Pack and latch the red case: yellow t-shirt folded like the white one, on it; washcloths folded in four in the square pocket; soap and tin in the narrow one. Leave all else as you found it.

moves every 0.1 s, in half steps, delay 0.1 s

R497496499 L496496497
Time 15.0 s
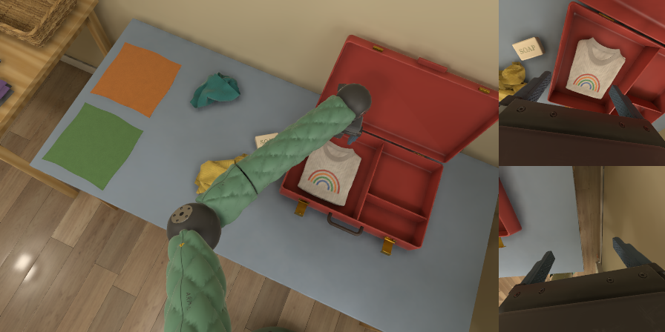C571 R707740253500600500596500471110e694722132 L576749361500600500596500471110e480693278

E509499
L497498499 E533497
E566495
E600492
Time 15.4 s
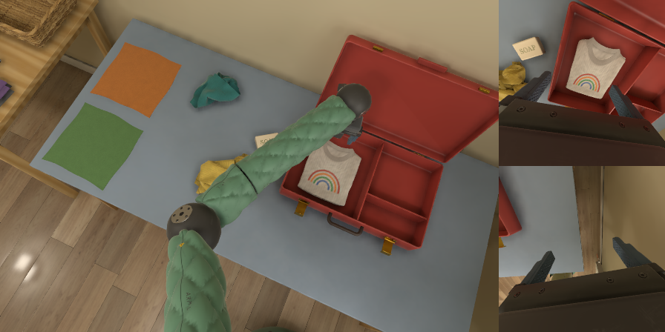C571 R707740253500600500596500471110e694722132 L576749361500600500596500471110e480693278

E625490
E634489
E630489
E610491
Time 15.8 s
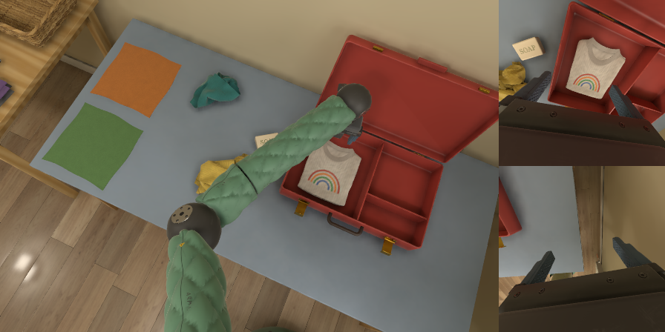C571 R707740253500600500596500471110e694722132 L576749361500600500596500471110e480693278

E578493
hold
hold
hold
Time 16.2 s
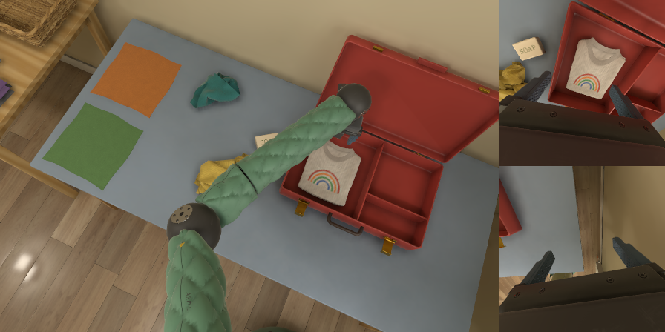C571 R707740253500600500596500471110e694722132 L576749361500600500596500471110e480693278

hold
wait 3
B500501500
B500505499
B501511498
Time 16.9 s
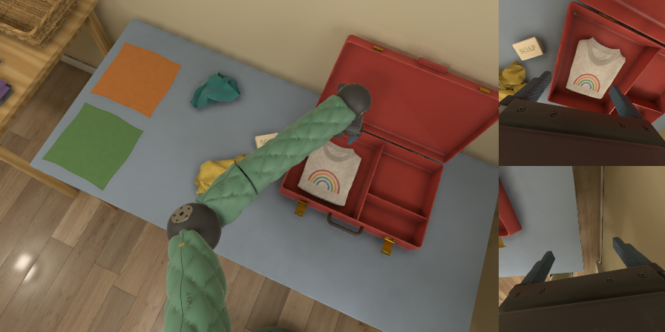C571 R707741253500600500596500471110e693722132 L576749361500600500596500471110e479693278

B502517498
B502523497
B502530496
B503536495
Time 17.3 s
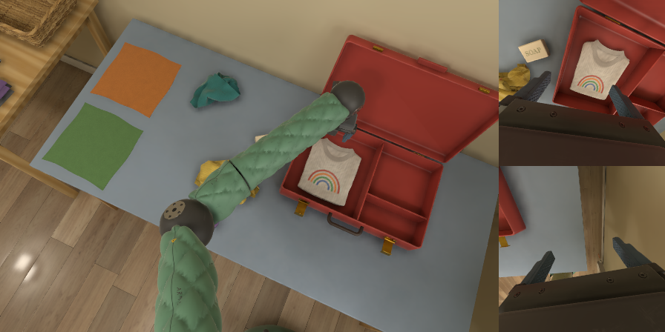C571 R702740254500600500595500470110e687722134 L571749364500600500596500470110e474693281

B503541494
B503546494
B504550494
B505553493
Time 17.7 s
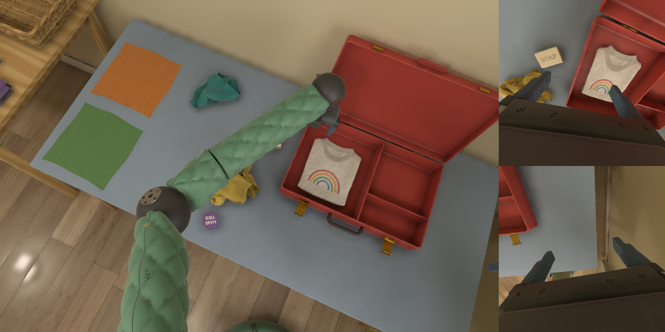C571 R687740258500600500595500469110e671722138 L559749369500600500595500469110e460693289

B505559492
B505560492
B505564492
B505566491
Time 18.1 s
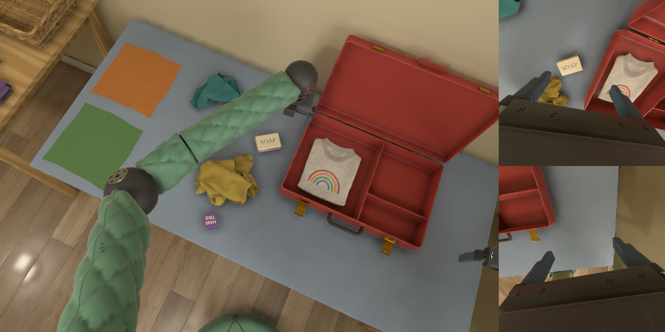C571 R668740264500600500594500466110e648722145 L541749379500600500594500467110e441693300

B506568490
B506567491
B505567491
B505567491
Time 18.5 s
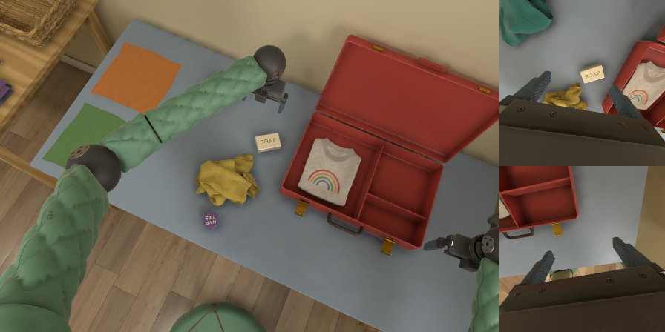C571 R644740272500600500593500464110e622722152 L521749389500600500593500464110e419693314

B506566491
B506565491
B505562492
B505560493
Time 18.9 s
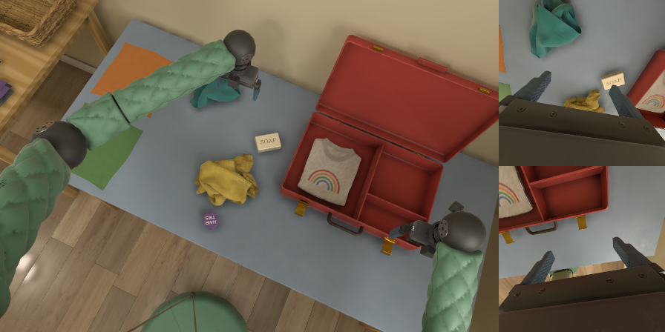C571 R619740281500600500592500461110e590722163 L500749402500600500592500461110e393693331

B504556493
B504551493
B504548493
B503542494
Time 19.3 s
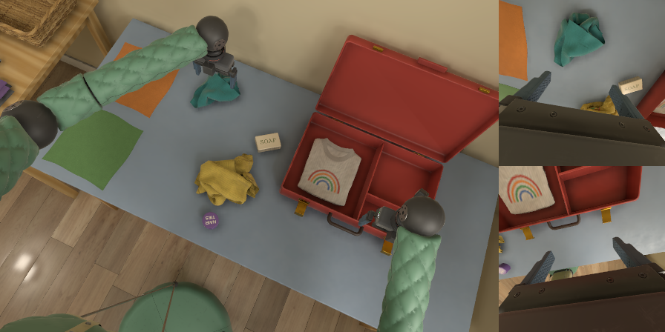C571 R602740287500600500591500459110e574722169 L485749411500600500591500460110e379693340

B503537495
B503532496
B502526496
B501520497
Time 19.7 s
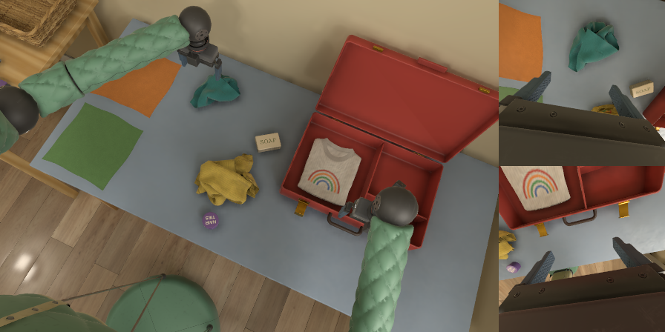C571 R588740293500600500591500458110e557722176 L473749419500600500591500458110e365693350

B501514498
B501508499
hold
hold
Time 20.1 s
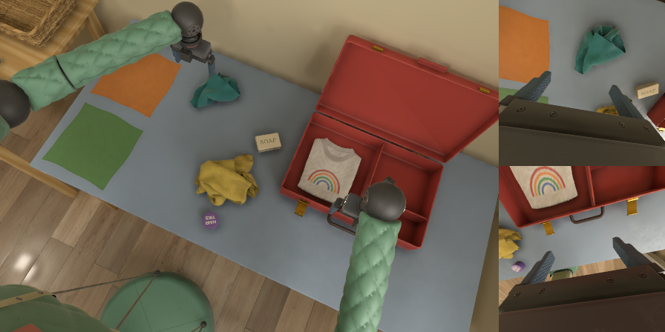C571 R584740295500600500590500457110e553722177 L469749421500600500591500457110e362693353

hold
hold
hold
hold
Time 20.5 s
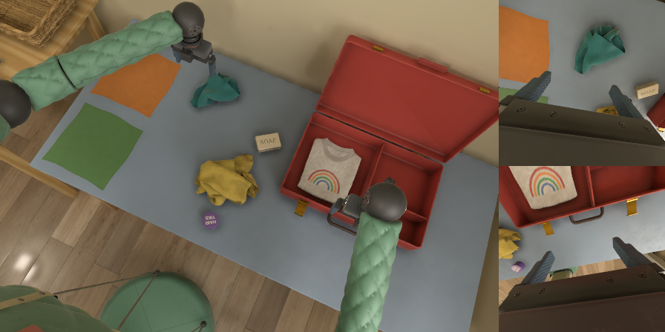C571 R584741294500600500590500457110e553722177 L470749421500600500590500457110e362693353

hold
hold
hold
E498501
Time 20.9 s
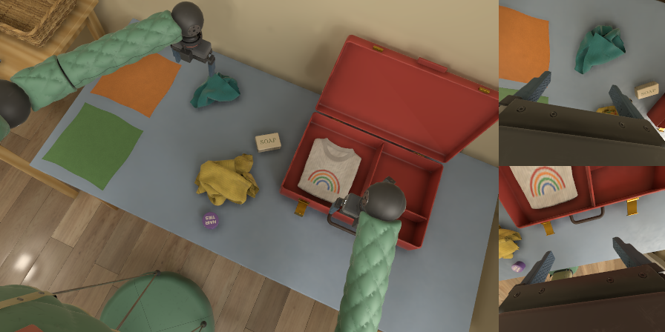C571 R584740295500600500590500457110e553722177 L470749421500600500591500458110e362693353

E482502
E453503
E418505
E390507
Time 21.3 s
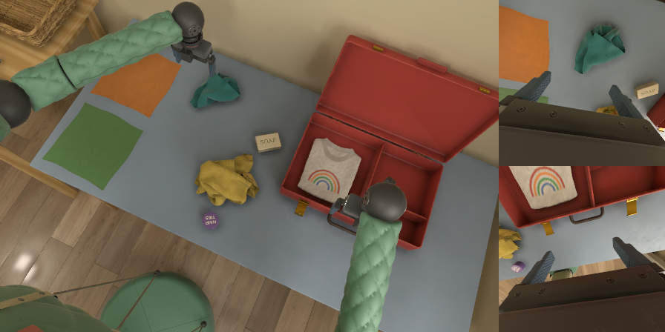C571 R584740294500600500590500457110e553722177 L470749421500600500591500457110e363693353

E376508
E380508
E400507
E435505
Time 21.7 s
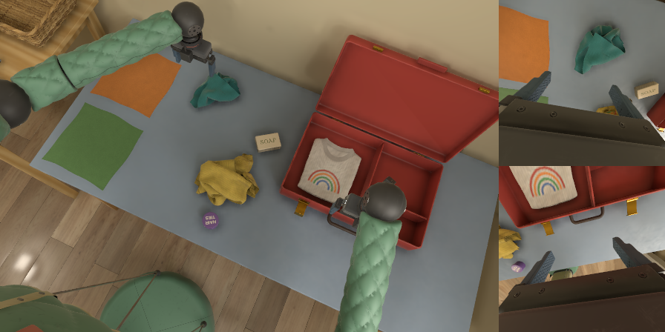C571 R584740294500600500590500457110e553722177 L470749421500600500591500457110e362693353

hold
hold
hold
hold
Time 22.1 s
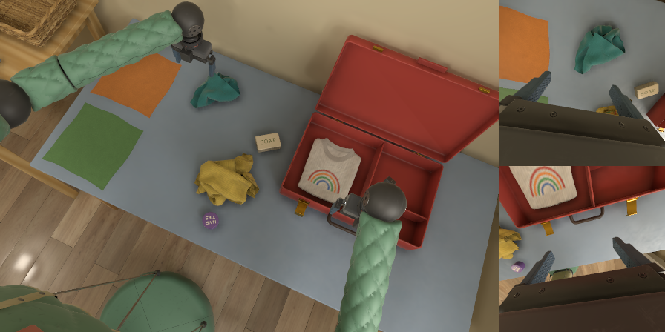C571 R584740294500600500590500457110e553722177 L470749421500600500591500457110e362693353

hold
hold
R465504514500500500495e518490514 L493502470500500500495
R435512531500500500490e533478513 L490508441500500500490
R419516536e540472519 L488514426
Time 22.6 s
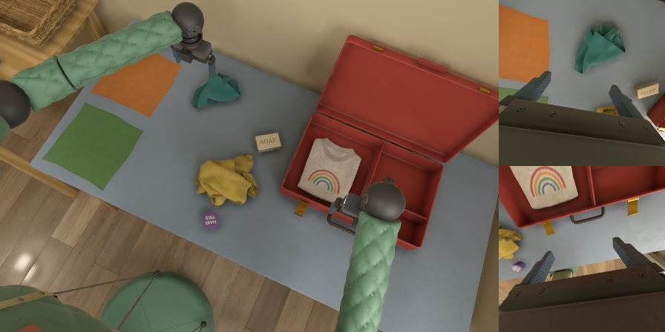C571 R582741296500600500590500457110e554722177 L470749419500600500591500458110e361694352

R421514535500500500495e538472524 L489510430499500498487
R422516537e537474531 L488514428
R424516536502500499495e516492539 L490512432500500500495
R423516534e489516547 L490512432
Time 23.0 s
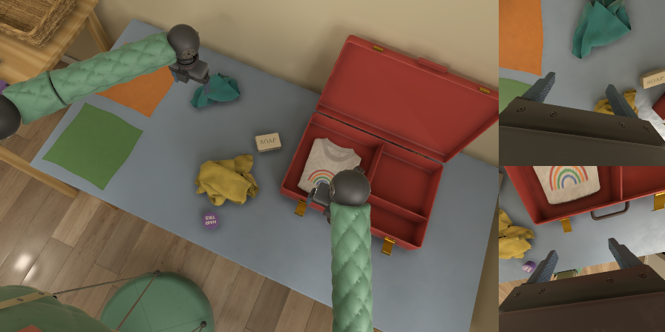C571 R564746304501600499590499457090e563715181 L467753401500600500591500457090e352700346

R419518536501500502496e471528551 L489512430500500500495
R420516537 L487512429
R420516537500500500495 L488514428500500500495
R421516535 L489512430
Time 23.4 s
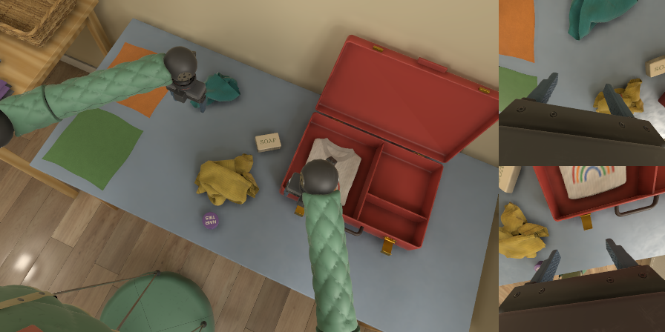C571 R549749311500600500590500457086e558720188 L466756388500600500591500457085e348704342

R421516535500500500495 L490512427497500499495
R424518536 L489512430
R424518536501500502495 L490514432500500500495
R424516536 L489512430
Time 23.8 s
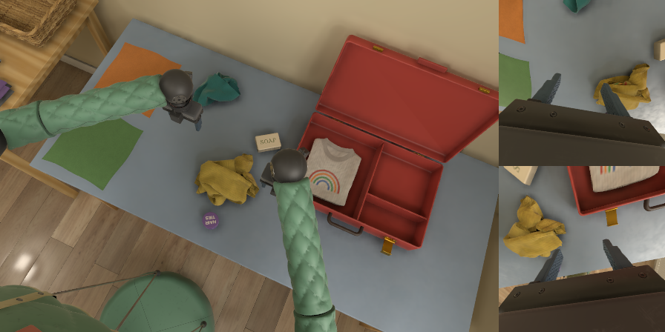C571 R531754320500600499590500457071e548727199 L464759372500600500591500458070e342710335

R423516534502498499495 L488512428500500500495
R425516533 L489512430e489514481
R429516531 L492512435e492512484
R453508522 L493506457
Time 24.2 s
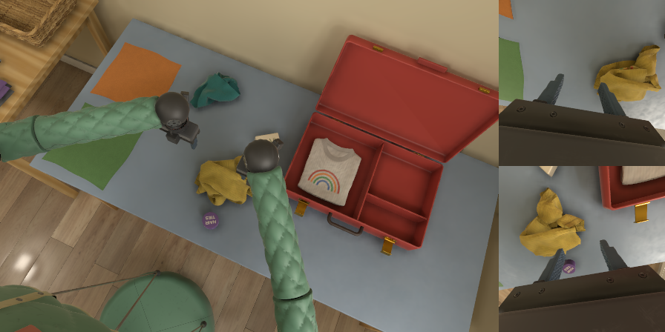C571 R517758327500600500591500458066e541730206 L462762359500600500591500458065e339712331

L499500483
hold
hold
hold
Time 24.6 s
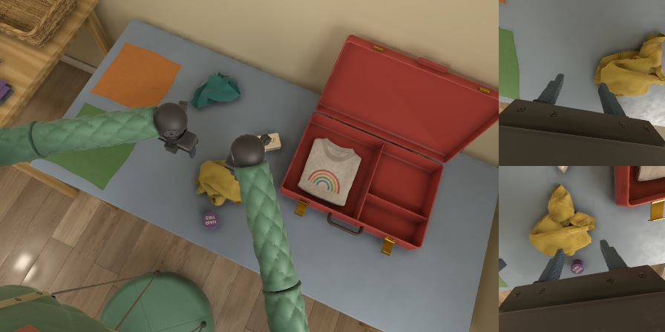C571 R511759330500600500591500458066e538731210 L461763353500600500591500458065e337714329

hold
R498496496 L496496497
L496494497
R498496496
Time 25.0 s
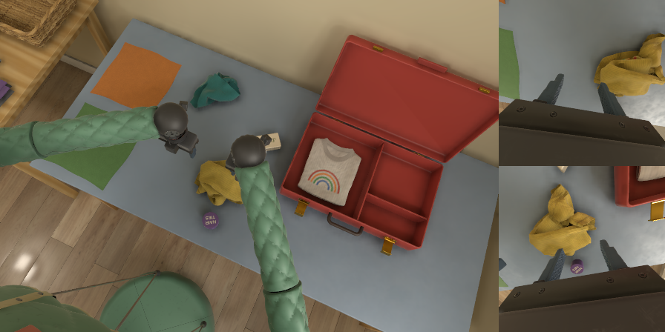C571 R511759330500600500591500458066e538731209 L461763353500600500591500458065e337714329

hold
hold
hold
R500504500500486500497
R503512501500470500494
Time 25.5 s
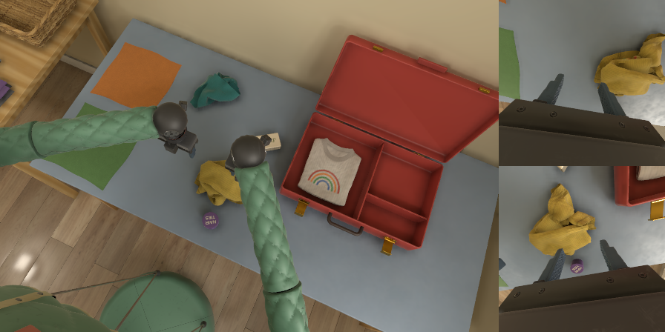C571 R511759330500600500591500459066e539731209 L461763353500600500591500458065e337714329

R503514501500462500500
R504514500500460500500
R503514501500462500500
R503514501500464500495
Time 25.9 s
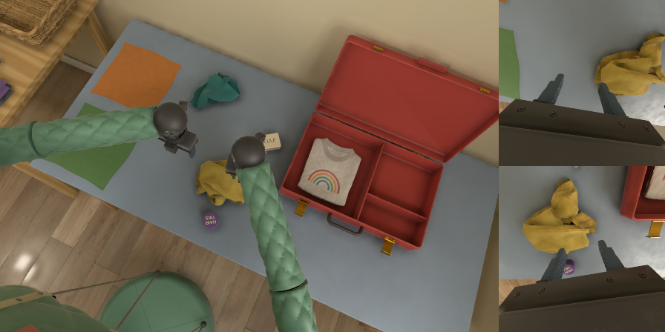C571 R511762330500600500598500483060e544728210 L461763353500600500591500458065e337714329

R503514501500462500500
R503514501500460500497
R504514503500462500500
R503514501500462500497
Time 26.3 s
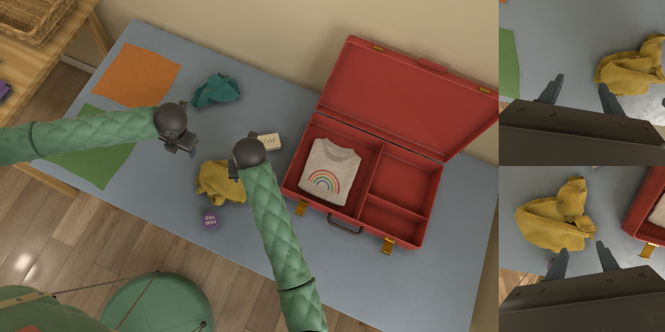C571 R512766331500600500599500511052e549724211 L461763353500600500591500458065e337714329

R500514500501462502500
R503512501501462502500
R503514501500464500500
R501514502500462500495
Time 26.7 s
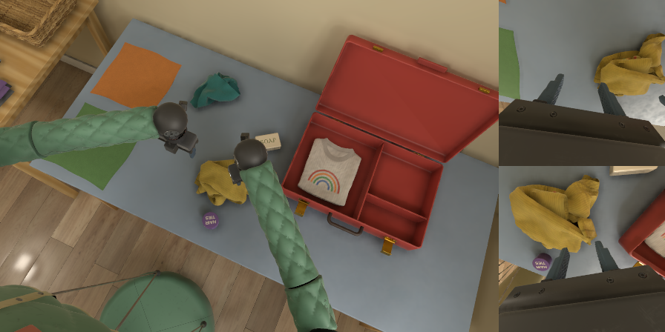C571 R513770332500600500591500542049e555720213 L461763353500600500591500458065e337713329

R501514502500462500500
R503514501500462500497
R503514501500462500500
R502514504500462500497
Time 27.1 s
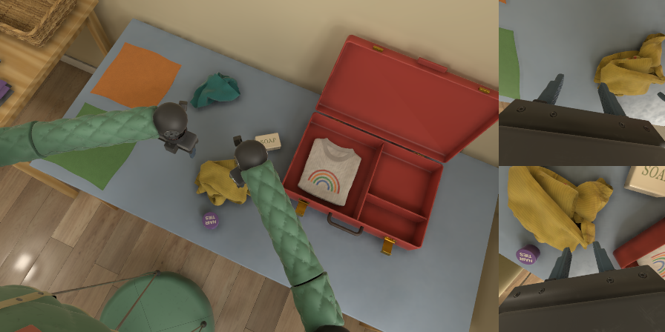C571 R513773332500600500578500563041e558717214 L461763353500600500591500458065e337714329

R501514502500464500500
R500514500501462502497
R503512501503462501500
R503512501502464499500
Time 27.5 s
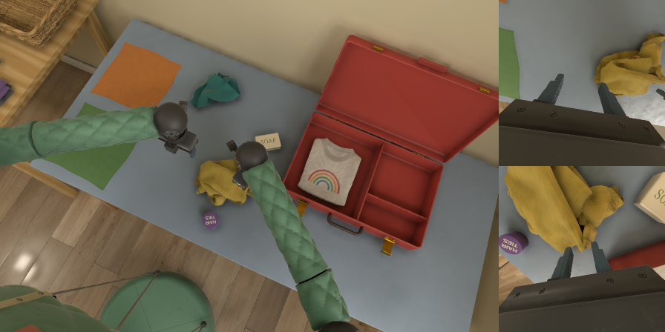C571 R514777333500600500557500582035e562714216 L461763353500600500591500458065e337714329

R502506499500478500500
R500500500
hold
hold
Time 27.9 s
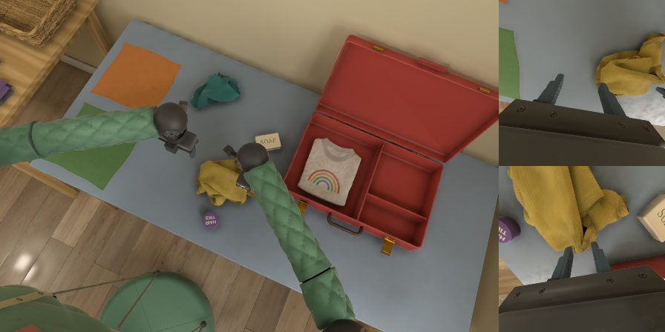C571 R515779333500600500542500591035e564712217 L461763353500600500591500458065e337714329

hold
hold
R497496499
hold
hold
R497498499
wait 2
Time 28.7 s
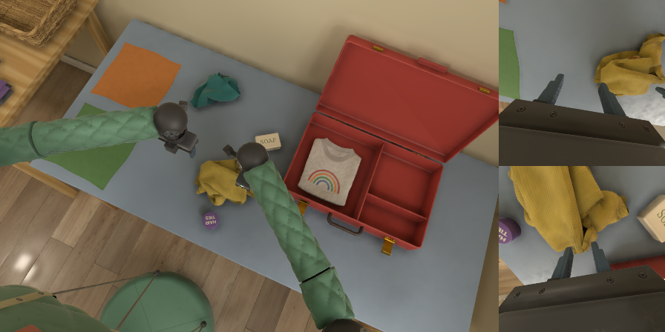C571 R514779334500600500542500591035e564712217 L461763353500600500591500458065e337714329

R489498476
R481500454
R477504447
R478506453500500500503
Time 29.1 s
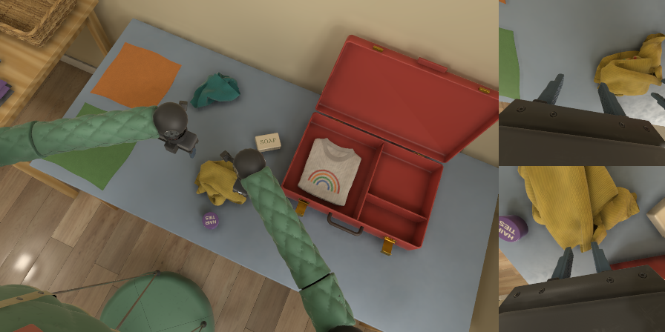C571 R512780328500600500542500591035e564713214 L461763353500600500591500458065e337714329

R483506464
R488510475
R491518486
R494526492
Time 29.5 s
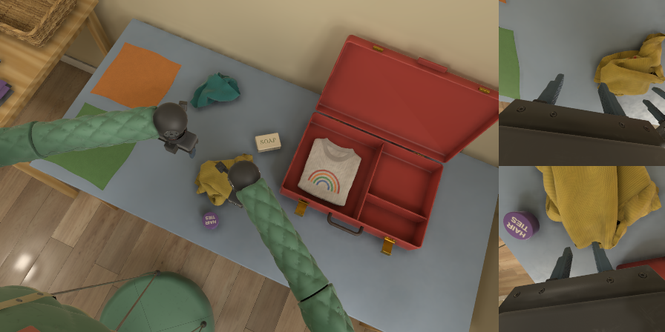C571 R509782321500600500542500591038e564714208 L461763353500600500591500458065e337714329

R496530495
R498534496
R498530496
R498522496
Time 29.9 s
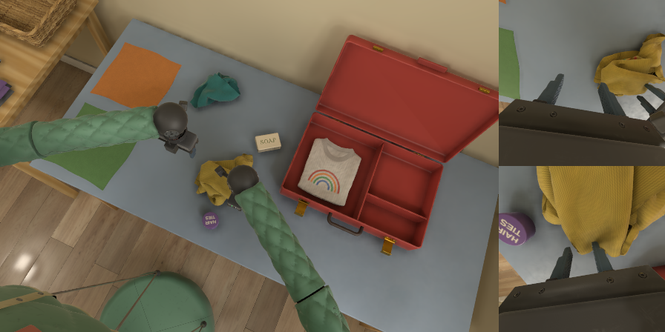C571 R508790320500600500542500591038e562716207 L461763353500600500591500458065e337714329

hold
R499502498 L499498498
hold
R499498498500500500490
hold
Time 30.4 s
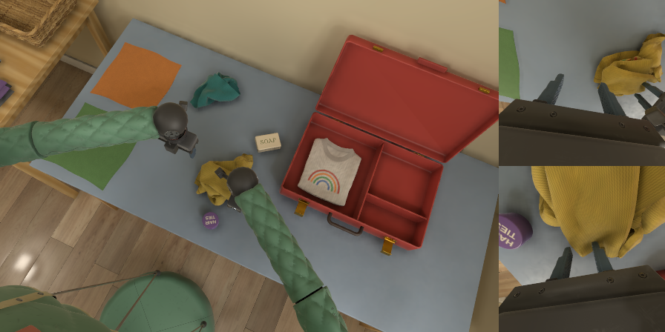C571 R508792320499600500542500591038e562716207 L461763353500600500591500458065e337714329

hold
hold
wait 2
R499498498499500498490
hold
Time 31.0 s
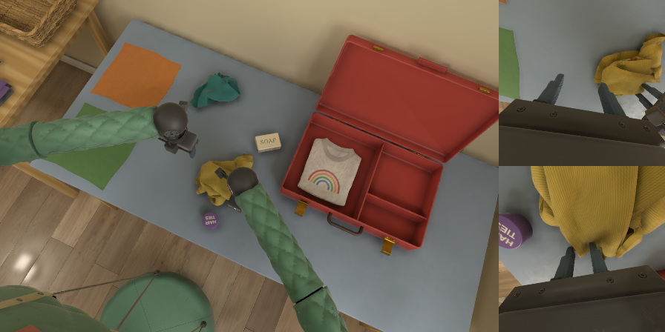C571 R508792320499600500542500591028e562716207 L461763353500600500591500458065e337714329

hold
hold
R497496499500500500491
hold
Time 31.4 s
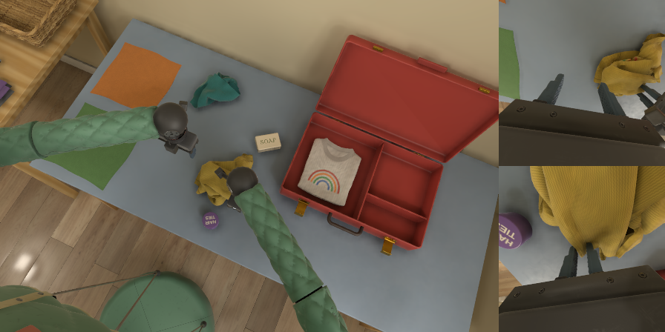C571 R508792320500600500542500591008e562716207 L461763353500600500591500458065e337714329

hold
hold
R499498498502500499495
hold
R499498498500500500500
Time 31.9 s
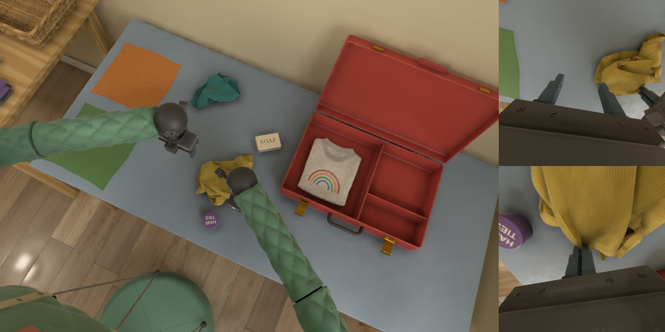C571 R508792320500600500542500591003e562716207 L461763353500600500591500458065e337714329

hold
hold
hold
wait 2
R492470506 L479482508497514495500
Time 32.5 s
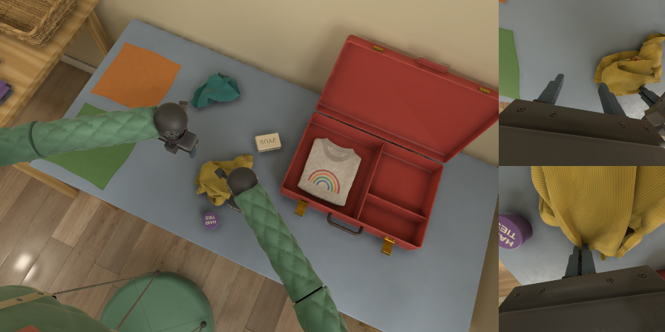C571 R508792320500600500542500591003e562716207 L461763353500600500591500458065e337714329

R485442511 L458468515497528488500
R481426516 L448462520497534484500
R480428514 L449464519495534485500
R483426515 L453464518497532484500
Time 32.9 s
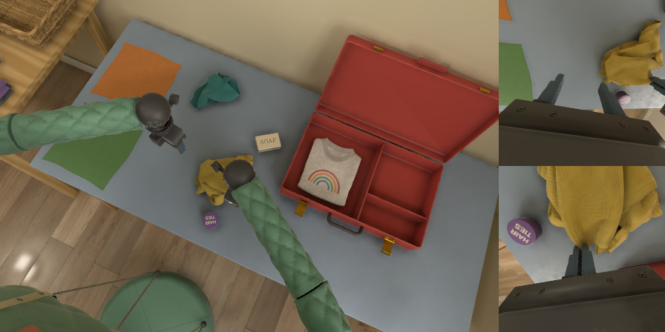C571 R505780322500600500542500591003e563715210 L453757356508600497580492441065e327708331

R484426514 L458464518497532484500
R484422514 L461466516499532483500
R484420514 L465466514499530483500
R484418514502500504500 L469468510499528483500
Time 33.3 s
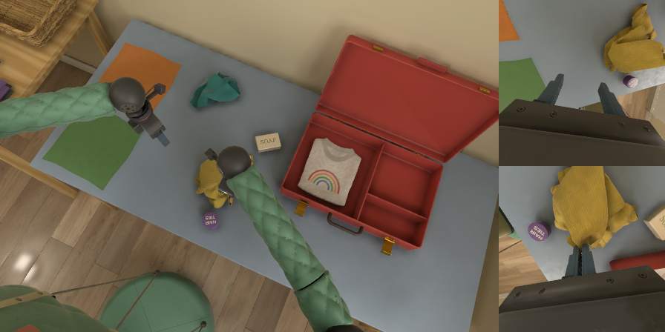C571 R502762326500600500543500591003e564712217 L443749361520598491560481422065e311699332

R483414517503500505500 L473470508499528483500
R482410517504500509500 L478470506500528482500
R480410518506500513500 L486470502500526482500
R481406520508500516500 L491472500500526482500
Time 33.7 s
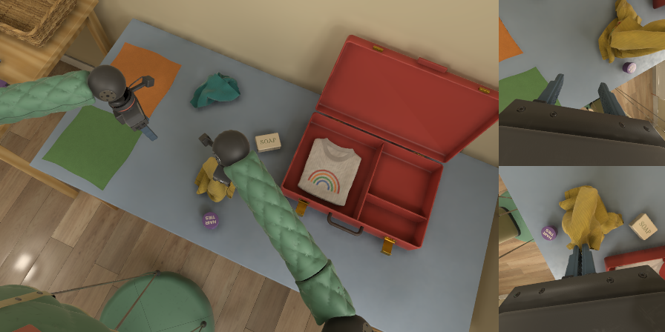C571 R498746330495600503542500591003e565710221 L439744363529595487542475413065e303694332

R481408520508500521500 L496474500501524484500
R481402520510500522500 L496474502502524481500
R483402519511500524500 L497474499501524479500
R482402517511500524500e491500519 L497474499503524479500
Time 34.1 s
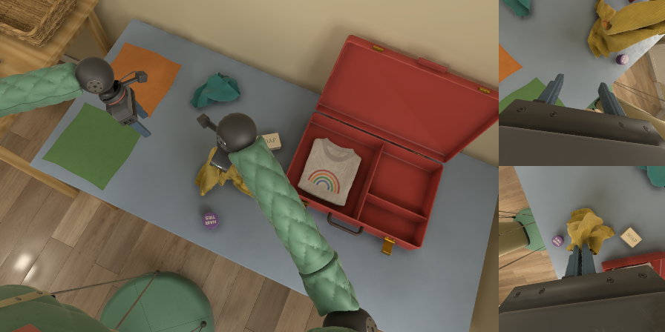C571 R494726335481598509542500591003e565709225 L438739363539590481522471407065e298690331

R483406515511500524500 L498472501505522478500
R484408512511500524500 L498474501506520475500
R489412510510500522500 L499476498506520475500
R491414509509500520500 L499476498506520475500
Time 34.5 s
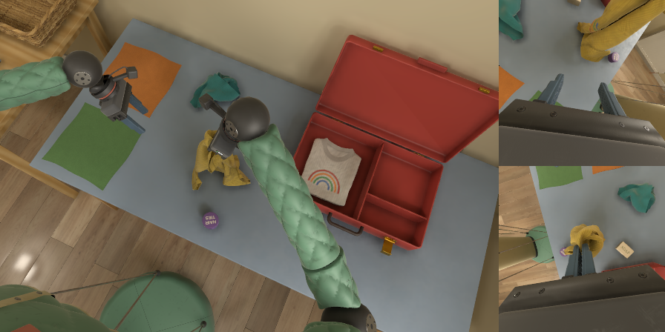C571 R490707338465592517543500591003e565708228 L437734364550583477501473404065e293687329

R492414506508500518500 L500474500506520475500
R492416506508500518500 L502476499506520475500
R492418506508500518500e489500527 L502476499507520472500
R493420503508500516500e489502527 L501478497507518472500
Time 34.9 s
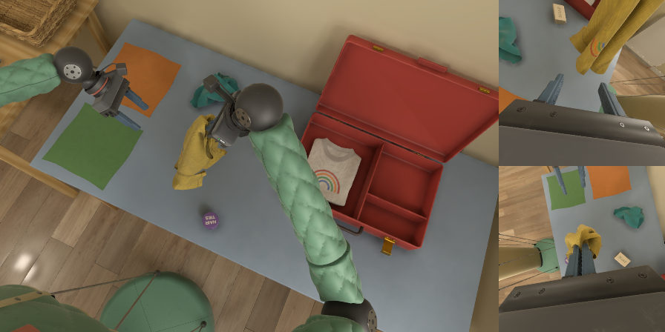C571 R488689340453585522543500590003e565706232 L437729364561574472482479404065e289687326

R494422501508500516500 L501478497509516472500
R495422503508500518500 L504476498508516470500
R495422503508500518500 L505478497508516470500
R496424502508500518500 L505480497508516470500
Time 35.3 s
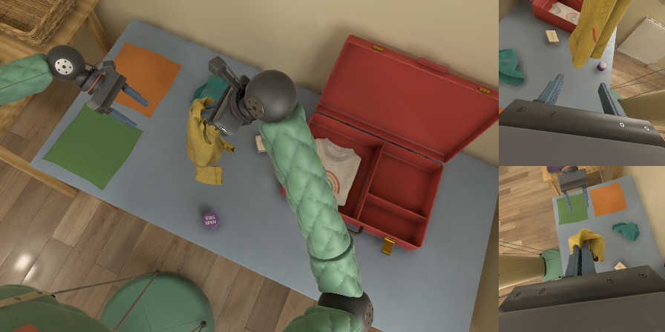C571 R486670342442576527543500590003e563705238 L437724364573559467465492407065e286689321

R497432499508500516500e487500524 L504482498507514472500
R499456498 L504486498505508482500
R501482497502500504500 L501494497501504493500
L501496497
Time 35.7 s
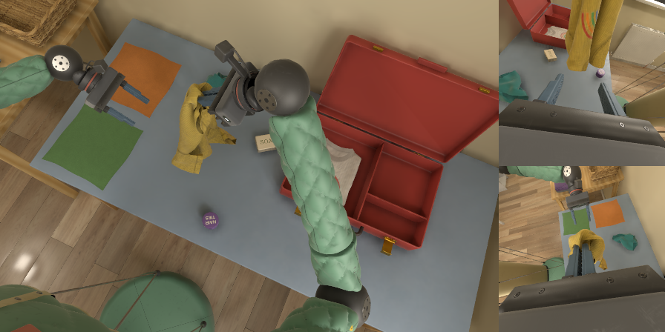C571 R486661342436571530543500590003e562705241 L438722365578550463457500410065e287693318

hold
R500498496
hold
R500498496 L502498495
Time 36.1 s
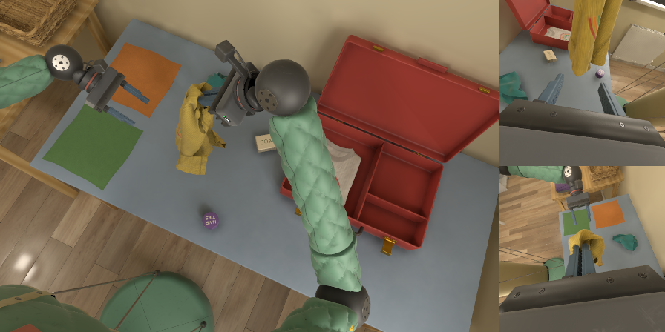C571 R486661342436571530543500590003e562705241 L438722365578550463457500410065e287693318

R502498495
hold
hold
hold
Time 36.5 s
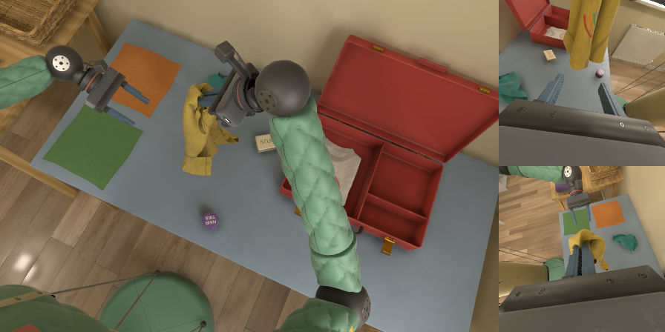C571 R486661342436571530543500590003e562705240 L438722364578550463457500410065e287693318

hold
hold
hold
hold
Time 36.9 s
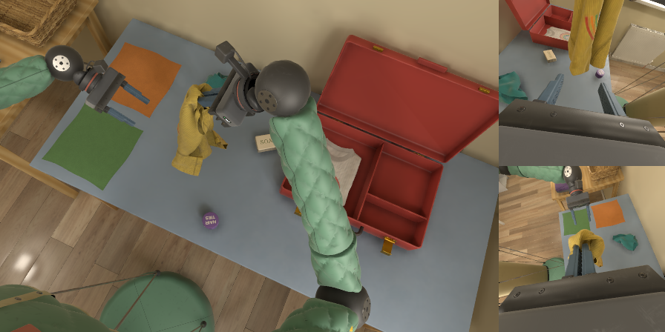C571 R486661342436571530543500590003e562705240 L438722364578550463457500410065e287693318

hold
hold
hold
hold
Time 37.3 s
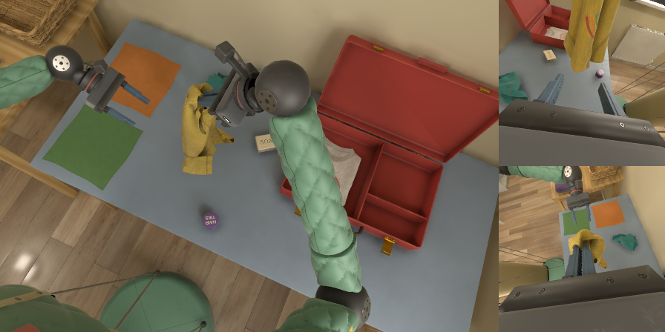C571 R486661342436571530543500590003e562705240 L438722364578550463457500410065e287693318

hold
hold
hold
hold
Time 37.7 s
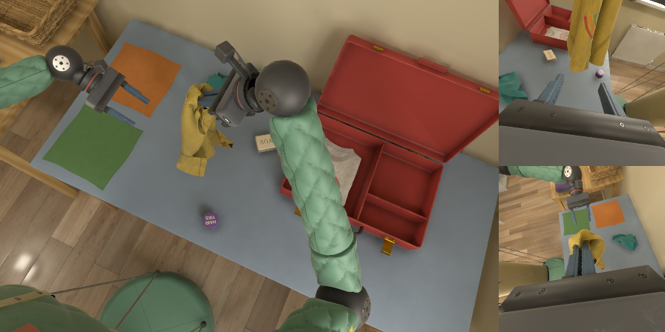C571 R486661342436571530543500590003e562705240 L438722364578550463457500410065e287693318

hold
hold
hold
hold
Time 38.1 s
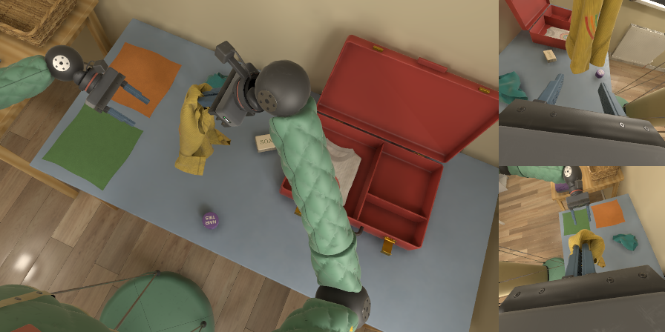C571 R486661342436571530543500590003e562705240 L438722364578550463457500410065e287693318

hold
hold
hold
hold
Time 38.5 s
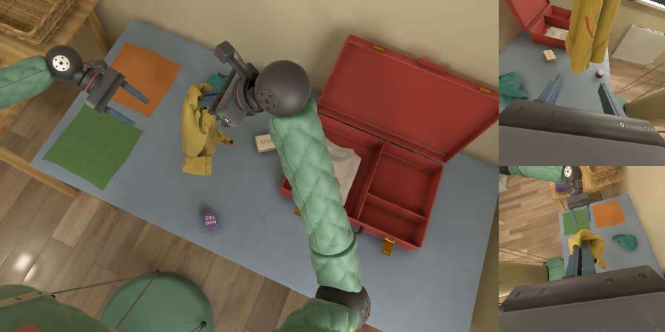C571 R486661342436571530543500590003e562705240 L438722364578550463457500410065e287693318

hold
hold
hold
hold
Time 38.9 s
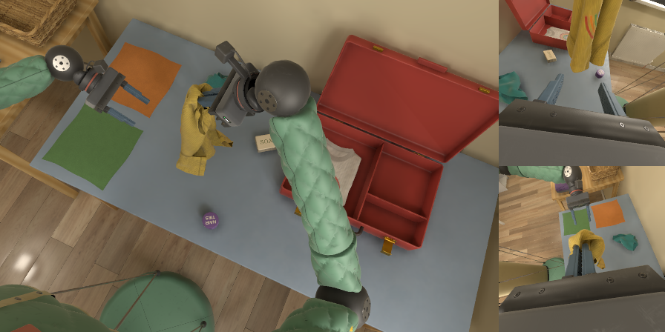C571 R486661342436571530543500590003e562705240 L438722364578550463457500410065e287693318

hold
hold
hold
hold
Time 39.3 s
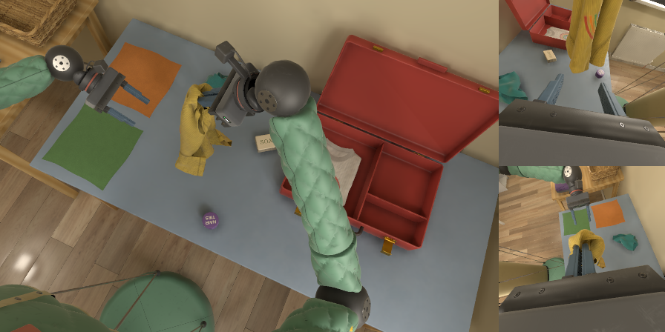C571 R486661342436571530543500590003e562705240 L438722364578550463457500410065e287693318

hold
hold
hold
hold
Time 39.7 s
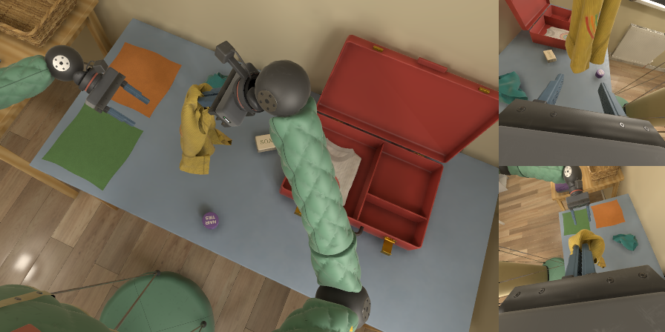C571 R486661342436571530543500590003e562705240 L438722364578550463457500410065e287693318

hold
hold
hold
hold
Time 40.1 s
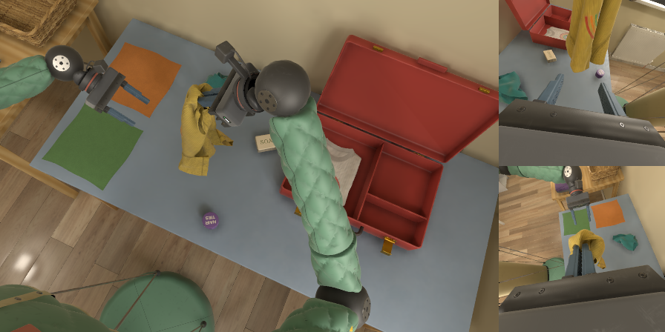C571 R486661342436571530543500590003e562705240 L438722364578550463457500410065e287693318

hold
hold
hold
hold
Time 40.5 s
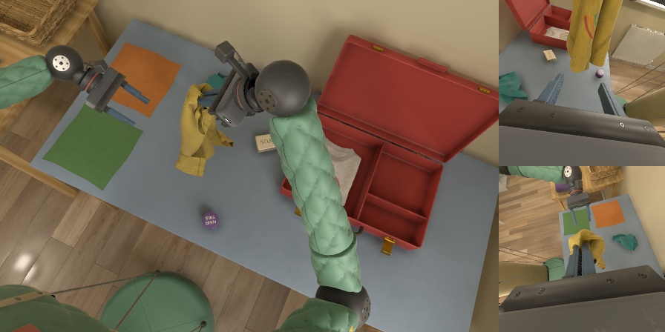C571 R486661342436571530543500590003e562705240 L438722364578550463457500410065e287693318

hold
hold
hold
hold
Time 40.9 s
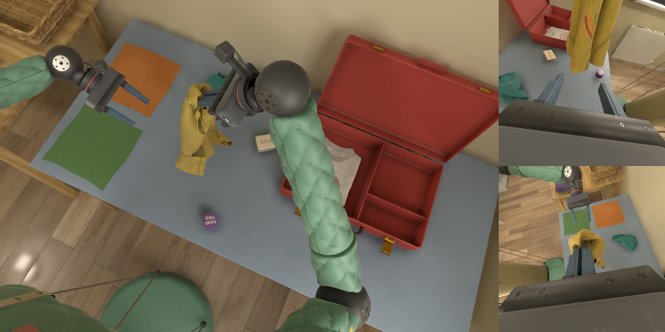C571 R486661342436571530543500590003e562705240 L438722364578550463457500410065e287693318

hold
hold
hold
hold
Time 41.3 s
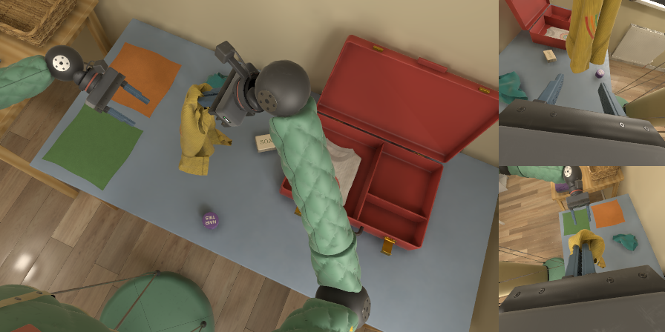C571 R486661342436571530543500590003e562705240 L438722364578550463457500410065e287693318

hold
L494486474498484496497e477490484
L489474452497468493500
L486468442498464492500
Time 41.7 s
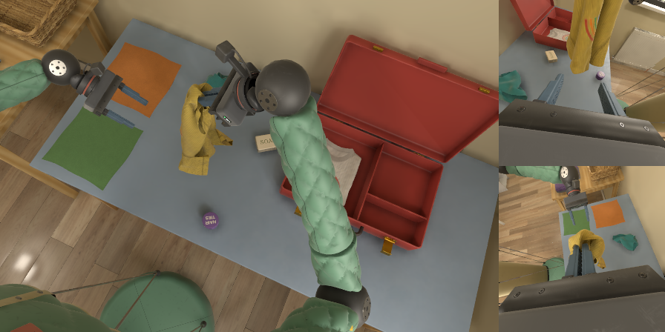C571 R486661342436571530542500591003e562705240 L437721361582548469465500407065e284691317

L491468442499464489495
L499468445499464489500
L502470448500464491500
L505470454500464491500
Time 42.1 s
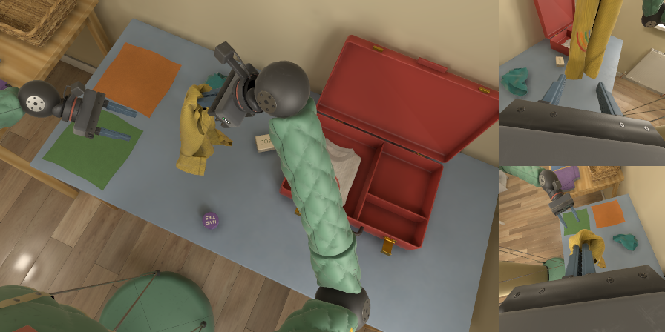C571 R486661341436571530543500590003e562705240 L436714350590542492490500400057e271685307

L509468454499466489495
L514466458499468489500
L517466461502468490497
L520468471502466490500e556622383
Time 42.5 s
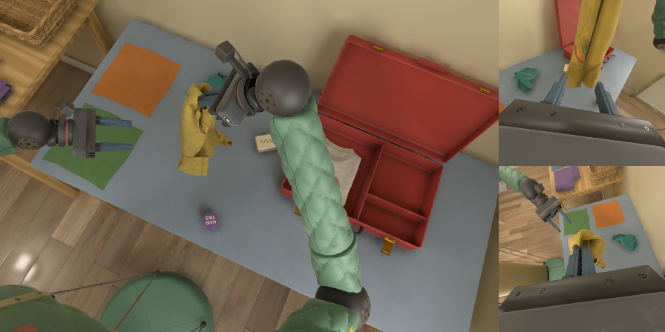C571 R486661342436571530543500590003e562705240 L438708341592536515516500401049e267689295

L523468478502466490497e572618389
L531468486503466492500e587612402
L534468488503466492496e599606409
L539468488505468491500e610598413
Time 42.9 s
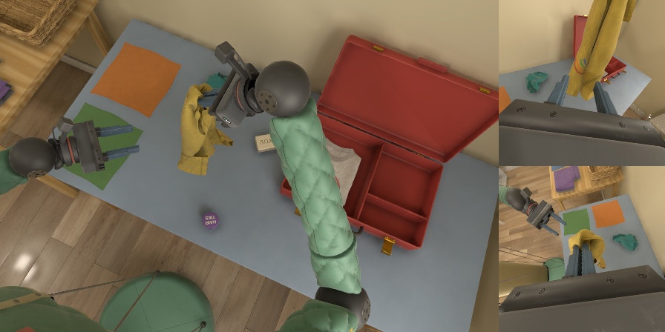C571 R486661342436571530543500590003e562705240 L443701337588529538539500408042e280713270

R501498497 L542466485505468491497e617590419
L545466483505468491500e623578427
L548466480507468492497e621566439
L551466476508470494500e621556448
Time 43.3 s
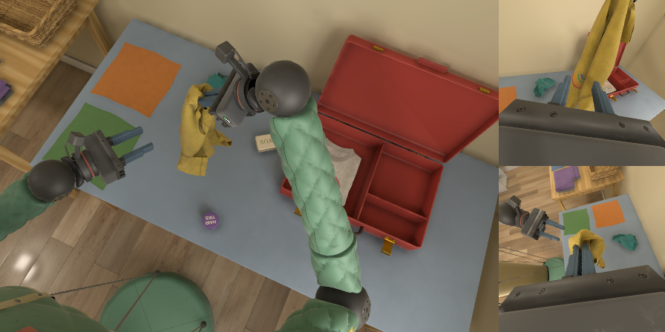C571 R486661342436571530543500590003e562705241 L452695335578522558560499420036e303732251

L553466475507470492496e623548451
L557466475509470491500e624540457
L559466475510470493497e621532465
L560466472510470493500e626526458
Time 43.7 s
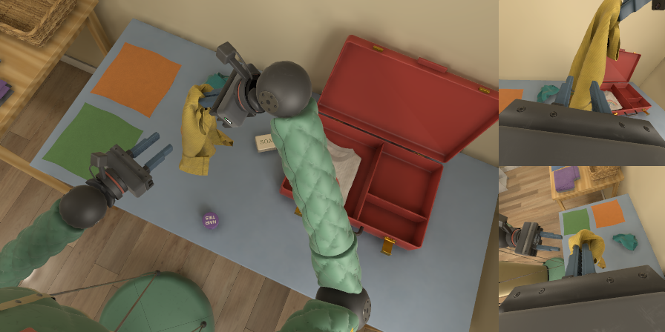C571 R486661341436571530543500590003e562705240 L466687329562513577578500437029e335744237

L561464469510470493497e638518431
L565464465510472493500
L562464467511474495500e631498430
L536478479507484497500e574498474
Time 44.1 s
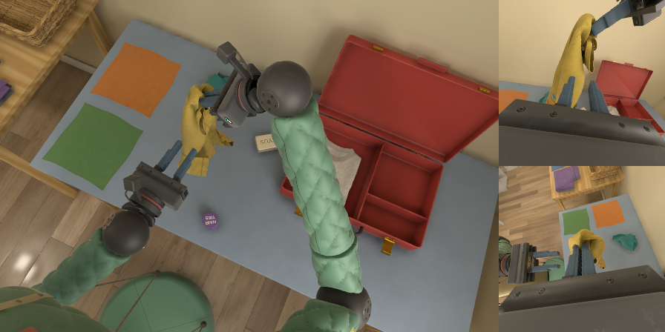C571 R487661341436571530543500590003e562705240 L480680322545505589589500455026e363745220

L508490494e526502503
Le507502510
hold
hold
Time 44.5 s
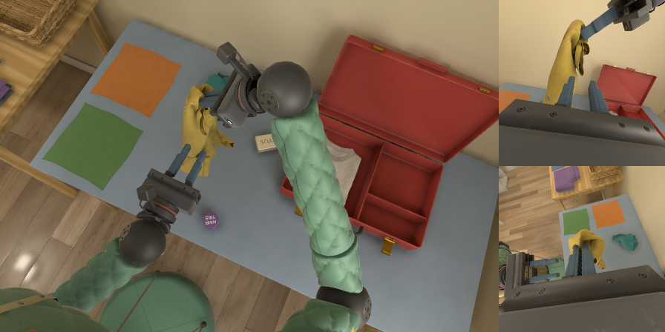C571 R486661342436571530543500590003e561705241 L481679322543503590590500457026e366745219

hold
hold
L496500497
hold
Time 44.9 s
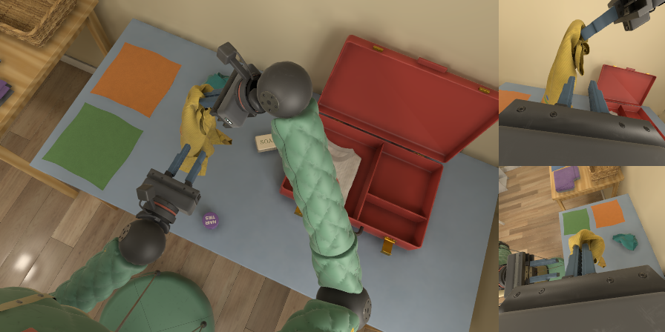C571 R487661341436571530543500590003e562705241 L482679321543503590590500457026e366745219

hold
hold
hold
hold
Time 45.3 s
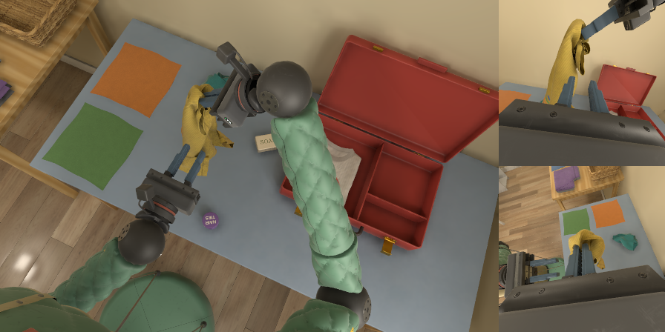C571 R486661342436571530543500590003e562705241 L481679322543503590590500457026e365745219

hold
hold
hold
hold
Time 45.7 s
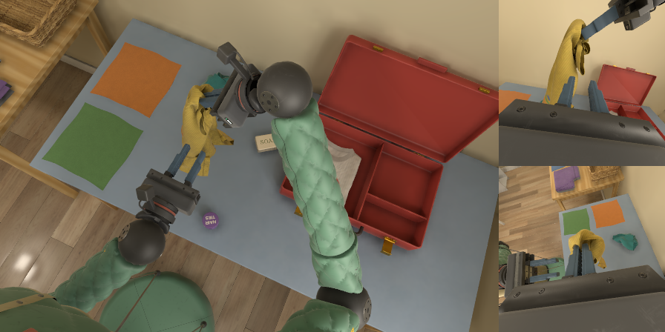C571 R487661341436571530543500590003e562705241 L482679322543503590590500457026e365745219

hold
hold
hold
hold
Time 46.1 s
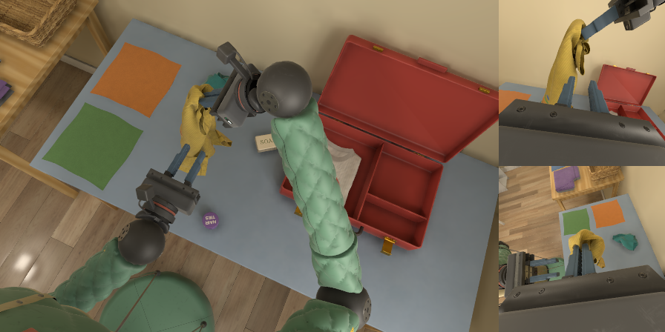C571 R486661342436571530543500590003e562705241 L481679322543503590590500457026e365745219

hold
hold
hold
hold
hold
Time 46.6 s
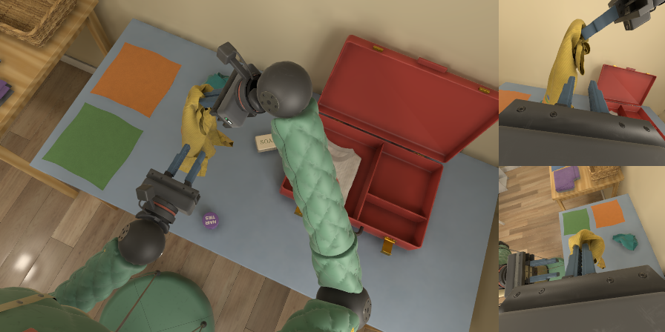C571 R487661341436571530543500590003e562705241 L481679322543503590590500457026e365745219

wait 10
L503494512
L509490524500498500497
L512490530
L511492528e523504540
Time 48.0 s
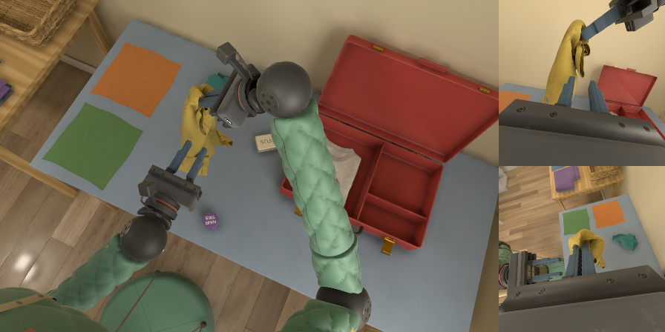C571 R486661341436571530543500590003e562705241 L483678324543503590590500457026e368746221

L510494526e520504543
L509496529
L511498528
L510496526
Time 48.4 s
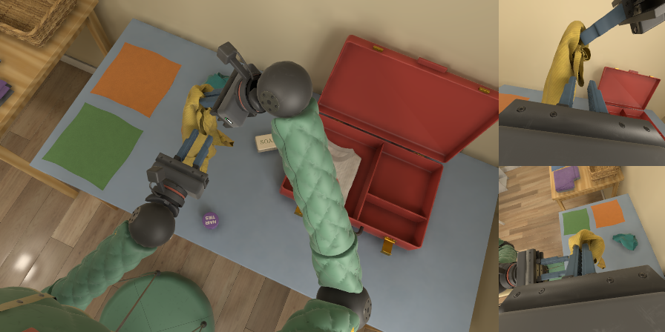C571 R487661342436571530543500590003e562705241 L486678331542503591591500458023e372746228

L508496521
L504498514
L501498506
hold
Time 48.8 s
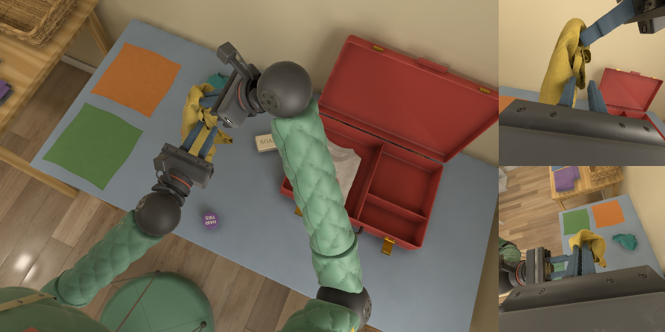C571 R487661341436571530543500590003e562705241 L488678336542504591591500458023e375747233

hold
L496496500500500500489
hold
L497498499
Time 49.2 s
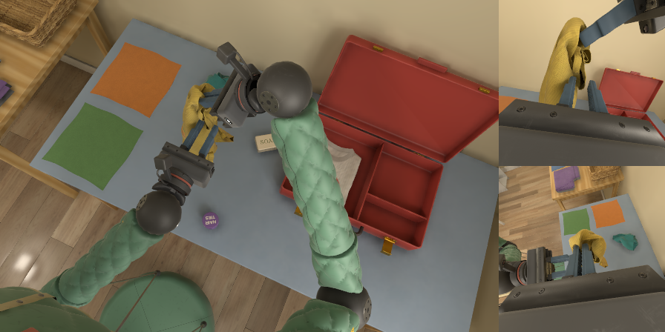C571 R486661341436571530543500590003e562705241 L488678336542504591591500458023e375747233

hold
hold
hold
hold
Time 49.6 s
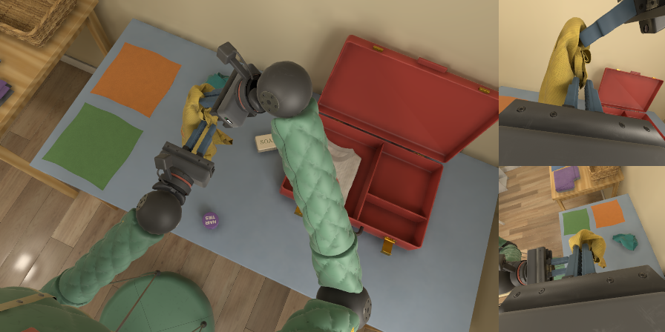C571 R487661341436571530543500590003e562705241 L488678336542504591591500458012e376747233

hold
hold
hold
hold
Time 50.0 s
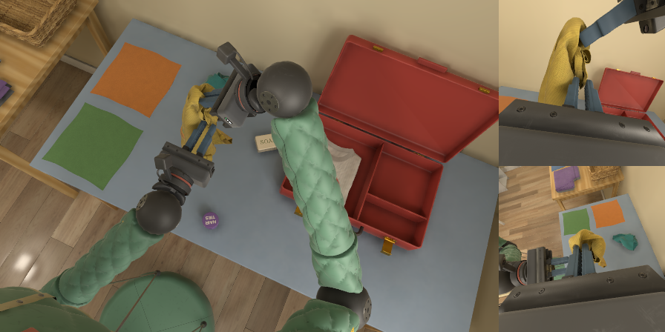C571 R487661341436571530543500590003e562705241 L488678336542504591591500458012e376747233

hold
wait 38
L496498497499500498494
L496498497499500498494
L496496500500500500494
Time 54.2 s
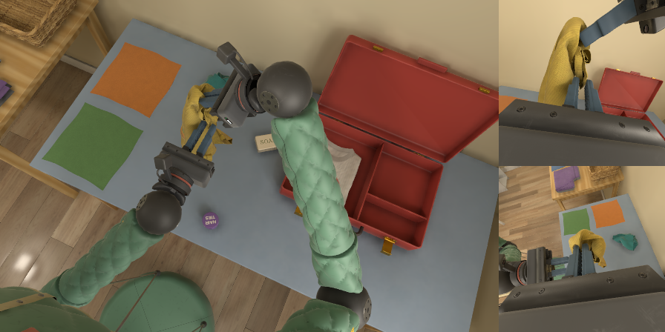C571 R487661341436571530543500590003e562705241 L488678336542504591591500458009e376747233

L496496500500500500495
hold
hold
hold
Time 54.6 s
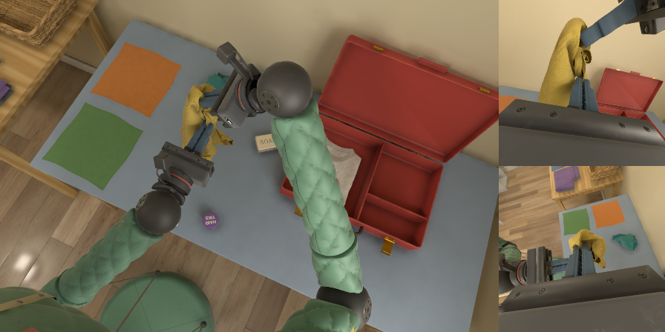C571 R487661341436571530543500590003e562705241 L488678336542504591591500458002e376747233

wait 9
L496496500
hold
L496498500
hold
hold
hold
R497496499500500500512
hold
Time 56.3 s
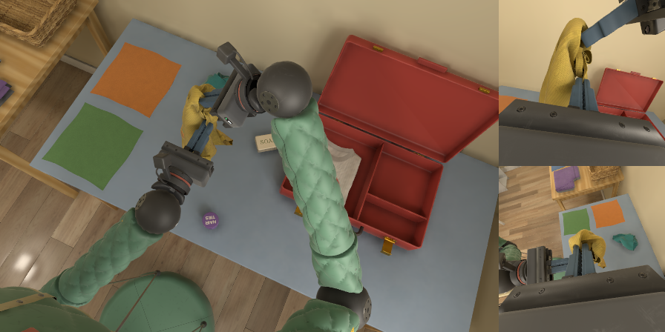C571 R487661341436571530543500590003e562705241 L488678336542504591591500458002e375747233

hold
R495498498
R495498498502500499515
hold
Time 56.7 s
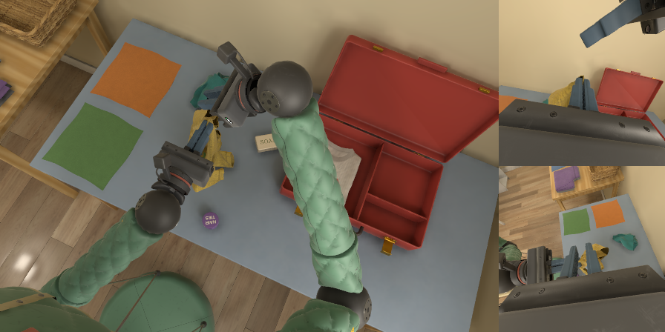C571 R486661341436571530543500590026e562705241 L488678336542504591591500458002e375747233

R497496499500500500509
R499496498
R501492497
R507482492
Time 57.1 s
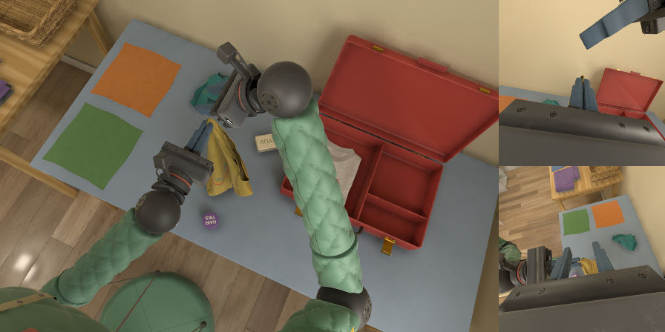C571 R487661341436571530543500590039e562705241 L488678336542504590591500458002e375747233

R516472488500500500504
R524470486 L496496500501502502500
R528474485
R527486483 L496496500501502502500
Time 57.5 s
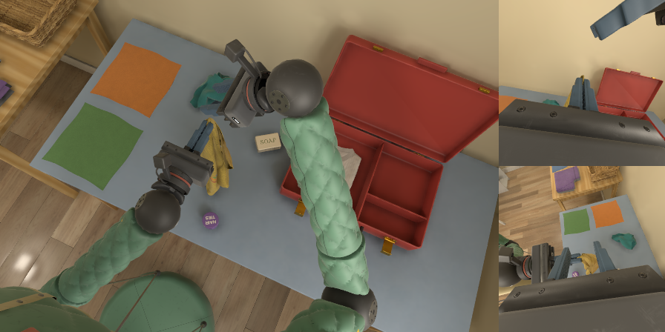C571 R491657340436570530543500590043e565703240 L488678336543504590590500457002e375747233

R525496484 L496496500501502502500
R527504483501500502500 L494496501500504504500
R529508482502500504500e505512464 L492496502500504504500
R529512482502500504500 L492494502501506506500
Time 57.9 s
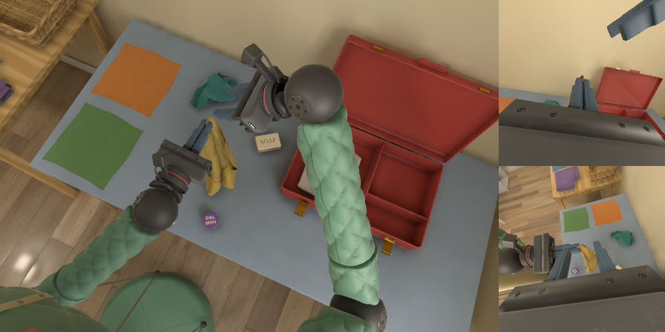C571 R497656336435570530543500590043e568702235 L488677337545505589589502455002e373747236

R529516482502500504500 L493492503499506507500
R531518481503500505500 L493492503500508509500
R528520480503500505500 L493494503500508509500
R526520481503500505500 L491494504499508512500
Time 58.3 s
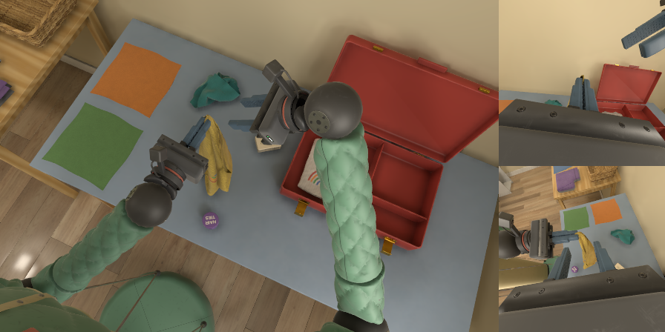C571 R505659332433567531543500590043e569705225 L487676338548508587587507451002e370748243

R524520484503500505500 L489492505499510512500
R522524485503500505500 L487490506500512513500
R516524488503500505500 L488490508500512513500
R511524490503500505500 L488492508498512514500
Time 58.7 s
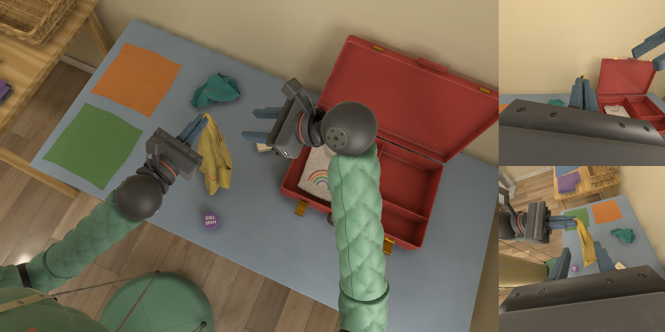C571 R511665329430564533543500590043e569708215 L485675339554513584582514445002e366747253

R508524489503500505500e485520472 L487492506499512516500
R505526491503500505500e482520475 L487490506499514516500
R504528494502500504500 L487490506499514516500
R504530494504500503500 L486490509500516518500
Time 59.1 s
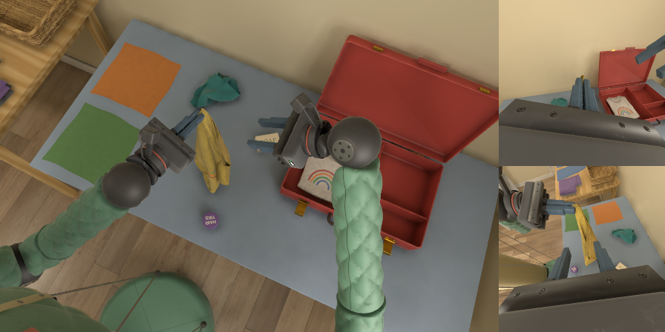C571 R513670327427560534543500590043e567712208 L483674341559520578575523438002e361746266

R504530494503500505500 L485488509500516520500
R504534494503500505500 L482488508499516521500
R502534495503500505500 L484490508499516521500
R501538493503500505500 L483488510499518521500e476466591
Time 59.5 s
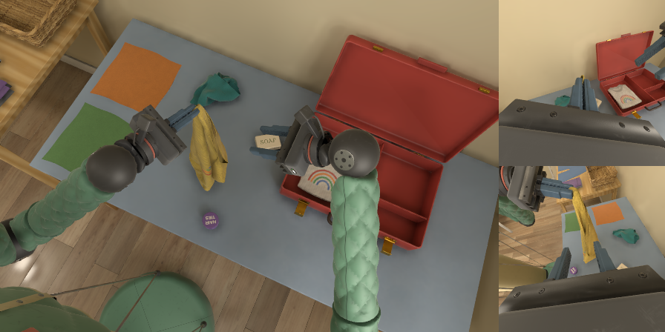C571 R515679326425556535542500591043e563716200 L480672343565530570562533429002e354741285

R500540496503500505500 L483488510497520521500
R500542496503500505500 L480488509498520523500
R500542496503500505500e474520481 L480488509498520525500
R500544496504500505500 L479486512498522525500
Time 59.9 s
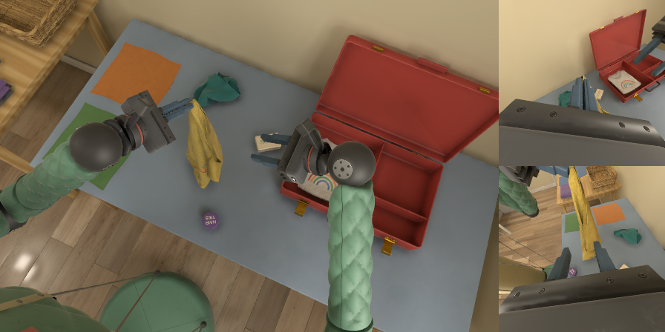C571 R516687326423552536542500591043e560718195 L477671345567541562547540422002e350735299

R498546496504500505500 L479488512498522525500
R498546496502502504500 L476488511497522526500
R496544497502500504500 L476486511497522526500
R496530497502500504500 L475486512498522528500
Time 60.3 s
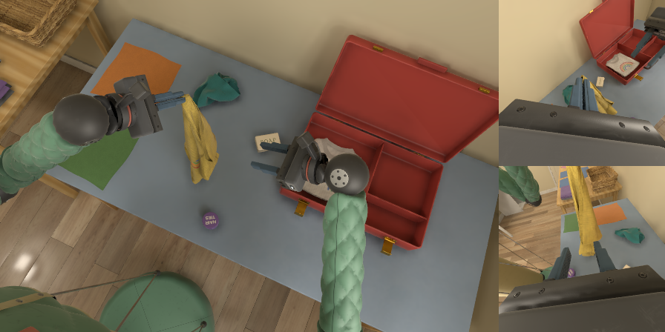C571 R516697325421549537543500590043e555722190 L473669348567554550526546415002e345725315

R497512499 L475486512498522529500
L473484513498524529500
R496498497 L471486514497526530500
L475486512497522526500
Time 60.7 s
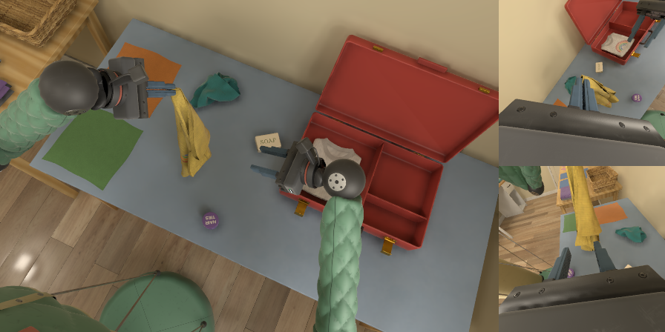C571 R516702325420547538543500590043e552724188 L468666351562569539502548412002e343714330

L478486510497518521500
L486492504500512513500
hold
L496496497500500500500
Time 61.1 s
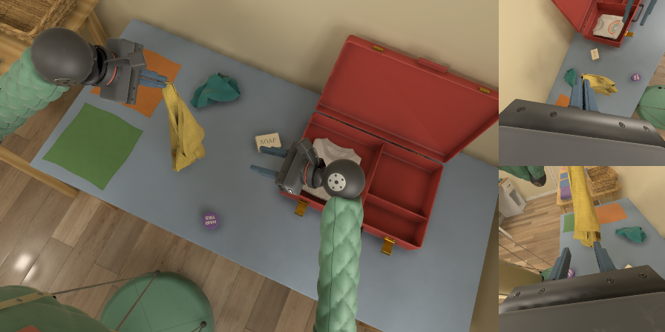C571 R516702325420547538543500590043e553724187 L464664353554579529482545413002e341705339

hold
R497498499
hold
R496498502
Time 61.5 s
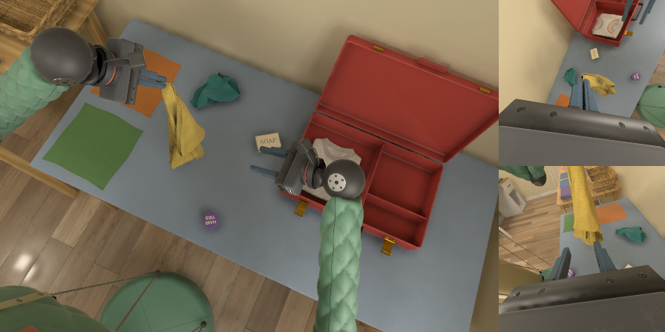C571 R516702325420547538543500590043e552724187 L464664353554579529482545413002e342705339

R495496503 L497498499
hold
hold
hold
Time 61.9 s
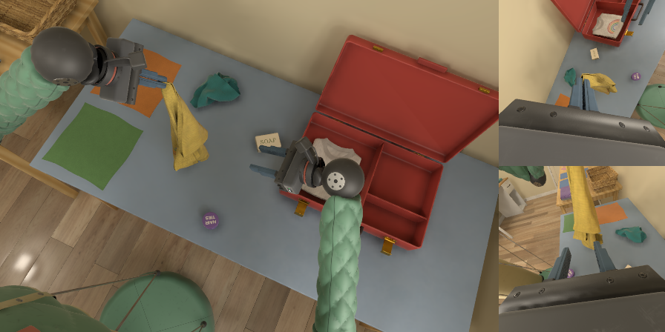C571 R515702325420547538543500590043e552724188 L464664353554579529482545412002e342705339

hold
hold
hold
hold
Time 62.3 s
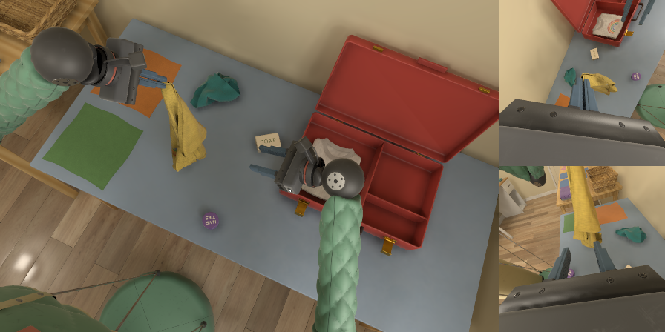C571 R515702325420547538543500590043e552724188 L464664353554579529482545413002e342705339

hold
hold
hold
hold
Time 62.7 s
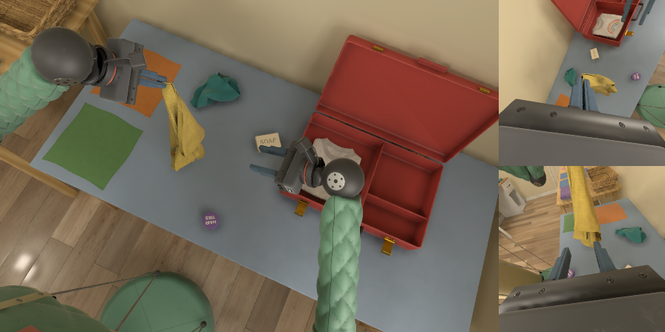C571 R515702325420547538543500590043e552724188 L464664353554579529482545412002e342705339

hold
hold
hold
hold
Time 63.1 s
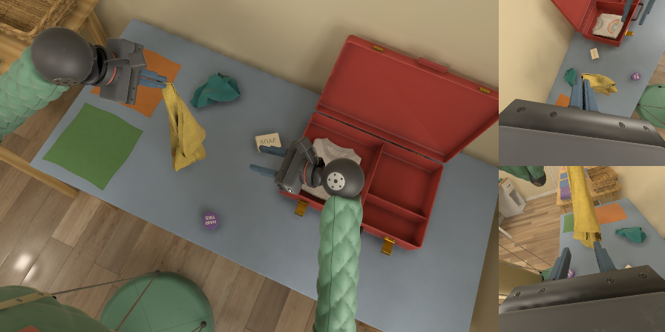C571 R515702325420547538543500590043e552724188 L464664353554579529482545413002e342705339

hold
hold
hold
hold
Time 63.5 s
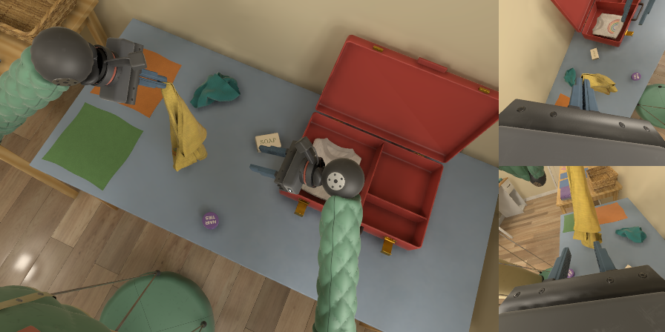C571 R515702325420547538543500590043e552724188 L464664353554579529482545413002e342705339

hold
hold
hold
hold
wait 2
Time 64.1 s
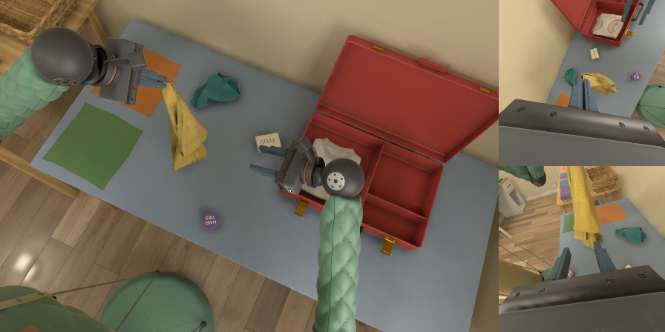C571 R515702325420547538543500590043e552724188 L464664353554579529482545413002e342705339

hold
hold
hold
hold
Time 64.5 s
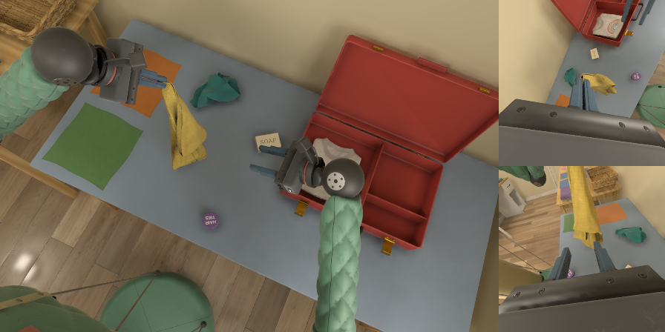C571 R515702325420547538543500590043e552724188 L464664353554579529482545413002e342705339

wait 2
R477510493501512502500
R454522486503524505500
R443528482504530505500e427540448
R446526483504530505500
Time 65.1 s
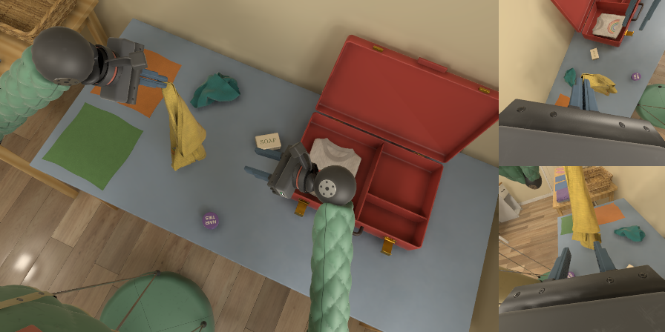C571 R511705324423545545550500587043e547727182 L465664353554579529482545412002e342705339

R448524489504530505500
R452526492504530505500
R452526492504530505500
R455524493504530505500
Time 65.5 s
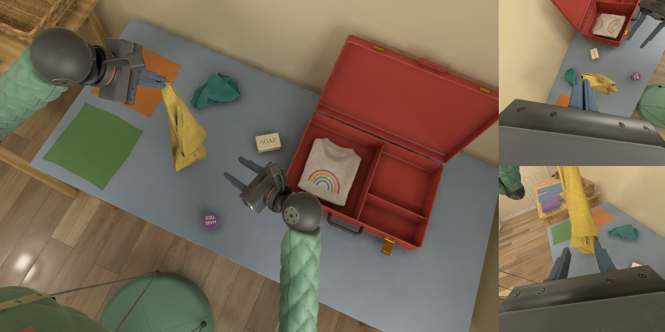C571 R500710322433541562568500573043e531734170 L464664353554578530482545413002e342705339

R455522493506530504500e395530465
R454520495506530504500
R457520498506532504500
R461520501506532504500
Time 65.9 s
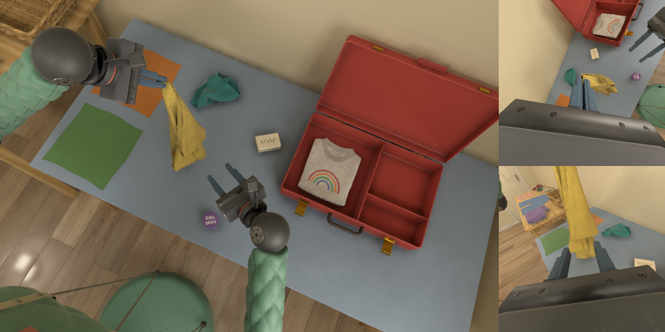C571 R490716321449536578584500554043e503741159 L464664353554579529482545412002e342705339

R461520503506532504500
R465516505506530504497e362508489
R466516507508530503500e353502494
R468514508508530503500e364496497
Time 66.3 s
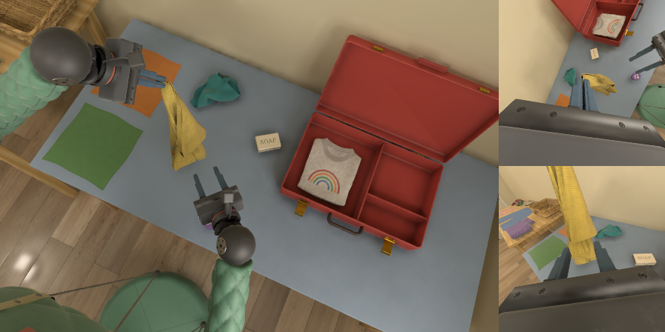C571 R483720322466532588593500536043e481742155 L464664353555578529482545412002e342705339

R482508504504520500500e433496498
Re508500498
Re546502498
Re551502500
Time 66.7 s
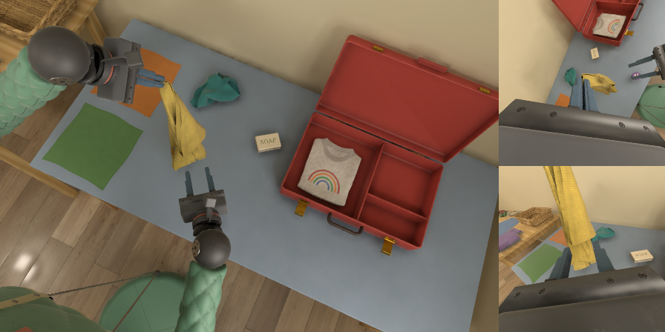C571 R478722323479528594597499522040e466741153 L463664354555578529483545412002e342705339

R495502498503506501500e501500502
R478508504505520502500e415496502
R474508506505522502500e401492505
R483502501e469496504
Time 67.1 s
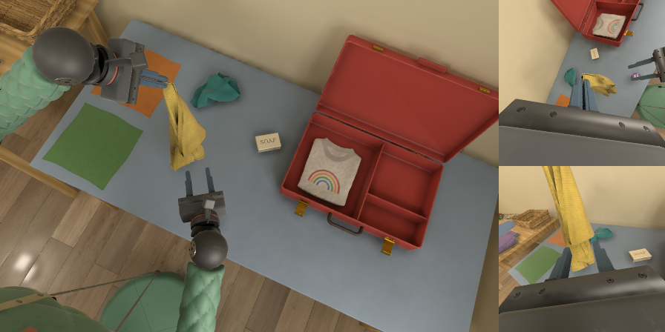C571 R476724324487526596599501514040e459740151 L465664353554579529482545412002e342705339

Re527504501
R505500497e545508501
R502502499503506501500e505502502
R488506503506520499500e421492506
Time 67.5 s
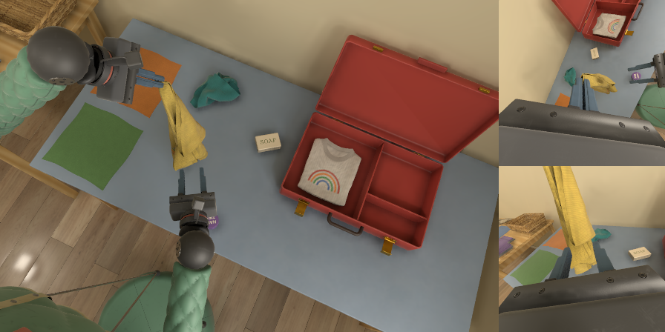C571 R475724324489525596599500511040e464740150 L463664354555578529482545412002e342705339

R476508505508524498500e406488507
Re475498503
Re538506502
Re563510503
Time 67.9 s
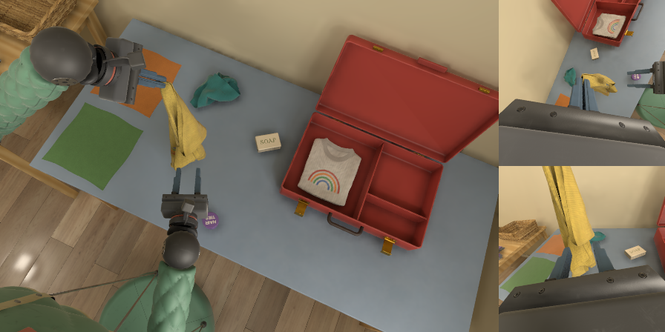C571 R471726325501521598600499499040e455739149 L463664353555578529483545412002e342705339

Re570510503
Re566508504
Re565508507
R489500501503510501500e499502507
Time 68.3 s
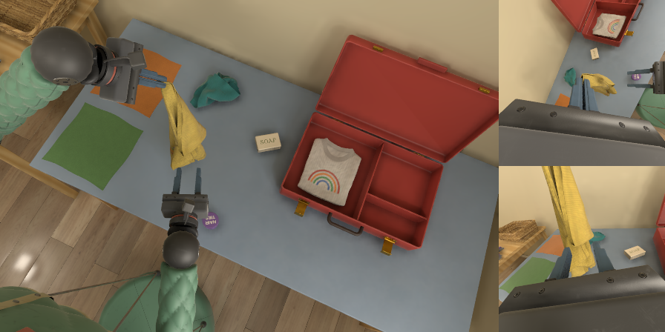C571 R473726325501521598600500499040e469740148 L465664354554579529482545412002e342705339

R478506506508522498500e399494510
R476506505508522498500e395492512
Re473500508
Re542508509
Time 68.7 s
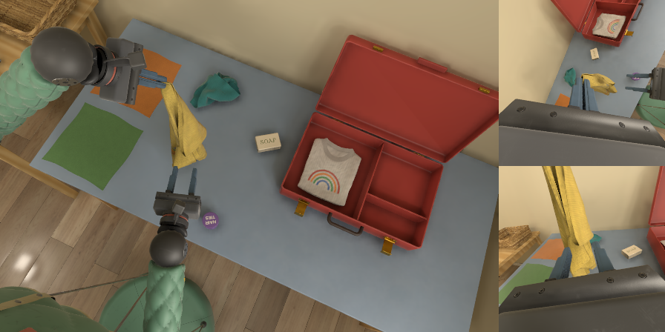C571 R469727326512518598599499488040e455738148 L464664353555578529482545412002e342705339

Re566510509
Re571512511
Re569510512
Re573508514
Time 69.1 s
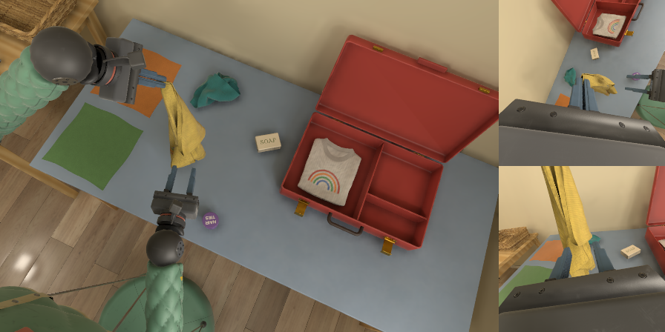C571 R469728327513517598599500486040e469740149 L465664353554579529482545412002e342705340

Re581506517
R497498499500502500497e568506519
R490502502504514500500e476504516
R481508507508524498500e388500511
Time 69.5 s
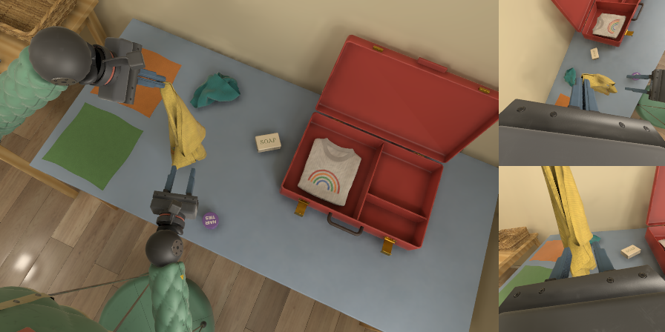C571 R469727327514517597599499486040e480741150 L464664353555578529482545412002e342705339

R482504504508518498500e417500510
Re501506513
R501498497500502500500e547508515
R505500497500504500500e543508517
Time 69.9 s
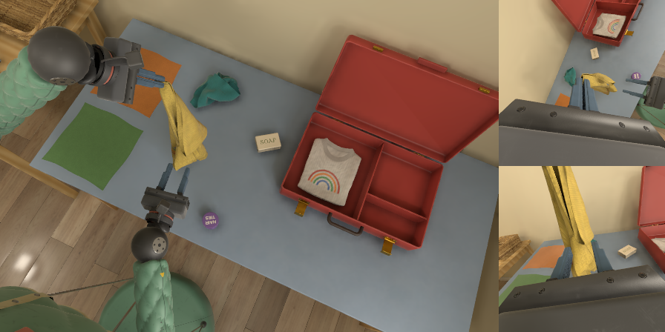C571 R465729328525513596597499475037e467741151 L463664354555578529483545412002e342705339

R495502503506514499500e472504520
R480506505508524498500
R478502504505518497500
hold
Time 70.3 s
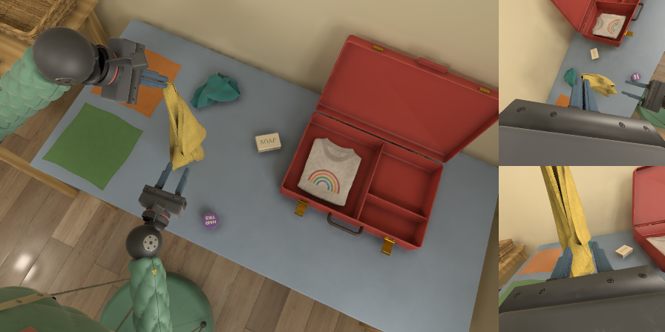C571 R464730329536509593593500464037e457741154 L465664353554579529482545412002e342705339

hold
hold
hold
hold
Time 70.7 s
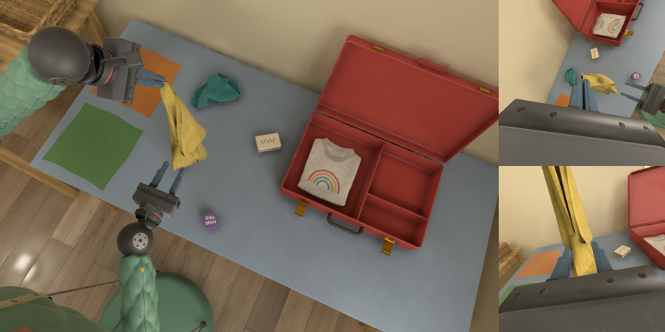C571 R463730329537509592593499463037e457741154 L464664354555578529482545412002e342705340

R500496496
R502496495
hold
hold
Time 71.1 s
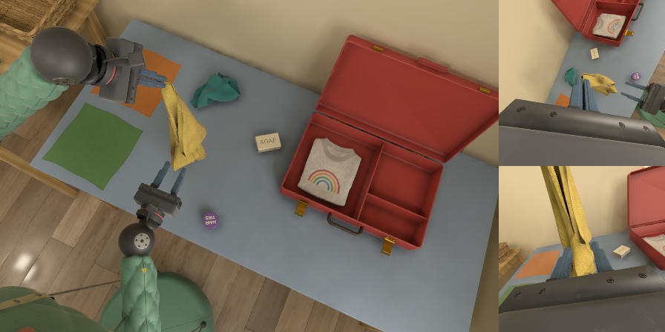C571 R463730329537509592593499463037e457740154 L464664353555578529482545412002e342705339

hold
hold
hold
hold
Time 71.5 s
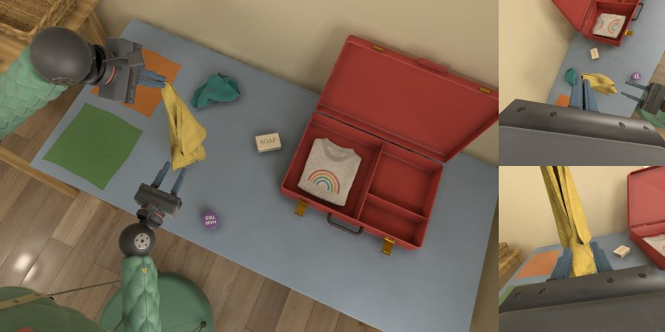C571 R464730329537509592593499463037e457741154 L464664354555578529482545412002e342705339

hold
hold
hold
R505498515501502502496
R510498531501502502492
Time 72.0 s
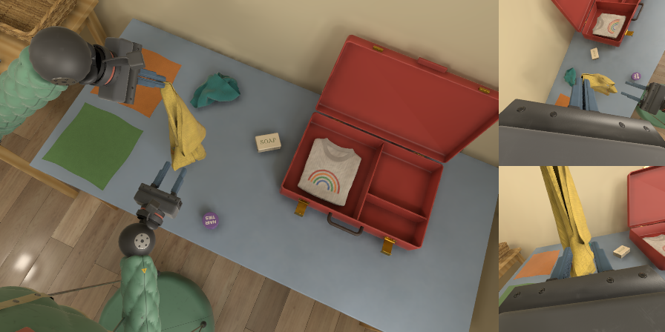C571 R464730330538509592593500462037e457741155 L464664353555578529482545412002e342705339

R513498536500500500500
R513500532
R514500531e520512542
R515498528e521510541
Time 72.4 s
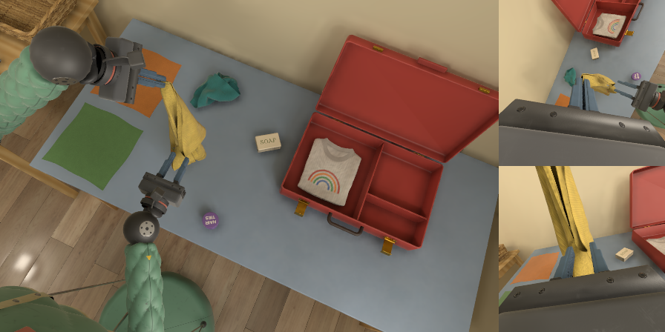C571 R466730338538509592593500462029e458743163 L464664354555578529482545412002e342705339

R516498525
R516498524
R511498519
R506498513
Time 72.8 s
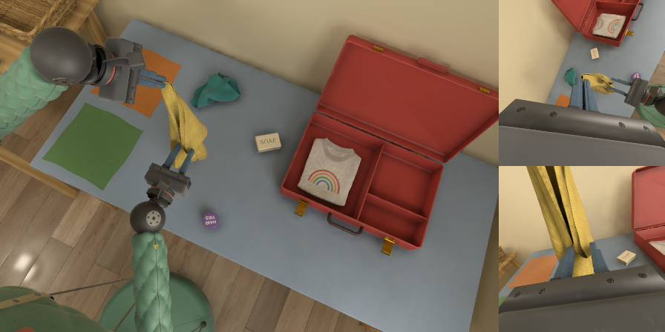C571 R469730344538509592593500462029e461744169 L464664353555578529482545412002e342705339

hold
hold
R501498497500500500485
hold
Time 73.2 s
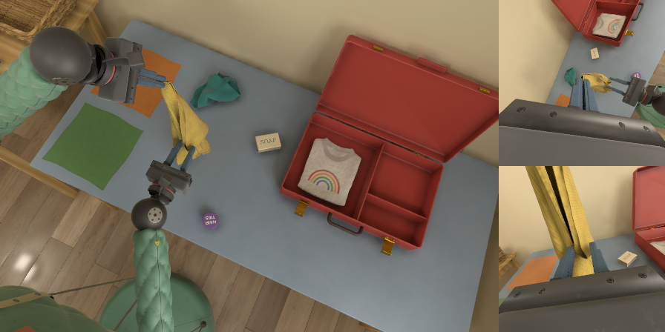C571 R470730345538509592593500462029e461745170 L464664354555578529482545412002e342705339

hold
hold
R501496497502500499493
R501496497502500499493
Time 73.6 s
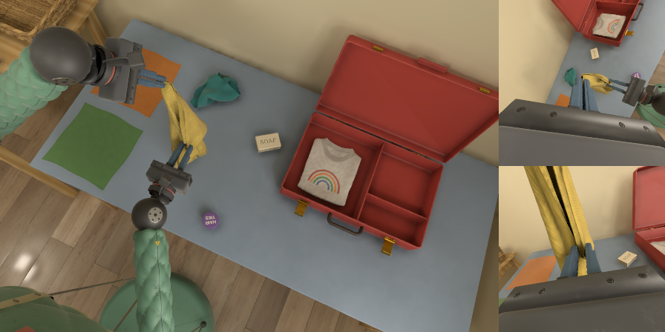C571 R470730345538509592593500462006e461745170 L464664354555578529482545412002e342705339

R500498496500500500495
hold
hold
hold
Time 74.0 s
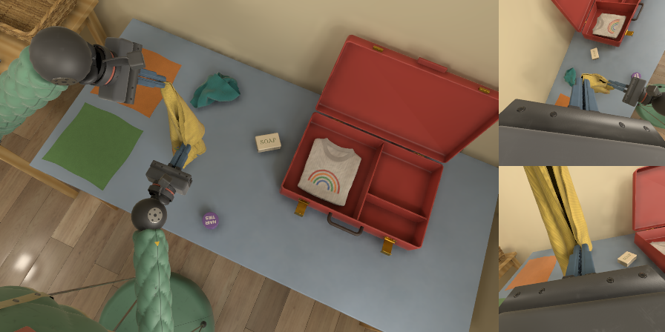C571 R470730345538509592593500462002e461745170 L464664354555578529482545412002e342705339

hold
hold
hold
hold
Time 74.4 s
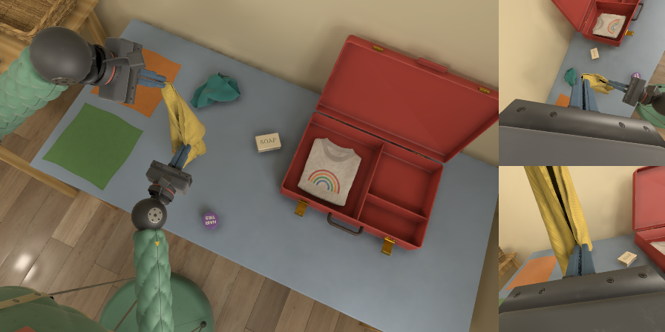C571 R470730345538509592593500462002e461745170 L464664354555578529482545412002e342705339

hold
hold
hold
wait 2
R507490492496488502500 L491500500
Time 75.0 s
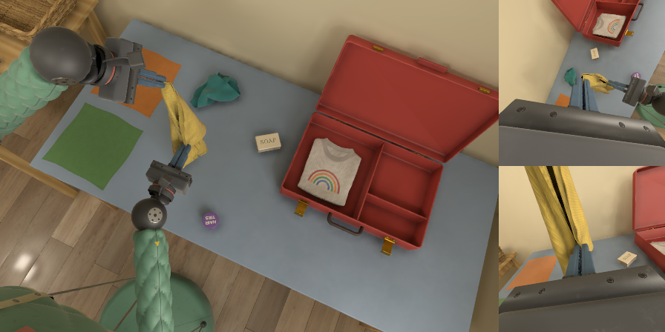C571 R470730345538509592593500462002e461745170 L464664354555578529482545412002e342705339

R513482485491476504500 L482504504e478504490
R517480483489468505500 L479506508501500502500e473504489
R517480483488468503500 L481506507
R515478484487470501500 L477504508
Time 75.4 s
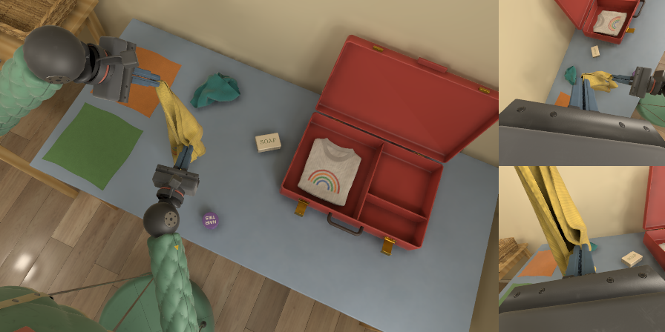C571 R472727342519516597598500481002e491744169 L460666355554579530482545413002e337705337

R511476486487472501500 L475504507
R509476487487472501500 L473504508
R509474487487472501500 L473506508501500502500
R509474487487474500500 L477506507
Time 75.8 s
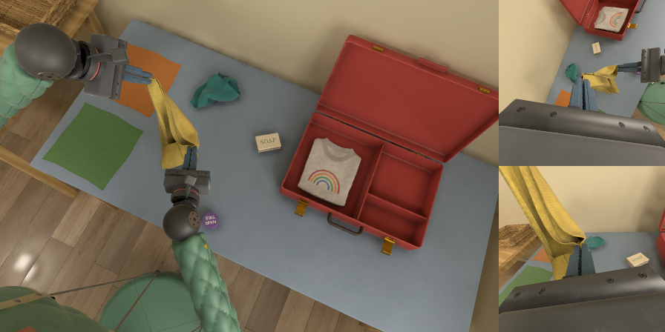C571 R474722340499525597600500500002e523738174 L454668358554579530482545413002e329705335

R508472489488478499500 L478504506
R508472489488480499500 L477504507
R505472491490480498500 L477504507
R502470495489482496500 L477506507501500502500
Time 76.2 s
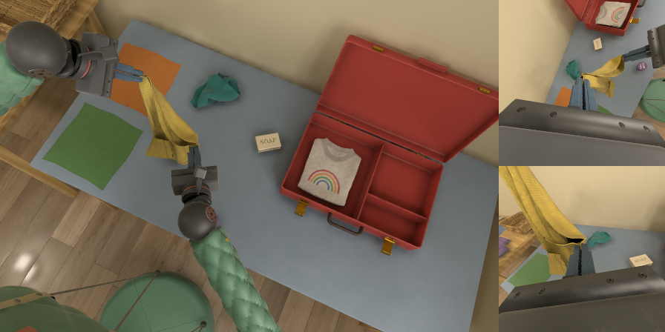C571 R476717338486533593599500515002e545728181 L449669360553579530482545413002e323704333

R500470496489484496500 L476506509
R501468497490484493500e576450555 L476504509
R501468497489484492500 L477504507
R502466499490484489500 L477506507
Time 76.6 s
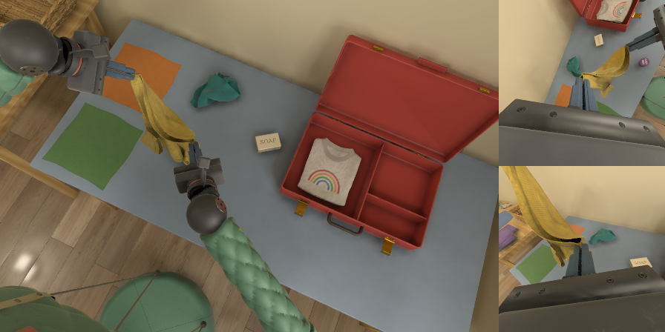C571 R476711338477541588596497527002e561718190 L444671362553580530482545413002e316703331

R502468499490484487500 L475504507501502502500e476498487
R502466499489482485500 L475504507
R503464501490482483500 L477506507
R503464501489484481500 L477506508
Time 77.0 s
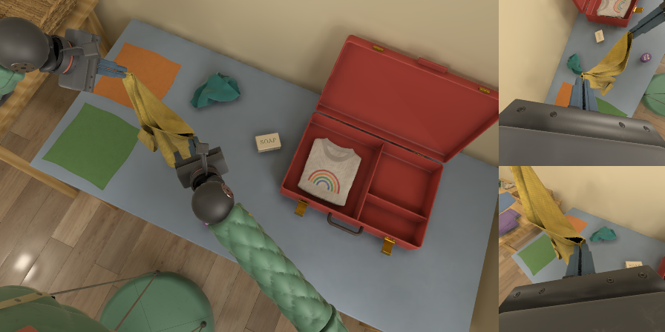C571 R477705338472549582592490537002e569710198 L440672364552580530481545413002e312702329

R505464502488484479500 L476504509
R506462504490484478500 L475504507501500502500
R506460504489484476500 L477504507
R506460504488484475500 L477506507
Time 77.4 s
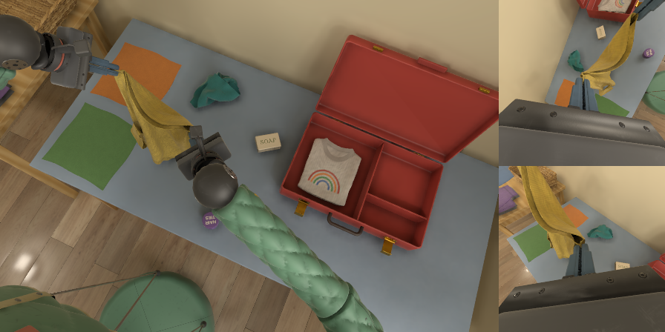C571 R478698339472560575585480548002e578699211 L435674367552580530480545413002e305700326

R507460506490484474500 L477506507
R508458507491484471500 L475504507503500501500
R510458507491486471500 L477504508
R510458507491486471500 L477504508
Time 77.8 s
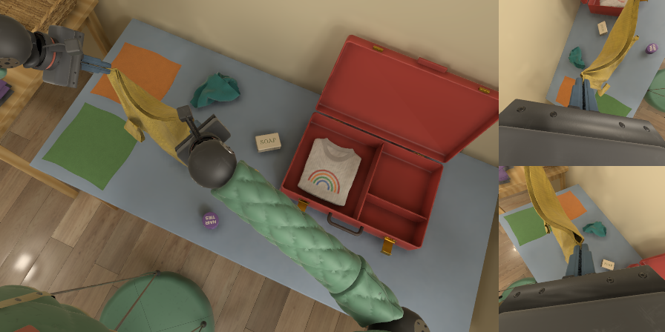C571 R479689341477571567573467560002e583688225 L429676369551580531480546414002e299698324

R511456508492486468500 L477504507e485498492
R513454509491488467500 L477506507501500502500e487500491
R513456509492490468500 L478506506
R509470505495492480500 L486500504
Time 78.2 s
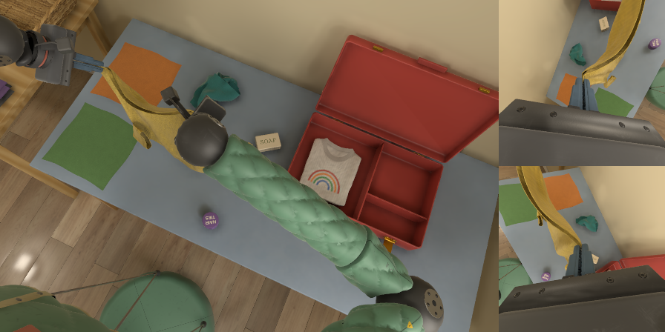C571 R482680344489579561558456568002e585677240 L424678371551580531480546414002e294697321

R504488498
hold
L504496494
hold
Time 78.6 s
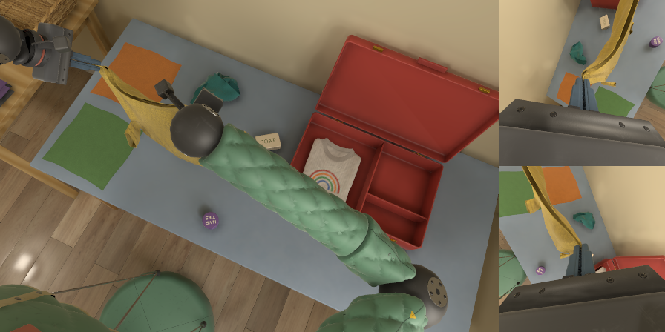C571 R482678344492580559554454571002e586672244 L423678372551580531480546414002e292696320

hold
R497498499 L501498497
L503498496
hold
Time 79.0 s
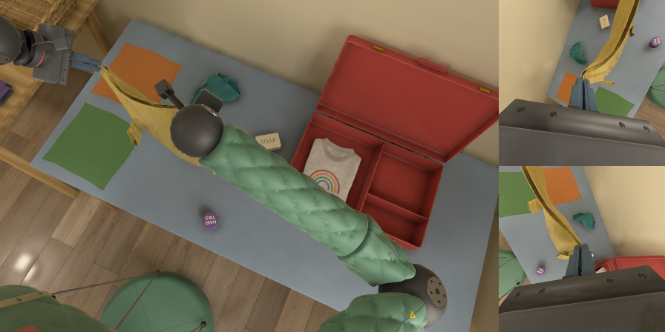C571 R482678345492580559554454571002e585673245 L423678372551580531480546414002e292696320

hold
hold
hold
hold
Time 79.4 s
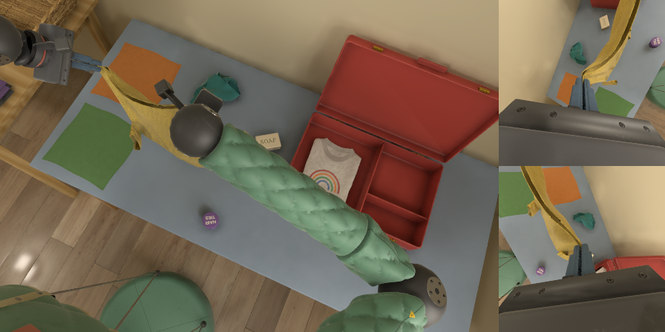C571 R482678344492580559554454570002e585673245 L424678372551580531480546414002e292697320

hold
hold
hold
hold
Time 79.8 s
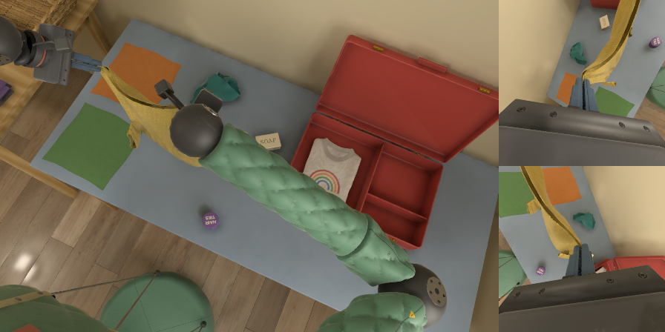C571 R482678345492580559554454570002e585673245 L424678372551580531480546414002e292697320

hold
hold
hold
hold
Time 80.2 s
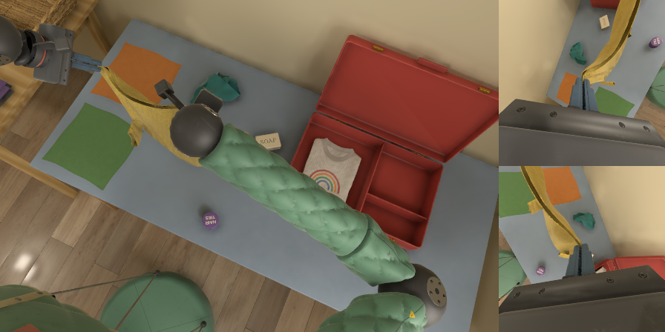C571 R482678344492580559554454570002e585673245 L424678372551580531480546414002e292697320

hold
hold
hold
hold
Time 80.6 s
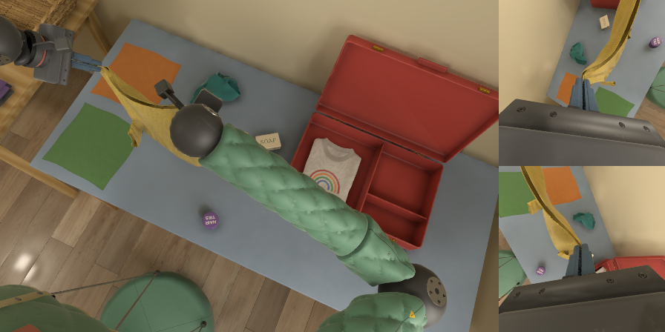C571 R482678344492580559554454570002e585673245 L424678372551580531480546414002e292697320

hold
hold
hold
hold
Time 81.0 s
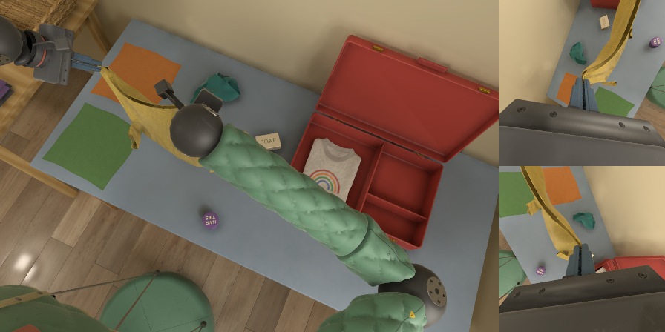C571 R482678344492580559554454570002e585673245 L424678372551580531480546414002e292697320

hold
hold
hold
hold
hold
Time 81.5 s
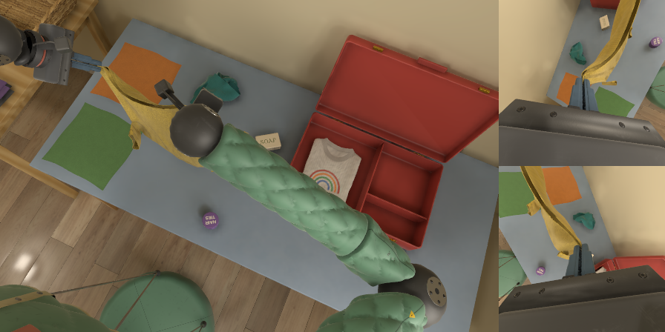C571 R482678344492580559554454570002e585673245 L424678372551580531480546414002e292697320

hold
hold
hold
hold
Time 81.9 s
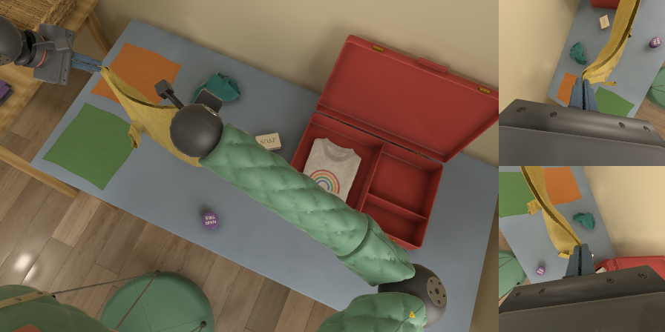C571 R482678344492580559554454570002e585673245 L424678372551580531480546414002e292697320

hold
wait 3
R487502477495498504500 L489502481492504502500
R474508459491496509500 L477508465486510502500
R468510451488494512500 L471508456484512503500
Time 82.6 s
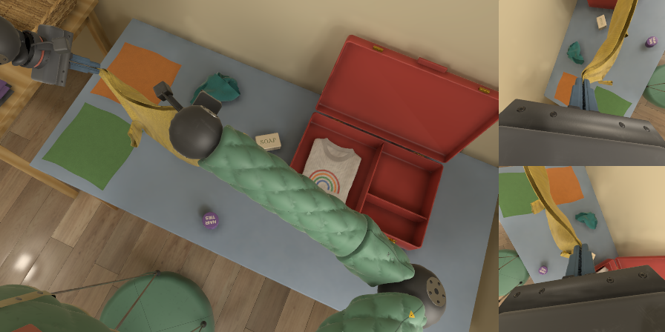C571 R480679342489581557554457572002e585673245 L422679370551582527478543412002e291696319

R468510451488492512500 L471508456484512503500
R471510452488494512500 L470510459484510503500e480490485
R473510453488494512500 L472510458482510504500e479492483
R471510452488494512500 L472510460482512504500e478490486
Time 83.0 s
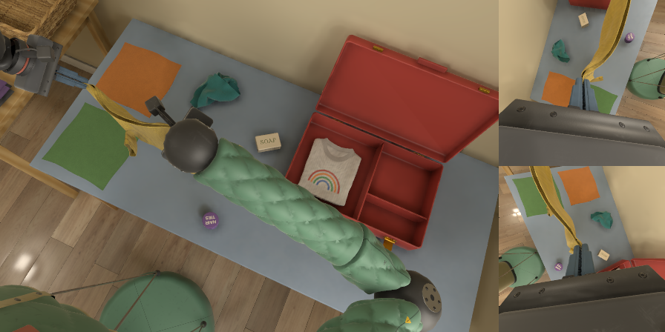C571 R473682331479585548554469578002e585677241 L414682360551586511469530410002e282692314

R471510452488494512500 L472510458482512504500e476488487
R471510452488494512500 L470508459484512503500e478488486
R471510452486494513500 L470508459484512503500
R470510450486494513500 L470510459482510504500
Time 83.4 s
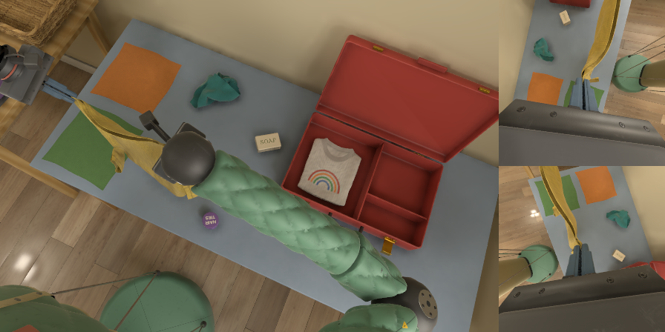C571 R467684322470586540553480582002e584679239 L409684353549587498462520410002e277689310

R471508452488494512500 L470510459482510504500
R471508452488492512500 L470508459484512503500
R471508452488492512500 L470508459484512503500
R471508452488494512500 L470508459482510504500e484492485
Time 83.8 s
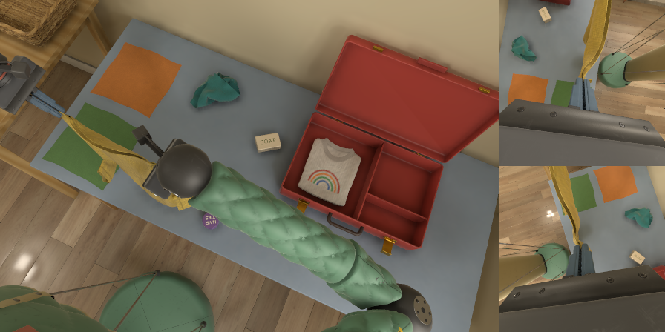C571 R460686312461587531550492586002e583683236 L402687345547587483454508411002e271685306

R471510452488494512500 L470508459482510504500e486494484
R471510452488494512500 L470508459484512503500e484490485
R474506455487494510500 L471506463486510504500e486488489
R484504470 L481504474490506502500
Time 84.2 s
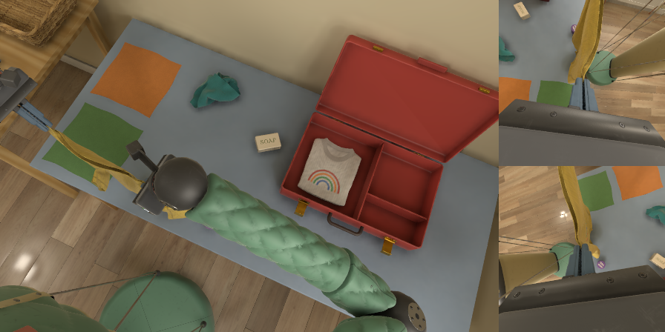C571 R454689303452585522547504588002e582687233 L395689336543585469447496415002e265682301

R495500489497498504500
L501498497498502501500
hold
hold
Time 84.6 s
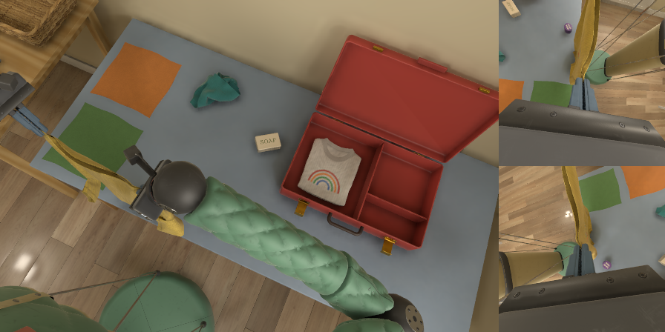C571 R452689301450585519546507589002e581688231 L394690335541584465446492416002e264681299

L500496496
hold
R499496494 L499496494
L499496494
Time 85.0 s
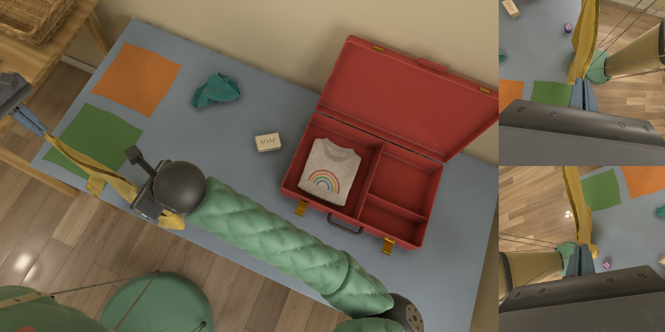C571 R452689301450585519546507589002e581688231 L394689334541584465446492416002e264681299

hold
R503498496
hold
hold
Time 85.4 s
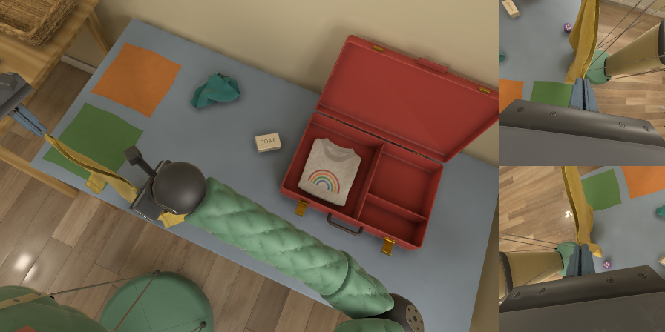C571 R452689300450585519546507589002e581688231 L394689334541584465446492416002e264681299

hold
hold
hold
hold
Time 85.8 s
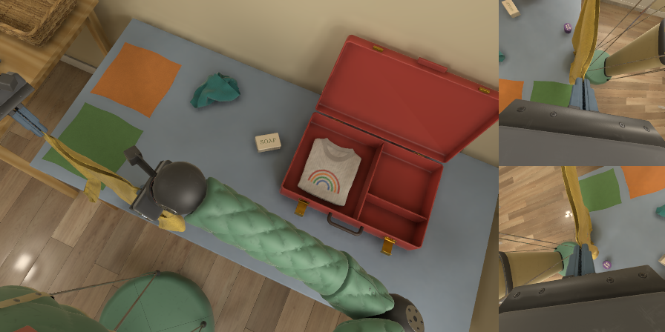C571 R452689300450585519546507589002e581688231 L394689334541584465446492416002e264681299

hold
hold
hold
hold
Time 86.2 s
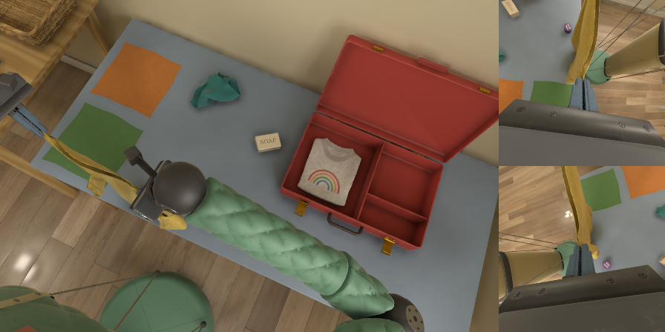C571 R452689300450585519546507589002e581688231 L394689334541584465446492416002e264681299

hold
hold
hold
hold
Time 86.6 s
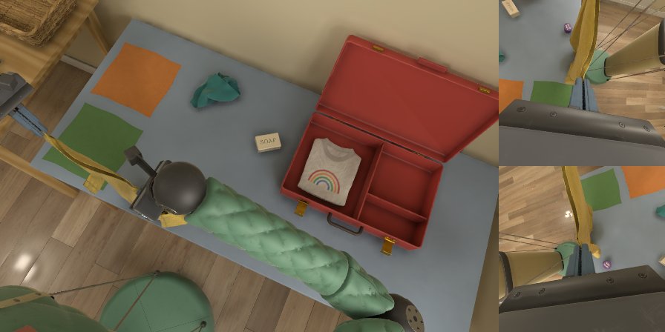C571 R452689300450585519546507589002e581688231 L394689334541584465446492416002e264681299

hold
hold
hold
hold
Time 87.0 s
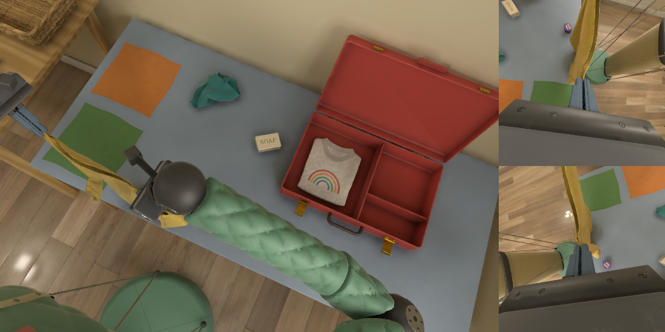C571 R452689300450585519546507589002e581688231 L394689334541584465446492416002e264681299

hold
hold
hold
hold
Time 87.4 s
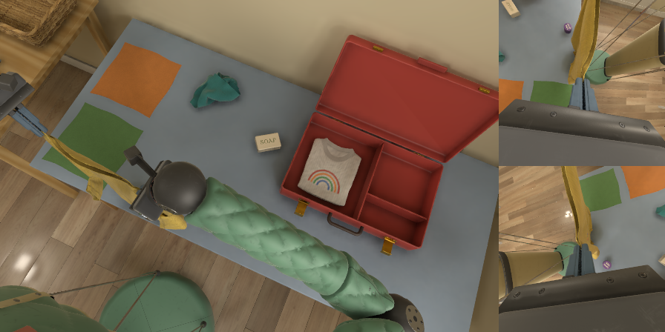C571 R452689300450585519546507589002e581688231 L394689334541584465446492416002e264681299

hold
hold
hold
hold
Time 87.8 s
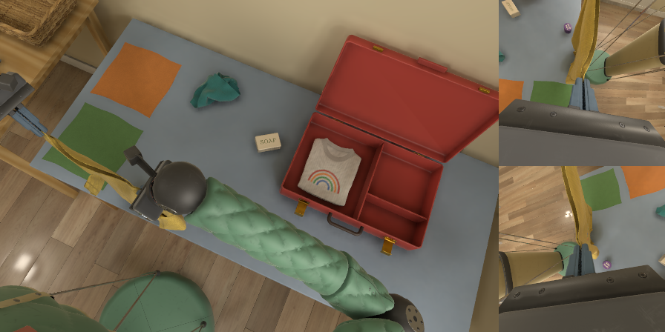C571 R452689300450585519546507589002e581688231 L394689334541584465446492416002e264681299

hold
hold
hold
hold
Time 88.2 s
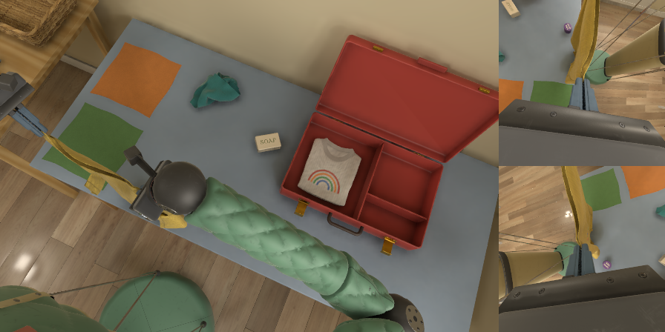C571 R452689300450585519546507589002e581688231 L394689334541584465446492416002e264681299

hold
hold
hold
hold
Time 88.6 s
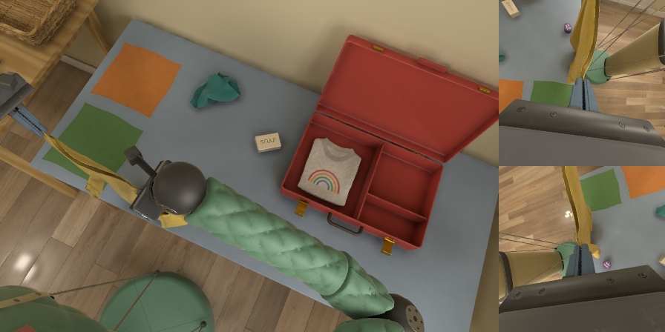C571 R452689300450585519546507589002e581688231 L394689334541584465446492416002e264681299

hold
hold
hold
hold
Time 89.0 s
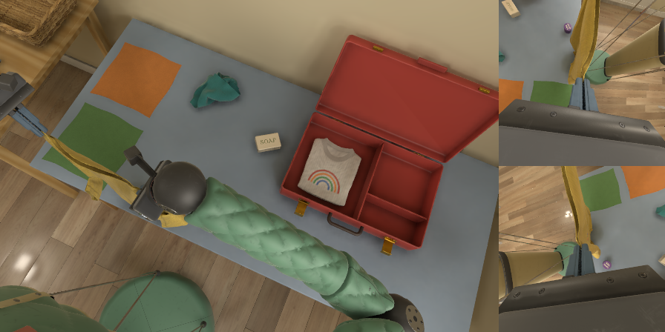C571 R452689300450585519546507589002e581688231 L394689334541584465446492416002e264681299

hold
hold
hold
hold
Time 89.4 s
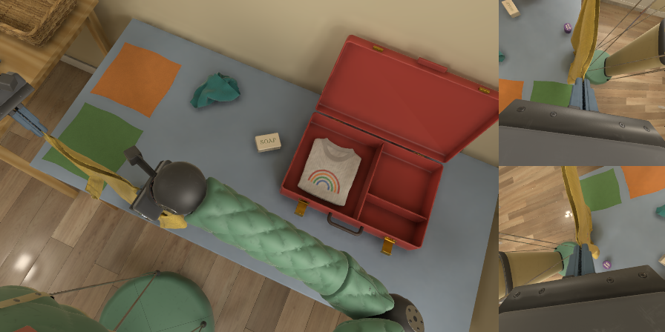C571 R452689300450585519546507589002e581688231 L394689334541584465446492416002e264681299

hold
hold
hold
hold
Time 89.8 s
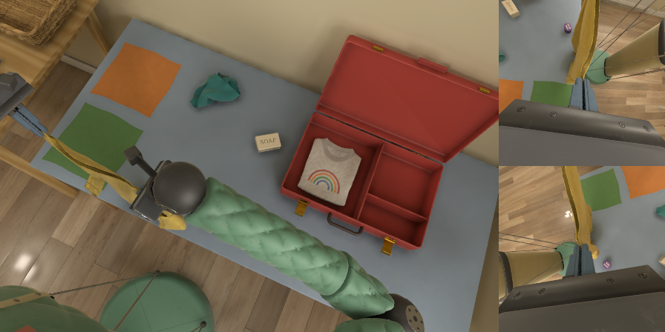C571 R452689300450585519546507589002e581688231 L394689334541584465446492416002e264681299

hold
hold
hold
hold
R502512499 L502510499501500502500
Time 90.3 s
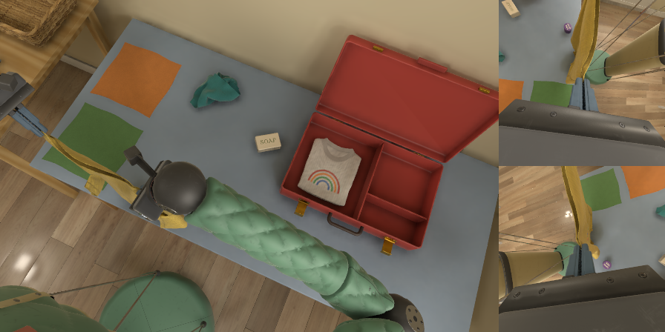C571 R452689300450585519546507589002e581688231 L394689334541584465446492416002e264681299

R503526501499500498500 L503526501
R506534504 L506534504501500502500
R508538507499500498500 L508538507504500503500
R510542511498500496500 L510540511
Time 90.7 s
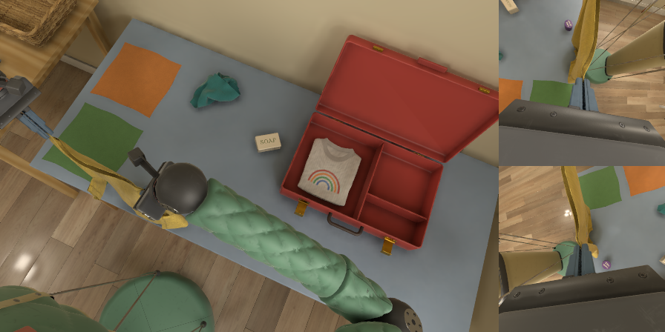C571 R453697302451585518546507589002e581690228 L395697336540585466446492416002e265683299

R511542515498500496500 L509542515502500504500
R513544518498500496500 L512544521503500505500e527530511
R516550525496500495500 L516548525503500505500
R523554535496500495500 L523554535503500505500
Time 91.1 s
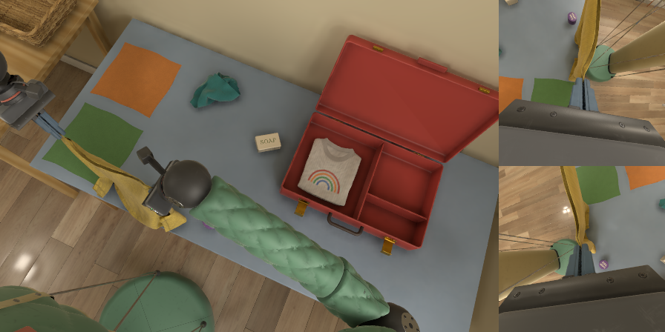C571 R455705306453587517546508588002e580691227 L397706340538587467446492416002e267686299

R530556545496500495500 L528556546503500507500
R536562554495500494500 L534560555502500510500
R536562558495498494500 L536560558502502510500e569544538
R538562562493498494500 L538562562503502507500e572544537
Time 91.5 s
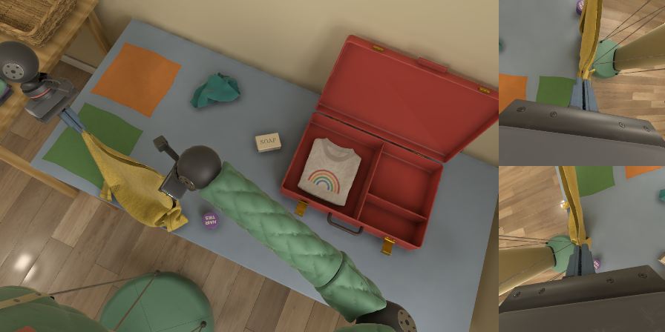C571 R462719317457589513546509588002e579692228 L403719351533589468446490416002e277694305

R540562563493498494500 L538564562504502509500e573540539
R540562561493500494500 L538562562502500510500
R538562557494500496500 L537560560502500510500
R538564557494498496500 L536562558502502508500
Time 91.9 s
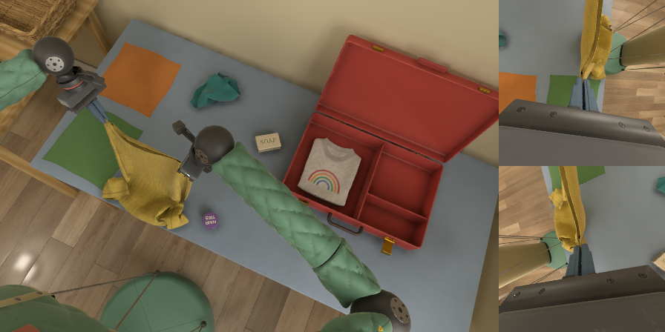C571 R471735333460591507545513588002e576693234 L412735367525591468446486417002e294703314

R536564558491496495500 L536564558500502509500
R537566560489498496500 L537566560499502512500
R540570561488498497500 L538570562497504512500
R540570563487496500500 L539570564495504513500
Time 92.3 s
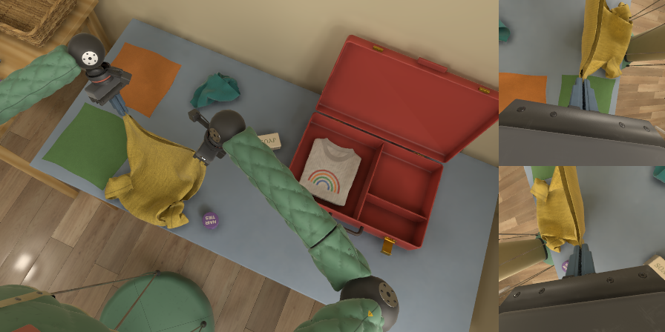C571 R479750346462593498544520588002e571695242 L420750380517592466445480419002e310707322

R538566562487496500500 L538566562493504514500
R536566558484496499500 L536564558493504514500
R534562553486496498500 L533560555493504514500
R532556549487496500500e455496565 L530556550495504513500
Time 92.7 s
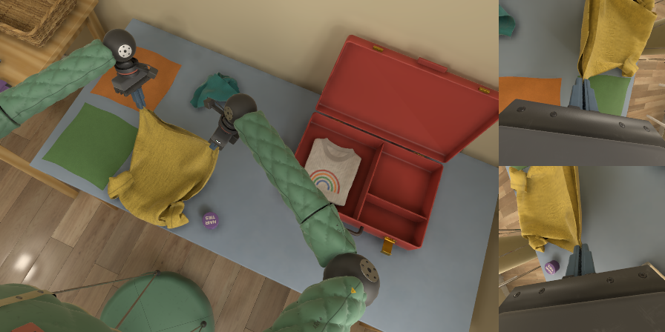C571 R487765360462592486541530586002e562696254 L428765394507591460445470422002e329708331

R531552547489496501500e451498565 L528552546494504511500
R527546543489498501500e448500560 L526546541496502511500
R524546537489498501500 L525544539495502509500
R523540535491498500500 L523540535497502508500
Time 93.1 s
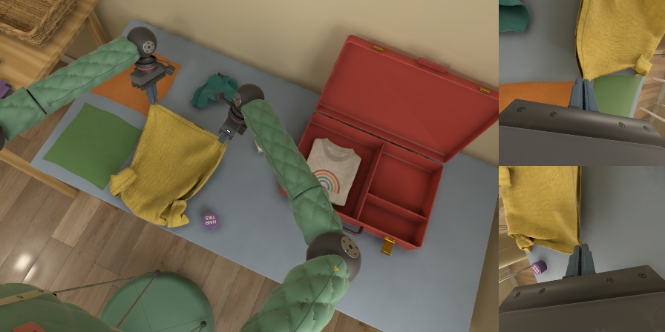C571 R492776368462590478539538584002e556696263 L433776403500590456446463425002e342708337

R522538534491498500500 L523538535497502508500
R522536532490498498500 L522536534497502508500
R522536532493498499500 L520536533495502509500
R518532529493498499500 L517532527497502508500
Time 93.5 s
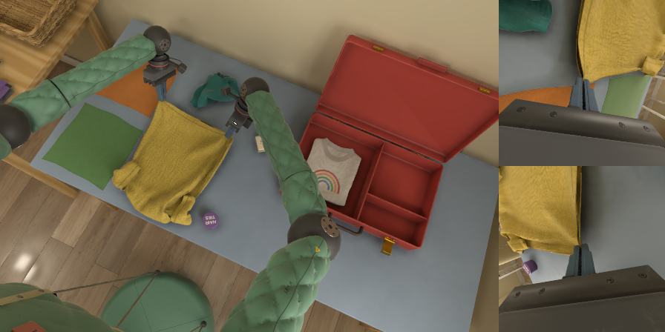C571 R497785377462588470537544582002e546696273 L438785411494588452447457427002e358705342

R518530525493498499500 L517528523497502508500
R514524520494498501500 L514524520496502506500
R512522516494500501500 L513518518496502506500
R507510510 L508508507
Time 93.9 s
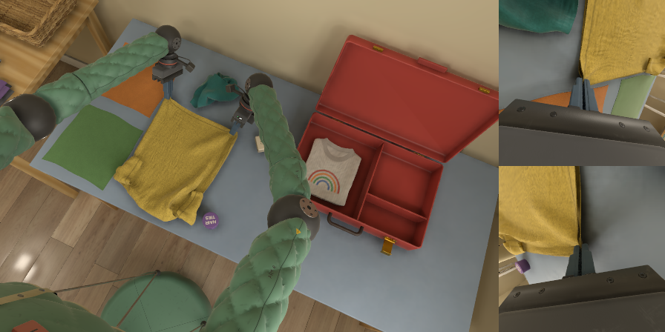C571 R501792383461585465536549579002e532694285 L441793417488585449449451430002e379699347

hold
hold
L500494496
hold
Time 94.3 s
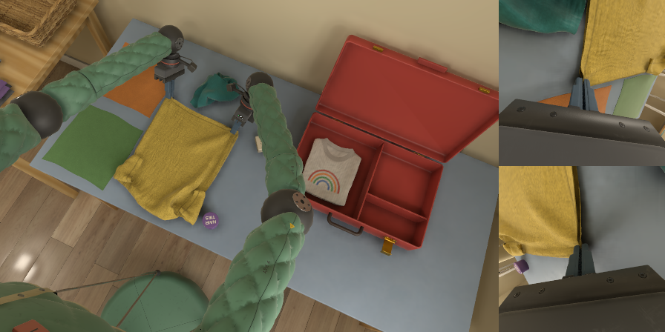C571 R501793383462585465536549579002e531694286 L441793418488585449449451430002e380698348

hold
hold
hold
R500496496500500500510 L499496494500500500510
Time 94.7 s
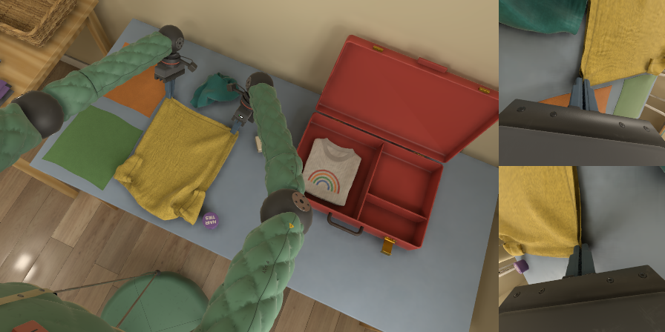C571 R501793384462585465536549579002e531694286 L442793418488585449449451430002e381698348

R500496496500500500507 L499496494500500500508
hold
hold
hold
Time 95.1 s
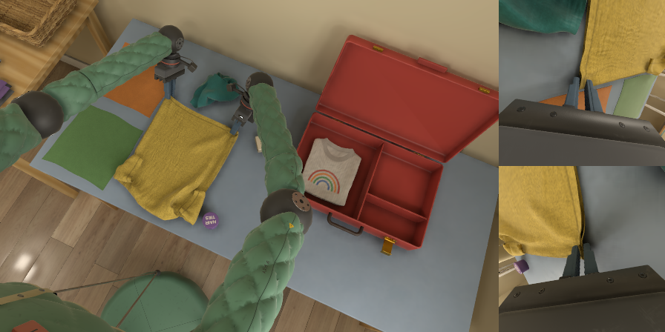C571 R501793384462585464536549579009e530694286 L442793418488585449449450430012e381698348

hold
R500496496500500500511 L500494496500500500508
hold
hold
hold
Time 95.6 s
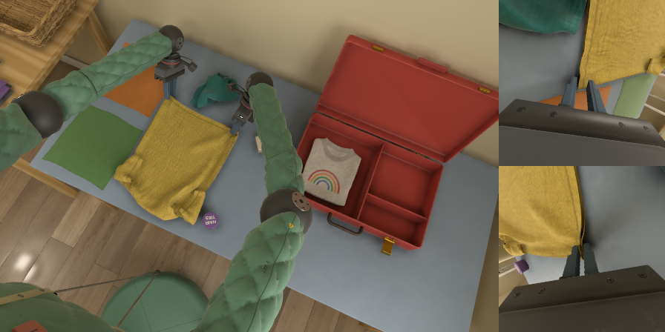C571 R501793383462585464536549579015e530694286 L442793418487585449449450430020e381698348

hold
hold
R501496497
R504488498500500500503 L499488498500500500503
R506478499500500500505 L499478503500500500505
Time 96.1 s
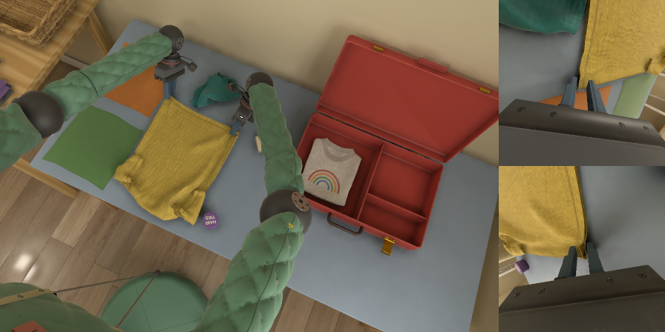C571 R501793383462585464536549579020e530693286 L442793418487585449449450430020e381698348

R509466500 L498464505
R510456502 L499456507502498499503
R508452503 L496452506
R504456500502500499506 L495454503500500500503
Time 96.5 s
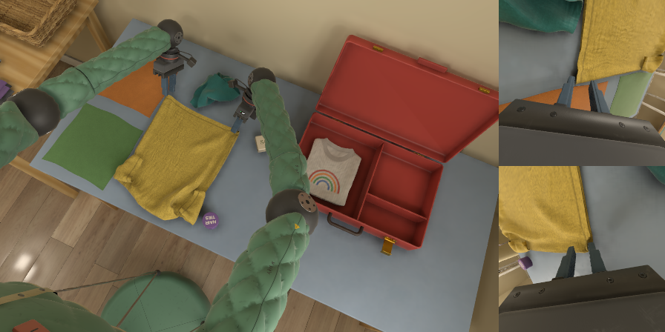C571 R503787384462585464536549579025e534692285 L441787420488585449449451430028e378697349

R500460491504500498500e510484507 L494458492502500499500
R495462480505500497503 L491464480505496497503
R487464468510498493500 L479466464512494497500
R481466454513496490503 L471464447516492497504
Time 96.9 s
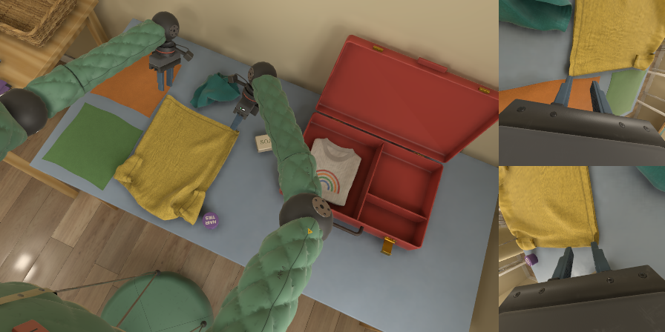C571 R503779383463587466537547580034e542690281 L440779419489587451449453428034e369698348

R472464440516496486500 L465464435520490495500
R469466433517498485504 L463468427523490493503
R469472429517498485500 L461474421523490493500
R467476425517498485503 L461476417523490493503
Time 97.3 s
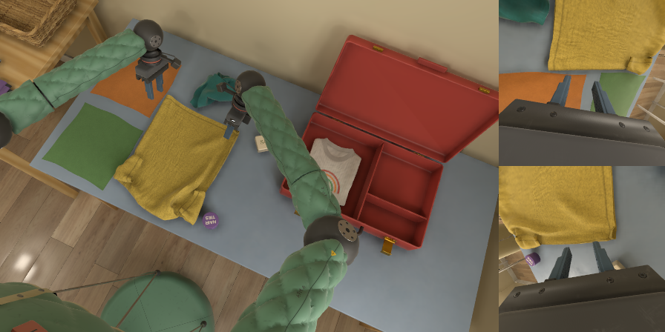C571 R497772372473593476539533586041e555691269 L433772407495593464453466419041e343706339

R468484427516498486500e532502461 L463482422520492495500
R467490429513498490500 L464490424516496497500
R469494435511498490500 L468496431514498498500
R470498437509500491500 L473498433513498499500
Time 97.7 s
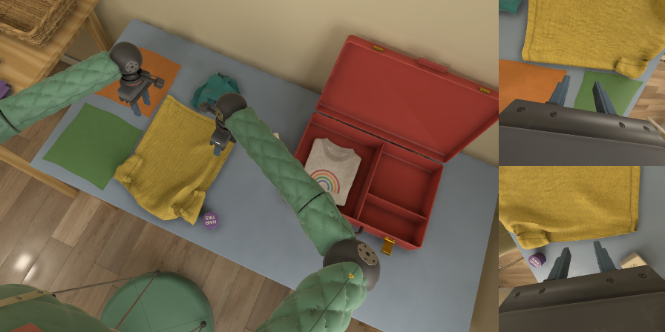C571 R490768356484598488541518590044e565692257 L424768390500598480457482412044e321709327

R469500435507500492500 L475498432511500499500
R468498431507500490500 L476498430511500499500
R466496432507500490500 L478498431511500499500
R465498430506500493500 L479498428511500499500
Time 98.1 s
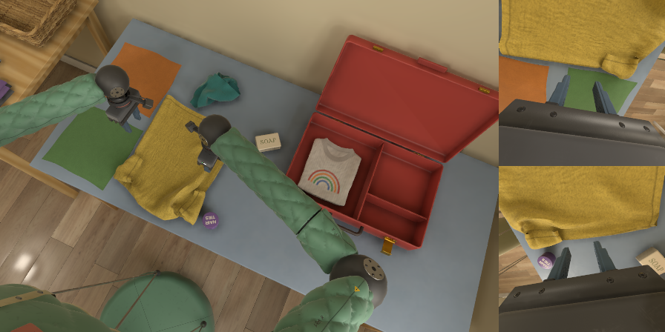C571 R483768343491599494542509591044e568694250 L419768376501599489457491410044e308709318

R465500430506500493500 L481498427509500500500
R463500427506500493500 L483498426508500503500
R462498427504502494500e498512486 L486498427507500501500
R465498430504502494500 L485498430507498501500
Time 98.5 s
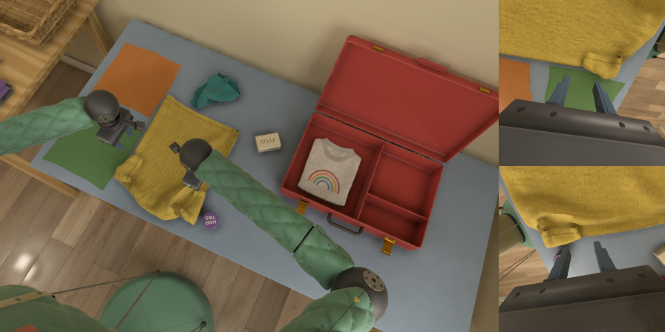C571 R474768326498600499542502591044e569698243 L414768359500600497457498410044e297708309

R480498457 L490498454
R493498481
hold
hold
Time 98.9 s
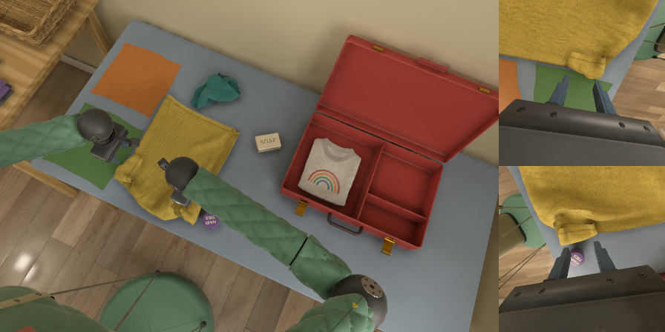C571 R470768318500600501543499590044e569699241 L412768351500600500458500409044e294708307

hold
hold
hold
L501496497
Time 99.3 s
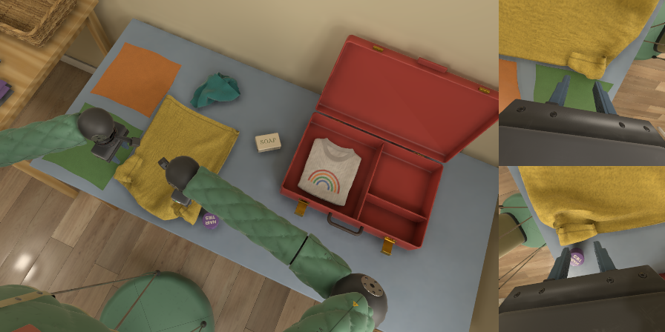C571 R470768319500600500543500590044e569699241 L412768351500600500458500409044e294708307

hold
L502498499
hold
hold
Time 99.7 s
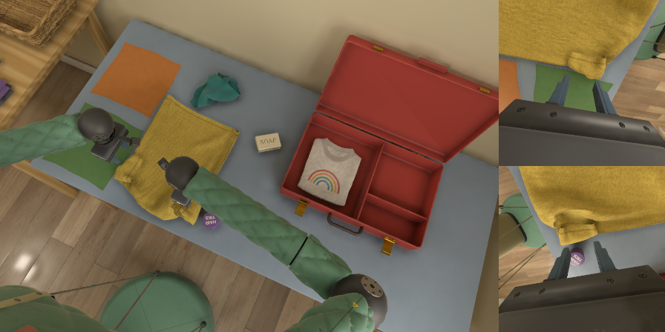C571 R470768319500600500543500590044e569699241 L412768351500600500458500409044e294708307

R499500494500516500500 L497498495500484500500
R499502487500532500500 L496500491500468500500
R497502484500538500500 L494500487500462500500
R499500485500538500500 L493500490500462500500
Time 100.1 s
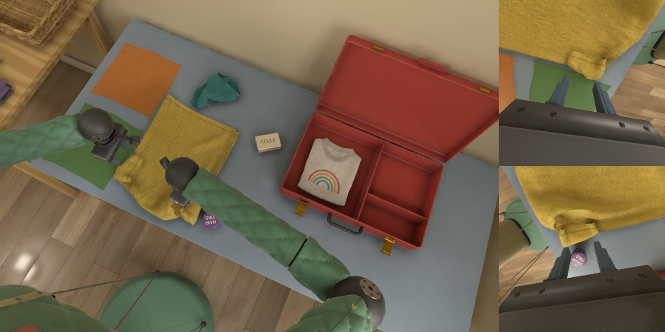C571 R470769318500600500553500585044e568701239 L412769351500600499468499405044e294710305

R499502485500538500500 L493502490501462502500
R499504487500538500500 L494502492501462502500e512524470
R498504486500538500500 L495504489500462500500
R499504487502540499500 L495504489500462500500
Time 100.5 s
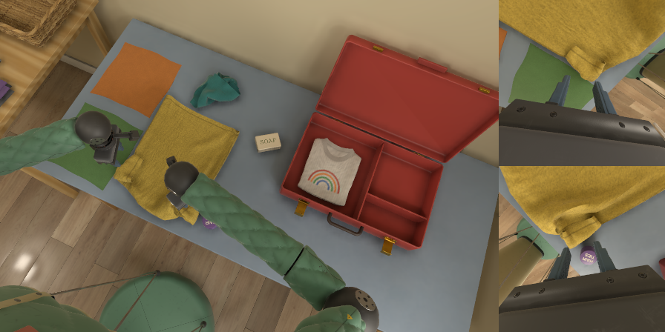C571 R469769315500600500574500567044e565705234 L410769349500600499496499400044e295713299

R499504485502538499500 L494504492503462501500
R498504486500538500497 L496504491502462499500
R499506487500538500497 L495504489500462500500
R498508486500538500500 L493504490501462502500
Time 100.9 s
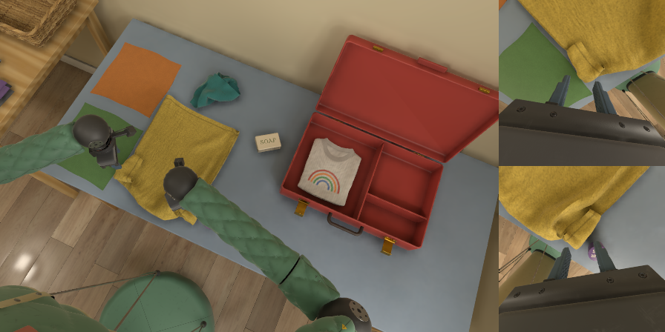C571 R469771313500600500591500542044e562710228 L409771347501600500525500403044e296717291

R499508485500538500500 L493508490501462502500
R499508485500538500500e487518482 L495508489500462500497
R499508487500538500500 L495508489500462500500
R499510487502538499500 L495510489500462500500
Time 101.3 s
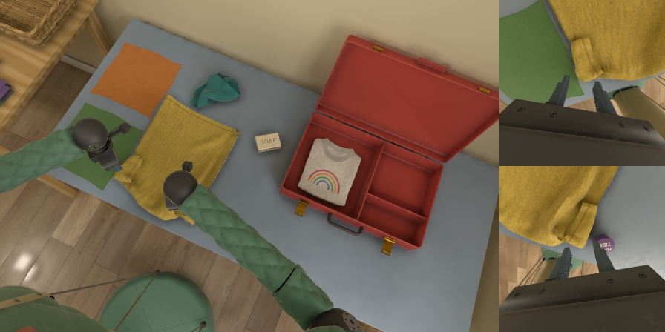C571 R469773310500600500599500511041e558716222 L407773345500600500554499416041e298723282

R500512487502538499500 L494512492500462500500
R499512485500536500500 L494512492500462500500
R498514486500536500500 L493512490501464502500
R497514488500532500500 L494514492501468502500
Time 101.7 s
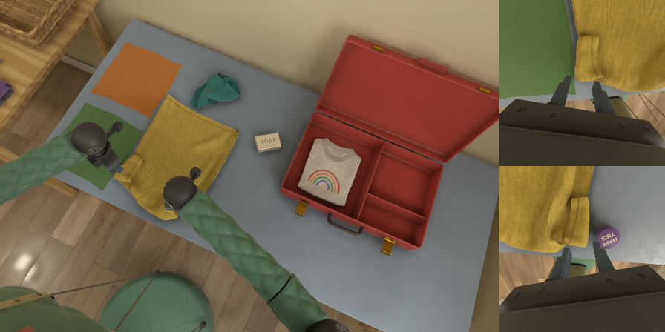C571 R468776307500600500599500484041e554720215 L406776344500600499576499435041e301727274

R499516489500528500500 L496516491500472500500
R500516491500524500500 L497516493500476500500
R498516492500520500500 L499516494501480502500
R499516494502516499497 L497516495503484501497
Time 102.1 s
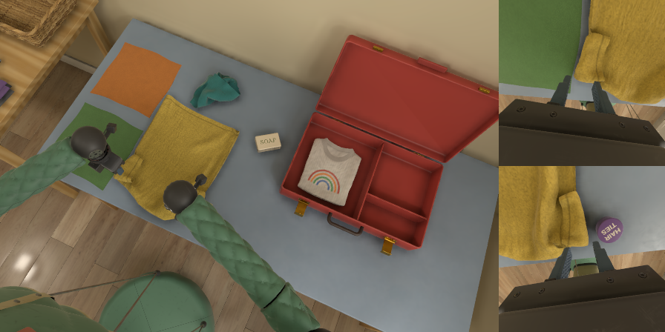C571 R468780305500600499593500464041e550724211 L405780343500600499587499451041e304730268

R501518493502510499500 L498516496502490499500
R502518495500504500500 L500516496500494500500
R501520497500502500500 L501520497
R499524498e497500504 L502524499
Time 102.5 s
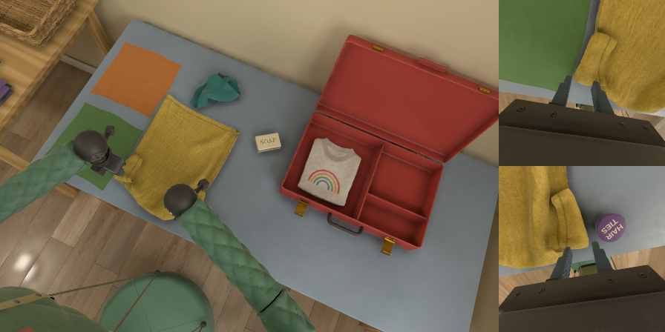C571 R468784305500600500591500458038e549725209 L405784342500600500591500458038e305731265

R499530498 L500528500
R502532499 L499530498
R501530497 L501530497
R501526497 L501526497
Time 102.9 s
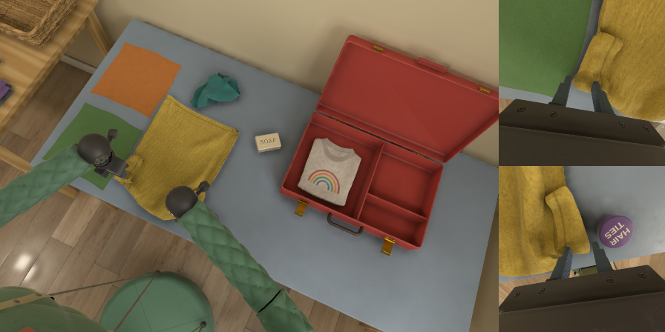C571 R468790305500600500591500458038e548726209 L404790342500600500591500458038e306731264

R501520497 L501520497
R499512498 L501512497
L501504497
hold
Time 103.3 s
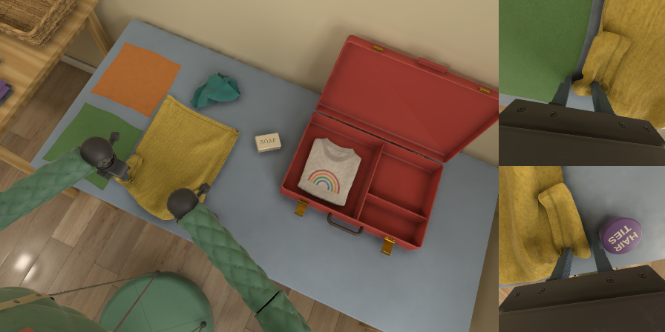C571 R468794305500600500591500458038e547726208 L405794342500600500591500458038e306732264

R501504497500500500493 L501504497500500500493
hold
hold
hold
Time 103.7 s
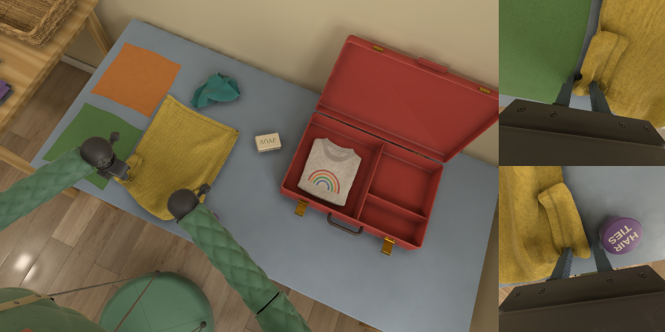C571 R468794305499600500591501458038e547726208 L405795342501600500591499458031e306732264

hold
hold
hold
hold
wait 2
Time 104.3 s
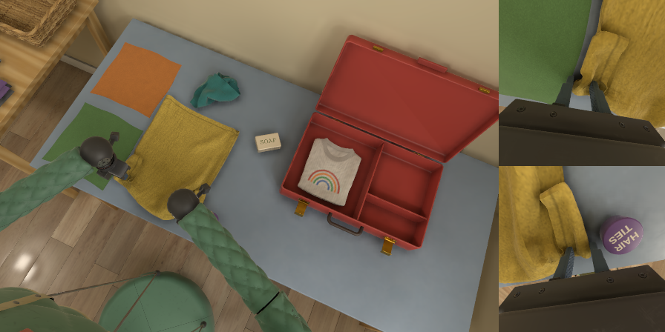C571 R468794305499600501591501458031e547726208 L405795342501600499591499458031e306732264

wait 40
R501504497499500498491 L499502498501500502491
hold
hold
hold
R503504496499500498493 L499504498501500502493
hold
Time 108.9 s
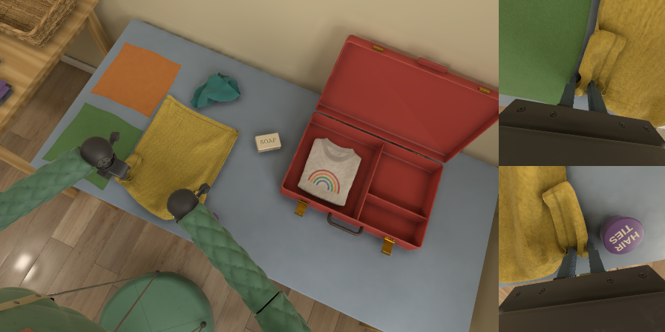C571 R467794305500600501591501458022e547726208 L405794342501600500591499458022e307732264

R504504498499500498493 L498502496501500502493
hold
R503504496
L499504498500500500495
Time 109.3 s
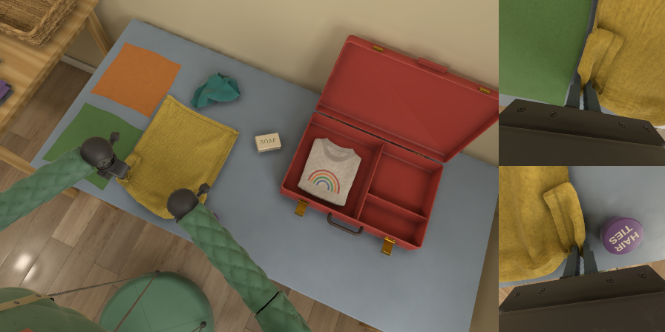C571 R467794305500600500591500458008e547726208 L405794342500600500591500458008e307732264

hold
hold
hold
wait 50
R502490499 L498488496
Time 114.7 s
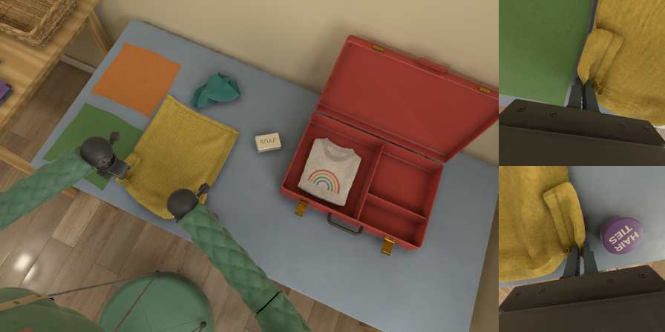C571 R467794305500600501591500458008e547726208 L405794342501600500591499458004e306732264

R501474502 L498474496
R502466504500500500495 L499466498
R501464502 L498464496
R500464500 L498462496
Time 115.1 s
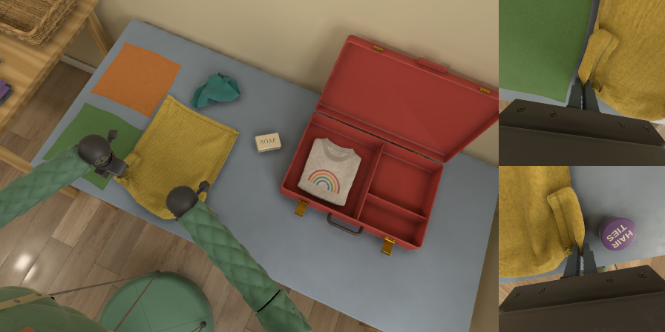C571 R468790306500600500591500458007e548726209 L404790342501600500591499458004e305731264

R499464498e509492514 L496464495
R501466497501500502500 L496466495
R504468498502500504500 L496468495498500496500
R503468496503500507500 L494468492497500493500e496500495
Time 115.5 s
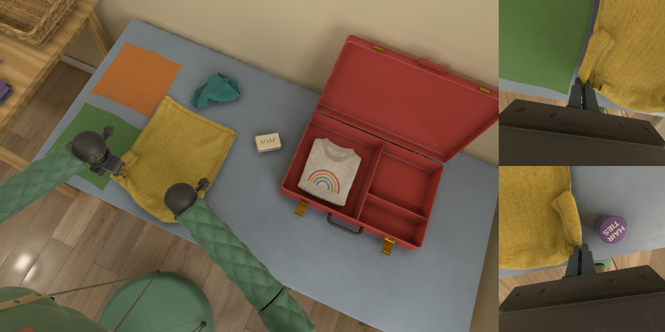C571 R468782306499600501591501458004e549725210 L404783342501600500591499458004e304730265

R503468496505500511500 L493468490495500489500e493498490
R505470496506500513500 L493470486494500487500
R505470496507500514500 L491468486493500486500
R506470493508500518500 L491470485492500484500
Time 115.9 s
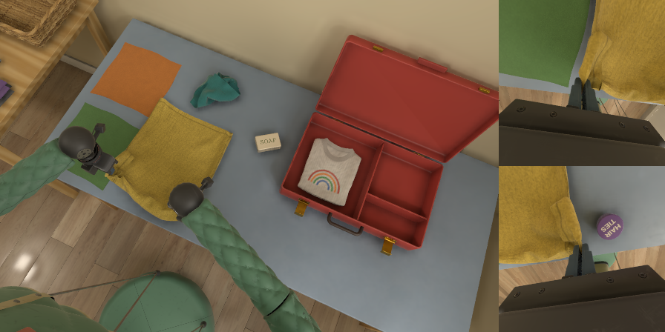C571 R468775305490599505590511458004e554722205 L402775340511599495590488458004e300729261

R506472493508500518500 L491472485492500484500
R504484494505500511500 L495482489495500489500
L497492495
R500498500501500502500 L499498498499500498500
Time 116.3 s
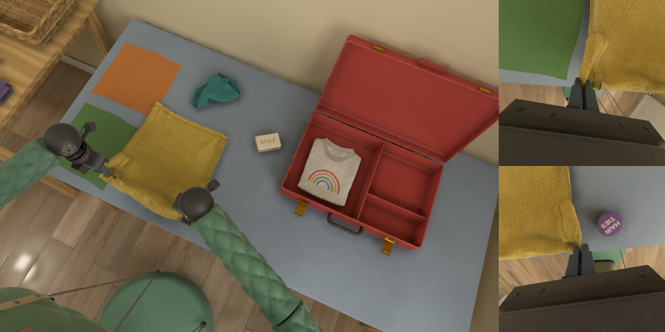C571 R469772305482598509589520459004e556721201 L400772337519598491589479458004e297727258

L500498500
hold
hold
hold
hold
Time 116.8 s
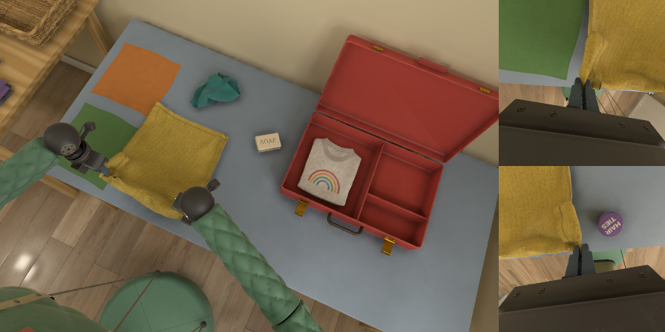C571 R469772305481598509589520459004e556721201 L400772338519598491589479458004e297727258

R501500497
hold
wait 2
R504492494 L499492494
R507486488 L498486490
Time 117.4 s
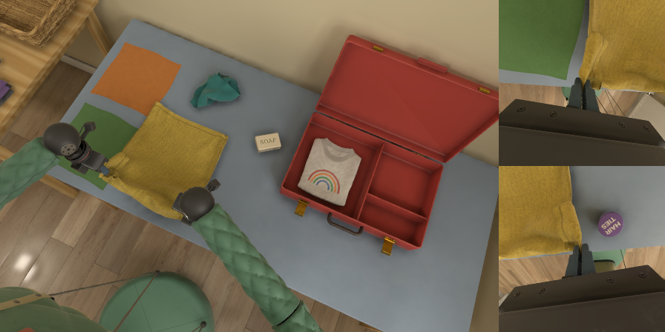C571 R469772305481598509589520459004e556721201 L400772338519598491589479458004e297727258

R510486484 L499486487
R508490483 L499488487
R507494481 L498492486
R504496480 L495496485
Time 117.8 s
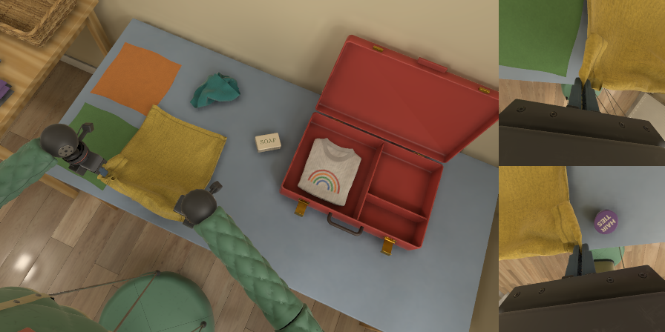C571 R471770302482598509589520459004e559719198 L400769336519598491588479458004e295727257

R500496482 L494498483
R498498481 L495498480
R496504478 L494504478
R494512474499500498500 L493512475501500502500
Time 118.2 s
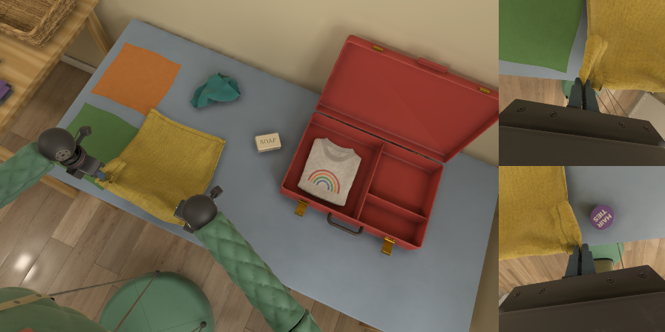C571 R471770299481598509589520459004e559719195 L399769333519598491589479459004e294726254

R490524469 L488524470502500504500
R488534466498500496500 L487532467502500504500
R490542465497500495500 L487540467502500504500
R490542469497500495500e491506491 L489542468503500505500
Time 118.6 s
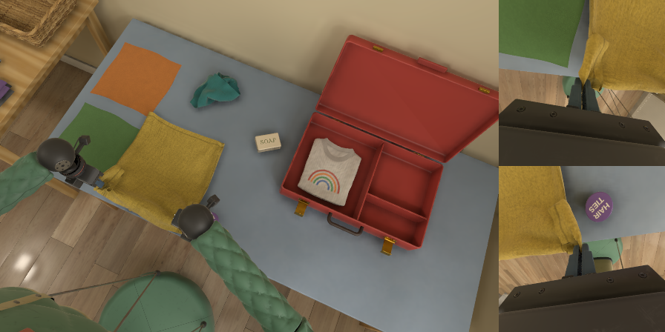C571 R469776292484598507589518458004e557720190 L396776326517598492589481458004e291724248

R493540475497500495500e493506494 L493540475503500505500
R497536484e490508498 L495536485503500505500
R498532490498500496500e490508502 L497532493503500505500
R498524496499500494500 L500524496504500505500
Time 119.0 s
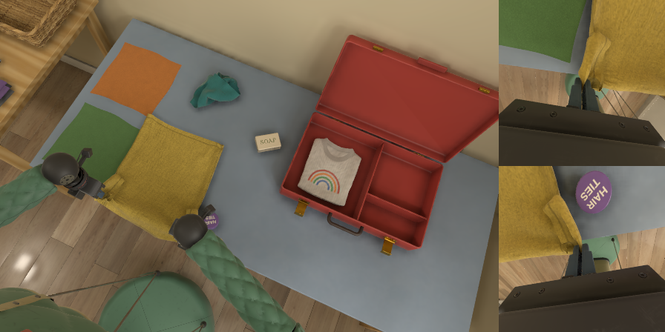C571 R468784288487599506590514458004e556721189 L395784322513599493590485458004e291724245

R500522500499500494500 L501522497504500505500
R500522500497500495500 L502522499503500505500
R500518500 L501518502
R501516502499500498500 L502514499501500502500
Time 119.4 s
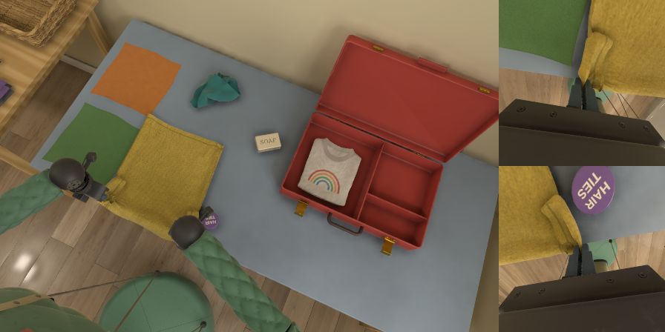C571 R467789288491600504590510458004e554723190 L395789322509599496590490458004e292725245

R504512503 L503510501
R505508506 L505510506
R507506510 L505506511
R506504513 L506504513
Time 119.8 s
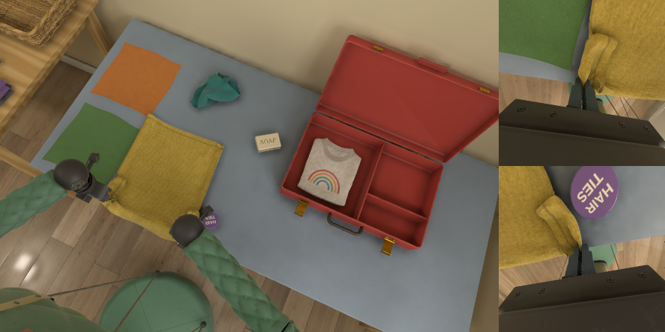C571 R468793289492600504590509458004e553724192 L395793323508600496590491458004e294727246

L504500509
R501498502
hold
hold
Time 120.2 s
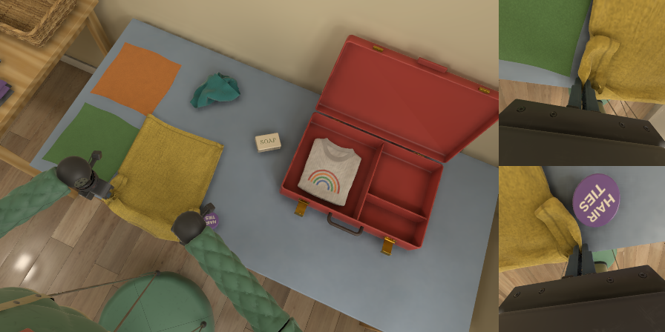C571 R469793291492600504590509458004e553724192 L396793325509600496590490458004e295727247

R501500497
hold
L502498499501500502500
hold
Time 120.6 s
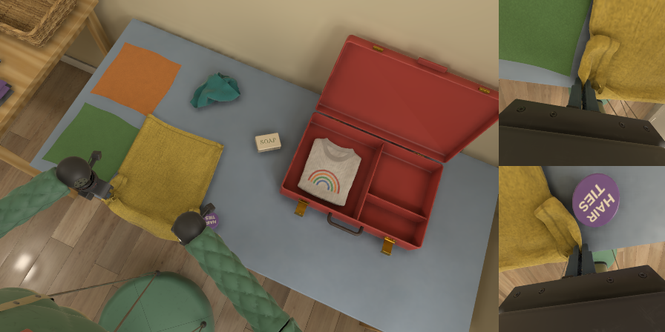C571 R469793291492600504590509458004e553724192 L396793325508600496590491458004e295727247

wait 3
L499498498500500500510
L499498498500500500506
hold
hold
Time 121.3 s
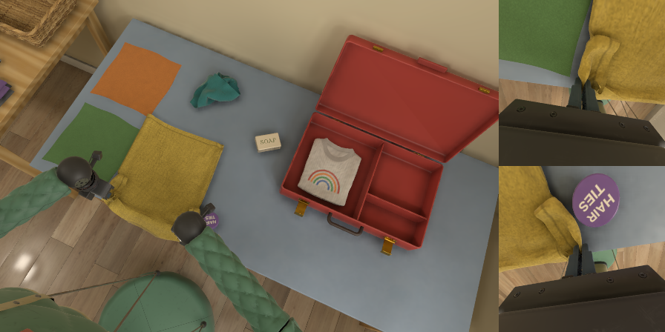C571 R469793291492600504590509458004e553724192 L396793325508600496590491458014e295727247

hold
hold
L501496497500500500511
hold
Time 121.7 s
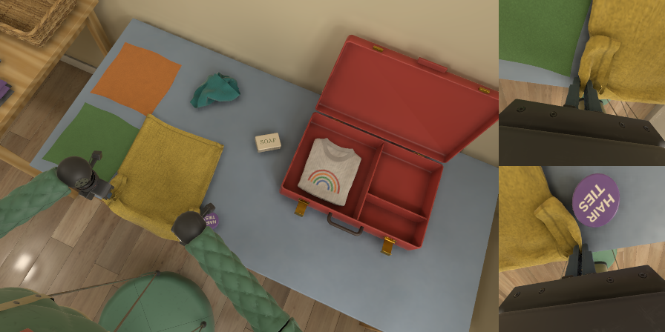C571 R469793291492600504590509458004e553724192 L396793325508600496590491458010e295727247

L499498498
hold
hold
hold
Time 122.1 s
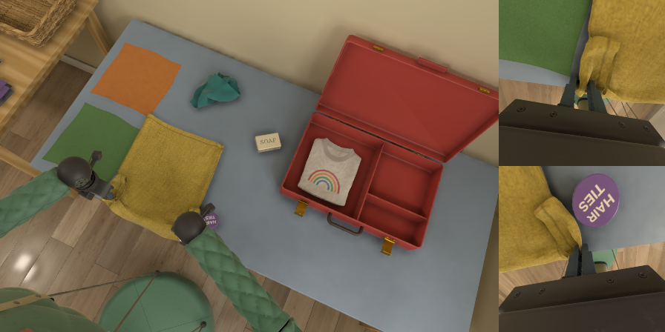C571 R469793291492600504590509458004e553724192 L396793325508600496590491458021e295727247

L501496497500500500503
L502482499
L500466500
L501452502
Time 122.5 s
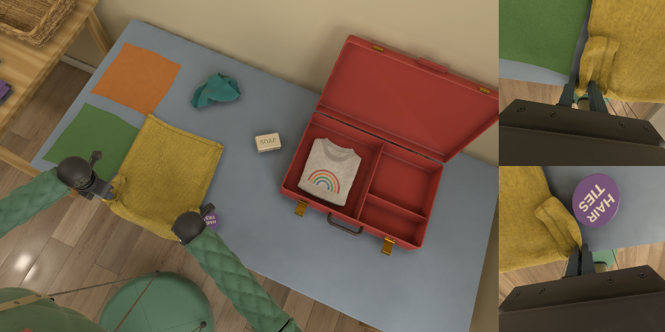C571 R469793291492600504590509458004e553724192 L396792325508600496590491458024e295727247

L504444503500500500505
L511452506
L520466510
L537478518501500502500
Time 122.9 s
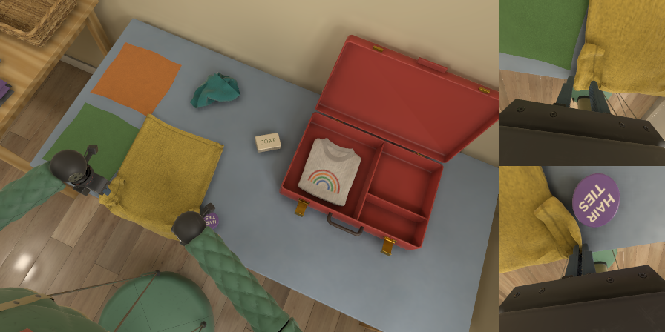C571 R469793291492600504590509458004e553724192 L397782326508600496590491458029e294727250

L557484526502500504504
L577484532502500504500
L589484538503500505500
L597486541504500505500
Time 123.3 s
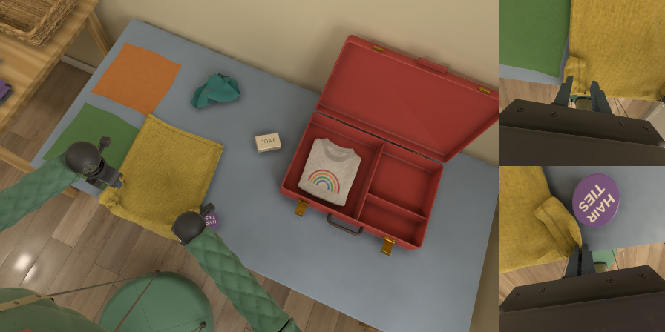C571 R469793291492600504590509458004e553724192 L408779331506600497590493458033e305732257

L597488541504500503504
L596490541502500504500
L599490542502500504500
R499498498 L598492540502500504500
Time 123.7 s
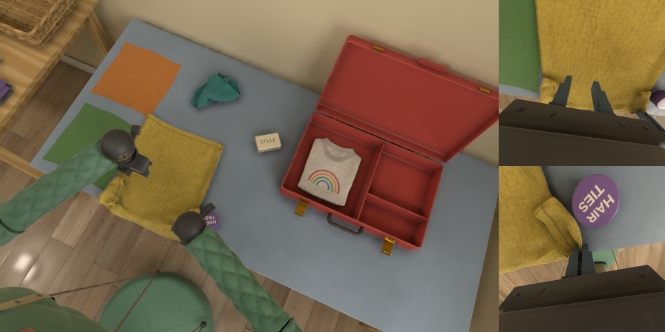C571 R469793291492600504590509458004e553724192 L429777341503600499590497458037e326739270

L596494541504500503504
L595494542
L590494542
L586498537500500500500
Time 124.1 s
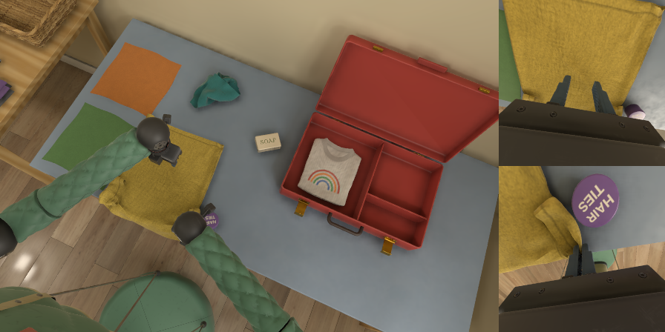C571 R469793291492600504590509458004e553724192 L450776350500600500591500458041e346741281

L581502535
L576506535
L572510535
L572516535
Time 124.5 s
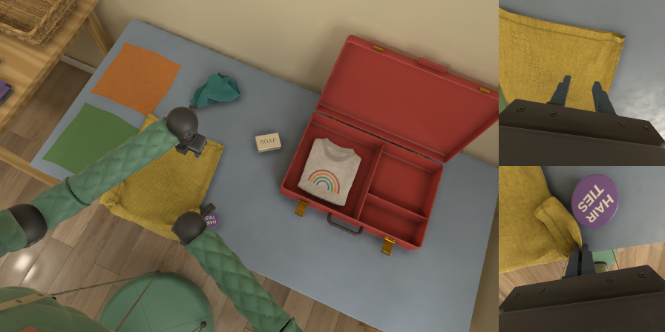C571 R469793291492600504590509458004e553724192 L468777358500600499591500458041e364740289

L569518534
L568520532
L565520531
L542514518
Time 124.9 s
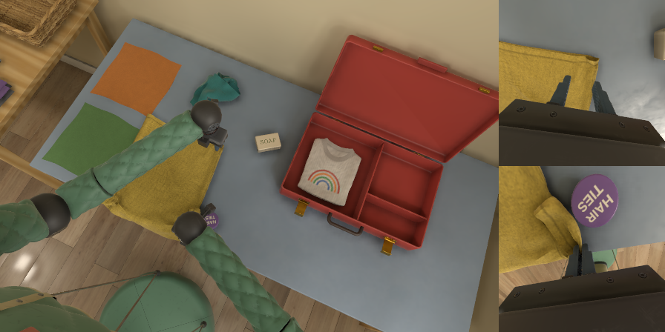C571 R469793291492600504590509458004e553724192 L484782366500600499591500458041e379737296

L511502506
hold
hold
hold
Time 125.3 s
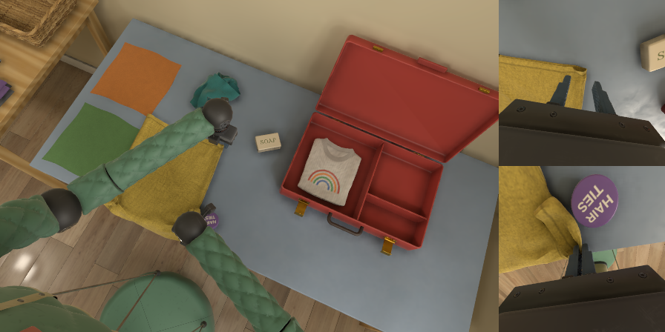C571 R469793291492600504590509458004e553724192 L489784369500600500591500458041e385735298

hold
L498500501
L497500504
hold
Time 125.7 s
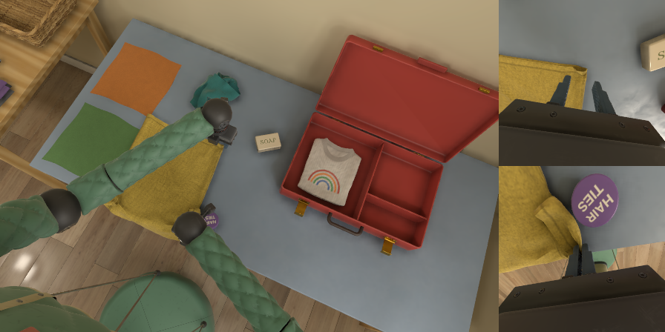C571 R469793291492600504590509458004e553724192 L489784369500600500591500458041e385735298

hold
hold
L496516497500500500497
L498534496500500500495
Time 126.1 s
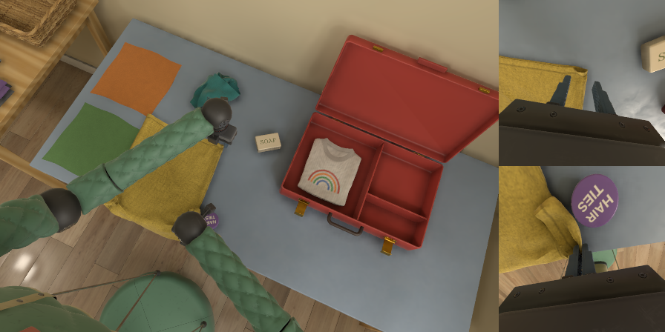C571 R469793291492600504590509458004e553724192 L489784369500600500591500458041e385735298

L499540494
L500534496
L498526496
L498518496500500500495
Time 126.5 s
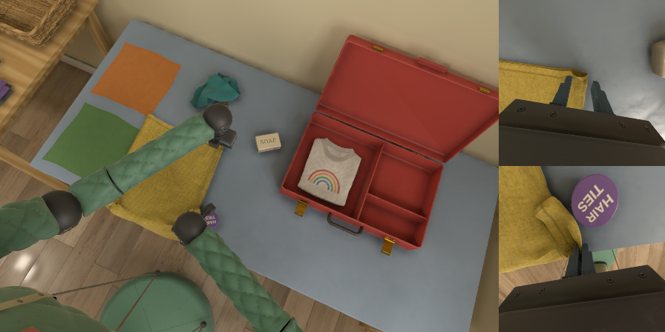C571 R469793291492600504590509458004e553724192 L490792368500600500591500458036e385735297

L499512498
L499506498
L499502498
L497502499501500497494
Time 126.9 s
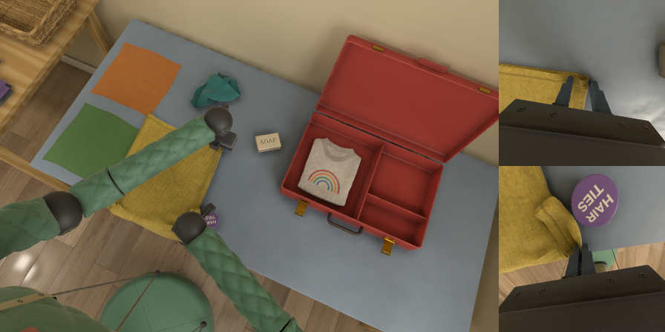C571 R469793291492600504590509458004e553724192 L490795368500600500591500458031e386736296

hold
L497502499500500500500
L499502498500500500493
hold
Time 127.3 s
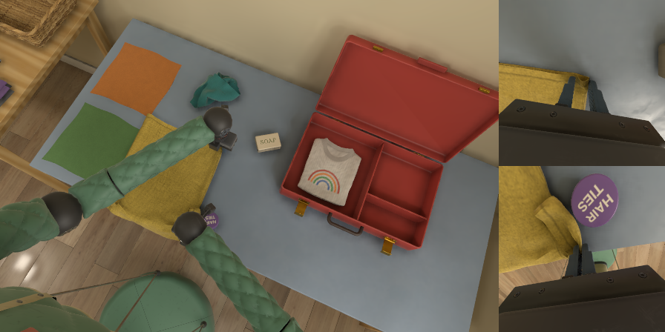C571 R469793291492600504590509458004e553724192 L490795368500600500591500458018e386736296

L496502497499500498494
hold
hold
L498502496498500501495
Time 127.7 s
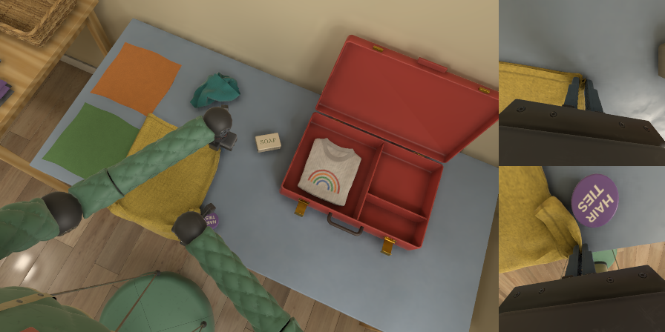C571 R469793291492600504590509458004e553724192 L490795368500600500591500458013e385736296

hold
hold
L497502499500500500495
hold
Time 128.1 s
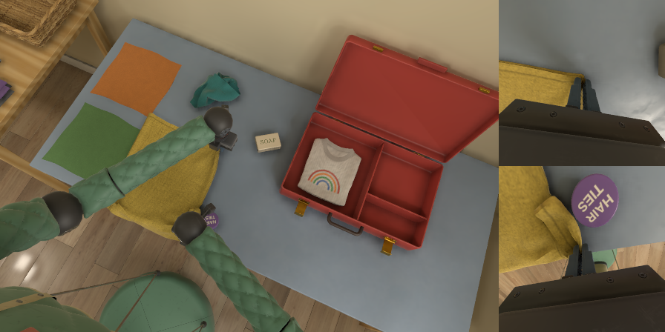C571 R469793291492600504590509458004e553724192 L490795368500600500591500458003e386736296

hold
hold
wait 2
Le501494511
Le490488527
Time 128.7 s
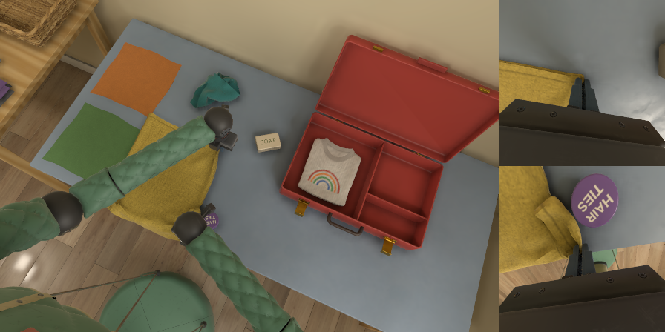C571 R469793291492600504590509458004e553724192 L490795368499600500591501458003e386736296

L499502498499500498500e485484538
Le486484540
R498498501 L507500497501500502500
R499498503 L521500497503500505500
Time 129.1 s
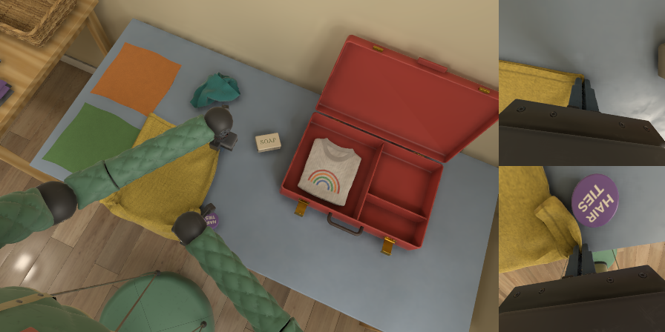C571 R469793291492600504590509458004e553724192 L490795368499600501591501458003e382733303

R502498504 L527498496503500505500
R502496504 L521496497502500504500
R497494504 L513492499501500502500
R495494503499500498500 L508488498
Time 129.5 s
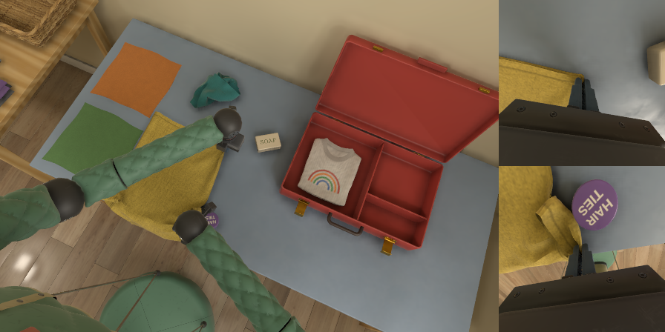C571 R470793292492600504590509458004e553724193 L495795368496600502591505458003e387732304

R491484504498500496500 L500484500498500496500
R486472507497500495500 L492478502497500493500
R479462508495500489500 L485472505495500489500
R474454510492500484500 L483468506492502484500
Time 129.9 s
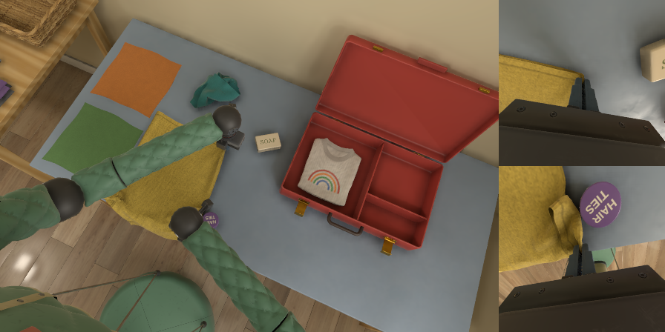C571 R467788293496600502591504458004e551725197 L494791368500600500591500458003e385732304

R467456515493500481500 L480472509491500480500
R466466516492500482500e463514568 L477480508491500480500
R462482518491500480500e458516571 L477488508491500480500
R458492518490500478500e448518573 L476492509492500479500e471502500
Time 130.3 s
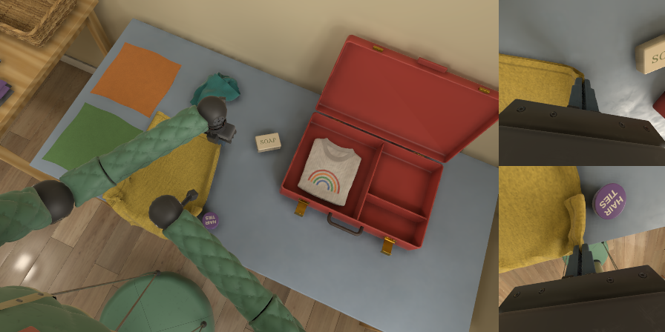C571 R460781297509599496590490458003e543729210 L490787370514599493589484458003e378734302

R456498519490500478500e441518572 L472498511491500480500
R450500521490500478500e435516573 L470496512490500478500
R450500521489500476500e432514572 L471498509490500478500
R454500519490500478500e440508570 L473498508491500480500
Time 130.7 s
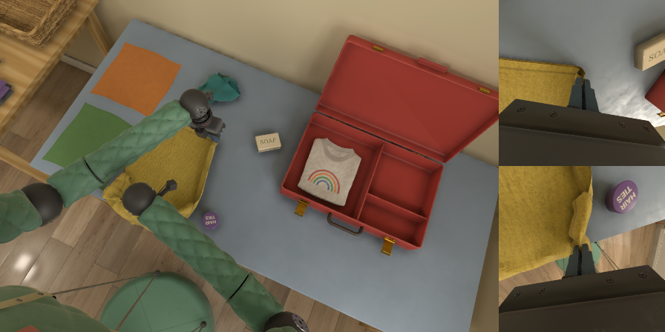C571 R451782301523597489587474459003e533732220 L485786373527595487586470459003e372735301

R460506514492500482500e465492581 L479502508492500482500
R468512513492500484500e492470601 L483504506492500484500
R475518512493500486500e497462601 L485510505493500486500
R476524511493500486500e486466588 L486516504495500485500
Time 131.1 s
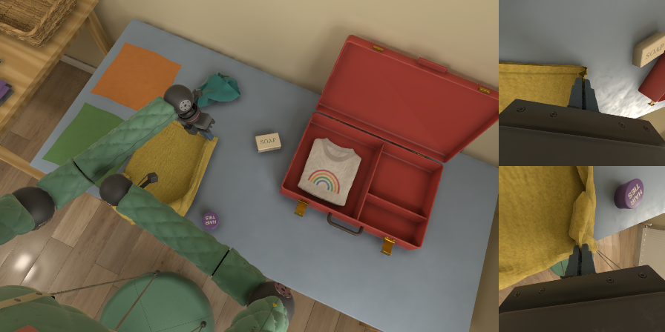C571 R443784304537591483583459461003e525730238 L481788375539590481581456462003e367736299

R477530508494500487500e474478567 L488518503495500485500
R481530507495502489500e470488549 L490518502494500487500
R490520502497502493500 L494512501497498493500
R496506500499500498500
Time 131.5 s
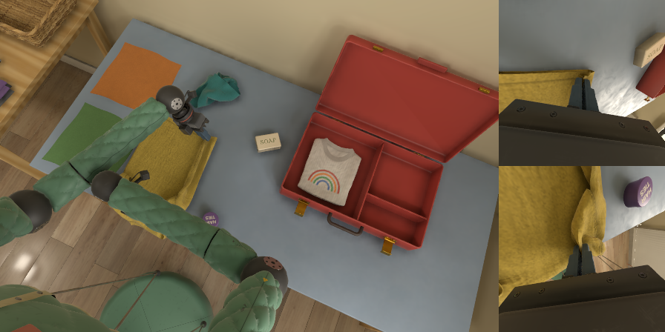C571 R438791307546586479578450463003e519725253 L478792376548585477577447464003e365737296

hold
hold
hold
hold
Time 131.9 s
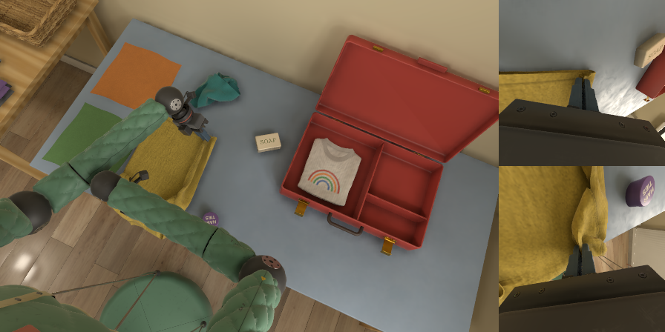C571 R439791307545587479578450463003e520725253 L478792376548585478577447464003e365737296

L501496497
R499498498 L503496496
hold
hold
hold
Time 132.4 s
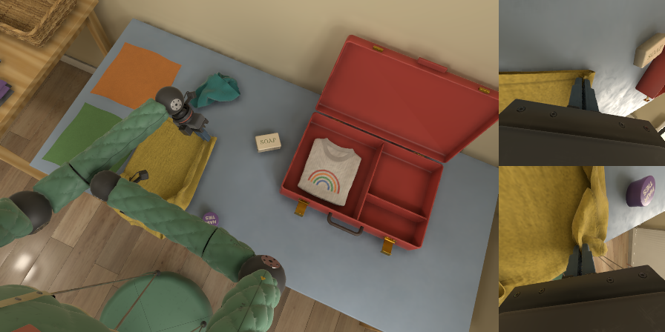C571 R438791307545587479578450463003e519725253 L478792376548585478577447464003e365737296

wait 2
R499498498e501492513 L498498501
R496498497e503486521 L494498507
R495498498e505484524 L493498510
R496498497501500502500e506484522 L493498510
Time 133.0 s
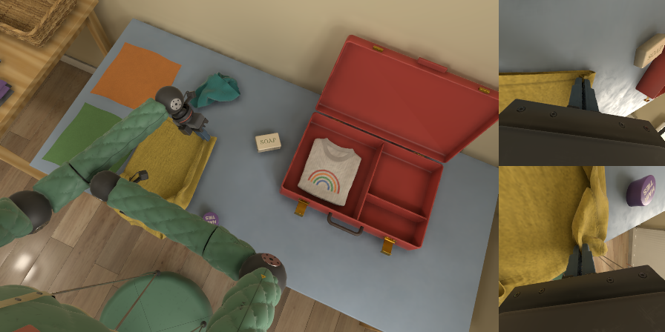C571 R438791307545587479578450463003e520724255 L478792377548585478577447464003e365737297

R496498497e506486522 L493498508
R496498497e504486522 L493496508
R495498498e504486522 L493496508
R496496495e503484521 L493496510
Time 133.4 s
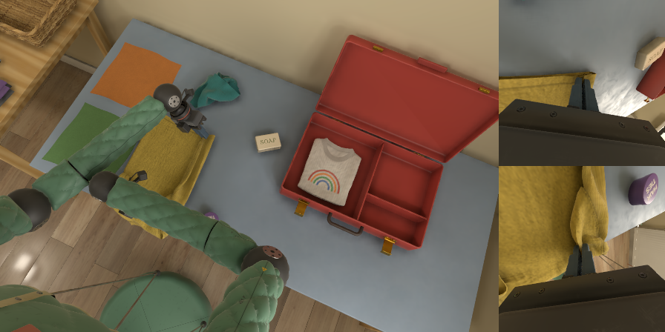C571 R437791307545587479579451463003e521721259 L476793379548585478577447464003e364736298

Re502490514
hold
hold
hold
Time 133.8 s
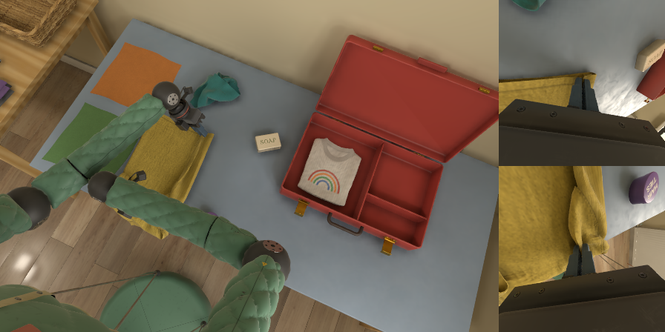C571 R436791306544587479579451463003e522720261 L475793380548585478577447464003e364736299

hold
hold
R499498498501500502510 L499496498500500500510
R499498498501500502506 L499496498500500500506
hold
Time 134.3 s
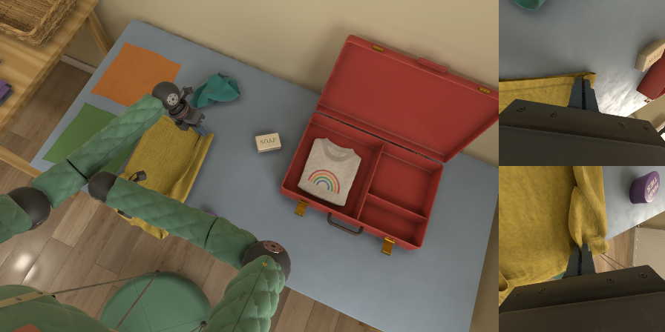C571 R436791306544588479579452463003e522720261 L475793380548585478577447464003e364736299

R502498499
R502498499500500500508 L501498497500500500509
hold
hold
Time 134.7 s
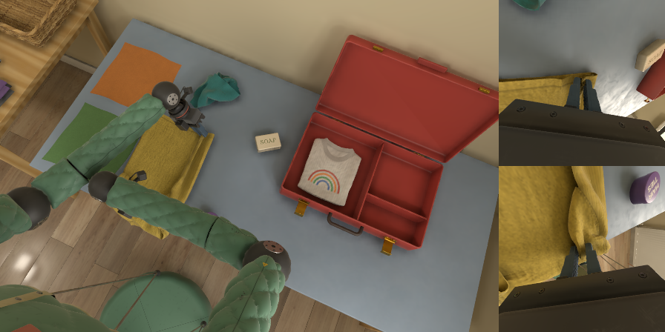C571 R436791307544588479579452463018e522720261 L475793380548585477577447464012e364736299

hold
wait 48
R499494498 L499494498
R494490501501500502500e503486516 L496490500
R488482503503500505503e507476530 L488484503500500500503
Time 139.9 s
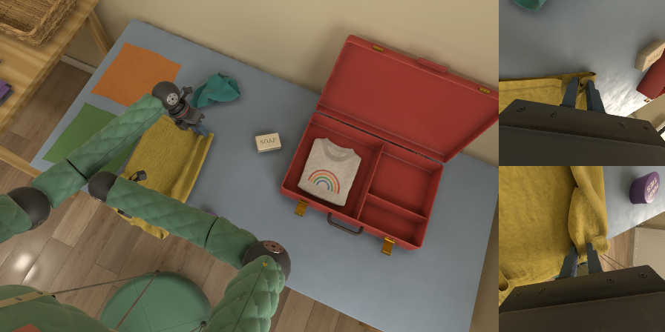C571 R436791307544588479579452463018e522720261 L475792380548585477577447464017e364736299

R481476507504500509500e512468539 L484478508
R477472508506500513503e513464542 L479476508500500500505
R476472509506500513500e513460542 L477474508
R473472513507500514503e510468535 L472472511501502502500
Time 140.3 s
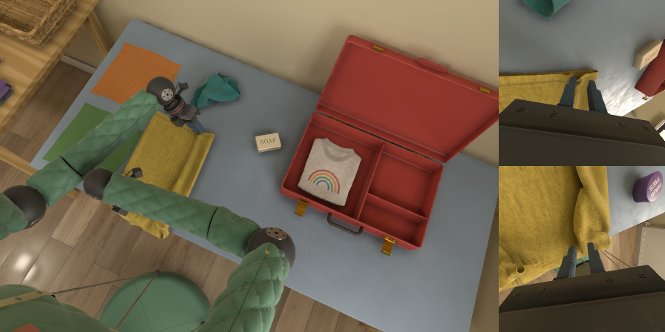C571 R431786309536592483583460461022e525711271 L470788383548585477577447465022e360735300

R468474513508500516500e504484518 L467474513503502507500
R467476513508500518503e503496505 L460474514506500513505
R464476517509500520500e501498502 L456474514508500518500
R460476519510500522504 L449476518511500524503
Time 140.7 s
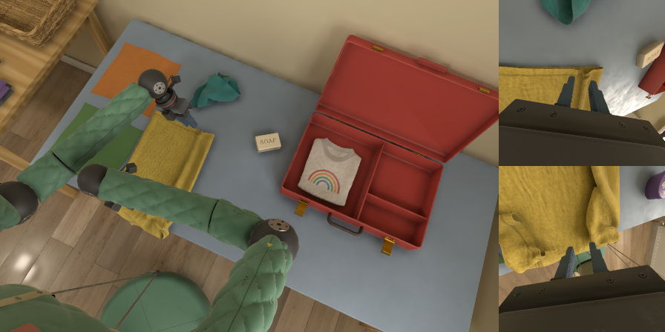C571 R425781312526596488587471459028e525710273 L463783386543588480580453463027e356734302

R457478520510500522500 L447476518513500527500
R459484521508500518503 L445480519513500527503
R458488520508500516500 L449486518512500525500
R462492518506500513500 L454492515510500522500
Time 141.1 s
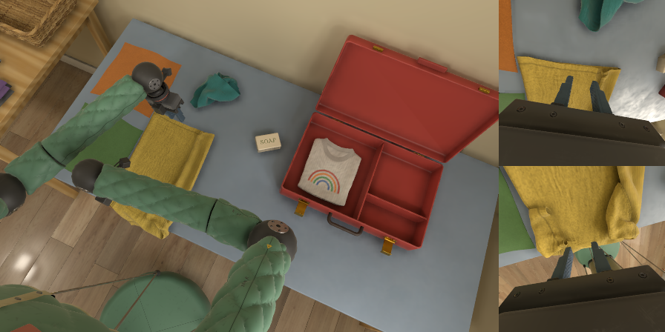C571 R415778317512599494590487458035e525710272 L451779390525596488587473459033e349731307

R466496516505500511500e484500508 L458494515508500518500
R467500515504500509500e483500510 L460498514508500516500
R470502516503500507500 L462500513507500514500
R469504514503500507500 L463502511506500513500
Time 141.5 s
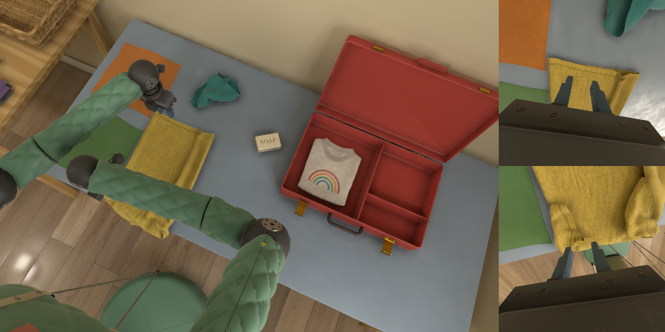C571 R408778321505600498590495458035e521711273 L442779394512599495590487458033e344728310

R471504514503500507500 L463502511506500513500
R472508515504500505503 L467506509506500513500
R474510515 L468510511505500511500
R480510509501500502500 L476510509503500507500
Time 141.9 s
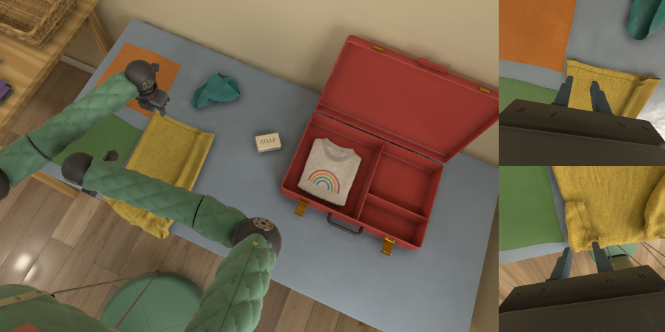C571 R401780325501600500591499458038e514713274 L434781397502600499591498458033e339726312

R491504504 L488504503
hold
hold
hold
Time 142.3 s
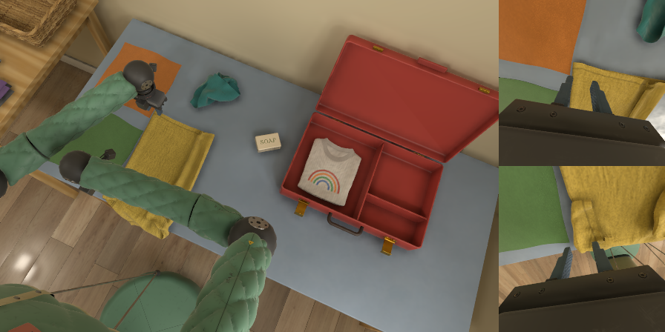C571 R399781326500600500591500458038e513713274 L432782398500600500591499458033e339726312

hold
hold
R496508497 L496506506503500505500
R494516496500500500497 L493516512504500509497
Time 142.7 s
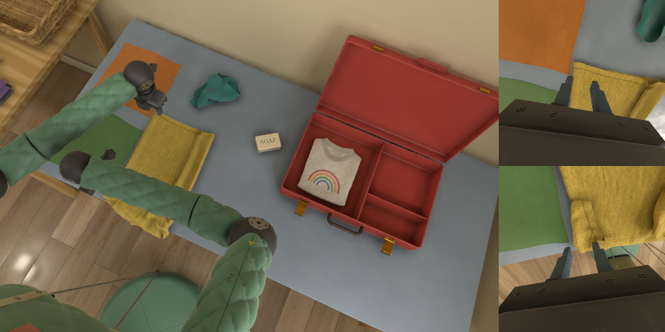C571 R399781326500600500591500458038e513713274 L432782398500600500591500458033e339726312

R494520496e486502504 L494520511504500509500
R496522497e488500503 L496520506503500507500
R498526496e488504499 L499522503
R500530496e489506496 L500524500
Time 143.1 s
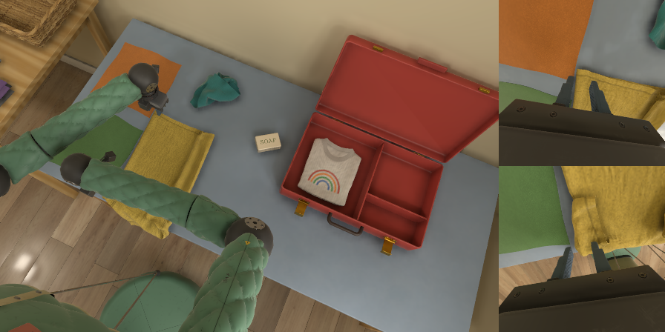C571 R398787326500600500591500458035e511714274 L431788400494600502590506458030e341725313

R501530497 L499528498
R502530499 L501528497
R501524497 L501522497
R501516497 L501514497
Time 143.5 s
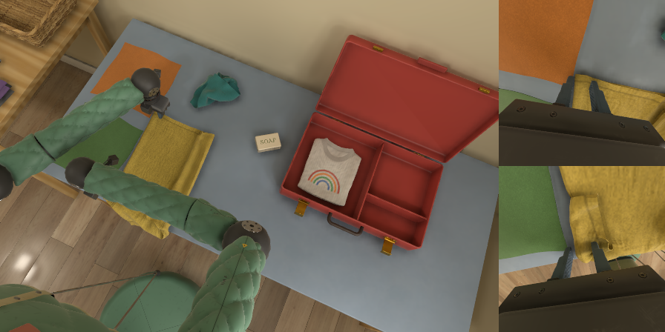C571 R398793326500600500591500458035e510716273 L431794400494600502590507458030e342726313

R501508497
hold
R499502498500500500494 L499504498501500502494
hold
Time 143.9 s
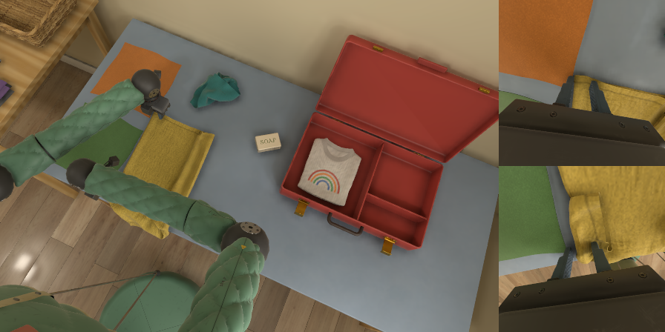C571 R398795326501600500591499458032e509716272 L431795400494600503590506458030e343726313

hold
hold
hold
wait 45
R501502497501500502492 L499502498500500500494
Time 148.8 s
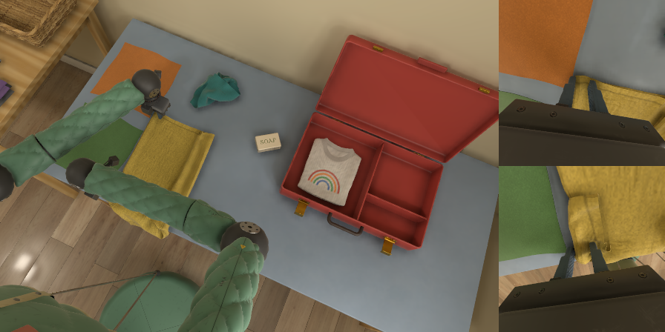C571 R398795326501600499591499458029e509716272 L431795400494600503590506458024e343726313

hold
hold
R499502498
R499502498503500501492 L498502496501500502493
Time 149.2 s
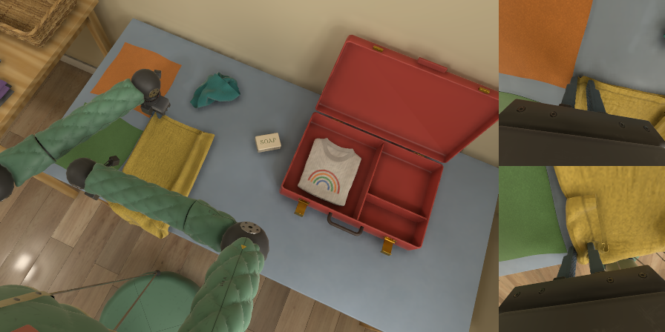C571 R398795326501600499591499458022e509716272 L431795401495600502590506457018e343726313

hold
hold
R499502498501500502494 L498502496501500502496
hold
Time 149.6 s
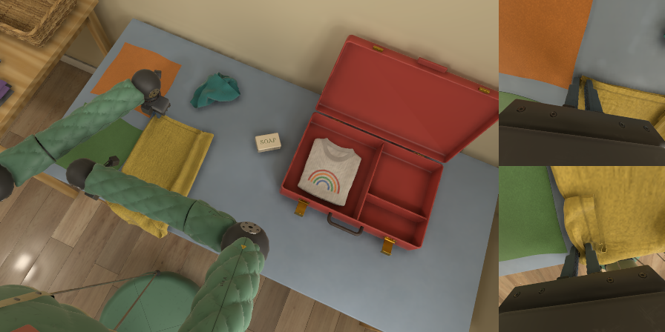C571 R398795326501600500591499458007e509716272 L431795401494600503590506457006e343726313

hold
R501502497500500500495 L498502496500500500495
hold
hold
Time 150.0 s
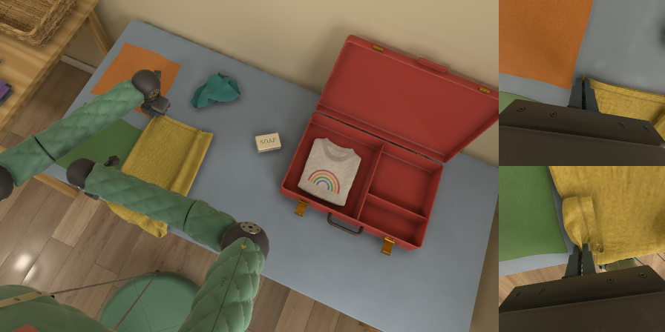C571 R398795326501600500591499458004e509716272 L431795401494600503590506457003e342726312

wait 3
R500492496 L502494499
R502484495 L504486500
R506476493 L506478499
R509472491 L508474498
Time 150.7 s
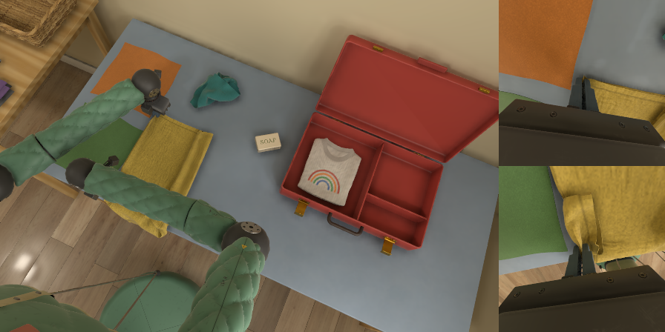C571 R398793326500600500591500458004e510716272 L431794401494600503590507457003e343726313

R511468490502500504500e521490503 L512472497501500502500
R515466489503500507500e530490499 L514472493503500505500
R521464488506500513500e542494487 L518472492503500507500
R526464485508500516500e555496476 L522472490504500509500
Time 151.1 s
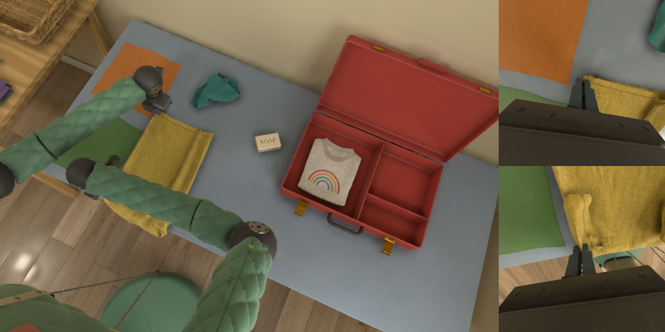C571 R400787324498600501590502458004e515715272 L433789401493600504590508457003e343726314

R530470484508500516500 L524478489505500511500
R532478483508500518500 L527484487506498513500
R535490481508500518500 L529490486506500513500
R541496479508500518500 L531496486506500513500
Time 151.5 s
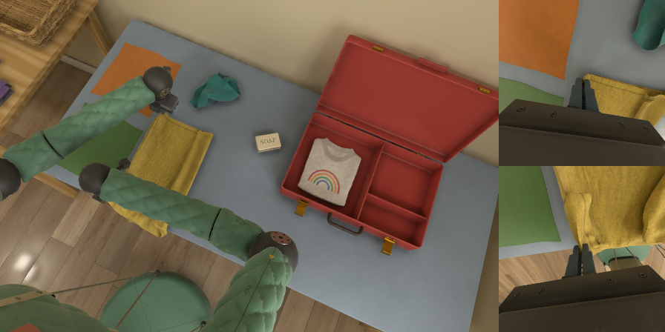C571 R406781321486599507589516458004e527715265 L438785399485599507589516458003e348726316

R544500475508500518500 L534498484507500514500
R547502473508500518500e567492444 L540498481507500514500
R548504475508500518500 L538498482509500514500
R545504479508500516500 L534500484507500514500
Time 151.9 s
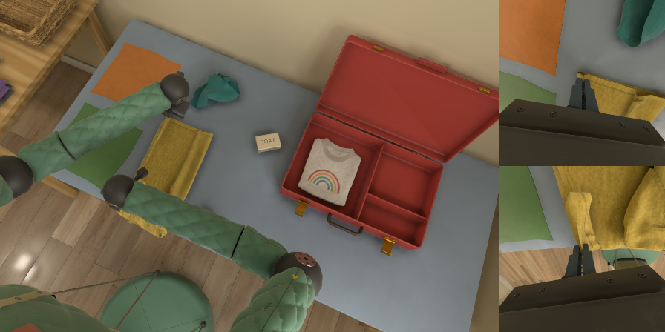C571 R417781316472595514586531460004e545714249 L447785395474596512587529459003e358726317

R537508480507500514500 L530504484507500514500
R531512481507500514500 L529506486506500513500
R527520483506500513500 L525514486506500513500
R526526485506500513500 L522520490508500512500
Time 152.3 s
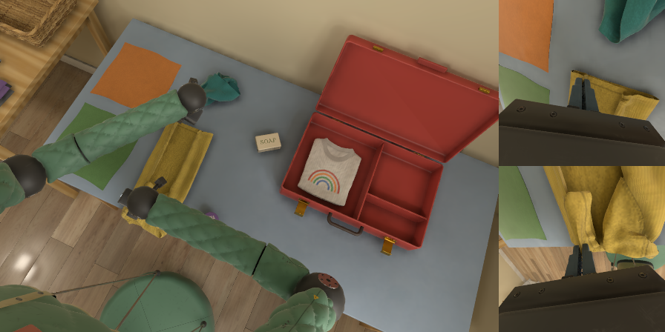C571 R424783313463591518582541461004e551714241 L453786393466593516584538460003e364726318

R523532487505500511500e524496471 L521526488507500510500
R519534489504500509500e518496478 L517524490504500509500
R510520493503500507500 L510514493503500505500
L504502498
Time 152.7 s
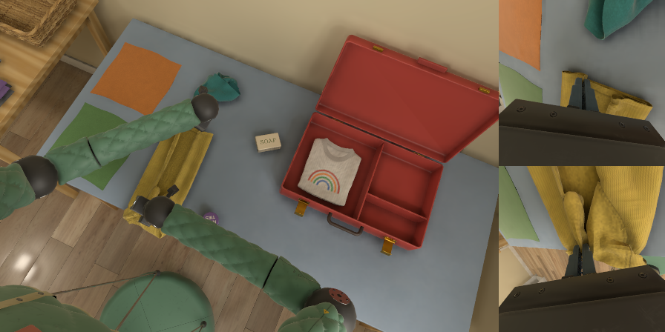C571 R430791310455587521579549463004e557713232 L458792390458589520580547462003e372726317

hold
hold
hold
hold
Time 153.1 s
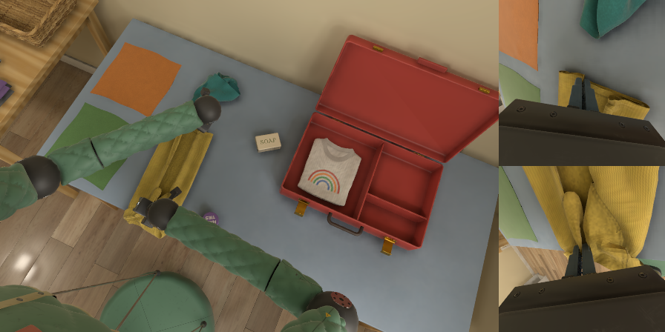C571 R430791310455587521578550463004e557713232 L458792390458589520580547462003e372726317

hold
R496498497 L497498499
hold
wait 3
R494500501 L494498501
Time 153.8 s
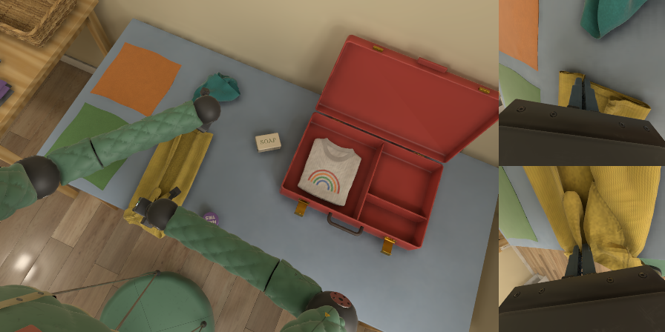C571 R429791310455587521578550463004e557714232 L457792390458589520580547462003e372726317

R490500502 L488498503
R490500502 L488498503
R492500502500500500510 L492498502500500500510
R496498500500500500505 L495498498500500500506
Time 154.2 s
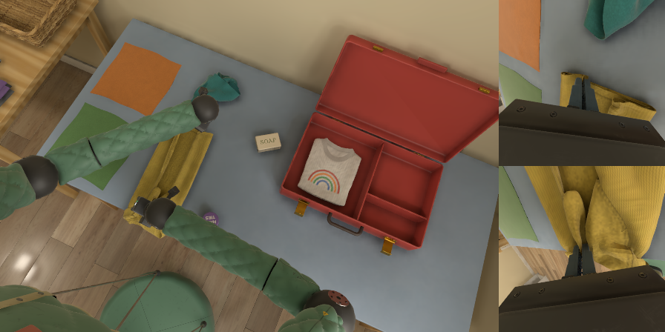C571 R428791311455587521578550463004e555714233 L456793391458589520580546462003e370726317

hold
hold
hold
hold
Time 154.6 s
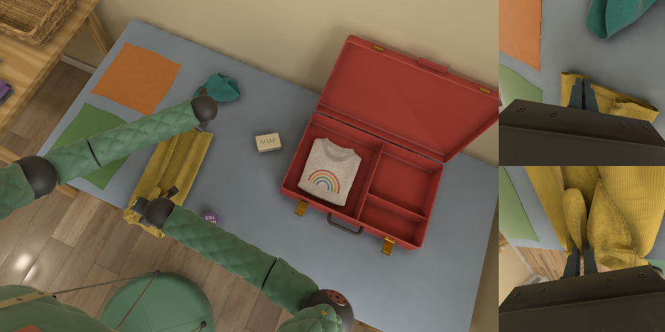C571 R428791311455587521578550463008e555714233 L455793391458589520580546462003e370726317

R499498498500500500509 L500496500500500500509
hold
hold
hold
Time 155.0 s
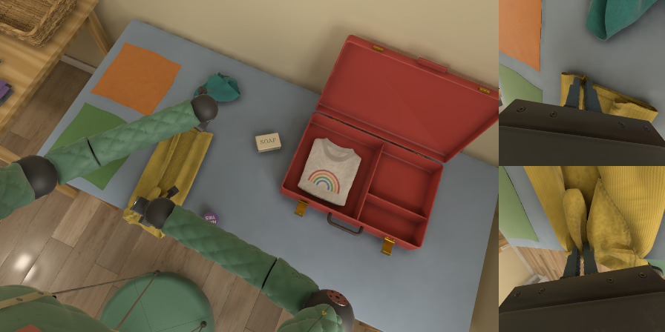C571 R428791311455587521578550463016e555714233 L455793391458589520580546462017e370726317

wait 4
R499498498500500500503 L499498498500500500503
R501494497499500498503 L503494496
R505488496 L508488494
R510480493498500496500 L515482491498500496500
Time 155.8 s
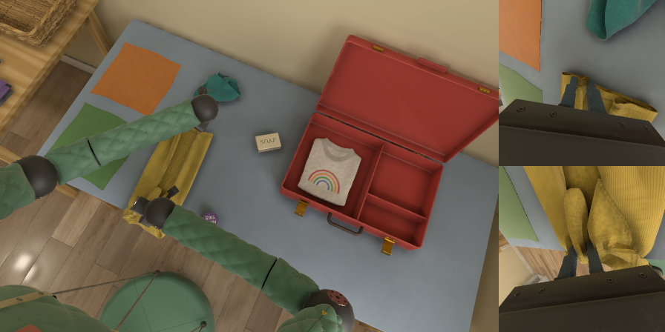C571 R428790311455587521578549463020e556714233 L456792391458589520580546462020e371726317

R515472491497500495500 L519476489497500495500
R519466489498500492500 L519472489497500493500
R522466490498498492504 L517470490497500493504e508494507
R522468496498496492500 L508472494496504491500
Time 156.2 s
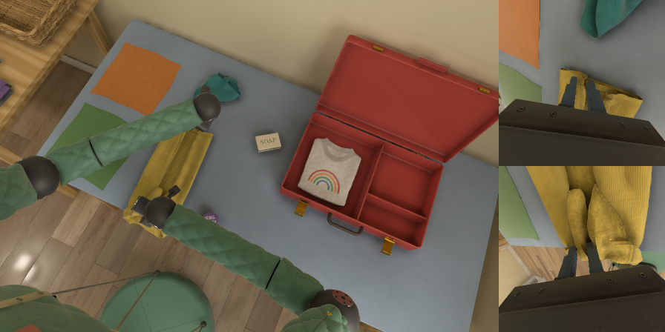C571 R432785309459589520581545462020e559711233 L460787389462591518582542461024e371726317

R526472503498492492506e523468527 L501474497492510488503
R533474513502484490500e528458536 L496476500488520488500
R540474523506476489500e530452541 L493478503483526488500
R541476531508472489500e529450544 L490478507483530488500
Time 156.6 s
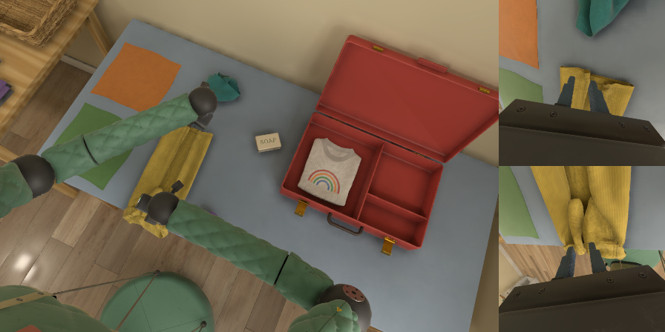C571 R438779311463591517586540470026e565703239 L461782389471594515580533450027e365725319

R540478534508472489500 L493480503483532488503
R541480536508470489500 L490482502485534487500
R543480540508468489504 L490482502485534487500
R542482542508468489500 L490486502486532489500
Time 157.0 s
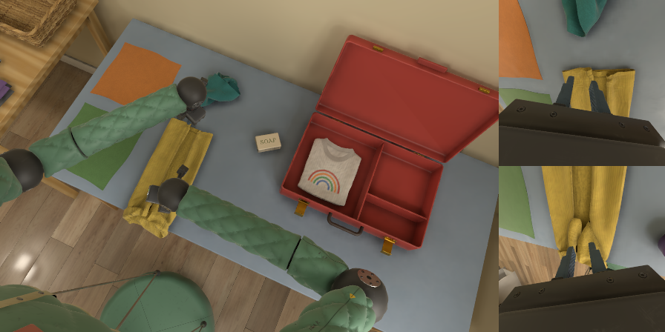C571 R448775319467593516593535492026e570693246 L459779390483598509568518429030e358723322

R541482545508466489505 L493488503488532488503
R540484548510464489500e513446547 L491490504490530489500
R539486550511464490500e510446549 L491494504493528490500
R535488552509466491500 L493496503495530489500
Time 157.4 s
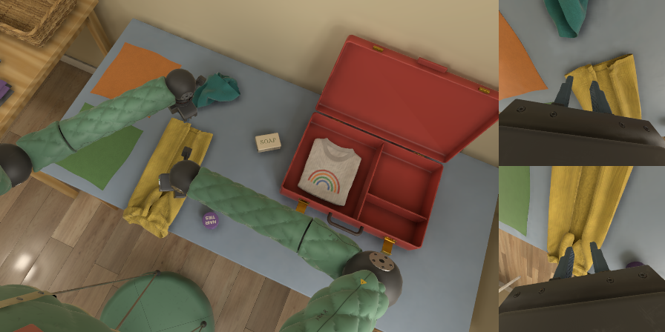C571 R457772329470594514594527519031e573682255 L457777391492600504550507414033e352720324

R534492555507466490503 L490496502497532488500
R531494556507466492500 L488496503497532488500
R529496557509466491500 L488498503497534488503
R529498557509468491500 L491498504497534488500
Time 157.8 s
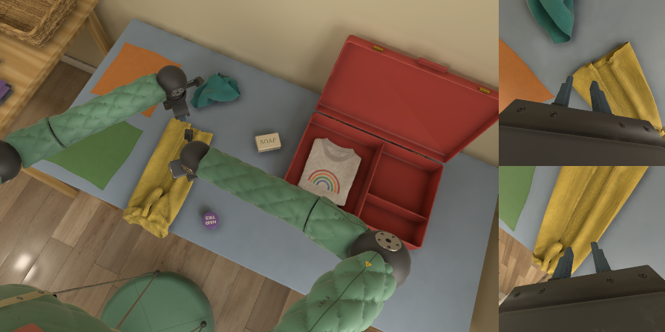C571 R464771341473595512588520544034e573675263 L455777392501600501529501404033e346718326

R526498556507468492500e484470545 L493498503497534488504
R527500558507468492500e480472547 L491498504497534488500
R527502558507468492503e478478543 L490496502497534488500
R525504557506470493500 L490498502498534490500
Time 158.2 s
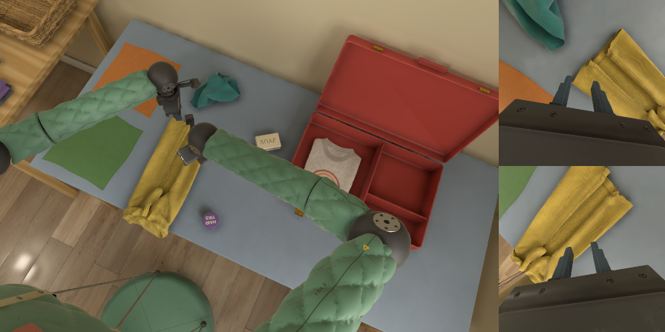C571 R469771353475596512577512562034e571670270 L454777394508600498507498400037e342716327

R525502557506470493504 L490498502498534490500
R523504558507470492500 L490498502499532489500
R520508557507472492500 L490500502499532489503
R518512558506474493500e460498541 L489500501500530491500
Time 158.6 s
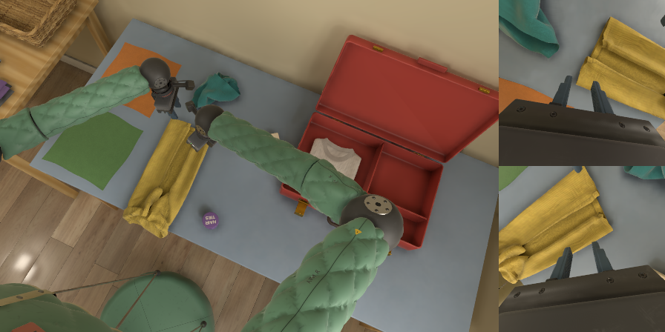C571 R474773366477597510561506579038e567667277 L452778395515599494481497402037e337714329

R516514559504472494500e454500544 L493500499501528493500
R514516558504474494500e451506541 L496500500500518496500
R512518554504476494500
R506510532503486496500
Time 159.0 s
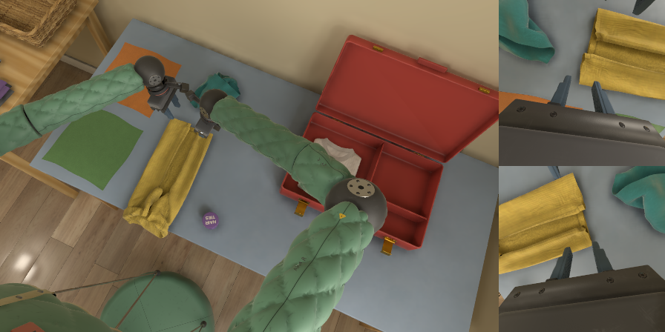C571 R478777381480598509542500591038e557666287 L450778395519598490462498408040e335712330

L500496496
R503496496502500499500
hold
hold
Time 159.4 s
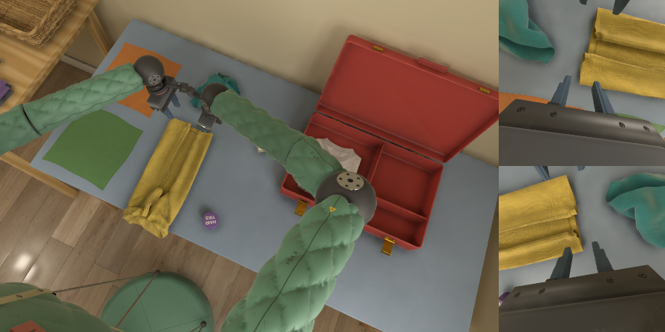C571 R478778384481598509538499592038e556666287 L450778395519598490462498407040e334712330

R499498498
hold
hold
L503496496
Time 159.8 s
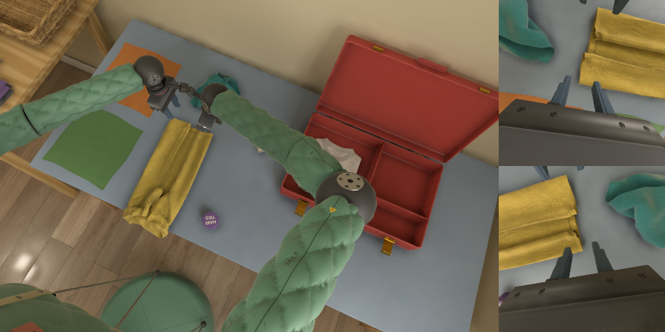C571 R478778384481598509538499592038e556666288 L450778395519598490462498407040e334712330

hold
hold
hold
R498512490493500499500 L497512493498502505500
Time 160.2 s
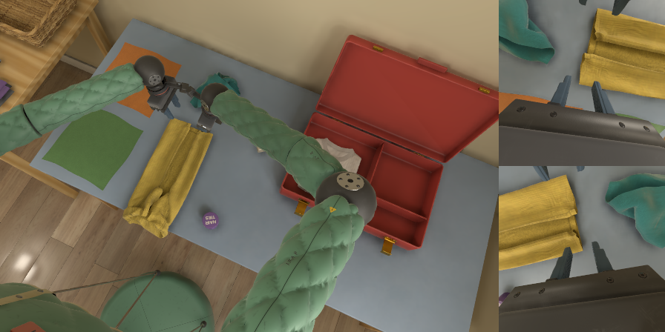C571 R478778384481598509538499592038e556666287 L450778395519598490462498407040e335712330

R496526482485500496500 L492526488497504512500
R496530482485500496500 L492530488495504513500
R498526486487500495500 L493526490494504511500
R498526486489500496500 L496526491495502509500
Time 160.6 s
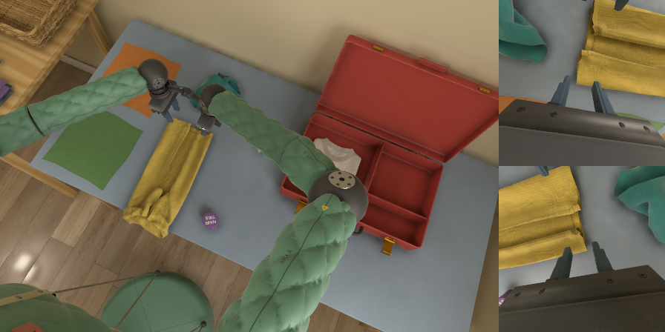C571 R478784381483599500538507592038e551670290 L448784393511599487460492409040e338712331

R499524489493500499500 L498524492499502507500
R499524494e470520512 L499522494
R500522496 L500522496
R501520497 L499524498
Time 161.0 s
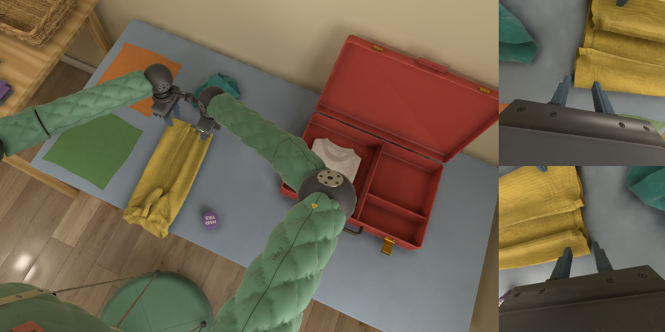C571 R477790380484599495538511592038e547672291 L448790393507599486459490409040e340713330

R501522497 L501522497
R502518499 L501516497
R501510497 L501508497
L501502497
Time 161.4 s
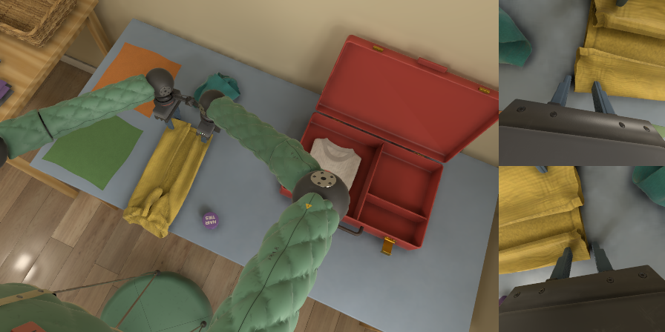C571 R477795380484599495538511592038e545675290 L448795393507599486459490409039e341714330

hold
hold
R500502496500500500494 L501500497498500501492
hold
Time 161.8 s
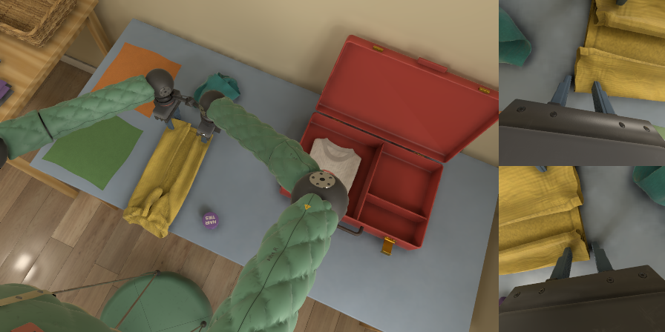C571 R477795380484599496538510592038e545675290 L448795393507599486459490409040e342714330

hold
hold
hold
hold
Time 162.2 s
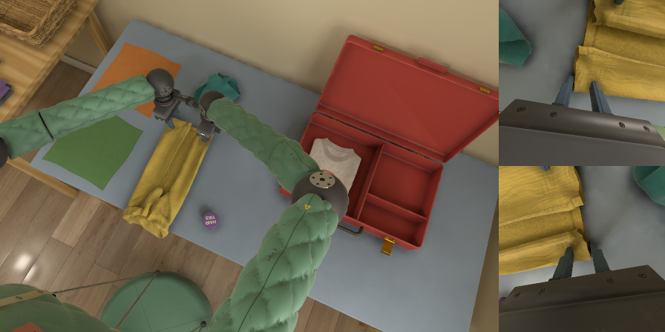C571 R477795380485599496538510592032e545675290 L448795393507599485459489409032e342714330

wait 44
R498500496500500500490 L501500497500500500491
R498500496500500500490
R498500496500500500490
hold
hold
hold
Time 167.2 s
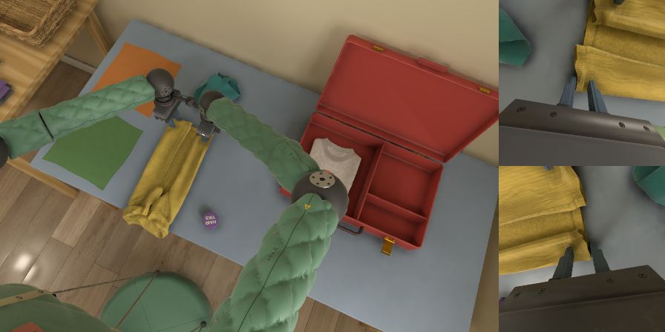C571 R477795380485599496539510592032e545675291 L448795393507599485459489409023e342714330

R501500497
hold
hold
R501500497500500500493 L501500497500500500493
hold
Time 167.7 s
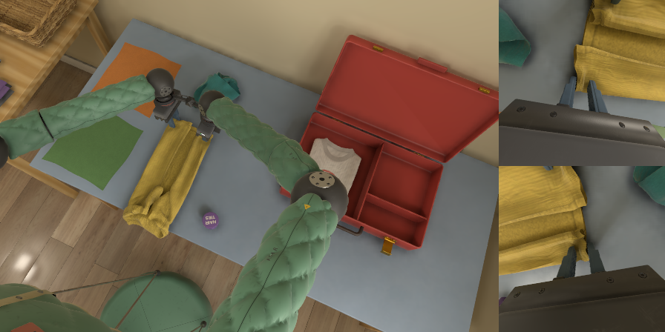C571 R477795380485599495538510592022e545675291 L448795393507599485459489409023e342714330

L501500497500500500493
hold
R501500497500498500493 L501500497502500499492
hold
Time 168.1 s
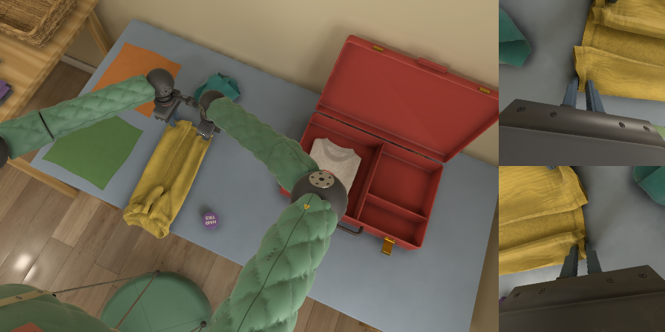C571 R477795380485599495538510592016e545675291 L448795392506599485459489409016e342714330

hold
hold
R501502497502500499495
hold
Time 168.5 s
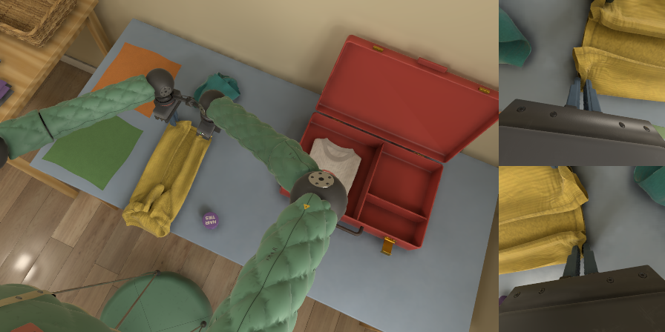C571 R477795380485599495538511592008e545675291 L448795392507599486459489409008e342714330

hold
hold
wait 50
R500488496504502500500 L499486498504498498500
R499472494506502499500 L498472496505498496500
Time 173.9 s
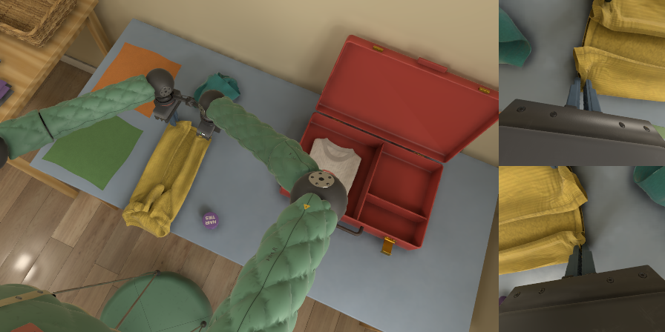C571 R477795380485599495538510592003e545675291 L448795392507599486459490409008e342714330

R499464494508502498500 L497464493506498495495
R498460492510502498500 L498460490508498494500
R498458490510500498500e515478499 L495460489509498496500
R497458488510500498500e515478499 L496460486509500496500
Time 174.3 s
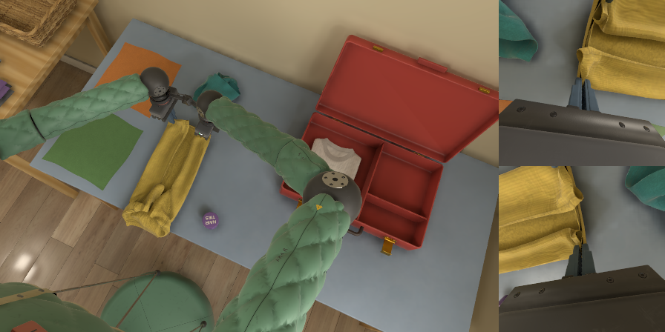C571 R477787379487599503539503592003e552669289 L447787391511599492461497408004e335713328

R497458484512500497500e518480496 L494458483510500493500
R495458480512500497500e521482492 L493456481510500493500
R492454473512500497500e523482492 L491452476510500493500
R489452468513500499500e525482488 L487452468512500492500
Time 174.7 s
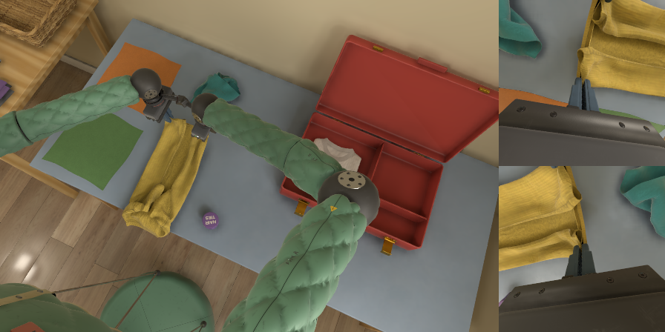C571 R476779375489599510539495592003e557665288 L446779388515599498461505408004e329712327

R487452462514500498500e526482485 L487454462512500492500
R486454456514500498500 L485454458512500492500
R483460455514500496500 L484458457514500491500
R486462456515500495500 L481462456514500491500
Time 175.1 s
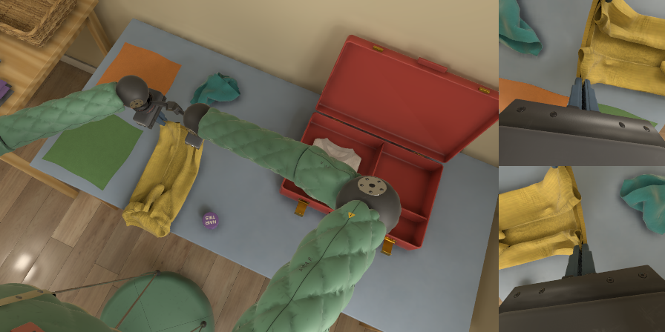C571 R472768366491597522539483591003e566659282 L442768379522597508461517409004e315710322

R485468454515500495500 L482470453514502491500
R484474452516500497500 L484474452514502491500
R480474448518498496500 L482474449515500491500
R481476445517498494500e511510481 L481474445517500490500
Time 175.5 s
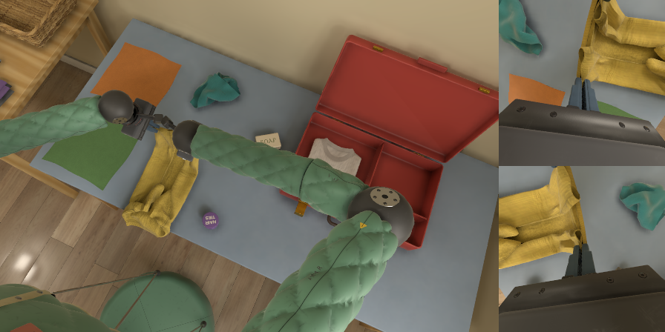C571 R469762357494594534538471588003e570660277 L438762369528594518462528412004e304709315

R478478440519500493500e509514482 L479478441518500492500
R478480440520500495500 L478480440518502492500
R478486440520500495500 L478484440517502490500
R479488441519498493500 L478488440517502490500
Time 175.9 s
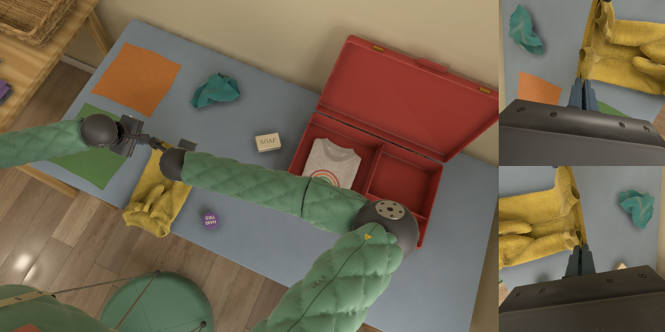C571 R464758344498589546536458583003e573665271 L433758357535589530464542417003e293707307

R477496438519498493500 L478496440517500490500
R478502440519500493500e495536480 L478502440517500490500
R478512440520500495500e491540480 L478510440518502492500
R476516440520498495500e487544477 L478516440520502491500
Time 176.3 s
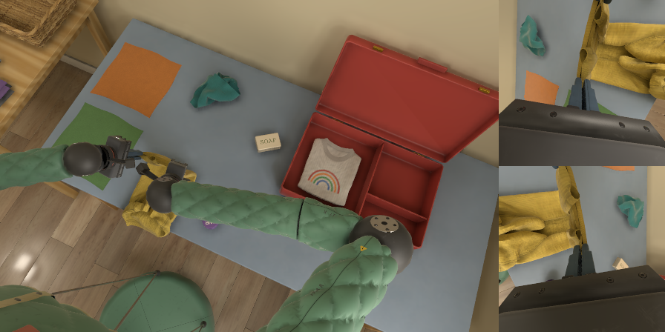C571 R460758333501583556533447578003e573671268 L429758346541583539467553422003e285706298

R477520438521498492500e484552475 L477520438520500491500
R478522440521498492500e482552475 L478522440519500489500
R479526441519498493500e481550478 L479526441517502490500
R481528445519498493500e479548479 L481528445518502492500
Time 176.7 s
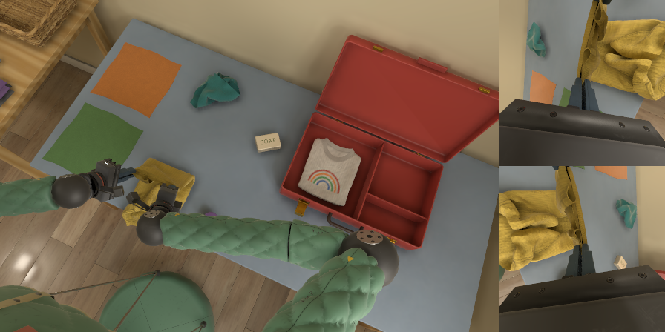C571 R455763321503573568529434570003e570681262 L424763333547574549470565430003e277706284

R483530450520500495500e477546480 L483530450518502492500
R483530455520500495500 L485530454518502492500
R483536455517498494500 L484536457518500492500
R486540456517498494500 L484540457515500491500
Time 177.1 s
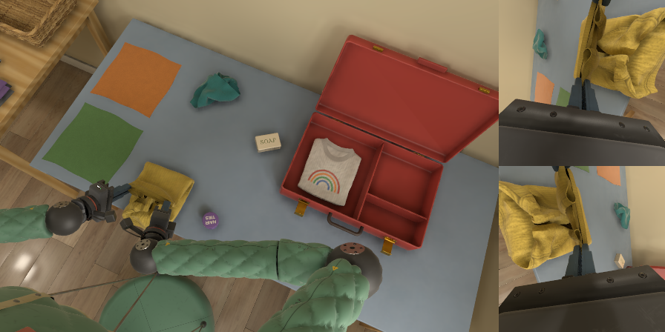C571 R450771309506562578525423559003e564694256 L420771322552562558474576441003e272708263

R487546458517498494500e472540482 L485544458515502491500
R486550460517498494500e469540486 L486550460518502492500
R487552464517498494500e468540484 L487552464516502492500
R489550468515498495500e473546466 L489550468514502493500
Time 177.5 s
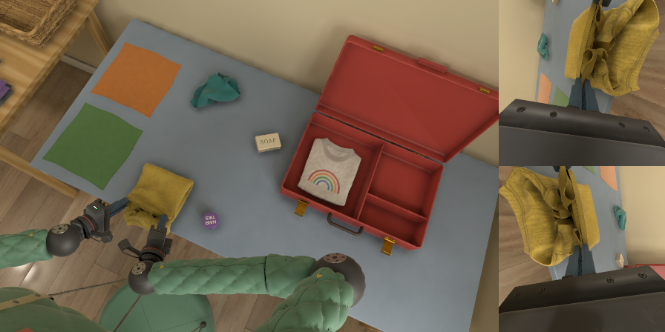C571 R447781302507553584522417551003e559701253 L417781315557553563478583449003e272709248

R494532478e485532467 L492532479509500496500
R499512489504500498500e497514484 L498512490
R502498499
hold
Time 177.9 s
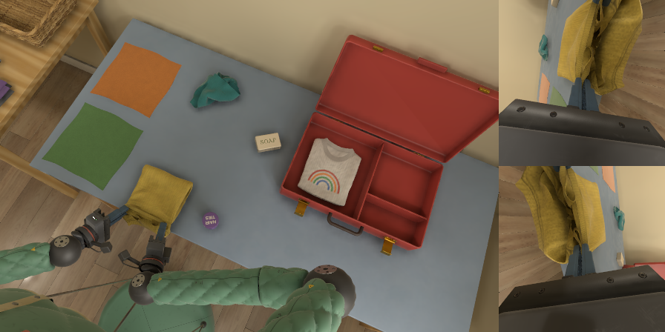C571 R446787298507548587520413546003e556707247 L416787311558549565480586454003e275712234

hold
L501496497502500499500
R503496496
R505496496
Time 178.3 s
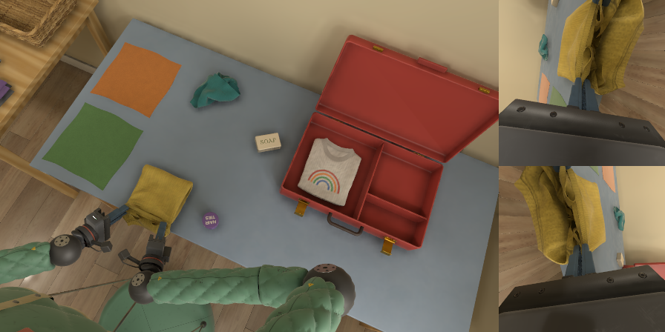C571 R446786299508548587519413546003e556707247 L416787312558548565480586454003e275712234

hold
hold
hold
R496502486510500498500 L496500491509502496500
R491506476519498493500e484528470 L492504482518504492500
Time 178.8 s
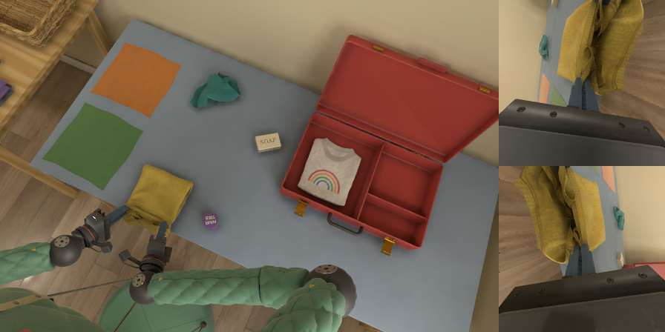C571 R447786299508548587520413546003e556707247 L416787312558548566480586454003e275712234

R490506474521498492500e485534458 L491504476519506489500e536508388
R493504477517498494500e487530462 L493504475518506492500e532504412
R495502485514500496500 L494506483513504494500e514502465
R496502491508500498510 L496504491507502497510e499498503
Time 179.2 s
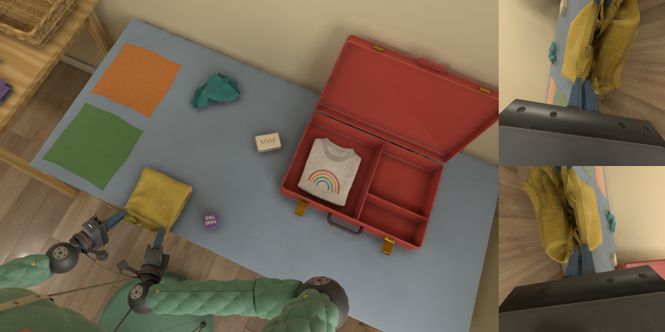C571 R445788294508536593515407535003e553713240 L414788308564536568484593466003e281713214

R498502496504500498508 L497502499504500498507
hold
hold
R500496496
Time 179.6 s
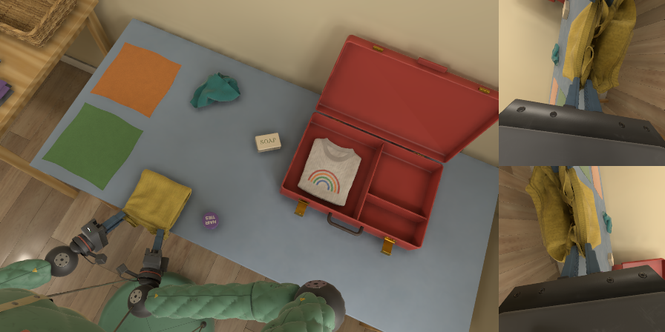C571 R444789293509533594514406531012e551715239 L413789307565533569486594469010e281713215

L502496495
hold
hold
hold
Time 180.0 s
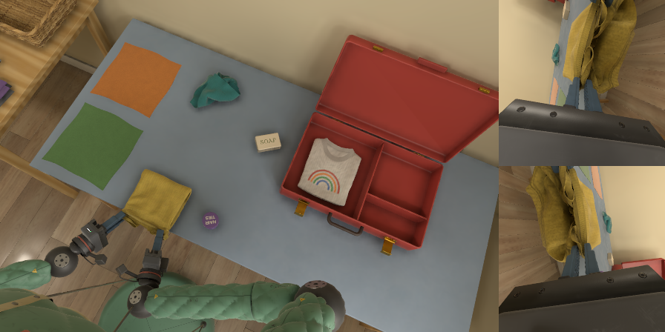C571 R444788293509533594514406531011e551715239 L413788307565533569486594469010e281713215

hold
hold
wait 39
R501498497500500500511 L501498497500500500511
hold
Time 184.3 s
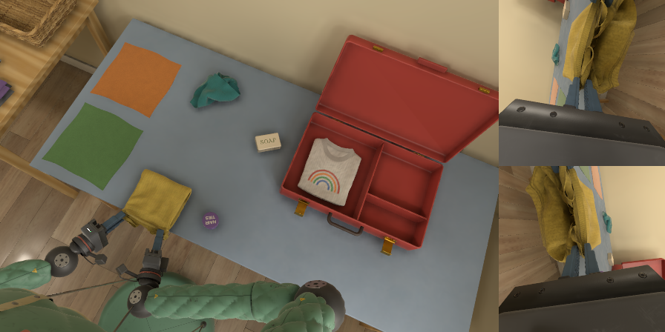C571 R444788293509533594514406531011e551715239 L413789307565533569486594469010e281713215

hold
hold
hold
hold
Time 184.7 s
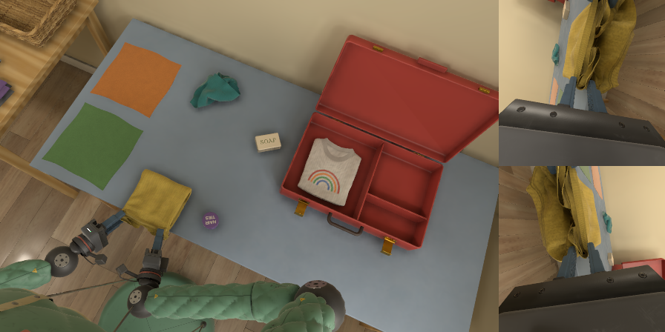C571 R444788293509533594514406531022e551715239 L413789307565533569486594469021e281713215

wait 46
R501498497501498502509 L498498496500502500510
R498496492503498501500 L496498491502502499500
R494496483506498499514 L492496484504504498519
R490498474508496498500e500514471 L488496475506506495500
R489498468510492498509e502518453 L485496472508506494509
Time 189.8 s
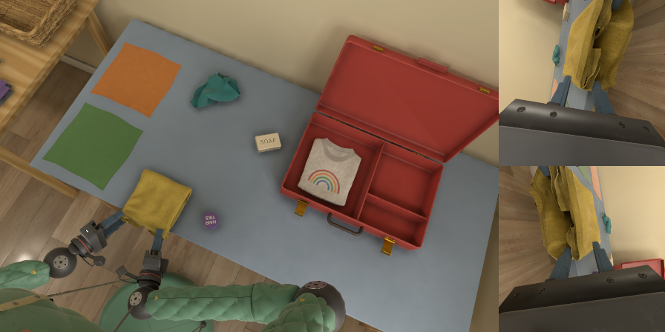C571 R443788292508531595514405530040e551715238 L413789305566532568486594470040e278711217

R492496468512492497500e502514462 L485498474510506493500
R493496475512492497511 L489498476510506493510
R497500484512494497500e496508486 L493500486511506495500
R499506489512496497510e495510480 L496504491511506495510
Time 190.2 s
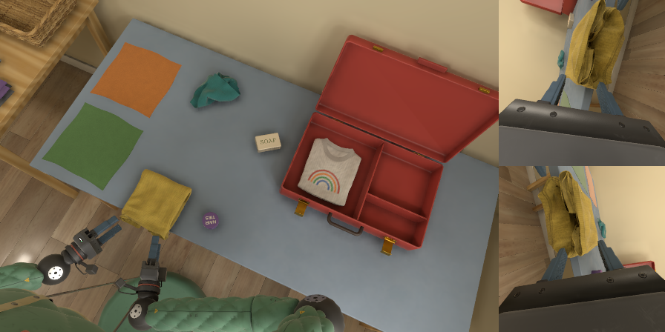C571 R441788285502522597509403522060e551718230 L409788300571523567490597478059e271707231

R500512491510496498500e493510486 L497510495511506495500
R499514494510496498510 L497516495511504495511
R502520495511496495500 L497520495511504495500
R502524495513496494510 L497524495511504495510
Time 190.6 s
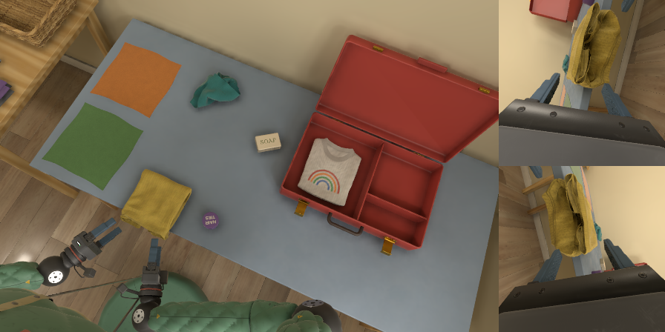C571 R441791284500516599507402516080e550720228 L408791299573516566493599485080e271708237

R500528496512498497500e483518482 L498528496511504495500
R500528496512498497500e484522466 L499528498509502496500
R502518495e492514473 L500516500505502497500
Re498502490 L500504496502500499500
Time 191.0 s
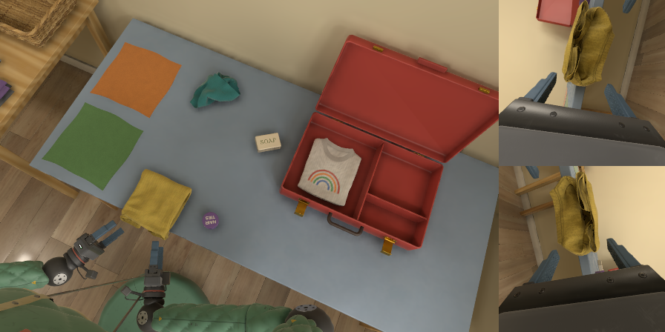C571 R441797284499507600503400507090e546724224 L408797299575508565496600493090e274711242

hold
hold
hold
hold
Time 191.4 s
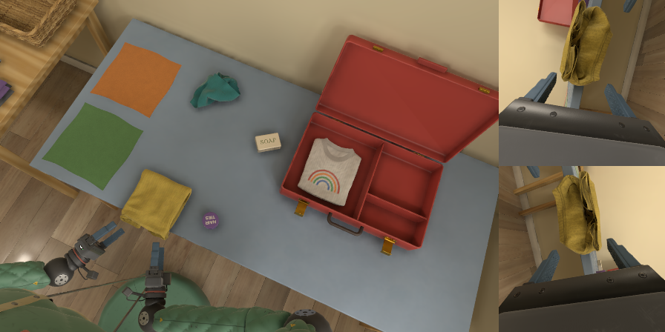C571 R441798284499506600503400506090e546724223 L408798298575507565497600493090e274711242

R502500499504500498507 L502502499504502498507
R503504501505502497514 L505504502505504497513
R501504502 L506504504504502498500
R503502505502502499500 L507502506502502499500
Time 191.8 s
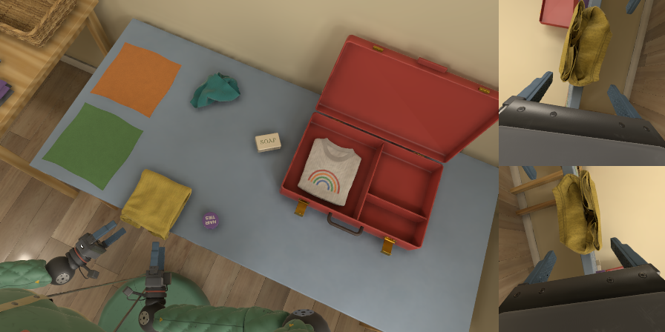C571 R441798284499504600502400504104e545725223 L408799299577504564498600496103e275712244

R508500512502502499500 L510500513
R512500521 L516498524502500499500
R515498533 L519498531
R518498538e508490523 L521498535e516514510
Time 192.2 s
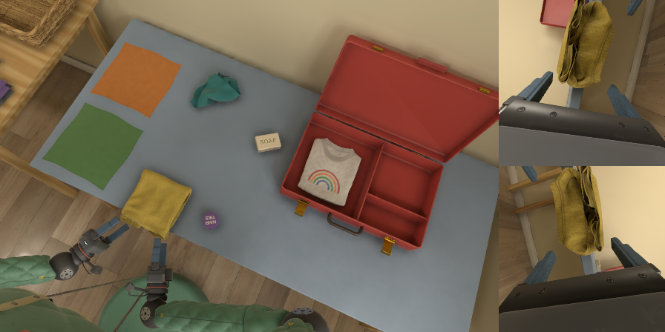C571 R443799289500503600501400503104e545724224 L411799304577503564499600497103e278714247

R515498533 L517496532
R512496525500500500493 L513496523500500500494
R507494510 L506494508
R502490499500500500486 L501490497500500500486
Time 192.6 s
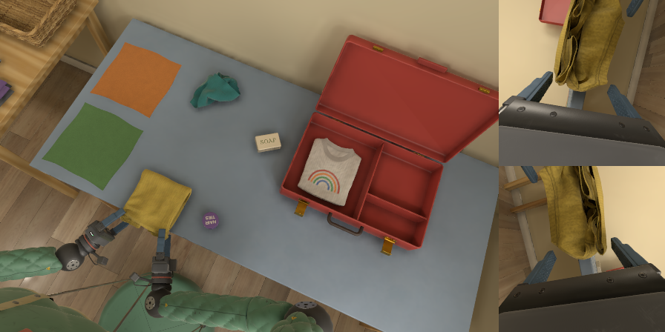C571 R446799295500503600502400503097e546723227 L414799309577503564499600497103e279716249

R498488492 L499486494
R498484492502500499493 L498484492501500502480
R496484491 L498486490
R495486489500500500493 L495486489500500500472
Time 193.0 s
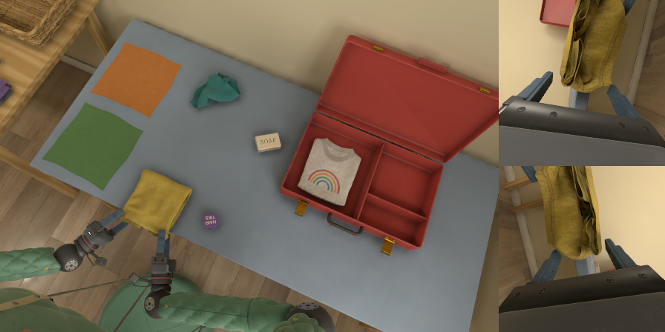C571 R445796293500503600501400503083e547722226 L414796308577503564498600497086e278714248

R496488486 L495488489
R496488486500500500492 L496488486500500500492
R493488486 L495486485
R493486486501500502492e501498502 L495486485500500500492
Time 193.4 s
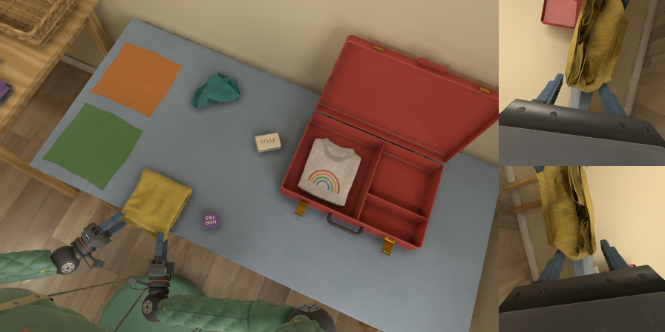C571 R444794291500503600501400503068e548722225 L413794306577504564498600496067e276713247

R496488486 L494488487
R498488490500500500493 L495488489500500500493
R498488490 L498488492
R498488492502500499493 L501488493502500499493
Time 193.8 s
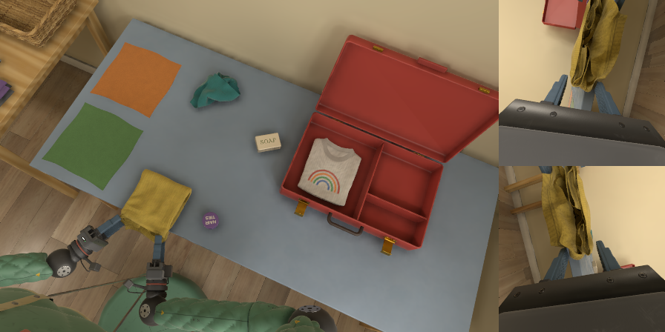C571 R443792289500504600501400504053e548722225 L411792304577504564498600496052e274711246

R499490494 L499490494
L500492496500500500500
R503496501 L502494499
R504496505 L504496505
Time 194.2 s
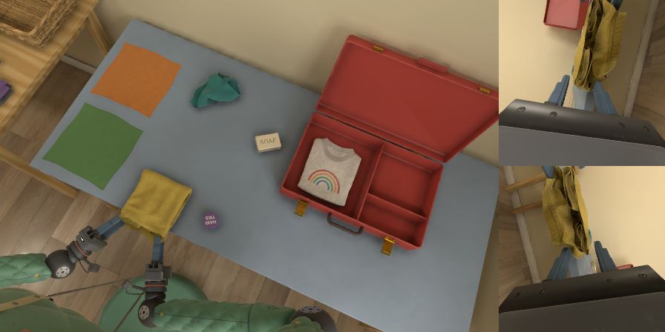C571 R443790288500503600501400503046e548722224 L411790303577503564498600497045e273711245

R508496512 L507498510
R508498518 L509498515
R513498523 L513498523
R513498523e506492517 L512498525e511510506
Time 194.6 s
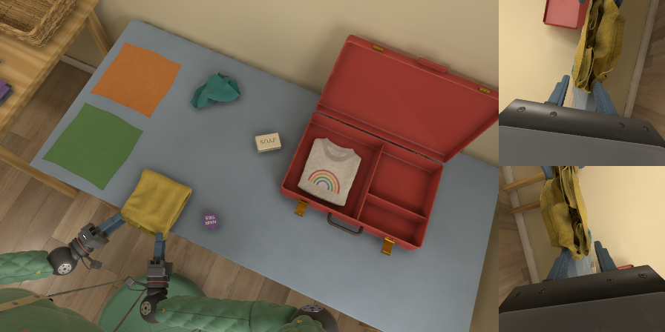C571 R445790292500503600501400503046e549721226 L413791307577503564498600497045e275712247

R509498514 L508498516
hold
R501498497
hold
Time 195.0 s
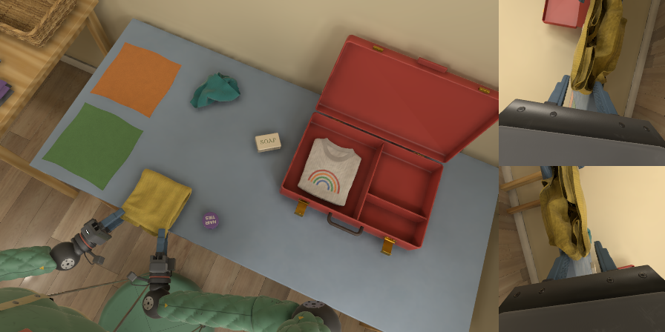C571 R446790294500503600501400503046e550720227 L414791309577503564499600496045e276713247

hold
hold
R501502497500500500491 L502502499500500500490
R501508497500500500482 L502506499500500500490
R499510498 L502508499500500500490
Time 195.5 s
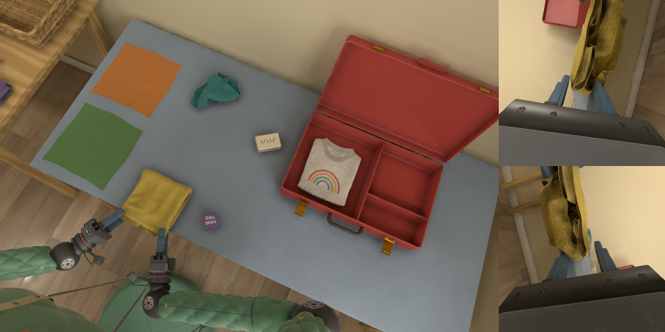C571 R446791295500503600501400503046e550720227 L414791309577504564498600496045e276713247

R500508500500500500490 L502508499502500499490
R502506499 L502508499502500499490
R502506499500500500491 L503506501501500502490
R501504497 L503504501500500500490
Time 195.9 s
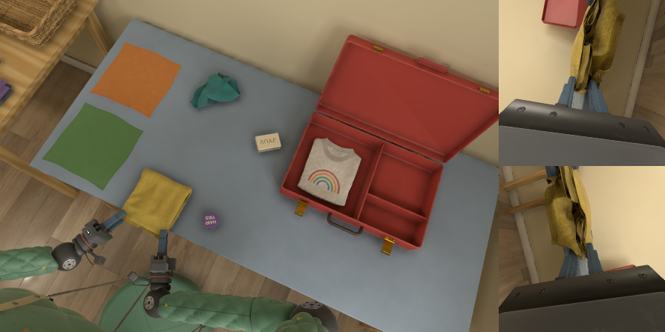C571 R446793295500503600501400503018e549721227 L414793309577503564499600497025e277714248

R501504497 L503502501500500500494
hold
hold
R499498498500500500495 L503498501500500500495
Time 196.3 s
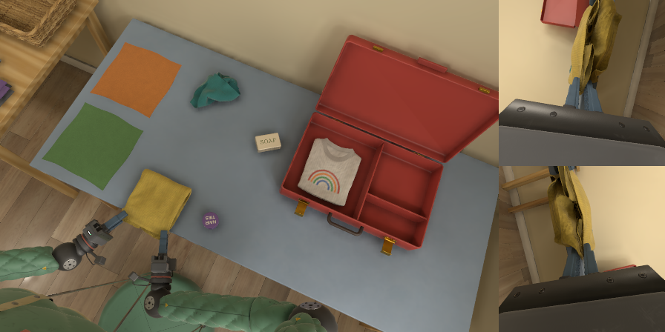C571 R446794295500503600501400503009e548721227 L414794309577504564498600497010e277714248

R499498498500500500495 L503498501500500500495
L503498501
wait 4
R502498499
hold
hold
hold
R502482499492500506500 L502482504493498503500
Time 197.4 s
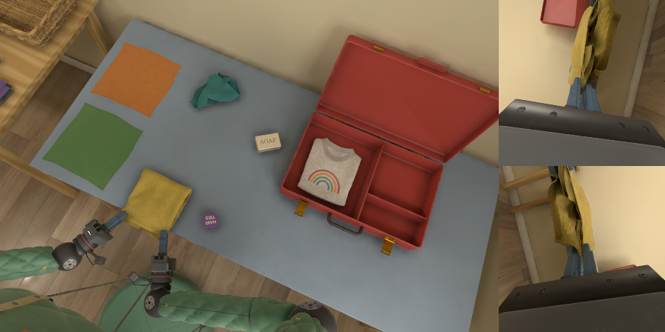C571 R446794295500503600501400503007e548721227 L414794309577504564498600496007e277714248

R503466501483500510500e531478505 L503466505484498508500
R504456505480500509500 L505456506480500509500
R505458506480500509500 L505458506478500510500
R506456508480500509500 L506456508478500510500
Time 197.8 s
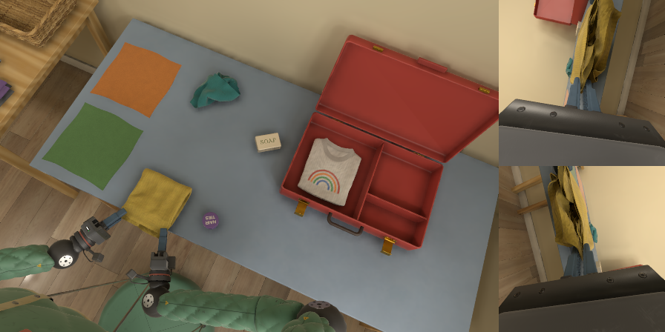C571 R446789296500513599506401513006e553718227 L414789310576513563494599487007e274711244

R509458509480500509500 L506458508480500509500
R505466506482500508500e527474510 L503466507484500508500
R504474505487500506500 L503472505489500505500e523510421
R503478507489500505500 L504472505490500502500e501500484
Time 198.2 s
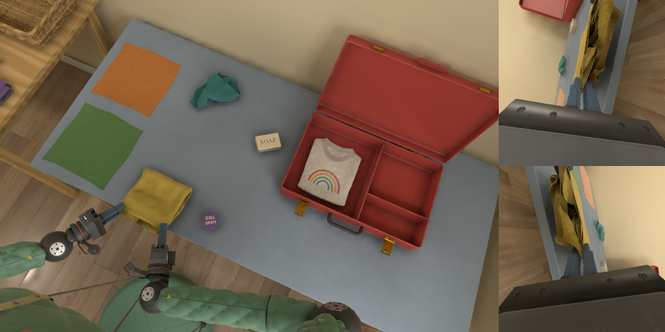C571 R448781297499527596513405527006e560712227 L415781313575528560487595472007e274710229

R504480505489500505500 L505476506490500502500e476484558
R505472511487500506500 L505472511487500506500e457468620
R507466514482500509500 L505468515482498509500e452458657
R509460515478500510500 L508462516476500511500e459450676
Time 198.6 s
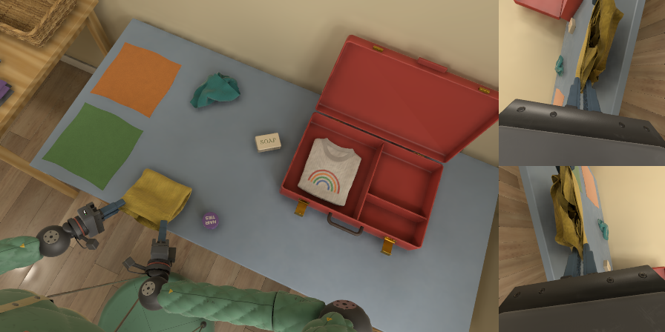C571 R448776299498535594516408535006e564709229 L417776314574534558484592465007e270707237

R513454518476500511500 L510458517476500511500e473448669
R515452522476500511500 L512456521477500513500e490450653
R516452525476500511500 L514454525475500514500e501454639
R515454528476500511500 L517452527475500512500
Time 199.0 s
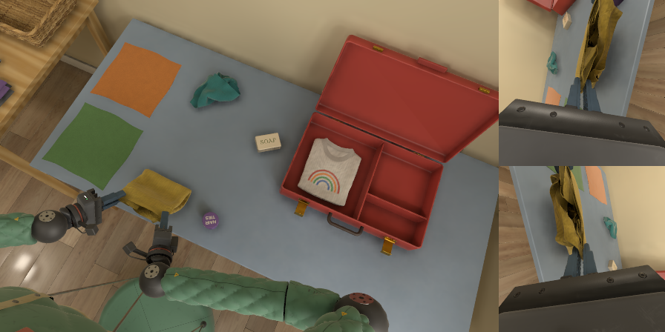C571 R451766305494552585524418552006e572698233 L419766320569551550476583449007e264694277

R519452531475502512500 L517452532475500512500
R519454531476502511500 L517454532475500512500
R519454531476500511500e527442538 L516454530476500511500
R517452532476500511500e527436543 L519450531477500513500
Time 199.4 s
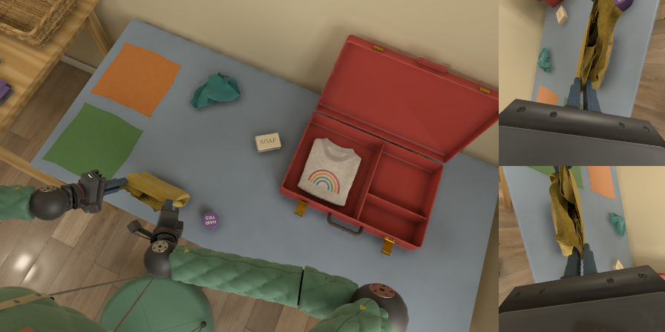C571 R454758311491564576530429563006e577691237 L422758326565564541470571436007e266688294

R519454531476500509500 L519454531477500513500
R522454532476500509500 L520452533476500511500
R522454534477500508500 L520454533476498511500
R522454534478502510500 L522454534479500512500
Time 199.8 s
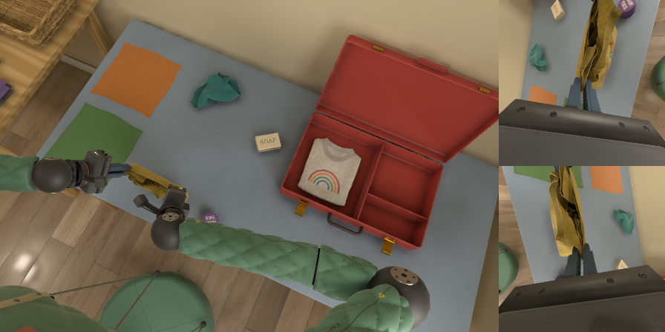C571 R458748319486576564535443575006e582678245 L426748334559575530465557425007e270682309

R525454535478502510500 L525454535479500512500
R525454535477500508500e519426535 L526454536479500512500
R527454538477500508500e517424536 L528454536479500512500
R527454538477500508500e514428531 L529454537479500512500
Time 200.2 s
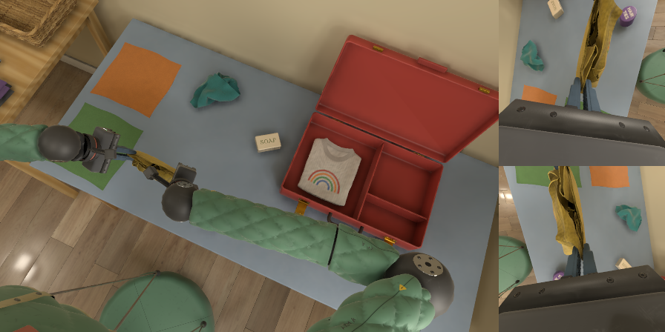C571 R464738328480584550539460583006e588661252 L431738343551585516461539417007e280679324

R529456539477500508500e513432527 L529454539479498512500
R529454539477500508500e507432530 L529454539481498511500
R530454541477500508500e506438526 L529454539481500511500
R523464529484500508500e502456519 L523464531484500508500
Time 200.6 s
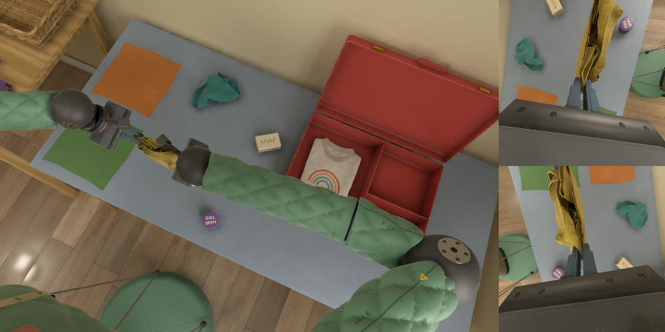C571 R470729337475590535541477588006e590647257 L438729352543590503459523412007e290678335

R510482513e499480512 L512482512
hold
L498496496501500502500
hold
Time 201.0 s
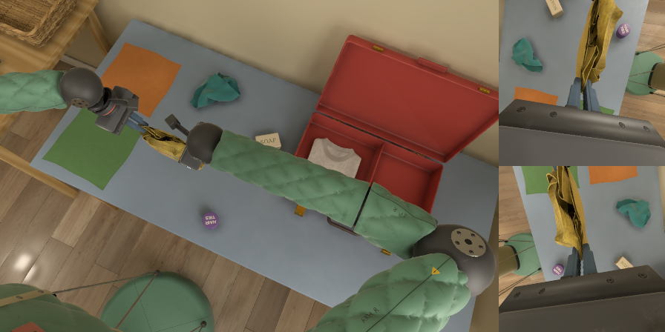C571 R472726340473591531542483589006e590644258 L440726355541591498458517411007e292678336

hold
hold
hold
R501500497 L502498499
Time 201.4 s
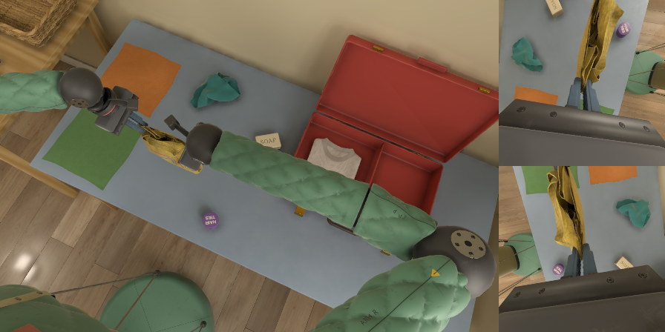C571 R472726340473591531542482589006e590644258 L440726355541591499458517411007e293678337

L501498497
hold
hold
hold
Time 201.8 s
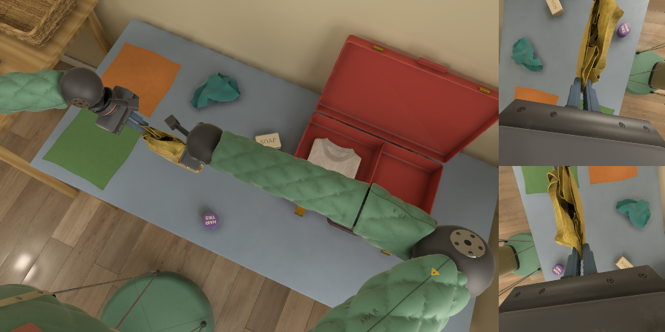C571 R472726340473591531542482589006e590644258 L440726355541591499458517411007e293678337

R503498496
hold
hold
hold
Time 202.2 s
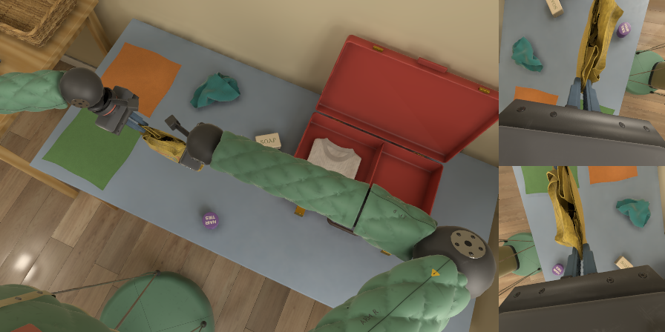C571 R473726340473591531542482589006e590644258 L440726355541591499458517411007e293678337

hold
hold
hold
B504495500
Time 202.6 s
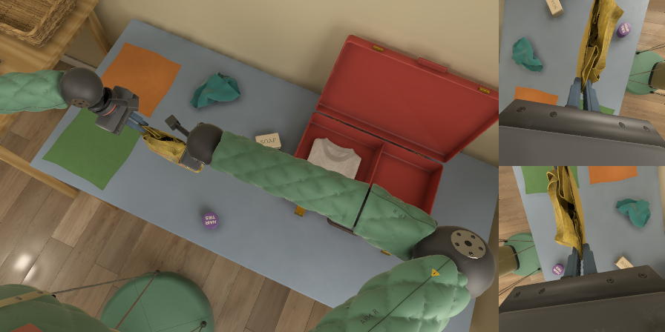C571 R473726340473591531542482589006e590644258 L440726355541591499458517411007e293678337

B510487500
B516479500
B521472500
B526466500
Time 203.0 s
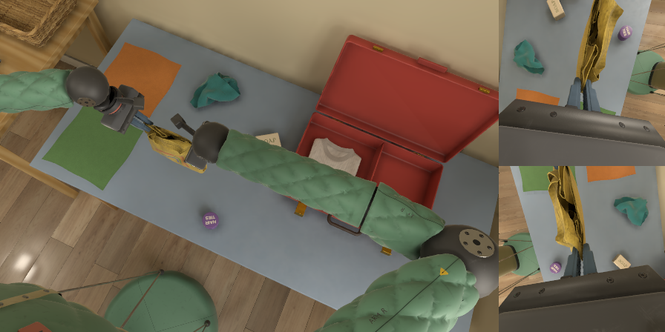C571 R478726341473591531542482589006e597644258 L445726357541591499458517411007e300678338

B529463500
B530462500
B528463500
B524467499
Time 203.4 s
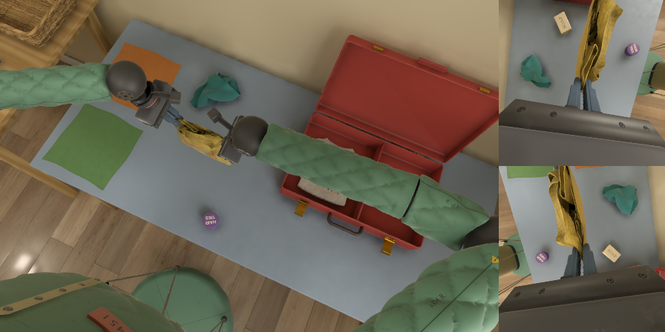C571 R499726346472591531542482589006e616644263 L466726361540591499458517411007e319678343

B520473499
B515481500
B509489500
hold
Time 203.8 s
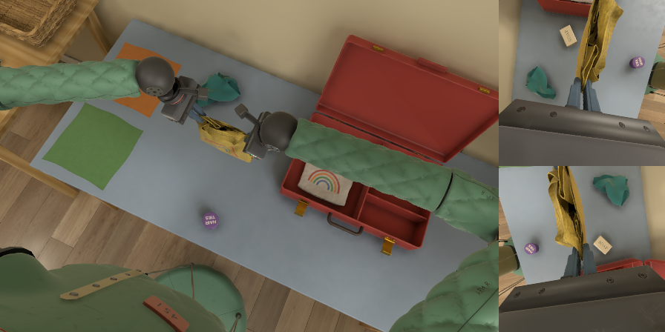C571 R513726348472591531542482589006e630644266 L480726364540591499458517411007e332678345

R493498499
hold
L502498499
hold
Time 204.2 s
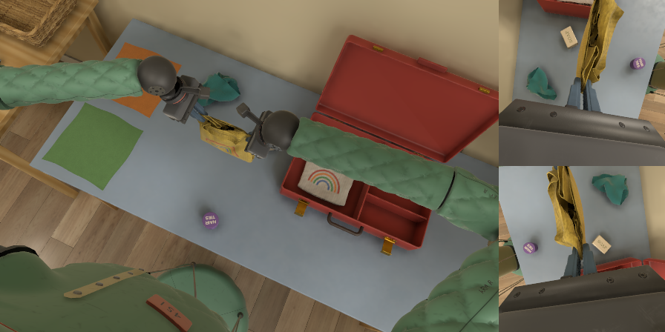C571 R513726349473591531542482589006e631644266 L480726364541591499458517411007e333678346

hold
hold
hold
hold
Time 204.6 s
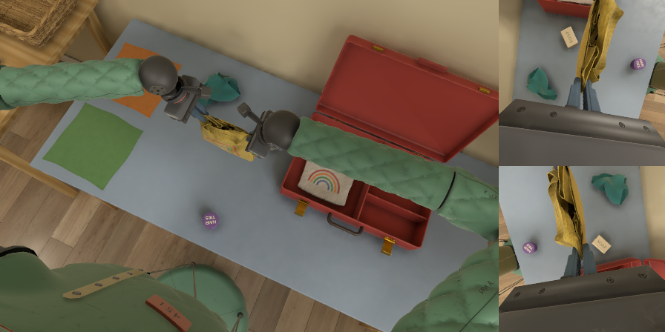C571 R514726349473591531542482589006e631644266 L481726364541591499458517411007e334678346

hold
R501498497
hold
R510498493 L511496495
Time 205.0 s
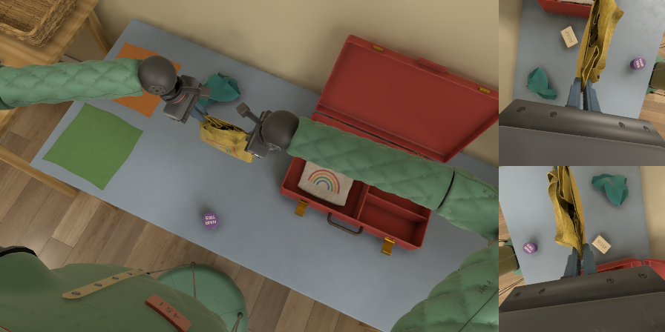C571 R513726349473591531542482589006e631644266 L480726364541591499458517411007e333678346

R537494480 L538494482
R567490469 L567492469
R582490463498500501500 L581492462
R580492462e536472435 L581492462498500501500
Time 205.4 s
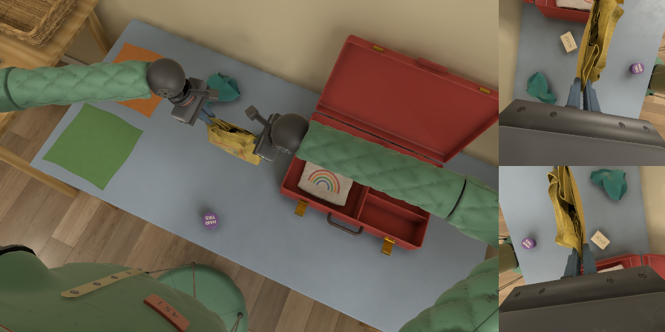C571 R520725346473591531542482589006e635642259 L488725361541591498458517411007e341682348

R576494464e532472436 L576492464
R573494468498500501500e529476435 L573494468
R571496467e524480438 L570496470498500501500
R571496469496500500500e524478438 L571496469
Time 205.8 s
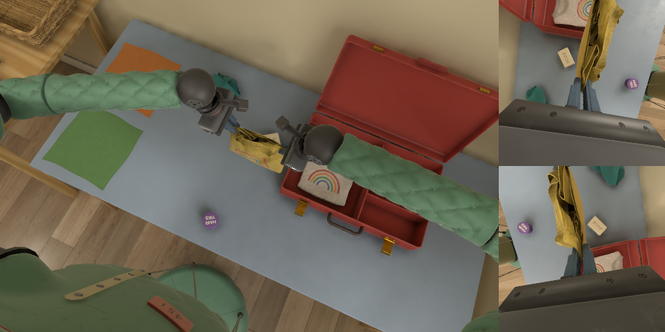C571 R539724338472591530542483589006e645636239 L507725353540591498458516411007e362692352

R570496470e519478442 L571496469498500501500
R568498470498500501500e516482444 L568496470
R568498470496500502500e514484445 L567496473498500501500
R570498471e512484446 L570498469
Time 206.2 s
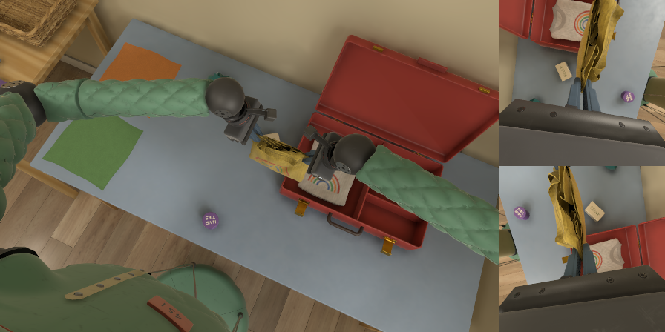C571 R555724332472592529542485590006e649631224 L522724347540592496458515411007e379698354

R569500472e509486449 L570500471498498501500
R575504471496502500500e510484447 L575504471
R575508471 L573508472496500502500
R576512473496500502500 L573512472
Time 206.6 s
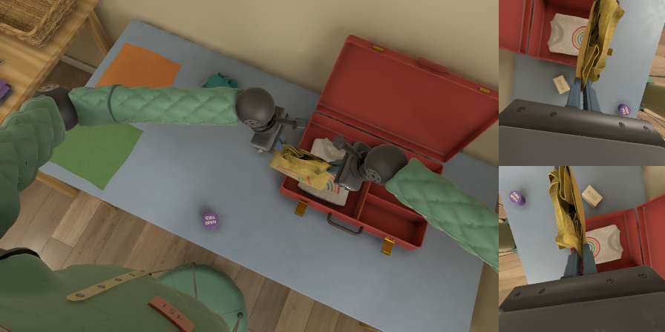C571 R569725327471592527542487590006e651628214 L537725342539592496458514410007e392701354

R573516472496500502500 L573516472496500500500
R562516477496500502500 L564516476496500500500
R549520482496500500500 L549518482496500502500
R533520487496500500500 L533520487
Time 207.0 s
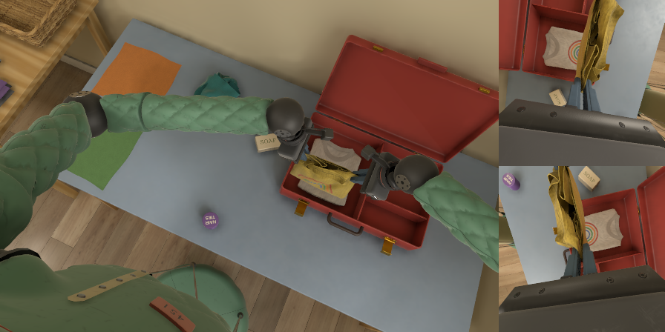C571 R587730321470592525543490590006e651627202 L554730336538592492457510410007e411705352

R522524490496500502500e500502509 L522524490496500502500
R514524491496500502500e499508512 L512524492
R508528494496500500500e500512513 L506528495497500499500
R506532493e498516519 L506530493497500499500
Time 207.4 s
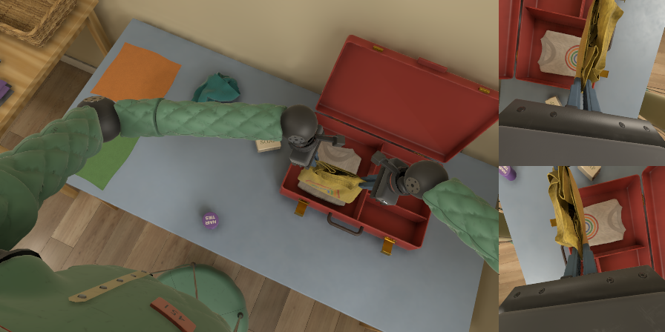C571 R592734319469592523543492590006e651628201 L559735334536593491457508410007e415706350

R502534495496500502500e498516523 L504534494496500502500
R502532495e498514523 L503532496
R498520496 L499520498
hold
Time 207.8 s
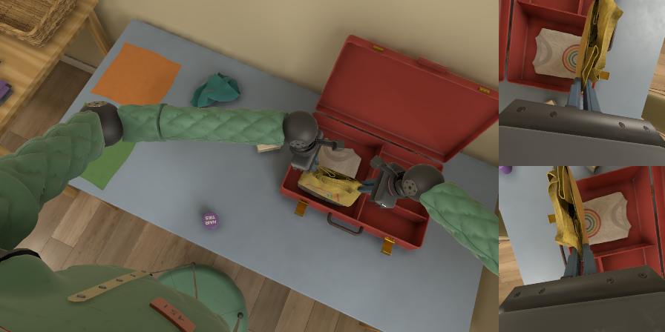C571 R593742318468592521543494590006e651630203 L561742333536593489457506410007e416708348

hold
hold
R497496499
L497498499
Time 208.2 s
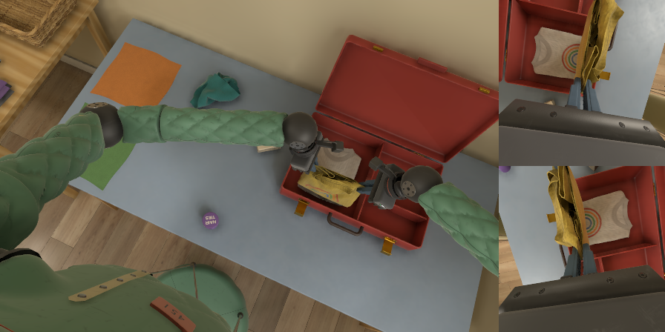C571 R593743318468593521543494590006e651630204 L560743334536593489457506410007e415709347

R496496500 L497498499
R496494500 L495496498
hold
hold
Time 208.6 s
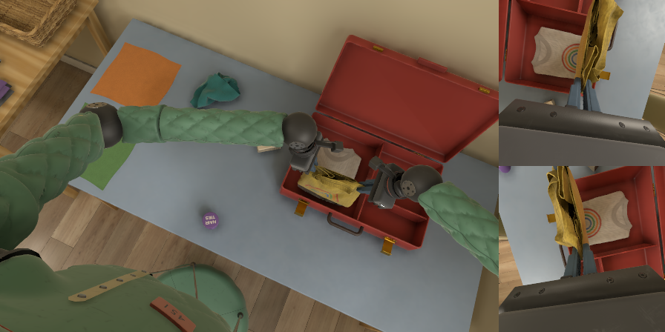C571 R593743318468593521543494590006e651630204 L560743333536593489457506410007e415709347

hold
L497496499498500501500
hold
hold
hold
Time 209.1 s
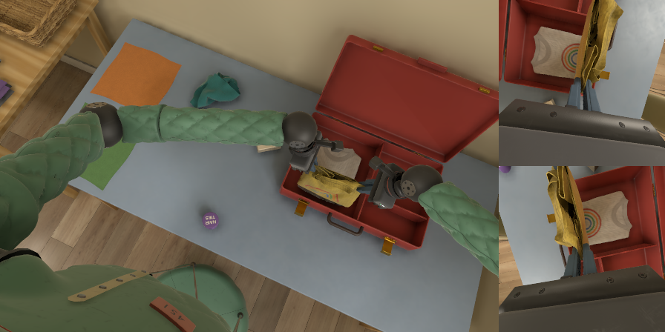C571 R593743318468593521543494590006e651630204 L560743334536593488457505410007e415709347

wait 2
R495508498 L497510499
R496520500498500501500 L496520500
R496526500 L496524500
R498522501498500501500 L498522501498500501500
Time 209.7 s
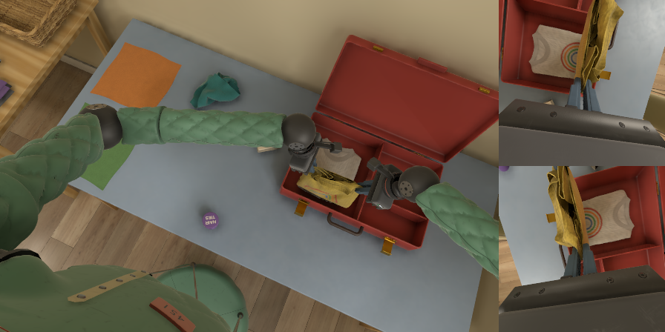C571 R593746319468593520543495590006e651631205 L560746334536593488457505410007e415709347

R497520499 L498522501
R498518501498500501500 L499518503498498501500
R502516510494500501500 L502516508496498500500
R507512519492500502500 L507514519492500502500
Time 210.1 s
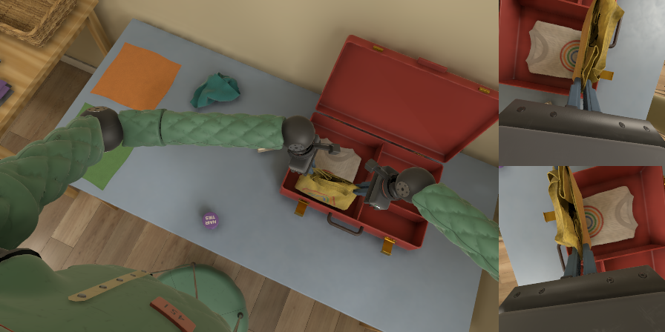C571 R593752320467593518543497590006e650634209 L561751335535593487458503409007e415711345

R510512531491500504500 L510514531491500504500
R514514535491500504500 L514512535491500504500
R515514537491500504500e491512557 L514514535491500504500
R514516535491500504500 L514516535491500504500
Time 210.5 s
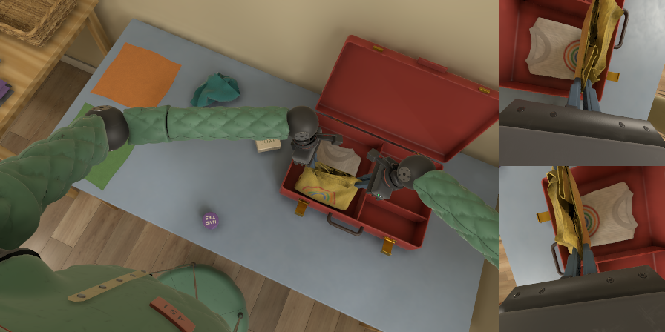C571 R596755327464593512543504590006e649637218 L564755342532593480458495410007e420709346

R514518533490500502500 L514518535491500504500
R514520533490500502500 L514520535494500505500
R514520535492500502500 L514522535494500505500
R514524535492500502500 L514524535492500506500
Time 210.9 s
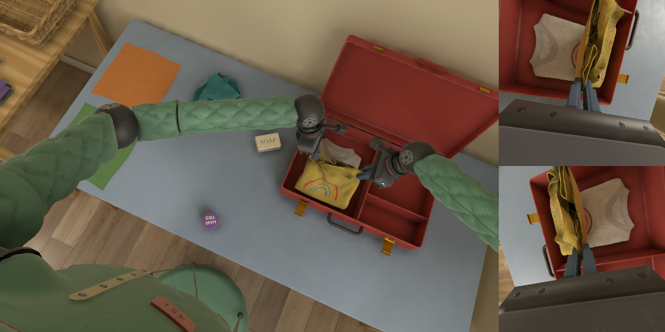C571 R600760334462592507542511590006e647639225 L567760349529592475458489410007e424708347

R514526535490500502500 L514526535492500506500
R514528535490500502500 L514526535493500503500
R514530533489500501500e473530566 L512530534493500503500
R513534532489500501500e470534567 L514534533492500506500
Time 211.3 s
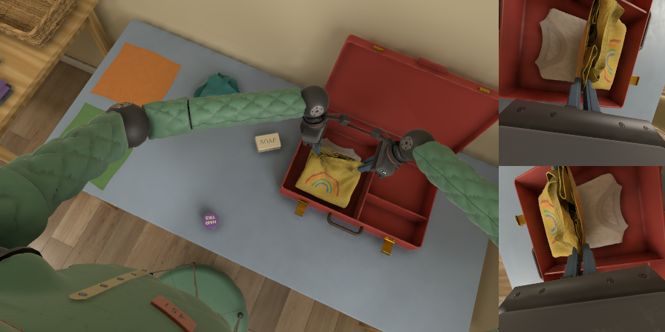C571 R603766342460592500542518589006e644645235 L571766357526592470458482411007e432707346

R513536533490500502500e465540567 L513536533492500506500
R514538531490500502500e462544569 L513536532492500506500
R511534528492500502500 L510534526494500505500
R508532521492500502500 L508532523495500504500
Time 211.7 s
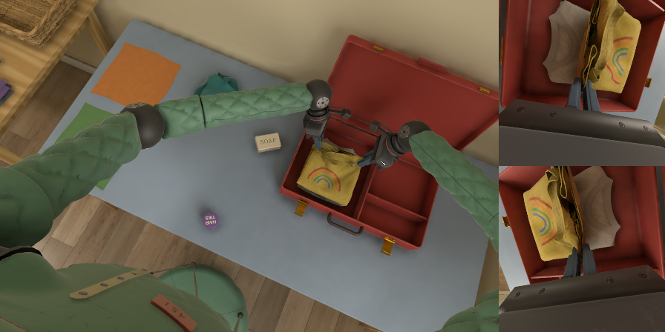C571 R607776350458591493541526587006e637652249 L575776365521591463459474413007e444704345

R504526514494500501500 L503528516495500504500
R503520512496500500500 L502522510496500502500
R502518508 L502518508496500502500
R501518506498500501500 L501516506
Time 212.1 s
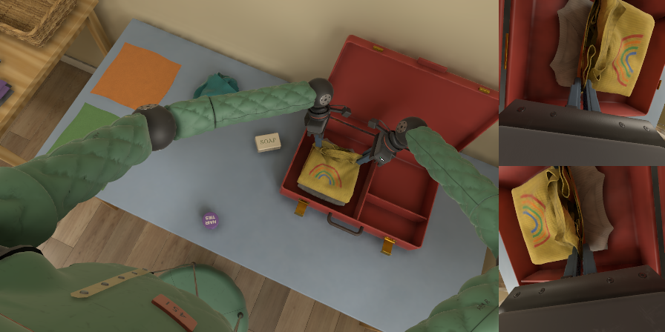C571 R608781353457590490541529587006e634656254 L576781368519590460459471414007e449704344

R501514506496500502500 L502512504
R502510504 L498512505500498500500
R500504500
L497502499
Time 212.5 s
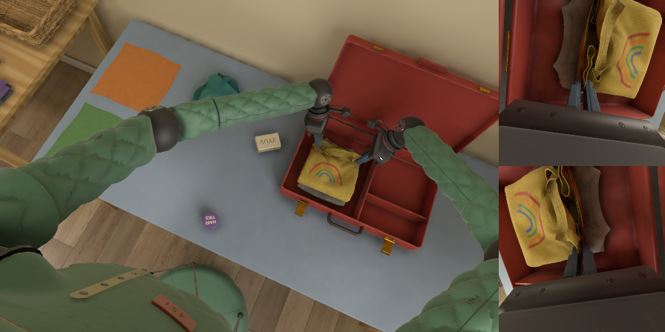C571 R609785354456589488540531586006e631660256 L576785369519589460460469414007e452703342

hold
R496498497
hold
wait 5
R498498501504500498506 L498498501502500499505
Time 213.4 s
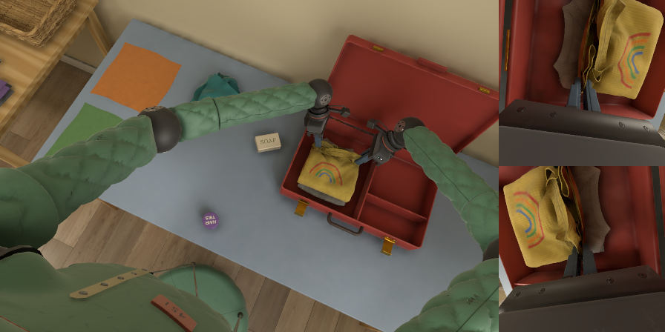C571 R609785354456589489540531586006e631660257 L576785369519589460460470414007e452703342

R499498503505500497518 L499498503504500498517
R501498502 L499498503504500498500
R501498502501500497500e485508520 L501498502504500498500
Re485508520 L498496501
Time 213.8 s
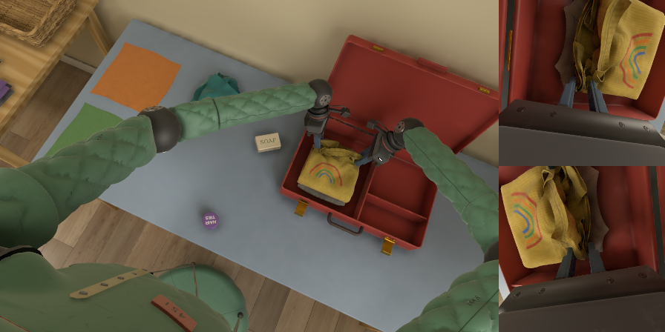C571 R609785354457590491541528587024e631660256 L577785370520590461459471413024e452703342

R498494501502500499500 L497496499502500499500
R499494503505500497500 L499496503505500497500
R502496508510500493500 L502496508511500495500
R506496513517500490500 L504494514519500493500
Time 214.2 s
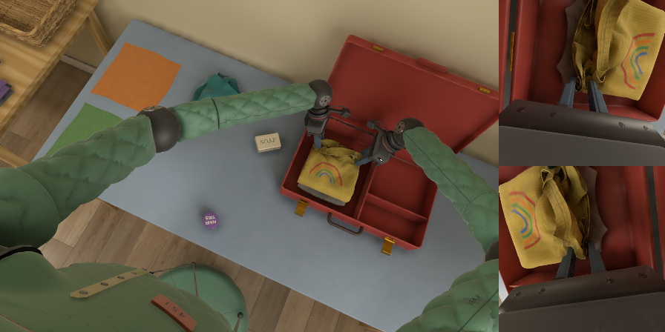C571 R609785355458591492541526587024e631659256 L577785370521591463459474413024e451703342

R509494518524500486500 L507494519524500491500
R510492522528500485500e504498494 L508494523530500488500
R508492523526500485500 L508494521530500488500
R508490521522500485500 L505492520525500493500
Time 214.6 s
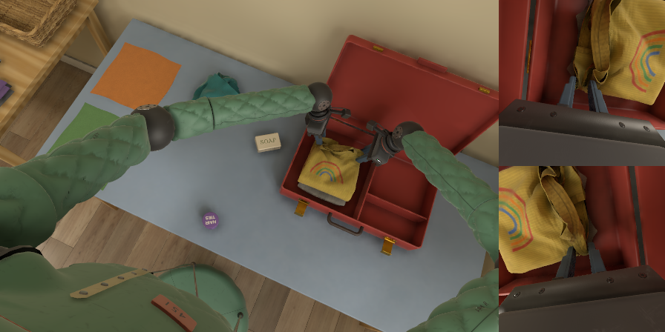C571 R612785359468594509543505590024e635656251 L579785375527594482458495409024e446704344

R504490514518500487500 L503490516520500495500e510490506
R502482508513500490500 L502482510515500495500e511488508
R502474504506500493500 L498474505511500499500
R503462501504500494500 L497462504507500501500
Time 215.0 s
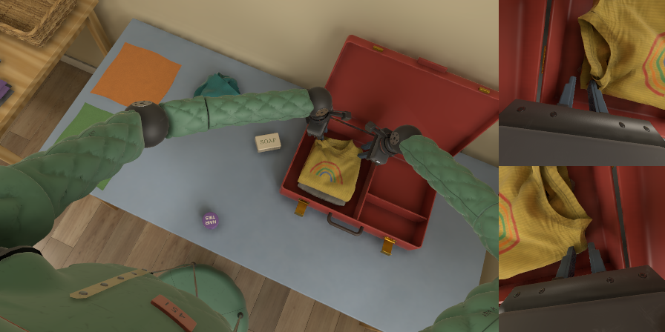C571 R613783362475595520542492590024e636654250 L580783378531595494458508410024e444703346

R501458497501500493500 L496458502504500503500
R499458494499502494500e502480510 L493458499504500503500
R497458493497502495500 L490460494503500505500
R497460484496500495500 L485462487501500506500
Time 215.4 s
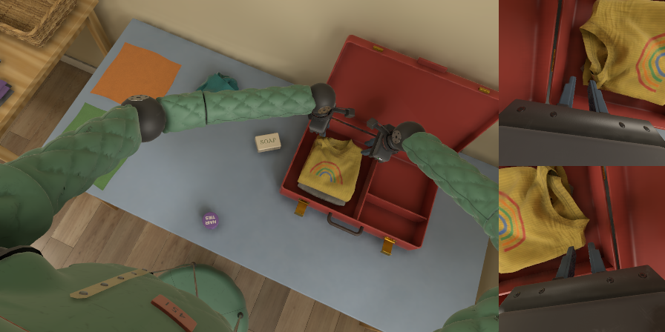C571 R614776362480596521542489590024e639648248 L580775378529596498458511410024e442701349

R495460476494500496500 L483460482499500507500
R492460468494500496500 L478460477499500507500
R492460464492500497500 L476460472498500505500
R490460456492500497500 L470460465496500506500
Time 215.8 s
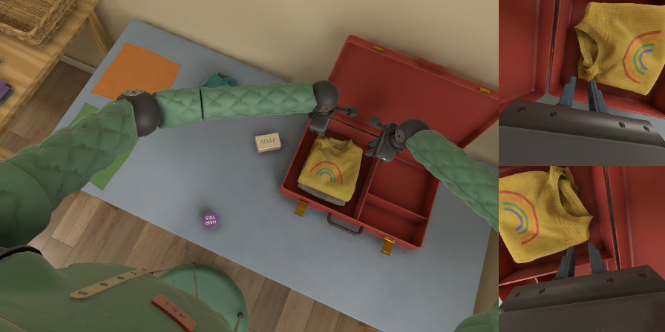C571 R613768358483597518542491590024e642641245 L577768375524597498457509410024e439699351

R487458453490500498500e508480489 L467458463495498509500
R486458447488500499500e509476487 L464458457494500510500
R486460447488500499500e507480488 L466460456494500510500
R491474462491500500500 L476474472494500507500
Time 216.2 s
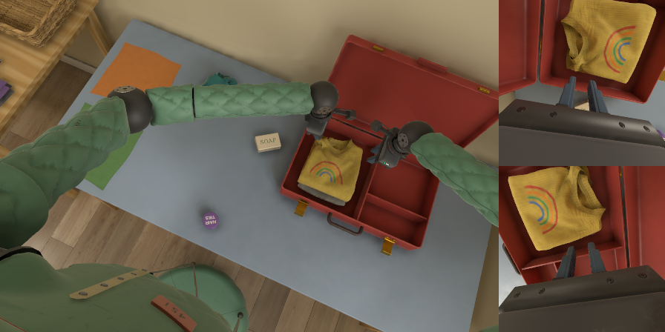C571 R611760348484598511543496590024e645635239 L570760367519598495457504410024e434699353

hold
hold
hold
hold
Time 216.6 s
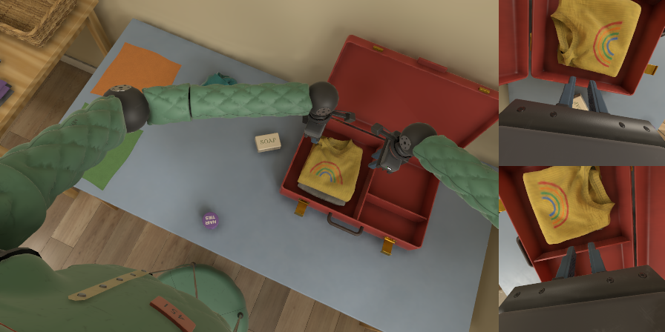C571 R611757343484598508543500591024e646632236 L567757364516599493457500410024e432698354

hold
R496494497
R496494497
R496494497
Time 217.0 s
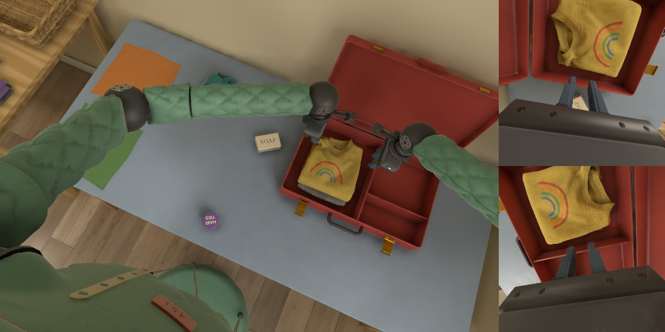C571 R611757343484598507543500591024e646632236 L568757364516599493457500410024e432698354

hold
hold
hold
L511514510504500500503
L525530519506498499500
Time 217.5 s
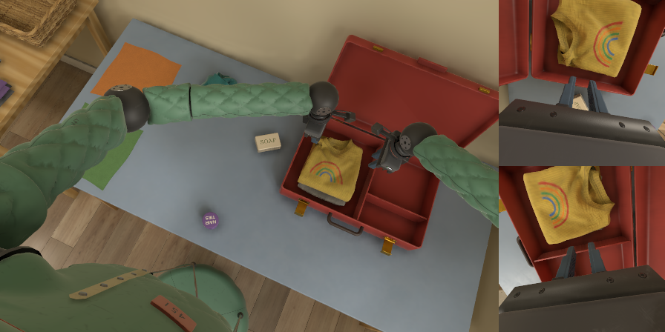C571 R611756343484598507543500591024e646632236 L568757364516599493457500410024e432698354

L530536521506498499500
L527534520506500499504
L522534518507500501500
R496496500 L518534514506500499500
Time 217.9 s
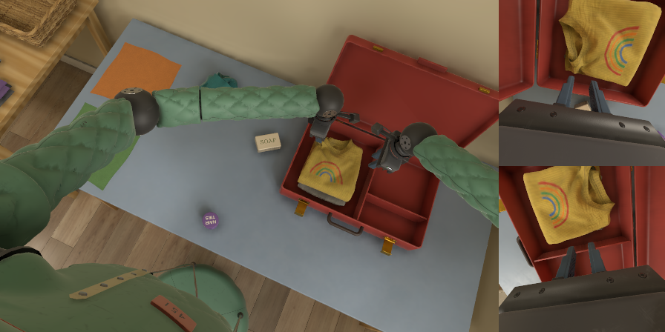C571 R611756343484598507543500591024e646632236 L574764368515599497458504409029e439699352

L509532509
L505532506504498498500
L503532501
L500534500
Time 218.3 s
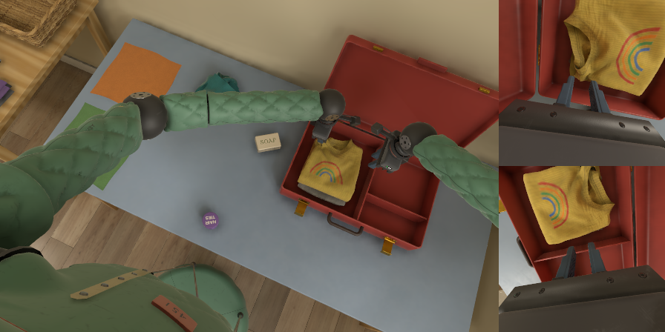C571 R610756344484598507543500591024e646632236 L577772371516599500458507409029e444700349

L496536500500500500500
L497534499e528500489
L497528499e526500490
L497514499
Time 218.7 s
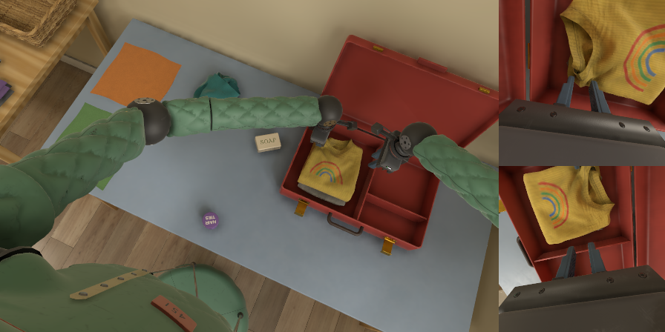C571 R610756343484598508543500591024e646632236 L577781371515599500459507409029e446701347

L496508497
hold
hold
L497496499500500500490
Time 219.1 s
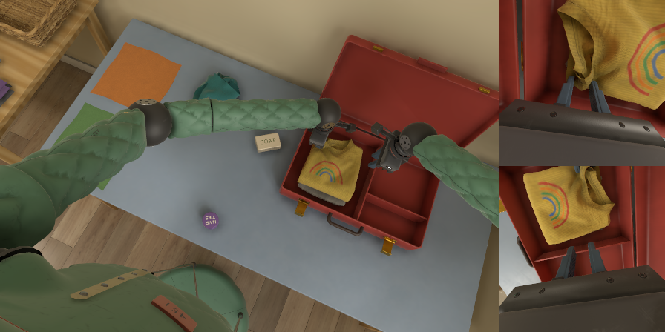C571 R610756344484598508543500591024e646632236 L577784371516599500459507409029e446702346

hold
hold
hold
L497496499500500500490
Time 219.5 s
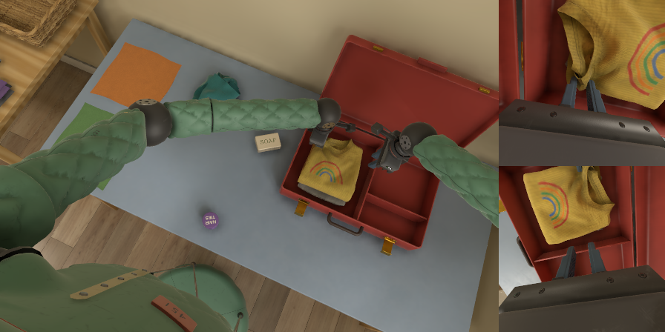C571 R610756344484598507543500591024e646632236 L577784371515599500459507409019e446702346

hold
hold
hold
L499496498502500499495
hold
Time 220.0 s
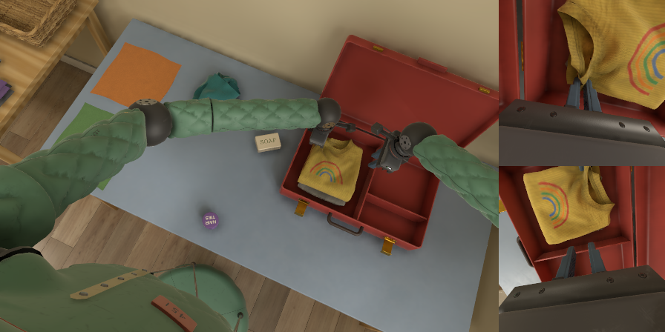C571 R610756343484598507543500591024e646632236 L577783371515599500459507409003e446702346

hold
hold
hold
L497494504500500500490
L499492507
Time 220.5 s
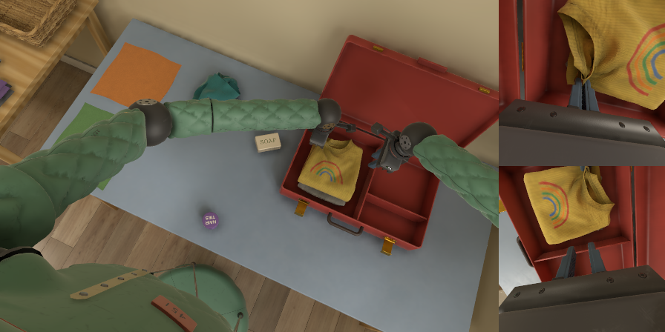C571 R610756343484598508543500591024e646632236 L577783371516599501459507409003e446702346

L502490510
L504488514
L505488515
L505490515
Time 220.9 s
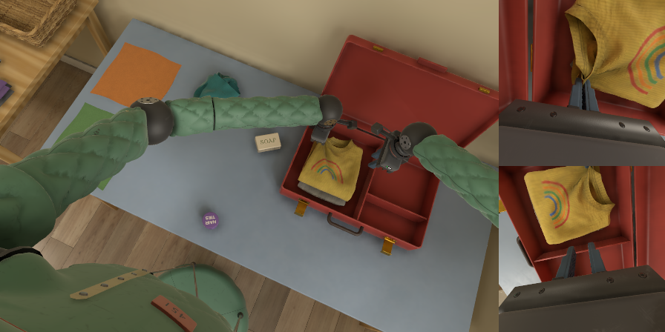C571 R610756344484598507543500591024e646632236 L578782374515599501459507409003e447701347

L501494513
L501496513
L501498511
L502500508
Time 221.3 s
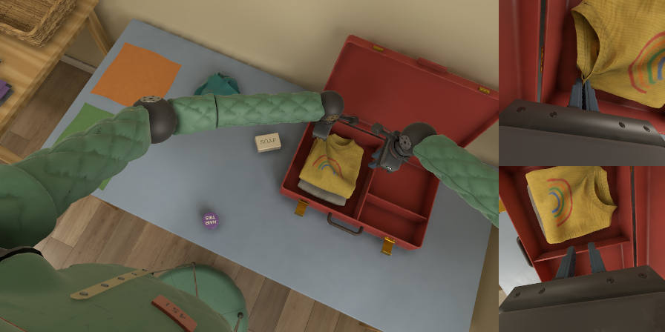C571 R610756343484598507543500591024e646632236 L580782377515599501458507409003e450699347

L502504508
L501504506
hold
L498498501
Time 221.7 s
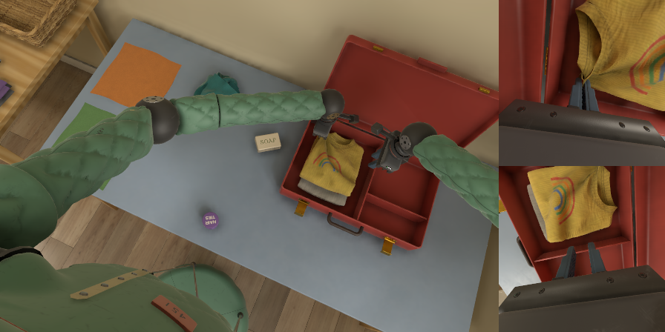C571 R610756343484598508543500591024e646632236 L580783379515599501459507409003e451699347

hold
L497496499
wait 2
L493496490
L489498481
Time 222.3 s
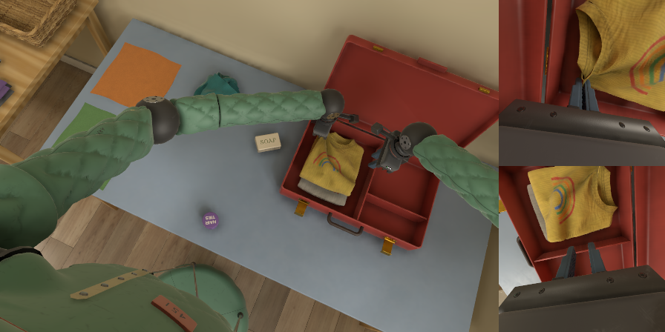C571 R610756343484598508543500591024e646632236 L580783379515599501459507409003e451699347

L487500477
L489498481
L489498485
L491498486
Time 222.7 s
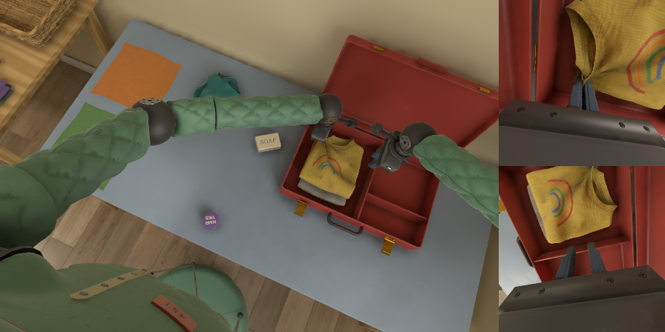C571 R610756343484598508543500591024e646632236 L578783375516599501459508409003e448701346

L493498490
L495498494498500501510
L496498495498500501507
hold
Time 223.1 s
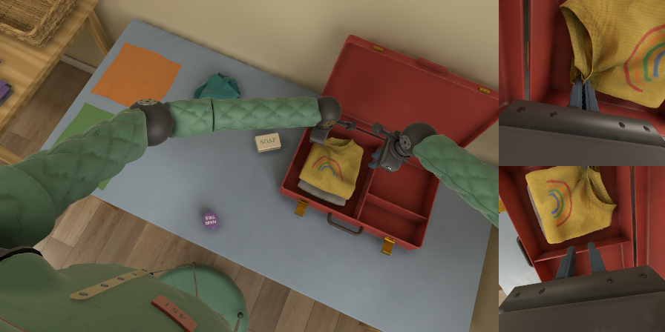C571 R610756343484598508543500591024e646632236 L577784373515599501459507409003e447702346

hold
hold
hold
L497496499501500497510
hold
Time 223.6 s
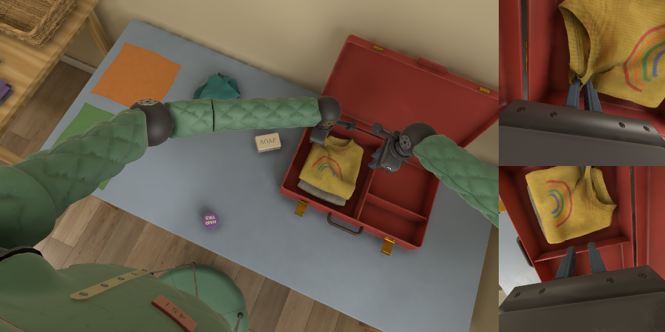C571 R610756343484598507543500591024e646632236 L577784373515599500459507409010e447702346

L497496499500500500500
L499496498
hold
hold
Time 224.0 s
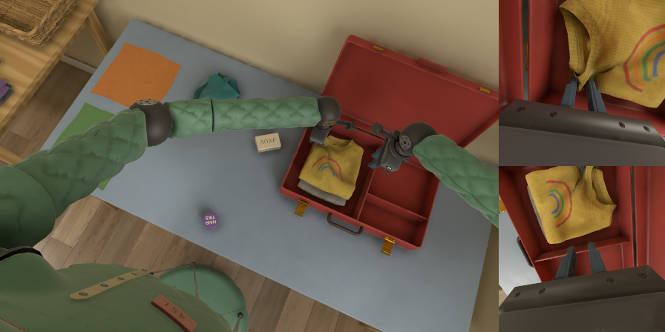C571 R610756344484598507543500591024e646632236 L577784373516599501459507409020e447702346

hold
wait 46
L497490499
L498480501500500500503
L499468503
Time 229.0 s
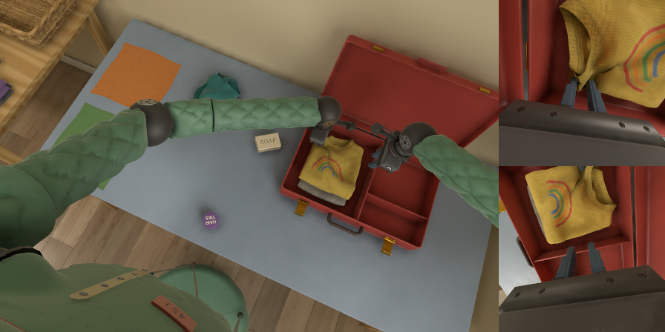C571 R610756343484598507543500591024e646632236 L577783373515599501459507409020e447701347

L497460504500500500504
L496456502
L496454502500500500514
L493456499e508482512
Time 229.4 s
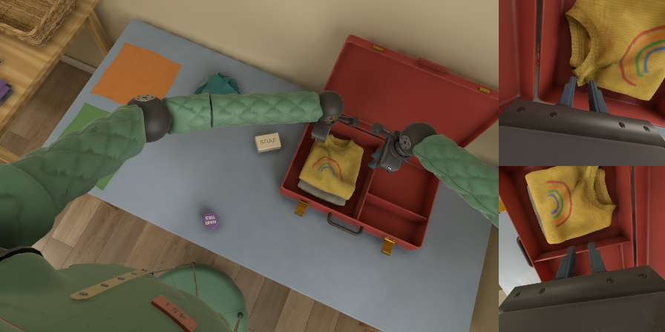C571 R610756344484598507543500591024e646632236 L577776373515599501459507409024e445700349

L488460497497500499514
L483460492
L479458488495502498514
L475458485495502498500
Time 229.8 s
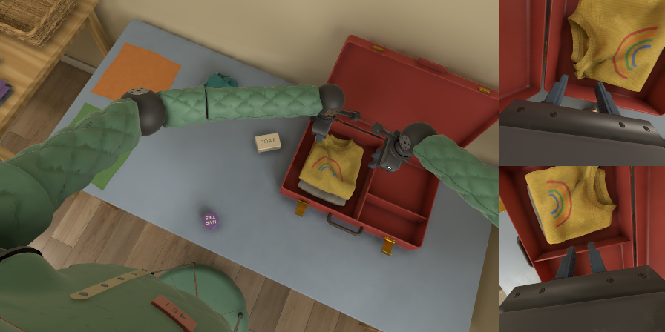C571 R610756344484598507543500591024e646632236 L576768373516599500459506409052e442698352

L473462484495500498500
L483474488
hold
hold
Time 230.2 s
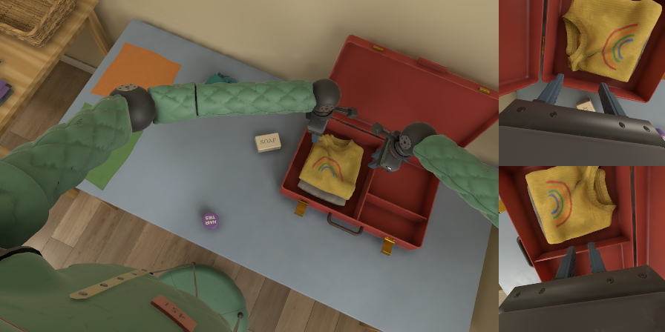C571 R610756343484598508543500591024e646632236 L571761370517598496458504409066e436698354

hold
R490496498501516502503 L499500498500500500495
R481496498501532502506 L501502497498500501489
R479498497501538502500 L503504496
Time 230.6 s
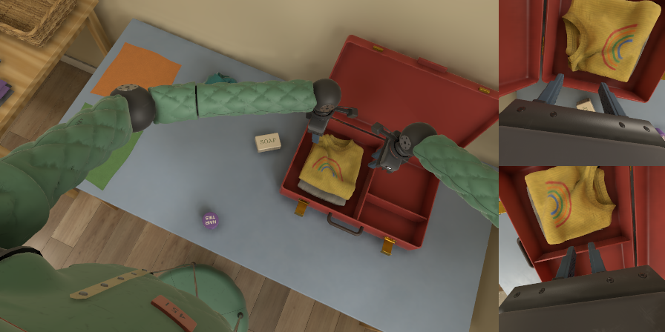C571 R610756344484598508547500589024e646633235 L572761370517598496458504409066e436698354

R477498498502538504503e496508511 L503504496499500498495
R479498497502538504500 L504506498
R479496499501536502504 L504506498498500501494
R479498499500536504500 L504506498
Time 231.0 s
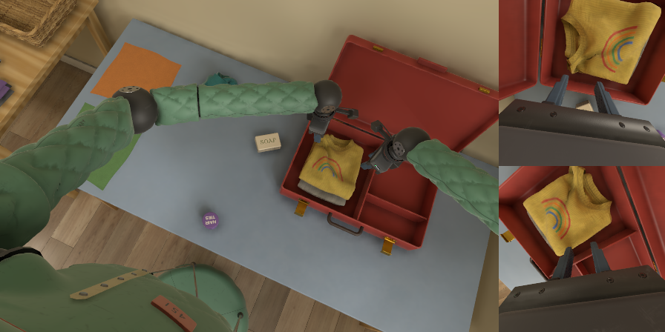C571 R605757343485598514572501569037e646633234 L573763370517598495458503409044e438698353

R479500499500538504504 L505506496500502500494
R479502499501538502500 L505508496
R479502497501538502504 L503508496500500500493
R479502497502538504500e494512511 L502506499498500501500
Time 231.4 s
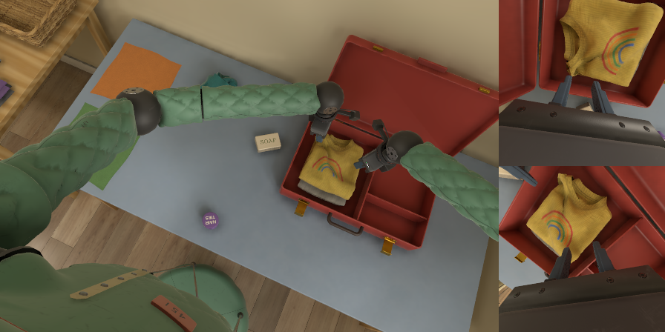C571 R601757343488598518588502547045e646635233 L574765369516598494457502410031e440699352

R479502497502538504504 L504506498498500501493
R477502498502538504500 L504508498
R479506497501536502504 L501512497500500500492
R481506498501536502500 L501510497
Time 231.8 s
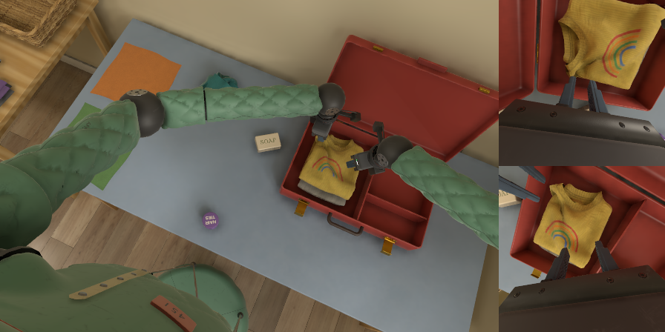C571 R598759343490597522597505523049e646637233 L575767369516599493458501409024e442699351

R479506497502538504506 L504510498500500500492
R478508495502538504500e493522512 L502512499
R478510495500538504506 L502514499500500500494
R479510497499536503500 L500516500
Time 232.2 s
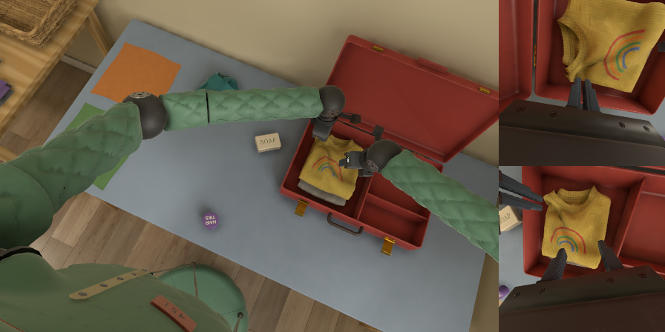C571 R594761342495597525599507492065e645642233 L576771369515599493458500409000e444700349

R478512495501534502506 L500516500
R480514494501532502500 L498522501
R480514494501528502507 L498524501
R481516493501522502500 L498526501
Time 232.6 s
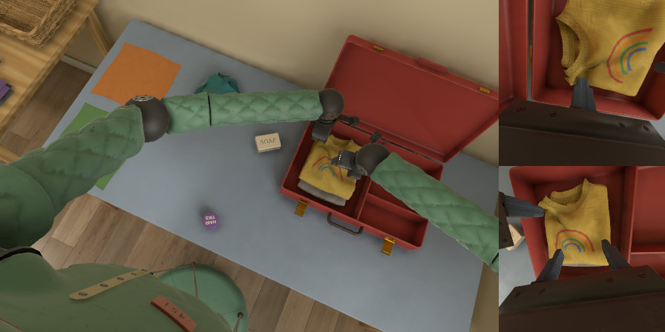C571 R590764342499597526595509470071e644646233 L577775369515599493457500409000e445701348

R482516495501516502505 L498526501
R487518495501510502500 L498524501
R487520495e491514518 L498522501
R489526494e490516520 L498516501
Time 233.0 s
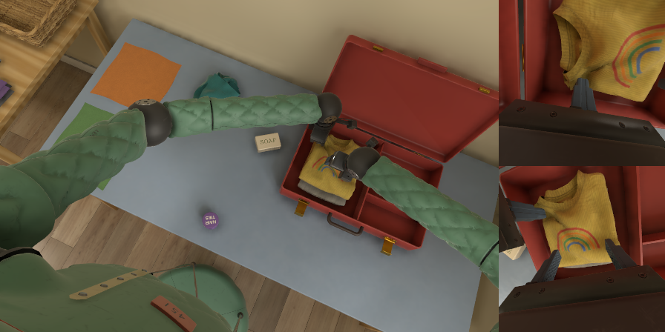C571 R587769341501597526590511458083e642651234 L577782370515599493458500409000e447702346

R489532496e488522521 L499510503
R491540495e485528520 L499506507
R492540497502500499504e485526520 L502502508
R491540495 L503500512
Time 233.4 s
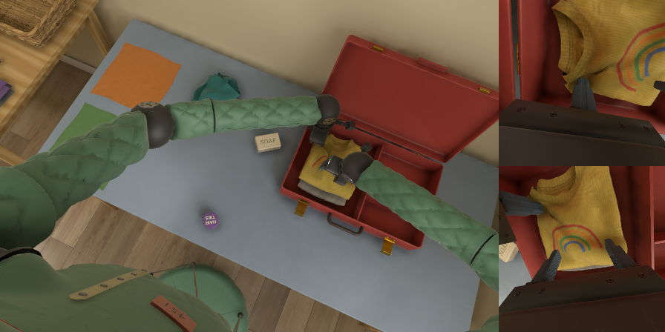C571 R586776340501597526590511458083e641654235 L577784371515599493457500410000e448703345

R492536493 L503500512
R492524493 L502498510
R492514493 L501498506
R493506490 L500496504
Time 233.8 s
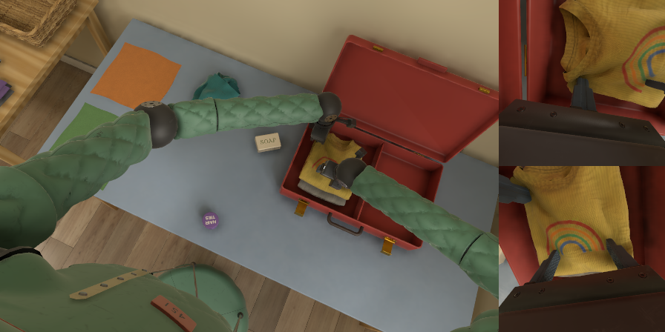C571 R584784339501596526590511458087e639658237 L579785373515599493457500410000e450702345

R491500486 L499496503
R490498483 L499496503
R489500481
R488500479 L498496501
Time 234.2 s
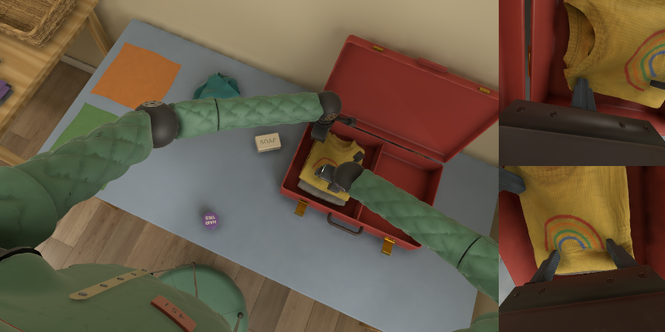C571 R583785337501596527590511458087e639659235 L579785374515599493457500410000e451701345

R489498481 L498496501
R491498485
R492498488 L498494501499500498510
R495490489 L497488499499500498508
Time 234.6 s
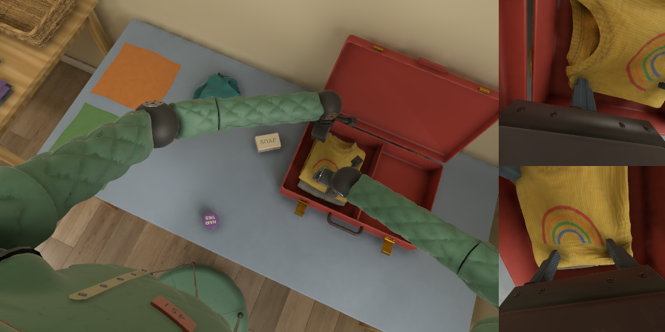C571 R581785333501596527590511458087e639660233 L579785375516599493457500410000e451701345

R496480491 L497480499500500500512
R497470493e505484506 L497470499e515484508
R499462494 L496462500500500500511e510482511
R501456493 L494456501
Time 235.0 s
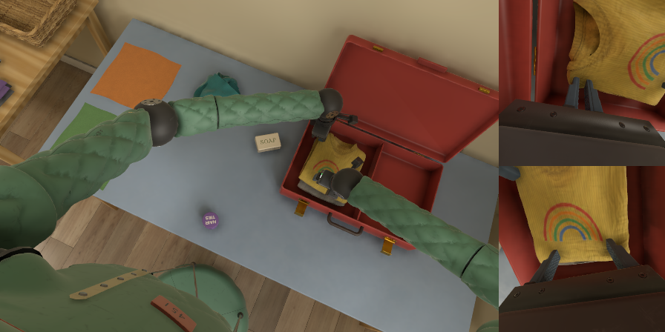C571 R581781332501596527590511458087e641656231 L579781375516598493458500409017e449699347

R501454493 L493454499500500500506
R499456494 L493456499
R503456496 L492458497500500500508
R503460496 L491462495500498500500
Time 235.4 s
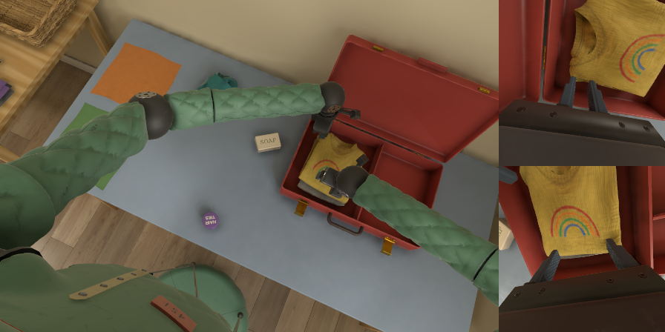C571 R582773331501596527590511458087e643653228 L578773375516599493458500409023e447698350

R504464498 L487464495498496501508
R503466496 L481468491498494501500
R505466496e504480505 L475468490498492501508
R507466497e504480505 L471470485498488501500
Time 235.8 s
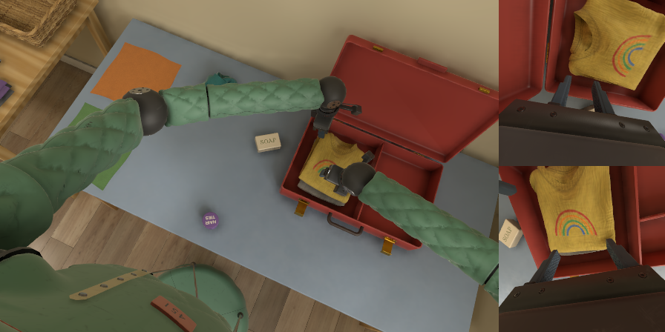C571 R583765330501596527590511458087e645649225 L576766374516599493460500408039e443697352

R506466499 L468470484498486501508
R506466499 L465470481496484502500
R509468500 L467472482496486502500
R506480499 L479482488498490501500
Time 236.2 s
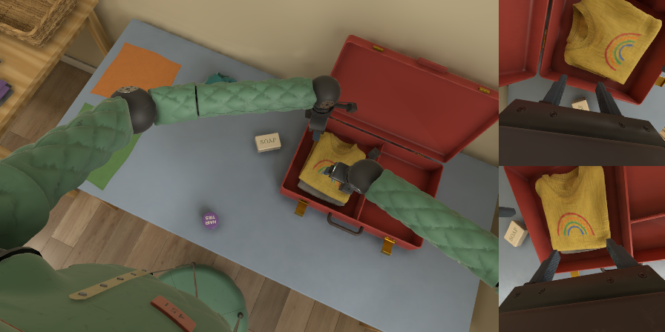C571 R585758330501596527590511458087e647644223 L569759370516599493471498404055e434699353

L491492495
hold
hold
hold
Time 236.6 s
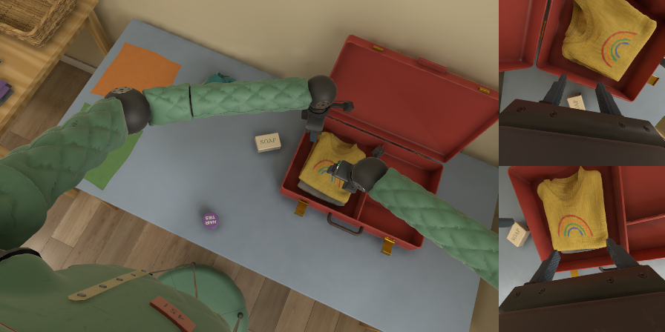C571 R586756330501596527590511458087e647644222 L567758369515599493474497403055e433699353

hold
R479494503497500499496 L452490487498492501497
R465492510496500500491 L408486477497484504494
R454490515496500502500 L386488474497480504500e409514503
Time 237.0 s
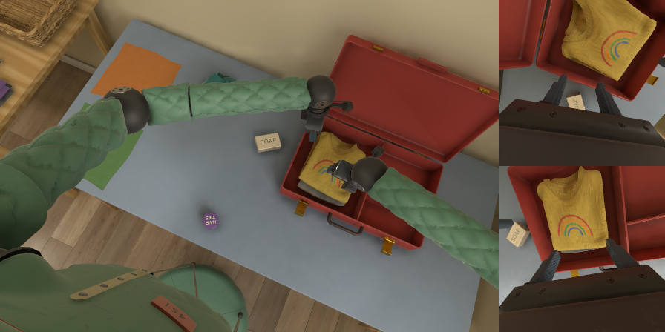C571 R584756331501597525590510458087e646644226 L561757368515599493478496403051e424701353

R450490517496500502487 L385488472497480504497
R452492516496500502500 L390492472498480505500
R450496517496500502495e484510552 L392494473498478505497
R448496516e483508554 L394494472498478505500
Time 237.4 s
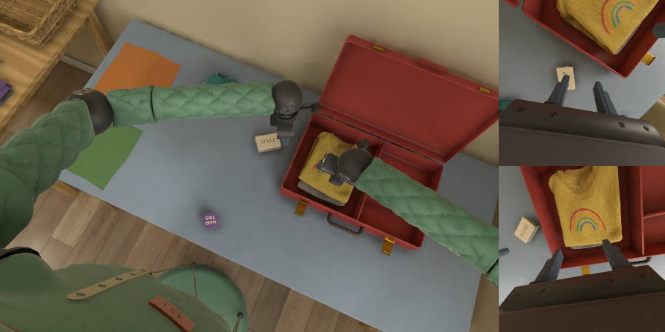C571 R574755335500597523590510457069e644647234 L537755362513599494493495400043e401704352

R444496517496498502496 L394494472498478505497
R440496517 L392496473498478505500
R434494520496500502495 L389496475498476505497
R434496520496500502500 L389496475498476505500
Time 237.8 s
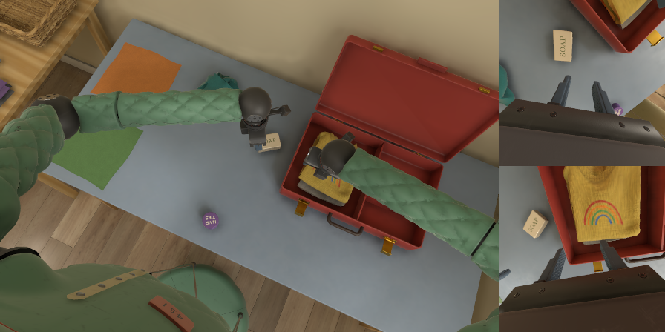C571 R564755338498598521590510458065e641648241 L518754357511599495508494400040e386705349

R432496521496500502495e470518563 L389498475497476504496
R432498521496500502500e468516564 L394498477499476503500
R431498522496500502497e466516564 L396498476500476504500
R428500521496500502500 L396500476501474506500
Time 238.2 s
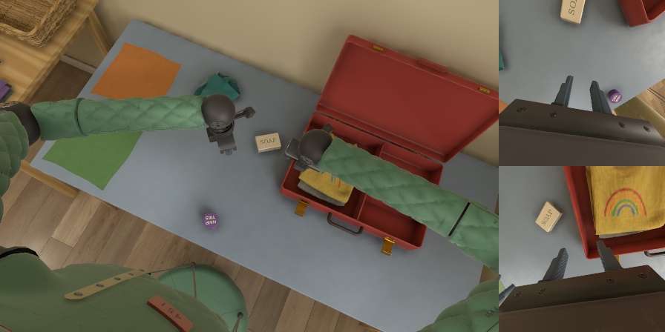C571 R549754343497598518590510457055e635652253 L494754352509599496526494404033e363703343

R424500522496498502497 L394502477501472506500
R416500524496498502500 L390504477500470504500
R413502526496500502500e446524574 L391508476500468504497
R406502526496500502500e438522580 L391512476501466506500
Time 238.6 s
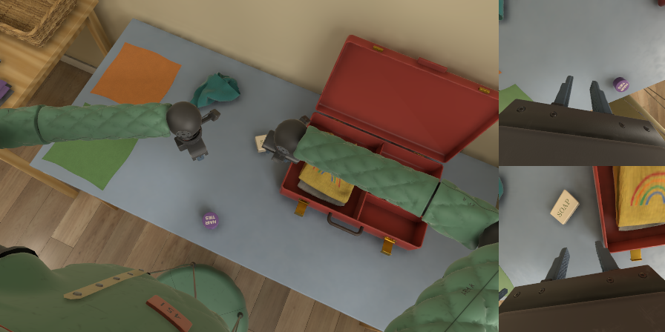C571 R531755349496599514590510458049e625658269 L469755347506600498548495413033e337696333

R401504529496500502495e433526578 L392514478503464505500
R400506527496500502500e428530573 L394516477502466504500
R397508526496500502497e422532574 L396516476500466504500
R400508527496500500500e420530569 L401518478501466506500
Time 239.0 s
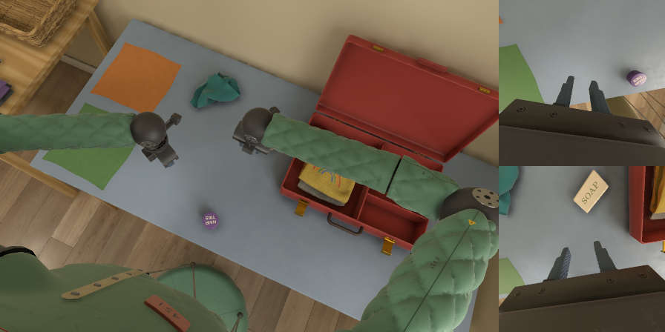C571 R511756355495599511590510457044e614662281 L448758343504600500567498426030e322688326

R398510528496498502500e416530566 L407520480503468505500
R396510527496498502500e411530564 L408522479502472504500
R399510525496500502495e410530558 L414522481500474504497
R394510528496500502500e403528557 L416522482500478504497
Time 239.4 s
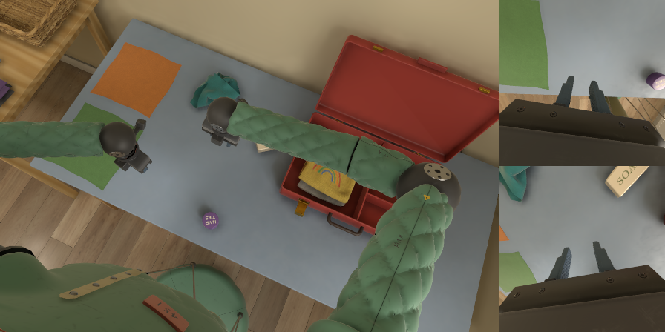C571 R486760362494600507590508458036e592670298 L424764339500600501584501446030e304673317

R397514526498500501497e401526553 L423524483502482504500
R396514527498500501500e397526549 L428526483501488502500
R398514528497500499497e395524545 L436526486501492502500
R402516526498500501500e396524538 L441528488
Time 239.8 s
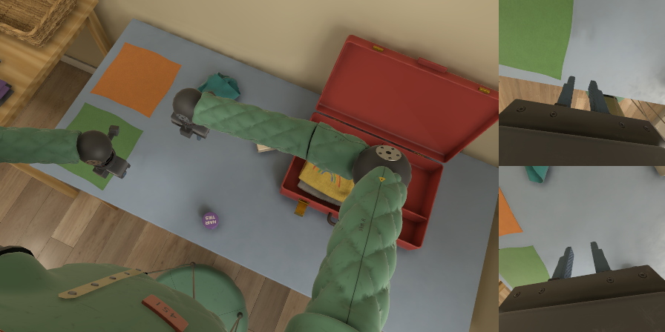C571 R467763368494600505590508457033e577673306 L410769336497600501590503456027e298664314

R405518523498500501497e396522533 L446534488499498503500
R414516523e400518527 L453538489
R422516521500498500500e405518523 L457544489501500502500
R430520520e407518519 L462546494
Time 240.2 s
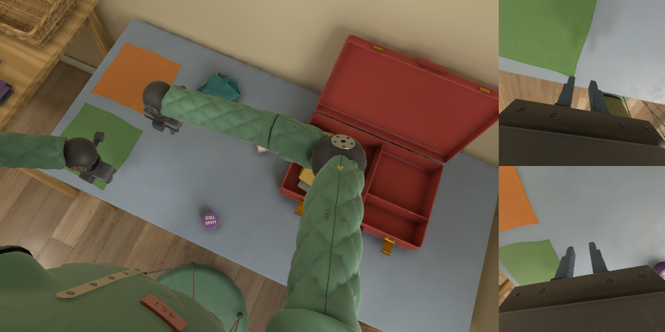C571 R444767374494600503590507457027e552678314 L397778334496600501591504458027e293658311

R435524517500500500500e411518513 L469542495
R439530516e411520509 L484524494501500502500
R441534515502500499500
R447538514
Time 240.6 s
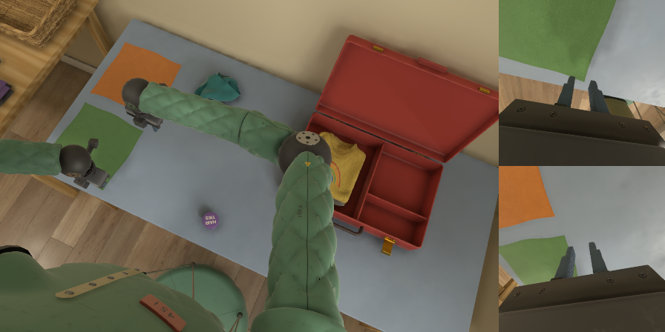C571 R430774378494600502590506458027e535682316 L391786333495600502591505458027e293659310

R450538512
R455540512499500498500
R459540511
R476522505
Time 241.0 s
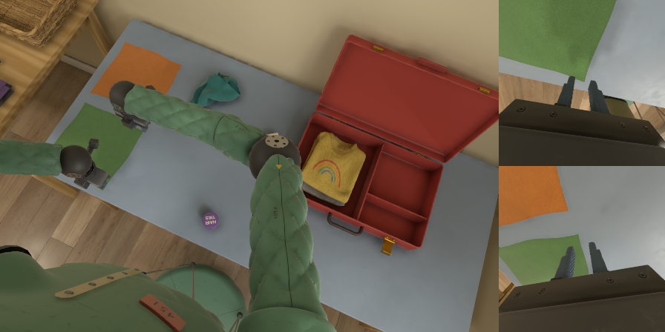C571 R420782381495600501590505458027e523685315 L391786333495600502590505458027e293659310

R493506499
hold
hold
hold
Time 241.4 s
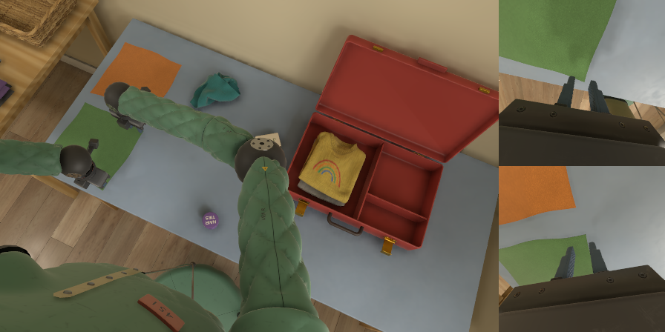C571 R417786382496600501590505458027e518687314 L391786333495600502590505458027e293659310

hold
R504498498 L501498497
L503498496
hold
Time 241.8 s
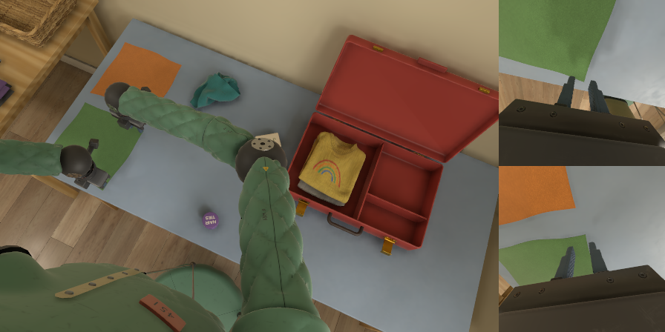C571 R417786382496600502590505458027e518687314 L391786333495600502590505458027e293659310

hold
hold
R501512497e475502498 L498514496
R500530496e466508494 L496530497
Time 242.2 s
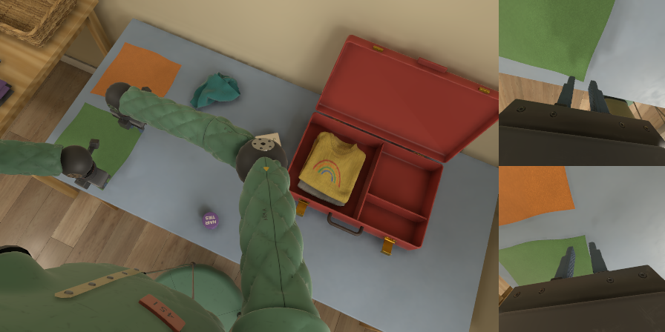C571 R417786383495600502590505458027e519687314 L392786333495600502590505458027e293659310

R498534496 L496534497
R498528496 L497530499
R500522496 L498524496
R501518497 L498518496
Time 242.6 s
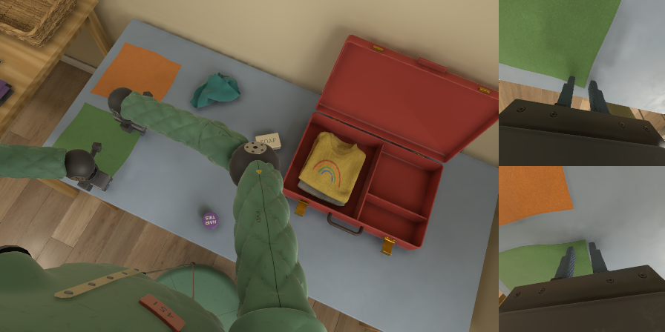C571 R417794382496600501590505458027e515689313 L391794333495600502590505458027e295664309

R501510497 L501510497
R501504497 L501506497
R501504497
hold
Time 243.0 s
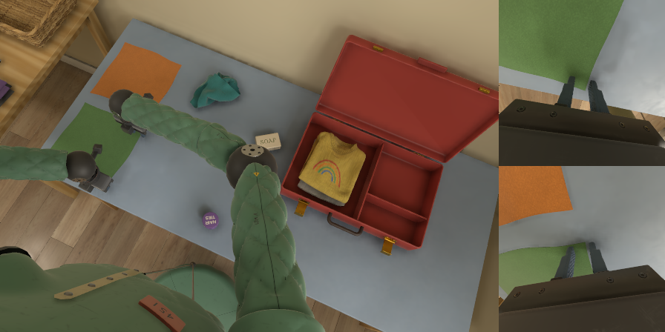C571 R417795382496600502590505458027e513690312 L391795333495600502590505458027e295666308

R501504497500500500495 L501504497500500500495
hold
L499504498
hold
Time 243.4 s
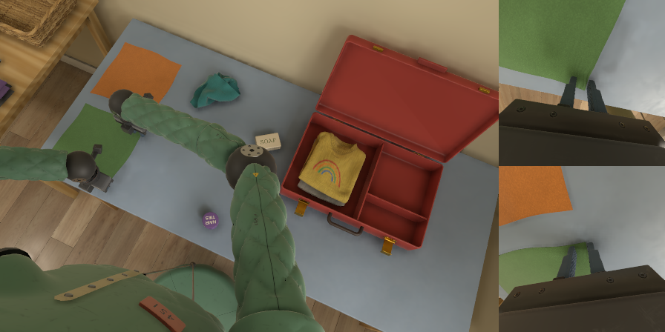C571 R417795382496600502590505458022e513690312 L391795333495600502590505458022e295666308

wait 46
R501504497501500502494 L499504498500500500495
hold
hold
hold
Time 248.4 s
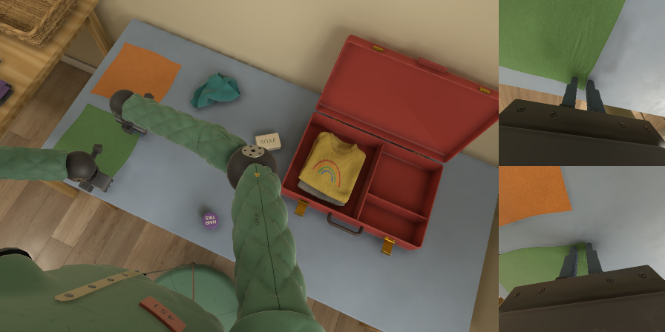C571 R417795382495600502590505458017e513690312 L391795333496600502590505458018e295665308

R499504498500500500494 L499504498500500500493
hold
hold
hold
R500504496502500499494 L499504498501500502495
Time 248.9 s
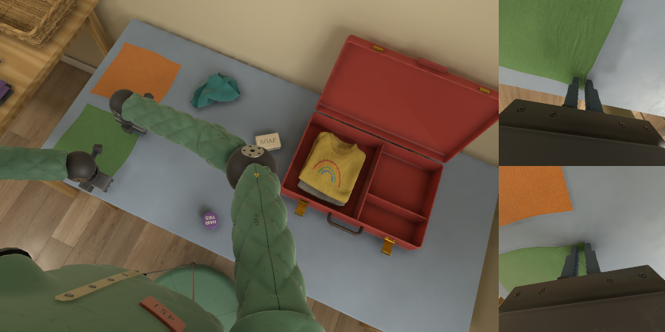C571 R417795383495600502590505458013e513690312 L391795333496600502590505458013e295665308

hold
R500506496
hold
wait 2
R501496497 L501498497
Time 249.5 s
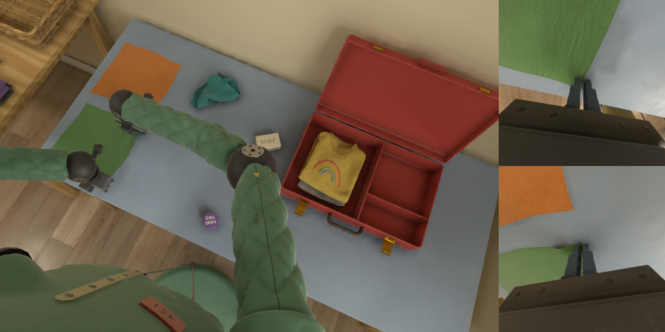C571 R417795383495600502590505458006e513690312 L391795333495600502590505458007e295666308

hold
hold
hold
hold
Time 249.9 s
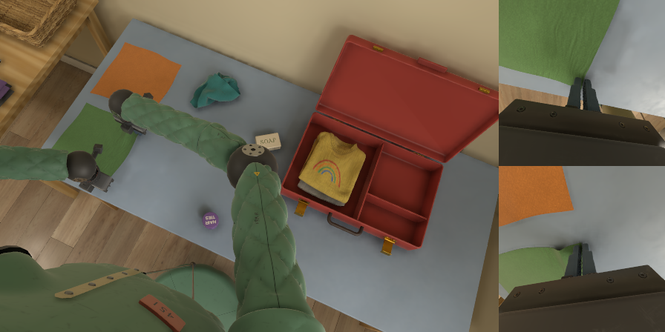C571 R417795383496600502590505458005e513690312 L391795333495600502590505458006e295666308

R503492496500500500511 L496492500499500498509
R503484496500500500521 L490484502498500496519
R503480496 L486480504500500496500
R503480496501500502531 L488482503500500496521
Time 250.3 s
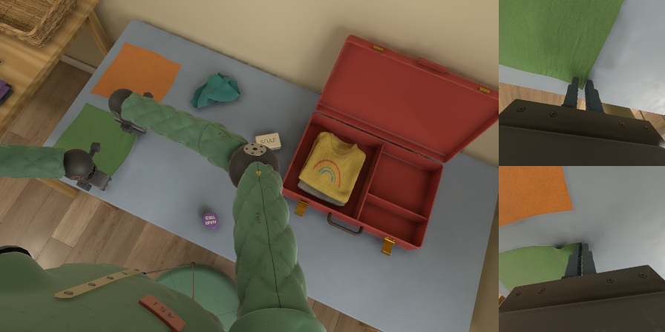C571 R417793382496600502590505458004e515690312 L389793334497600502591503458025e294662309

R505482496 L488482503497500495500
R505482496 L490482502
L492488502499500498500
hold
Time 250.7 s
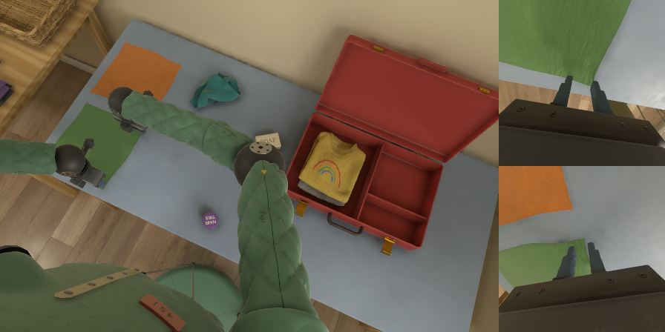C571 R418790382495600503590506458035e518689313 L387790335500600500591500458035e292656310

hold
R501496497
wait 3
L503496496
R503496496 L505496496 B500501500
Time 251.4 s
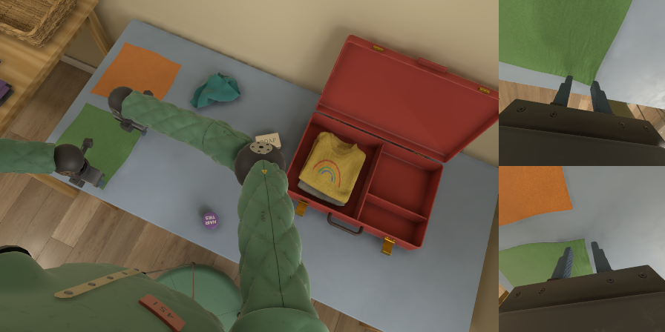C571 R418790382495600502590506458035e518689313 L387790335500600500591500458035e292656310

R506496495 L506498495 B500503500
R508498494 L508498494 B500504500
R510498493 L510498493 B500505500
R514498491 L512498492 B500507500
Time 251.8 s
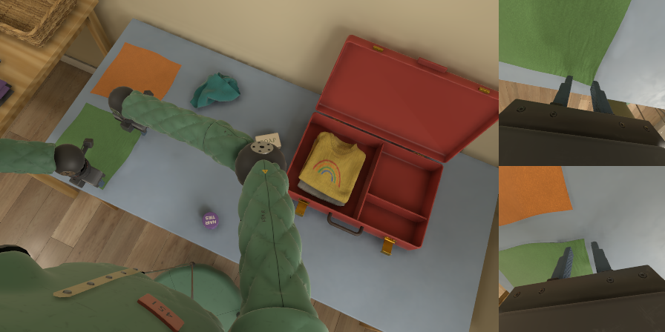C571 R418790382495600502590506458035e518689313 L387790335500600500591500458035e292657310

R517496490 L515498491 B500508500
R517498490 L517498490 B500509500
R519496489e505498502 L519498489 B500511500
R521496488e507496501 L521498488 B500511500
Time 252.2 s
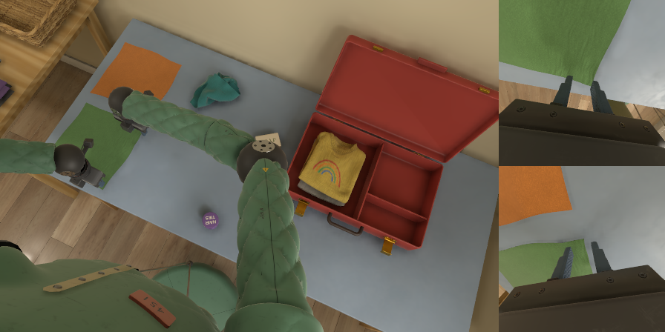C571 R418790382495600503590506458035e519690314 L387790335500600500591500458035e289660311

R524498486e511500499 L523498487 B500512500
R526498485 L525496484 B500514500
R524496486 L525496484 B500514500
R526496485 L526498485 B500514500
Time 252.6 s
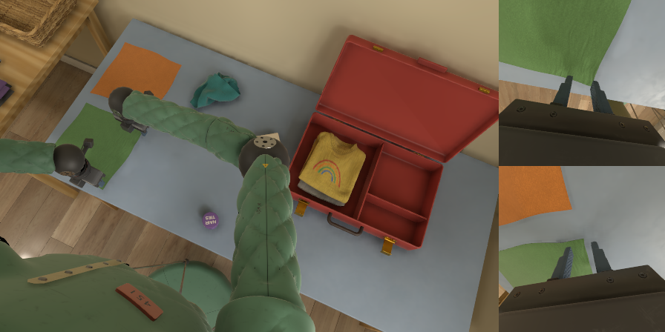C571 R418790382495600503590506458035e520689316 L387790335500600500591500458035e286664313

R530498484 L528498485 B500515500
R532496483 L530498484 B500516501
R533498485 L532498483 B500517501
R530498484 L532498483 B500517500
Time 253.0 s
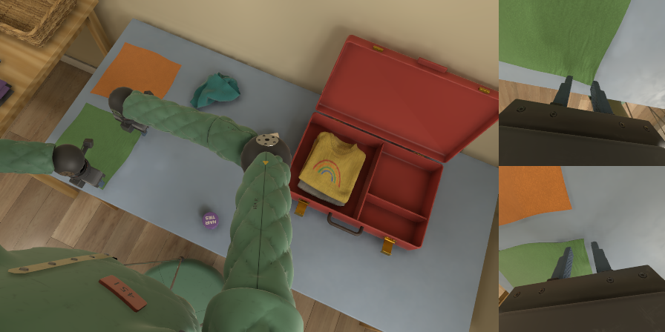C571 R418790382495600503590506458035e521689318 L387790335500600500591500458035e282669314

R532498483e522498499 L531496486 B500517500
R532496483e522496499 L533496485 B500518500
R533496485e520498495 L534498482 B500518500
R532498483e519502493 L532498483 B500517500
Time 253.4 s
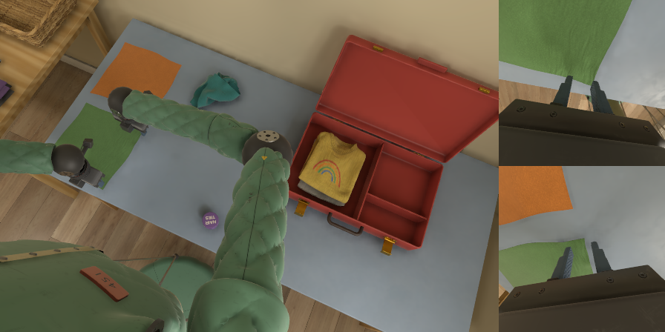C571 R418790382495600503590506458035e522689320 L387790335500600500591500458035e277676317

R529496482 L532498483 B500516500
R530498484 L530496484 B500516500
R528496485 L528496485 B500516500
R530498484 L528498485 B500516500
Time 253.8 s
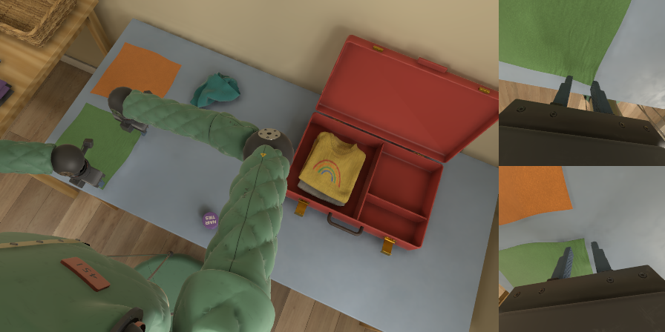C571 R418790382495600503590506458035e522689321 L387790335500600500591500458035e274682319

R526498485 L525500486 B500514500
R525498486 L526498485 B500514500
R525496486e513496499 L525498486 B500513500
R523496487e511494499 L523498487 B500512500
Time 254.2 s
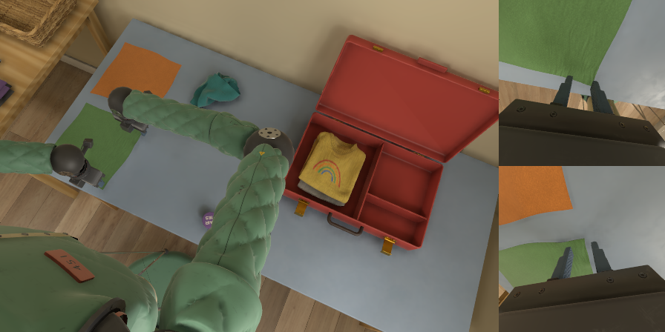C571 R417790382495600503590506458035e522688322 L387790335500600500591500458035e272687320

R521496488 L521498488 B500511500
R519498489 L519496489 B500510500
R515498491 L515496491 B500509500
R514496491 L514498491 B500508500
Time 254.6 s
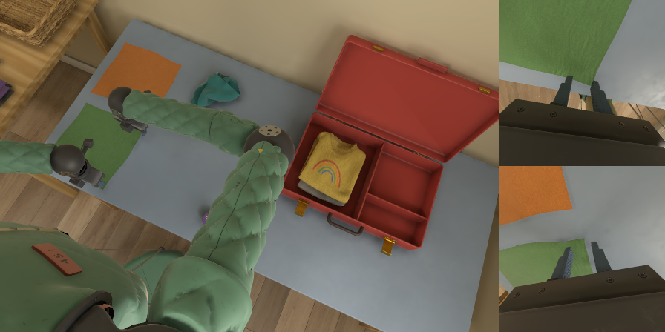C571 R417790382495600502590506458035e522688322 L387790335500600500591500458035e270691321

R512496492 L512498492 B500506500
R511498495 L508498494 B500505500
R509498496 L506496495
B500502500
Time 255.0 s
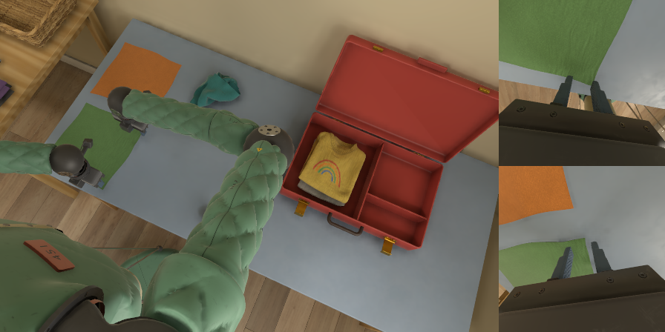C571 R417790382495600502590506458035e522688322 L386790335500600500591500458035e270692322

L503498496
hold
hold
hold
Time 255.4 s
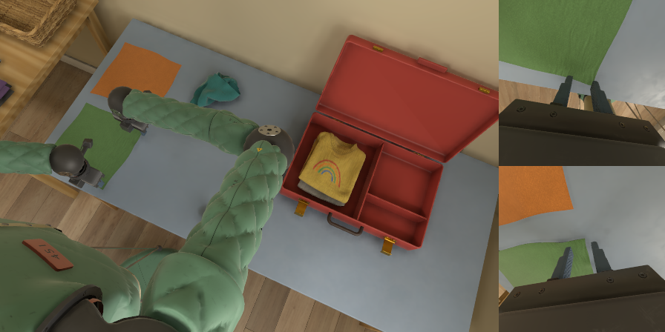C571 R417790382495600502590506458035e522688323 L387790335500600500591500458035e269692322

R490500502498500496500 L502500499
R481504507497500493500 L504504500
R481506507497500493500 L504508500
R486508504497500495500 L504510498
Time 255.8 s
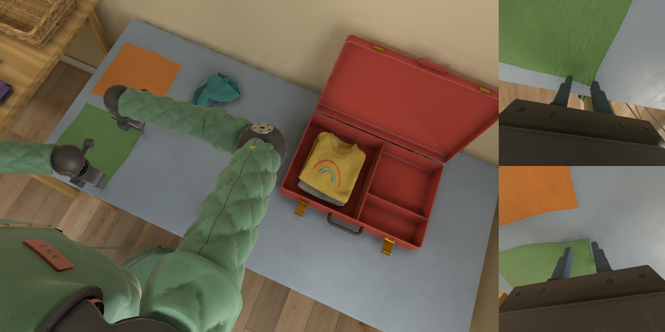C571 R414792384499600500591501458035e516688325 L387792335500600500591500458035e270693322

R496512500 L504512498500502500500
R499514498 L503514496
R501512497 L503512496
R500508496 L501510497
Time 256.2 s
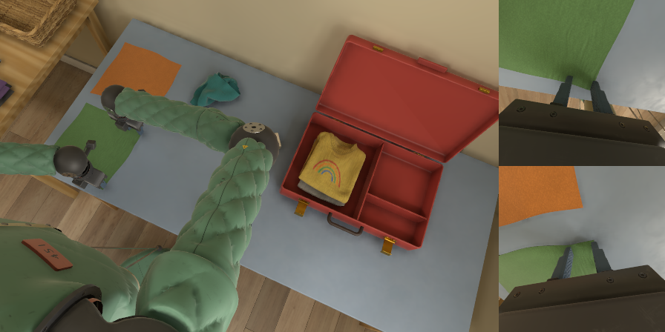C571 R414795384500600500591500458035e514689325 L387795335500600500590500457035e271695321

R501504497
hold
hold
R501502497500500500494 L499502498500500500494
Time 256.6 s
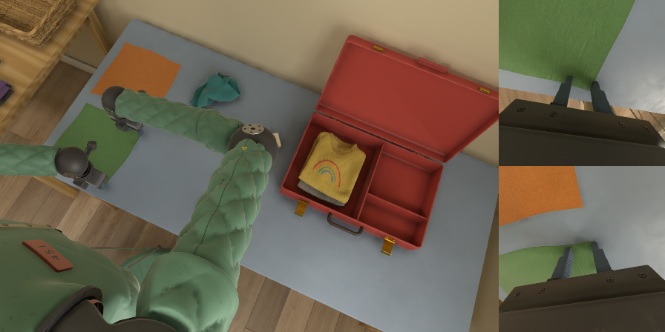C571 R413795384500600500591500458035e513690324 L388795335500600500590500457035e271695321

hold
R501502497500500500494
hold
hold
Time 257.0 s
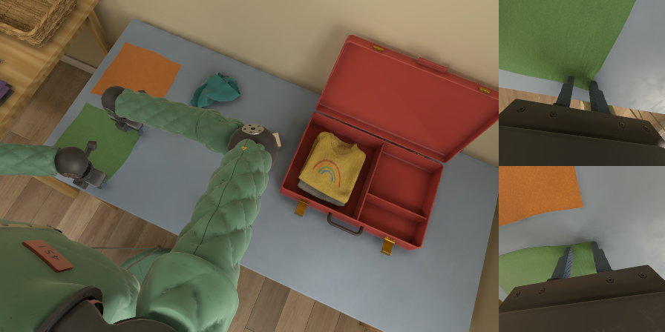C571 R413795384500600500591500458035e513690324 L387795335500600500590500457029e271695321

hold
R501502497500500500493 L499502498500498500494
hold
L499502498500500500500
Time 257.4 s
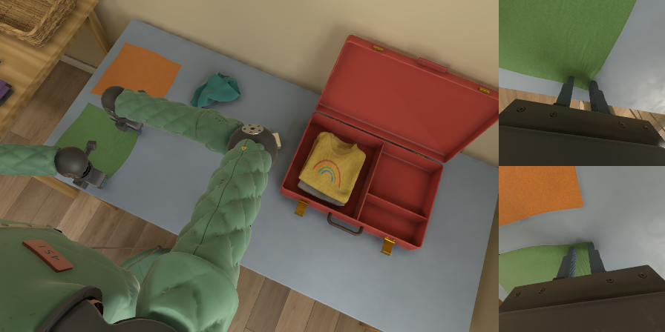C571 R413795384500600500591500458023e513690324 L387795335500600500591500458024e271695321

hold
hold
R503502496500500500494 L499502498500500500494
hold
hold
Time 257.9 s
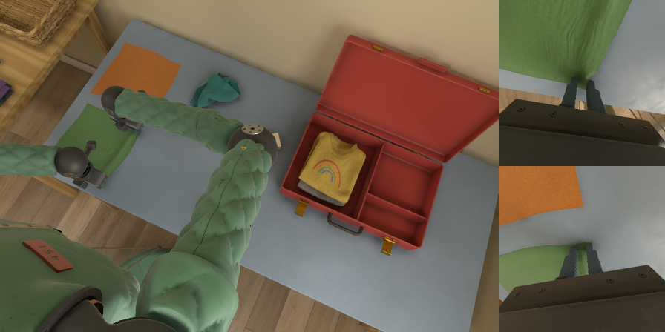C571 R413795384500600500591500458017e513690324 L387795335500600500590500457018e271695321

R503502496500502500494 L499502498501500502493
hold
hold
hold
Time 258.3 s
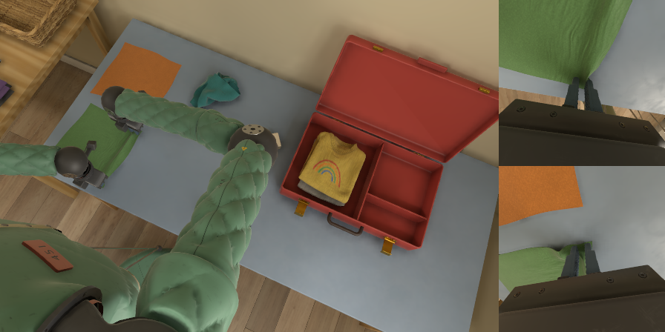C571 R413795384500600500590500457013e513690324 L387795335500600500590500457012e271695321

R504502498502500499495 L500502496500500500495
hold
hold
hold
R502502499500500500495 L498502496498500501495
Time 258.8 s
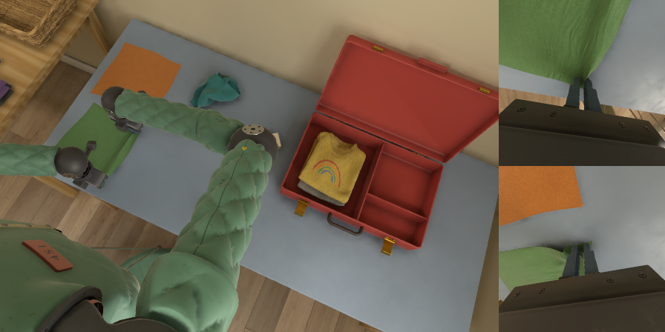C571 R413795384500600500590500457010e513690324 L387795335500600501590500457009e271695321

hold
hold
R504502498
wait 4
R509496496 L506496495
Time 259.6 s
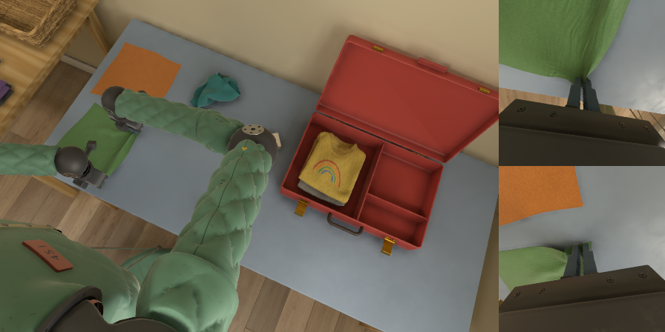C571 R413795384500600500590500457007e513690324 L387795335500600500590500457007e271695321

R514490493 L511490490
R518486492e511488504 L515486489
R515482491e509488505 L515488489
R516482492 L515490489500500500500
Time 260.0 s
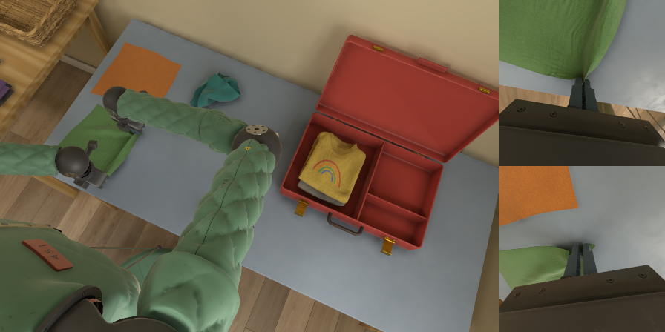C571 R415794383500600500590500457007e516689324 L389793334500600500590500457002e272696321

R516484492 L515486489
R516484492 L515484489
R514484493 L514484491
R509488496 L508490494
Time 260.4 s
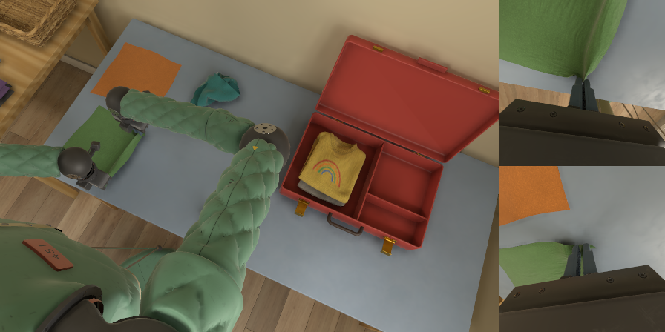C571 R418791381500600500590500457007e520688324 L392791333500600500590500457002e274698321

hold
L500498496
hold
hold
R525498488501500502500 L525500486502500504500
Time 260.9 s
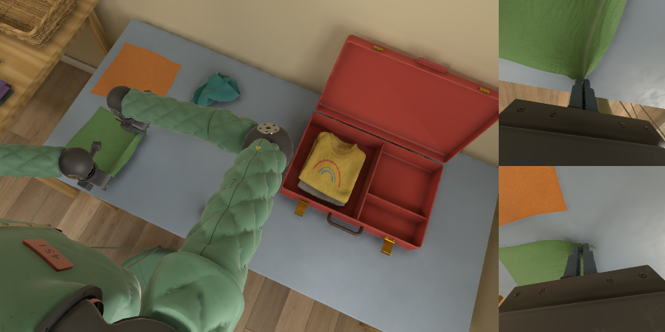C571 R419790381500600500590500457007e521687323 L393790332500600500590500457002e274698321

R547500478502500504500 L547500473503500505500
R558500473504500505500e553496477 L560500467503500505500
R556500474504500505500e550494479 L556500469503500505500
R553500475503500505500e546496476 L553500471503500505500
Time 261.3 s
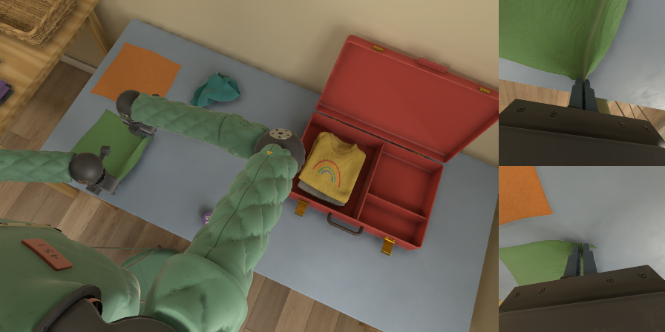C571 R427790378498600501590503457007e530687320 L401790328498600501590503457002e281706319

R549500477 L551500472
R547498478502500504500 L549500473502500504500
R546500476 L547500473
R549500477 L547498473e549534501
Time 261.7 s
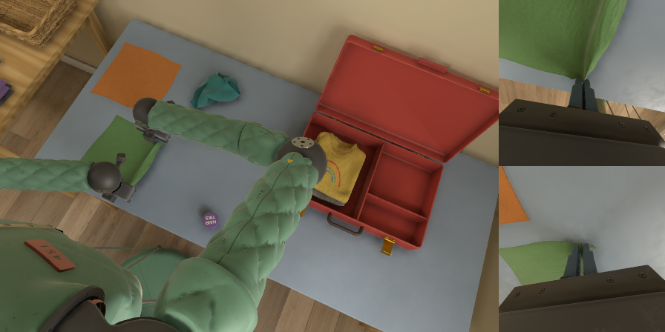C571 R439791372494600502590506457007e543685312 L413791323494600503590506457002e294717316

R545498479 L545498474
R547496478e537488480 L548498475
R549496477503500501500e537486480 L547498473
R542498480 L540498477
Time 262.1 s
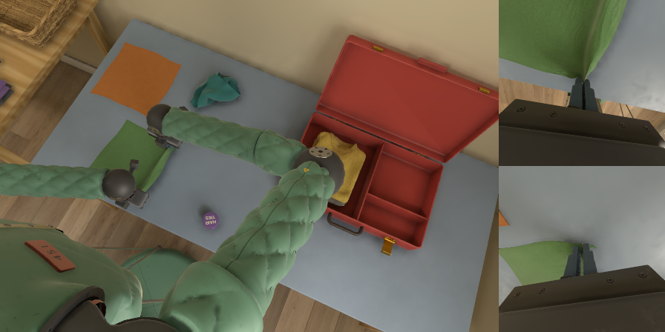C571 R447791368494600502590506457007e550684308 L422791319494600503590507457002e301722316

R531496486500500500500 L531496481
R514488493499500498500 L513488490
R500476500497500495500 L498478496498500496500
R487462506496500491500 L486464502497500493500
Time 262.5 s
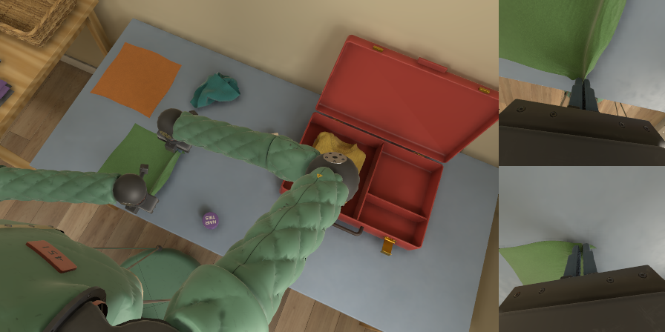C571 R454790365494600502590506457007e555682306 L428789316494600503590506458002e305725315

R480454509497500488500 L480456505495500489500
R476454511497500488500e469476543 L475454507492500488500
R473456513494500487500 L473458508492500488500
R469462514493500486500 L468464513494500487500
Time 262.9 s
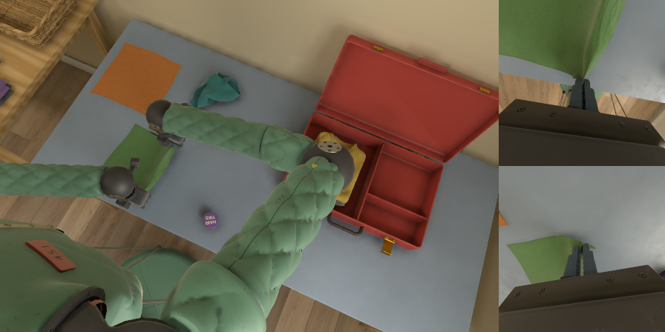C571 R449781367502600499590498457007e549677314 L424781318502600499590497457002e296719316

R465470514493500486500 L465472514493500486500
R458474520495500485500 L457476518492500484500
R453476522494500483500 L453478518492500484500e431434521
R449482524494500483500 L449482519492500484500
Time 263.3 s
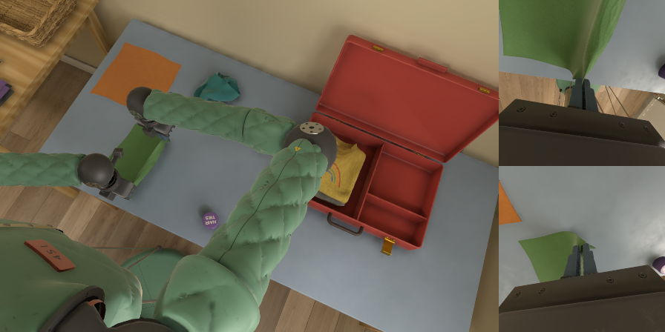C571 R442776370511599494590487458007e541676320 L417776321512599495590487458002e286711318

R451488523492500484500e416494548 L451488518492500484500
R454494519492500484500 L453496518492500484500
R457500520494500483500 L455504517491500485500
R458512520494500483500 L457512516491500485500
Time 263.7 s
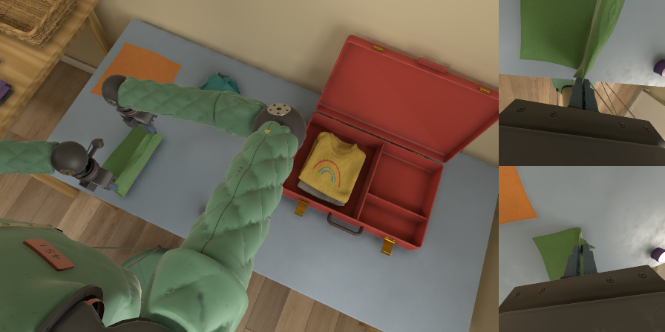C571 R431774376525596488587472459007e521675332 L405774326525596489587473459002e269692321

R458518520492500484500 L457518518492500484500
R461520516493500486500 L461522516492500484500
R465522514495498485500 L464526512492500484500
R471528514496498486500e411512513 L468528513493500486500
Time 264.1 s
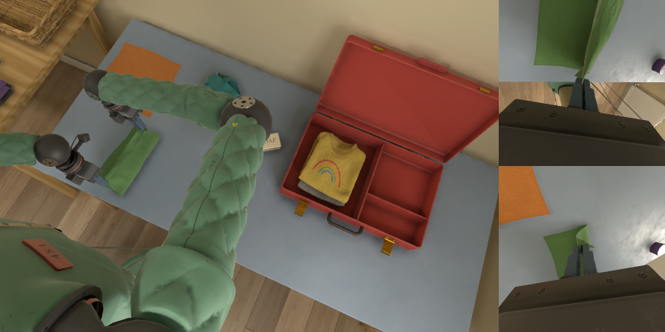C571 R422778380536592482583460461007e503678335 L397779330536592483583460461002e261681322

R476532511497500488500e417514508 L474532510494500487500
R482536508498500490500e419520502 L478538506495500489500
R485538505498500490500 L482540504496500491500
R490522502 L489526501
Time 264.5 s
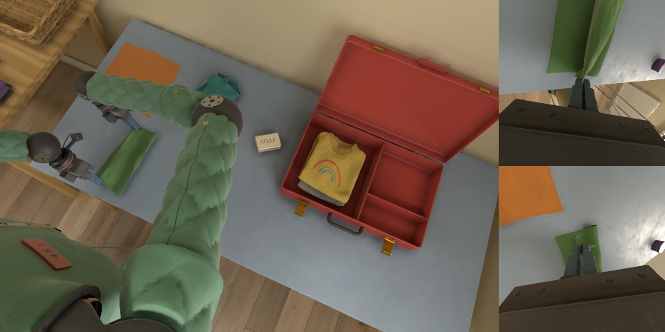C571 R417786383543588479579452463007e491680336 L392785333543588480580452463002e259679322

R497508499
hold
hold
R514488493500498500500 L501494497
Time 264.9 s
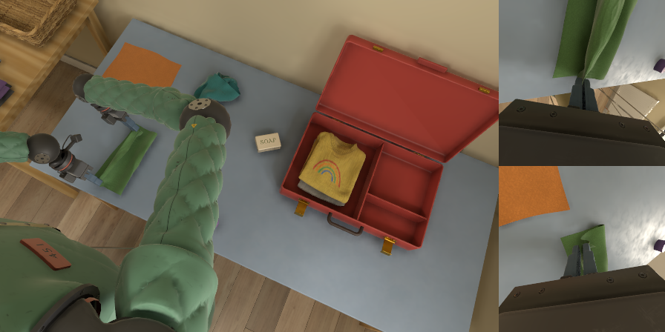C571 R415789383545587478578450463007e487682336 L390789333545587479579450463002e259679322

R527482487 L501490497
R532480487 L501490497
R527484487
R522490490 L500496496
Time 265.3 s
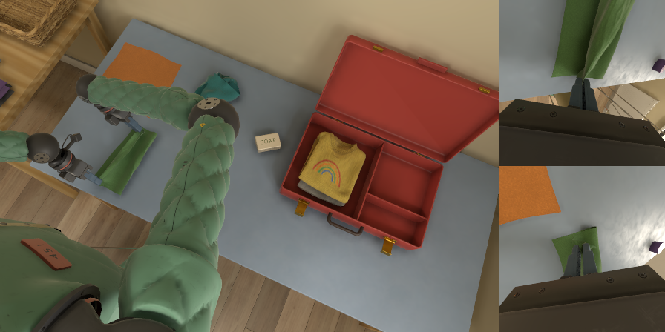C571 R420786381545587479579450463007e494681336 L391788334545587479579450463002e259678322

R517494494
R510498498 L498500496
R506504499 L496504497
R503512501 L496510497
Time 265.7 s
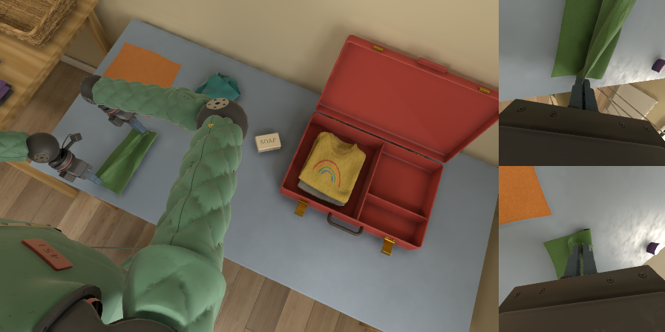C571 R422786380545587478579450463007e496681335 L391788334545587479579450463002e259678322

R502518504 L497514499
R502522504 L497516499
R504520503502500499505e475506498 L496512497500502500506
R503510501 L497508495
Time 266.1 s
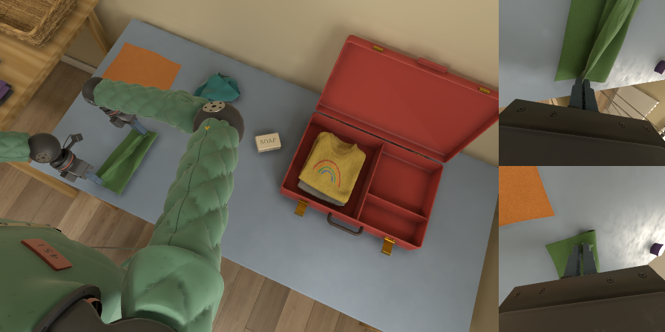C571 R422791381545586478578450463007e493683334 L390791335545587479578450463002e260680322

R503502501502500499512 L500502496500500500512
L501498497
R501496497500500500505 L501498497500500500506
hold
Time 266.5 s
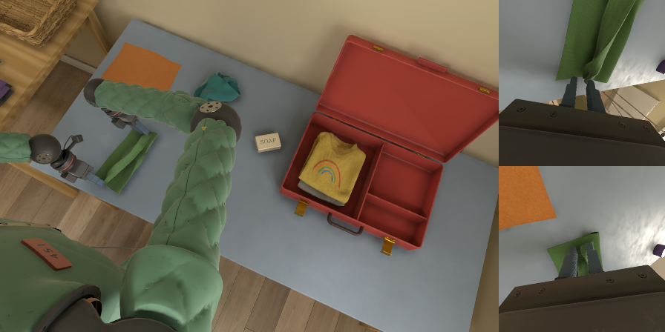C571 R423792381545586478578450463019e492683334 L390792334545587479578450463019e260680321

hold
R499496498 L499496498
R497492499 L497492499
R494484501 L494484501
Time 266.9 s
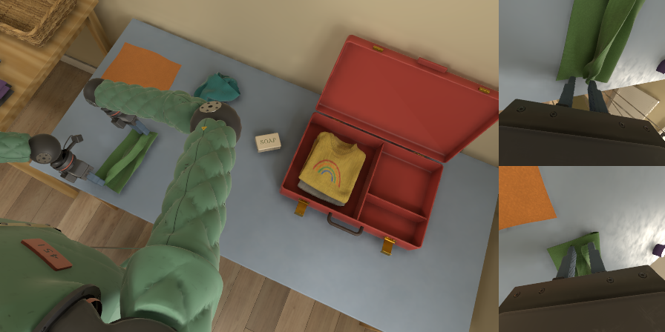C571 R422792381545586478578450463024e492683334 L390792335545587479578450463024e260680321

R490476502501500502503 L490476502500500500503
R486468504 L486468504
R486464504500500500504 L486464504
R490462502 L490464502
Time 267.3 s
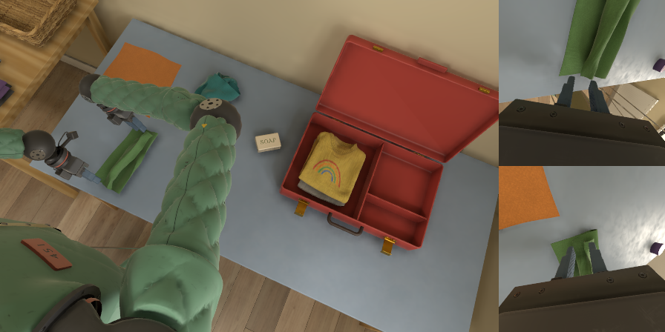C571 R420787382545587479578450463028e492681335 L387787336545586479578450463027e258675323

R496466500 L494466501501500502500
R500468500503500505500 L499468498502500504500
R504472500504500509503e519484507 L499472498503500507503
R509472500507500514500 L499472498506500513500
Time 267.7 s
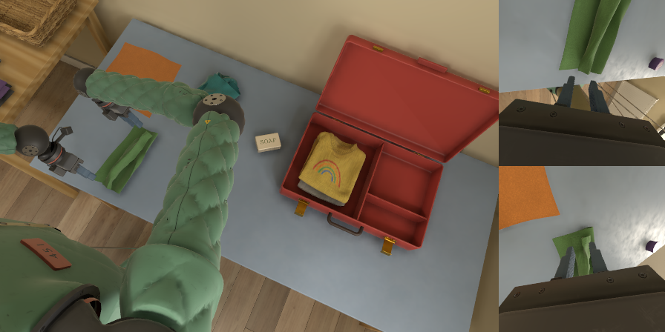C571 R419780383543588479580452462031e494679337 L386780336544588479579452463027e255670324

R509474500509500520500 L499474498508500516504
R512474501511500524500 L503476496509500520500
R516476501513500527500 L503476496510500522500
R519476502514500531500 L503474496512500525500
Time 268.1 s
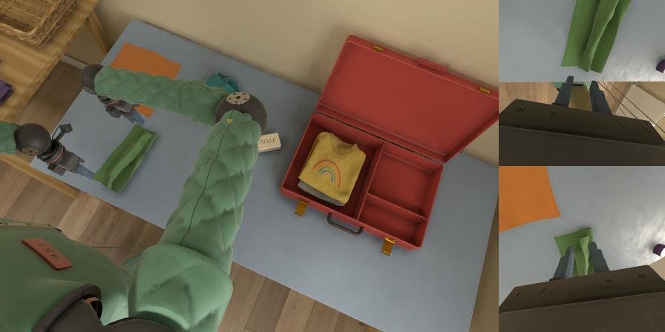C571 R421775384529595486586468460031e506676336 L386775336532593485584464460031e256670325

R519478502514500529503 L503476496512500525500
R512484501509500520500 L503486496508500516500
hold
hold
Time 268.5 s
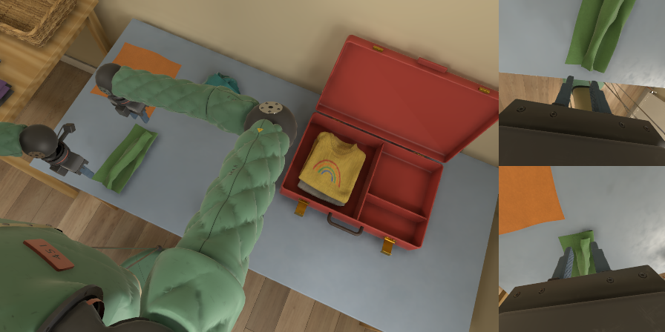C571 R424772385512599494590486458034e522676331 L386772336519598491589479459031e258675325

hold
hold
hold
R505496496
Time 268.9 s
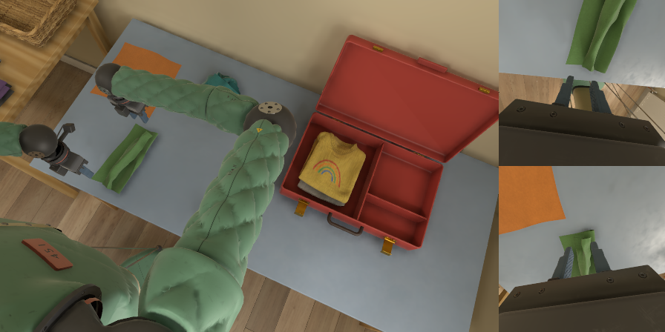C571 R424772385512599494590486458034e522676331 L386772336519598491588479458031e259675325

hold
hold
hold
hold
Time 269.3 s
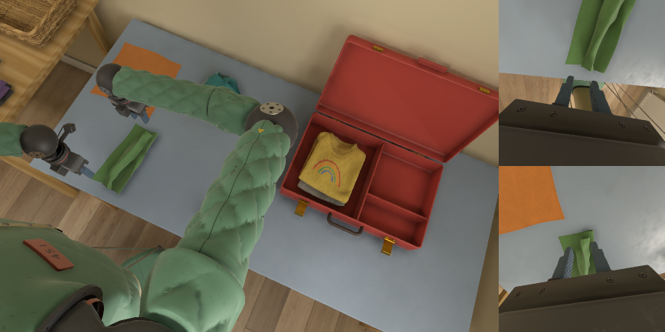C571 R424772385512599494590486458034e522676330 L386772336519598491588479458031e259675325

R499498498 L499498498
R498500496 L499500498
Re486498507
hold
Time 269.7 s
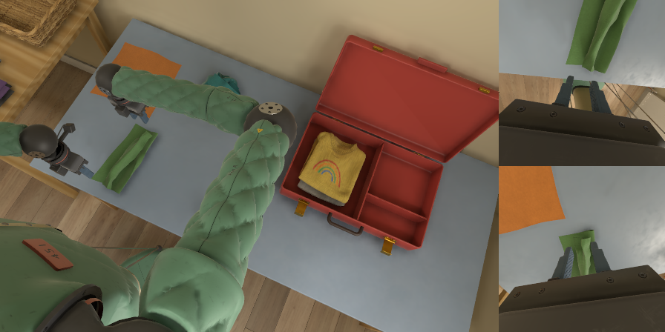C571 R424772384512599494590486458034e522676330 L386772336519598491588479458031e259675325

hold
R501498497
R502500495503500507505 L506502495504500509506
R501506488508500518500 L514510493510500522500
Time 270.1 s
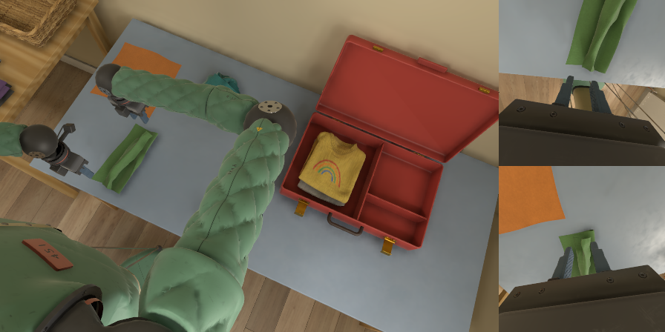C571 R424772385512599494590487458034e522675331 L386772336518598491589480458031e259675325

R503512483513500527511 L524514491514500531512
R505512482516500530500 L527514492516500534500
R505514482514500531507 L525516493516500534506
R503516483514500531500e546530452 L523518493519500535500
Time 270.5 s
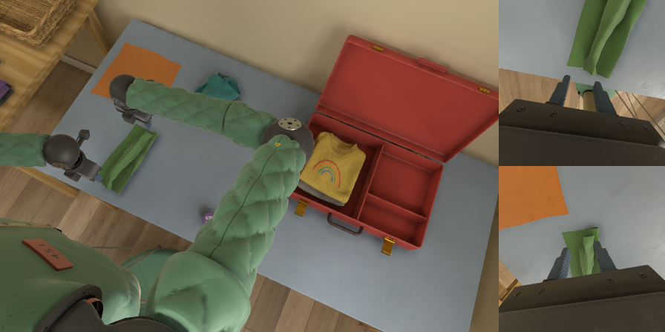C571 R424775382493600504590508458052e532680323 L390776335497600501590503457050e269690324

R502514486514500529507 L521518492518500534506
R500514487512500525500 L519518493514500529500
R500516487509500520507 L515516495511500524507
R501518488508500516500 L514518496509500520500
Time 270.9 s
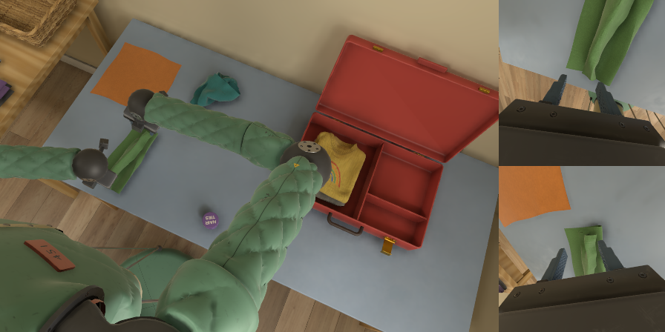C571 R424779379473596512586529459066e542686313 L395780334475596512587528459063e283706323

R501516493506500513504 L509518496507500514503
R500518496503500507500 L505518497503500507500
R498520496 L503518496502500504500
R498522496e487508501 L501522497
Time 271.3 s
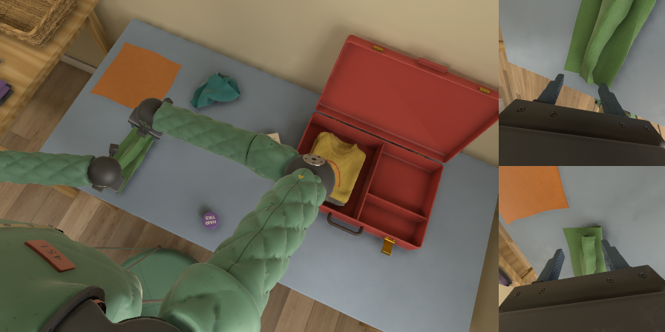C571 R424784378466593516584537461070e544691306 L396785334466593516584538460065e291713322

R499522498e488508503 L499522498
R500520500e487508501 L499520498e505500506
R499518498e487510501 L499516498
R497512499e488506503 L499510498
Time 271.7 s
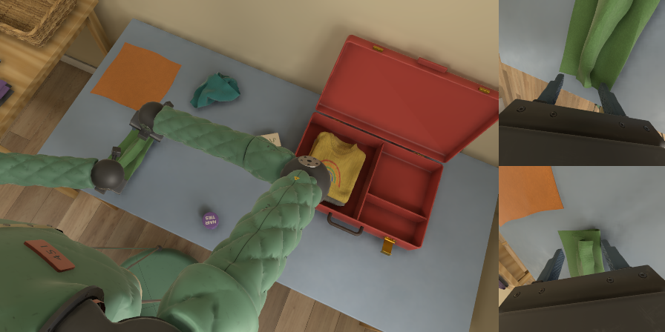C571 R424788378466593515584537461070e543693306 L396790334466593516584538461065e292714322

R496508500500500500493e486506507 L497506499499500498493
R492504502e484502508 L494502501
R488502503501500497488 L488502503499500498488
R486502504500500496500 L486502504499500498500
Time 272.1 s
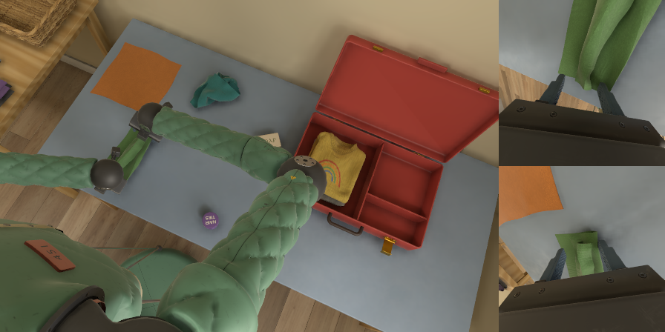C571 R423791379466593515584537461056e541694307 L395791334467593515584537460054e291713322

R485502505498500496494 L486500504498500496495
R483500506497500495500 L486500504497500495500
R486500504497500495493 L489500505499500494493
R488502503497500493500 L491500504498500492500
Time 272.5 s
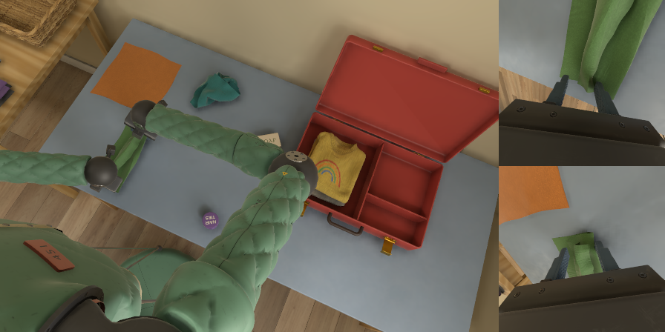C571 R419791380470594514585533460043e536694309 L392792336470594514585534460041e287710322

R492504502495500489489 L494502501494500487490
R496504500491500480500 L495504498491500480500
R497506499488500475490e446484545 L499506498488500475490
R499504498486500469500 L502506499486500469500
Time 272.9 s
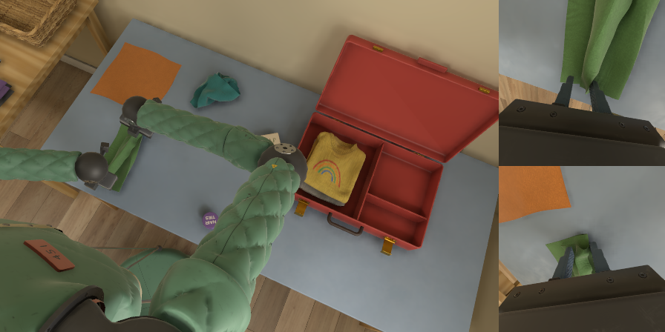C571 R418793381480598509588522459023e530693314 L390793336481598509588522459022e282705322

R501504497488500470490 L501504497486500471490
R501500497492500477500 L501502497490500478500
R503500496493502486497 L503500496494500487500
L503498496497500495500
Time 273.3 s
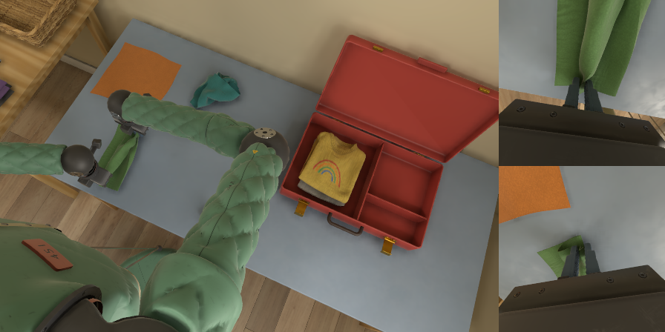C571 R417794381499600500590501457010e519690322 L390795336499600500590501457012e274698321

hold
hold
R501502497500498500497 L502498499502500499496
L499498498
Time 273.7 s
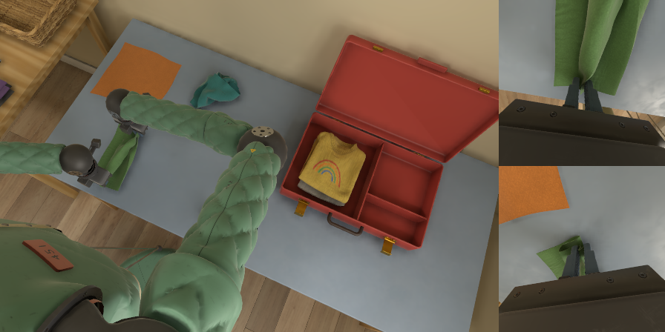C571 R417794381500600500590500457008e518690323 L391794336500600500590500457012e274698321

R501504497500500500500 L499498498500500500500
hold
hold
hold
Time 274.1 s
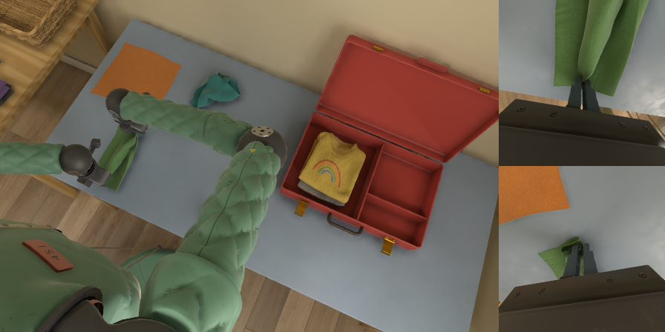C571 R418794381500600500590500457008e518690323 L391795336500600500590500457005e273697321

L501496497500500500495
hold
hold
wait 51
R500504496500500500504
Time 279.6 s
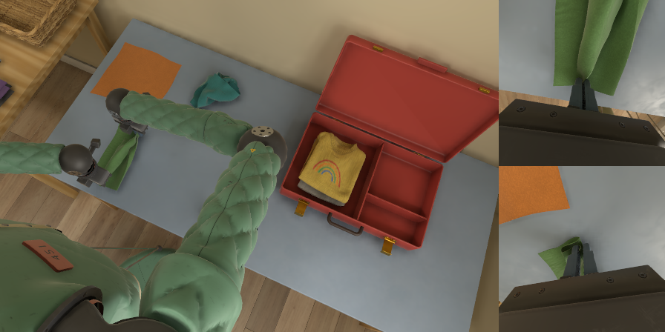C571 R418794381500600500590500457008e518690323 L391794336500600500590500457002e273697321

hold
hold
L501498497
R501500497500500500512
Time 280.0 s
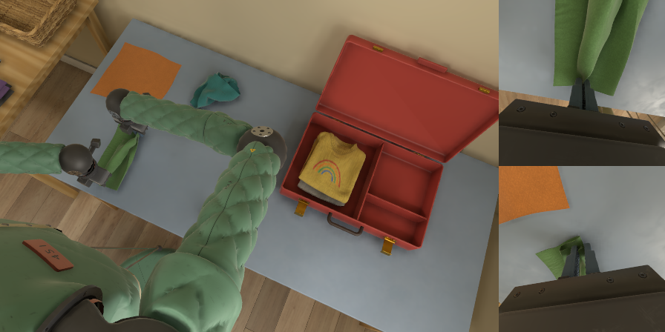C571 R418794381500600500590500457012e518690323 L391794336500600500590500457002e273697321

hold
hold
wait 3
R501494497501500502503
R502490499
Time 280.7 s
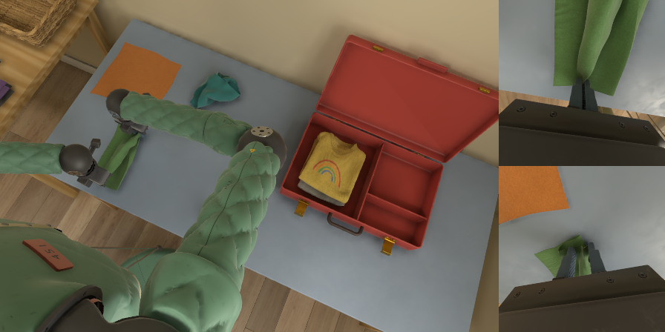C571 R418794381500600500590500457024e518690323 L391794336500600500590500457002e273697321

R506484504502500499503
R511476508
R514466511500500500500e506480513
R518458514e509476514
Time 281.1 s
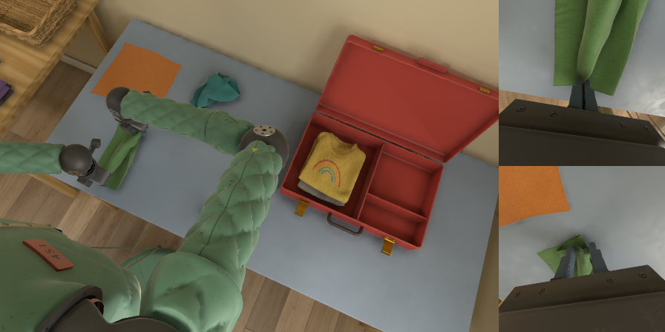C571 R419792382500600500590500457028e520689323 L391794336500600500591500457002e273697321

R519452517500500500505e512474512
R522448518e515472513
R518454516
R507474506
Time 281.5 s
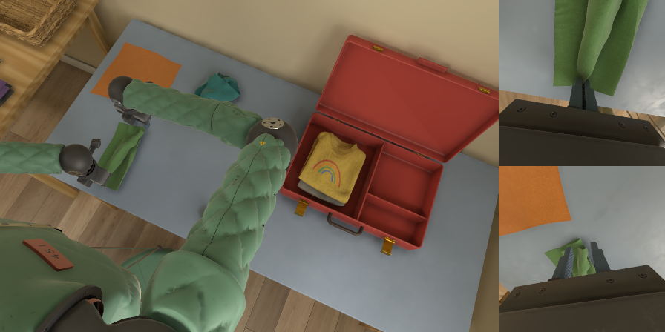C571 R423781387500600500590500457033e525681326 L391794336500600500590500457002e273697321

R502492499
hold
hold
hold
hold
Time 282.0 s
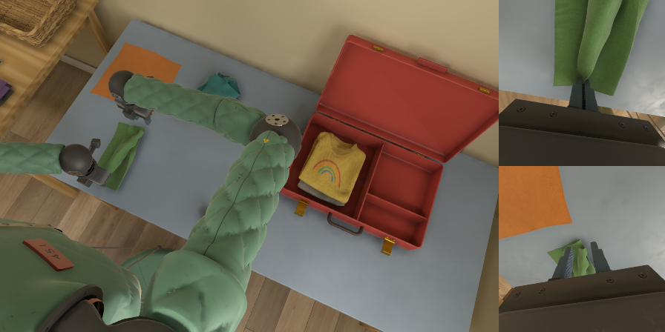C571 R424779387500600500590500457033e525681326 L391794336500600500590500457002e273697321

hold
R504498498
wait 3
R489510481500500500497
R478522466
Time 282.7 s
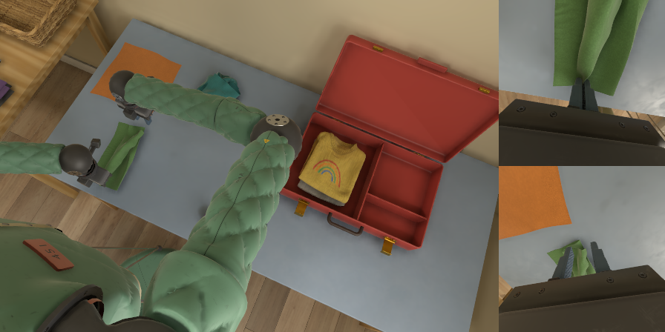C571 R424780388500600500590500457033e526681326 L391794336500600500590500457002e273697321

R478526466
R485524476
R491524485
R496524491
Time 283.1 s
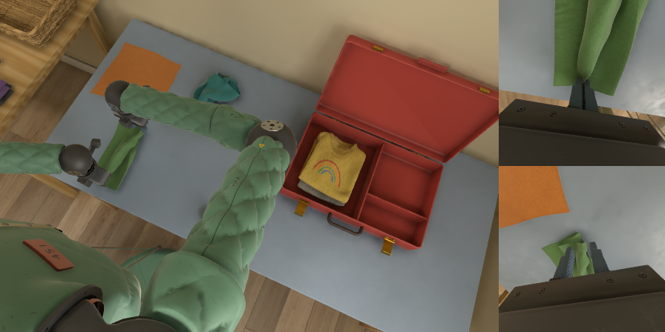C571 R419786381500600500590500457030e522686324 L391794336500600500590500457002e273697321

R499524494e482510500
R502524495
R501518497
R501510497
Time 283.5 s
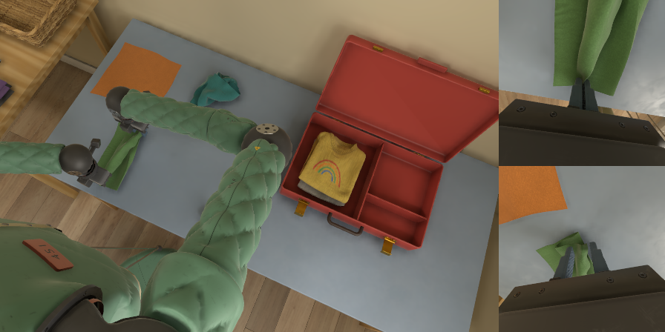C571 R419791381500600500590500457030e521688323 L391794336500600500591500457002e274697321

R501502497
hold
R501498497500500500490
hold
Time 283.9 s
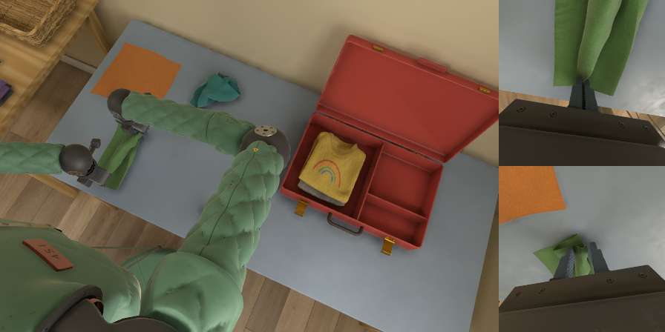C571 R419793381500600500590500457030e520689323 L391794336500600500590500457002e273697321

hold
hold
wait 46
R501496497500500500490
hold
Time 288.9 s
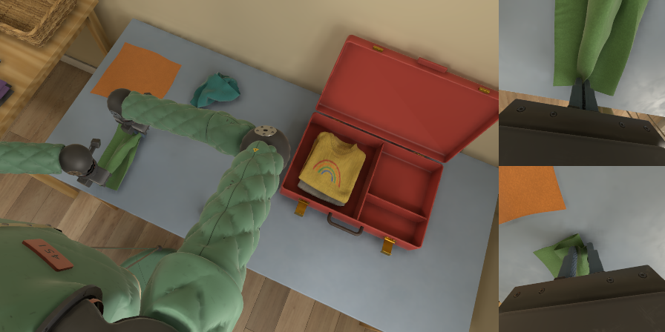C571 R419793381500600500590500457020e520689323 L391794336500600500590500457002e273697321

hold
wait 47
R501498497500500500495
R501498497500500500495
R501496497501500502495
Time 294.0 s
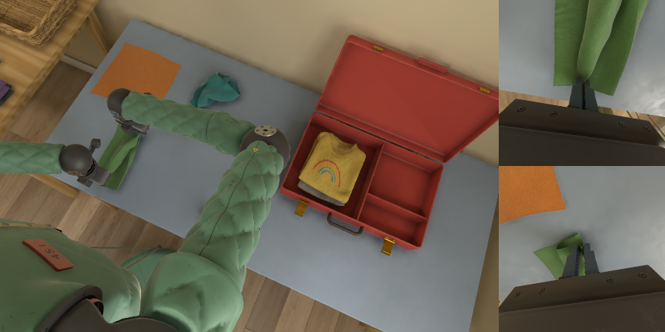C571 R419793381500600500590500457010e520689323 L391794336500600500591500457002e273697321

hold
hold
hold
hold
hold
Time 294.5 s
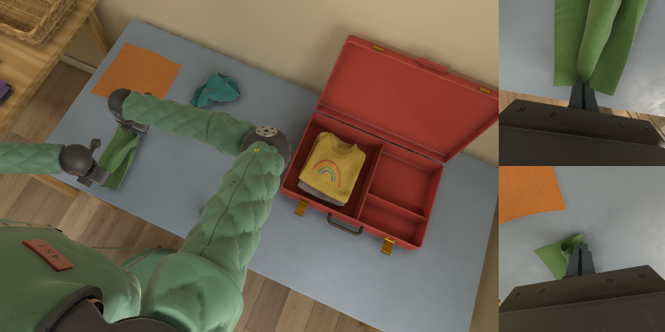C571 R419793381499600500590500457003e521689322 L391794336500600500590500457002e273697321

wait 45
R499494498
R499488498
R500480500
R500474500
R500482500
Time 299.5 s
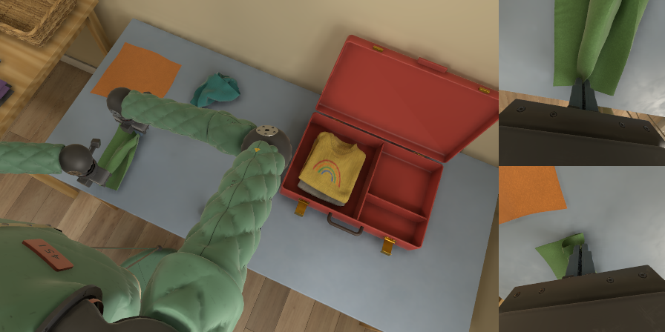C571 R419790381500600500590500457003e521688323 L391794336500600500590500457002e273697321

hold
R499496498
hold
hold
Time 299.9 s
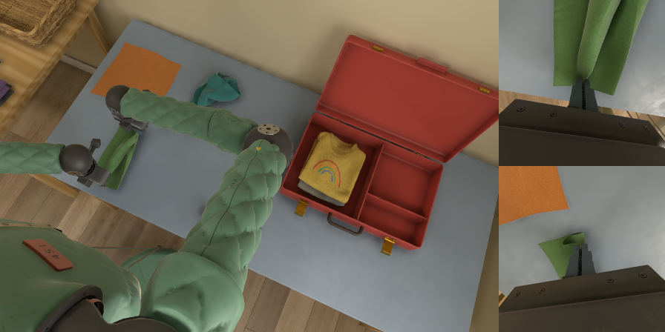C571 R419789381500600500590500457003e521687323 L391794336500600500590500457002e273697321

hold
R504486498 L506480495
R506476499 L514462493
R511474499e504486509 L520456491
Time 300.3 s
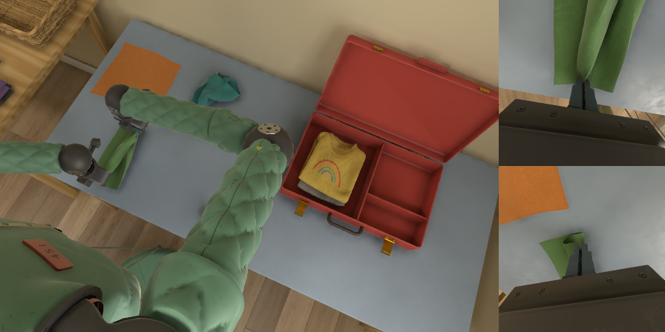C571 R419787381500600500590500457003e522687323 L392792336500600500590500457002e273697321

R512476497 L525460488
R514476496 L527464487
R515478495 L531468486
R523480493 L534472484
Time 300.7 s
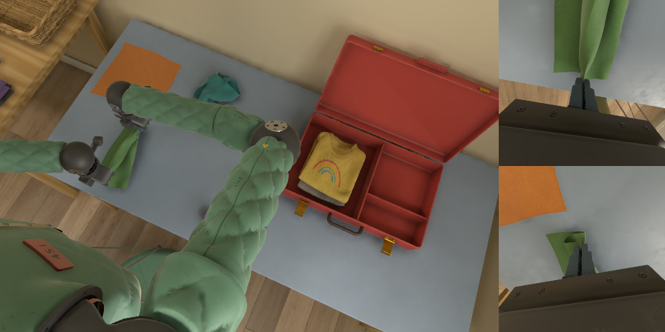C571 R421783381499600500590500457003e525684324 L397784334500600500590500457002e275699322

R532480489 L542476480e531524510
R545480483 L549478477
R552484478e541486488 L553480475
R555488476e542486487 L553484473
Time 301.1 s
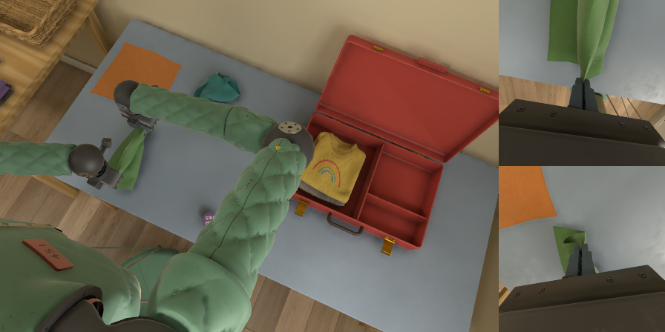C571 R429779379500600500590500457003e532682322 L406779330500600500590500457002e281704323

R553490477 L553490473
R550498479 L550498474
R549508477 L549508477
R547518478499500498500 L545518479
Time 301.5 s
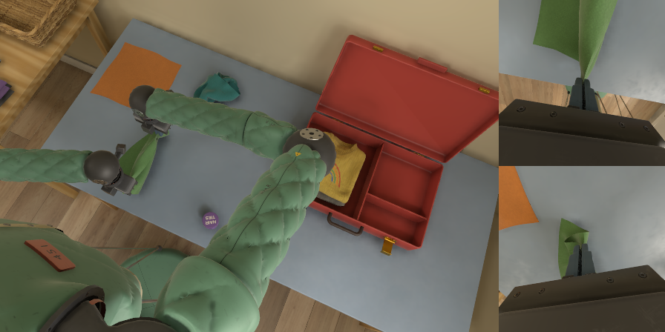C571 R440778374499600500590501457003e543679317 L417778325500600500590500457002e291713321

R547524478e524502480 L547524478
R546528481e524502480 L545526479
R544528481e521506479 L542528480
R542526480e520508477 L539526480
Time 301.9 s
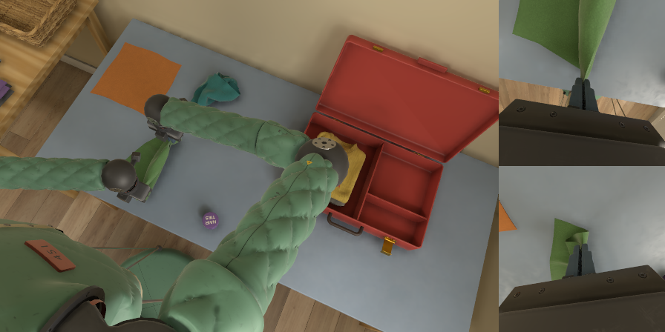C571 R450784370500600500590500457003e549680312 L427784321500600500590500457002e301721319

R535520481e517504481 L535522481
R530516484 L532516483
R528512485 L528512485
R525510486 L525510486
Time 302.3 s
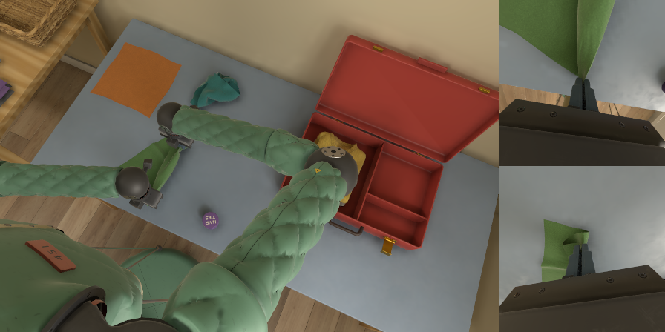C571 R458789367500600500590500457003e554680307 L434789317500600500590500457002e308726316

R523508487 L521508488
R519506489 L519506489
R515502491 L515504491
R510500493 L510500493
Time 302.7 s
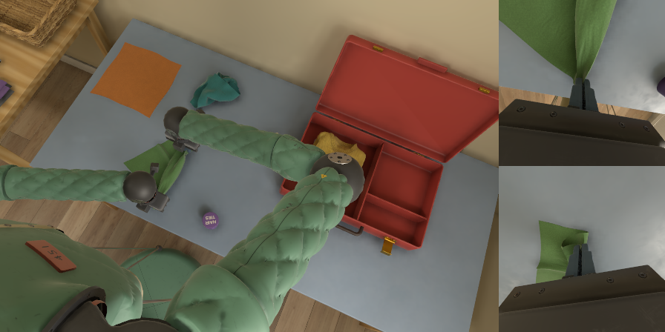C571 R462791365500600500590500457003e558681304 L439791315500600500591500457002e313729315

hold
L501498497
hold
R500494500 L499494498
R498476501502502499500 L496476502500502500500
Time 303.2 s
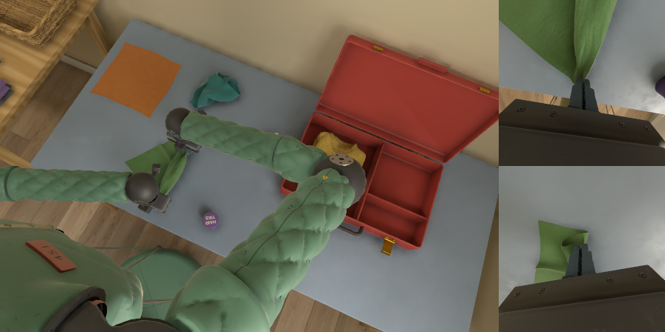C571 R463791365500600500590500457003e558681303 L439791315500600500590500457002e314729314

R497454504502504499500e509478509 L492456506500504500500e495488527
R500436504500508500500e513472509 L485438511500508500500
R503428505500512500500e518470505 L480428518500512500500
R503418505500518500500e520470504 L473418523500518500500
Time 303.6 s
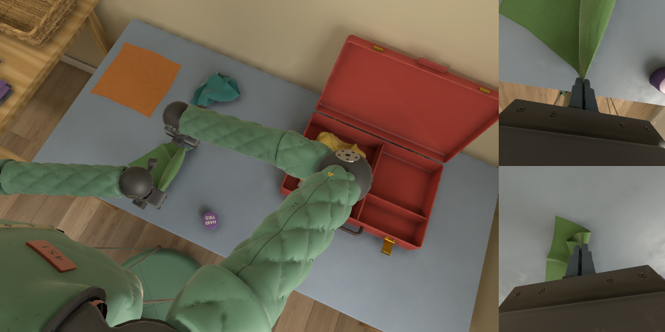C571 R463781366500600500588500453003e560677304 L437781317500600500589500454002e312727318

R503412505500522500500e521470501 L469414528500524500500
R506414504500526500500e520472500 L465416534500528500500
R510418502500530500500e521474497 L462418538499530503500
R511422499500534500500e519480493 L462422542499534503500
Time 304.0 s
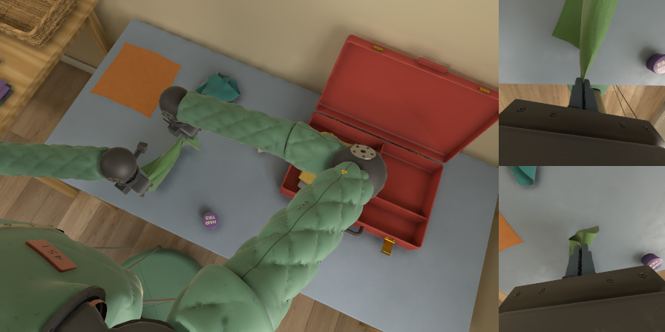C571 R464761367500600500577500436003e566669304 L429761325500600500577500436002e304716332

R512426497498538501500e518482492 L464426546500536500500
R512430492500538500500e519484489 L467432547500538500500
R512438488500538500500e518488487 L470438545500538500500
R512444483500538500500e517492485 L474444543500538500500
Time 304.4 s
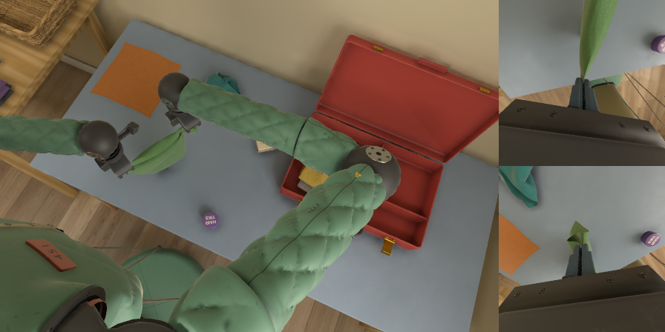C571 R466748367500600500559500419003e570666302 L422748335500600500559500419002e298706341

R516448482500538500500e518494483 L477448544501538502500
R514454478500538500500e517496483 L483452543501538502500
R514456478500538500500e516498482 L488454545500538500500
R512462474500538500500e514500482 L492460544500538500500
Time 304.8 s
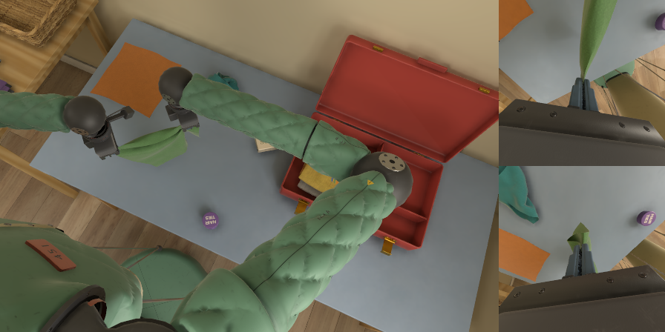C571 R469737363500600500530500405003e575664297 L417737346500600500530500405002e292692353

R511464473500538500500 L494464543500538500500
R508468470500538500500 L498468543500538500500
R506470471500538500500 L501470544500540500500
R503472470500538500500 L504472542500540500500
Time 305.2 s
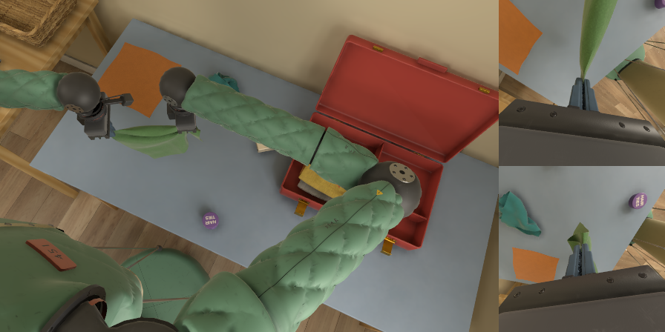C571 R471731358500600500505500400003e578665293 L416731355500600500506500400002e291685358

R503474468500538500500e507504486 L507474539501538502500
R499480470500536500500 L508480536503534501500
R498486472500530500500 L510484531502530499500
R497490479500524500500 L508488523500524500500
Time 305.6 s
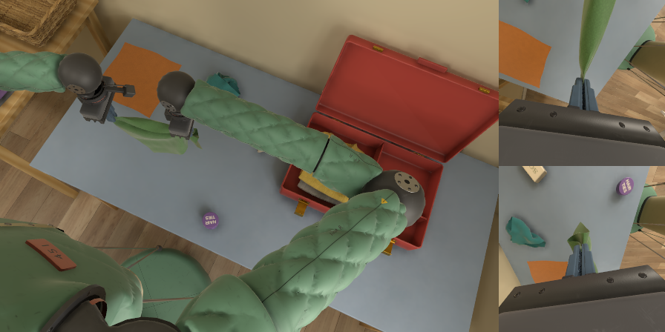C571 R471726352500600500478500402003e579666289 L418726364500600500478500402002e292679363

R495490485500518500500e492530488 L505492515500518500500
R493492486500514500500e476576467 L506492513500516500500
R495496485500514500500e459614446 L505494511500516500500
R496496482500516500500e445628440 L508494512500516500500
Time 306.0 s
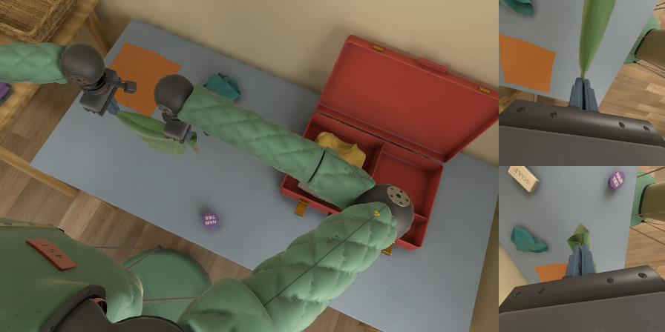C571 R470725349500600500464500407003e575681281 L419725368500600500463500407002e293677366

R497496484500514500500e446606450 L507496510500514500500
R499498489e465562472 L505496506
hold
R501500497502502499500
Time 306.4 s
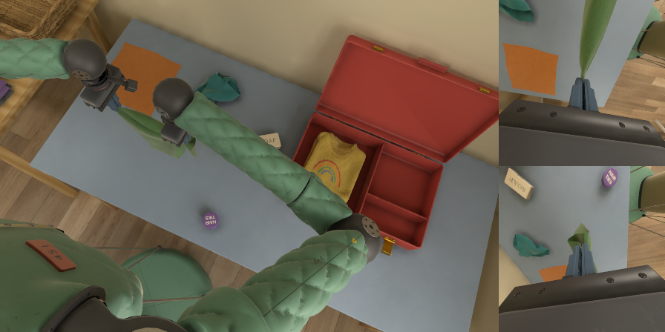C571 R469724347500600500458500409003e568696274 L420725370500600500458500409002e294676367

R501498497
hold
hold
hold
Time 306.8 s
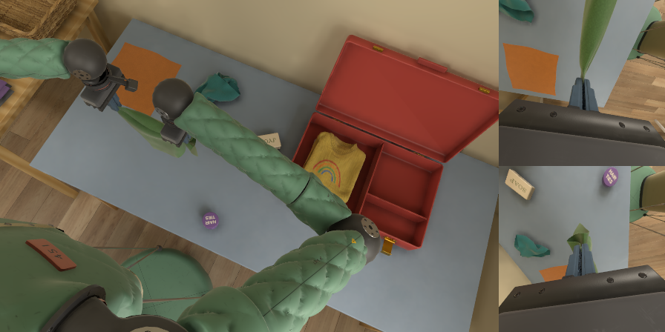C571 R469724347500600500457500410003e568696273 L420725370500600500458500409002e294676367

L502496495
L502496495
hold
hold
R502504499505500511500 L503486496504502498500
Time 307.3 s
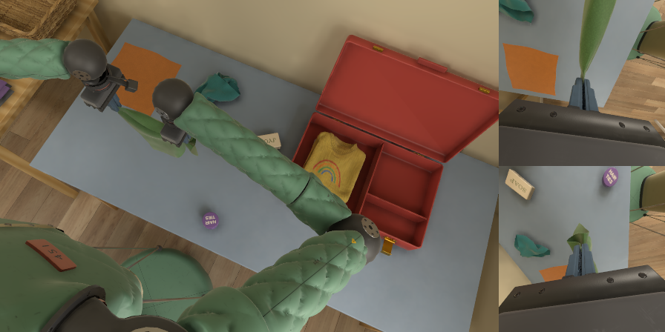C571 R469724347500600500457500410003e568696273 L420724370500600500458500409002e294676367

R500510500511500524500 L505474497
R502514499513500527500 L507470497506500499500
R500514500514500529500 L507472497506500499500
R498514501514500529500 L507474497505500497500
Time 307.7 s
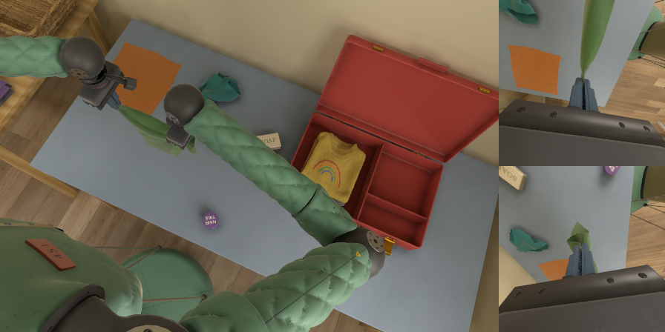C571 R469727347487599506457500410003e571698265 L421721370501600502457503410002e295676368

R496514502514500529500 L506474499505500497500
R495514504515500528500e511508444 L506474499505500497500
R493516503515500528500 L506474499505500497500
R493516503514500529500 L505474497505500497500
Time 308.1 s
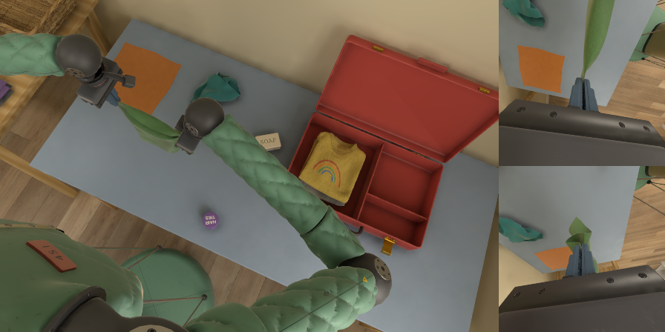C571 R468730348467593516457500410003e573701251 L422715370503600506458507410002e295674369

R491518504514500529500 L507474497505500497500
R486520509514500531500 L507474497505502497500
R476522511515500533500 L507472497507502497500
R471522514515500533500 L505472497507500497500
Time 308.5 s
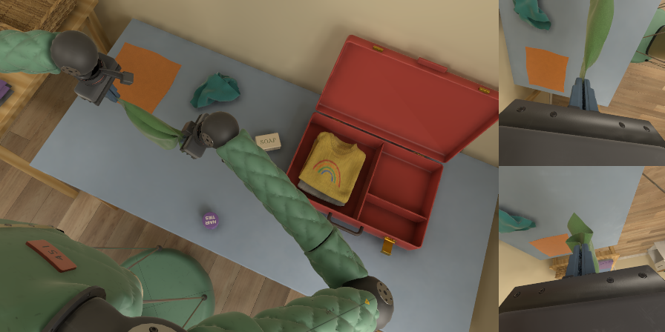C571 R466735350448582524458500409003e573704239 L423710370505599510457511410002e296673370

R469522514515500533500 L505474497507500497500
R467522515516502530500e476526476 L506474499507500497500
R469520514515502528500 L506476499507500497500
R475518512513500527500 L505480497505500497500
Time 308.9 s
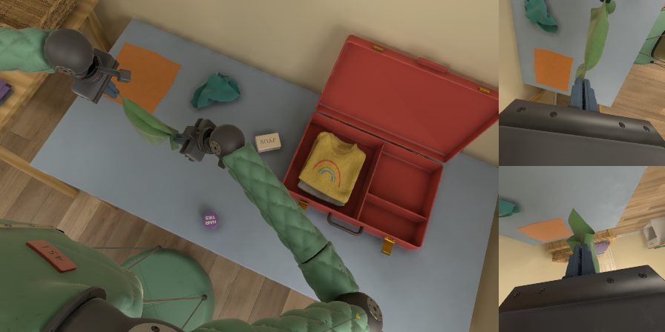C571 R459740354430564533458500409003e569710232 L424705370508599515458517411002e297672372

R480516509510500522504 L505484496504500498500
R486510504508502518500 L503488496504500498500
R494506501506500513511 L501492497
R497502499506500508500 L501494497
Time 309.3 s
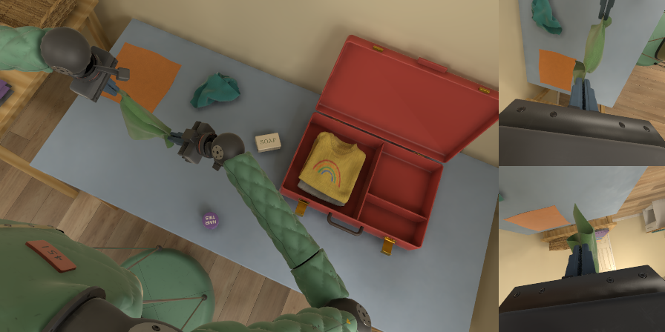C571 R455744356420548538457499410013e563715227 L425702370509598519458521412002e298672372

R497500499503500507510
R498500496503500505500
R501498497503500505509
hold
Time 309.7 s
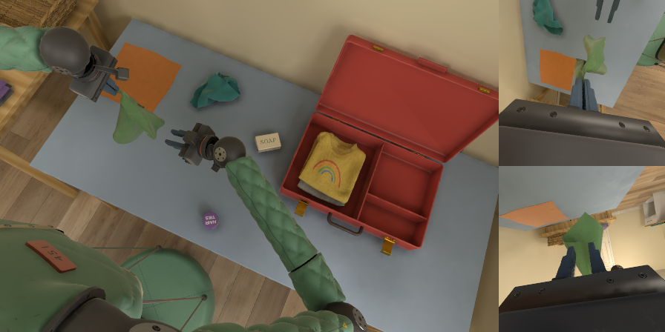C571 R454744357418543538457500410025e562716226 L425702370509598519458521412002e298672372

R501500497502500504505
R504502494503500505500
R509504491503500505505
R515504491503500505500
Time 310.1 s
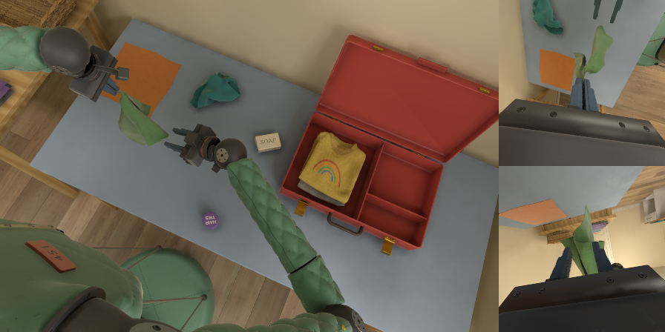C571 R455745356417540539457500410044e562717224 L425702370509598519458521412002e298672372

R519504489503500505506
R523504487504500505500
R525506486504500505500
R515504491502500504500
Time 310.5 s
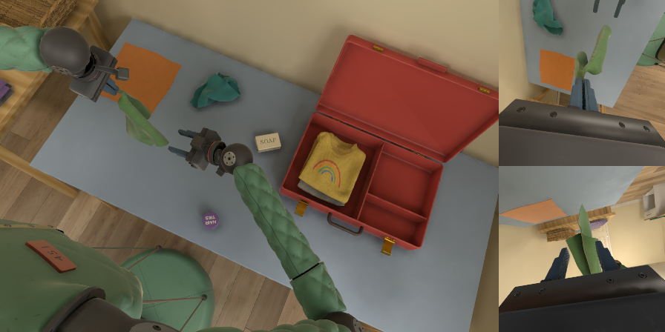C571 R459746354416536540457500410050e562716219 L425702370509598519458521412002e298672372

hold
hold
R501498497
hold
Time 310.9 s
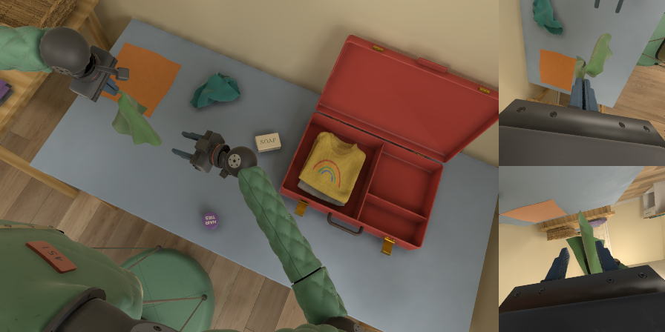C571 R460747354415535540457500410050e562716218 L425702370509598519458521412002e298672372

hold
hold
hold
hold
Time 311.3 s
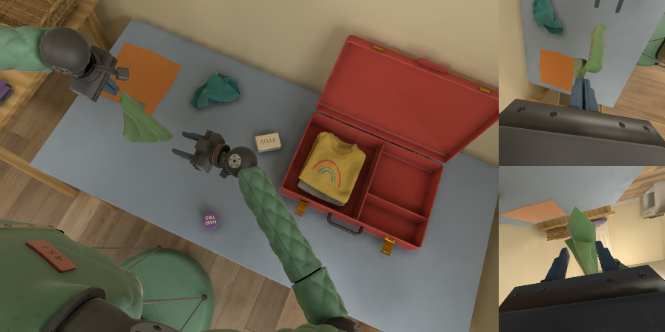C571 R461747354415535540457500410050e562716218 L425702370509598519458521412002e298672372

hold
hold
hold
hold
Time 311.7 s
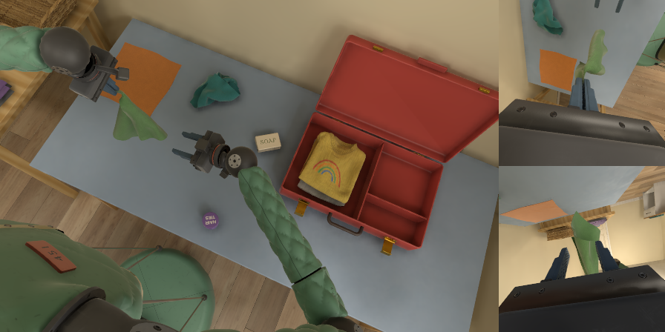C571 R461747354415535540457500410050e562716218 L425702370509598519458521412002e298672372

hold
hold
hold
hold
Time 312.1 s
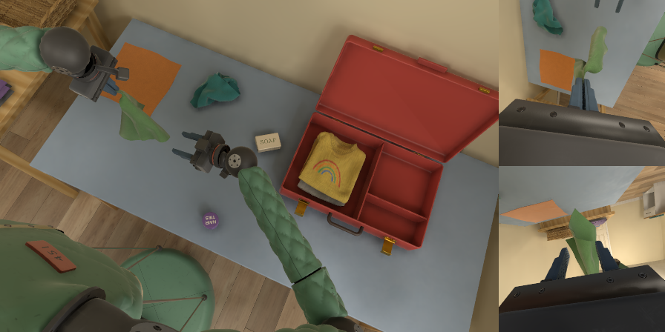C571 R461747354415535540457500410050e562716218 L425702370509598519458521412002e298672372

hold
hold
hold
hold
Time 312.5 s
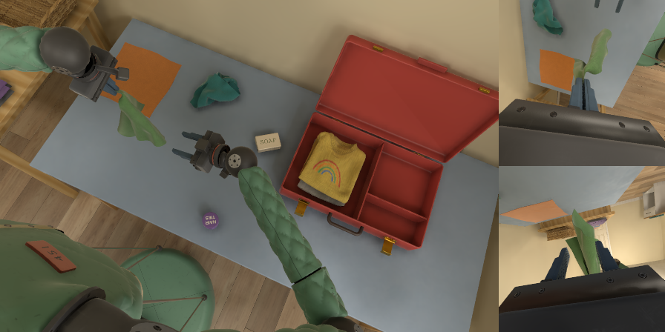C571 R460747354415535540457500410050e562716218 L425702370509598519458521412002e298672372

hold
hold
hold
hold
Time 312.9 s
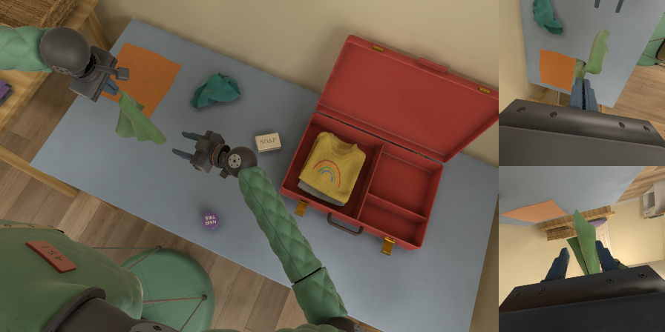C571 R460747354415535540457500410050e562716218 L425702370509598519458521412002e298672372

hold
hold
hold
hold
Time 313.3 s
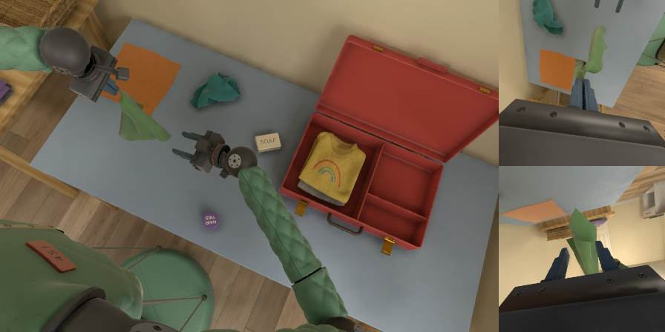C571 R460747354415535540457500410050e562716218 L425702370509598519458521412002e298672372

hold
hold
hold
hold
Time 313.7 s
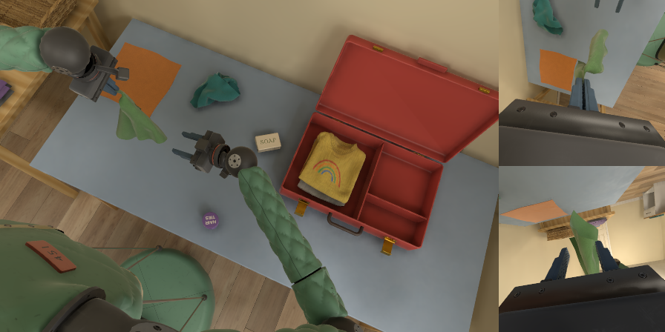C571 R460747354415535540457500410050e562716218 L425702370509598519458521412002e298672372

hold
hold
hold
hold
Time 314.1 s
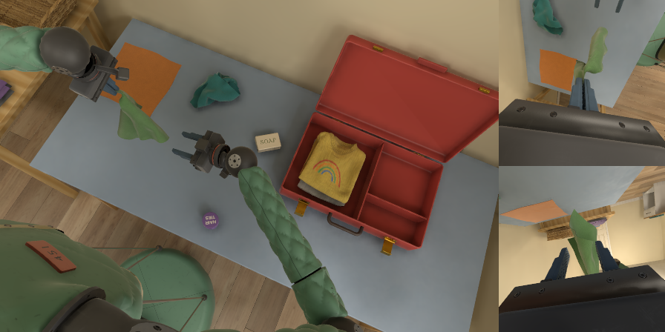C571 R461747354415535540457500410050e562716218 L425702370509598519458521412002e298672372

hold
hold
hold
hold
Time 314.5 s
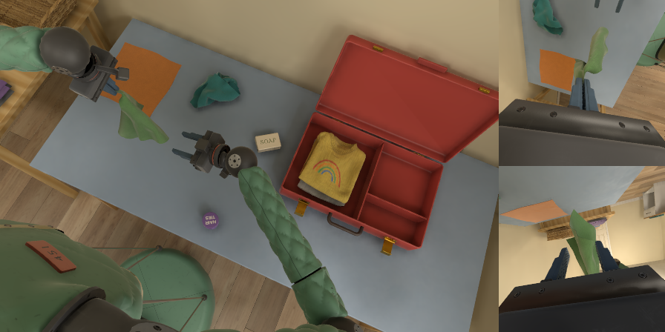C571 R460747354415535540457500410050e562716218 L425702370509598519458521412002e298672372

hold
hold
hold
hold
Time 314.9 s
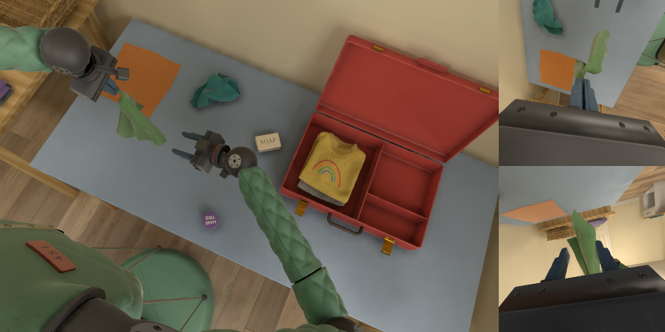C571 R460747354415535540457500410050e562716218 L425702370509598519458521412002e298672372

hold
L501498497500514500500
L501498497500526500500
L501496497502532499500
L501496497502532499500
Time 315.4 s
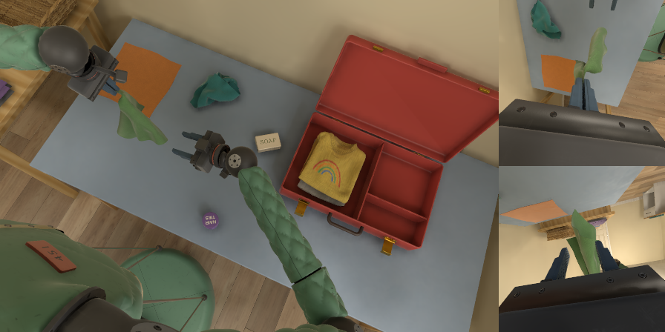C571 R461747354415535540457500410050e562716218 L425702370512598517445521419002e296670372

L501498497500532500500
L501498497500532500500
L503498496500534500500
L503496496500534500500
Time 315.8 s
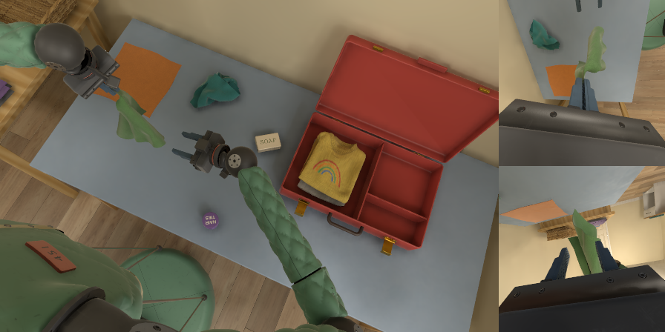C571 R460747354415535540457500410050e562716218 L426702370516598514427521435002e293666372

L501496497500532500500
L501496497500532500500
L501498497500532500500
L501498497500532500500
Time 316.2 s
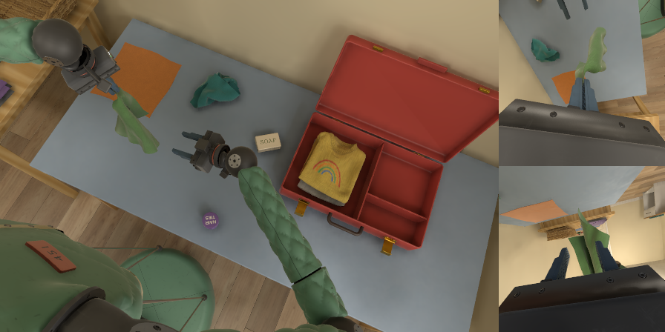C571 R460747354415535540457500410050e562716218 L426702370519598510414521454002e291664372

L500498496500532500500
R499498498 L500496496500532500500
R498498501 L501496497500532500500
R498498501 L501496497500532500500
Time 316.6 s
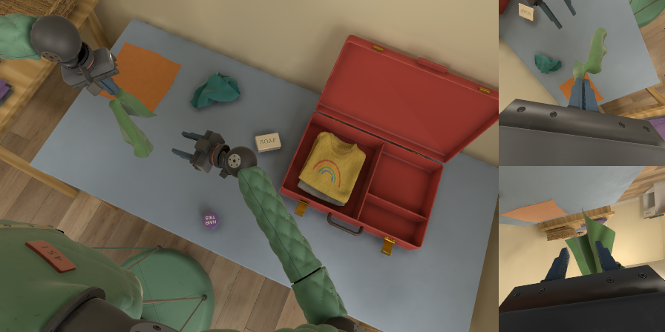C571 R460747354415535540457500410050e562717219 L426702370520598505405521476002e290661372

R496498502 L501498497500532500500
R497498504 L501498497502534499500
R495500504 L500498496500532500500
R495500504 L500496496500532500500
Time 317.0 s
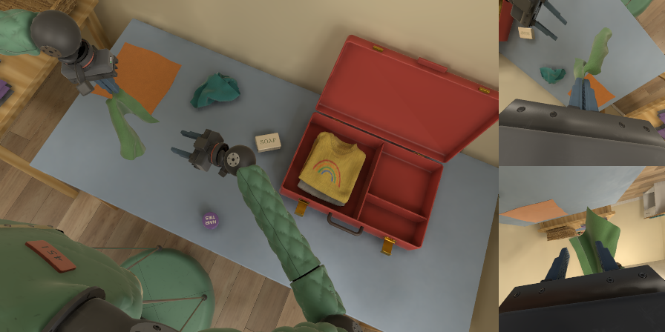C571 R459747355415535540457500410050e561717220 L426702370521598500402521499002e289659373

R494498505 L500496496500532500500
R494498505 L501496497500532500500
R494500505 L501498497500532500500
R494500507 L501498497500532500500
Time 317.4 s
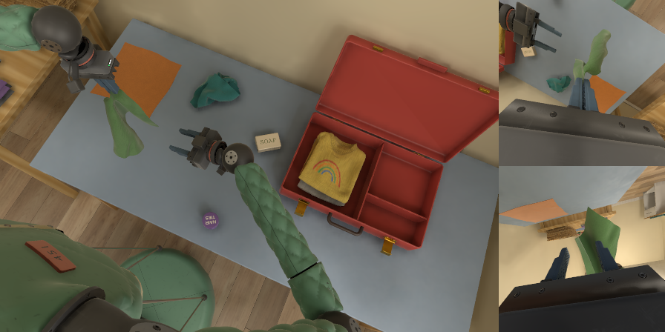C571 R458748357415535540457500410050e560718221 L425702370521598495404521520002e289658373

R493500508 L500498496500532500500
R492500506 L500496496500530500500
L500496496500518500500
L501496497
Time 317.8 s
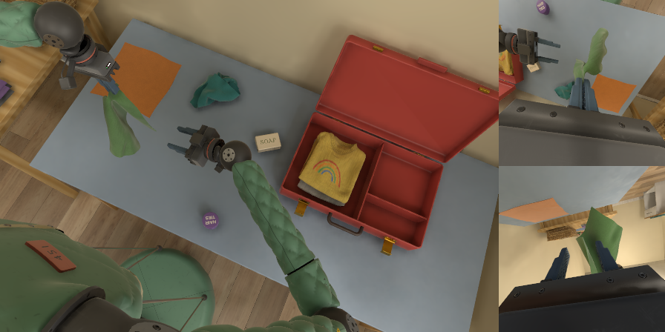C571 R456748359415535540457500409050e559719223 L425702370519598491411521541002e290657374

L501496497502502499500
hold
hold
L501498497
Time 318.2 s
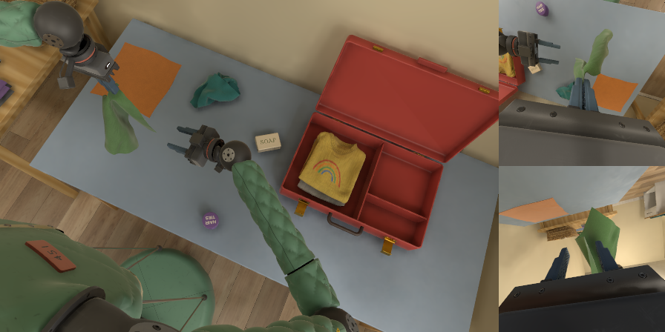C571 R456748358415535540457500410050e559719223 L425702370519598491412521542002e289657374

hold
hold
hold
hold
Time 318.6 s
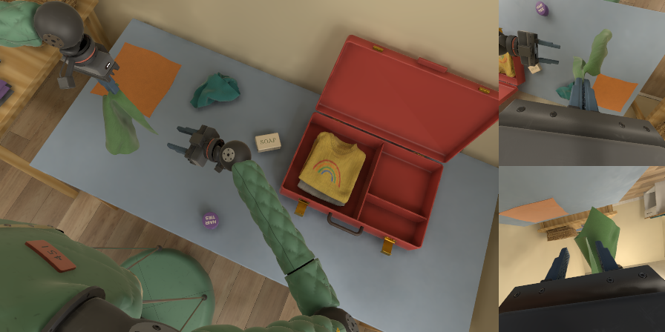C571 R456748358415535540457500410050e559719223 L425702370519598491412521542002e289657374

hold
hold
hold
hold
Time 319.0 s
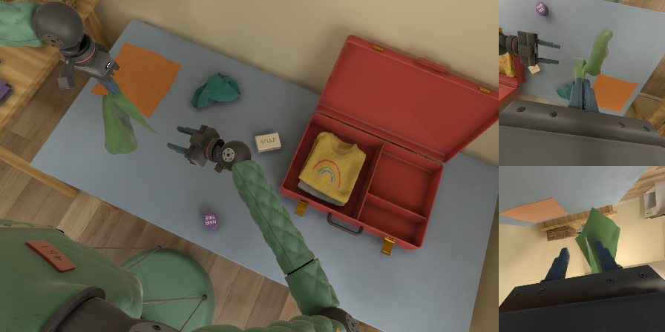C571 R456748358415535540457500410050e559719223 L425702370519598491412521542002e289657374

hold
hold
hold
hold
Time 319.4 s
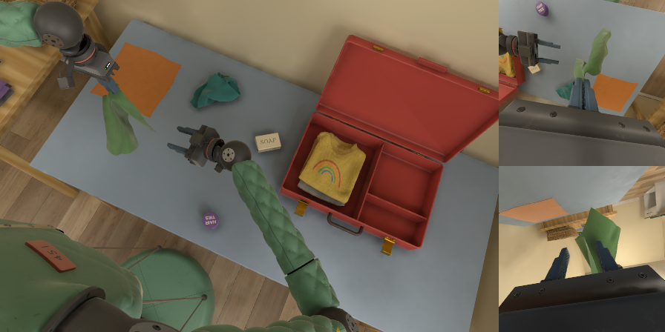C571 R456748358415535540457500410050e559719223 L425702370519598491412521542002e289657374

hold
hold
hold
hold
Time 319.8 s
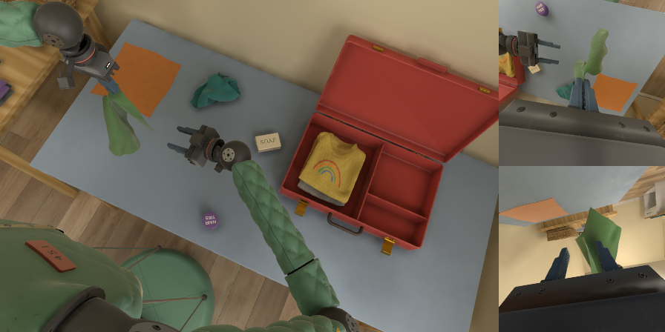C571 R456748358415535540457500410050e559719223 L425702370519598491412521542002e289657374

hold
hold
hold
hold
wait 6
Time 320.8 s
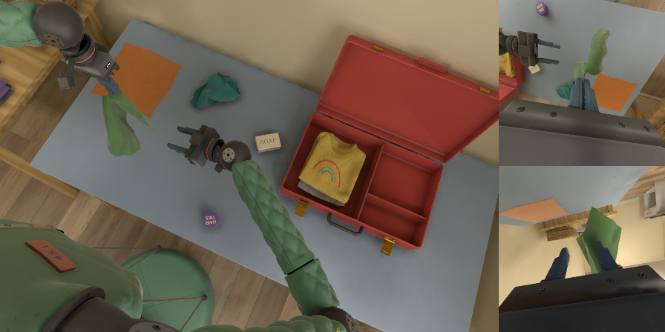C571 R456748358415535540457500410050e559719223 L425702370519598491412521542002e289657374

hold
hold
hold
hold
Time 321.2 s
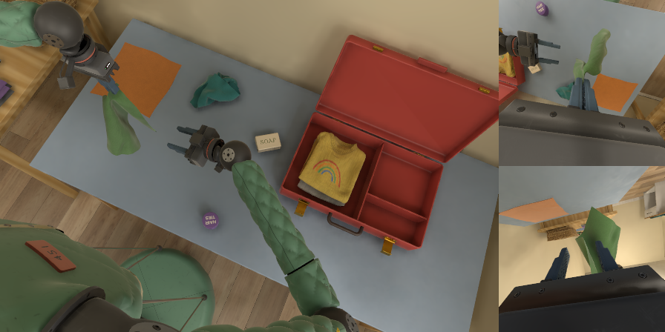C571 R456748358415535540457500410050e559719223 L425702370519598491412521542002e289657374

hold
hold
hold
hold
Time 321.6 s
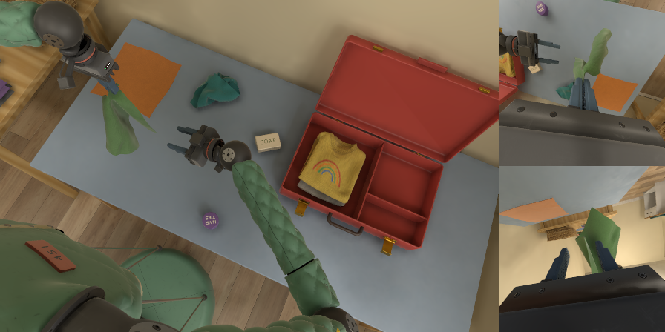C571 R456748358415535540457500410050e559719223 L425702370519598491412521542002e289657374

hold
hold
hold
R497498499501500502497
R482498504502500504500
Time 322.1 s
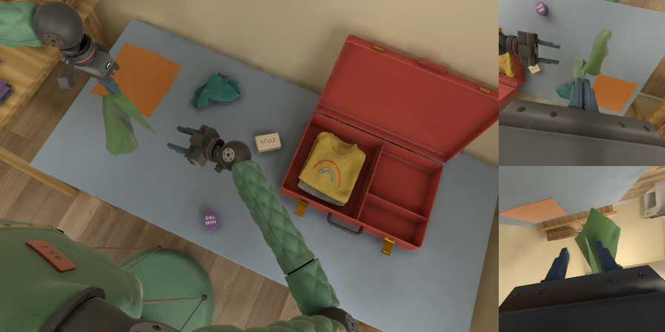C571 R456748358415535540457500410050e558719223 L425702370519598491412521542002e289657374

R464500508503500507500
R456502510503500507500
R460502508503500505495
R466500507503500505500
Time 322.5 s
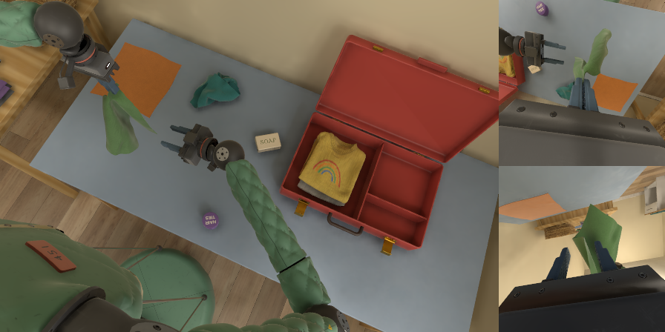C571 R449749361414530541457500409042e552724226 L425702370519598491412521542002e289657374

R472502506
R475502507e484508523
R479502508e487506524
R482502508e486508522
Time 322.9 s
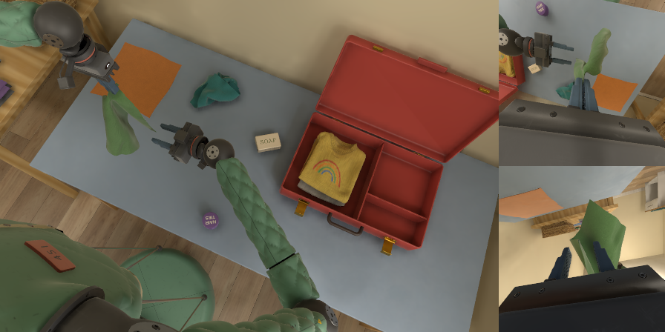C571 R443750363413528541457500409042e548726229 L425702370519598491412521542002e289657374

R483502506500500500497e487508519
R486502504e488506517
R490504502e488506512
Re492504511
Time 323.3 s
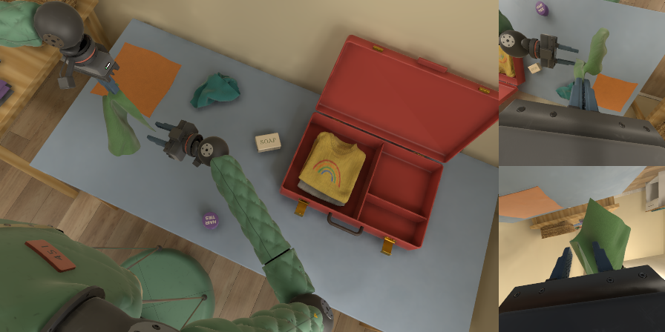C571 R439751365413528541457500409039e547727231 L425702370519598491412521542002e289657374

R498498496
hold
hold
hold
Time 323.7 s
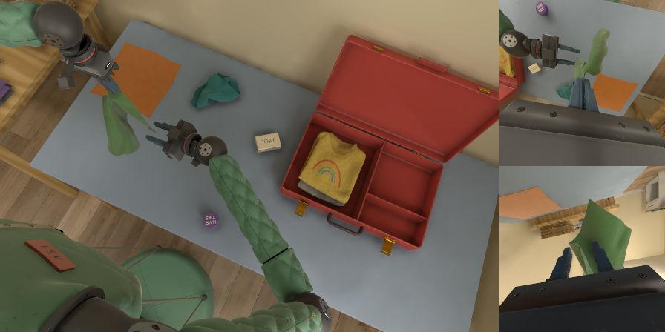C571 R439751365413528541457500409039e546727231 L425702370519598491412521542002e290657374

R499498498
hold
hold
hold
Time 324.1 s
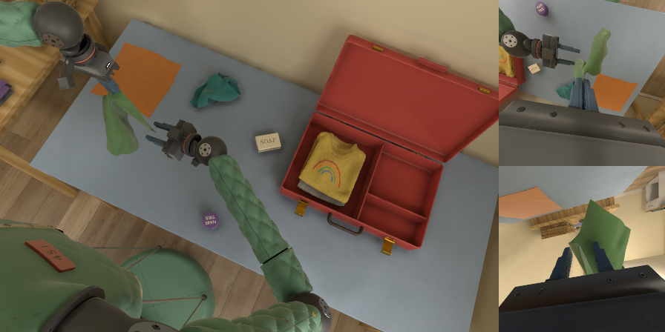C571 R438751365413528541457499409039e546727231 L425702370519598491412521542002e289657374

hold
hold
R501496497502500499461
hold
R501498497
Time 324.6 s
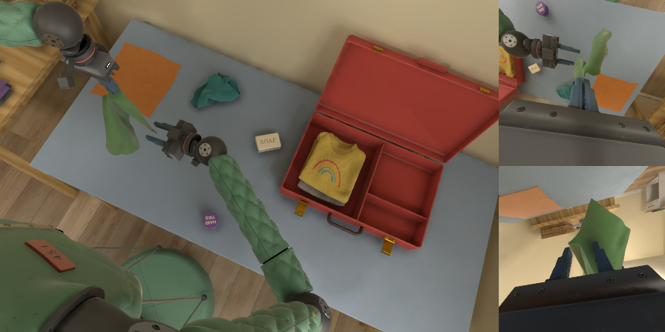C571 R438751365413528541457500409039e546727231 L425702370519598491412521542002e289657374

hold
hold
hold
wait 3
R521494488497500493500 L501504497507498501500
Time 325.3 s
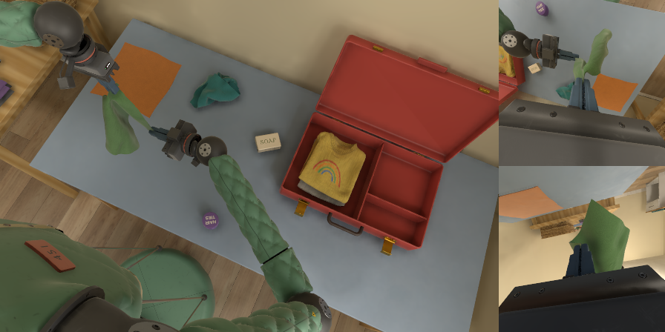C571 R439751365413528541457500409002e546727231 L425702370519598491412521542002e289657374

R539492480492500484500 L502510499515498499500
R546492476491500480500 L501512497519498498500
R544488477490500478500 L501514497521498497500
R543488478489500476500 L500516500521496497500
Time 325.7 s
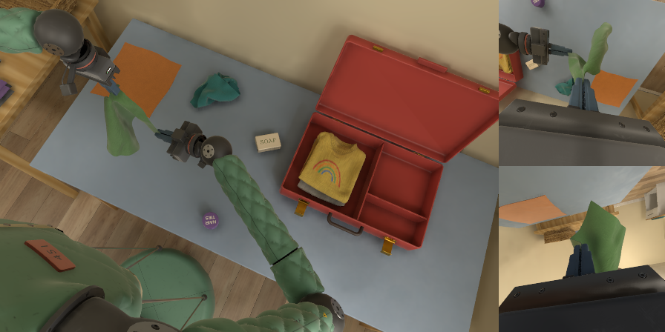C571 R445751362416538540457500410002e554722231 L425704370520598500411518542002e289658373

R541486479488500475500 L498518501522496499500
R539486480487500473500 L498520501522496499500
R538484482486500471500e538464529 L500520500522498496500
R538480482486498469500e536464534 L500522500524498495500
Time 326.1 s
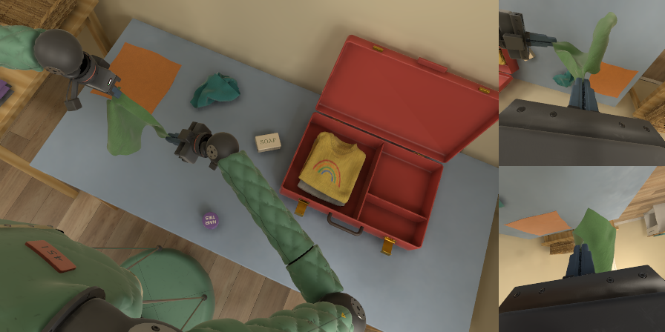C571 R454748357427558535457500410002e565713233 L425709371522596517410513542002e288661371

R539478484485498467500 L498524501524498495500
R535476486485500467500 L498524501524498495500
R532474487485500467500 L498522501526498494500
R525472488483500468500 L500518500524498495500
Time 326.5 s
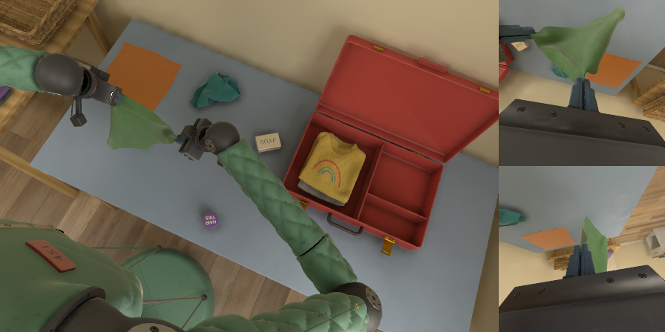C571 R462744354443577527457500410002e570707240 L425715372525591534410509543002e286665368

R524466489484500466500 L500518500524498495500
R522464490484500466500 L500518500522498496500
R518462492484500466500e504472575 L500516500522500496500
R516464492486500469500 L499514498521500497500
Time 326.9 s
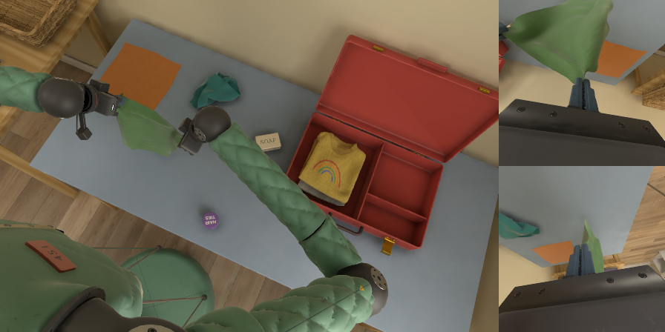C571 R467738353461590519457500410002e572703249 L425718373527584548410505543002e286668365

R512464492487498473500 L499512498518500496500
R508468494487498477500 L501508497514500498500
R506474495489500481500 L501506497512500497500
R505476496492500484500 L501504497510500498500
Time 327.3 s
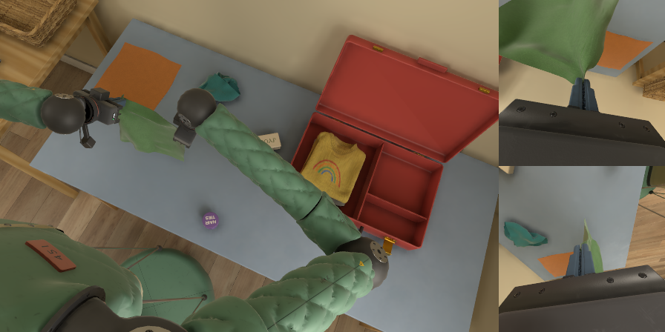C571 R469731352480598510457500410002e572698262 L424722373529576558410502543002e285672363

R503476496493500486500 L499504498510500498500
R501480497494500487500 L501502497508500498500
R499484498495500489500
R501490497 L501498497503500501500
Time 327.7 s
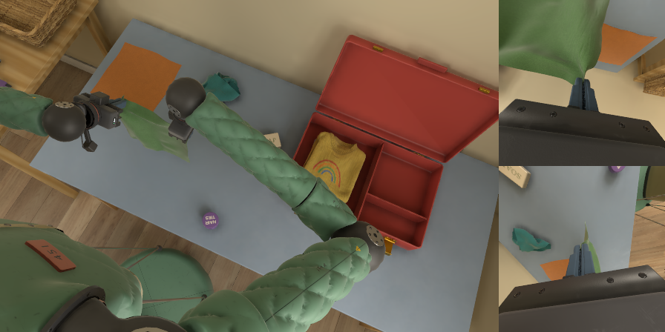C571 R470727352491600504457500410002e570696270 L424723373530571563410501543002e285673361

hold
hold
hold
hold
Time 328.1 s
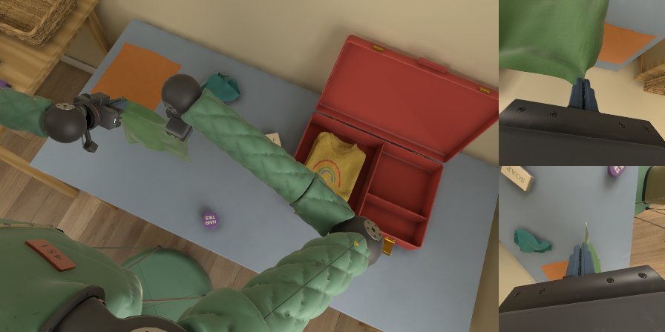C571 R470726352494600503457500410002e569695272 L424723373530571564410500543002e285674361

hold
hold
hold
hold
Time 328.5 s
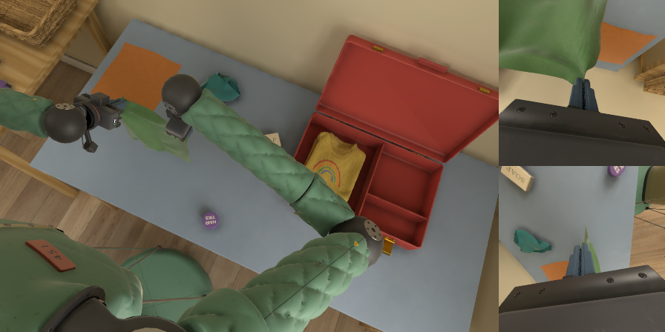C571 R470726352494600503457500410002e569695272 L424723373530571564410500543002e285674361

hold
hold
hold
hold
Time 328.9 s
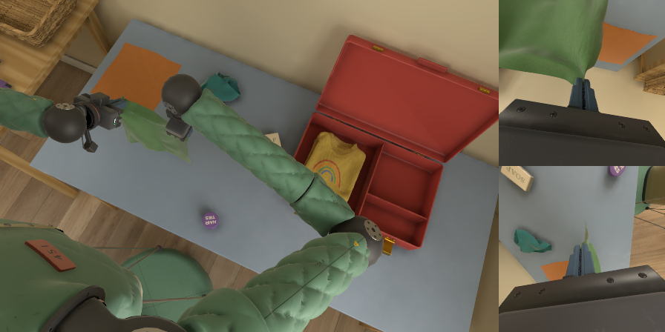C571 R470726352494600503457500410002e569695272 L424723373530571564410500543002e285674361

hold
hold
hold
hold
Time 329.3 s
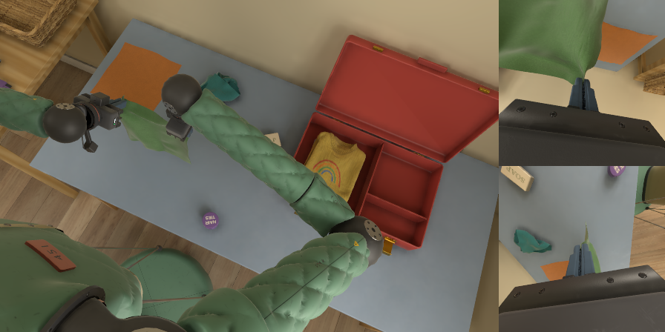C571 R470726352494600503457500410002e569695272 L424723373530571564410500543002e285674361

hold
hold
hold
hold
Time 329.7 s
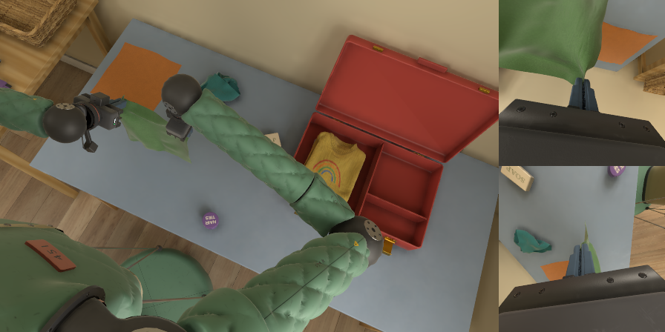C571 R470726352494600503457500410002e569695272 L424723373530571564410500543002e285674361

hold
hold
R520496524501500497500e503484516 L520496524502500499500
R541494549503500492500e507474525 L541496549
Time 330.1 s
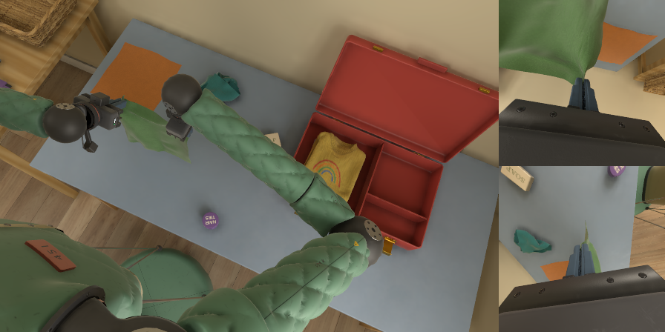C571 R470726352494600503457500410002e570694273 L424723374530571564410500543002e286674362

R550494559503500492500e506474528 L548498559504500498500
R548498555503500492500e505478524 L544498557
R542496551504500494500 L540496552504500498500
R537494547506500493500 L537494547504500498500
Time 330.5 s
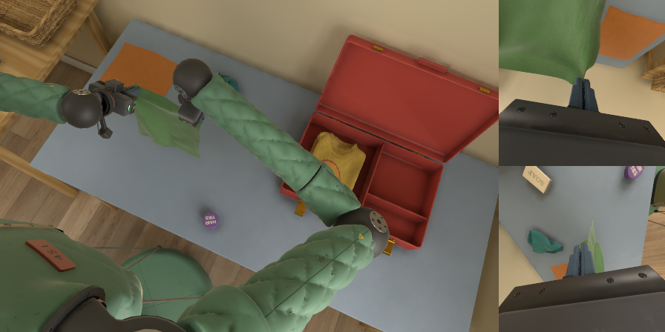C571 R479726364499600504457503410002e571690277 L433723385531569565410500543002e292676366

R534494539504500494500 L532496540504500498500
R532496536505500496500 L530496537504500498500
R530496535505500497500 L529496533504500500500
R527498534505500497500e502486514 L527498534504500500500
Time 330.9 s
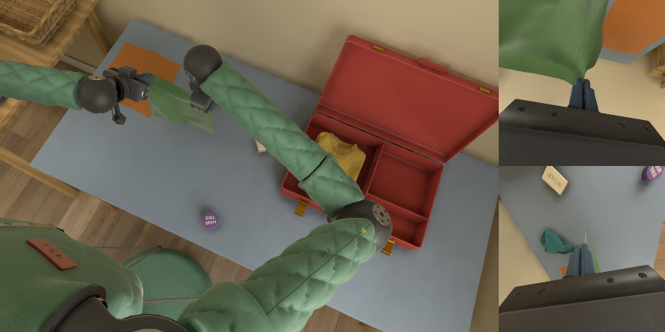C571 R487725373503600507457507410002e571687279 L440723395532568566410501543002e298677369

R526500532505500497500e502486514 L526498532504500498500
R525500530505500497500 L525500530504500498500
R522502523505500497500 L520502524504500498500
R517502517505500497500 L515504517
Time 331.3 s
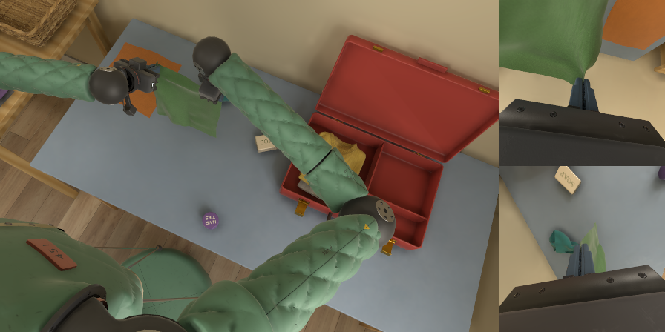C571 R493726382505599510458511410002e572685281 L446724404532565568409500542002e304679372

R511506508 L508506507502502499500
R502512499505500497500 L503512496
R498524490505500497500 L497524488
R495536485505500497500 L494534483
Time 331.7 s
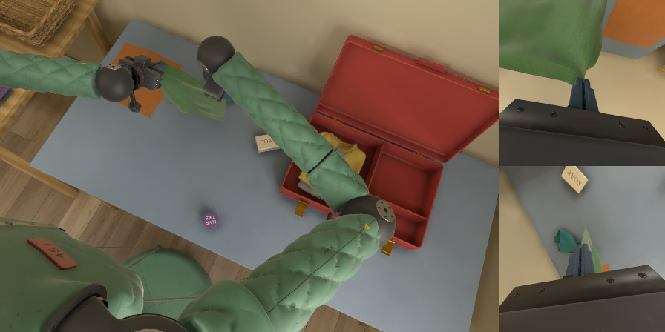C571 R494728384507599513458514410002e572685281 L448726406533565569410500543002e304679372

R492542479e496516486 L493540481e504514494
R491544476505500497500e497516484 L492544477e503514492
R488546470506500499500e495520480 L488546470498500501500
R485550463506500499500 L485548463496500502500
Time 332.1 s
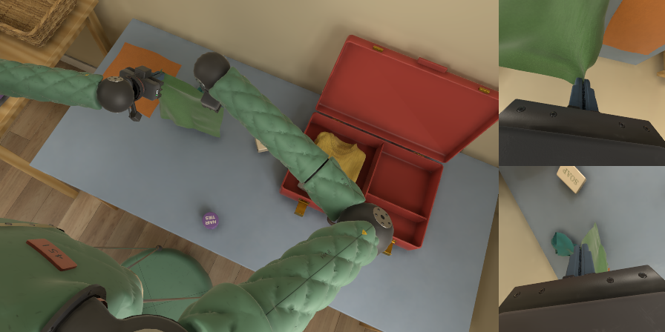C571 R493737380508598516458518411002e572689277 L446735402533565569410500543002e303682369

R483550459 L483550459497500504500
R481552454502500499500 L480554452495500504500
R476556445e473554457 L476556445495500503500
R474558439e458576438 L475558441495500503500
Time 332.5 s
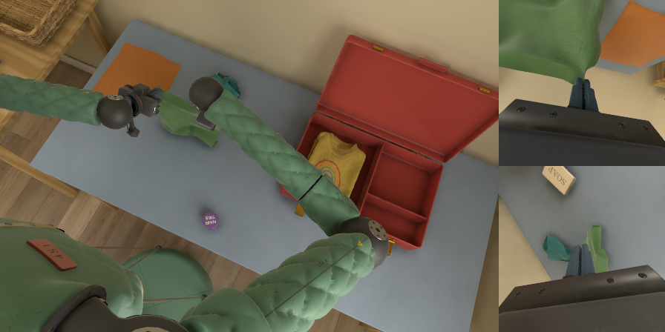C571 R488750371509598519458521412002e570698267 L441748392532568566410500543002e300687363

R469560433e451582428 L472558436493500503500
R468558431e447578425 L470558430494500505500
R468560427e458560429 L467558425494500505500
R468560422e470542437 L465558421495500503500
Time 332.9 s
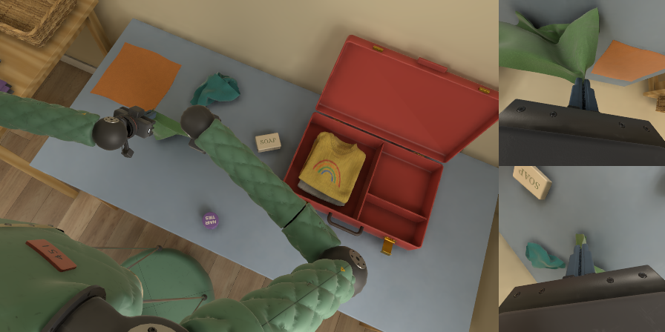C571 R483761359508598518458520411002e562711255 L436759381530571564410500543002e298690359

R467550425e460548428 L465550426495500503500
R466544428e438564414 L469546429495500503500
R469536433e439556418 L470536432495500503500
R473532438e446542428 L471530438496500502500
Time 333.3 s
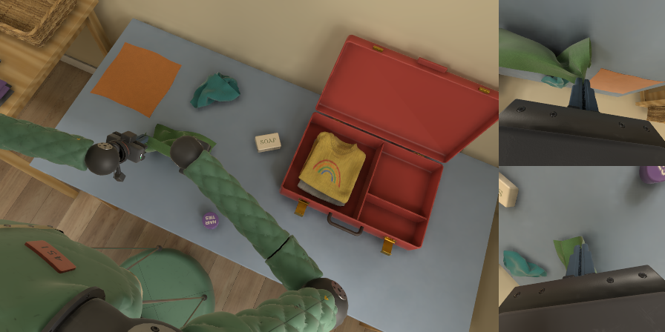C571 R474774341508598518458520411002e550725233 L428772363529575560410500543002e293695350

R476526445500500500500e461526445 L474526444497500504500
R477522447498500501500e476516458 L477522447
R480516452496500502500e472516460 L480516452498500501500
R482510457496500502500e463520458 L483510459498500501500
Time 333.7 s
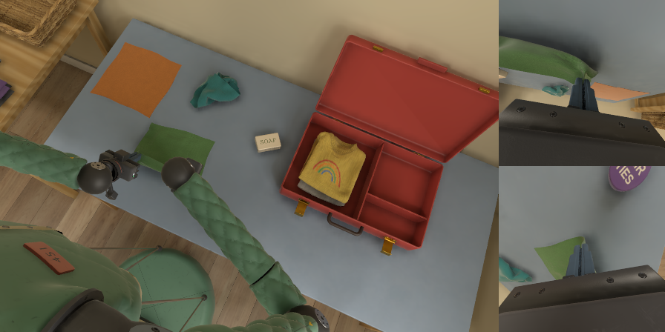C571 R469779331508598518458520411002e544729223 L422777352528576559410500543002e291697346

R489504472e471516472 L489504472
R498500490
hold
hold
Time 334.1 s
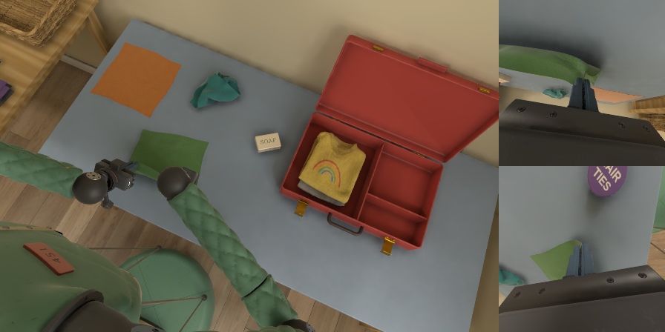C571 R467781325508598516458518411002e539732217 L420779347528577558410500543002e290697344

hold
R501498497500500500500
hold
R502488504496498502500 L499490498500498500500
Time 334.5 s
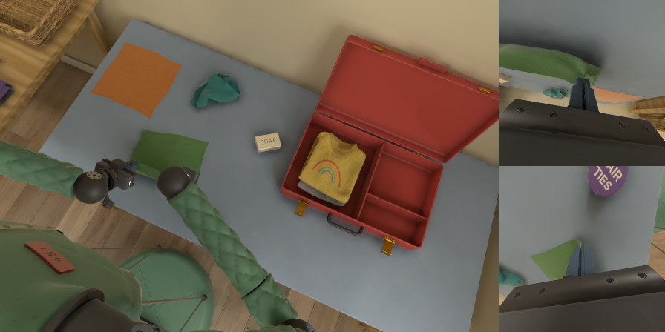C571 R467781325508598516458517411002e539732217 L420779347528577558410500543002e290697344

R507472519491494504500 L499480503500494500500
R511462532486492507500 L502474508500492500500
R511466537484492508500 L503474512501492502500
R512472539481492507500e502494565 L503476516499490503500
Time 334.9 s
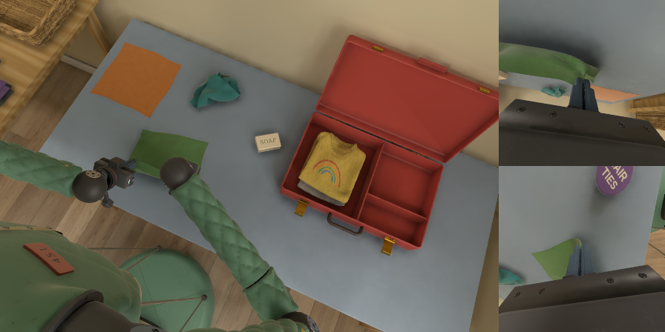C571 R468775330504600508461509408002e540731225 L420775348525577559408500539002e290697345

R512480541481490507500e501494568 L504480518496490502500
R511484543481490507500e496494571 L507482523492490502500
R511488541479490508500e491496570 L507486530489490505500
R510488546479492508500e488494574 L507488534486492507500
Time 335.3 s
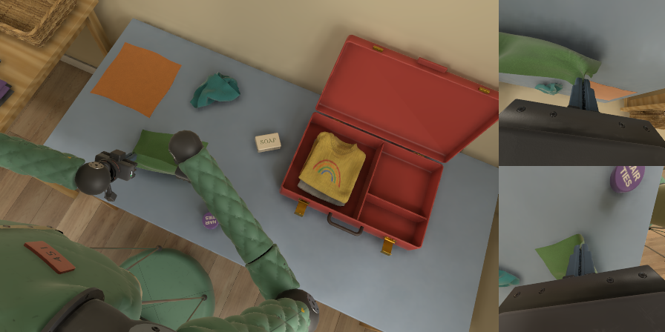C571 R470772338499600496467496406002e539730236 L421772352521579558406501533002e291697346

R511492548479492508500 L508494536483492506500
R511496548481492507500 L509500538483492506500
R511504548480492505500e487486577 L510506540483492506500
R511512548480492505500e508470587 L511510541482492504500
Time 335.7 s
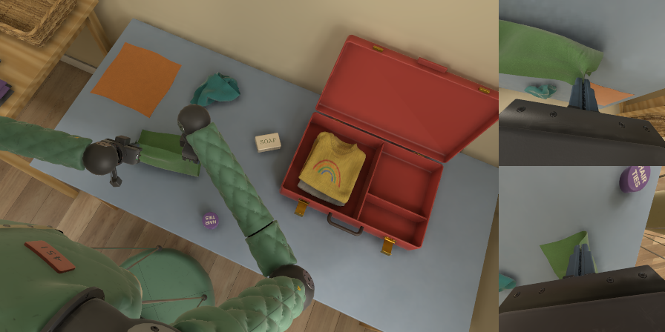C571 R473771350494598479474478406002e536728254 L423771362513587548404500527002e295695352

R511518548480494505500e524454595 L510516540482494504500
R510520544483496506500e523450591 L508518540482494504500
R508522540483496506500e513456584 L505522535482496504500
R505526533485496505500e503462576 L504524531482496504500
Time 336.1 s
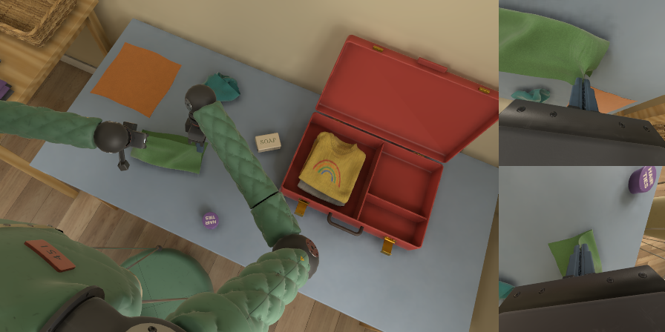C571 R475776361492593464479464409002e541719272 L424776371508593536402500522002e299693356

R503530530486498504500e494466571 L502530528480496505500
R504532527486498502500e483474563 L501534522478498506500
R502536523486498502500e470486554 L502538519478498504500
R501534517488498503500 L501536517479498503500
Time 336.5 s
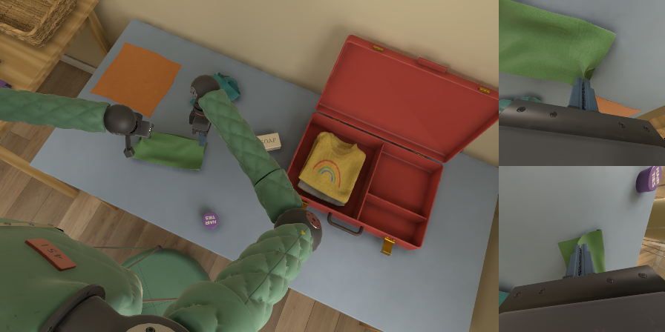C571 R475782367491589455482454413002e540714281 L425782377505597524402500520002e301693358

R503528512490500502500 L501530511484500503500
R501522506492500502500 L500524504486500504500
R502518504492500502500 L502520504488500503500
R501516502494500501500 L504516503492500502500
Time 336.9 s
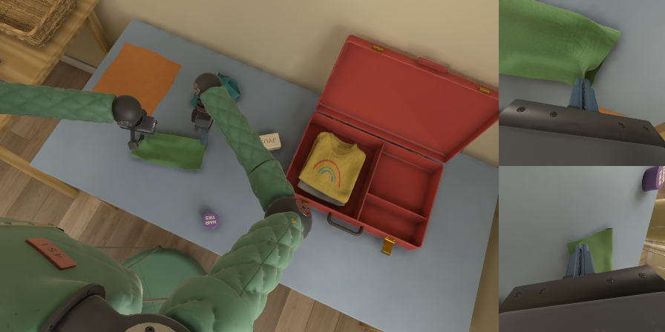C571 R476790370490584447483446418002e534714288 L425790380502600509402500520002e306695360

R503514501494500501500 L503514501494500501500
R502508499 L500510500496500502500
hold
hold
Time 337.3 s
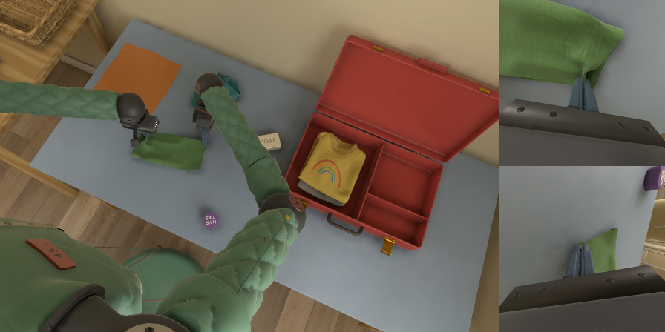C571 R476793371489582444484443420002e531714290 L425793380501600505402500520002e307696361

hold
hold
hold
L500498500
hold
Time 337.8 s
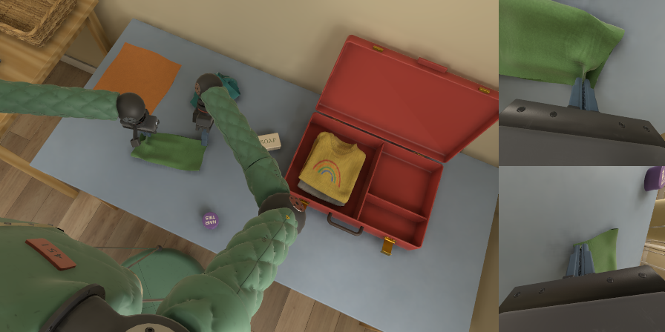C571 R476793371489582444484443420002e531714290 L425793381501600505402500520002e307696361

hold
hold
R501496497500500500510 L502498499500500500510
R502496499500500500507 L503498501500500500512
R502496499 L503498501
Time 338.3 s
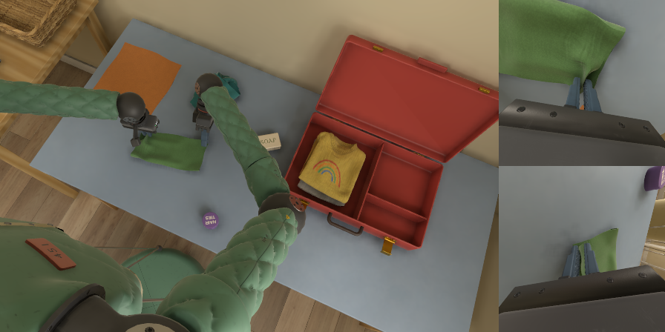C571 R476793371489582444484443420012e531714290 L425794381501600505402500520014e307696361

R502496499 L502500499498500501507
hold
R501496497500500500506 L501498497498500501507
R501496497 L500498496
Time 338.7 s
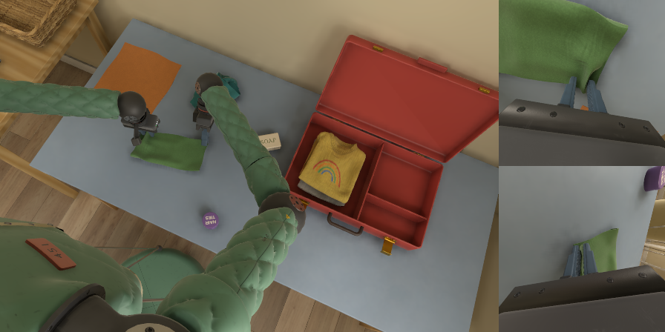C571 R476793371489582444484443420007e531714290 L425794381501600504402500520028e308696361

R502496499500500500507 L500498496500500500503
R503494505503500501500 L499496498
R503490512504500500500 L499492498
R506488517506500499500 L499488498
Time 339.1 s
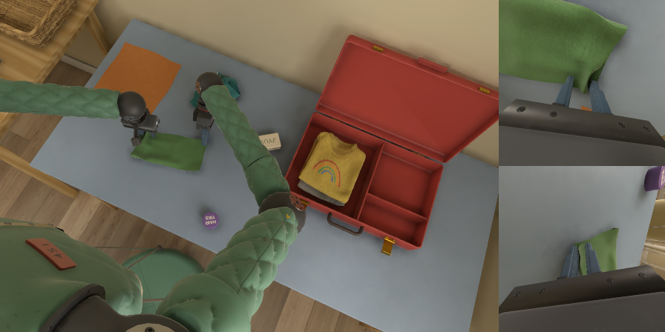C571 R476792373489583445484444419014e532714290 L425794381501600504402500520031e308695361

R505484520508500498505 L500484500500498500503
R501476517513498499500 L497472504500494500500
R500468513518494500505 L492458506500492500500
R499456512525490502500 L486444509500490500500
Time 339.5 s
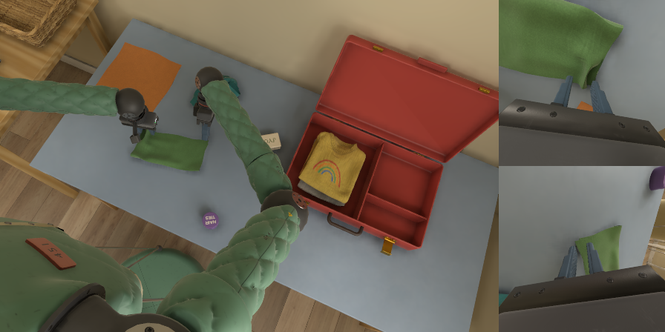C571 R477788377490587451484450415025e533712291 L425790382501600504401500517034e307694361

R500450509525488502500 L486444509500490500500
R497466504516492501500 L492462506500492500500
R500486500 L498484501
Re497494512
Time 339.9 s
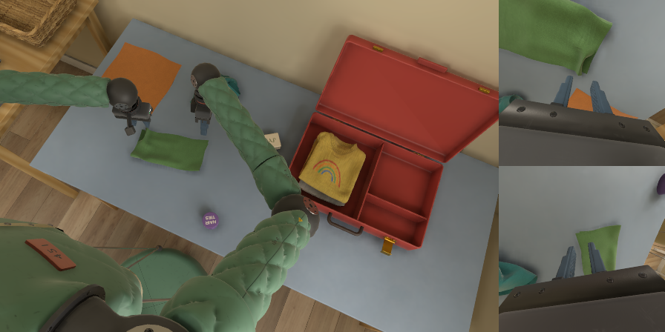C571 R476781378493593463490463408024e539711288 L422780384501600504401501511034e302690362

R500498500500500500500
R501498497
R498496496503498501500 L497494499500498500500
R490486493506486504500 L488482512498490501500
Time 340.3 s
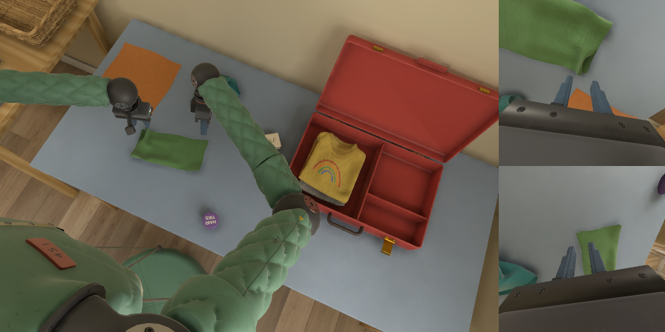C571 R476781379493593464491463407024e540710288 L422780384501600503401500510034e302690362

R481478491511472506503 L475470527498482501500
R474476492515466508500 L469466537497476499500
R474478492515466508505 L467466538497474499500
R474482492515466508500 L469468537498474501500
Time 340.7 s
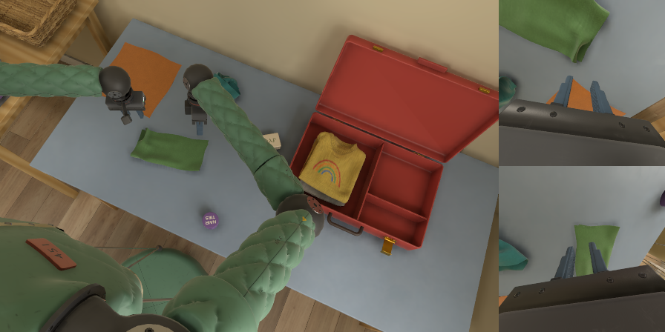C571 R471777378495596471514472405029e542709287 L416774391501600502400501494034e297685362

R475484490514466507500 L468468539498474501503
R475486490514466507500e507488510 L469470539500472500500
R473488490512466507504 L468472539500472500500
R475490490510466507500 L467478538498472501500
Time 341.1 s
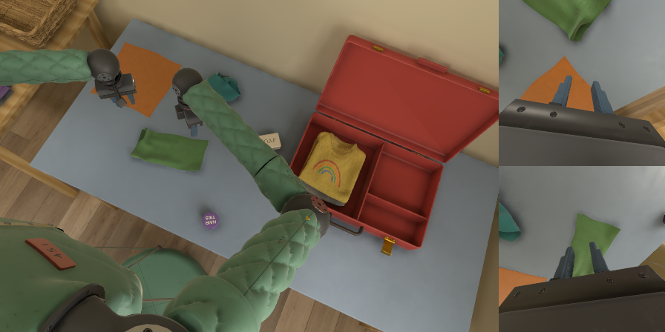C571 R466774376497598480536482409034e544708287 L410769399500600501403501476037e293682362

R474492488511466504500 L466480540498470501500
R477494489511466504500 L468484539500472500500
R477496489509466505503 L468488539500472500500
R477500489508466503500 L468494539500470500500
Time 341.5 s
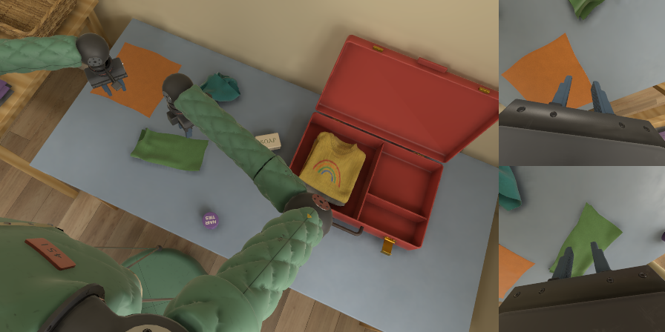C571 R461773374498599486559490420036e546706288 L402766408500600500410500456037e290678362

R474504486508464503500 L467496542500466500500
R474506486508462503500e495490518 L464498546500464500500
R476510487507464501500e495490518 L462496546500464500500
R476510487509464500500e494492516 L461496549501462502500
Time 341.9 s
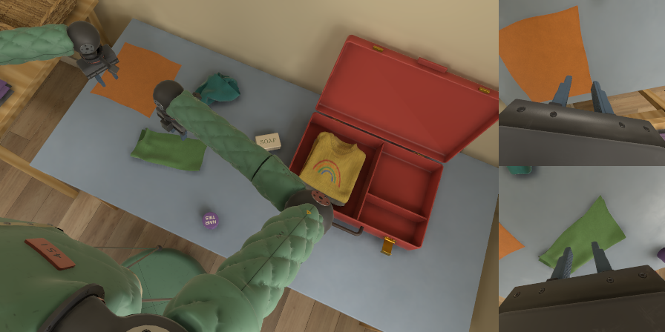C571 R455775372499600492579496439036e546705289 L395766418501600499424500435037e287677361

R476512487509466500503 L463496548501462502500
R478516486507466501500 L464496546502464499500
R478518486505468502504 L467496542502466499500
R481520487505472502500 L472496535500472500500
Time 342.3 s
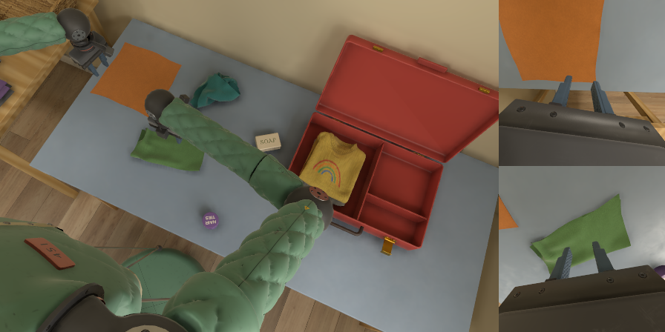C571 R449779369500600497593499464040e546704291 L385766430501600500448500415037e285676360

R484520490504478500500 L480496527501478502500
R490522493504484500500 L488496517501486502500
R494522496503488501500 L495496504
R497528495500490500500 L499496498
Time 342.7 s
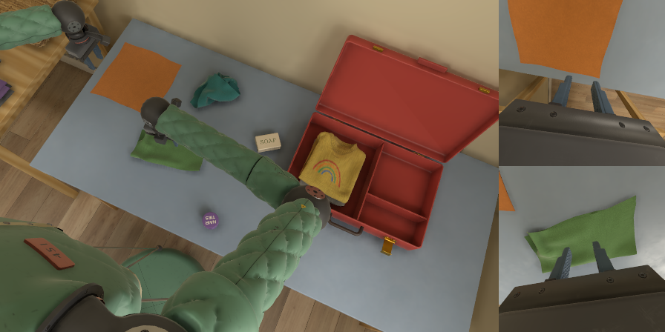C571 R447785368500600500597500476040e544705291 L382766435500600500457500410037e286676360

R497528495500492500500e485504509
R498530496e486504509
R499528498500498500500
R500524496
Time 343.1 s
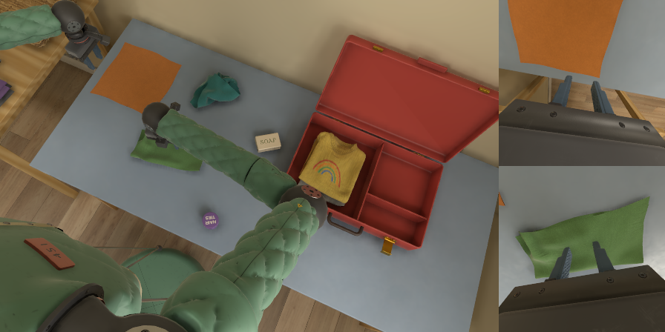C571 R446792368500600500598500480040e542706292 L382766435500600500457500410037e286676360

R501518497
R501516497
R501512497
R501506497
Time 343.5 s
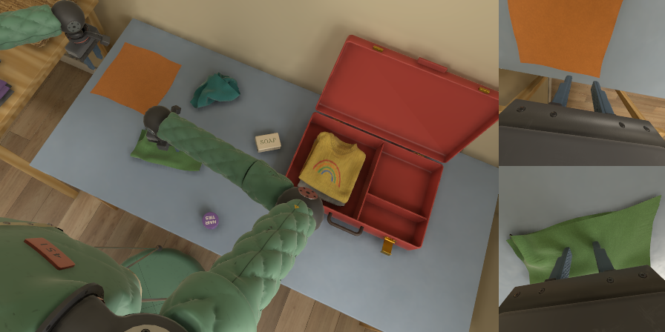C571 R446795368500600500598500480040e541707291 L382766435500600500457500410037e286676360

hold
hold
hold
R501504497500500500494
hold
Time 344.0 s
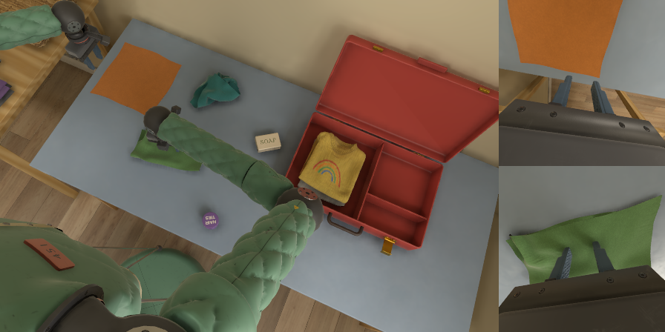C571 R446795368500600500598500480040e541707291 L382766435500600500457500410037e286676360

hold
hold
R501504497500500500494
hold
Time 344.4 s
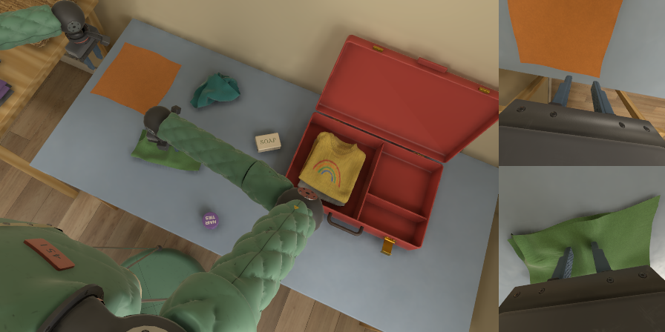C571 R446795368500600500598500480029e541707291 L382766435500600500457500410037e286676360

hold
hold
R501504497500500500494
hold
hold
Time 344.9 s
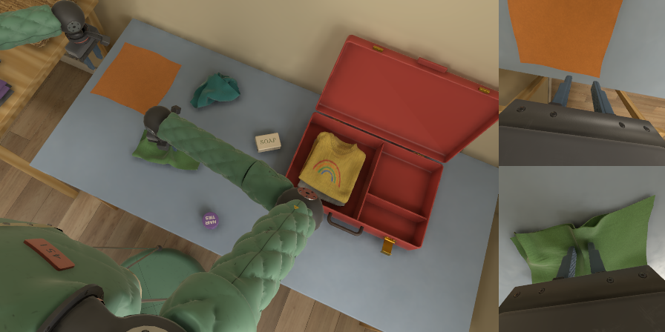C571 R446795368500600500598500481023e541707291 L382766435500600500457500410037e286676360

hold
R503504496500500500494
hold
hold
hold
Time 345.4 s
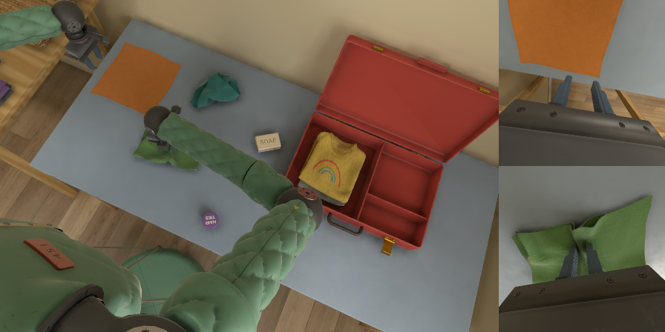C571 R446795368500600500598500481018e541707291 L382766435500600500457500410037e286676360

R501504497500500500494
hold
hold
hold
R501504497500500500496
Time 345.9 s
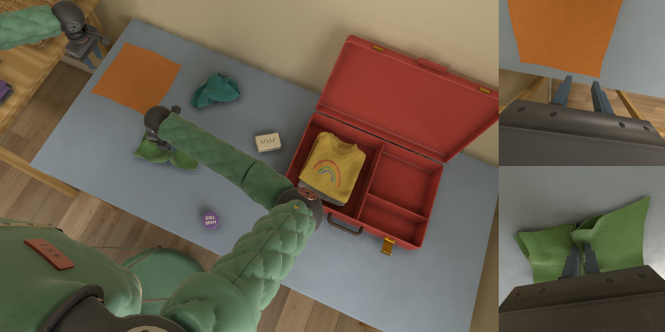C571 R446795368500600500598500481012e541707291 L382766435500600500457500410037e286676360

hold
hold
hold
R501504497500500500495
hold
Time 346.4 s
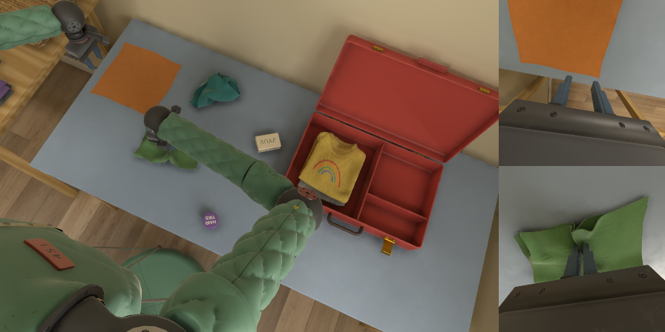C571 R446795368500600500598500481003e541707291 L382766435500600500457500410037e286676360

hold
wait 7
R503492496
R503478496
R501466497
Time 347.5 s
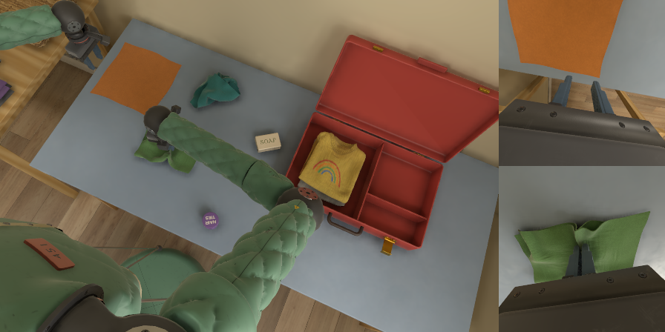C571 R446794368500600500598500481003e541707291 L382766435500600500457500410037e286676360

R501460497 L501496497
R501460497e504484514
R501458497e505484515
R501454497500502500500e504486514
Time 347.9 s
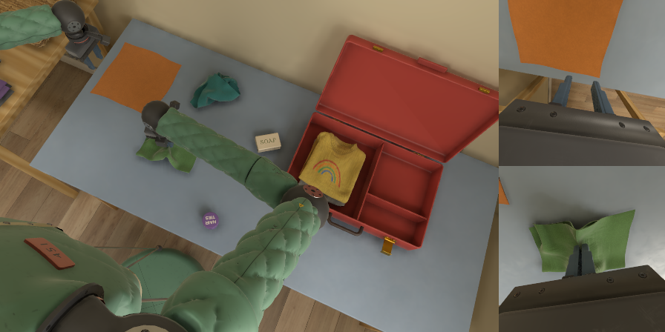C571 R446786368500600500598500481003e544705292 L382766435500600500457500410037e286676360

R501450497
R502446499500502500500
R504446498500502500500
R504446498500504500500
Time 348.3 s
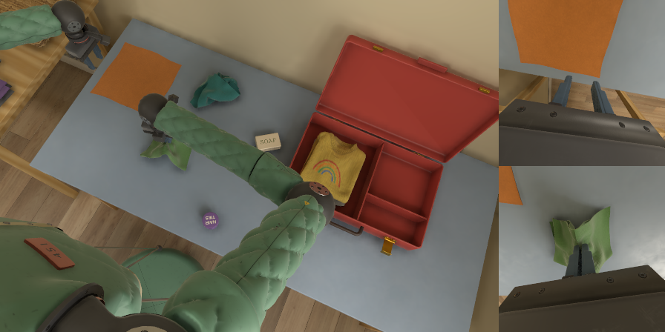C571 R447776368500600500598500479003e547702293 L382766435500600500457500410037e286676360

R505450497500504500500
R510454498500506500500e508484512
R517458499500506500500
R528458498500508500500
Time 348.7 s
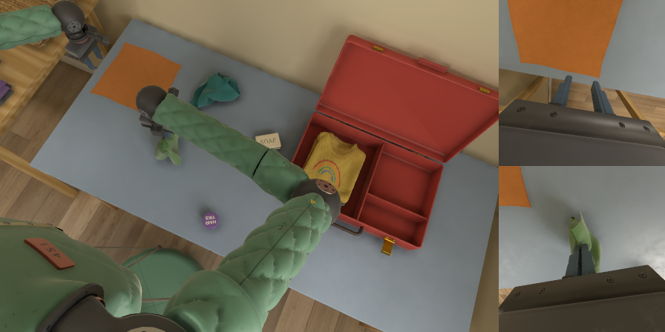C571 R448766368500600500597500476003e549699294 L382766435500600500457500410037e286676360

R536460496500508500500
R545462497500508500500
R551466496500510500500
R557466495500512500500
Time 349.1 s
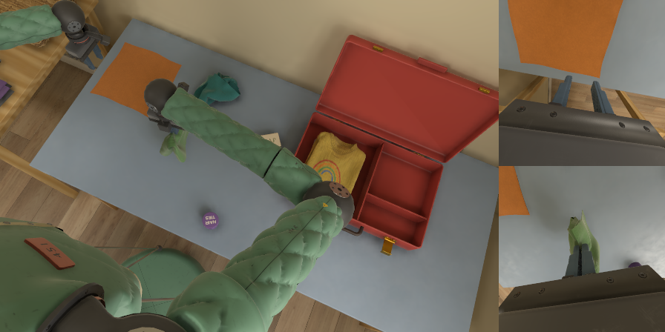C571 R456758368500600500595500470003e555695291 L382766435500600500457500410037e286676360

R559470494500512500500e534478484
R539480497
hold
R501498497
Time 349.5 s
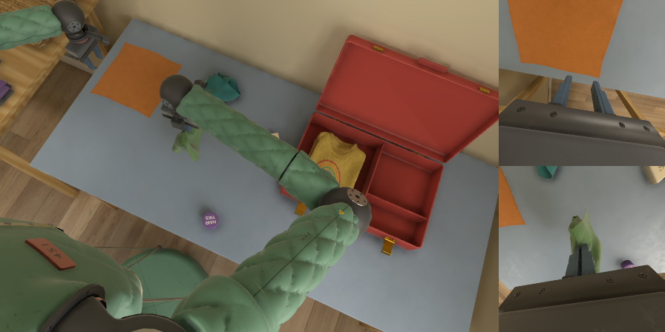C571 R466753368500600500593500464003e563691287 L382766435500600500457500410037e286676360

hold
hold
hold
hold
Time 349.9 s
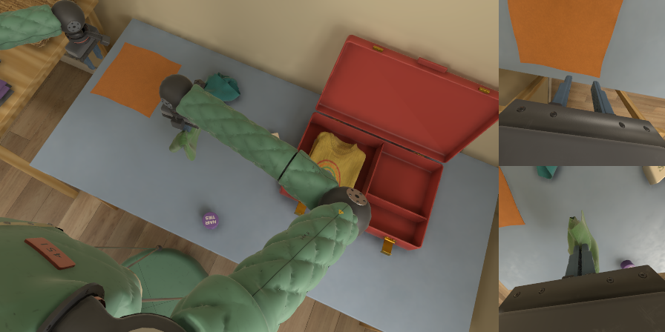C571 R466753368500600500593500464003e563691287 L382766435500600500457500410037e286676360

hold
hold
hold
hold
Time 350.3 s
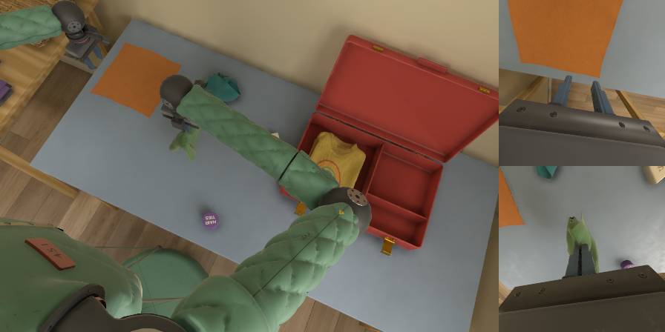C571 R466753368500600500593500464003e563691287 L382766435500600500457500410037e286676360

hold
hold
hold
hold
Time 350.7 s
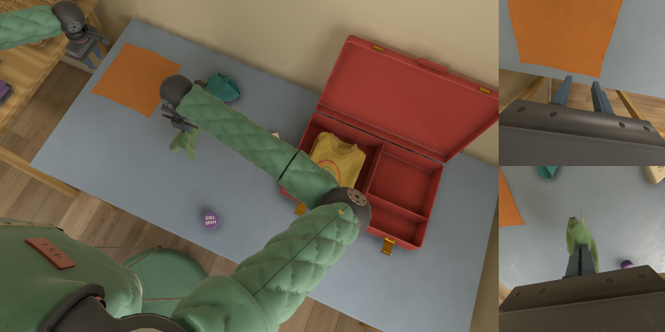C571 R466753368500600500593500464003e563691287 L382766435500600500457500410037e286676360

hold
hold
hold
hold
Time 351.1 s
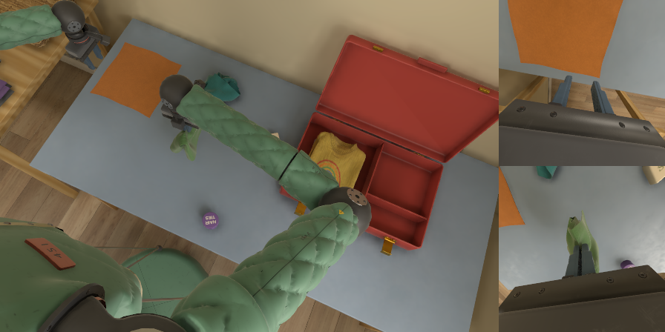C571 R466753368500600500593500464003e563691287 L382766435500600500457500410037e286676360

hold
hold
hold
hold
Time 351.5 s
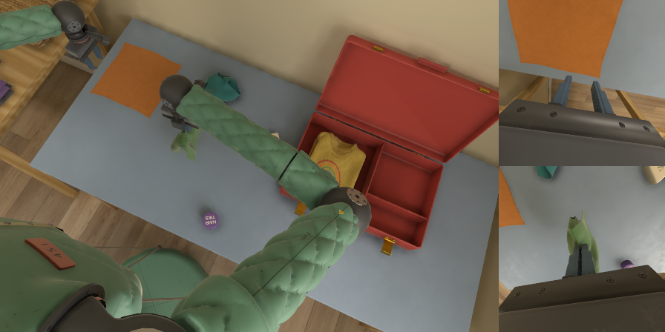C571 R466753368500600500593500464003e563691287 L382766435500600500457500410037e286676360

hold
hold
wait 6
R534486497502502504500
R566474495503502507500
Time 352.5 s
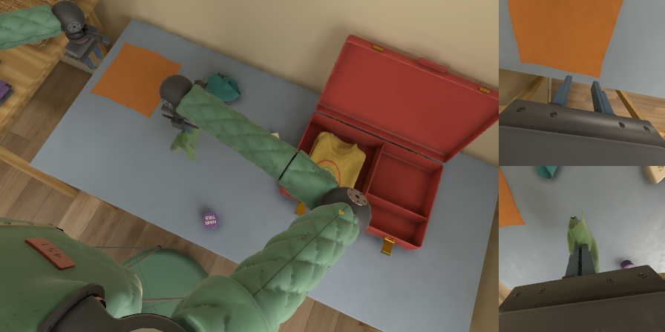C571 R466753368500600500593500464003e563691287 L382766435500600500457500410037e286676360

R582470495504502509500
R585470493504502509500
R587472492504504509500
R585476493504502509500e548468451
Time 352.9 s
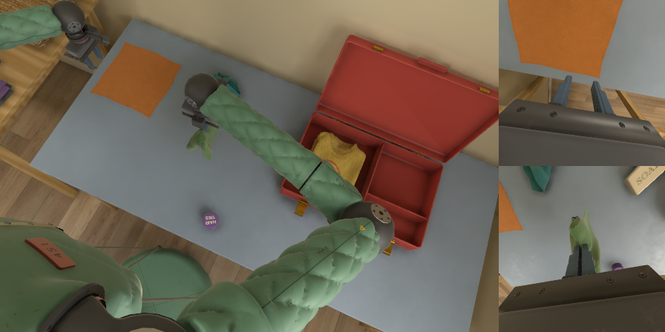C571 R482748367494600503593507463003e574686276 L382766435500600500457500410037e286676360

R589478492505502511500e548466447
R592478490505502511500e545468441
R593484487505502511500e542472438
R598486487505502511500
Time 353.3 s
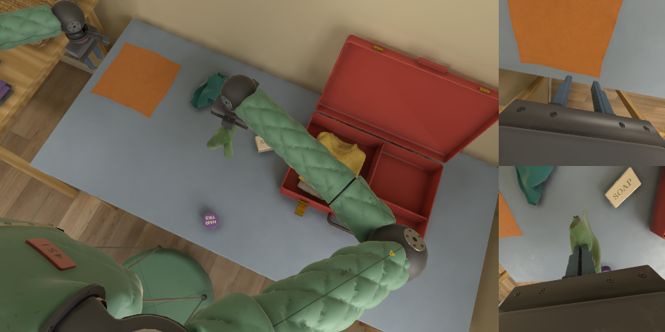C571 R500744366487599506591515462003e585679263 L382766435500600500457500410037e285676360

R599490485506502513500
R603492485506502513500
R605494484506502513500
R602494483507502514500
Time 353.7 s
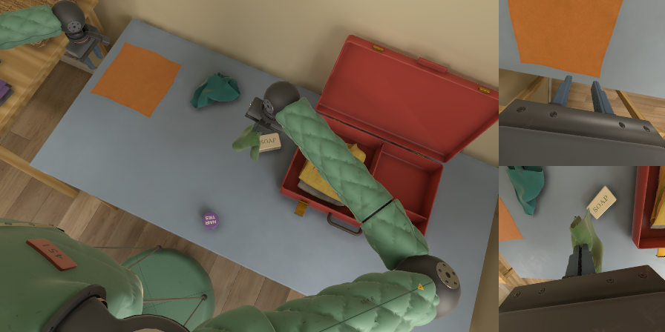C571 R525741363477597511589525461003e595671243 L382766435500600500457500410037e285676360

R607494483507502514500e522472443
R606494481507502514500e519472451
R605496479507502514500
R605496479507502514500
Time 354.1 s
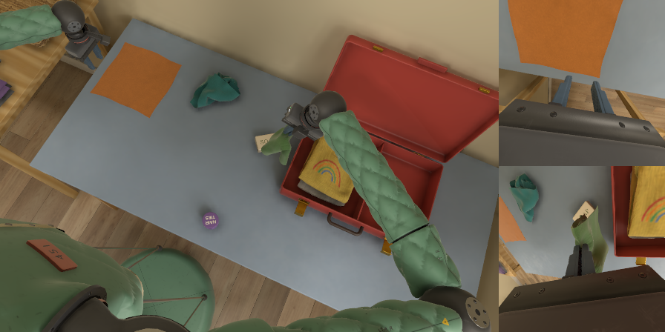C571 R548741359467593516585536462003e600665229 L382766435500600500457500410037e285676360

R603494478506502513500
R604494478507502514500
R602496477507502514500
R605494475507502514500
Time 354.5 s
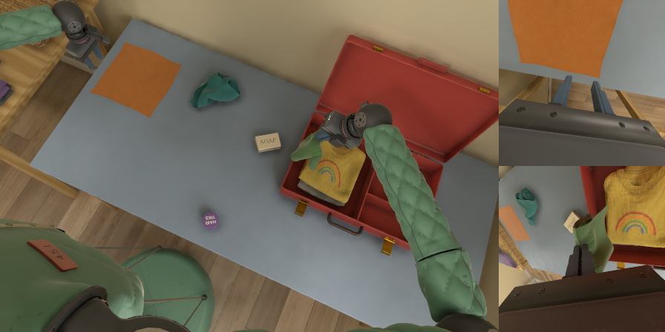C571 R567740356459589520581546463003e602662222 L383766435500600500457500410037e286676360

R600494473506500513500e502494490
R602496472506500513500e503494496
R598496474506500513500
R593502472506500513500
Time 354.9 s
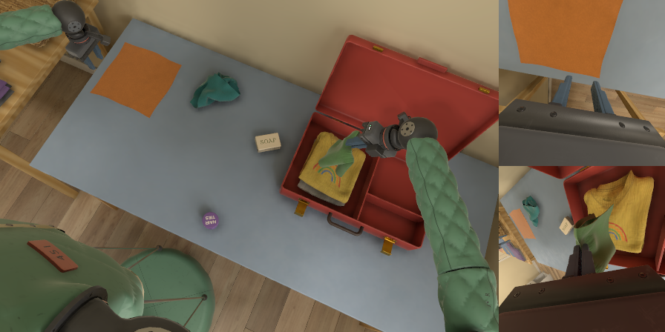C571 R590740351450583524575555465003e603659216 L383766434500600500457500410037e286676360

R590508471506500513500
R586512471506500513500
R584516472505500511500
R580518473505502511500
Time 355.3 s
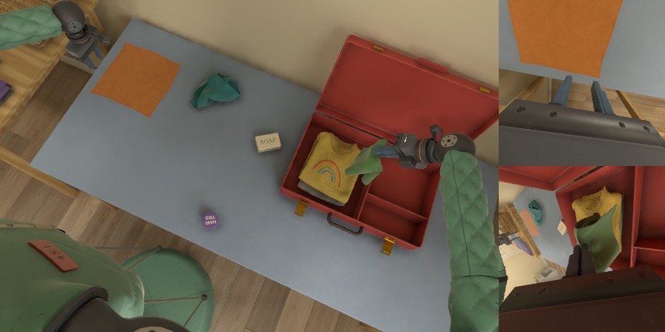C571 R612742344441576528569565468003e602662215 L383766434500600500457500410037e286676360

R579522472505502511500e492524544
R577526471504500509500
R572526471504500509500
R564524472504500509500
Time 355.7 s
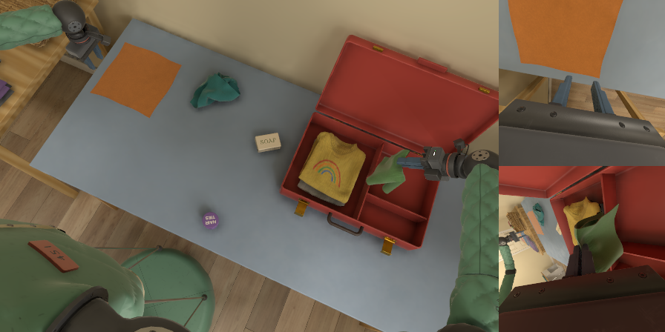C571 R628747339436570530563571470003e601665220 L383766434500600500457500410037e286676360

R536514483
R513502494
hold
R495494498
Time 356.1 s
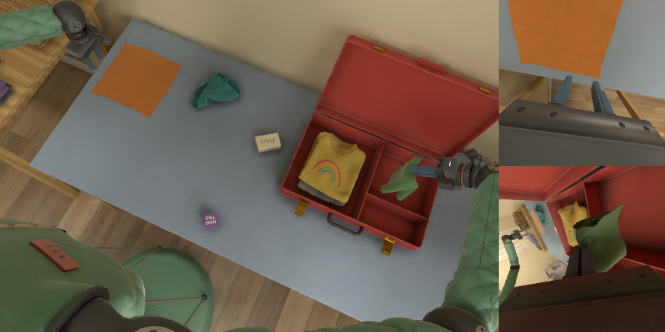C571 R638751335433567532560574471003e599668225 L383766435500600500457500410037e285676360

hold
hold
hold
hold
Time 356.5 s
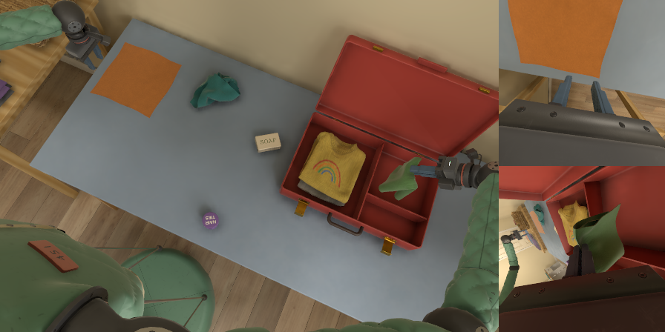C571 R637751335433567532561574471003e599668225 L383766434500600500457500410037e286676360

hold
hold
hold
hold
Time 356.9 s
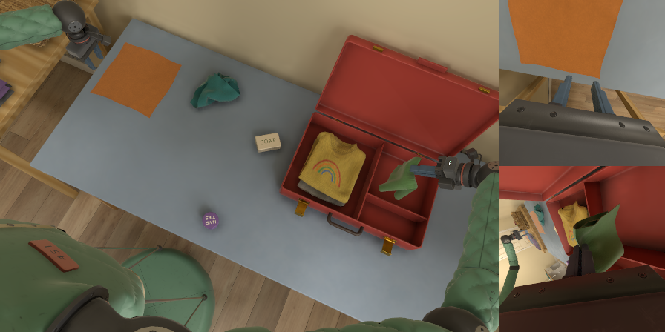C571 R637751335433567532561574471003e599668225 L383766434500600500457500410037e285676360

hold
hold
hold
hold
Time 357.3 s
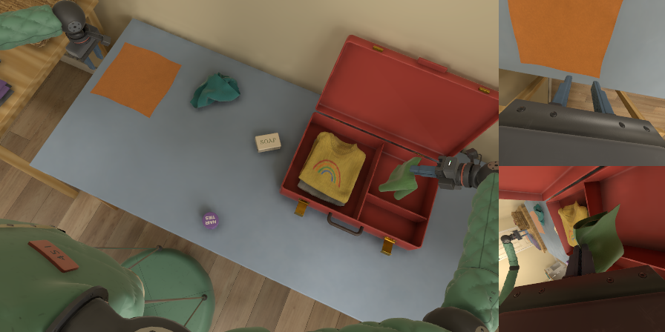C571 R637751335433567532561574471003e599668225 L383766434500600500457500410037e285676360

hold
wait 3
R497498499
R495510503499500498500
R490522507498500496500
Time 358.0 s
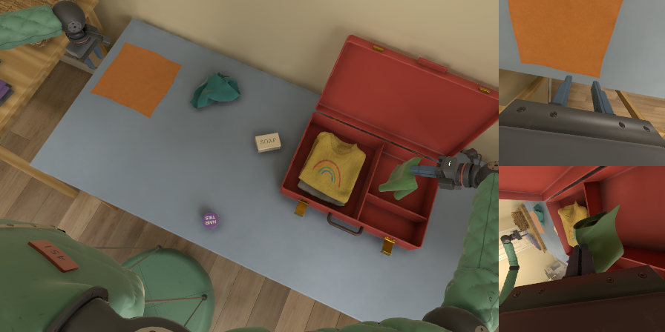C571 R637751335433567532561574471003e599668225 L383766434500600500457500410037e285676360

R486526509499500494500
R485526509499500494500
R482526508497500495500
R480526509497500495500
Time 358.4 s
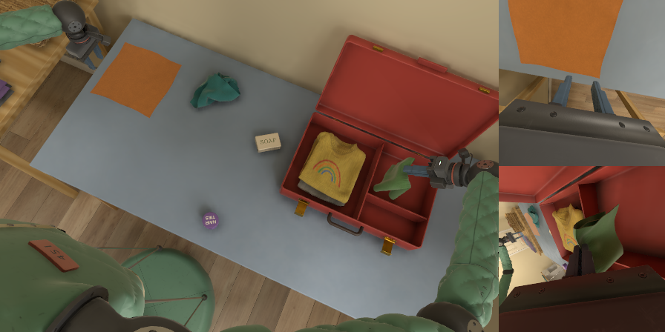C571 R635759338436571530564571470003e597671228 L383766434500600500457500410037e285676360

R476524511497500495500e493510528
R475522512497500493500
R471522514497500493500
R468522513497500495500
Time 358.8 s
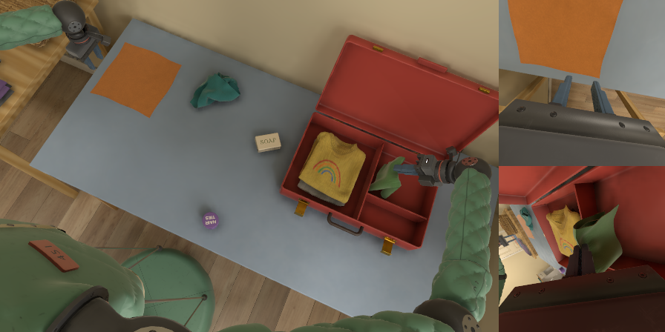C571 R631764340439574529567567468003e597672229 L383766434500600500457500410037e285676360

R472522511497500495500
R482520508497500495500
R490520502500500496500
R497518499500500496500
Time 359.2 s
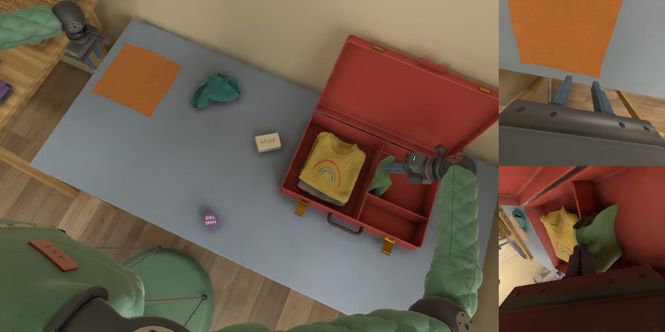C571 R626770343442577527569564467003e596674230 L383766435500600500457500410037e285676360

R503514496498500496500
R508508494498500496500
R518502487498500496500
R529498482497500495500
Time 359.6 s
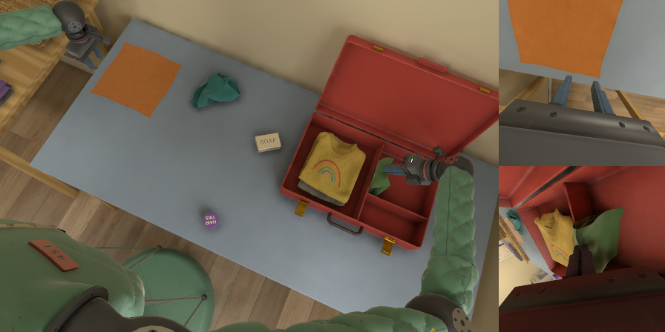C571 R628773342444578526571562467003e595675231 L383766435500600500457500410037e285676360

R535498479497500495500
R537500480497500495500
R534502482497500493500
R532502483497502493500
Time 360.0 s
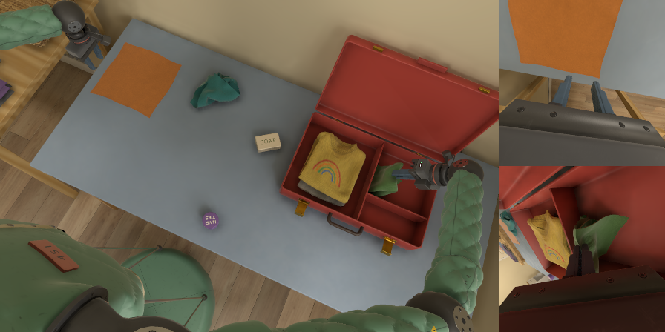C571 R636774338447581525573558466003e596674232 L383766434500600500457500410037e285676360

R530504484497500493500e496498533
R527508483497500493500e495500537
R528514485496500491500
R530518484496500491500
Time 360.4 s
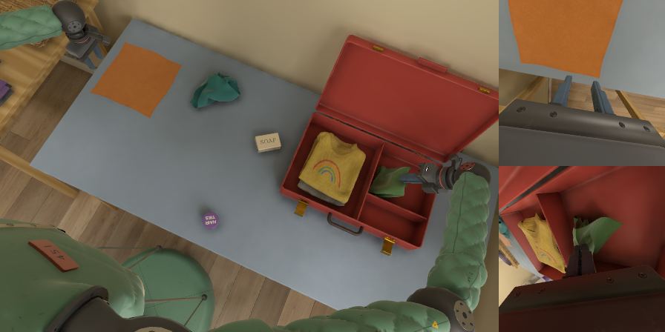C571 R642776335451584523576555464003e596673234 L383766435500600500457500410037e285676360

R526524485496500491500
R524526485496500491500
R522528485497500488500
R522526485497500488500
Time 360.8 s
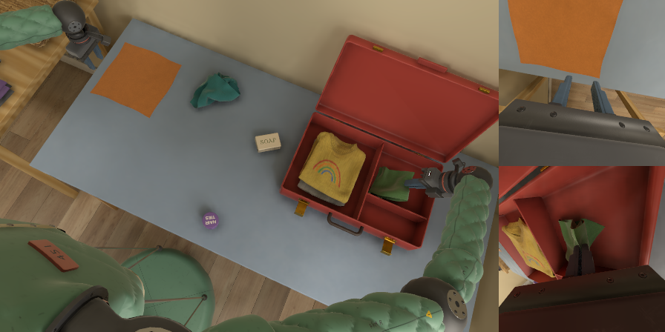C571 R649783332457588520580548463003e594675239 L383766435500600500457500410037e286676360

R516526488496500491500
R515524491496500491500
R512518492497500493500
R508514494
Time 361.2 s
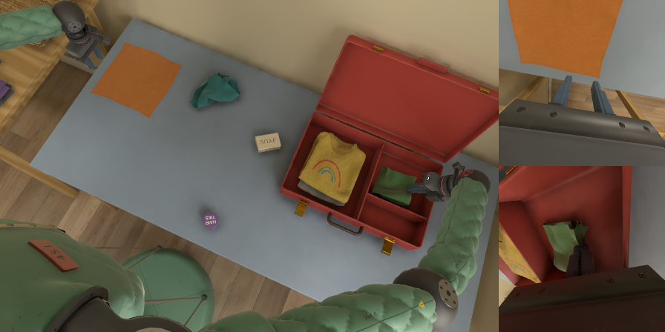C571 R653788330462591518582542461003e592677243 L383766434500600500457500410037e285676360

R506510493498500496500
R504508494
hold
hold
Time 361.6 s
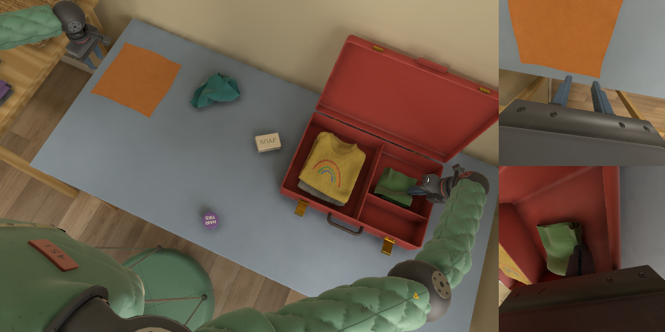C571 R655791329463591517583541461003e591679247 L383766434500600500457500410037e285675360

hold
hold
R496496497500500500510
R496496497500500500505
R496498497500500500507
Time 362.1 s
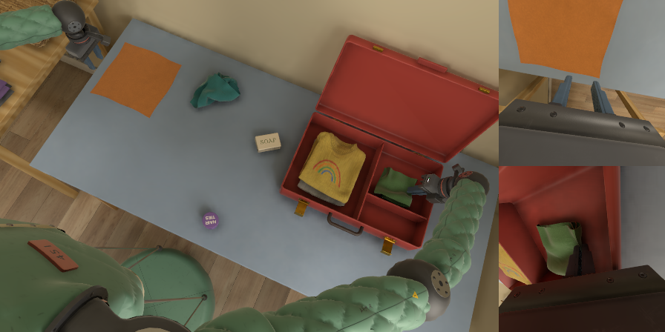C571 R655791329463591517582541461005e591679247 L383766434500600500457500410037e285676360

hold
hold
hold
hold
R496492497499500498510
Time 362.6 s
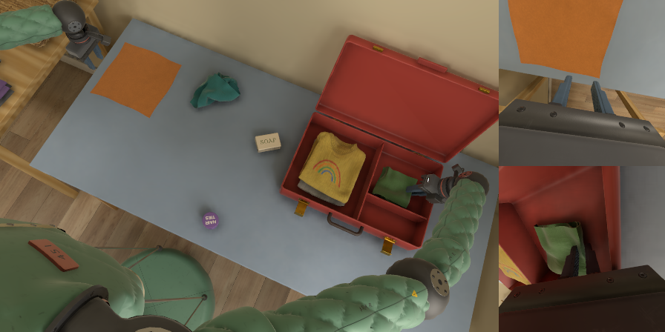C571 R655792329463591517582541461010e590679248 L383766434500600500457500410037e285676360

R498490496499500498504
R502484495
R505480496
R505474496501500497500
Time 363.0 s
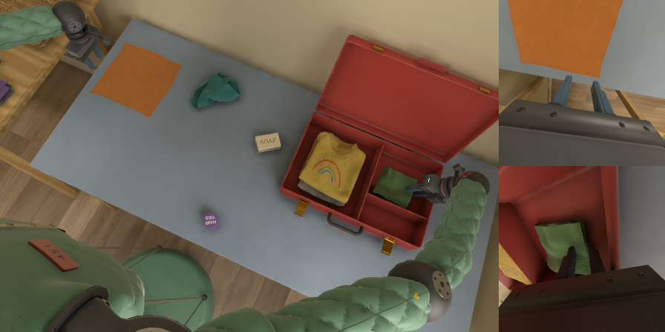C571 R655790329463592517583540461021e591678246 L383766434500600500457500410037e285676360

R502472495
R503470492498500496500
R500470496
R500468496498500496500
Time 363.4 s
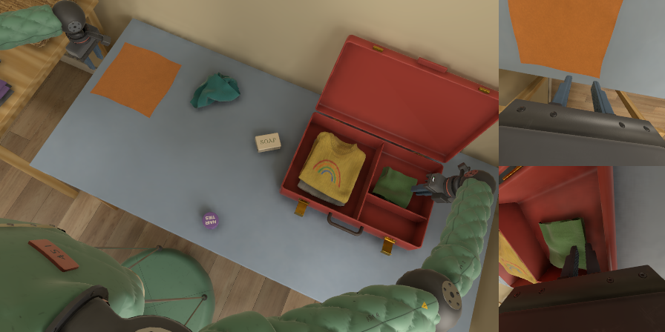C571 R657785328465592516584538461014e594675241 L383766434500600500457500410037e285675360

R497468495498502496500e509482496
R497466493497500495500
R499464494497500495500
R496476495
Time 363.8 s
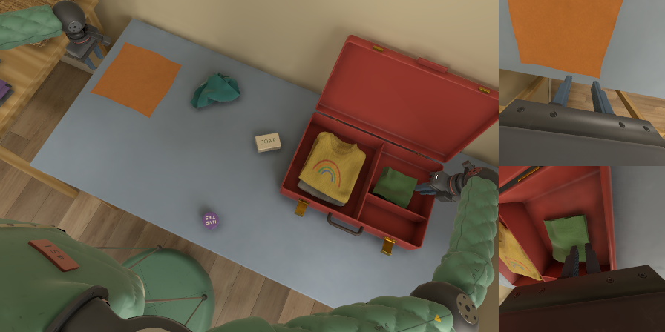C571 R657780327468594515585535460014e597670235 L383766434500600500457500410037e285676360

hold
hold
hold
hold
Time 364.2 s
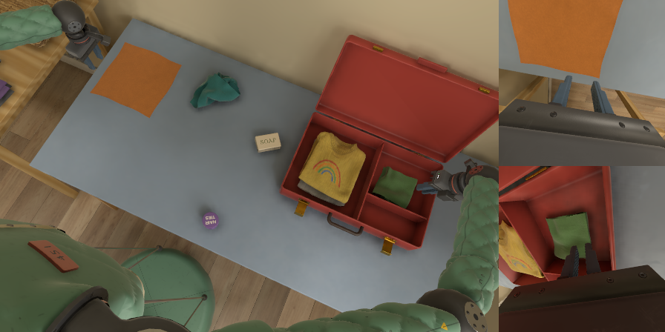C571 R657777327469594514585534460014e598669233 L383766434500600500457500410037e285676360

hold
R495494498
hold
hold
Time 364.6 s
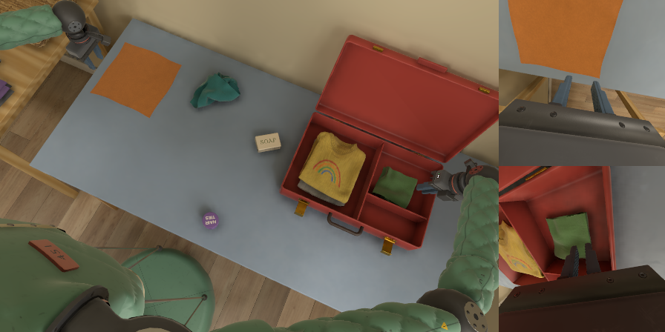C571 R657777327469594514585534460014e598669233 L383766434500600500457500410037e285676360

hold
R493470499501498497500
R487446501500496496503
R483438501500494496500
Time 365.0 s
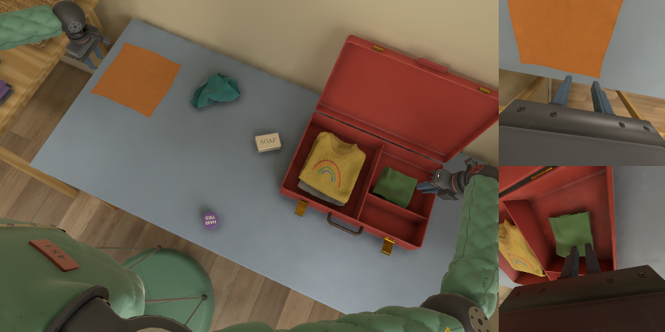C571 R656772327470594514586533461015e600666229 L383766435500600500457500410037e285676360

R474446506500492496500
R471454509502492495500
R467462513502490495500
R458470515499490494500e504488503
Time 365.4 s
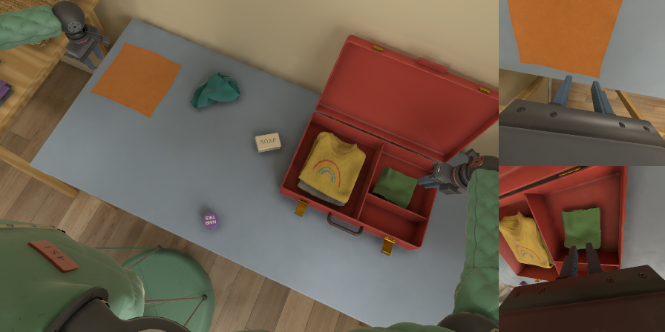C571 R650763329473595513589530467017e602660222 L383766434500600500457500410037e285676360

R448476520499488494504e503490505
R433480527502486495500e501496506
R420482531502484495504e500500509
R406482535503482492500e500504513
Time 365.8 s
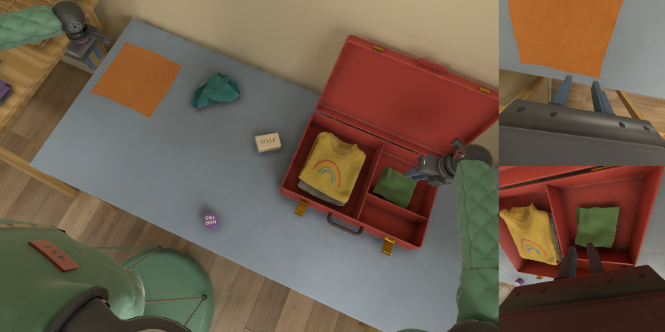C571 R639760334476596511593526474022e603658220 L383766434500600500457500410037e286676360

R399484539503482492500e498506519
R398486541502482495500
R399486543502482495500
R398490541502482495500
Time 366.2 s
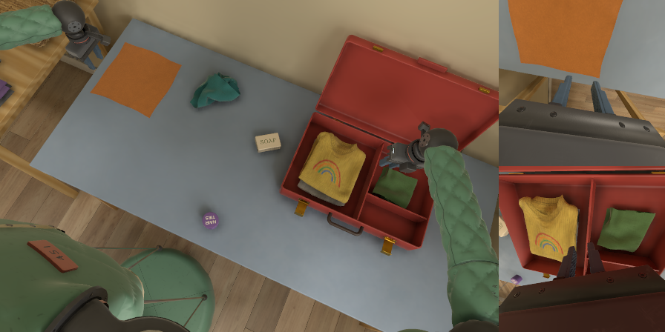C571 R615757344481598509597520489022e603657222 L383766434500600500457500410037e286676360

R400492540502482495503
R399492543502482495500e492518548
R399494543500482496505e490518553
R399494543500482496500e487524557
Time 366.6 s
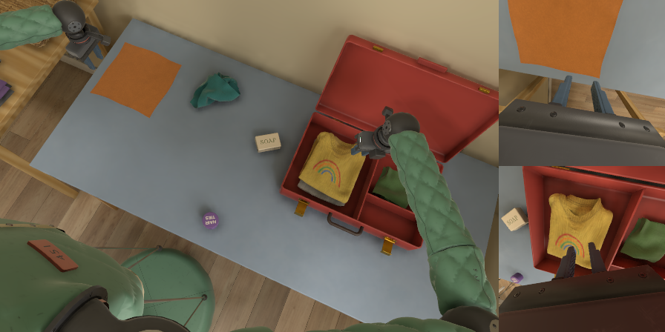C571 R594756353484598508599516503027e602660228 L383766435500600500457500410037e286676360

R398496541502480495500e483528559
R397496544502480495500e481528564
R399498543501480497500e479528567
R399500543501480497500e476530571
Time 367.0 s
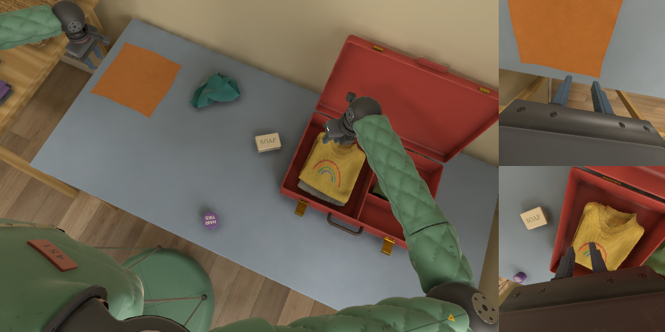C571 R575756362486599507598513516027e600663236 L382766435500600500457500410037e286675360

R402502541502482495503e473530570
R401502542502480495500e470530574
R399502543500480496500e466530578
R402502541500480496500e464528579
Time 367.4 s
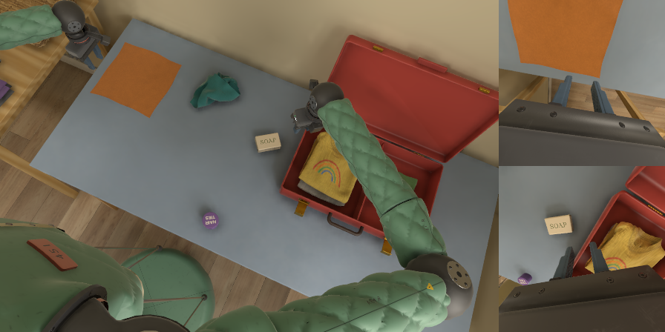C571 R553756371488599506595510530030e596669249 L382766435500600500457500410037e285676360

R401506542500480496500e460528580
R401506542502480495500e457526582
R399504543501480497503
R401504544501480497500
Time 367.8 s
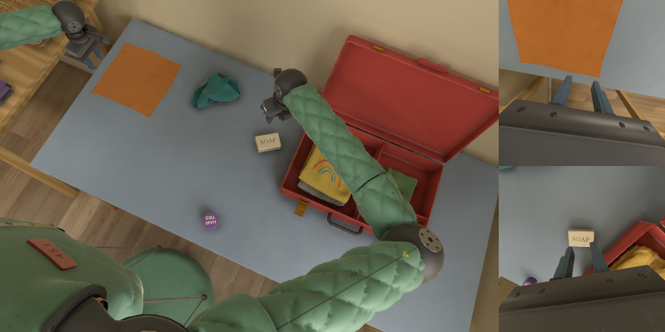C571 R528758382491600504589506546033e586675268 L382766435500600500457500410037e285675360

R403506543500480496500
R402508541500480496500
R402506541501480497500e440516583
R403508543501480497500e436512585 L502498499
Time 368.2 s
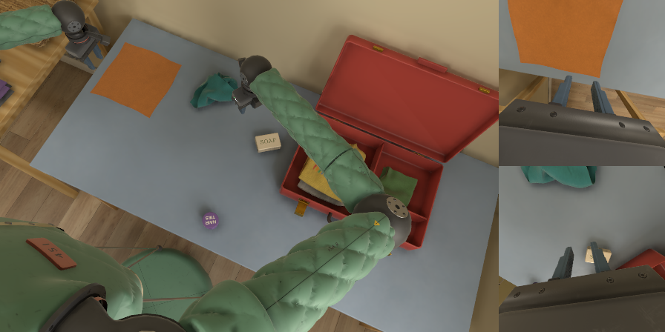C571 R508760392493600503581504558033e575679284 L382766435500600500457500410037e285675360

R401508544501480497500 L504500503
R401512544500480496500 L503502507
R403514543500480496500 L503506512
R403516543501480497500 L502510514
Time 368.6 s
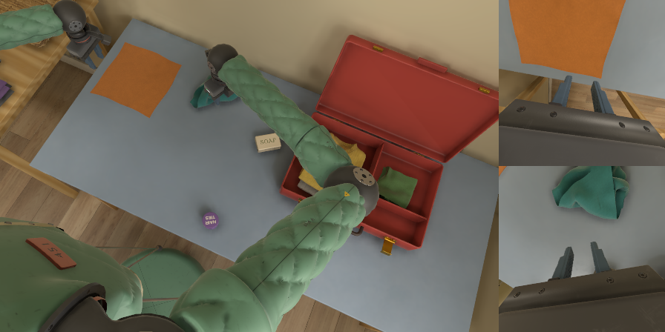C571 R489763401495600502573502569033e564681296 L383767436500600500457500410037e286676361

R404518545501478497503e410508577 L506512517
R406520544500478496500e403504576 L505514520
R406520544500480496500e399506572 L506516522
R407522541499482498500e395510564 L506518522
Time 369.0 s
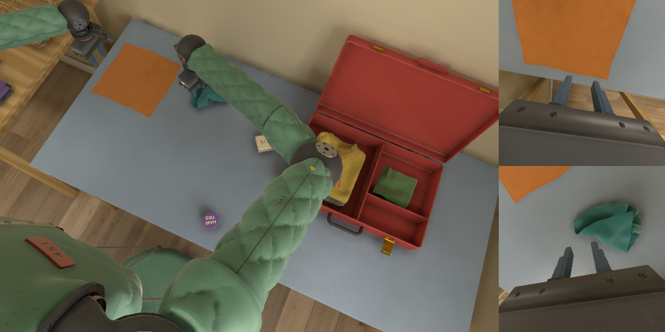C571 R465769412498600500559501580036e542683314 L384771442500600499457500410037e291679362

R410524540499482498500e393510559 L508520521
R422524536501484497500e398506550 L507520519502498499500
R430526530502486499500e403506543 L506522517
R441526525502490499500 L504522514
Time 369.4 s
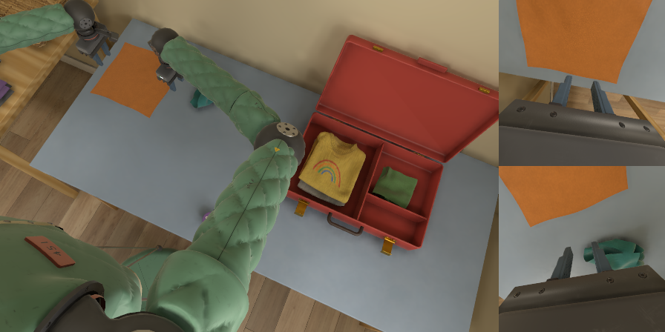C571 R450774420500600499550501586036e528685322 L385776446500600500458500409037e295682363

R450528521502492499500 L504522509
R458530520502492499500 L506522508
R462532518500494500500 L502526508
R467532513500496500500 L503528505
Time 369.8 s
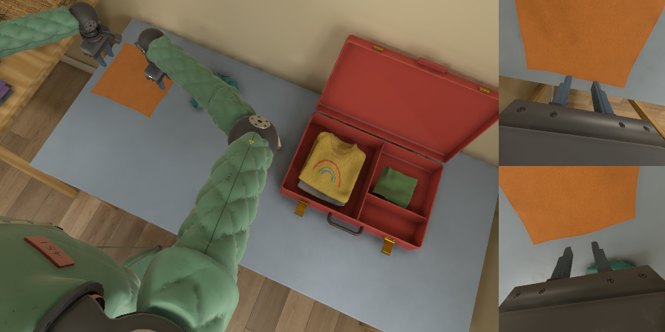C571 R439781425500600500545500589036e513686327 L385782448500600500458500409037e298684364

R471532509502496499500 L502530504
R485526505 L503524501
R496522500 L502522499
R501520497501500502500 L501518497
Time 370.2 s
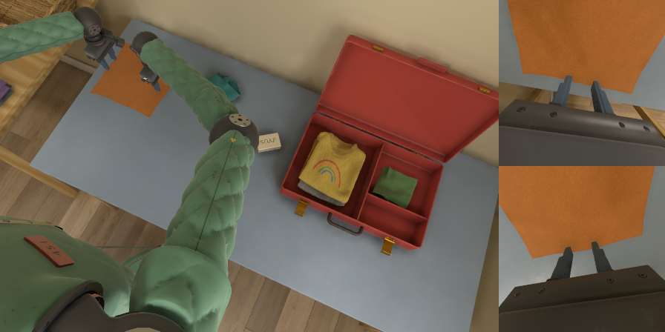C571 R434789428500600500543500590036e502689329 L386789450500600500458500409037e303688364

R501518497 L501518497
R501516497 L501516497
R501512497 L501514497
R501506497 L499506498
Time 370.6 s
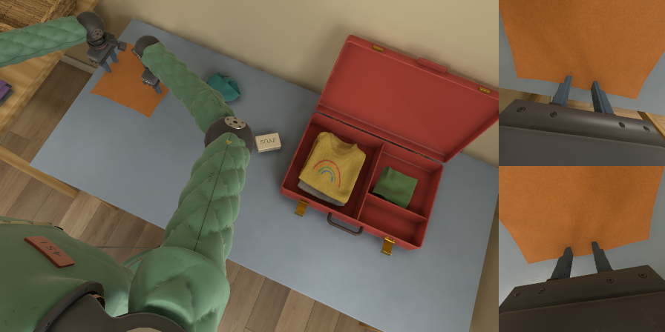C571 R434793428500600500543501590036e499691328 L386793450500600500458500409037e304690364

hold
hold
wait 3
R503496496
R505496496
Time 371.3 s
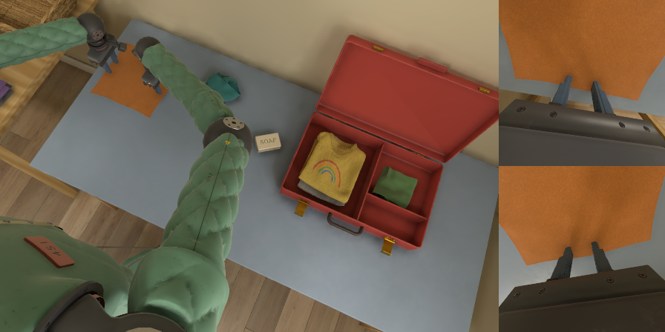C571 R434794428500600500543500590036e499691328 L386794450500600500458500409037e304690364

hold
hold
hold
R501502497 L501502497
R500508496 L501508497
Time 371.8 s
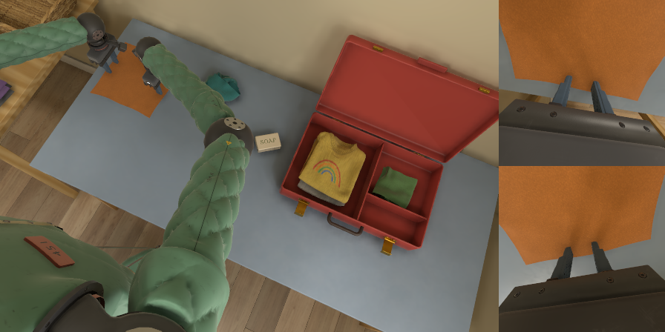C571 R435794428500600500543500590036e499691328 L386794450500600500458500409037e305690364

R502508495 L500510496
R503504496 L501504497
L501502497500500500497
hold
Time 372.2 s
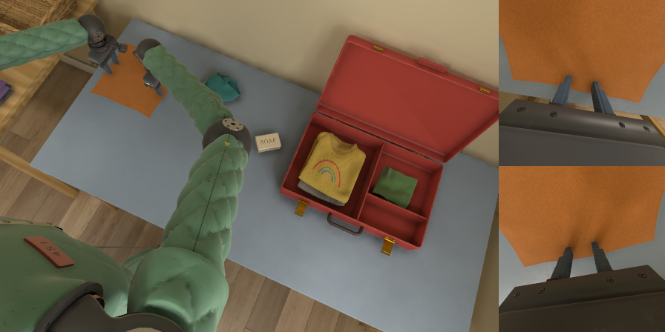C571 R435795428500600500543500590036e498691328 L386795450500600500458500409037e305691364

hold
R501502497500500500494 L501502497500500500496
hold
hold
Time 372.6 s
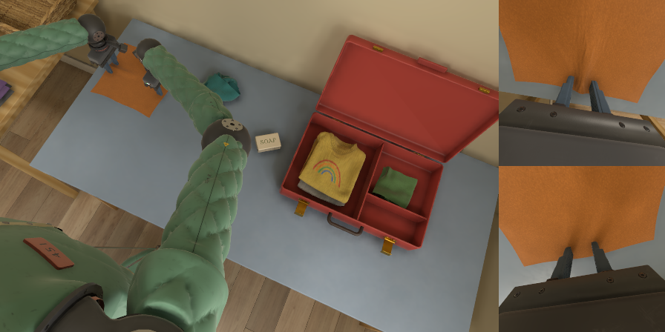C571 R435795428500600500543500590036e498691328 L386795450500600500458500409030e306691364

hold
R500502496500500500493 L500502496500500500493
hold
R500502496500500500494 L500502496500500500494
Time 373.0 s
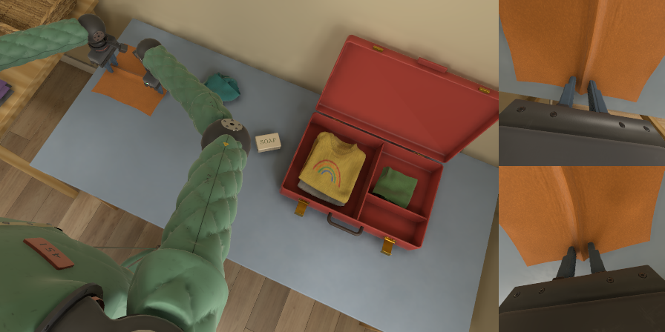C571 R435795428500600500543500590023e497691328 L386795450500600500458500409023e306691364

hold
R502502495500500500494 L501502497500500500494
hold
R501502497500500500496 L500502496500500500496
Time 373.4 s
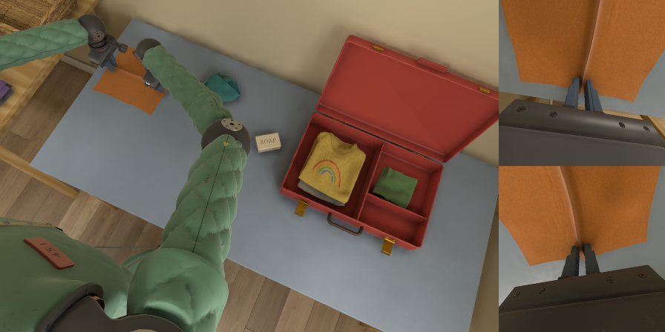C571 R435795428500600500543500590012e498691328 L386795450500600500458500409012e306691364

hold
R500502496500500500495 L498502496500500500495
hold
hold
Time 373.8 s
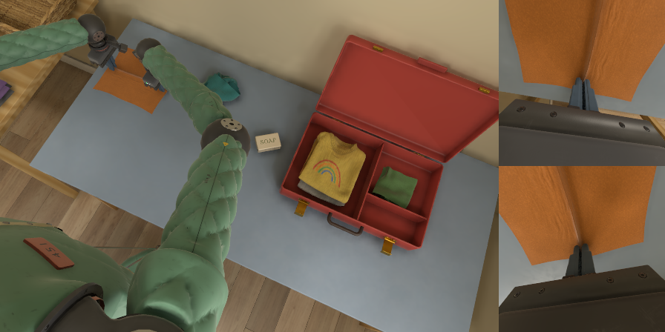C571 R435795428500600500543500590002e497691328 L386795450501600500458500409002e305691364

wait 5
R503488496500498500500 L501488497e511496510
R503474496 L501474497
R501462497500498500500e499482512 L499462498500498500500
R500460496500498500500 L498458496
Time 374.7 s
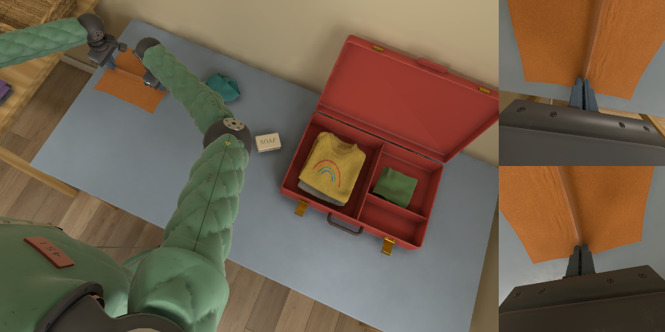C571 R435793428500600500542500591002e499691328 L386794450500600500458500409002e304689364

R502456495 L501456497
R502456495 L501456497501498502500
R501454497 L501454497
R501452497502500499500 L501452497502500499500
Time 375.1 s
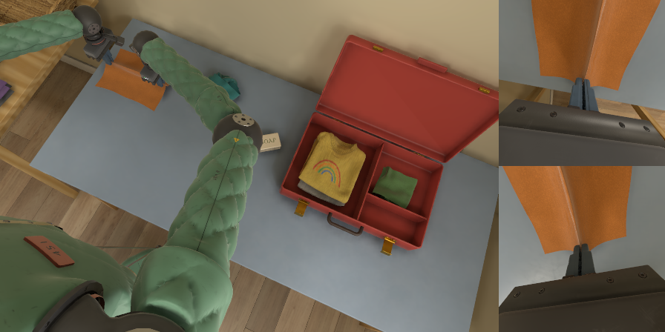C571 R435785427500600500541500591002e505687329 L386785450500600500459500409002e301686365

R502450495504498498500 L500450496504500498500
R501448493504498498500 L501448493504500498500
R503448492505500497500e510480511 L501448493505500497500
R504454489505500497500e511480510 L504454489505500497500
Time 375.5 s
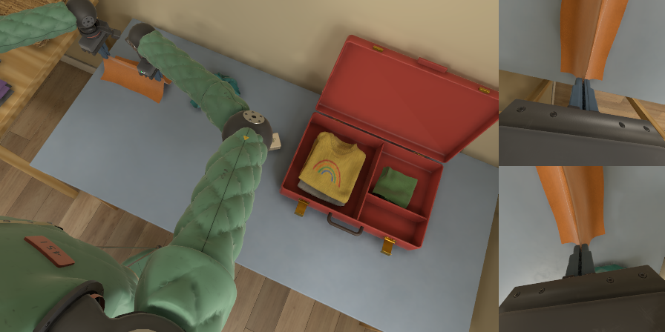C571 R435773427501600503541497591002e512683330 L386774449501600503459503409002e295680365

R505462482505500497500 L506462484507500497500
R510464475507502497500 L510464478509502496500
R517468466509502496500 L516466468509502496500
R521472455511502495500 L521470459511502495500
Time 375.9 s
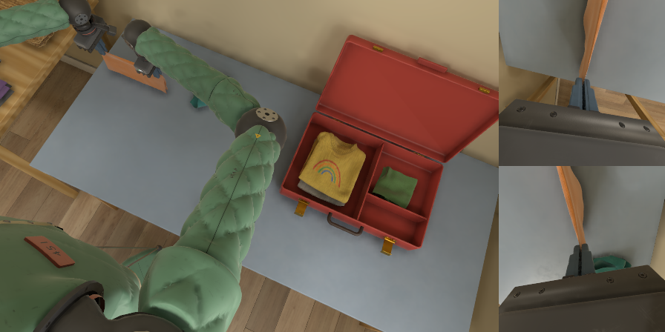C571 R436766424503600507541492591002e518681329 L387767446504600507459508409002e291678363

R524478451511502495500 L525478455511502495500
R525484451509502496500 L527484454511500495500
R525492455509500496500 L526490457509500496500
R526496457509500496500 L527496459509500496500
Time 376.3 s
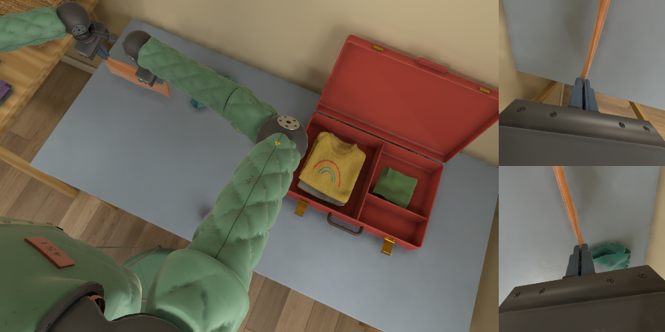C571 R441762414507598516542483589002e532681322 L393762437508598516458518411002e286677359

R527498459509500496500 L527498459509500496500
R531498457509500496500e533498480 L529498458509500496500
R532498456509500496500 L531498457509500496500
R533498458507500497500 L533498458509500496500
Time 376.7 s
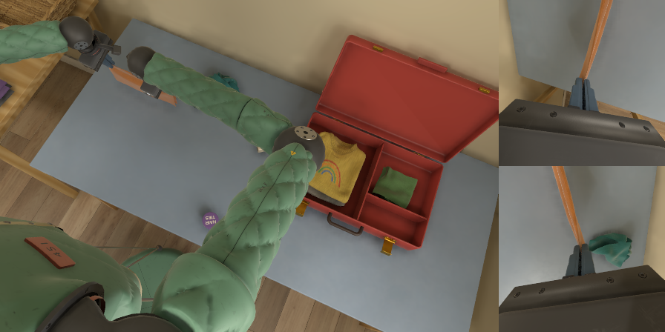C571 R446762406510597522542476588002e539681318 L398762429510597521459524412002e285678357

R535500457507500497500 L534498455509500496500
R534500460506500495500 L533500458507500497500
R523500474505500496500 L521500475
L508498489502500499500
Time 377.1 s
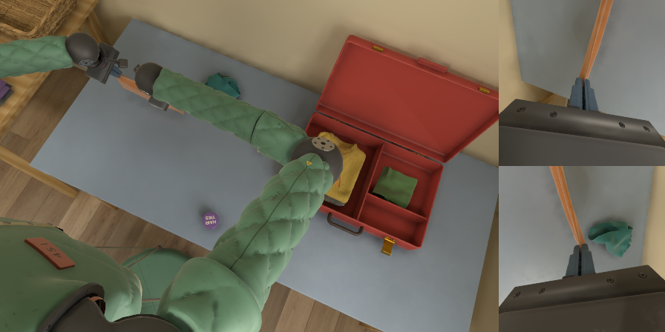C571 R453762398512595527541470586002e548681312 L405762420513595527460530414002e285682355

hold
hold
hold
hold
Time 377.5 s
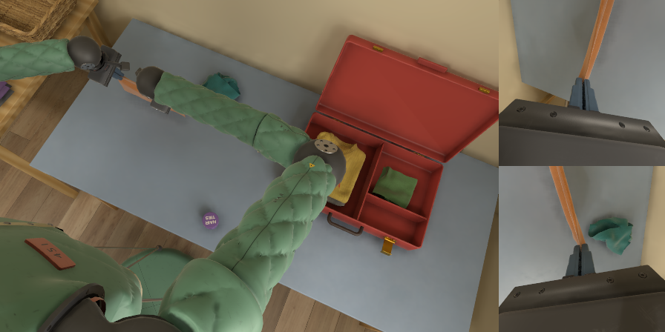C571 R454762397513595528541469586002e548681311 L406763419514595527460531414002e285682355

hold
L503496496
hold
L501496497
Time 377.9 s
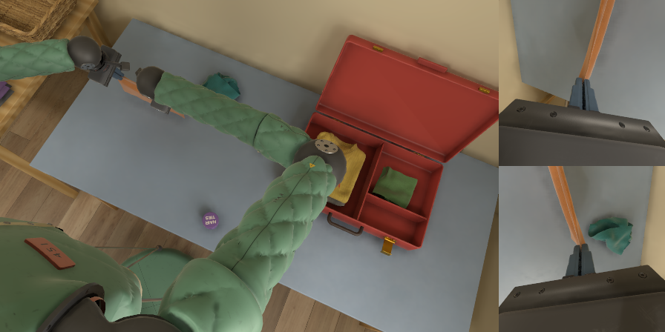C571 R455762397513595528541469586002e549681311 L406762419514595528460531414002e285682355

hold
hold
hold
hold
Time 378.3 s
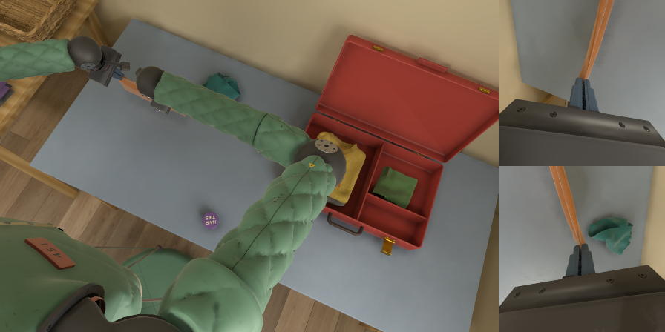C571 R454762397513595528541469586002e549681311 L406762419514595527460531414002e285682355

hold
hold
hold
hold
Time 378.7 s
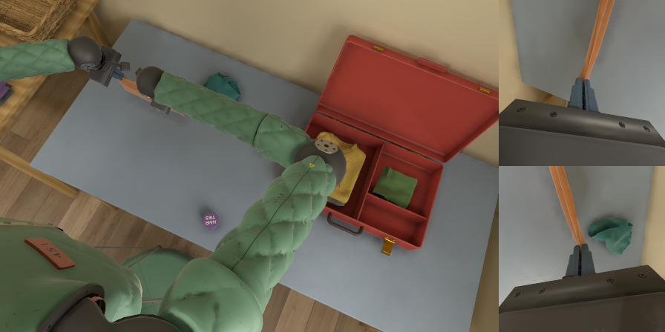C571 R455762397513595528541469586002e549681311 L406762419514595528460531414002e285682355

hold
R498506492504500498500 L498506492504500500500
R497516488507500497500 L497516488508500498500
R495520485509500496500 L495520485509500496500
R494518483510500498500 L494518483509500496500
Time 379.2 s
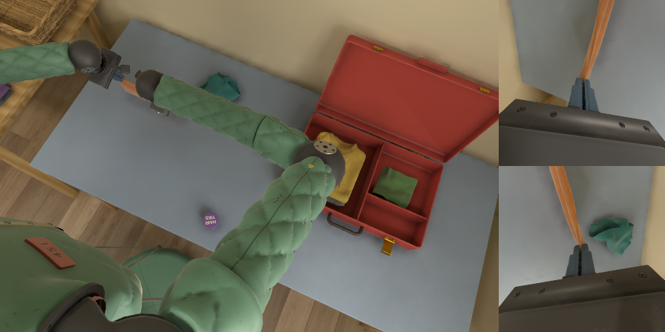C571 R454764396514594530540467585002e548683311 L406764418514594530460533415002e285683353

R492518477509500496500 L491516480509500496500
R490518474509500496500 L490516474509500496500
R487514473509500496500e490512498 L487514473509500496500
R487514468507500497500e490512498 L487516468509500496500
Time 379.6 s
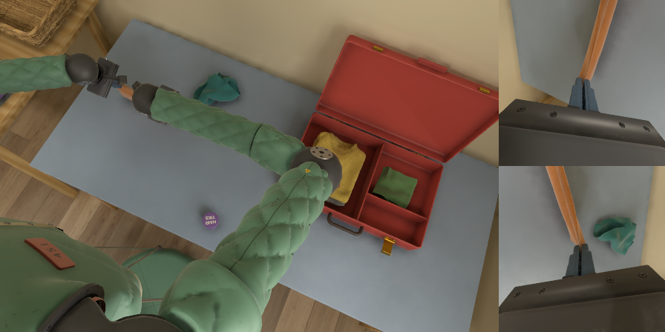C571 R452769392517592536539460583002e547686308 L404769414517592536461540417002e281684349

R487516467507500497500e489516494 L487516467509500496500
R486520465509500496500e487522491 L485518463509500496500
R485522463509500496500e487522491 L485520463509500496500
R484524461509500496500e485524492 L484524461509500496500
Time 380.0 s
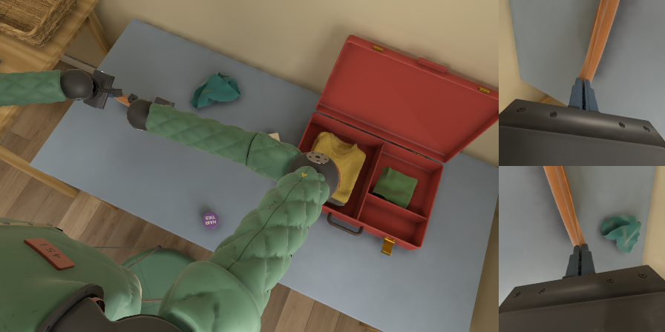C571 R449774384520589542538454580002e546691306 L400773407520588542463547420002e276684342

R485526463509500496500 L485526463507500497500
R484532461507500497500 L482532462507500497500
R485534463507500497500 L485534463508500498500
R485538463507500497500 L485536463508500498500
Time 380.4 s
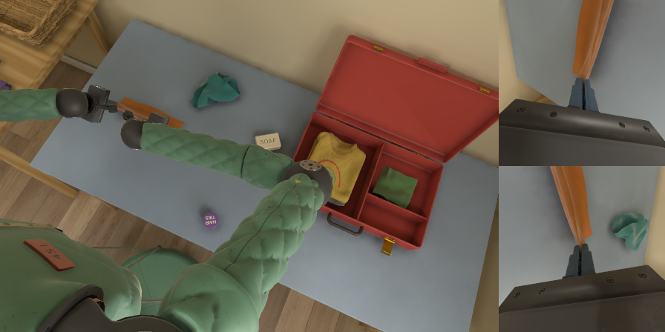C571 R445779377522586546537449578002e544695303 L397779400522586546464551422002e273685338

R487534467505500497500 L487532467505500497500
R487528468505500497500 L485530467505500497500
R488526470505500497500e482516495 L488526470505500497500
R488524475505500497500 L490524474505500497500
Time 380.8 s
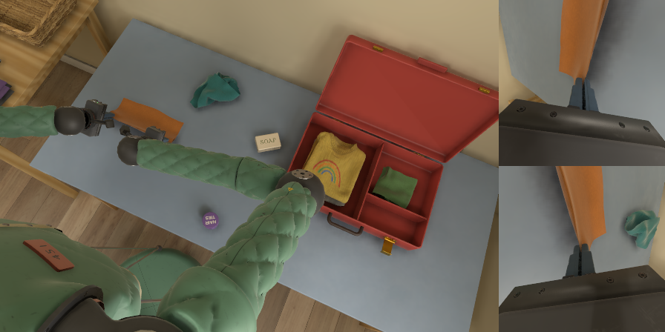C571 R442788370524583550535444575002e540701299 L393788392524583550465556425002e271689330

R490518478 L490520478
R493514481 L492514484
R498508486 L495508485
R499506489 L499504489
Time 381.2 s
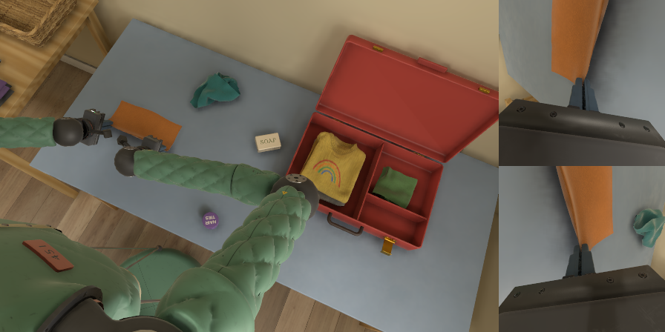C571 R440792366525582552535443574002e538704298 L391792388525582552465557426002e270690327

R499502494 L499500494
hold
hold
hold
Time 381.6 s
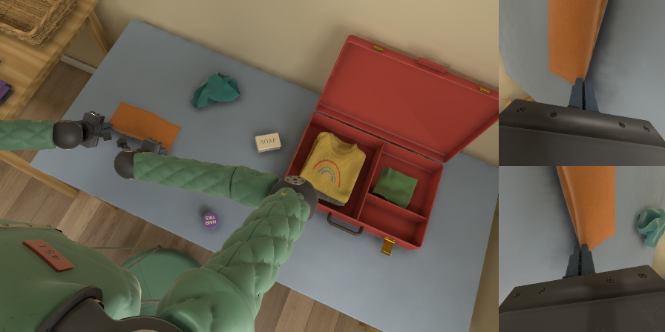C571 R439793365525582552535443574002e538704298 L391793388525582552465557426002e270690327

hold
R501496497500500500510 L501496497500500500510
R501496497500500500507 L501494497500500500507
hold
R501496497
R501496497501500502503
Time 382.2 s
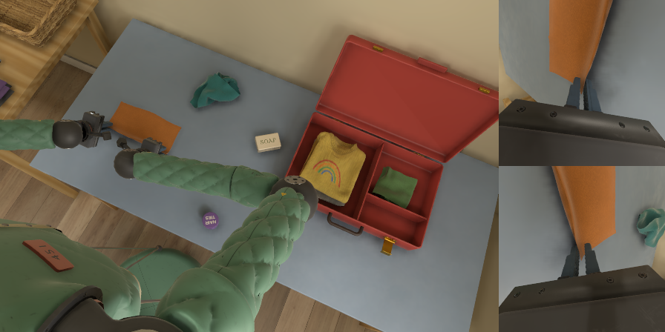C571 R440793365525582551535443574008e538704298 L391792388525582551465557426008e270690327

R501496497501500502505 L501496497500500500505
R501496497
R498494496 L500496496
R498494490 L498494490
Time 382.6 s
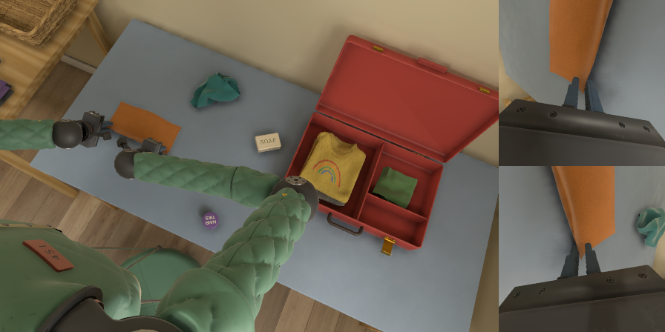C571 R440792365524582552535443574014e538704297 L391792387525582551465557426013e270690327

R495492485498500501500 L493492486499500503500
R493490481495500503500 L492490482495500504500
R491488480493500503503 L492486479493500503503
R493486481493500503500 L492484479493500503500
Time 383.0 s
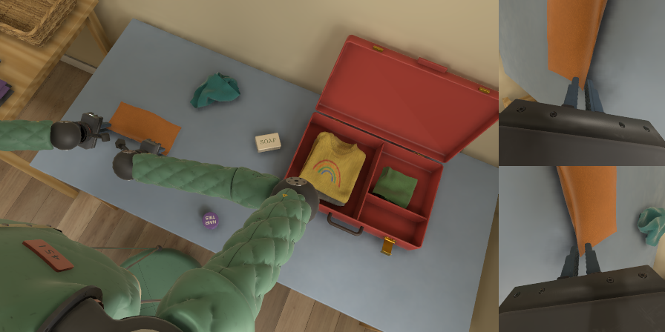C571 R438791362523583550536445575014e539704297 L390791385524583550464555425013e269688327

R494482483493500503506e502492510 L494482483491500504503
R493472486489500505500 L495474485489500505500
R493466486486500507500 L496466486486500507500
R496460486482500508500 L494460487482500508500
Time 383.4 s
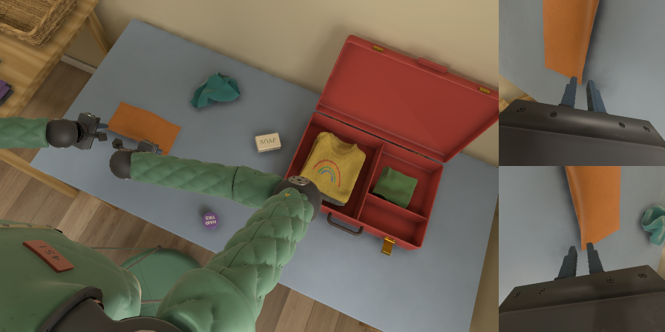C571 R437788359521587544537451579020e540703297 L388788382521587544463549421019e267684330

R497460488482500508500 L497460488482500508500
R498472492489500505500 L498472492489500505500
R499490494496500502503 L499488494496500502503
R500498496
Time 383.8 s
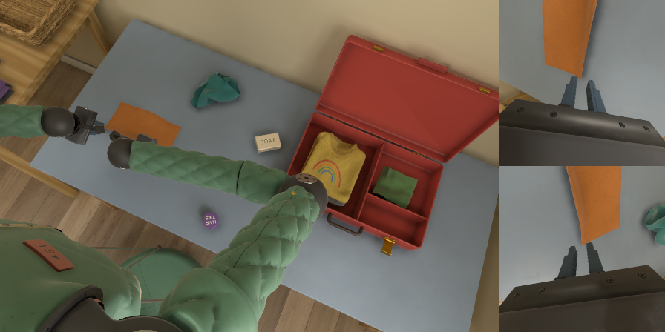C571 R436780357516593534540462584020e543701298 L387781380516592534461538416019e266679334

hold
hold
hold
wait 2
R502500499 L502498499
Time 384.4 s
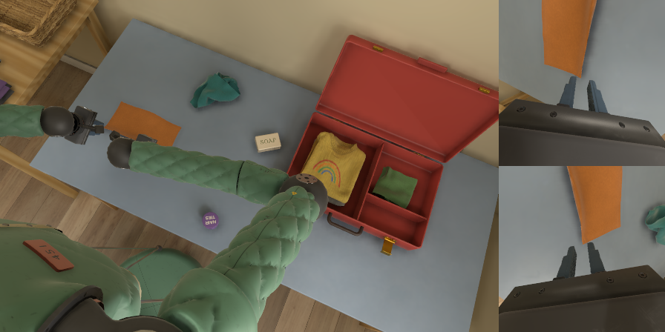C571 R436781357516593534540462584023e543701298 L387781380516593534461538416022e266679334

hold
hold
hold
R497490504499512507500 L493488508495500503500
R493484512497526512504 L484478518491500504503
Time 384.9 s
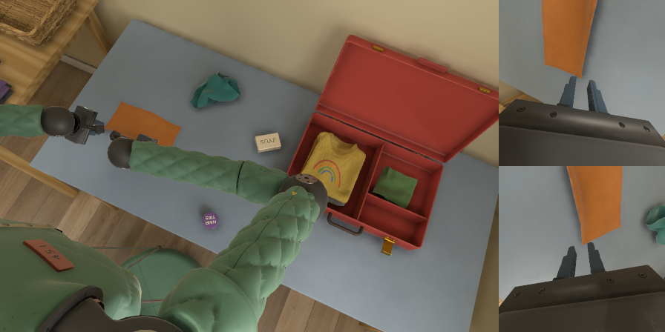C571 R436781357516593534541463583023e543701297 L387781380516593534461537416022e266678335

R492482517496532515500 L482474524491500504500
R491484518496532515506e483514497 L484476523491500504500
R490486516495532513500 L484476523491500504500
R488486517497532512500 L487476524493500503500
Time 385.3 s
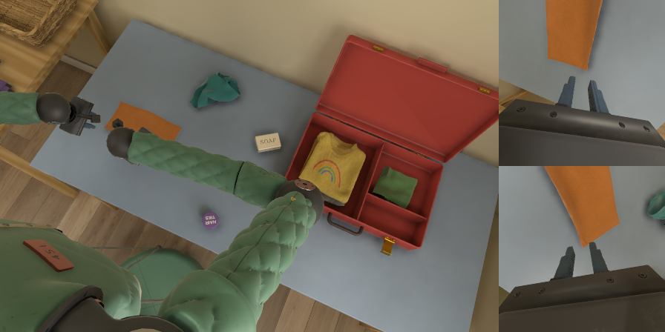C571 R434778361513595528560470574029e541704295 L384777385513595528460531414025e265674338

R491490518497534512500 L485478525493500503500
R491492518497534512504 L488480526494500505503
R490492520497534512500 L489482527494500505500
R490494520496534511500 L490484527493500503500
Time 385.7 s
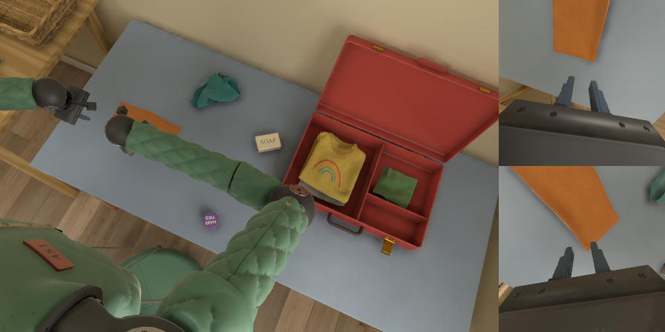C571 R432776365510597522579478557033e536709293 L380773391511597522459525412028e265670341

R490498520495534509500 L491484528493500503500
R488500521497534508500e464516504 L492486530495500503500
R486502522497536508500e461516507 L494488534495500503500
R489502523495536509503 L494488534495500503503
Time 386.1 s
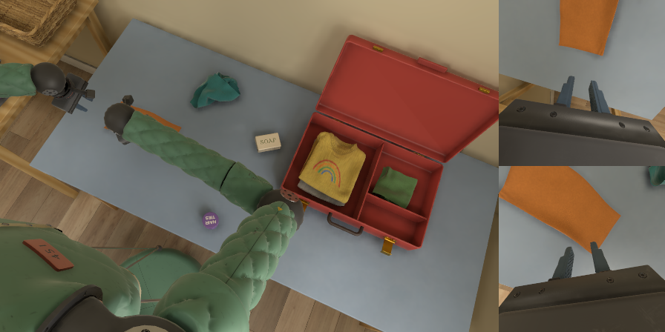C571 R429776370508598516593486535033e530713292 L378770397508598517458519411028e266668344

R488504521494536507500 L496488533495500503500
R486506522496536506500 L496488535495500503500e516500521
R485508525496536506500 L496488535495500503500
R487508524494536507503 L497488537497500504500
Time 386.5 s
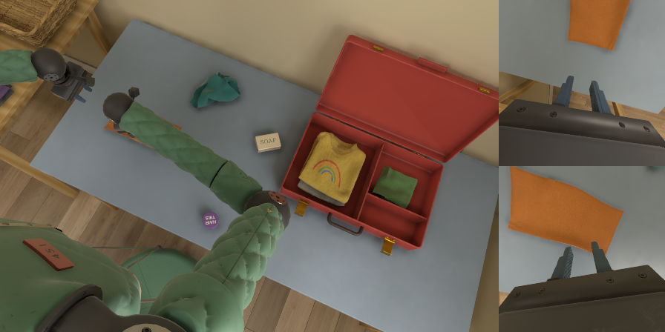C571 R426778375507599511599492509036e522718292 L377768405507599513458514410031e268667347

R487510524494536507500 L499488536497500504500
R487512524496536506500 L498488534496500502503
R486514522496534506500 L499490531496500502500
R488514521496530506500 L498492525496500502500
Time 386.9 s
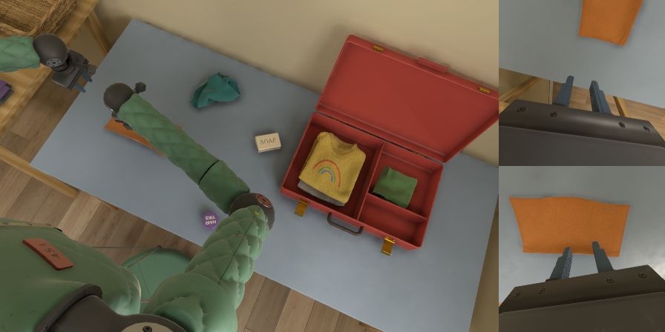C571 R423781382503600504598498479039e510722291 L376766415505599509458511410033e271668351

R492516515497524504500 L501494515
R494516511499518503503 L500494509
R497516508499514503500e476498511
R498520505498510501500e479498512 L502496499
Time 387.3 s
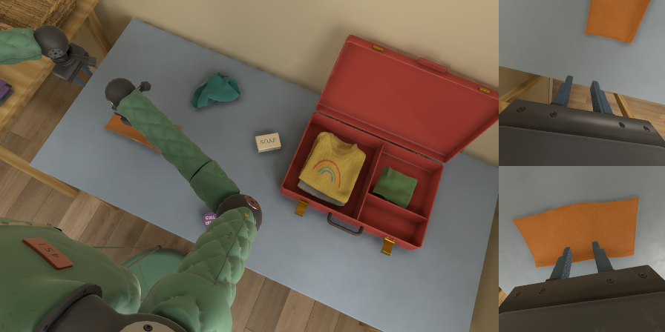C571 R421785385501600501593500464039e506724291 L376766418504600508458509410034e272668351

R497524504498508501500e476500511
R496526502498506501503
R500524500500504500503
R499522498
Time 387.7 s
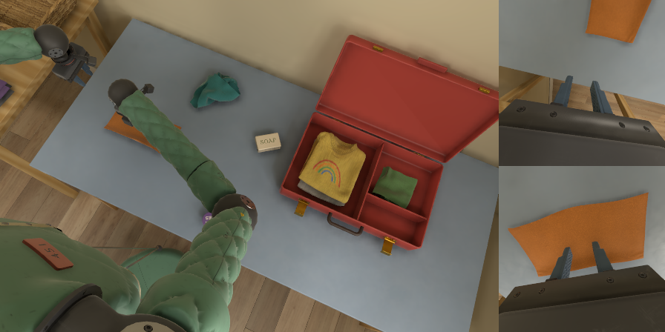C571 R420791387500600499591500458042e502724291 L376766418504600508458509410034e272669352

R501520497
R501516497
R501510497
R501504497500500500497
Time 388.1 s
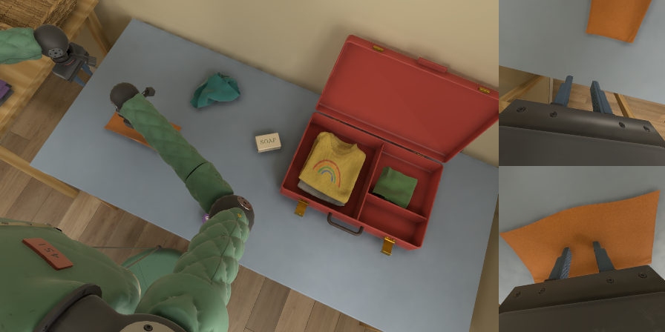C571 R420795387500600500590500457041e501725291 L376766418504600508458509410034e272668352

hold
hold
hold
hold
R503504496500500500496
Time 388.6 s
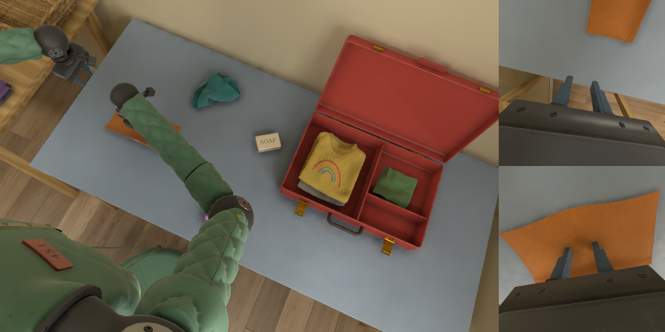C571 R420795387500600500590500457038e501725291 L376766418504600508458509410034e272669352

hold
hold
hold
R503504496500500500494
hold
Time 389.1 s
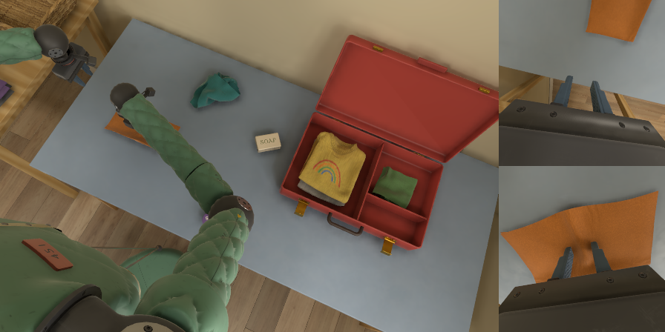C571 R420795387500600500591500458029e501725291 L376766418504600508458509410034e272669352

hold
hold
R503504496500500500494
hold
hold
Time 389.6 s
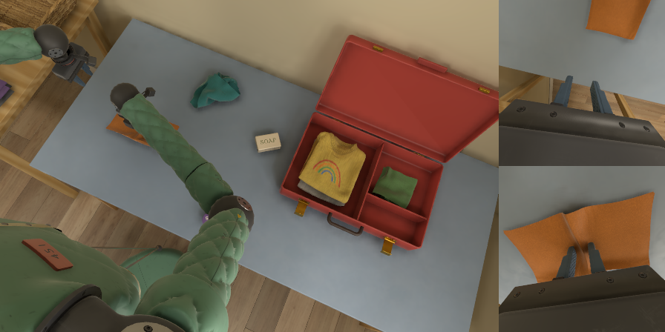C571 R420795387500600500591500458024e501725291 L376766418504600508458509410034e272669352

hold
R503504496500500500494
hold
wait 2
R503504496500500500493
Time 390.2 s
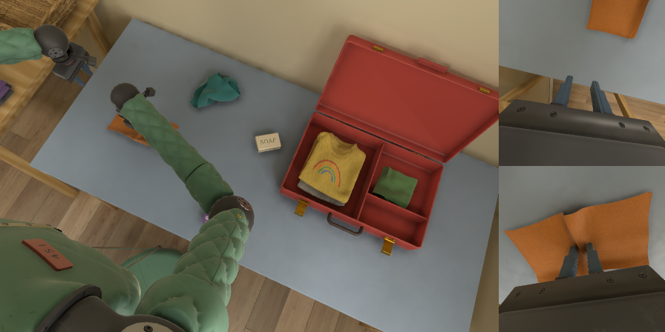C571 R420795387500600500591500458018e501725291 L376766418504600508458509410034e272669352

hold
hold
hold
R503504496500500500496
hold
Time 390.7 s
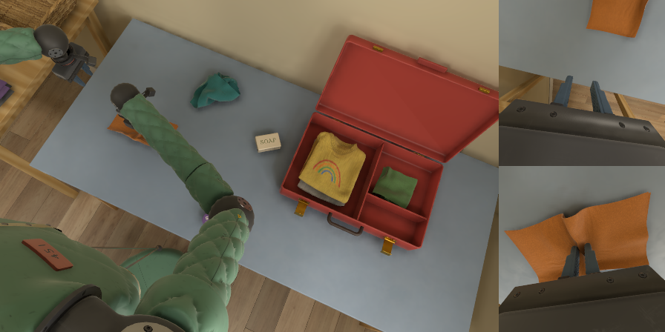C571 R420795387500600500591500458012e501725290 L376766418504600508458509410034e272669352

hold
hold
R503504496500502500495
hold
hold
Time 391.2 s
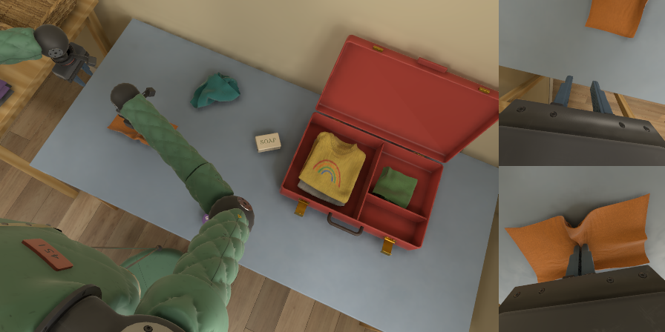C571 R420795387500600500590500457002e501725290 L376766418504600508458509410034e272669352

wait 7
R501490497
R501476497
R502464499
R503460496
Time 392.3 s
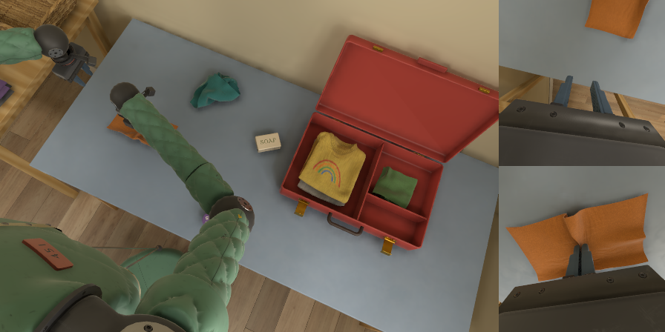C571 R420793387500600500590500457002e502725290 L376766418504600508458509410034e272669352

R501460497
R501460497
R499462498e500486520
R499466498
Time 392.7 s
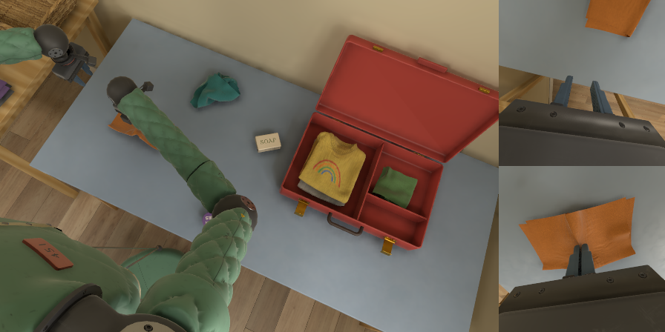C571 R420784387500600500590500457002e504724291 L376766418504600508458509410034e272668352

R502476499
hold
hold
hold
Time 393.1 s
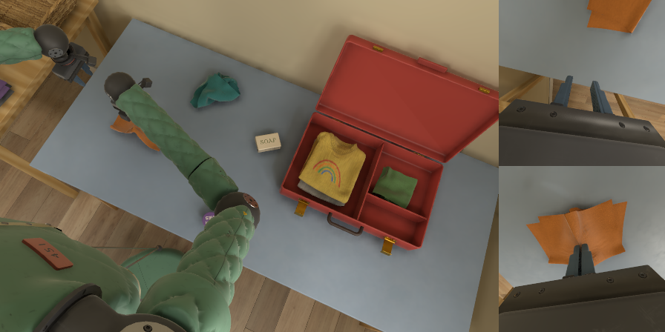C571 R420781387500600500590500457002e505723292 L376766418504600508458509410034e272668352

hold
hold
R498496496
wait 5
R501504497
R501514497
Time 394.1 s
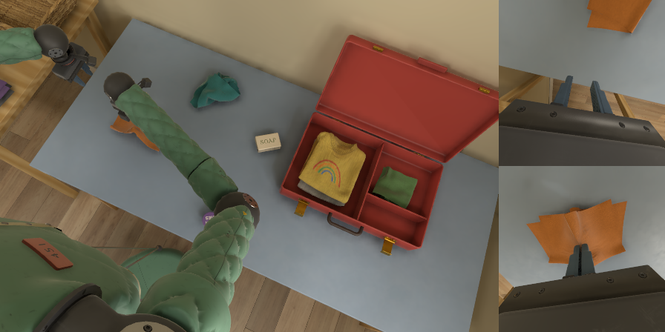C571 R420781387500600500590500457002e505723292 L376766418504600508458509410034e272668352

R501518497
R502518499
R501520497
R501518497
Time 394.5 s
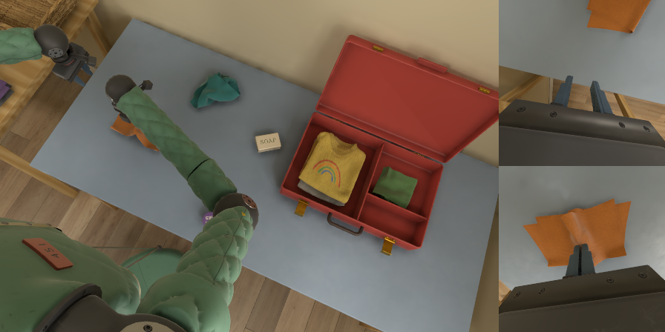C571 R420785387500600500590500457002e504724292 L376766418504600508458509410034e272668352

R501518497
R501518497
R501518497
R501518497
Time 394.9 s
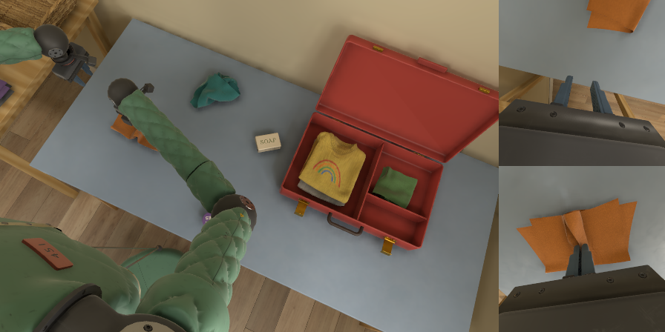C571 R420790387500600500590500457002e502724291 L376766418504600508458509410034e272668352

R501518497
R501518497
hold
R502510495
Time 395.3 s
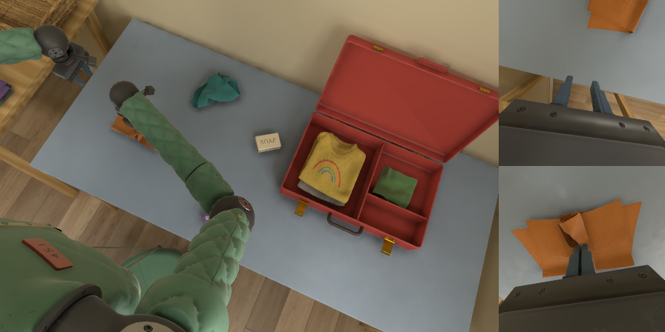C571 R420793387499600500590501457002e501725290 L376766418504600508458509410034e272668352

R505510496
hold
hold
R501496497
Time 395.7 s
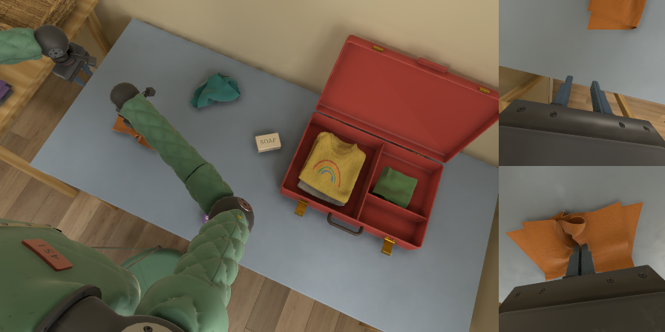C571 R420795387500600500590500457002e501725290 L376766418504600508458509410034e272669352

L500494496
hold
R501496497500500500510 L504498494498500501497
R501498497500500500506 L513504490496500497500
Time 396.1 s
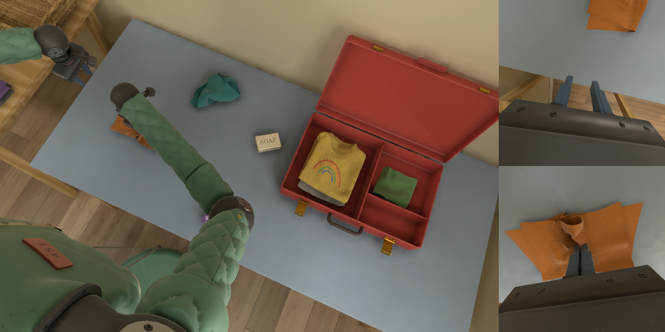C571 R420794387500600500590500457002e501725290 L376766418504600508458509410034e272668352

R500498500500500500508 L520508486496500495500
L522510485494500496496
R501494497500500500503 L523510483493500494492
L525510482495500494500
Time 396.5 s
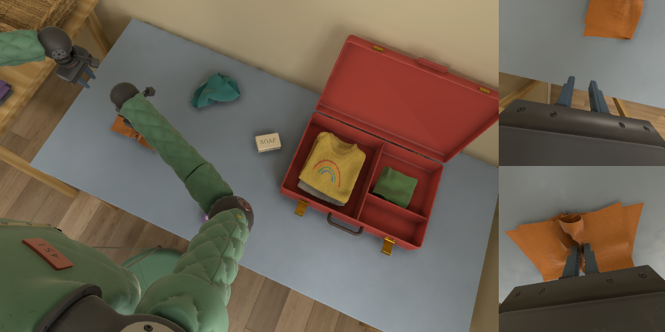C571 R420795387500600500590500457013e501725290 L380768416507600504458506410023e274671352

R501488497 L526510481495500494497
R501476497503500501500 L526512481495500494500
R502462499504500503500 L525512482495500494496
R504452498503500507500e515492508 L526512479495502494500
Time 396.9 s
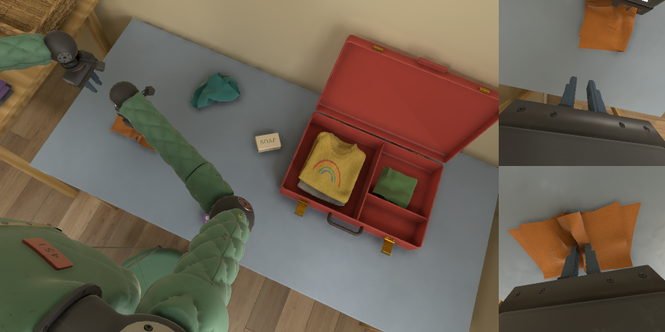C571 R420791387499600501590501457013e503725290 L385771412512599500458505409016e277675352

R504450498504498509500 L529514477495502494496
R506460499504498509500 L532514478493500494500
R508476498505500511497 L532514478492500493497
R514488496505500515500 L535516475494500492500
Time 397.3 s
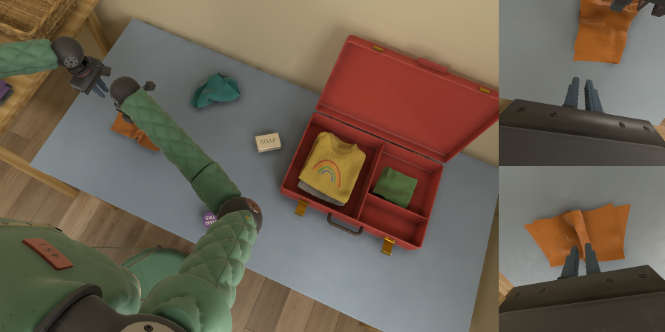C571 R421783387494600503590507458013e507724289 L391774409516599496458503409012e279678352

R522496494508500518500 L535516475494500492500
R532496494509500520500 L535516475494500492500
R534496493509500520497 L534516478494500492491
R535498495509502520500 L532520478495502494500
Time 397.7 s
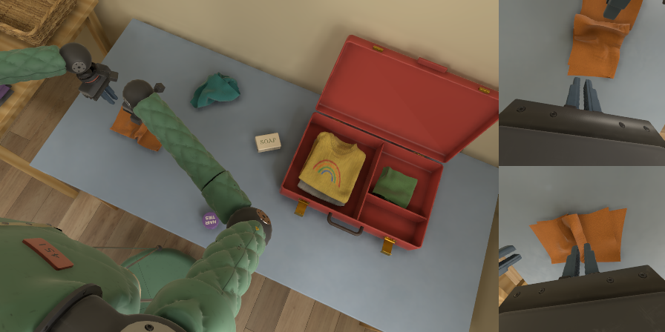C571 R425782386482598508589520459010e513726282 L398778404522597491458501409009e282683351

R527502496508500516500 L527522483497500495500
R521510497506500513500 L525522484497500495500
R519520498504500509495 L523524483497500495500
R517528499503500507500 L522526485
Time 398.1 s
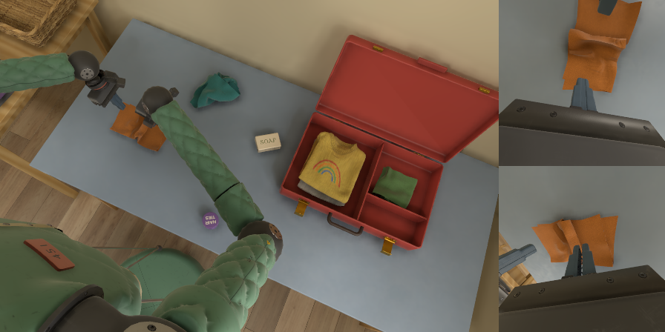C571 R431783386470594514585533460004e519728274 L404784400526596488457500410000e286688350

R513530499503500505500 L516526488499500498500
R507528497504500503500 L510522493
R504522498 L503520496
R503520496e495498509 L503518496
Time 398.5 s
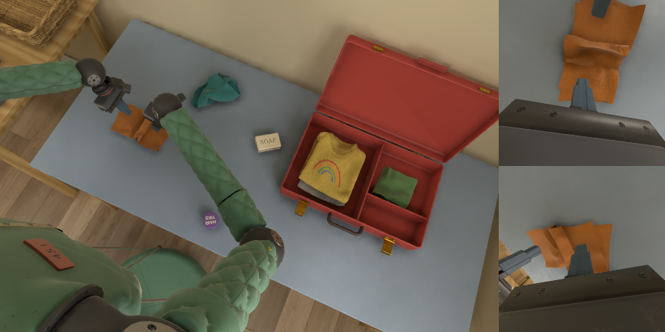C571 R434789386466593516584537460000e520730271 L408790398528595486457499410000e289692349

R501516497 L501516497
R501514497 L501516497
R501510497 L499510498
L499504498
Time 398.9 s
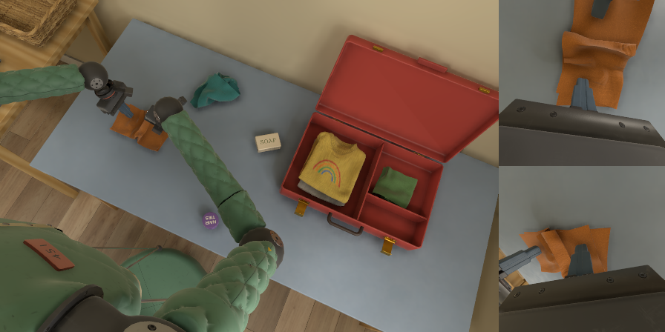C571 R434794386467593516584537460000e520730270 L408794398528595486457500410000e290694349

hold
hold
hold
R505500497 L496500500
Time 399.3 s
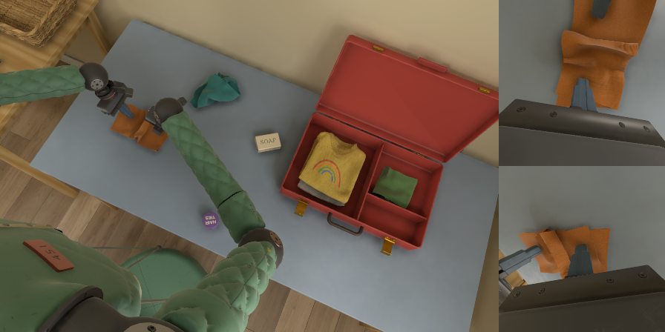C571 R434794386466593516584537461000e519730270 L408795398528595487457500410000e291694348

R510500493 L492500502
R514500491 L488500503
R514500491 L488500503
R512500492 L488500503
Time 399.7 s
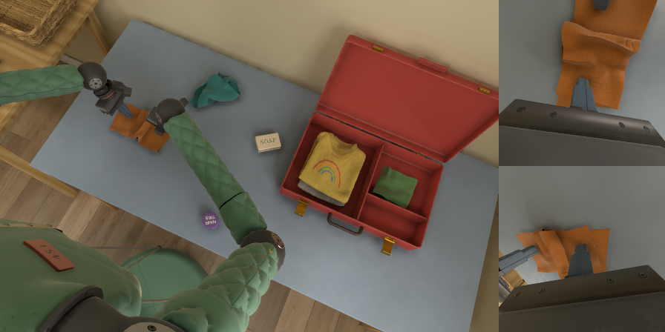C571 R436794385466593516584537461000e521730270 L406795399528595487457500410000e290694348

R512500492 L488500503
R513500494 L488500503
R513500494 L488500503
R512500492 L488500503
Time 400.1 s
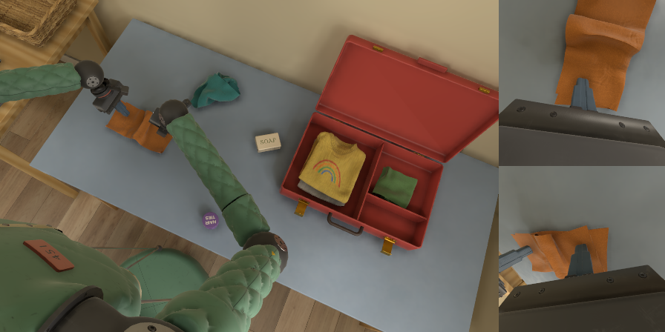C571 R438794384466593516584537461000e523730268 L403795401528595487457500410000e288692348

R514500491 L488500503
R514500491 L488500503
R514500491 L488500503
R514500491 L487500501
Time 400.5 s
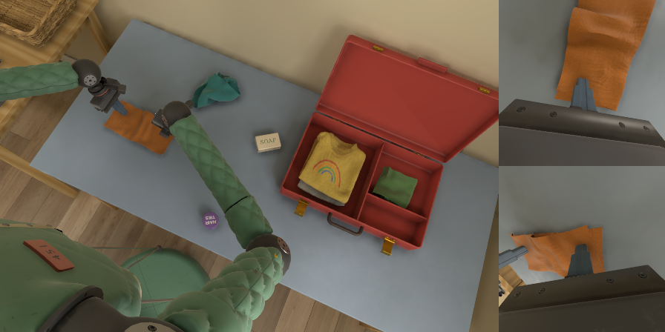C571 R440794383466593516584538461000e524730267 L402794402528595486457500410000e288692348

R514500491 L487500501
R512500492 L488500503
R512500492 L488500503
L491500500
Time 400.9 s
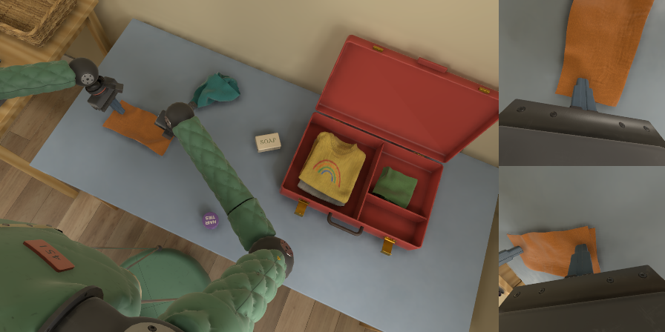C571 R443794382466593516584538461000e526729265 L399794403528595487457500410000e287691348

hold
hold
hold
R503490496499500498510 L497490499
R503478496499500498509 L497482499
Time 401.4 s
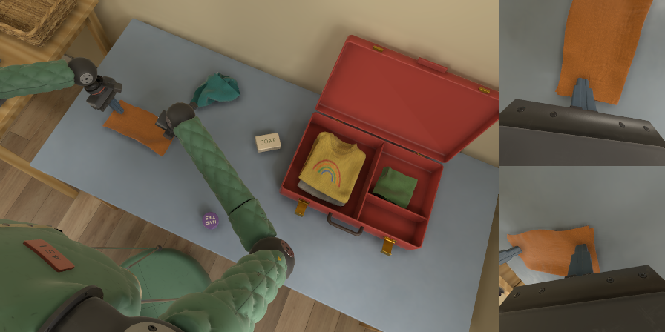C571 R443794382467593516584537460000e526729265 L398794403528595487457500410000e286690348

R498470496499500498500 L497474499
R498472496498500496505 L498470496503500501510
R496476497497500495500 L496468500504500503507
R493480499497500493514 L492468502503500505511
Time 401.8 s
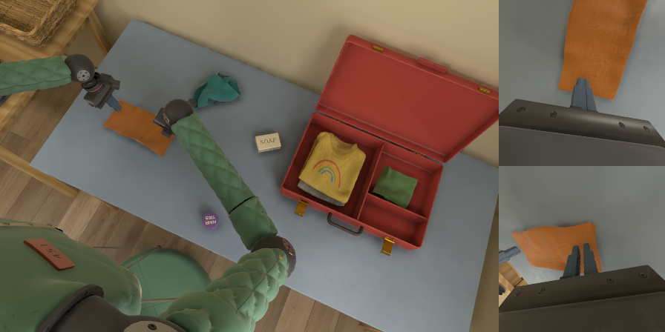C571 R443789382468594515585535460008e527729266 L398789403527595488457501410000e284688348

R482484504496500491500 L481464511505500506500
R472486506495498489509e474490548 L472458520509500509510
R464488508493498486500e466488555 L462456527510500513500
R461488512492500484509 L454454530512498516506
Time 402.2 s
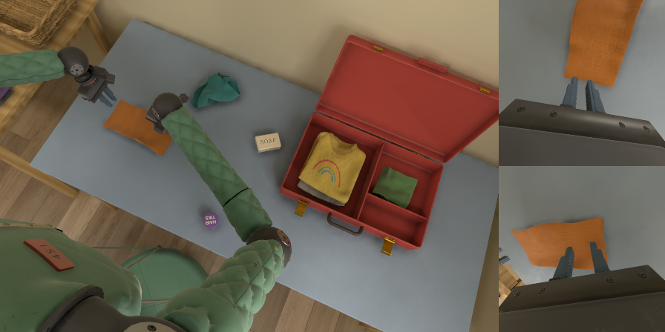C571 R437786383477597511588526459031e523727274 L392781407520598493457503410016e280681350

R452488511492498484500 L451454532514498516500
R454490510492498484510 L447454534514500516505
R459492511492498484500 L453458531513500514500
R465494510495500485500 L458464528513498514506
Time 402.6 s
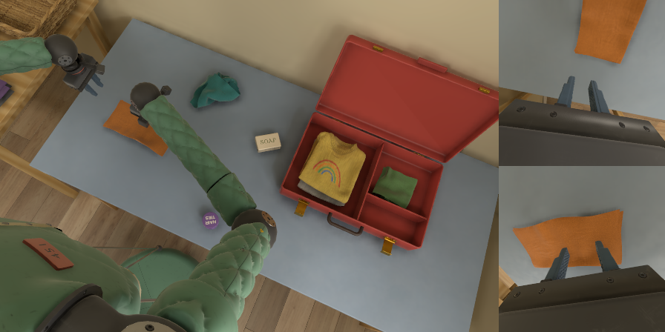C571 R427785386489599505590512459050e513725284 L381772415509600503457507410027e275673351

R470500507497500488500 L471474518510498511500
R474506506496500491505 L483480510505500506500
R476514505496500491500 L493490503
R478520504497500493500 L498496501501500502500
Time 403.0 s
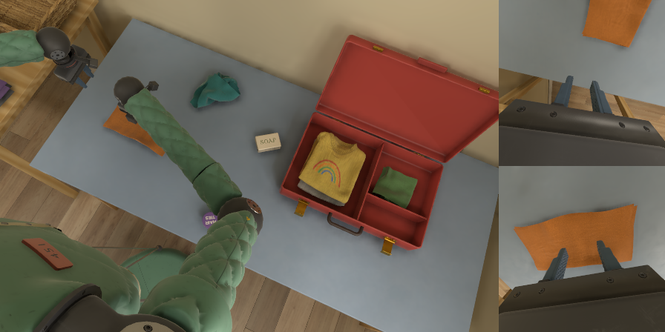C571 R422786388496600502591505459055e507724289 L376768418504600508458509410033e273670351

R483522501497500495500
R487522501498500496500 L501496497
R496520500
R499520498500500500503e486496513
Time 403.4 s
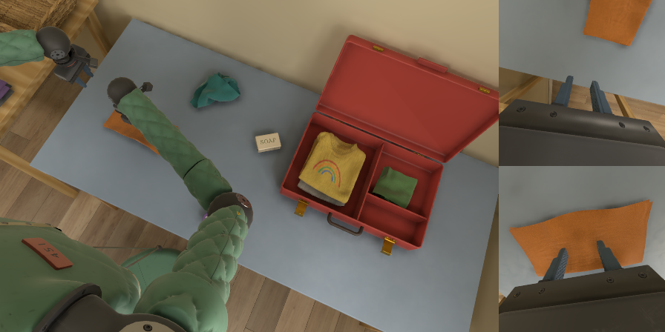C571 R418792389500600500591500459055e500724292 L376768418504600508458509410033e273670351

R501518497
R501514497
R498508496
R498502496500500500497
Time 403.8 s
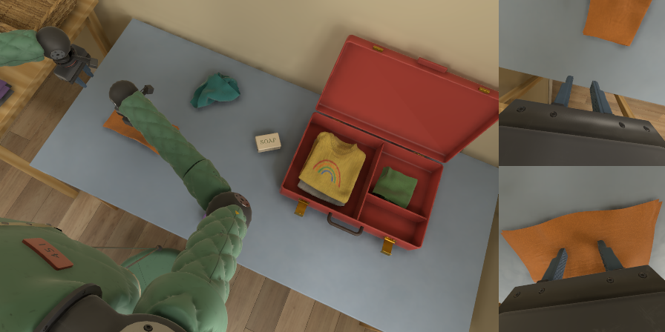C571 R419795389500600500591500459058e500724293 L376768418504600508458509410033e273670351

R501504497500500500496
R501504497500500500509
hold
hold
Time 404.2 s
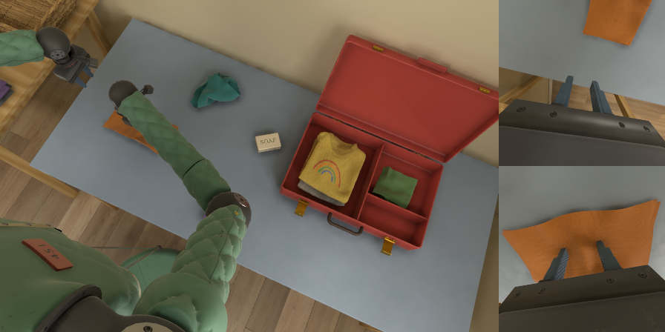C571 R418795389500600500591500459055e499724293 L376768418504600508458509410033e273670351

hold
hold
hold
R501504497500500500494
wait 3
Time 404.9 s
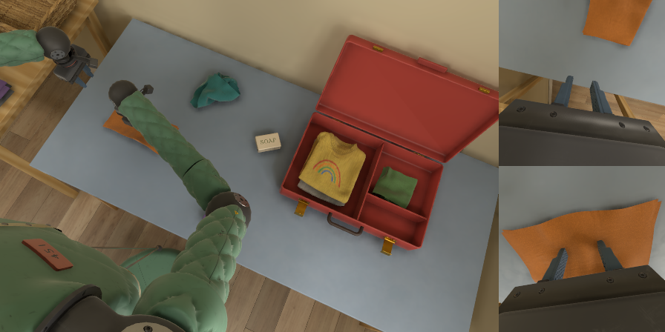C571 R418795389500600500591500459051e499724293 L376768418504600508458509410033e273670351

hold
hold
R502504495500500500493
hold
hold
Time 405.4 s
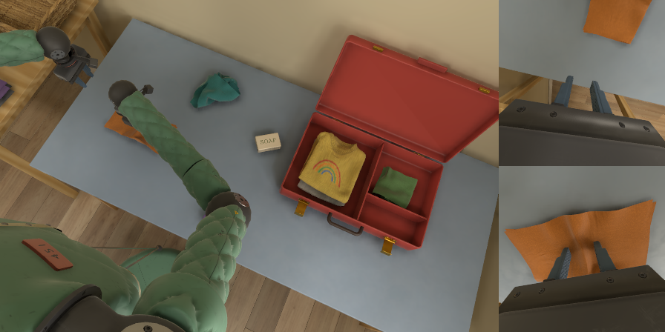C571 R418795389500600500591500459044e499724293 L376768418504600508458509410033e273670351

hold
R503504496500500500494
hold
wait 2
R503504496500500500493
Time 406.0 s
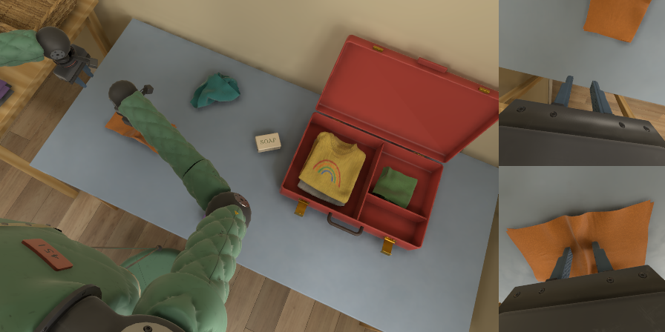C571 R418795389500600500591500459038e499724293 L376768418504600508458509410033e273670351

hold
hold
hold
R502504495500500500494
hold
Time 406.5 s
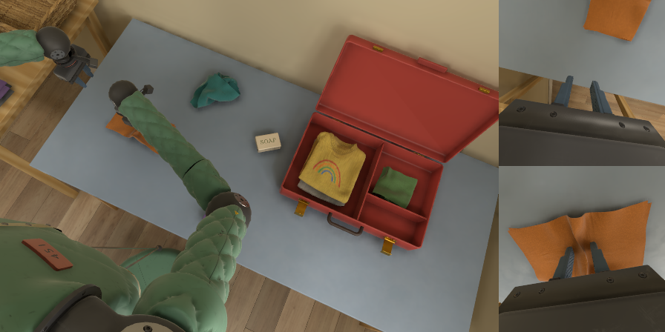C571 R418795389500600500591500459026e499724293 L376768418504600508458509410033e273670351

hold
hold
R501504497500500500493
hold
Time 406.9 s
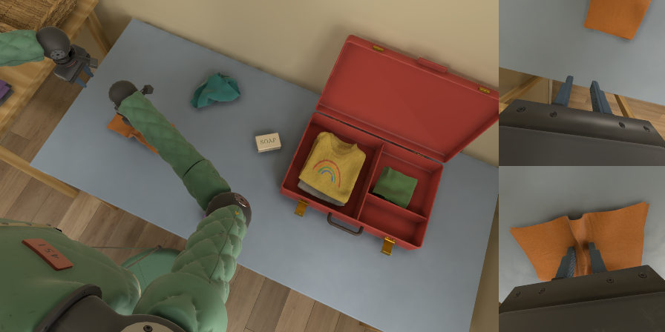C571 R418795389500600500591500459019e499724292 L376768418504600508458509410033e273670351

hold
hold
R502504495500500500493
hold
hold
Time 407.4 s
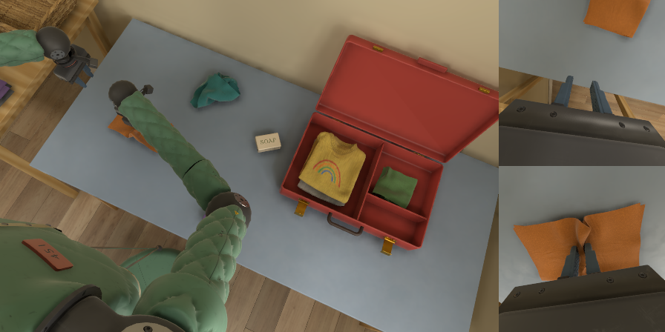C571 R418795389500600500591500459013e499724293 L376768418504600508458509410033e273670351

hold
R501504497500500500495
hold
hold
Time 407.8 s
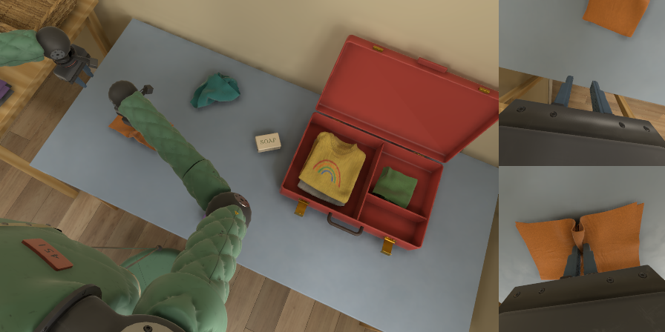C571 R418795389500600500591500459007e499724293 L376768418504600508458509410033e273670351

hold
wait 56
R503490496
R503478496
R501466497500500500495
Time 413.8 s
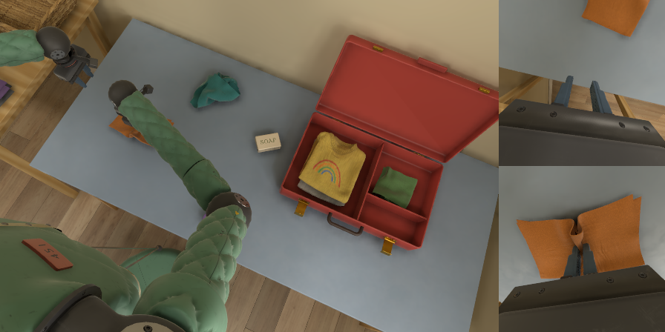C571 R419794389500600500591500459006e500724293 L376768418504600508458509410033e273670351

R500462496
R501460497
R501456497
R501452497e504486518
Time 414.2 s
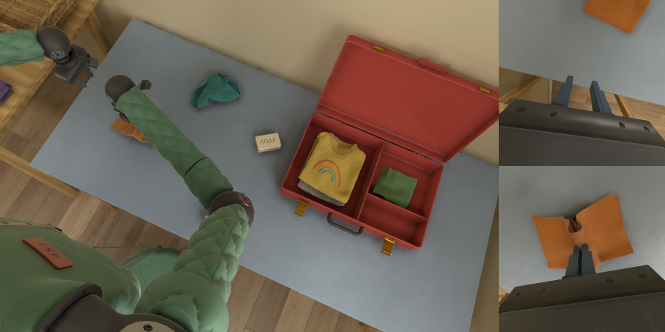C571 R418786389500600500591500459003e501724293 L376768418504600508458509410033e273670351

R504452498
R506448499
R507446497
R507446497
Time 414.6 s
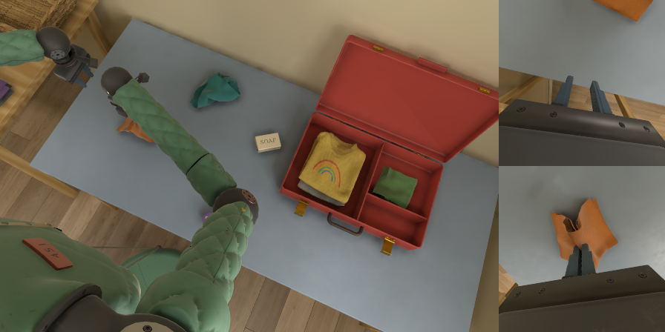C571 R419776389500600500591500459003e504722294 L376768418504600508458509410033e273670351

R509450496
R514450493
R523452493501500502500
R534456493501502502500e529490504
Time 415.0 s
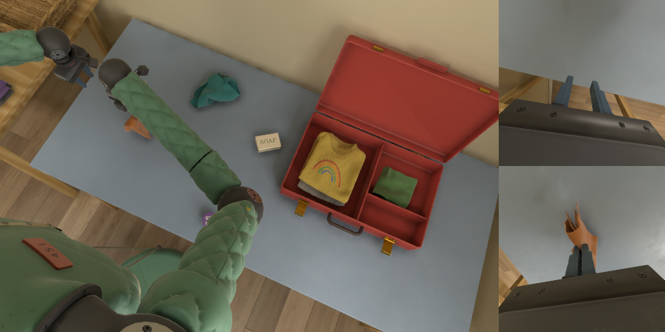C571 R421766388500600500591500459003e507720295 L376768418504600508458509410033e273670351

R546458490502502504500e537490498
R553460486e541492489
R563462484503502505500e545494483
R569462483503502505500
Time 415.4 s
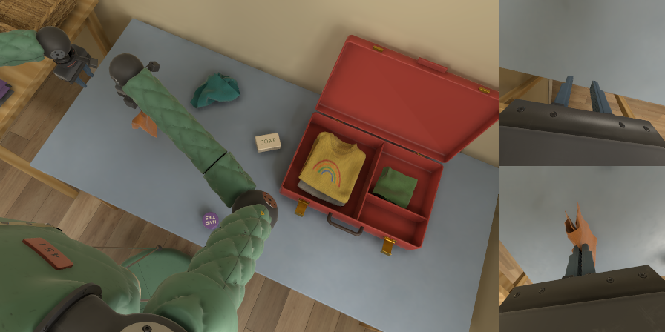C571 R431757386497600502591503458003e516719293 L376768418504600508458509410033e273670351

R571468482503502505500
R543480489
R517492494
hold
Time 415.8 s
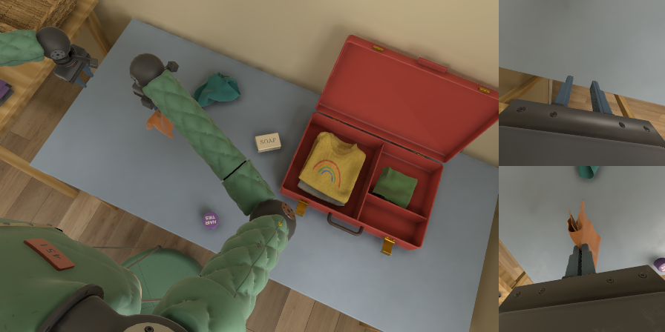C571 R443752384494600503590507457003e526719287 L376768418504600508458509410033e273670351

hold
hold
hold
hold
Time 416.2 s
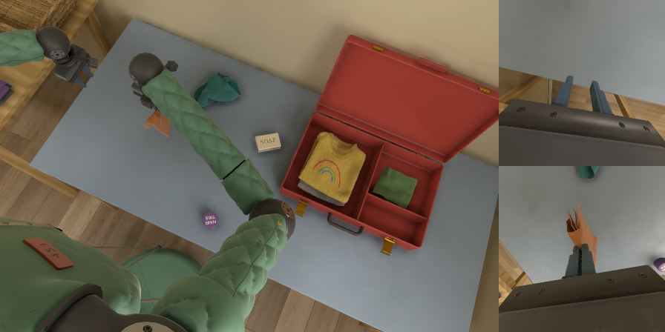C571 R443752384494600503590506457003e526719287 L376768418504600508458509410033e273670351

hold
hold
hold
hold
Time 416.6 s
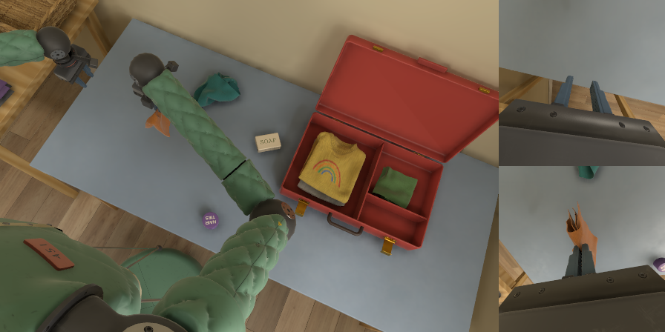C571 R443752384494600503590506457003e526719287 L376768418504600508458509410033e273670351

hold
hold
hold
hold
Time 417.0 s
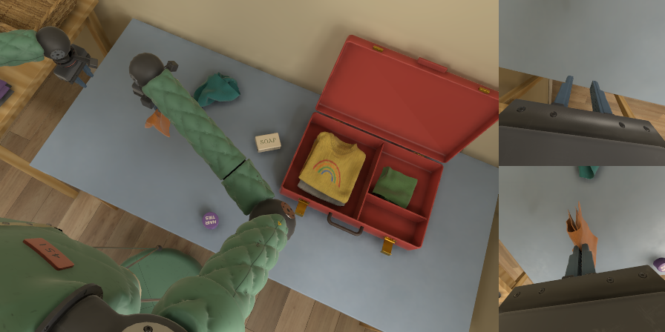C571 R443752384494600503590506457003e526719287 L376768418504600508458509410033e273670351

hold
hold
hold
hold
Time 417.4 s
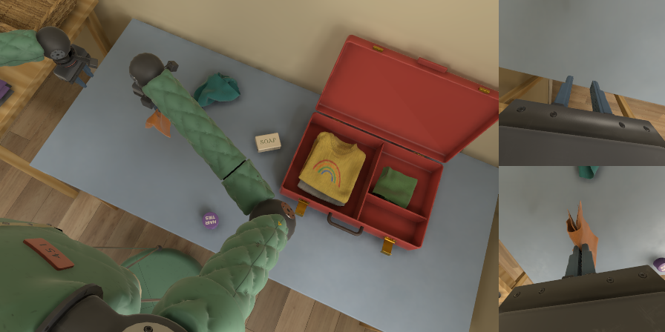C571 R443752384494600503590506457003e526719287 L376768418504600508458509410033e273670351

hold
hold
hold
R538488491502500504500 L501494497
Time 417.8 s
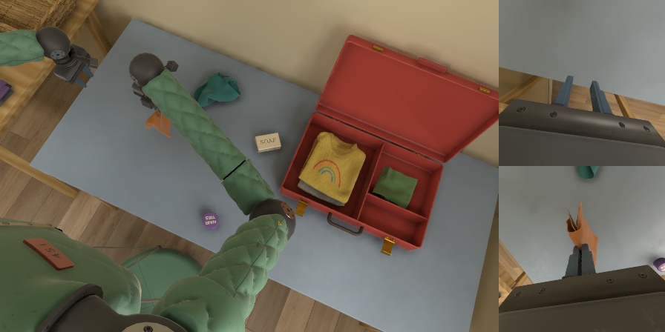C571 R443752384494600503590506457003e526719287 L376768418504600508458509410033e273670351

R577480486503500505500 L504494498500498500500
R598478483503500507500 L508492498500496500500
R597478481503500505500e565482465 L512492497500494500500
R593480483503500505500 L513494499498492501500
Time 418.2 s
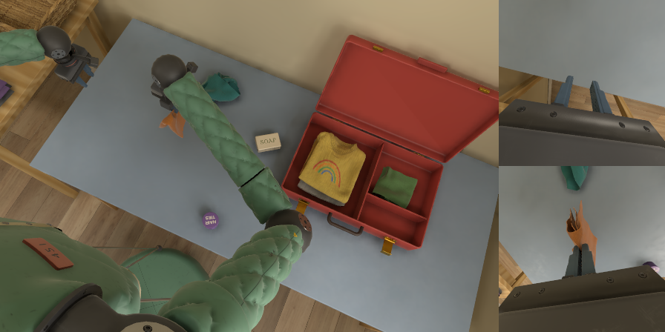C571 R458749382490599505590511457003e536718280 L377768418504600508459509409033e273670351

R596480484503500505500 L513496499498490501500
R591482482502500508500 L513496500499490498500
R597482481503500507500 L516494501499488498500
R596484479503500507500 L518494500500488500500
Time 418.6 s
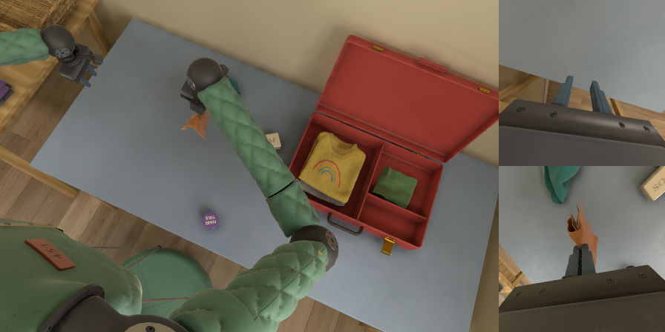C571 R479745378486599507589516458003e550714270 L380767419504600507466508406033e275672352

R596486479503500507500 L522494499500488500500
R601488479503500507500 L525496497498486501500
R599490480504500509500e551472454 L528498498498484501500
R601492479504500509500 L536498496499480498500
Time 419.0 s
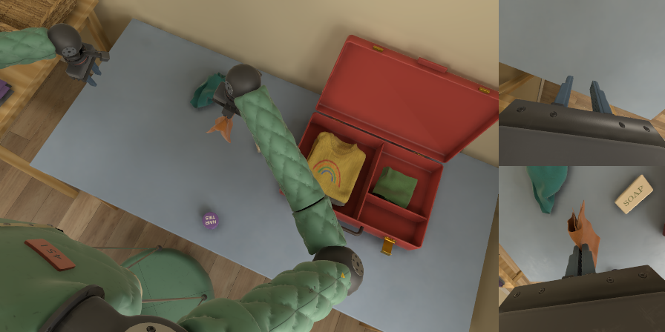C571 R500742375481598509588522458003e562710258 L385767419503600506476506403033e278676353

R603492480504500509500 L544498495499476498500
R601494479504500509500 L550500494497474499500
R605494479505500511500 L557500495497470499500
R603494478505500511500 L562500495500468500500
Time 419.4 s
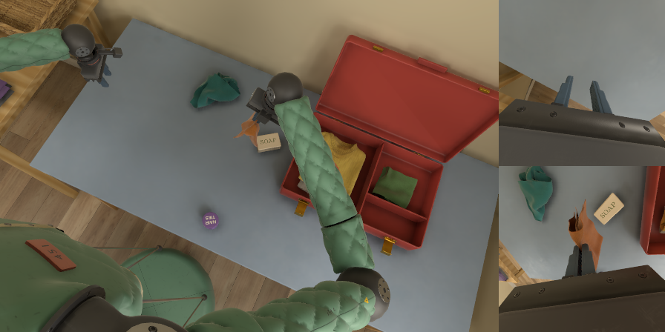C571 R521741371474596512586529459003e572704245 L395767419503600505494505400033e285682354

R604494478505500511500 L565500494500468500500
R603494478507500510500 L567498493499468498500e563542517
R603494478507500510500 L569498492499466498500
R602494477505500511500 L567500493497466499500
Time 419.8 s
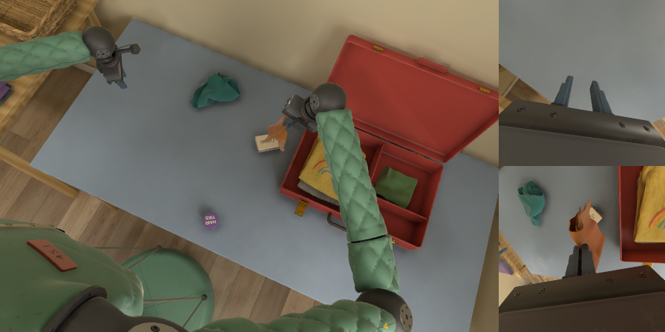C571 R544741367466593516584537461003e580698234 L409768418502600505519504402033e295691356

R602494477506500513500 L565502494497468499500
R602494477506500513500 L565502494500468500500
R602494477505500511500 L563502493500468500500
R601496475505500511500 L557502493497470499500
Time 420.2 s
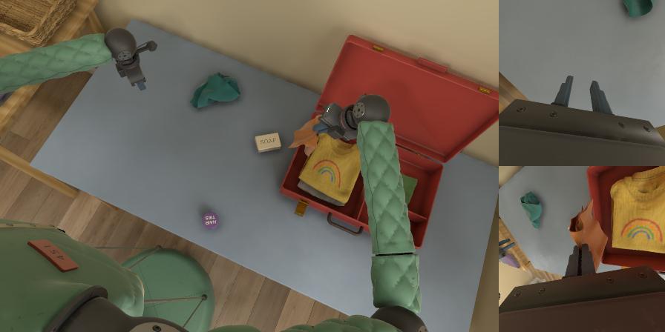C571 R566740362458589520580547462003e584693225 L423769417502600504542503409033e308699358

R598496474505502511500 L553502495497472499500
R596494473506502508500 L551504496500472500500
R596494473506500508500 L548508495500472500500
R591498473504500509500 L545510497500474500500
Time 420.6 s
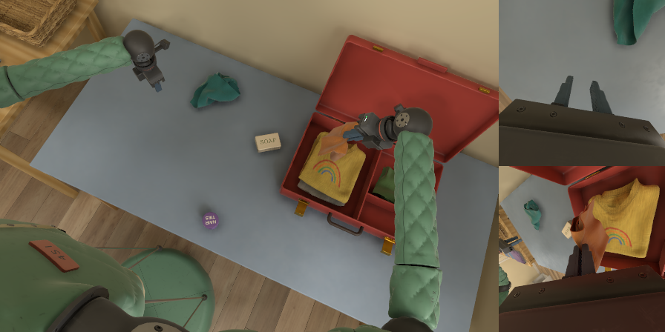C571 R590740356451584524576555464003e588688219 L436770416501600503563502422033e322707357

R589502474503500507500 L545512497498476501500
R587508475503500507500 L542514496498476501500
R585512474503500507500 L540516497499476498500
R584518472503500507500 L541518494499476498500
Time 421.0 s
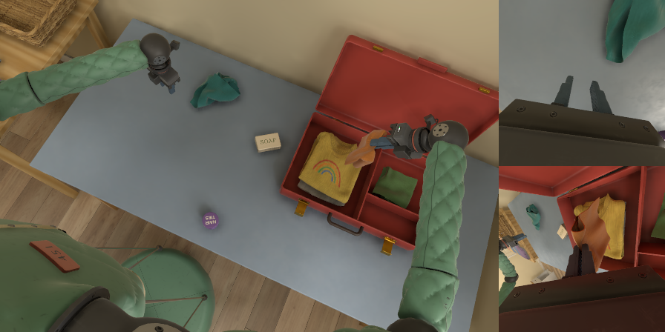C571 R608742351446580526572560466003e589687219 L445773415500600502575501433033e331711357

R582522473503500505500 L540518495500478500500
R581524471503500505500 L540520497500478500500
R578524472504500505500 L537520498498478501500
R573528472503500505500e499492560 L536520496498478501500
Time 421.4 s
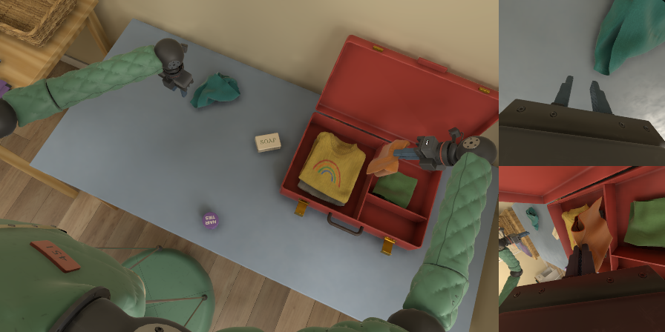C571 R627747345442576527569564467003e589686224 L455778414500600501585500447033e341716355

R571526473503500505500e501488568 L533520495500480500500
R544514481 L520514495500488500500
R510502493
hold
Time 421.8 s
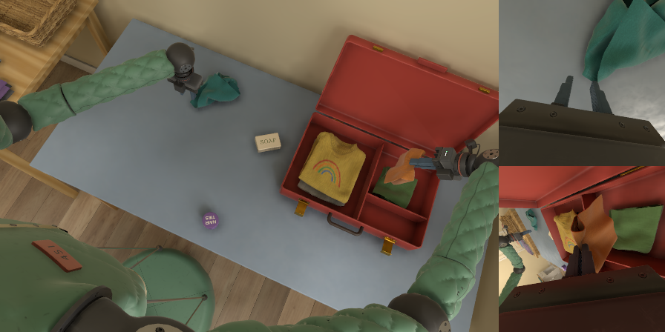C571 R639752341439574529567567469003e590684231 L461782414499600500590501457033e349719353

hold
hold
L498498501
L497498504
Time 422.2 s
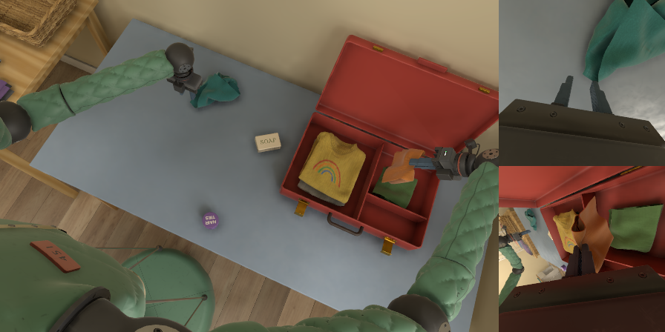C571 R639752341439574528567567469003e590684231 L460782414499600500590501457033e349719353

R496496502 L495498503
hold
hold
hold
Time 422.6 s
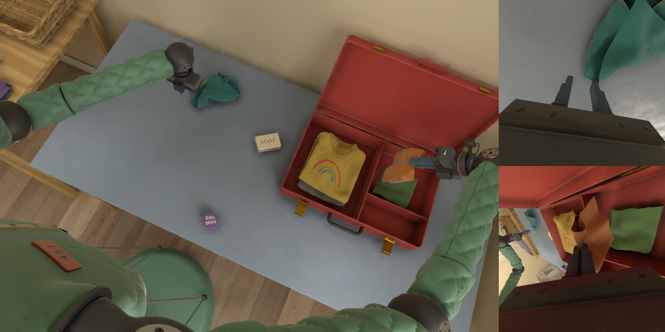C571 R639752341439574528567567468003e590684231 L460782414499600500590501457033e349719353

R496496497
hold
hold
hold
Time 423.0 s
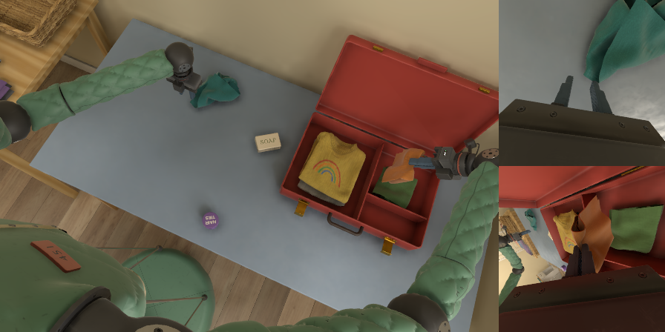C571 R639752341439574528567567468003e590684231 L460782414499600500590501457033e349719353

hold
hold
hold
hold
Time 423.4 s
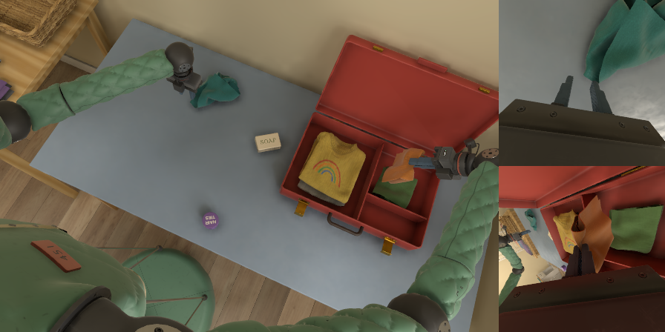C571 R639752341439574528567567468003e590684231 L460782414499600500590501457033e349719353

hold
hold
hold
hold
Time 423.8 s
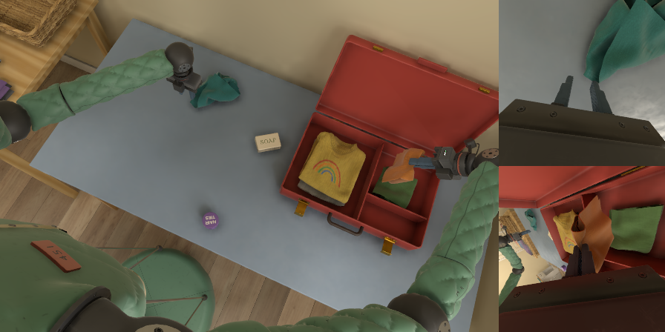C571 R639752341439574528567567468003e590684231 L460782414499600500590501457033e349719353

hold
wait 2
R491510500
R485524501502502499500
R481530502
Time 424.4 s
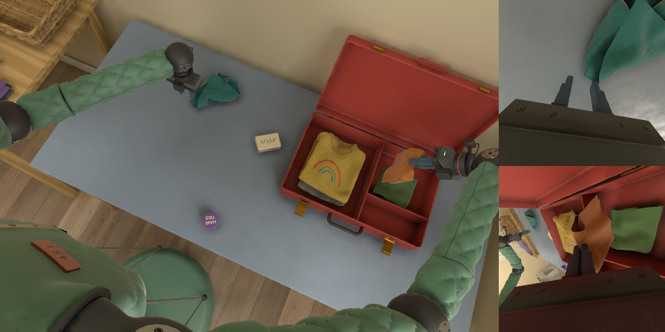C571 R638753341439574528567567468003e590685231 L460782414499600500590501457033e349719353

R481528502502502499500
R481526502
R481526502502502499500
R479524503501502497500
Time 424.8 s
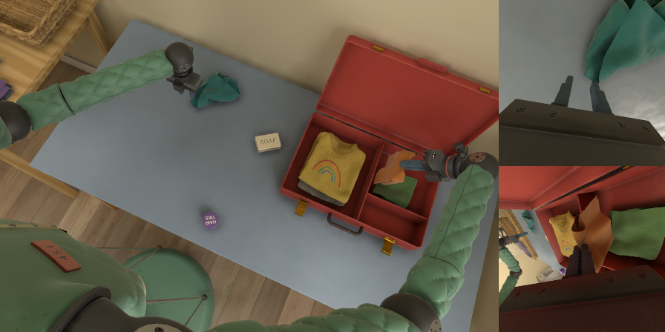C571 R634761342440574530567567468003e587689231 L460782414499600500590501457033e349719353

R476524505500502496500
R479522503500502496500
R485520501500500496500
R493518499500500496500
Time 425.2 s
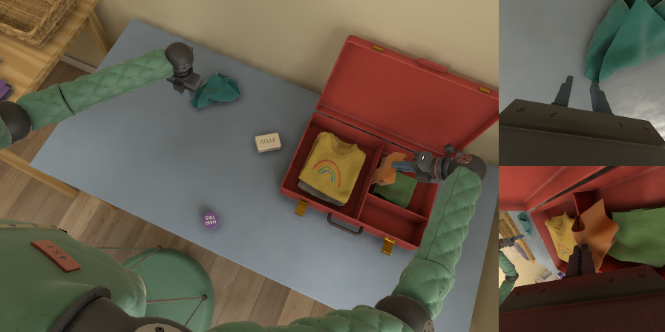C571 R631766343442576531568565467003e585691230 L460782414499600500590501457033e349719353

R497516499498500496500
R503510496498500496500
R506504495498500496500
R513500490500502496500
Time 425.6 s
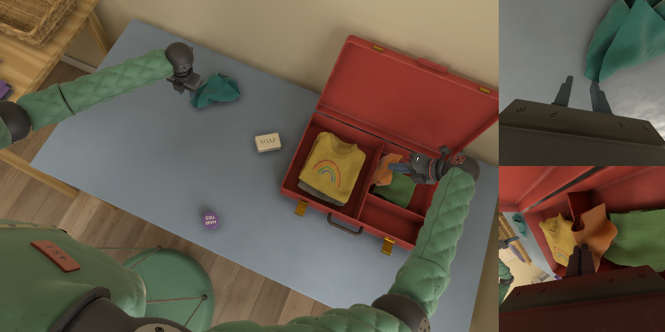C571 R631771343445578530570563467003e585692231 L460782414499600500590501457033e349719353

R522498485499502494500
R527498483499502494500 L497498499
R528498485499502494500
R528502485499500494500
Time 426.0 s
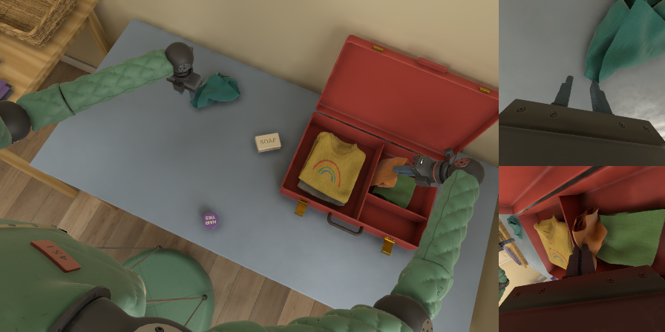C571 R636771341448580530572560466003e586691231 L460782414499600500590501457033e349719353

R528504485497500493500
R525506484497500493500
R524506485497500493500
R525510484497502493500
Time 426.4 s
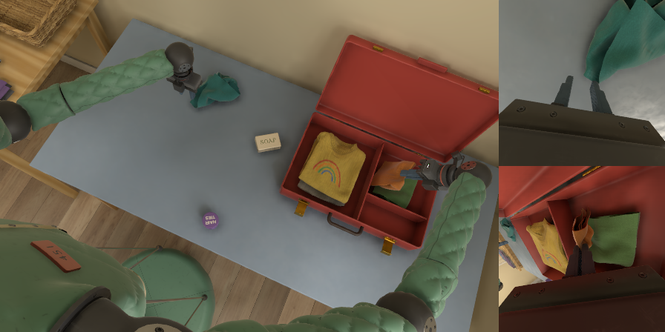C571 R643773338452583528575556465003e587689232 L460782414499600500590501457033e349719353

R523514487498502492500
R523518487498502492500
R521520488498500492500
R520522486498500492500
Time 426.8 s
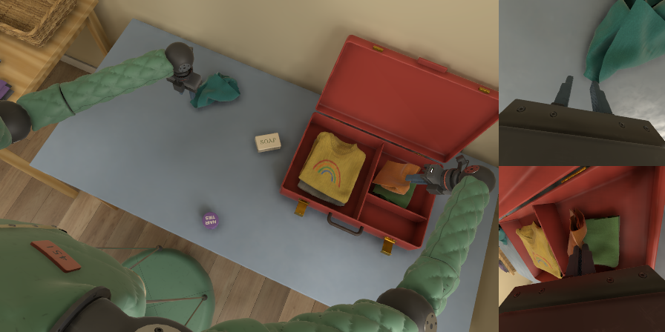C571 R648778335456586528578551463003e586689235 L460782414499600500590501457033e349719353

R516522488
R513520490497500495500
R509518491497500495500
R507516492
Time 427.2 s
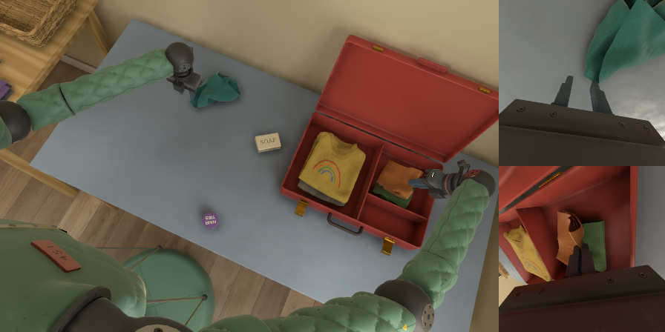C571 R653783333460588526580548463003e586689239 L460782414499600500590501457033e349719353

R506510493498500496500
R504506494
R502504495
R498500496501502497500
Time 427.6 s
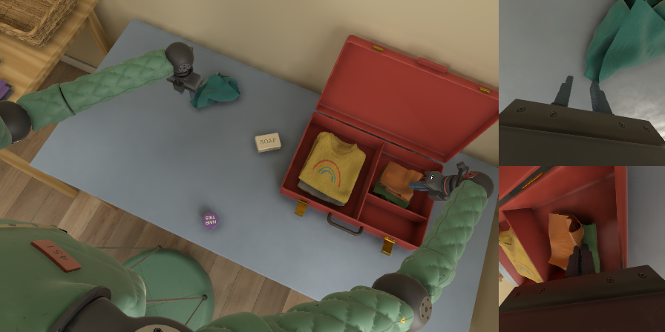C571 R654786332461589525580546462003e585689241 L460782414499600500590501457033e349719353

hold
hold
R497494499500500500500
hold
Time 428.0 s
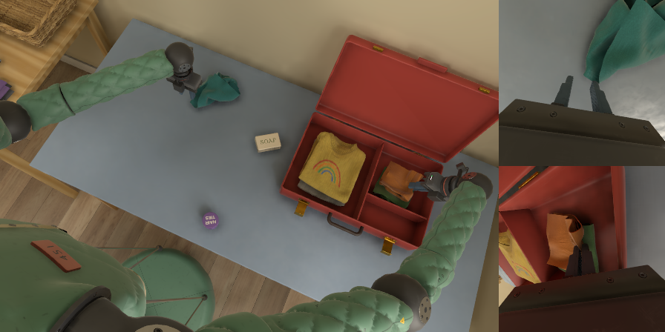C571 R654787332462589526581545462003e585689241 L460782414499600500590501457033e349719353

hold
hold
R496494497500500500510
R496494497500500500506
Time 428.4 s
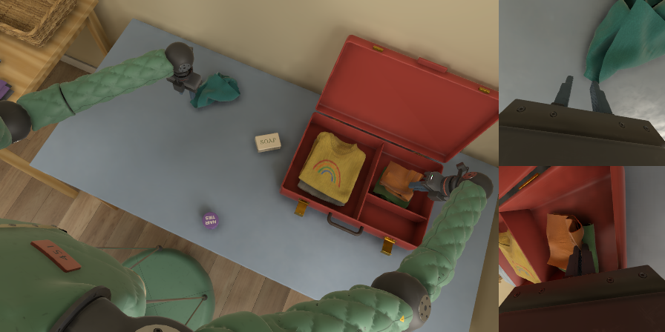C571 R655787332462589526580546462003e585689242 L460782414499600500590501457033e349719353

hold
hold
R495494498500500500497
hold
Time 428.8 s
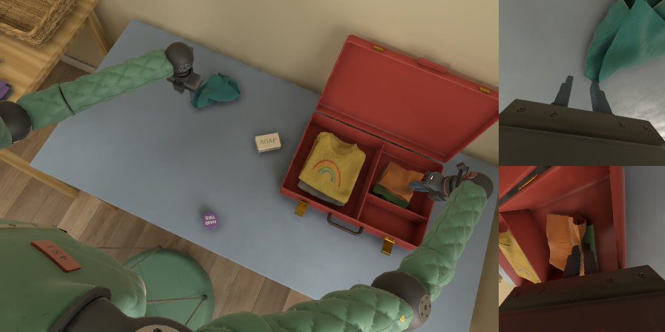C571 R655787332462589526580546462008e585689242 L460782414499600500590501457033e349719353

R496494497500500500505
hold
hold
hold
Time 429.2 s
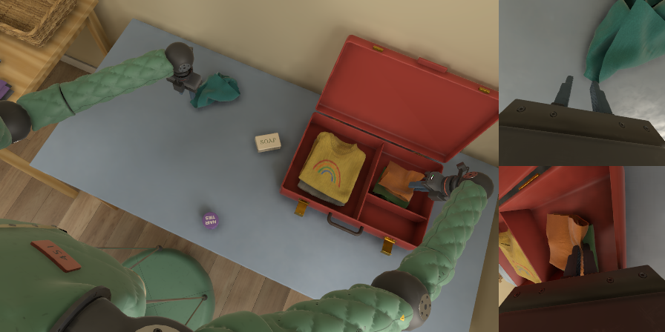C571 R655787332461589525580546462007e585689242 L460782414499600500590501457033e349719353

R495496498501500497504
hold
R496494497500500500503
R498492496
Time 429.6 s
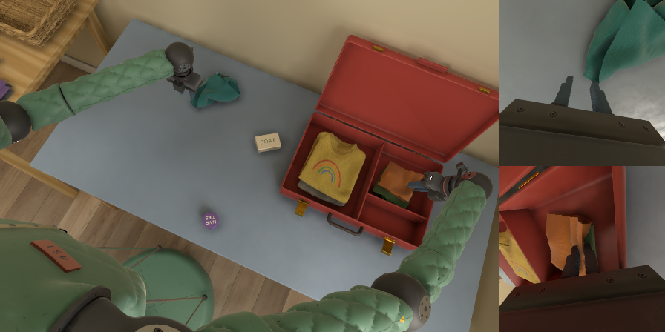C571 R654787332462589526581545462014e585689242 L460782414499600500590501457033e349719353

hold
R498492496
R500490496
R503484492
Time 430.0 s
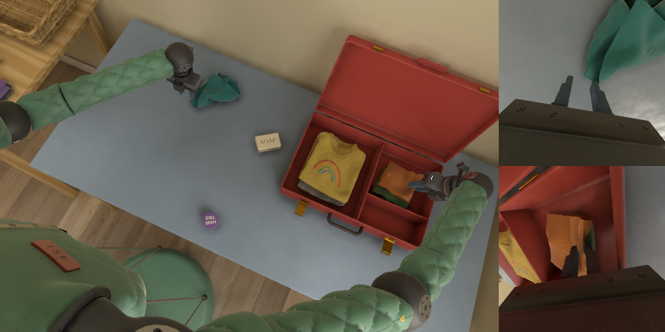C571 R655787332462589525581546462014e585689242 L460782414499600500590501457033e349719353

R507478490
R508472489e507482523
R508468489e508480521
R505468491
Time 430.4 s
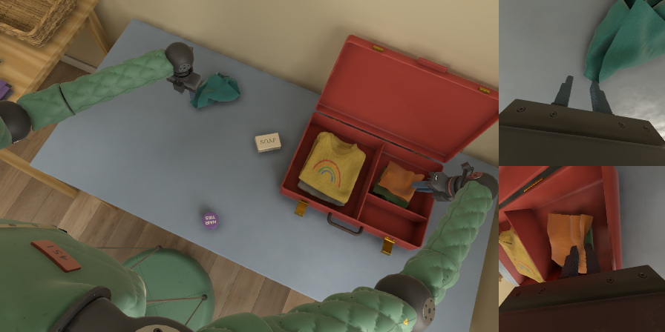C571 R657783331462589525581545462014e588686239 L460782414499600500590501457033e349719353

R499468494499500498500
R499464494497500495500
R499462494497500493500
R498458492494500492500
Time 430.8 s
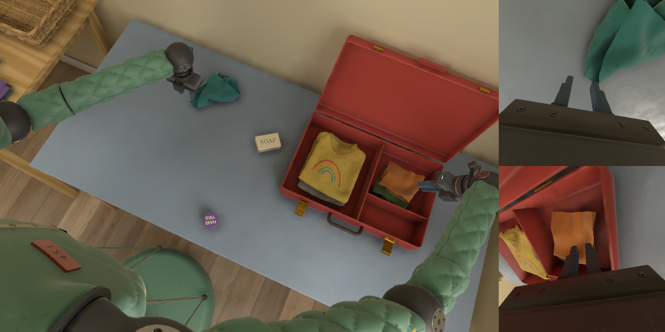C571 R658777330463590524581544462014e589685235 L460782414499600500590501457033e349719353

R498460492494500492500
R497474495
R499486498499500498500
hold
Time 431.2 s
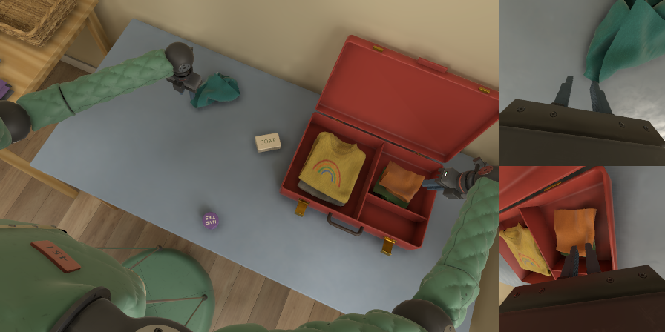C571 R658770328468592521584538460014e591682228 L460782414499600500590501457033e349719353

R496496500
hold
R496492497500500500503
R495476498500502500500
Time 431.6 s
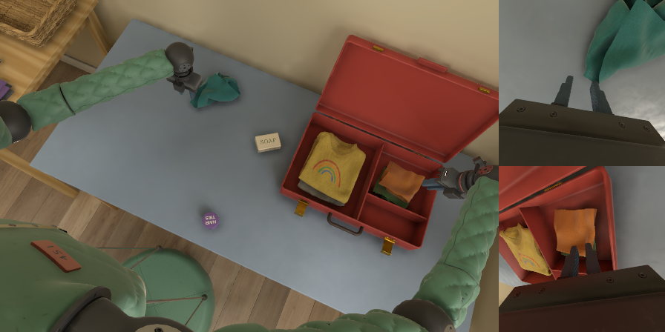C571 R658770329468592521584538460014e591682228 L460782414499600500590501457033e349719353

R490460498500504500504
R486452498498504501500
R479454499497506504500
R475458503497508504500
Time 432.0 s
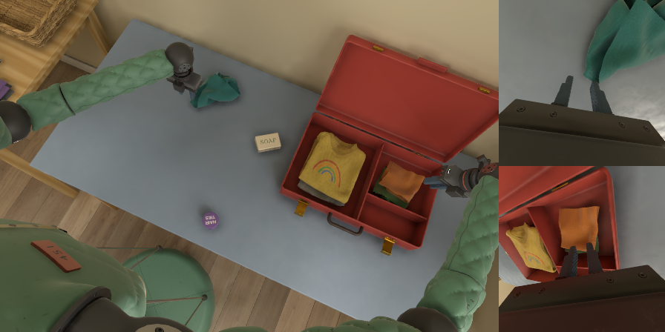C571 R657764329468593521583538458018e593680224 L460782414499600500590501457033e349719353

R470462503498510505504
R463464502498510505500
R454468502497510508500e501496493
R440468504497512512500
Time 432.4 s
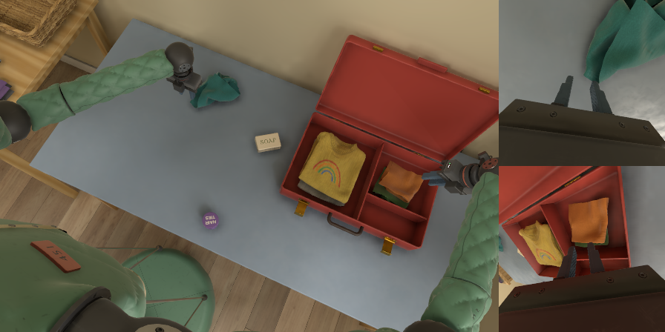C571 R650756330466592521578540451022e594678216 L460782414499600500590501457033e349719353

R424466507496516515505
R407468508495518518500
R400470509494518520500
R392472511495518522500
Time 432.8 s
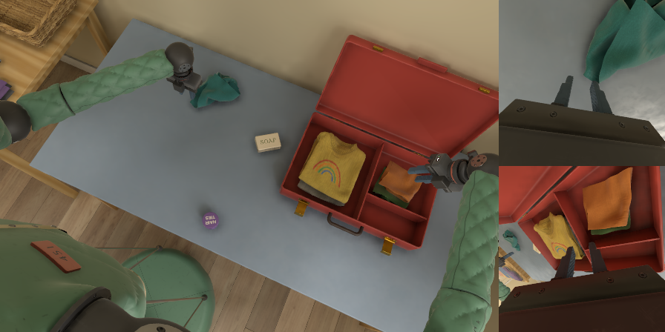C571 R633750331459588523566546441027e593678209 L460782414499600500590501457033e349719353

R389474512493520523505
R388480511493520523500e489516490
R391482512493520523500
R392486511492520521500
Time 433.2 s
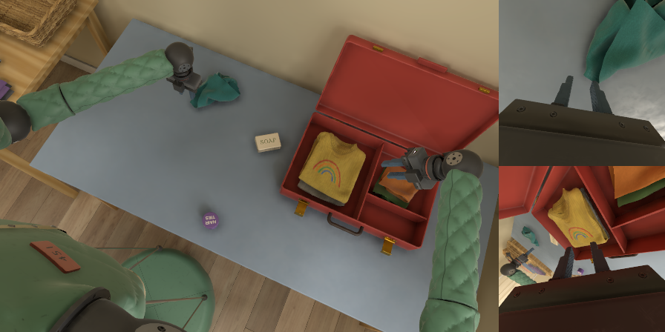C571 R613746334450583525551551431032e592680204 L460782414499600500590501457033e349719353

R391492513490520522504
R393494512490520522500
R391496513490520522500
R392496511489520523500
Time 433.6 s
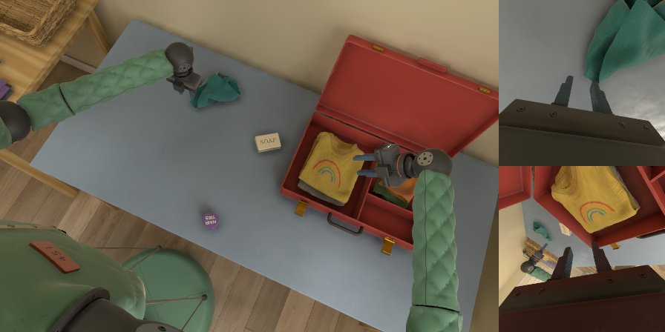C571 R587744337440575528529553420036e588685199 L460782414499600500590501457033e349719353

R391496513490520525504 L499498498
R391496512488520526500 L500502500
R389498512487520524500 L500506500502500499497
R391498513487520524500 L501510502
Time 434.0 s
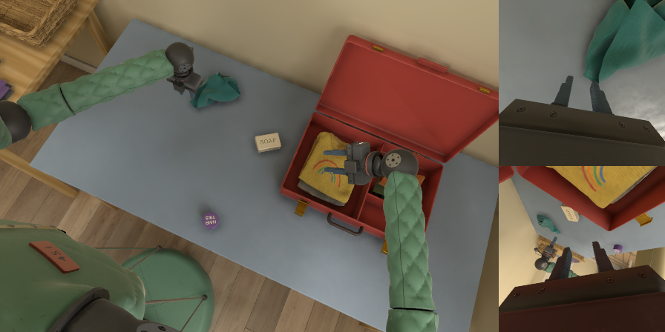C571 R567744339433568531510549413040e584690198 L460783414499600500590501457033e349719353

R391496513487518524505 L503514501
R396496513486518522500e475534514 L503516501
R399498514488518521500 L503518501
R402498513488516521500 L503518501
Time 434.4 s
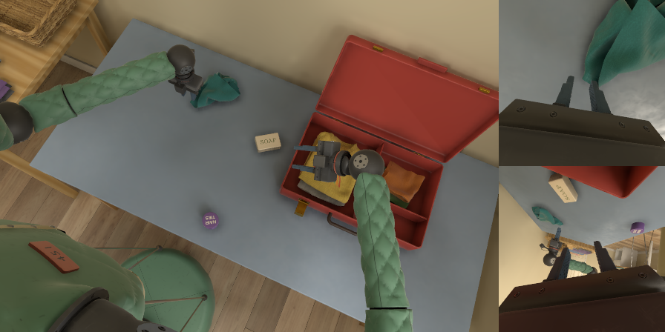C571 R544744343427559534490540409045e579697198 L461786415500600501590501457030e351719353

R406498511488512521500 L503516501
R408498512489512519500 L500514500
R411500513489512519503 L500512500
R417500510489510519500 L500510500
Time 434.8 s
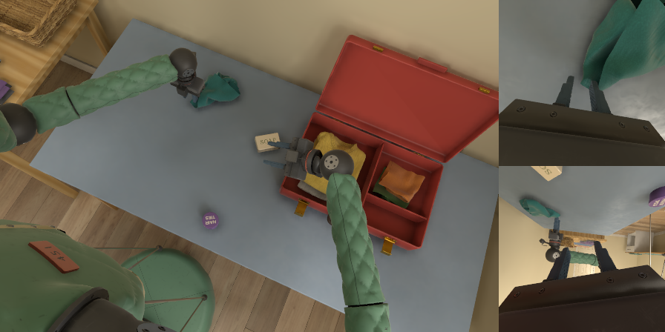C571 R524745346422551537475528407045e572704199 L462790415500600500590501457030e353720352

R415500511489510519500 L497510499
R421500511490510516500 L497510499
R420502509490508516500 L497510499
R421504511488508517500 L497510499
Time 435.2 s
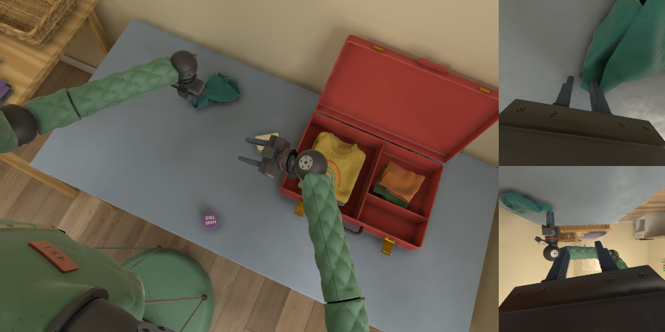C571 R507745348419544539465516408048e566711202 L462793415500600501590501457030e353721351

R425504511490508516500 L497508499
R427502510490506516500 L499508498
R435502508492504515500 L499506498
R459500506495504509500 L499504498
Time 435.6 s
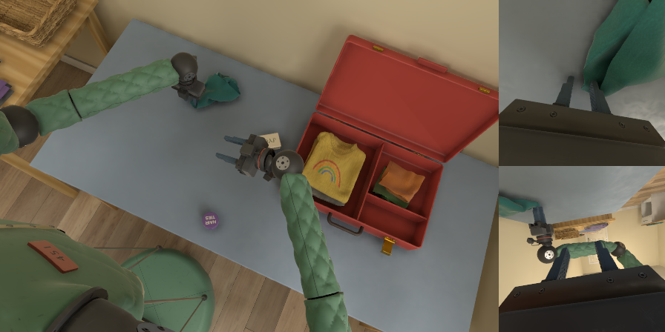C571 R491747351416537540459504409048e558718204 L462795415500600501590501457030e354721351

R485500501
R497496499500500500500
hold
L497504499498500501494
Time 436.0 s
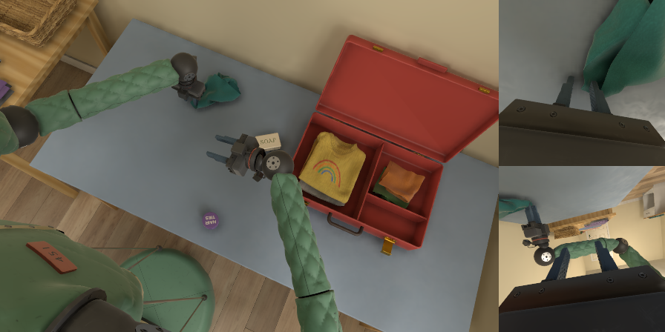C571 R486747351415534540457500410048e555720205 L462795415500600501590500457030e354721351

hold
hold
hold
L497504499500498500495
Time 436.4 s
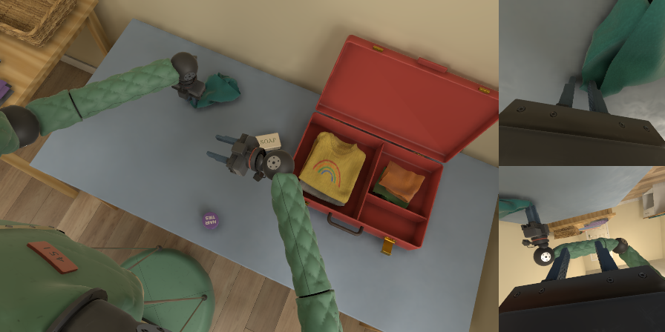C571 R486747351415534540457500410048e555720205 L462795415500600500590500457024e355721351

R497498499
hold
L497504499500500500495
hold
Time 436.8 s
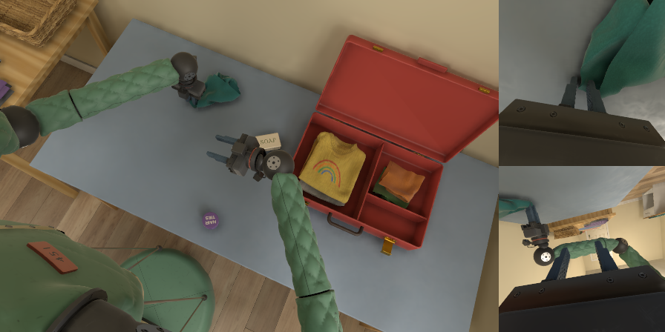C571 R486747351415534540457500410048e555720205 L462795415500600500591500458019e355721351

L495504498501500502496
hold
L496504497500500500497
hold
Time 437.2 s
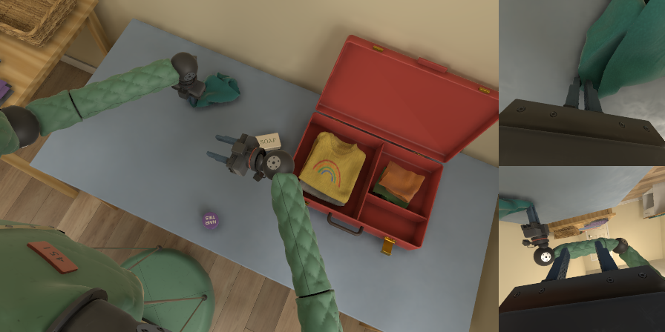C571 R486747351415534540457500410048e555720205 L462795415500600500591500458010e355721351

hold
hold
hold
hold
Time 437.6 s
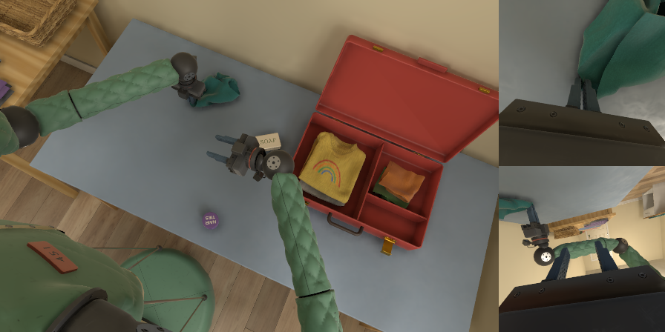C571 R486747351415534540457500410048e555720205 L462795415501600500591500458006e354721351

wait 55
L497502499
L497500499
L496498497500500500495
hold
L497496499
hold
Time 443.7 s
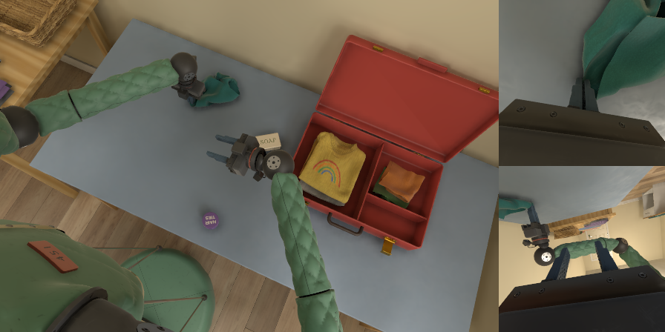C571 R486747352415534540457500410048e555720205 L462795415500600500591500458002e354721351

L497494499
L497490499
L499476498500502500500e505490515
L499462498502504499500
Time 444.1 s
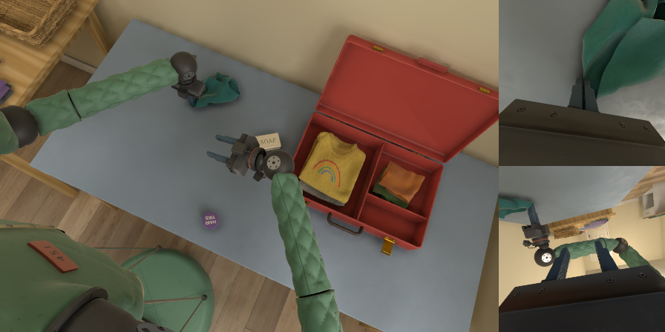C571 R486747351415534540457500410048e555720205 L462793415500600500590500457002e353720352

L500446500502506499500
L499438498502506499500
L499430498502508499500
L498428496504510498500
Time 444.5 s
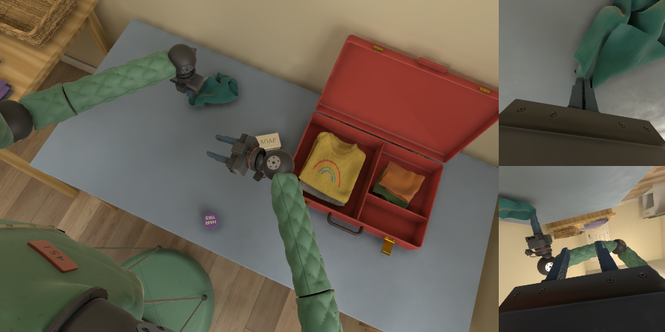C571 R486747352415534540457500410048e555720205 L462780415501600502588500453002e350718354

L497430499504512498500
L496426497504514500500
L495424494503520501500
L494420492504526500500
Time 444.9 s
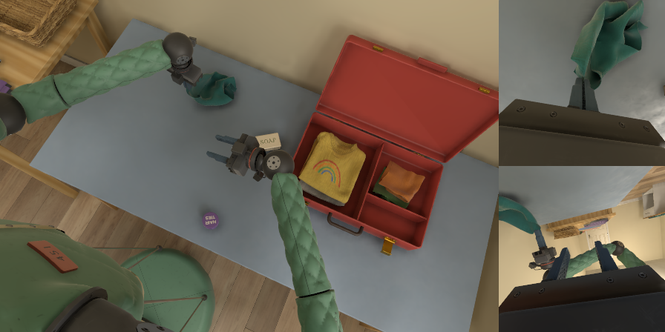C571 R486747352415534540457500410048e555720205 L462765415502600505582501443002e346714358

L490416489504530500500
L491414485504534500500
L488416484504536500500e479462536
L489420481504536500500
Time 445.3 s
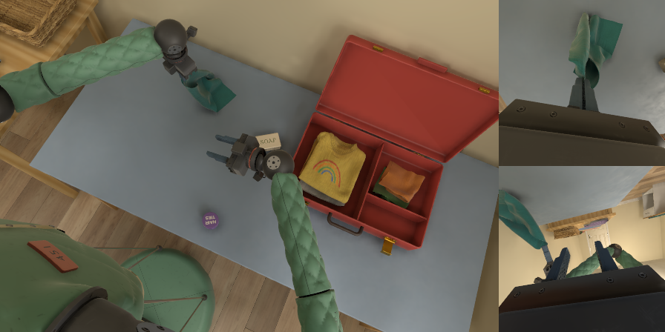C571 R486747352415534540457500410048e555720205 L461749412503600508568504427002e342710362

L485424483505534502500
L484424479505536502500
L481428474504536503500
L476430467504536503500
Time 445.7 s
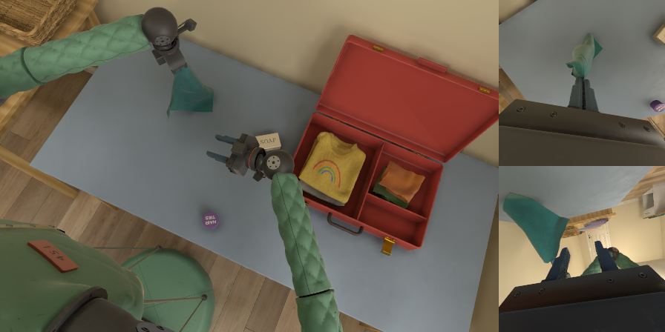C571 R486747352415534540457500410048e555720205 L457732407505599511544508410002e334700370

L472430464505536502500
L469434462505536502500
L469440462506536504500
L468444460506536504500
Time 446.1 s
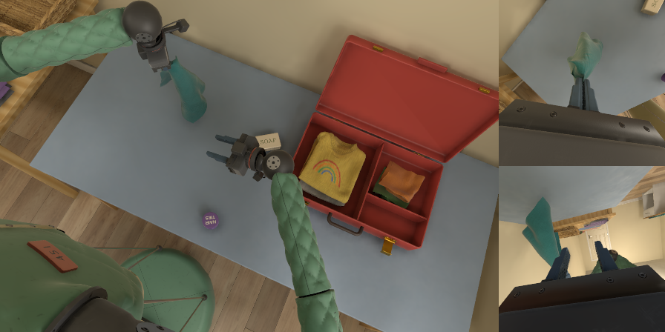C571 R486747352415534540457500410048e555720205 L452719401507599514522512403002e328695372

L470452459506534504500
L471464463504530503500
L473470466502526504500
L476474467504524503500
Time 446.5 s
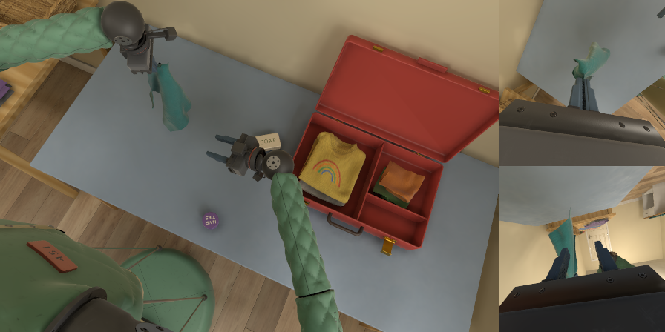C571 R486747352415534540457500410048e555720205 L446710393508598516497516401002e321688374

L477478469504524503500
L477480469504524503500
L478480468502522504500
L478482468502520504500
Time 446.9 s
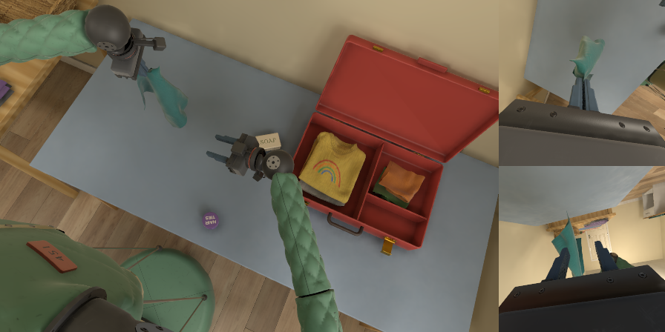C571 R486747352415534540457500410048e555720205 L440705385509598517478519404002e314683375

L479484470504518503500
L480486472504518503500
L478488473502516504500
L480490472501514502500
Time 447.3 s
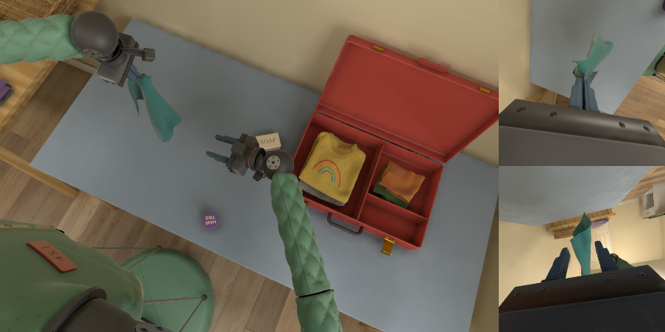C571 R486747352415534540457500410048e555720205 L437703380509598518466520408002e311681374

L482494475503512501500
L485494476503512501500
L491496485501506502500
hold
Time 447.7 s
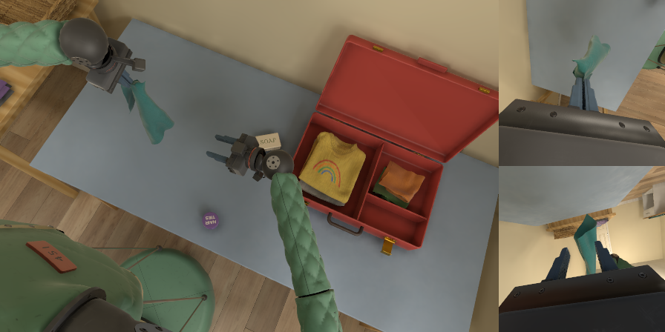C571 R485747352415534540457500410048e555720205 L433702375509598519459521411002e307679374

hold
hold
hold
hold
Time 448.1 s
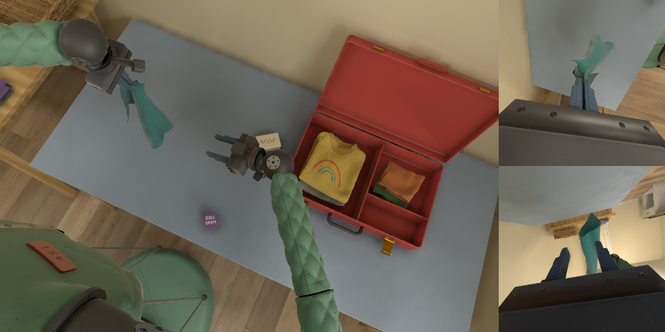C571 R486747352415534540457500410048e555720205 L433702375509598519459521411002e306679374

L499496494
L501496493
hold
hold
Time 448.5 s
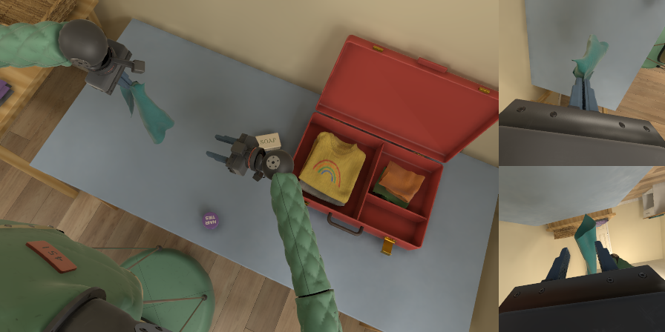C571 R485747352415534540457500410048e555720205 L433702375509598519459521411002e307679374

L499498498
hold
hold
hold
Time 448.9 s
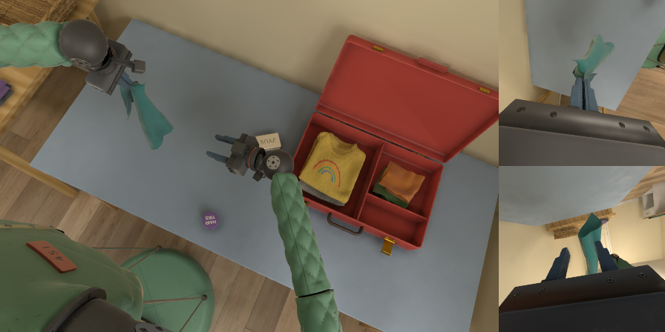C571 R486747352415534540457500410048e555720205 L433702375509598519459521411002e307679374

hold
hold
hold
hold
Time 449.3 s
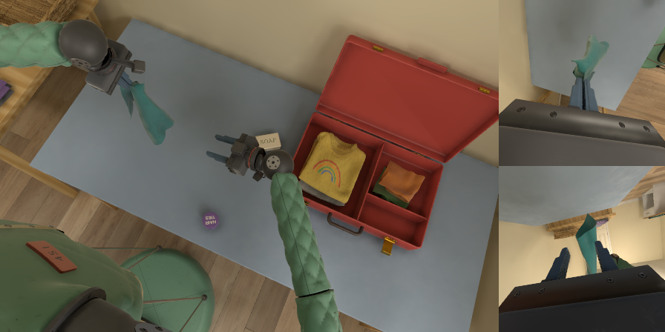C571 R485747352415534540457500410048e555720205 L433702375509598519459521411002e307679374

hold
hold
hold
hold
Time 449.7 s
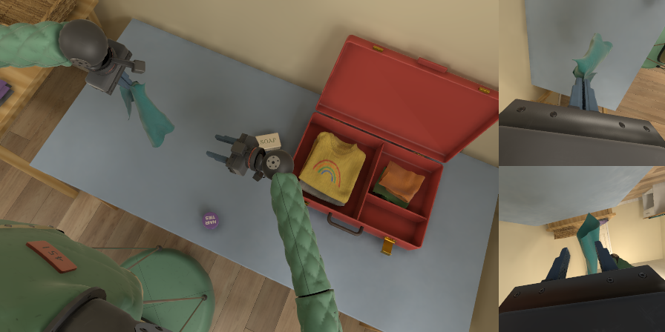C571 R486747352415534540457500410048e555720205 L433702375509598519459521411002e307679374

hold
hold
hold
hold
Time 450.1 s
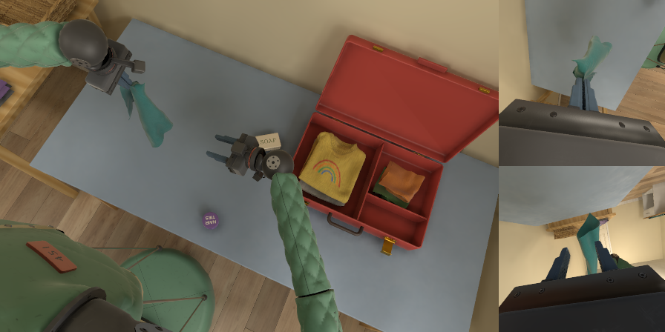C571 R486747352415534540457500410048e555720205 L433702375509598519459521411002e307679374

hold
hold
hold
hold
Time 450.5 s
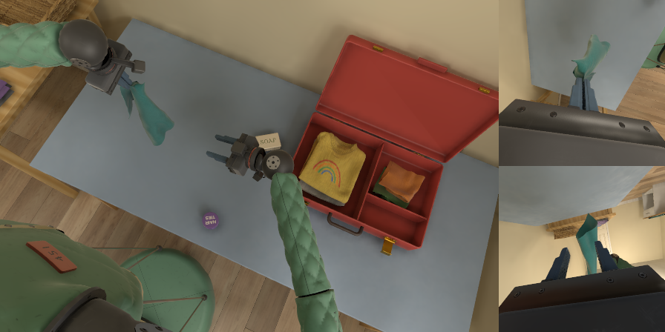C571 R486747352415534540457500410048e555720205 L433702375509598519459521411002e307679374

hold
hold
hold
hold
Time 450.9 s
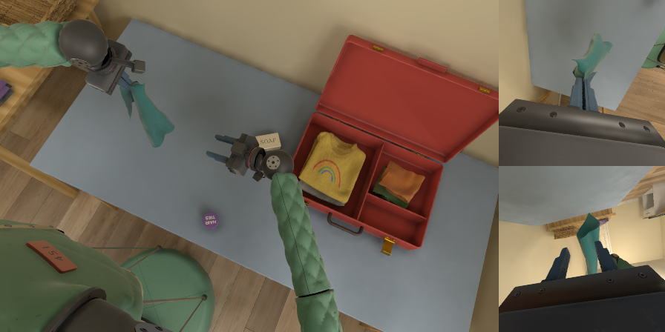C571 R486747352415534540457500410048e555720205 L433702375509598519459521411002e307679374

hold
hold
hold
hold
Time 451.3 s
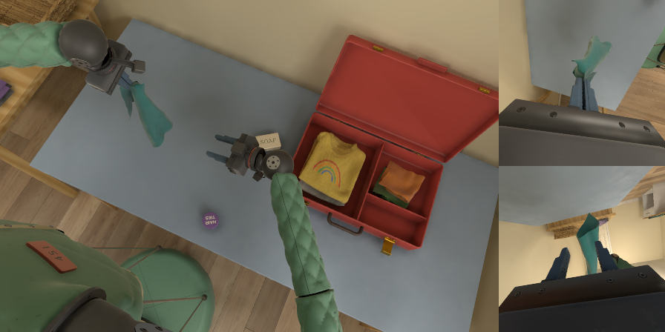C571 R486747352415534540457500410048e555720205 L433702375509598519459521411002e307679374

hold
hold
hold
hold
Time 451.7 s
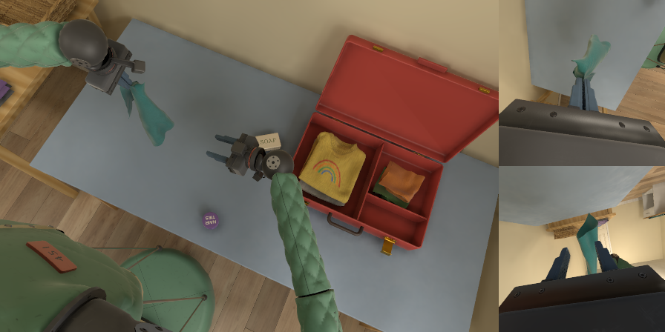C571 R486747352415534540457500410048e555720205 L433702375509598519459521411002e307679374

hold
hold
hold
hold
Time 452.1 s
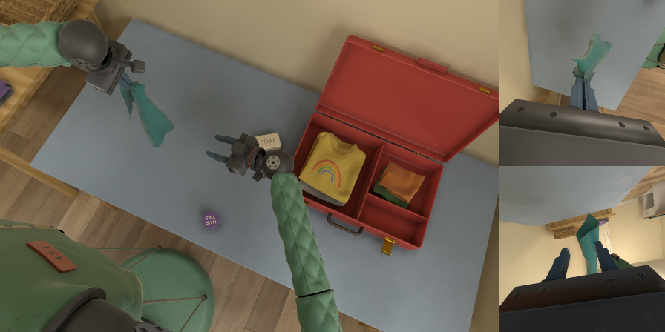C571 R486747352415534540457500410048e555720205 L433702375509598519459521411002e307679374

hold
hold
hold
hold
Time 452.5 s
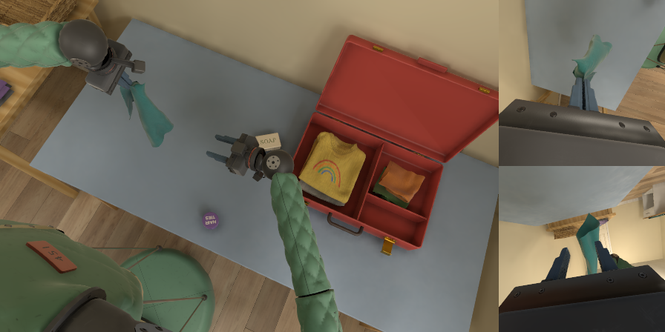C571 R486747352415534540457500410048e555720205 L433702375509598519459521411002e307679374

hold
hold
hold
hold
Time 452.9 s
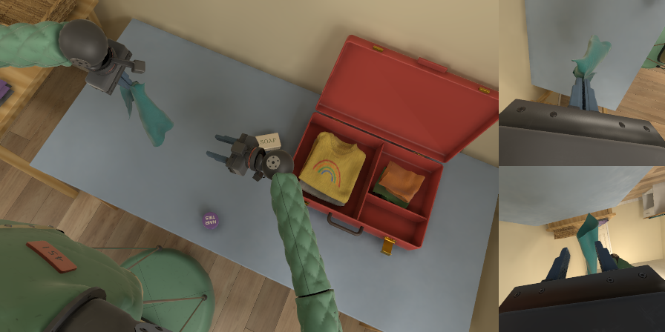C571 R486747352415534540457500410048e555720205 L433702375509598519459521411002e307679374

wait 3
R489498501 L499498498499488498500
R480500505 L500498500497472495500
R476500505 L501498502497466495500
R478500504501500502500 L501498502497466495500
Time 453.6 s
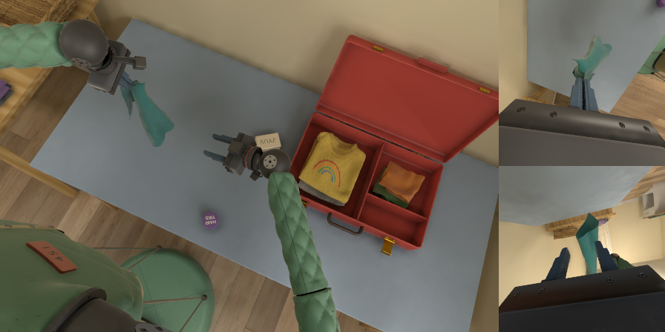C571 R483747353415534540457500410048e554721206 L433702375509598519471520406002e307680373

R478498504 L501498502497466495500e506498504
R478500504 L501498502497464495500e501484513
R478498504 L501498502497464493500
R478500504 L503498501497466493500
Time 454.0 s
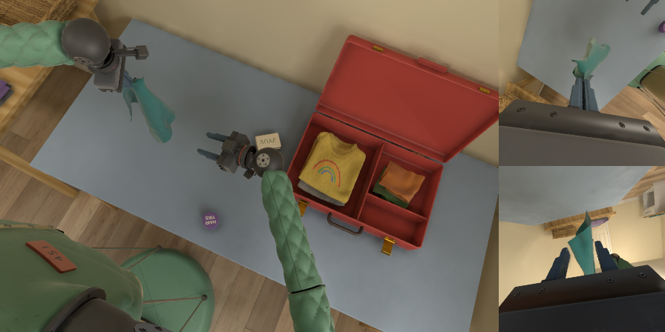C571 R478748354415533540457500410048e552723208 L433702376508598519500519402002e308680373

R478498504 L502498499496466495500e511512499
R478500504 L500498500496464495500e507498506
R478500504501500502500 L501498502497466495500
R478500504 L503498501497466495500e504492509
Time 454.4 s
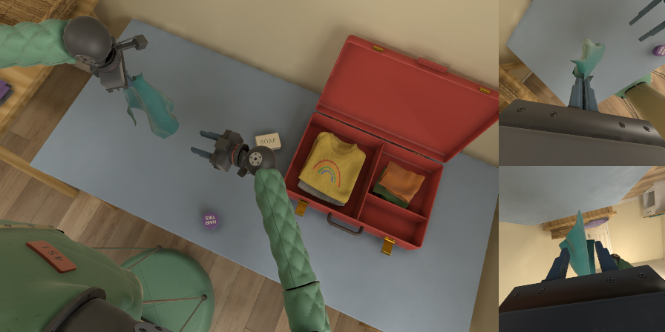C571 R473748355415533540457500410048e549725210 L434702377507598518526515405002e309681373

R477500502 L503498501497466493500e500480513
R478500504 L501498502497466493500
R478500504 L500500500497466495500
R478498504 L502498499497464495500
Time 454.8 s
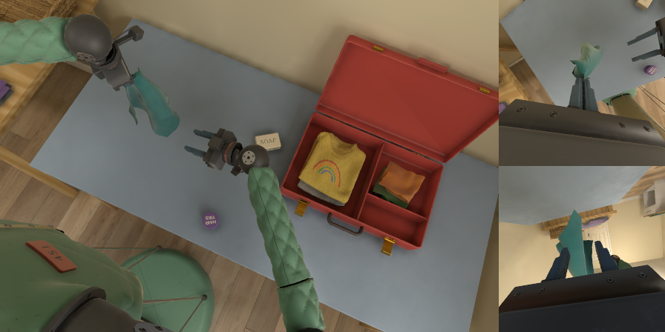C571 R468749357414533540457500409048e547727212 L434703378507598517549511414002e309680374

R478498504501500502500 L503496501497464495500e510512498
R478500504 L503498501497466495500e504498505
R479500503 L503498501497468495500e505496506
R479498503 L503498501497466493500e502492508
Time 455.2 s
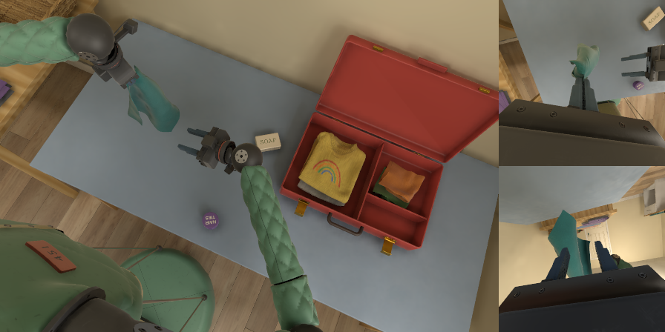C571 R464749358414532540458500409048e545728214 L434703378507598517568508427002e309681373

R478498504 L503498501497466493500e501484511
R478500504501500502497 L503498501497466495500
R478500504501500502497 L502498499496464495500
R481500502 L502498499496468495500
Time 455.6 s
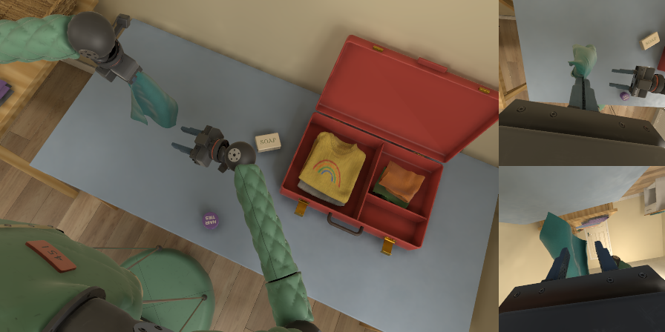C571 R459749359414531540458500409046e542730216 L435703379507598516585503447002e309679375

R489498501 L502498499498480496500
hold
hold
L501496497
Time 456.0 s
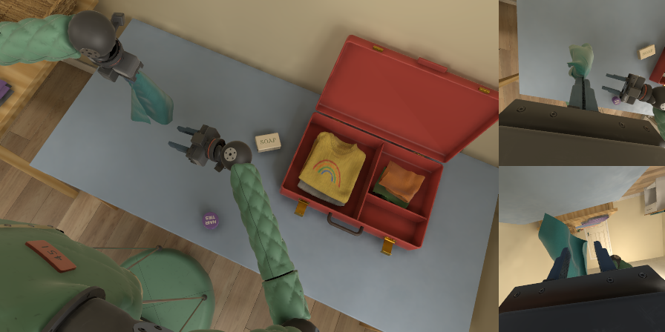C571 R457749360414531540457500409045e541731217 L435703379507598516590500457002e310682373

hold
hold
hold
hold
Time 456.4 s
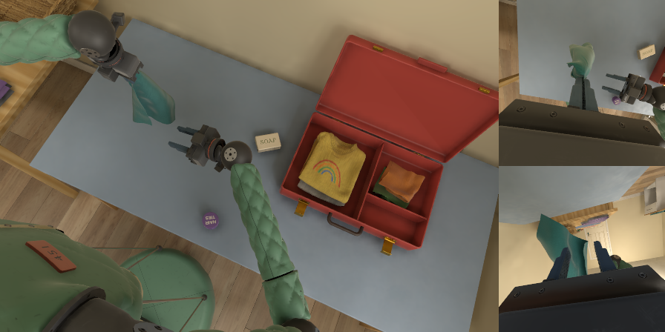C571 R457749360414531540457500409045e541731217 L435703379507598516590500457002e310682373

hold
R503498496
L503496496
hold
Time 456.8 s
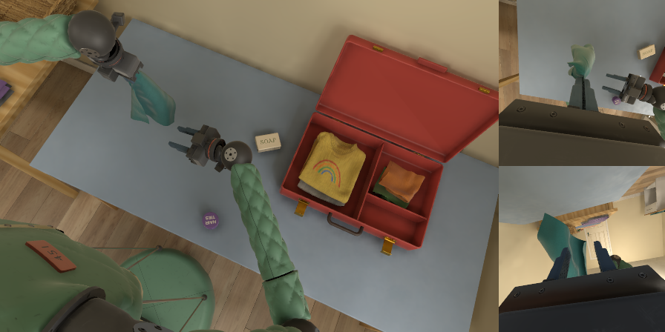C571 R457750360414531540457500409045e541731217 L435703379507598516590500457002e310682373

hold
hold
hold
hold
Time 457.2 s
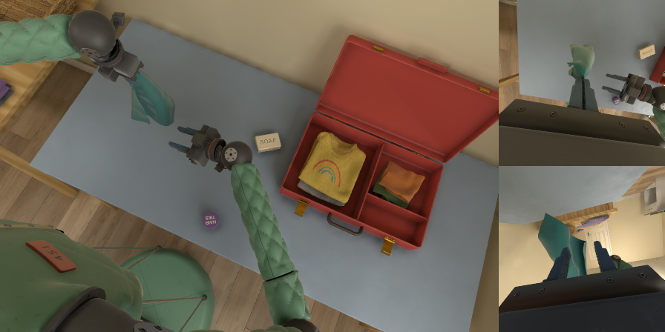C571 R457750360414531540457500409045e541731216 L435703379507598516590500457002e310682374

hold
hold
hold
hold
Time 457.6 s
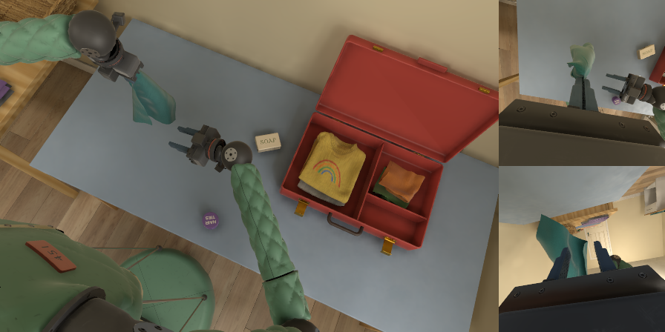C571 R457750360414531540457500409045e541731216 L435703379507598516590500457002e310682374

hold
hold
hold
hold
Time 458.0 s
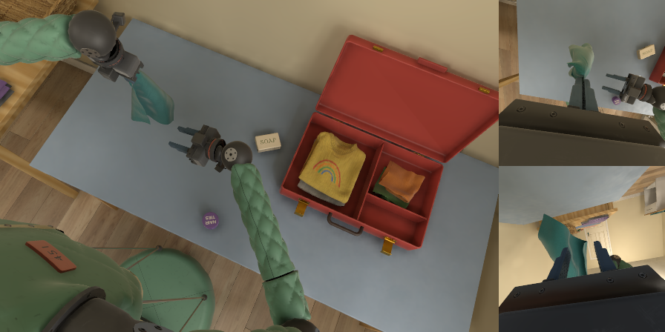C571 R457750360414531540457500409045e541731216 L435703379507598516590500457002e310682374

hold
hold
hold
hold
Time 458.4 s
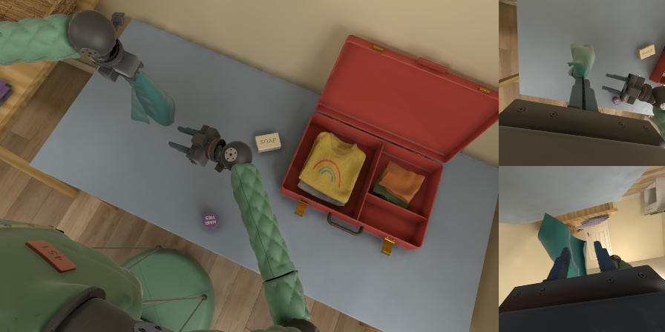C571 R457750360414531540457500409045e541731216 L435703379507598516590500457002e310682373

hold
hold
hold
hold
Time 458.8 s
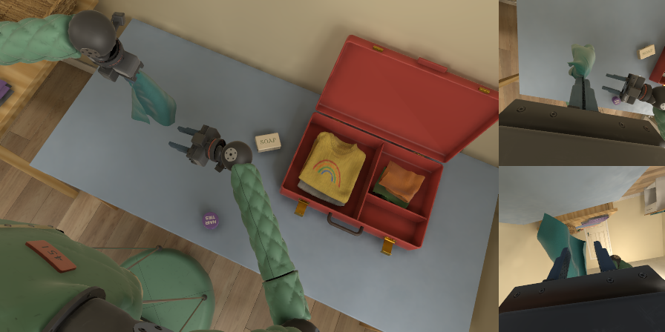C571 R457750360414531540457500409045e541731216 L435703379507598516590500457002e310682373

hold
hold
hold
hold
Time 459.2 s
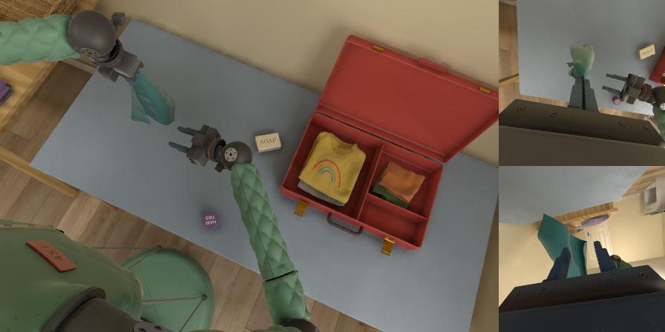C571 R457750360414531540457500409045e541731216 L435703379507598516590500457002e310682374

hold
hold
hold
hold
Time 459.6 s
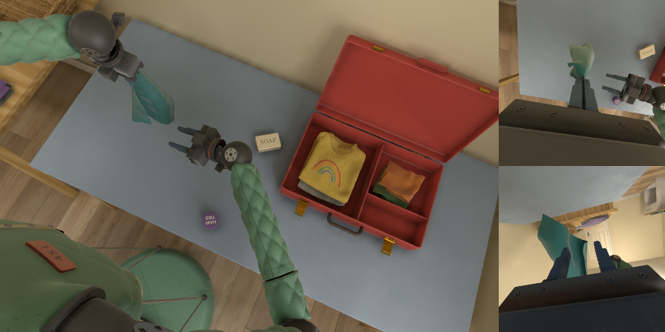C571 R457750360414531540457500409045e541731216 L435703379507598516590500457002e310682374

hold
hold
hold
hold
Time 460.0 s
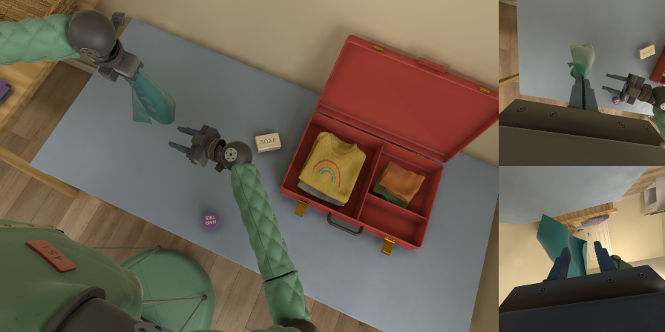C571 R457750360414531540457500409045e541731216 L435703379507598516590500457002e310682374

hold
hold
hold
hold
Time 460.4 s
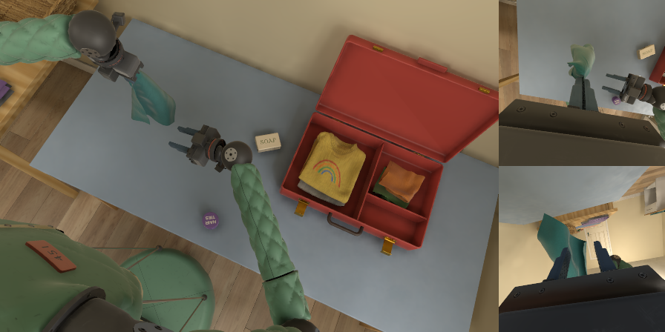C571 R457750360414531540457500409045e541731216 L435703379507598516590500457002e310682374

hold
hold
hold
R476490509503500505497
R453484522504500509500
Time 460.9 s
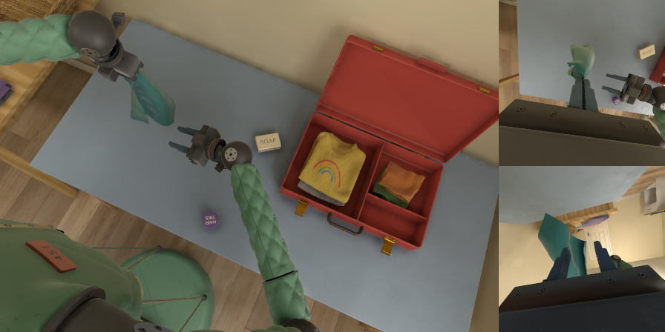C571 R457749360414531540457500410045e541731216 L435703379507598516590500457002e310682374

R444482526507500510500
R447484525506500508494
R454486519504502509500
R462488518503502507500
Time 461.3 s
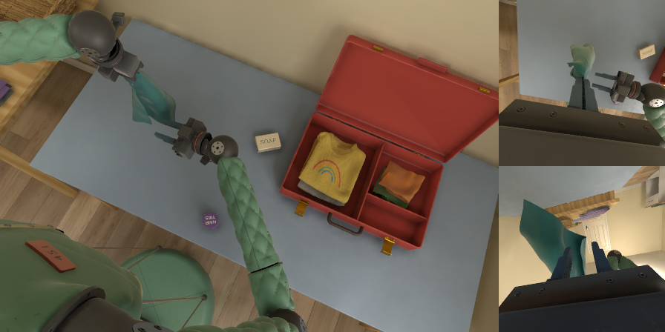C571 R445746366412523541458500409036e533735222 L435703379507598516590500457002e310682374

R468494513503500507500
R470494512503500505497
R476496509503500505500
R477496508 L501498497
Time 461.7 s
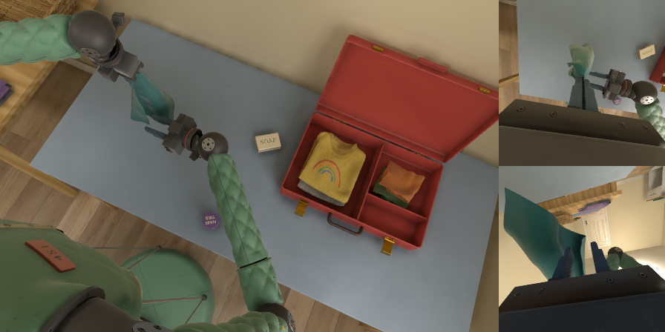C571 R438745369411518542457500410033e526738225 L435703379507598516590500457002e310682374

R479500508502500504500
R481500507502500504500
R486502504
R492504502501500502497
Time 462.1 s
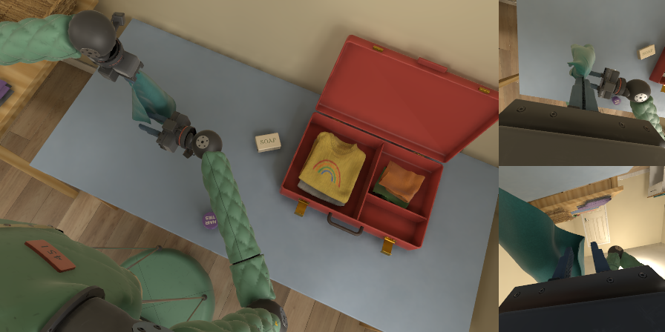C571 R433746371410515542457500409033e521739228 L435703379507598516590500457002e310682374

hold
R499500498
hold
hold
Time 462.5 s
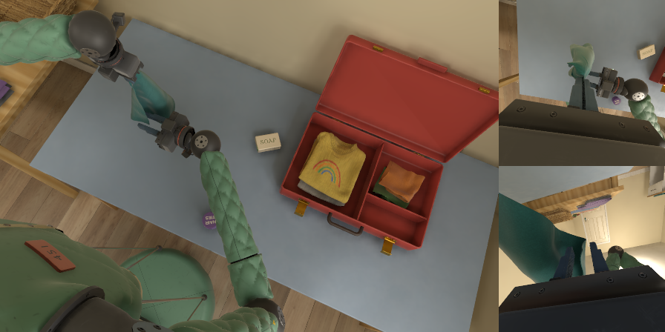C571 R432747372410514542457500409030e520740228 L435703379507598516590500457002e310682374

hold
hold
hold
hold
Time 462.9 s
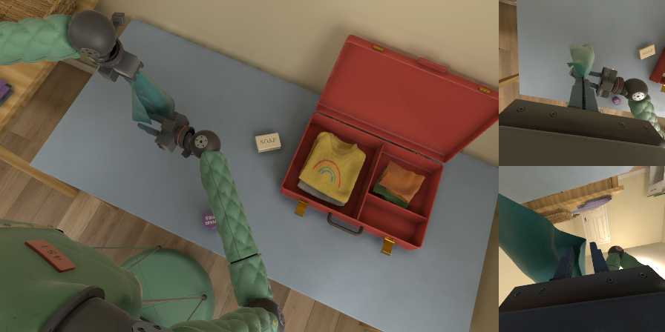C571 R432747372410514542457499409030e520740228 L435703379507598516590500457002e310682374

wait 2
R508496494502500499496
R514494491502500499492
R514496491
R510496493
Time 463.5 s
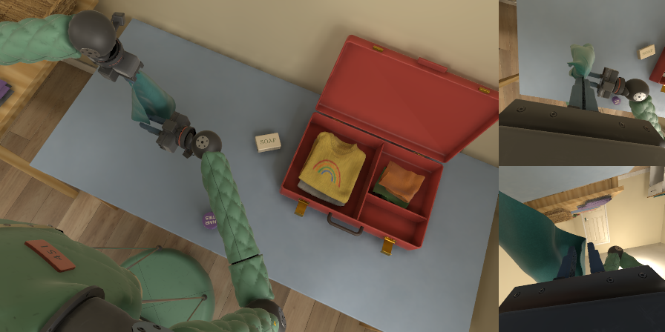C571 R433747371410514542457500409022e521739227 L435703379507598516590500457002e310682374

hold
hold
R501498497500500500492
hold
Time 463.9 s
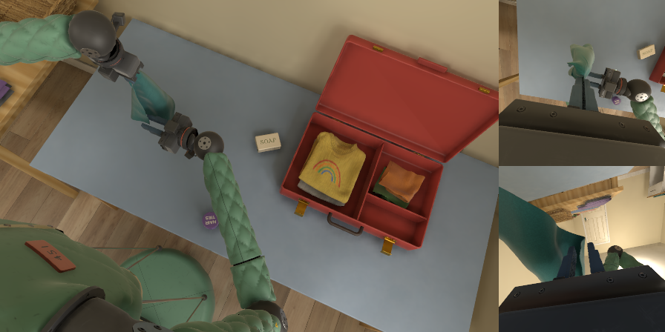C571 R435746371410514542457500409022e521739227 L435703379507598516590500457002e310682374

R501498497500500500494
hold
R501496497500500500495
hold
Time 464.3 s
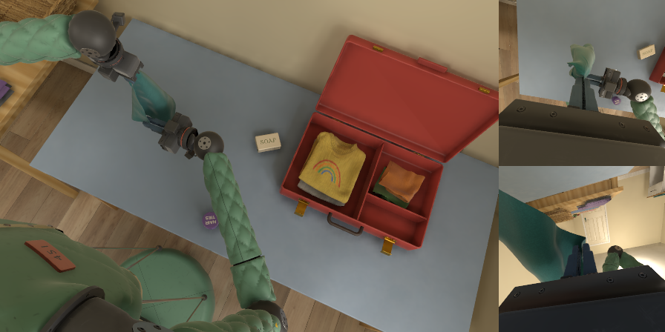C571 R435747371410514542457500409006e521739227 L435703379507598516590500457002e310682374

hold
hold
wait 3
R517500490497500495500 L500502496497500499500
R534504484493500486500 L499508494495500498500
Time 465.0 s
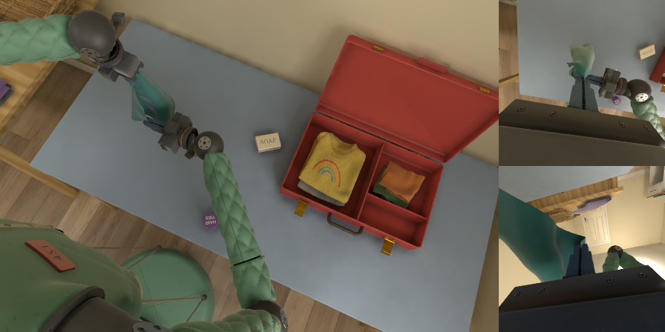C571 R436747370411516542457500410002e523739226 L435704379508599515590500457002e310682373

R541504483492500482500 L499510494494500496500e491498495
R541504483491500480500 L499510494494500496500
R540504481490500478500 L499512494494500496500
R540504481489500476500 L497514493494498496500
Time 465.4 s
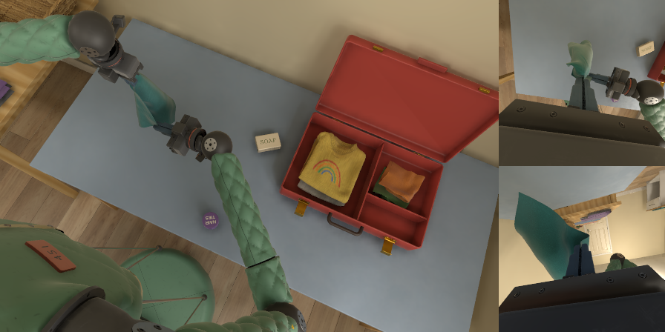C571 R445748367414532541457500410002e535734226 L435707379510599510590495457002e308682372

R538502482488500475500 L497514493494500496500
R540500481487500473500 L497514495493500494500
R543492482486498471500 L497516495493500494500
R543490482486498469500 L498516492493500494500
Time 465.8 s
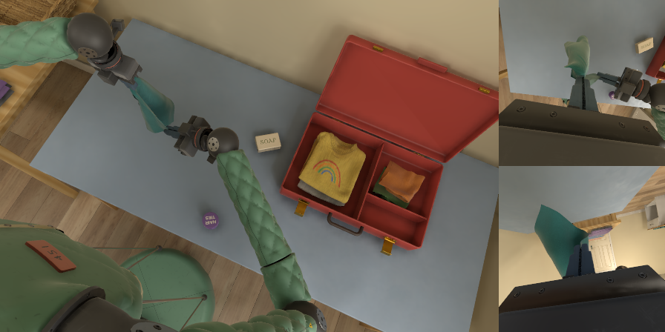C571 R452749364421549537457500410002e543729227 L434710378513599506590491458002e305683370

R541484483485500467500 L498516492492500493500
R538482482485500467500 L497518493492500493500
R534480484485500467500 L497518493493500494500
R535478486484500466500e535468550 L498516492493502494500
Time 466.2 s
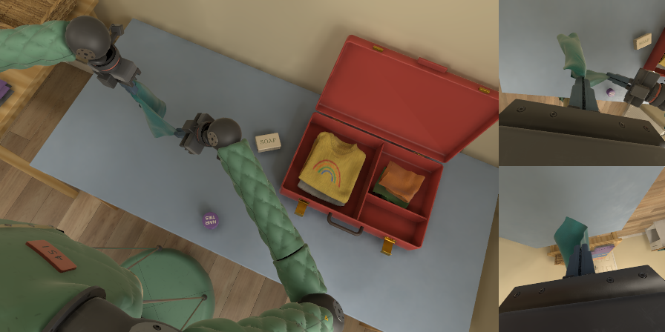C571 R461745360438572530457500410002e554722233 L433715377518598499589483458002e300684366

R533474487485500467500 L498516492490502493500
R531470486483500468500 L499516494490500493500
R526466485483498468500 L499514494491500495500
R524464489485498467500 L497514495491502495500
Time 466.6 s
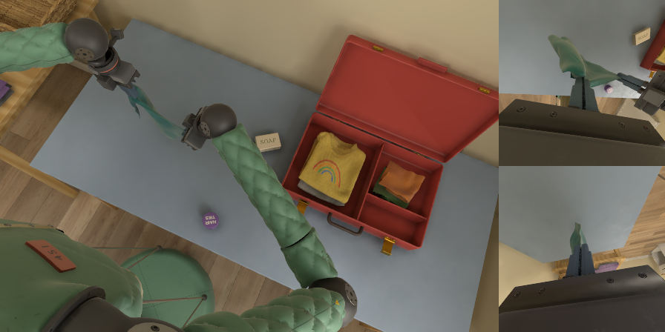C571 R467740358455587521457500410002e559717241 L433718376522597493588477459002e298685364

R520464491486500471500 L497512495493502494500
R514466493487500473500 L499508494495500494500
R511468495488500475500 L499506494497500493500
R508470494489500476500 L500506496497500495500
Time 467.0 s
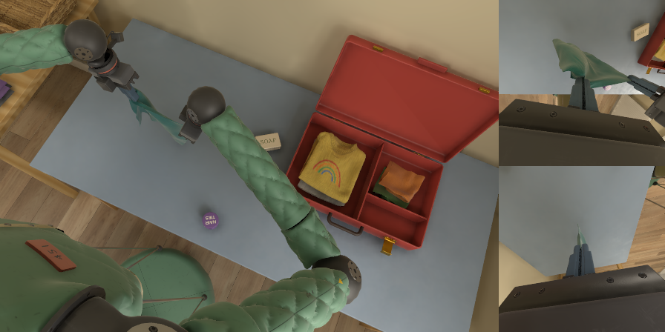C571 R471733357474596512457500410002e561712253 L433721376526596488587472459002e296685361

R506470495491500480500e499480555 L500504496497500495500
R506472495492500482500 L500502496497500495500
R506474495492500484500 L500502496497500495500
R505476496493500486500 L500500496498500496500
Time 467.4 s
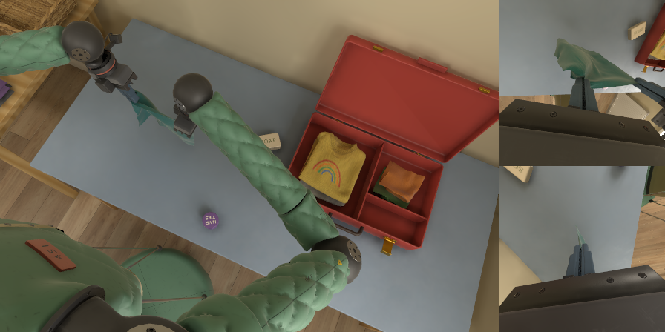C571 R472728357489599506457500410002e561708263 L432723375530595486586467460002e293685360

R503484496
R501492497498500496500 L501498497
hold
hold
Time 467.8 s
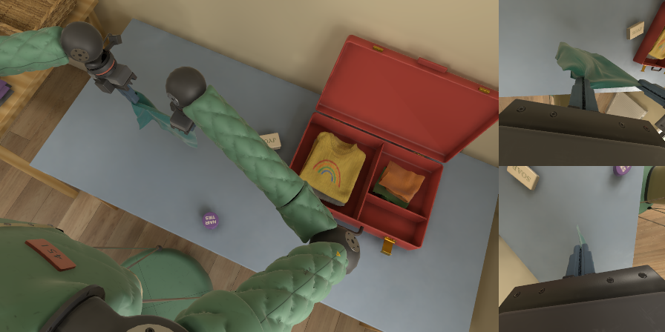C571 R472725356494600503457500410002e560707268 L432723375531594486585466460002e293685359

hold
hold
hold
hold
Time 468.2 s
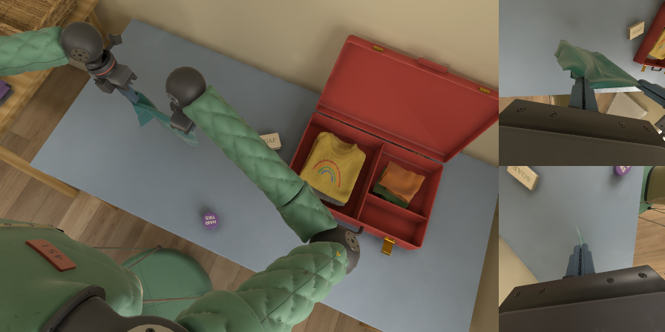C571 R472726356494600503457500410002e560707268 L432723375531594486585466460002e293685359

hold
hold
hold
hold
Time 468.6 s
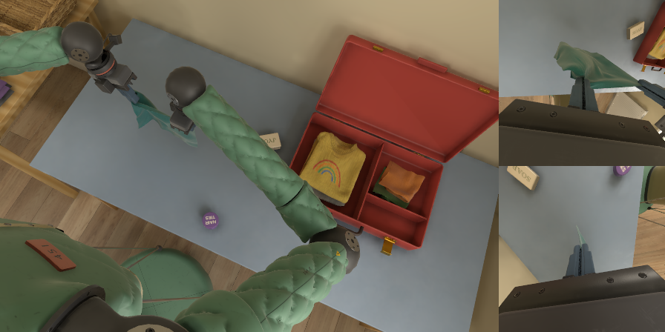C571 R472726356494600503457500410002e560707268 L432723375531594486585466460002e293685359

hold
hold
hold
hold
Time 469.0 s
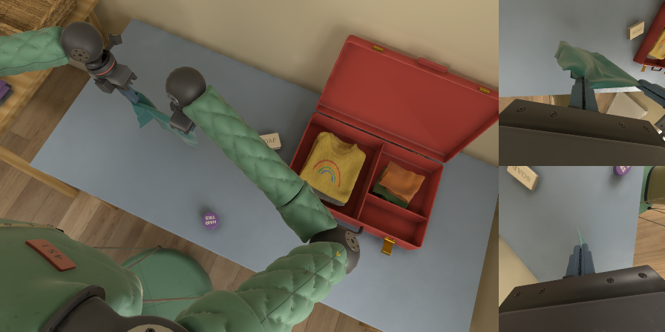C571 R472726356494600503457500410002e560707268 L432723375531594486585466460002e293685359

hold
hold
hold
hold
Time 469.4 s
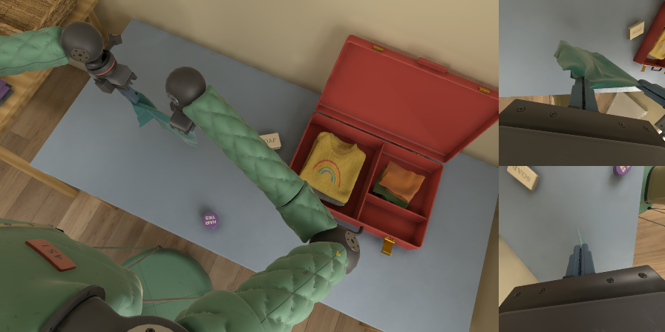C571 R472726356494600503457500410002e560707268 L432723375531594486585466460002e293685359

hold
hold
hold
R504498500 L502498499499498498500
R509500514503500501500 L508500512496486495500
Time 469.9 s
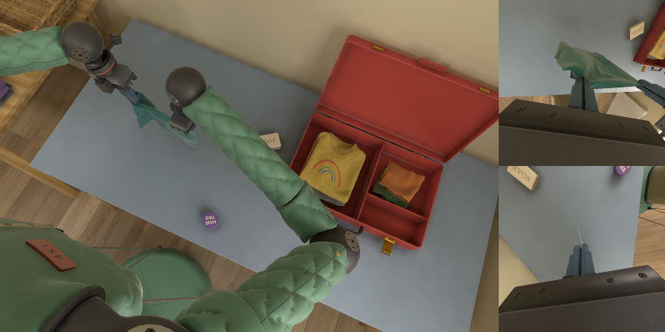C571 R472726356494600503457500410002e560707268 L432723375531594486585466460002e293685359

R515502528505500502500 L515502528491474495500
R519504535507500501500 L519504535490468493500
R519506535509500500500 L519506535489468492500
R518506534509502500500e504490509 L518506534488468493500
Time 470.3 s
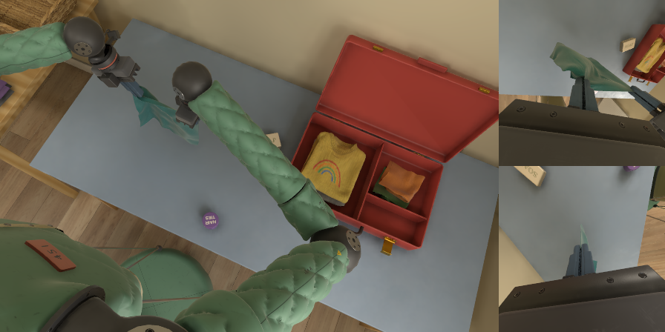C571 R476727364493600507457504410002e560706269 L436725383538591486590460482002e294688357

R517504532507502501500 L516506534489468494500
R517504532507500501500 L517506532489468494500
R517506532507500501500 L517506532489468494500
R517506532507500501500 L517506532489468494500
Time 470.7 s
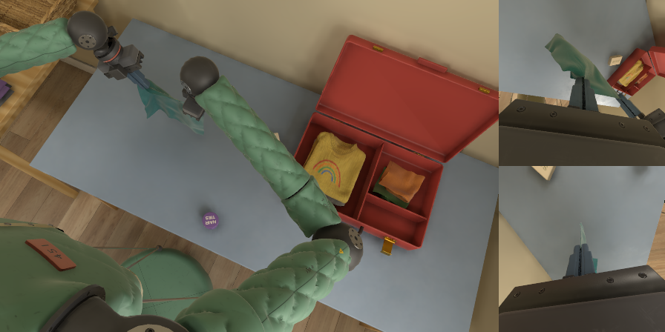C571 R479728371493599511457507410002e561705270 L439727389544589487590456504002e295691356

R515506533507500501500 L515508533487468495500
R516506530507502501500 L516510530487470495500
R515506528507502501500 L516508530487470495500
R516508530506500499500e500494513 L515508528485470496500
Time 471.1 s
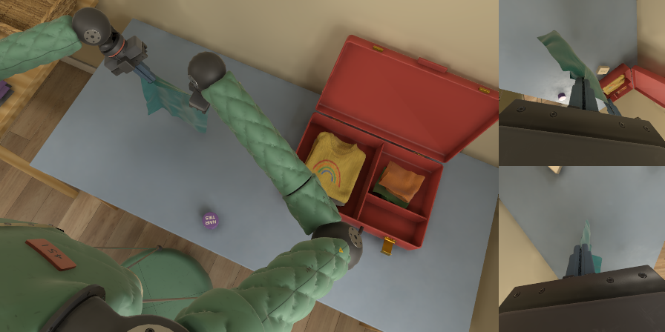C571 R482730378492598516456511411002e561704271 L442729397550586489584454529002e298695354

R516508530506500499500e501492515 L515510528485470496500
R515508528507502501500 L515510528485470496500
R515510526507502501500 L515510526485472496500
R514510525 L515510526485472496500
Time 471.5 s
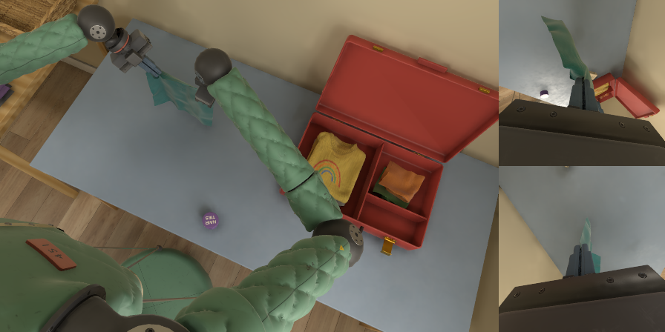C571 R485733385492598520455515412002e561704272 L445732404555583490574457552002e302700353

R514510525504500500500 L514508525485474496500
R508506516504500500500 L507506514489482496500
L504500503
hold
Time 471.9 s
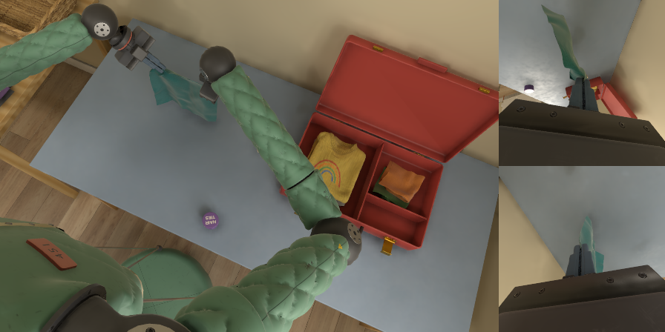C571 R487735390492597523455517412002e560704273 L447734408559580491564460566002e305703351

hold
hold
hold
hold
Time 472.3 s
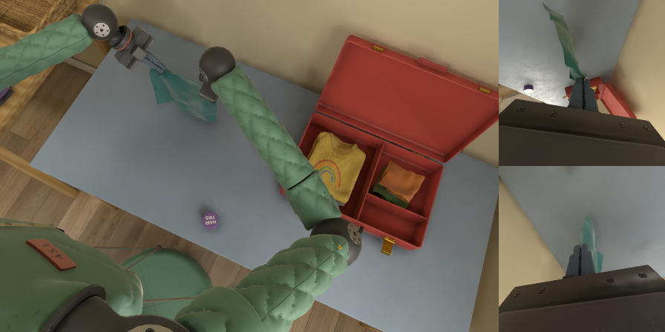C571 R487735389492597523455517412002e560704273 L447734408559580492564460566002e305704351

hold
hold
hold
hold
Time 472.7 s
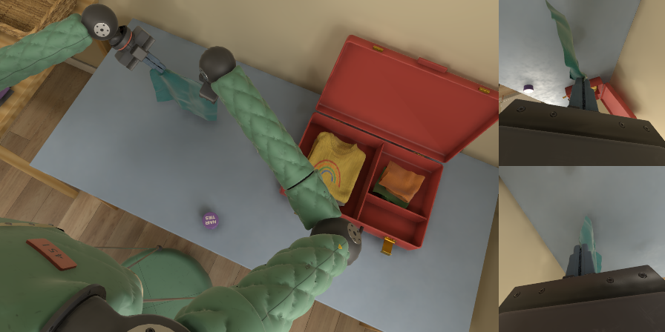C571 R487735389492597523455517412002e560704273 L447734408559580492564460566002e305704351

hold
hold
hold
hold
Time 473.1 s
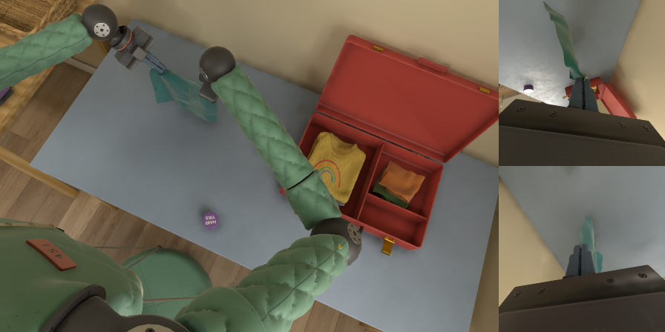C571 R487735389492597523455517412002e560704273 L447734408559580492564460566002e305704351

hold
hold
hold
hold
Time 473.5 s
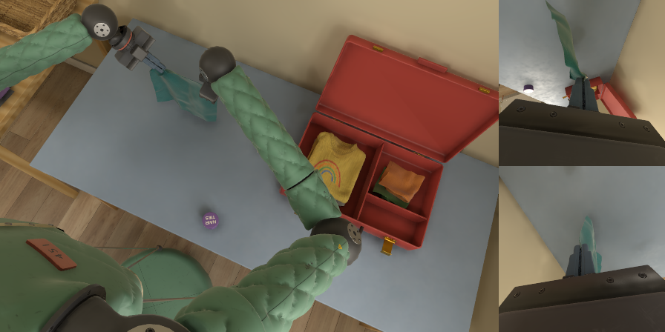C571 R487735389492597523455517412002e560704273 L447734408559580492564460566002e305704351

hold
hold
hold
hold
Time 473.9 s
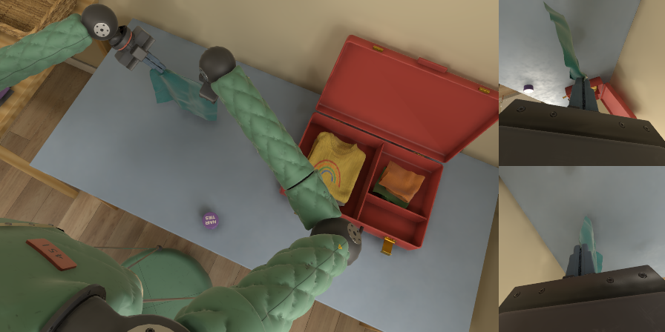C571 R487735389492597523455517412002e560704273 L447734408559580492564460566002e305704351

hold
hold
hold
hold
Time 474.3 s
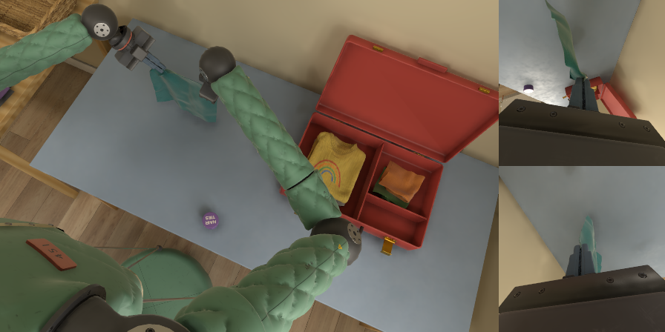C571 R487735389492597523455517412002e560704273 L447734408559580492564460566002e305704351

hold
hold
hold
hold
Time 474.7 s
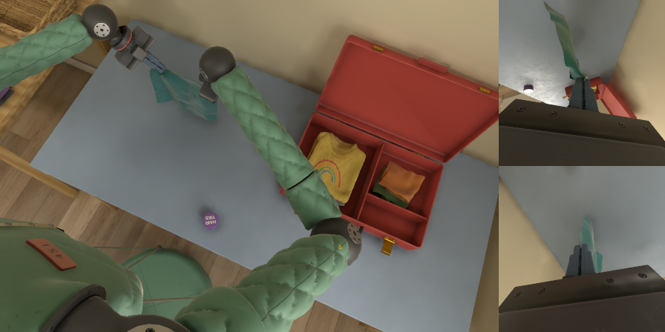C571 R487735389492597523455517412002e560704273 L447734408559580492564460566002e305704351

R500510496504500498500 L500514496503498501500e504502500
R498524492506502495500 L499530494506494499500
R497534488507502492500 L497538488507494497500
R495536485507502492500 L495540485507494497500
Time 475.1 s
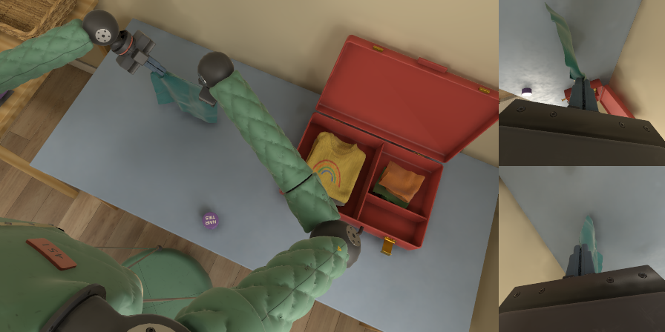C571 R487739389495597525455520413002e560705271 L447738408559580495562458566002e304704350

R493538481508502494500e496512486 L492540482508494498500
R491540476508500494500 L491542476508494498500
R490542469507500492500 L490544469509494500500
R488544464507502492500 L486542465510494502500
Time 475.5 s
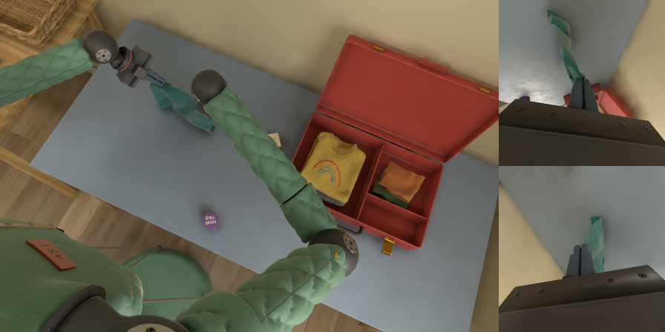C571 R485748385500595531456527415002e559708267 L445748404561580502559454566002e301707343

R483548459507502492500 L483548459512498503500
R480550457509502491500e460550452 L481552456514502502500
R477556451508500489500e437570432 L479554450515504504500
R477556447508500489500e437566428 L475552447514504507500
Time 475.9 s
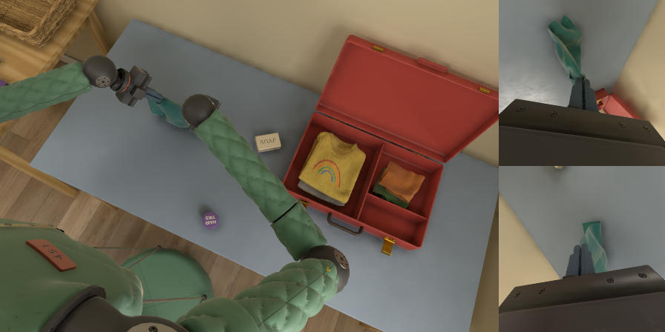C571 R481760375507593536457535417002e552719254 L441760394559580510560448561002e295710333

R476556443510502489500e436560424 L474556444515506508500
R475558441510502489500e428560417 L475558441516506510500
R475556441510502489500e434550420 L476554443516508510500
R474556439509500491500e451536428 L475554441517510512500
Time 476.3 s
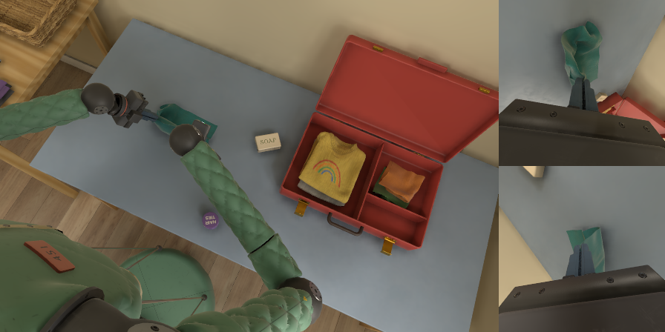C571 R476771365513590541459543419002e541728240 L436771383554582516565447553002e291711326

R475550441507500492500e446534428 L475550441517512512500
R476544445507500492500e450528435 L476544445516512510500
R474544444506502493500e453522438 L475542446514512511500
R476538449506500493500e446520437 L478538448512512512500
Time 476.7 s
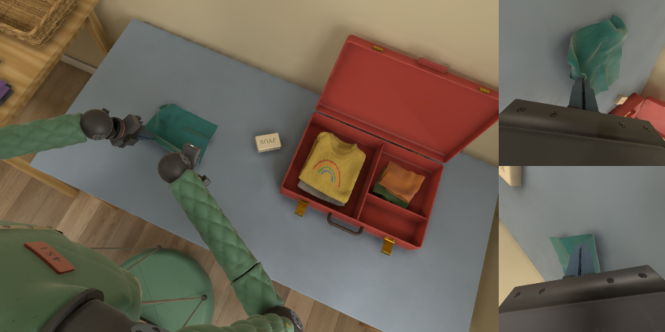C571 R470783351519587546462550422002e528737221 L429783370549585522575447539002e287712317

R479534450506500493500e452516441 L479532450511512510500
R481524456506500495500e470508454 L481524456511512508500
R483518459506500495500e467508454 L482518457509510509500
R483516464506500495500e454510449 L485514463508510507500
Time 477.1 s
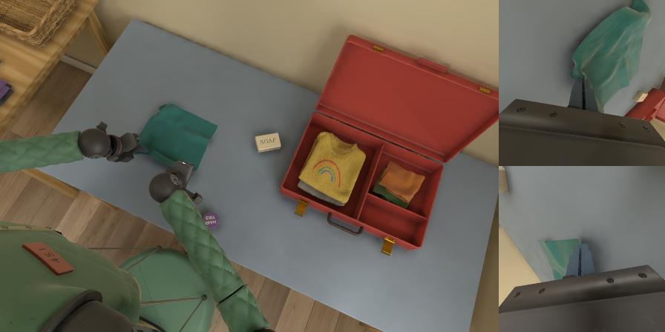C571 R466789343522584549464554424002e522739211 L425789361545586524581449530002e284712313

R486512465e464508457 L487512467505510506500
R487510468504500498500e482502471 L487510468505508506500
R490506474504500498500e494500483 L490506474504506505500
R492504479 L491504480504506503500
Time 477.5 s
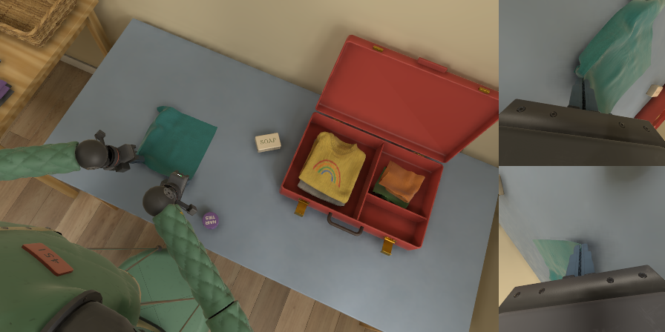C571 R462792336524582552465557426002e515740201 L422792355542587525585452523002e282711310

R494502483 L492502482503506501500
R495502485 L495502485
R498500490 L498500490
hold
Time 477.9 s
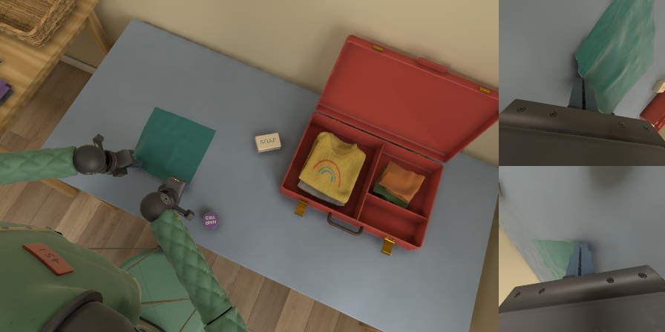C571 R461793333524582552465557426002e514740198 L421793351543587525586452519002e280710308

hold
hold
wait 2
R499496498500500500510 L501496497500500500510
R499496498500500500507 L501496497500500500508
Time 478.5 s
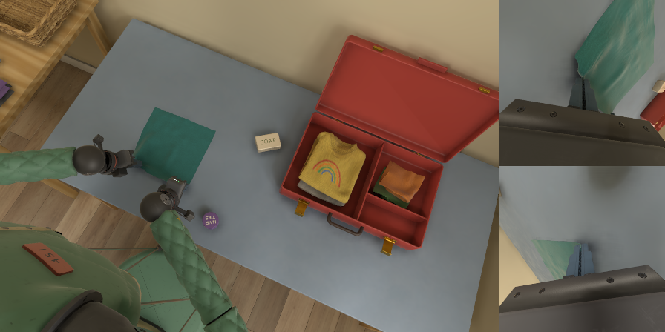C571 R461793333524582552465557426002e514740198 L421793352543587525586452519002e280710308

R501496497 L501496497
hold
R501496497500500500504 L501496497500500500503
R501496497500500500506 L501496497500500500506
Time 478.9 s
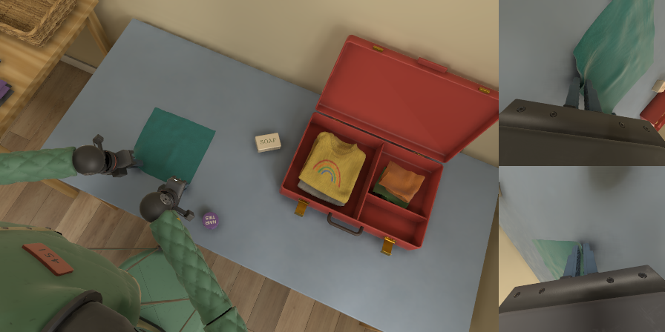C571 R461793333524582552465557426008e514740198 L421793351543587525586452519010e280710308

L499494498
R500496496 L498494496501502502500
R495494489498500501500 L495490494
R492492482496500502500 L491486491501504502500
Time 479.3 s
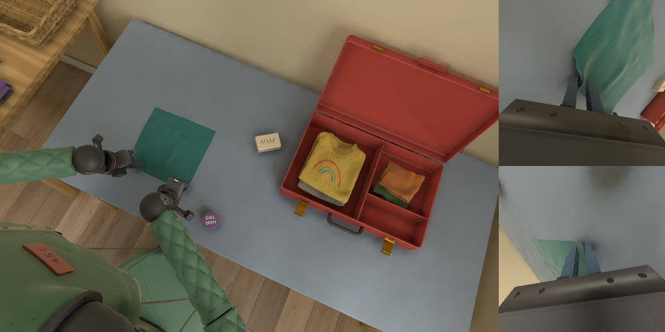C571 R460792332524582551465557425014e514740197 L420792351542587524586453519016e280709309

R492488477495500503500e500498496 L489482490500504504500
R492488479495500503503e502498499 L487478491498506505503
R496486486493500503500e501500506 L489476494499508507500
R499482494489500505507 L489476501500512509506
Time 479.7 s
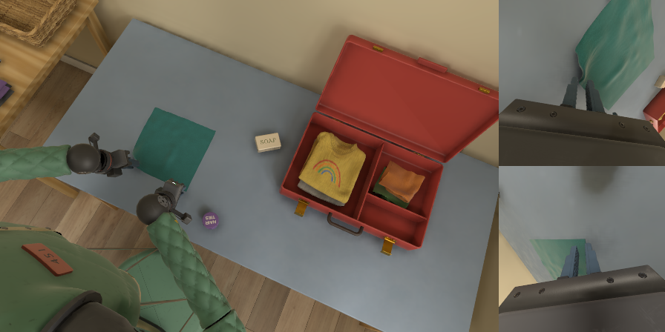C571 R459790328522585548464553423017e514739196 L417788350540589522589456515016e277706312

R501476502486500507500 L488472503501520511500
R503474505482500508500 L485468505501526513500
R504470509480500509500 L482468504501528515500
R504468509480500509505e498508543 L483468506501532517504e498464561
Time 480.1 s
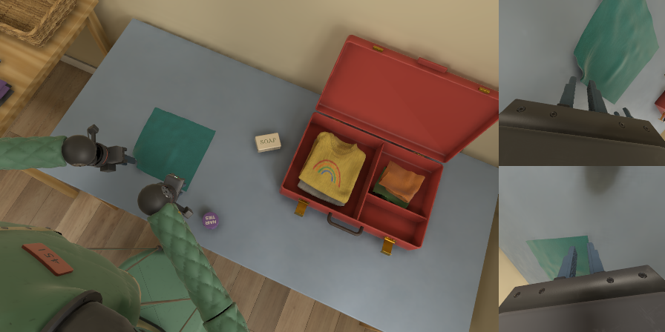C571 R459785330517592536461540417021e513740201 L414782351535592516594465499022e275699321

R505466511478500510500e498506547 L486466507501534517500e501466559
R508466512478500510500e494506549 L486468509501534517500e504468551
R509466514478500510500e491506551 L486468507503532516500e504472547
R507468514480500509500e491508551 L486470509503530516500
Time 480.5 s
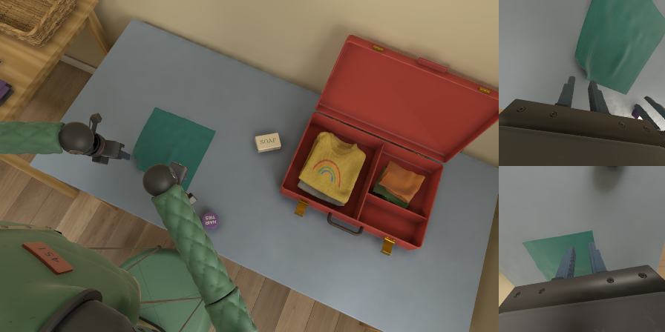C571 R460779332511597523459526412026e513741208 L411776353528596511594475477026e275694330

R504478509487500506500 L491480504501520511500
R501492502495500503503
hold
hold
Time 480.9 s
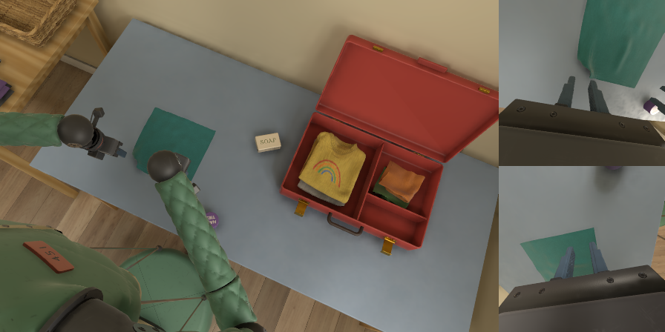C571 R461776334507599515458517411029e512742214 L409773354523597508592481466026e276690335

hold
hold
R502498499
hold
hold
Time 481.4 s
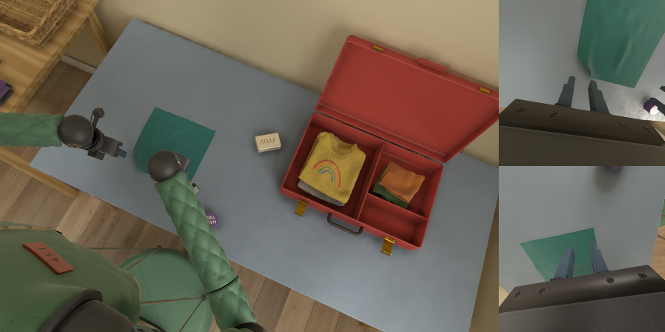C571 R461776334507599515458517411029e512742214 L409773354523597508592481466026e276690335

R505498506 L503498507502516504503
R508498516498500501500 L504498518505530506500
R508500523496500502500 L507498523506534508500
R508502523495498503500 L507500523504534509500
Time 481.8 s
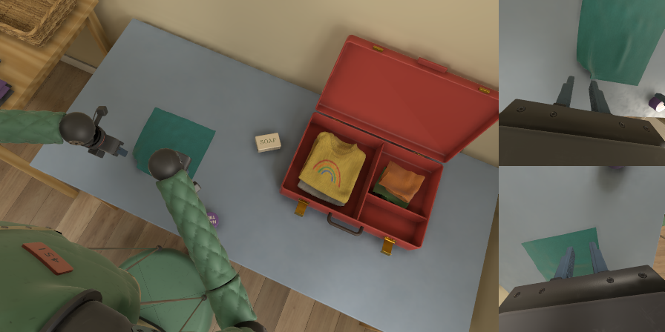C571 R462776337507599514458516410029e511743218 L410773357521597507587485453029e278689340

R509502520 L508500521504534509500
R509502520496498502503e504498531 L508500521504536509500
R508502518496498502500e504498531 L508502516504536509500
R508502518496500502504e501500530 L507502519504534509503
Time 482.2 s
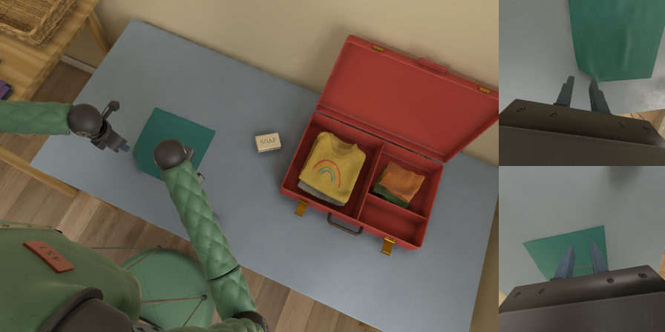C571 R463777341506599511459513410029e512742221 L411774361517598506575491434029e281689344

R508504518496500502500 L507504519503534507500
R507504519496498502500 L508502518503534507500
R507504519496498502500 L508504518503534507500
R508504518 L508504518503536507500
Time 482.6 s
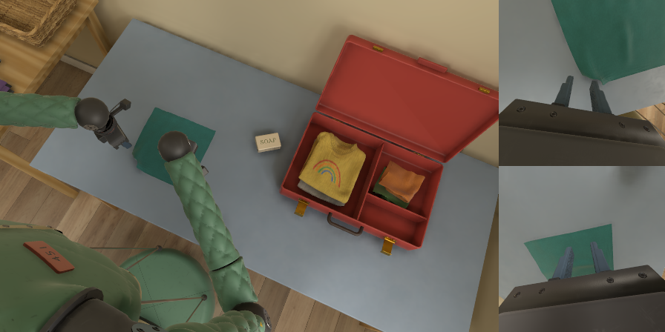C571 R465778346504600508460509409033e512742228 L413776366512599504553497415032e287688351

R509504515499500503500 L508504516503534505500
R507506514497498504500 L509506515502534504500
R507506514496498502500 L509508514500534504500
R507506514496498502503 L510508513501536506503
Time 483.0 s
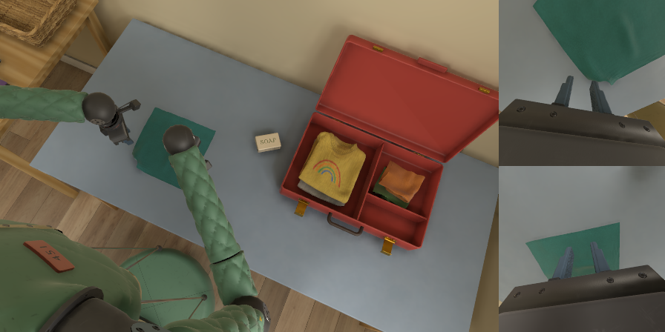C571 R466780350503600506461506408033e511742231 L414778370509600503529500404032e290688355

R507508514 L511510515501536506500
R507510514498500501500 L513512514501536506500
R506510513496500502500 L512512512500536504500
R506510513496498502500 L513514509500536504500
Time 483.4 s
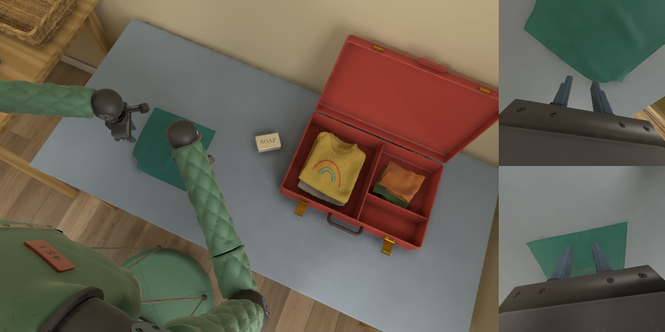C571 R468782353502600504461504408036e511742234 L417780374506600501506501400035e294688358

R506512513 L514516511500534504500e532500525
R506514513498500501500e503496525 L514518511501534506500
R507512510496500502500 L513518509502532504500
R507512510 L512518507502528504500
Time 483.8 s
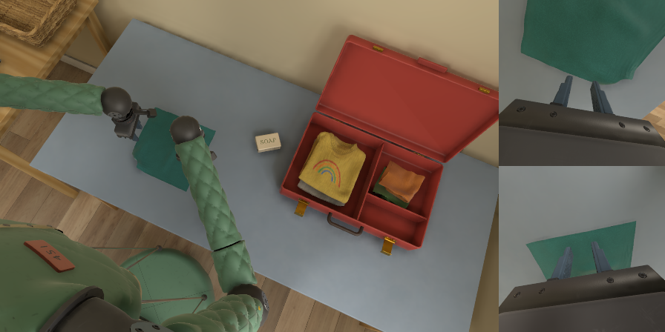C571 R469785357501600502462502408036e511742237 L419784376502600500480500402035e300688363

R503514507 L506516504500520504500
R502514504 L505514502499514503500
R502512499 L504514500500508500500
R501512497 L504514498
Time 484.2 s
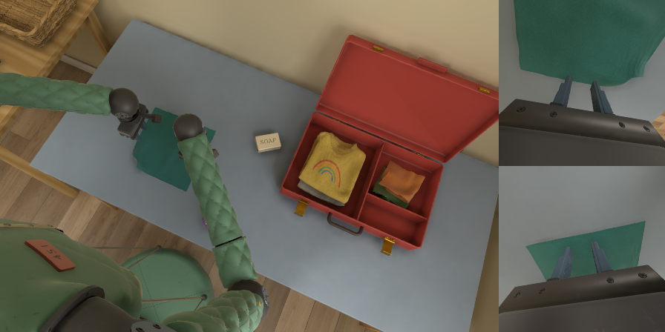C571 R470789359501600500462500407036e511741239 L421788378500600500464500407035e304689365

R499512498 L501512497
R499512498 L501512497
R501512497498498501500 L499512498
R501512497 L499510498
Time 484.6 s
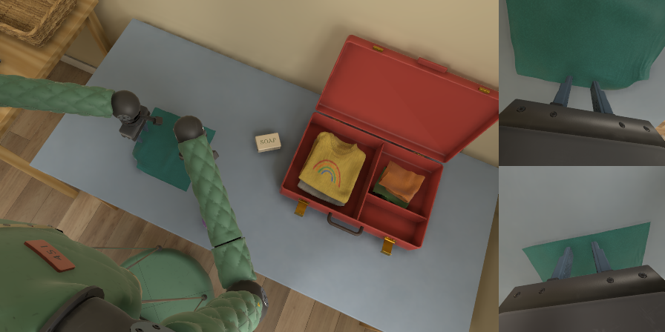C571 R470792359501600500462500407036e510742239 L421792378500600500463500407035e305690364

L501506497
L501500497
hold
hold
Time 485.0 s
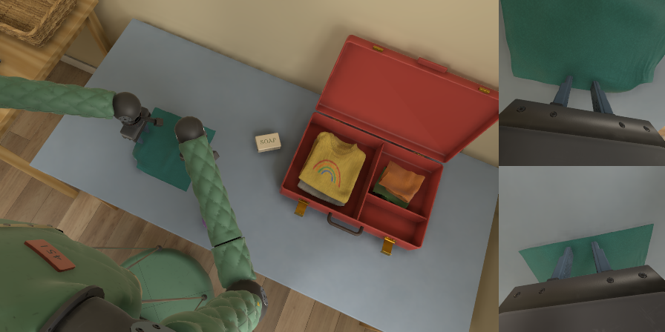C571 R470794359500600499463499407036e510742239 L421794378500600500463500407035e306691364

R502504499502502499500 L502504499500502500500
R502510499 L503510501
R501510497 L503508501
R501506497 L502504499
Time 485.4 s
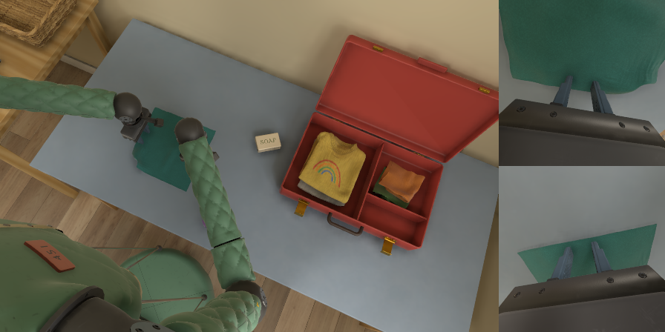C571 R470795359501600500462500407036e509742239 L421795379500600500462500407035e306691364

hold
L501502497500502500500
R501504497501502502494 L501502497500502500495
hold
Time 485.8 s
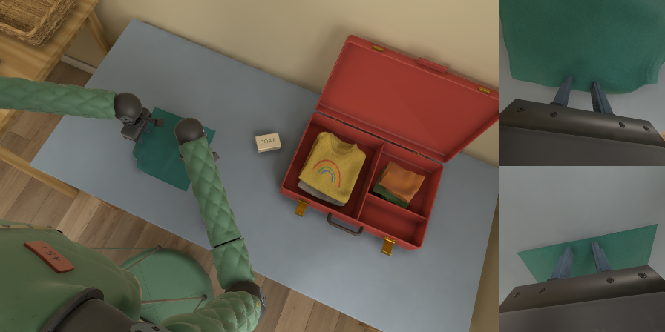C571 R470795359501600500462500408036e509742239 L422795379500600500461500408035e306691364

R501504497500500500500
hold
hold
hold
R501504497500500500494 L501502497500500500493
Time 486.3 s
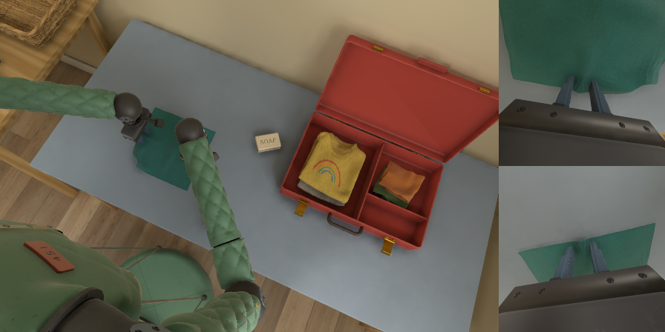C571 R470795359500600500462500408030e509742239 L422795379500600500461500408030e307691364

hold
hold
hold
R501504497500500500494 L501502497500500500494
hold
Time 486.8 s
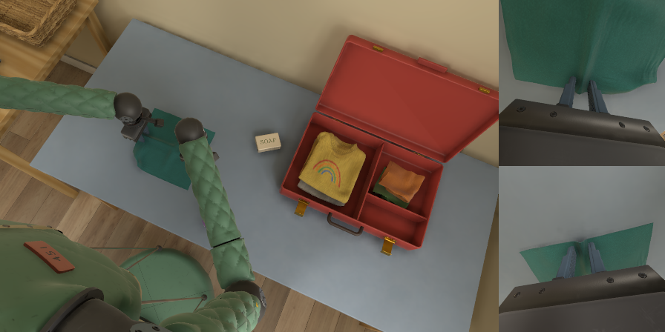C571 R469795359500600500462500408018e509742239 L422795379500600500461500408017e307691364

hold
hold
R501504497500500500494 L499502498500500500494
hold
hold
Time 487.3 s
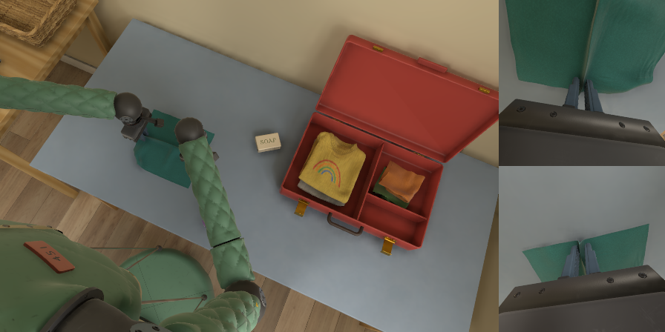C571 R469795359500600500462500408012e509742239 L422795379500600500461500408012e307691364

hold
R503504496501500502496 L501502497500500500496
hold
R503504496500500500497
hold
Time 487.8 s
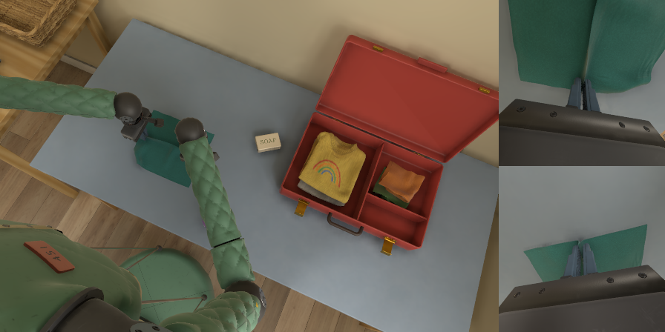C571 R469795359500600500462500408007e509742239 L422795379500600500461500408006e306691364

L501502497500500500495
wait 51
R501502497
L501500497
R503500496 L501498497
R503498496
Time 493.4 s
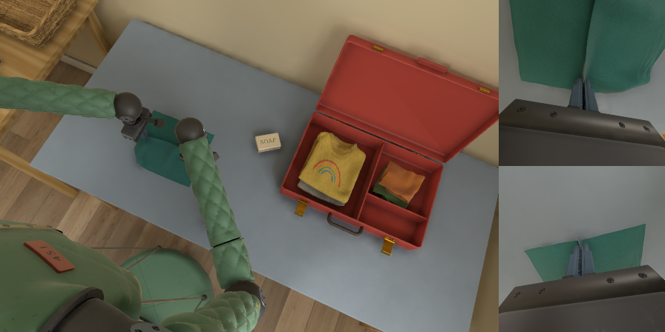C571 R469795359500600500462500408002e509742239 L422795379500600499461500408002e307691364

L501496497
R501498497
hold
hold
R500484496e507496510 L500484496
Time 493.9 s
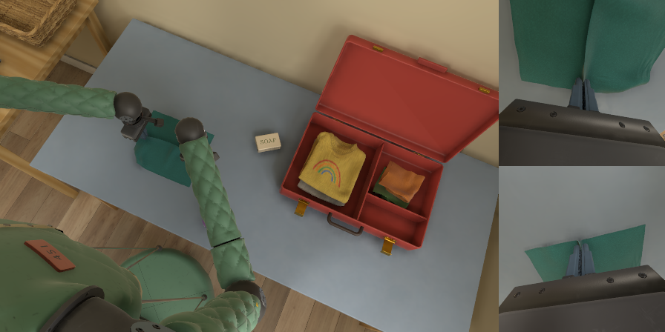C571 R470795359500600500462500408002e509742239 L422795379500600499461500408002e306691364

R499470494 L497470495
R499464494 L497464495
R497464493 L497464493
R497466493 L498464492
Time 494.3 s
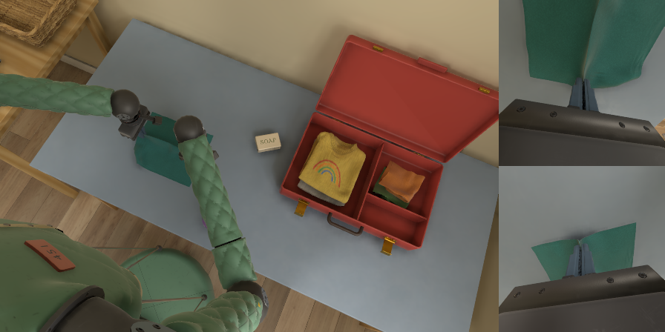C571 R469789358500600500462500408002e510742238 L421789378500600500461500408002e304689365

R497466493 L498464492
R498464490 L498464490
R497464488 L497464488
R495466485e505498506 L496464486
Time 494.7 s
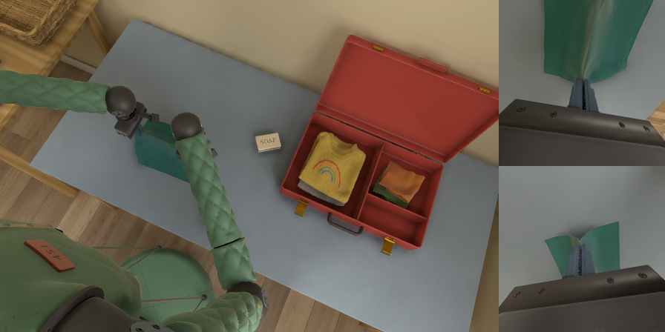C571 R469782357500600500462500408002e510742238 L420782376500600500461500408002e302687365

R495464485 L495466485
R496464486 L495466485
R497466488 L496466486
R497466488 L497464488
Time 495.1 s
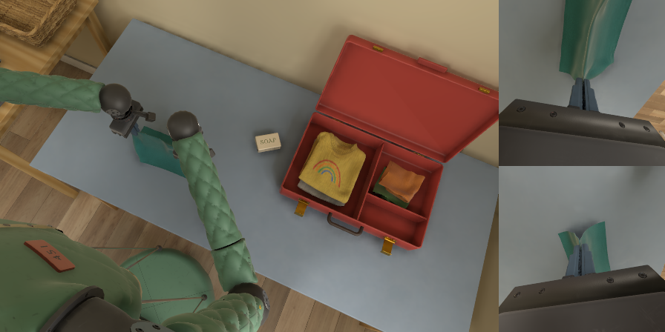C571 R467775354500600500462500408002e511742237 L419775374500600500461500408002e299684365

R498468490 L496466491
R498468490 L498468490
R498466490e503496512 L498468490
R498468492e504496514 L498466492
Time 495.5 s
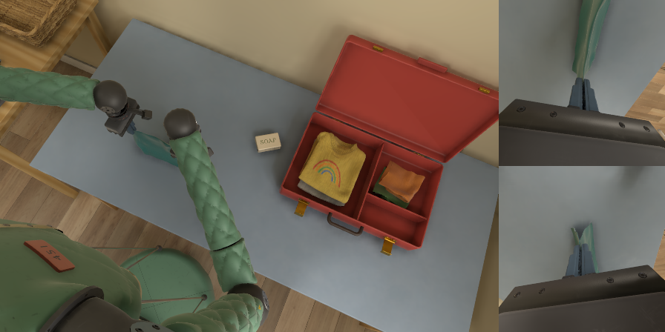C571 R466768352500600500462500408002e511742237 L418768372501600499461500408002e297681366

R498468492e502498514 L499466494
R498468492 L499468494
R499472494 L499472494e500486509
R498482496 L499480494
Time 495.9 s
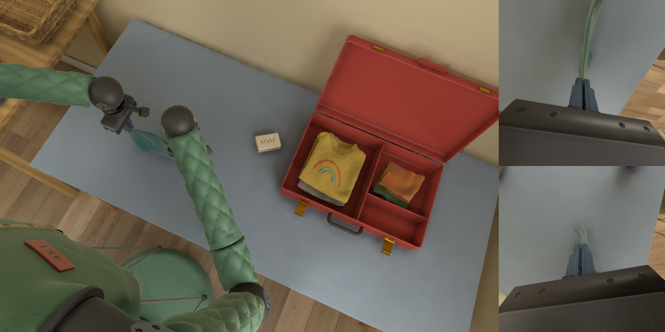C571 R466762351500600500462500408002e511741238 L418762371500600500461500408002e296679366

L500492496
R501498497
hold
hold
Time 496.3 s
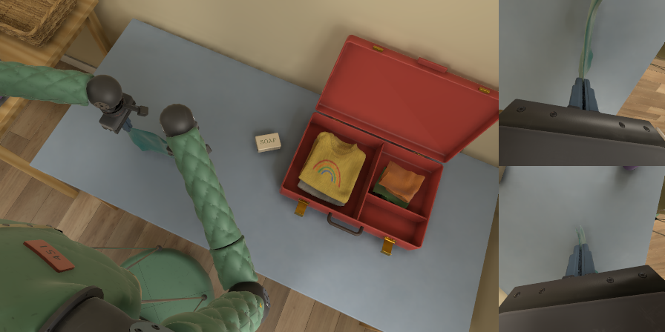C571 R466761351500600500462500408002e511741239 L418761371500600499461500408002e295677367

hold
hold
hold
hold
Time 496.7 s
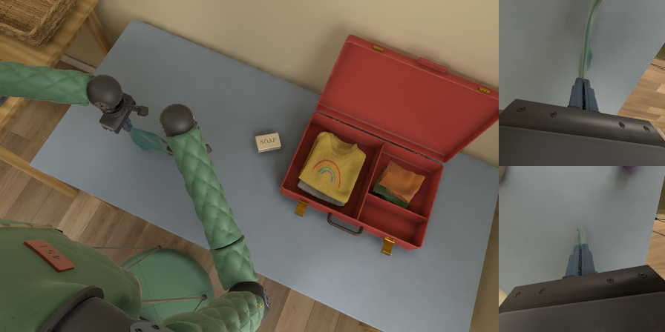C571 R466761351500600500462500408002e511741239 L418761371500600499461500408002e295677367

hold
hold
hold
R517494517505500497500 L517494518506500499500
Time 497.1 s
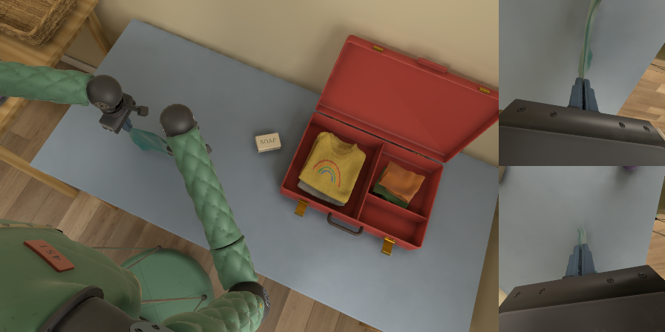C571 R466761351500600500462500408002e511741239 L418761371500600499461500408002e295677367

R532494536509502496500 L533494538512500497500
R538494544512502497500 L540494548512502497500
R538496544514502496500e521490526 L537496547511502495500
R535494541513502494500 L536494543513502494500
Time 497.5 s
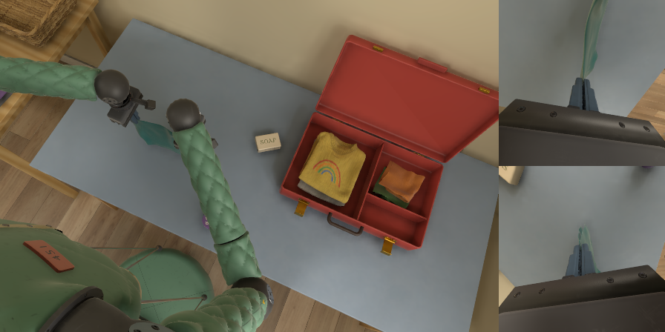C571 R473760360503600507461508408002e515740242 L425760380503600507461507408002e301679370

R534496539511502495500 L534494544513502494500
R532496540512502497500 L535496546513502494500
R536496543513502494500 L537498547513502494500
R536500545513502494500e517488527 L538498548513502494500
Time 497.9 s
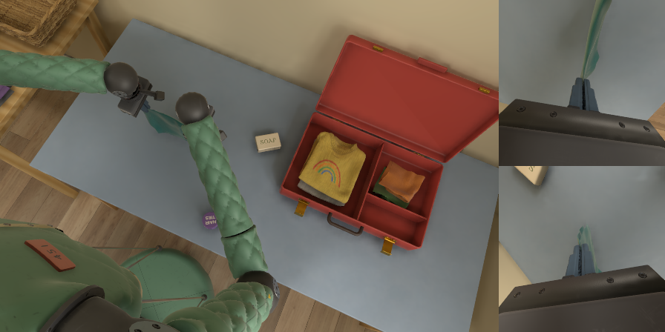C571 R479760368506599514460515410002e517738245 L432760389507599514460516410002e304680371

R536502545513502494500e516488525 L538500548513502494500
R530500537513502494500e512492521 L532502540511502495500
R521502526512502497500e508496512 L524502528512502497500
R512506512512502497500 L514504516513502494500
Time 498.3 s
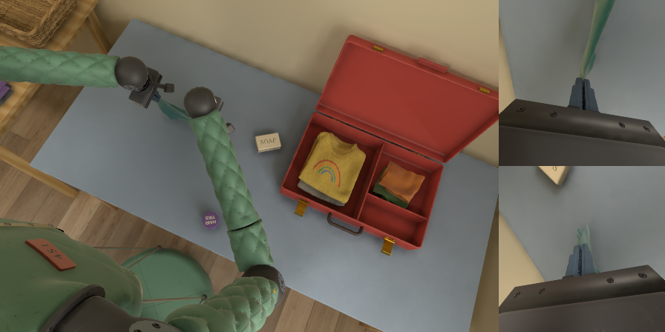C571 R486761378511597523459525412002e521737249 L439761400511597523459525412002e311682373

R505510502513500494500 L506510504513502494500
R501518497513500494500 L501518497511500495500
R500524496511500495500 L500522496511500495500
R498524492511500495500 L498524492511500495500
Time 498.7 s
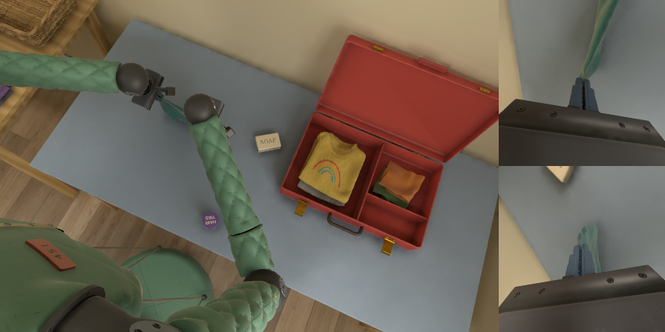C571 R487764378514594530460533415002e521737246 L440764401514594530460533415002e310684372

R496522486511500495500 L494522487511500495500
R491520476511500495500 L491520476511500495500
R486518469511500495500e500504467 L487520467511500495500
R483520464511500495500e501504464 L484520461511500495500
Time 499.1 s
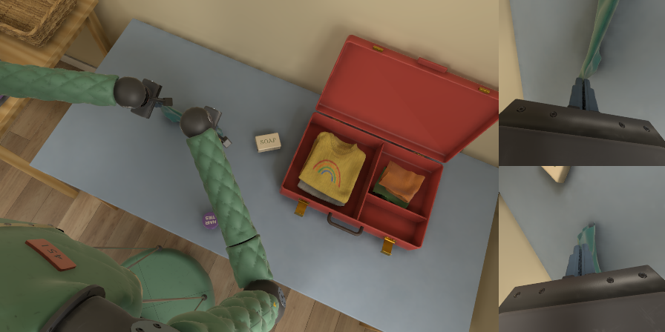C571 R485770375518591537461541417002e520738239 L439770397518591537461541417002e308687368

R485522463511500495500e498504463 L482520462511500495500
R484524461509500496500e495506460 L482522462509500496500
R484524461507500497500e493506461 L484524461509500496500
R483528459507500497500e493504461 L485528458509500496500e491514480
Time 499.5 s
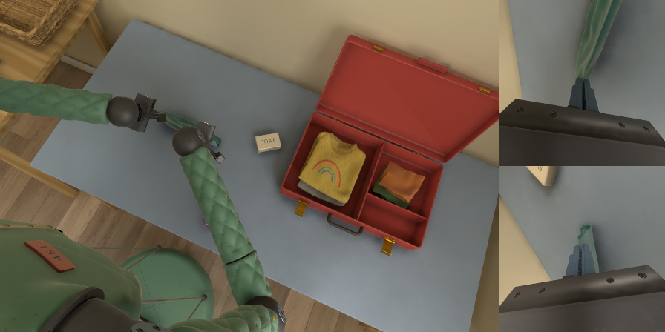C571 R482775367521588543463548420002e520739229 L435775390521588543463548420002e303690363

R483532459507500497500e493504461 L484532461509500496500
R484536461507500497500e492504464 L484534461508500498500
R485536463508500498500e493504466 L484536461506500499500
R485534463508500498500e492502468 L486534465505500497500
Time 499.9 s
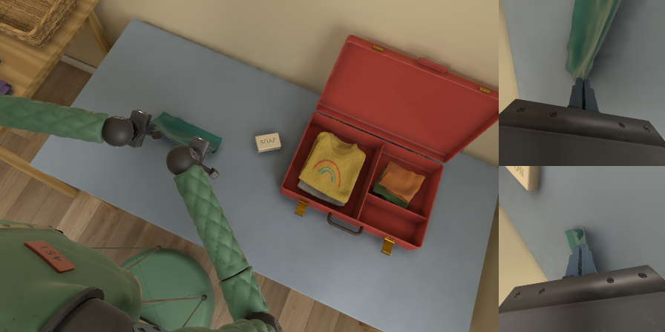C571 R478783358523585548464553423002e519740218 L431783380523585548464553424002e300694357

R487532467505500497500 L485532467505500497500
R487530468505500497500 L486528469505500497500
R489524472505500497500 L488524470505500497500
R491518476 L491518476
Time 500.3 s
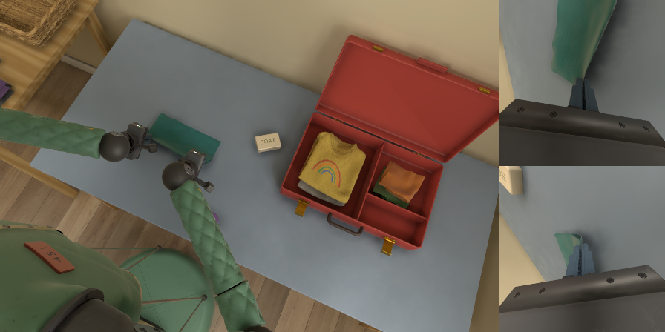C571 R475789353524582551465557425002e517741212 L428789375524583551465556425002e298697353

R492514482 L493514481502500499500
R496510486 L496510486
R497506488 L498506490
R499502494e504498505 L499502494
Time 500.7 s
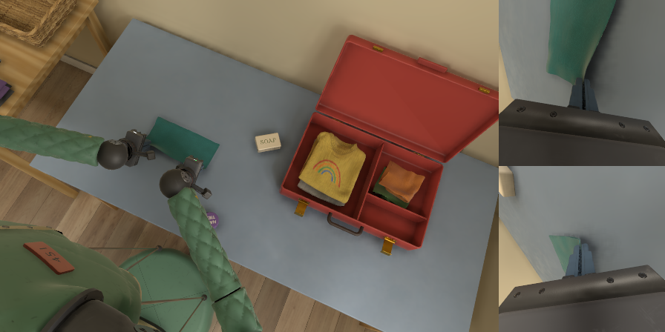C571 R473793349525582552465557426002e515741208 L426793371525582552465557426002e297699350

hold
hold
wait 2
R499496498500500500505 L499496498500500500510
R501496497500500500507 L499494498500500500507
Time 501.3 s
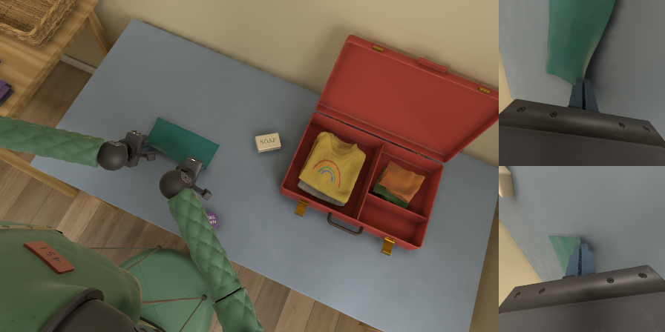C571 R473793349525582552465557426002e516741208 L426793371525582552465557426002e297699350

R501496497
hold
hold
hold
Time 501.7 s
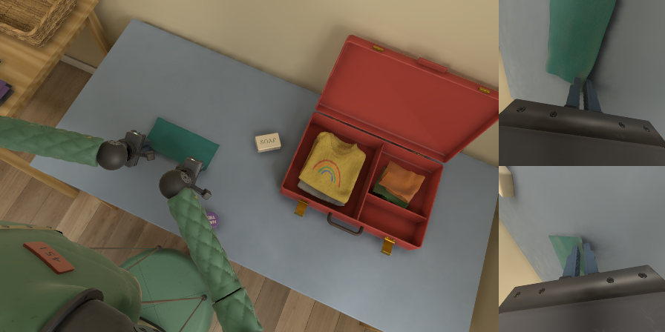C571 R473793349525582551465557426009e516741208 L426793371525582551465557426008e297699350

hold
R501496497500500500504 L501496497502500499505
hold
R500496496 L500496496500500500500
R498494490 L498494490498500501500
R495492485498500501500 L495492485496500502500
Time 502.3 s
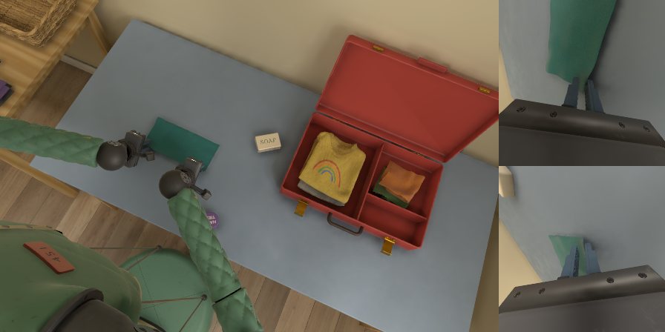C571 R473792348525582551465557426013e516740207 L426792370525582551465557426013e297698349

R492490482495500503500 L493490481495500504500
R491488480495500503503 L492486479495500504503
R493486481493500503500 L492484479493500503500
R494482483491500504503e506500508 L492482484491500504503
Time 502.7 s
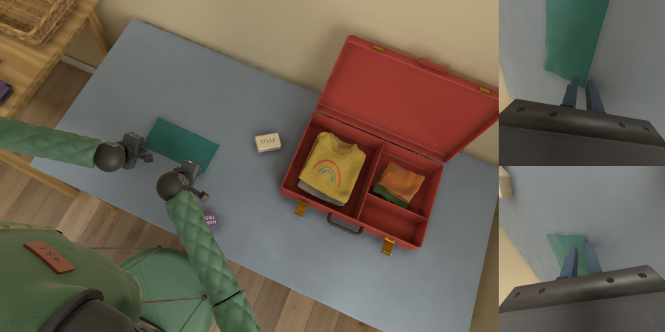C571 R471791345523584548464554424016e515741206 L424790367523584549464554424016e296698350

R493474486490500507500e507500514 L494474487489500505500
R496468486486500507503e504500518 L496468486486500507500
R496460486482500508500e499502522 L496460486482500508500
R497460488482500508500e498504525 L496460486482500508500
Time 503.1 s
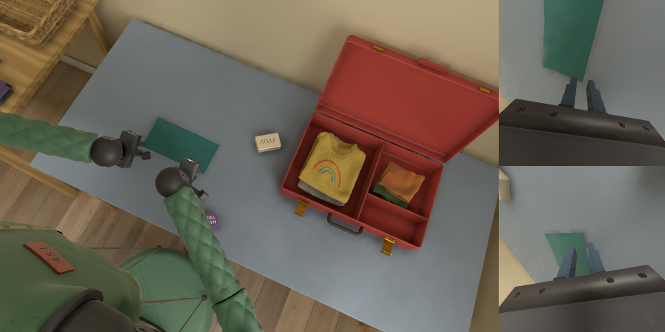C571 R470784342518590539462543418022e517740208 L423784364518590539462543418019e294693353

R498472492487500506500 L498472490487500506500
L499488494495500503503
hold
hold
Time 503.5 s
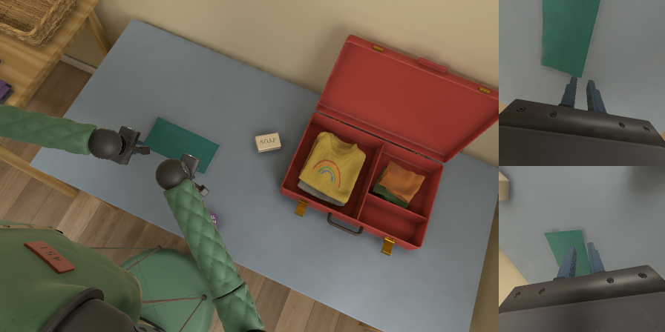C571 R470781341516593534461537416022e516741210 L422781363516593533460537416022e294692355

hold
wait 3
L500498500
hold
hold
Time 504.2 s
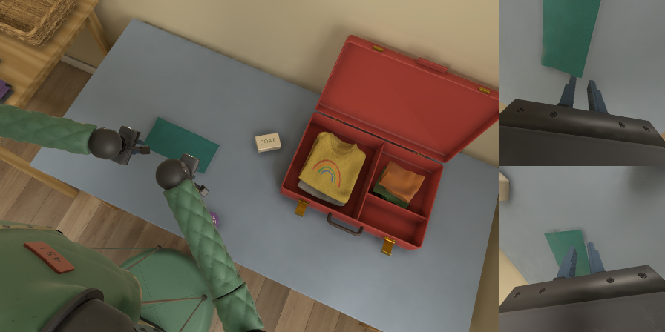C571 R470781341516593534461537416022e516741210 L422781363516593533460537416022e294692355

L502498499
hold
R497496499 L499496503501500502497
R490494507496494500500 L483488526497506504500
R483490517491488500503 L468480550494512505500
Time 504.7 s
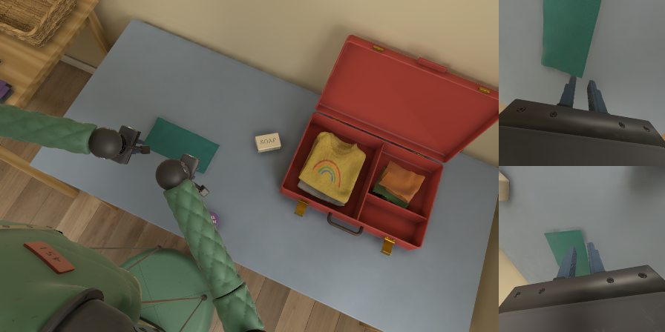C571 R469781341516593534461537416022e516741210 L422781364516593534460537416022e294692355

R479490525490486498500 L463476563492514506500
R475492527490486498504 L467478566492514506496e481442531
R478490528489486501500 L472480562491516504500
R478492528489484501500e498498563 L473480561491518504500
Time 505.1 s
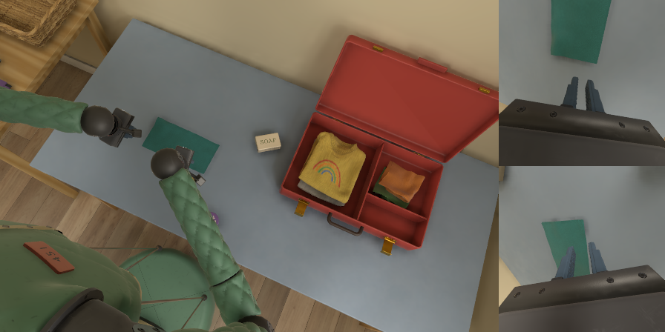C571 R465779346514595528469532410026e515742219 L415777377515595527451531419015e290681360

R475492532491482500500e497498565 L480484556491518504500
R474494534489482501500e491498566 L486484555491516504495
R474496534489484501503e488498568 L492488554489518505500
R473496537492484502500 L499492554489518505500
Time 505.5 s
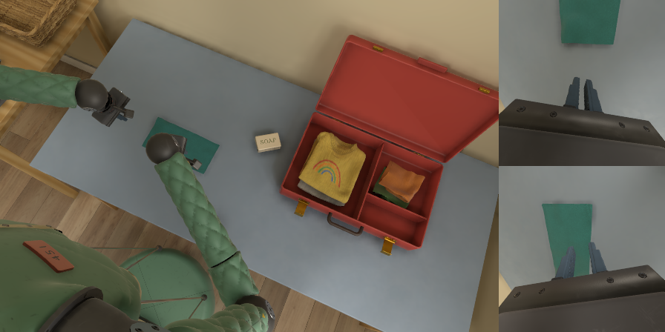C571 R459778354511597522481524405026e514741231 L411774390515597519440524424010e287671365

R472498540490482502500 L506496550489518505500
R471498542490480502500 L510496549489520505500
R471500542492482502500 L513498547488520503500
R468502546492482502500 L515500546487520501497
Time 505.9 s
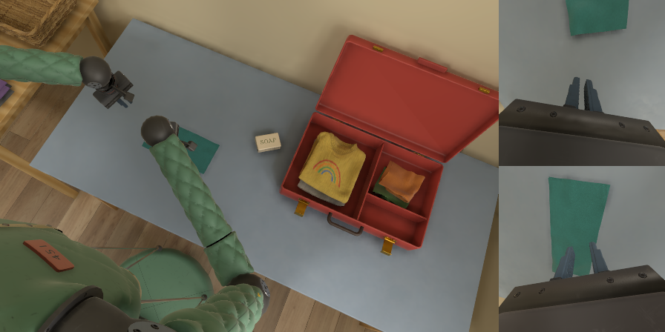C571 R452779364507599516496516401029e510740248 L411774403513599507427514433010e293668371

R469502548490480502500e484484578 L514500544486520502500
R468502550490478502500 L515500546485522501496
R469506552492480502500 L518502547484522499500
R466508556492480502500 L520504548484522499495
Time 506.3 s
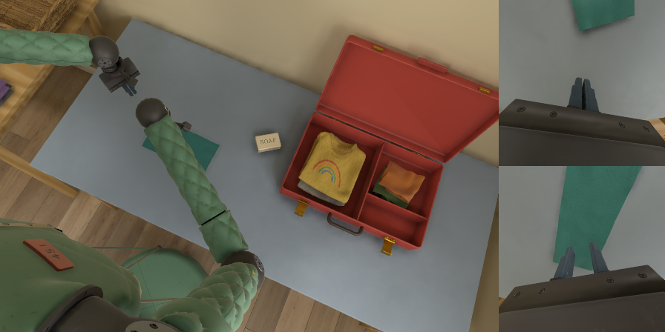C571 R447780373505599510508509401029e507738259 L414774412513599495419508442003e299668375

R467508557493478503500 L521506545484522499500
R464508561491478504503 L522508547483524497500
R464510561491478504500e464468588 L522508547481524498500
R466510560493478503500e466464587 L522510543481522498500
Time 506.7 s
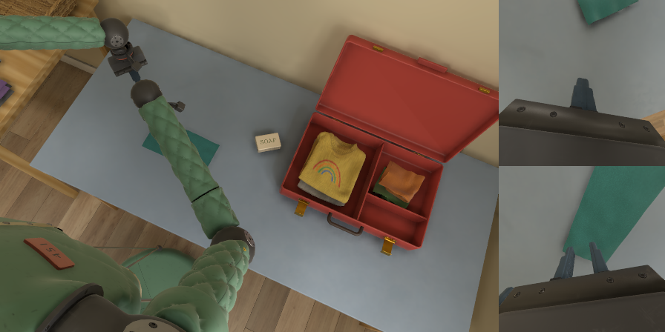C571 R439783386502600504524503403029e501734274 L418777423512597481410503456000e309670380

R480506538496486502500 L514506525488514499500
L505498506
hold
hold
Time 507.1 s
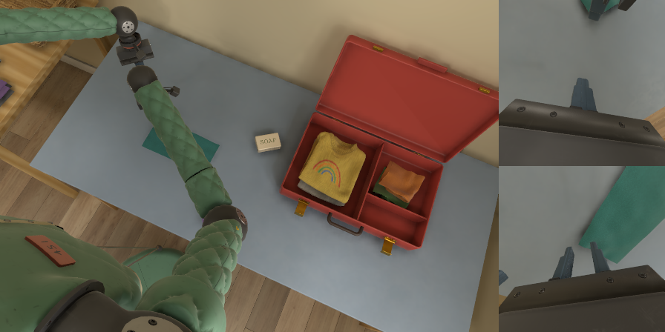C571 R434785395500600500534500406032e497729284 L421779429511595470406500466000e318672383

hold
hold
hold
hold
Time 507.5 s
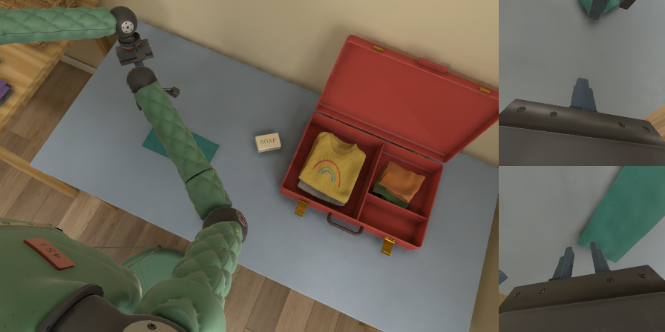C571 R434784395500600500534500406032e497729284 L421778429511595471406500466000e318673383

R500508500
R500520500500500500497
R500526500
R500524500
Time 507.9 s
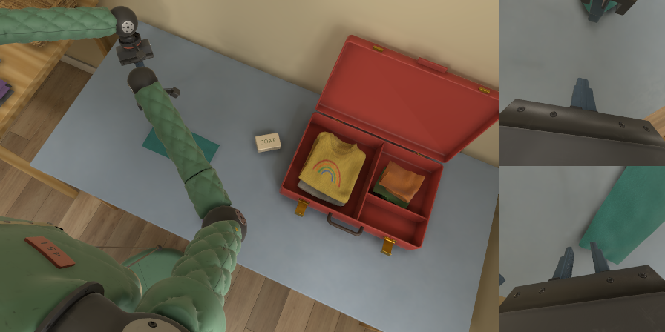C571 R434788395500600500534500406032e495729284 L421778429511595470406500466000e318672383

R500520500
R502518499
R502516499
R501516497
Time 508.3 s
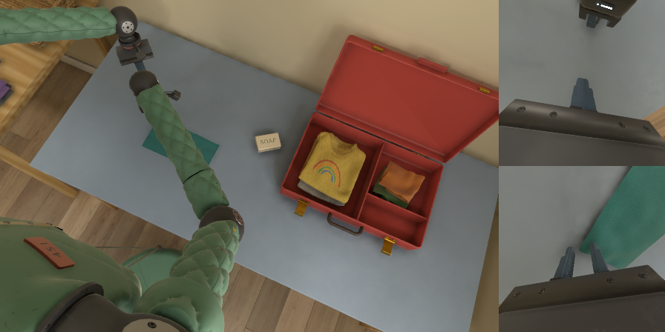C571 R434793396500600500534500406029e494730284 L421778429511595471406500466000e318673383

R501512497
R501508497
R501506497
hold
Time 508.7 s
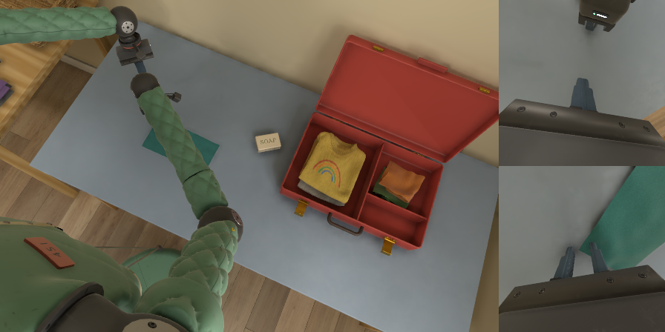C571 R434795396500600500534500406029e494730284 L421778429511595471406500466000e318672383

hold
R502504495501500502495
R503504492501500502490
R504504489
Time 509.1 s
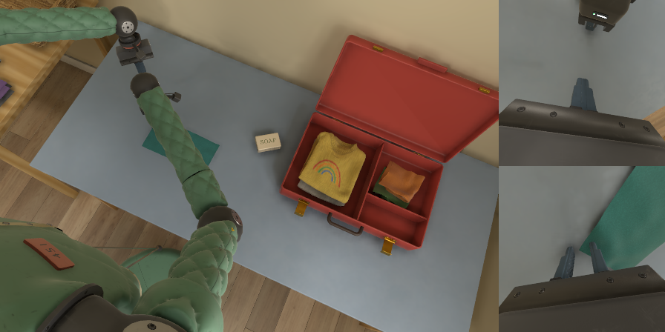C571 R434795396500600499534499406024e494730284 L421778429511595471406500466000e318673383

R504504489503500501495
R504504489
R503506492500500500496
R503506492
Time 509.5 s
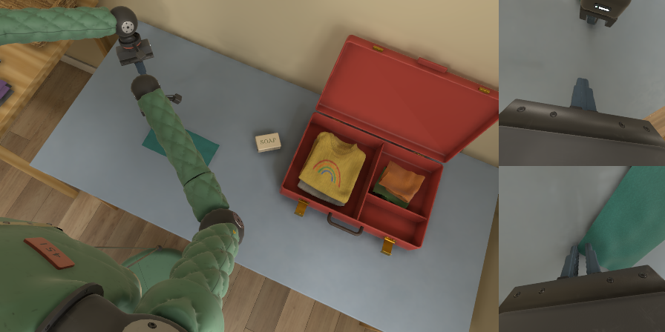C571 R435795394500600500534500406010e495731283 L421778429511595471406500466000e318673383

R503506492500500500497
hold
R504506494501500502495
hold
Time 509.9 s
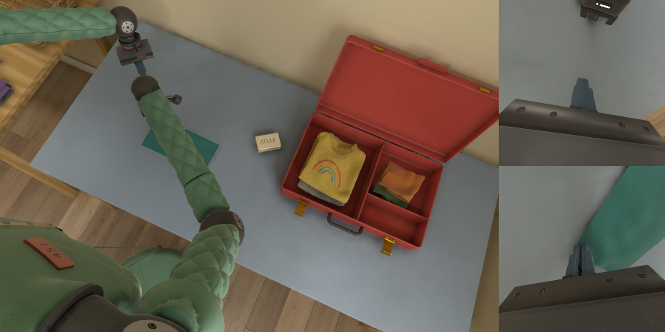C571 R435795394500600500534500406000e495731282 L421778429511595471406500466000e318673383

hold
R502504495
hold
R502502495
hold
R502500495
R503498496
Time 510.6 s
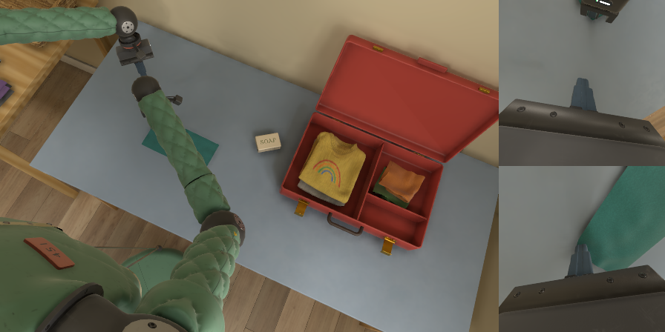C571 R435795394500600500534500406000e495731282 L421778429511595470406500466000e318673383

R501498497
hold
hold
R501488497500496500510
R501478497500490500508e508488521
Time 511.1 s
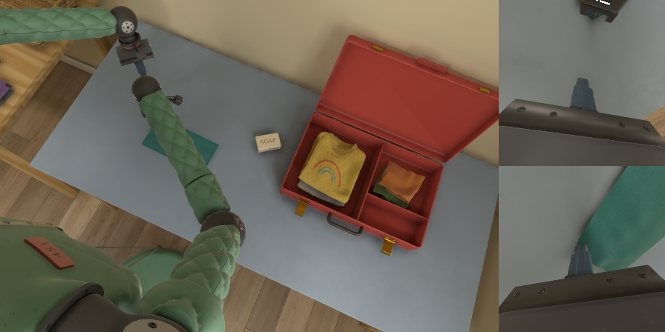C571 R435795393500600500534500406000e495731282 L421778429511595471406500466000e318673383

R499474498500486500500
R502478499500482500508
R501484497500480500500
R501488497500476500505
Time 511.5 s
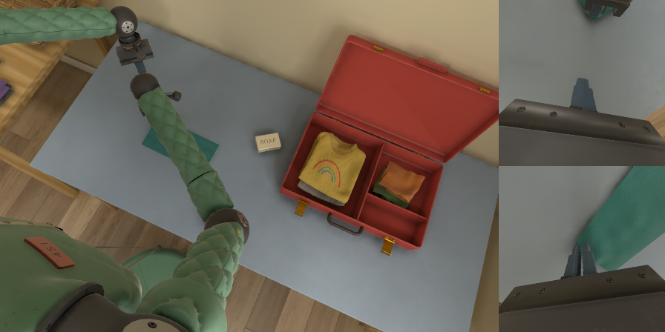C571 R435791393500600500545500411006e499729284 L421778429511595471406500466000e318672383

R501492497500474500500
R502492499500470500500
R501492497500466500500
R501494497500466500503
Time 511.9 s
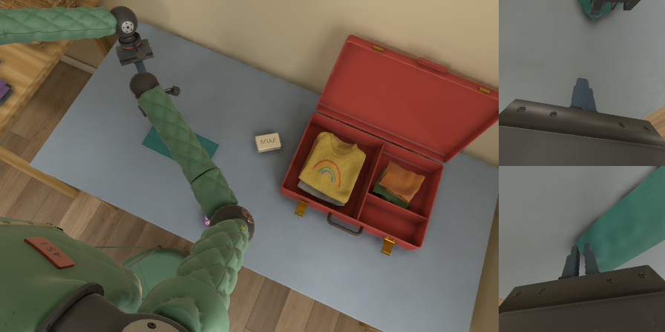C571 R435789393500600500563500422011e503727286 L421778429511595471406500466000e318672383

R501494497500466500500e515482526
R501494497500464500500
R501494497500462500500
R501494497498464501504
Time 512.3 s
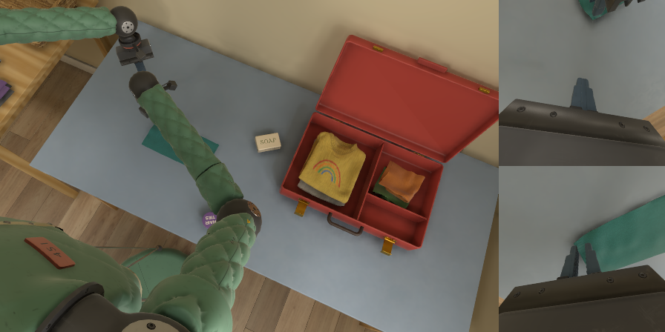C571 R435789393501600500581500442014e507724289 L421778429511595471406500466000e318673383

R502494499500464500500
R501496497501464502500
R501496497501466502500
R501496497500466500500
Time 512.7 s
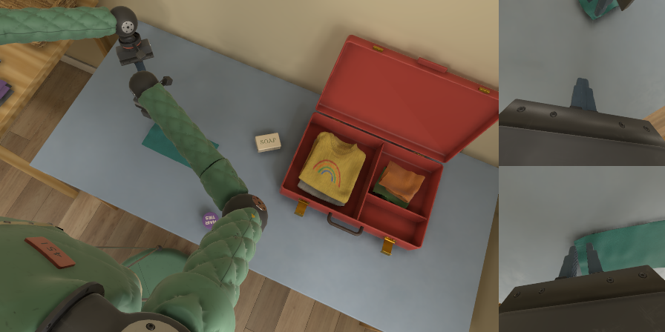C571 R435788393500600500594500465018e511722292 L421778429511595471406500466000e318673383

R499498498500466500500e506480528
R501500497500466500503
R501500497500468500500
R501500497500470500504
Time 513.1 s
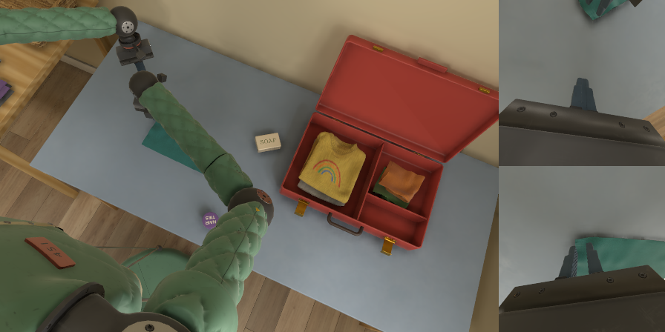C571 R435789393500600500600500490020e514719295 L421778429511595470406500466000e318673383

R501500497500470500500
R501502497500470500500
R501504497500470500500
R501504497500470500500
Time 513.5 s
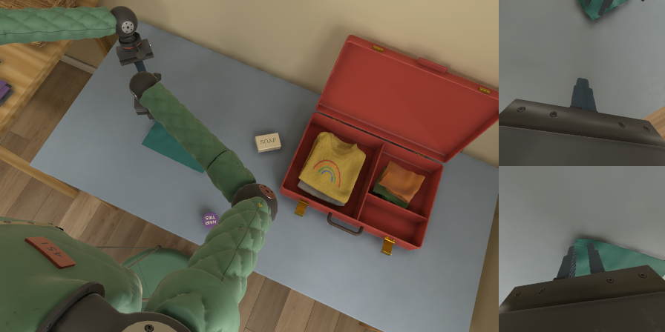C571 R435790393500600500599500513022e516716297 L421778429511595471406500466000e318673383

R501504497498470501500
R499504498500474500500
R500502500501484502500
hold
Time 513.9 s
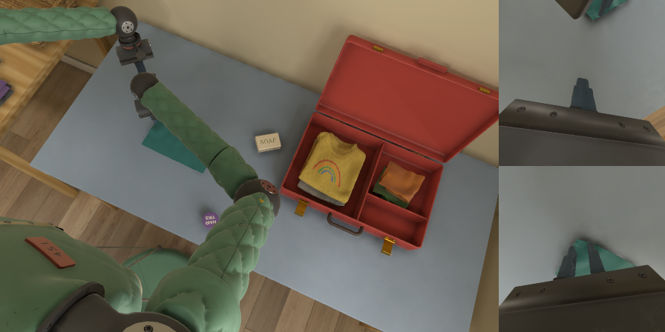C571 R435791393500600500595500531022e517715298 L421778429511595471406500466000e318673383

hold
R500496496500500500500
R500498496
R500506496
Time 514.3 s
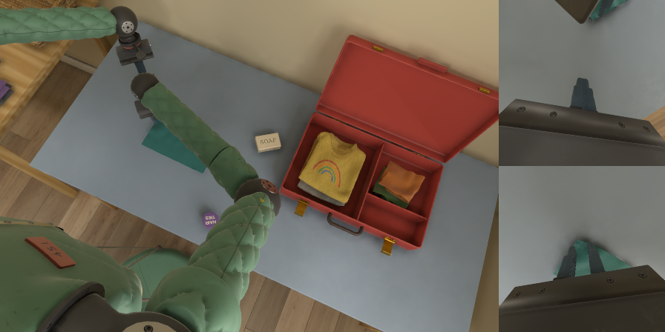C571 R435791393500600500594500534022e517715298 L421778429511595471406500466000e318673383

R498514496500500500503
R498516496
R499514498
R501508497502500499497
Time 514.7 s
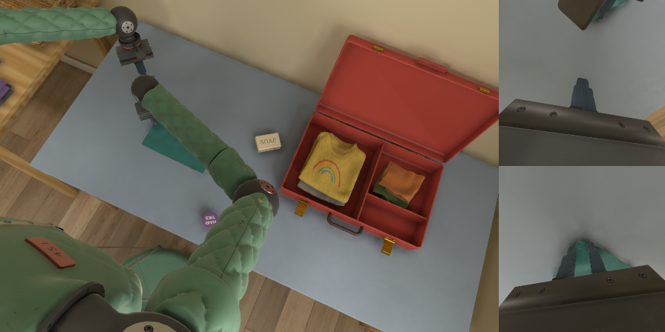C571 R435794393500600500594500534025e516715298 L421778429511595471406500466000e318673383

R501504497
R501506497500500500500
hold
hold
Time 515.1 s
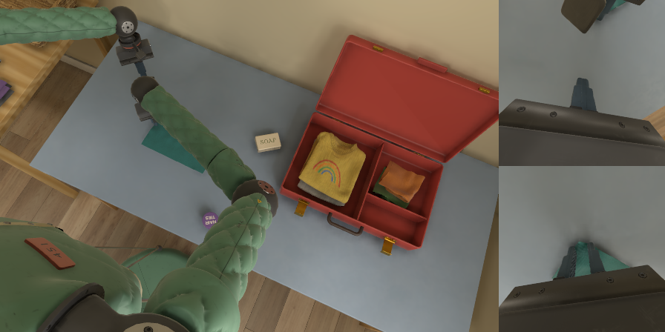C571 R435795393500600500594500534022e515716298 L421778429511595471406500466000e318673383

R501506497501500502497
Re493496510
hold
hold
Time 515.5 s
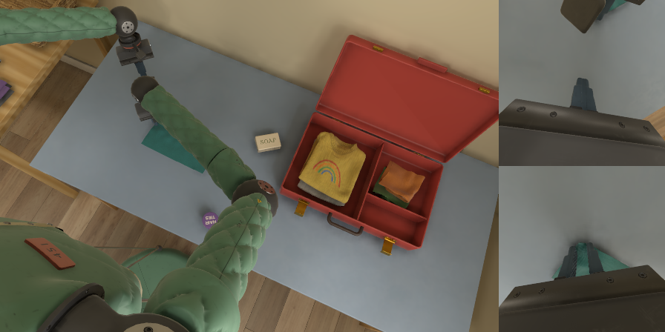C571 R435795393500600500594500534019e516715299 L421778429511595471406500466000e318673383

R500506496500500500495
hold
hold
hold
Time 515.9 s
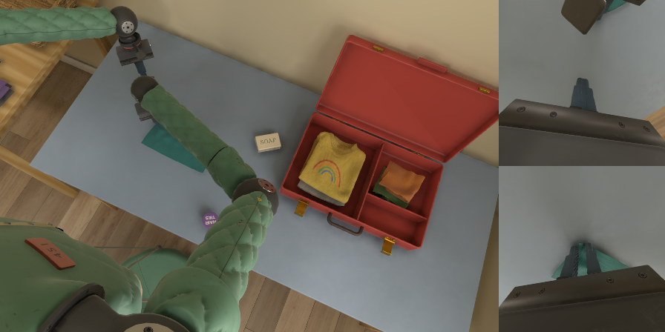C571 R435795393501600500594499534015e515715299 L421778429511595471406500466000e318673383

R500506496501500502495
hold
hold
hold
R502506495500500500497
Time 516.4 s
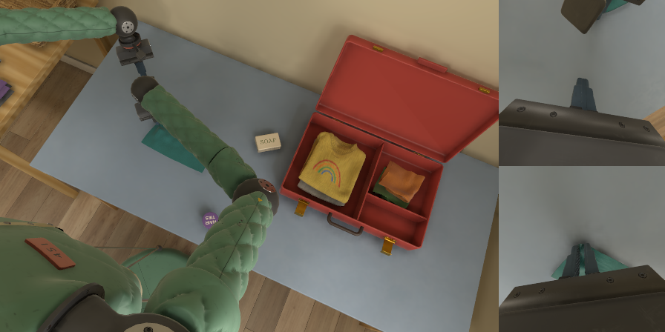C571 R435795393500600500594500534010e516715299 L421778429511595471406500466000e318673383

hold
hold
hold
R500506496499500503495
hold
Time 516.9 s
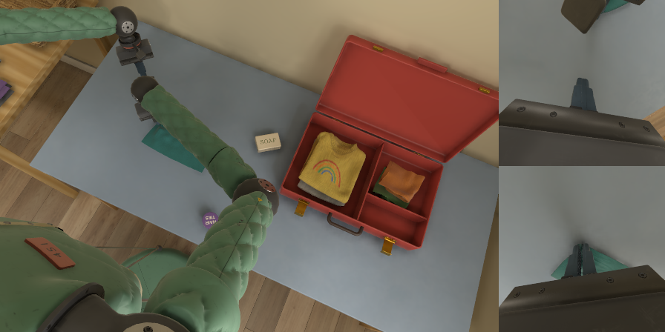C571 R435795393501600500594499534005e516715299 L421778429511595471406500466000e318673383

R499506494500500500500
hold
R500506496
hold
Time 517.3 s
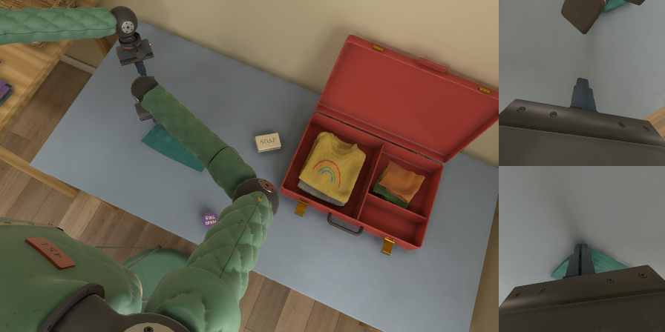C571 R435795393500600500594500534002e516715299 L421778429511595470406500466000e318673383

R500504496
hold
R500502496
R500500496
R500498496
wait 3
R502486495503500501500
R503476492506500504500
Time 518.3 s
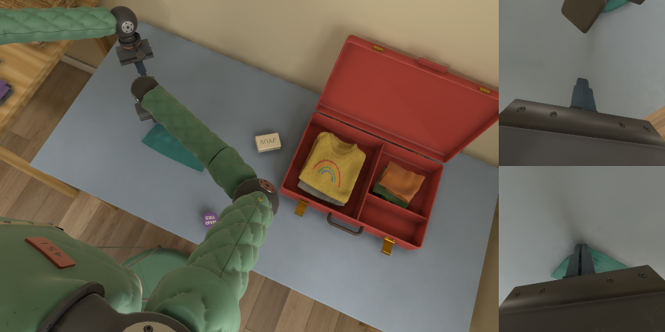C571 R435795393500600500594500534002e516715299 L421778429511595471406500466000e318673383

R504470489509500505500
R505470487510500502500
R508468483510500502500
R508466479511500504500
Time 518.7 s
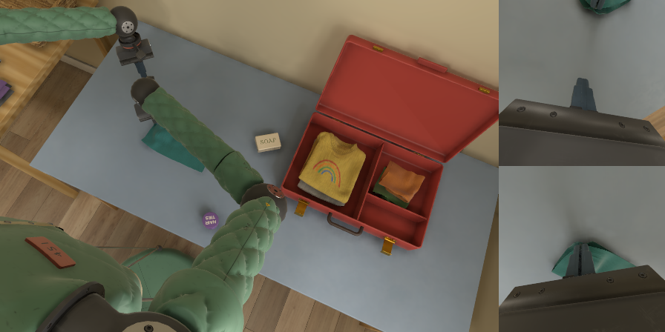C571 R435788391498600507594500534002e522715294 L421778429511595471406500466000e318673383

R511468473513500505500
R512472468513500505500
R513480463513500505500
R514486458513500505500
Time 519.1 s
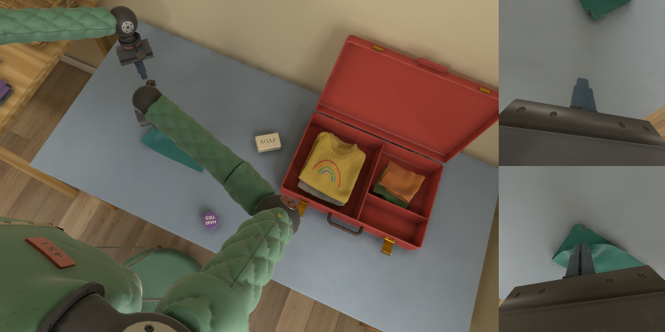C571 R438783385495599516594500534002e529716289 L421778429511595471406500466000e318673383

R513490456513500505500
R516492455513500505500
R516500455511500506500e532502461
R515504457511500504500
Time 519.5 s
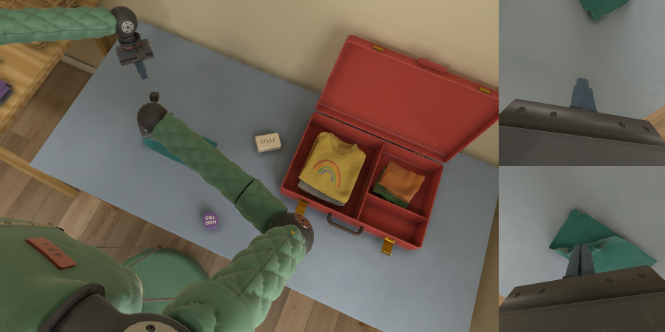C571 R441782375491596526594500534002e539718275 L421778429511595471406500466000e318673383

R514512460509500505500
R514522460508500503500
R511524466507500501500
R510524473505500502500
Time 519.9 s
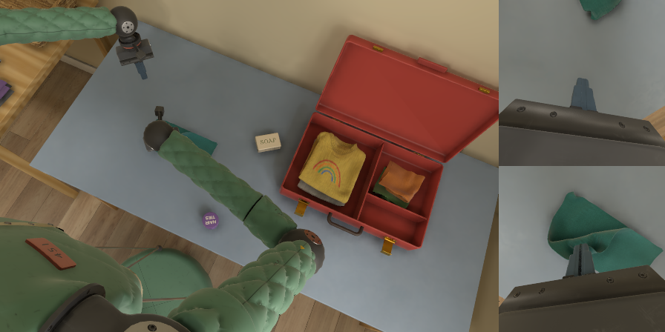C571 R444786368489594532594500534002e543720266 L421778429511595471406500466000e318673383

R508522479505500502500
R507520481505500502500
R506522484
R505520487503500501500
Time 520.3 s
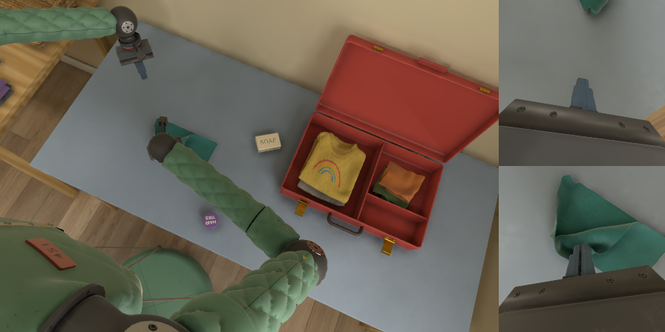C571 R445790364487593535594500534002e544721262 L421778429511595471406500466000e318673383

R501512493
R501502497
hold
hold
hold
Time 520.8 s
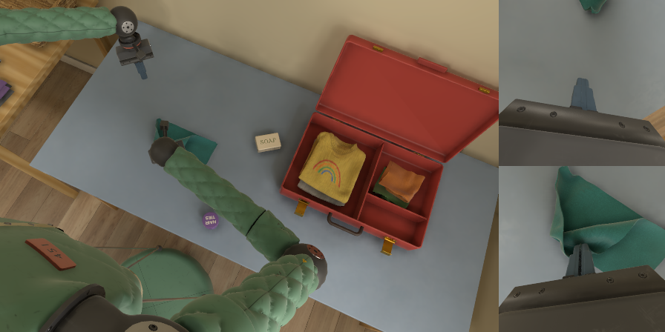C571 R445793363487593535594500534002e544722259 L421778429511595471406500466000e318673383

L508498483503500501512
L512500470503500501524
L514500465
L515500466503500501512e512504503
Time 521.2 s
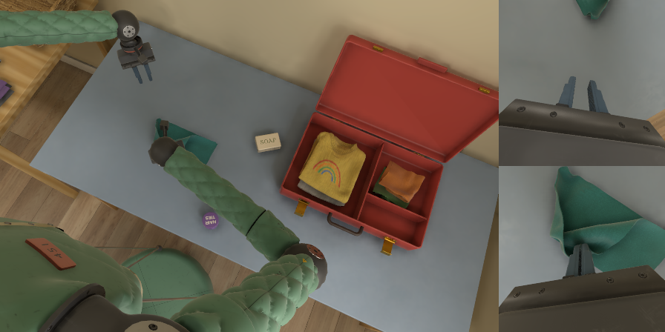C571 R445793363487593535594500534002e544722259 L423779424510595472406500466024e317673382

L514500465
L514500465502500499512
L514502465
L515500466501500502512
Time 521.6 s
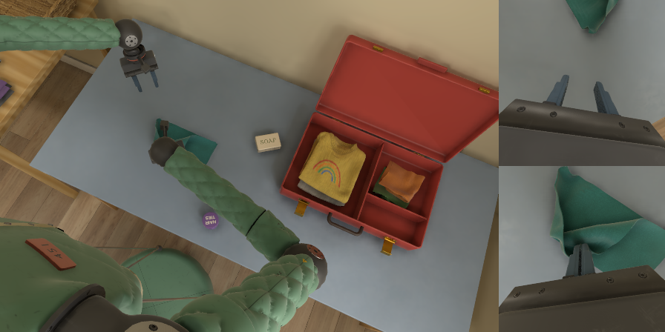C571 R445793363487593535594500534002e544722260 L426780418510596473406501466048e317673382

L514500465501500502500
L513500467503500501500
L508500479
hold
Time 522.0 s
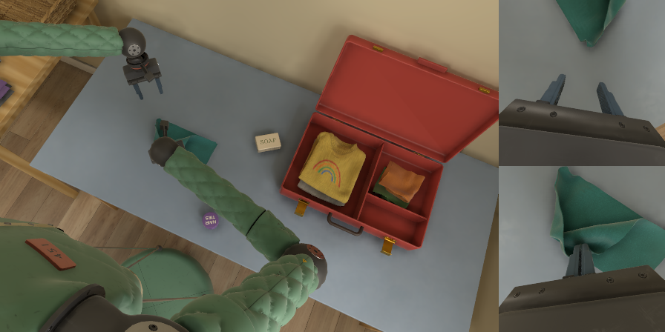C571 R445793363487593535594500534002e544722260 L429780412510596474406500466060e317675381

hold
hold
R499486503 L487490515501496502497
R497472508497500499500 L476482533502492504493
R493466514495500498500 L470480540502490504500
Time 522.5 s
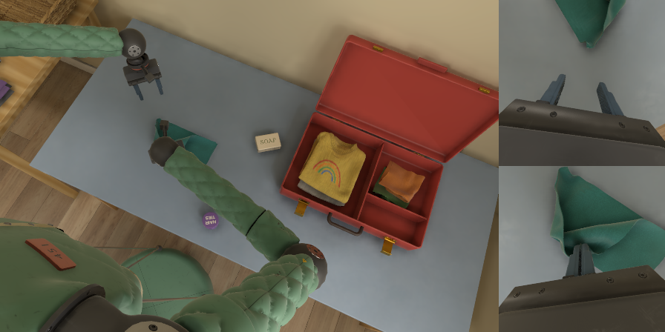C571 R445792364487593535594500534002e544722260 L428780413509596474406500465060e317674381

R491468519495500498500 L471482538501490502496
R491468524492500497500e488488550 L473482537501490502500
R489466529489500496500e482484561 L474482534502490504497
R487470537487500495500 L477484531502492504500
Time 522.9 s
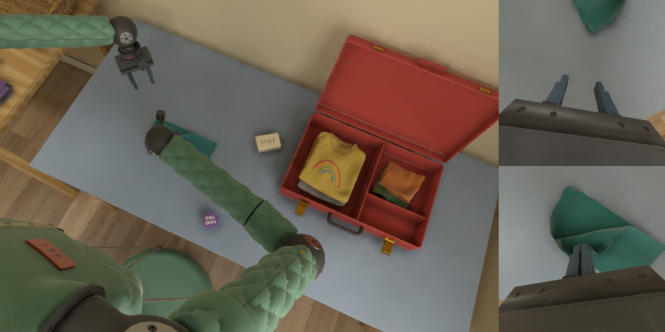C571 R443784369489595530594500534002e542719270 L421776423509597476410498457046e313671382

R487478539487500495500 L480486527502492504496
R486486540487500495500 L482486524501494502500
R487496539487500495500 L486488518501494502496e511494508
R487500537487500495500 L492490511
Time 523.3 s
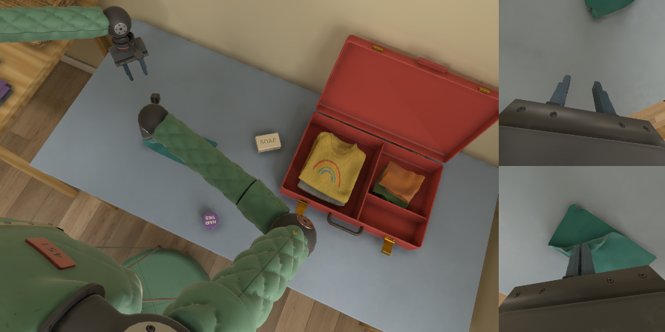C571 R441781377492597521594500534002e537717279 L417774428509597477412497453042e312669382

R487504535489500494500 L495494504
R488506532489500496500
R489510529489500496500 L499496498
R489516527489500496500
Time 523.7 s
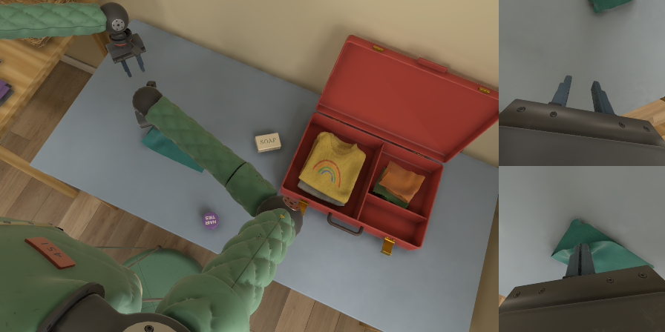C571 R438783385495599512594500534002e529716289 L415774430509597477413496451038e311668382

R490520527491500495500 L501496497500500500497
R492522521494500496500
R494522516495500498500
R498520510495500498500
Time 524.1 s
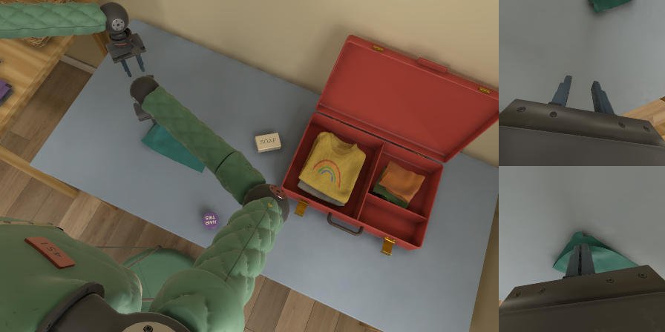C571 R435787391498600505594500534002e521715296 L415774431509597477413496451035e311668382

R497516508495500498500
R498514505
R499512503497500499500
R500512500 L501496497501498502497
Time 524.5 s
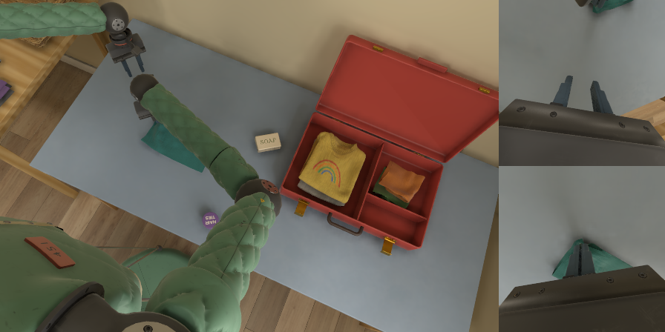C571 R435792394500600501594500534002e516715298 L415774431509597477413496451035e311668382

R498508501
R499504498 L501496497500500500500
hold
hold
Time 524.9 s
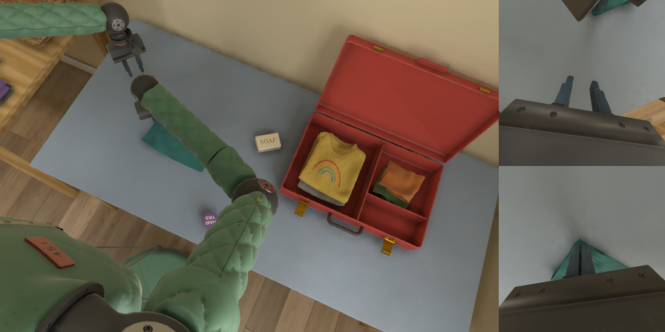C571 R434794394500600500594500534002e515715299 L415773431508597477413496451032e311668383

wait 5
L500494496
hold
hold
hold
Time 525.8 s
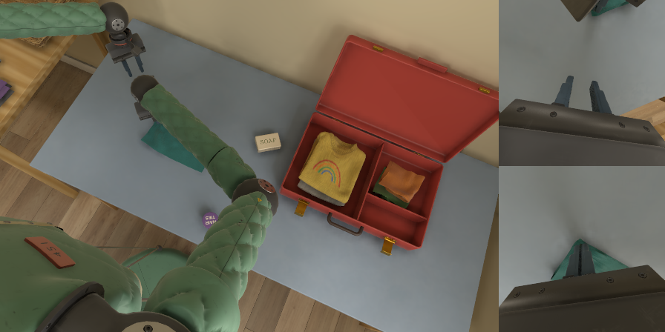C571 R434794394500600500594500534002e515715299 L415773430508597477413496451032e311668382

R502500499
R502504499500500500510
R501502497500500500505
hold
R501500497500500500497
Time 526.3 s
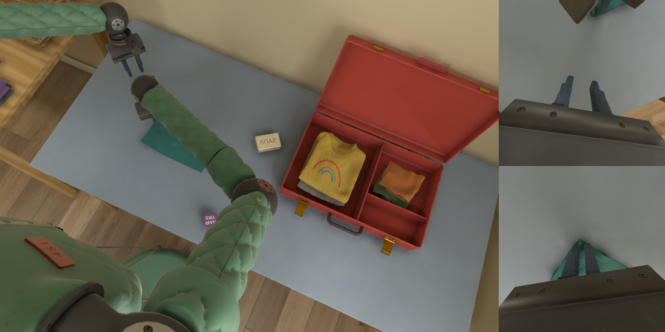C571 R434795394500600500594500534011e515715299 L415773430508597477413496451032e311668382

R501500497500500500506
hold
R501500497500500500507
hold
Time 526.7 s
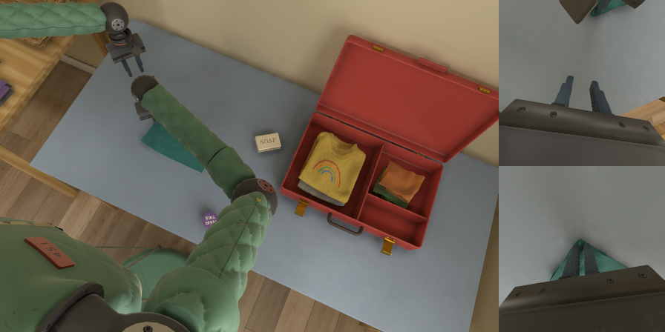C571 R434795394500600500594500534017e515715299 L415773430508597477413496451032e311668382

R501500497500500500506
hold
hold
R503498496
R503494496500500500505
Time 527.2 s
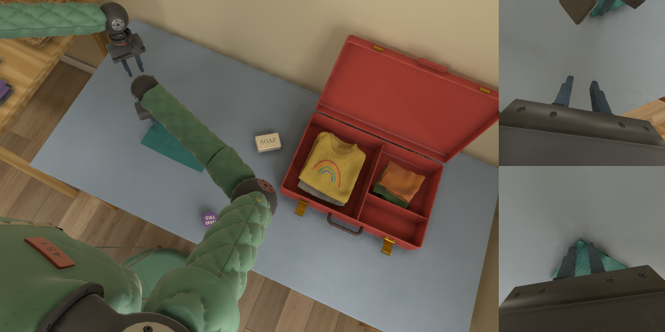C571 R434795394500600500594500534023e515715299 L415773430508597477413496451032e311668382

R502484495500504500500
R502470495500508500504e501492511
R501460493500510500500
R504458489500514500504
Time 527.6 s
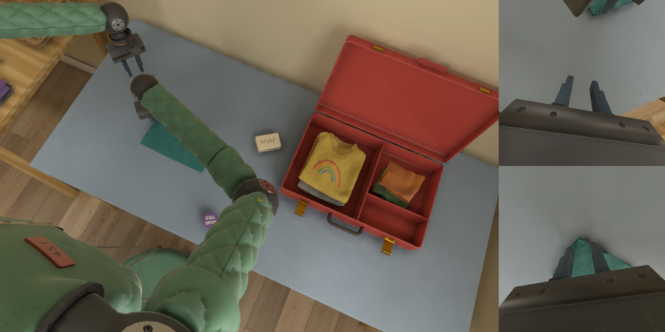C571 R435792393500600500595500531031e516715299 L415773430508597477413496451032e311668382

R504468485500518500500
R508480483500520500504
R518488476500524500500
R528492469502530499504
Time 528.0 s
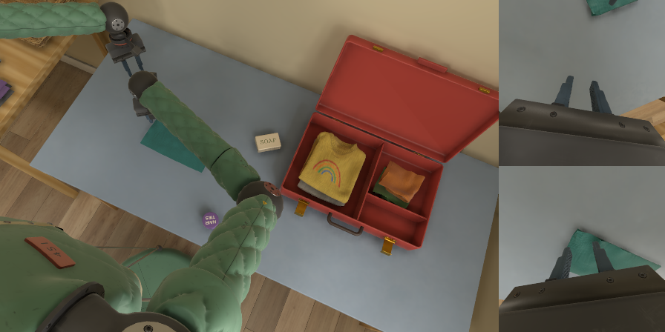C571 R436785391500600500599500517039e520716295 L415773430508597477413496451032e311668382

R535496462500534500500
R539494455500536500505
R540494457500536500500
R540496457500534500504e522514461
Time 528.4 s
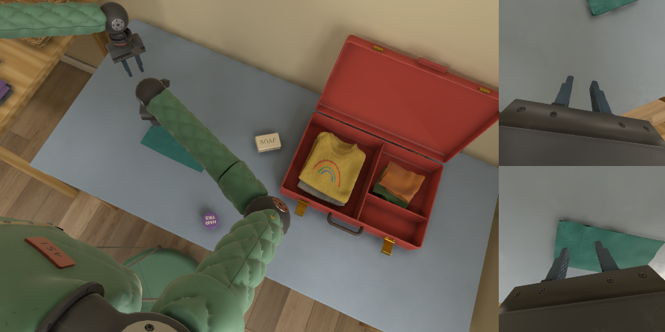C571 R442785384500600500600500495048e524720287 L415773430508597477413496451032e311668382

R533498462500530500500
R530498470500526500500
R522502476500522500500
R517506481500518500503
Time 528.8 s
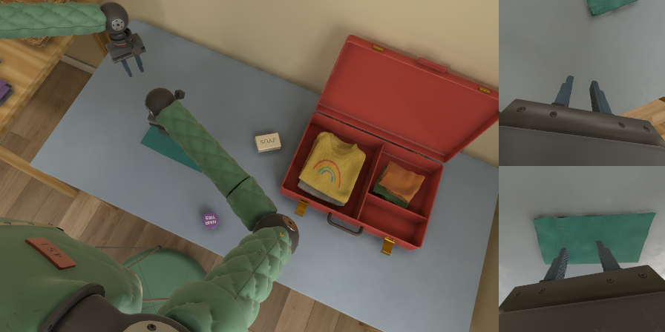C571 R450784376500600500596500472052e529723277 L415773430508597477413496451032e311668382

R512512483500514500500
R511518486500512500500
R510524489500510500500
R509524491500508500500
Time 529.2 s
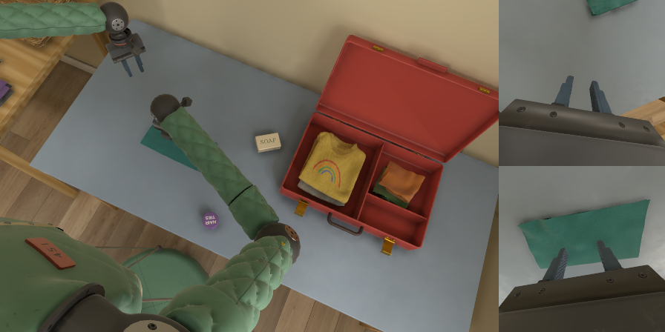C571 R453788373500600500592500460055e529726271 L415773430508597477413496451032e311668382

R506514493
R502504495502502499500
R501498497
hold
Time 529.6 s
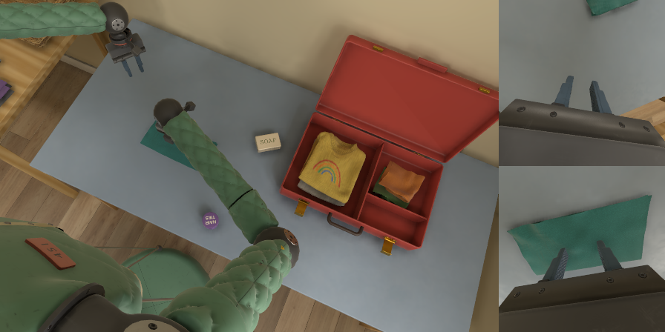C571 R454791372500600500591500458055e529726270 L415773430508597477413496451032e311668382

hold
hold
R499508498
R497516499
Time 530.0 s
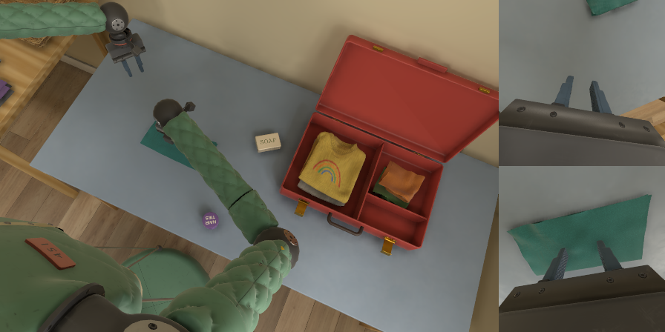C571 R454791372500600500590500457055e529726270 L415773430508597477413496451032e311668382

R497518499
R498512501500500500500
R498508501
R500504500
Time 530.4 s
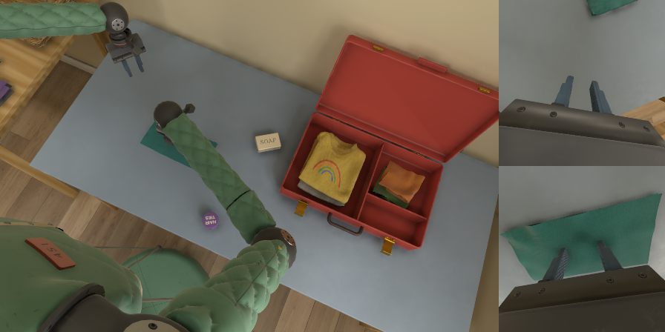C571 R453795373500600500590500457055e527727270 L415773430508597477413496451032e311668382

hold
R501504497500500500495
hold
hold
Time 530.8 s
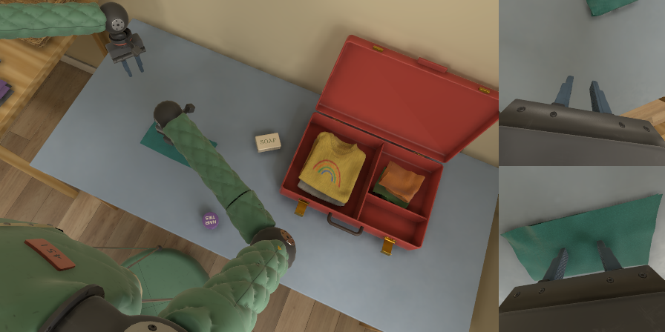C571 R453795373500600500590500457052e527727270 L415773430508597477413496451032e311668382

hold
R501504497500500500493
hold
R501504497500500500494
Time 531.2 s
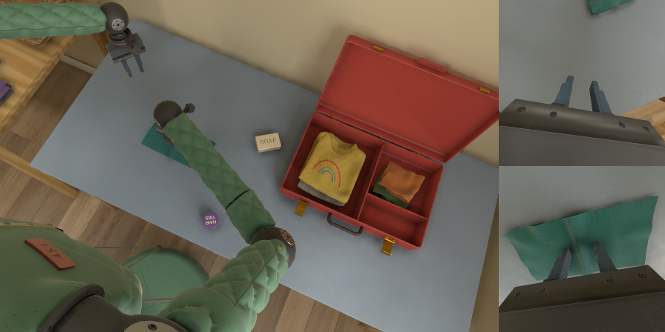C571 R453795373500600500590500457044e527727271 L415773430508597477413496451032e311668382

hold
R501504497500500500493
hold
R501504497500500500494
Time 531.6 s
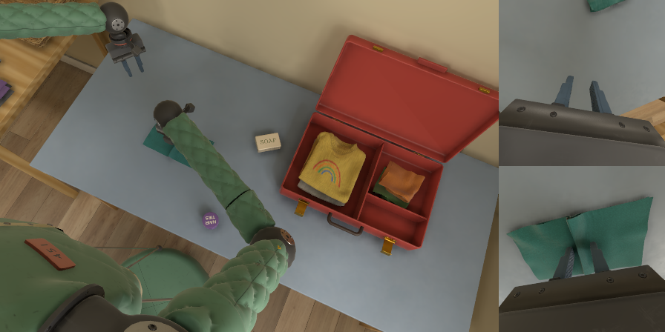C571 R453795373500600500590500457031e527727271 L415773430508597477413496451032e311668382

hold
R502504495500500500493
hold
R501504497500500500493
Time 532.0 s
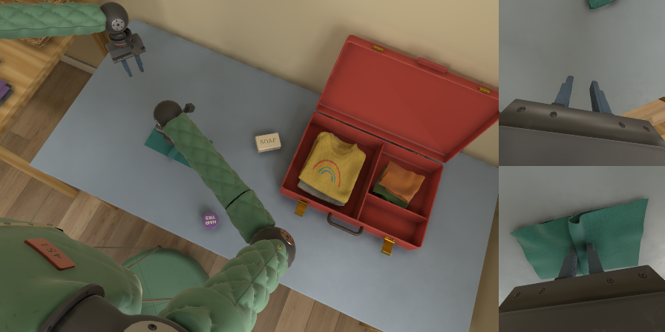C571 R453795373500600500590500457019e527727271 L415773430508597477413496451032e311668382

hold
R500504496500500500496
hold
R501504497500500500497
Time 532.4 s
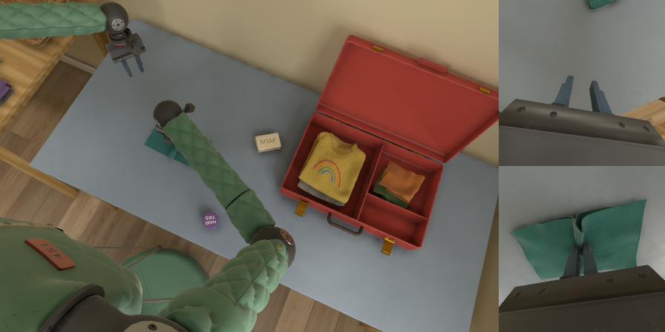C571 R453795373500600500590500457008e527727271 L415773430508597477413496451032e311668382

hold
hold
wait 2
R503504496500500500490
hold
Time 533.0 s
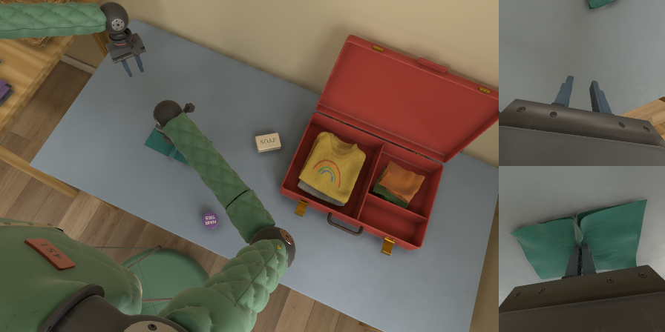C571 R453795373500600500590500457003e527727271 L415773430508597477413496451032e311668382

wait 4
R503502496e499496512
R503500496
R502498495
R500496496
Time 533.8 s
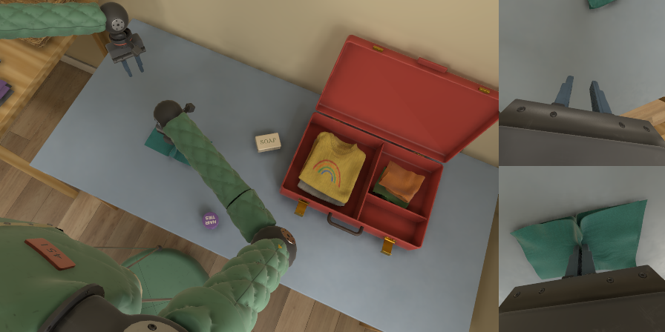C571 R453795373500600500590500457003e527727271 L415773430508597477413496451032e311668383

hold
hold
hold
R501486497
R501474497
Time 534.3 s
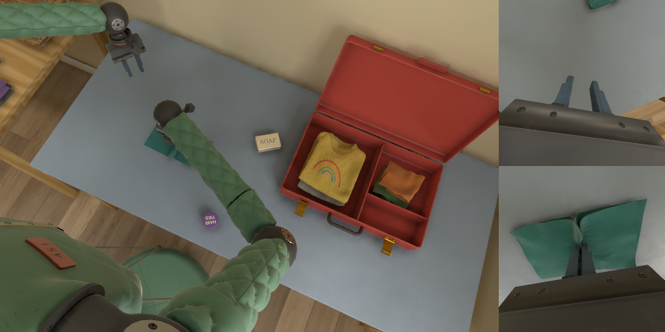C571 R453795373500600500590500457003e527727271 L415773430508597477413496451032e311668382

R501466497
R501464497 L501496497
R502460499 L500494496
R502458499 L500494496503498501503
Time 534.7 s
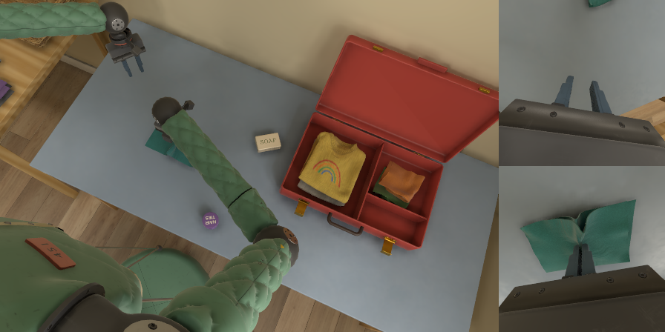C571 R453788372500600500590500457003e529726271 L415773430508597477413496451032e311668382

R502454499 L501494497
R504452498 L501494497
R505448497501500502500e513486514 L500494496501498502500
R507446497502500504500 L498494496
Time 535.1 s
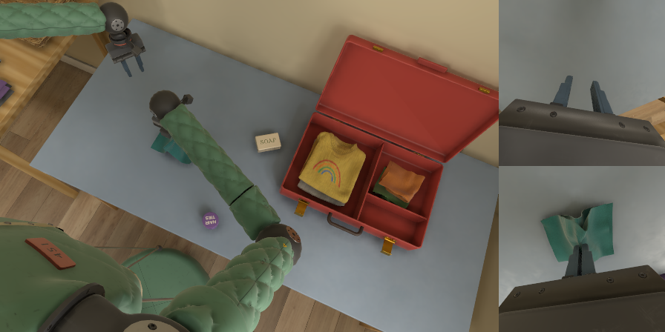C571 R453778373500600500591500457003e532724272 L415772430508597478414496450035e311667382

R512446497502500504500 L500492496501498502500
R514446496502500504500 L500492496
R521444497502500504500 L500492496503498501500
R531446496503500505500 L498492496503496501500
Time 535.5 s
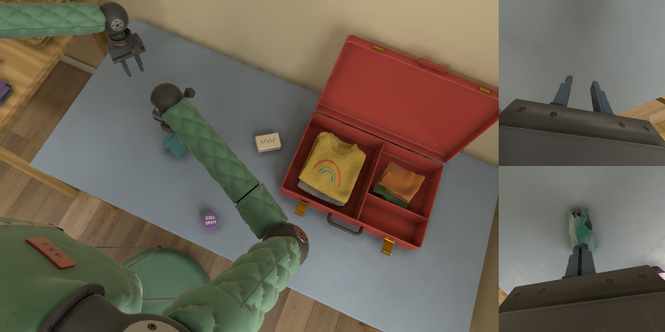C571 R455769373497600501591503458003e535722272 L415772430507597479414495449035e310667382

R550446494503500507500 L500492496
R566446491503502507500 L502492495501498502503
R583446490503502507500e560474476 L503492492503496501500
R590450489504500509500e563470470 L504490489503494501505
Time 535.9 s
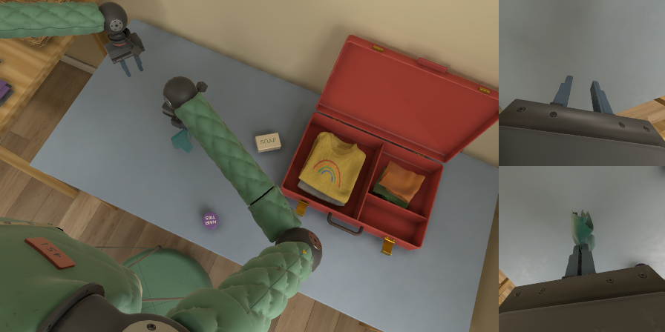C571 R467756371492600504590509457003e547718266 L415771429507598480416495446038e309666382

R594456489505500511500e563470464 L507488486503490501500
R593464487505500511500 L511486481504488503500
R595470486504500509500 L515484475504484503500
R595474486504500509500 L520482471504482503504
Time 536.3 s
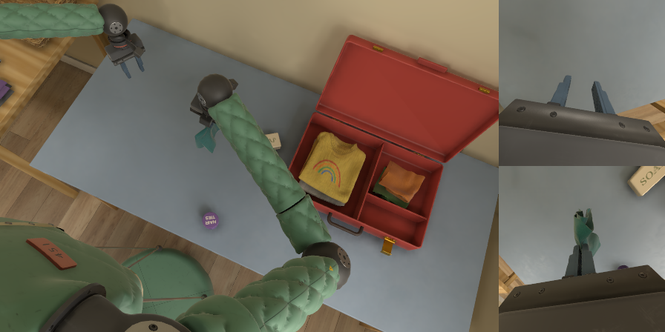C571 R488747369485599507589517458003e560712256 L416769426507598483420495440040e308666382

R600478486505500511500 L522482467505480502500
R603480485505500511500 L526482466505478502500
R605482484505500511500 L526482466505476502500
R607482483505500511500 L527484463504476503505
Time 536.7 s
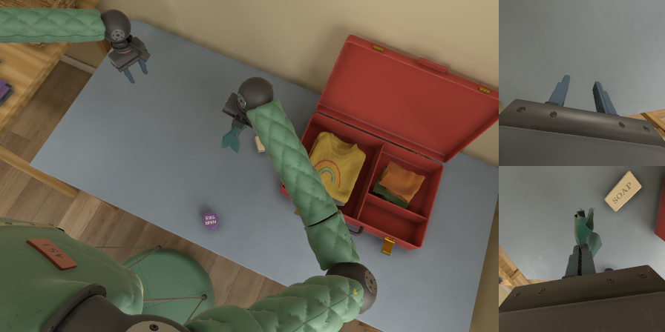C571 R509743367477597511588525459003e571705243 L421765420508599488431497428044e307666381

R607482483505502511500 L527484463504476503500
R605484484507502510500 L528484465504478503500e520508506
R607486483507500510500 L530486466504476503500e523508507
R604486482505500511500 L530488466504476503504
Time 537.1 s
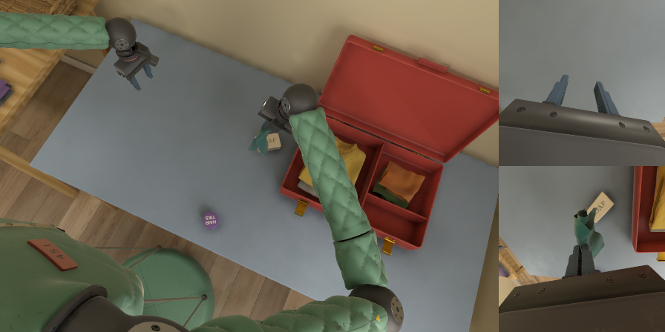C571 R529740364471595514585533459003e578700234 L426763413508599492443497418049e308667381

R606486481505500511500 L529490467504478503500
R608486480507500510500 L528490469504478503500
R608488480507500510500 L526492470504478503500
R605490479505502511500 L528494471503478501505
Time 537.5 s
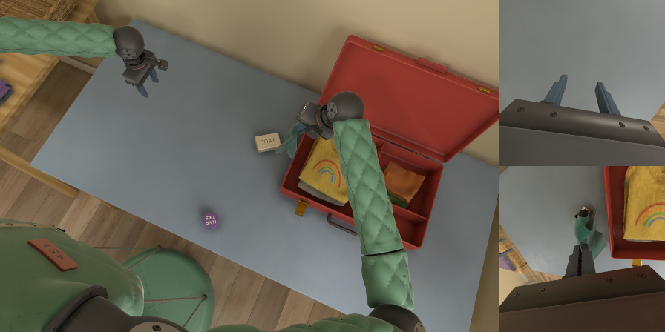C571 R555738360463591519582542461003e585691222 L434761406507600496460499408053e312670381

R603490478505502511500 L528496474503480501500
R604490478507500510500 L527498472501480502500
R597492477507500510500 L527498472502478504500
R596494475504500509500 L530498470501478502505
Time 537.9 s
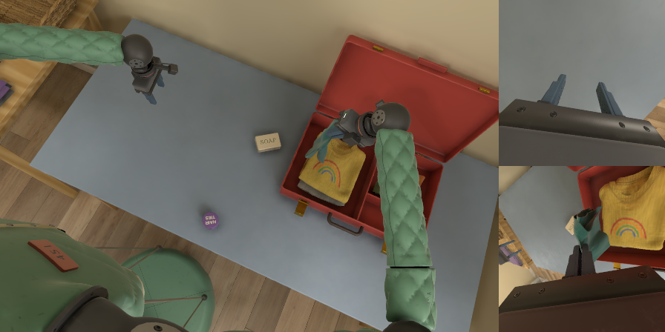C571 R578736356455587523578550463003e589687216 L440760401506600498475500403058e317674381

R589498474504500509500 L531498472501478502500
R586498475506502508500 L529498473501478502503
R583500474506502508500 L531498472501478502500e543520506
R579502476504500509500 L530498475501476502503
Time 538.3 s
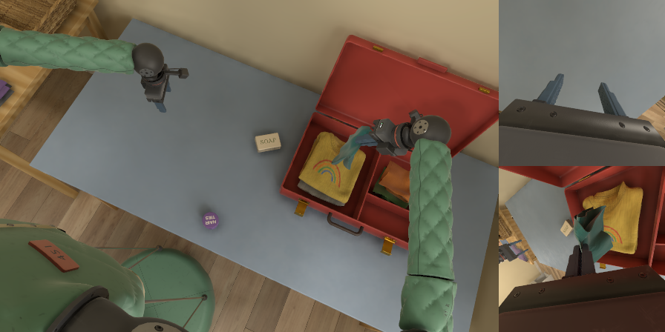C571 R598736351450582526574557465003e590684214 L447761395504600500491500400066e322678382

R579506476504500509500 L534498473501476502500
R578508477505500506500 L533498471499478503500
R573510477505502506500 L534498473499478503500
R572512475503502507500 L534498473501476502505
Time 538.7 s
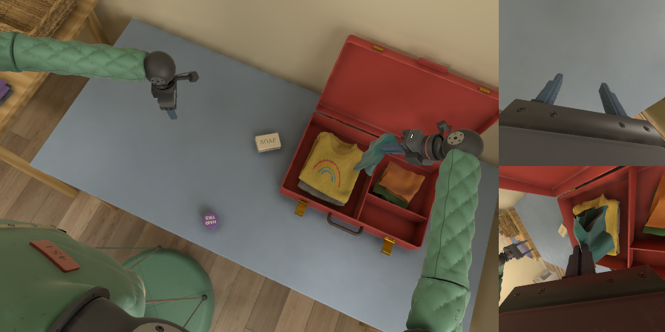C571 R613738346445578529571562467003e591684215 L454761390502600500506500400069e328682382

R570514474503500507500e502496541 L536498472501476502500
R566514476505500506500 L534498473499478503503
R563516475504502505500 L536496474498478501500
R557518476503502505500 L533498476500478500500
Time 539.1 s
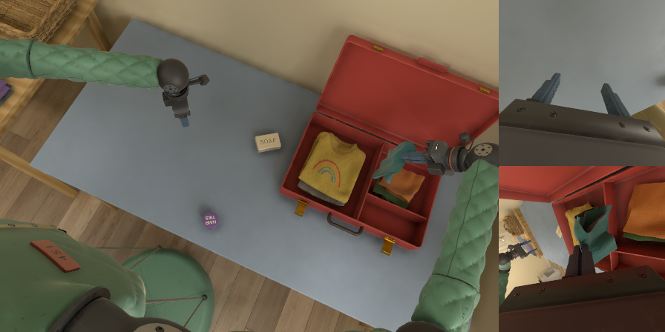C571 R629742341441574531567567469003e591683219 L462761384500600500524500403077e336687381

R534508484502500504500 L521498484500486500500
R508500494
R496494497 L497496499
hold
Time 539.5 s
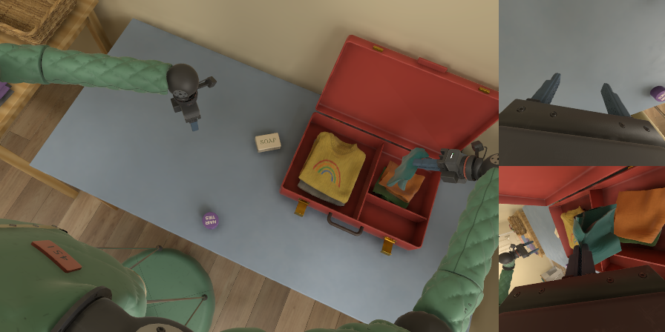C571 R638745338438572533565570469003e591683223 L467761381500600500534500406077e341690380

hold
hold
L497498499
R496496502 L496500500
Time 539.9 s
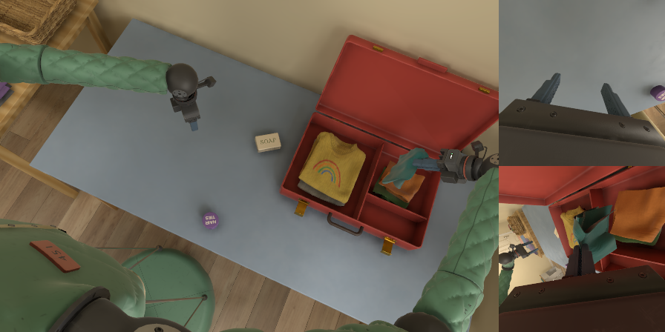C571 R637745338439572533565569469003e591683222 L467761381500600500534500406077e341690380

hold
hold
L497496499
hold
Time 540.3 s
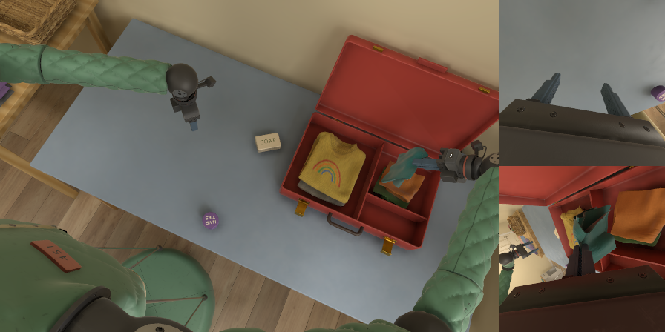C571 R637745338439572533565569469003e591683223 L467761381500600500534500406077e341690380

hold
R496496497
hold
hold
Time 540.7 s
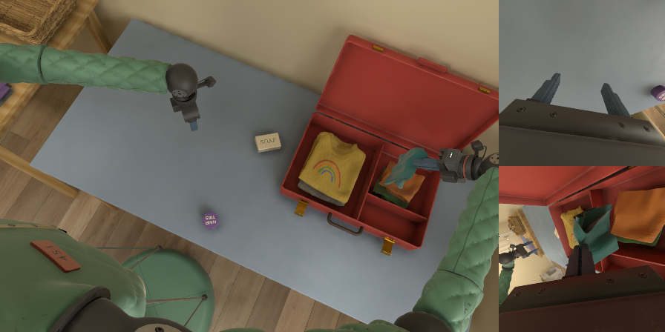C571 R637745338439572533565569469003e591683223 L467761381500600500534500406077e341690380

hold
hold
hold
hold
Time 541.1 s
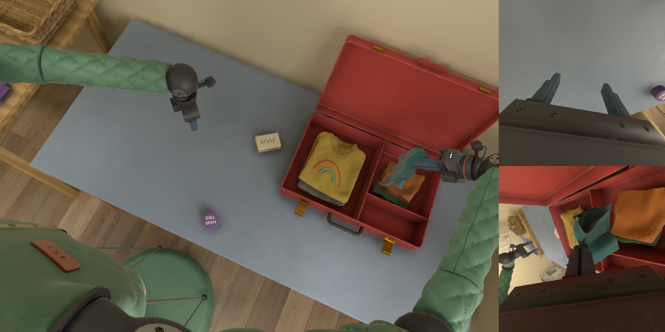C571 R637745338439572533565569469003e591683222 L467761381500600500534500406077e341690380

hold
hold
hold
hold
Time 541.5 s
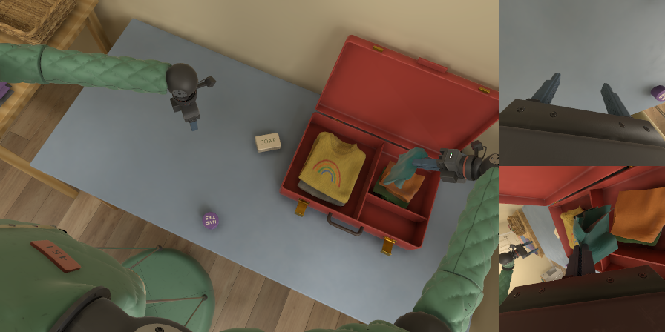C571 R637745338439572533565569469003e591683222 L467761381500600500534500406077e341690380

R496498500
R490512502
R486528504
R483534506499500498500
R484532508
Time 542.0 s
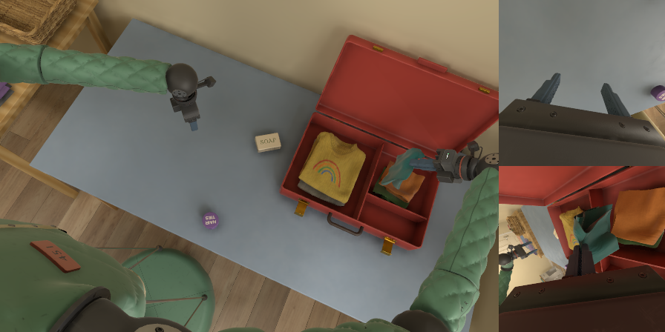C571 R636748339439572533565569469003e590684224 L467761381500600500534500406077e341690380

R482530508499500498500
R479528508498500496500
R477526508
R477524508498500496500
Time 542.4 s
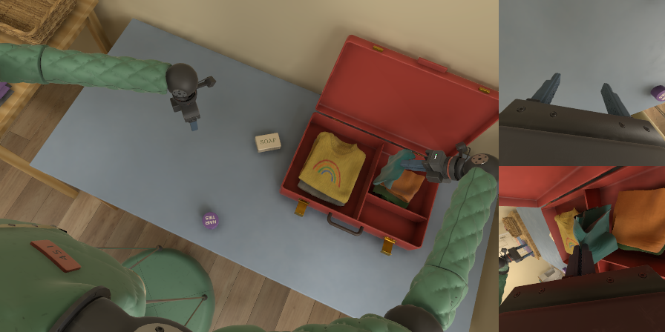C571 R632756341440574532567568469003e588688226 L467761381500600500534500406077e341690380

R479524508
R485522505498502496500
R491520500
R498516496500500496500
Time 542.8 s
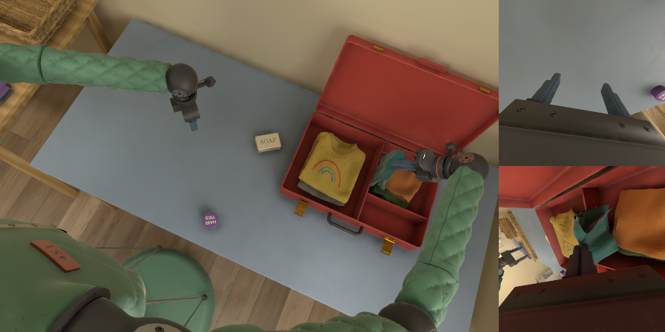C571 R629762343442575531568566468003e586690227 L467761381500600500534500406077e341690380

R503510496
R506506495498500496500
R515504491498502496500
R525500486500502496500
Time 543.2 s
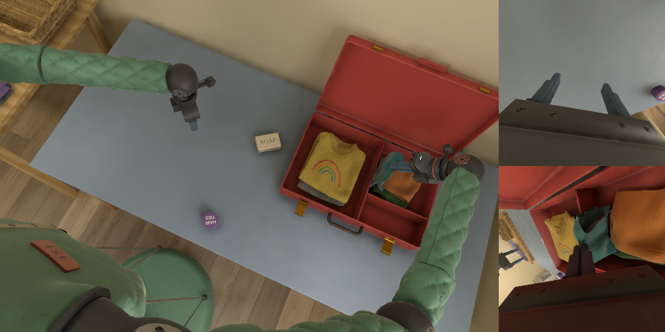C571 R630765342444577530570564467003e586690227 L467761381500600500534500406077e341690380

R529500482500502496500
R531500481500500496500
R529502482499500494500
R530504484497500495500
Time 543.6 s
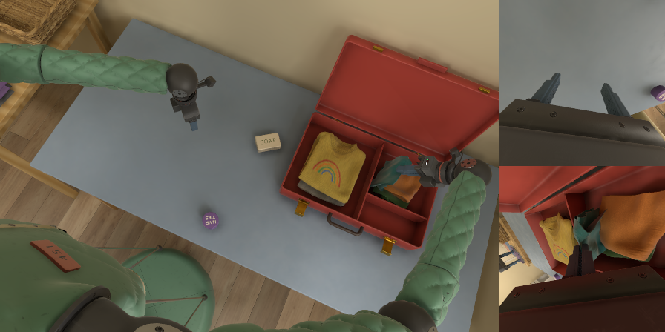C571 R636766339446578531571562467003e587689228 L467761381500600500534500406077e341690380

R528508485497500493500e504488538
R528512485497500493500e504490538
R529516482498502492500e502496537
R528518485498502492500
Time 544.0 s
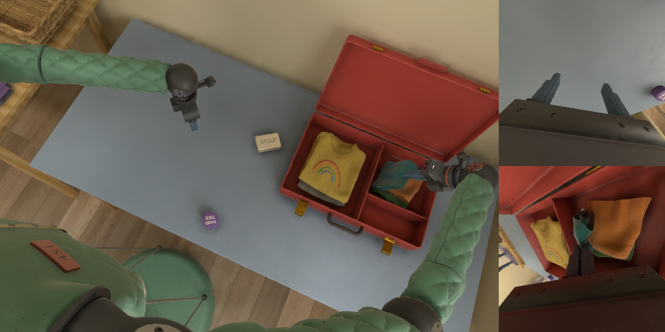C571 R644770336450582529574557465003e588687230 L467761381500600500534500406077e341690380

R525520484498502492500
R524524485498502492500
R522526485499500494500
R521526488497500495500
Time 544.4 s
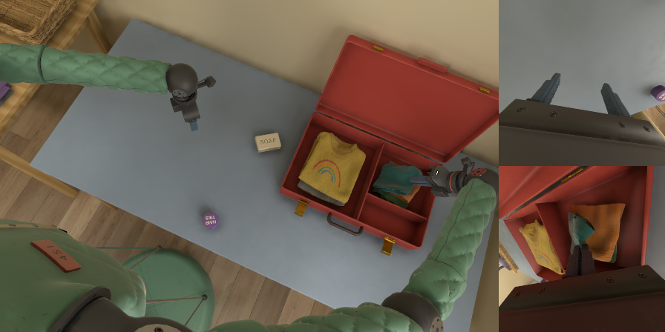C571 R650775333455584529576553464003e588687234 L467761381500600500534500406077e341690380

R517522490497500495500
R515520489497500495500
R512516488
R509512491498500496500
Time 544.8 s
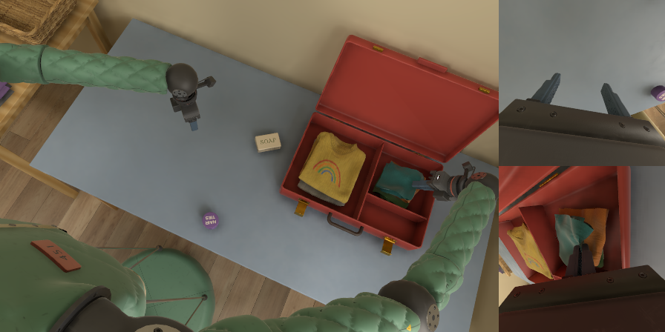C571 R655781331457586527578551463003e587687239 L467761381500600500534500406077e341690380

R504510494498500496500
R500508496
R498502496
R496496497501502497500
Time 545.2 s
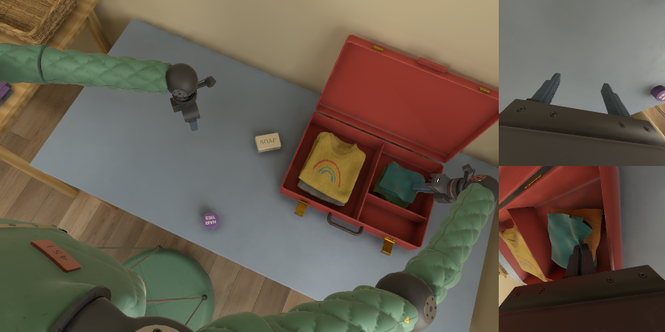C571 R656784330458587527579549463003e587687242 L467761381500600500534500406077e341690380

hold
hold
hold
R496496497500500500510
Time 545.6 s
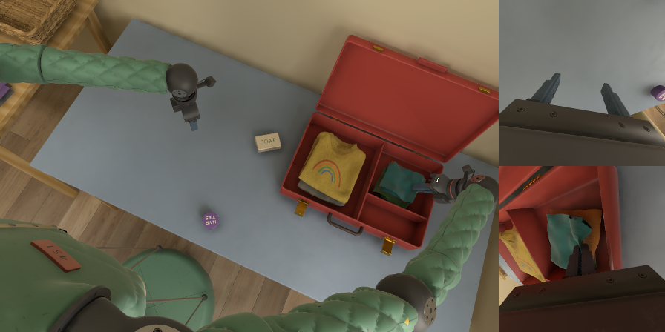C571 R656784330459587527579549463003e587687241 L467761381500600500534500406077e341690380

R496494497500500500506
hold
hold
R495496498500500500497
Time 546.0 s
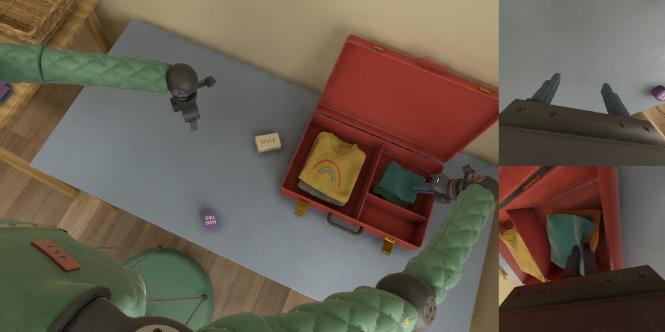C571 R656784330459587527579549463008e587687241 L467761381500600500534500406077e341690380

hold
R496494497499500498507
hold
R496494497500500500500
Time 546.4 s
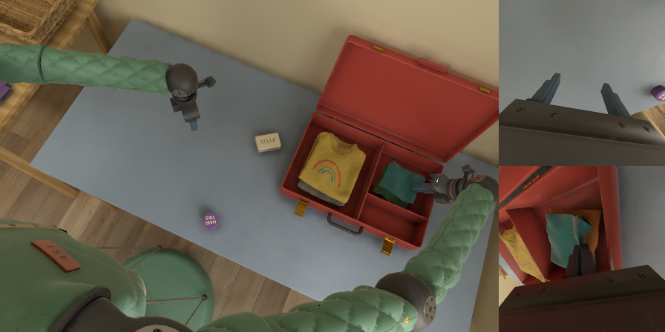C571 R656784330459587527579549463010e587687241 L467761381500600500534500406077e341690380

hold
R495494498500500500503
R496494497
hold
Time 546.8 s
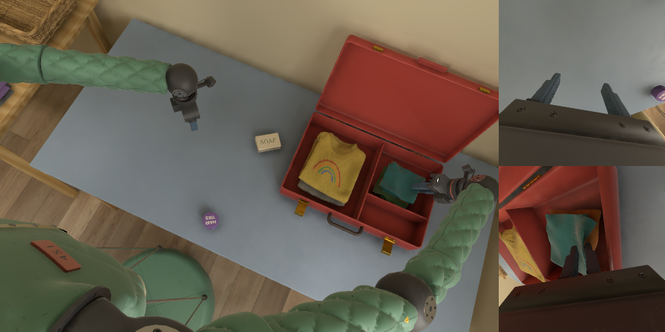C571 R656784330459587527579549463014e587687241 L467761381500600500534500406077e341690380

R498492496
R500490496
R504484494
R505480491
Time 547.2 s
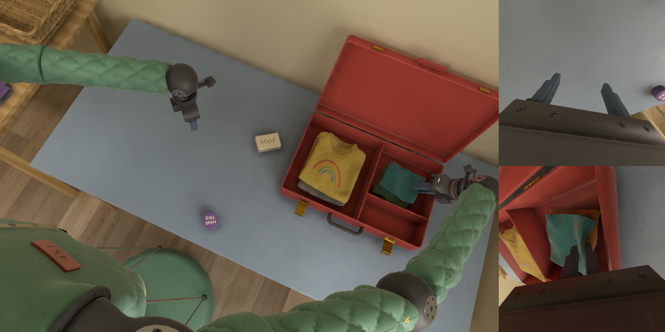C571 R657783330459587527579549463014e587687242 L467761381500600500534500406077e341690380

R508476489499500498500
R508472489498500496500
R503470492
R500468491498500496500
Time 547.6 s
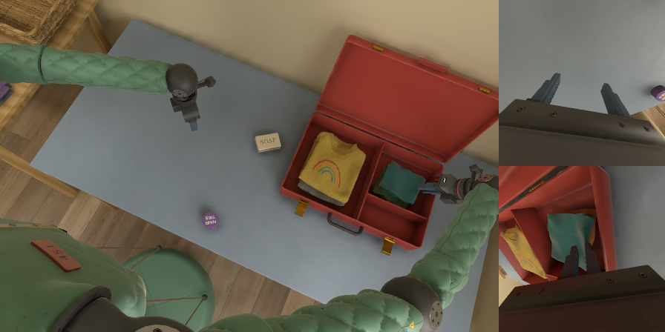C571 R660779328460588526580547462014e588685239 L467761381500600500534500406077e341690380

R497466493497500495500
R497460493496500491500
R497454493495500489500
R496456491493500490500
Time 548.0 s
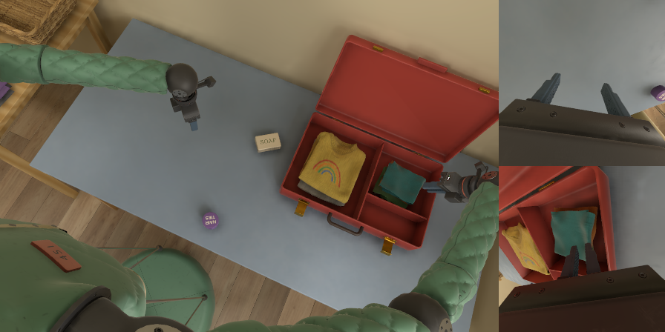C571 R660772327465591523582542461014e590683231 L467761381500600500534500406077e341690380

R497472493495498494500
hold
R496496500500500500500
Re499496527
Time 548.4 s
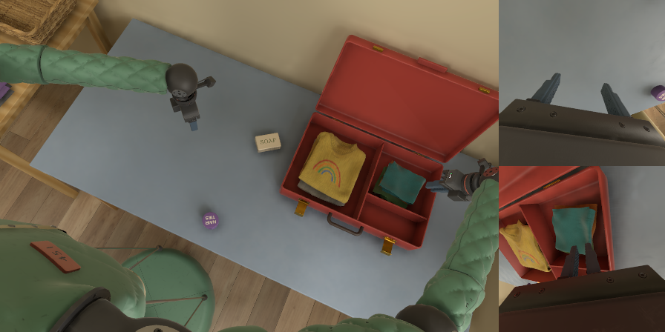C571 R660768326468593520584538461014e592681226 L467761381500600500534500406077e341690380

hold
hold
R488480499499502498505 L496498482501494497500
R480466500496502495509 L497498466503490496500
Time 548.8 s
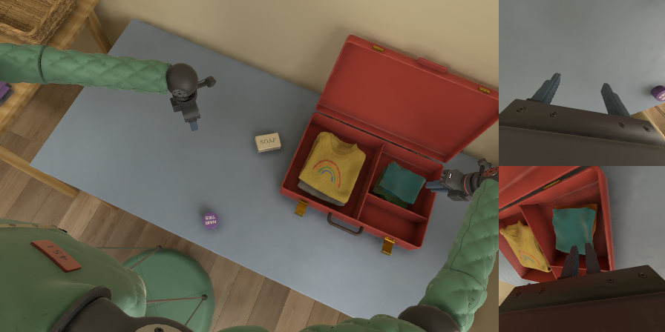C571 R659767326469593520584537460014e593680224 L467761380500600500535500406077e340690379

R474462501495504494500 L498498459503488496500
R466466503493504494504 L500498458501488497500e510514493
R460470508494506496500 L500502458501488497500
R454476510494508496507 L503502459501488497500
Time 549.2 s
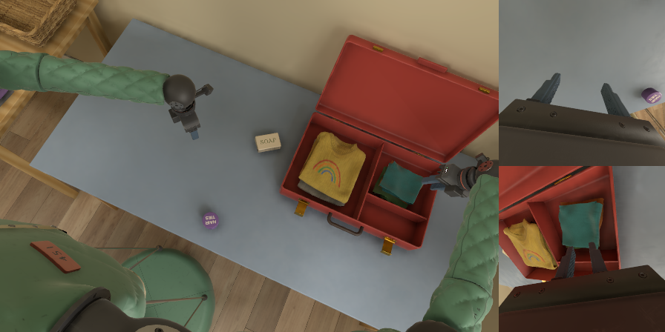C571 R652760328473595517584532456027e594677218 L467761371502600502543501410077e339694377

R442480514491510495500 L502502457501488497500
R429480518490512493506 L502502457501488497500
R414480520490516493500 L502504453500488496500
R405484523490518493507 L503502454501486497500
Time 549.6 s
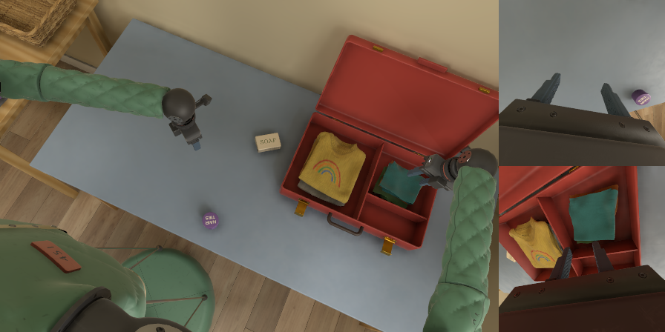C571 R641757331478597513581525447040e595677214 L468762363504600502550500414077e340697374

R398486528489520494500 L504502452501486497500
R397488530489520496506e492516521 L505504454501486497500
R396490533491520495500e492518526 L507504453499486498500
R401492533493520494505 L508504450500486500500
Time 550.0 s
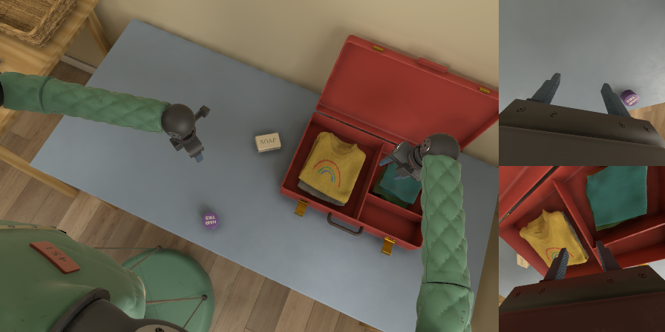C571 R619755337484598508573517434053e594678212 L469763353506600504559500420077e341702370

R399494534493520494500 L509504445500486500500
R400496536494520496504 L511506439499484498500e527526478
R396500538494520496500 L513508434499482498500
R401500538496520495504 L512508437500482500500
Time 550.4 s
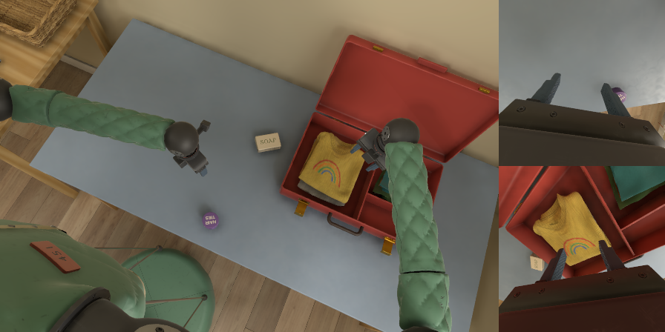C571 R595755346490599505561510422062e590684218 L472765340506600504570499428077e346710363

R400502540496520495500 L513508434497484499500
R400506540496520495504 L514508436499484498500
R400508540495522494500 L516510435500482500500
R400508540497522493504 L517512437500482500500
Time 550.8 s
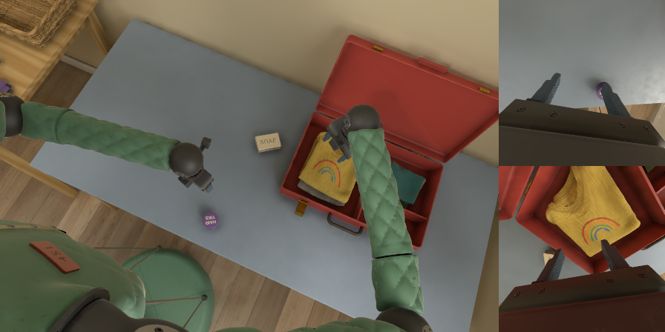C571 R574757355494600502548505413070e584694227 L476767326505600504578498438077e351718355

R401508540497520495500 L516512440499484498500
R405512538498520496503e459540559 L515512442499484498500e529526467
R412512534498518496500 L514512445497486499500
R422516532498516496500 L512512455500488500500
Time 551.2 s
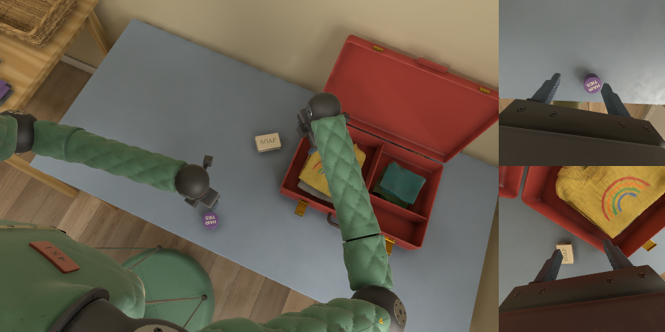C571 R554760363498600501535502406077e575702238 L480771313505600503585497448077e356724347

R426522530499514498500 L509514463500490500500
R429530529499514498500 L507514472500492500500
R437536525499514498500 L506514480498494501500
R442542523499512498503 L505516482498494501500
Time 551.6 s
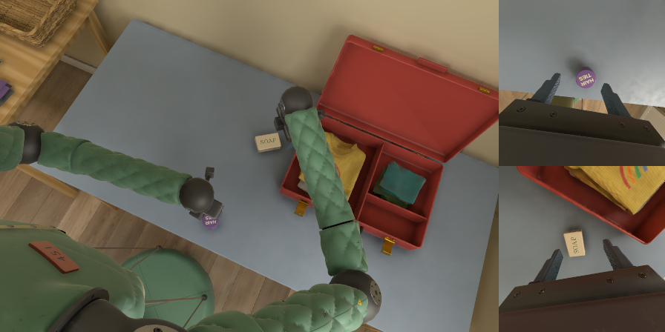C571 R541765369499600500526500403077e569708244 L482774307505600504588497453077e359727343

R456542519499508498500 L502516486498496501500
R467542513500504500500e474516525 L500518487498496501500
R477540508 L501520488497496504500
R488538503 L501520488497496504500
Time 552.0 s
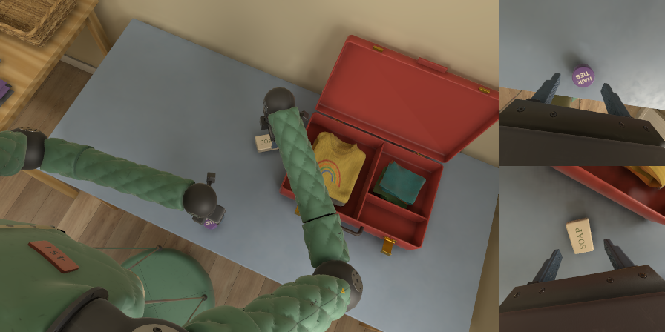C571 R533775373500600500521500402080e561713250 L483778305503600502590498456077e360729339

R492538502 L500520491497498504500
R494536501 L497520495498500505500
R496520500 L499510498499500503500
L497502499
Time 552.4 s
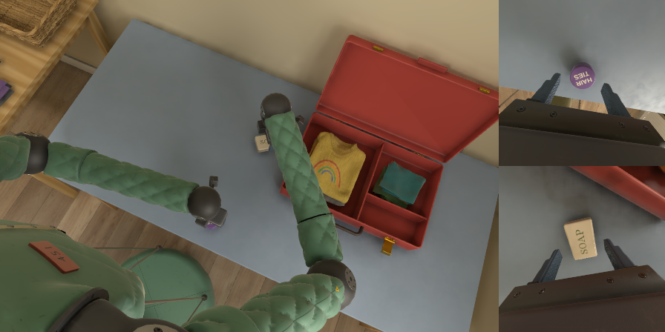C571 R532783373500600500521500402080e558716250 L483782303500600500590500457077e362731337

hold
L497498499
R497498499 L497500499
R497508499 L499508498e505496506
R499518498500502500497 L499518498500500500497
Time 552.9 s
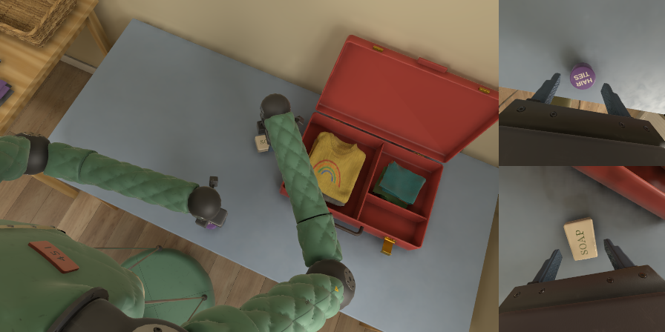C571 R532784373500600500521500402080e557716250 L483783303500600500590500457077e362731336

R499522498 L499524498
R499520498 L497524499
R497520499 L497522499
R497522499 L499522498
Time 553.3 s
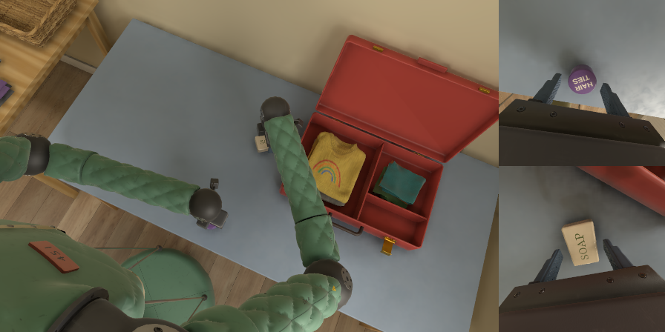C571 R532789373500600500520500402077e556717250 L483789303500600500590500457074e362731335

R497522499 L498524496
R499520498 L498522496
R499510498502500499497 L499512498
hold
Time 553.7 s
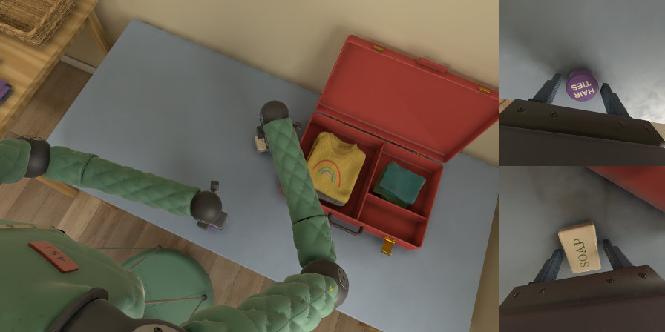C571 R532794373500600500520500402077e554718251 L483793303500600500590500457074e362732334

L497498499
hold
hold
hold
R498496501499500498496 L497498499500500500496
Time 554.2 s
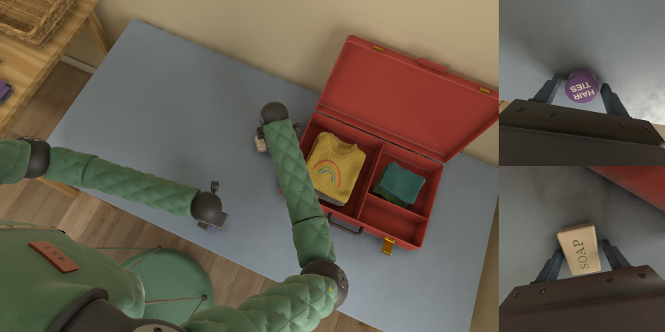C571 R532794373500600500520501402074e554718250 L483794303500600500590500457074e362732334

hold
R497498499500500500496
L497498499500500500496
R497496499500500500496
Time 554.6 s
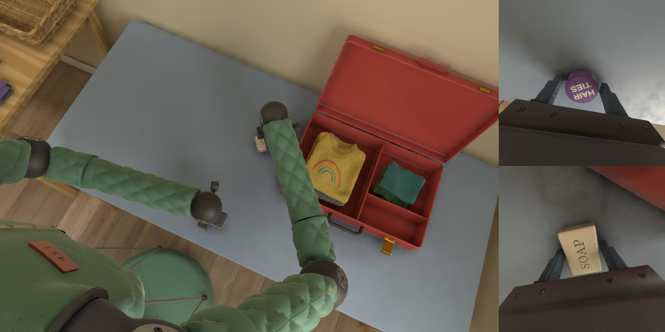C571 R532794373500600500520500402066e554718251 L483794303500600500590500457066e362732334

L499496498500500500496
R497496499500500500496
L498498501500500500496
R499498498500500500496
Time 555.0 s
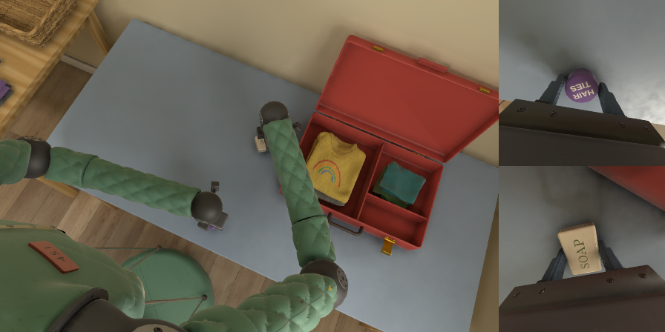C571 R532794373500600500520500402058e554718251 L483794303499600500590500457058e362732334

L497498499500500500496
R497496499500500500496
L499498498499500498496
hold
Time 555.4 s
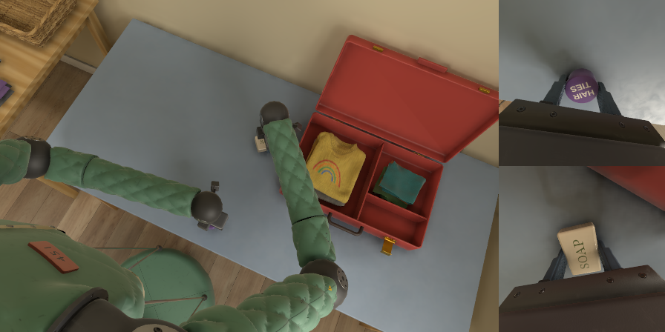C571 R532794373500600500520500402055e554718250 L483794303499600500590500457053e362732334

L497498499502500499496
hold
L497498499500500500500
hold
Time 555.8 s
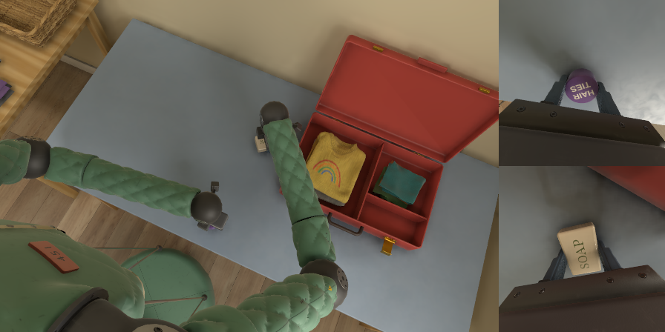C571 R532794373500600500520500402054e554718250 L483794303500600500590500457052e362732334

hold
R499472498 L497474499e506494513
R499446498500496500500e518484509 L496452502e506490517
R499436498500492500500e522480510 L497444504e506490517
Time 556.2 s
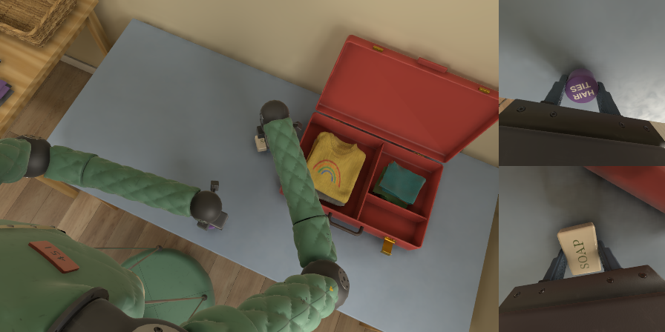C571 R532789373500600500521500402054e556717250 L483789303500600500590500457052e362731335

R496438497500488500500e520482510 L495446504e505492515
R498442496500486500500 L493448508e503492516
R499442494499484498500 L490448511e502490519
R499440485500476500500 L487450519e496486524
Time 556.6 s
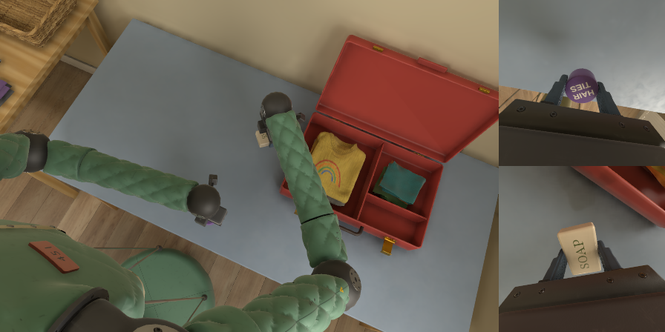C571 R532777373500600500531500405054e561713250 L482778305500600500590500457052e361730339

R499440474500468500500 L483450530
R500444467500464500500 L478452539
R502454462498464501500 L475460545
R503466459498464501500 L473466550
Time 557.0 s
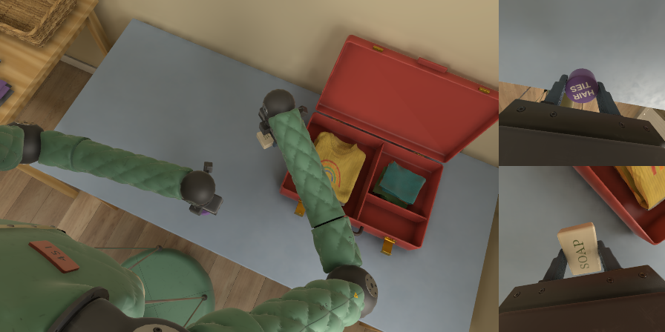C571 R532767367500600501551500414054e567708247 L479770311500600500590500457052e359727343

R505478458500464500500 L470470554
R506486457500464500500 L465474558
R507488455500466500500 L463476563e464468537
R508490452500464500500 L459480572
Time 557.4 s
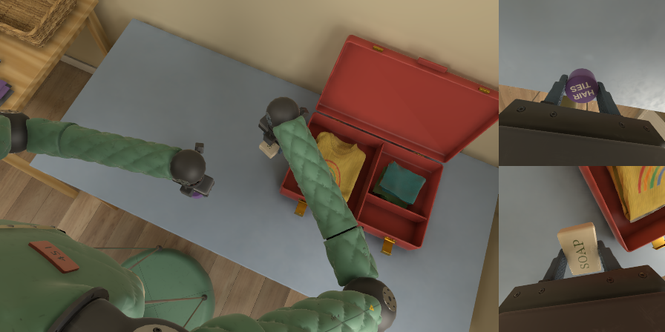C571 R534763357500600501574500433054e576702238 L472763325500600500590500457052e349721351

R512490450500464500500 L453482579
R513492448498466501500 L450486583
R511494448498468501500 L452490582
R506496466500480500500 L469494552
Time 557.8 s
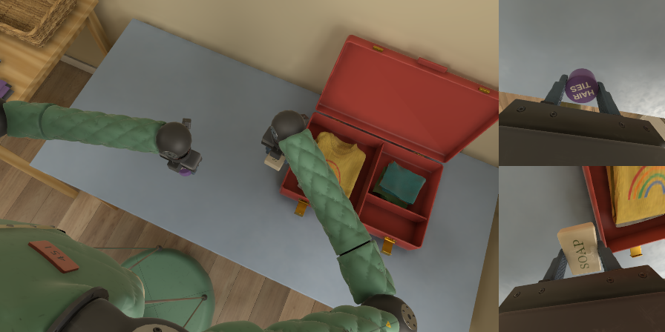C571 R537762347500600500588500452054e581697231 L463761341500600500590500457052e340715355

L488496517
R499498498
R500498500499500498500
hold
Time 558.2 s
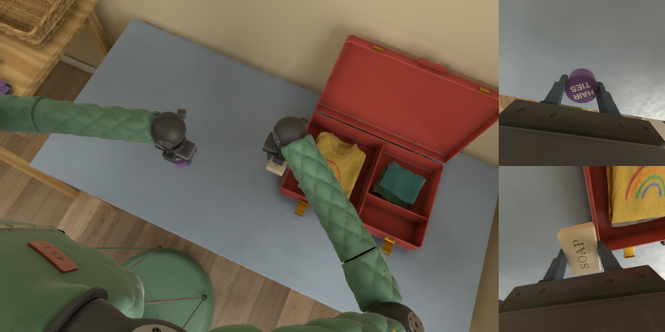C571 R538762345500600500590500457054e583694227 L461761345500600500590500457052e335712357

hold
hold
hold
B500499500
B500494500
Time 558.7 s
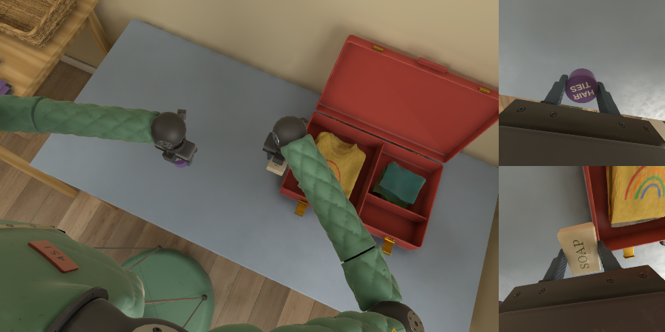C571 R538762345500600500590500457054e583694228 L461761345500600500590500457052e335712357

B500487500
L501498497 B500480500
B500473500
B500467500
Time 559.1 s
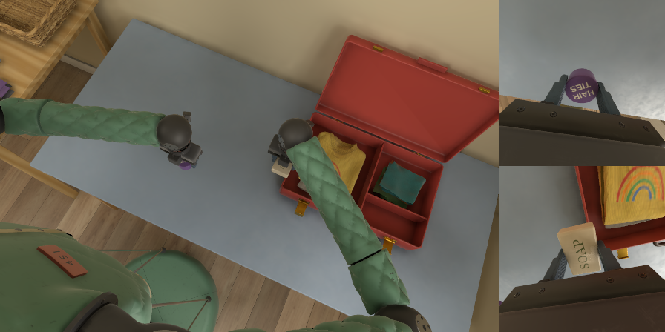C571 R543762342501600500590499457054e587694225 L466761343500600500590500457052e340712355

B500462500
B500457500
B500452500
B500449500
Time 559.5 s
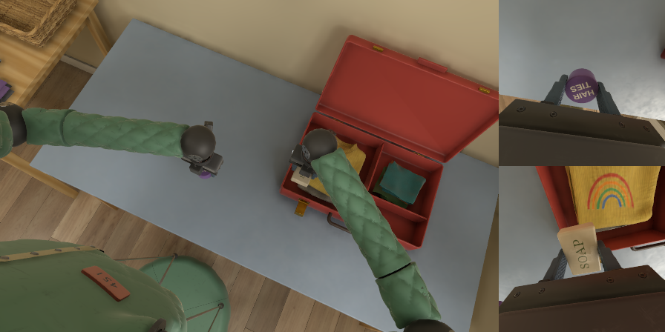C571 R559762335500600500590500457054e602694219 L482761335500600500590500457052e355712348

B500447500
B500444500
B500444500
B500444500
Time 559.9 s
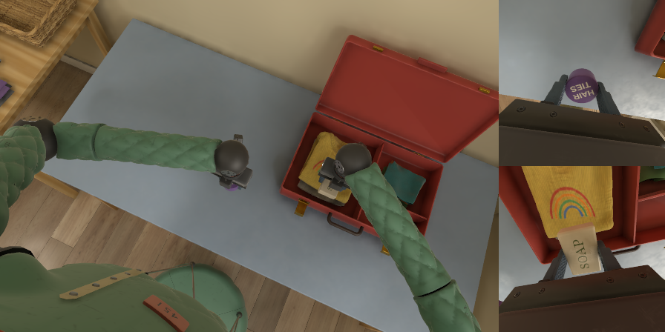C571 R583762324500600500590500457054e628694206 L506761324500600500590500457052e380712336

B500444500
B500447500
B500449500
B500454499
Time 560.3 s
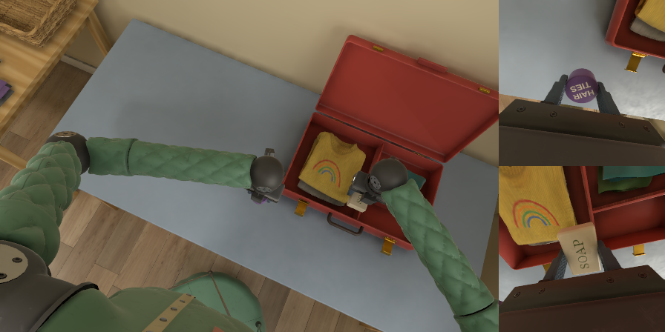C571 R604762314500600500590500457054e649694197 L527761314500600500590500457052e401712326

B500458499
B500463500
B500468500
B500475500
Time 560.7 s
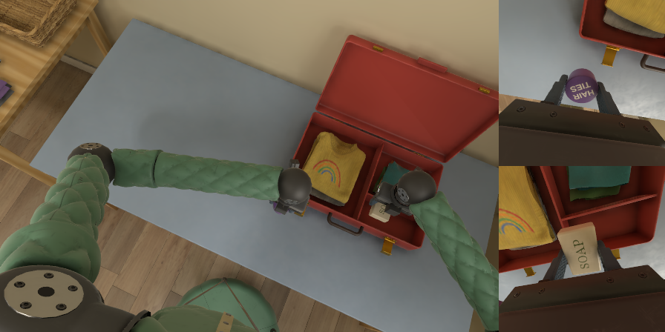C571 R617762308500600500590500457054e660695192 L540761308500600500590500457052e412712321

B500481500
B500489500
hold
hold
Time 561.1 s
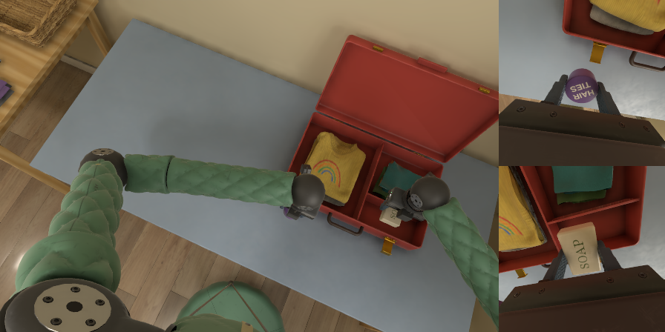C571 R623762305500600500590500457054e668695188 L546761305500600500590500457052e420712317

hold
hold
hold
hold
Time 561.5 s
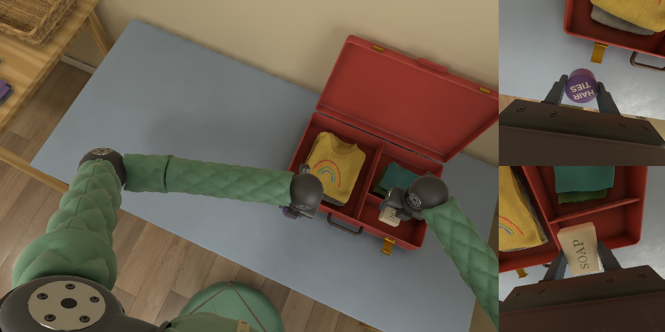C571 R623762305500600500590500457054e668695188 L545761306500600500590500457052e420712317

hold
hold
hold
hold
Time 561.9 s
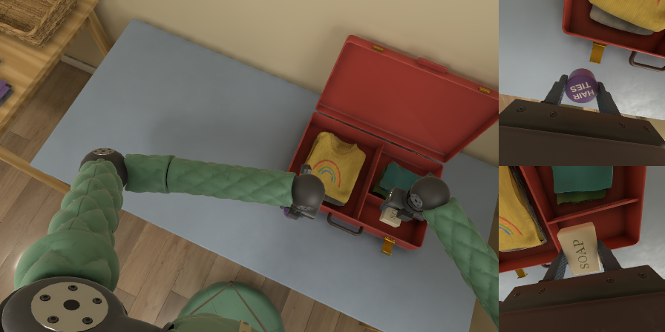C571 R623762305500600500590500457054e668694188 L546761305500600500590500457052e421712317

R523498487
R547504473
R556510469
R545516474
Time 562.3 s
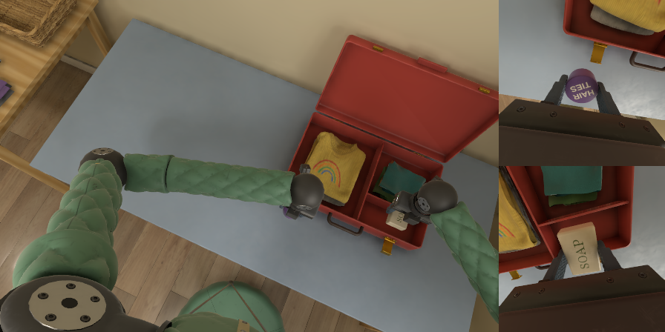C571 R630763302500600500590500457054e670692184 L546761305500600500590500457052e421712317

R535520481
R526526485
R519532489
R514536491
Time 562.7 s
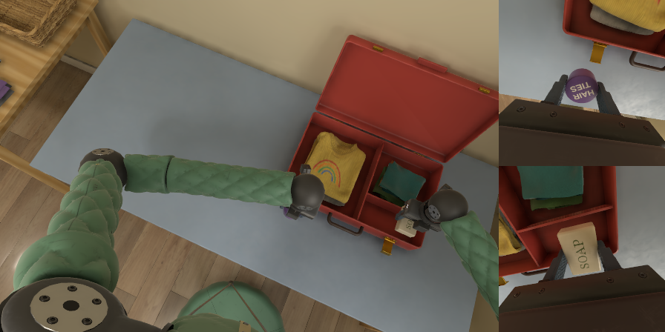C571 R637769298500600500590500457054e671690179 L546761305500600500590500457052e420712317

R506542495
R503544496
R498546496
R497544499
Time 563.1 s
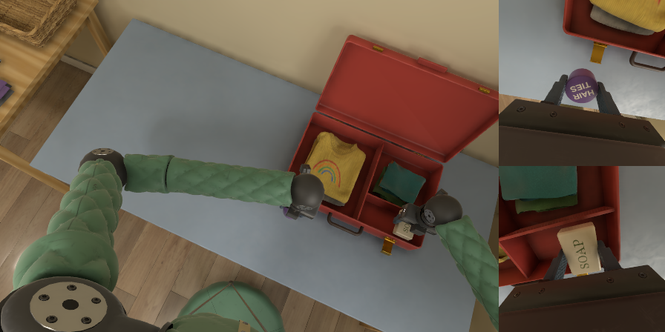C571 R639780297500600500590500457054e669693178 L546761305500600500590500457052e420712317

R497540499
R497532499
R497526499
R497520499
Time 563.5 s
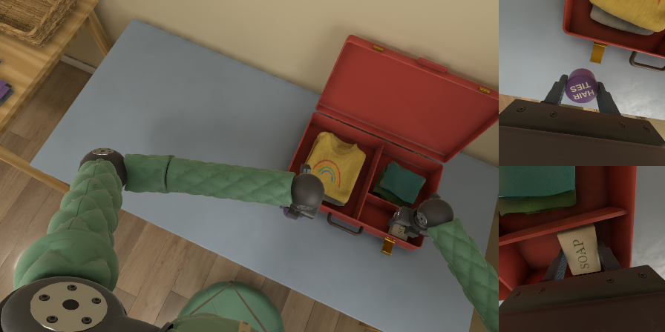C571 R639788297500600500590500457054e667696179 L546761305500600500590500457052e420712317

R497516499
R497512499e495504513
R499508498
R499504498
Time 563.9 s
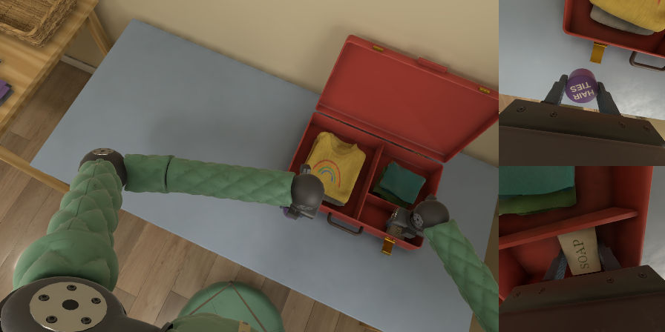C571 R639792297500600500590500457054e666698180 L546761305500600500590500457052e420712317

hold
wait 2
R497496499500500500510
R497498499500500500508
hold
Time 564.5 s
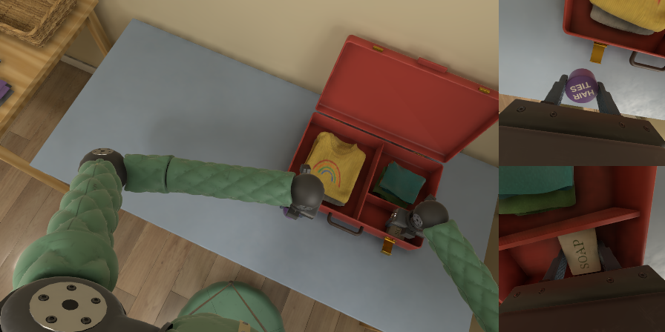C571 R639793297500600500590500457054e666698180 L546761305500600500590500457052e420712317

hold
hold
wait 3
R500480500 L499496498
R498462501 L500494500
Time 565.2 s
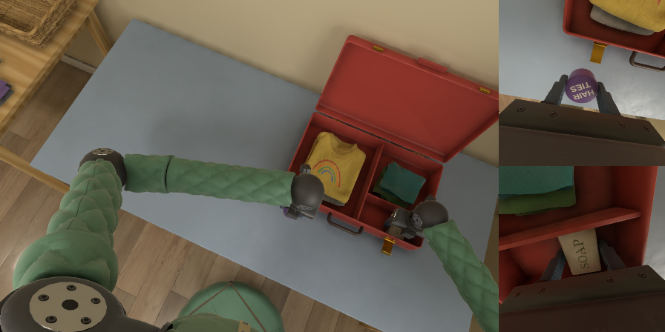C571 R639793297500600500590500457062e665698180 L546761305500600500590500457052e420712317

R497452499 L500494500
R497448499 L500494500
R497444499 L502496499
R500440500 L503496501
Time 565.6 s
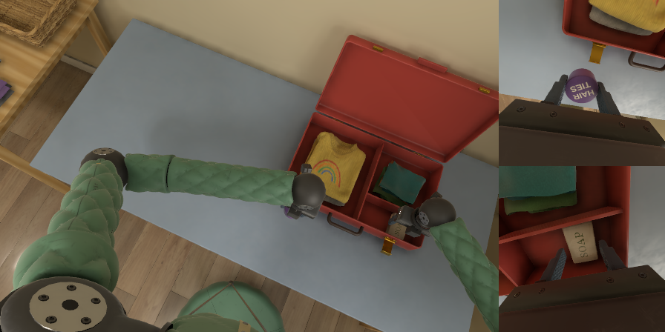C571 R639781297500600500590500457062e669694178 L547760306500600500590500457052e421712318

R498440501 L505496502
R500434500502500499505 L505496502
R505430497504500498500 L507498501
R514424496507500497509 L507498501
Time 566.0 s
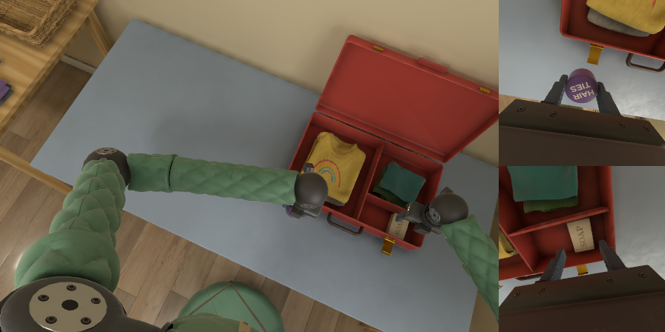C571 R640770297501600501590500457066e671690177 L548760306500600500590500457052e422712318

R521418497513500494500e527460483 L512496501
R525412497516500492504 L519496502
R524408500516500492500 L533498504
R519410502516500492505 L546498505
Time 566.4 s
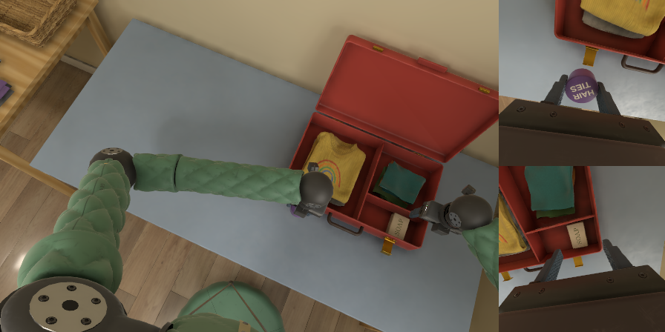C571 R645752297505599511590500457075e677681172 L552760307500600500590500457052e426713318

R514410511516500492500 L560498505
R508412518516500492505 L564498505
R504408531516500492500 L571498504
R501408544516500492505 L573498505e582500506
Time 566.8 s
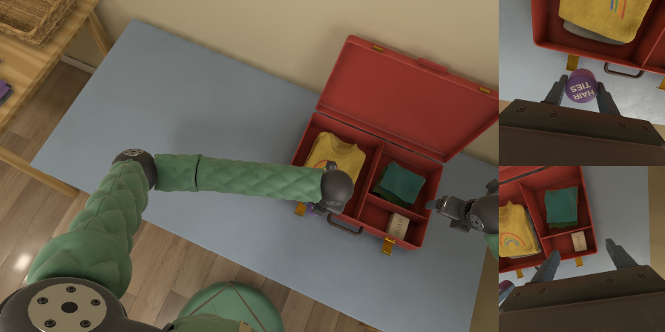C571 R648734300511597523590500457085e681673168 L565760308500600500590500457052e438715319

R498404558518500492500 L577496504e585498507
R498412561516500492506 L572498502e580498500
R496414566514500493500 L566498500e576500497
R494416571514500493503 L564498499e573498497
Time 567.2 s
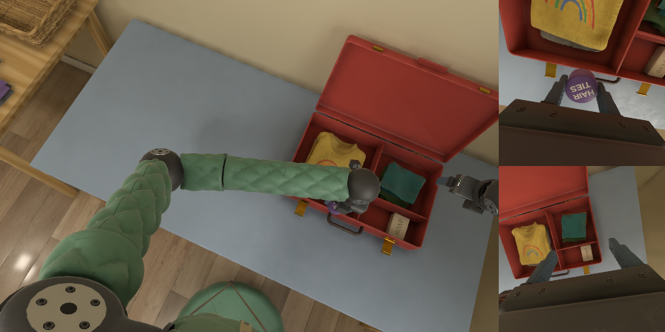C571 R648712314516592536590500457096e682672177 L584760309499600500590500457052e458715319

R490430569512500492500 L563500497e571498496
R484436569512500492500 L566498495
R477442573511500495500 L570500494
R470446578509500496500 L568504495
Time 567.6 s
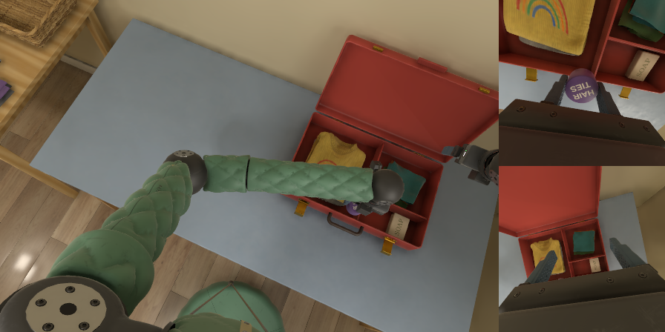C571 R646700328521588542590500457099e681674188 L596761309499600500590500457052e469715318

R462448584509500496500e478512599 L565506494
R456450589509500496504 L559506494
R453452588509500496500 L552504493
R451458585507500497505 L544506495
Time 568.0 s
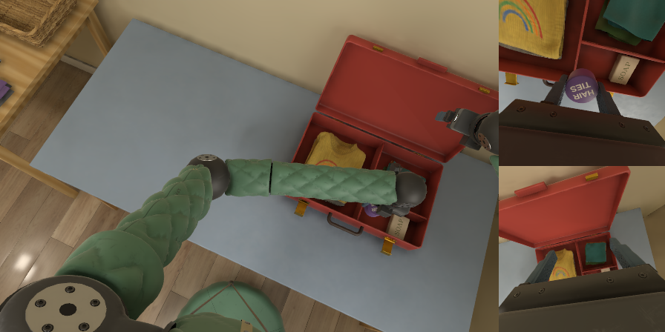C571 R639690346523585548590500457100e677677207 L611763307499600500590500457052e483714315

R454462581507500497500 L535508495
R455466578505500497500 L524510495
R461472567505500497500 L514512493
R470480554 L507516497
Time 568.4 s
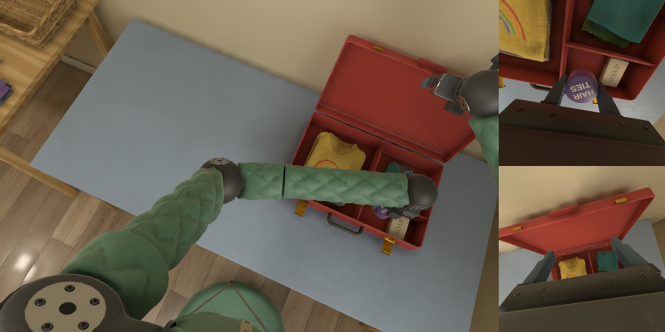C571 R629683366524582551590500457104e668678231 L618766307500600500590500457052e492713312

R478486543 L505520496
R483490534e484492541 L503522496e514496498
R486492526 L503524496
R488496521 L502524499
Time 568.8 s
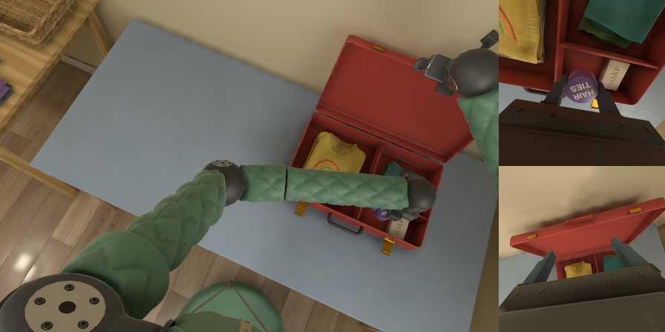C571 R626681373525582552590500457104e665677238 L619771306500600500590500457052e493714311

R492496511 L499514498
hold
R497496499
hold
hold
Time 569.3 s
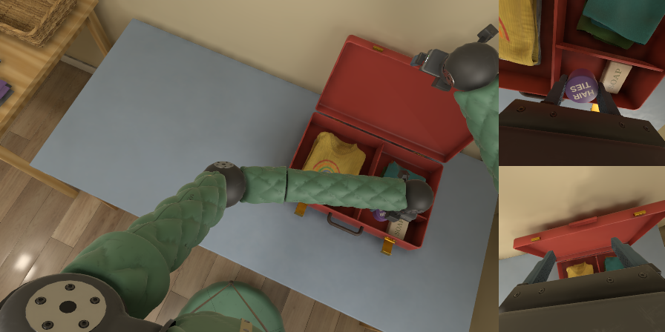C571 R625681376525582552590500457104e664677240 L620774306500600500590500457052e493714310

hold
L497516499
L497536499
L497540499
L499536498
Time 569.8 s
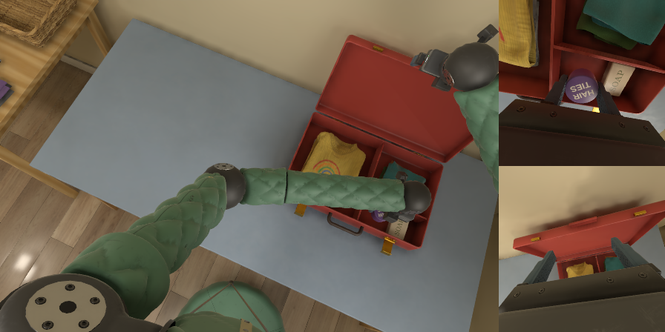C571 R625681376525582552590500457104e664677240 L620778306500600500590500457052e493715309

L497532499
L497528499
L497524499
L496520497
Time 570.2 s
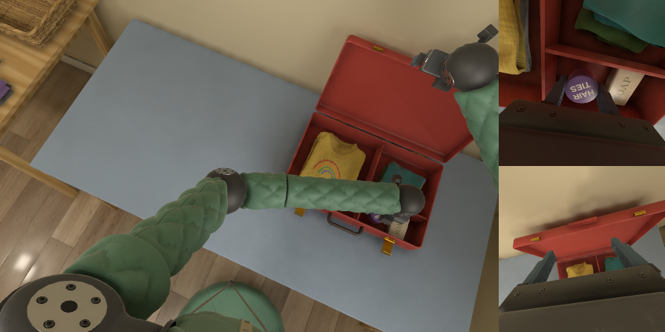C571 R625681376525582552590500457104e664677240 L620786306500600500590500457052e494717306

L497516499
L499514498
L499512498
L497508499
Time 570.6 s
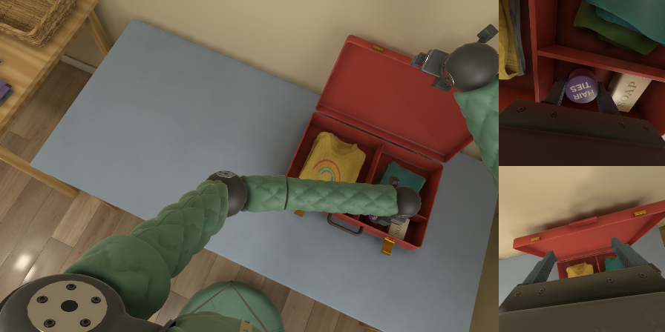C571 R625681376525582552590500457104e664677240 L620791306500600500590500457052e494718305

hold
L497498499
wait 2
L497496499500500500510
L497496499500500500507
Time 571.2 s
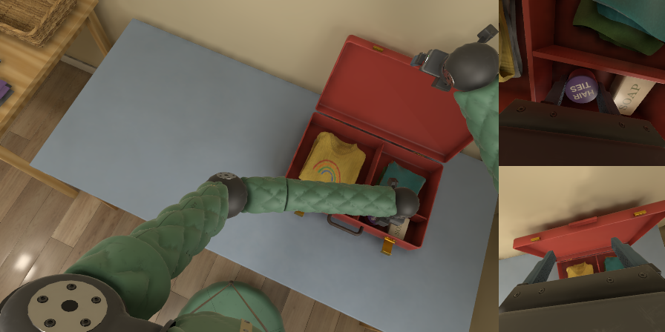C571 R625681376525582552590500457104e664677240 L620793306500600500590500457052e494718304

hold
hold
hold
hold
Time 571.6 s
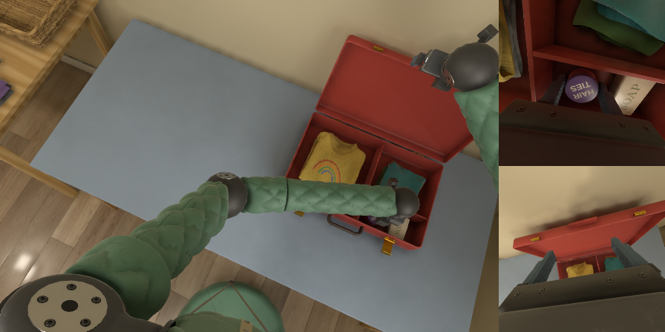C571 R625681376525582552590500457104e664677240 L620792306500600500590500457059e495718304

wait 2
L499478498e511488510
L499460498
L498452501
L497454499
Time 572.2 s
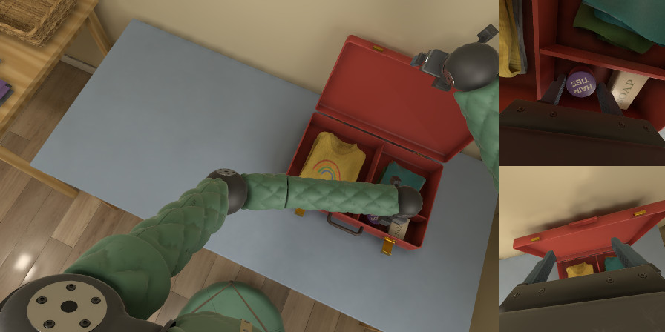C571 R625681376525582552590500457104e664677240 L620786306500600500590500457059e494716307

L496454500
L497454499
L497456499
L497454499
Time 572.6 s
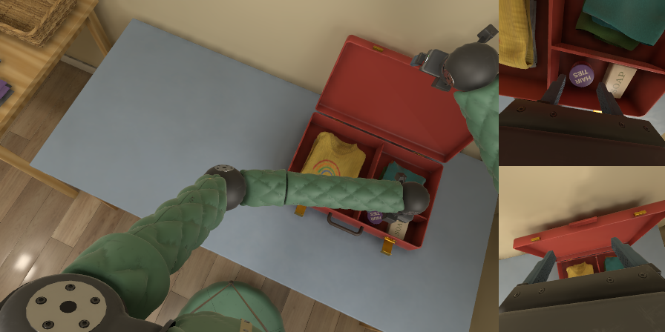C571 R625681376525582552590500457104e664677240 L620778306500600500590500457059e493716308

L493456499
L490454498502500499500e501488515
L478456495505500497500e489490519
L467454491507500497500
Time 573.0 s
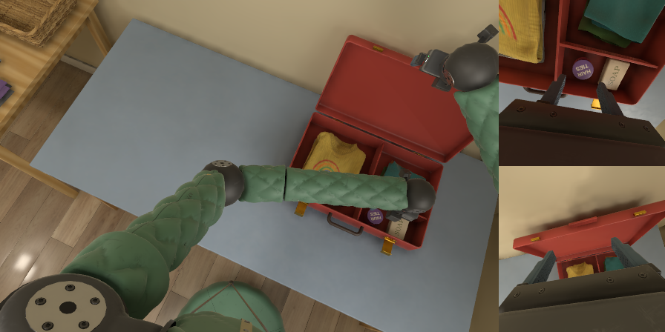C571 R625681376524582552590500457104e664677240 L618768306501600502590500457059e491714312

L457458489509500496500
L456460487509500496500
L472476491505500497500
R497496499 L489490496
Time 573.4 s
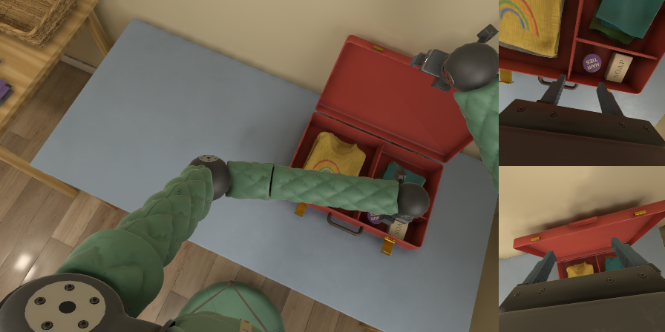C571 R625681376525582552590500457104e664677240 L610760304504600508590500457059e483714314

hold
hold
R499500503 L463496502505500497496
R501502506498500501500 L427494504509500496500
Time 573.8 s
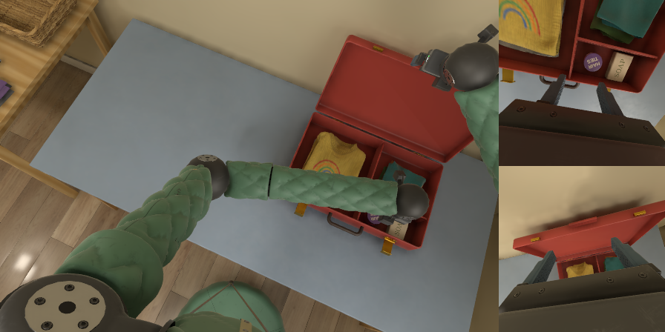C571 R625681376524582552590500457104e664677240 L610760304504600508590500457059e483714314

R500504509 L411494504511500495500e421502519
R500502509497500499500 L415494502513500494496e423498519
R504504509 L416496504513500494500e421498515
R507506510498500501500 L419496502513500494496e422500512
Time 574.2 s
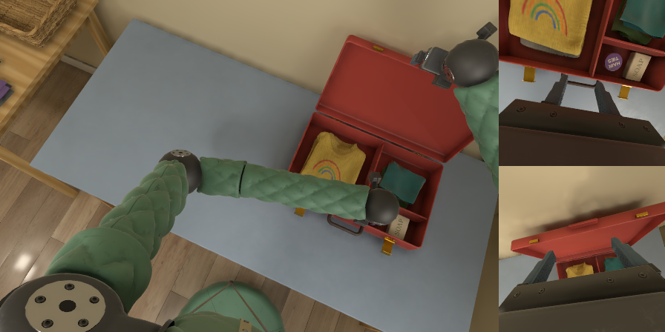C571 R627683378525583550590499457104e663677242 L589760305509598518590500457051e461715318

R506506508 L422496503513500494500e425496511
R506504508498500501500 L419496502513500494496
R504504509498500501500 L419496502513500494500
R502506508498500501500 L421498502514500493496
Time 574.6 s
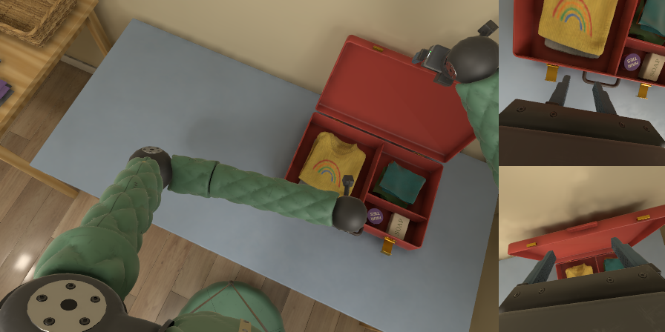C571 R629685381523584549590500457104e662677243 L573759306513595527590500457043e443715320

R503504507 L422498503514500493500e423486505
R504504509498500501500 L422500503514500493496e423482505
R506506508 L425506504516500492500e425484500
R506506508498500501500 L425510504516500492496e422486494
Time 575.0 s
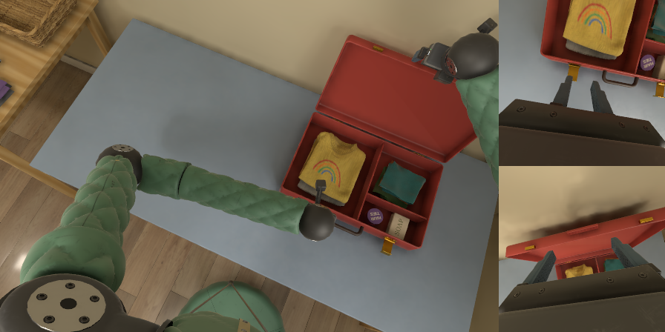C571 R630686383523585548590500457104e662677244 L558759307518591536590500457035e430713320

R503504507498500501500 L428510503516500492500e425484491
R504504509498500501500 L426514502517500494496e423482487
R504504509 L428516501518500492500e427482486
R506504508498500501500 L428520503518500492496e426482484
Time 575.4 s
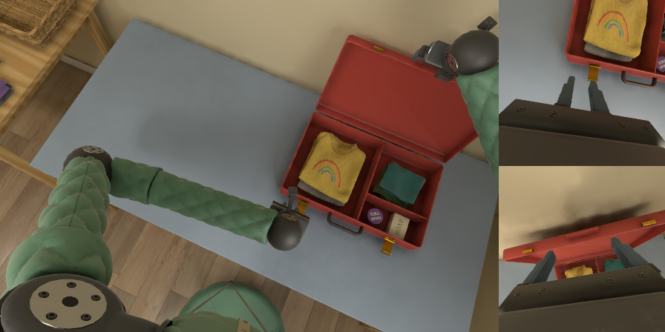C571 R631688385522585547590500457104e661676245 L541763308523584549590500457027e408709316

R506504508 L428522503518500492500e427480481
R506504508498500501500 L430522502520500491496e432478481
R506506508 L430526502520500491500e433480479
R505504506498500501500 L438524500518500492496e443482478
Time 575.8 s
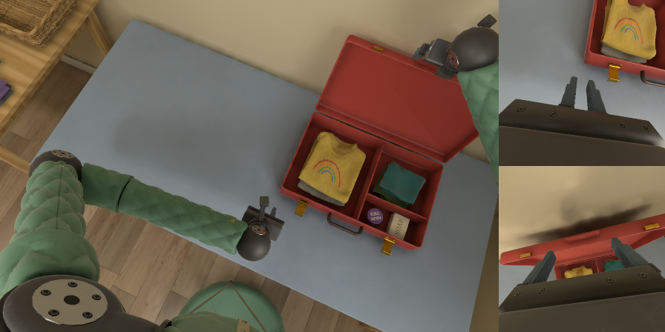C571 R633690387522586546590500457104e660676247 L526768308529575560590500457019e392704311

R504502503 L460514499513500494500e465488487
L486502498505500497496
hold
L502498499500500500497
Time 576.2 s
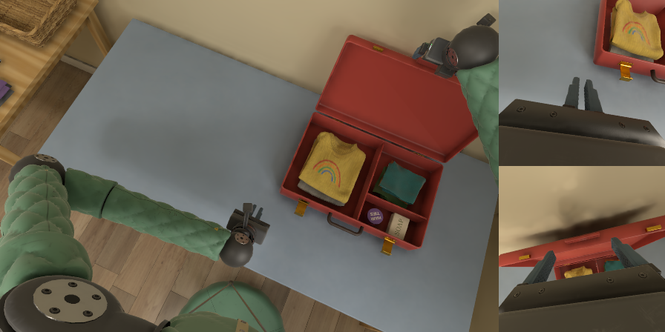C571 R633690388521587545590500457104e660676247 L521770309531571564590500457011e387703309

hold
L501498497500500500497
hold
R500496496
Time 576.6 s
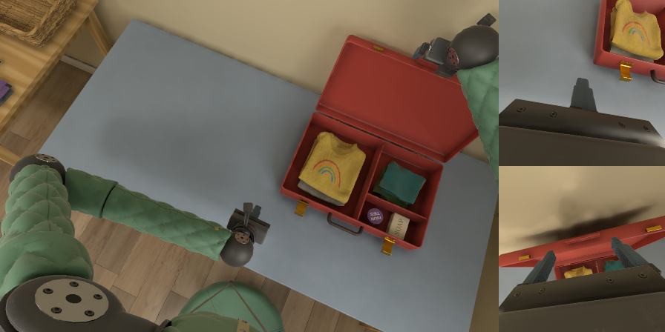C571 R633690388521587545590500457104e660676247 L521770309531571564590499457000e387703309

R502496495 L503498496
hold
hold
hold
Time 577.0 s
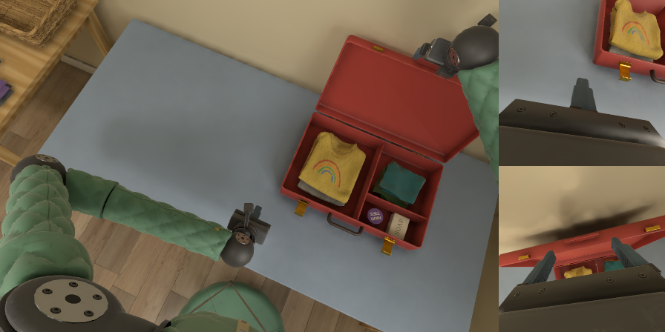C571 R633690388521587545590500457104e660676247 L521770308531571564590499457000e388703309

R505506511491500504500
R510514522482500508497
R512518525480500509500
R509518520482500508500
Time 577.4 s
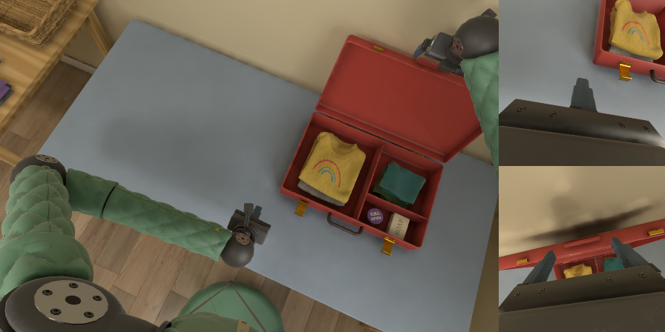C571 R635693391518591538590500457103e658675251 L521770308531571564590500457000e388703309

R509516514486500507500
R505514506487500506500
R504514503491500504500
R503514501493500503500
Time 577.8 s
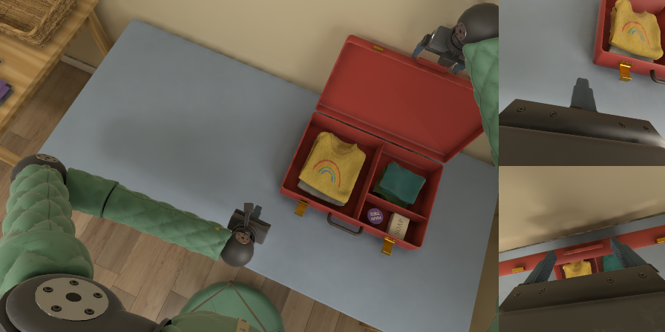C571 R637698395513596527590500457101e654673258 L521770308531571564590499457000e388703309

R502514499495500503497
R502512499496500502500
R502506499498500501500
hold
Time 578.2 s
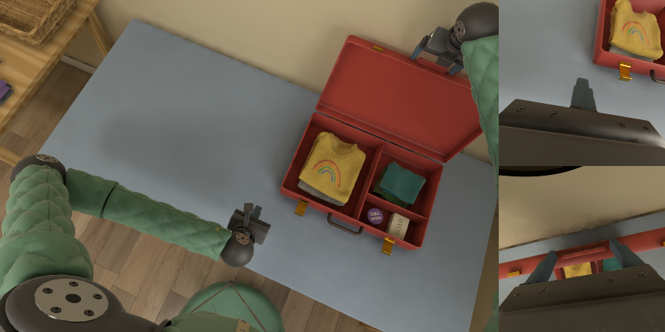C571 R637701395511597524590500457098e652673260 L521771308531571564590499457000e388703309

R501496497
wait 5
R501498497
hold
hold
hold
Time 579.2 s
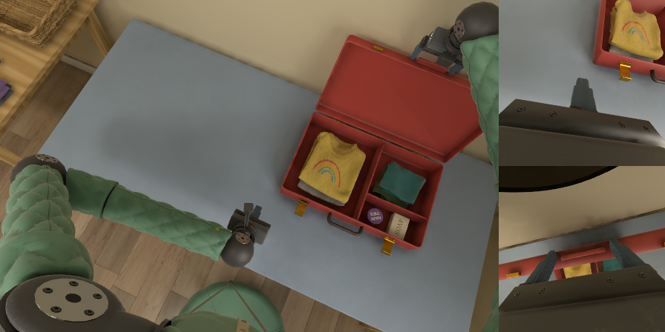C571 R637701395511597524590500457098e652673260 L521770308531571564590499457000e388703309

R501496497500500500495
hold
hold
R500498496500500500495
hold
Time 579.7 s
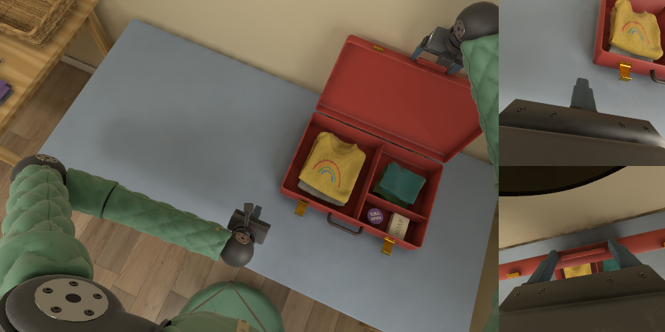C571 R637701395511597523590500457088e652673260 L521770308531571564590499457000e388703309

R501496497500500500495
R501496497
R501496497500500500495
hold
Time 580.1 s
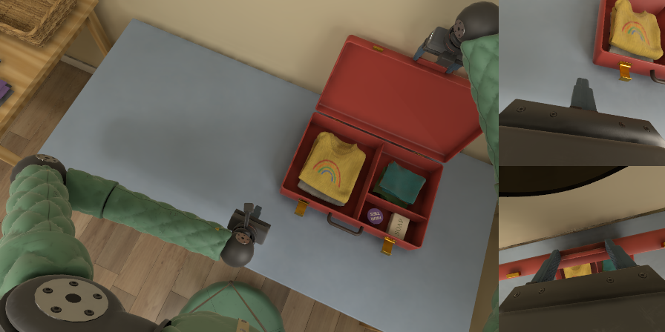C571 R637701395511597523590500457080e652673260 L521770308531571564590499457000e388703309

R501496497500500500495
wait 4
R496494486502500499500
R491490476504500498500
R487488467505500497500
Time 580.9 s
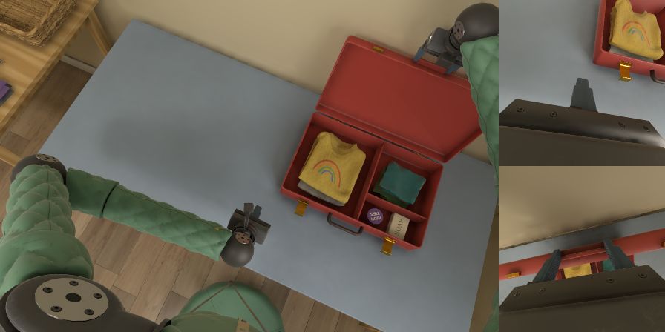C571 R636700394512596525590500457080e653673259 L521771309531571564590499457000e388703309

R485488463505500497500
R482488457505500497500e512506479
R481488454505500497500
R479488450507500497500
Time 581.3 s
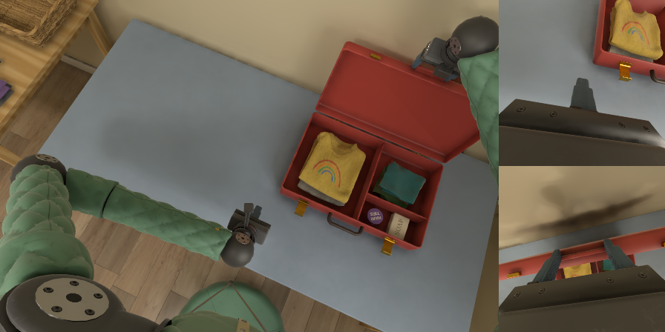C571 R632698385514594530590500457080e658676250 L521770308531571564590499457000e388703309

R476490449509500496500
R475492447507500497500
R475496446507500497500
R474496444508500494500
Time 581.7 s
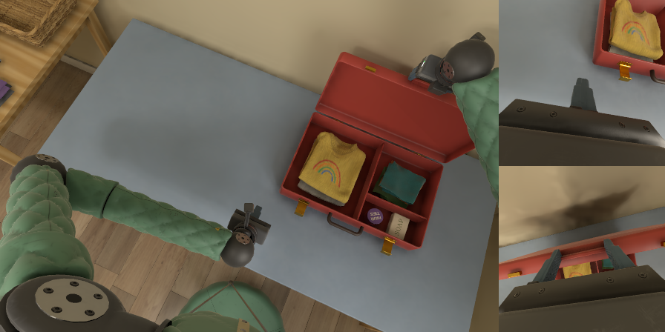C571 R628697376517592536590500457080e661680243 L522770308531571564590500457000e388703309

R474498444508500494500
R472500445508500494500
R474502444508500494500e512510464
R473504442508500494500
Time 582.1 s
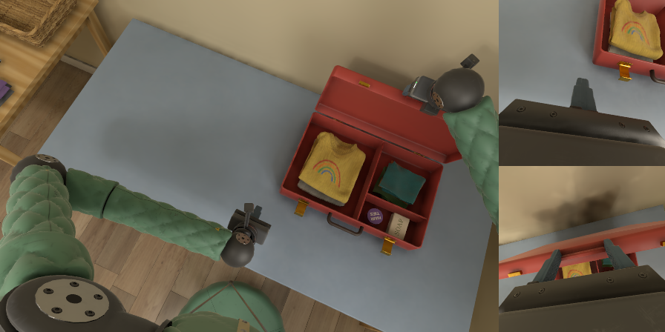C571 R622698363521587544590501457080e664684230 L522770308531571564590500457000e388703309

R475506446508500494500
R474508448506500495500
R474510450506500495500
R475512452506500495500
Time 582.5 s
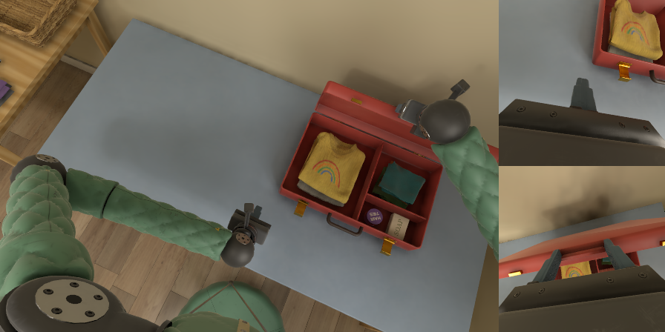C571 R617701352523583550590501457080e666687220 L522770308531571564590500457000e388703309

R479514455506500495500
R481512460506500495500
R483512464505500496500
R486510469503500496500
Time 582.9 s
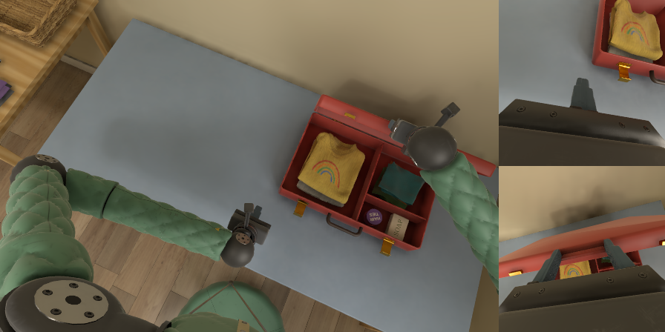C571 R613704345525580555590501457080e667690213 L522770308531571564590500457000e388703309

R486508475503500496500e502502490
R491504485
hold
hold
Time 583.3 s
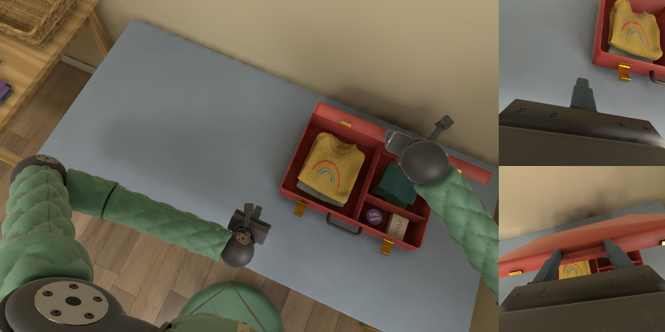C571 R612706341526578557590501457080e667691209 L522770308531571564590500457000e388703309

hold
R495502489501500497500
R490508478503500496500
R486512471505500496500
R483516468505500496500
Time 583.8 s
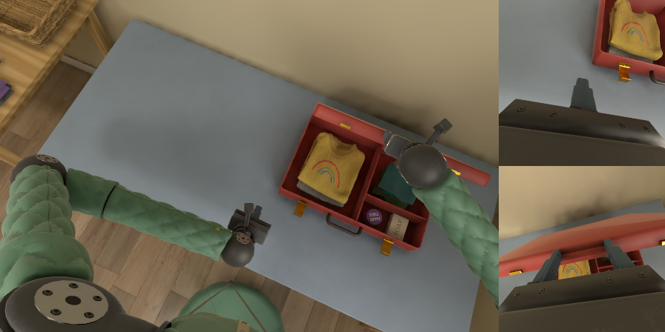C571 R610707338527577558590501457080e667692205 L522771308531571564590500457000e388703309

R482520466506500495500
R480524463506500495500
R480528461506500495500
R479530459506500495500
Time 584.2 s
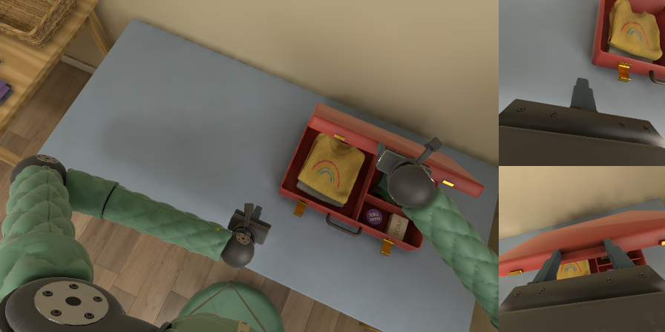C571 R608711332529573562590501457080e667694200 L522770308531571564590500457000e388703309

R478536457508500494500e495512465
R478538457508500494500
R479540459508500494500
R480542461508502494500
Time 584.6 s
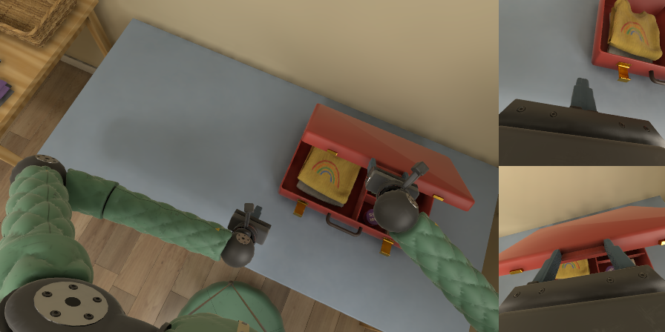C571 R604719324531568567591501458080e666697191 L522770308531571564590500457000e388703309

R480542463510502493500
R481544465510502493500
R482546466508502494500e486516471
R483546468508502494500
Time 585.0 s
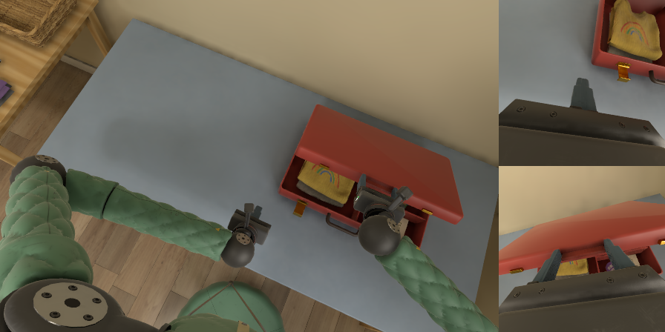C571 R600730315533560573591501458080e663701179 L522770308531571564590500457000e388703309

R484546470508502494500
R485548472506502495500
R486544475506502495500
R487544477508502494500e484516481
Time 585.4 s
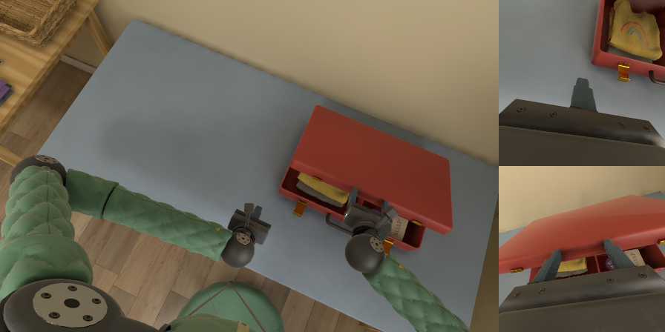C571 R597740310536554576591500458080e659705172 L522770308531571564590500457000e388703309

R488544479509502496500
R489544481507500497500
R490542483506500495500
R492540484506502495500
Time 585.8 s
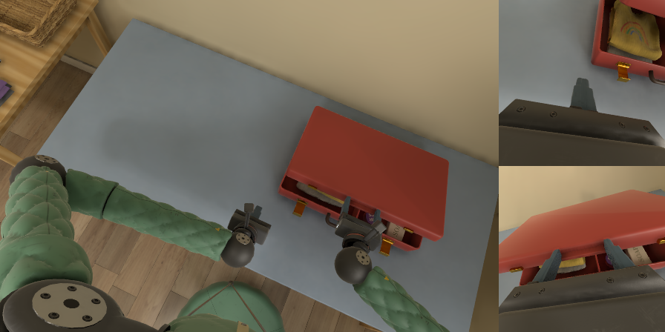C571 R595749306537548580591501458080e656708167 L522770308531571564590500457000e388703309

R493538486505502496500e486514493
R494534487505502496500e488512497
R495532489503502496500
R496530491501502497500
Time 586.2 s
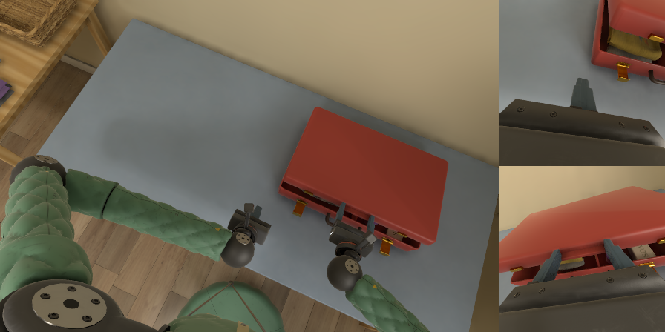C571 R594757304538541583591501458080e653710164 L522770308531571564590500457000e388703309

R497524493499502498500
R497522493499502498500
R497516495
R497512495
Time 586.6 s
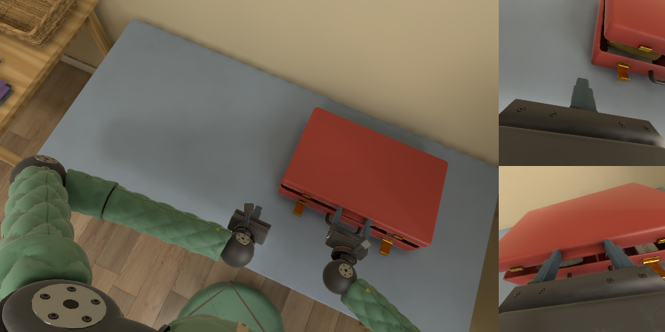C571 R593762302539538584591501458080e650712163 L522770308531571564590500457000e388703309

R498506496497502499500
hold
hold
hold
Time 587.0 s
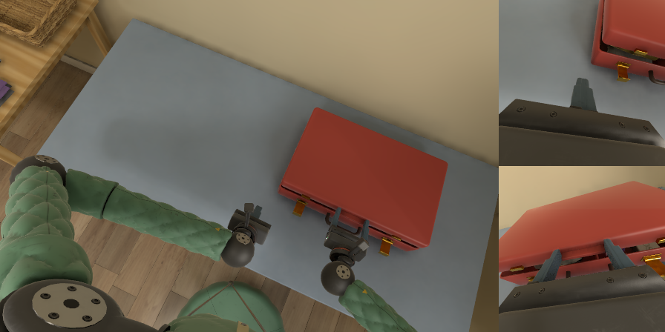C571 R593764302539538584591500458080e650712163 L522770308531571564590500457000e388703309

R498506496
R498516496500502500500
R498518496502502499500
R498514496e497504508
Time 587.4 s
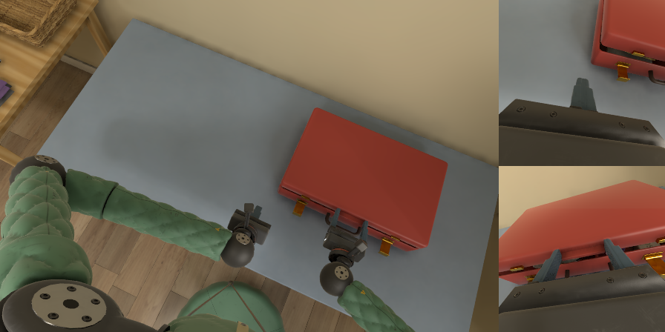C571 R593766302539536584591500458080e649713162 L522770308531571564590500457000e388703309

R498512496
R498510496498502501500
R499508498
R499504498
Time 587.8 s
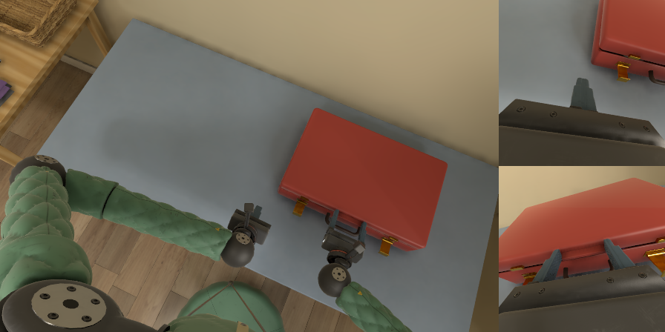C571 R593769302540535585591500458080e648713163 L522771308531571564590500457000e388703309

R499504498
R499502498497502499500
hold
hold
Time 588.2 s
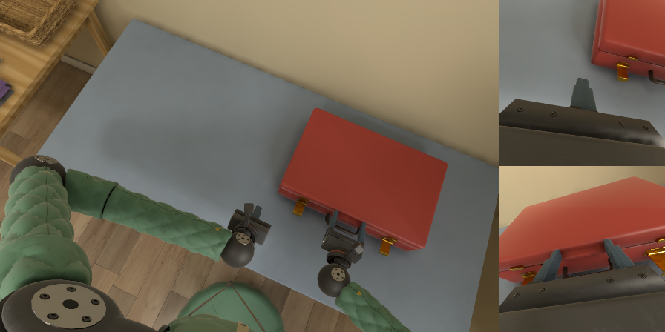C571 R593770301540535585591500458080e648714163 L522770308531571564590500457000e388703309

R501500497 L520502491504506498500
R501502497 L540508481505512497500
R501502497 L547512478505512497500e537522505
R501502497 L544512481505512497500e536518505
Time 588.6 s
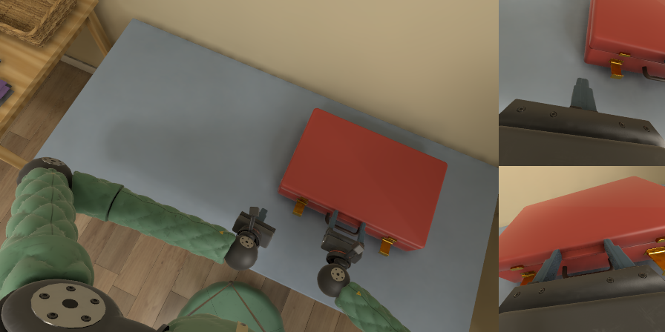C571 R593770301540535585591500458080e648714162 L528772306536568564587500451000e393707309

L543512482505512497500e532518503
L538512482505512497500e531516501
L535512486505510497500e529514502
L536514488503508496500e529514502
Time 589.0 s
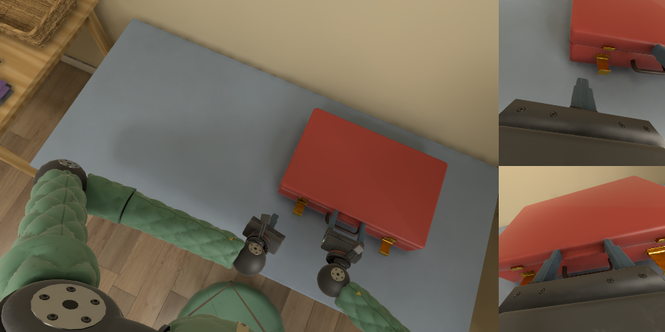C571 R593770301540535585591500458080e648714163 L536775303542565563583500445000e398709309

L531516490e529516500
L527514492502502499500e528514498
L523514493e526512499
L524514495
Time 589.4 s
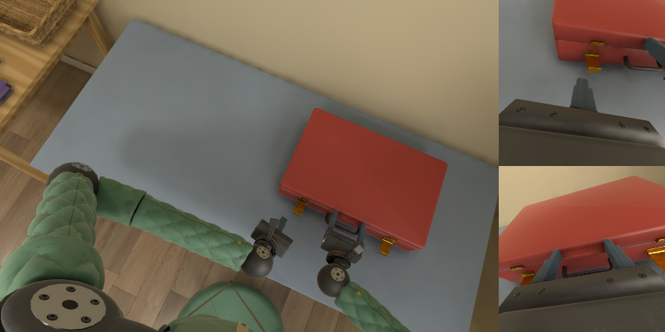C571 R593770301540535585591500457080e648714163 L543779301544564563582500442000e404713309

L522516499
L521516503
L522516505
L521518508
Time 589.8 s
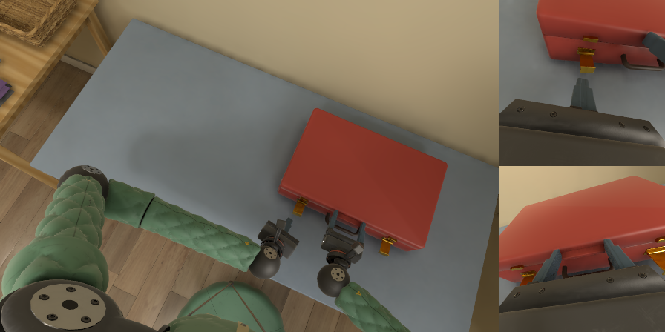C571 R593770301540535585591500458080e648714163 L548783302544564563582500442000e410716308

L520518510
L516516510
L508508507
hold
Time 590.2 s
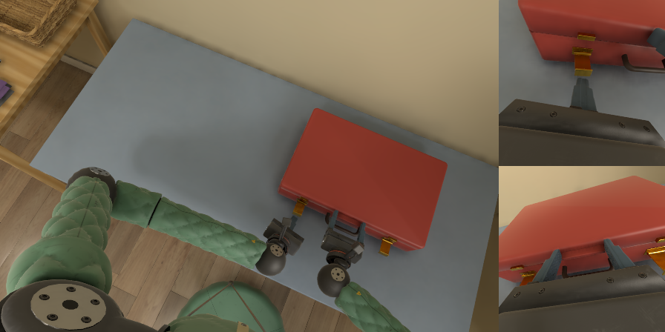C571 R593770301540535585591500458080e648714163 L552787304544564563582500442000e413718307

hold
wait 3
L498498501
L496498502
hold
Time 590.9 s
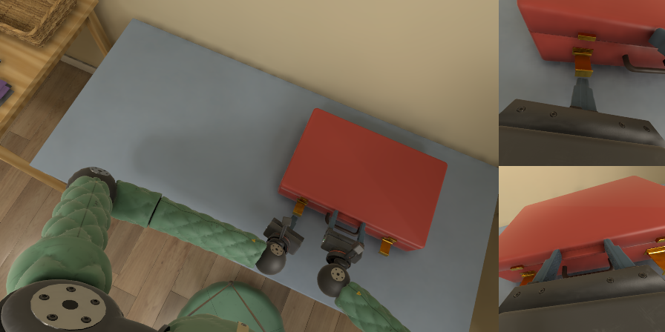C571 R593770301540535585591500458080e648714163 L552787304544564563582500442000e413718307

hold
hold
L502504499e508498507
L504512500
L508514503
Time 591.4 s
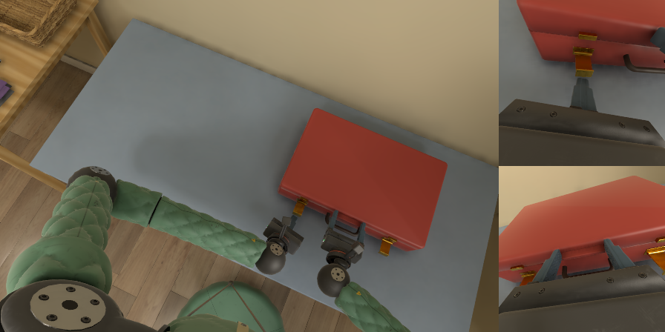C571 R593770301540535585591500457080e648714163 L552788304544564563582500442000e413717308

L506510504
L506508508
L506508513
L506506513
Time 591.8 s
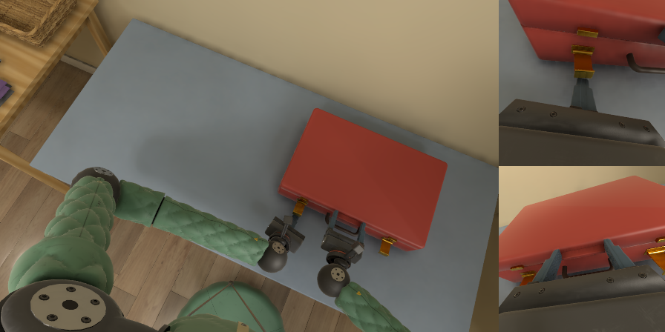C571 R593770301540535585591500458080e648714163 L554791306544564563582500442000e415718307

L506502513
L502496508
L500490504
L499482503e501492513
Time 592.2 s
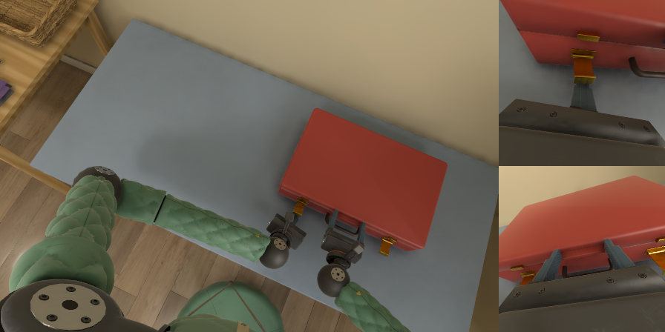C571 R593770301540535585591500457080e648714163 L555791308544564563582500442000e416718308

L499478503
L501480502
L501480502
L501480502
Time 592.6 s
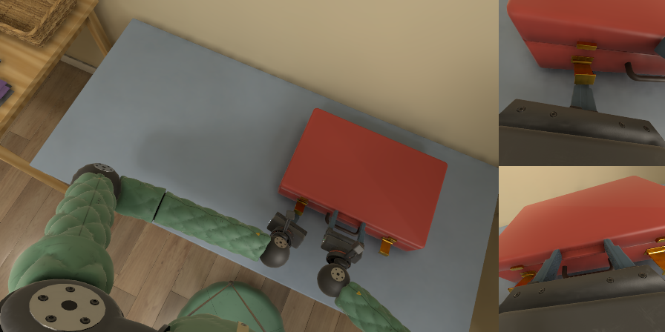C571 R593770301540535585591500457080e648714163 L555787309544564563582500442000e416717310

L501482502
L501482502
L502482504
L503484505
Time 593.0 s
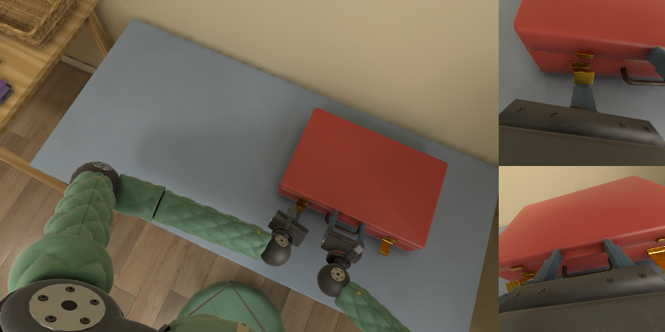C571 R593770301540535585590500457080e648714163 L555784310544564563582500442000e415716310

L501486506e504492514
L502488508
L502490508
L503490507
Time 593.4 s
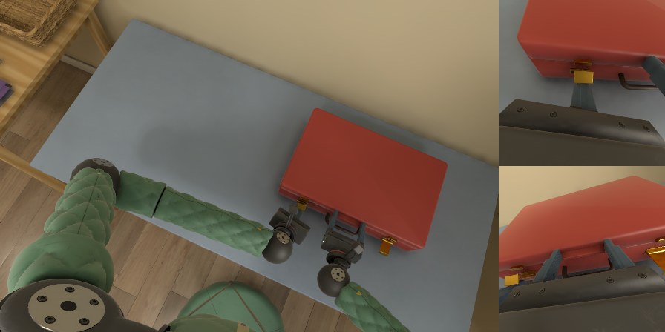C571 R593770301540535585591500457080e648714163 L556781311544564563582500442000e416715312

L503490507
L503490507
L504492509
L502492508
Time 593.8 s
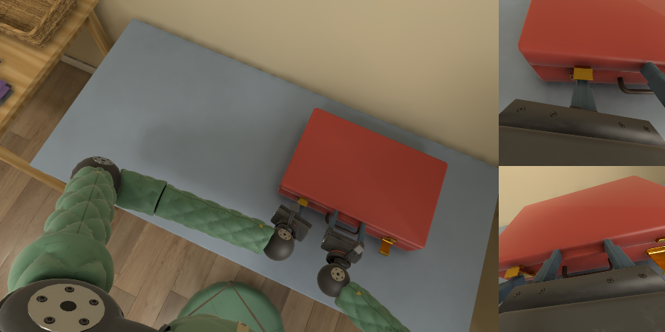C571 R593770301540535585590500457080e648714163 L557780313544564563582500442000e416714313

L501494506
L502494508
L502492510
L502492510
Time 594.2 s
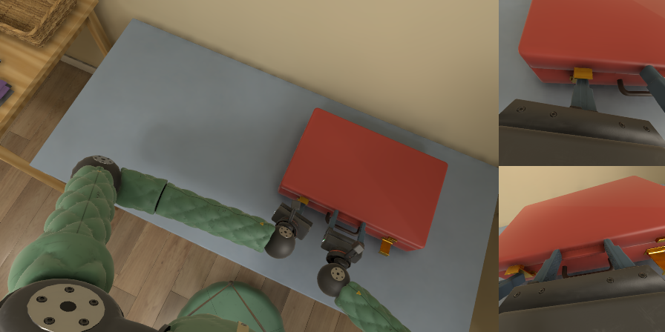C571 R593770302540535585590500457080e648714163 L558780314544565562582500442000e416714314

L502492510
R497502495
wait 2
L502496508
L502494508
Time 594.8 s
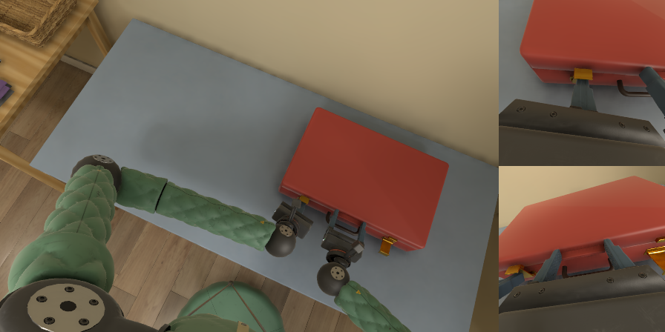C571 R593770302541535584590500456080e647715163 L558779315544565562582500442000e416714314

R497502493 L502494510
hold
R496502491 L503494512502500499500
hold
R495504489 L503494512e508494512
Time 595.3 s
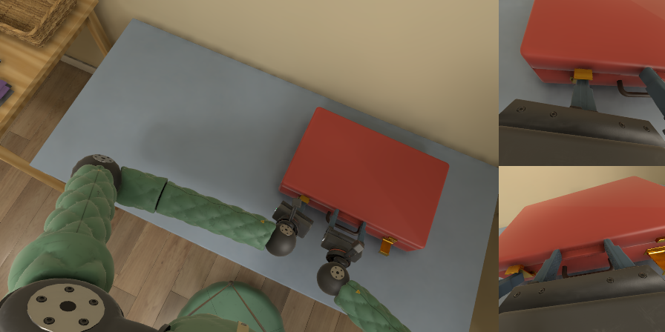C571 R593770302541535584590500456080e647715163 L558779315544565562582500442000e416714314

L503494512
hold
hold
R492502488
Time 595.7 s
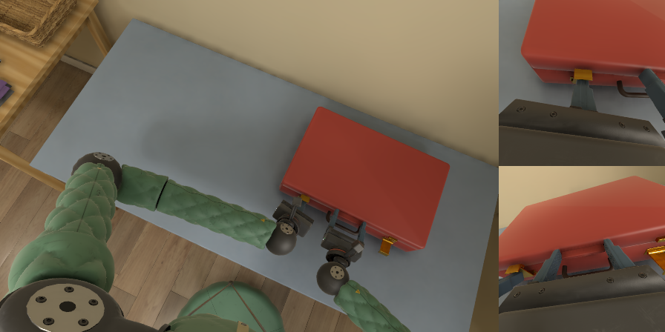C571 R593770302541535584590500456080e647715163 L558779316544565562582500442000e417713315

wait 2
R495502489 L497496499
R497502493 L493498490
L488500484
R496502497 L485498483
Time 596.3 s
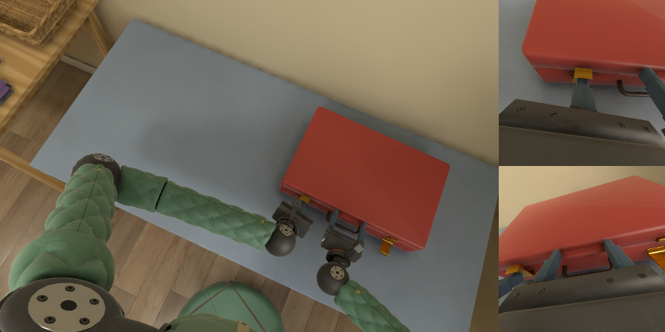C571 R593770302541535584590500456080e647715163 L558779315544565562582500442000e416713315

L482496486
L477496493
L465496501e474484506
L454494506e465478510
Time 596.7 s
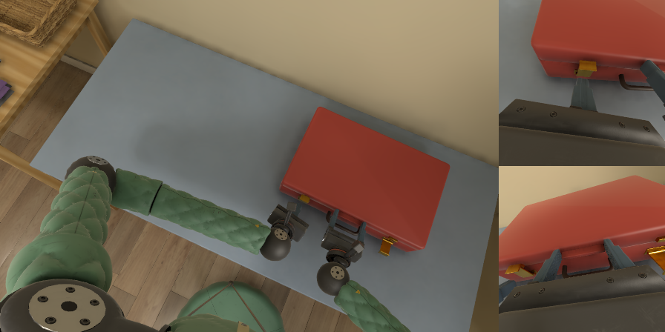C571 R593770302541535584590500456080e647715163 L552778313544564563582500442000e411712313

L446492512e453474509
L439492515e445470506
L430490524e437460507
L432488525e437458507
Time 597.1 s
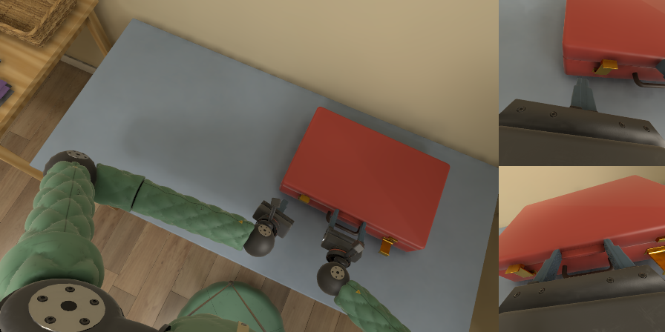C571 R593770302541535584590500456080e647715163 L542777316544564563582500442000e403708314

L455492517e460474505
hold
hold
R498502496
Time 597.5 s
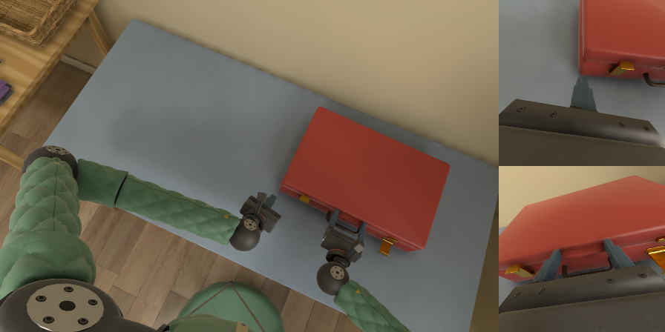C571 R593770302541535584590500456080e647715163 L534776319544564562582500442000e394702315

hold
hold
R496498497
R496496497
R496494495 L499496498
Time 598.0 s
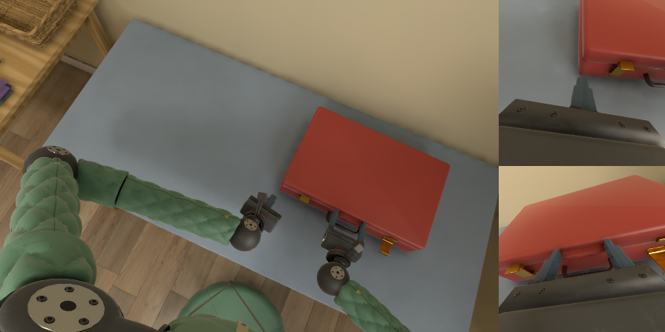C571 R593770302541536584590500456080e647715163 L534776319544564563582500442000e394703315

R496490495
R496488495
R496488495
R496488497
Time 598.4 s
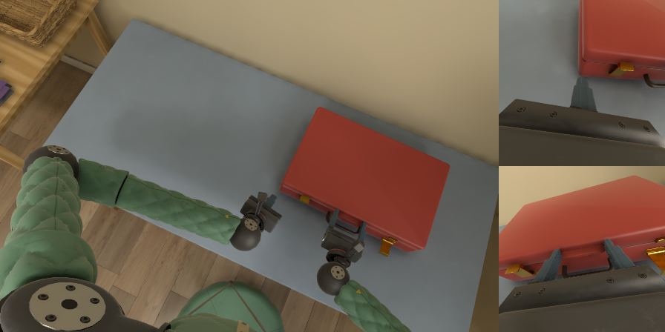C571 R593770302541537583590499456080e647715163 L534776319544564563582500442000e394703315

hold
hold
hold
hold
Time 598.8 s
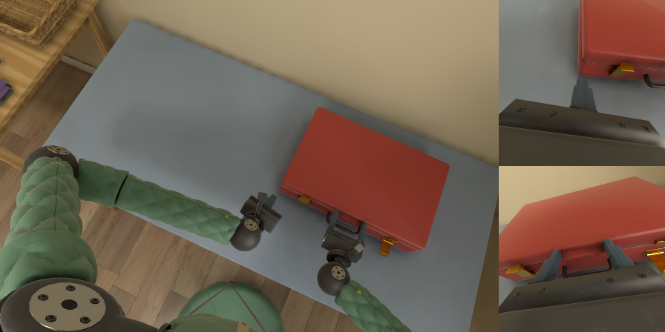C571 R593769302541537583590499456080e648714163 L534776319544564563582500442000e394702315

hold
hold
R497498499
R497502499503498501524
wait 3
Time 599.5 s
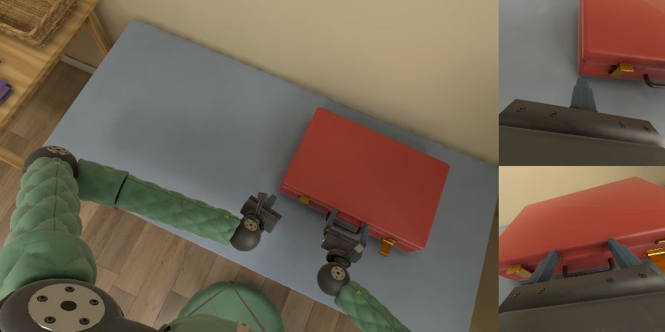C571 R593770302541536584590499457104e647714163 L534776319544564563582500442000e394702315

hold
hold
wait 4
R497500499
hold
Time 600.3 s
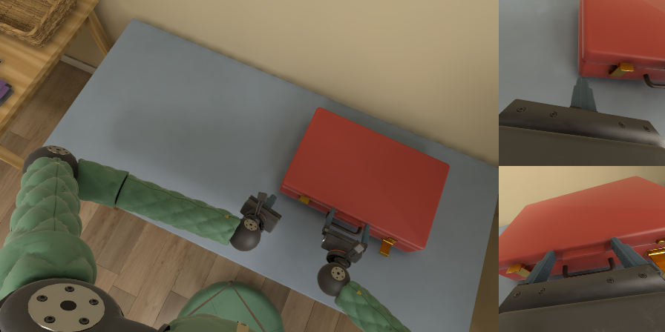C571 R593770302540536584590500457104e647714163 L534776319544564563582500442000e394702315

hold
hold
R491490480e505494497
R482484462
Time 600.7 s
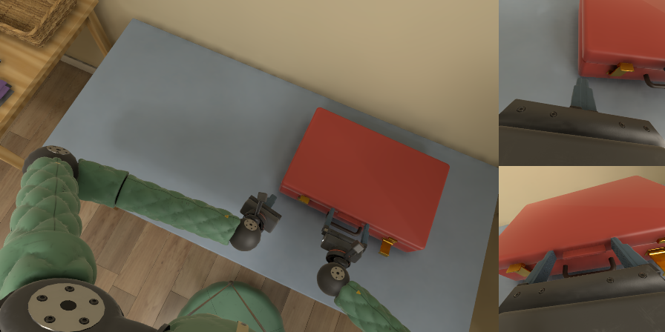C571 R593770302540536584590500457104e647715163 L534776319544564563582500442000e394703315

R480484457
R483490459500500500495
R494496459498500501500
R506504455495500503500
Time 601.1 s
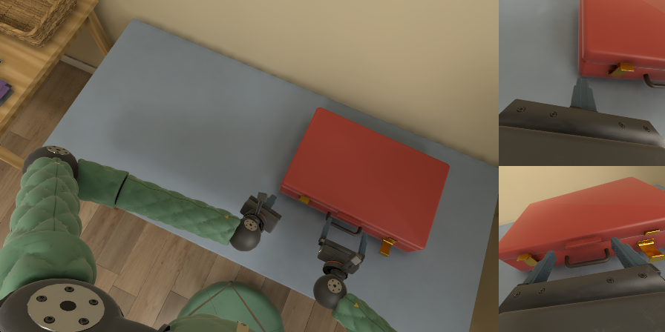C571 R589768291540537584590500457099e648712156 L534776319544564563582500442000e394702315

R526510452491500504495e531466477
R542514443487500506500e542454472
R552516440486500507495e546444467
R555520443484500508500e543444469
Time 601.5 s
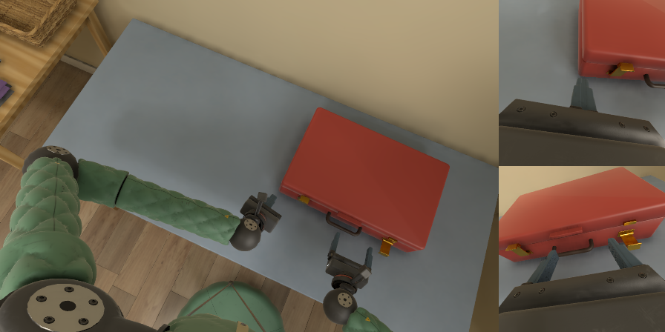C571 R595770282539544581590500457089e653706151 L534776319544564563582500442000e394702315

R555520452486500507495e539446475
R548518460487500506500e534456482
R540518472487500506495e526466490
R535518479489500505500e520472495
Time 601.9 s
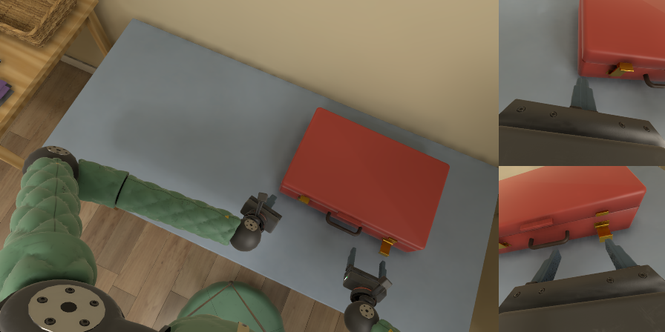C571 R607775272536554576590500457079e662695145 L534776319544564563582500442000e394702315

R530518484491500504495e515478499
R528522485493500503500e513482500
R525524486493500503495 L497498499
R525522486493500503500
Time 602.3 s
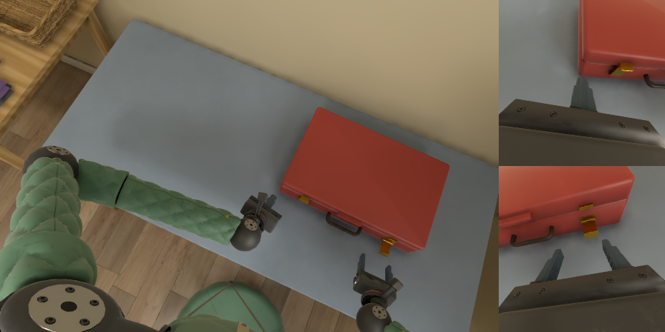C571 R614781269534561572590500457069e666689143 L534776319544564563582500442000e394702315

R521524488493500503495
R516522492495500503500
R509514496496500502495
hold
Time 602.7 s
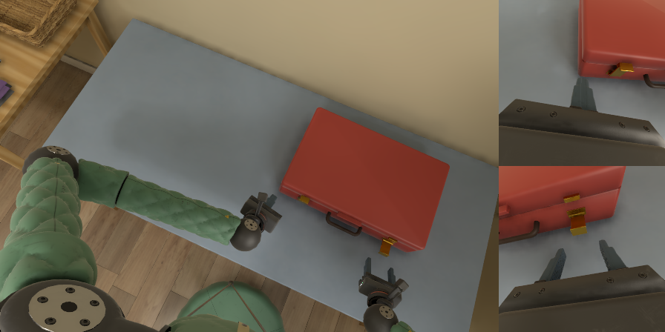C571 R618786267532564569590500457059e667687143 L534776319544564563582500442000e394702315

R497498499499500498495
hold
R497496499500500500495
R497496499
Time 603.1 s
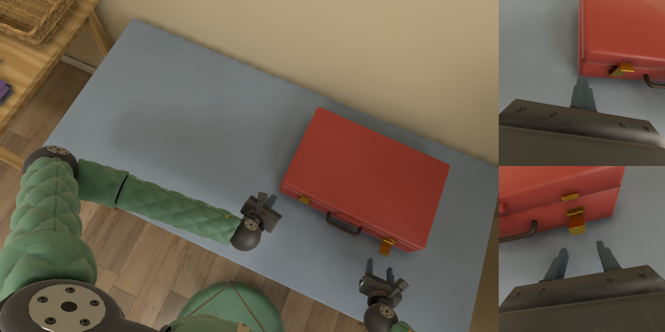C571 R618786267533564569590500457049e667687143 L534776319544564563582500442000e394702315

R497496499500500500495
R497498499
R497498499500500500495
hold
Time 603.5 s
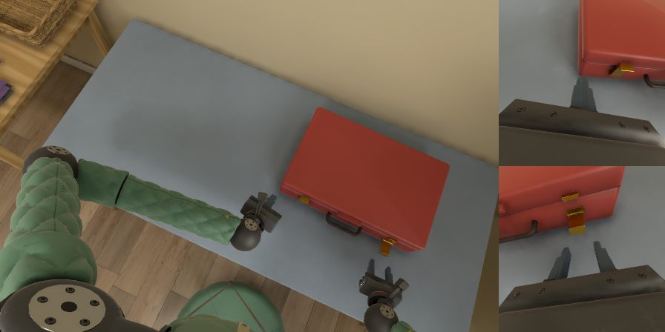C571 R618786267532565569590500457039e667687143 L534776319544564563582500442000e394702315

R497496499500500500495
hold
R497498499502500499495
hold
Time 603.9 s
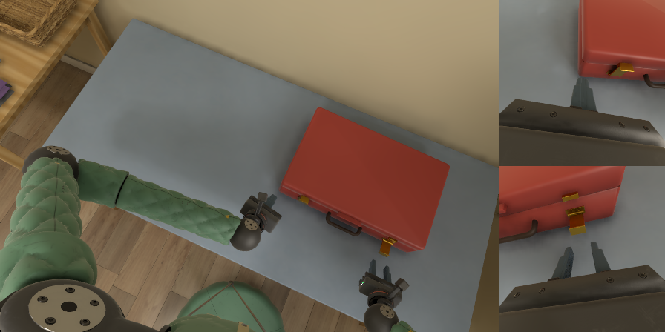C571 R618786267533564569590500457029e667687143 L534776319544564563582500442000e394702315

R497498499500500500495
hold
R498496501500500500495
hold
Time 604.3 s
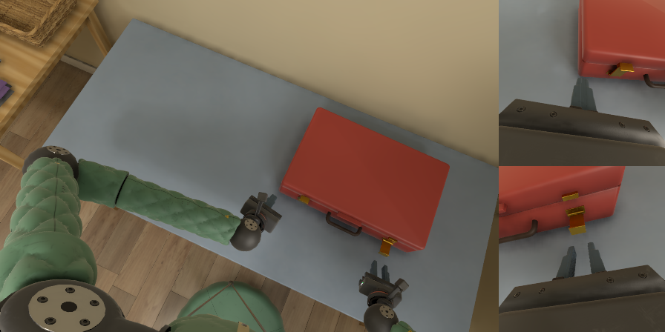C571 R618786267532564569590500457019e667687143 L534776319544564563582500442000e394702315

R499496498500500500495
hold
R497498499499500498496
hold
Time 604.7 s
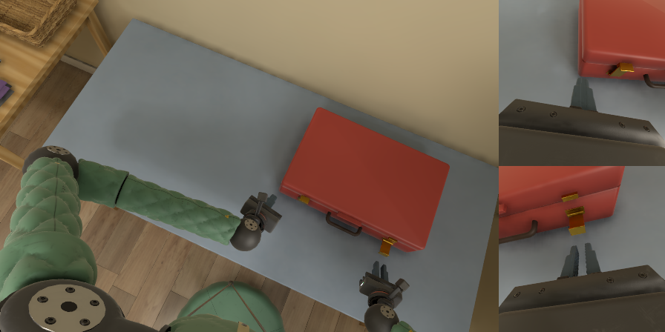C571 R618786267532564569590500457009e667687143 L534776319544564563582500442000e394702315

R497496499500500500497
hold
R497498499500500500497
R499504503
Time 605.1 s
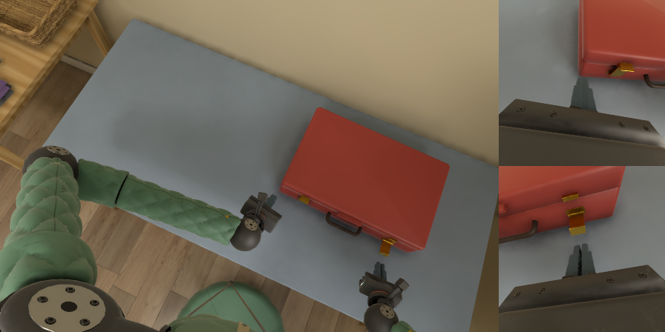C571 R618786267533565569591500457000e667687143 L534776319544564563582500442000e394702315

R501510506
R504514509
R505514511
R505512511
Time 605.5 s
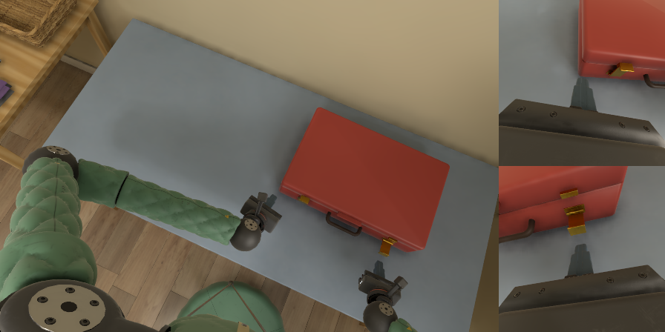C571 R619789269533565569590500457000e666689144 L534776319544564563582500442000e394702315

R504508514
R505506515e500508520
R508504521
R508502521
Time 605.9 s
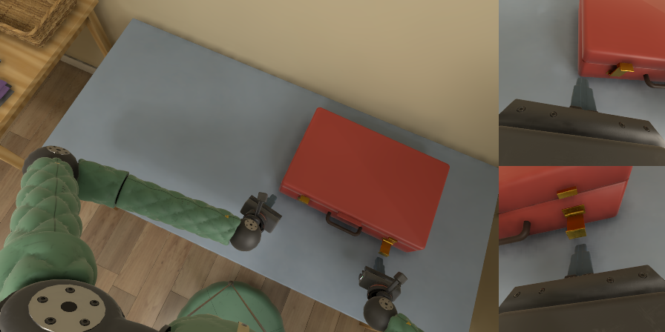C571 R621791272533564569590500457000e665691146 L534776319544564563582500442000e394702315

R506502517
R505496511
R503490505
R500484500
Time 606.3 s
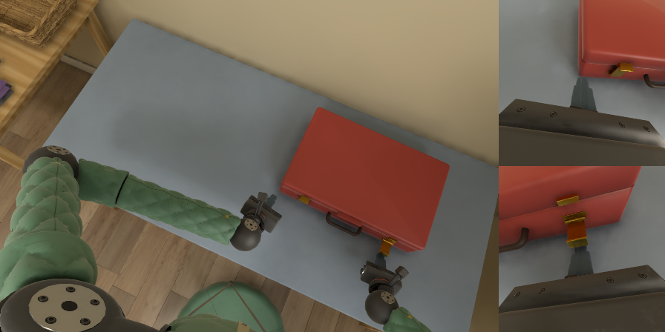C571 R622791275533565569590500457000e665692148 L534776319544564563582500442000e394702315

R497480499
R498478501
R499478503
R500480504
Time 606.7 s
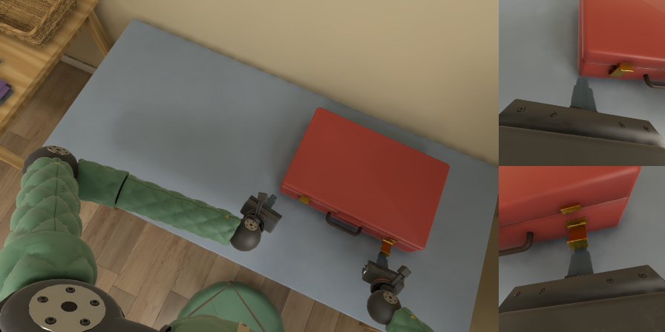C571 R622788275532565569591500457000e666690148 L534776319544564563582500442000e394702315

R500480504
R500482504
R500482504
R500484504
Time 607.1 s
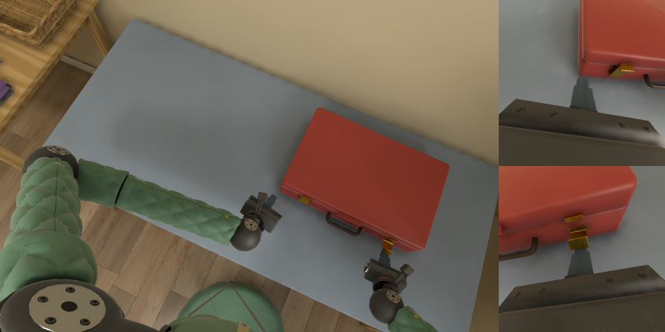C571 R623784277533565569590500457000e668688148 L534776319544564563582500442000e394702315

R501484506
R503486505e508494512
R503488507
R502488510
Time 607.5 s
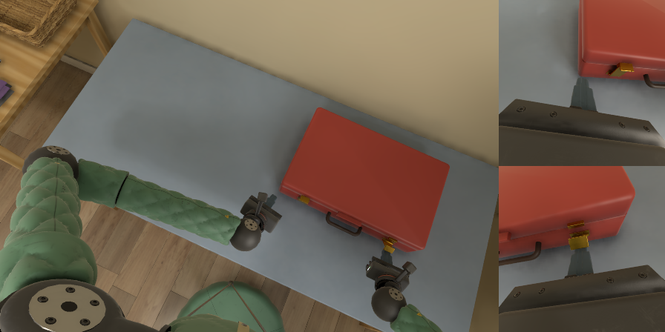C571 R624782278533565569591500457000e669687149 L534776319544564563582500442000e394702315

R502490508
R502490508
R502490508
R502490508
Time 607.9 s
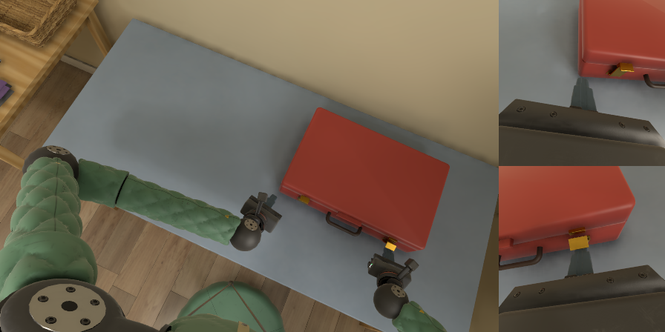C571 R624780280533565569590500457000e669687150 L534776319544564563582500442000e394702315

R502492508
R502494508
R501494506
R502496504
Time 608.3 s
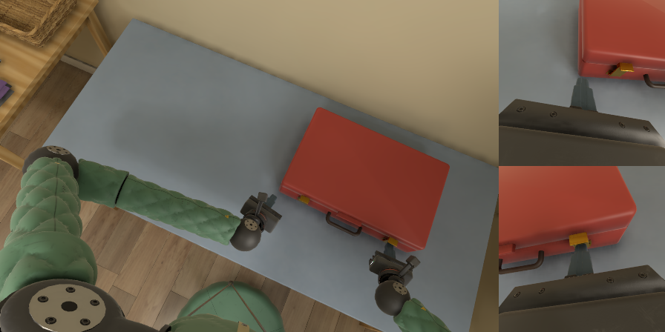C571 R625779282533565569590500457000e670687150 L534776319544564563582500442000e394702315

R502496504
hold
R500494504
R500496504
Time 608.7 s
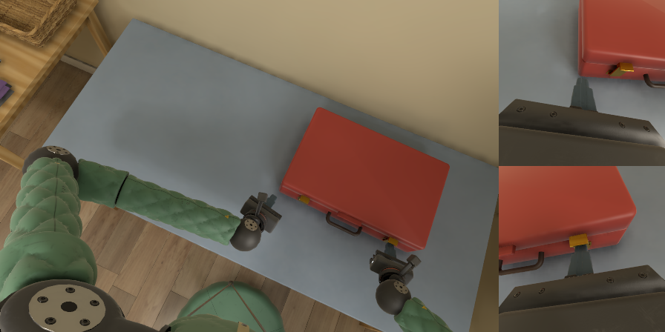C571 R626779282532565569590500457000e670687151 L534776319544564563582500442000e394702315

hold
hold
hold
R497498493
R493498486
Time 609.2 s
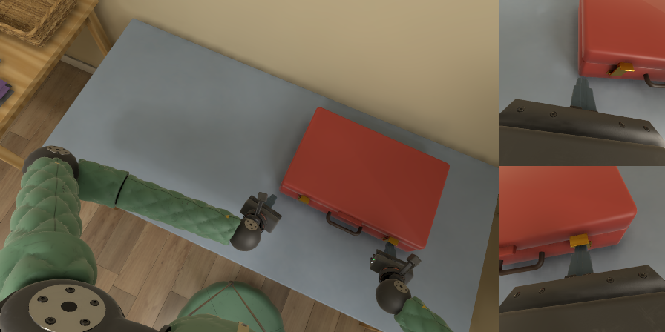C571 R626779282533565569590500457000e670687151 L534776319544564563582500442000e394702315

R491498480
R493498481
R500496480
R509494481
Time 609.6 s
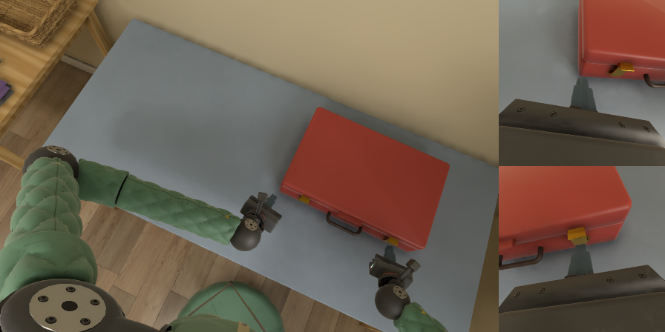C571 R625779279533565569590500457000e670686149 L534776319544564563582500442000e394702315

R520492477
R531490472e516468488
R542488467e521456484
R554486464e522450481
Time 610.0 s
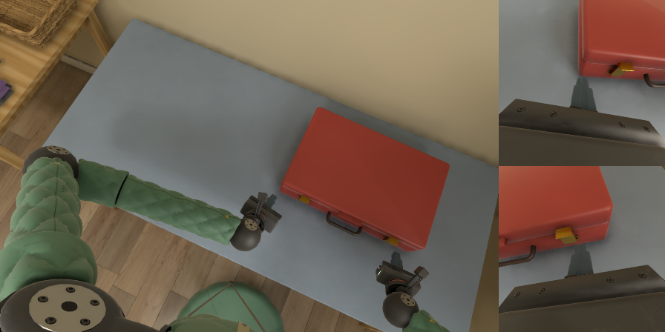C571 R630778273533564569591500457000e672681145 L534776319544564563582500442000e394702315

R560484463e522446476
R563482464e521446479
R539486480e513466490
R514492493
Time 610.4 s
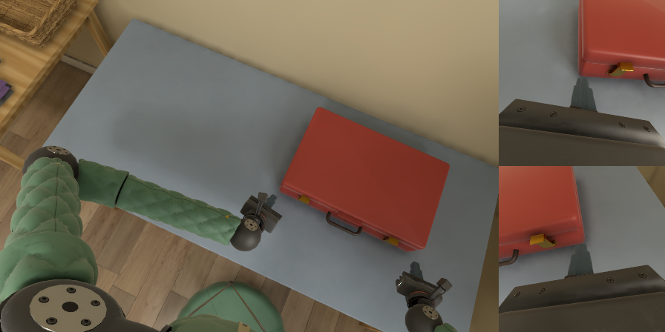C571 R644775266532565569591500458000e678667139 L534776319544564563582500442000e394702315

hold
hold
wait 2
R491486491502500499511 L490486489500500500511
R484474485502500499522 L484476481500500500522
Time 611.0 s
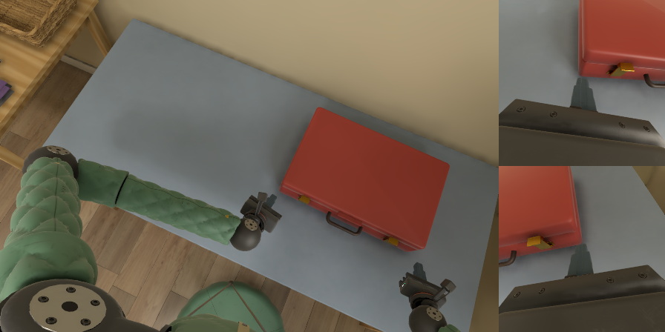C571 R644775266532565569591500457000e678667139 L534776319544564563582500442000e394702315

R481468483 L480470481
R478466486500500500511 L481468483500500500533
R477466489 L482466484
R479464492500500500515 L483462488500500500515e488484508
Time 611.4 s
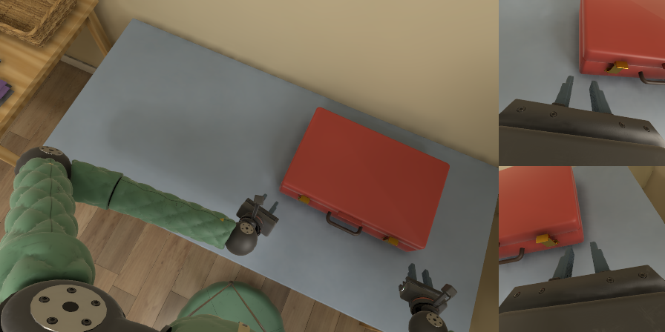C571 R640769263533564570591500458033e678663137 L531771315544564563582500442033e390701314

R479462497 L482460491e487482510
R478460499498500501516 L481460493500498500516e488484508
R473458499 L481460493498496501500e489486505
R471456500498500501515 L480456496498494501515e489486505
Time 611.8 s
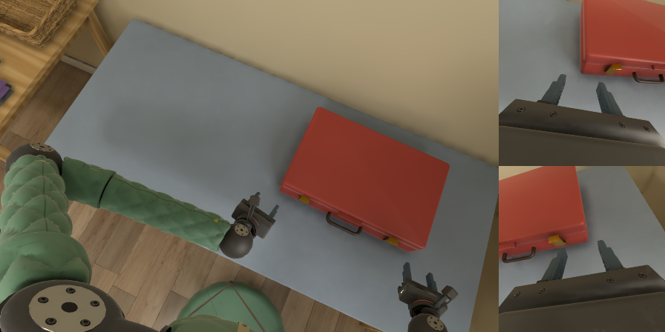C571 R635760262532565569591500457064e680659136 L527761313543565563582500443064e386696315

R471456500496500502500 L477454498496492502500e489488505
R470452503496500502515 L477452498496490502515e492488506
R468450506495500503500 L478450499495488503500e494488507
R467450509494500501516 L477446502495486503516e497488508
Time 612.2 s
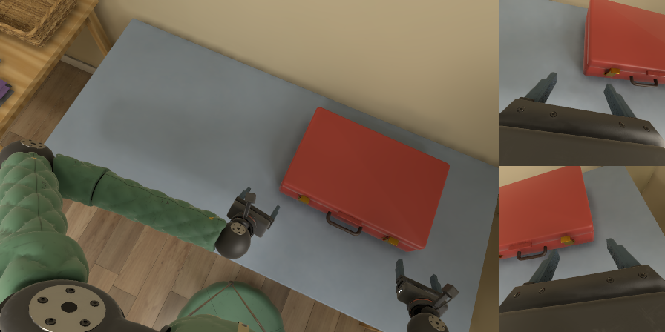C571 R630752262532567568590500457094e681658137 L523753312539567563585500447094e384694316

R465450510494500501500 L475446503495486503500e498488510
R468450511495500503500 L478448504495488503500
R478466506 L486466502496492502500
hold
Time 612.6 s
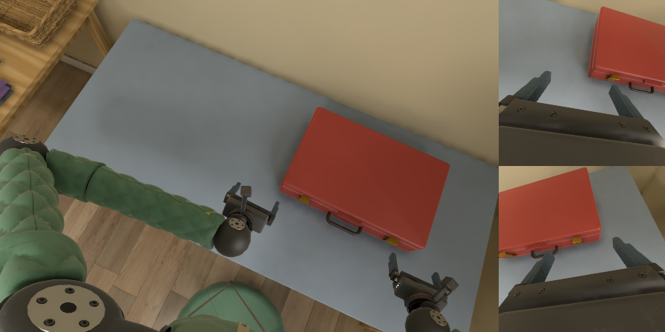C571 R624742265530570564590500457110e681658139 L519742313532570564590500456110e382691317

hold
R497498499
hold
hold
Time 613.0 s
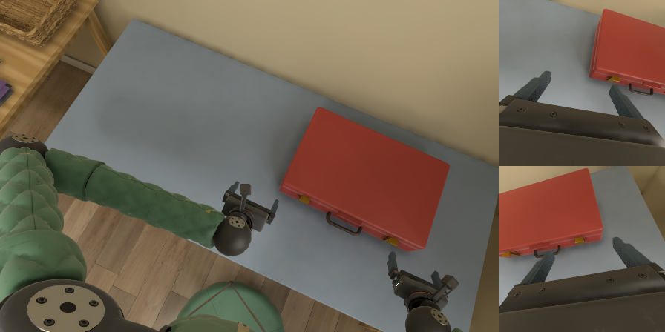C571 R623741265530570564590500457110e681658139 L518741313530571564590500457110e382692317

hold
R496496502
hold
hold
hold
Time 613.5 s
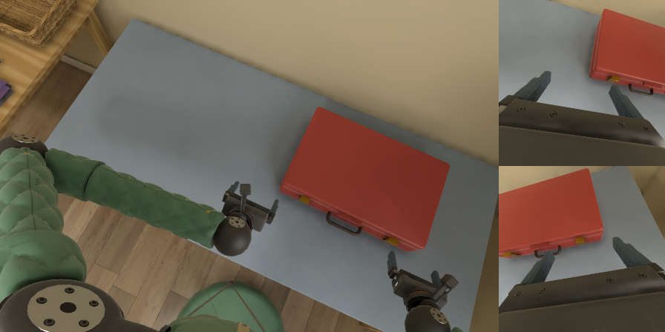C571 R623741265530570564590500457110e681658140 L518741313530571564590500457110e382691317

hold
hold
hold
hold
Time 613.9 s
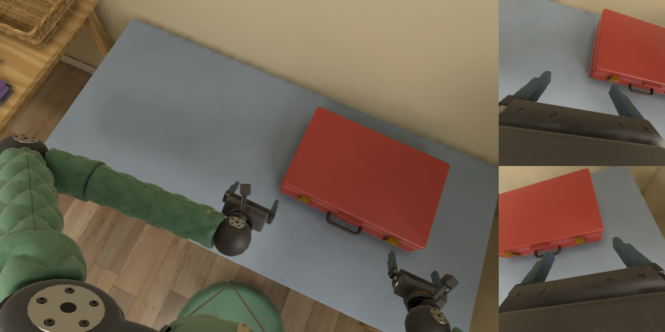C571 R623741265530570564590500457110e681658140 L518741313531571564590500457110e382692317

hold
hold
hold
hold
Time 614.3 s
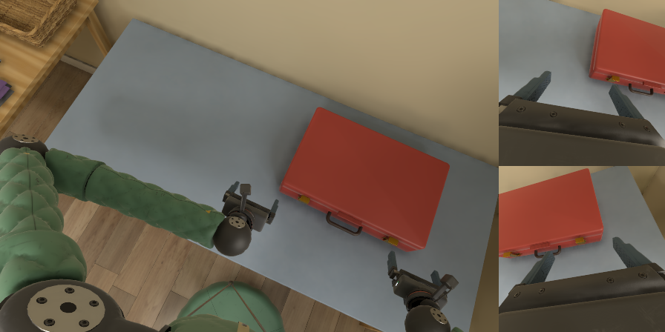C571 R623741265530570564590500457110e681658140 L518741313531571564590500457110e382692317

done
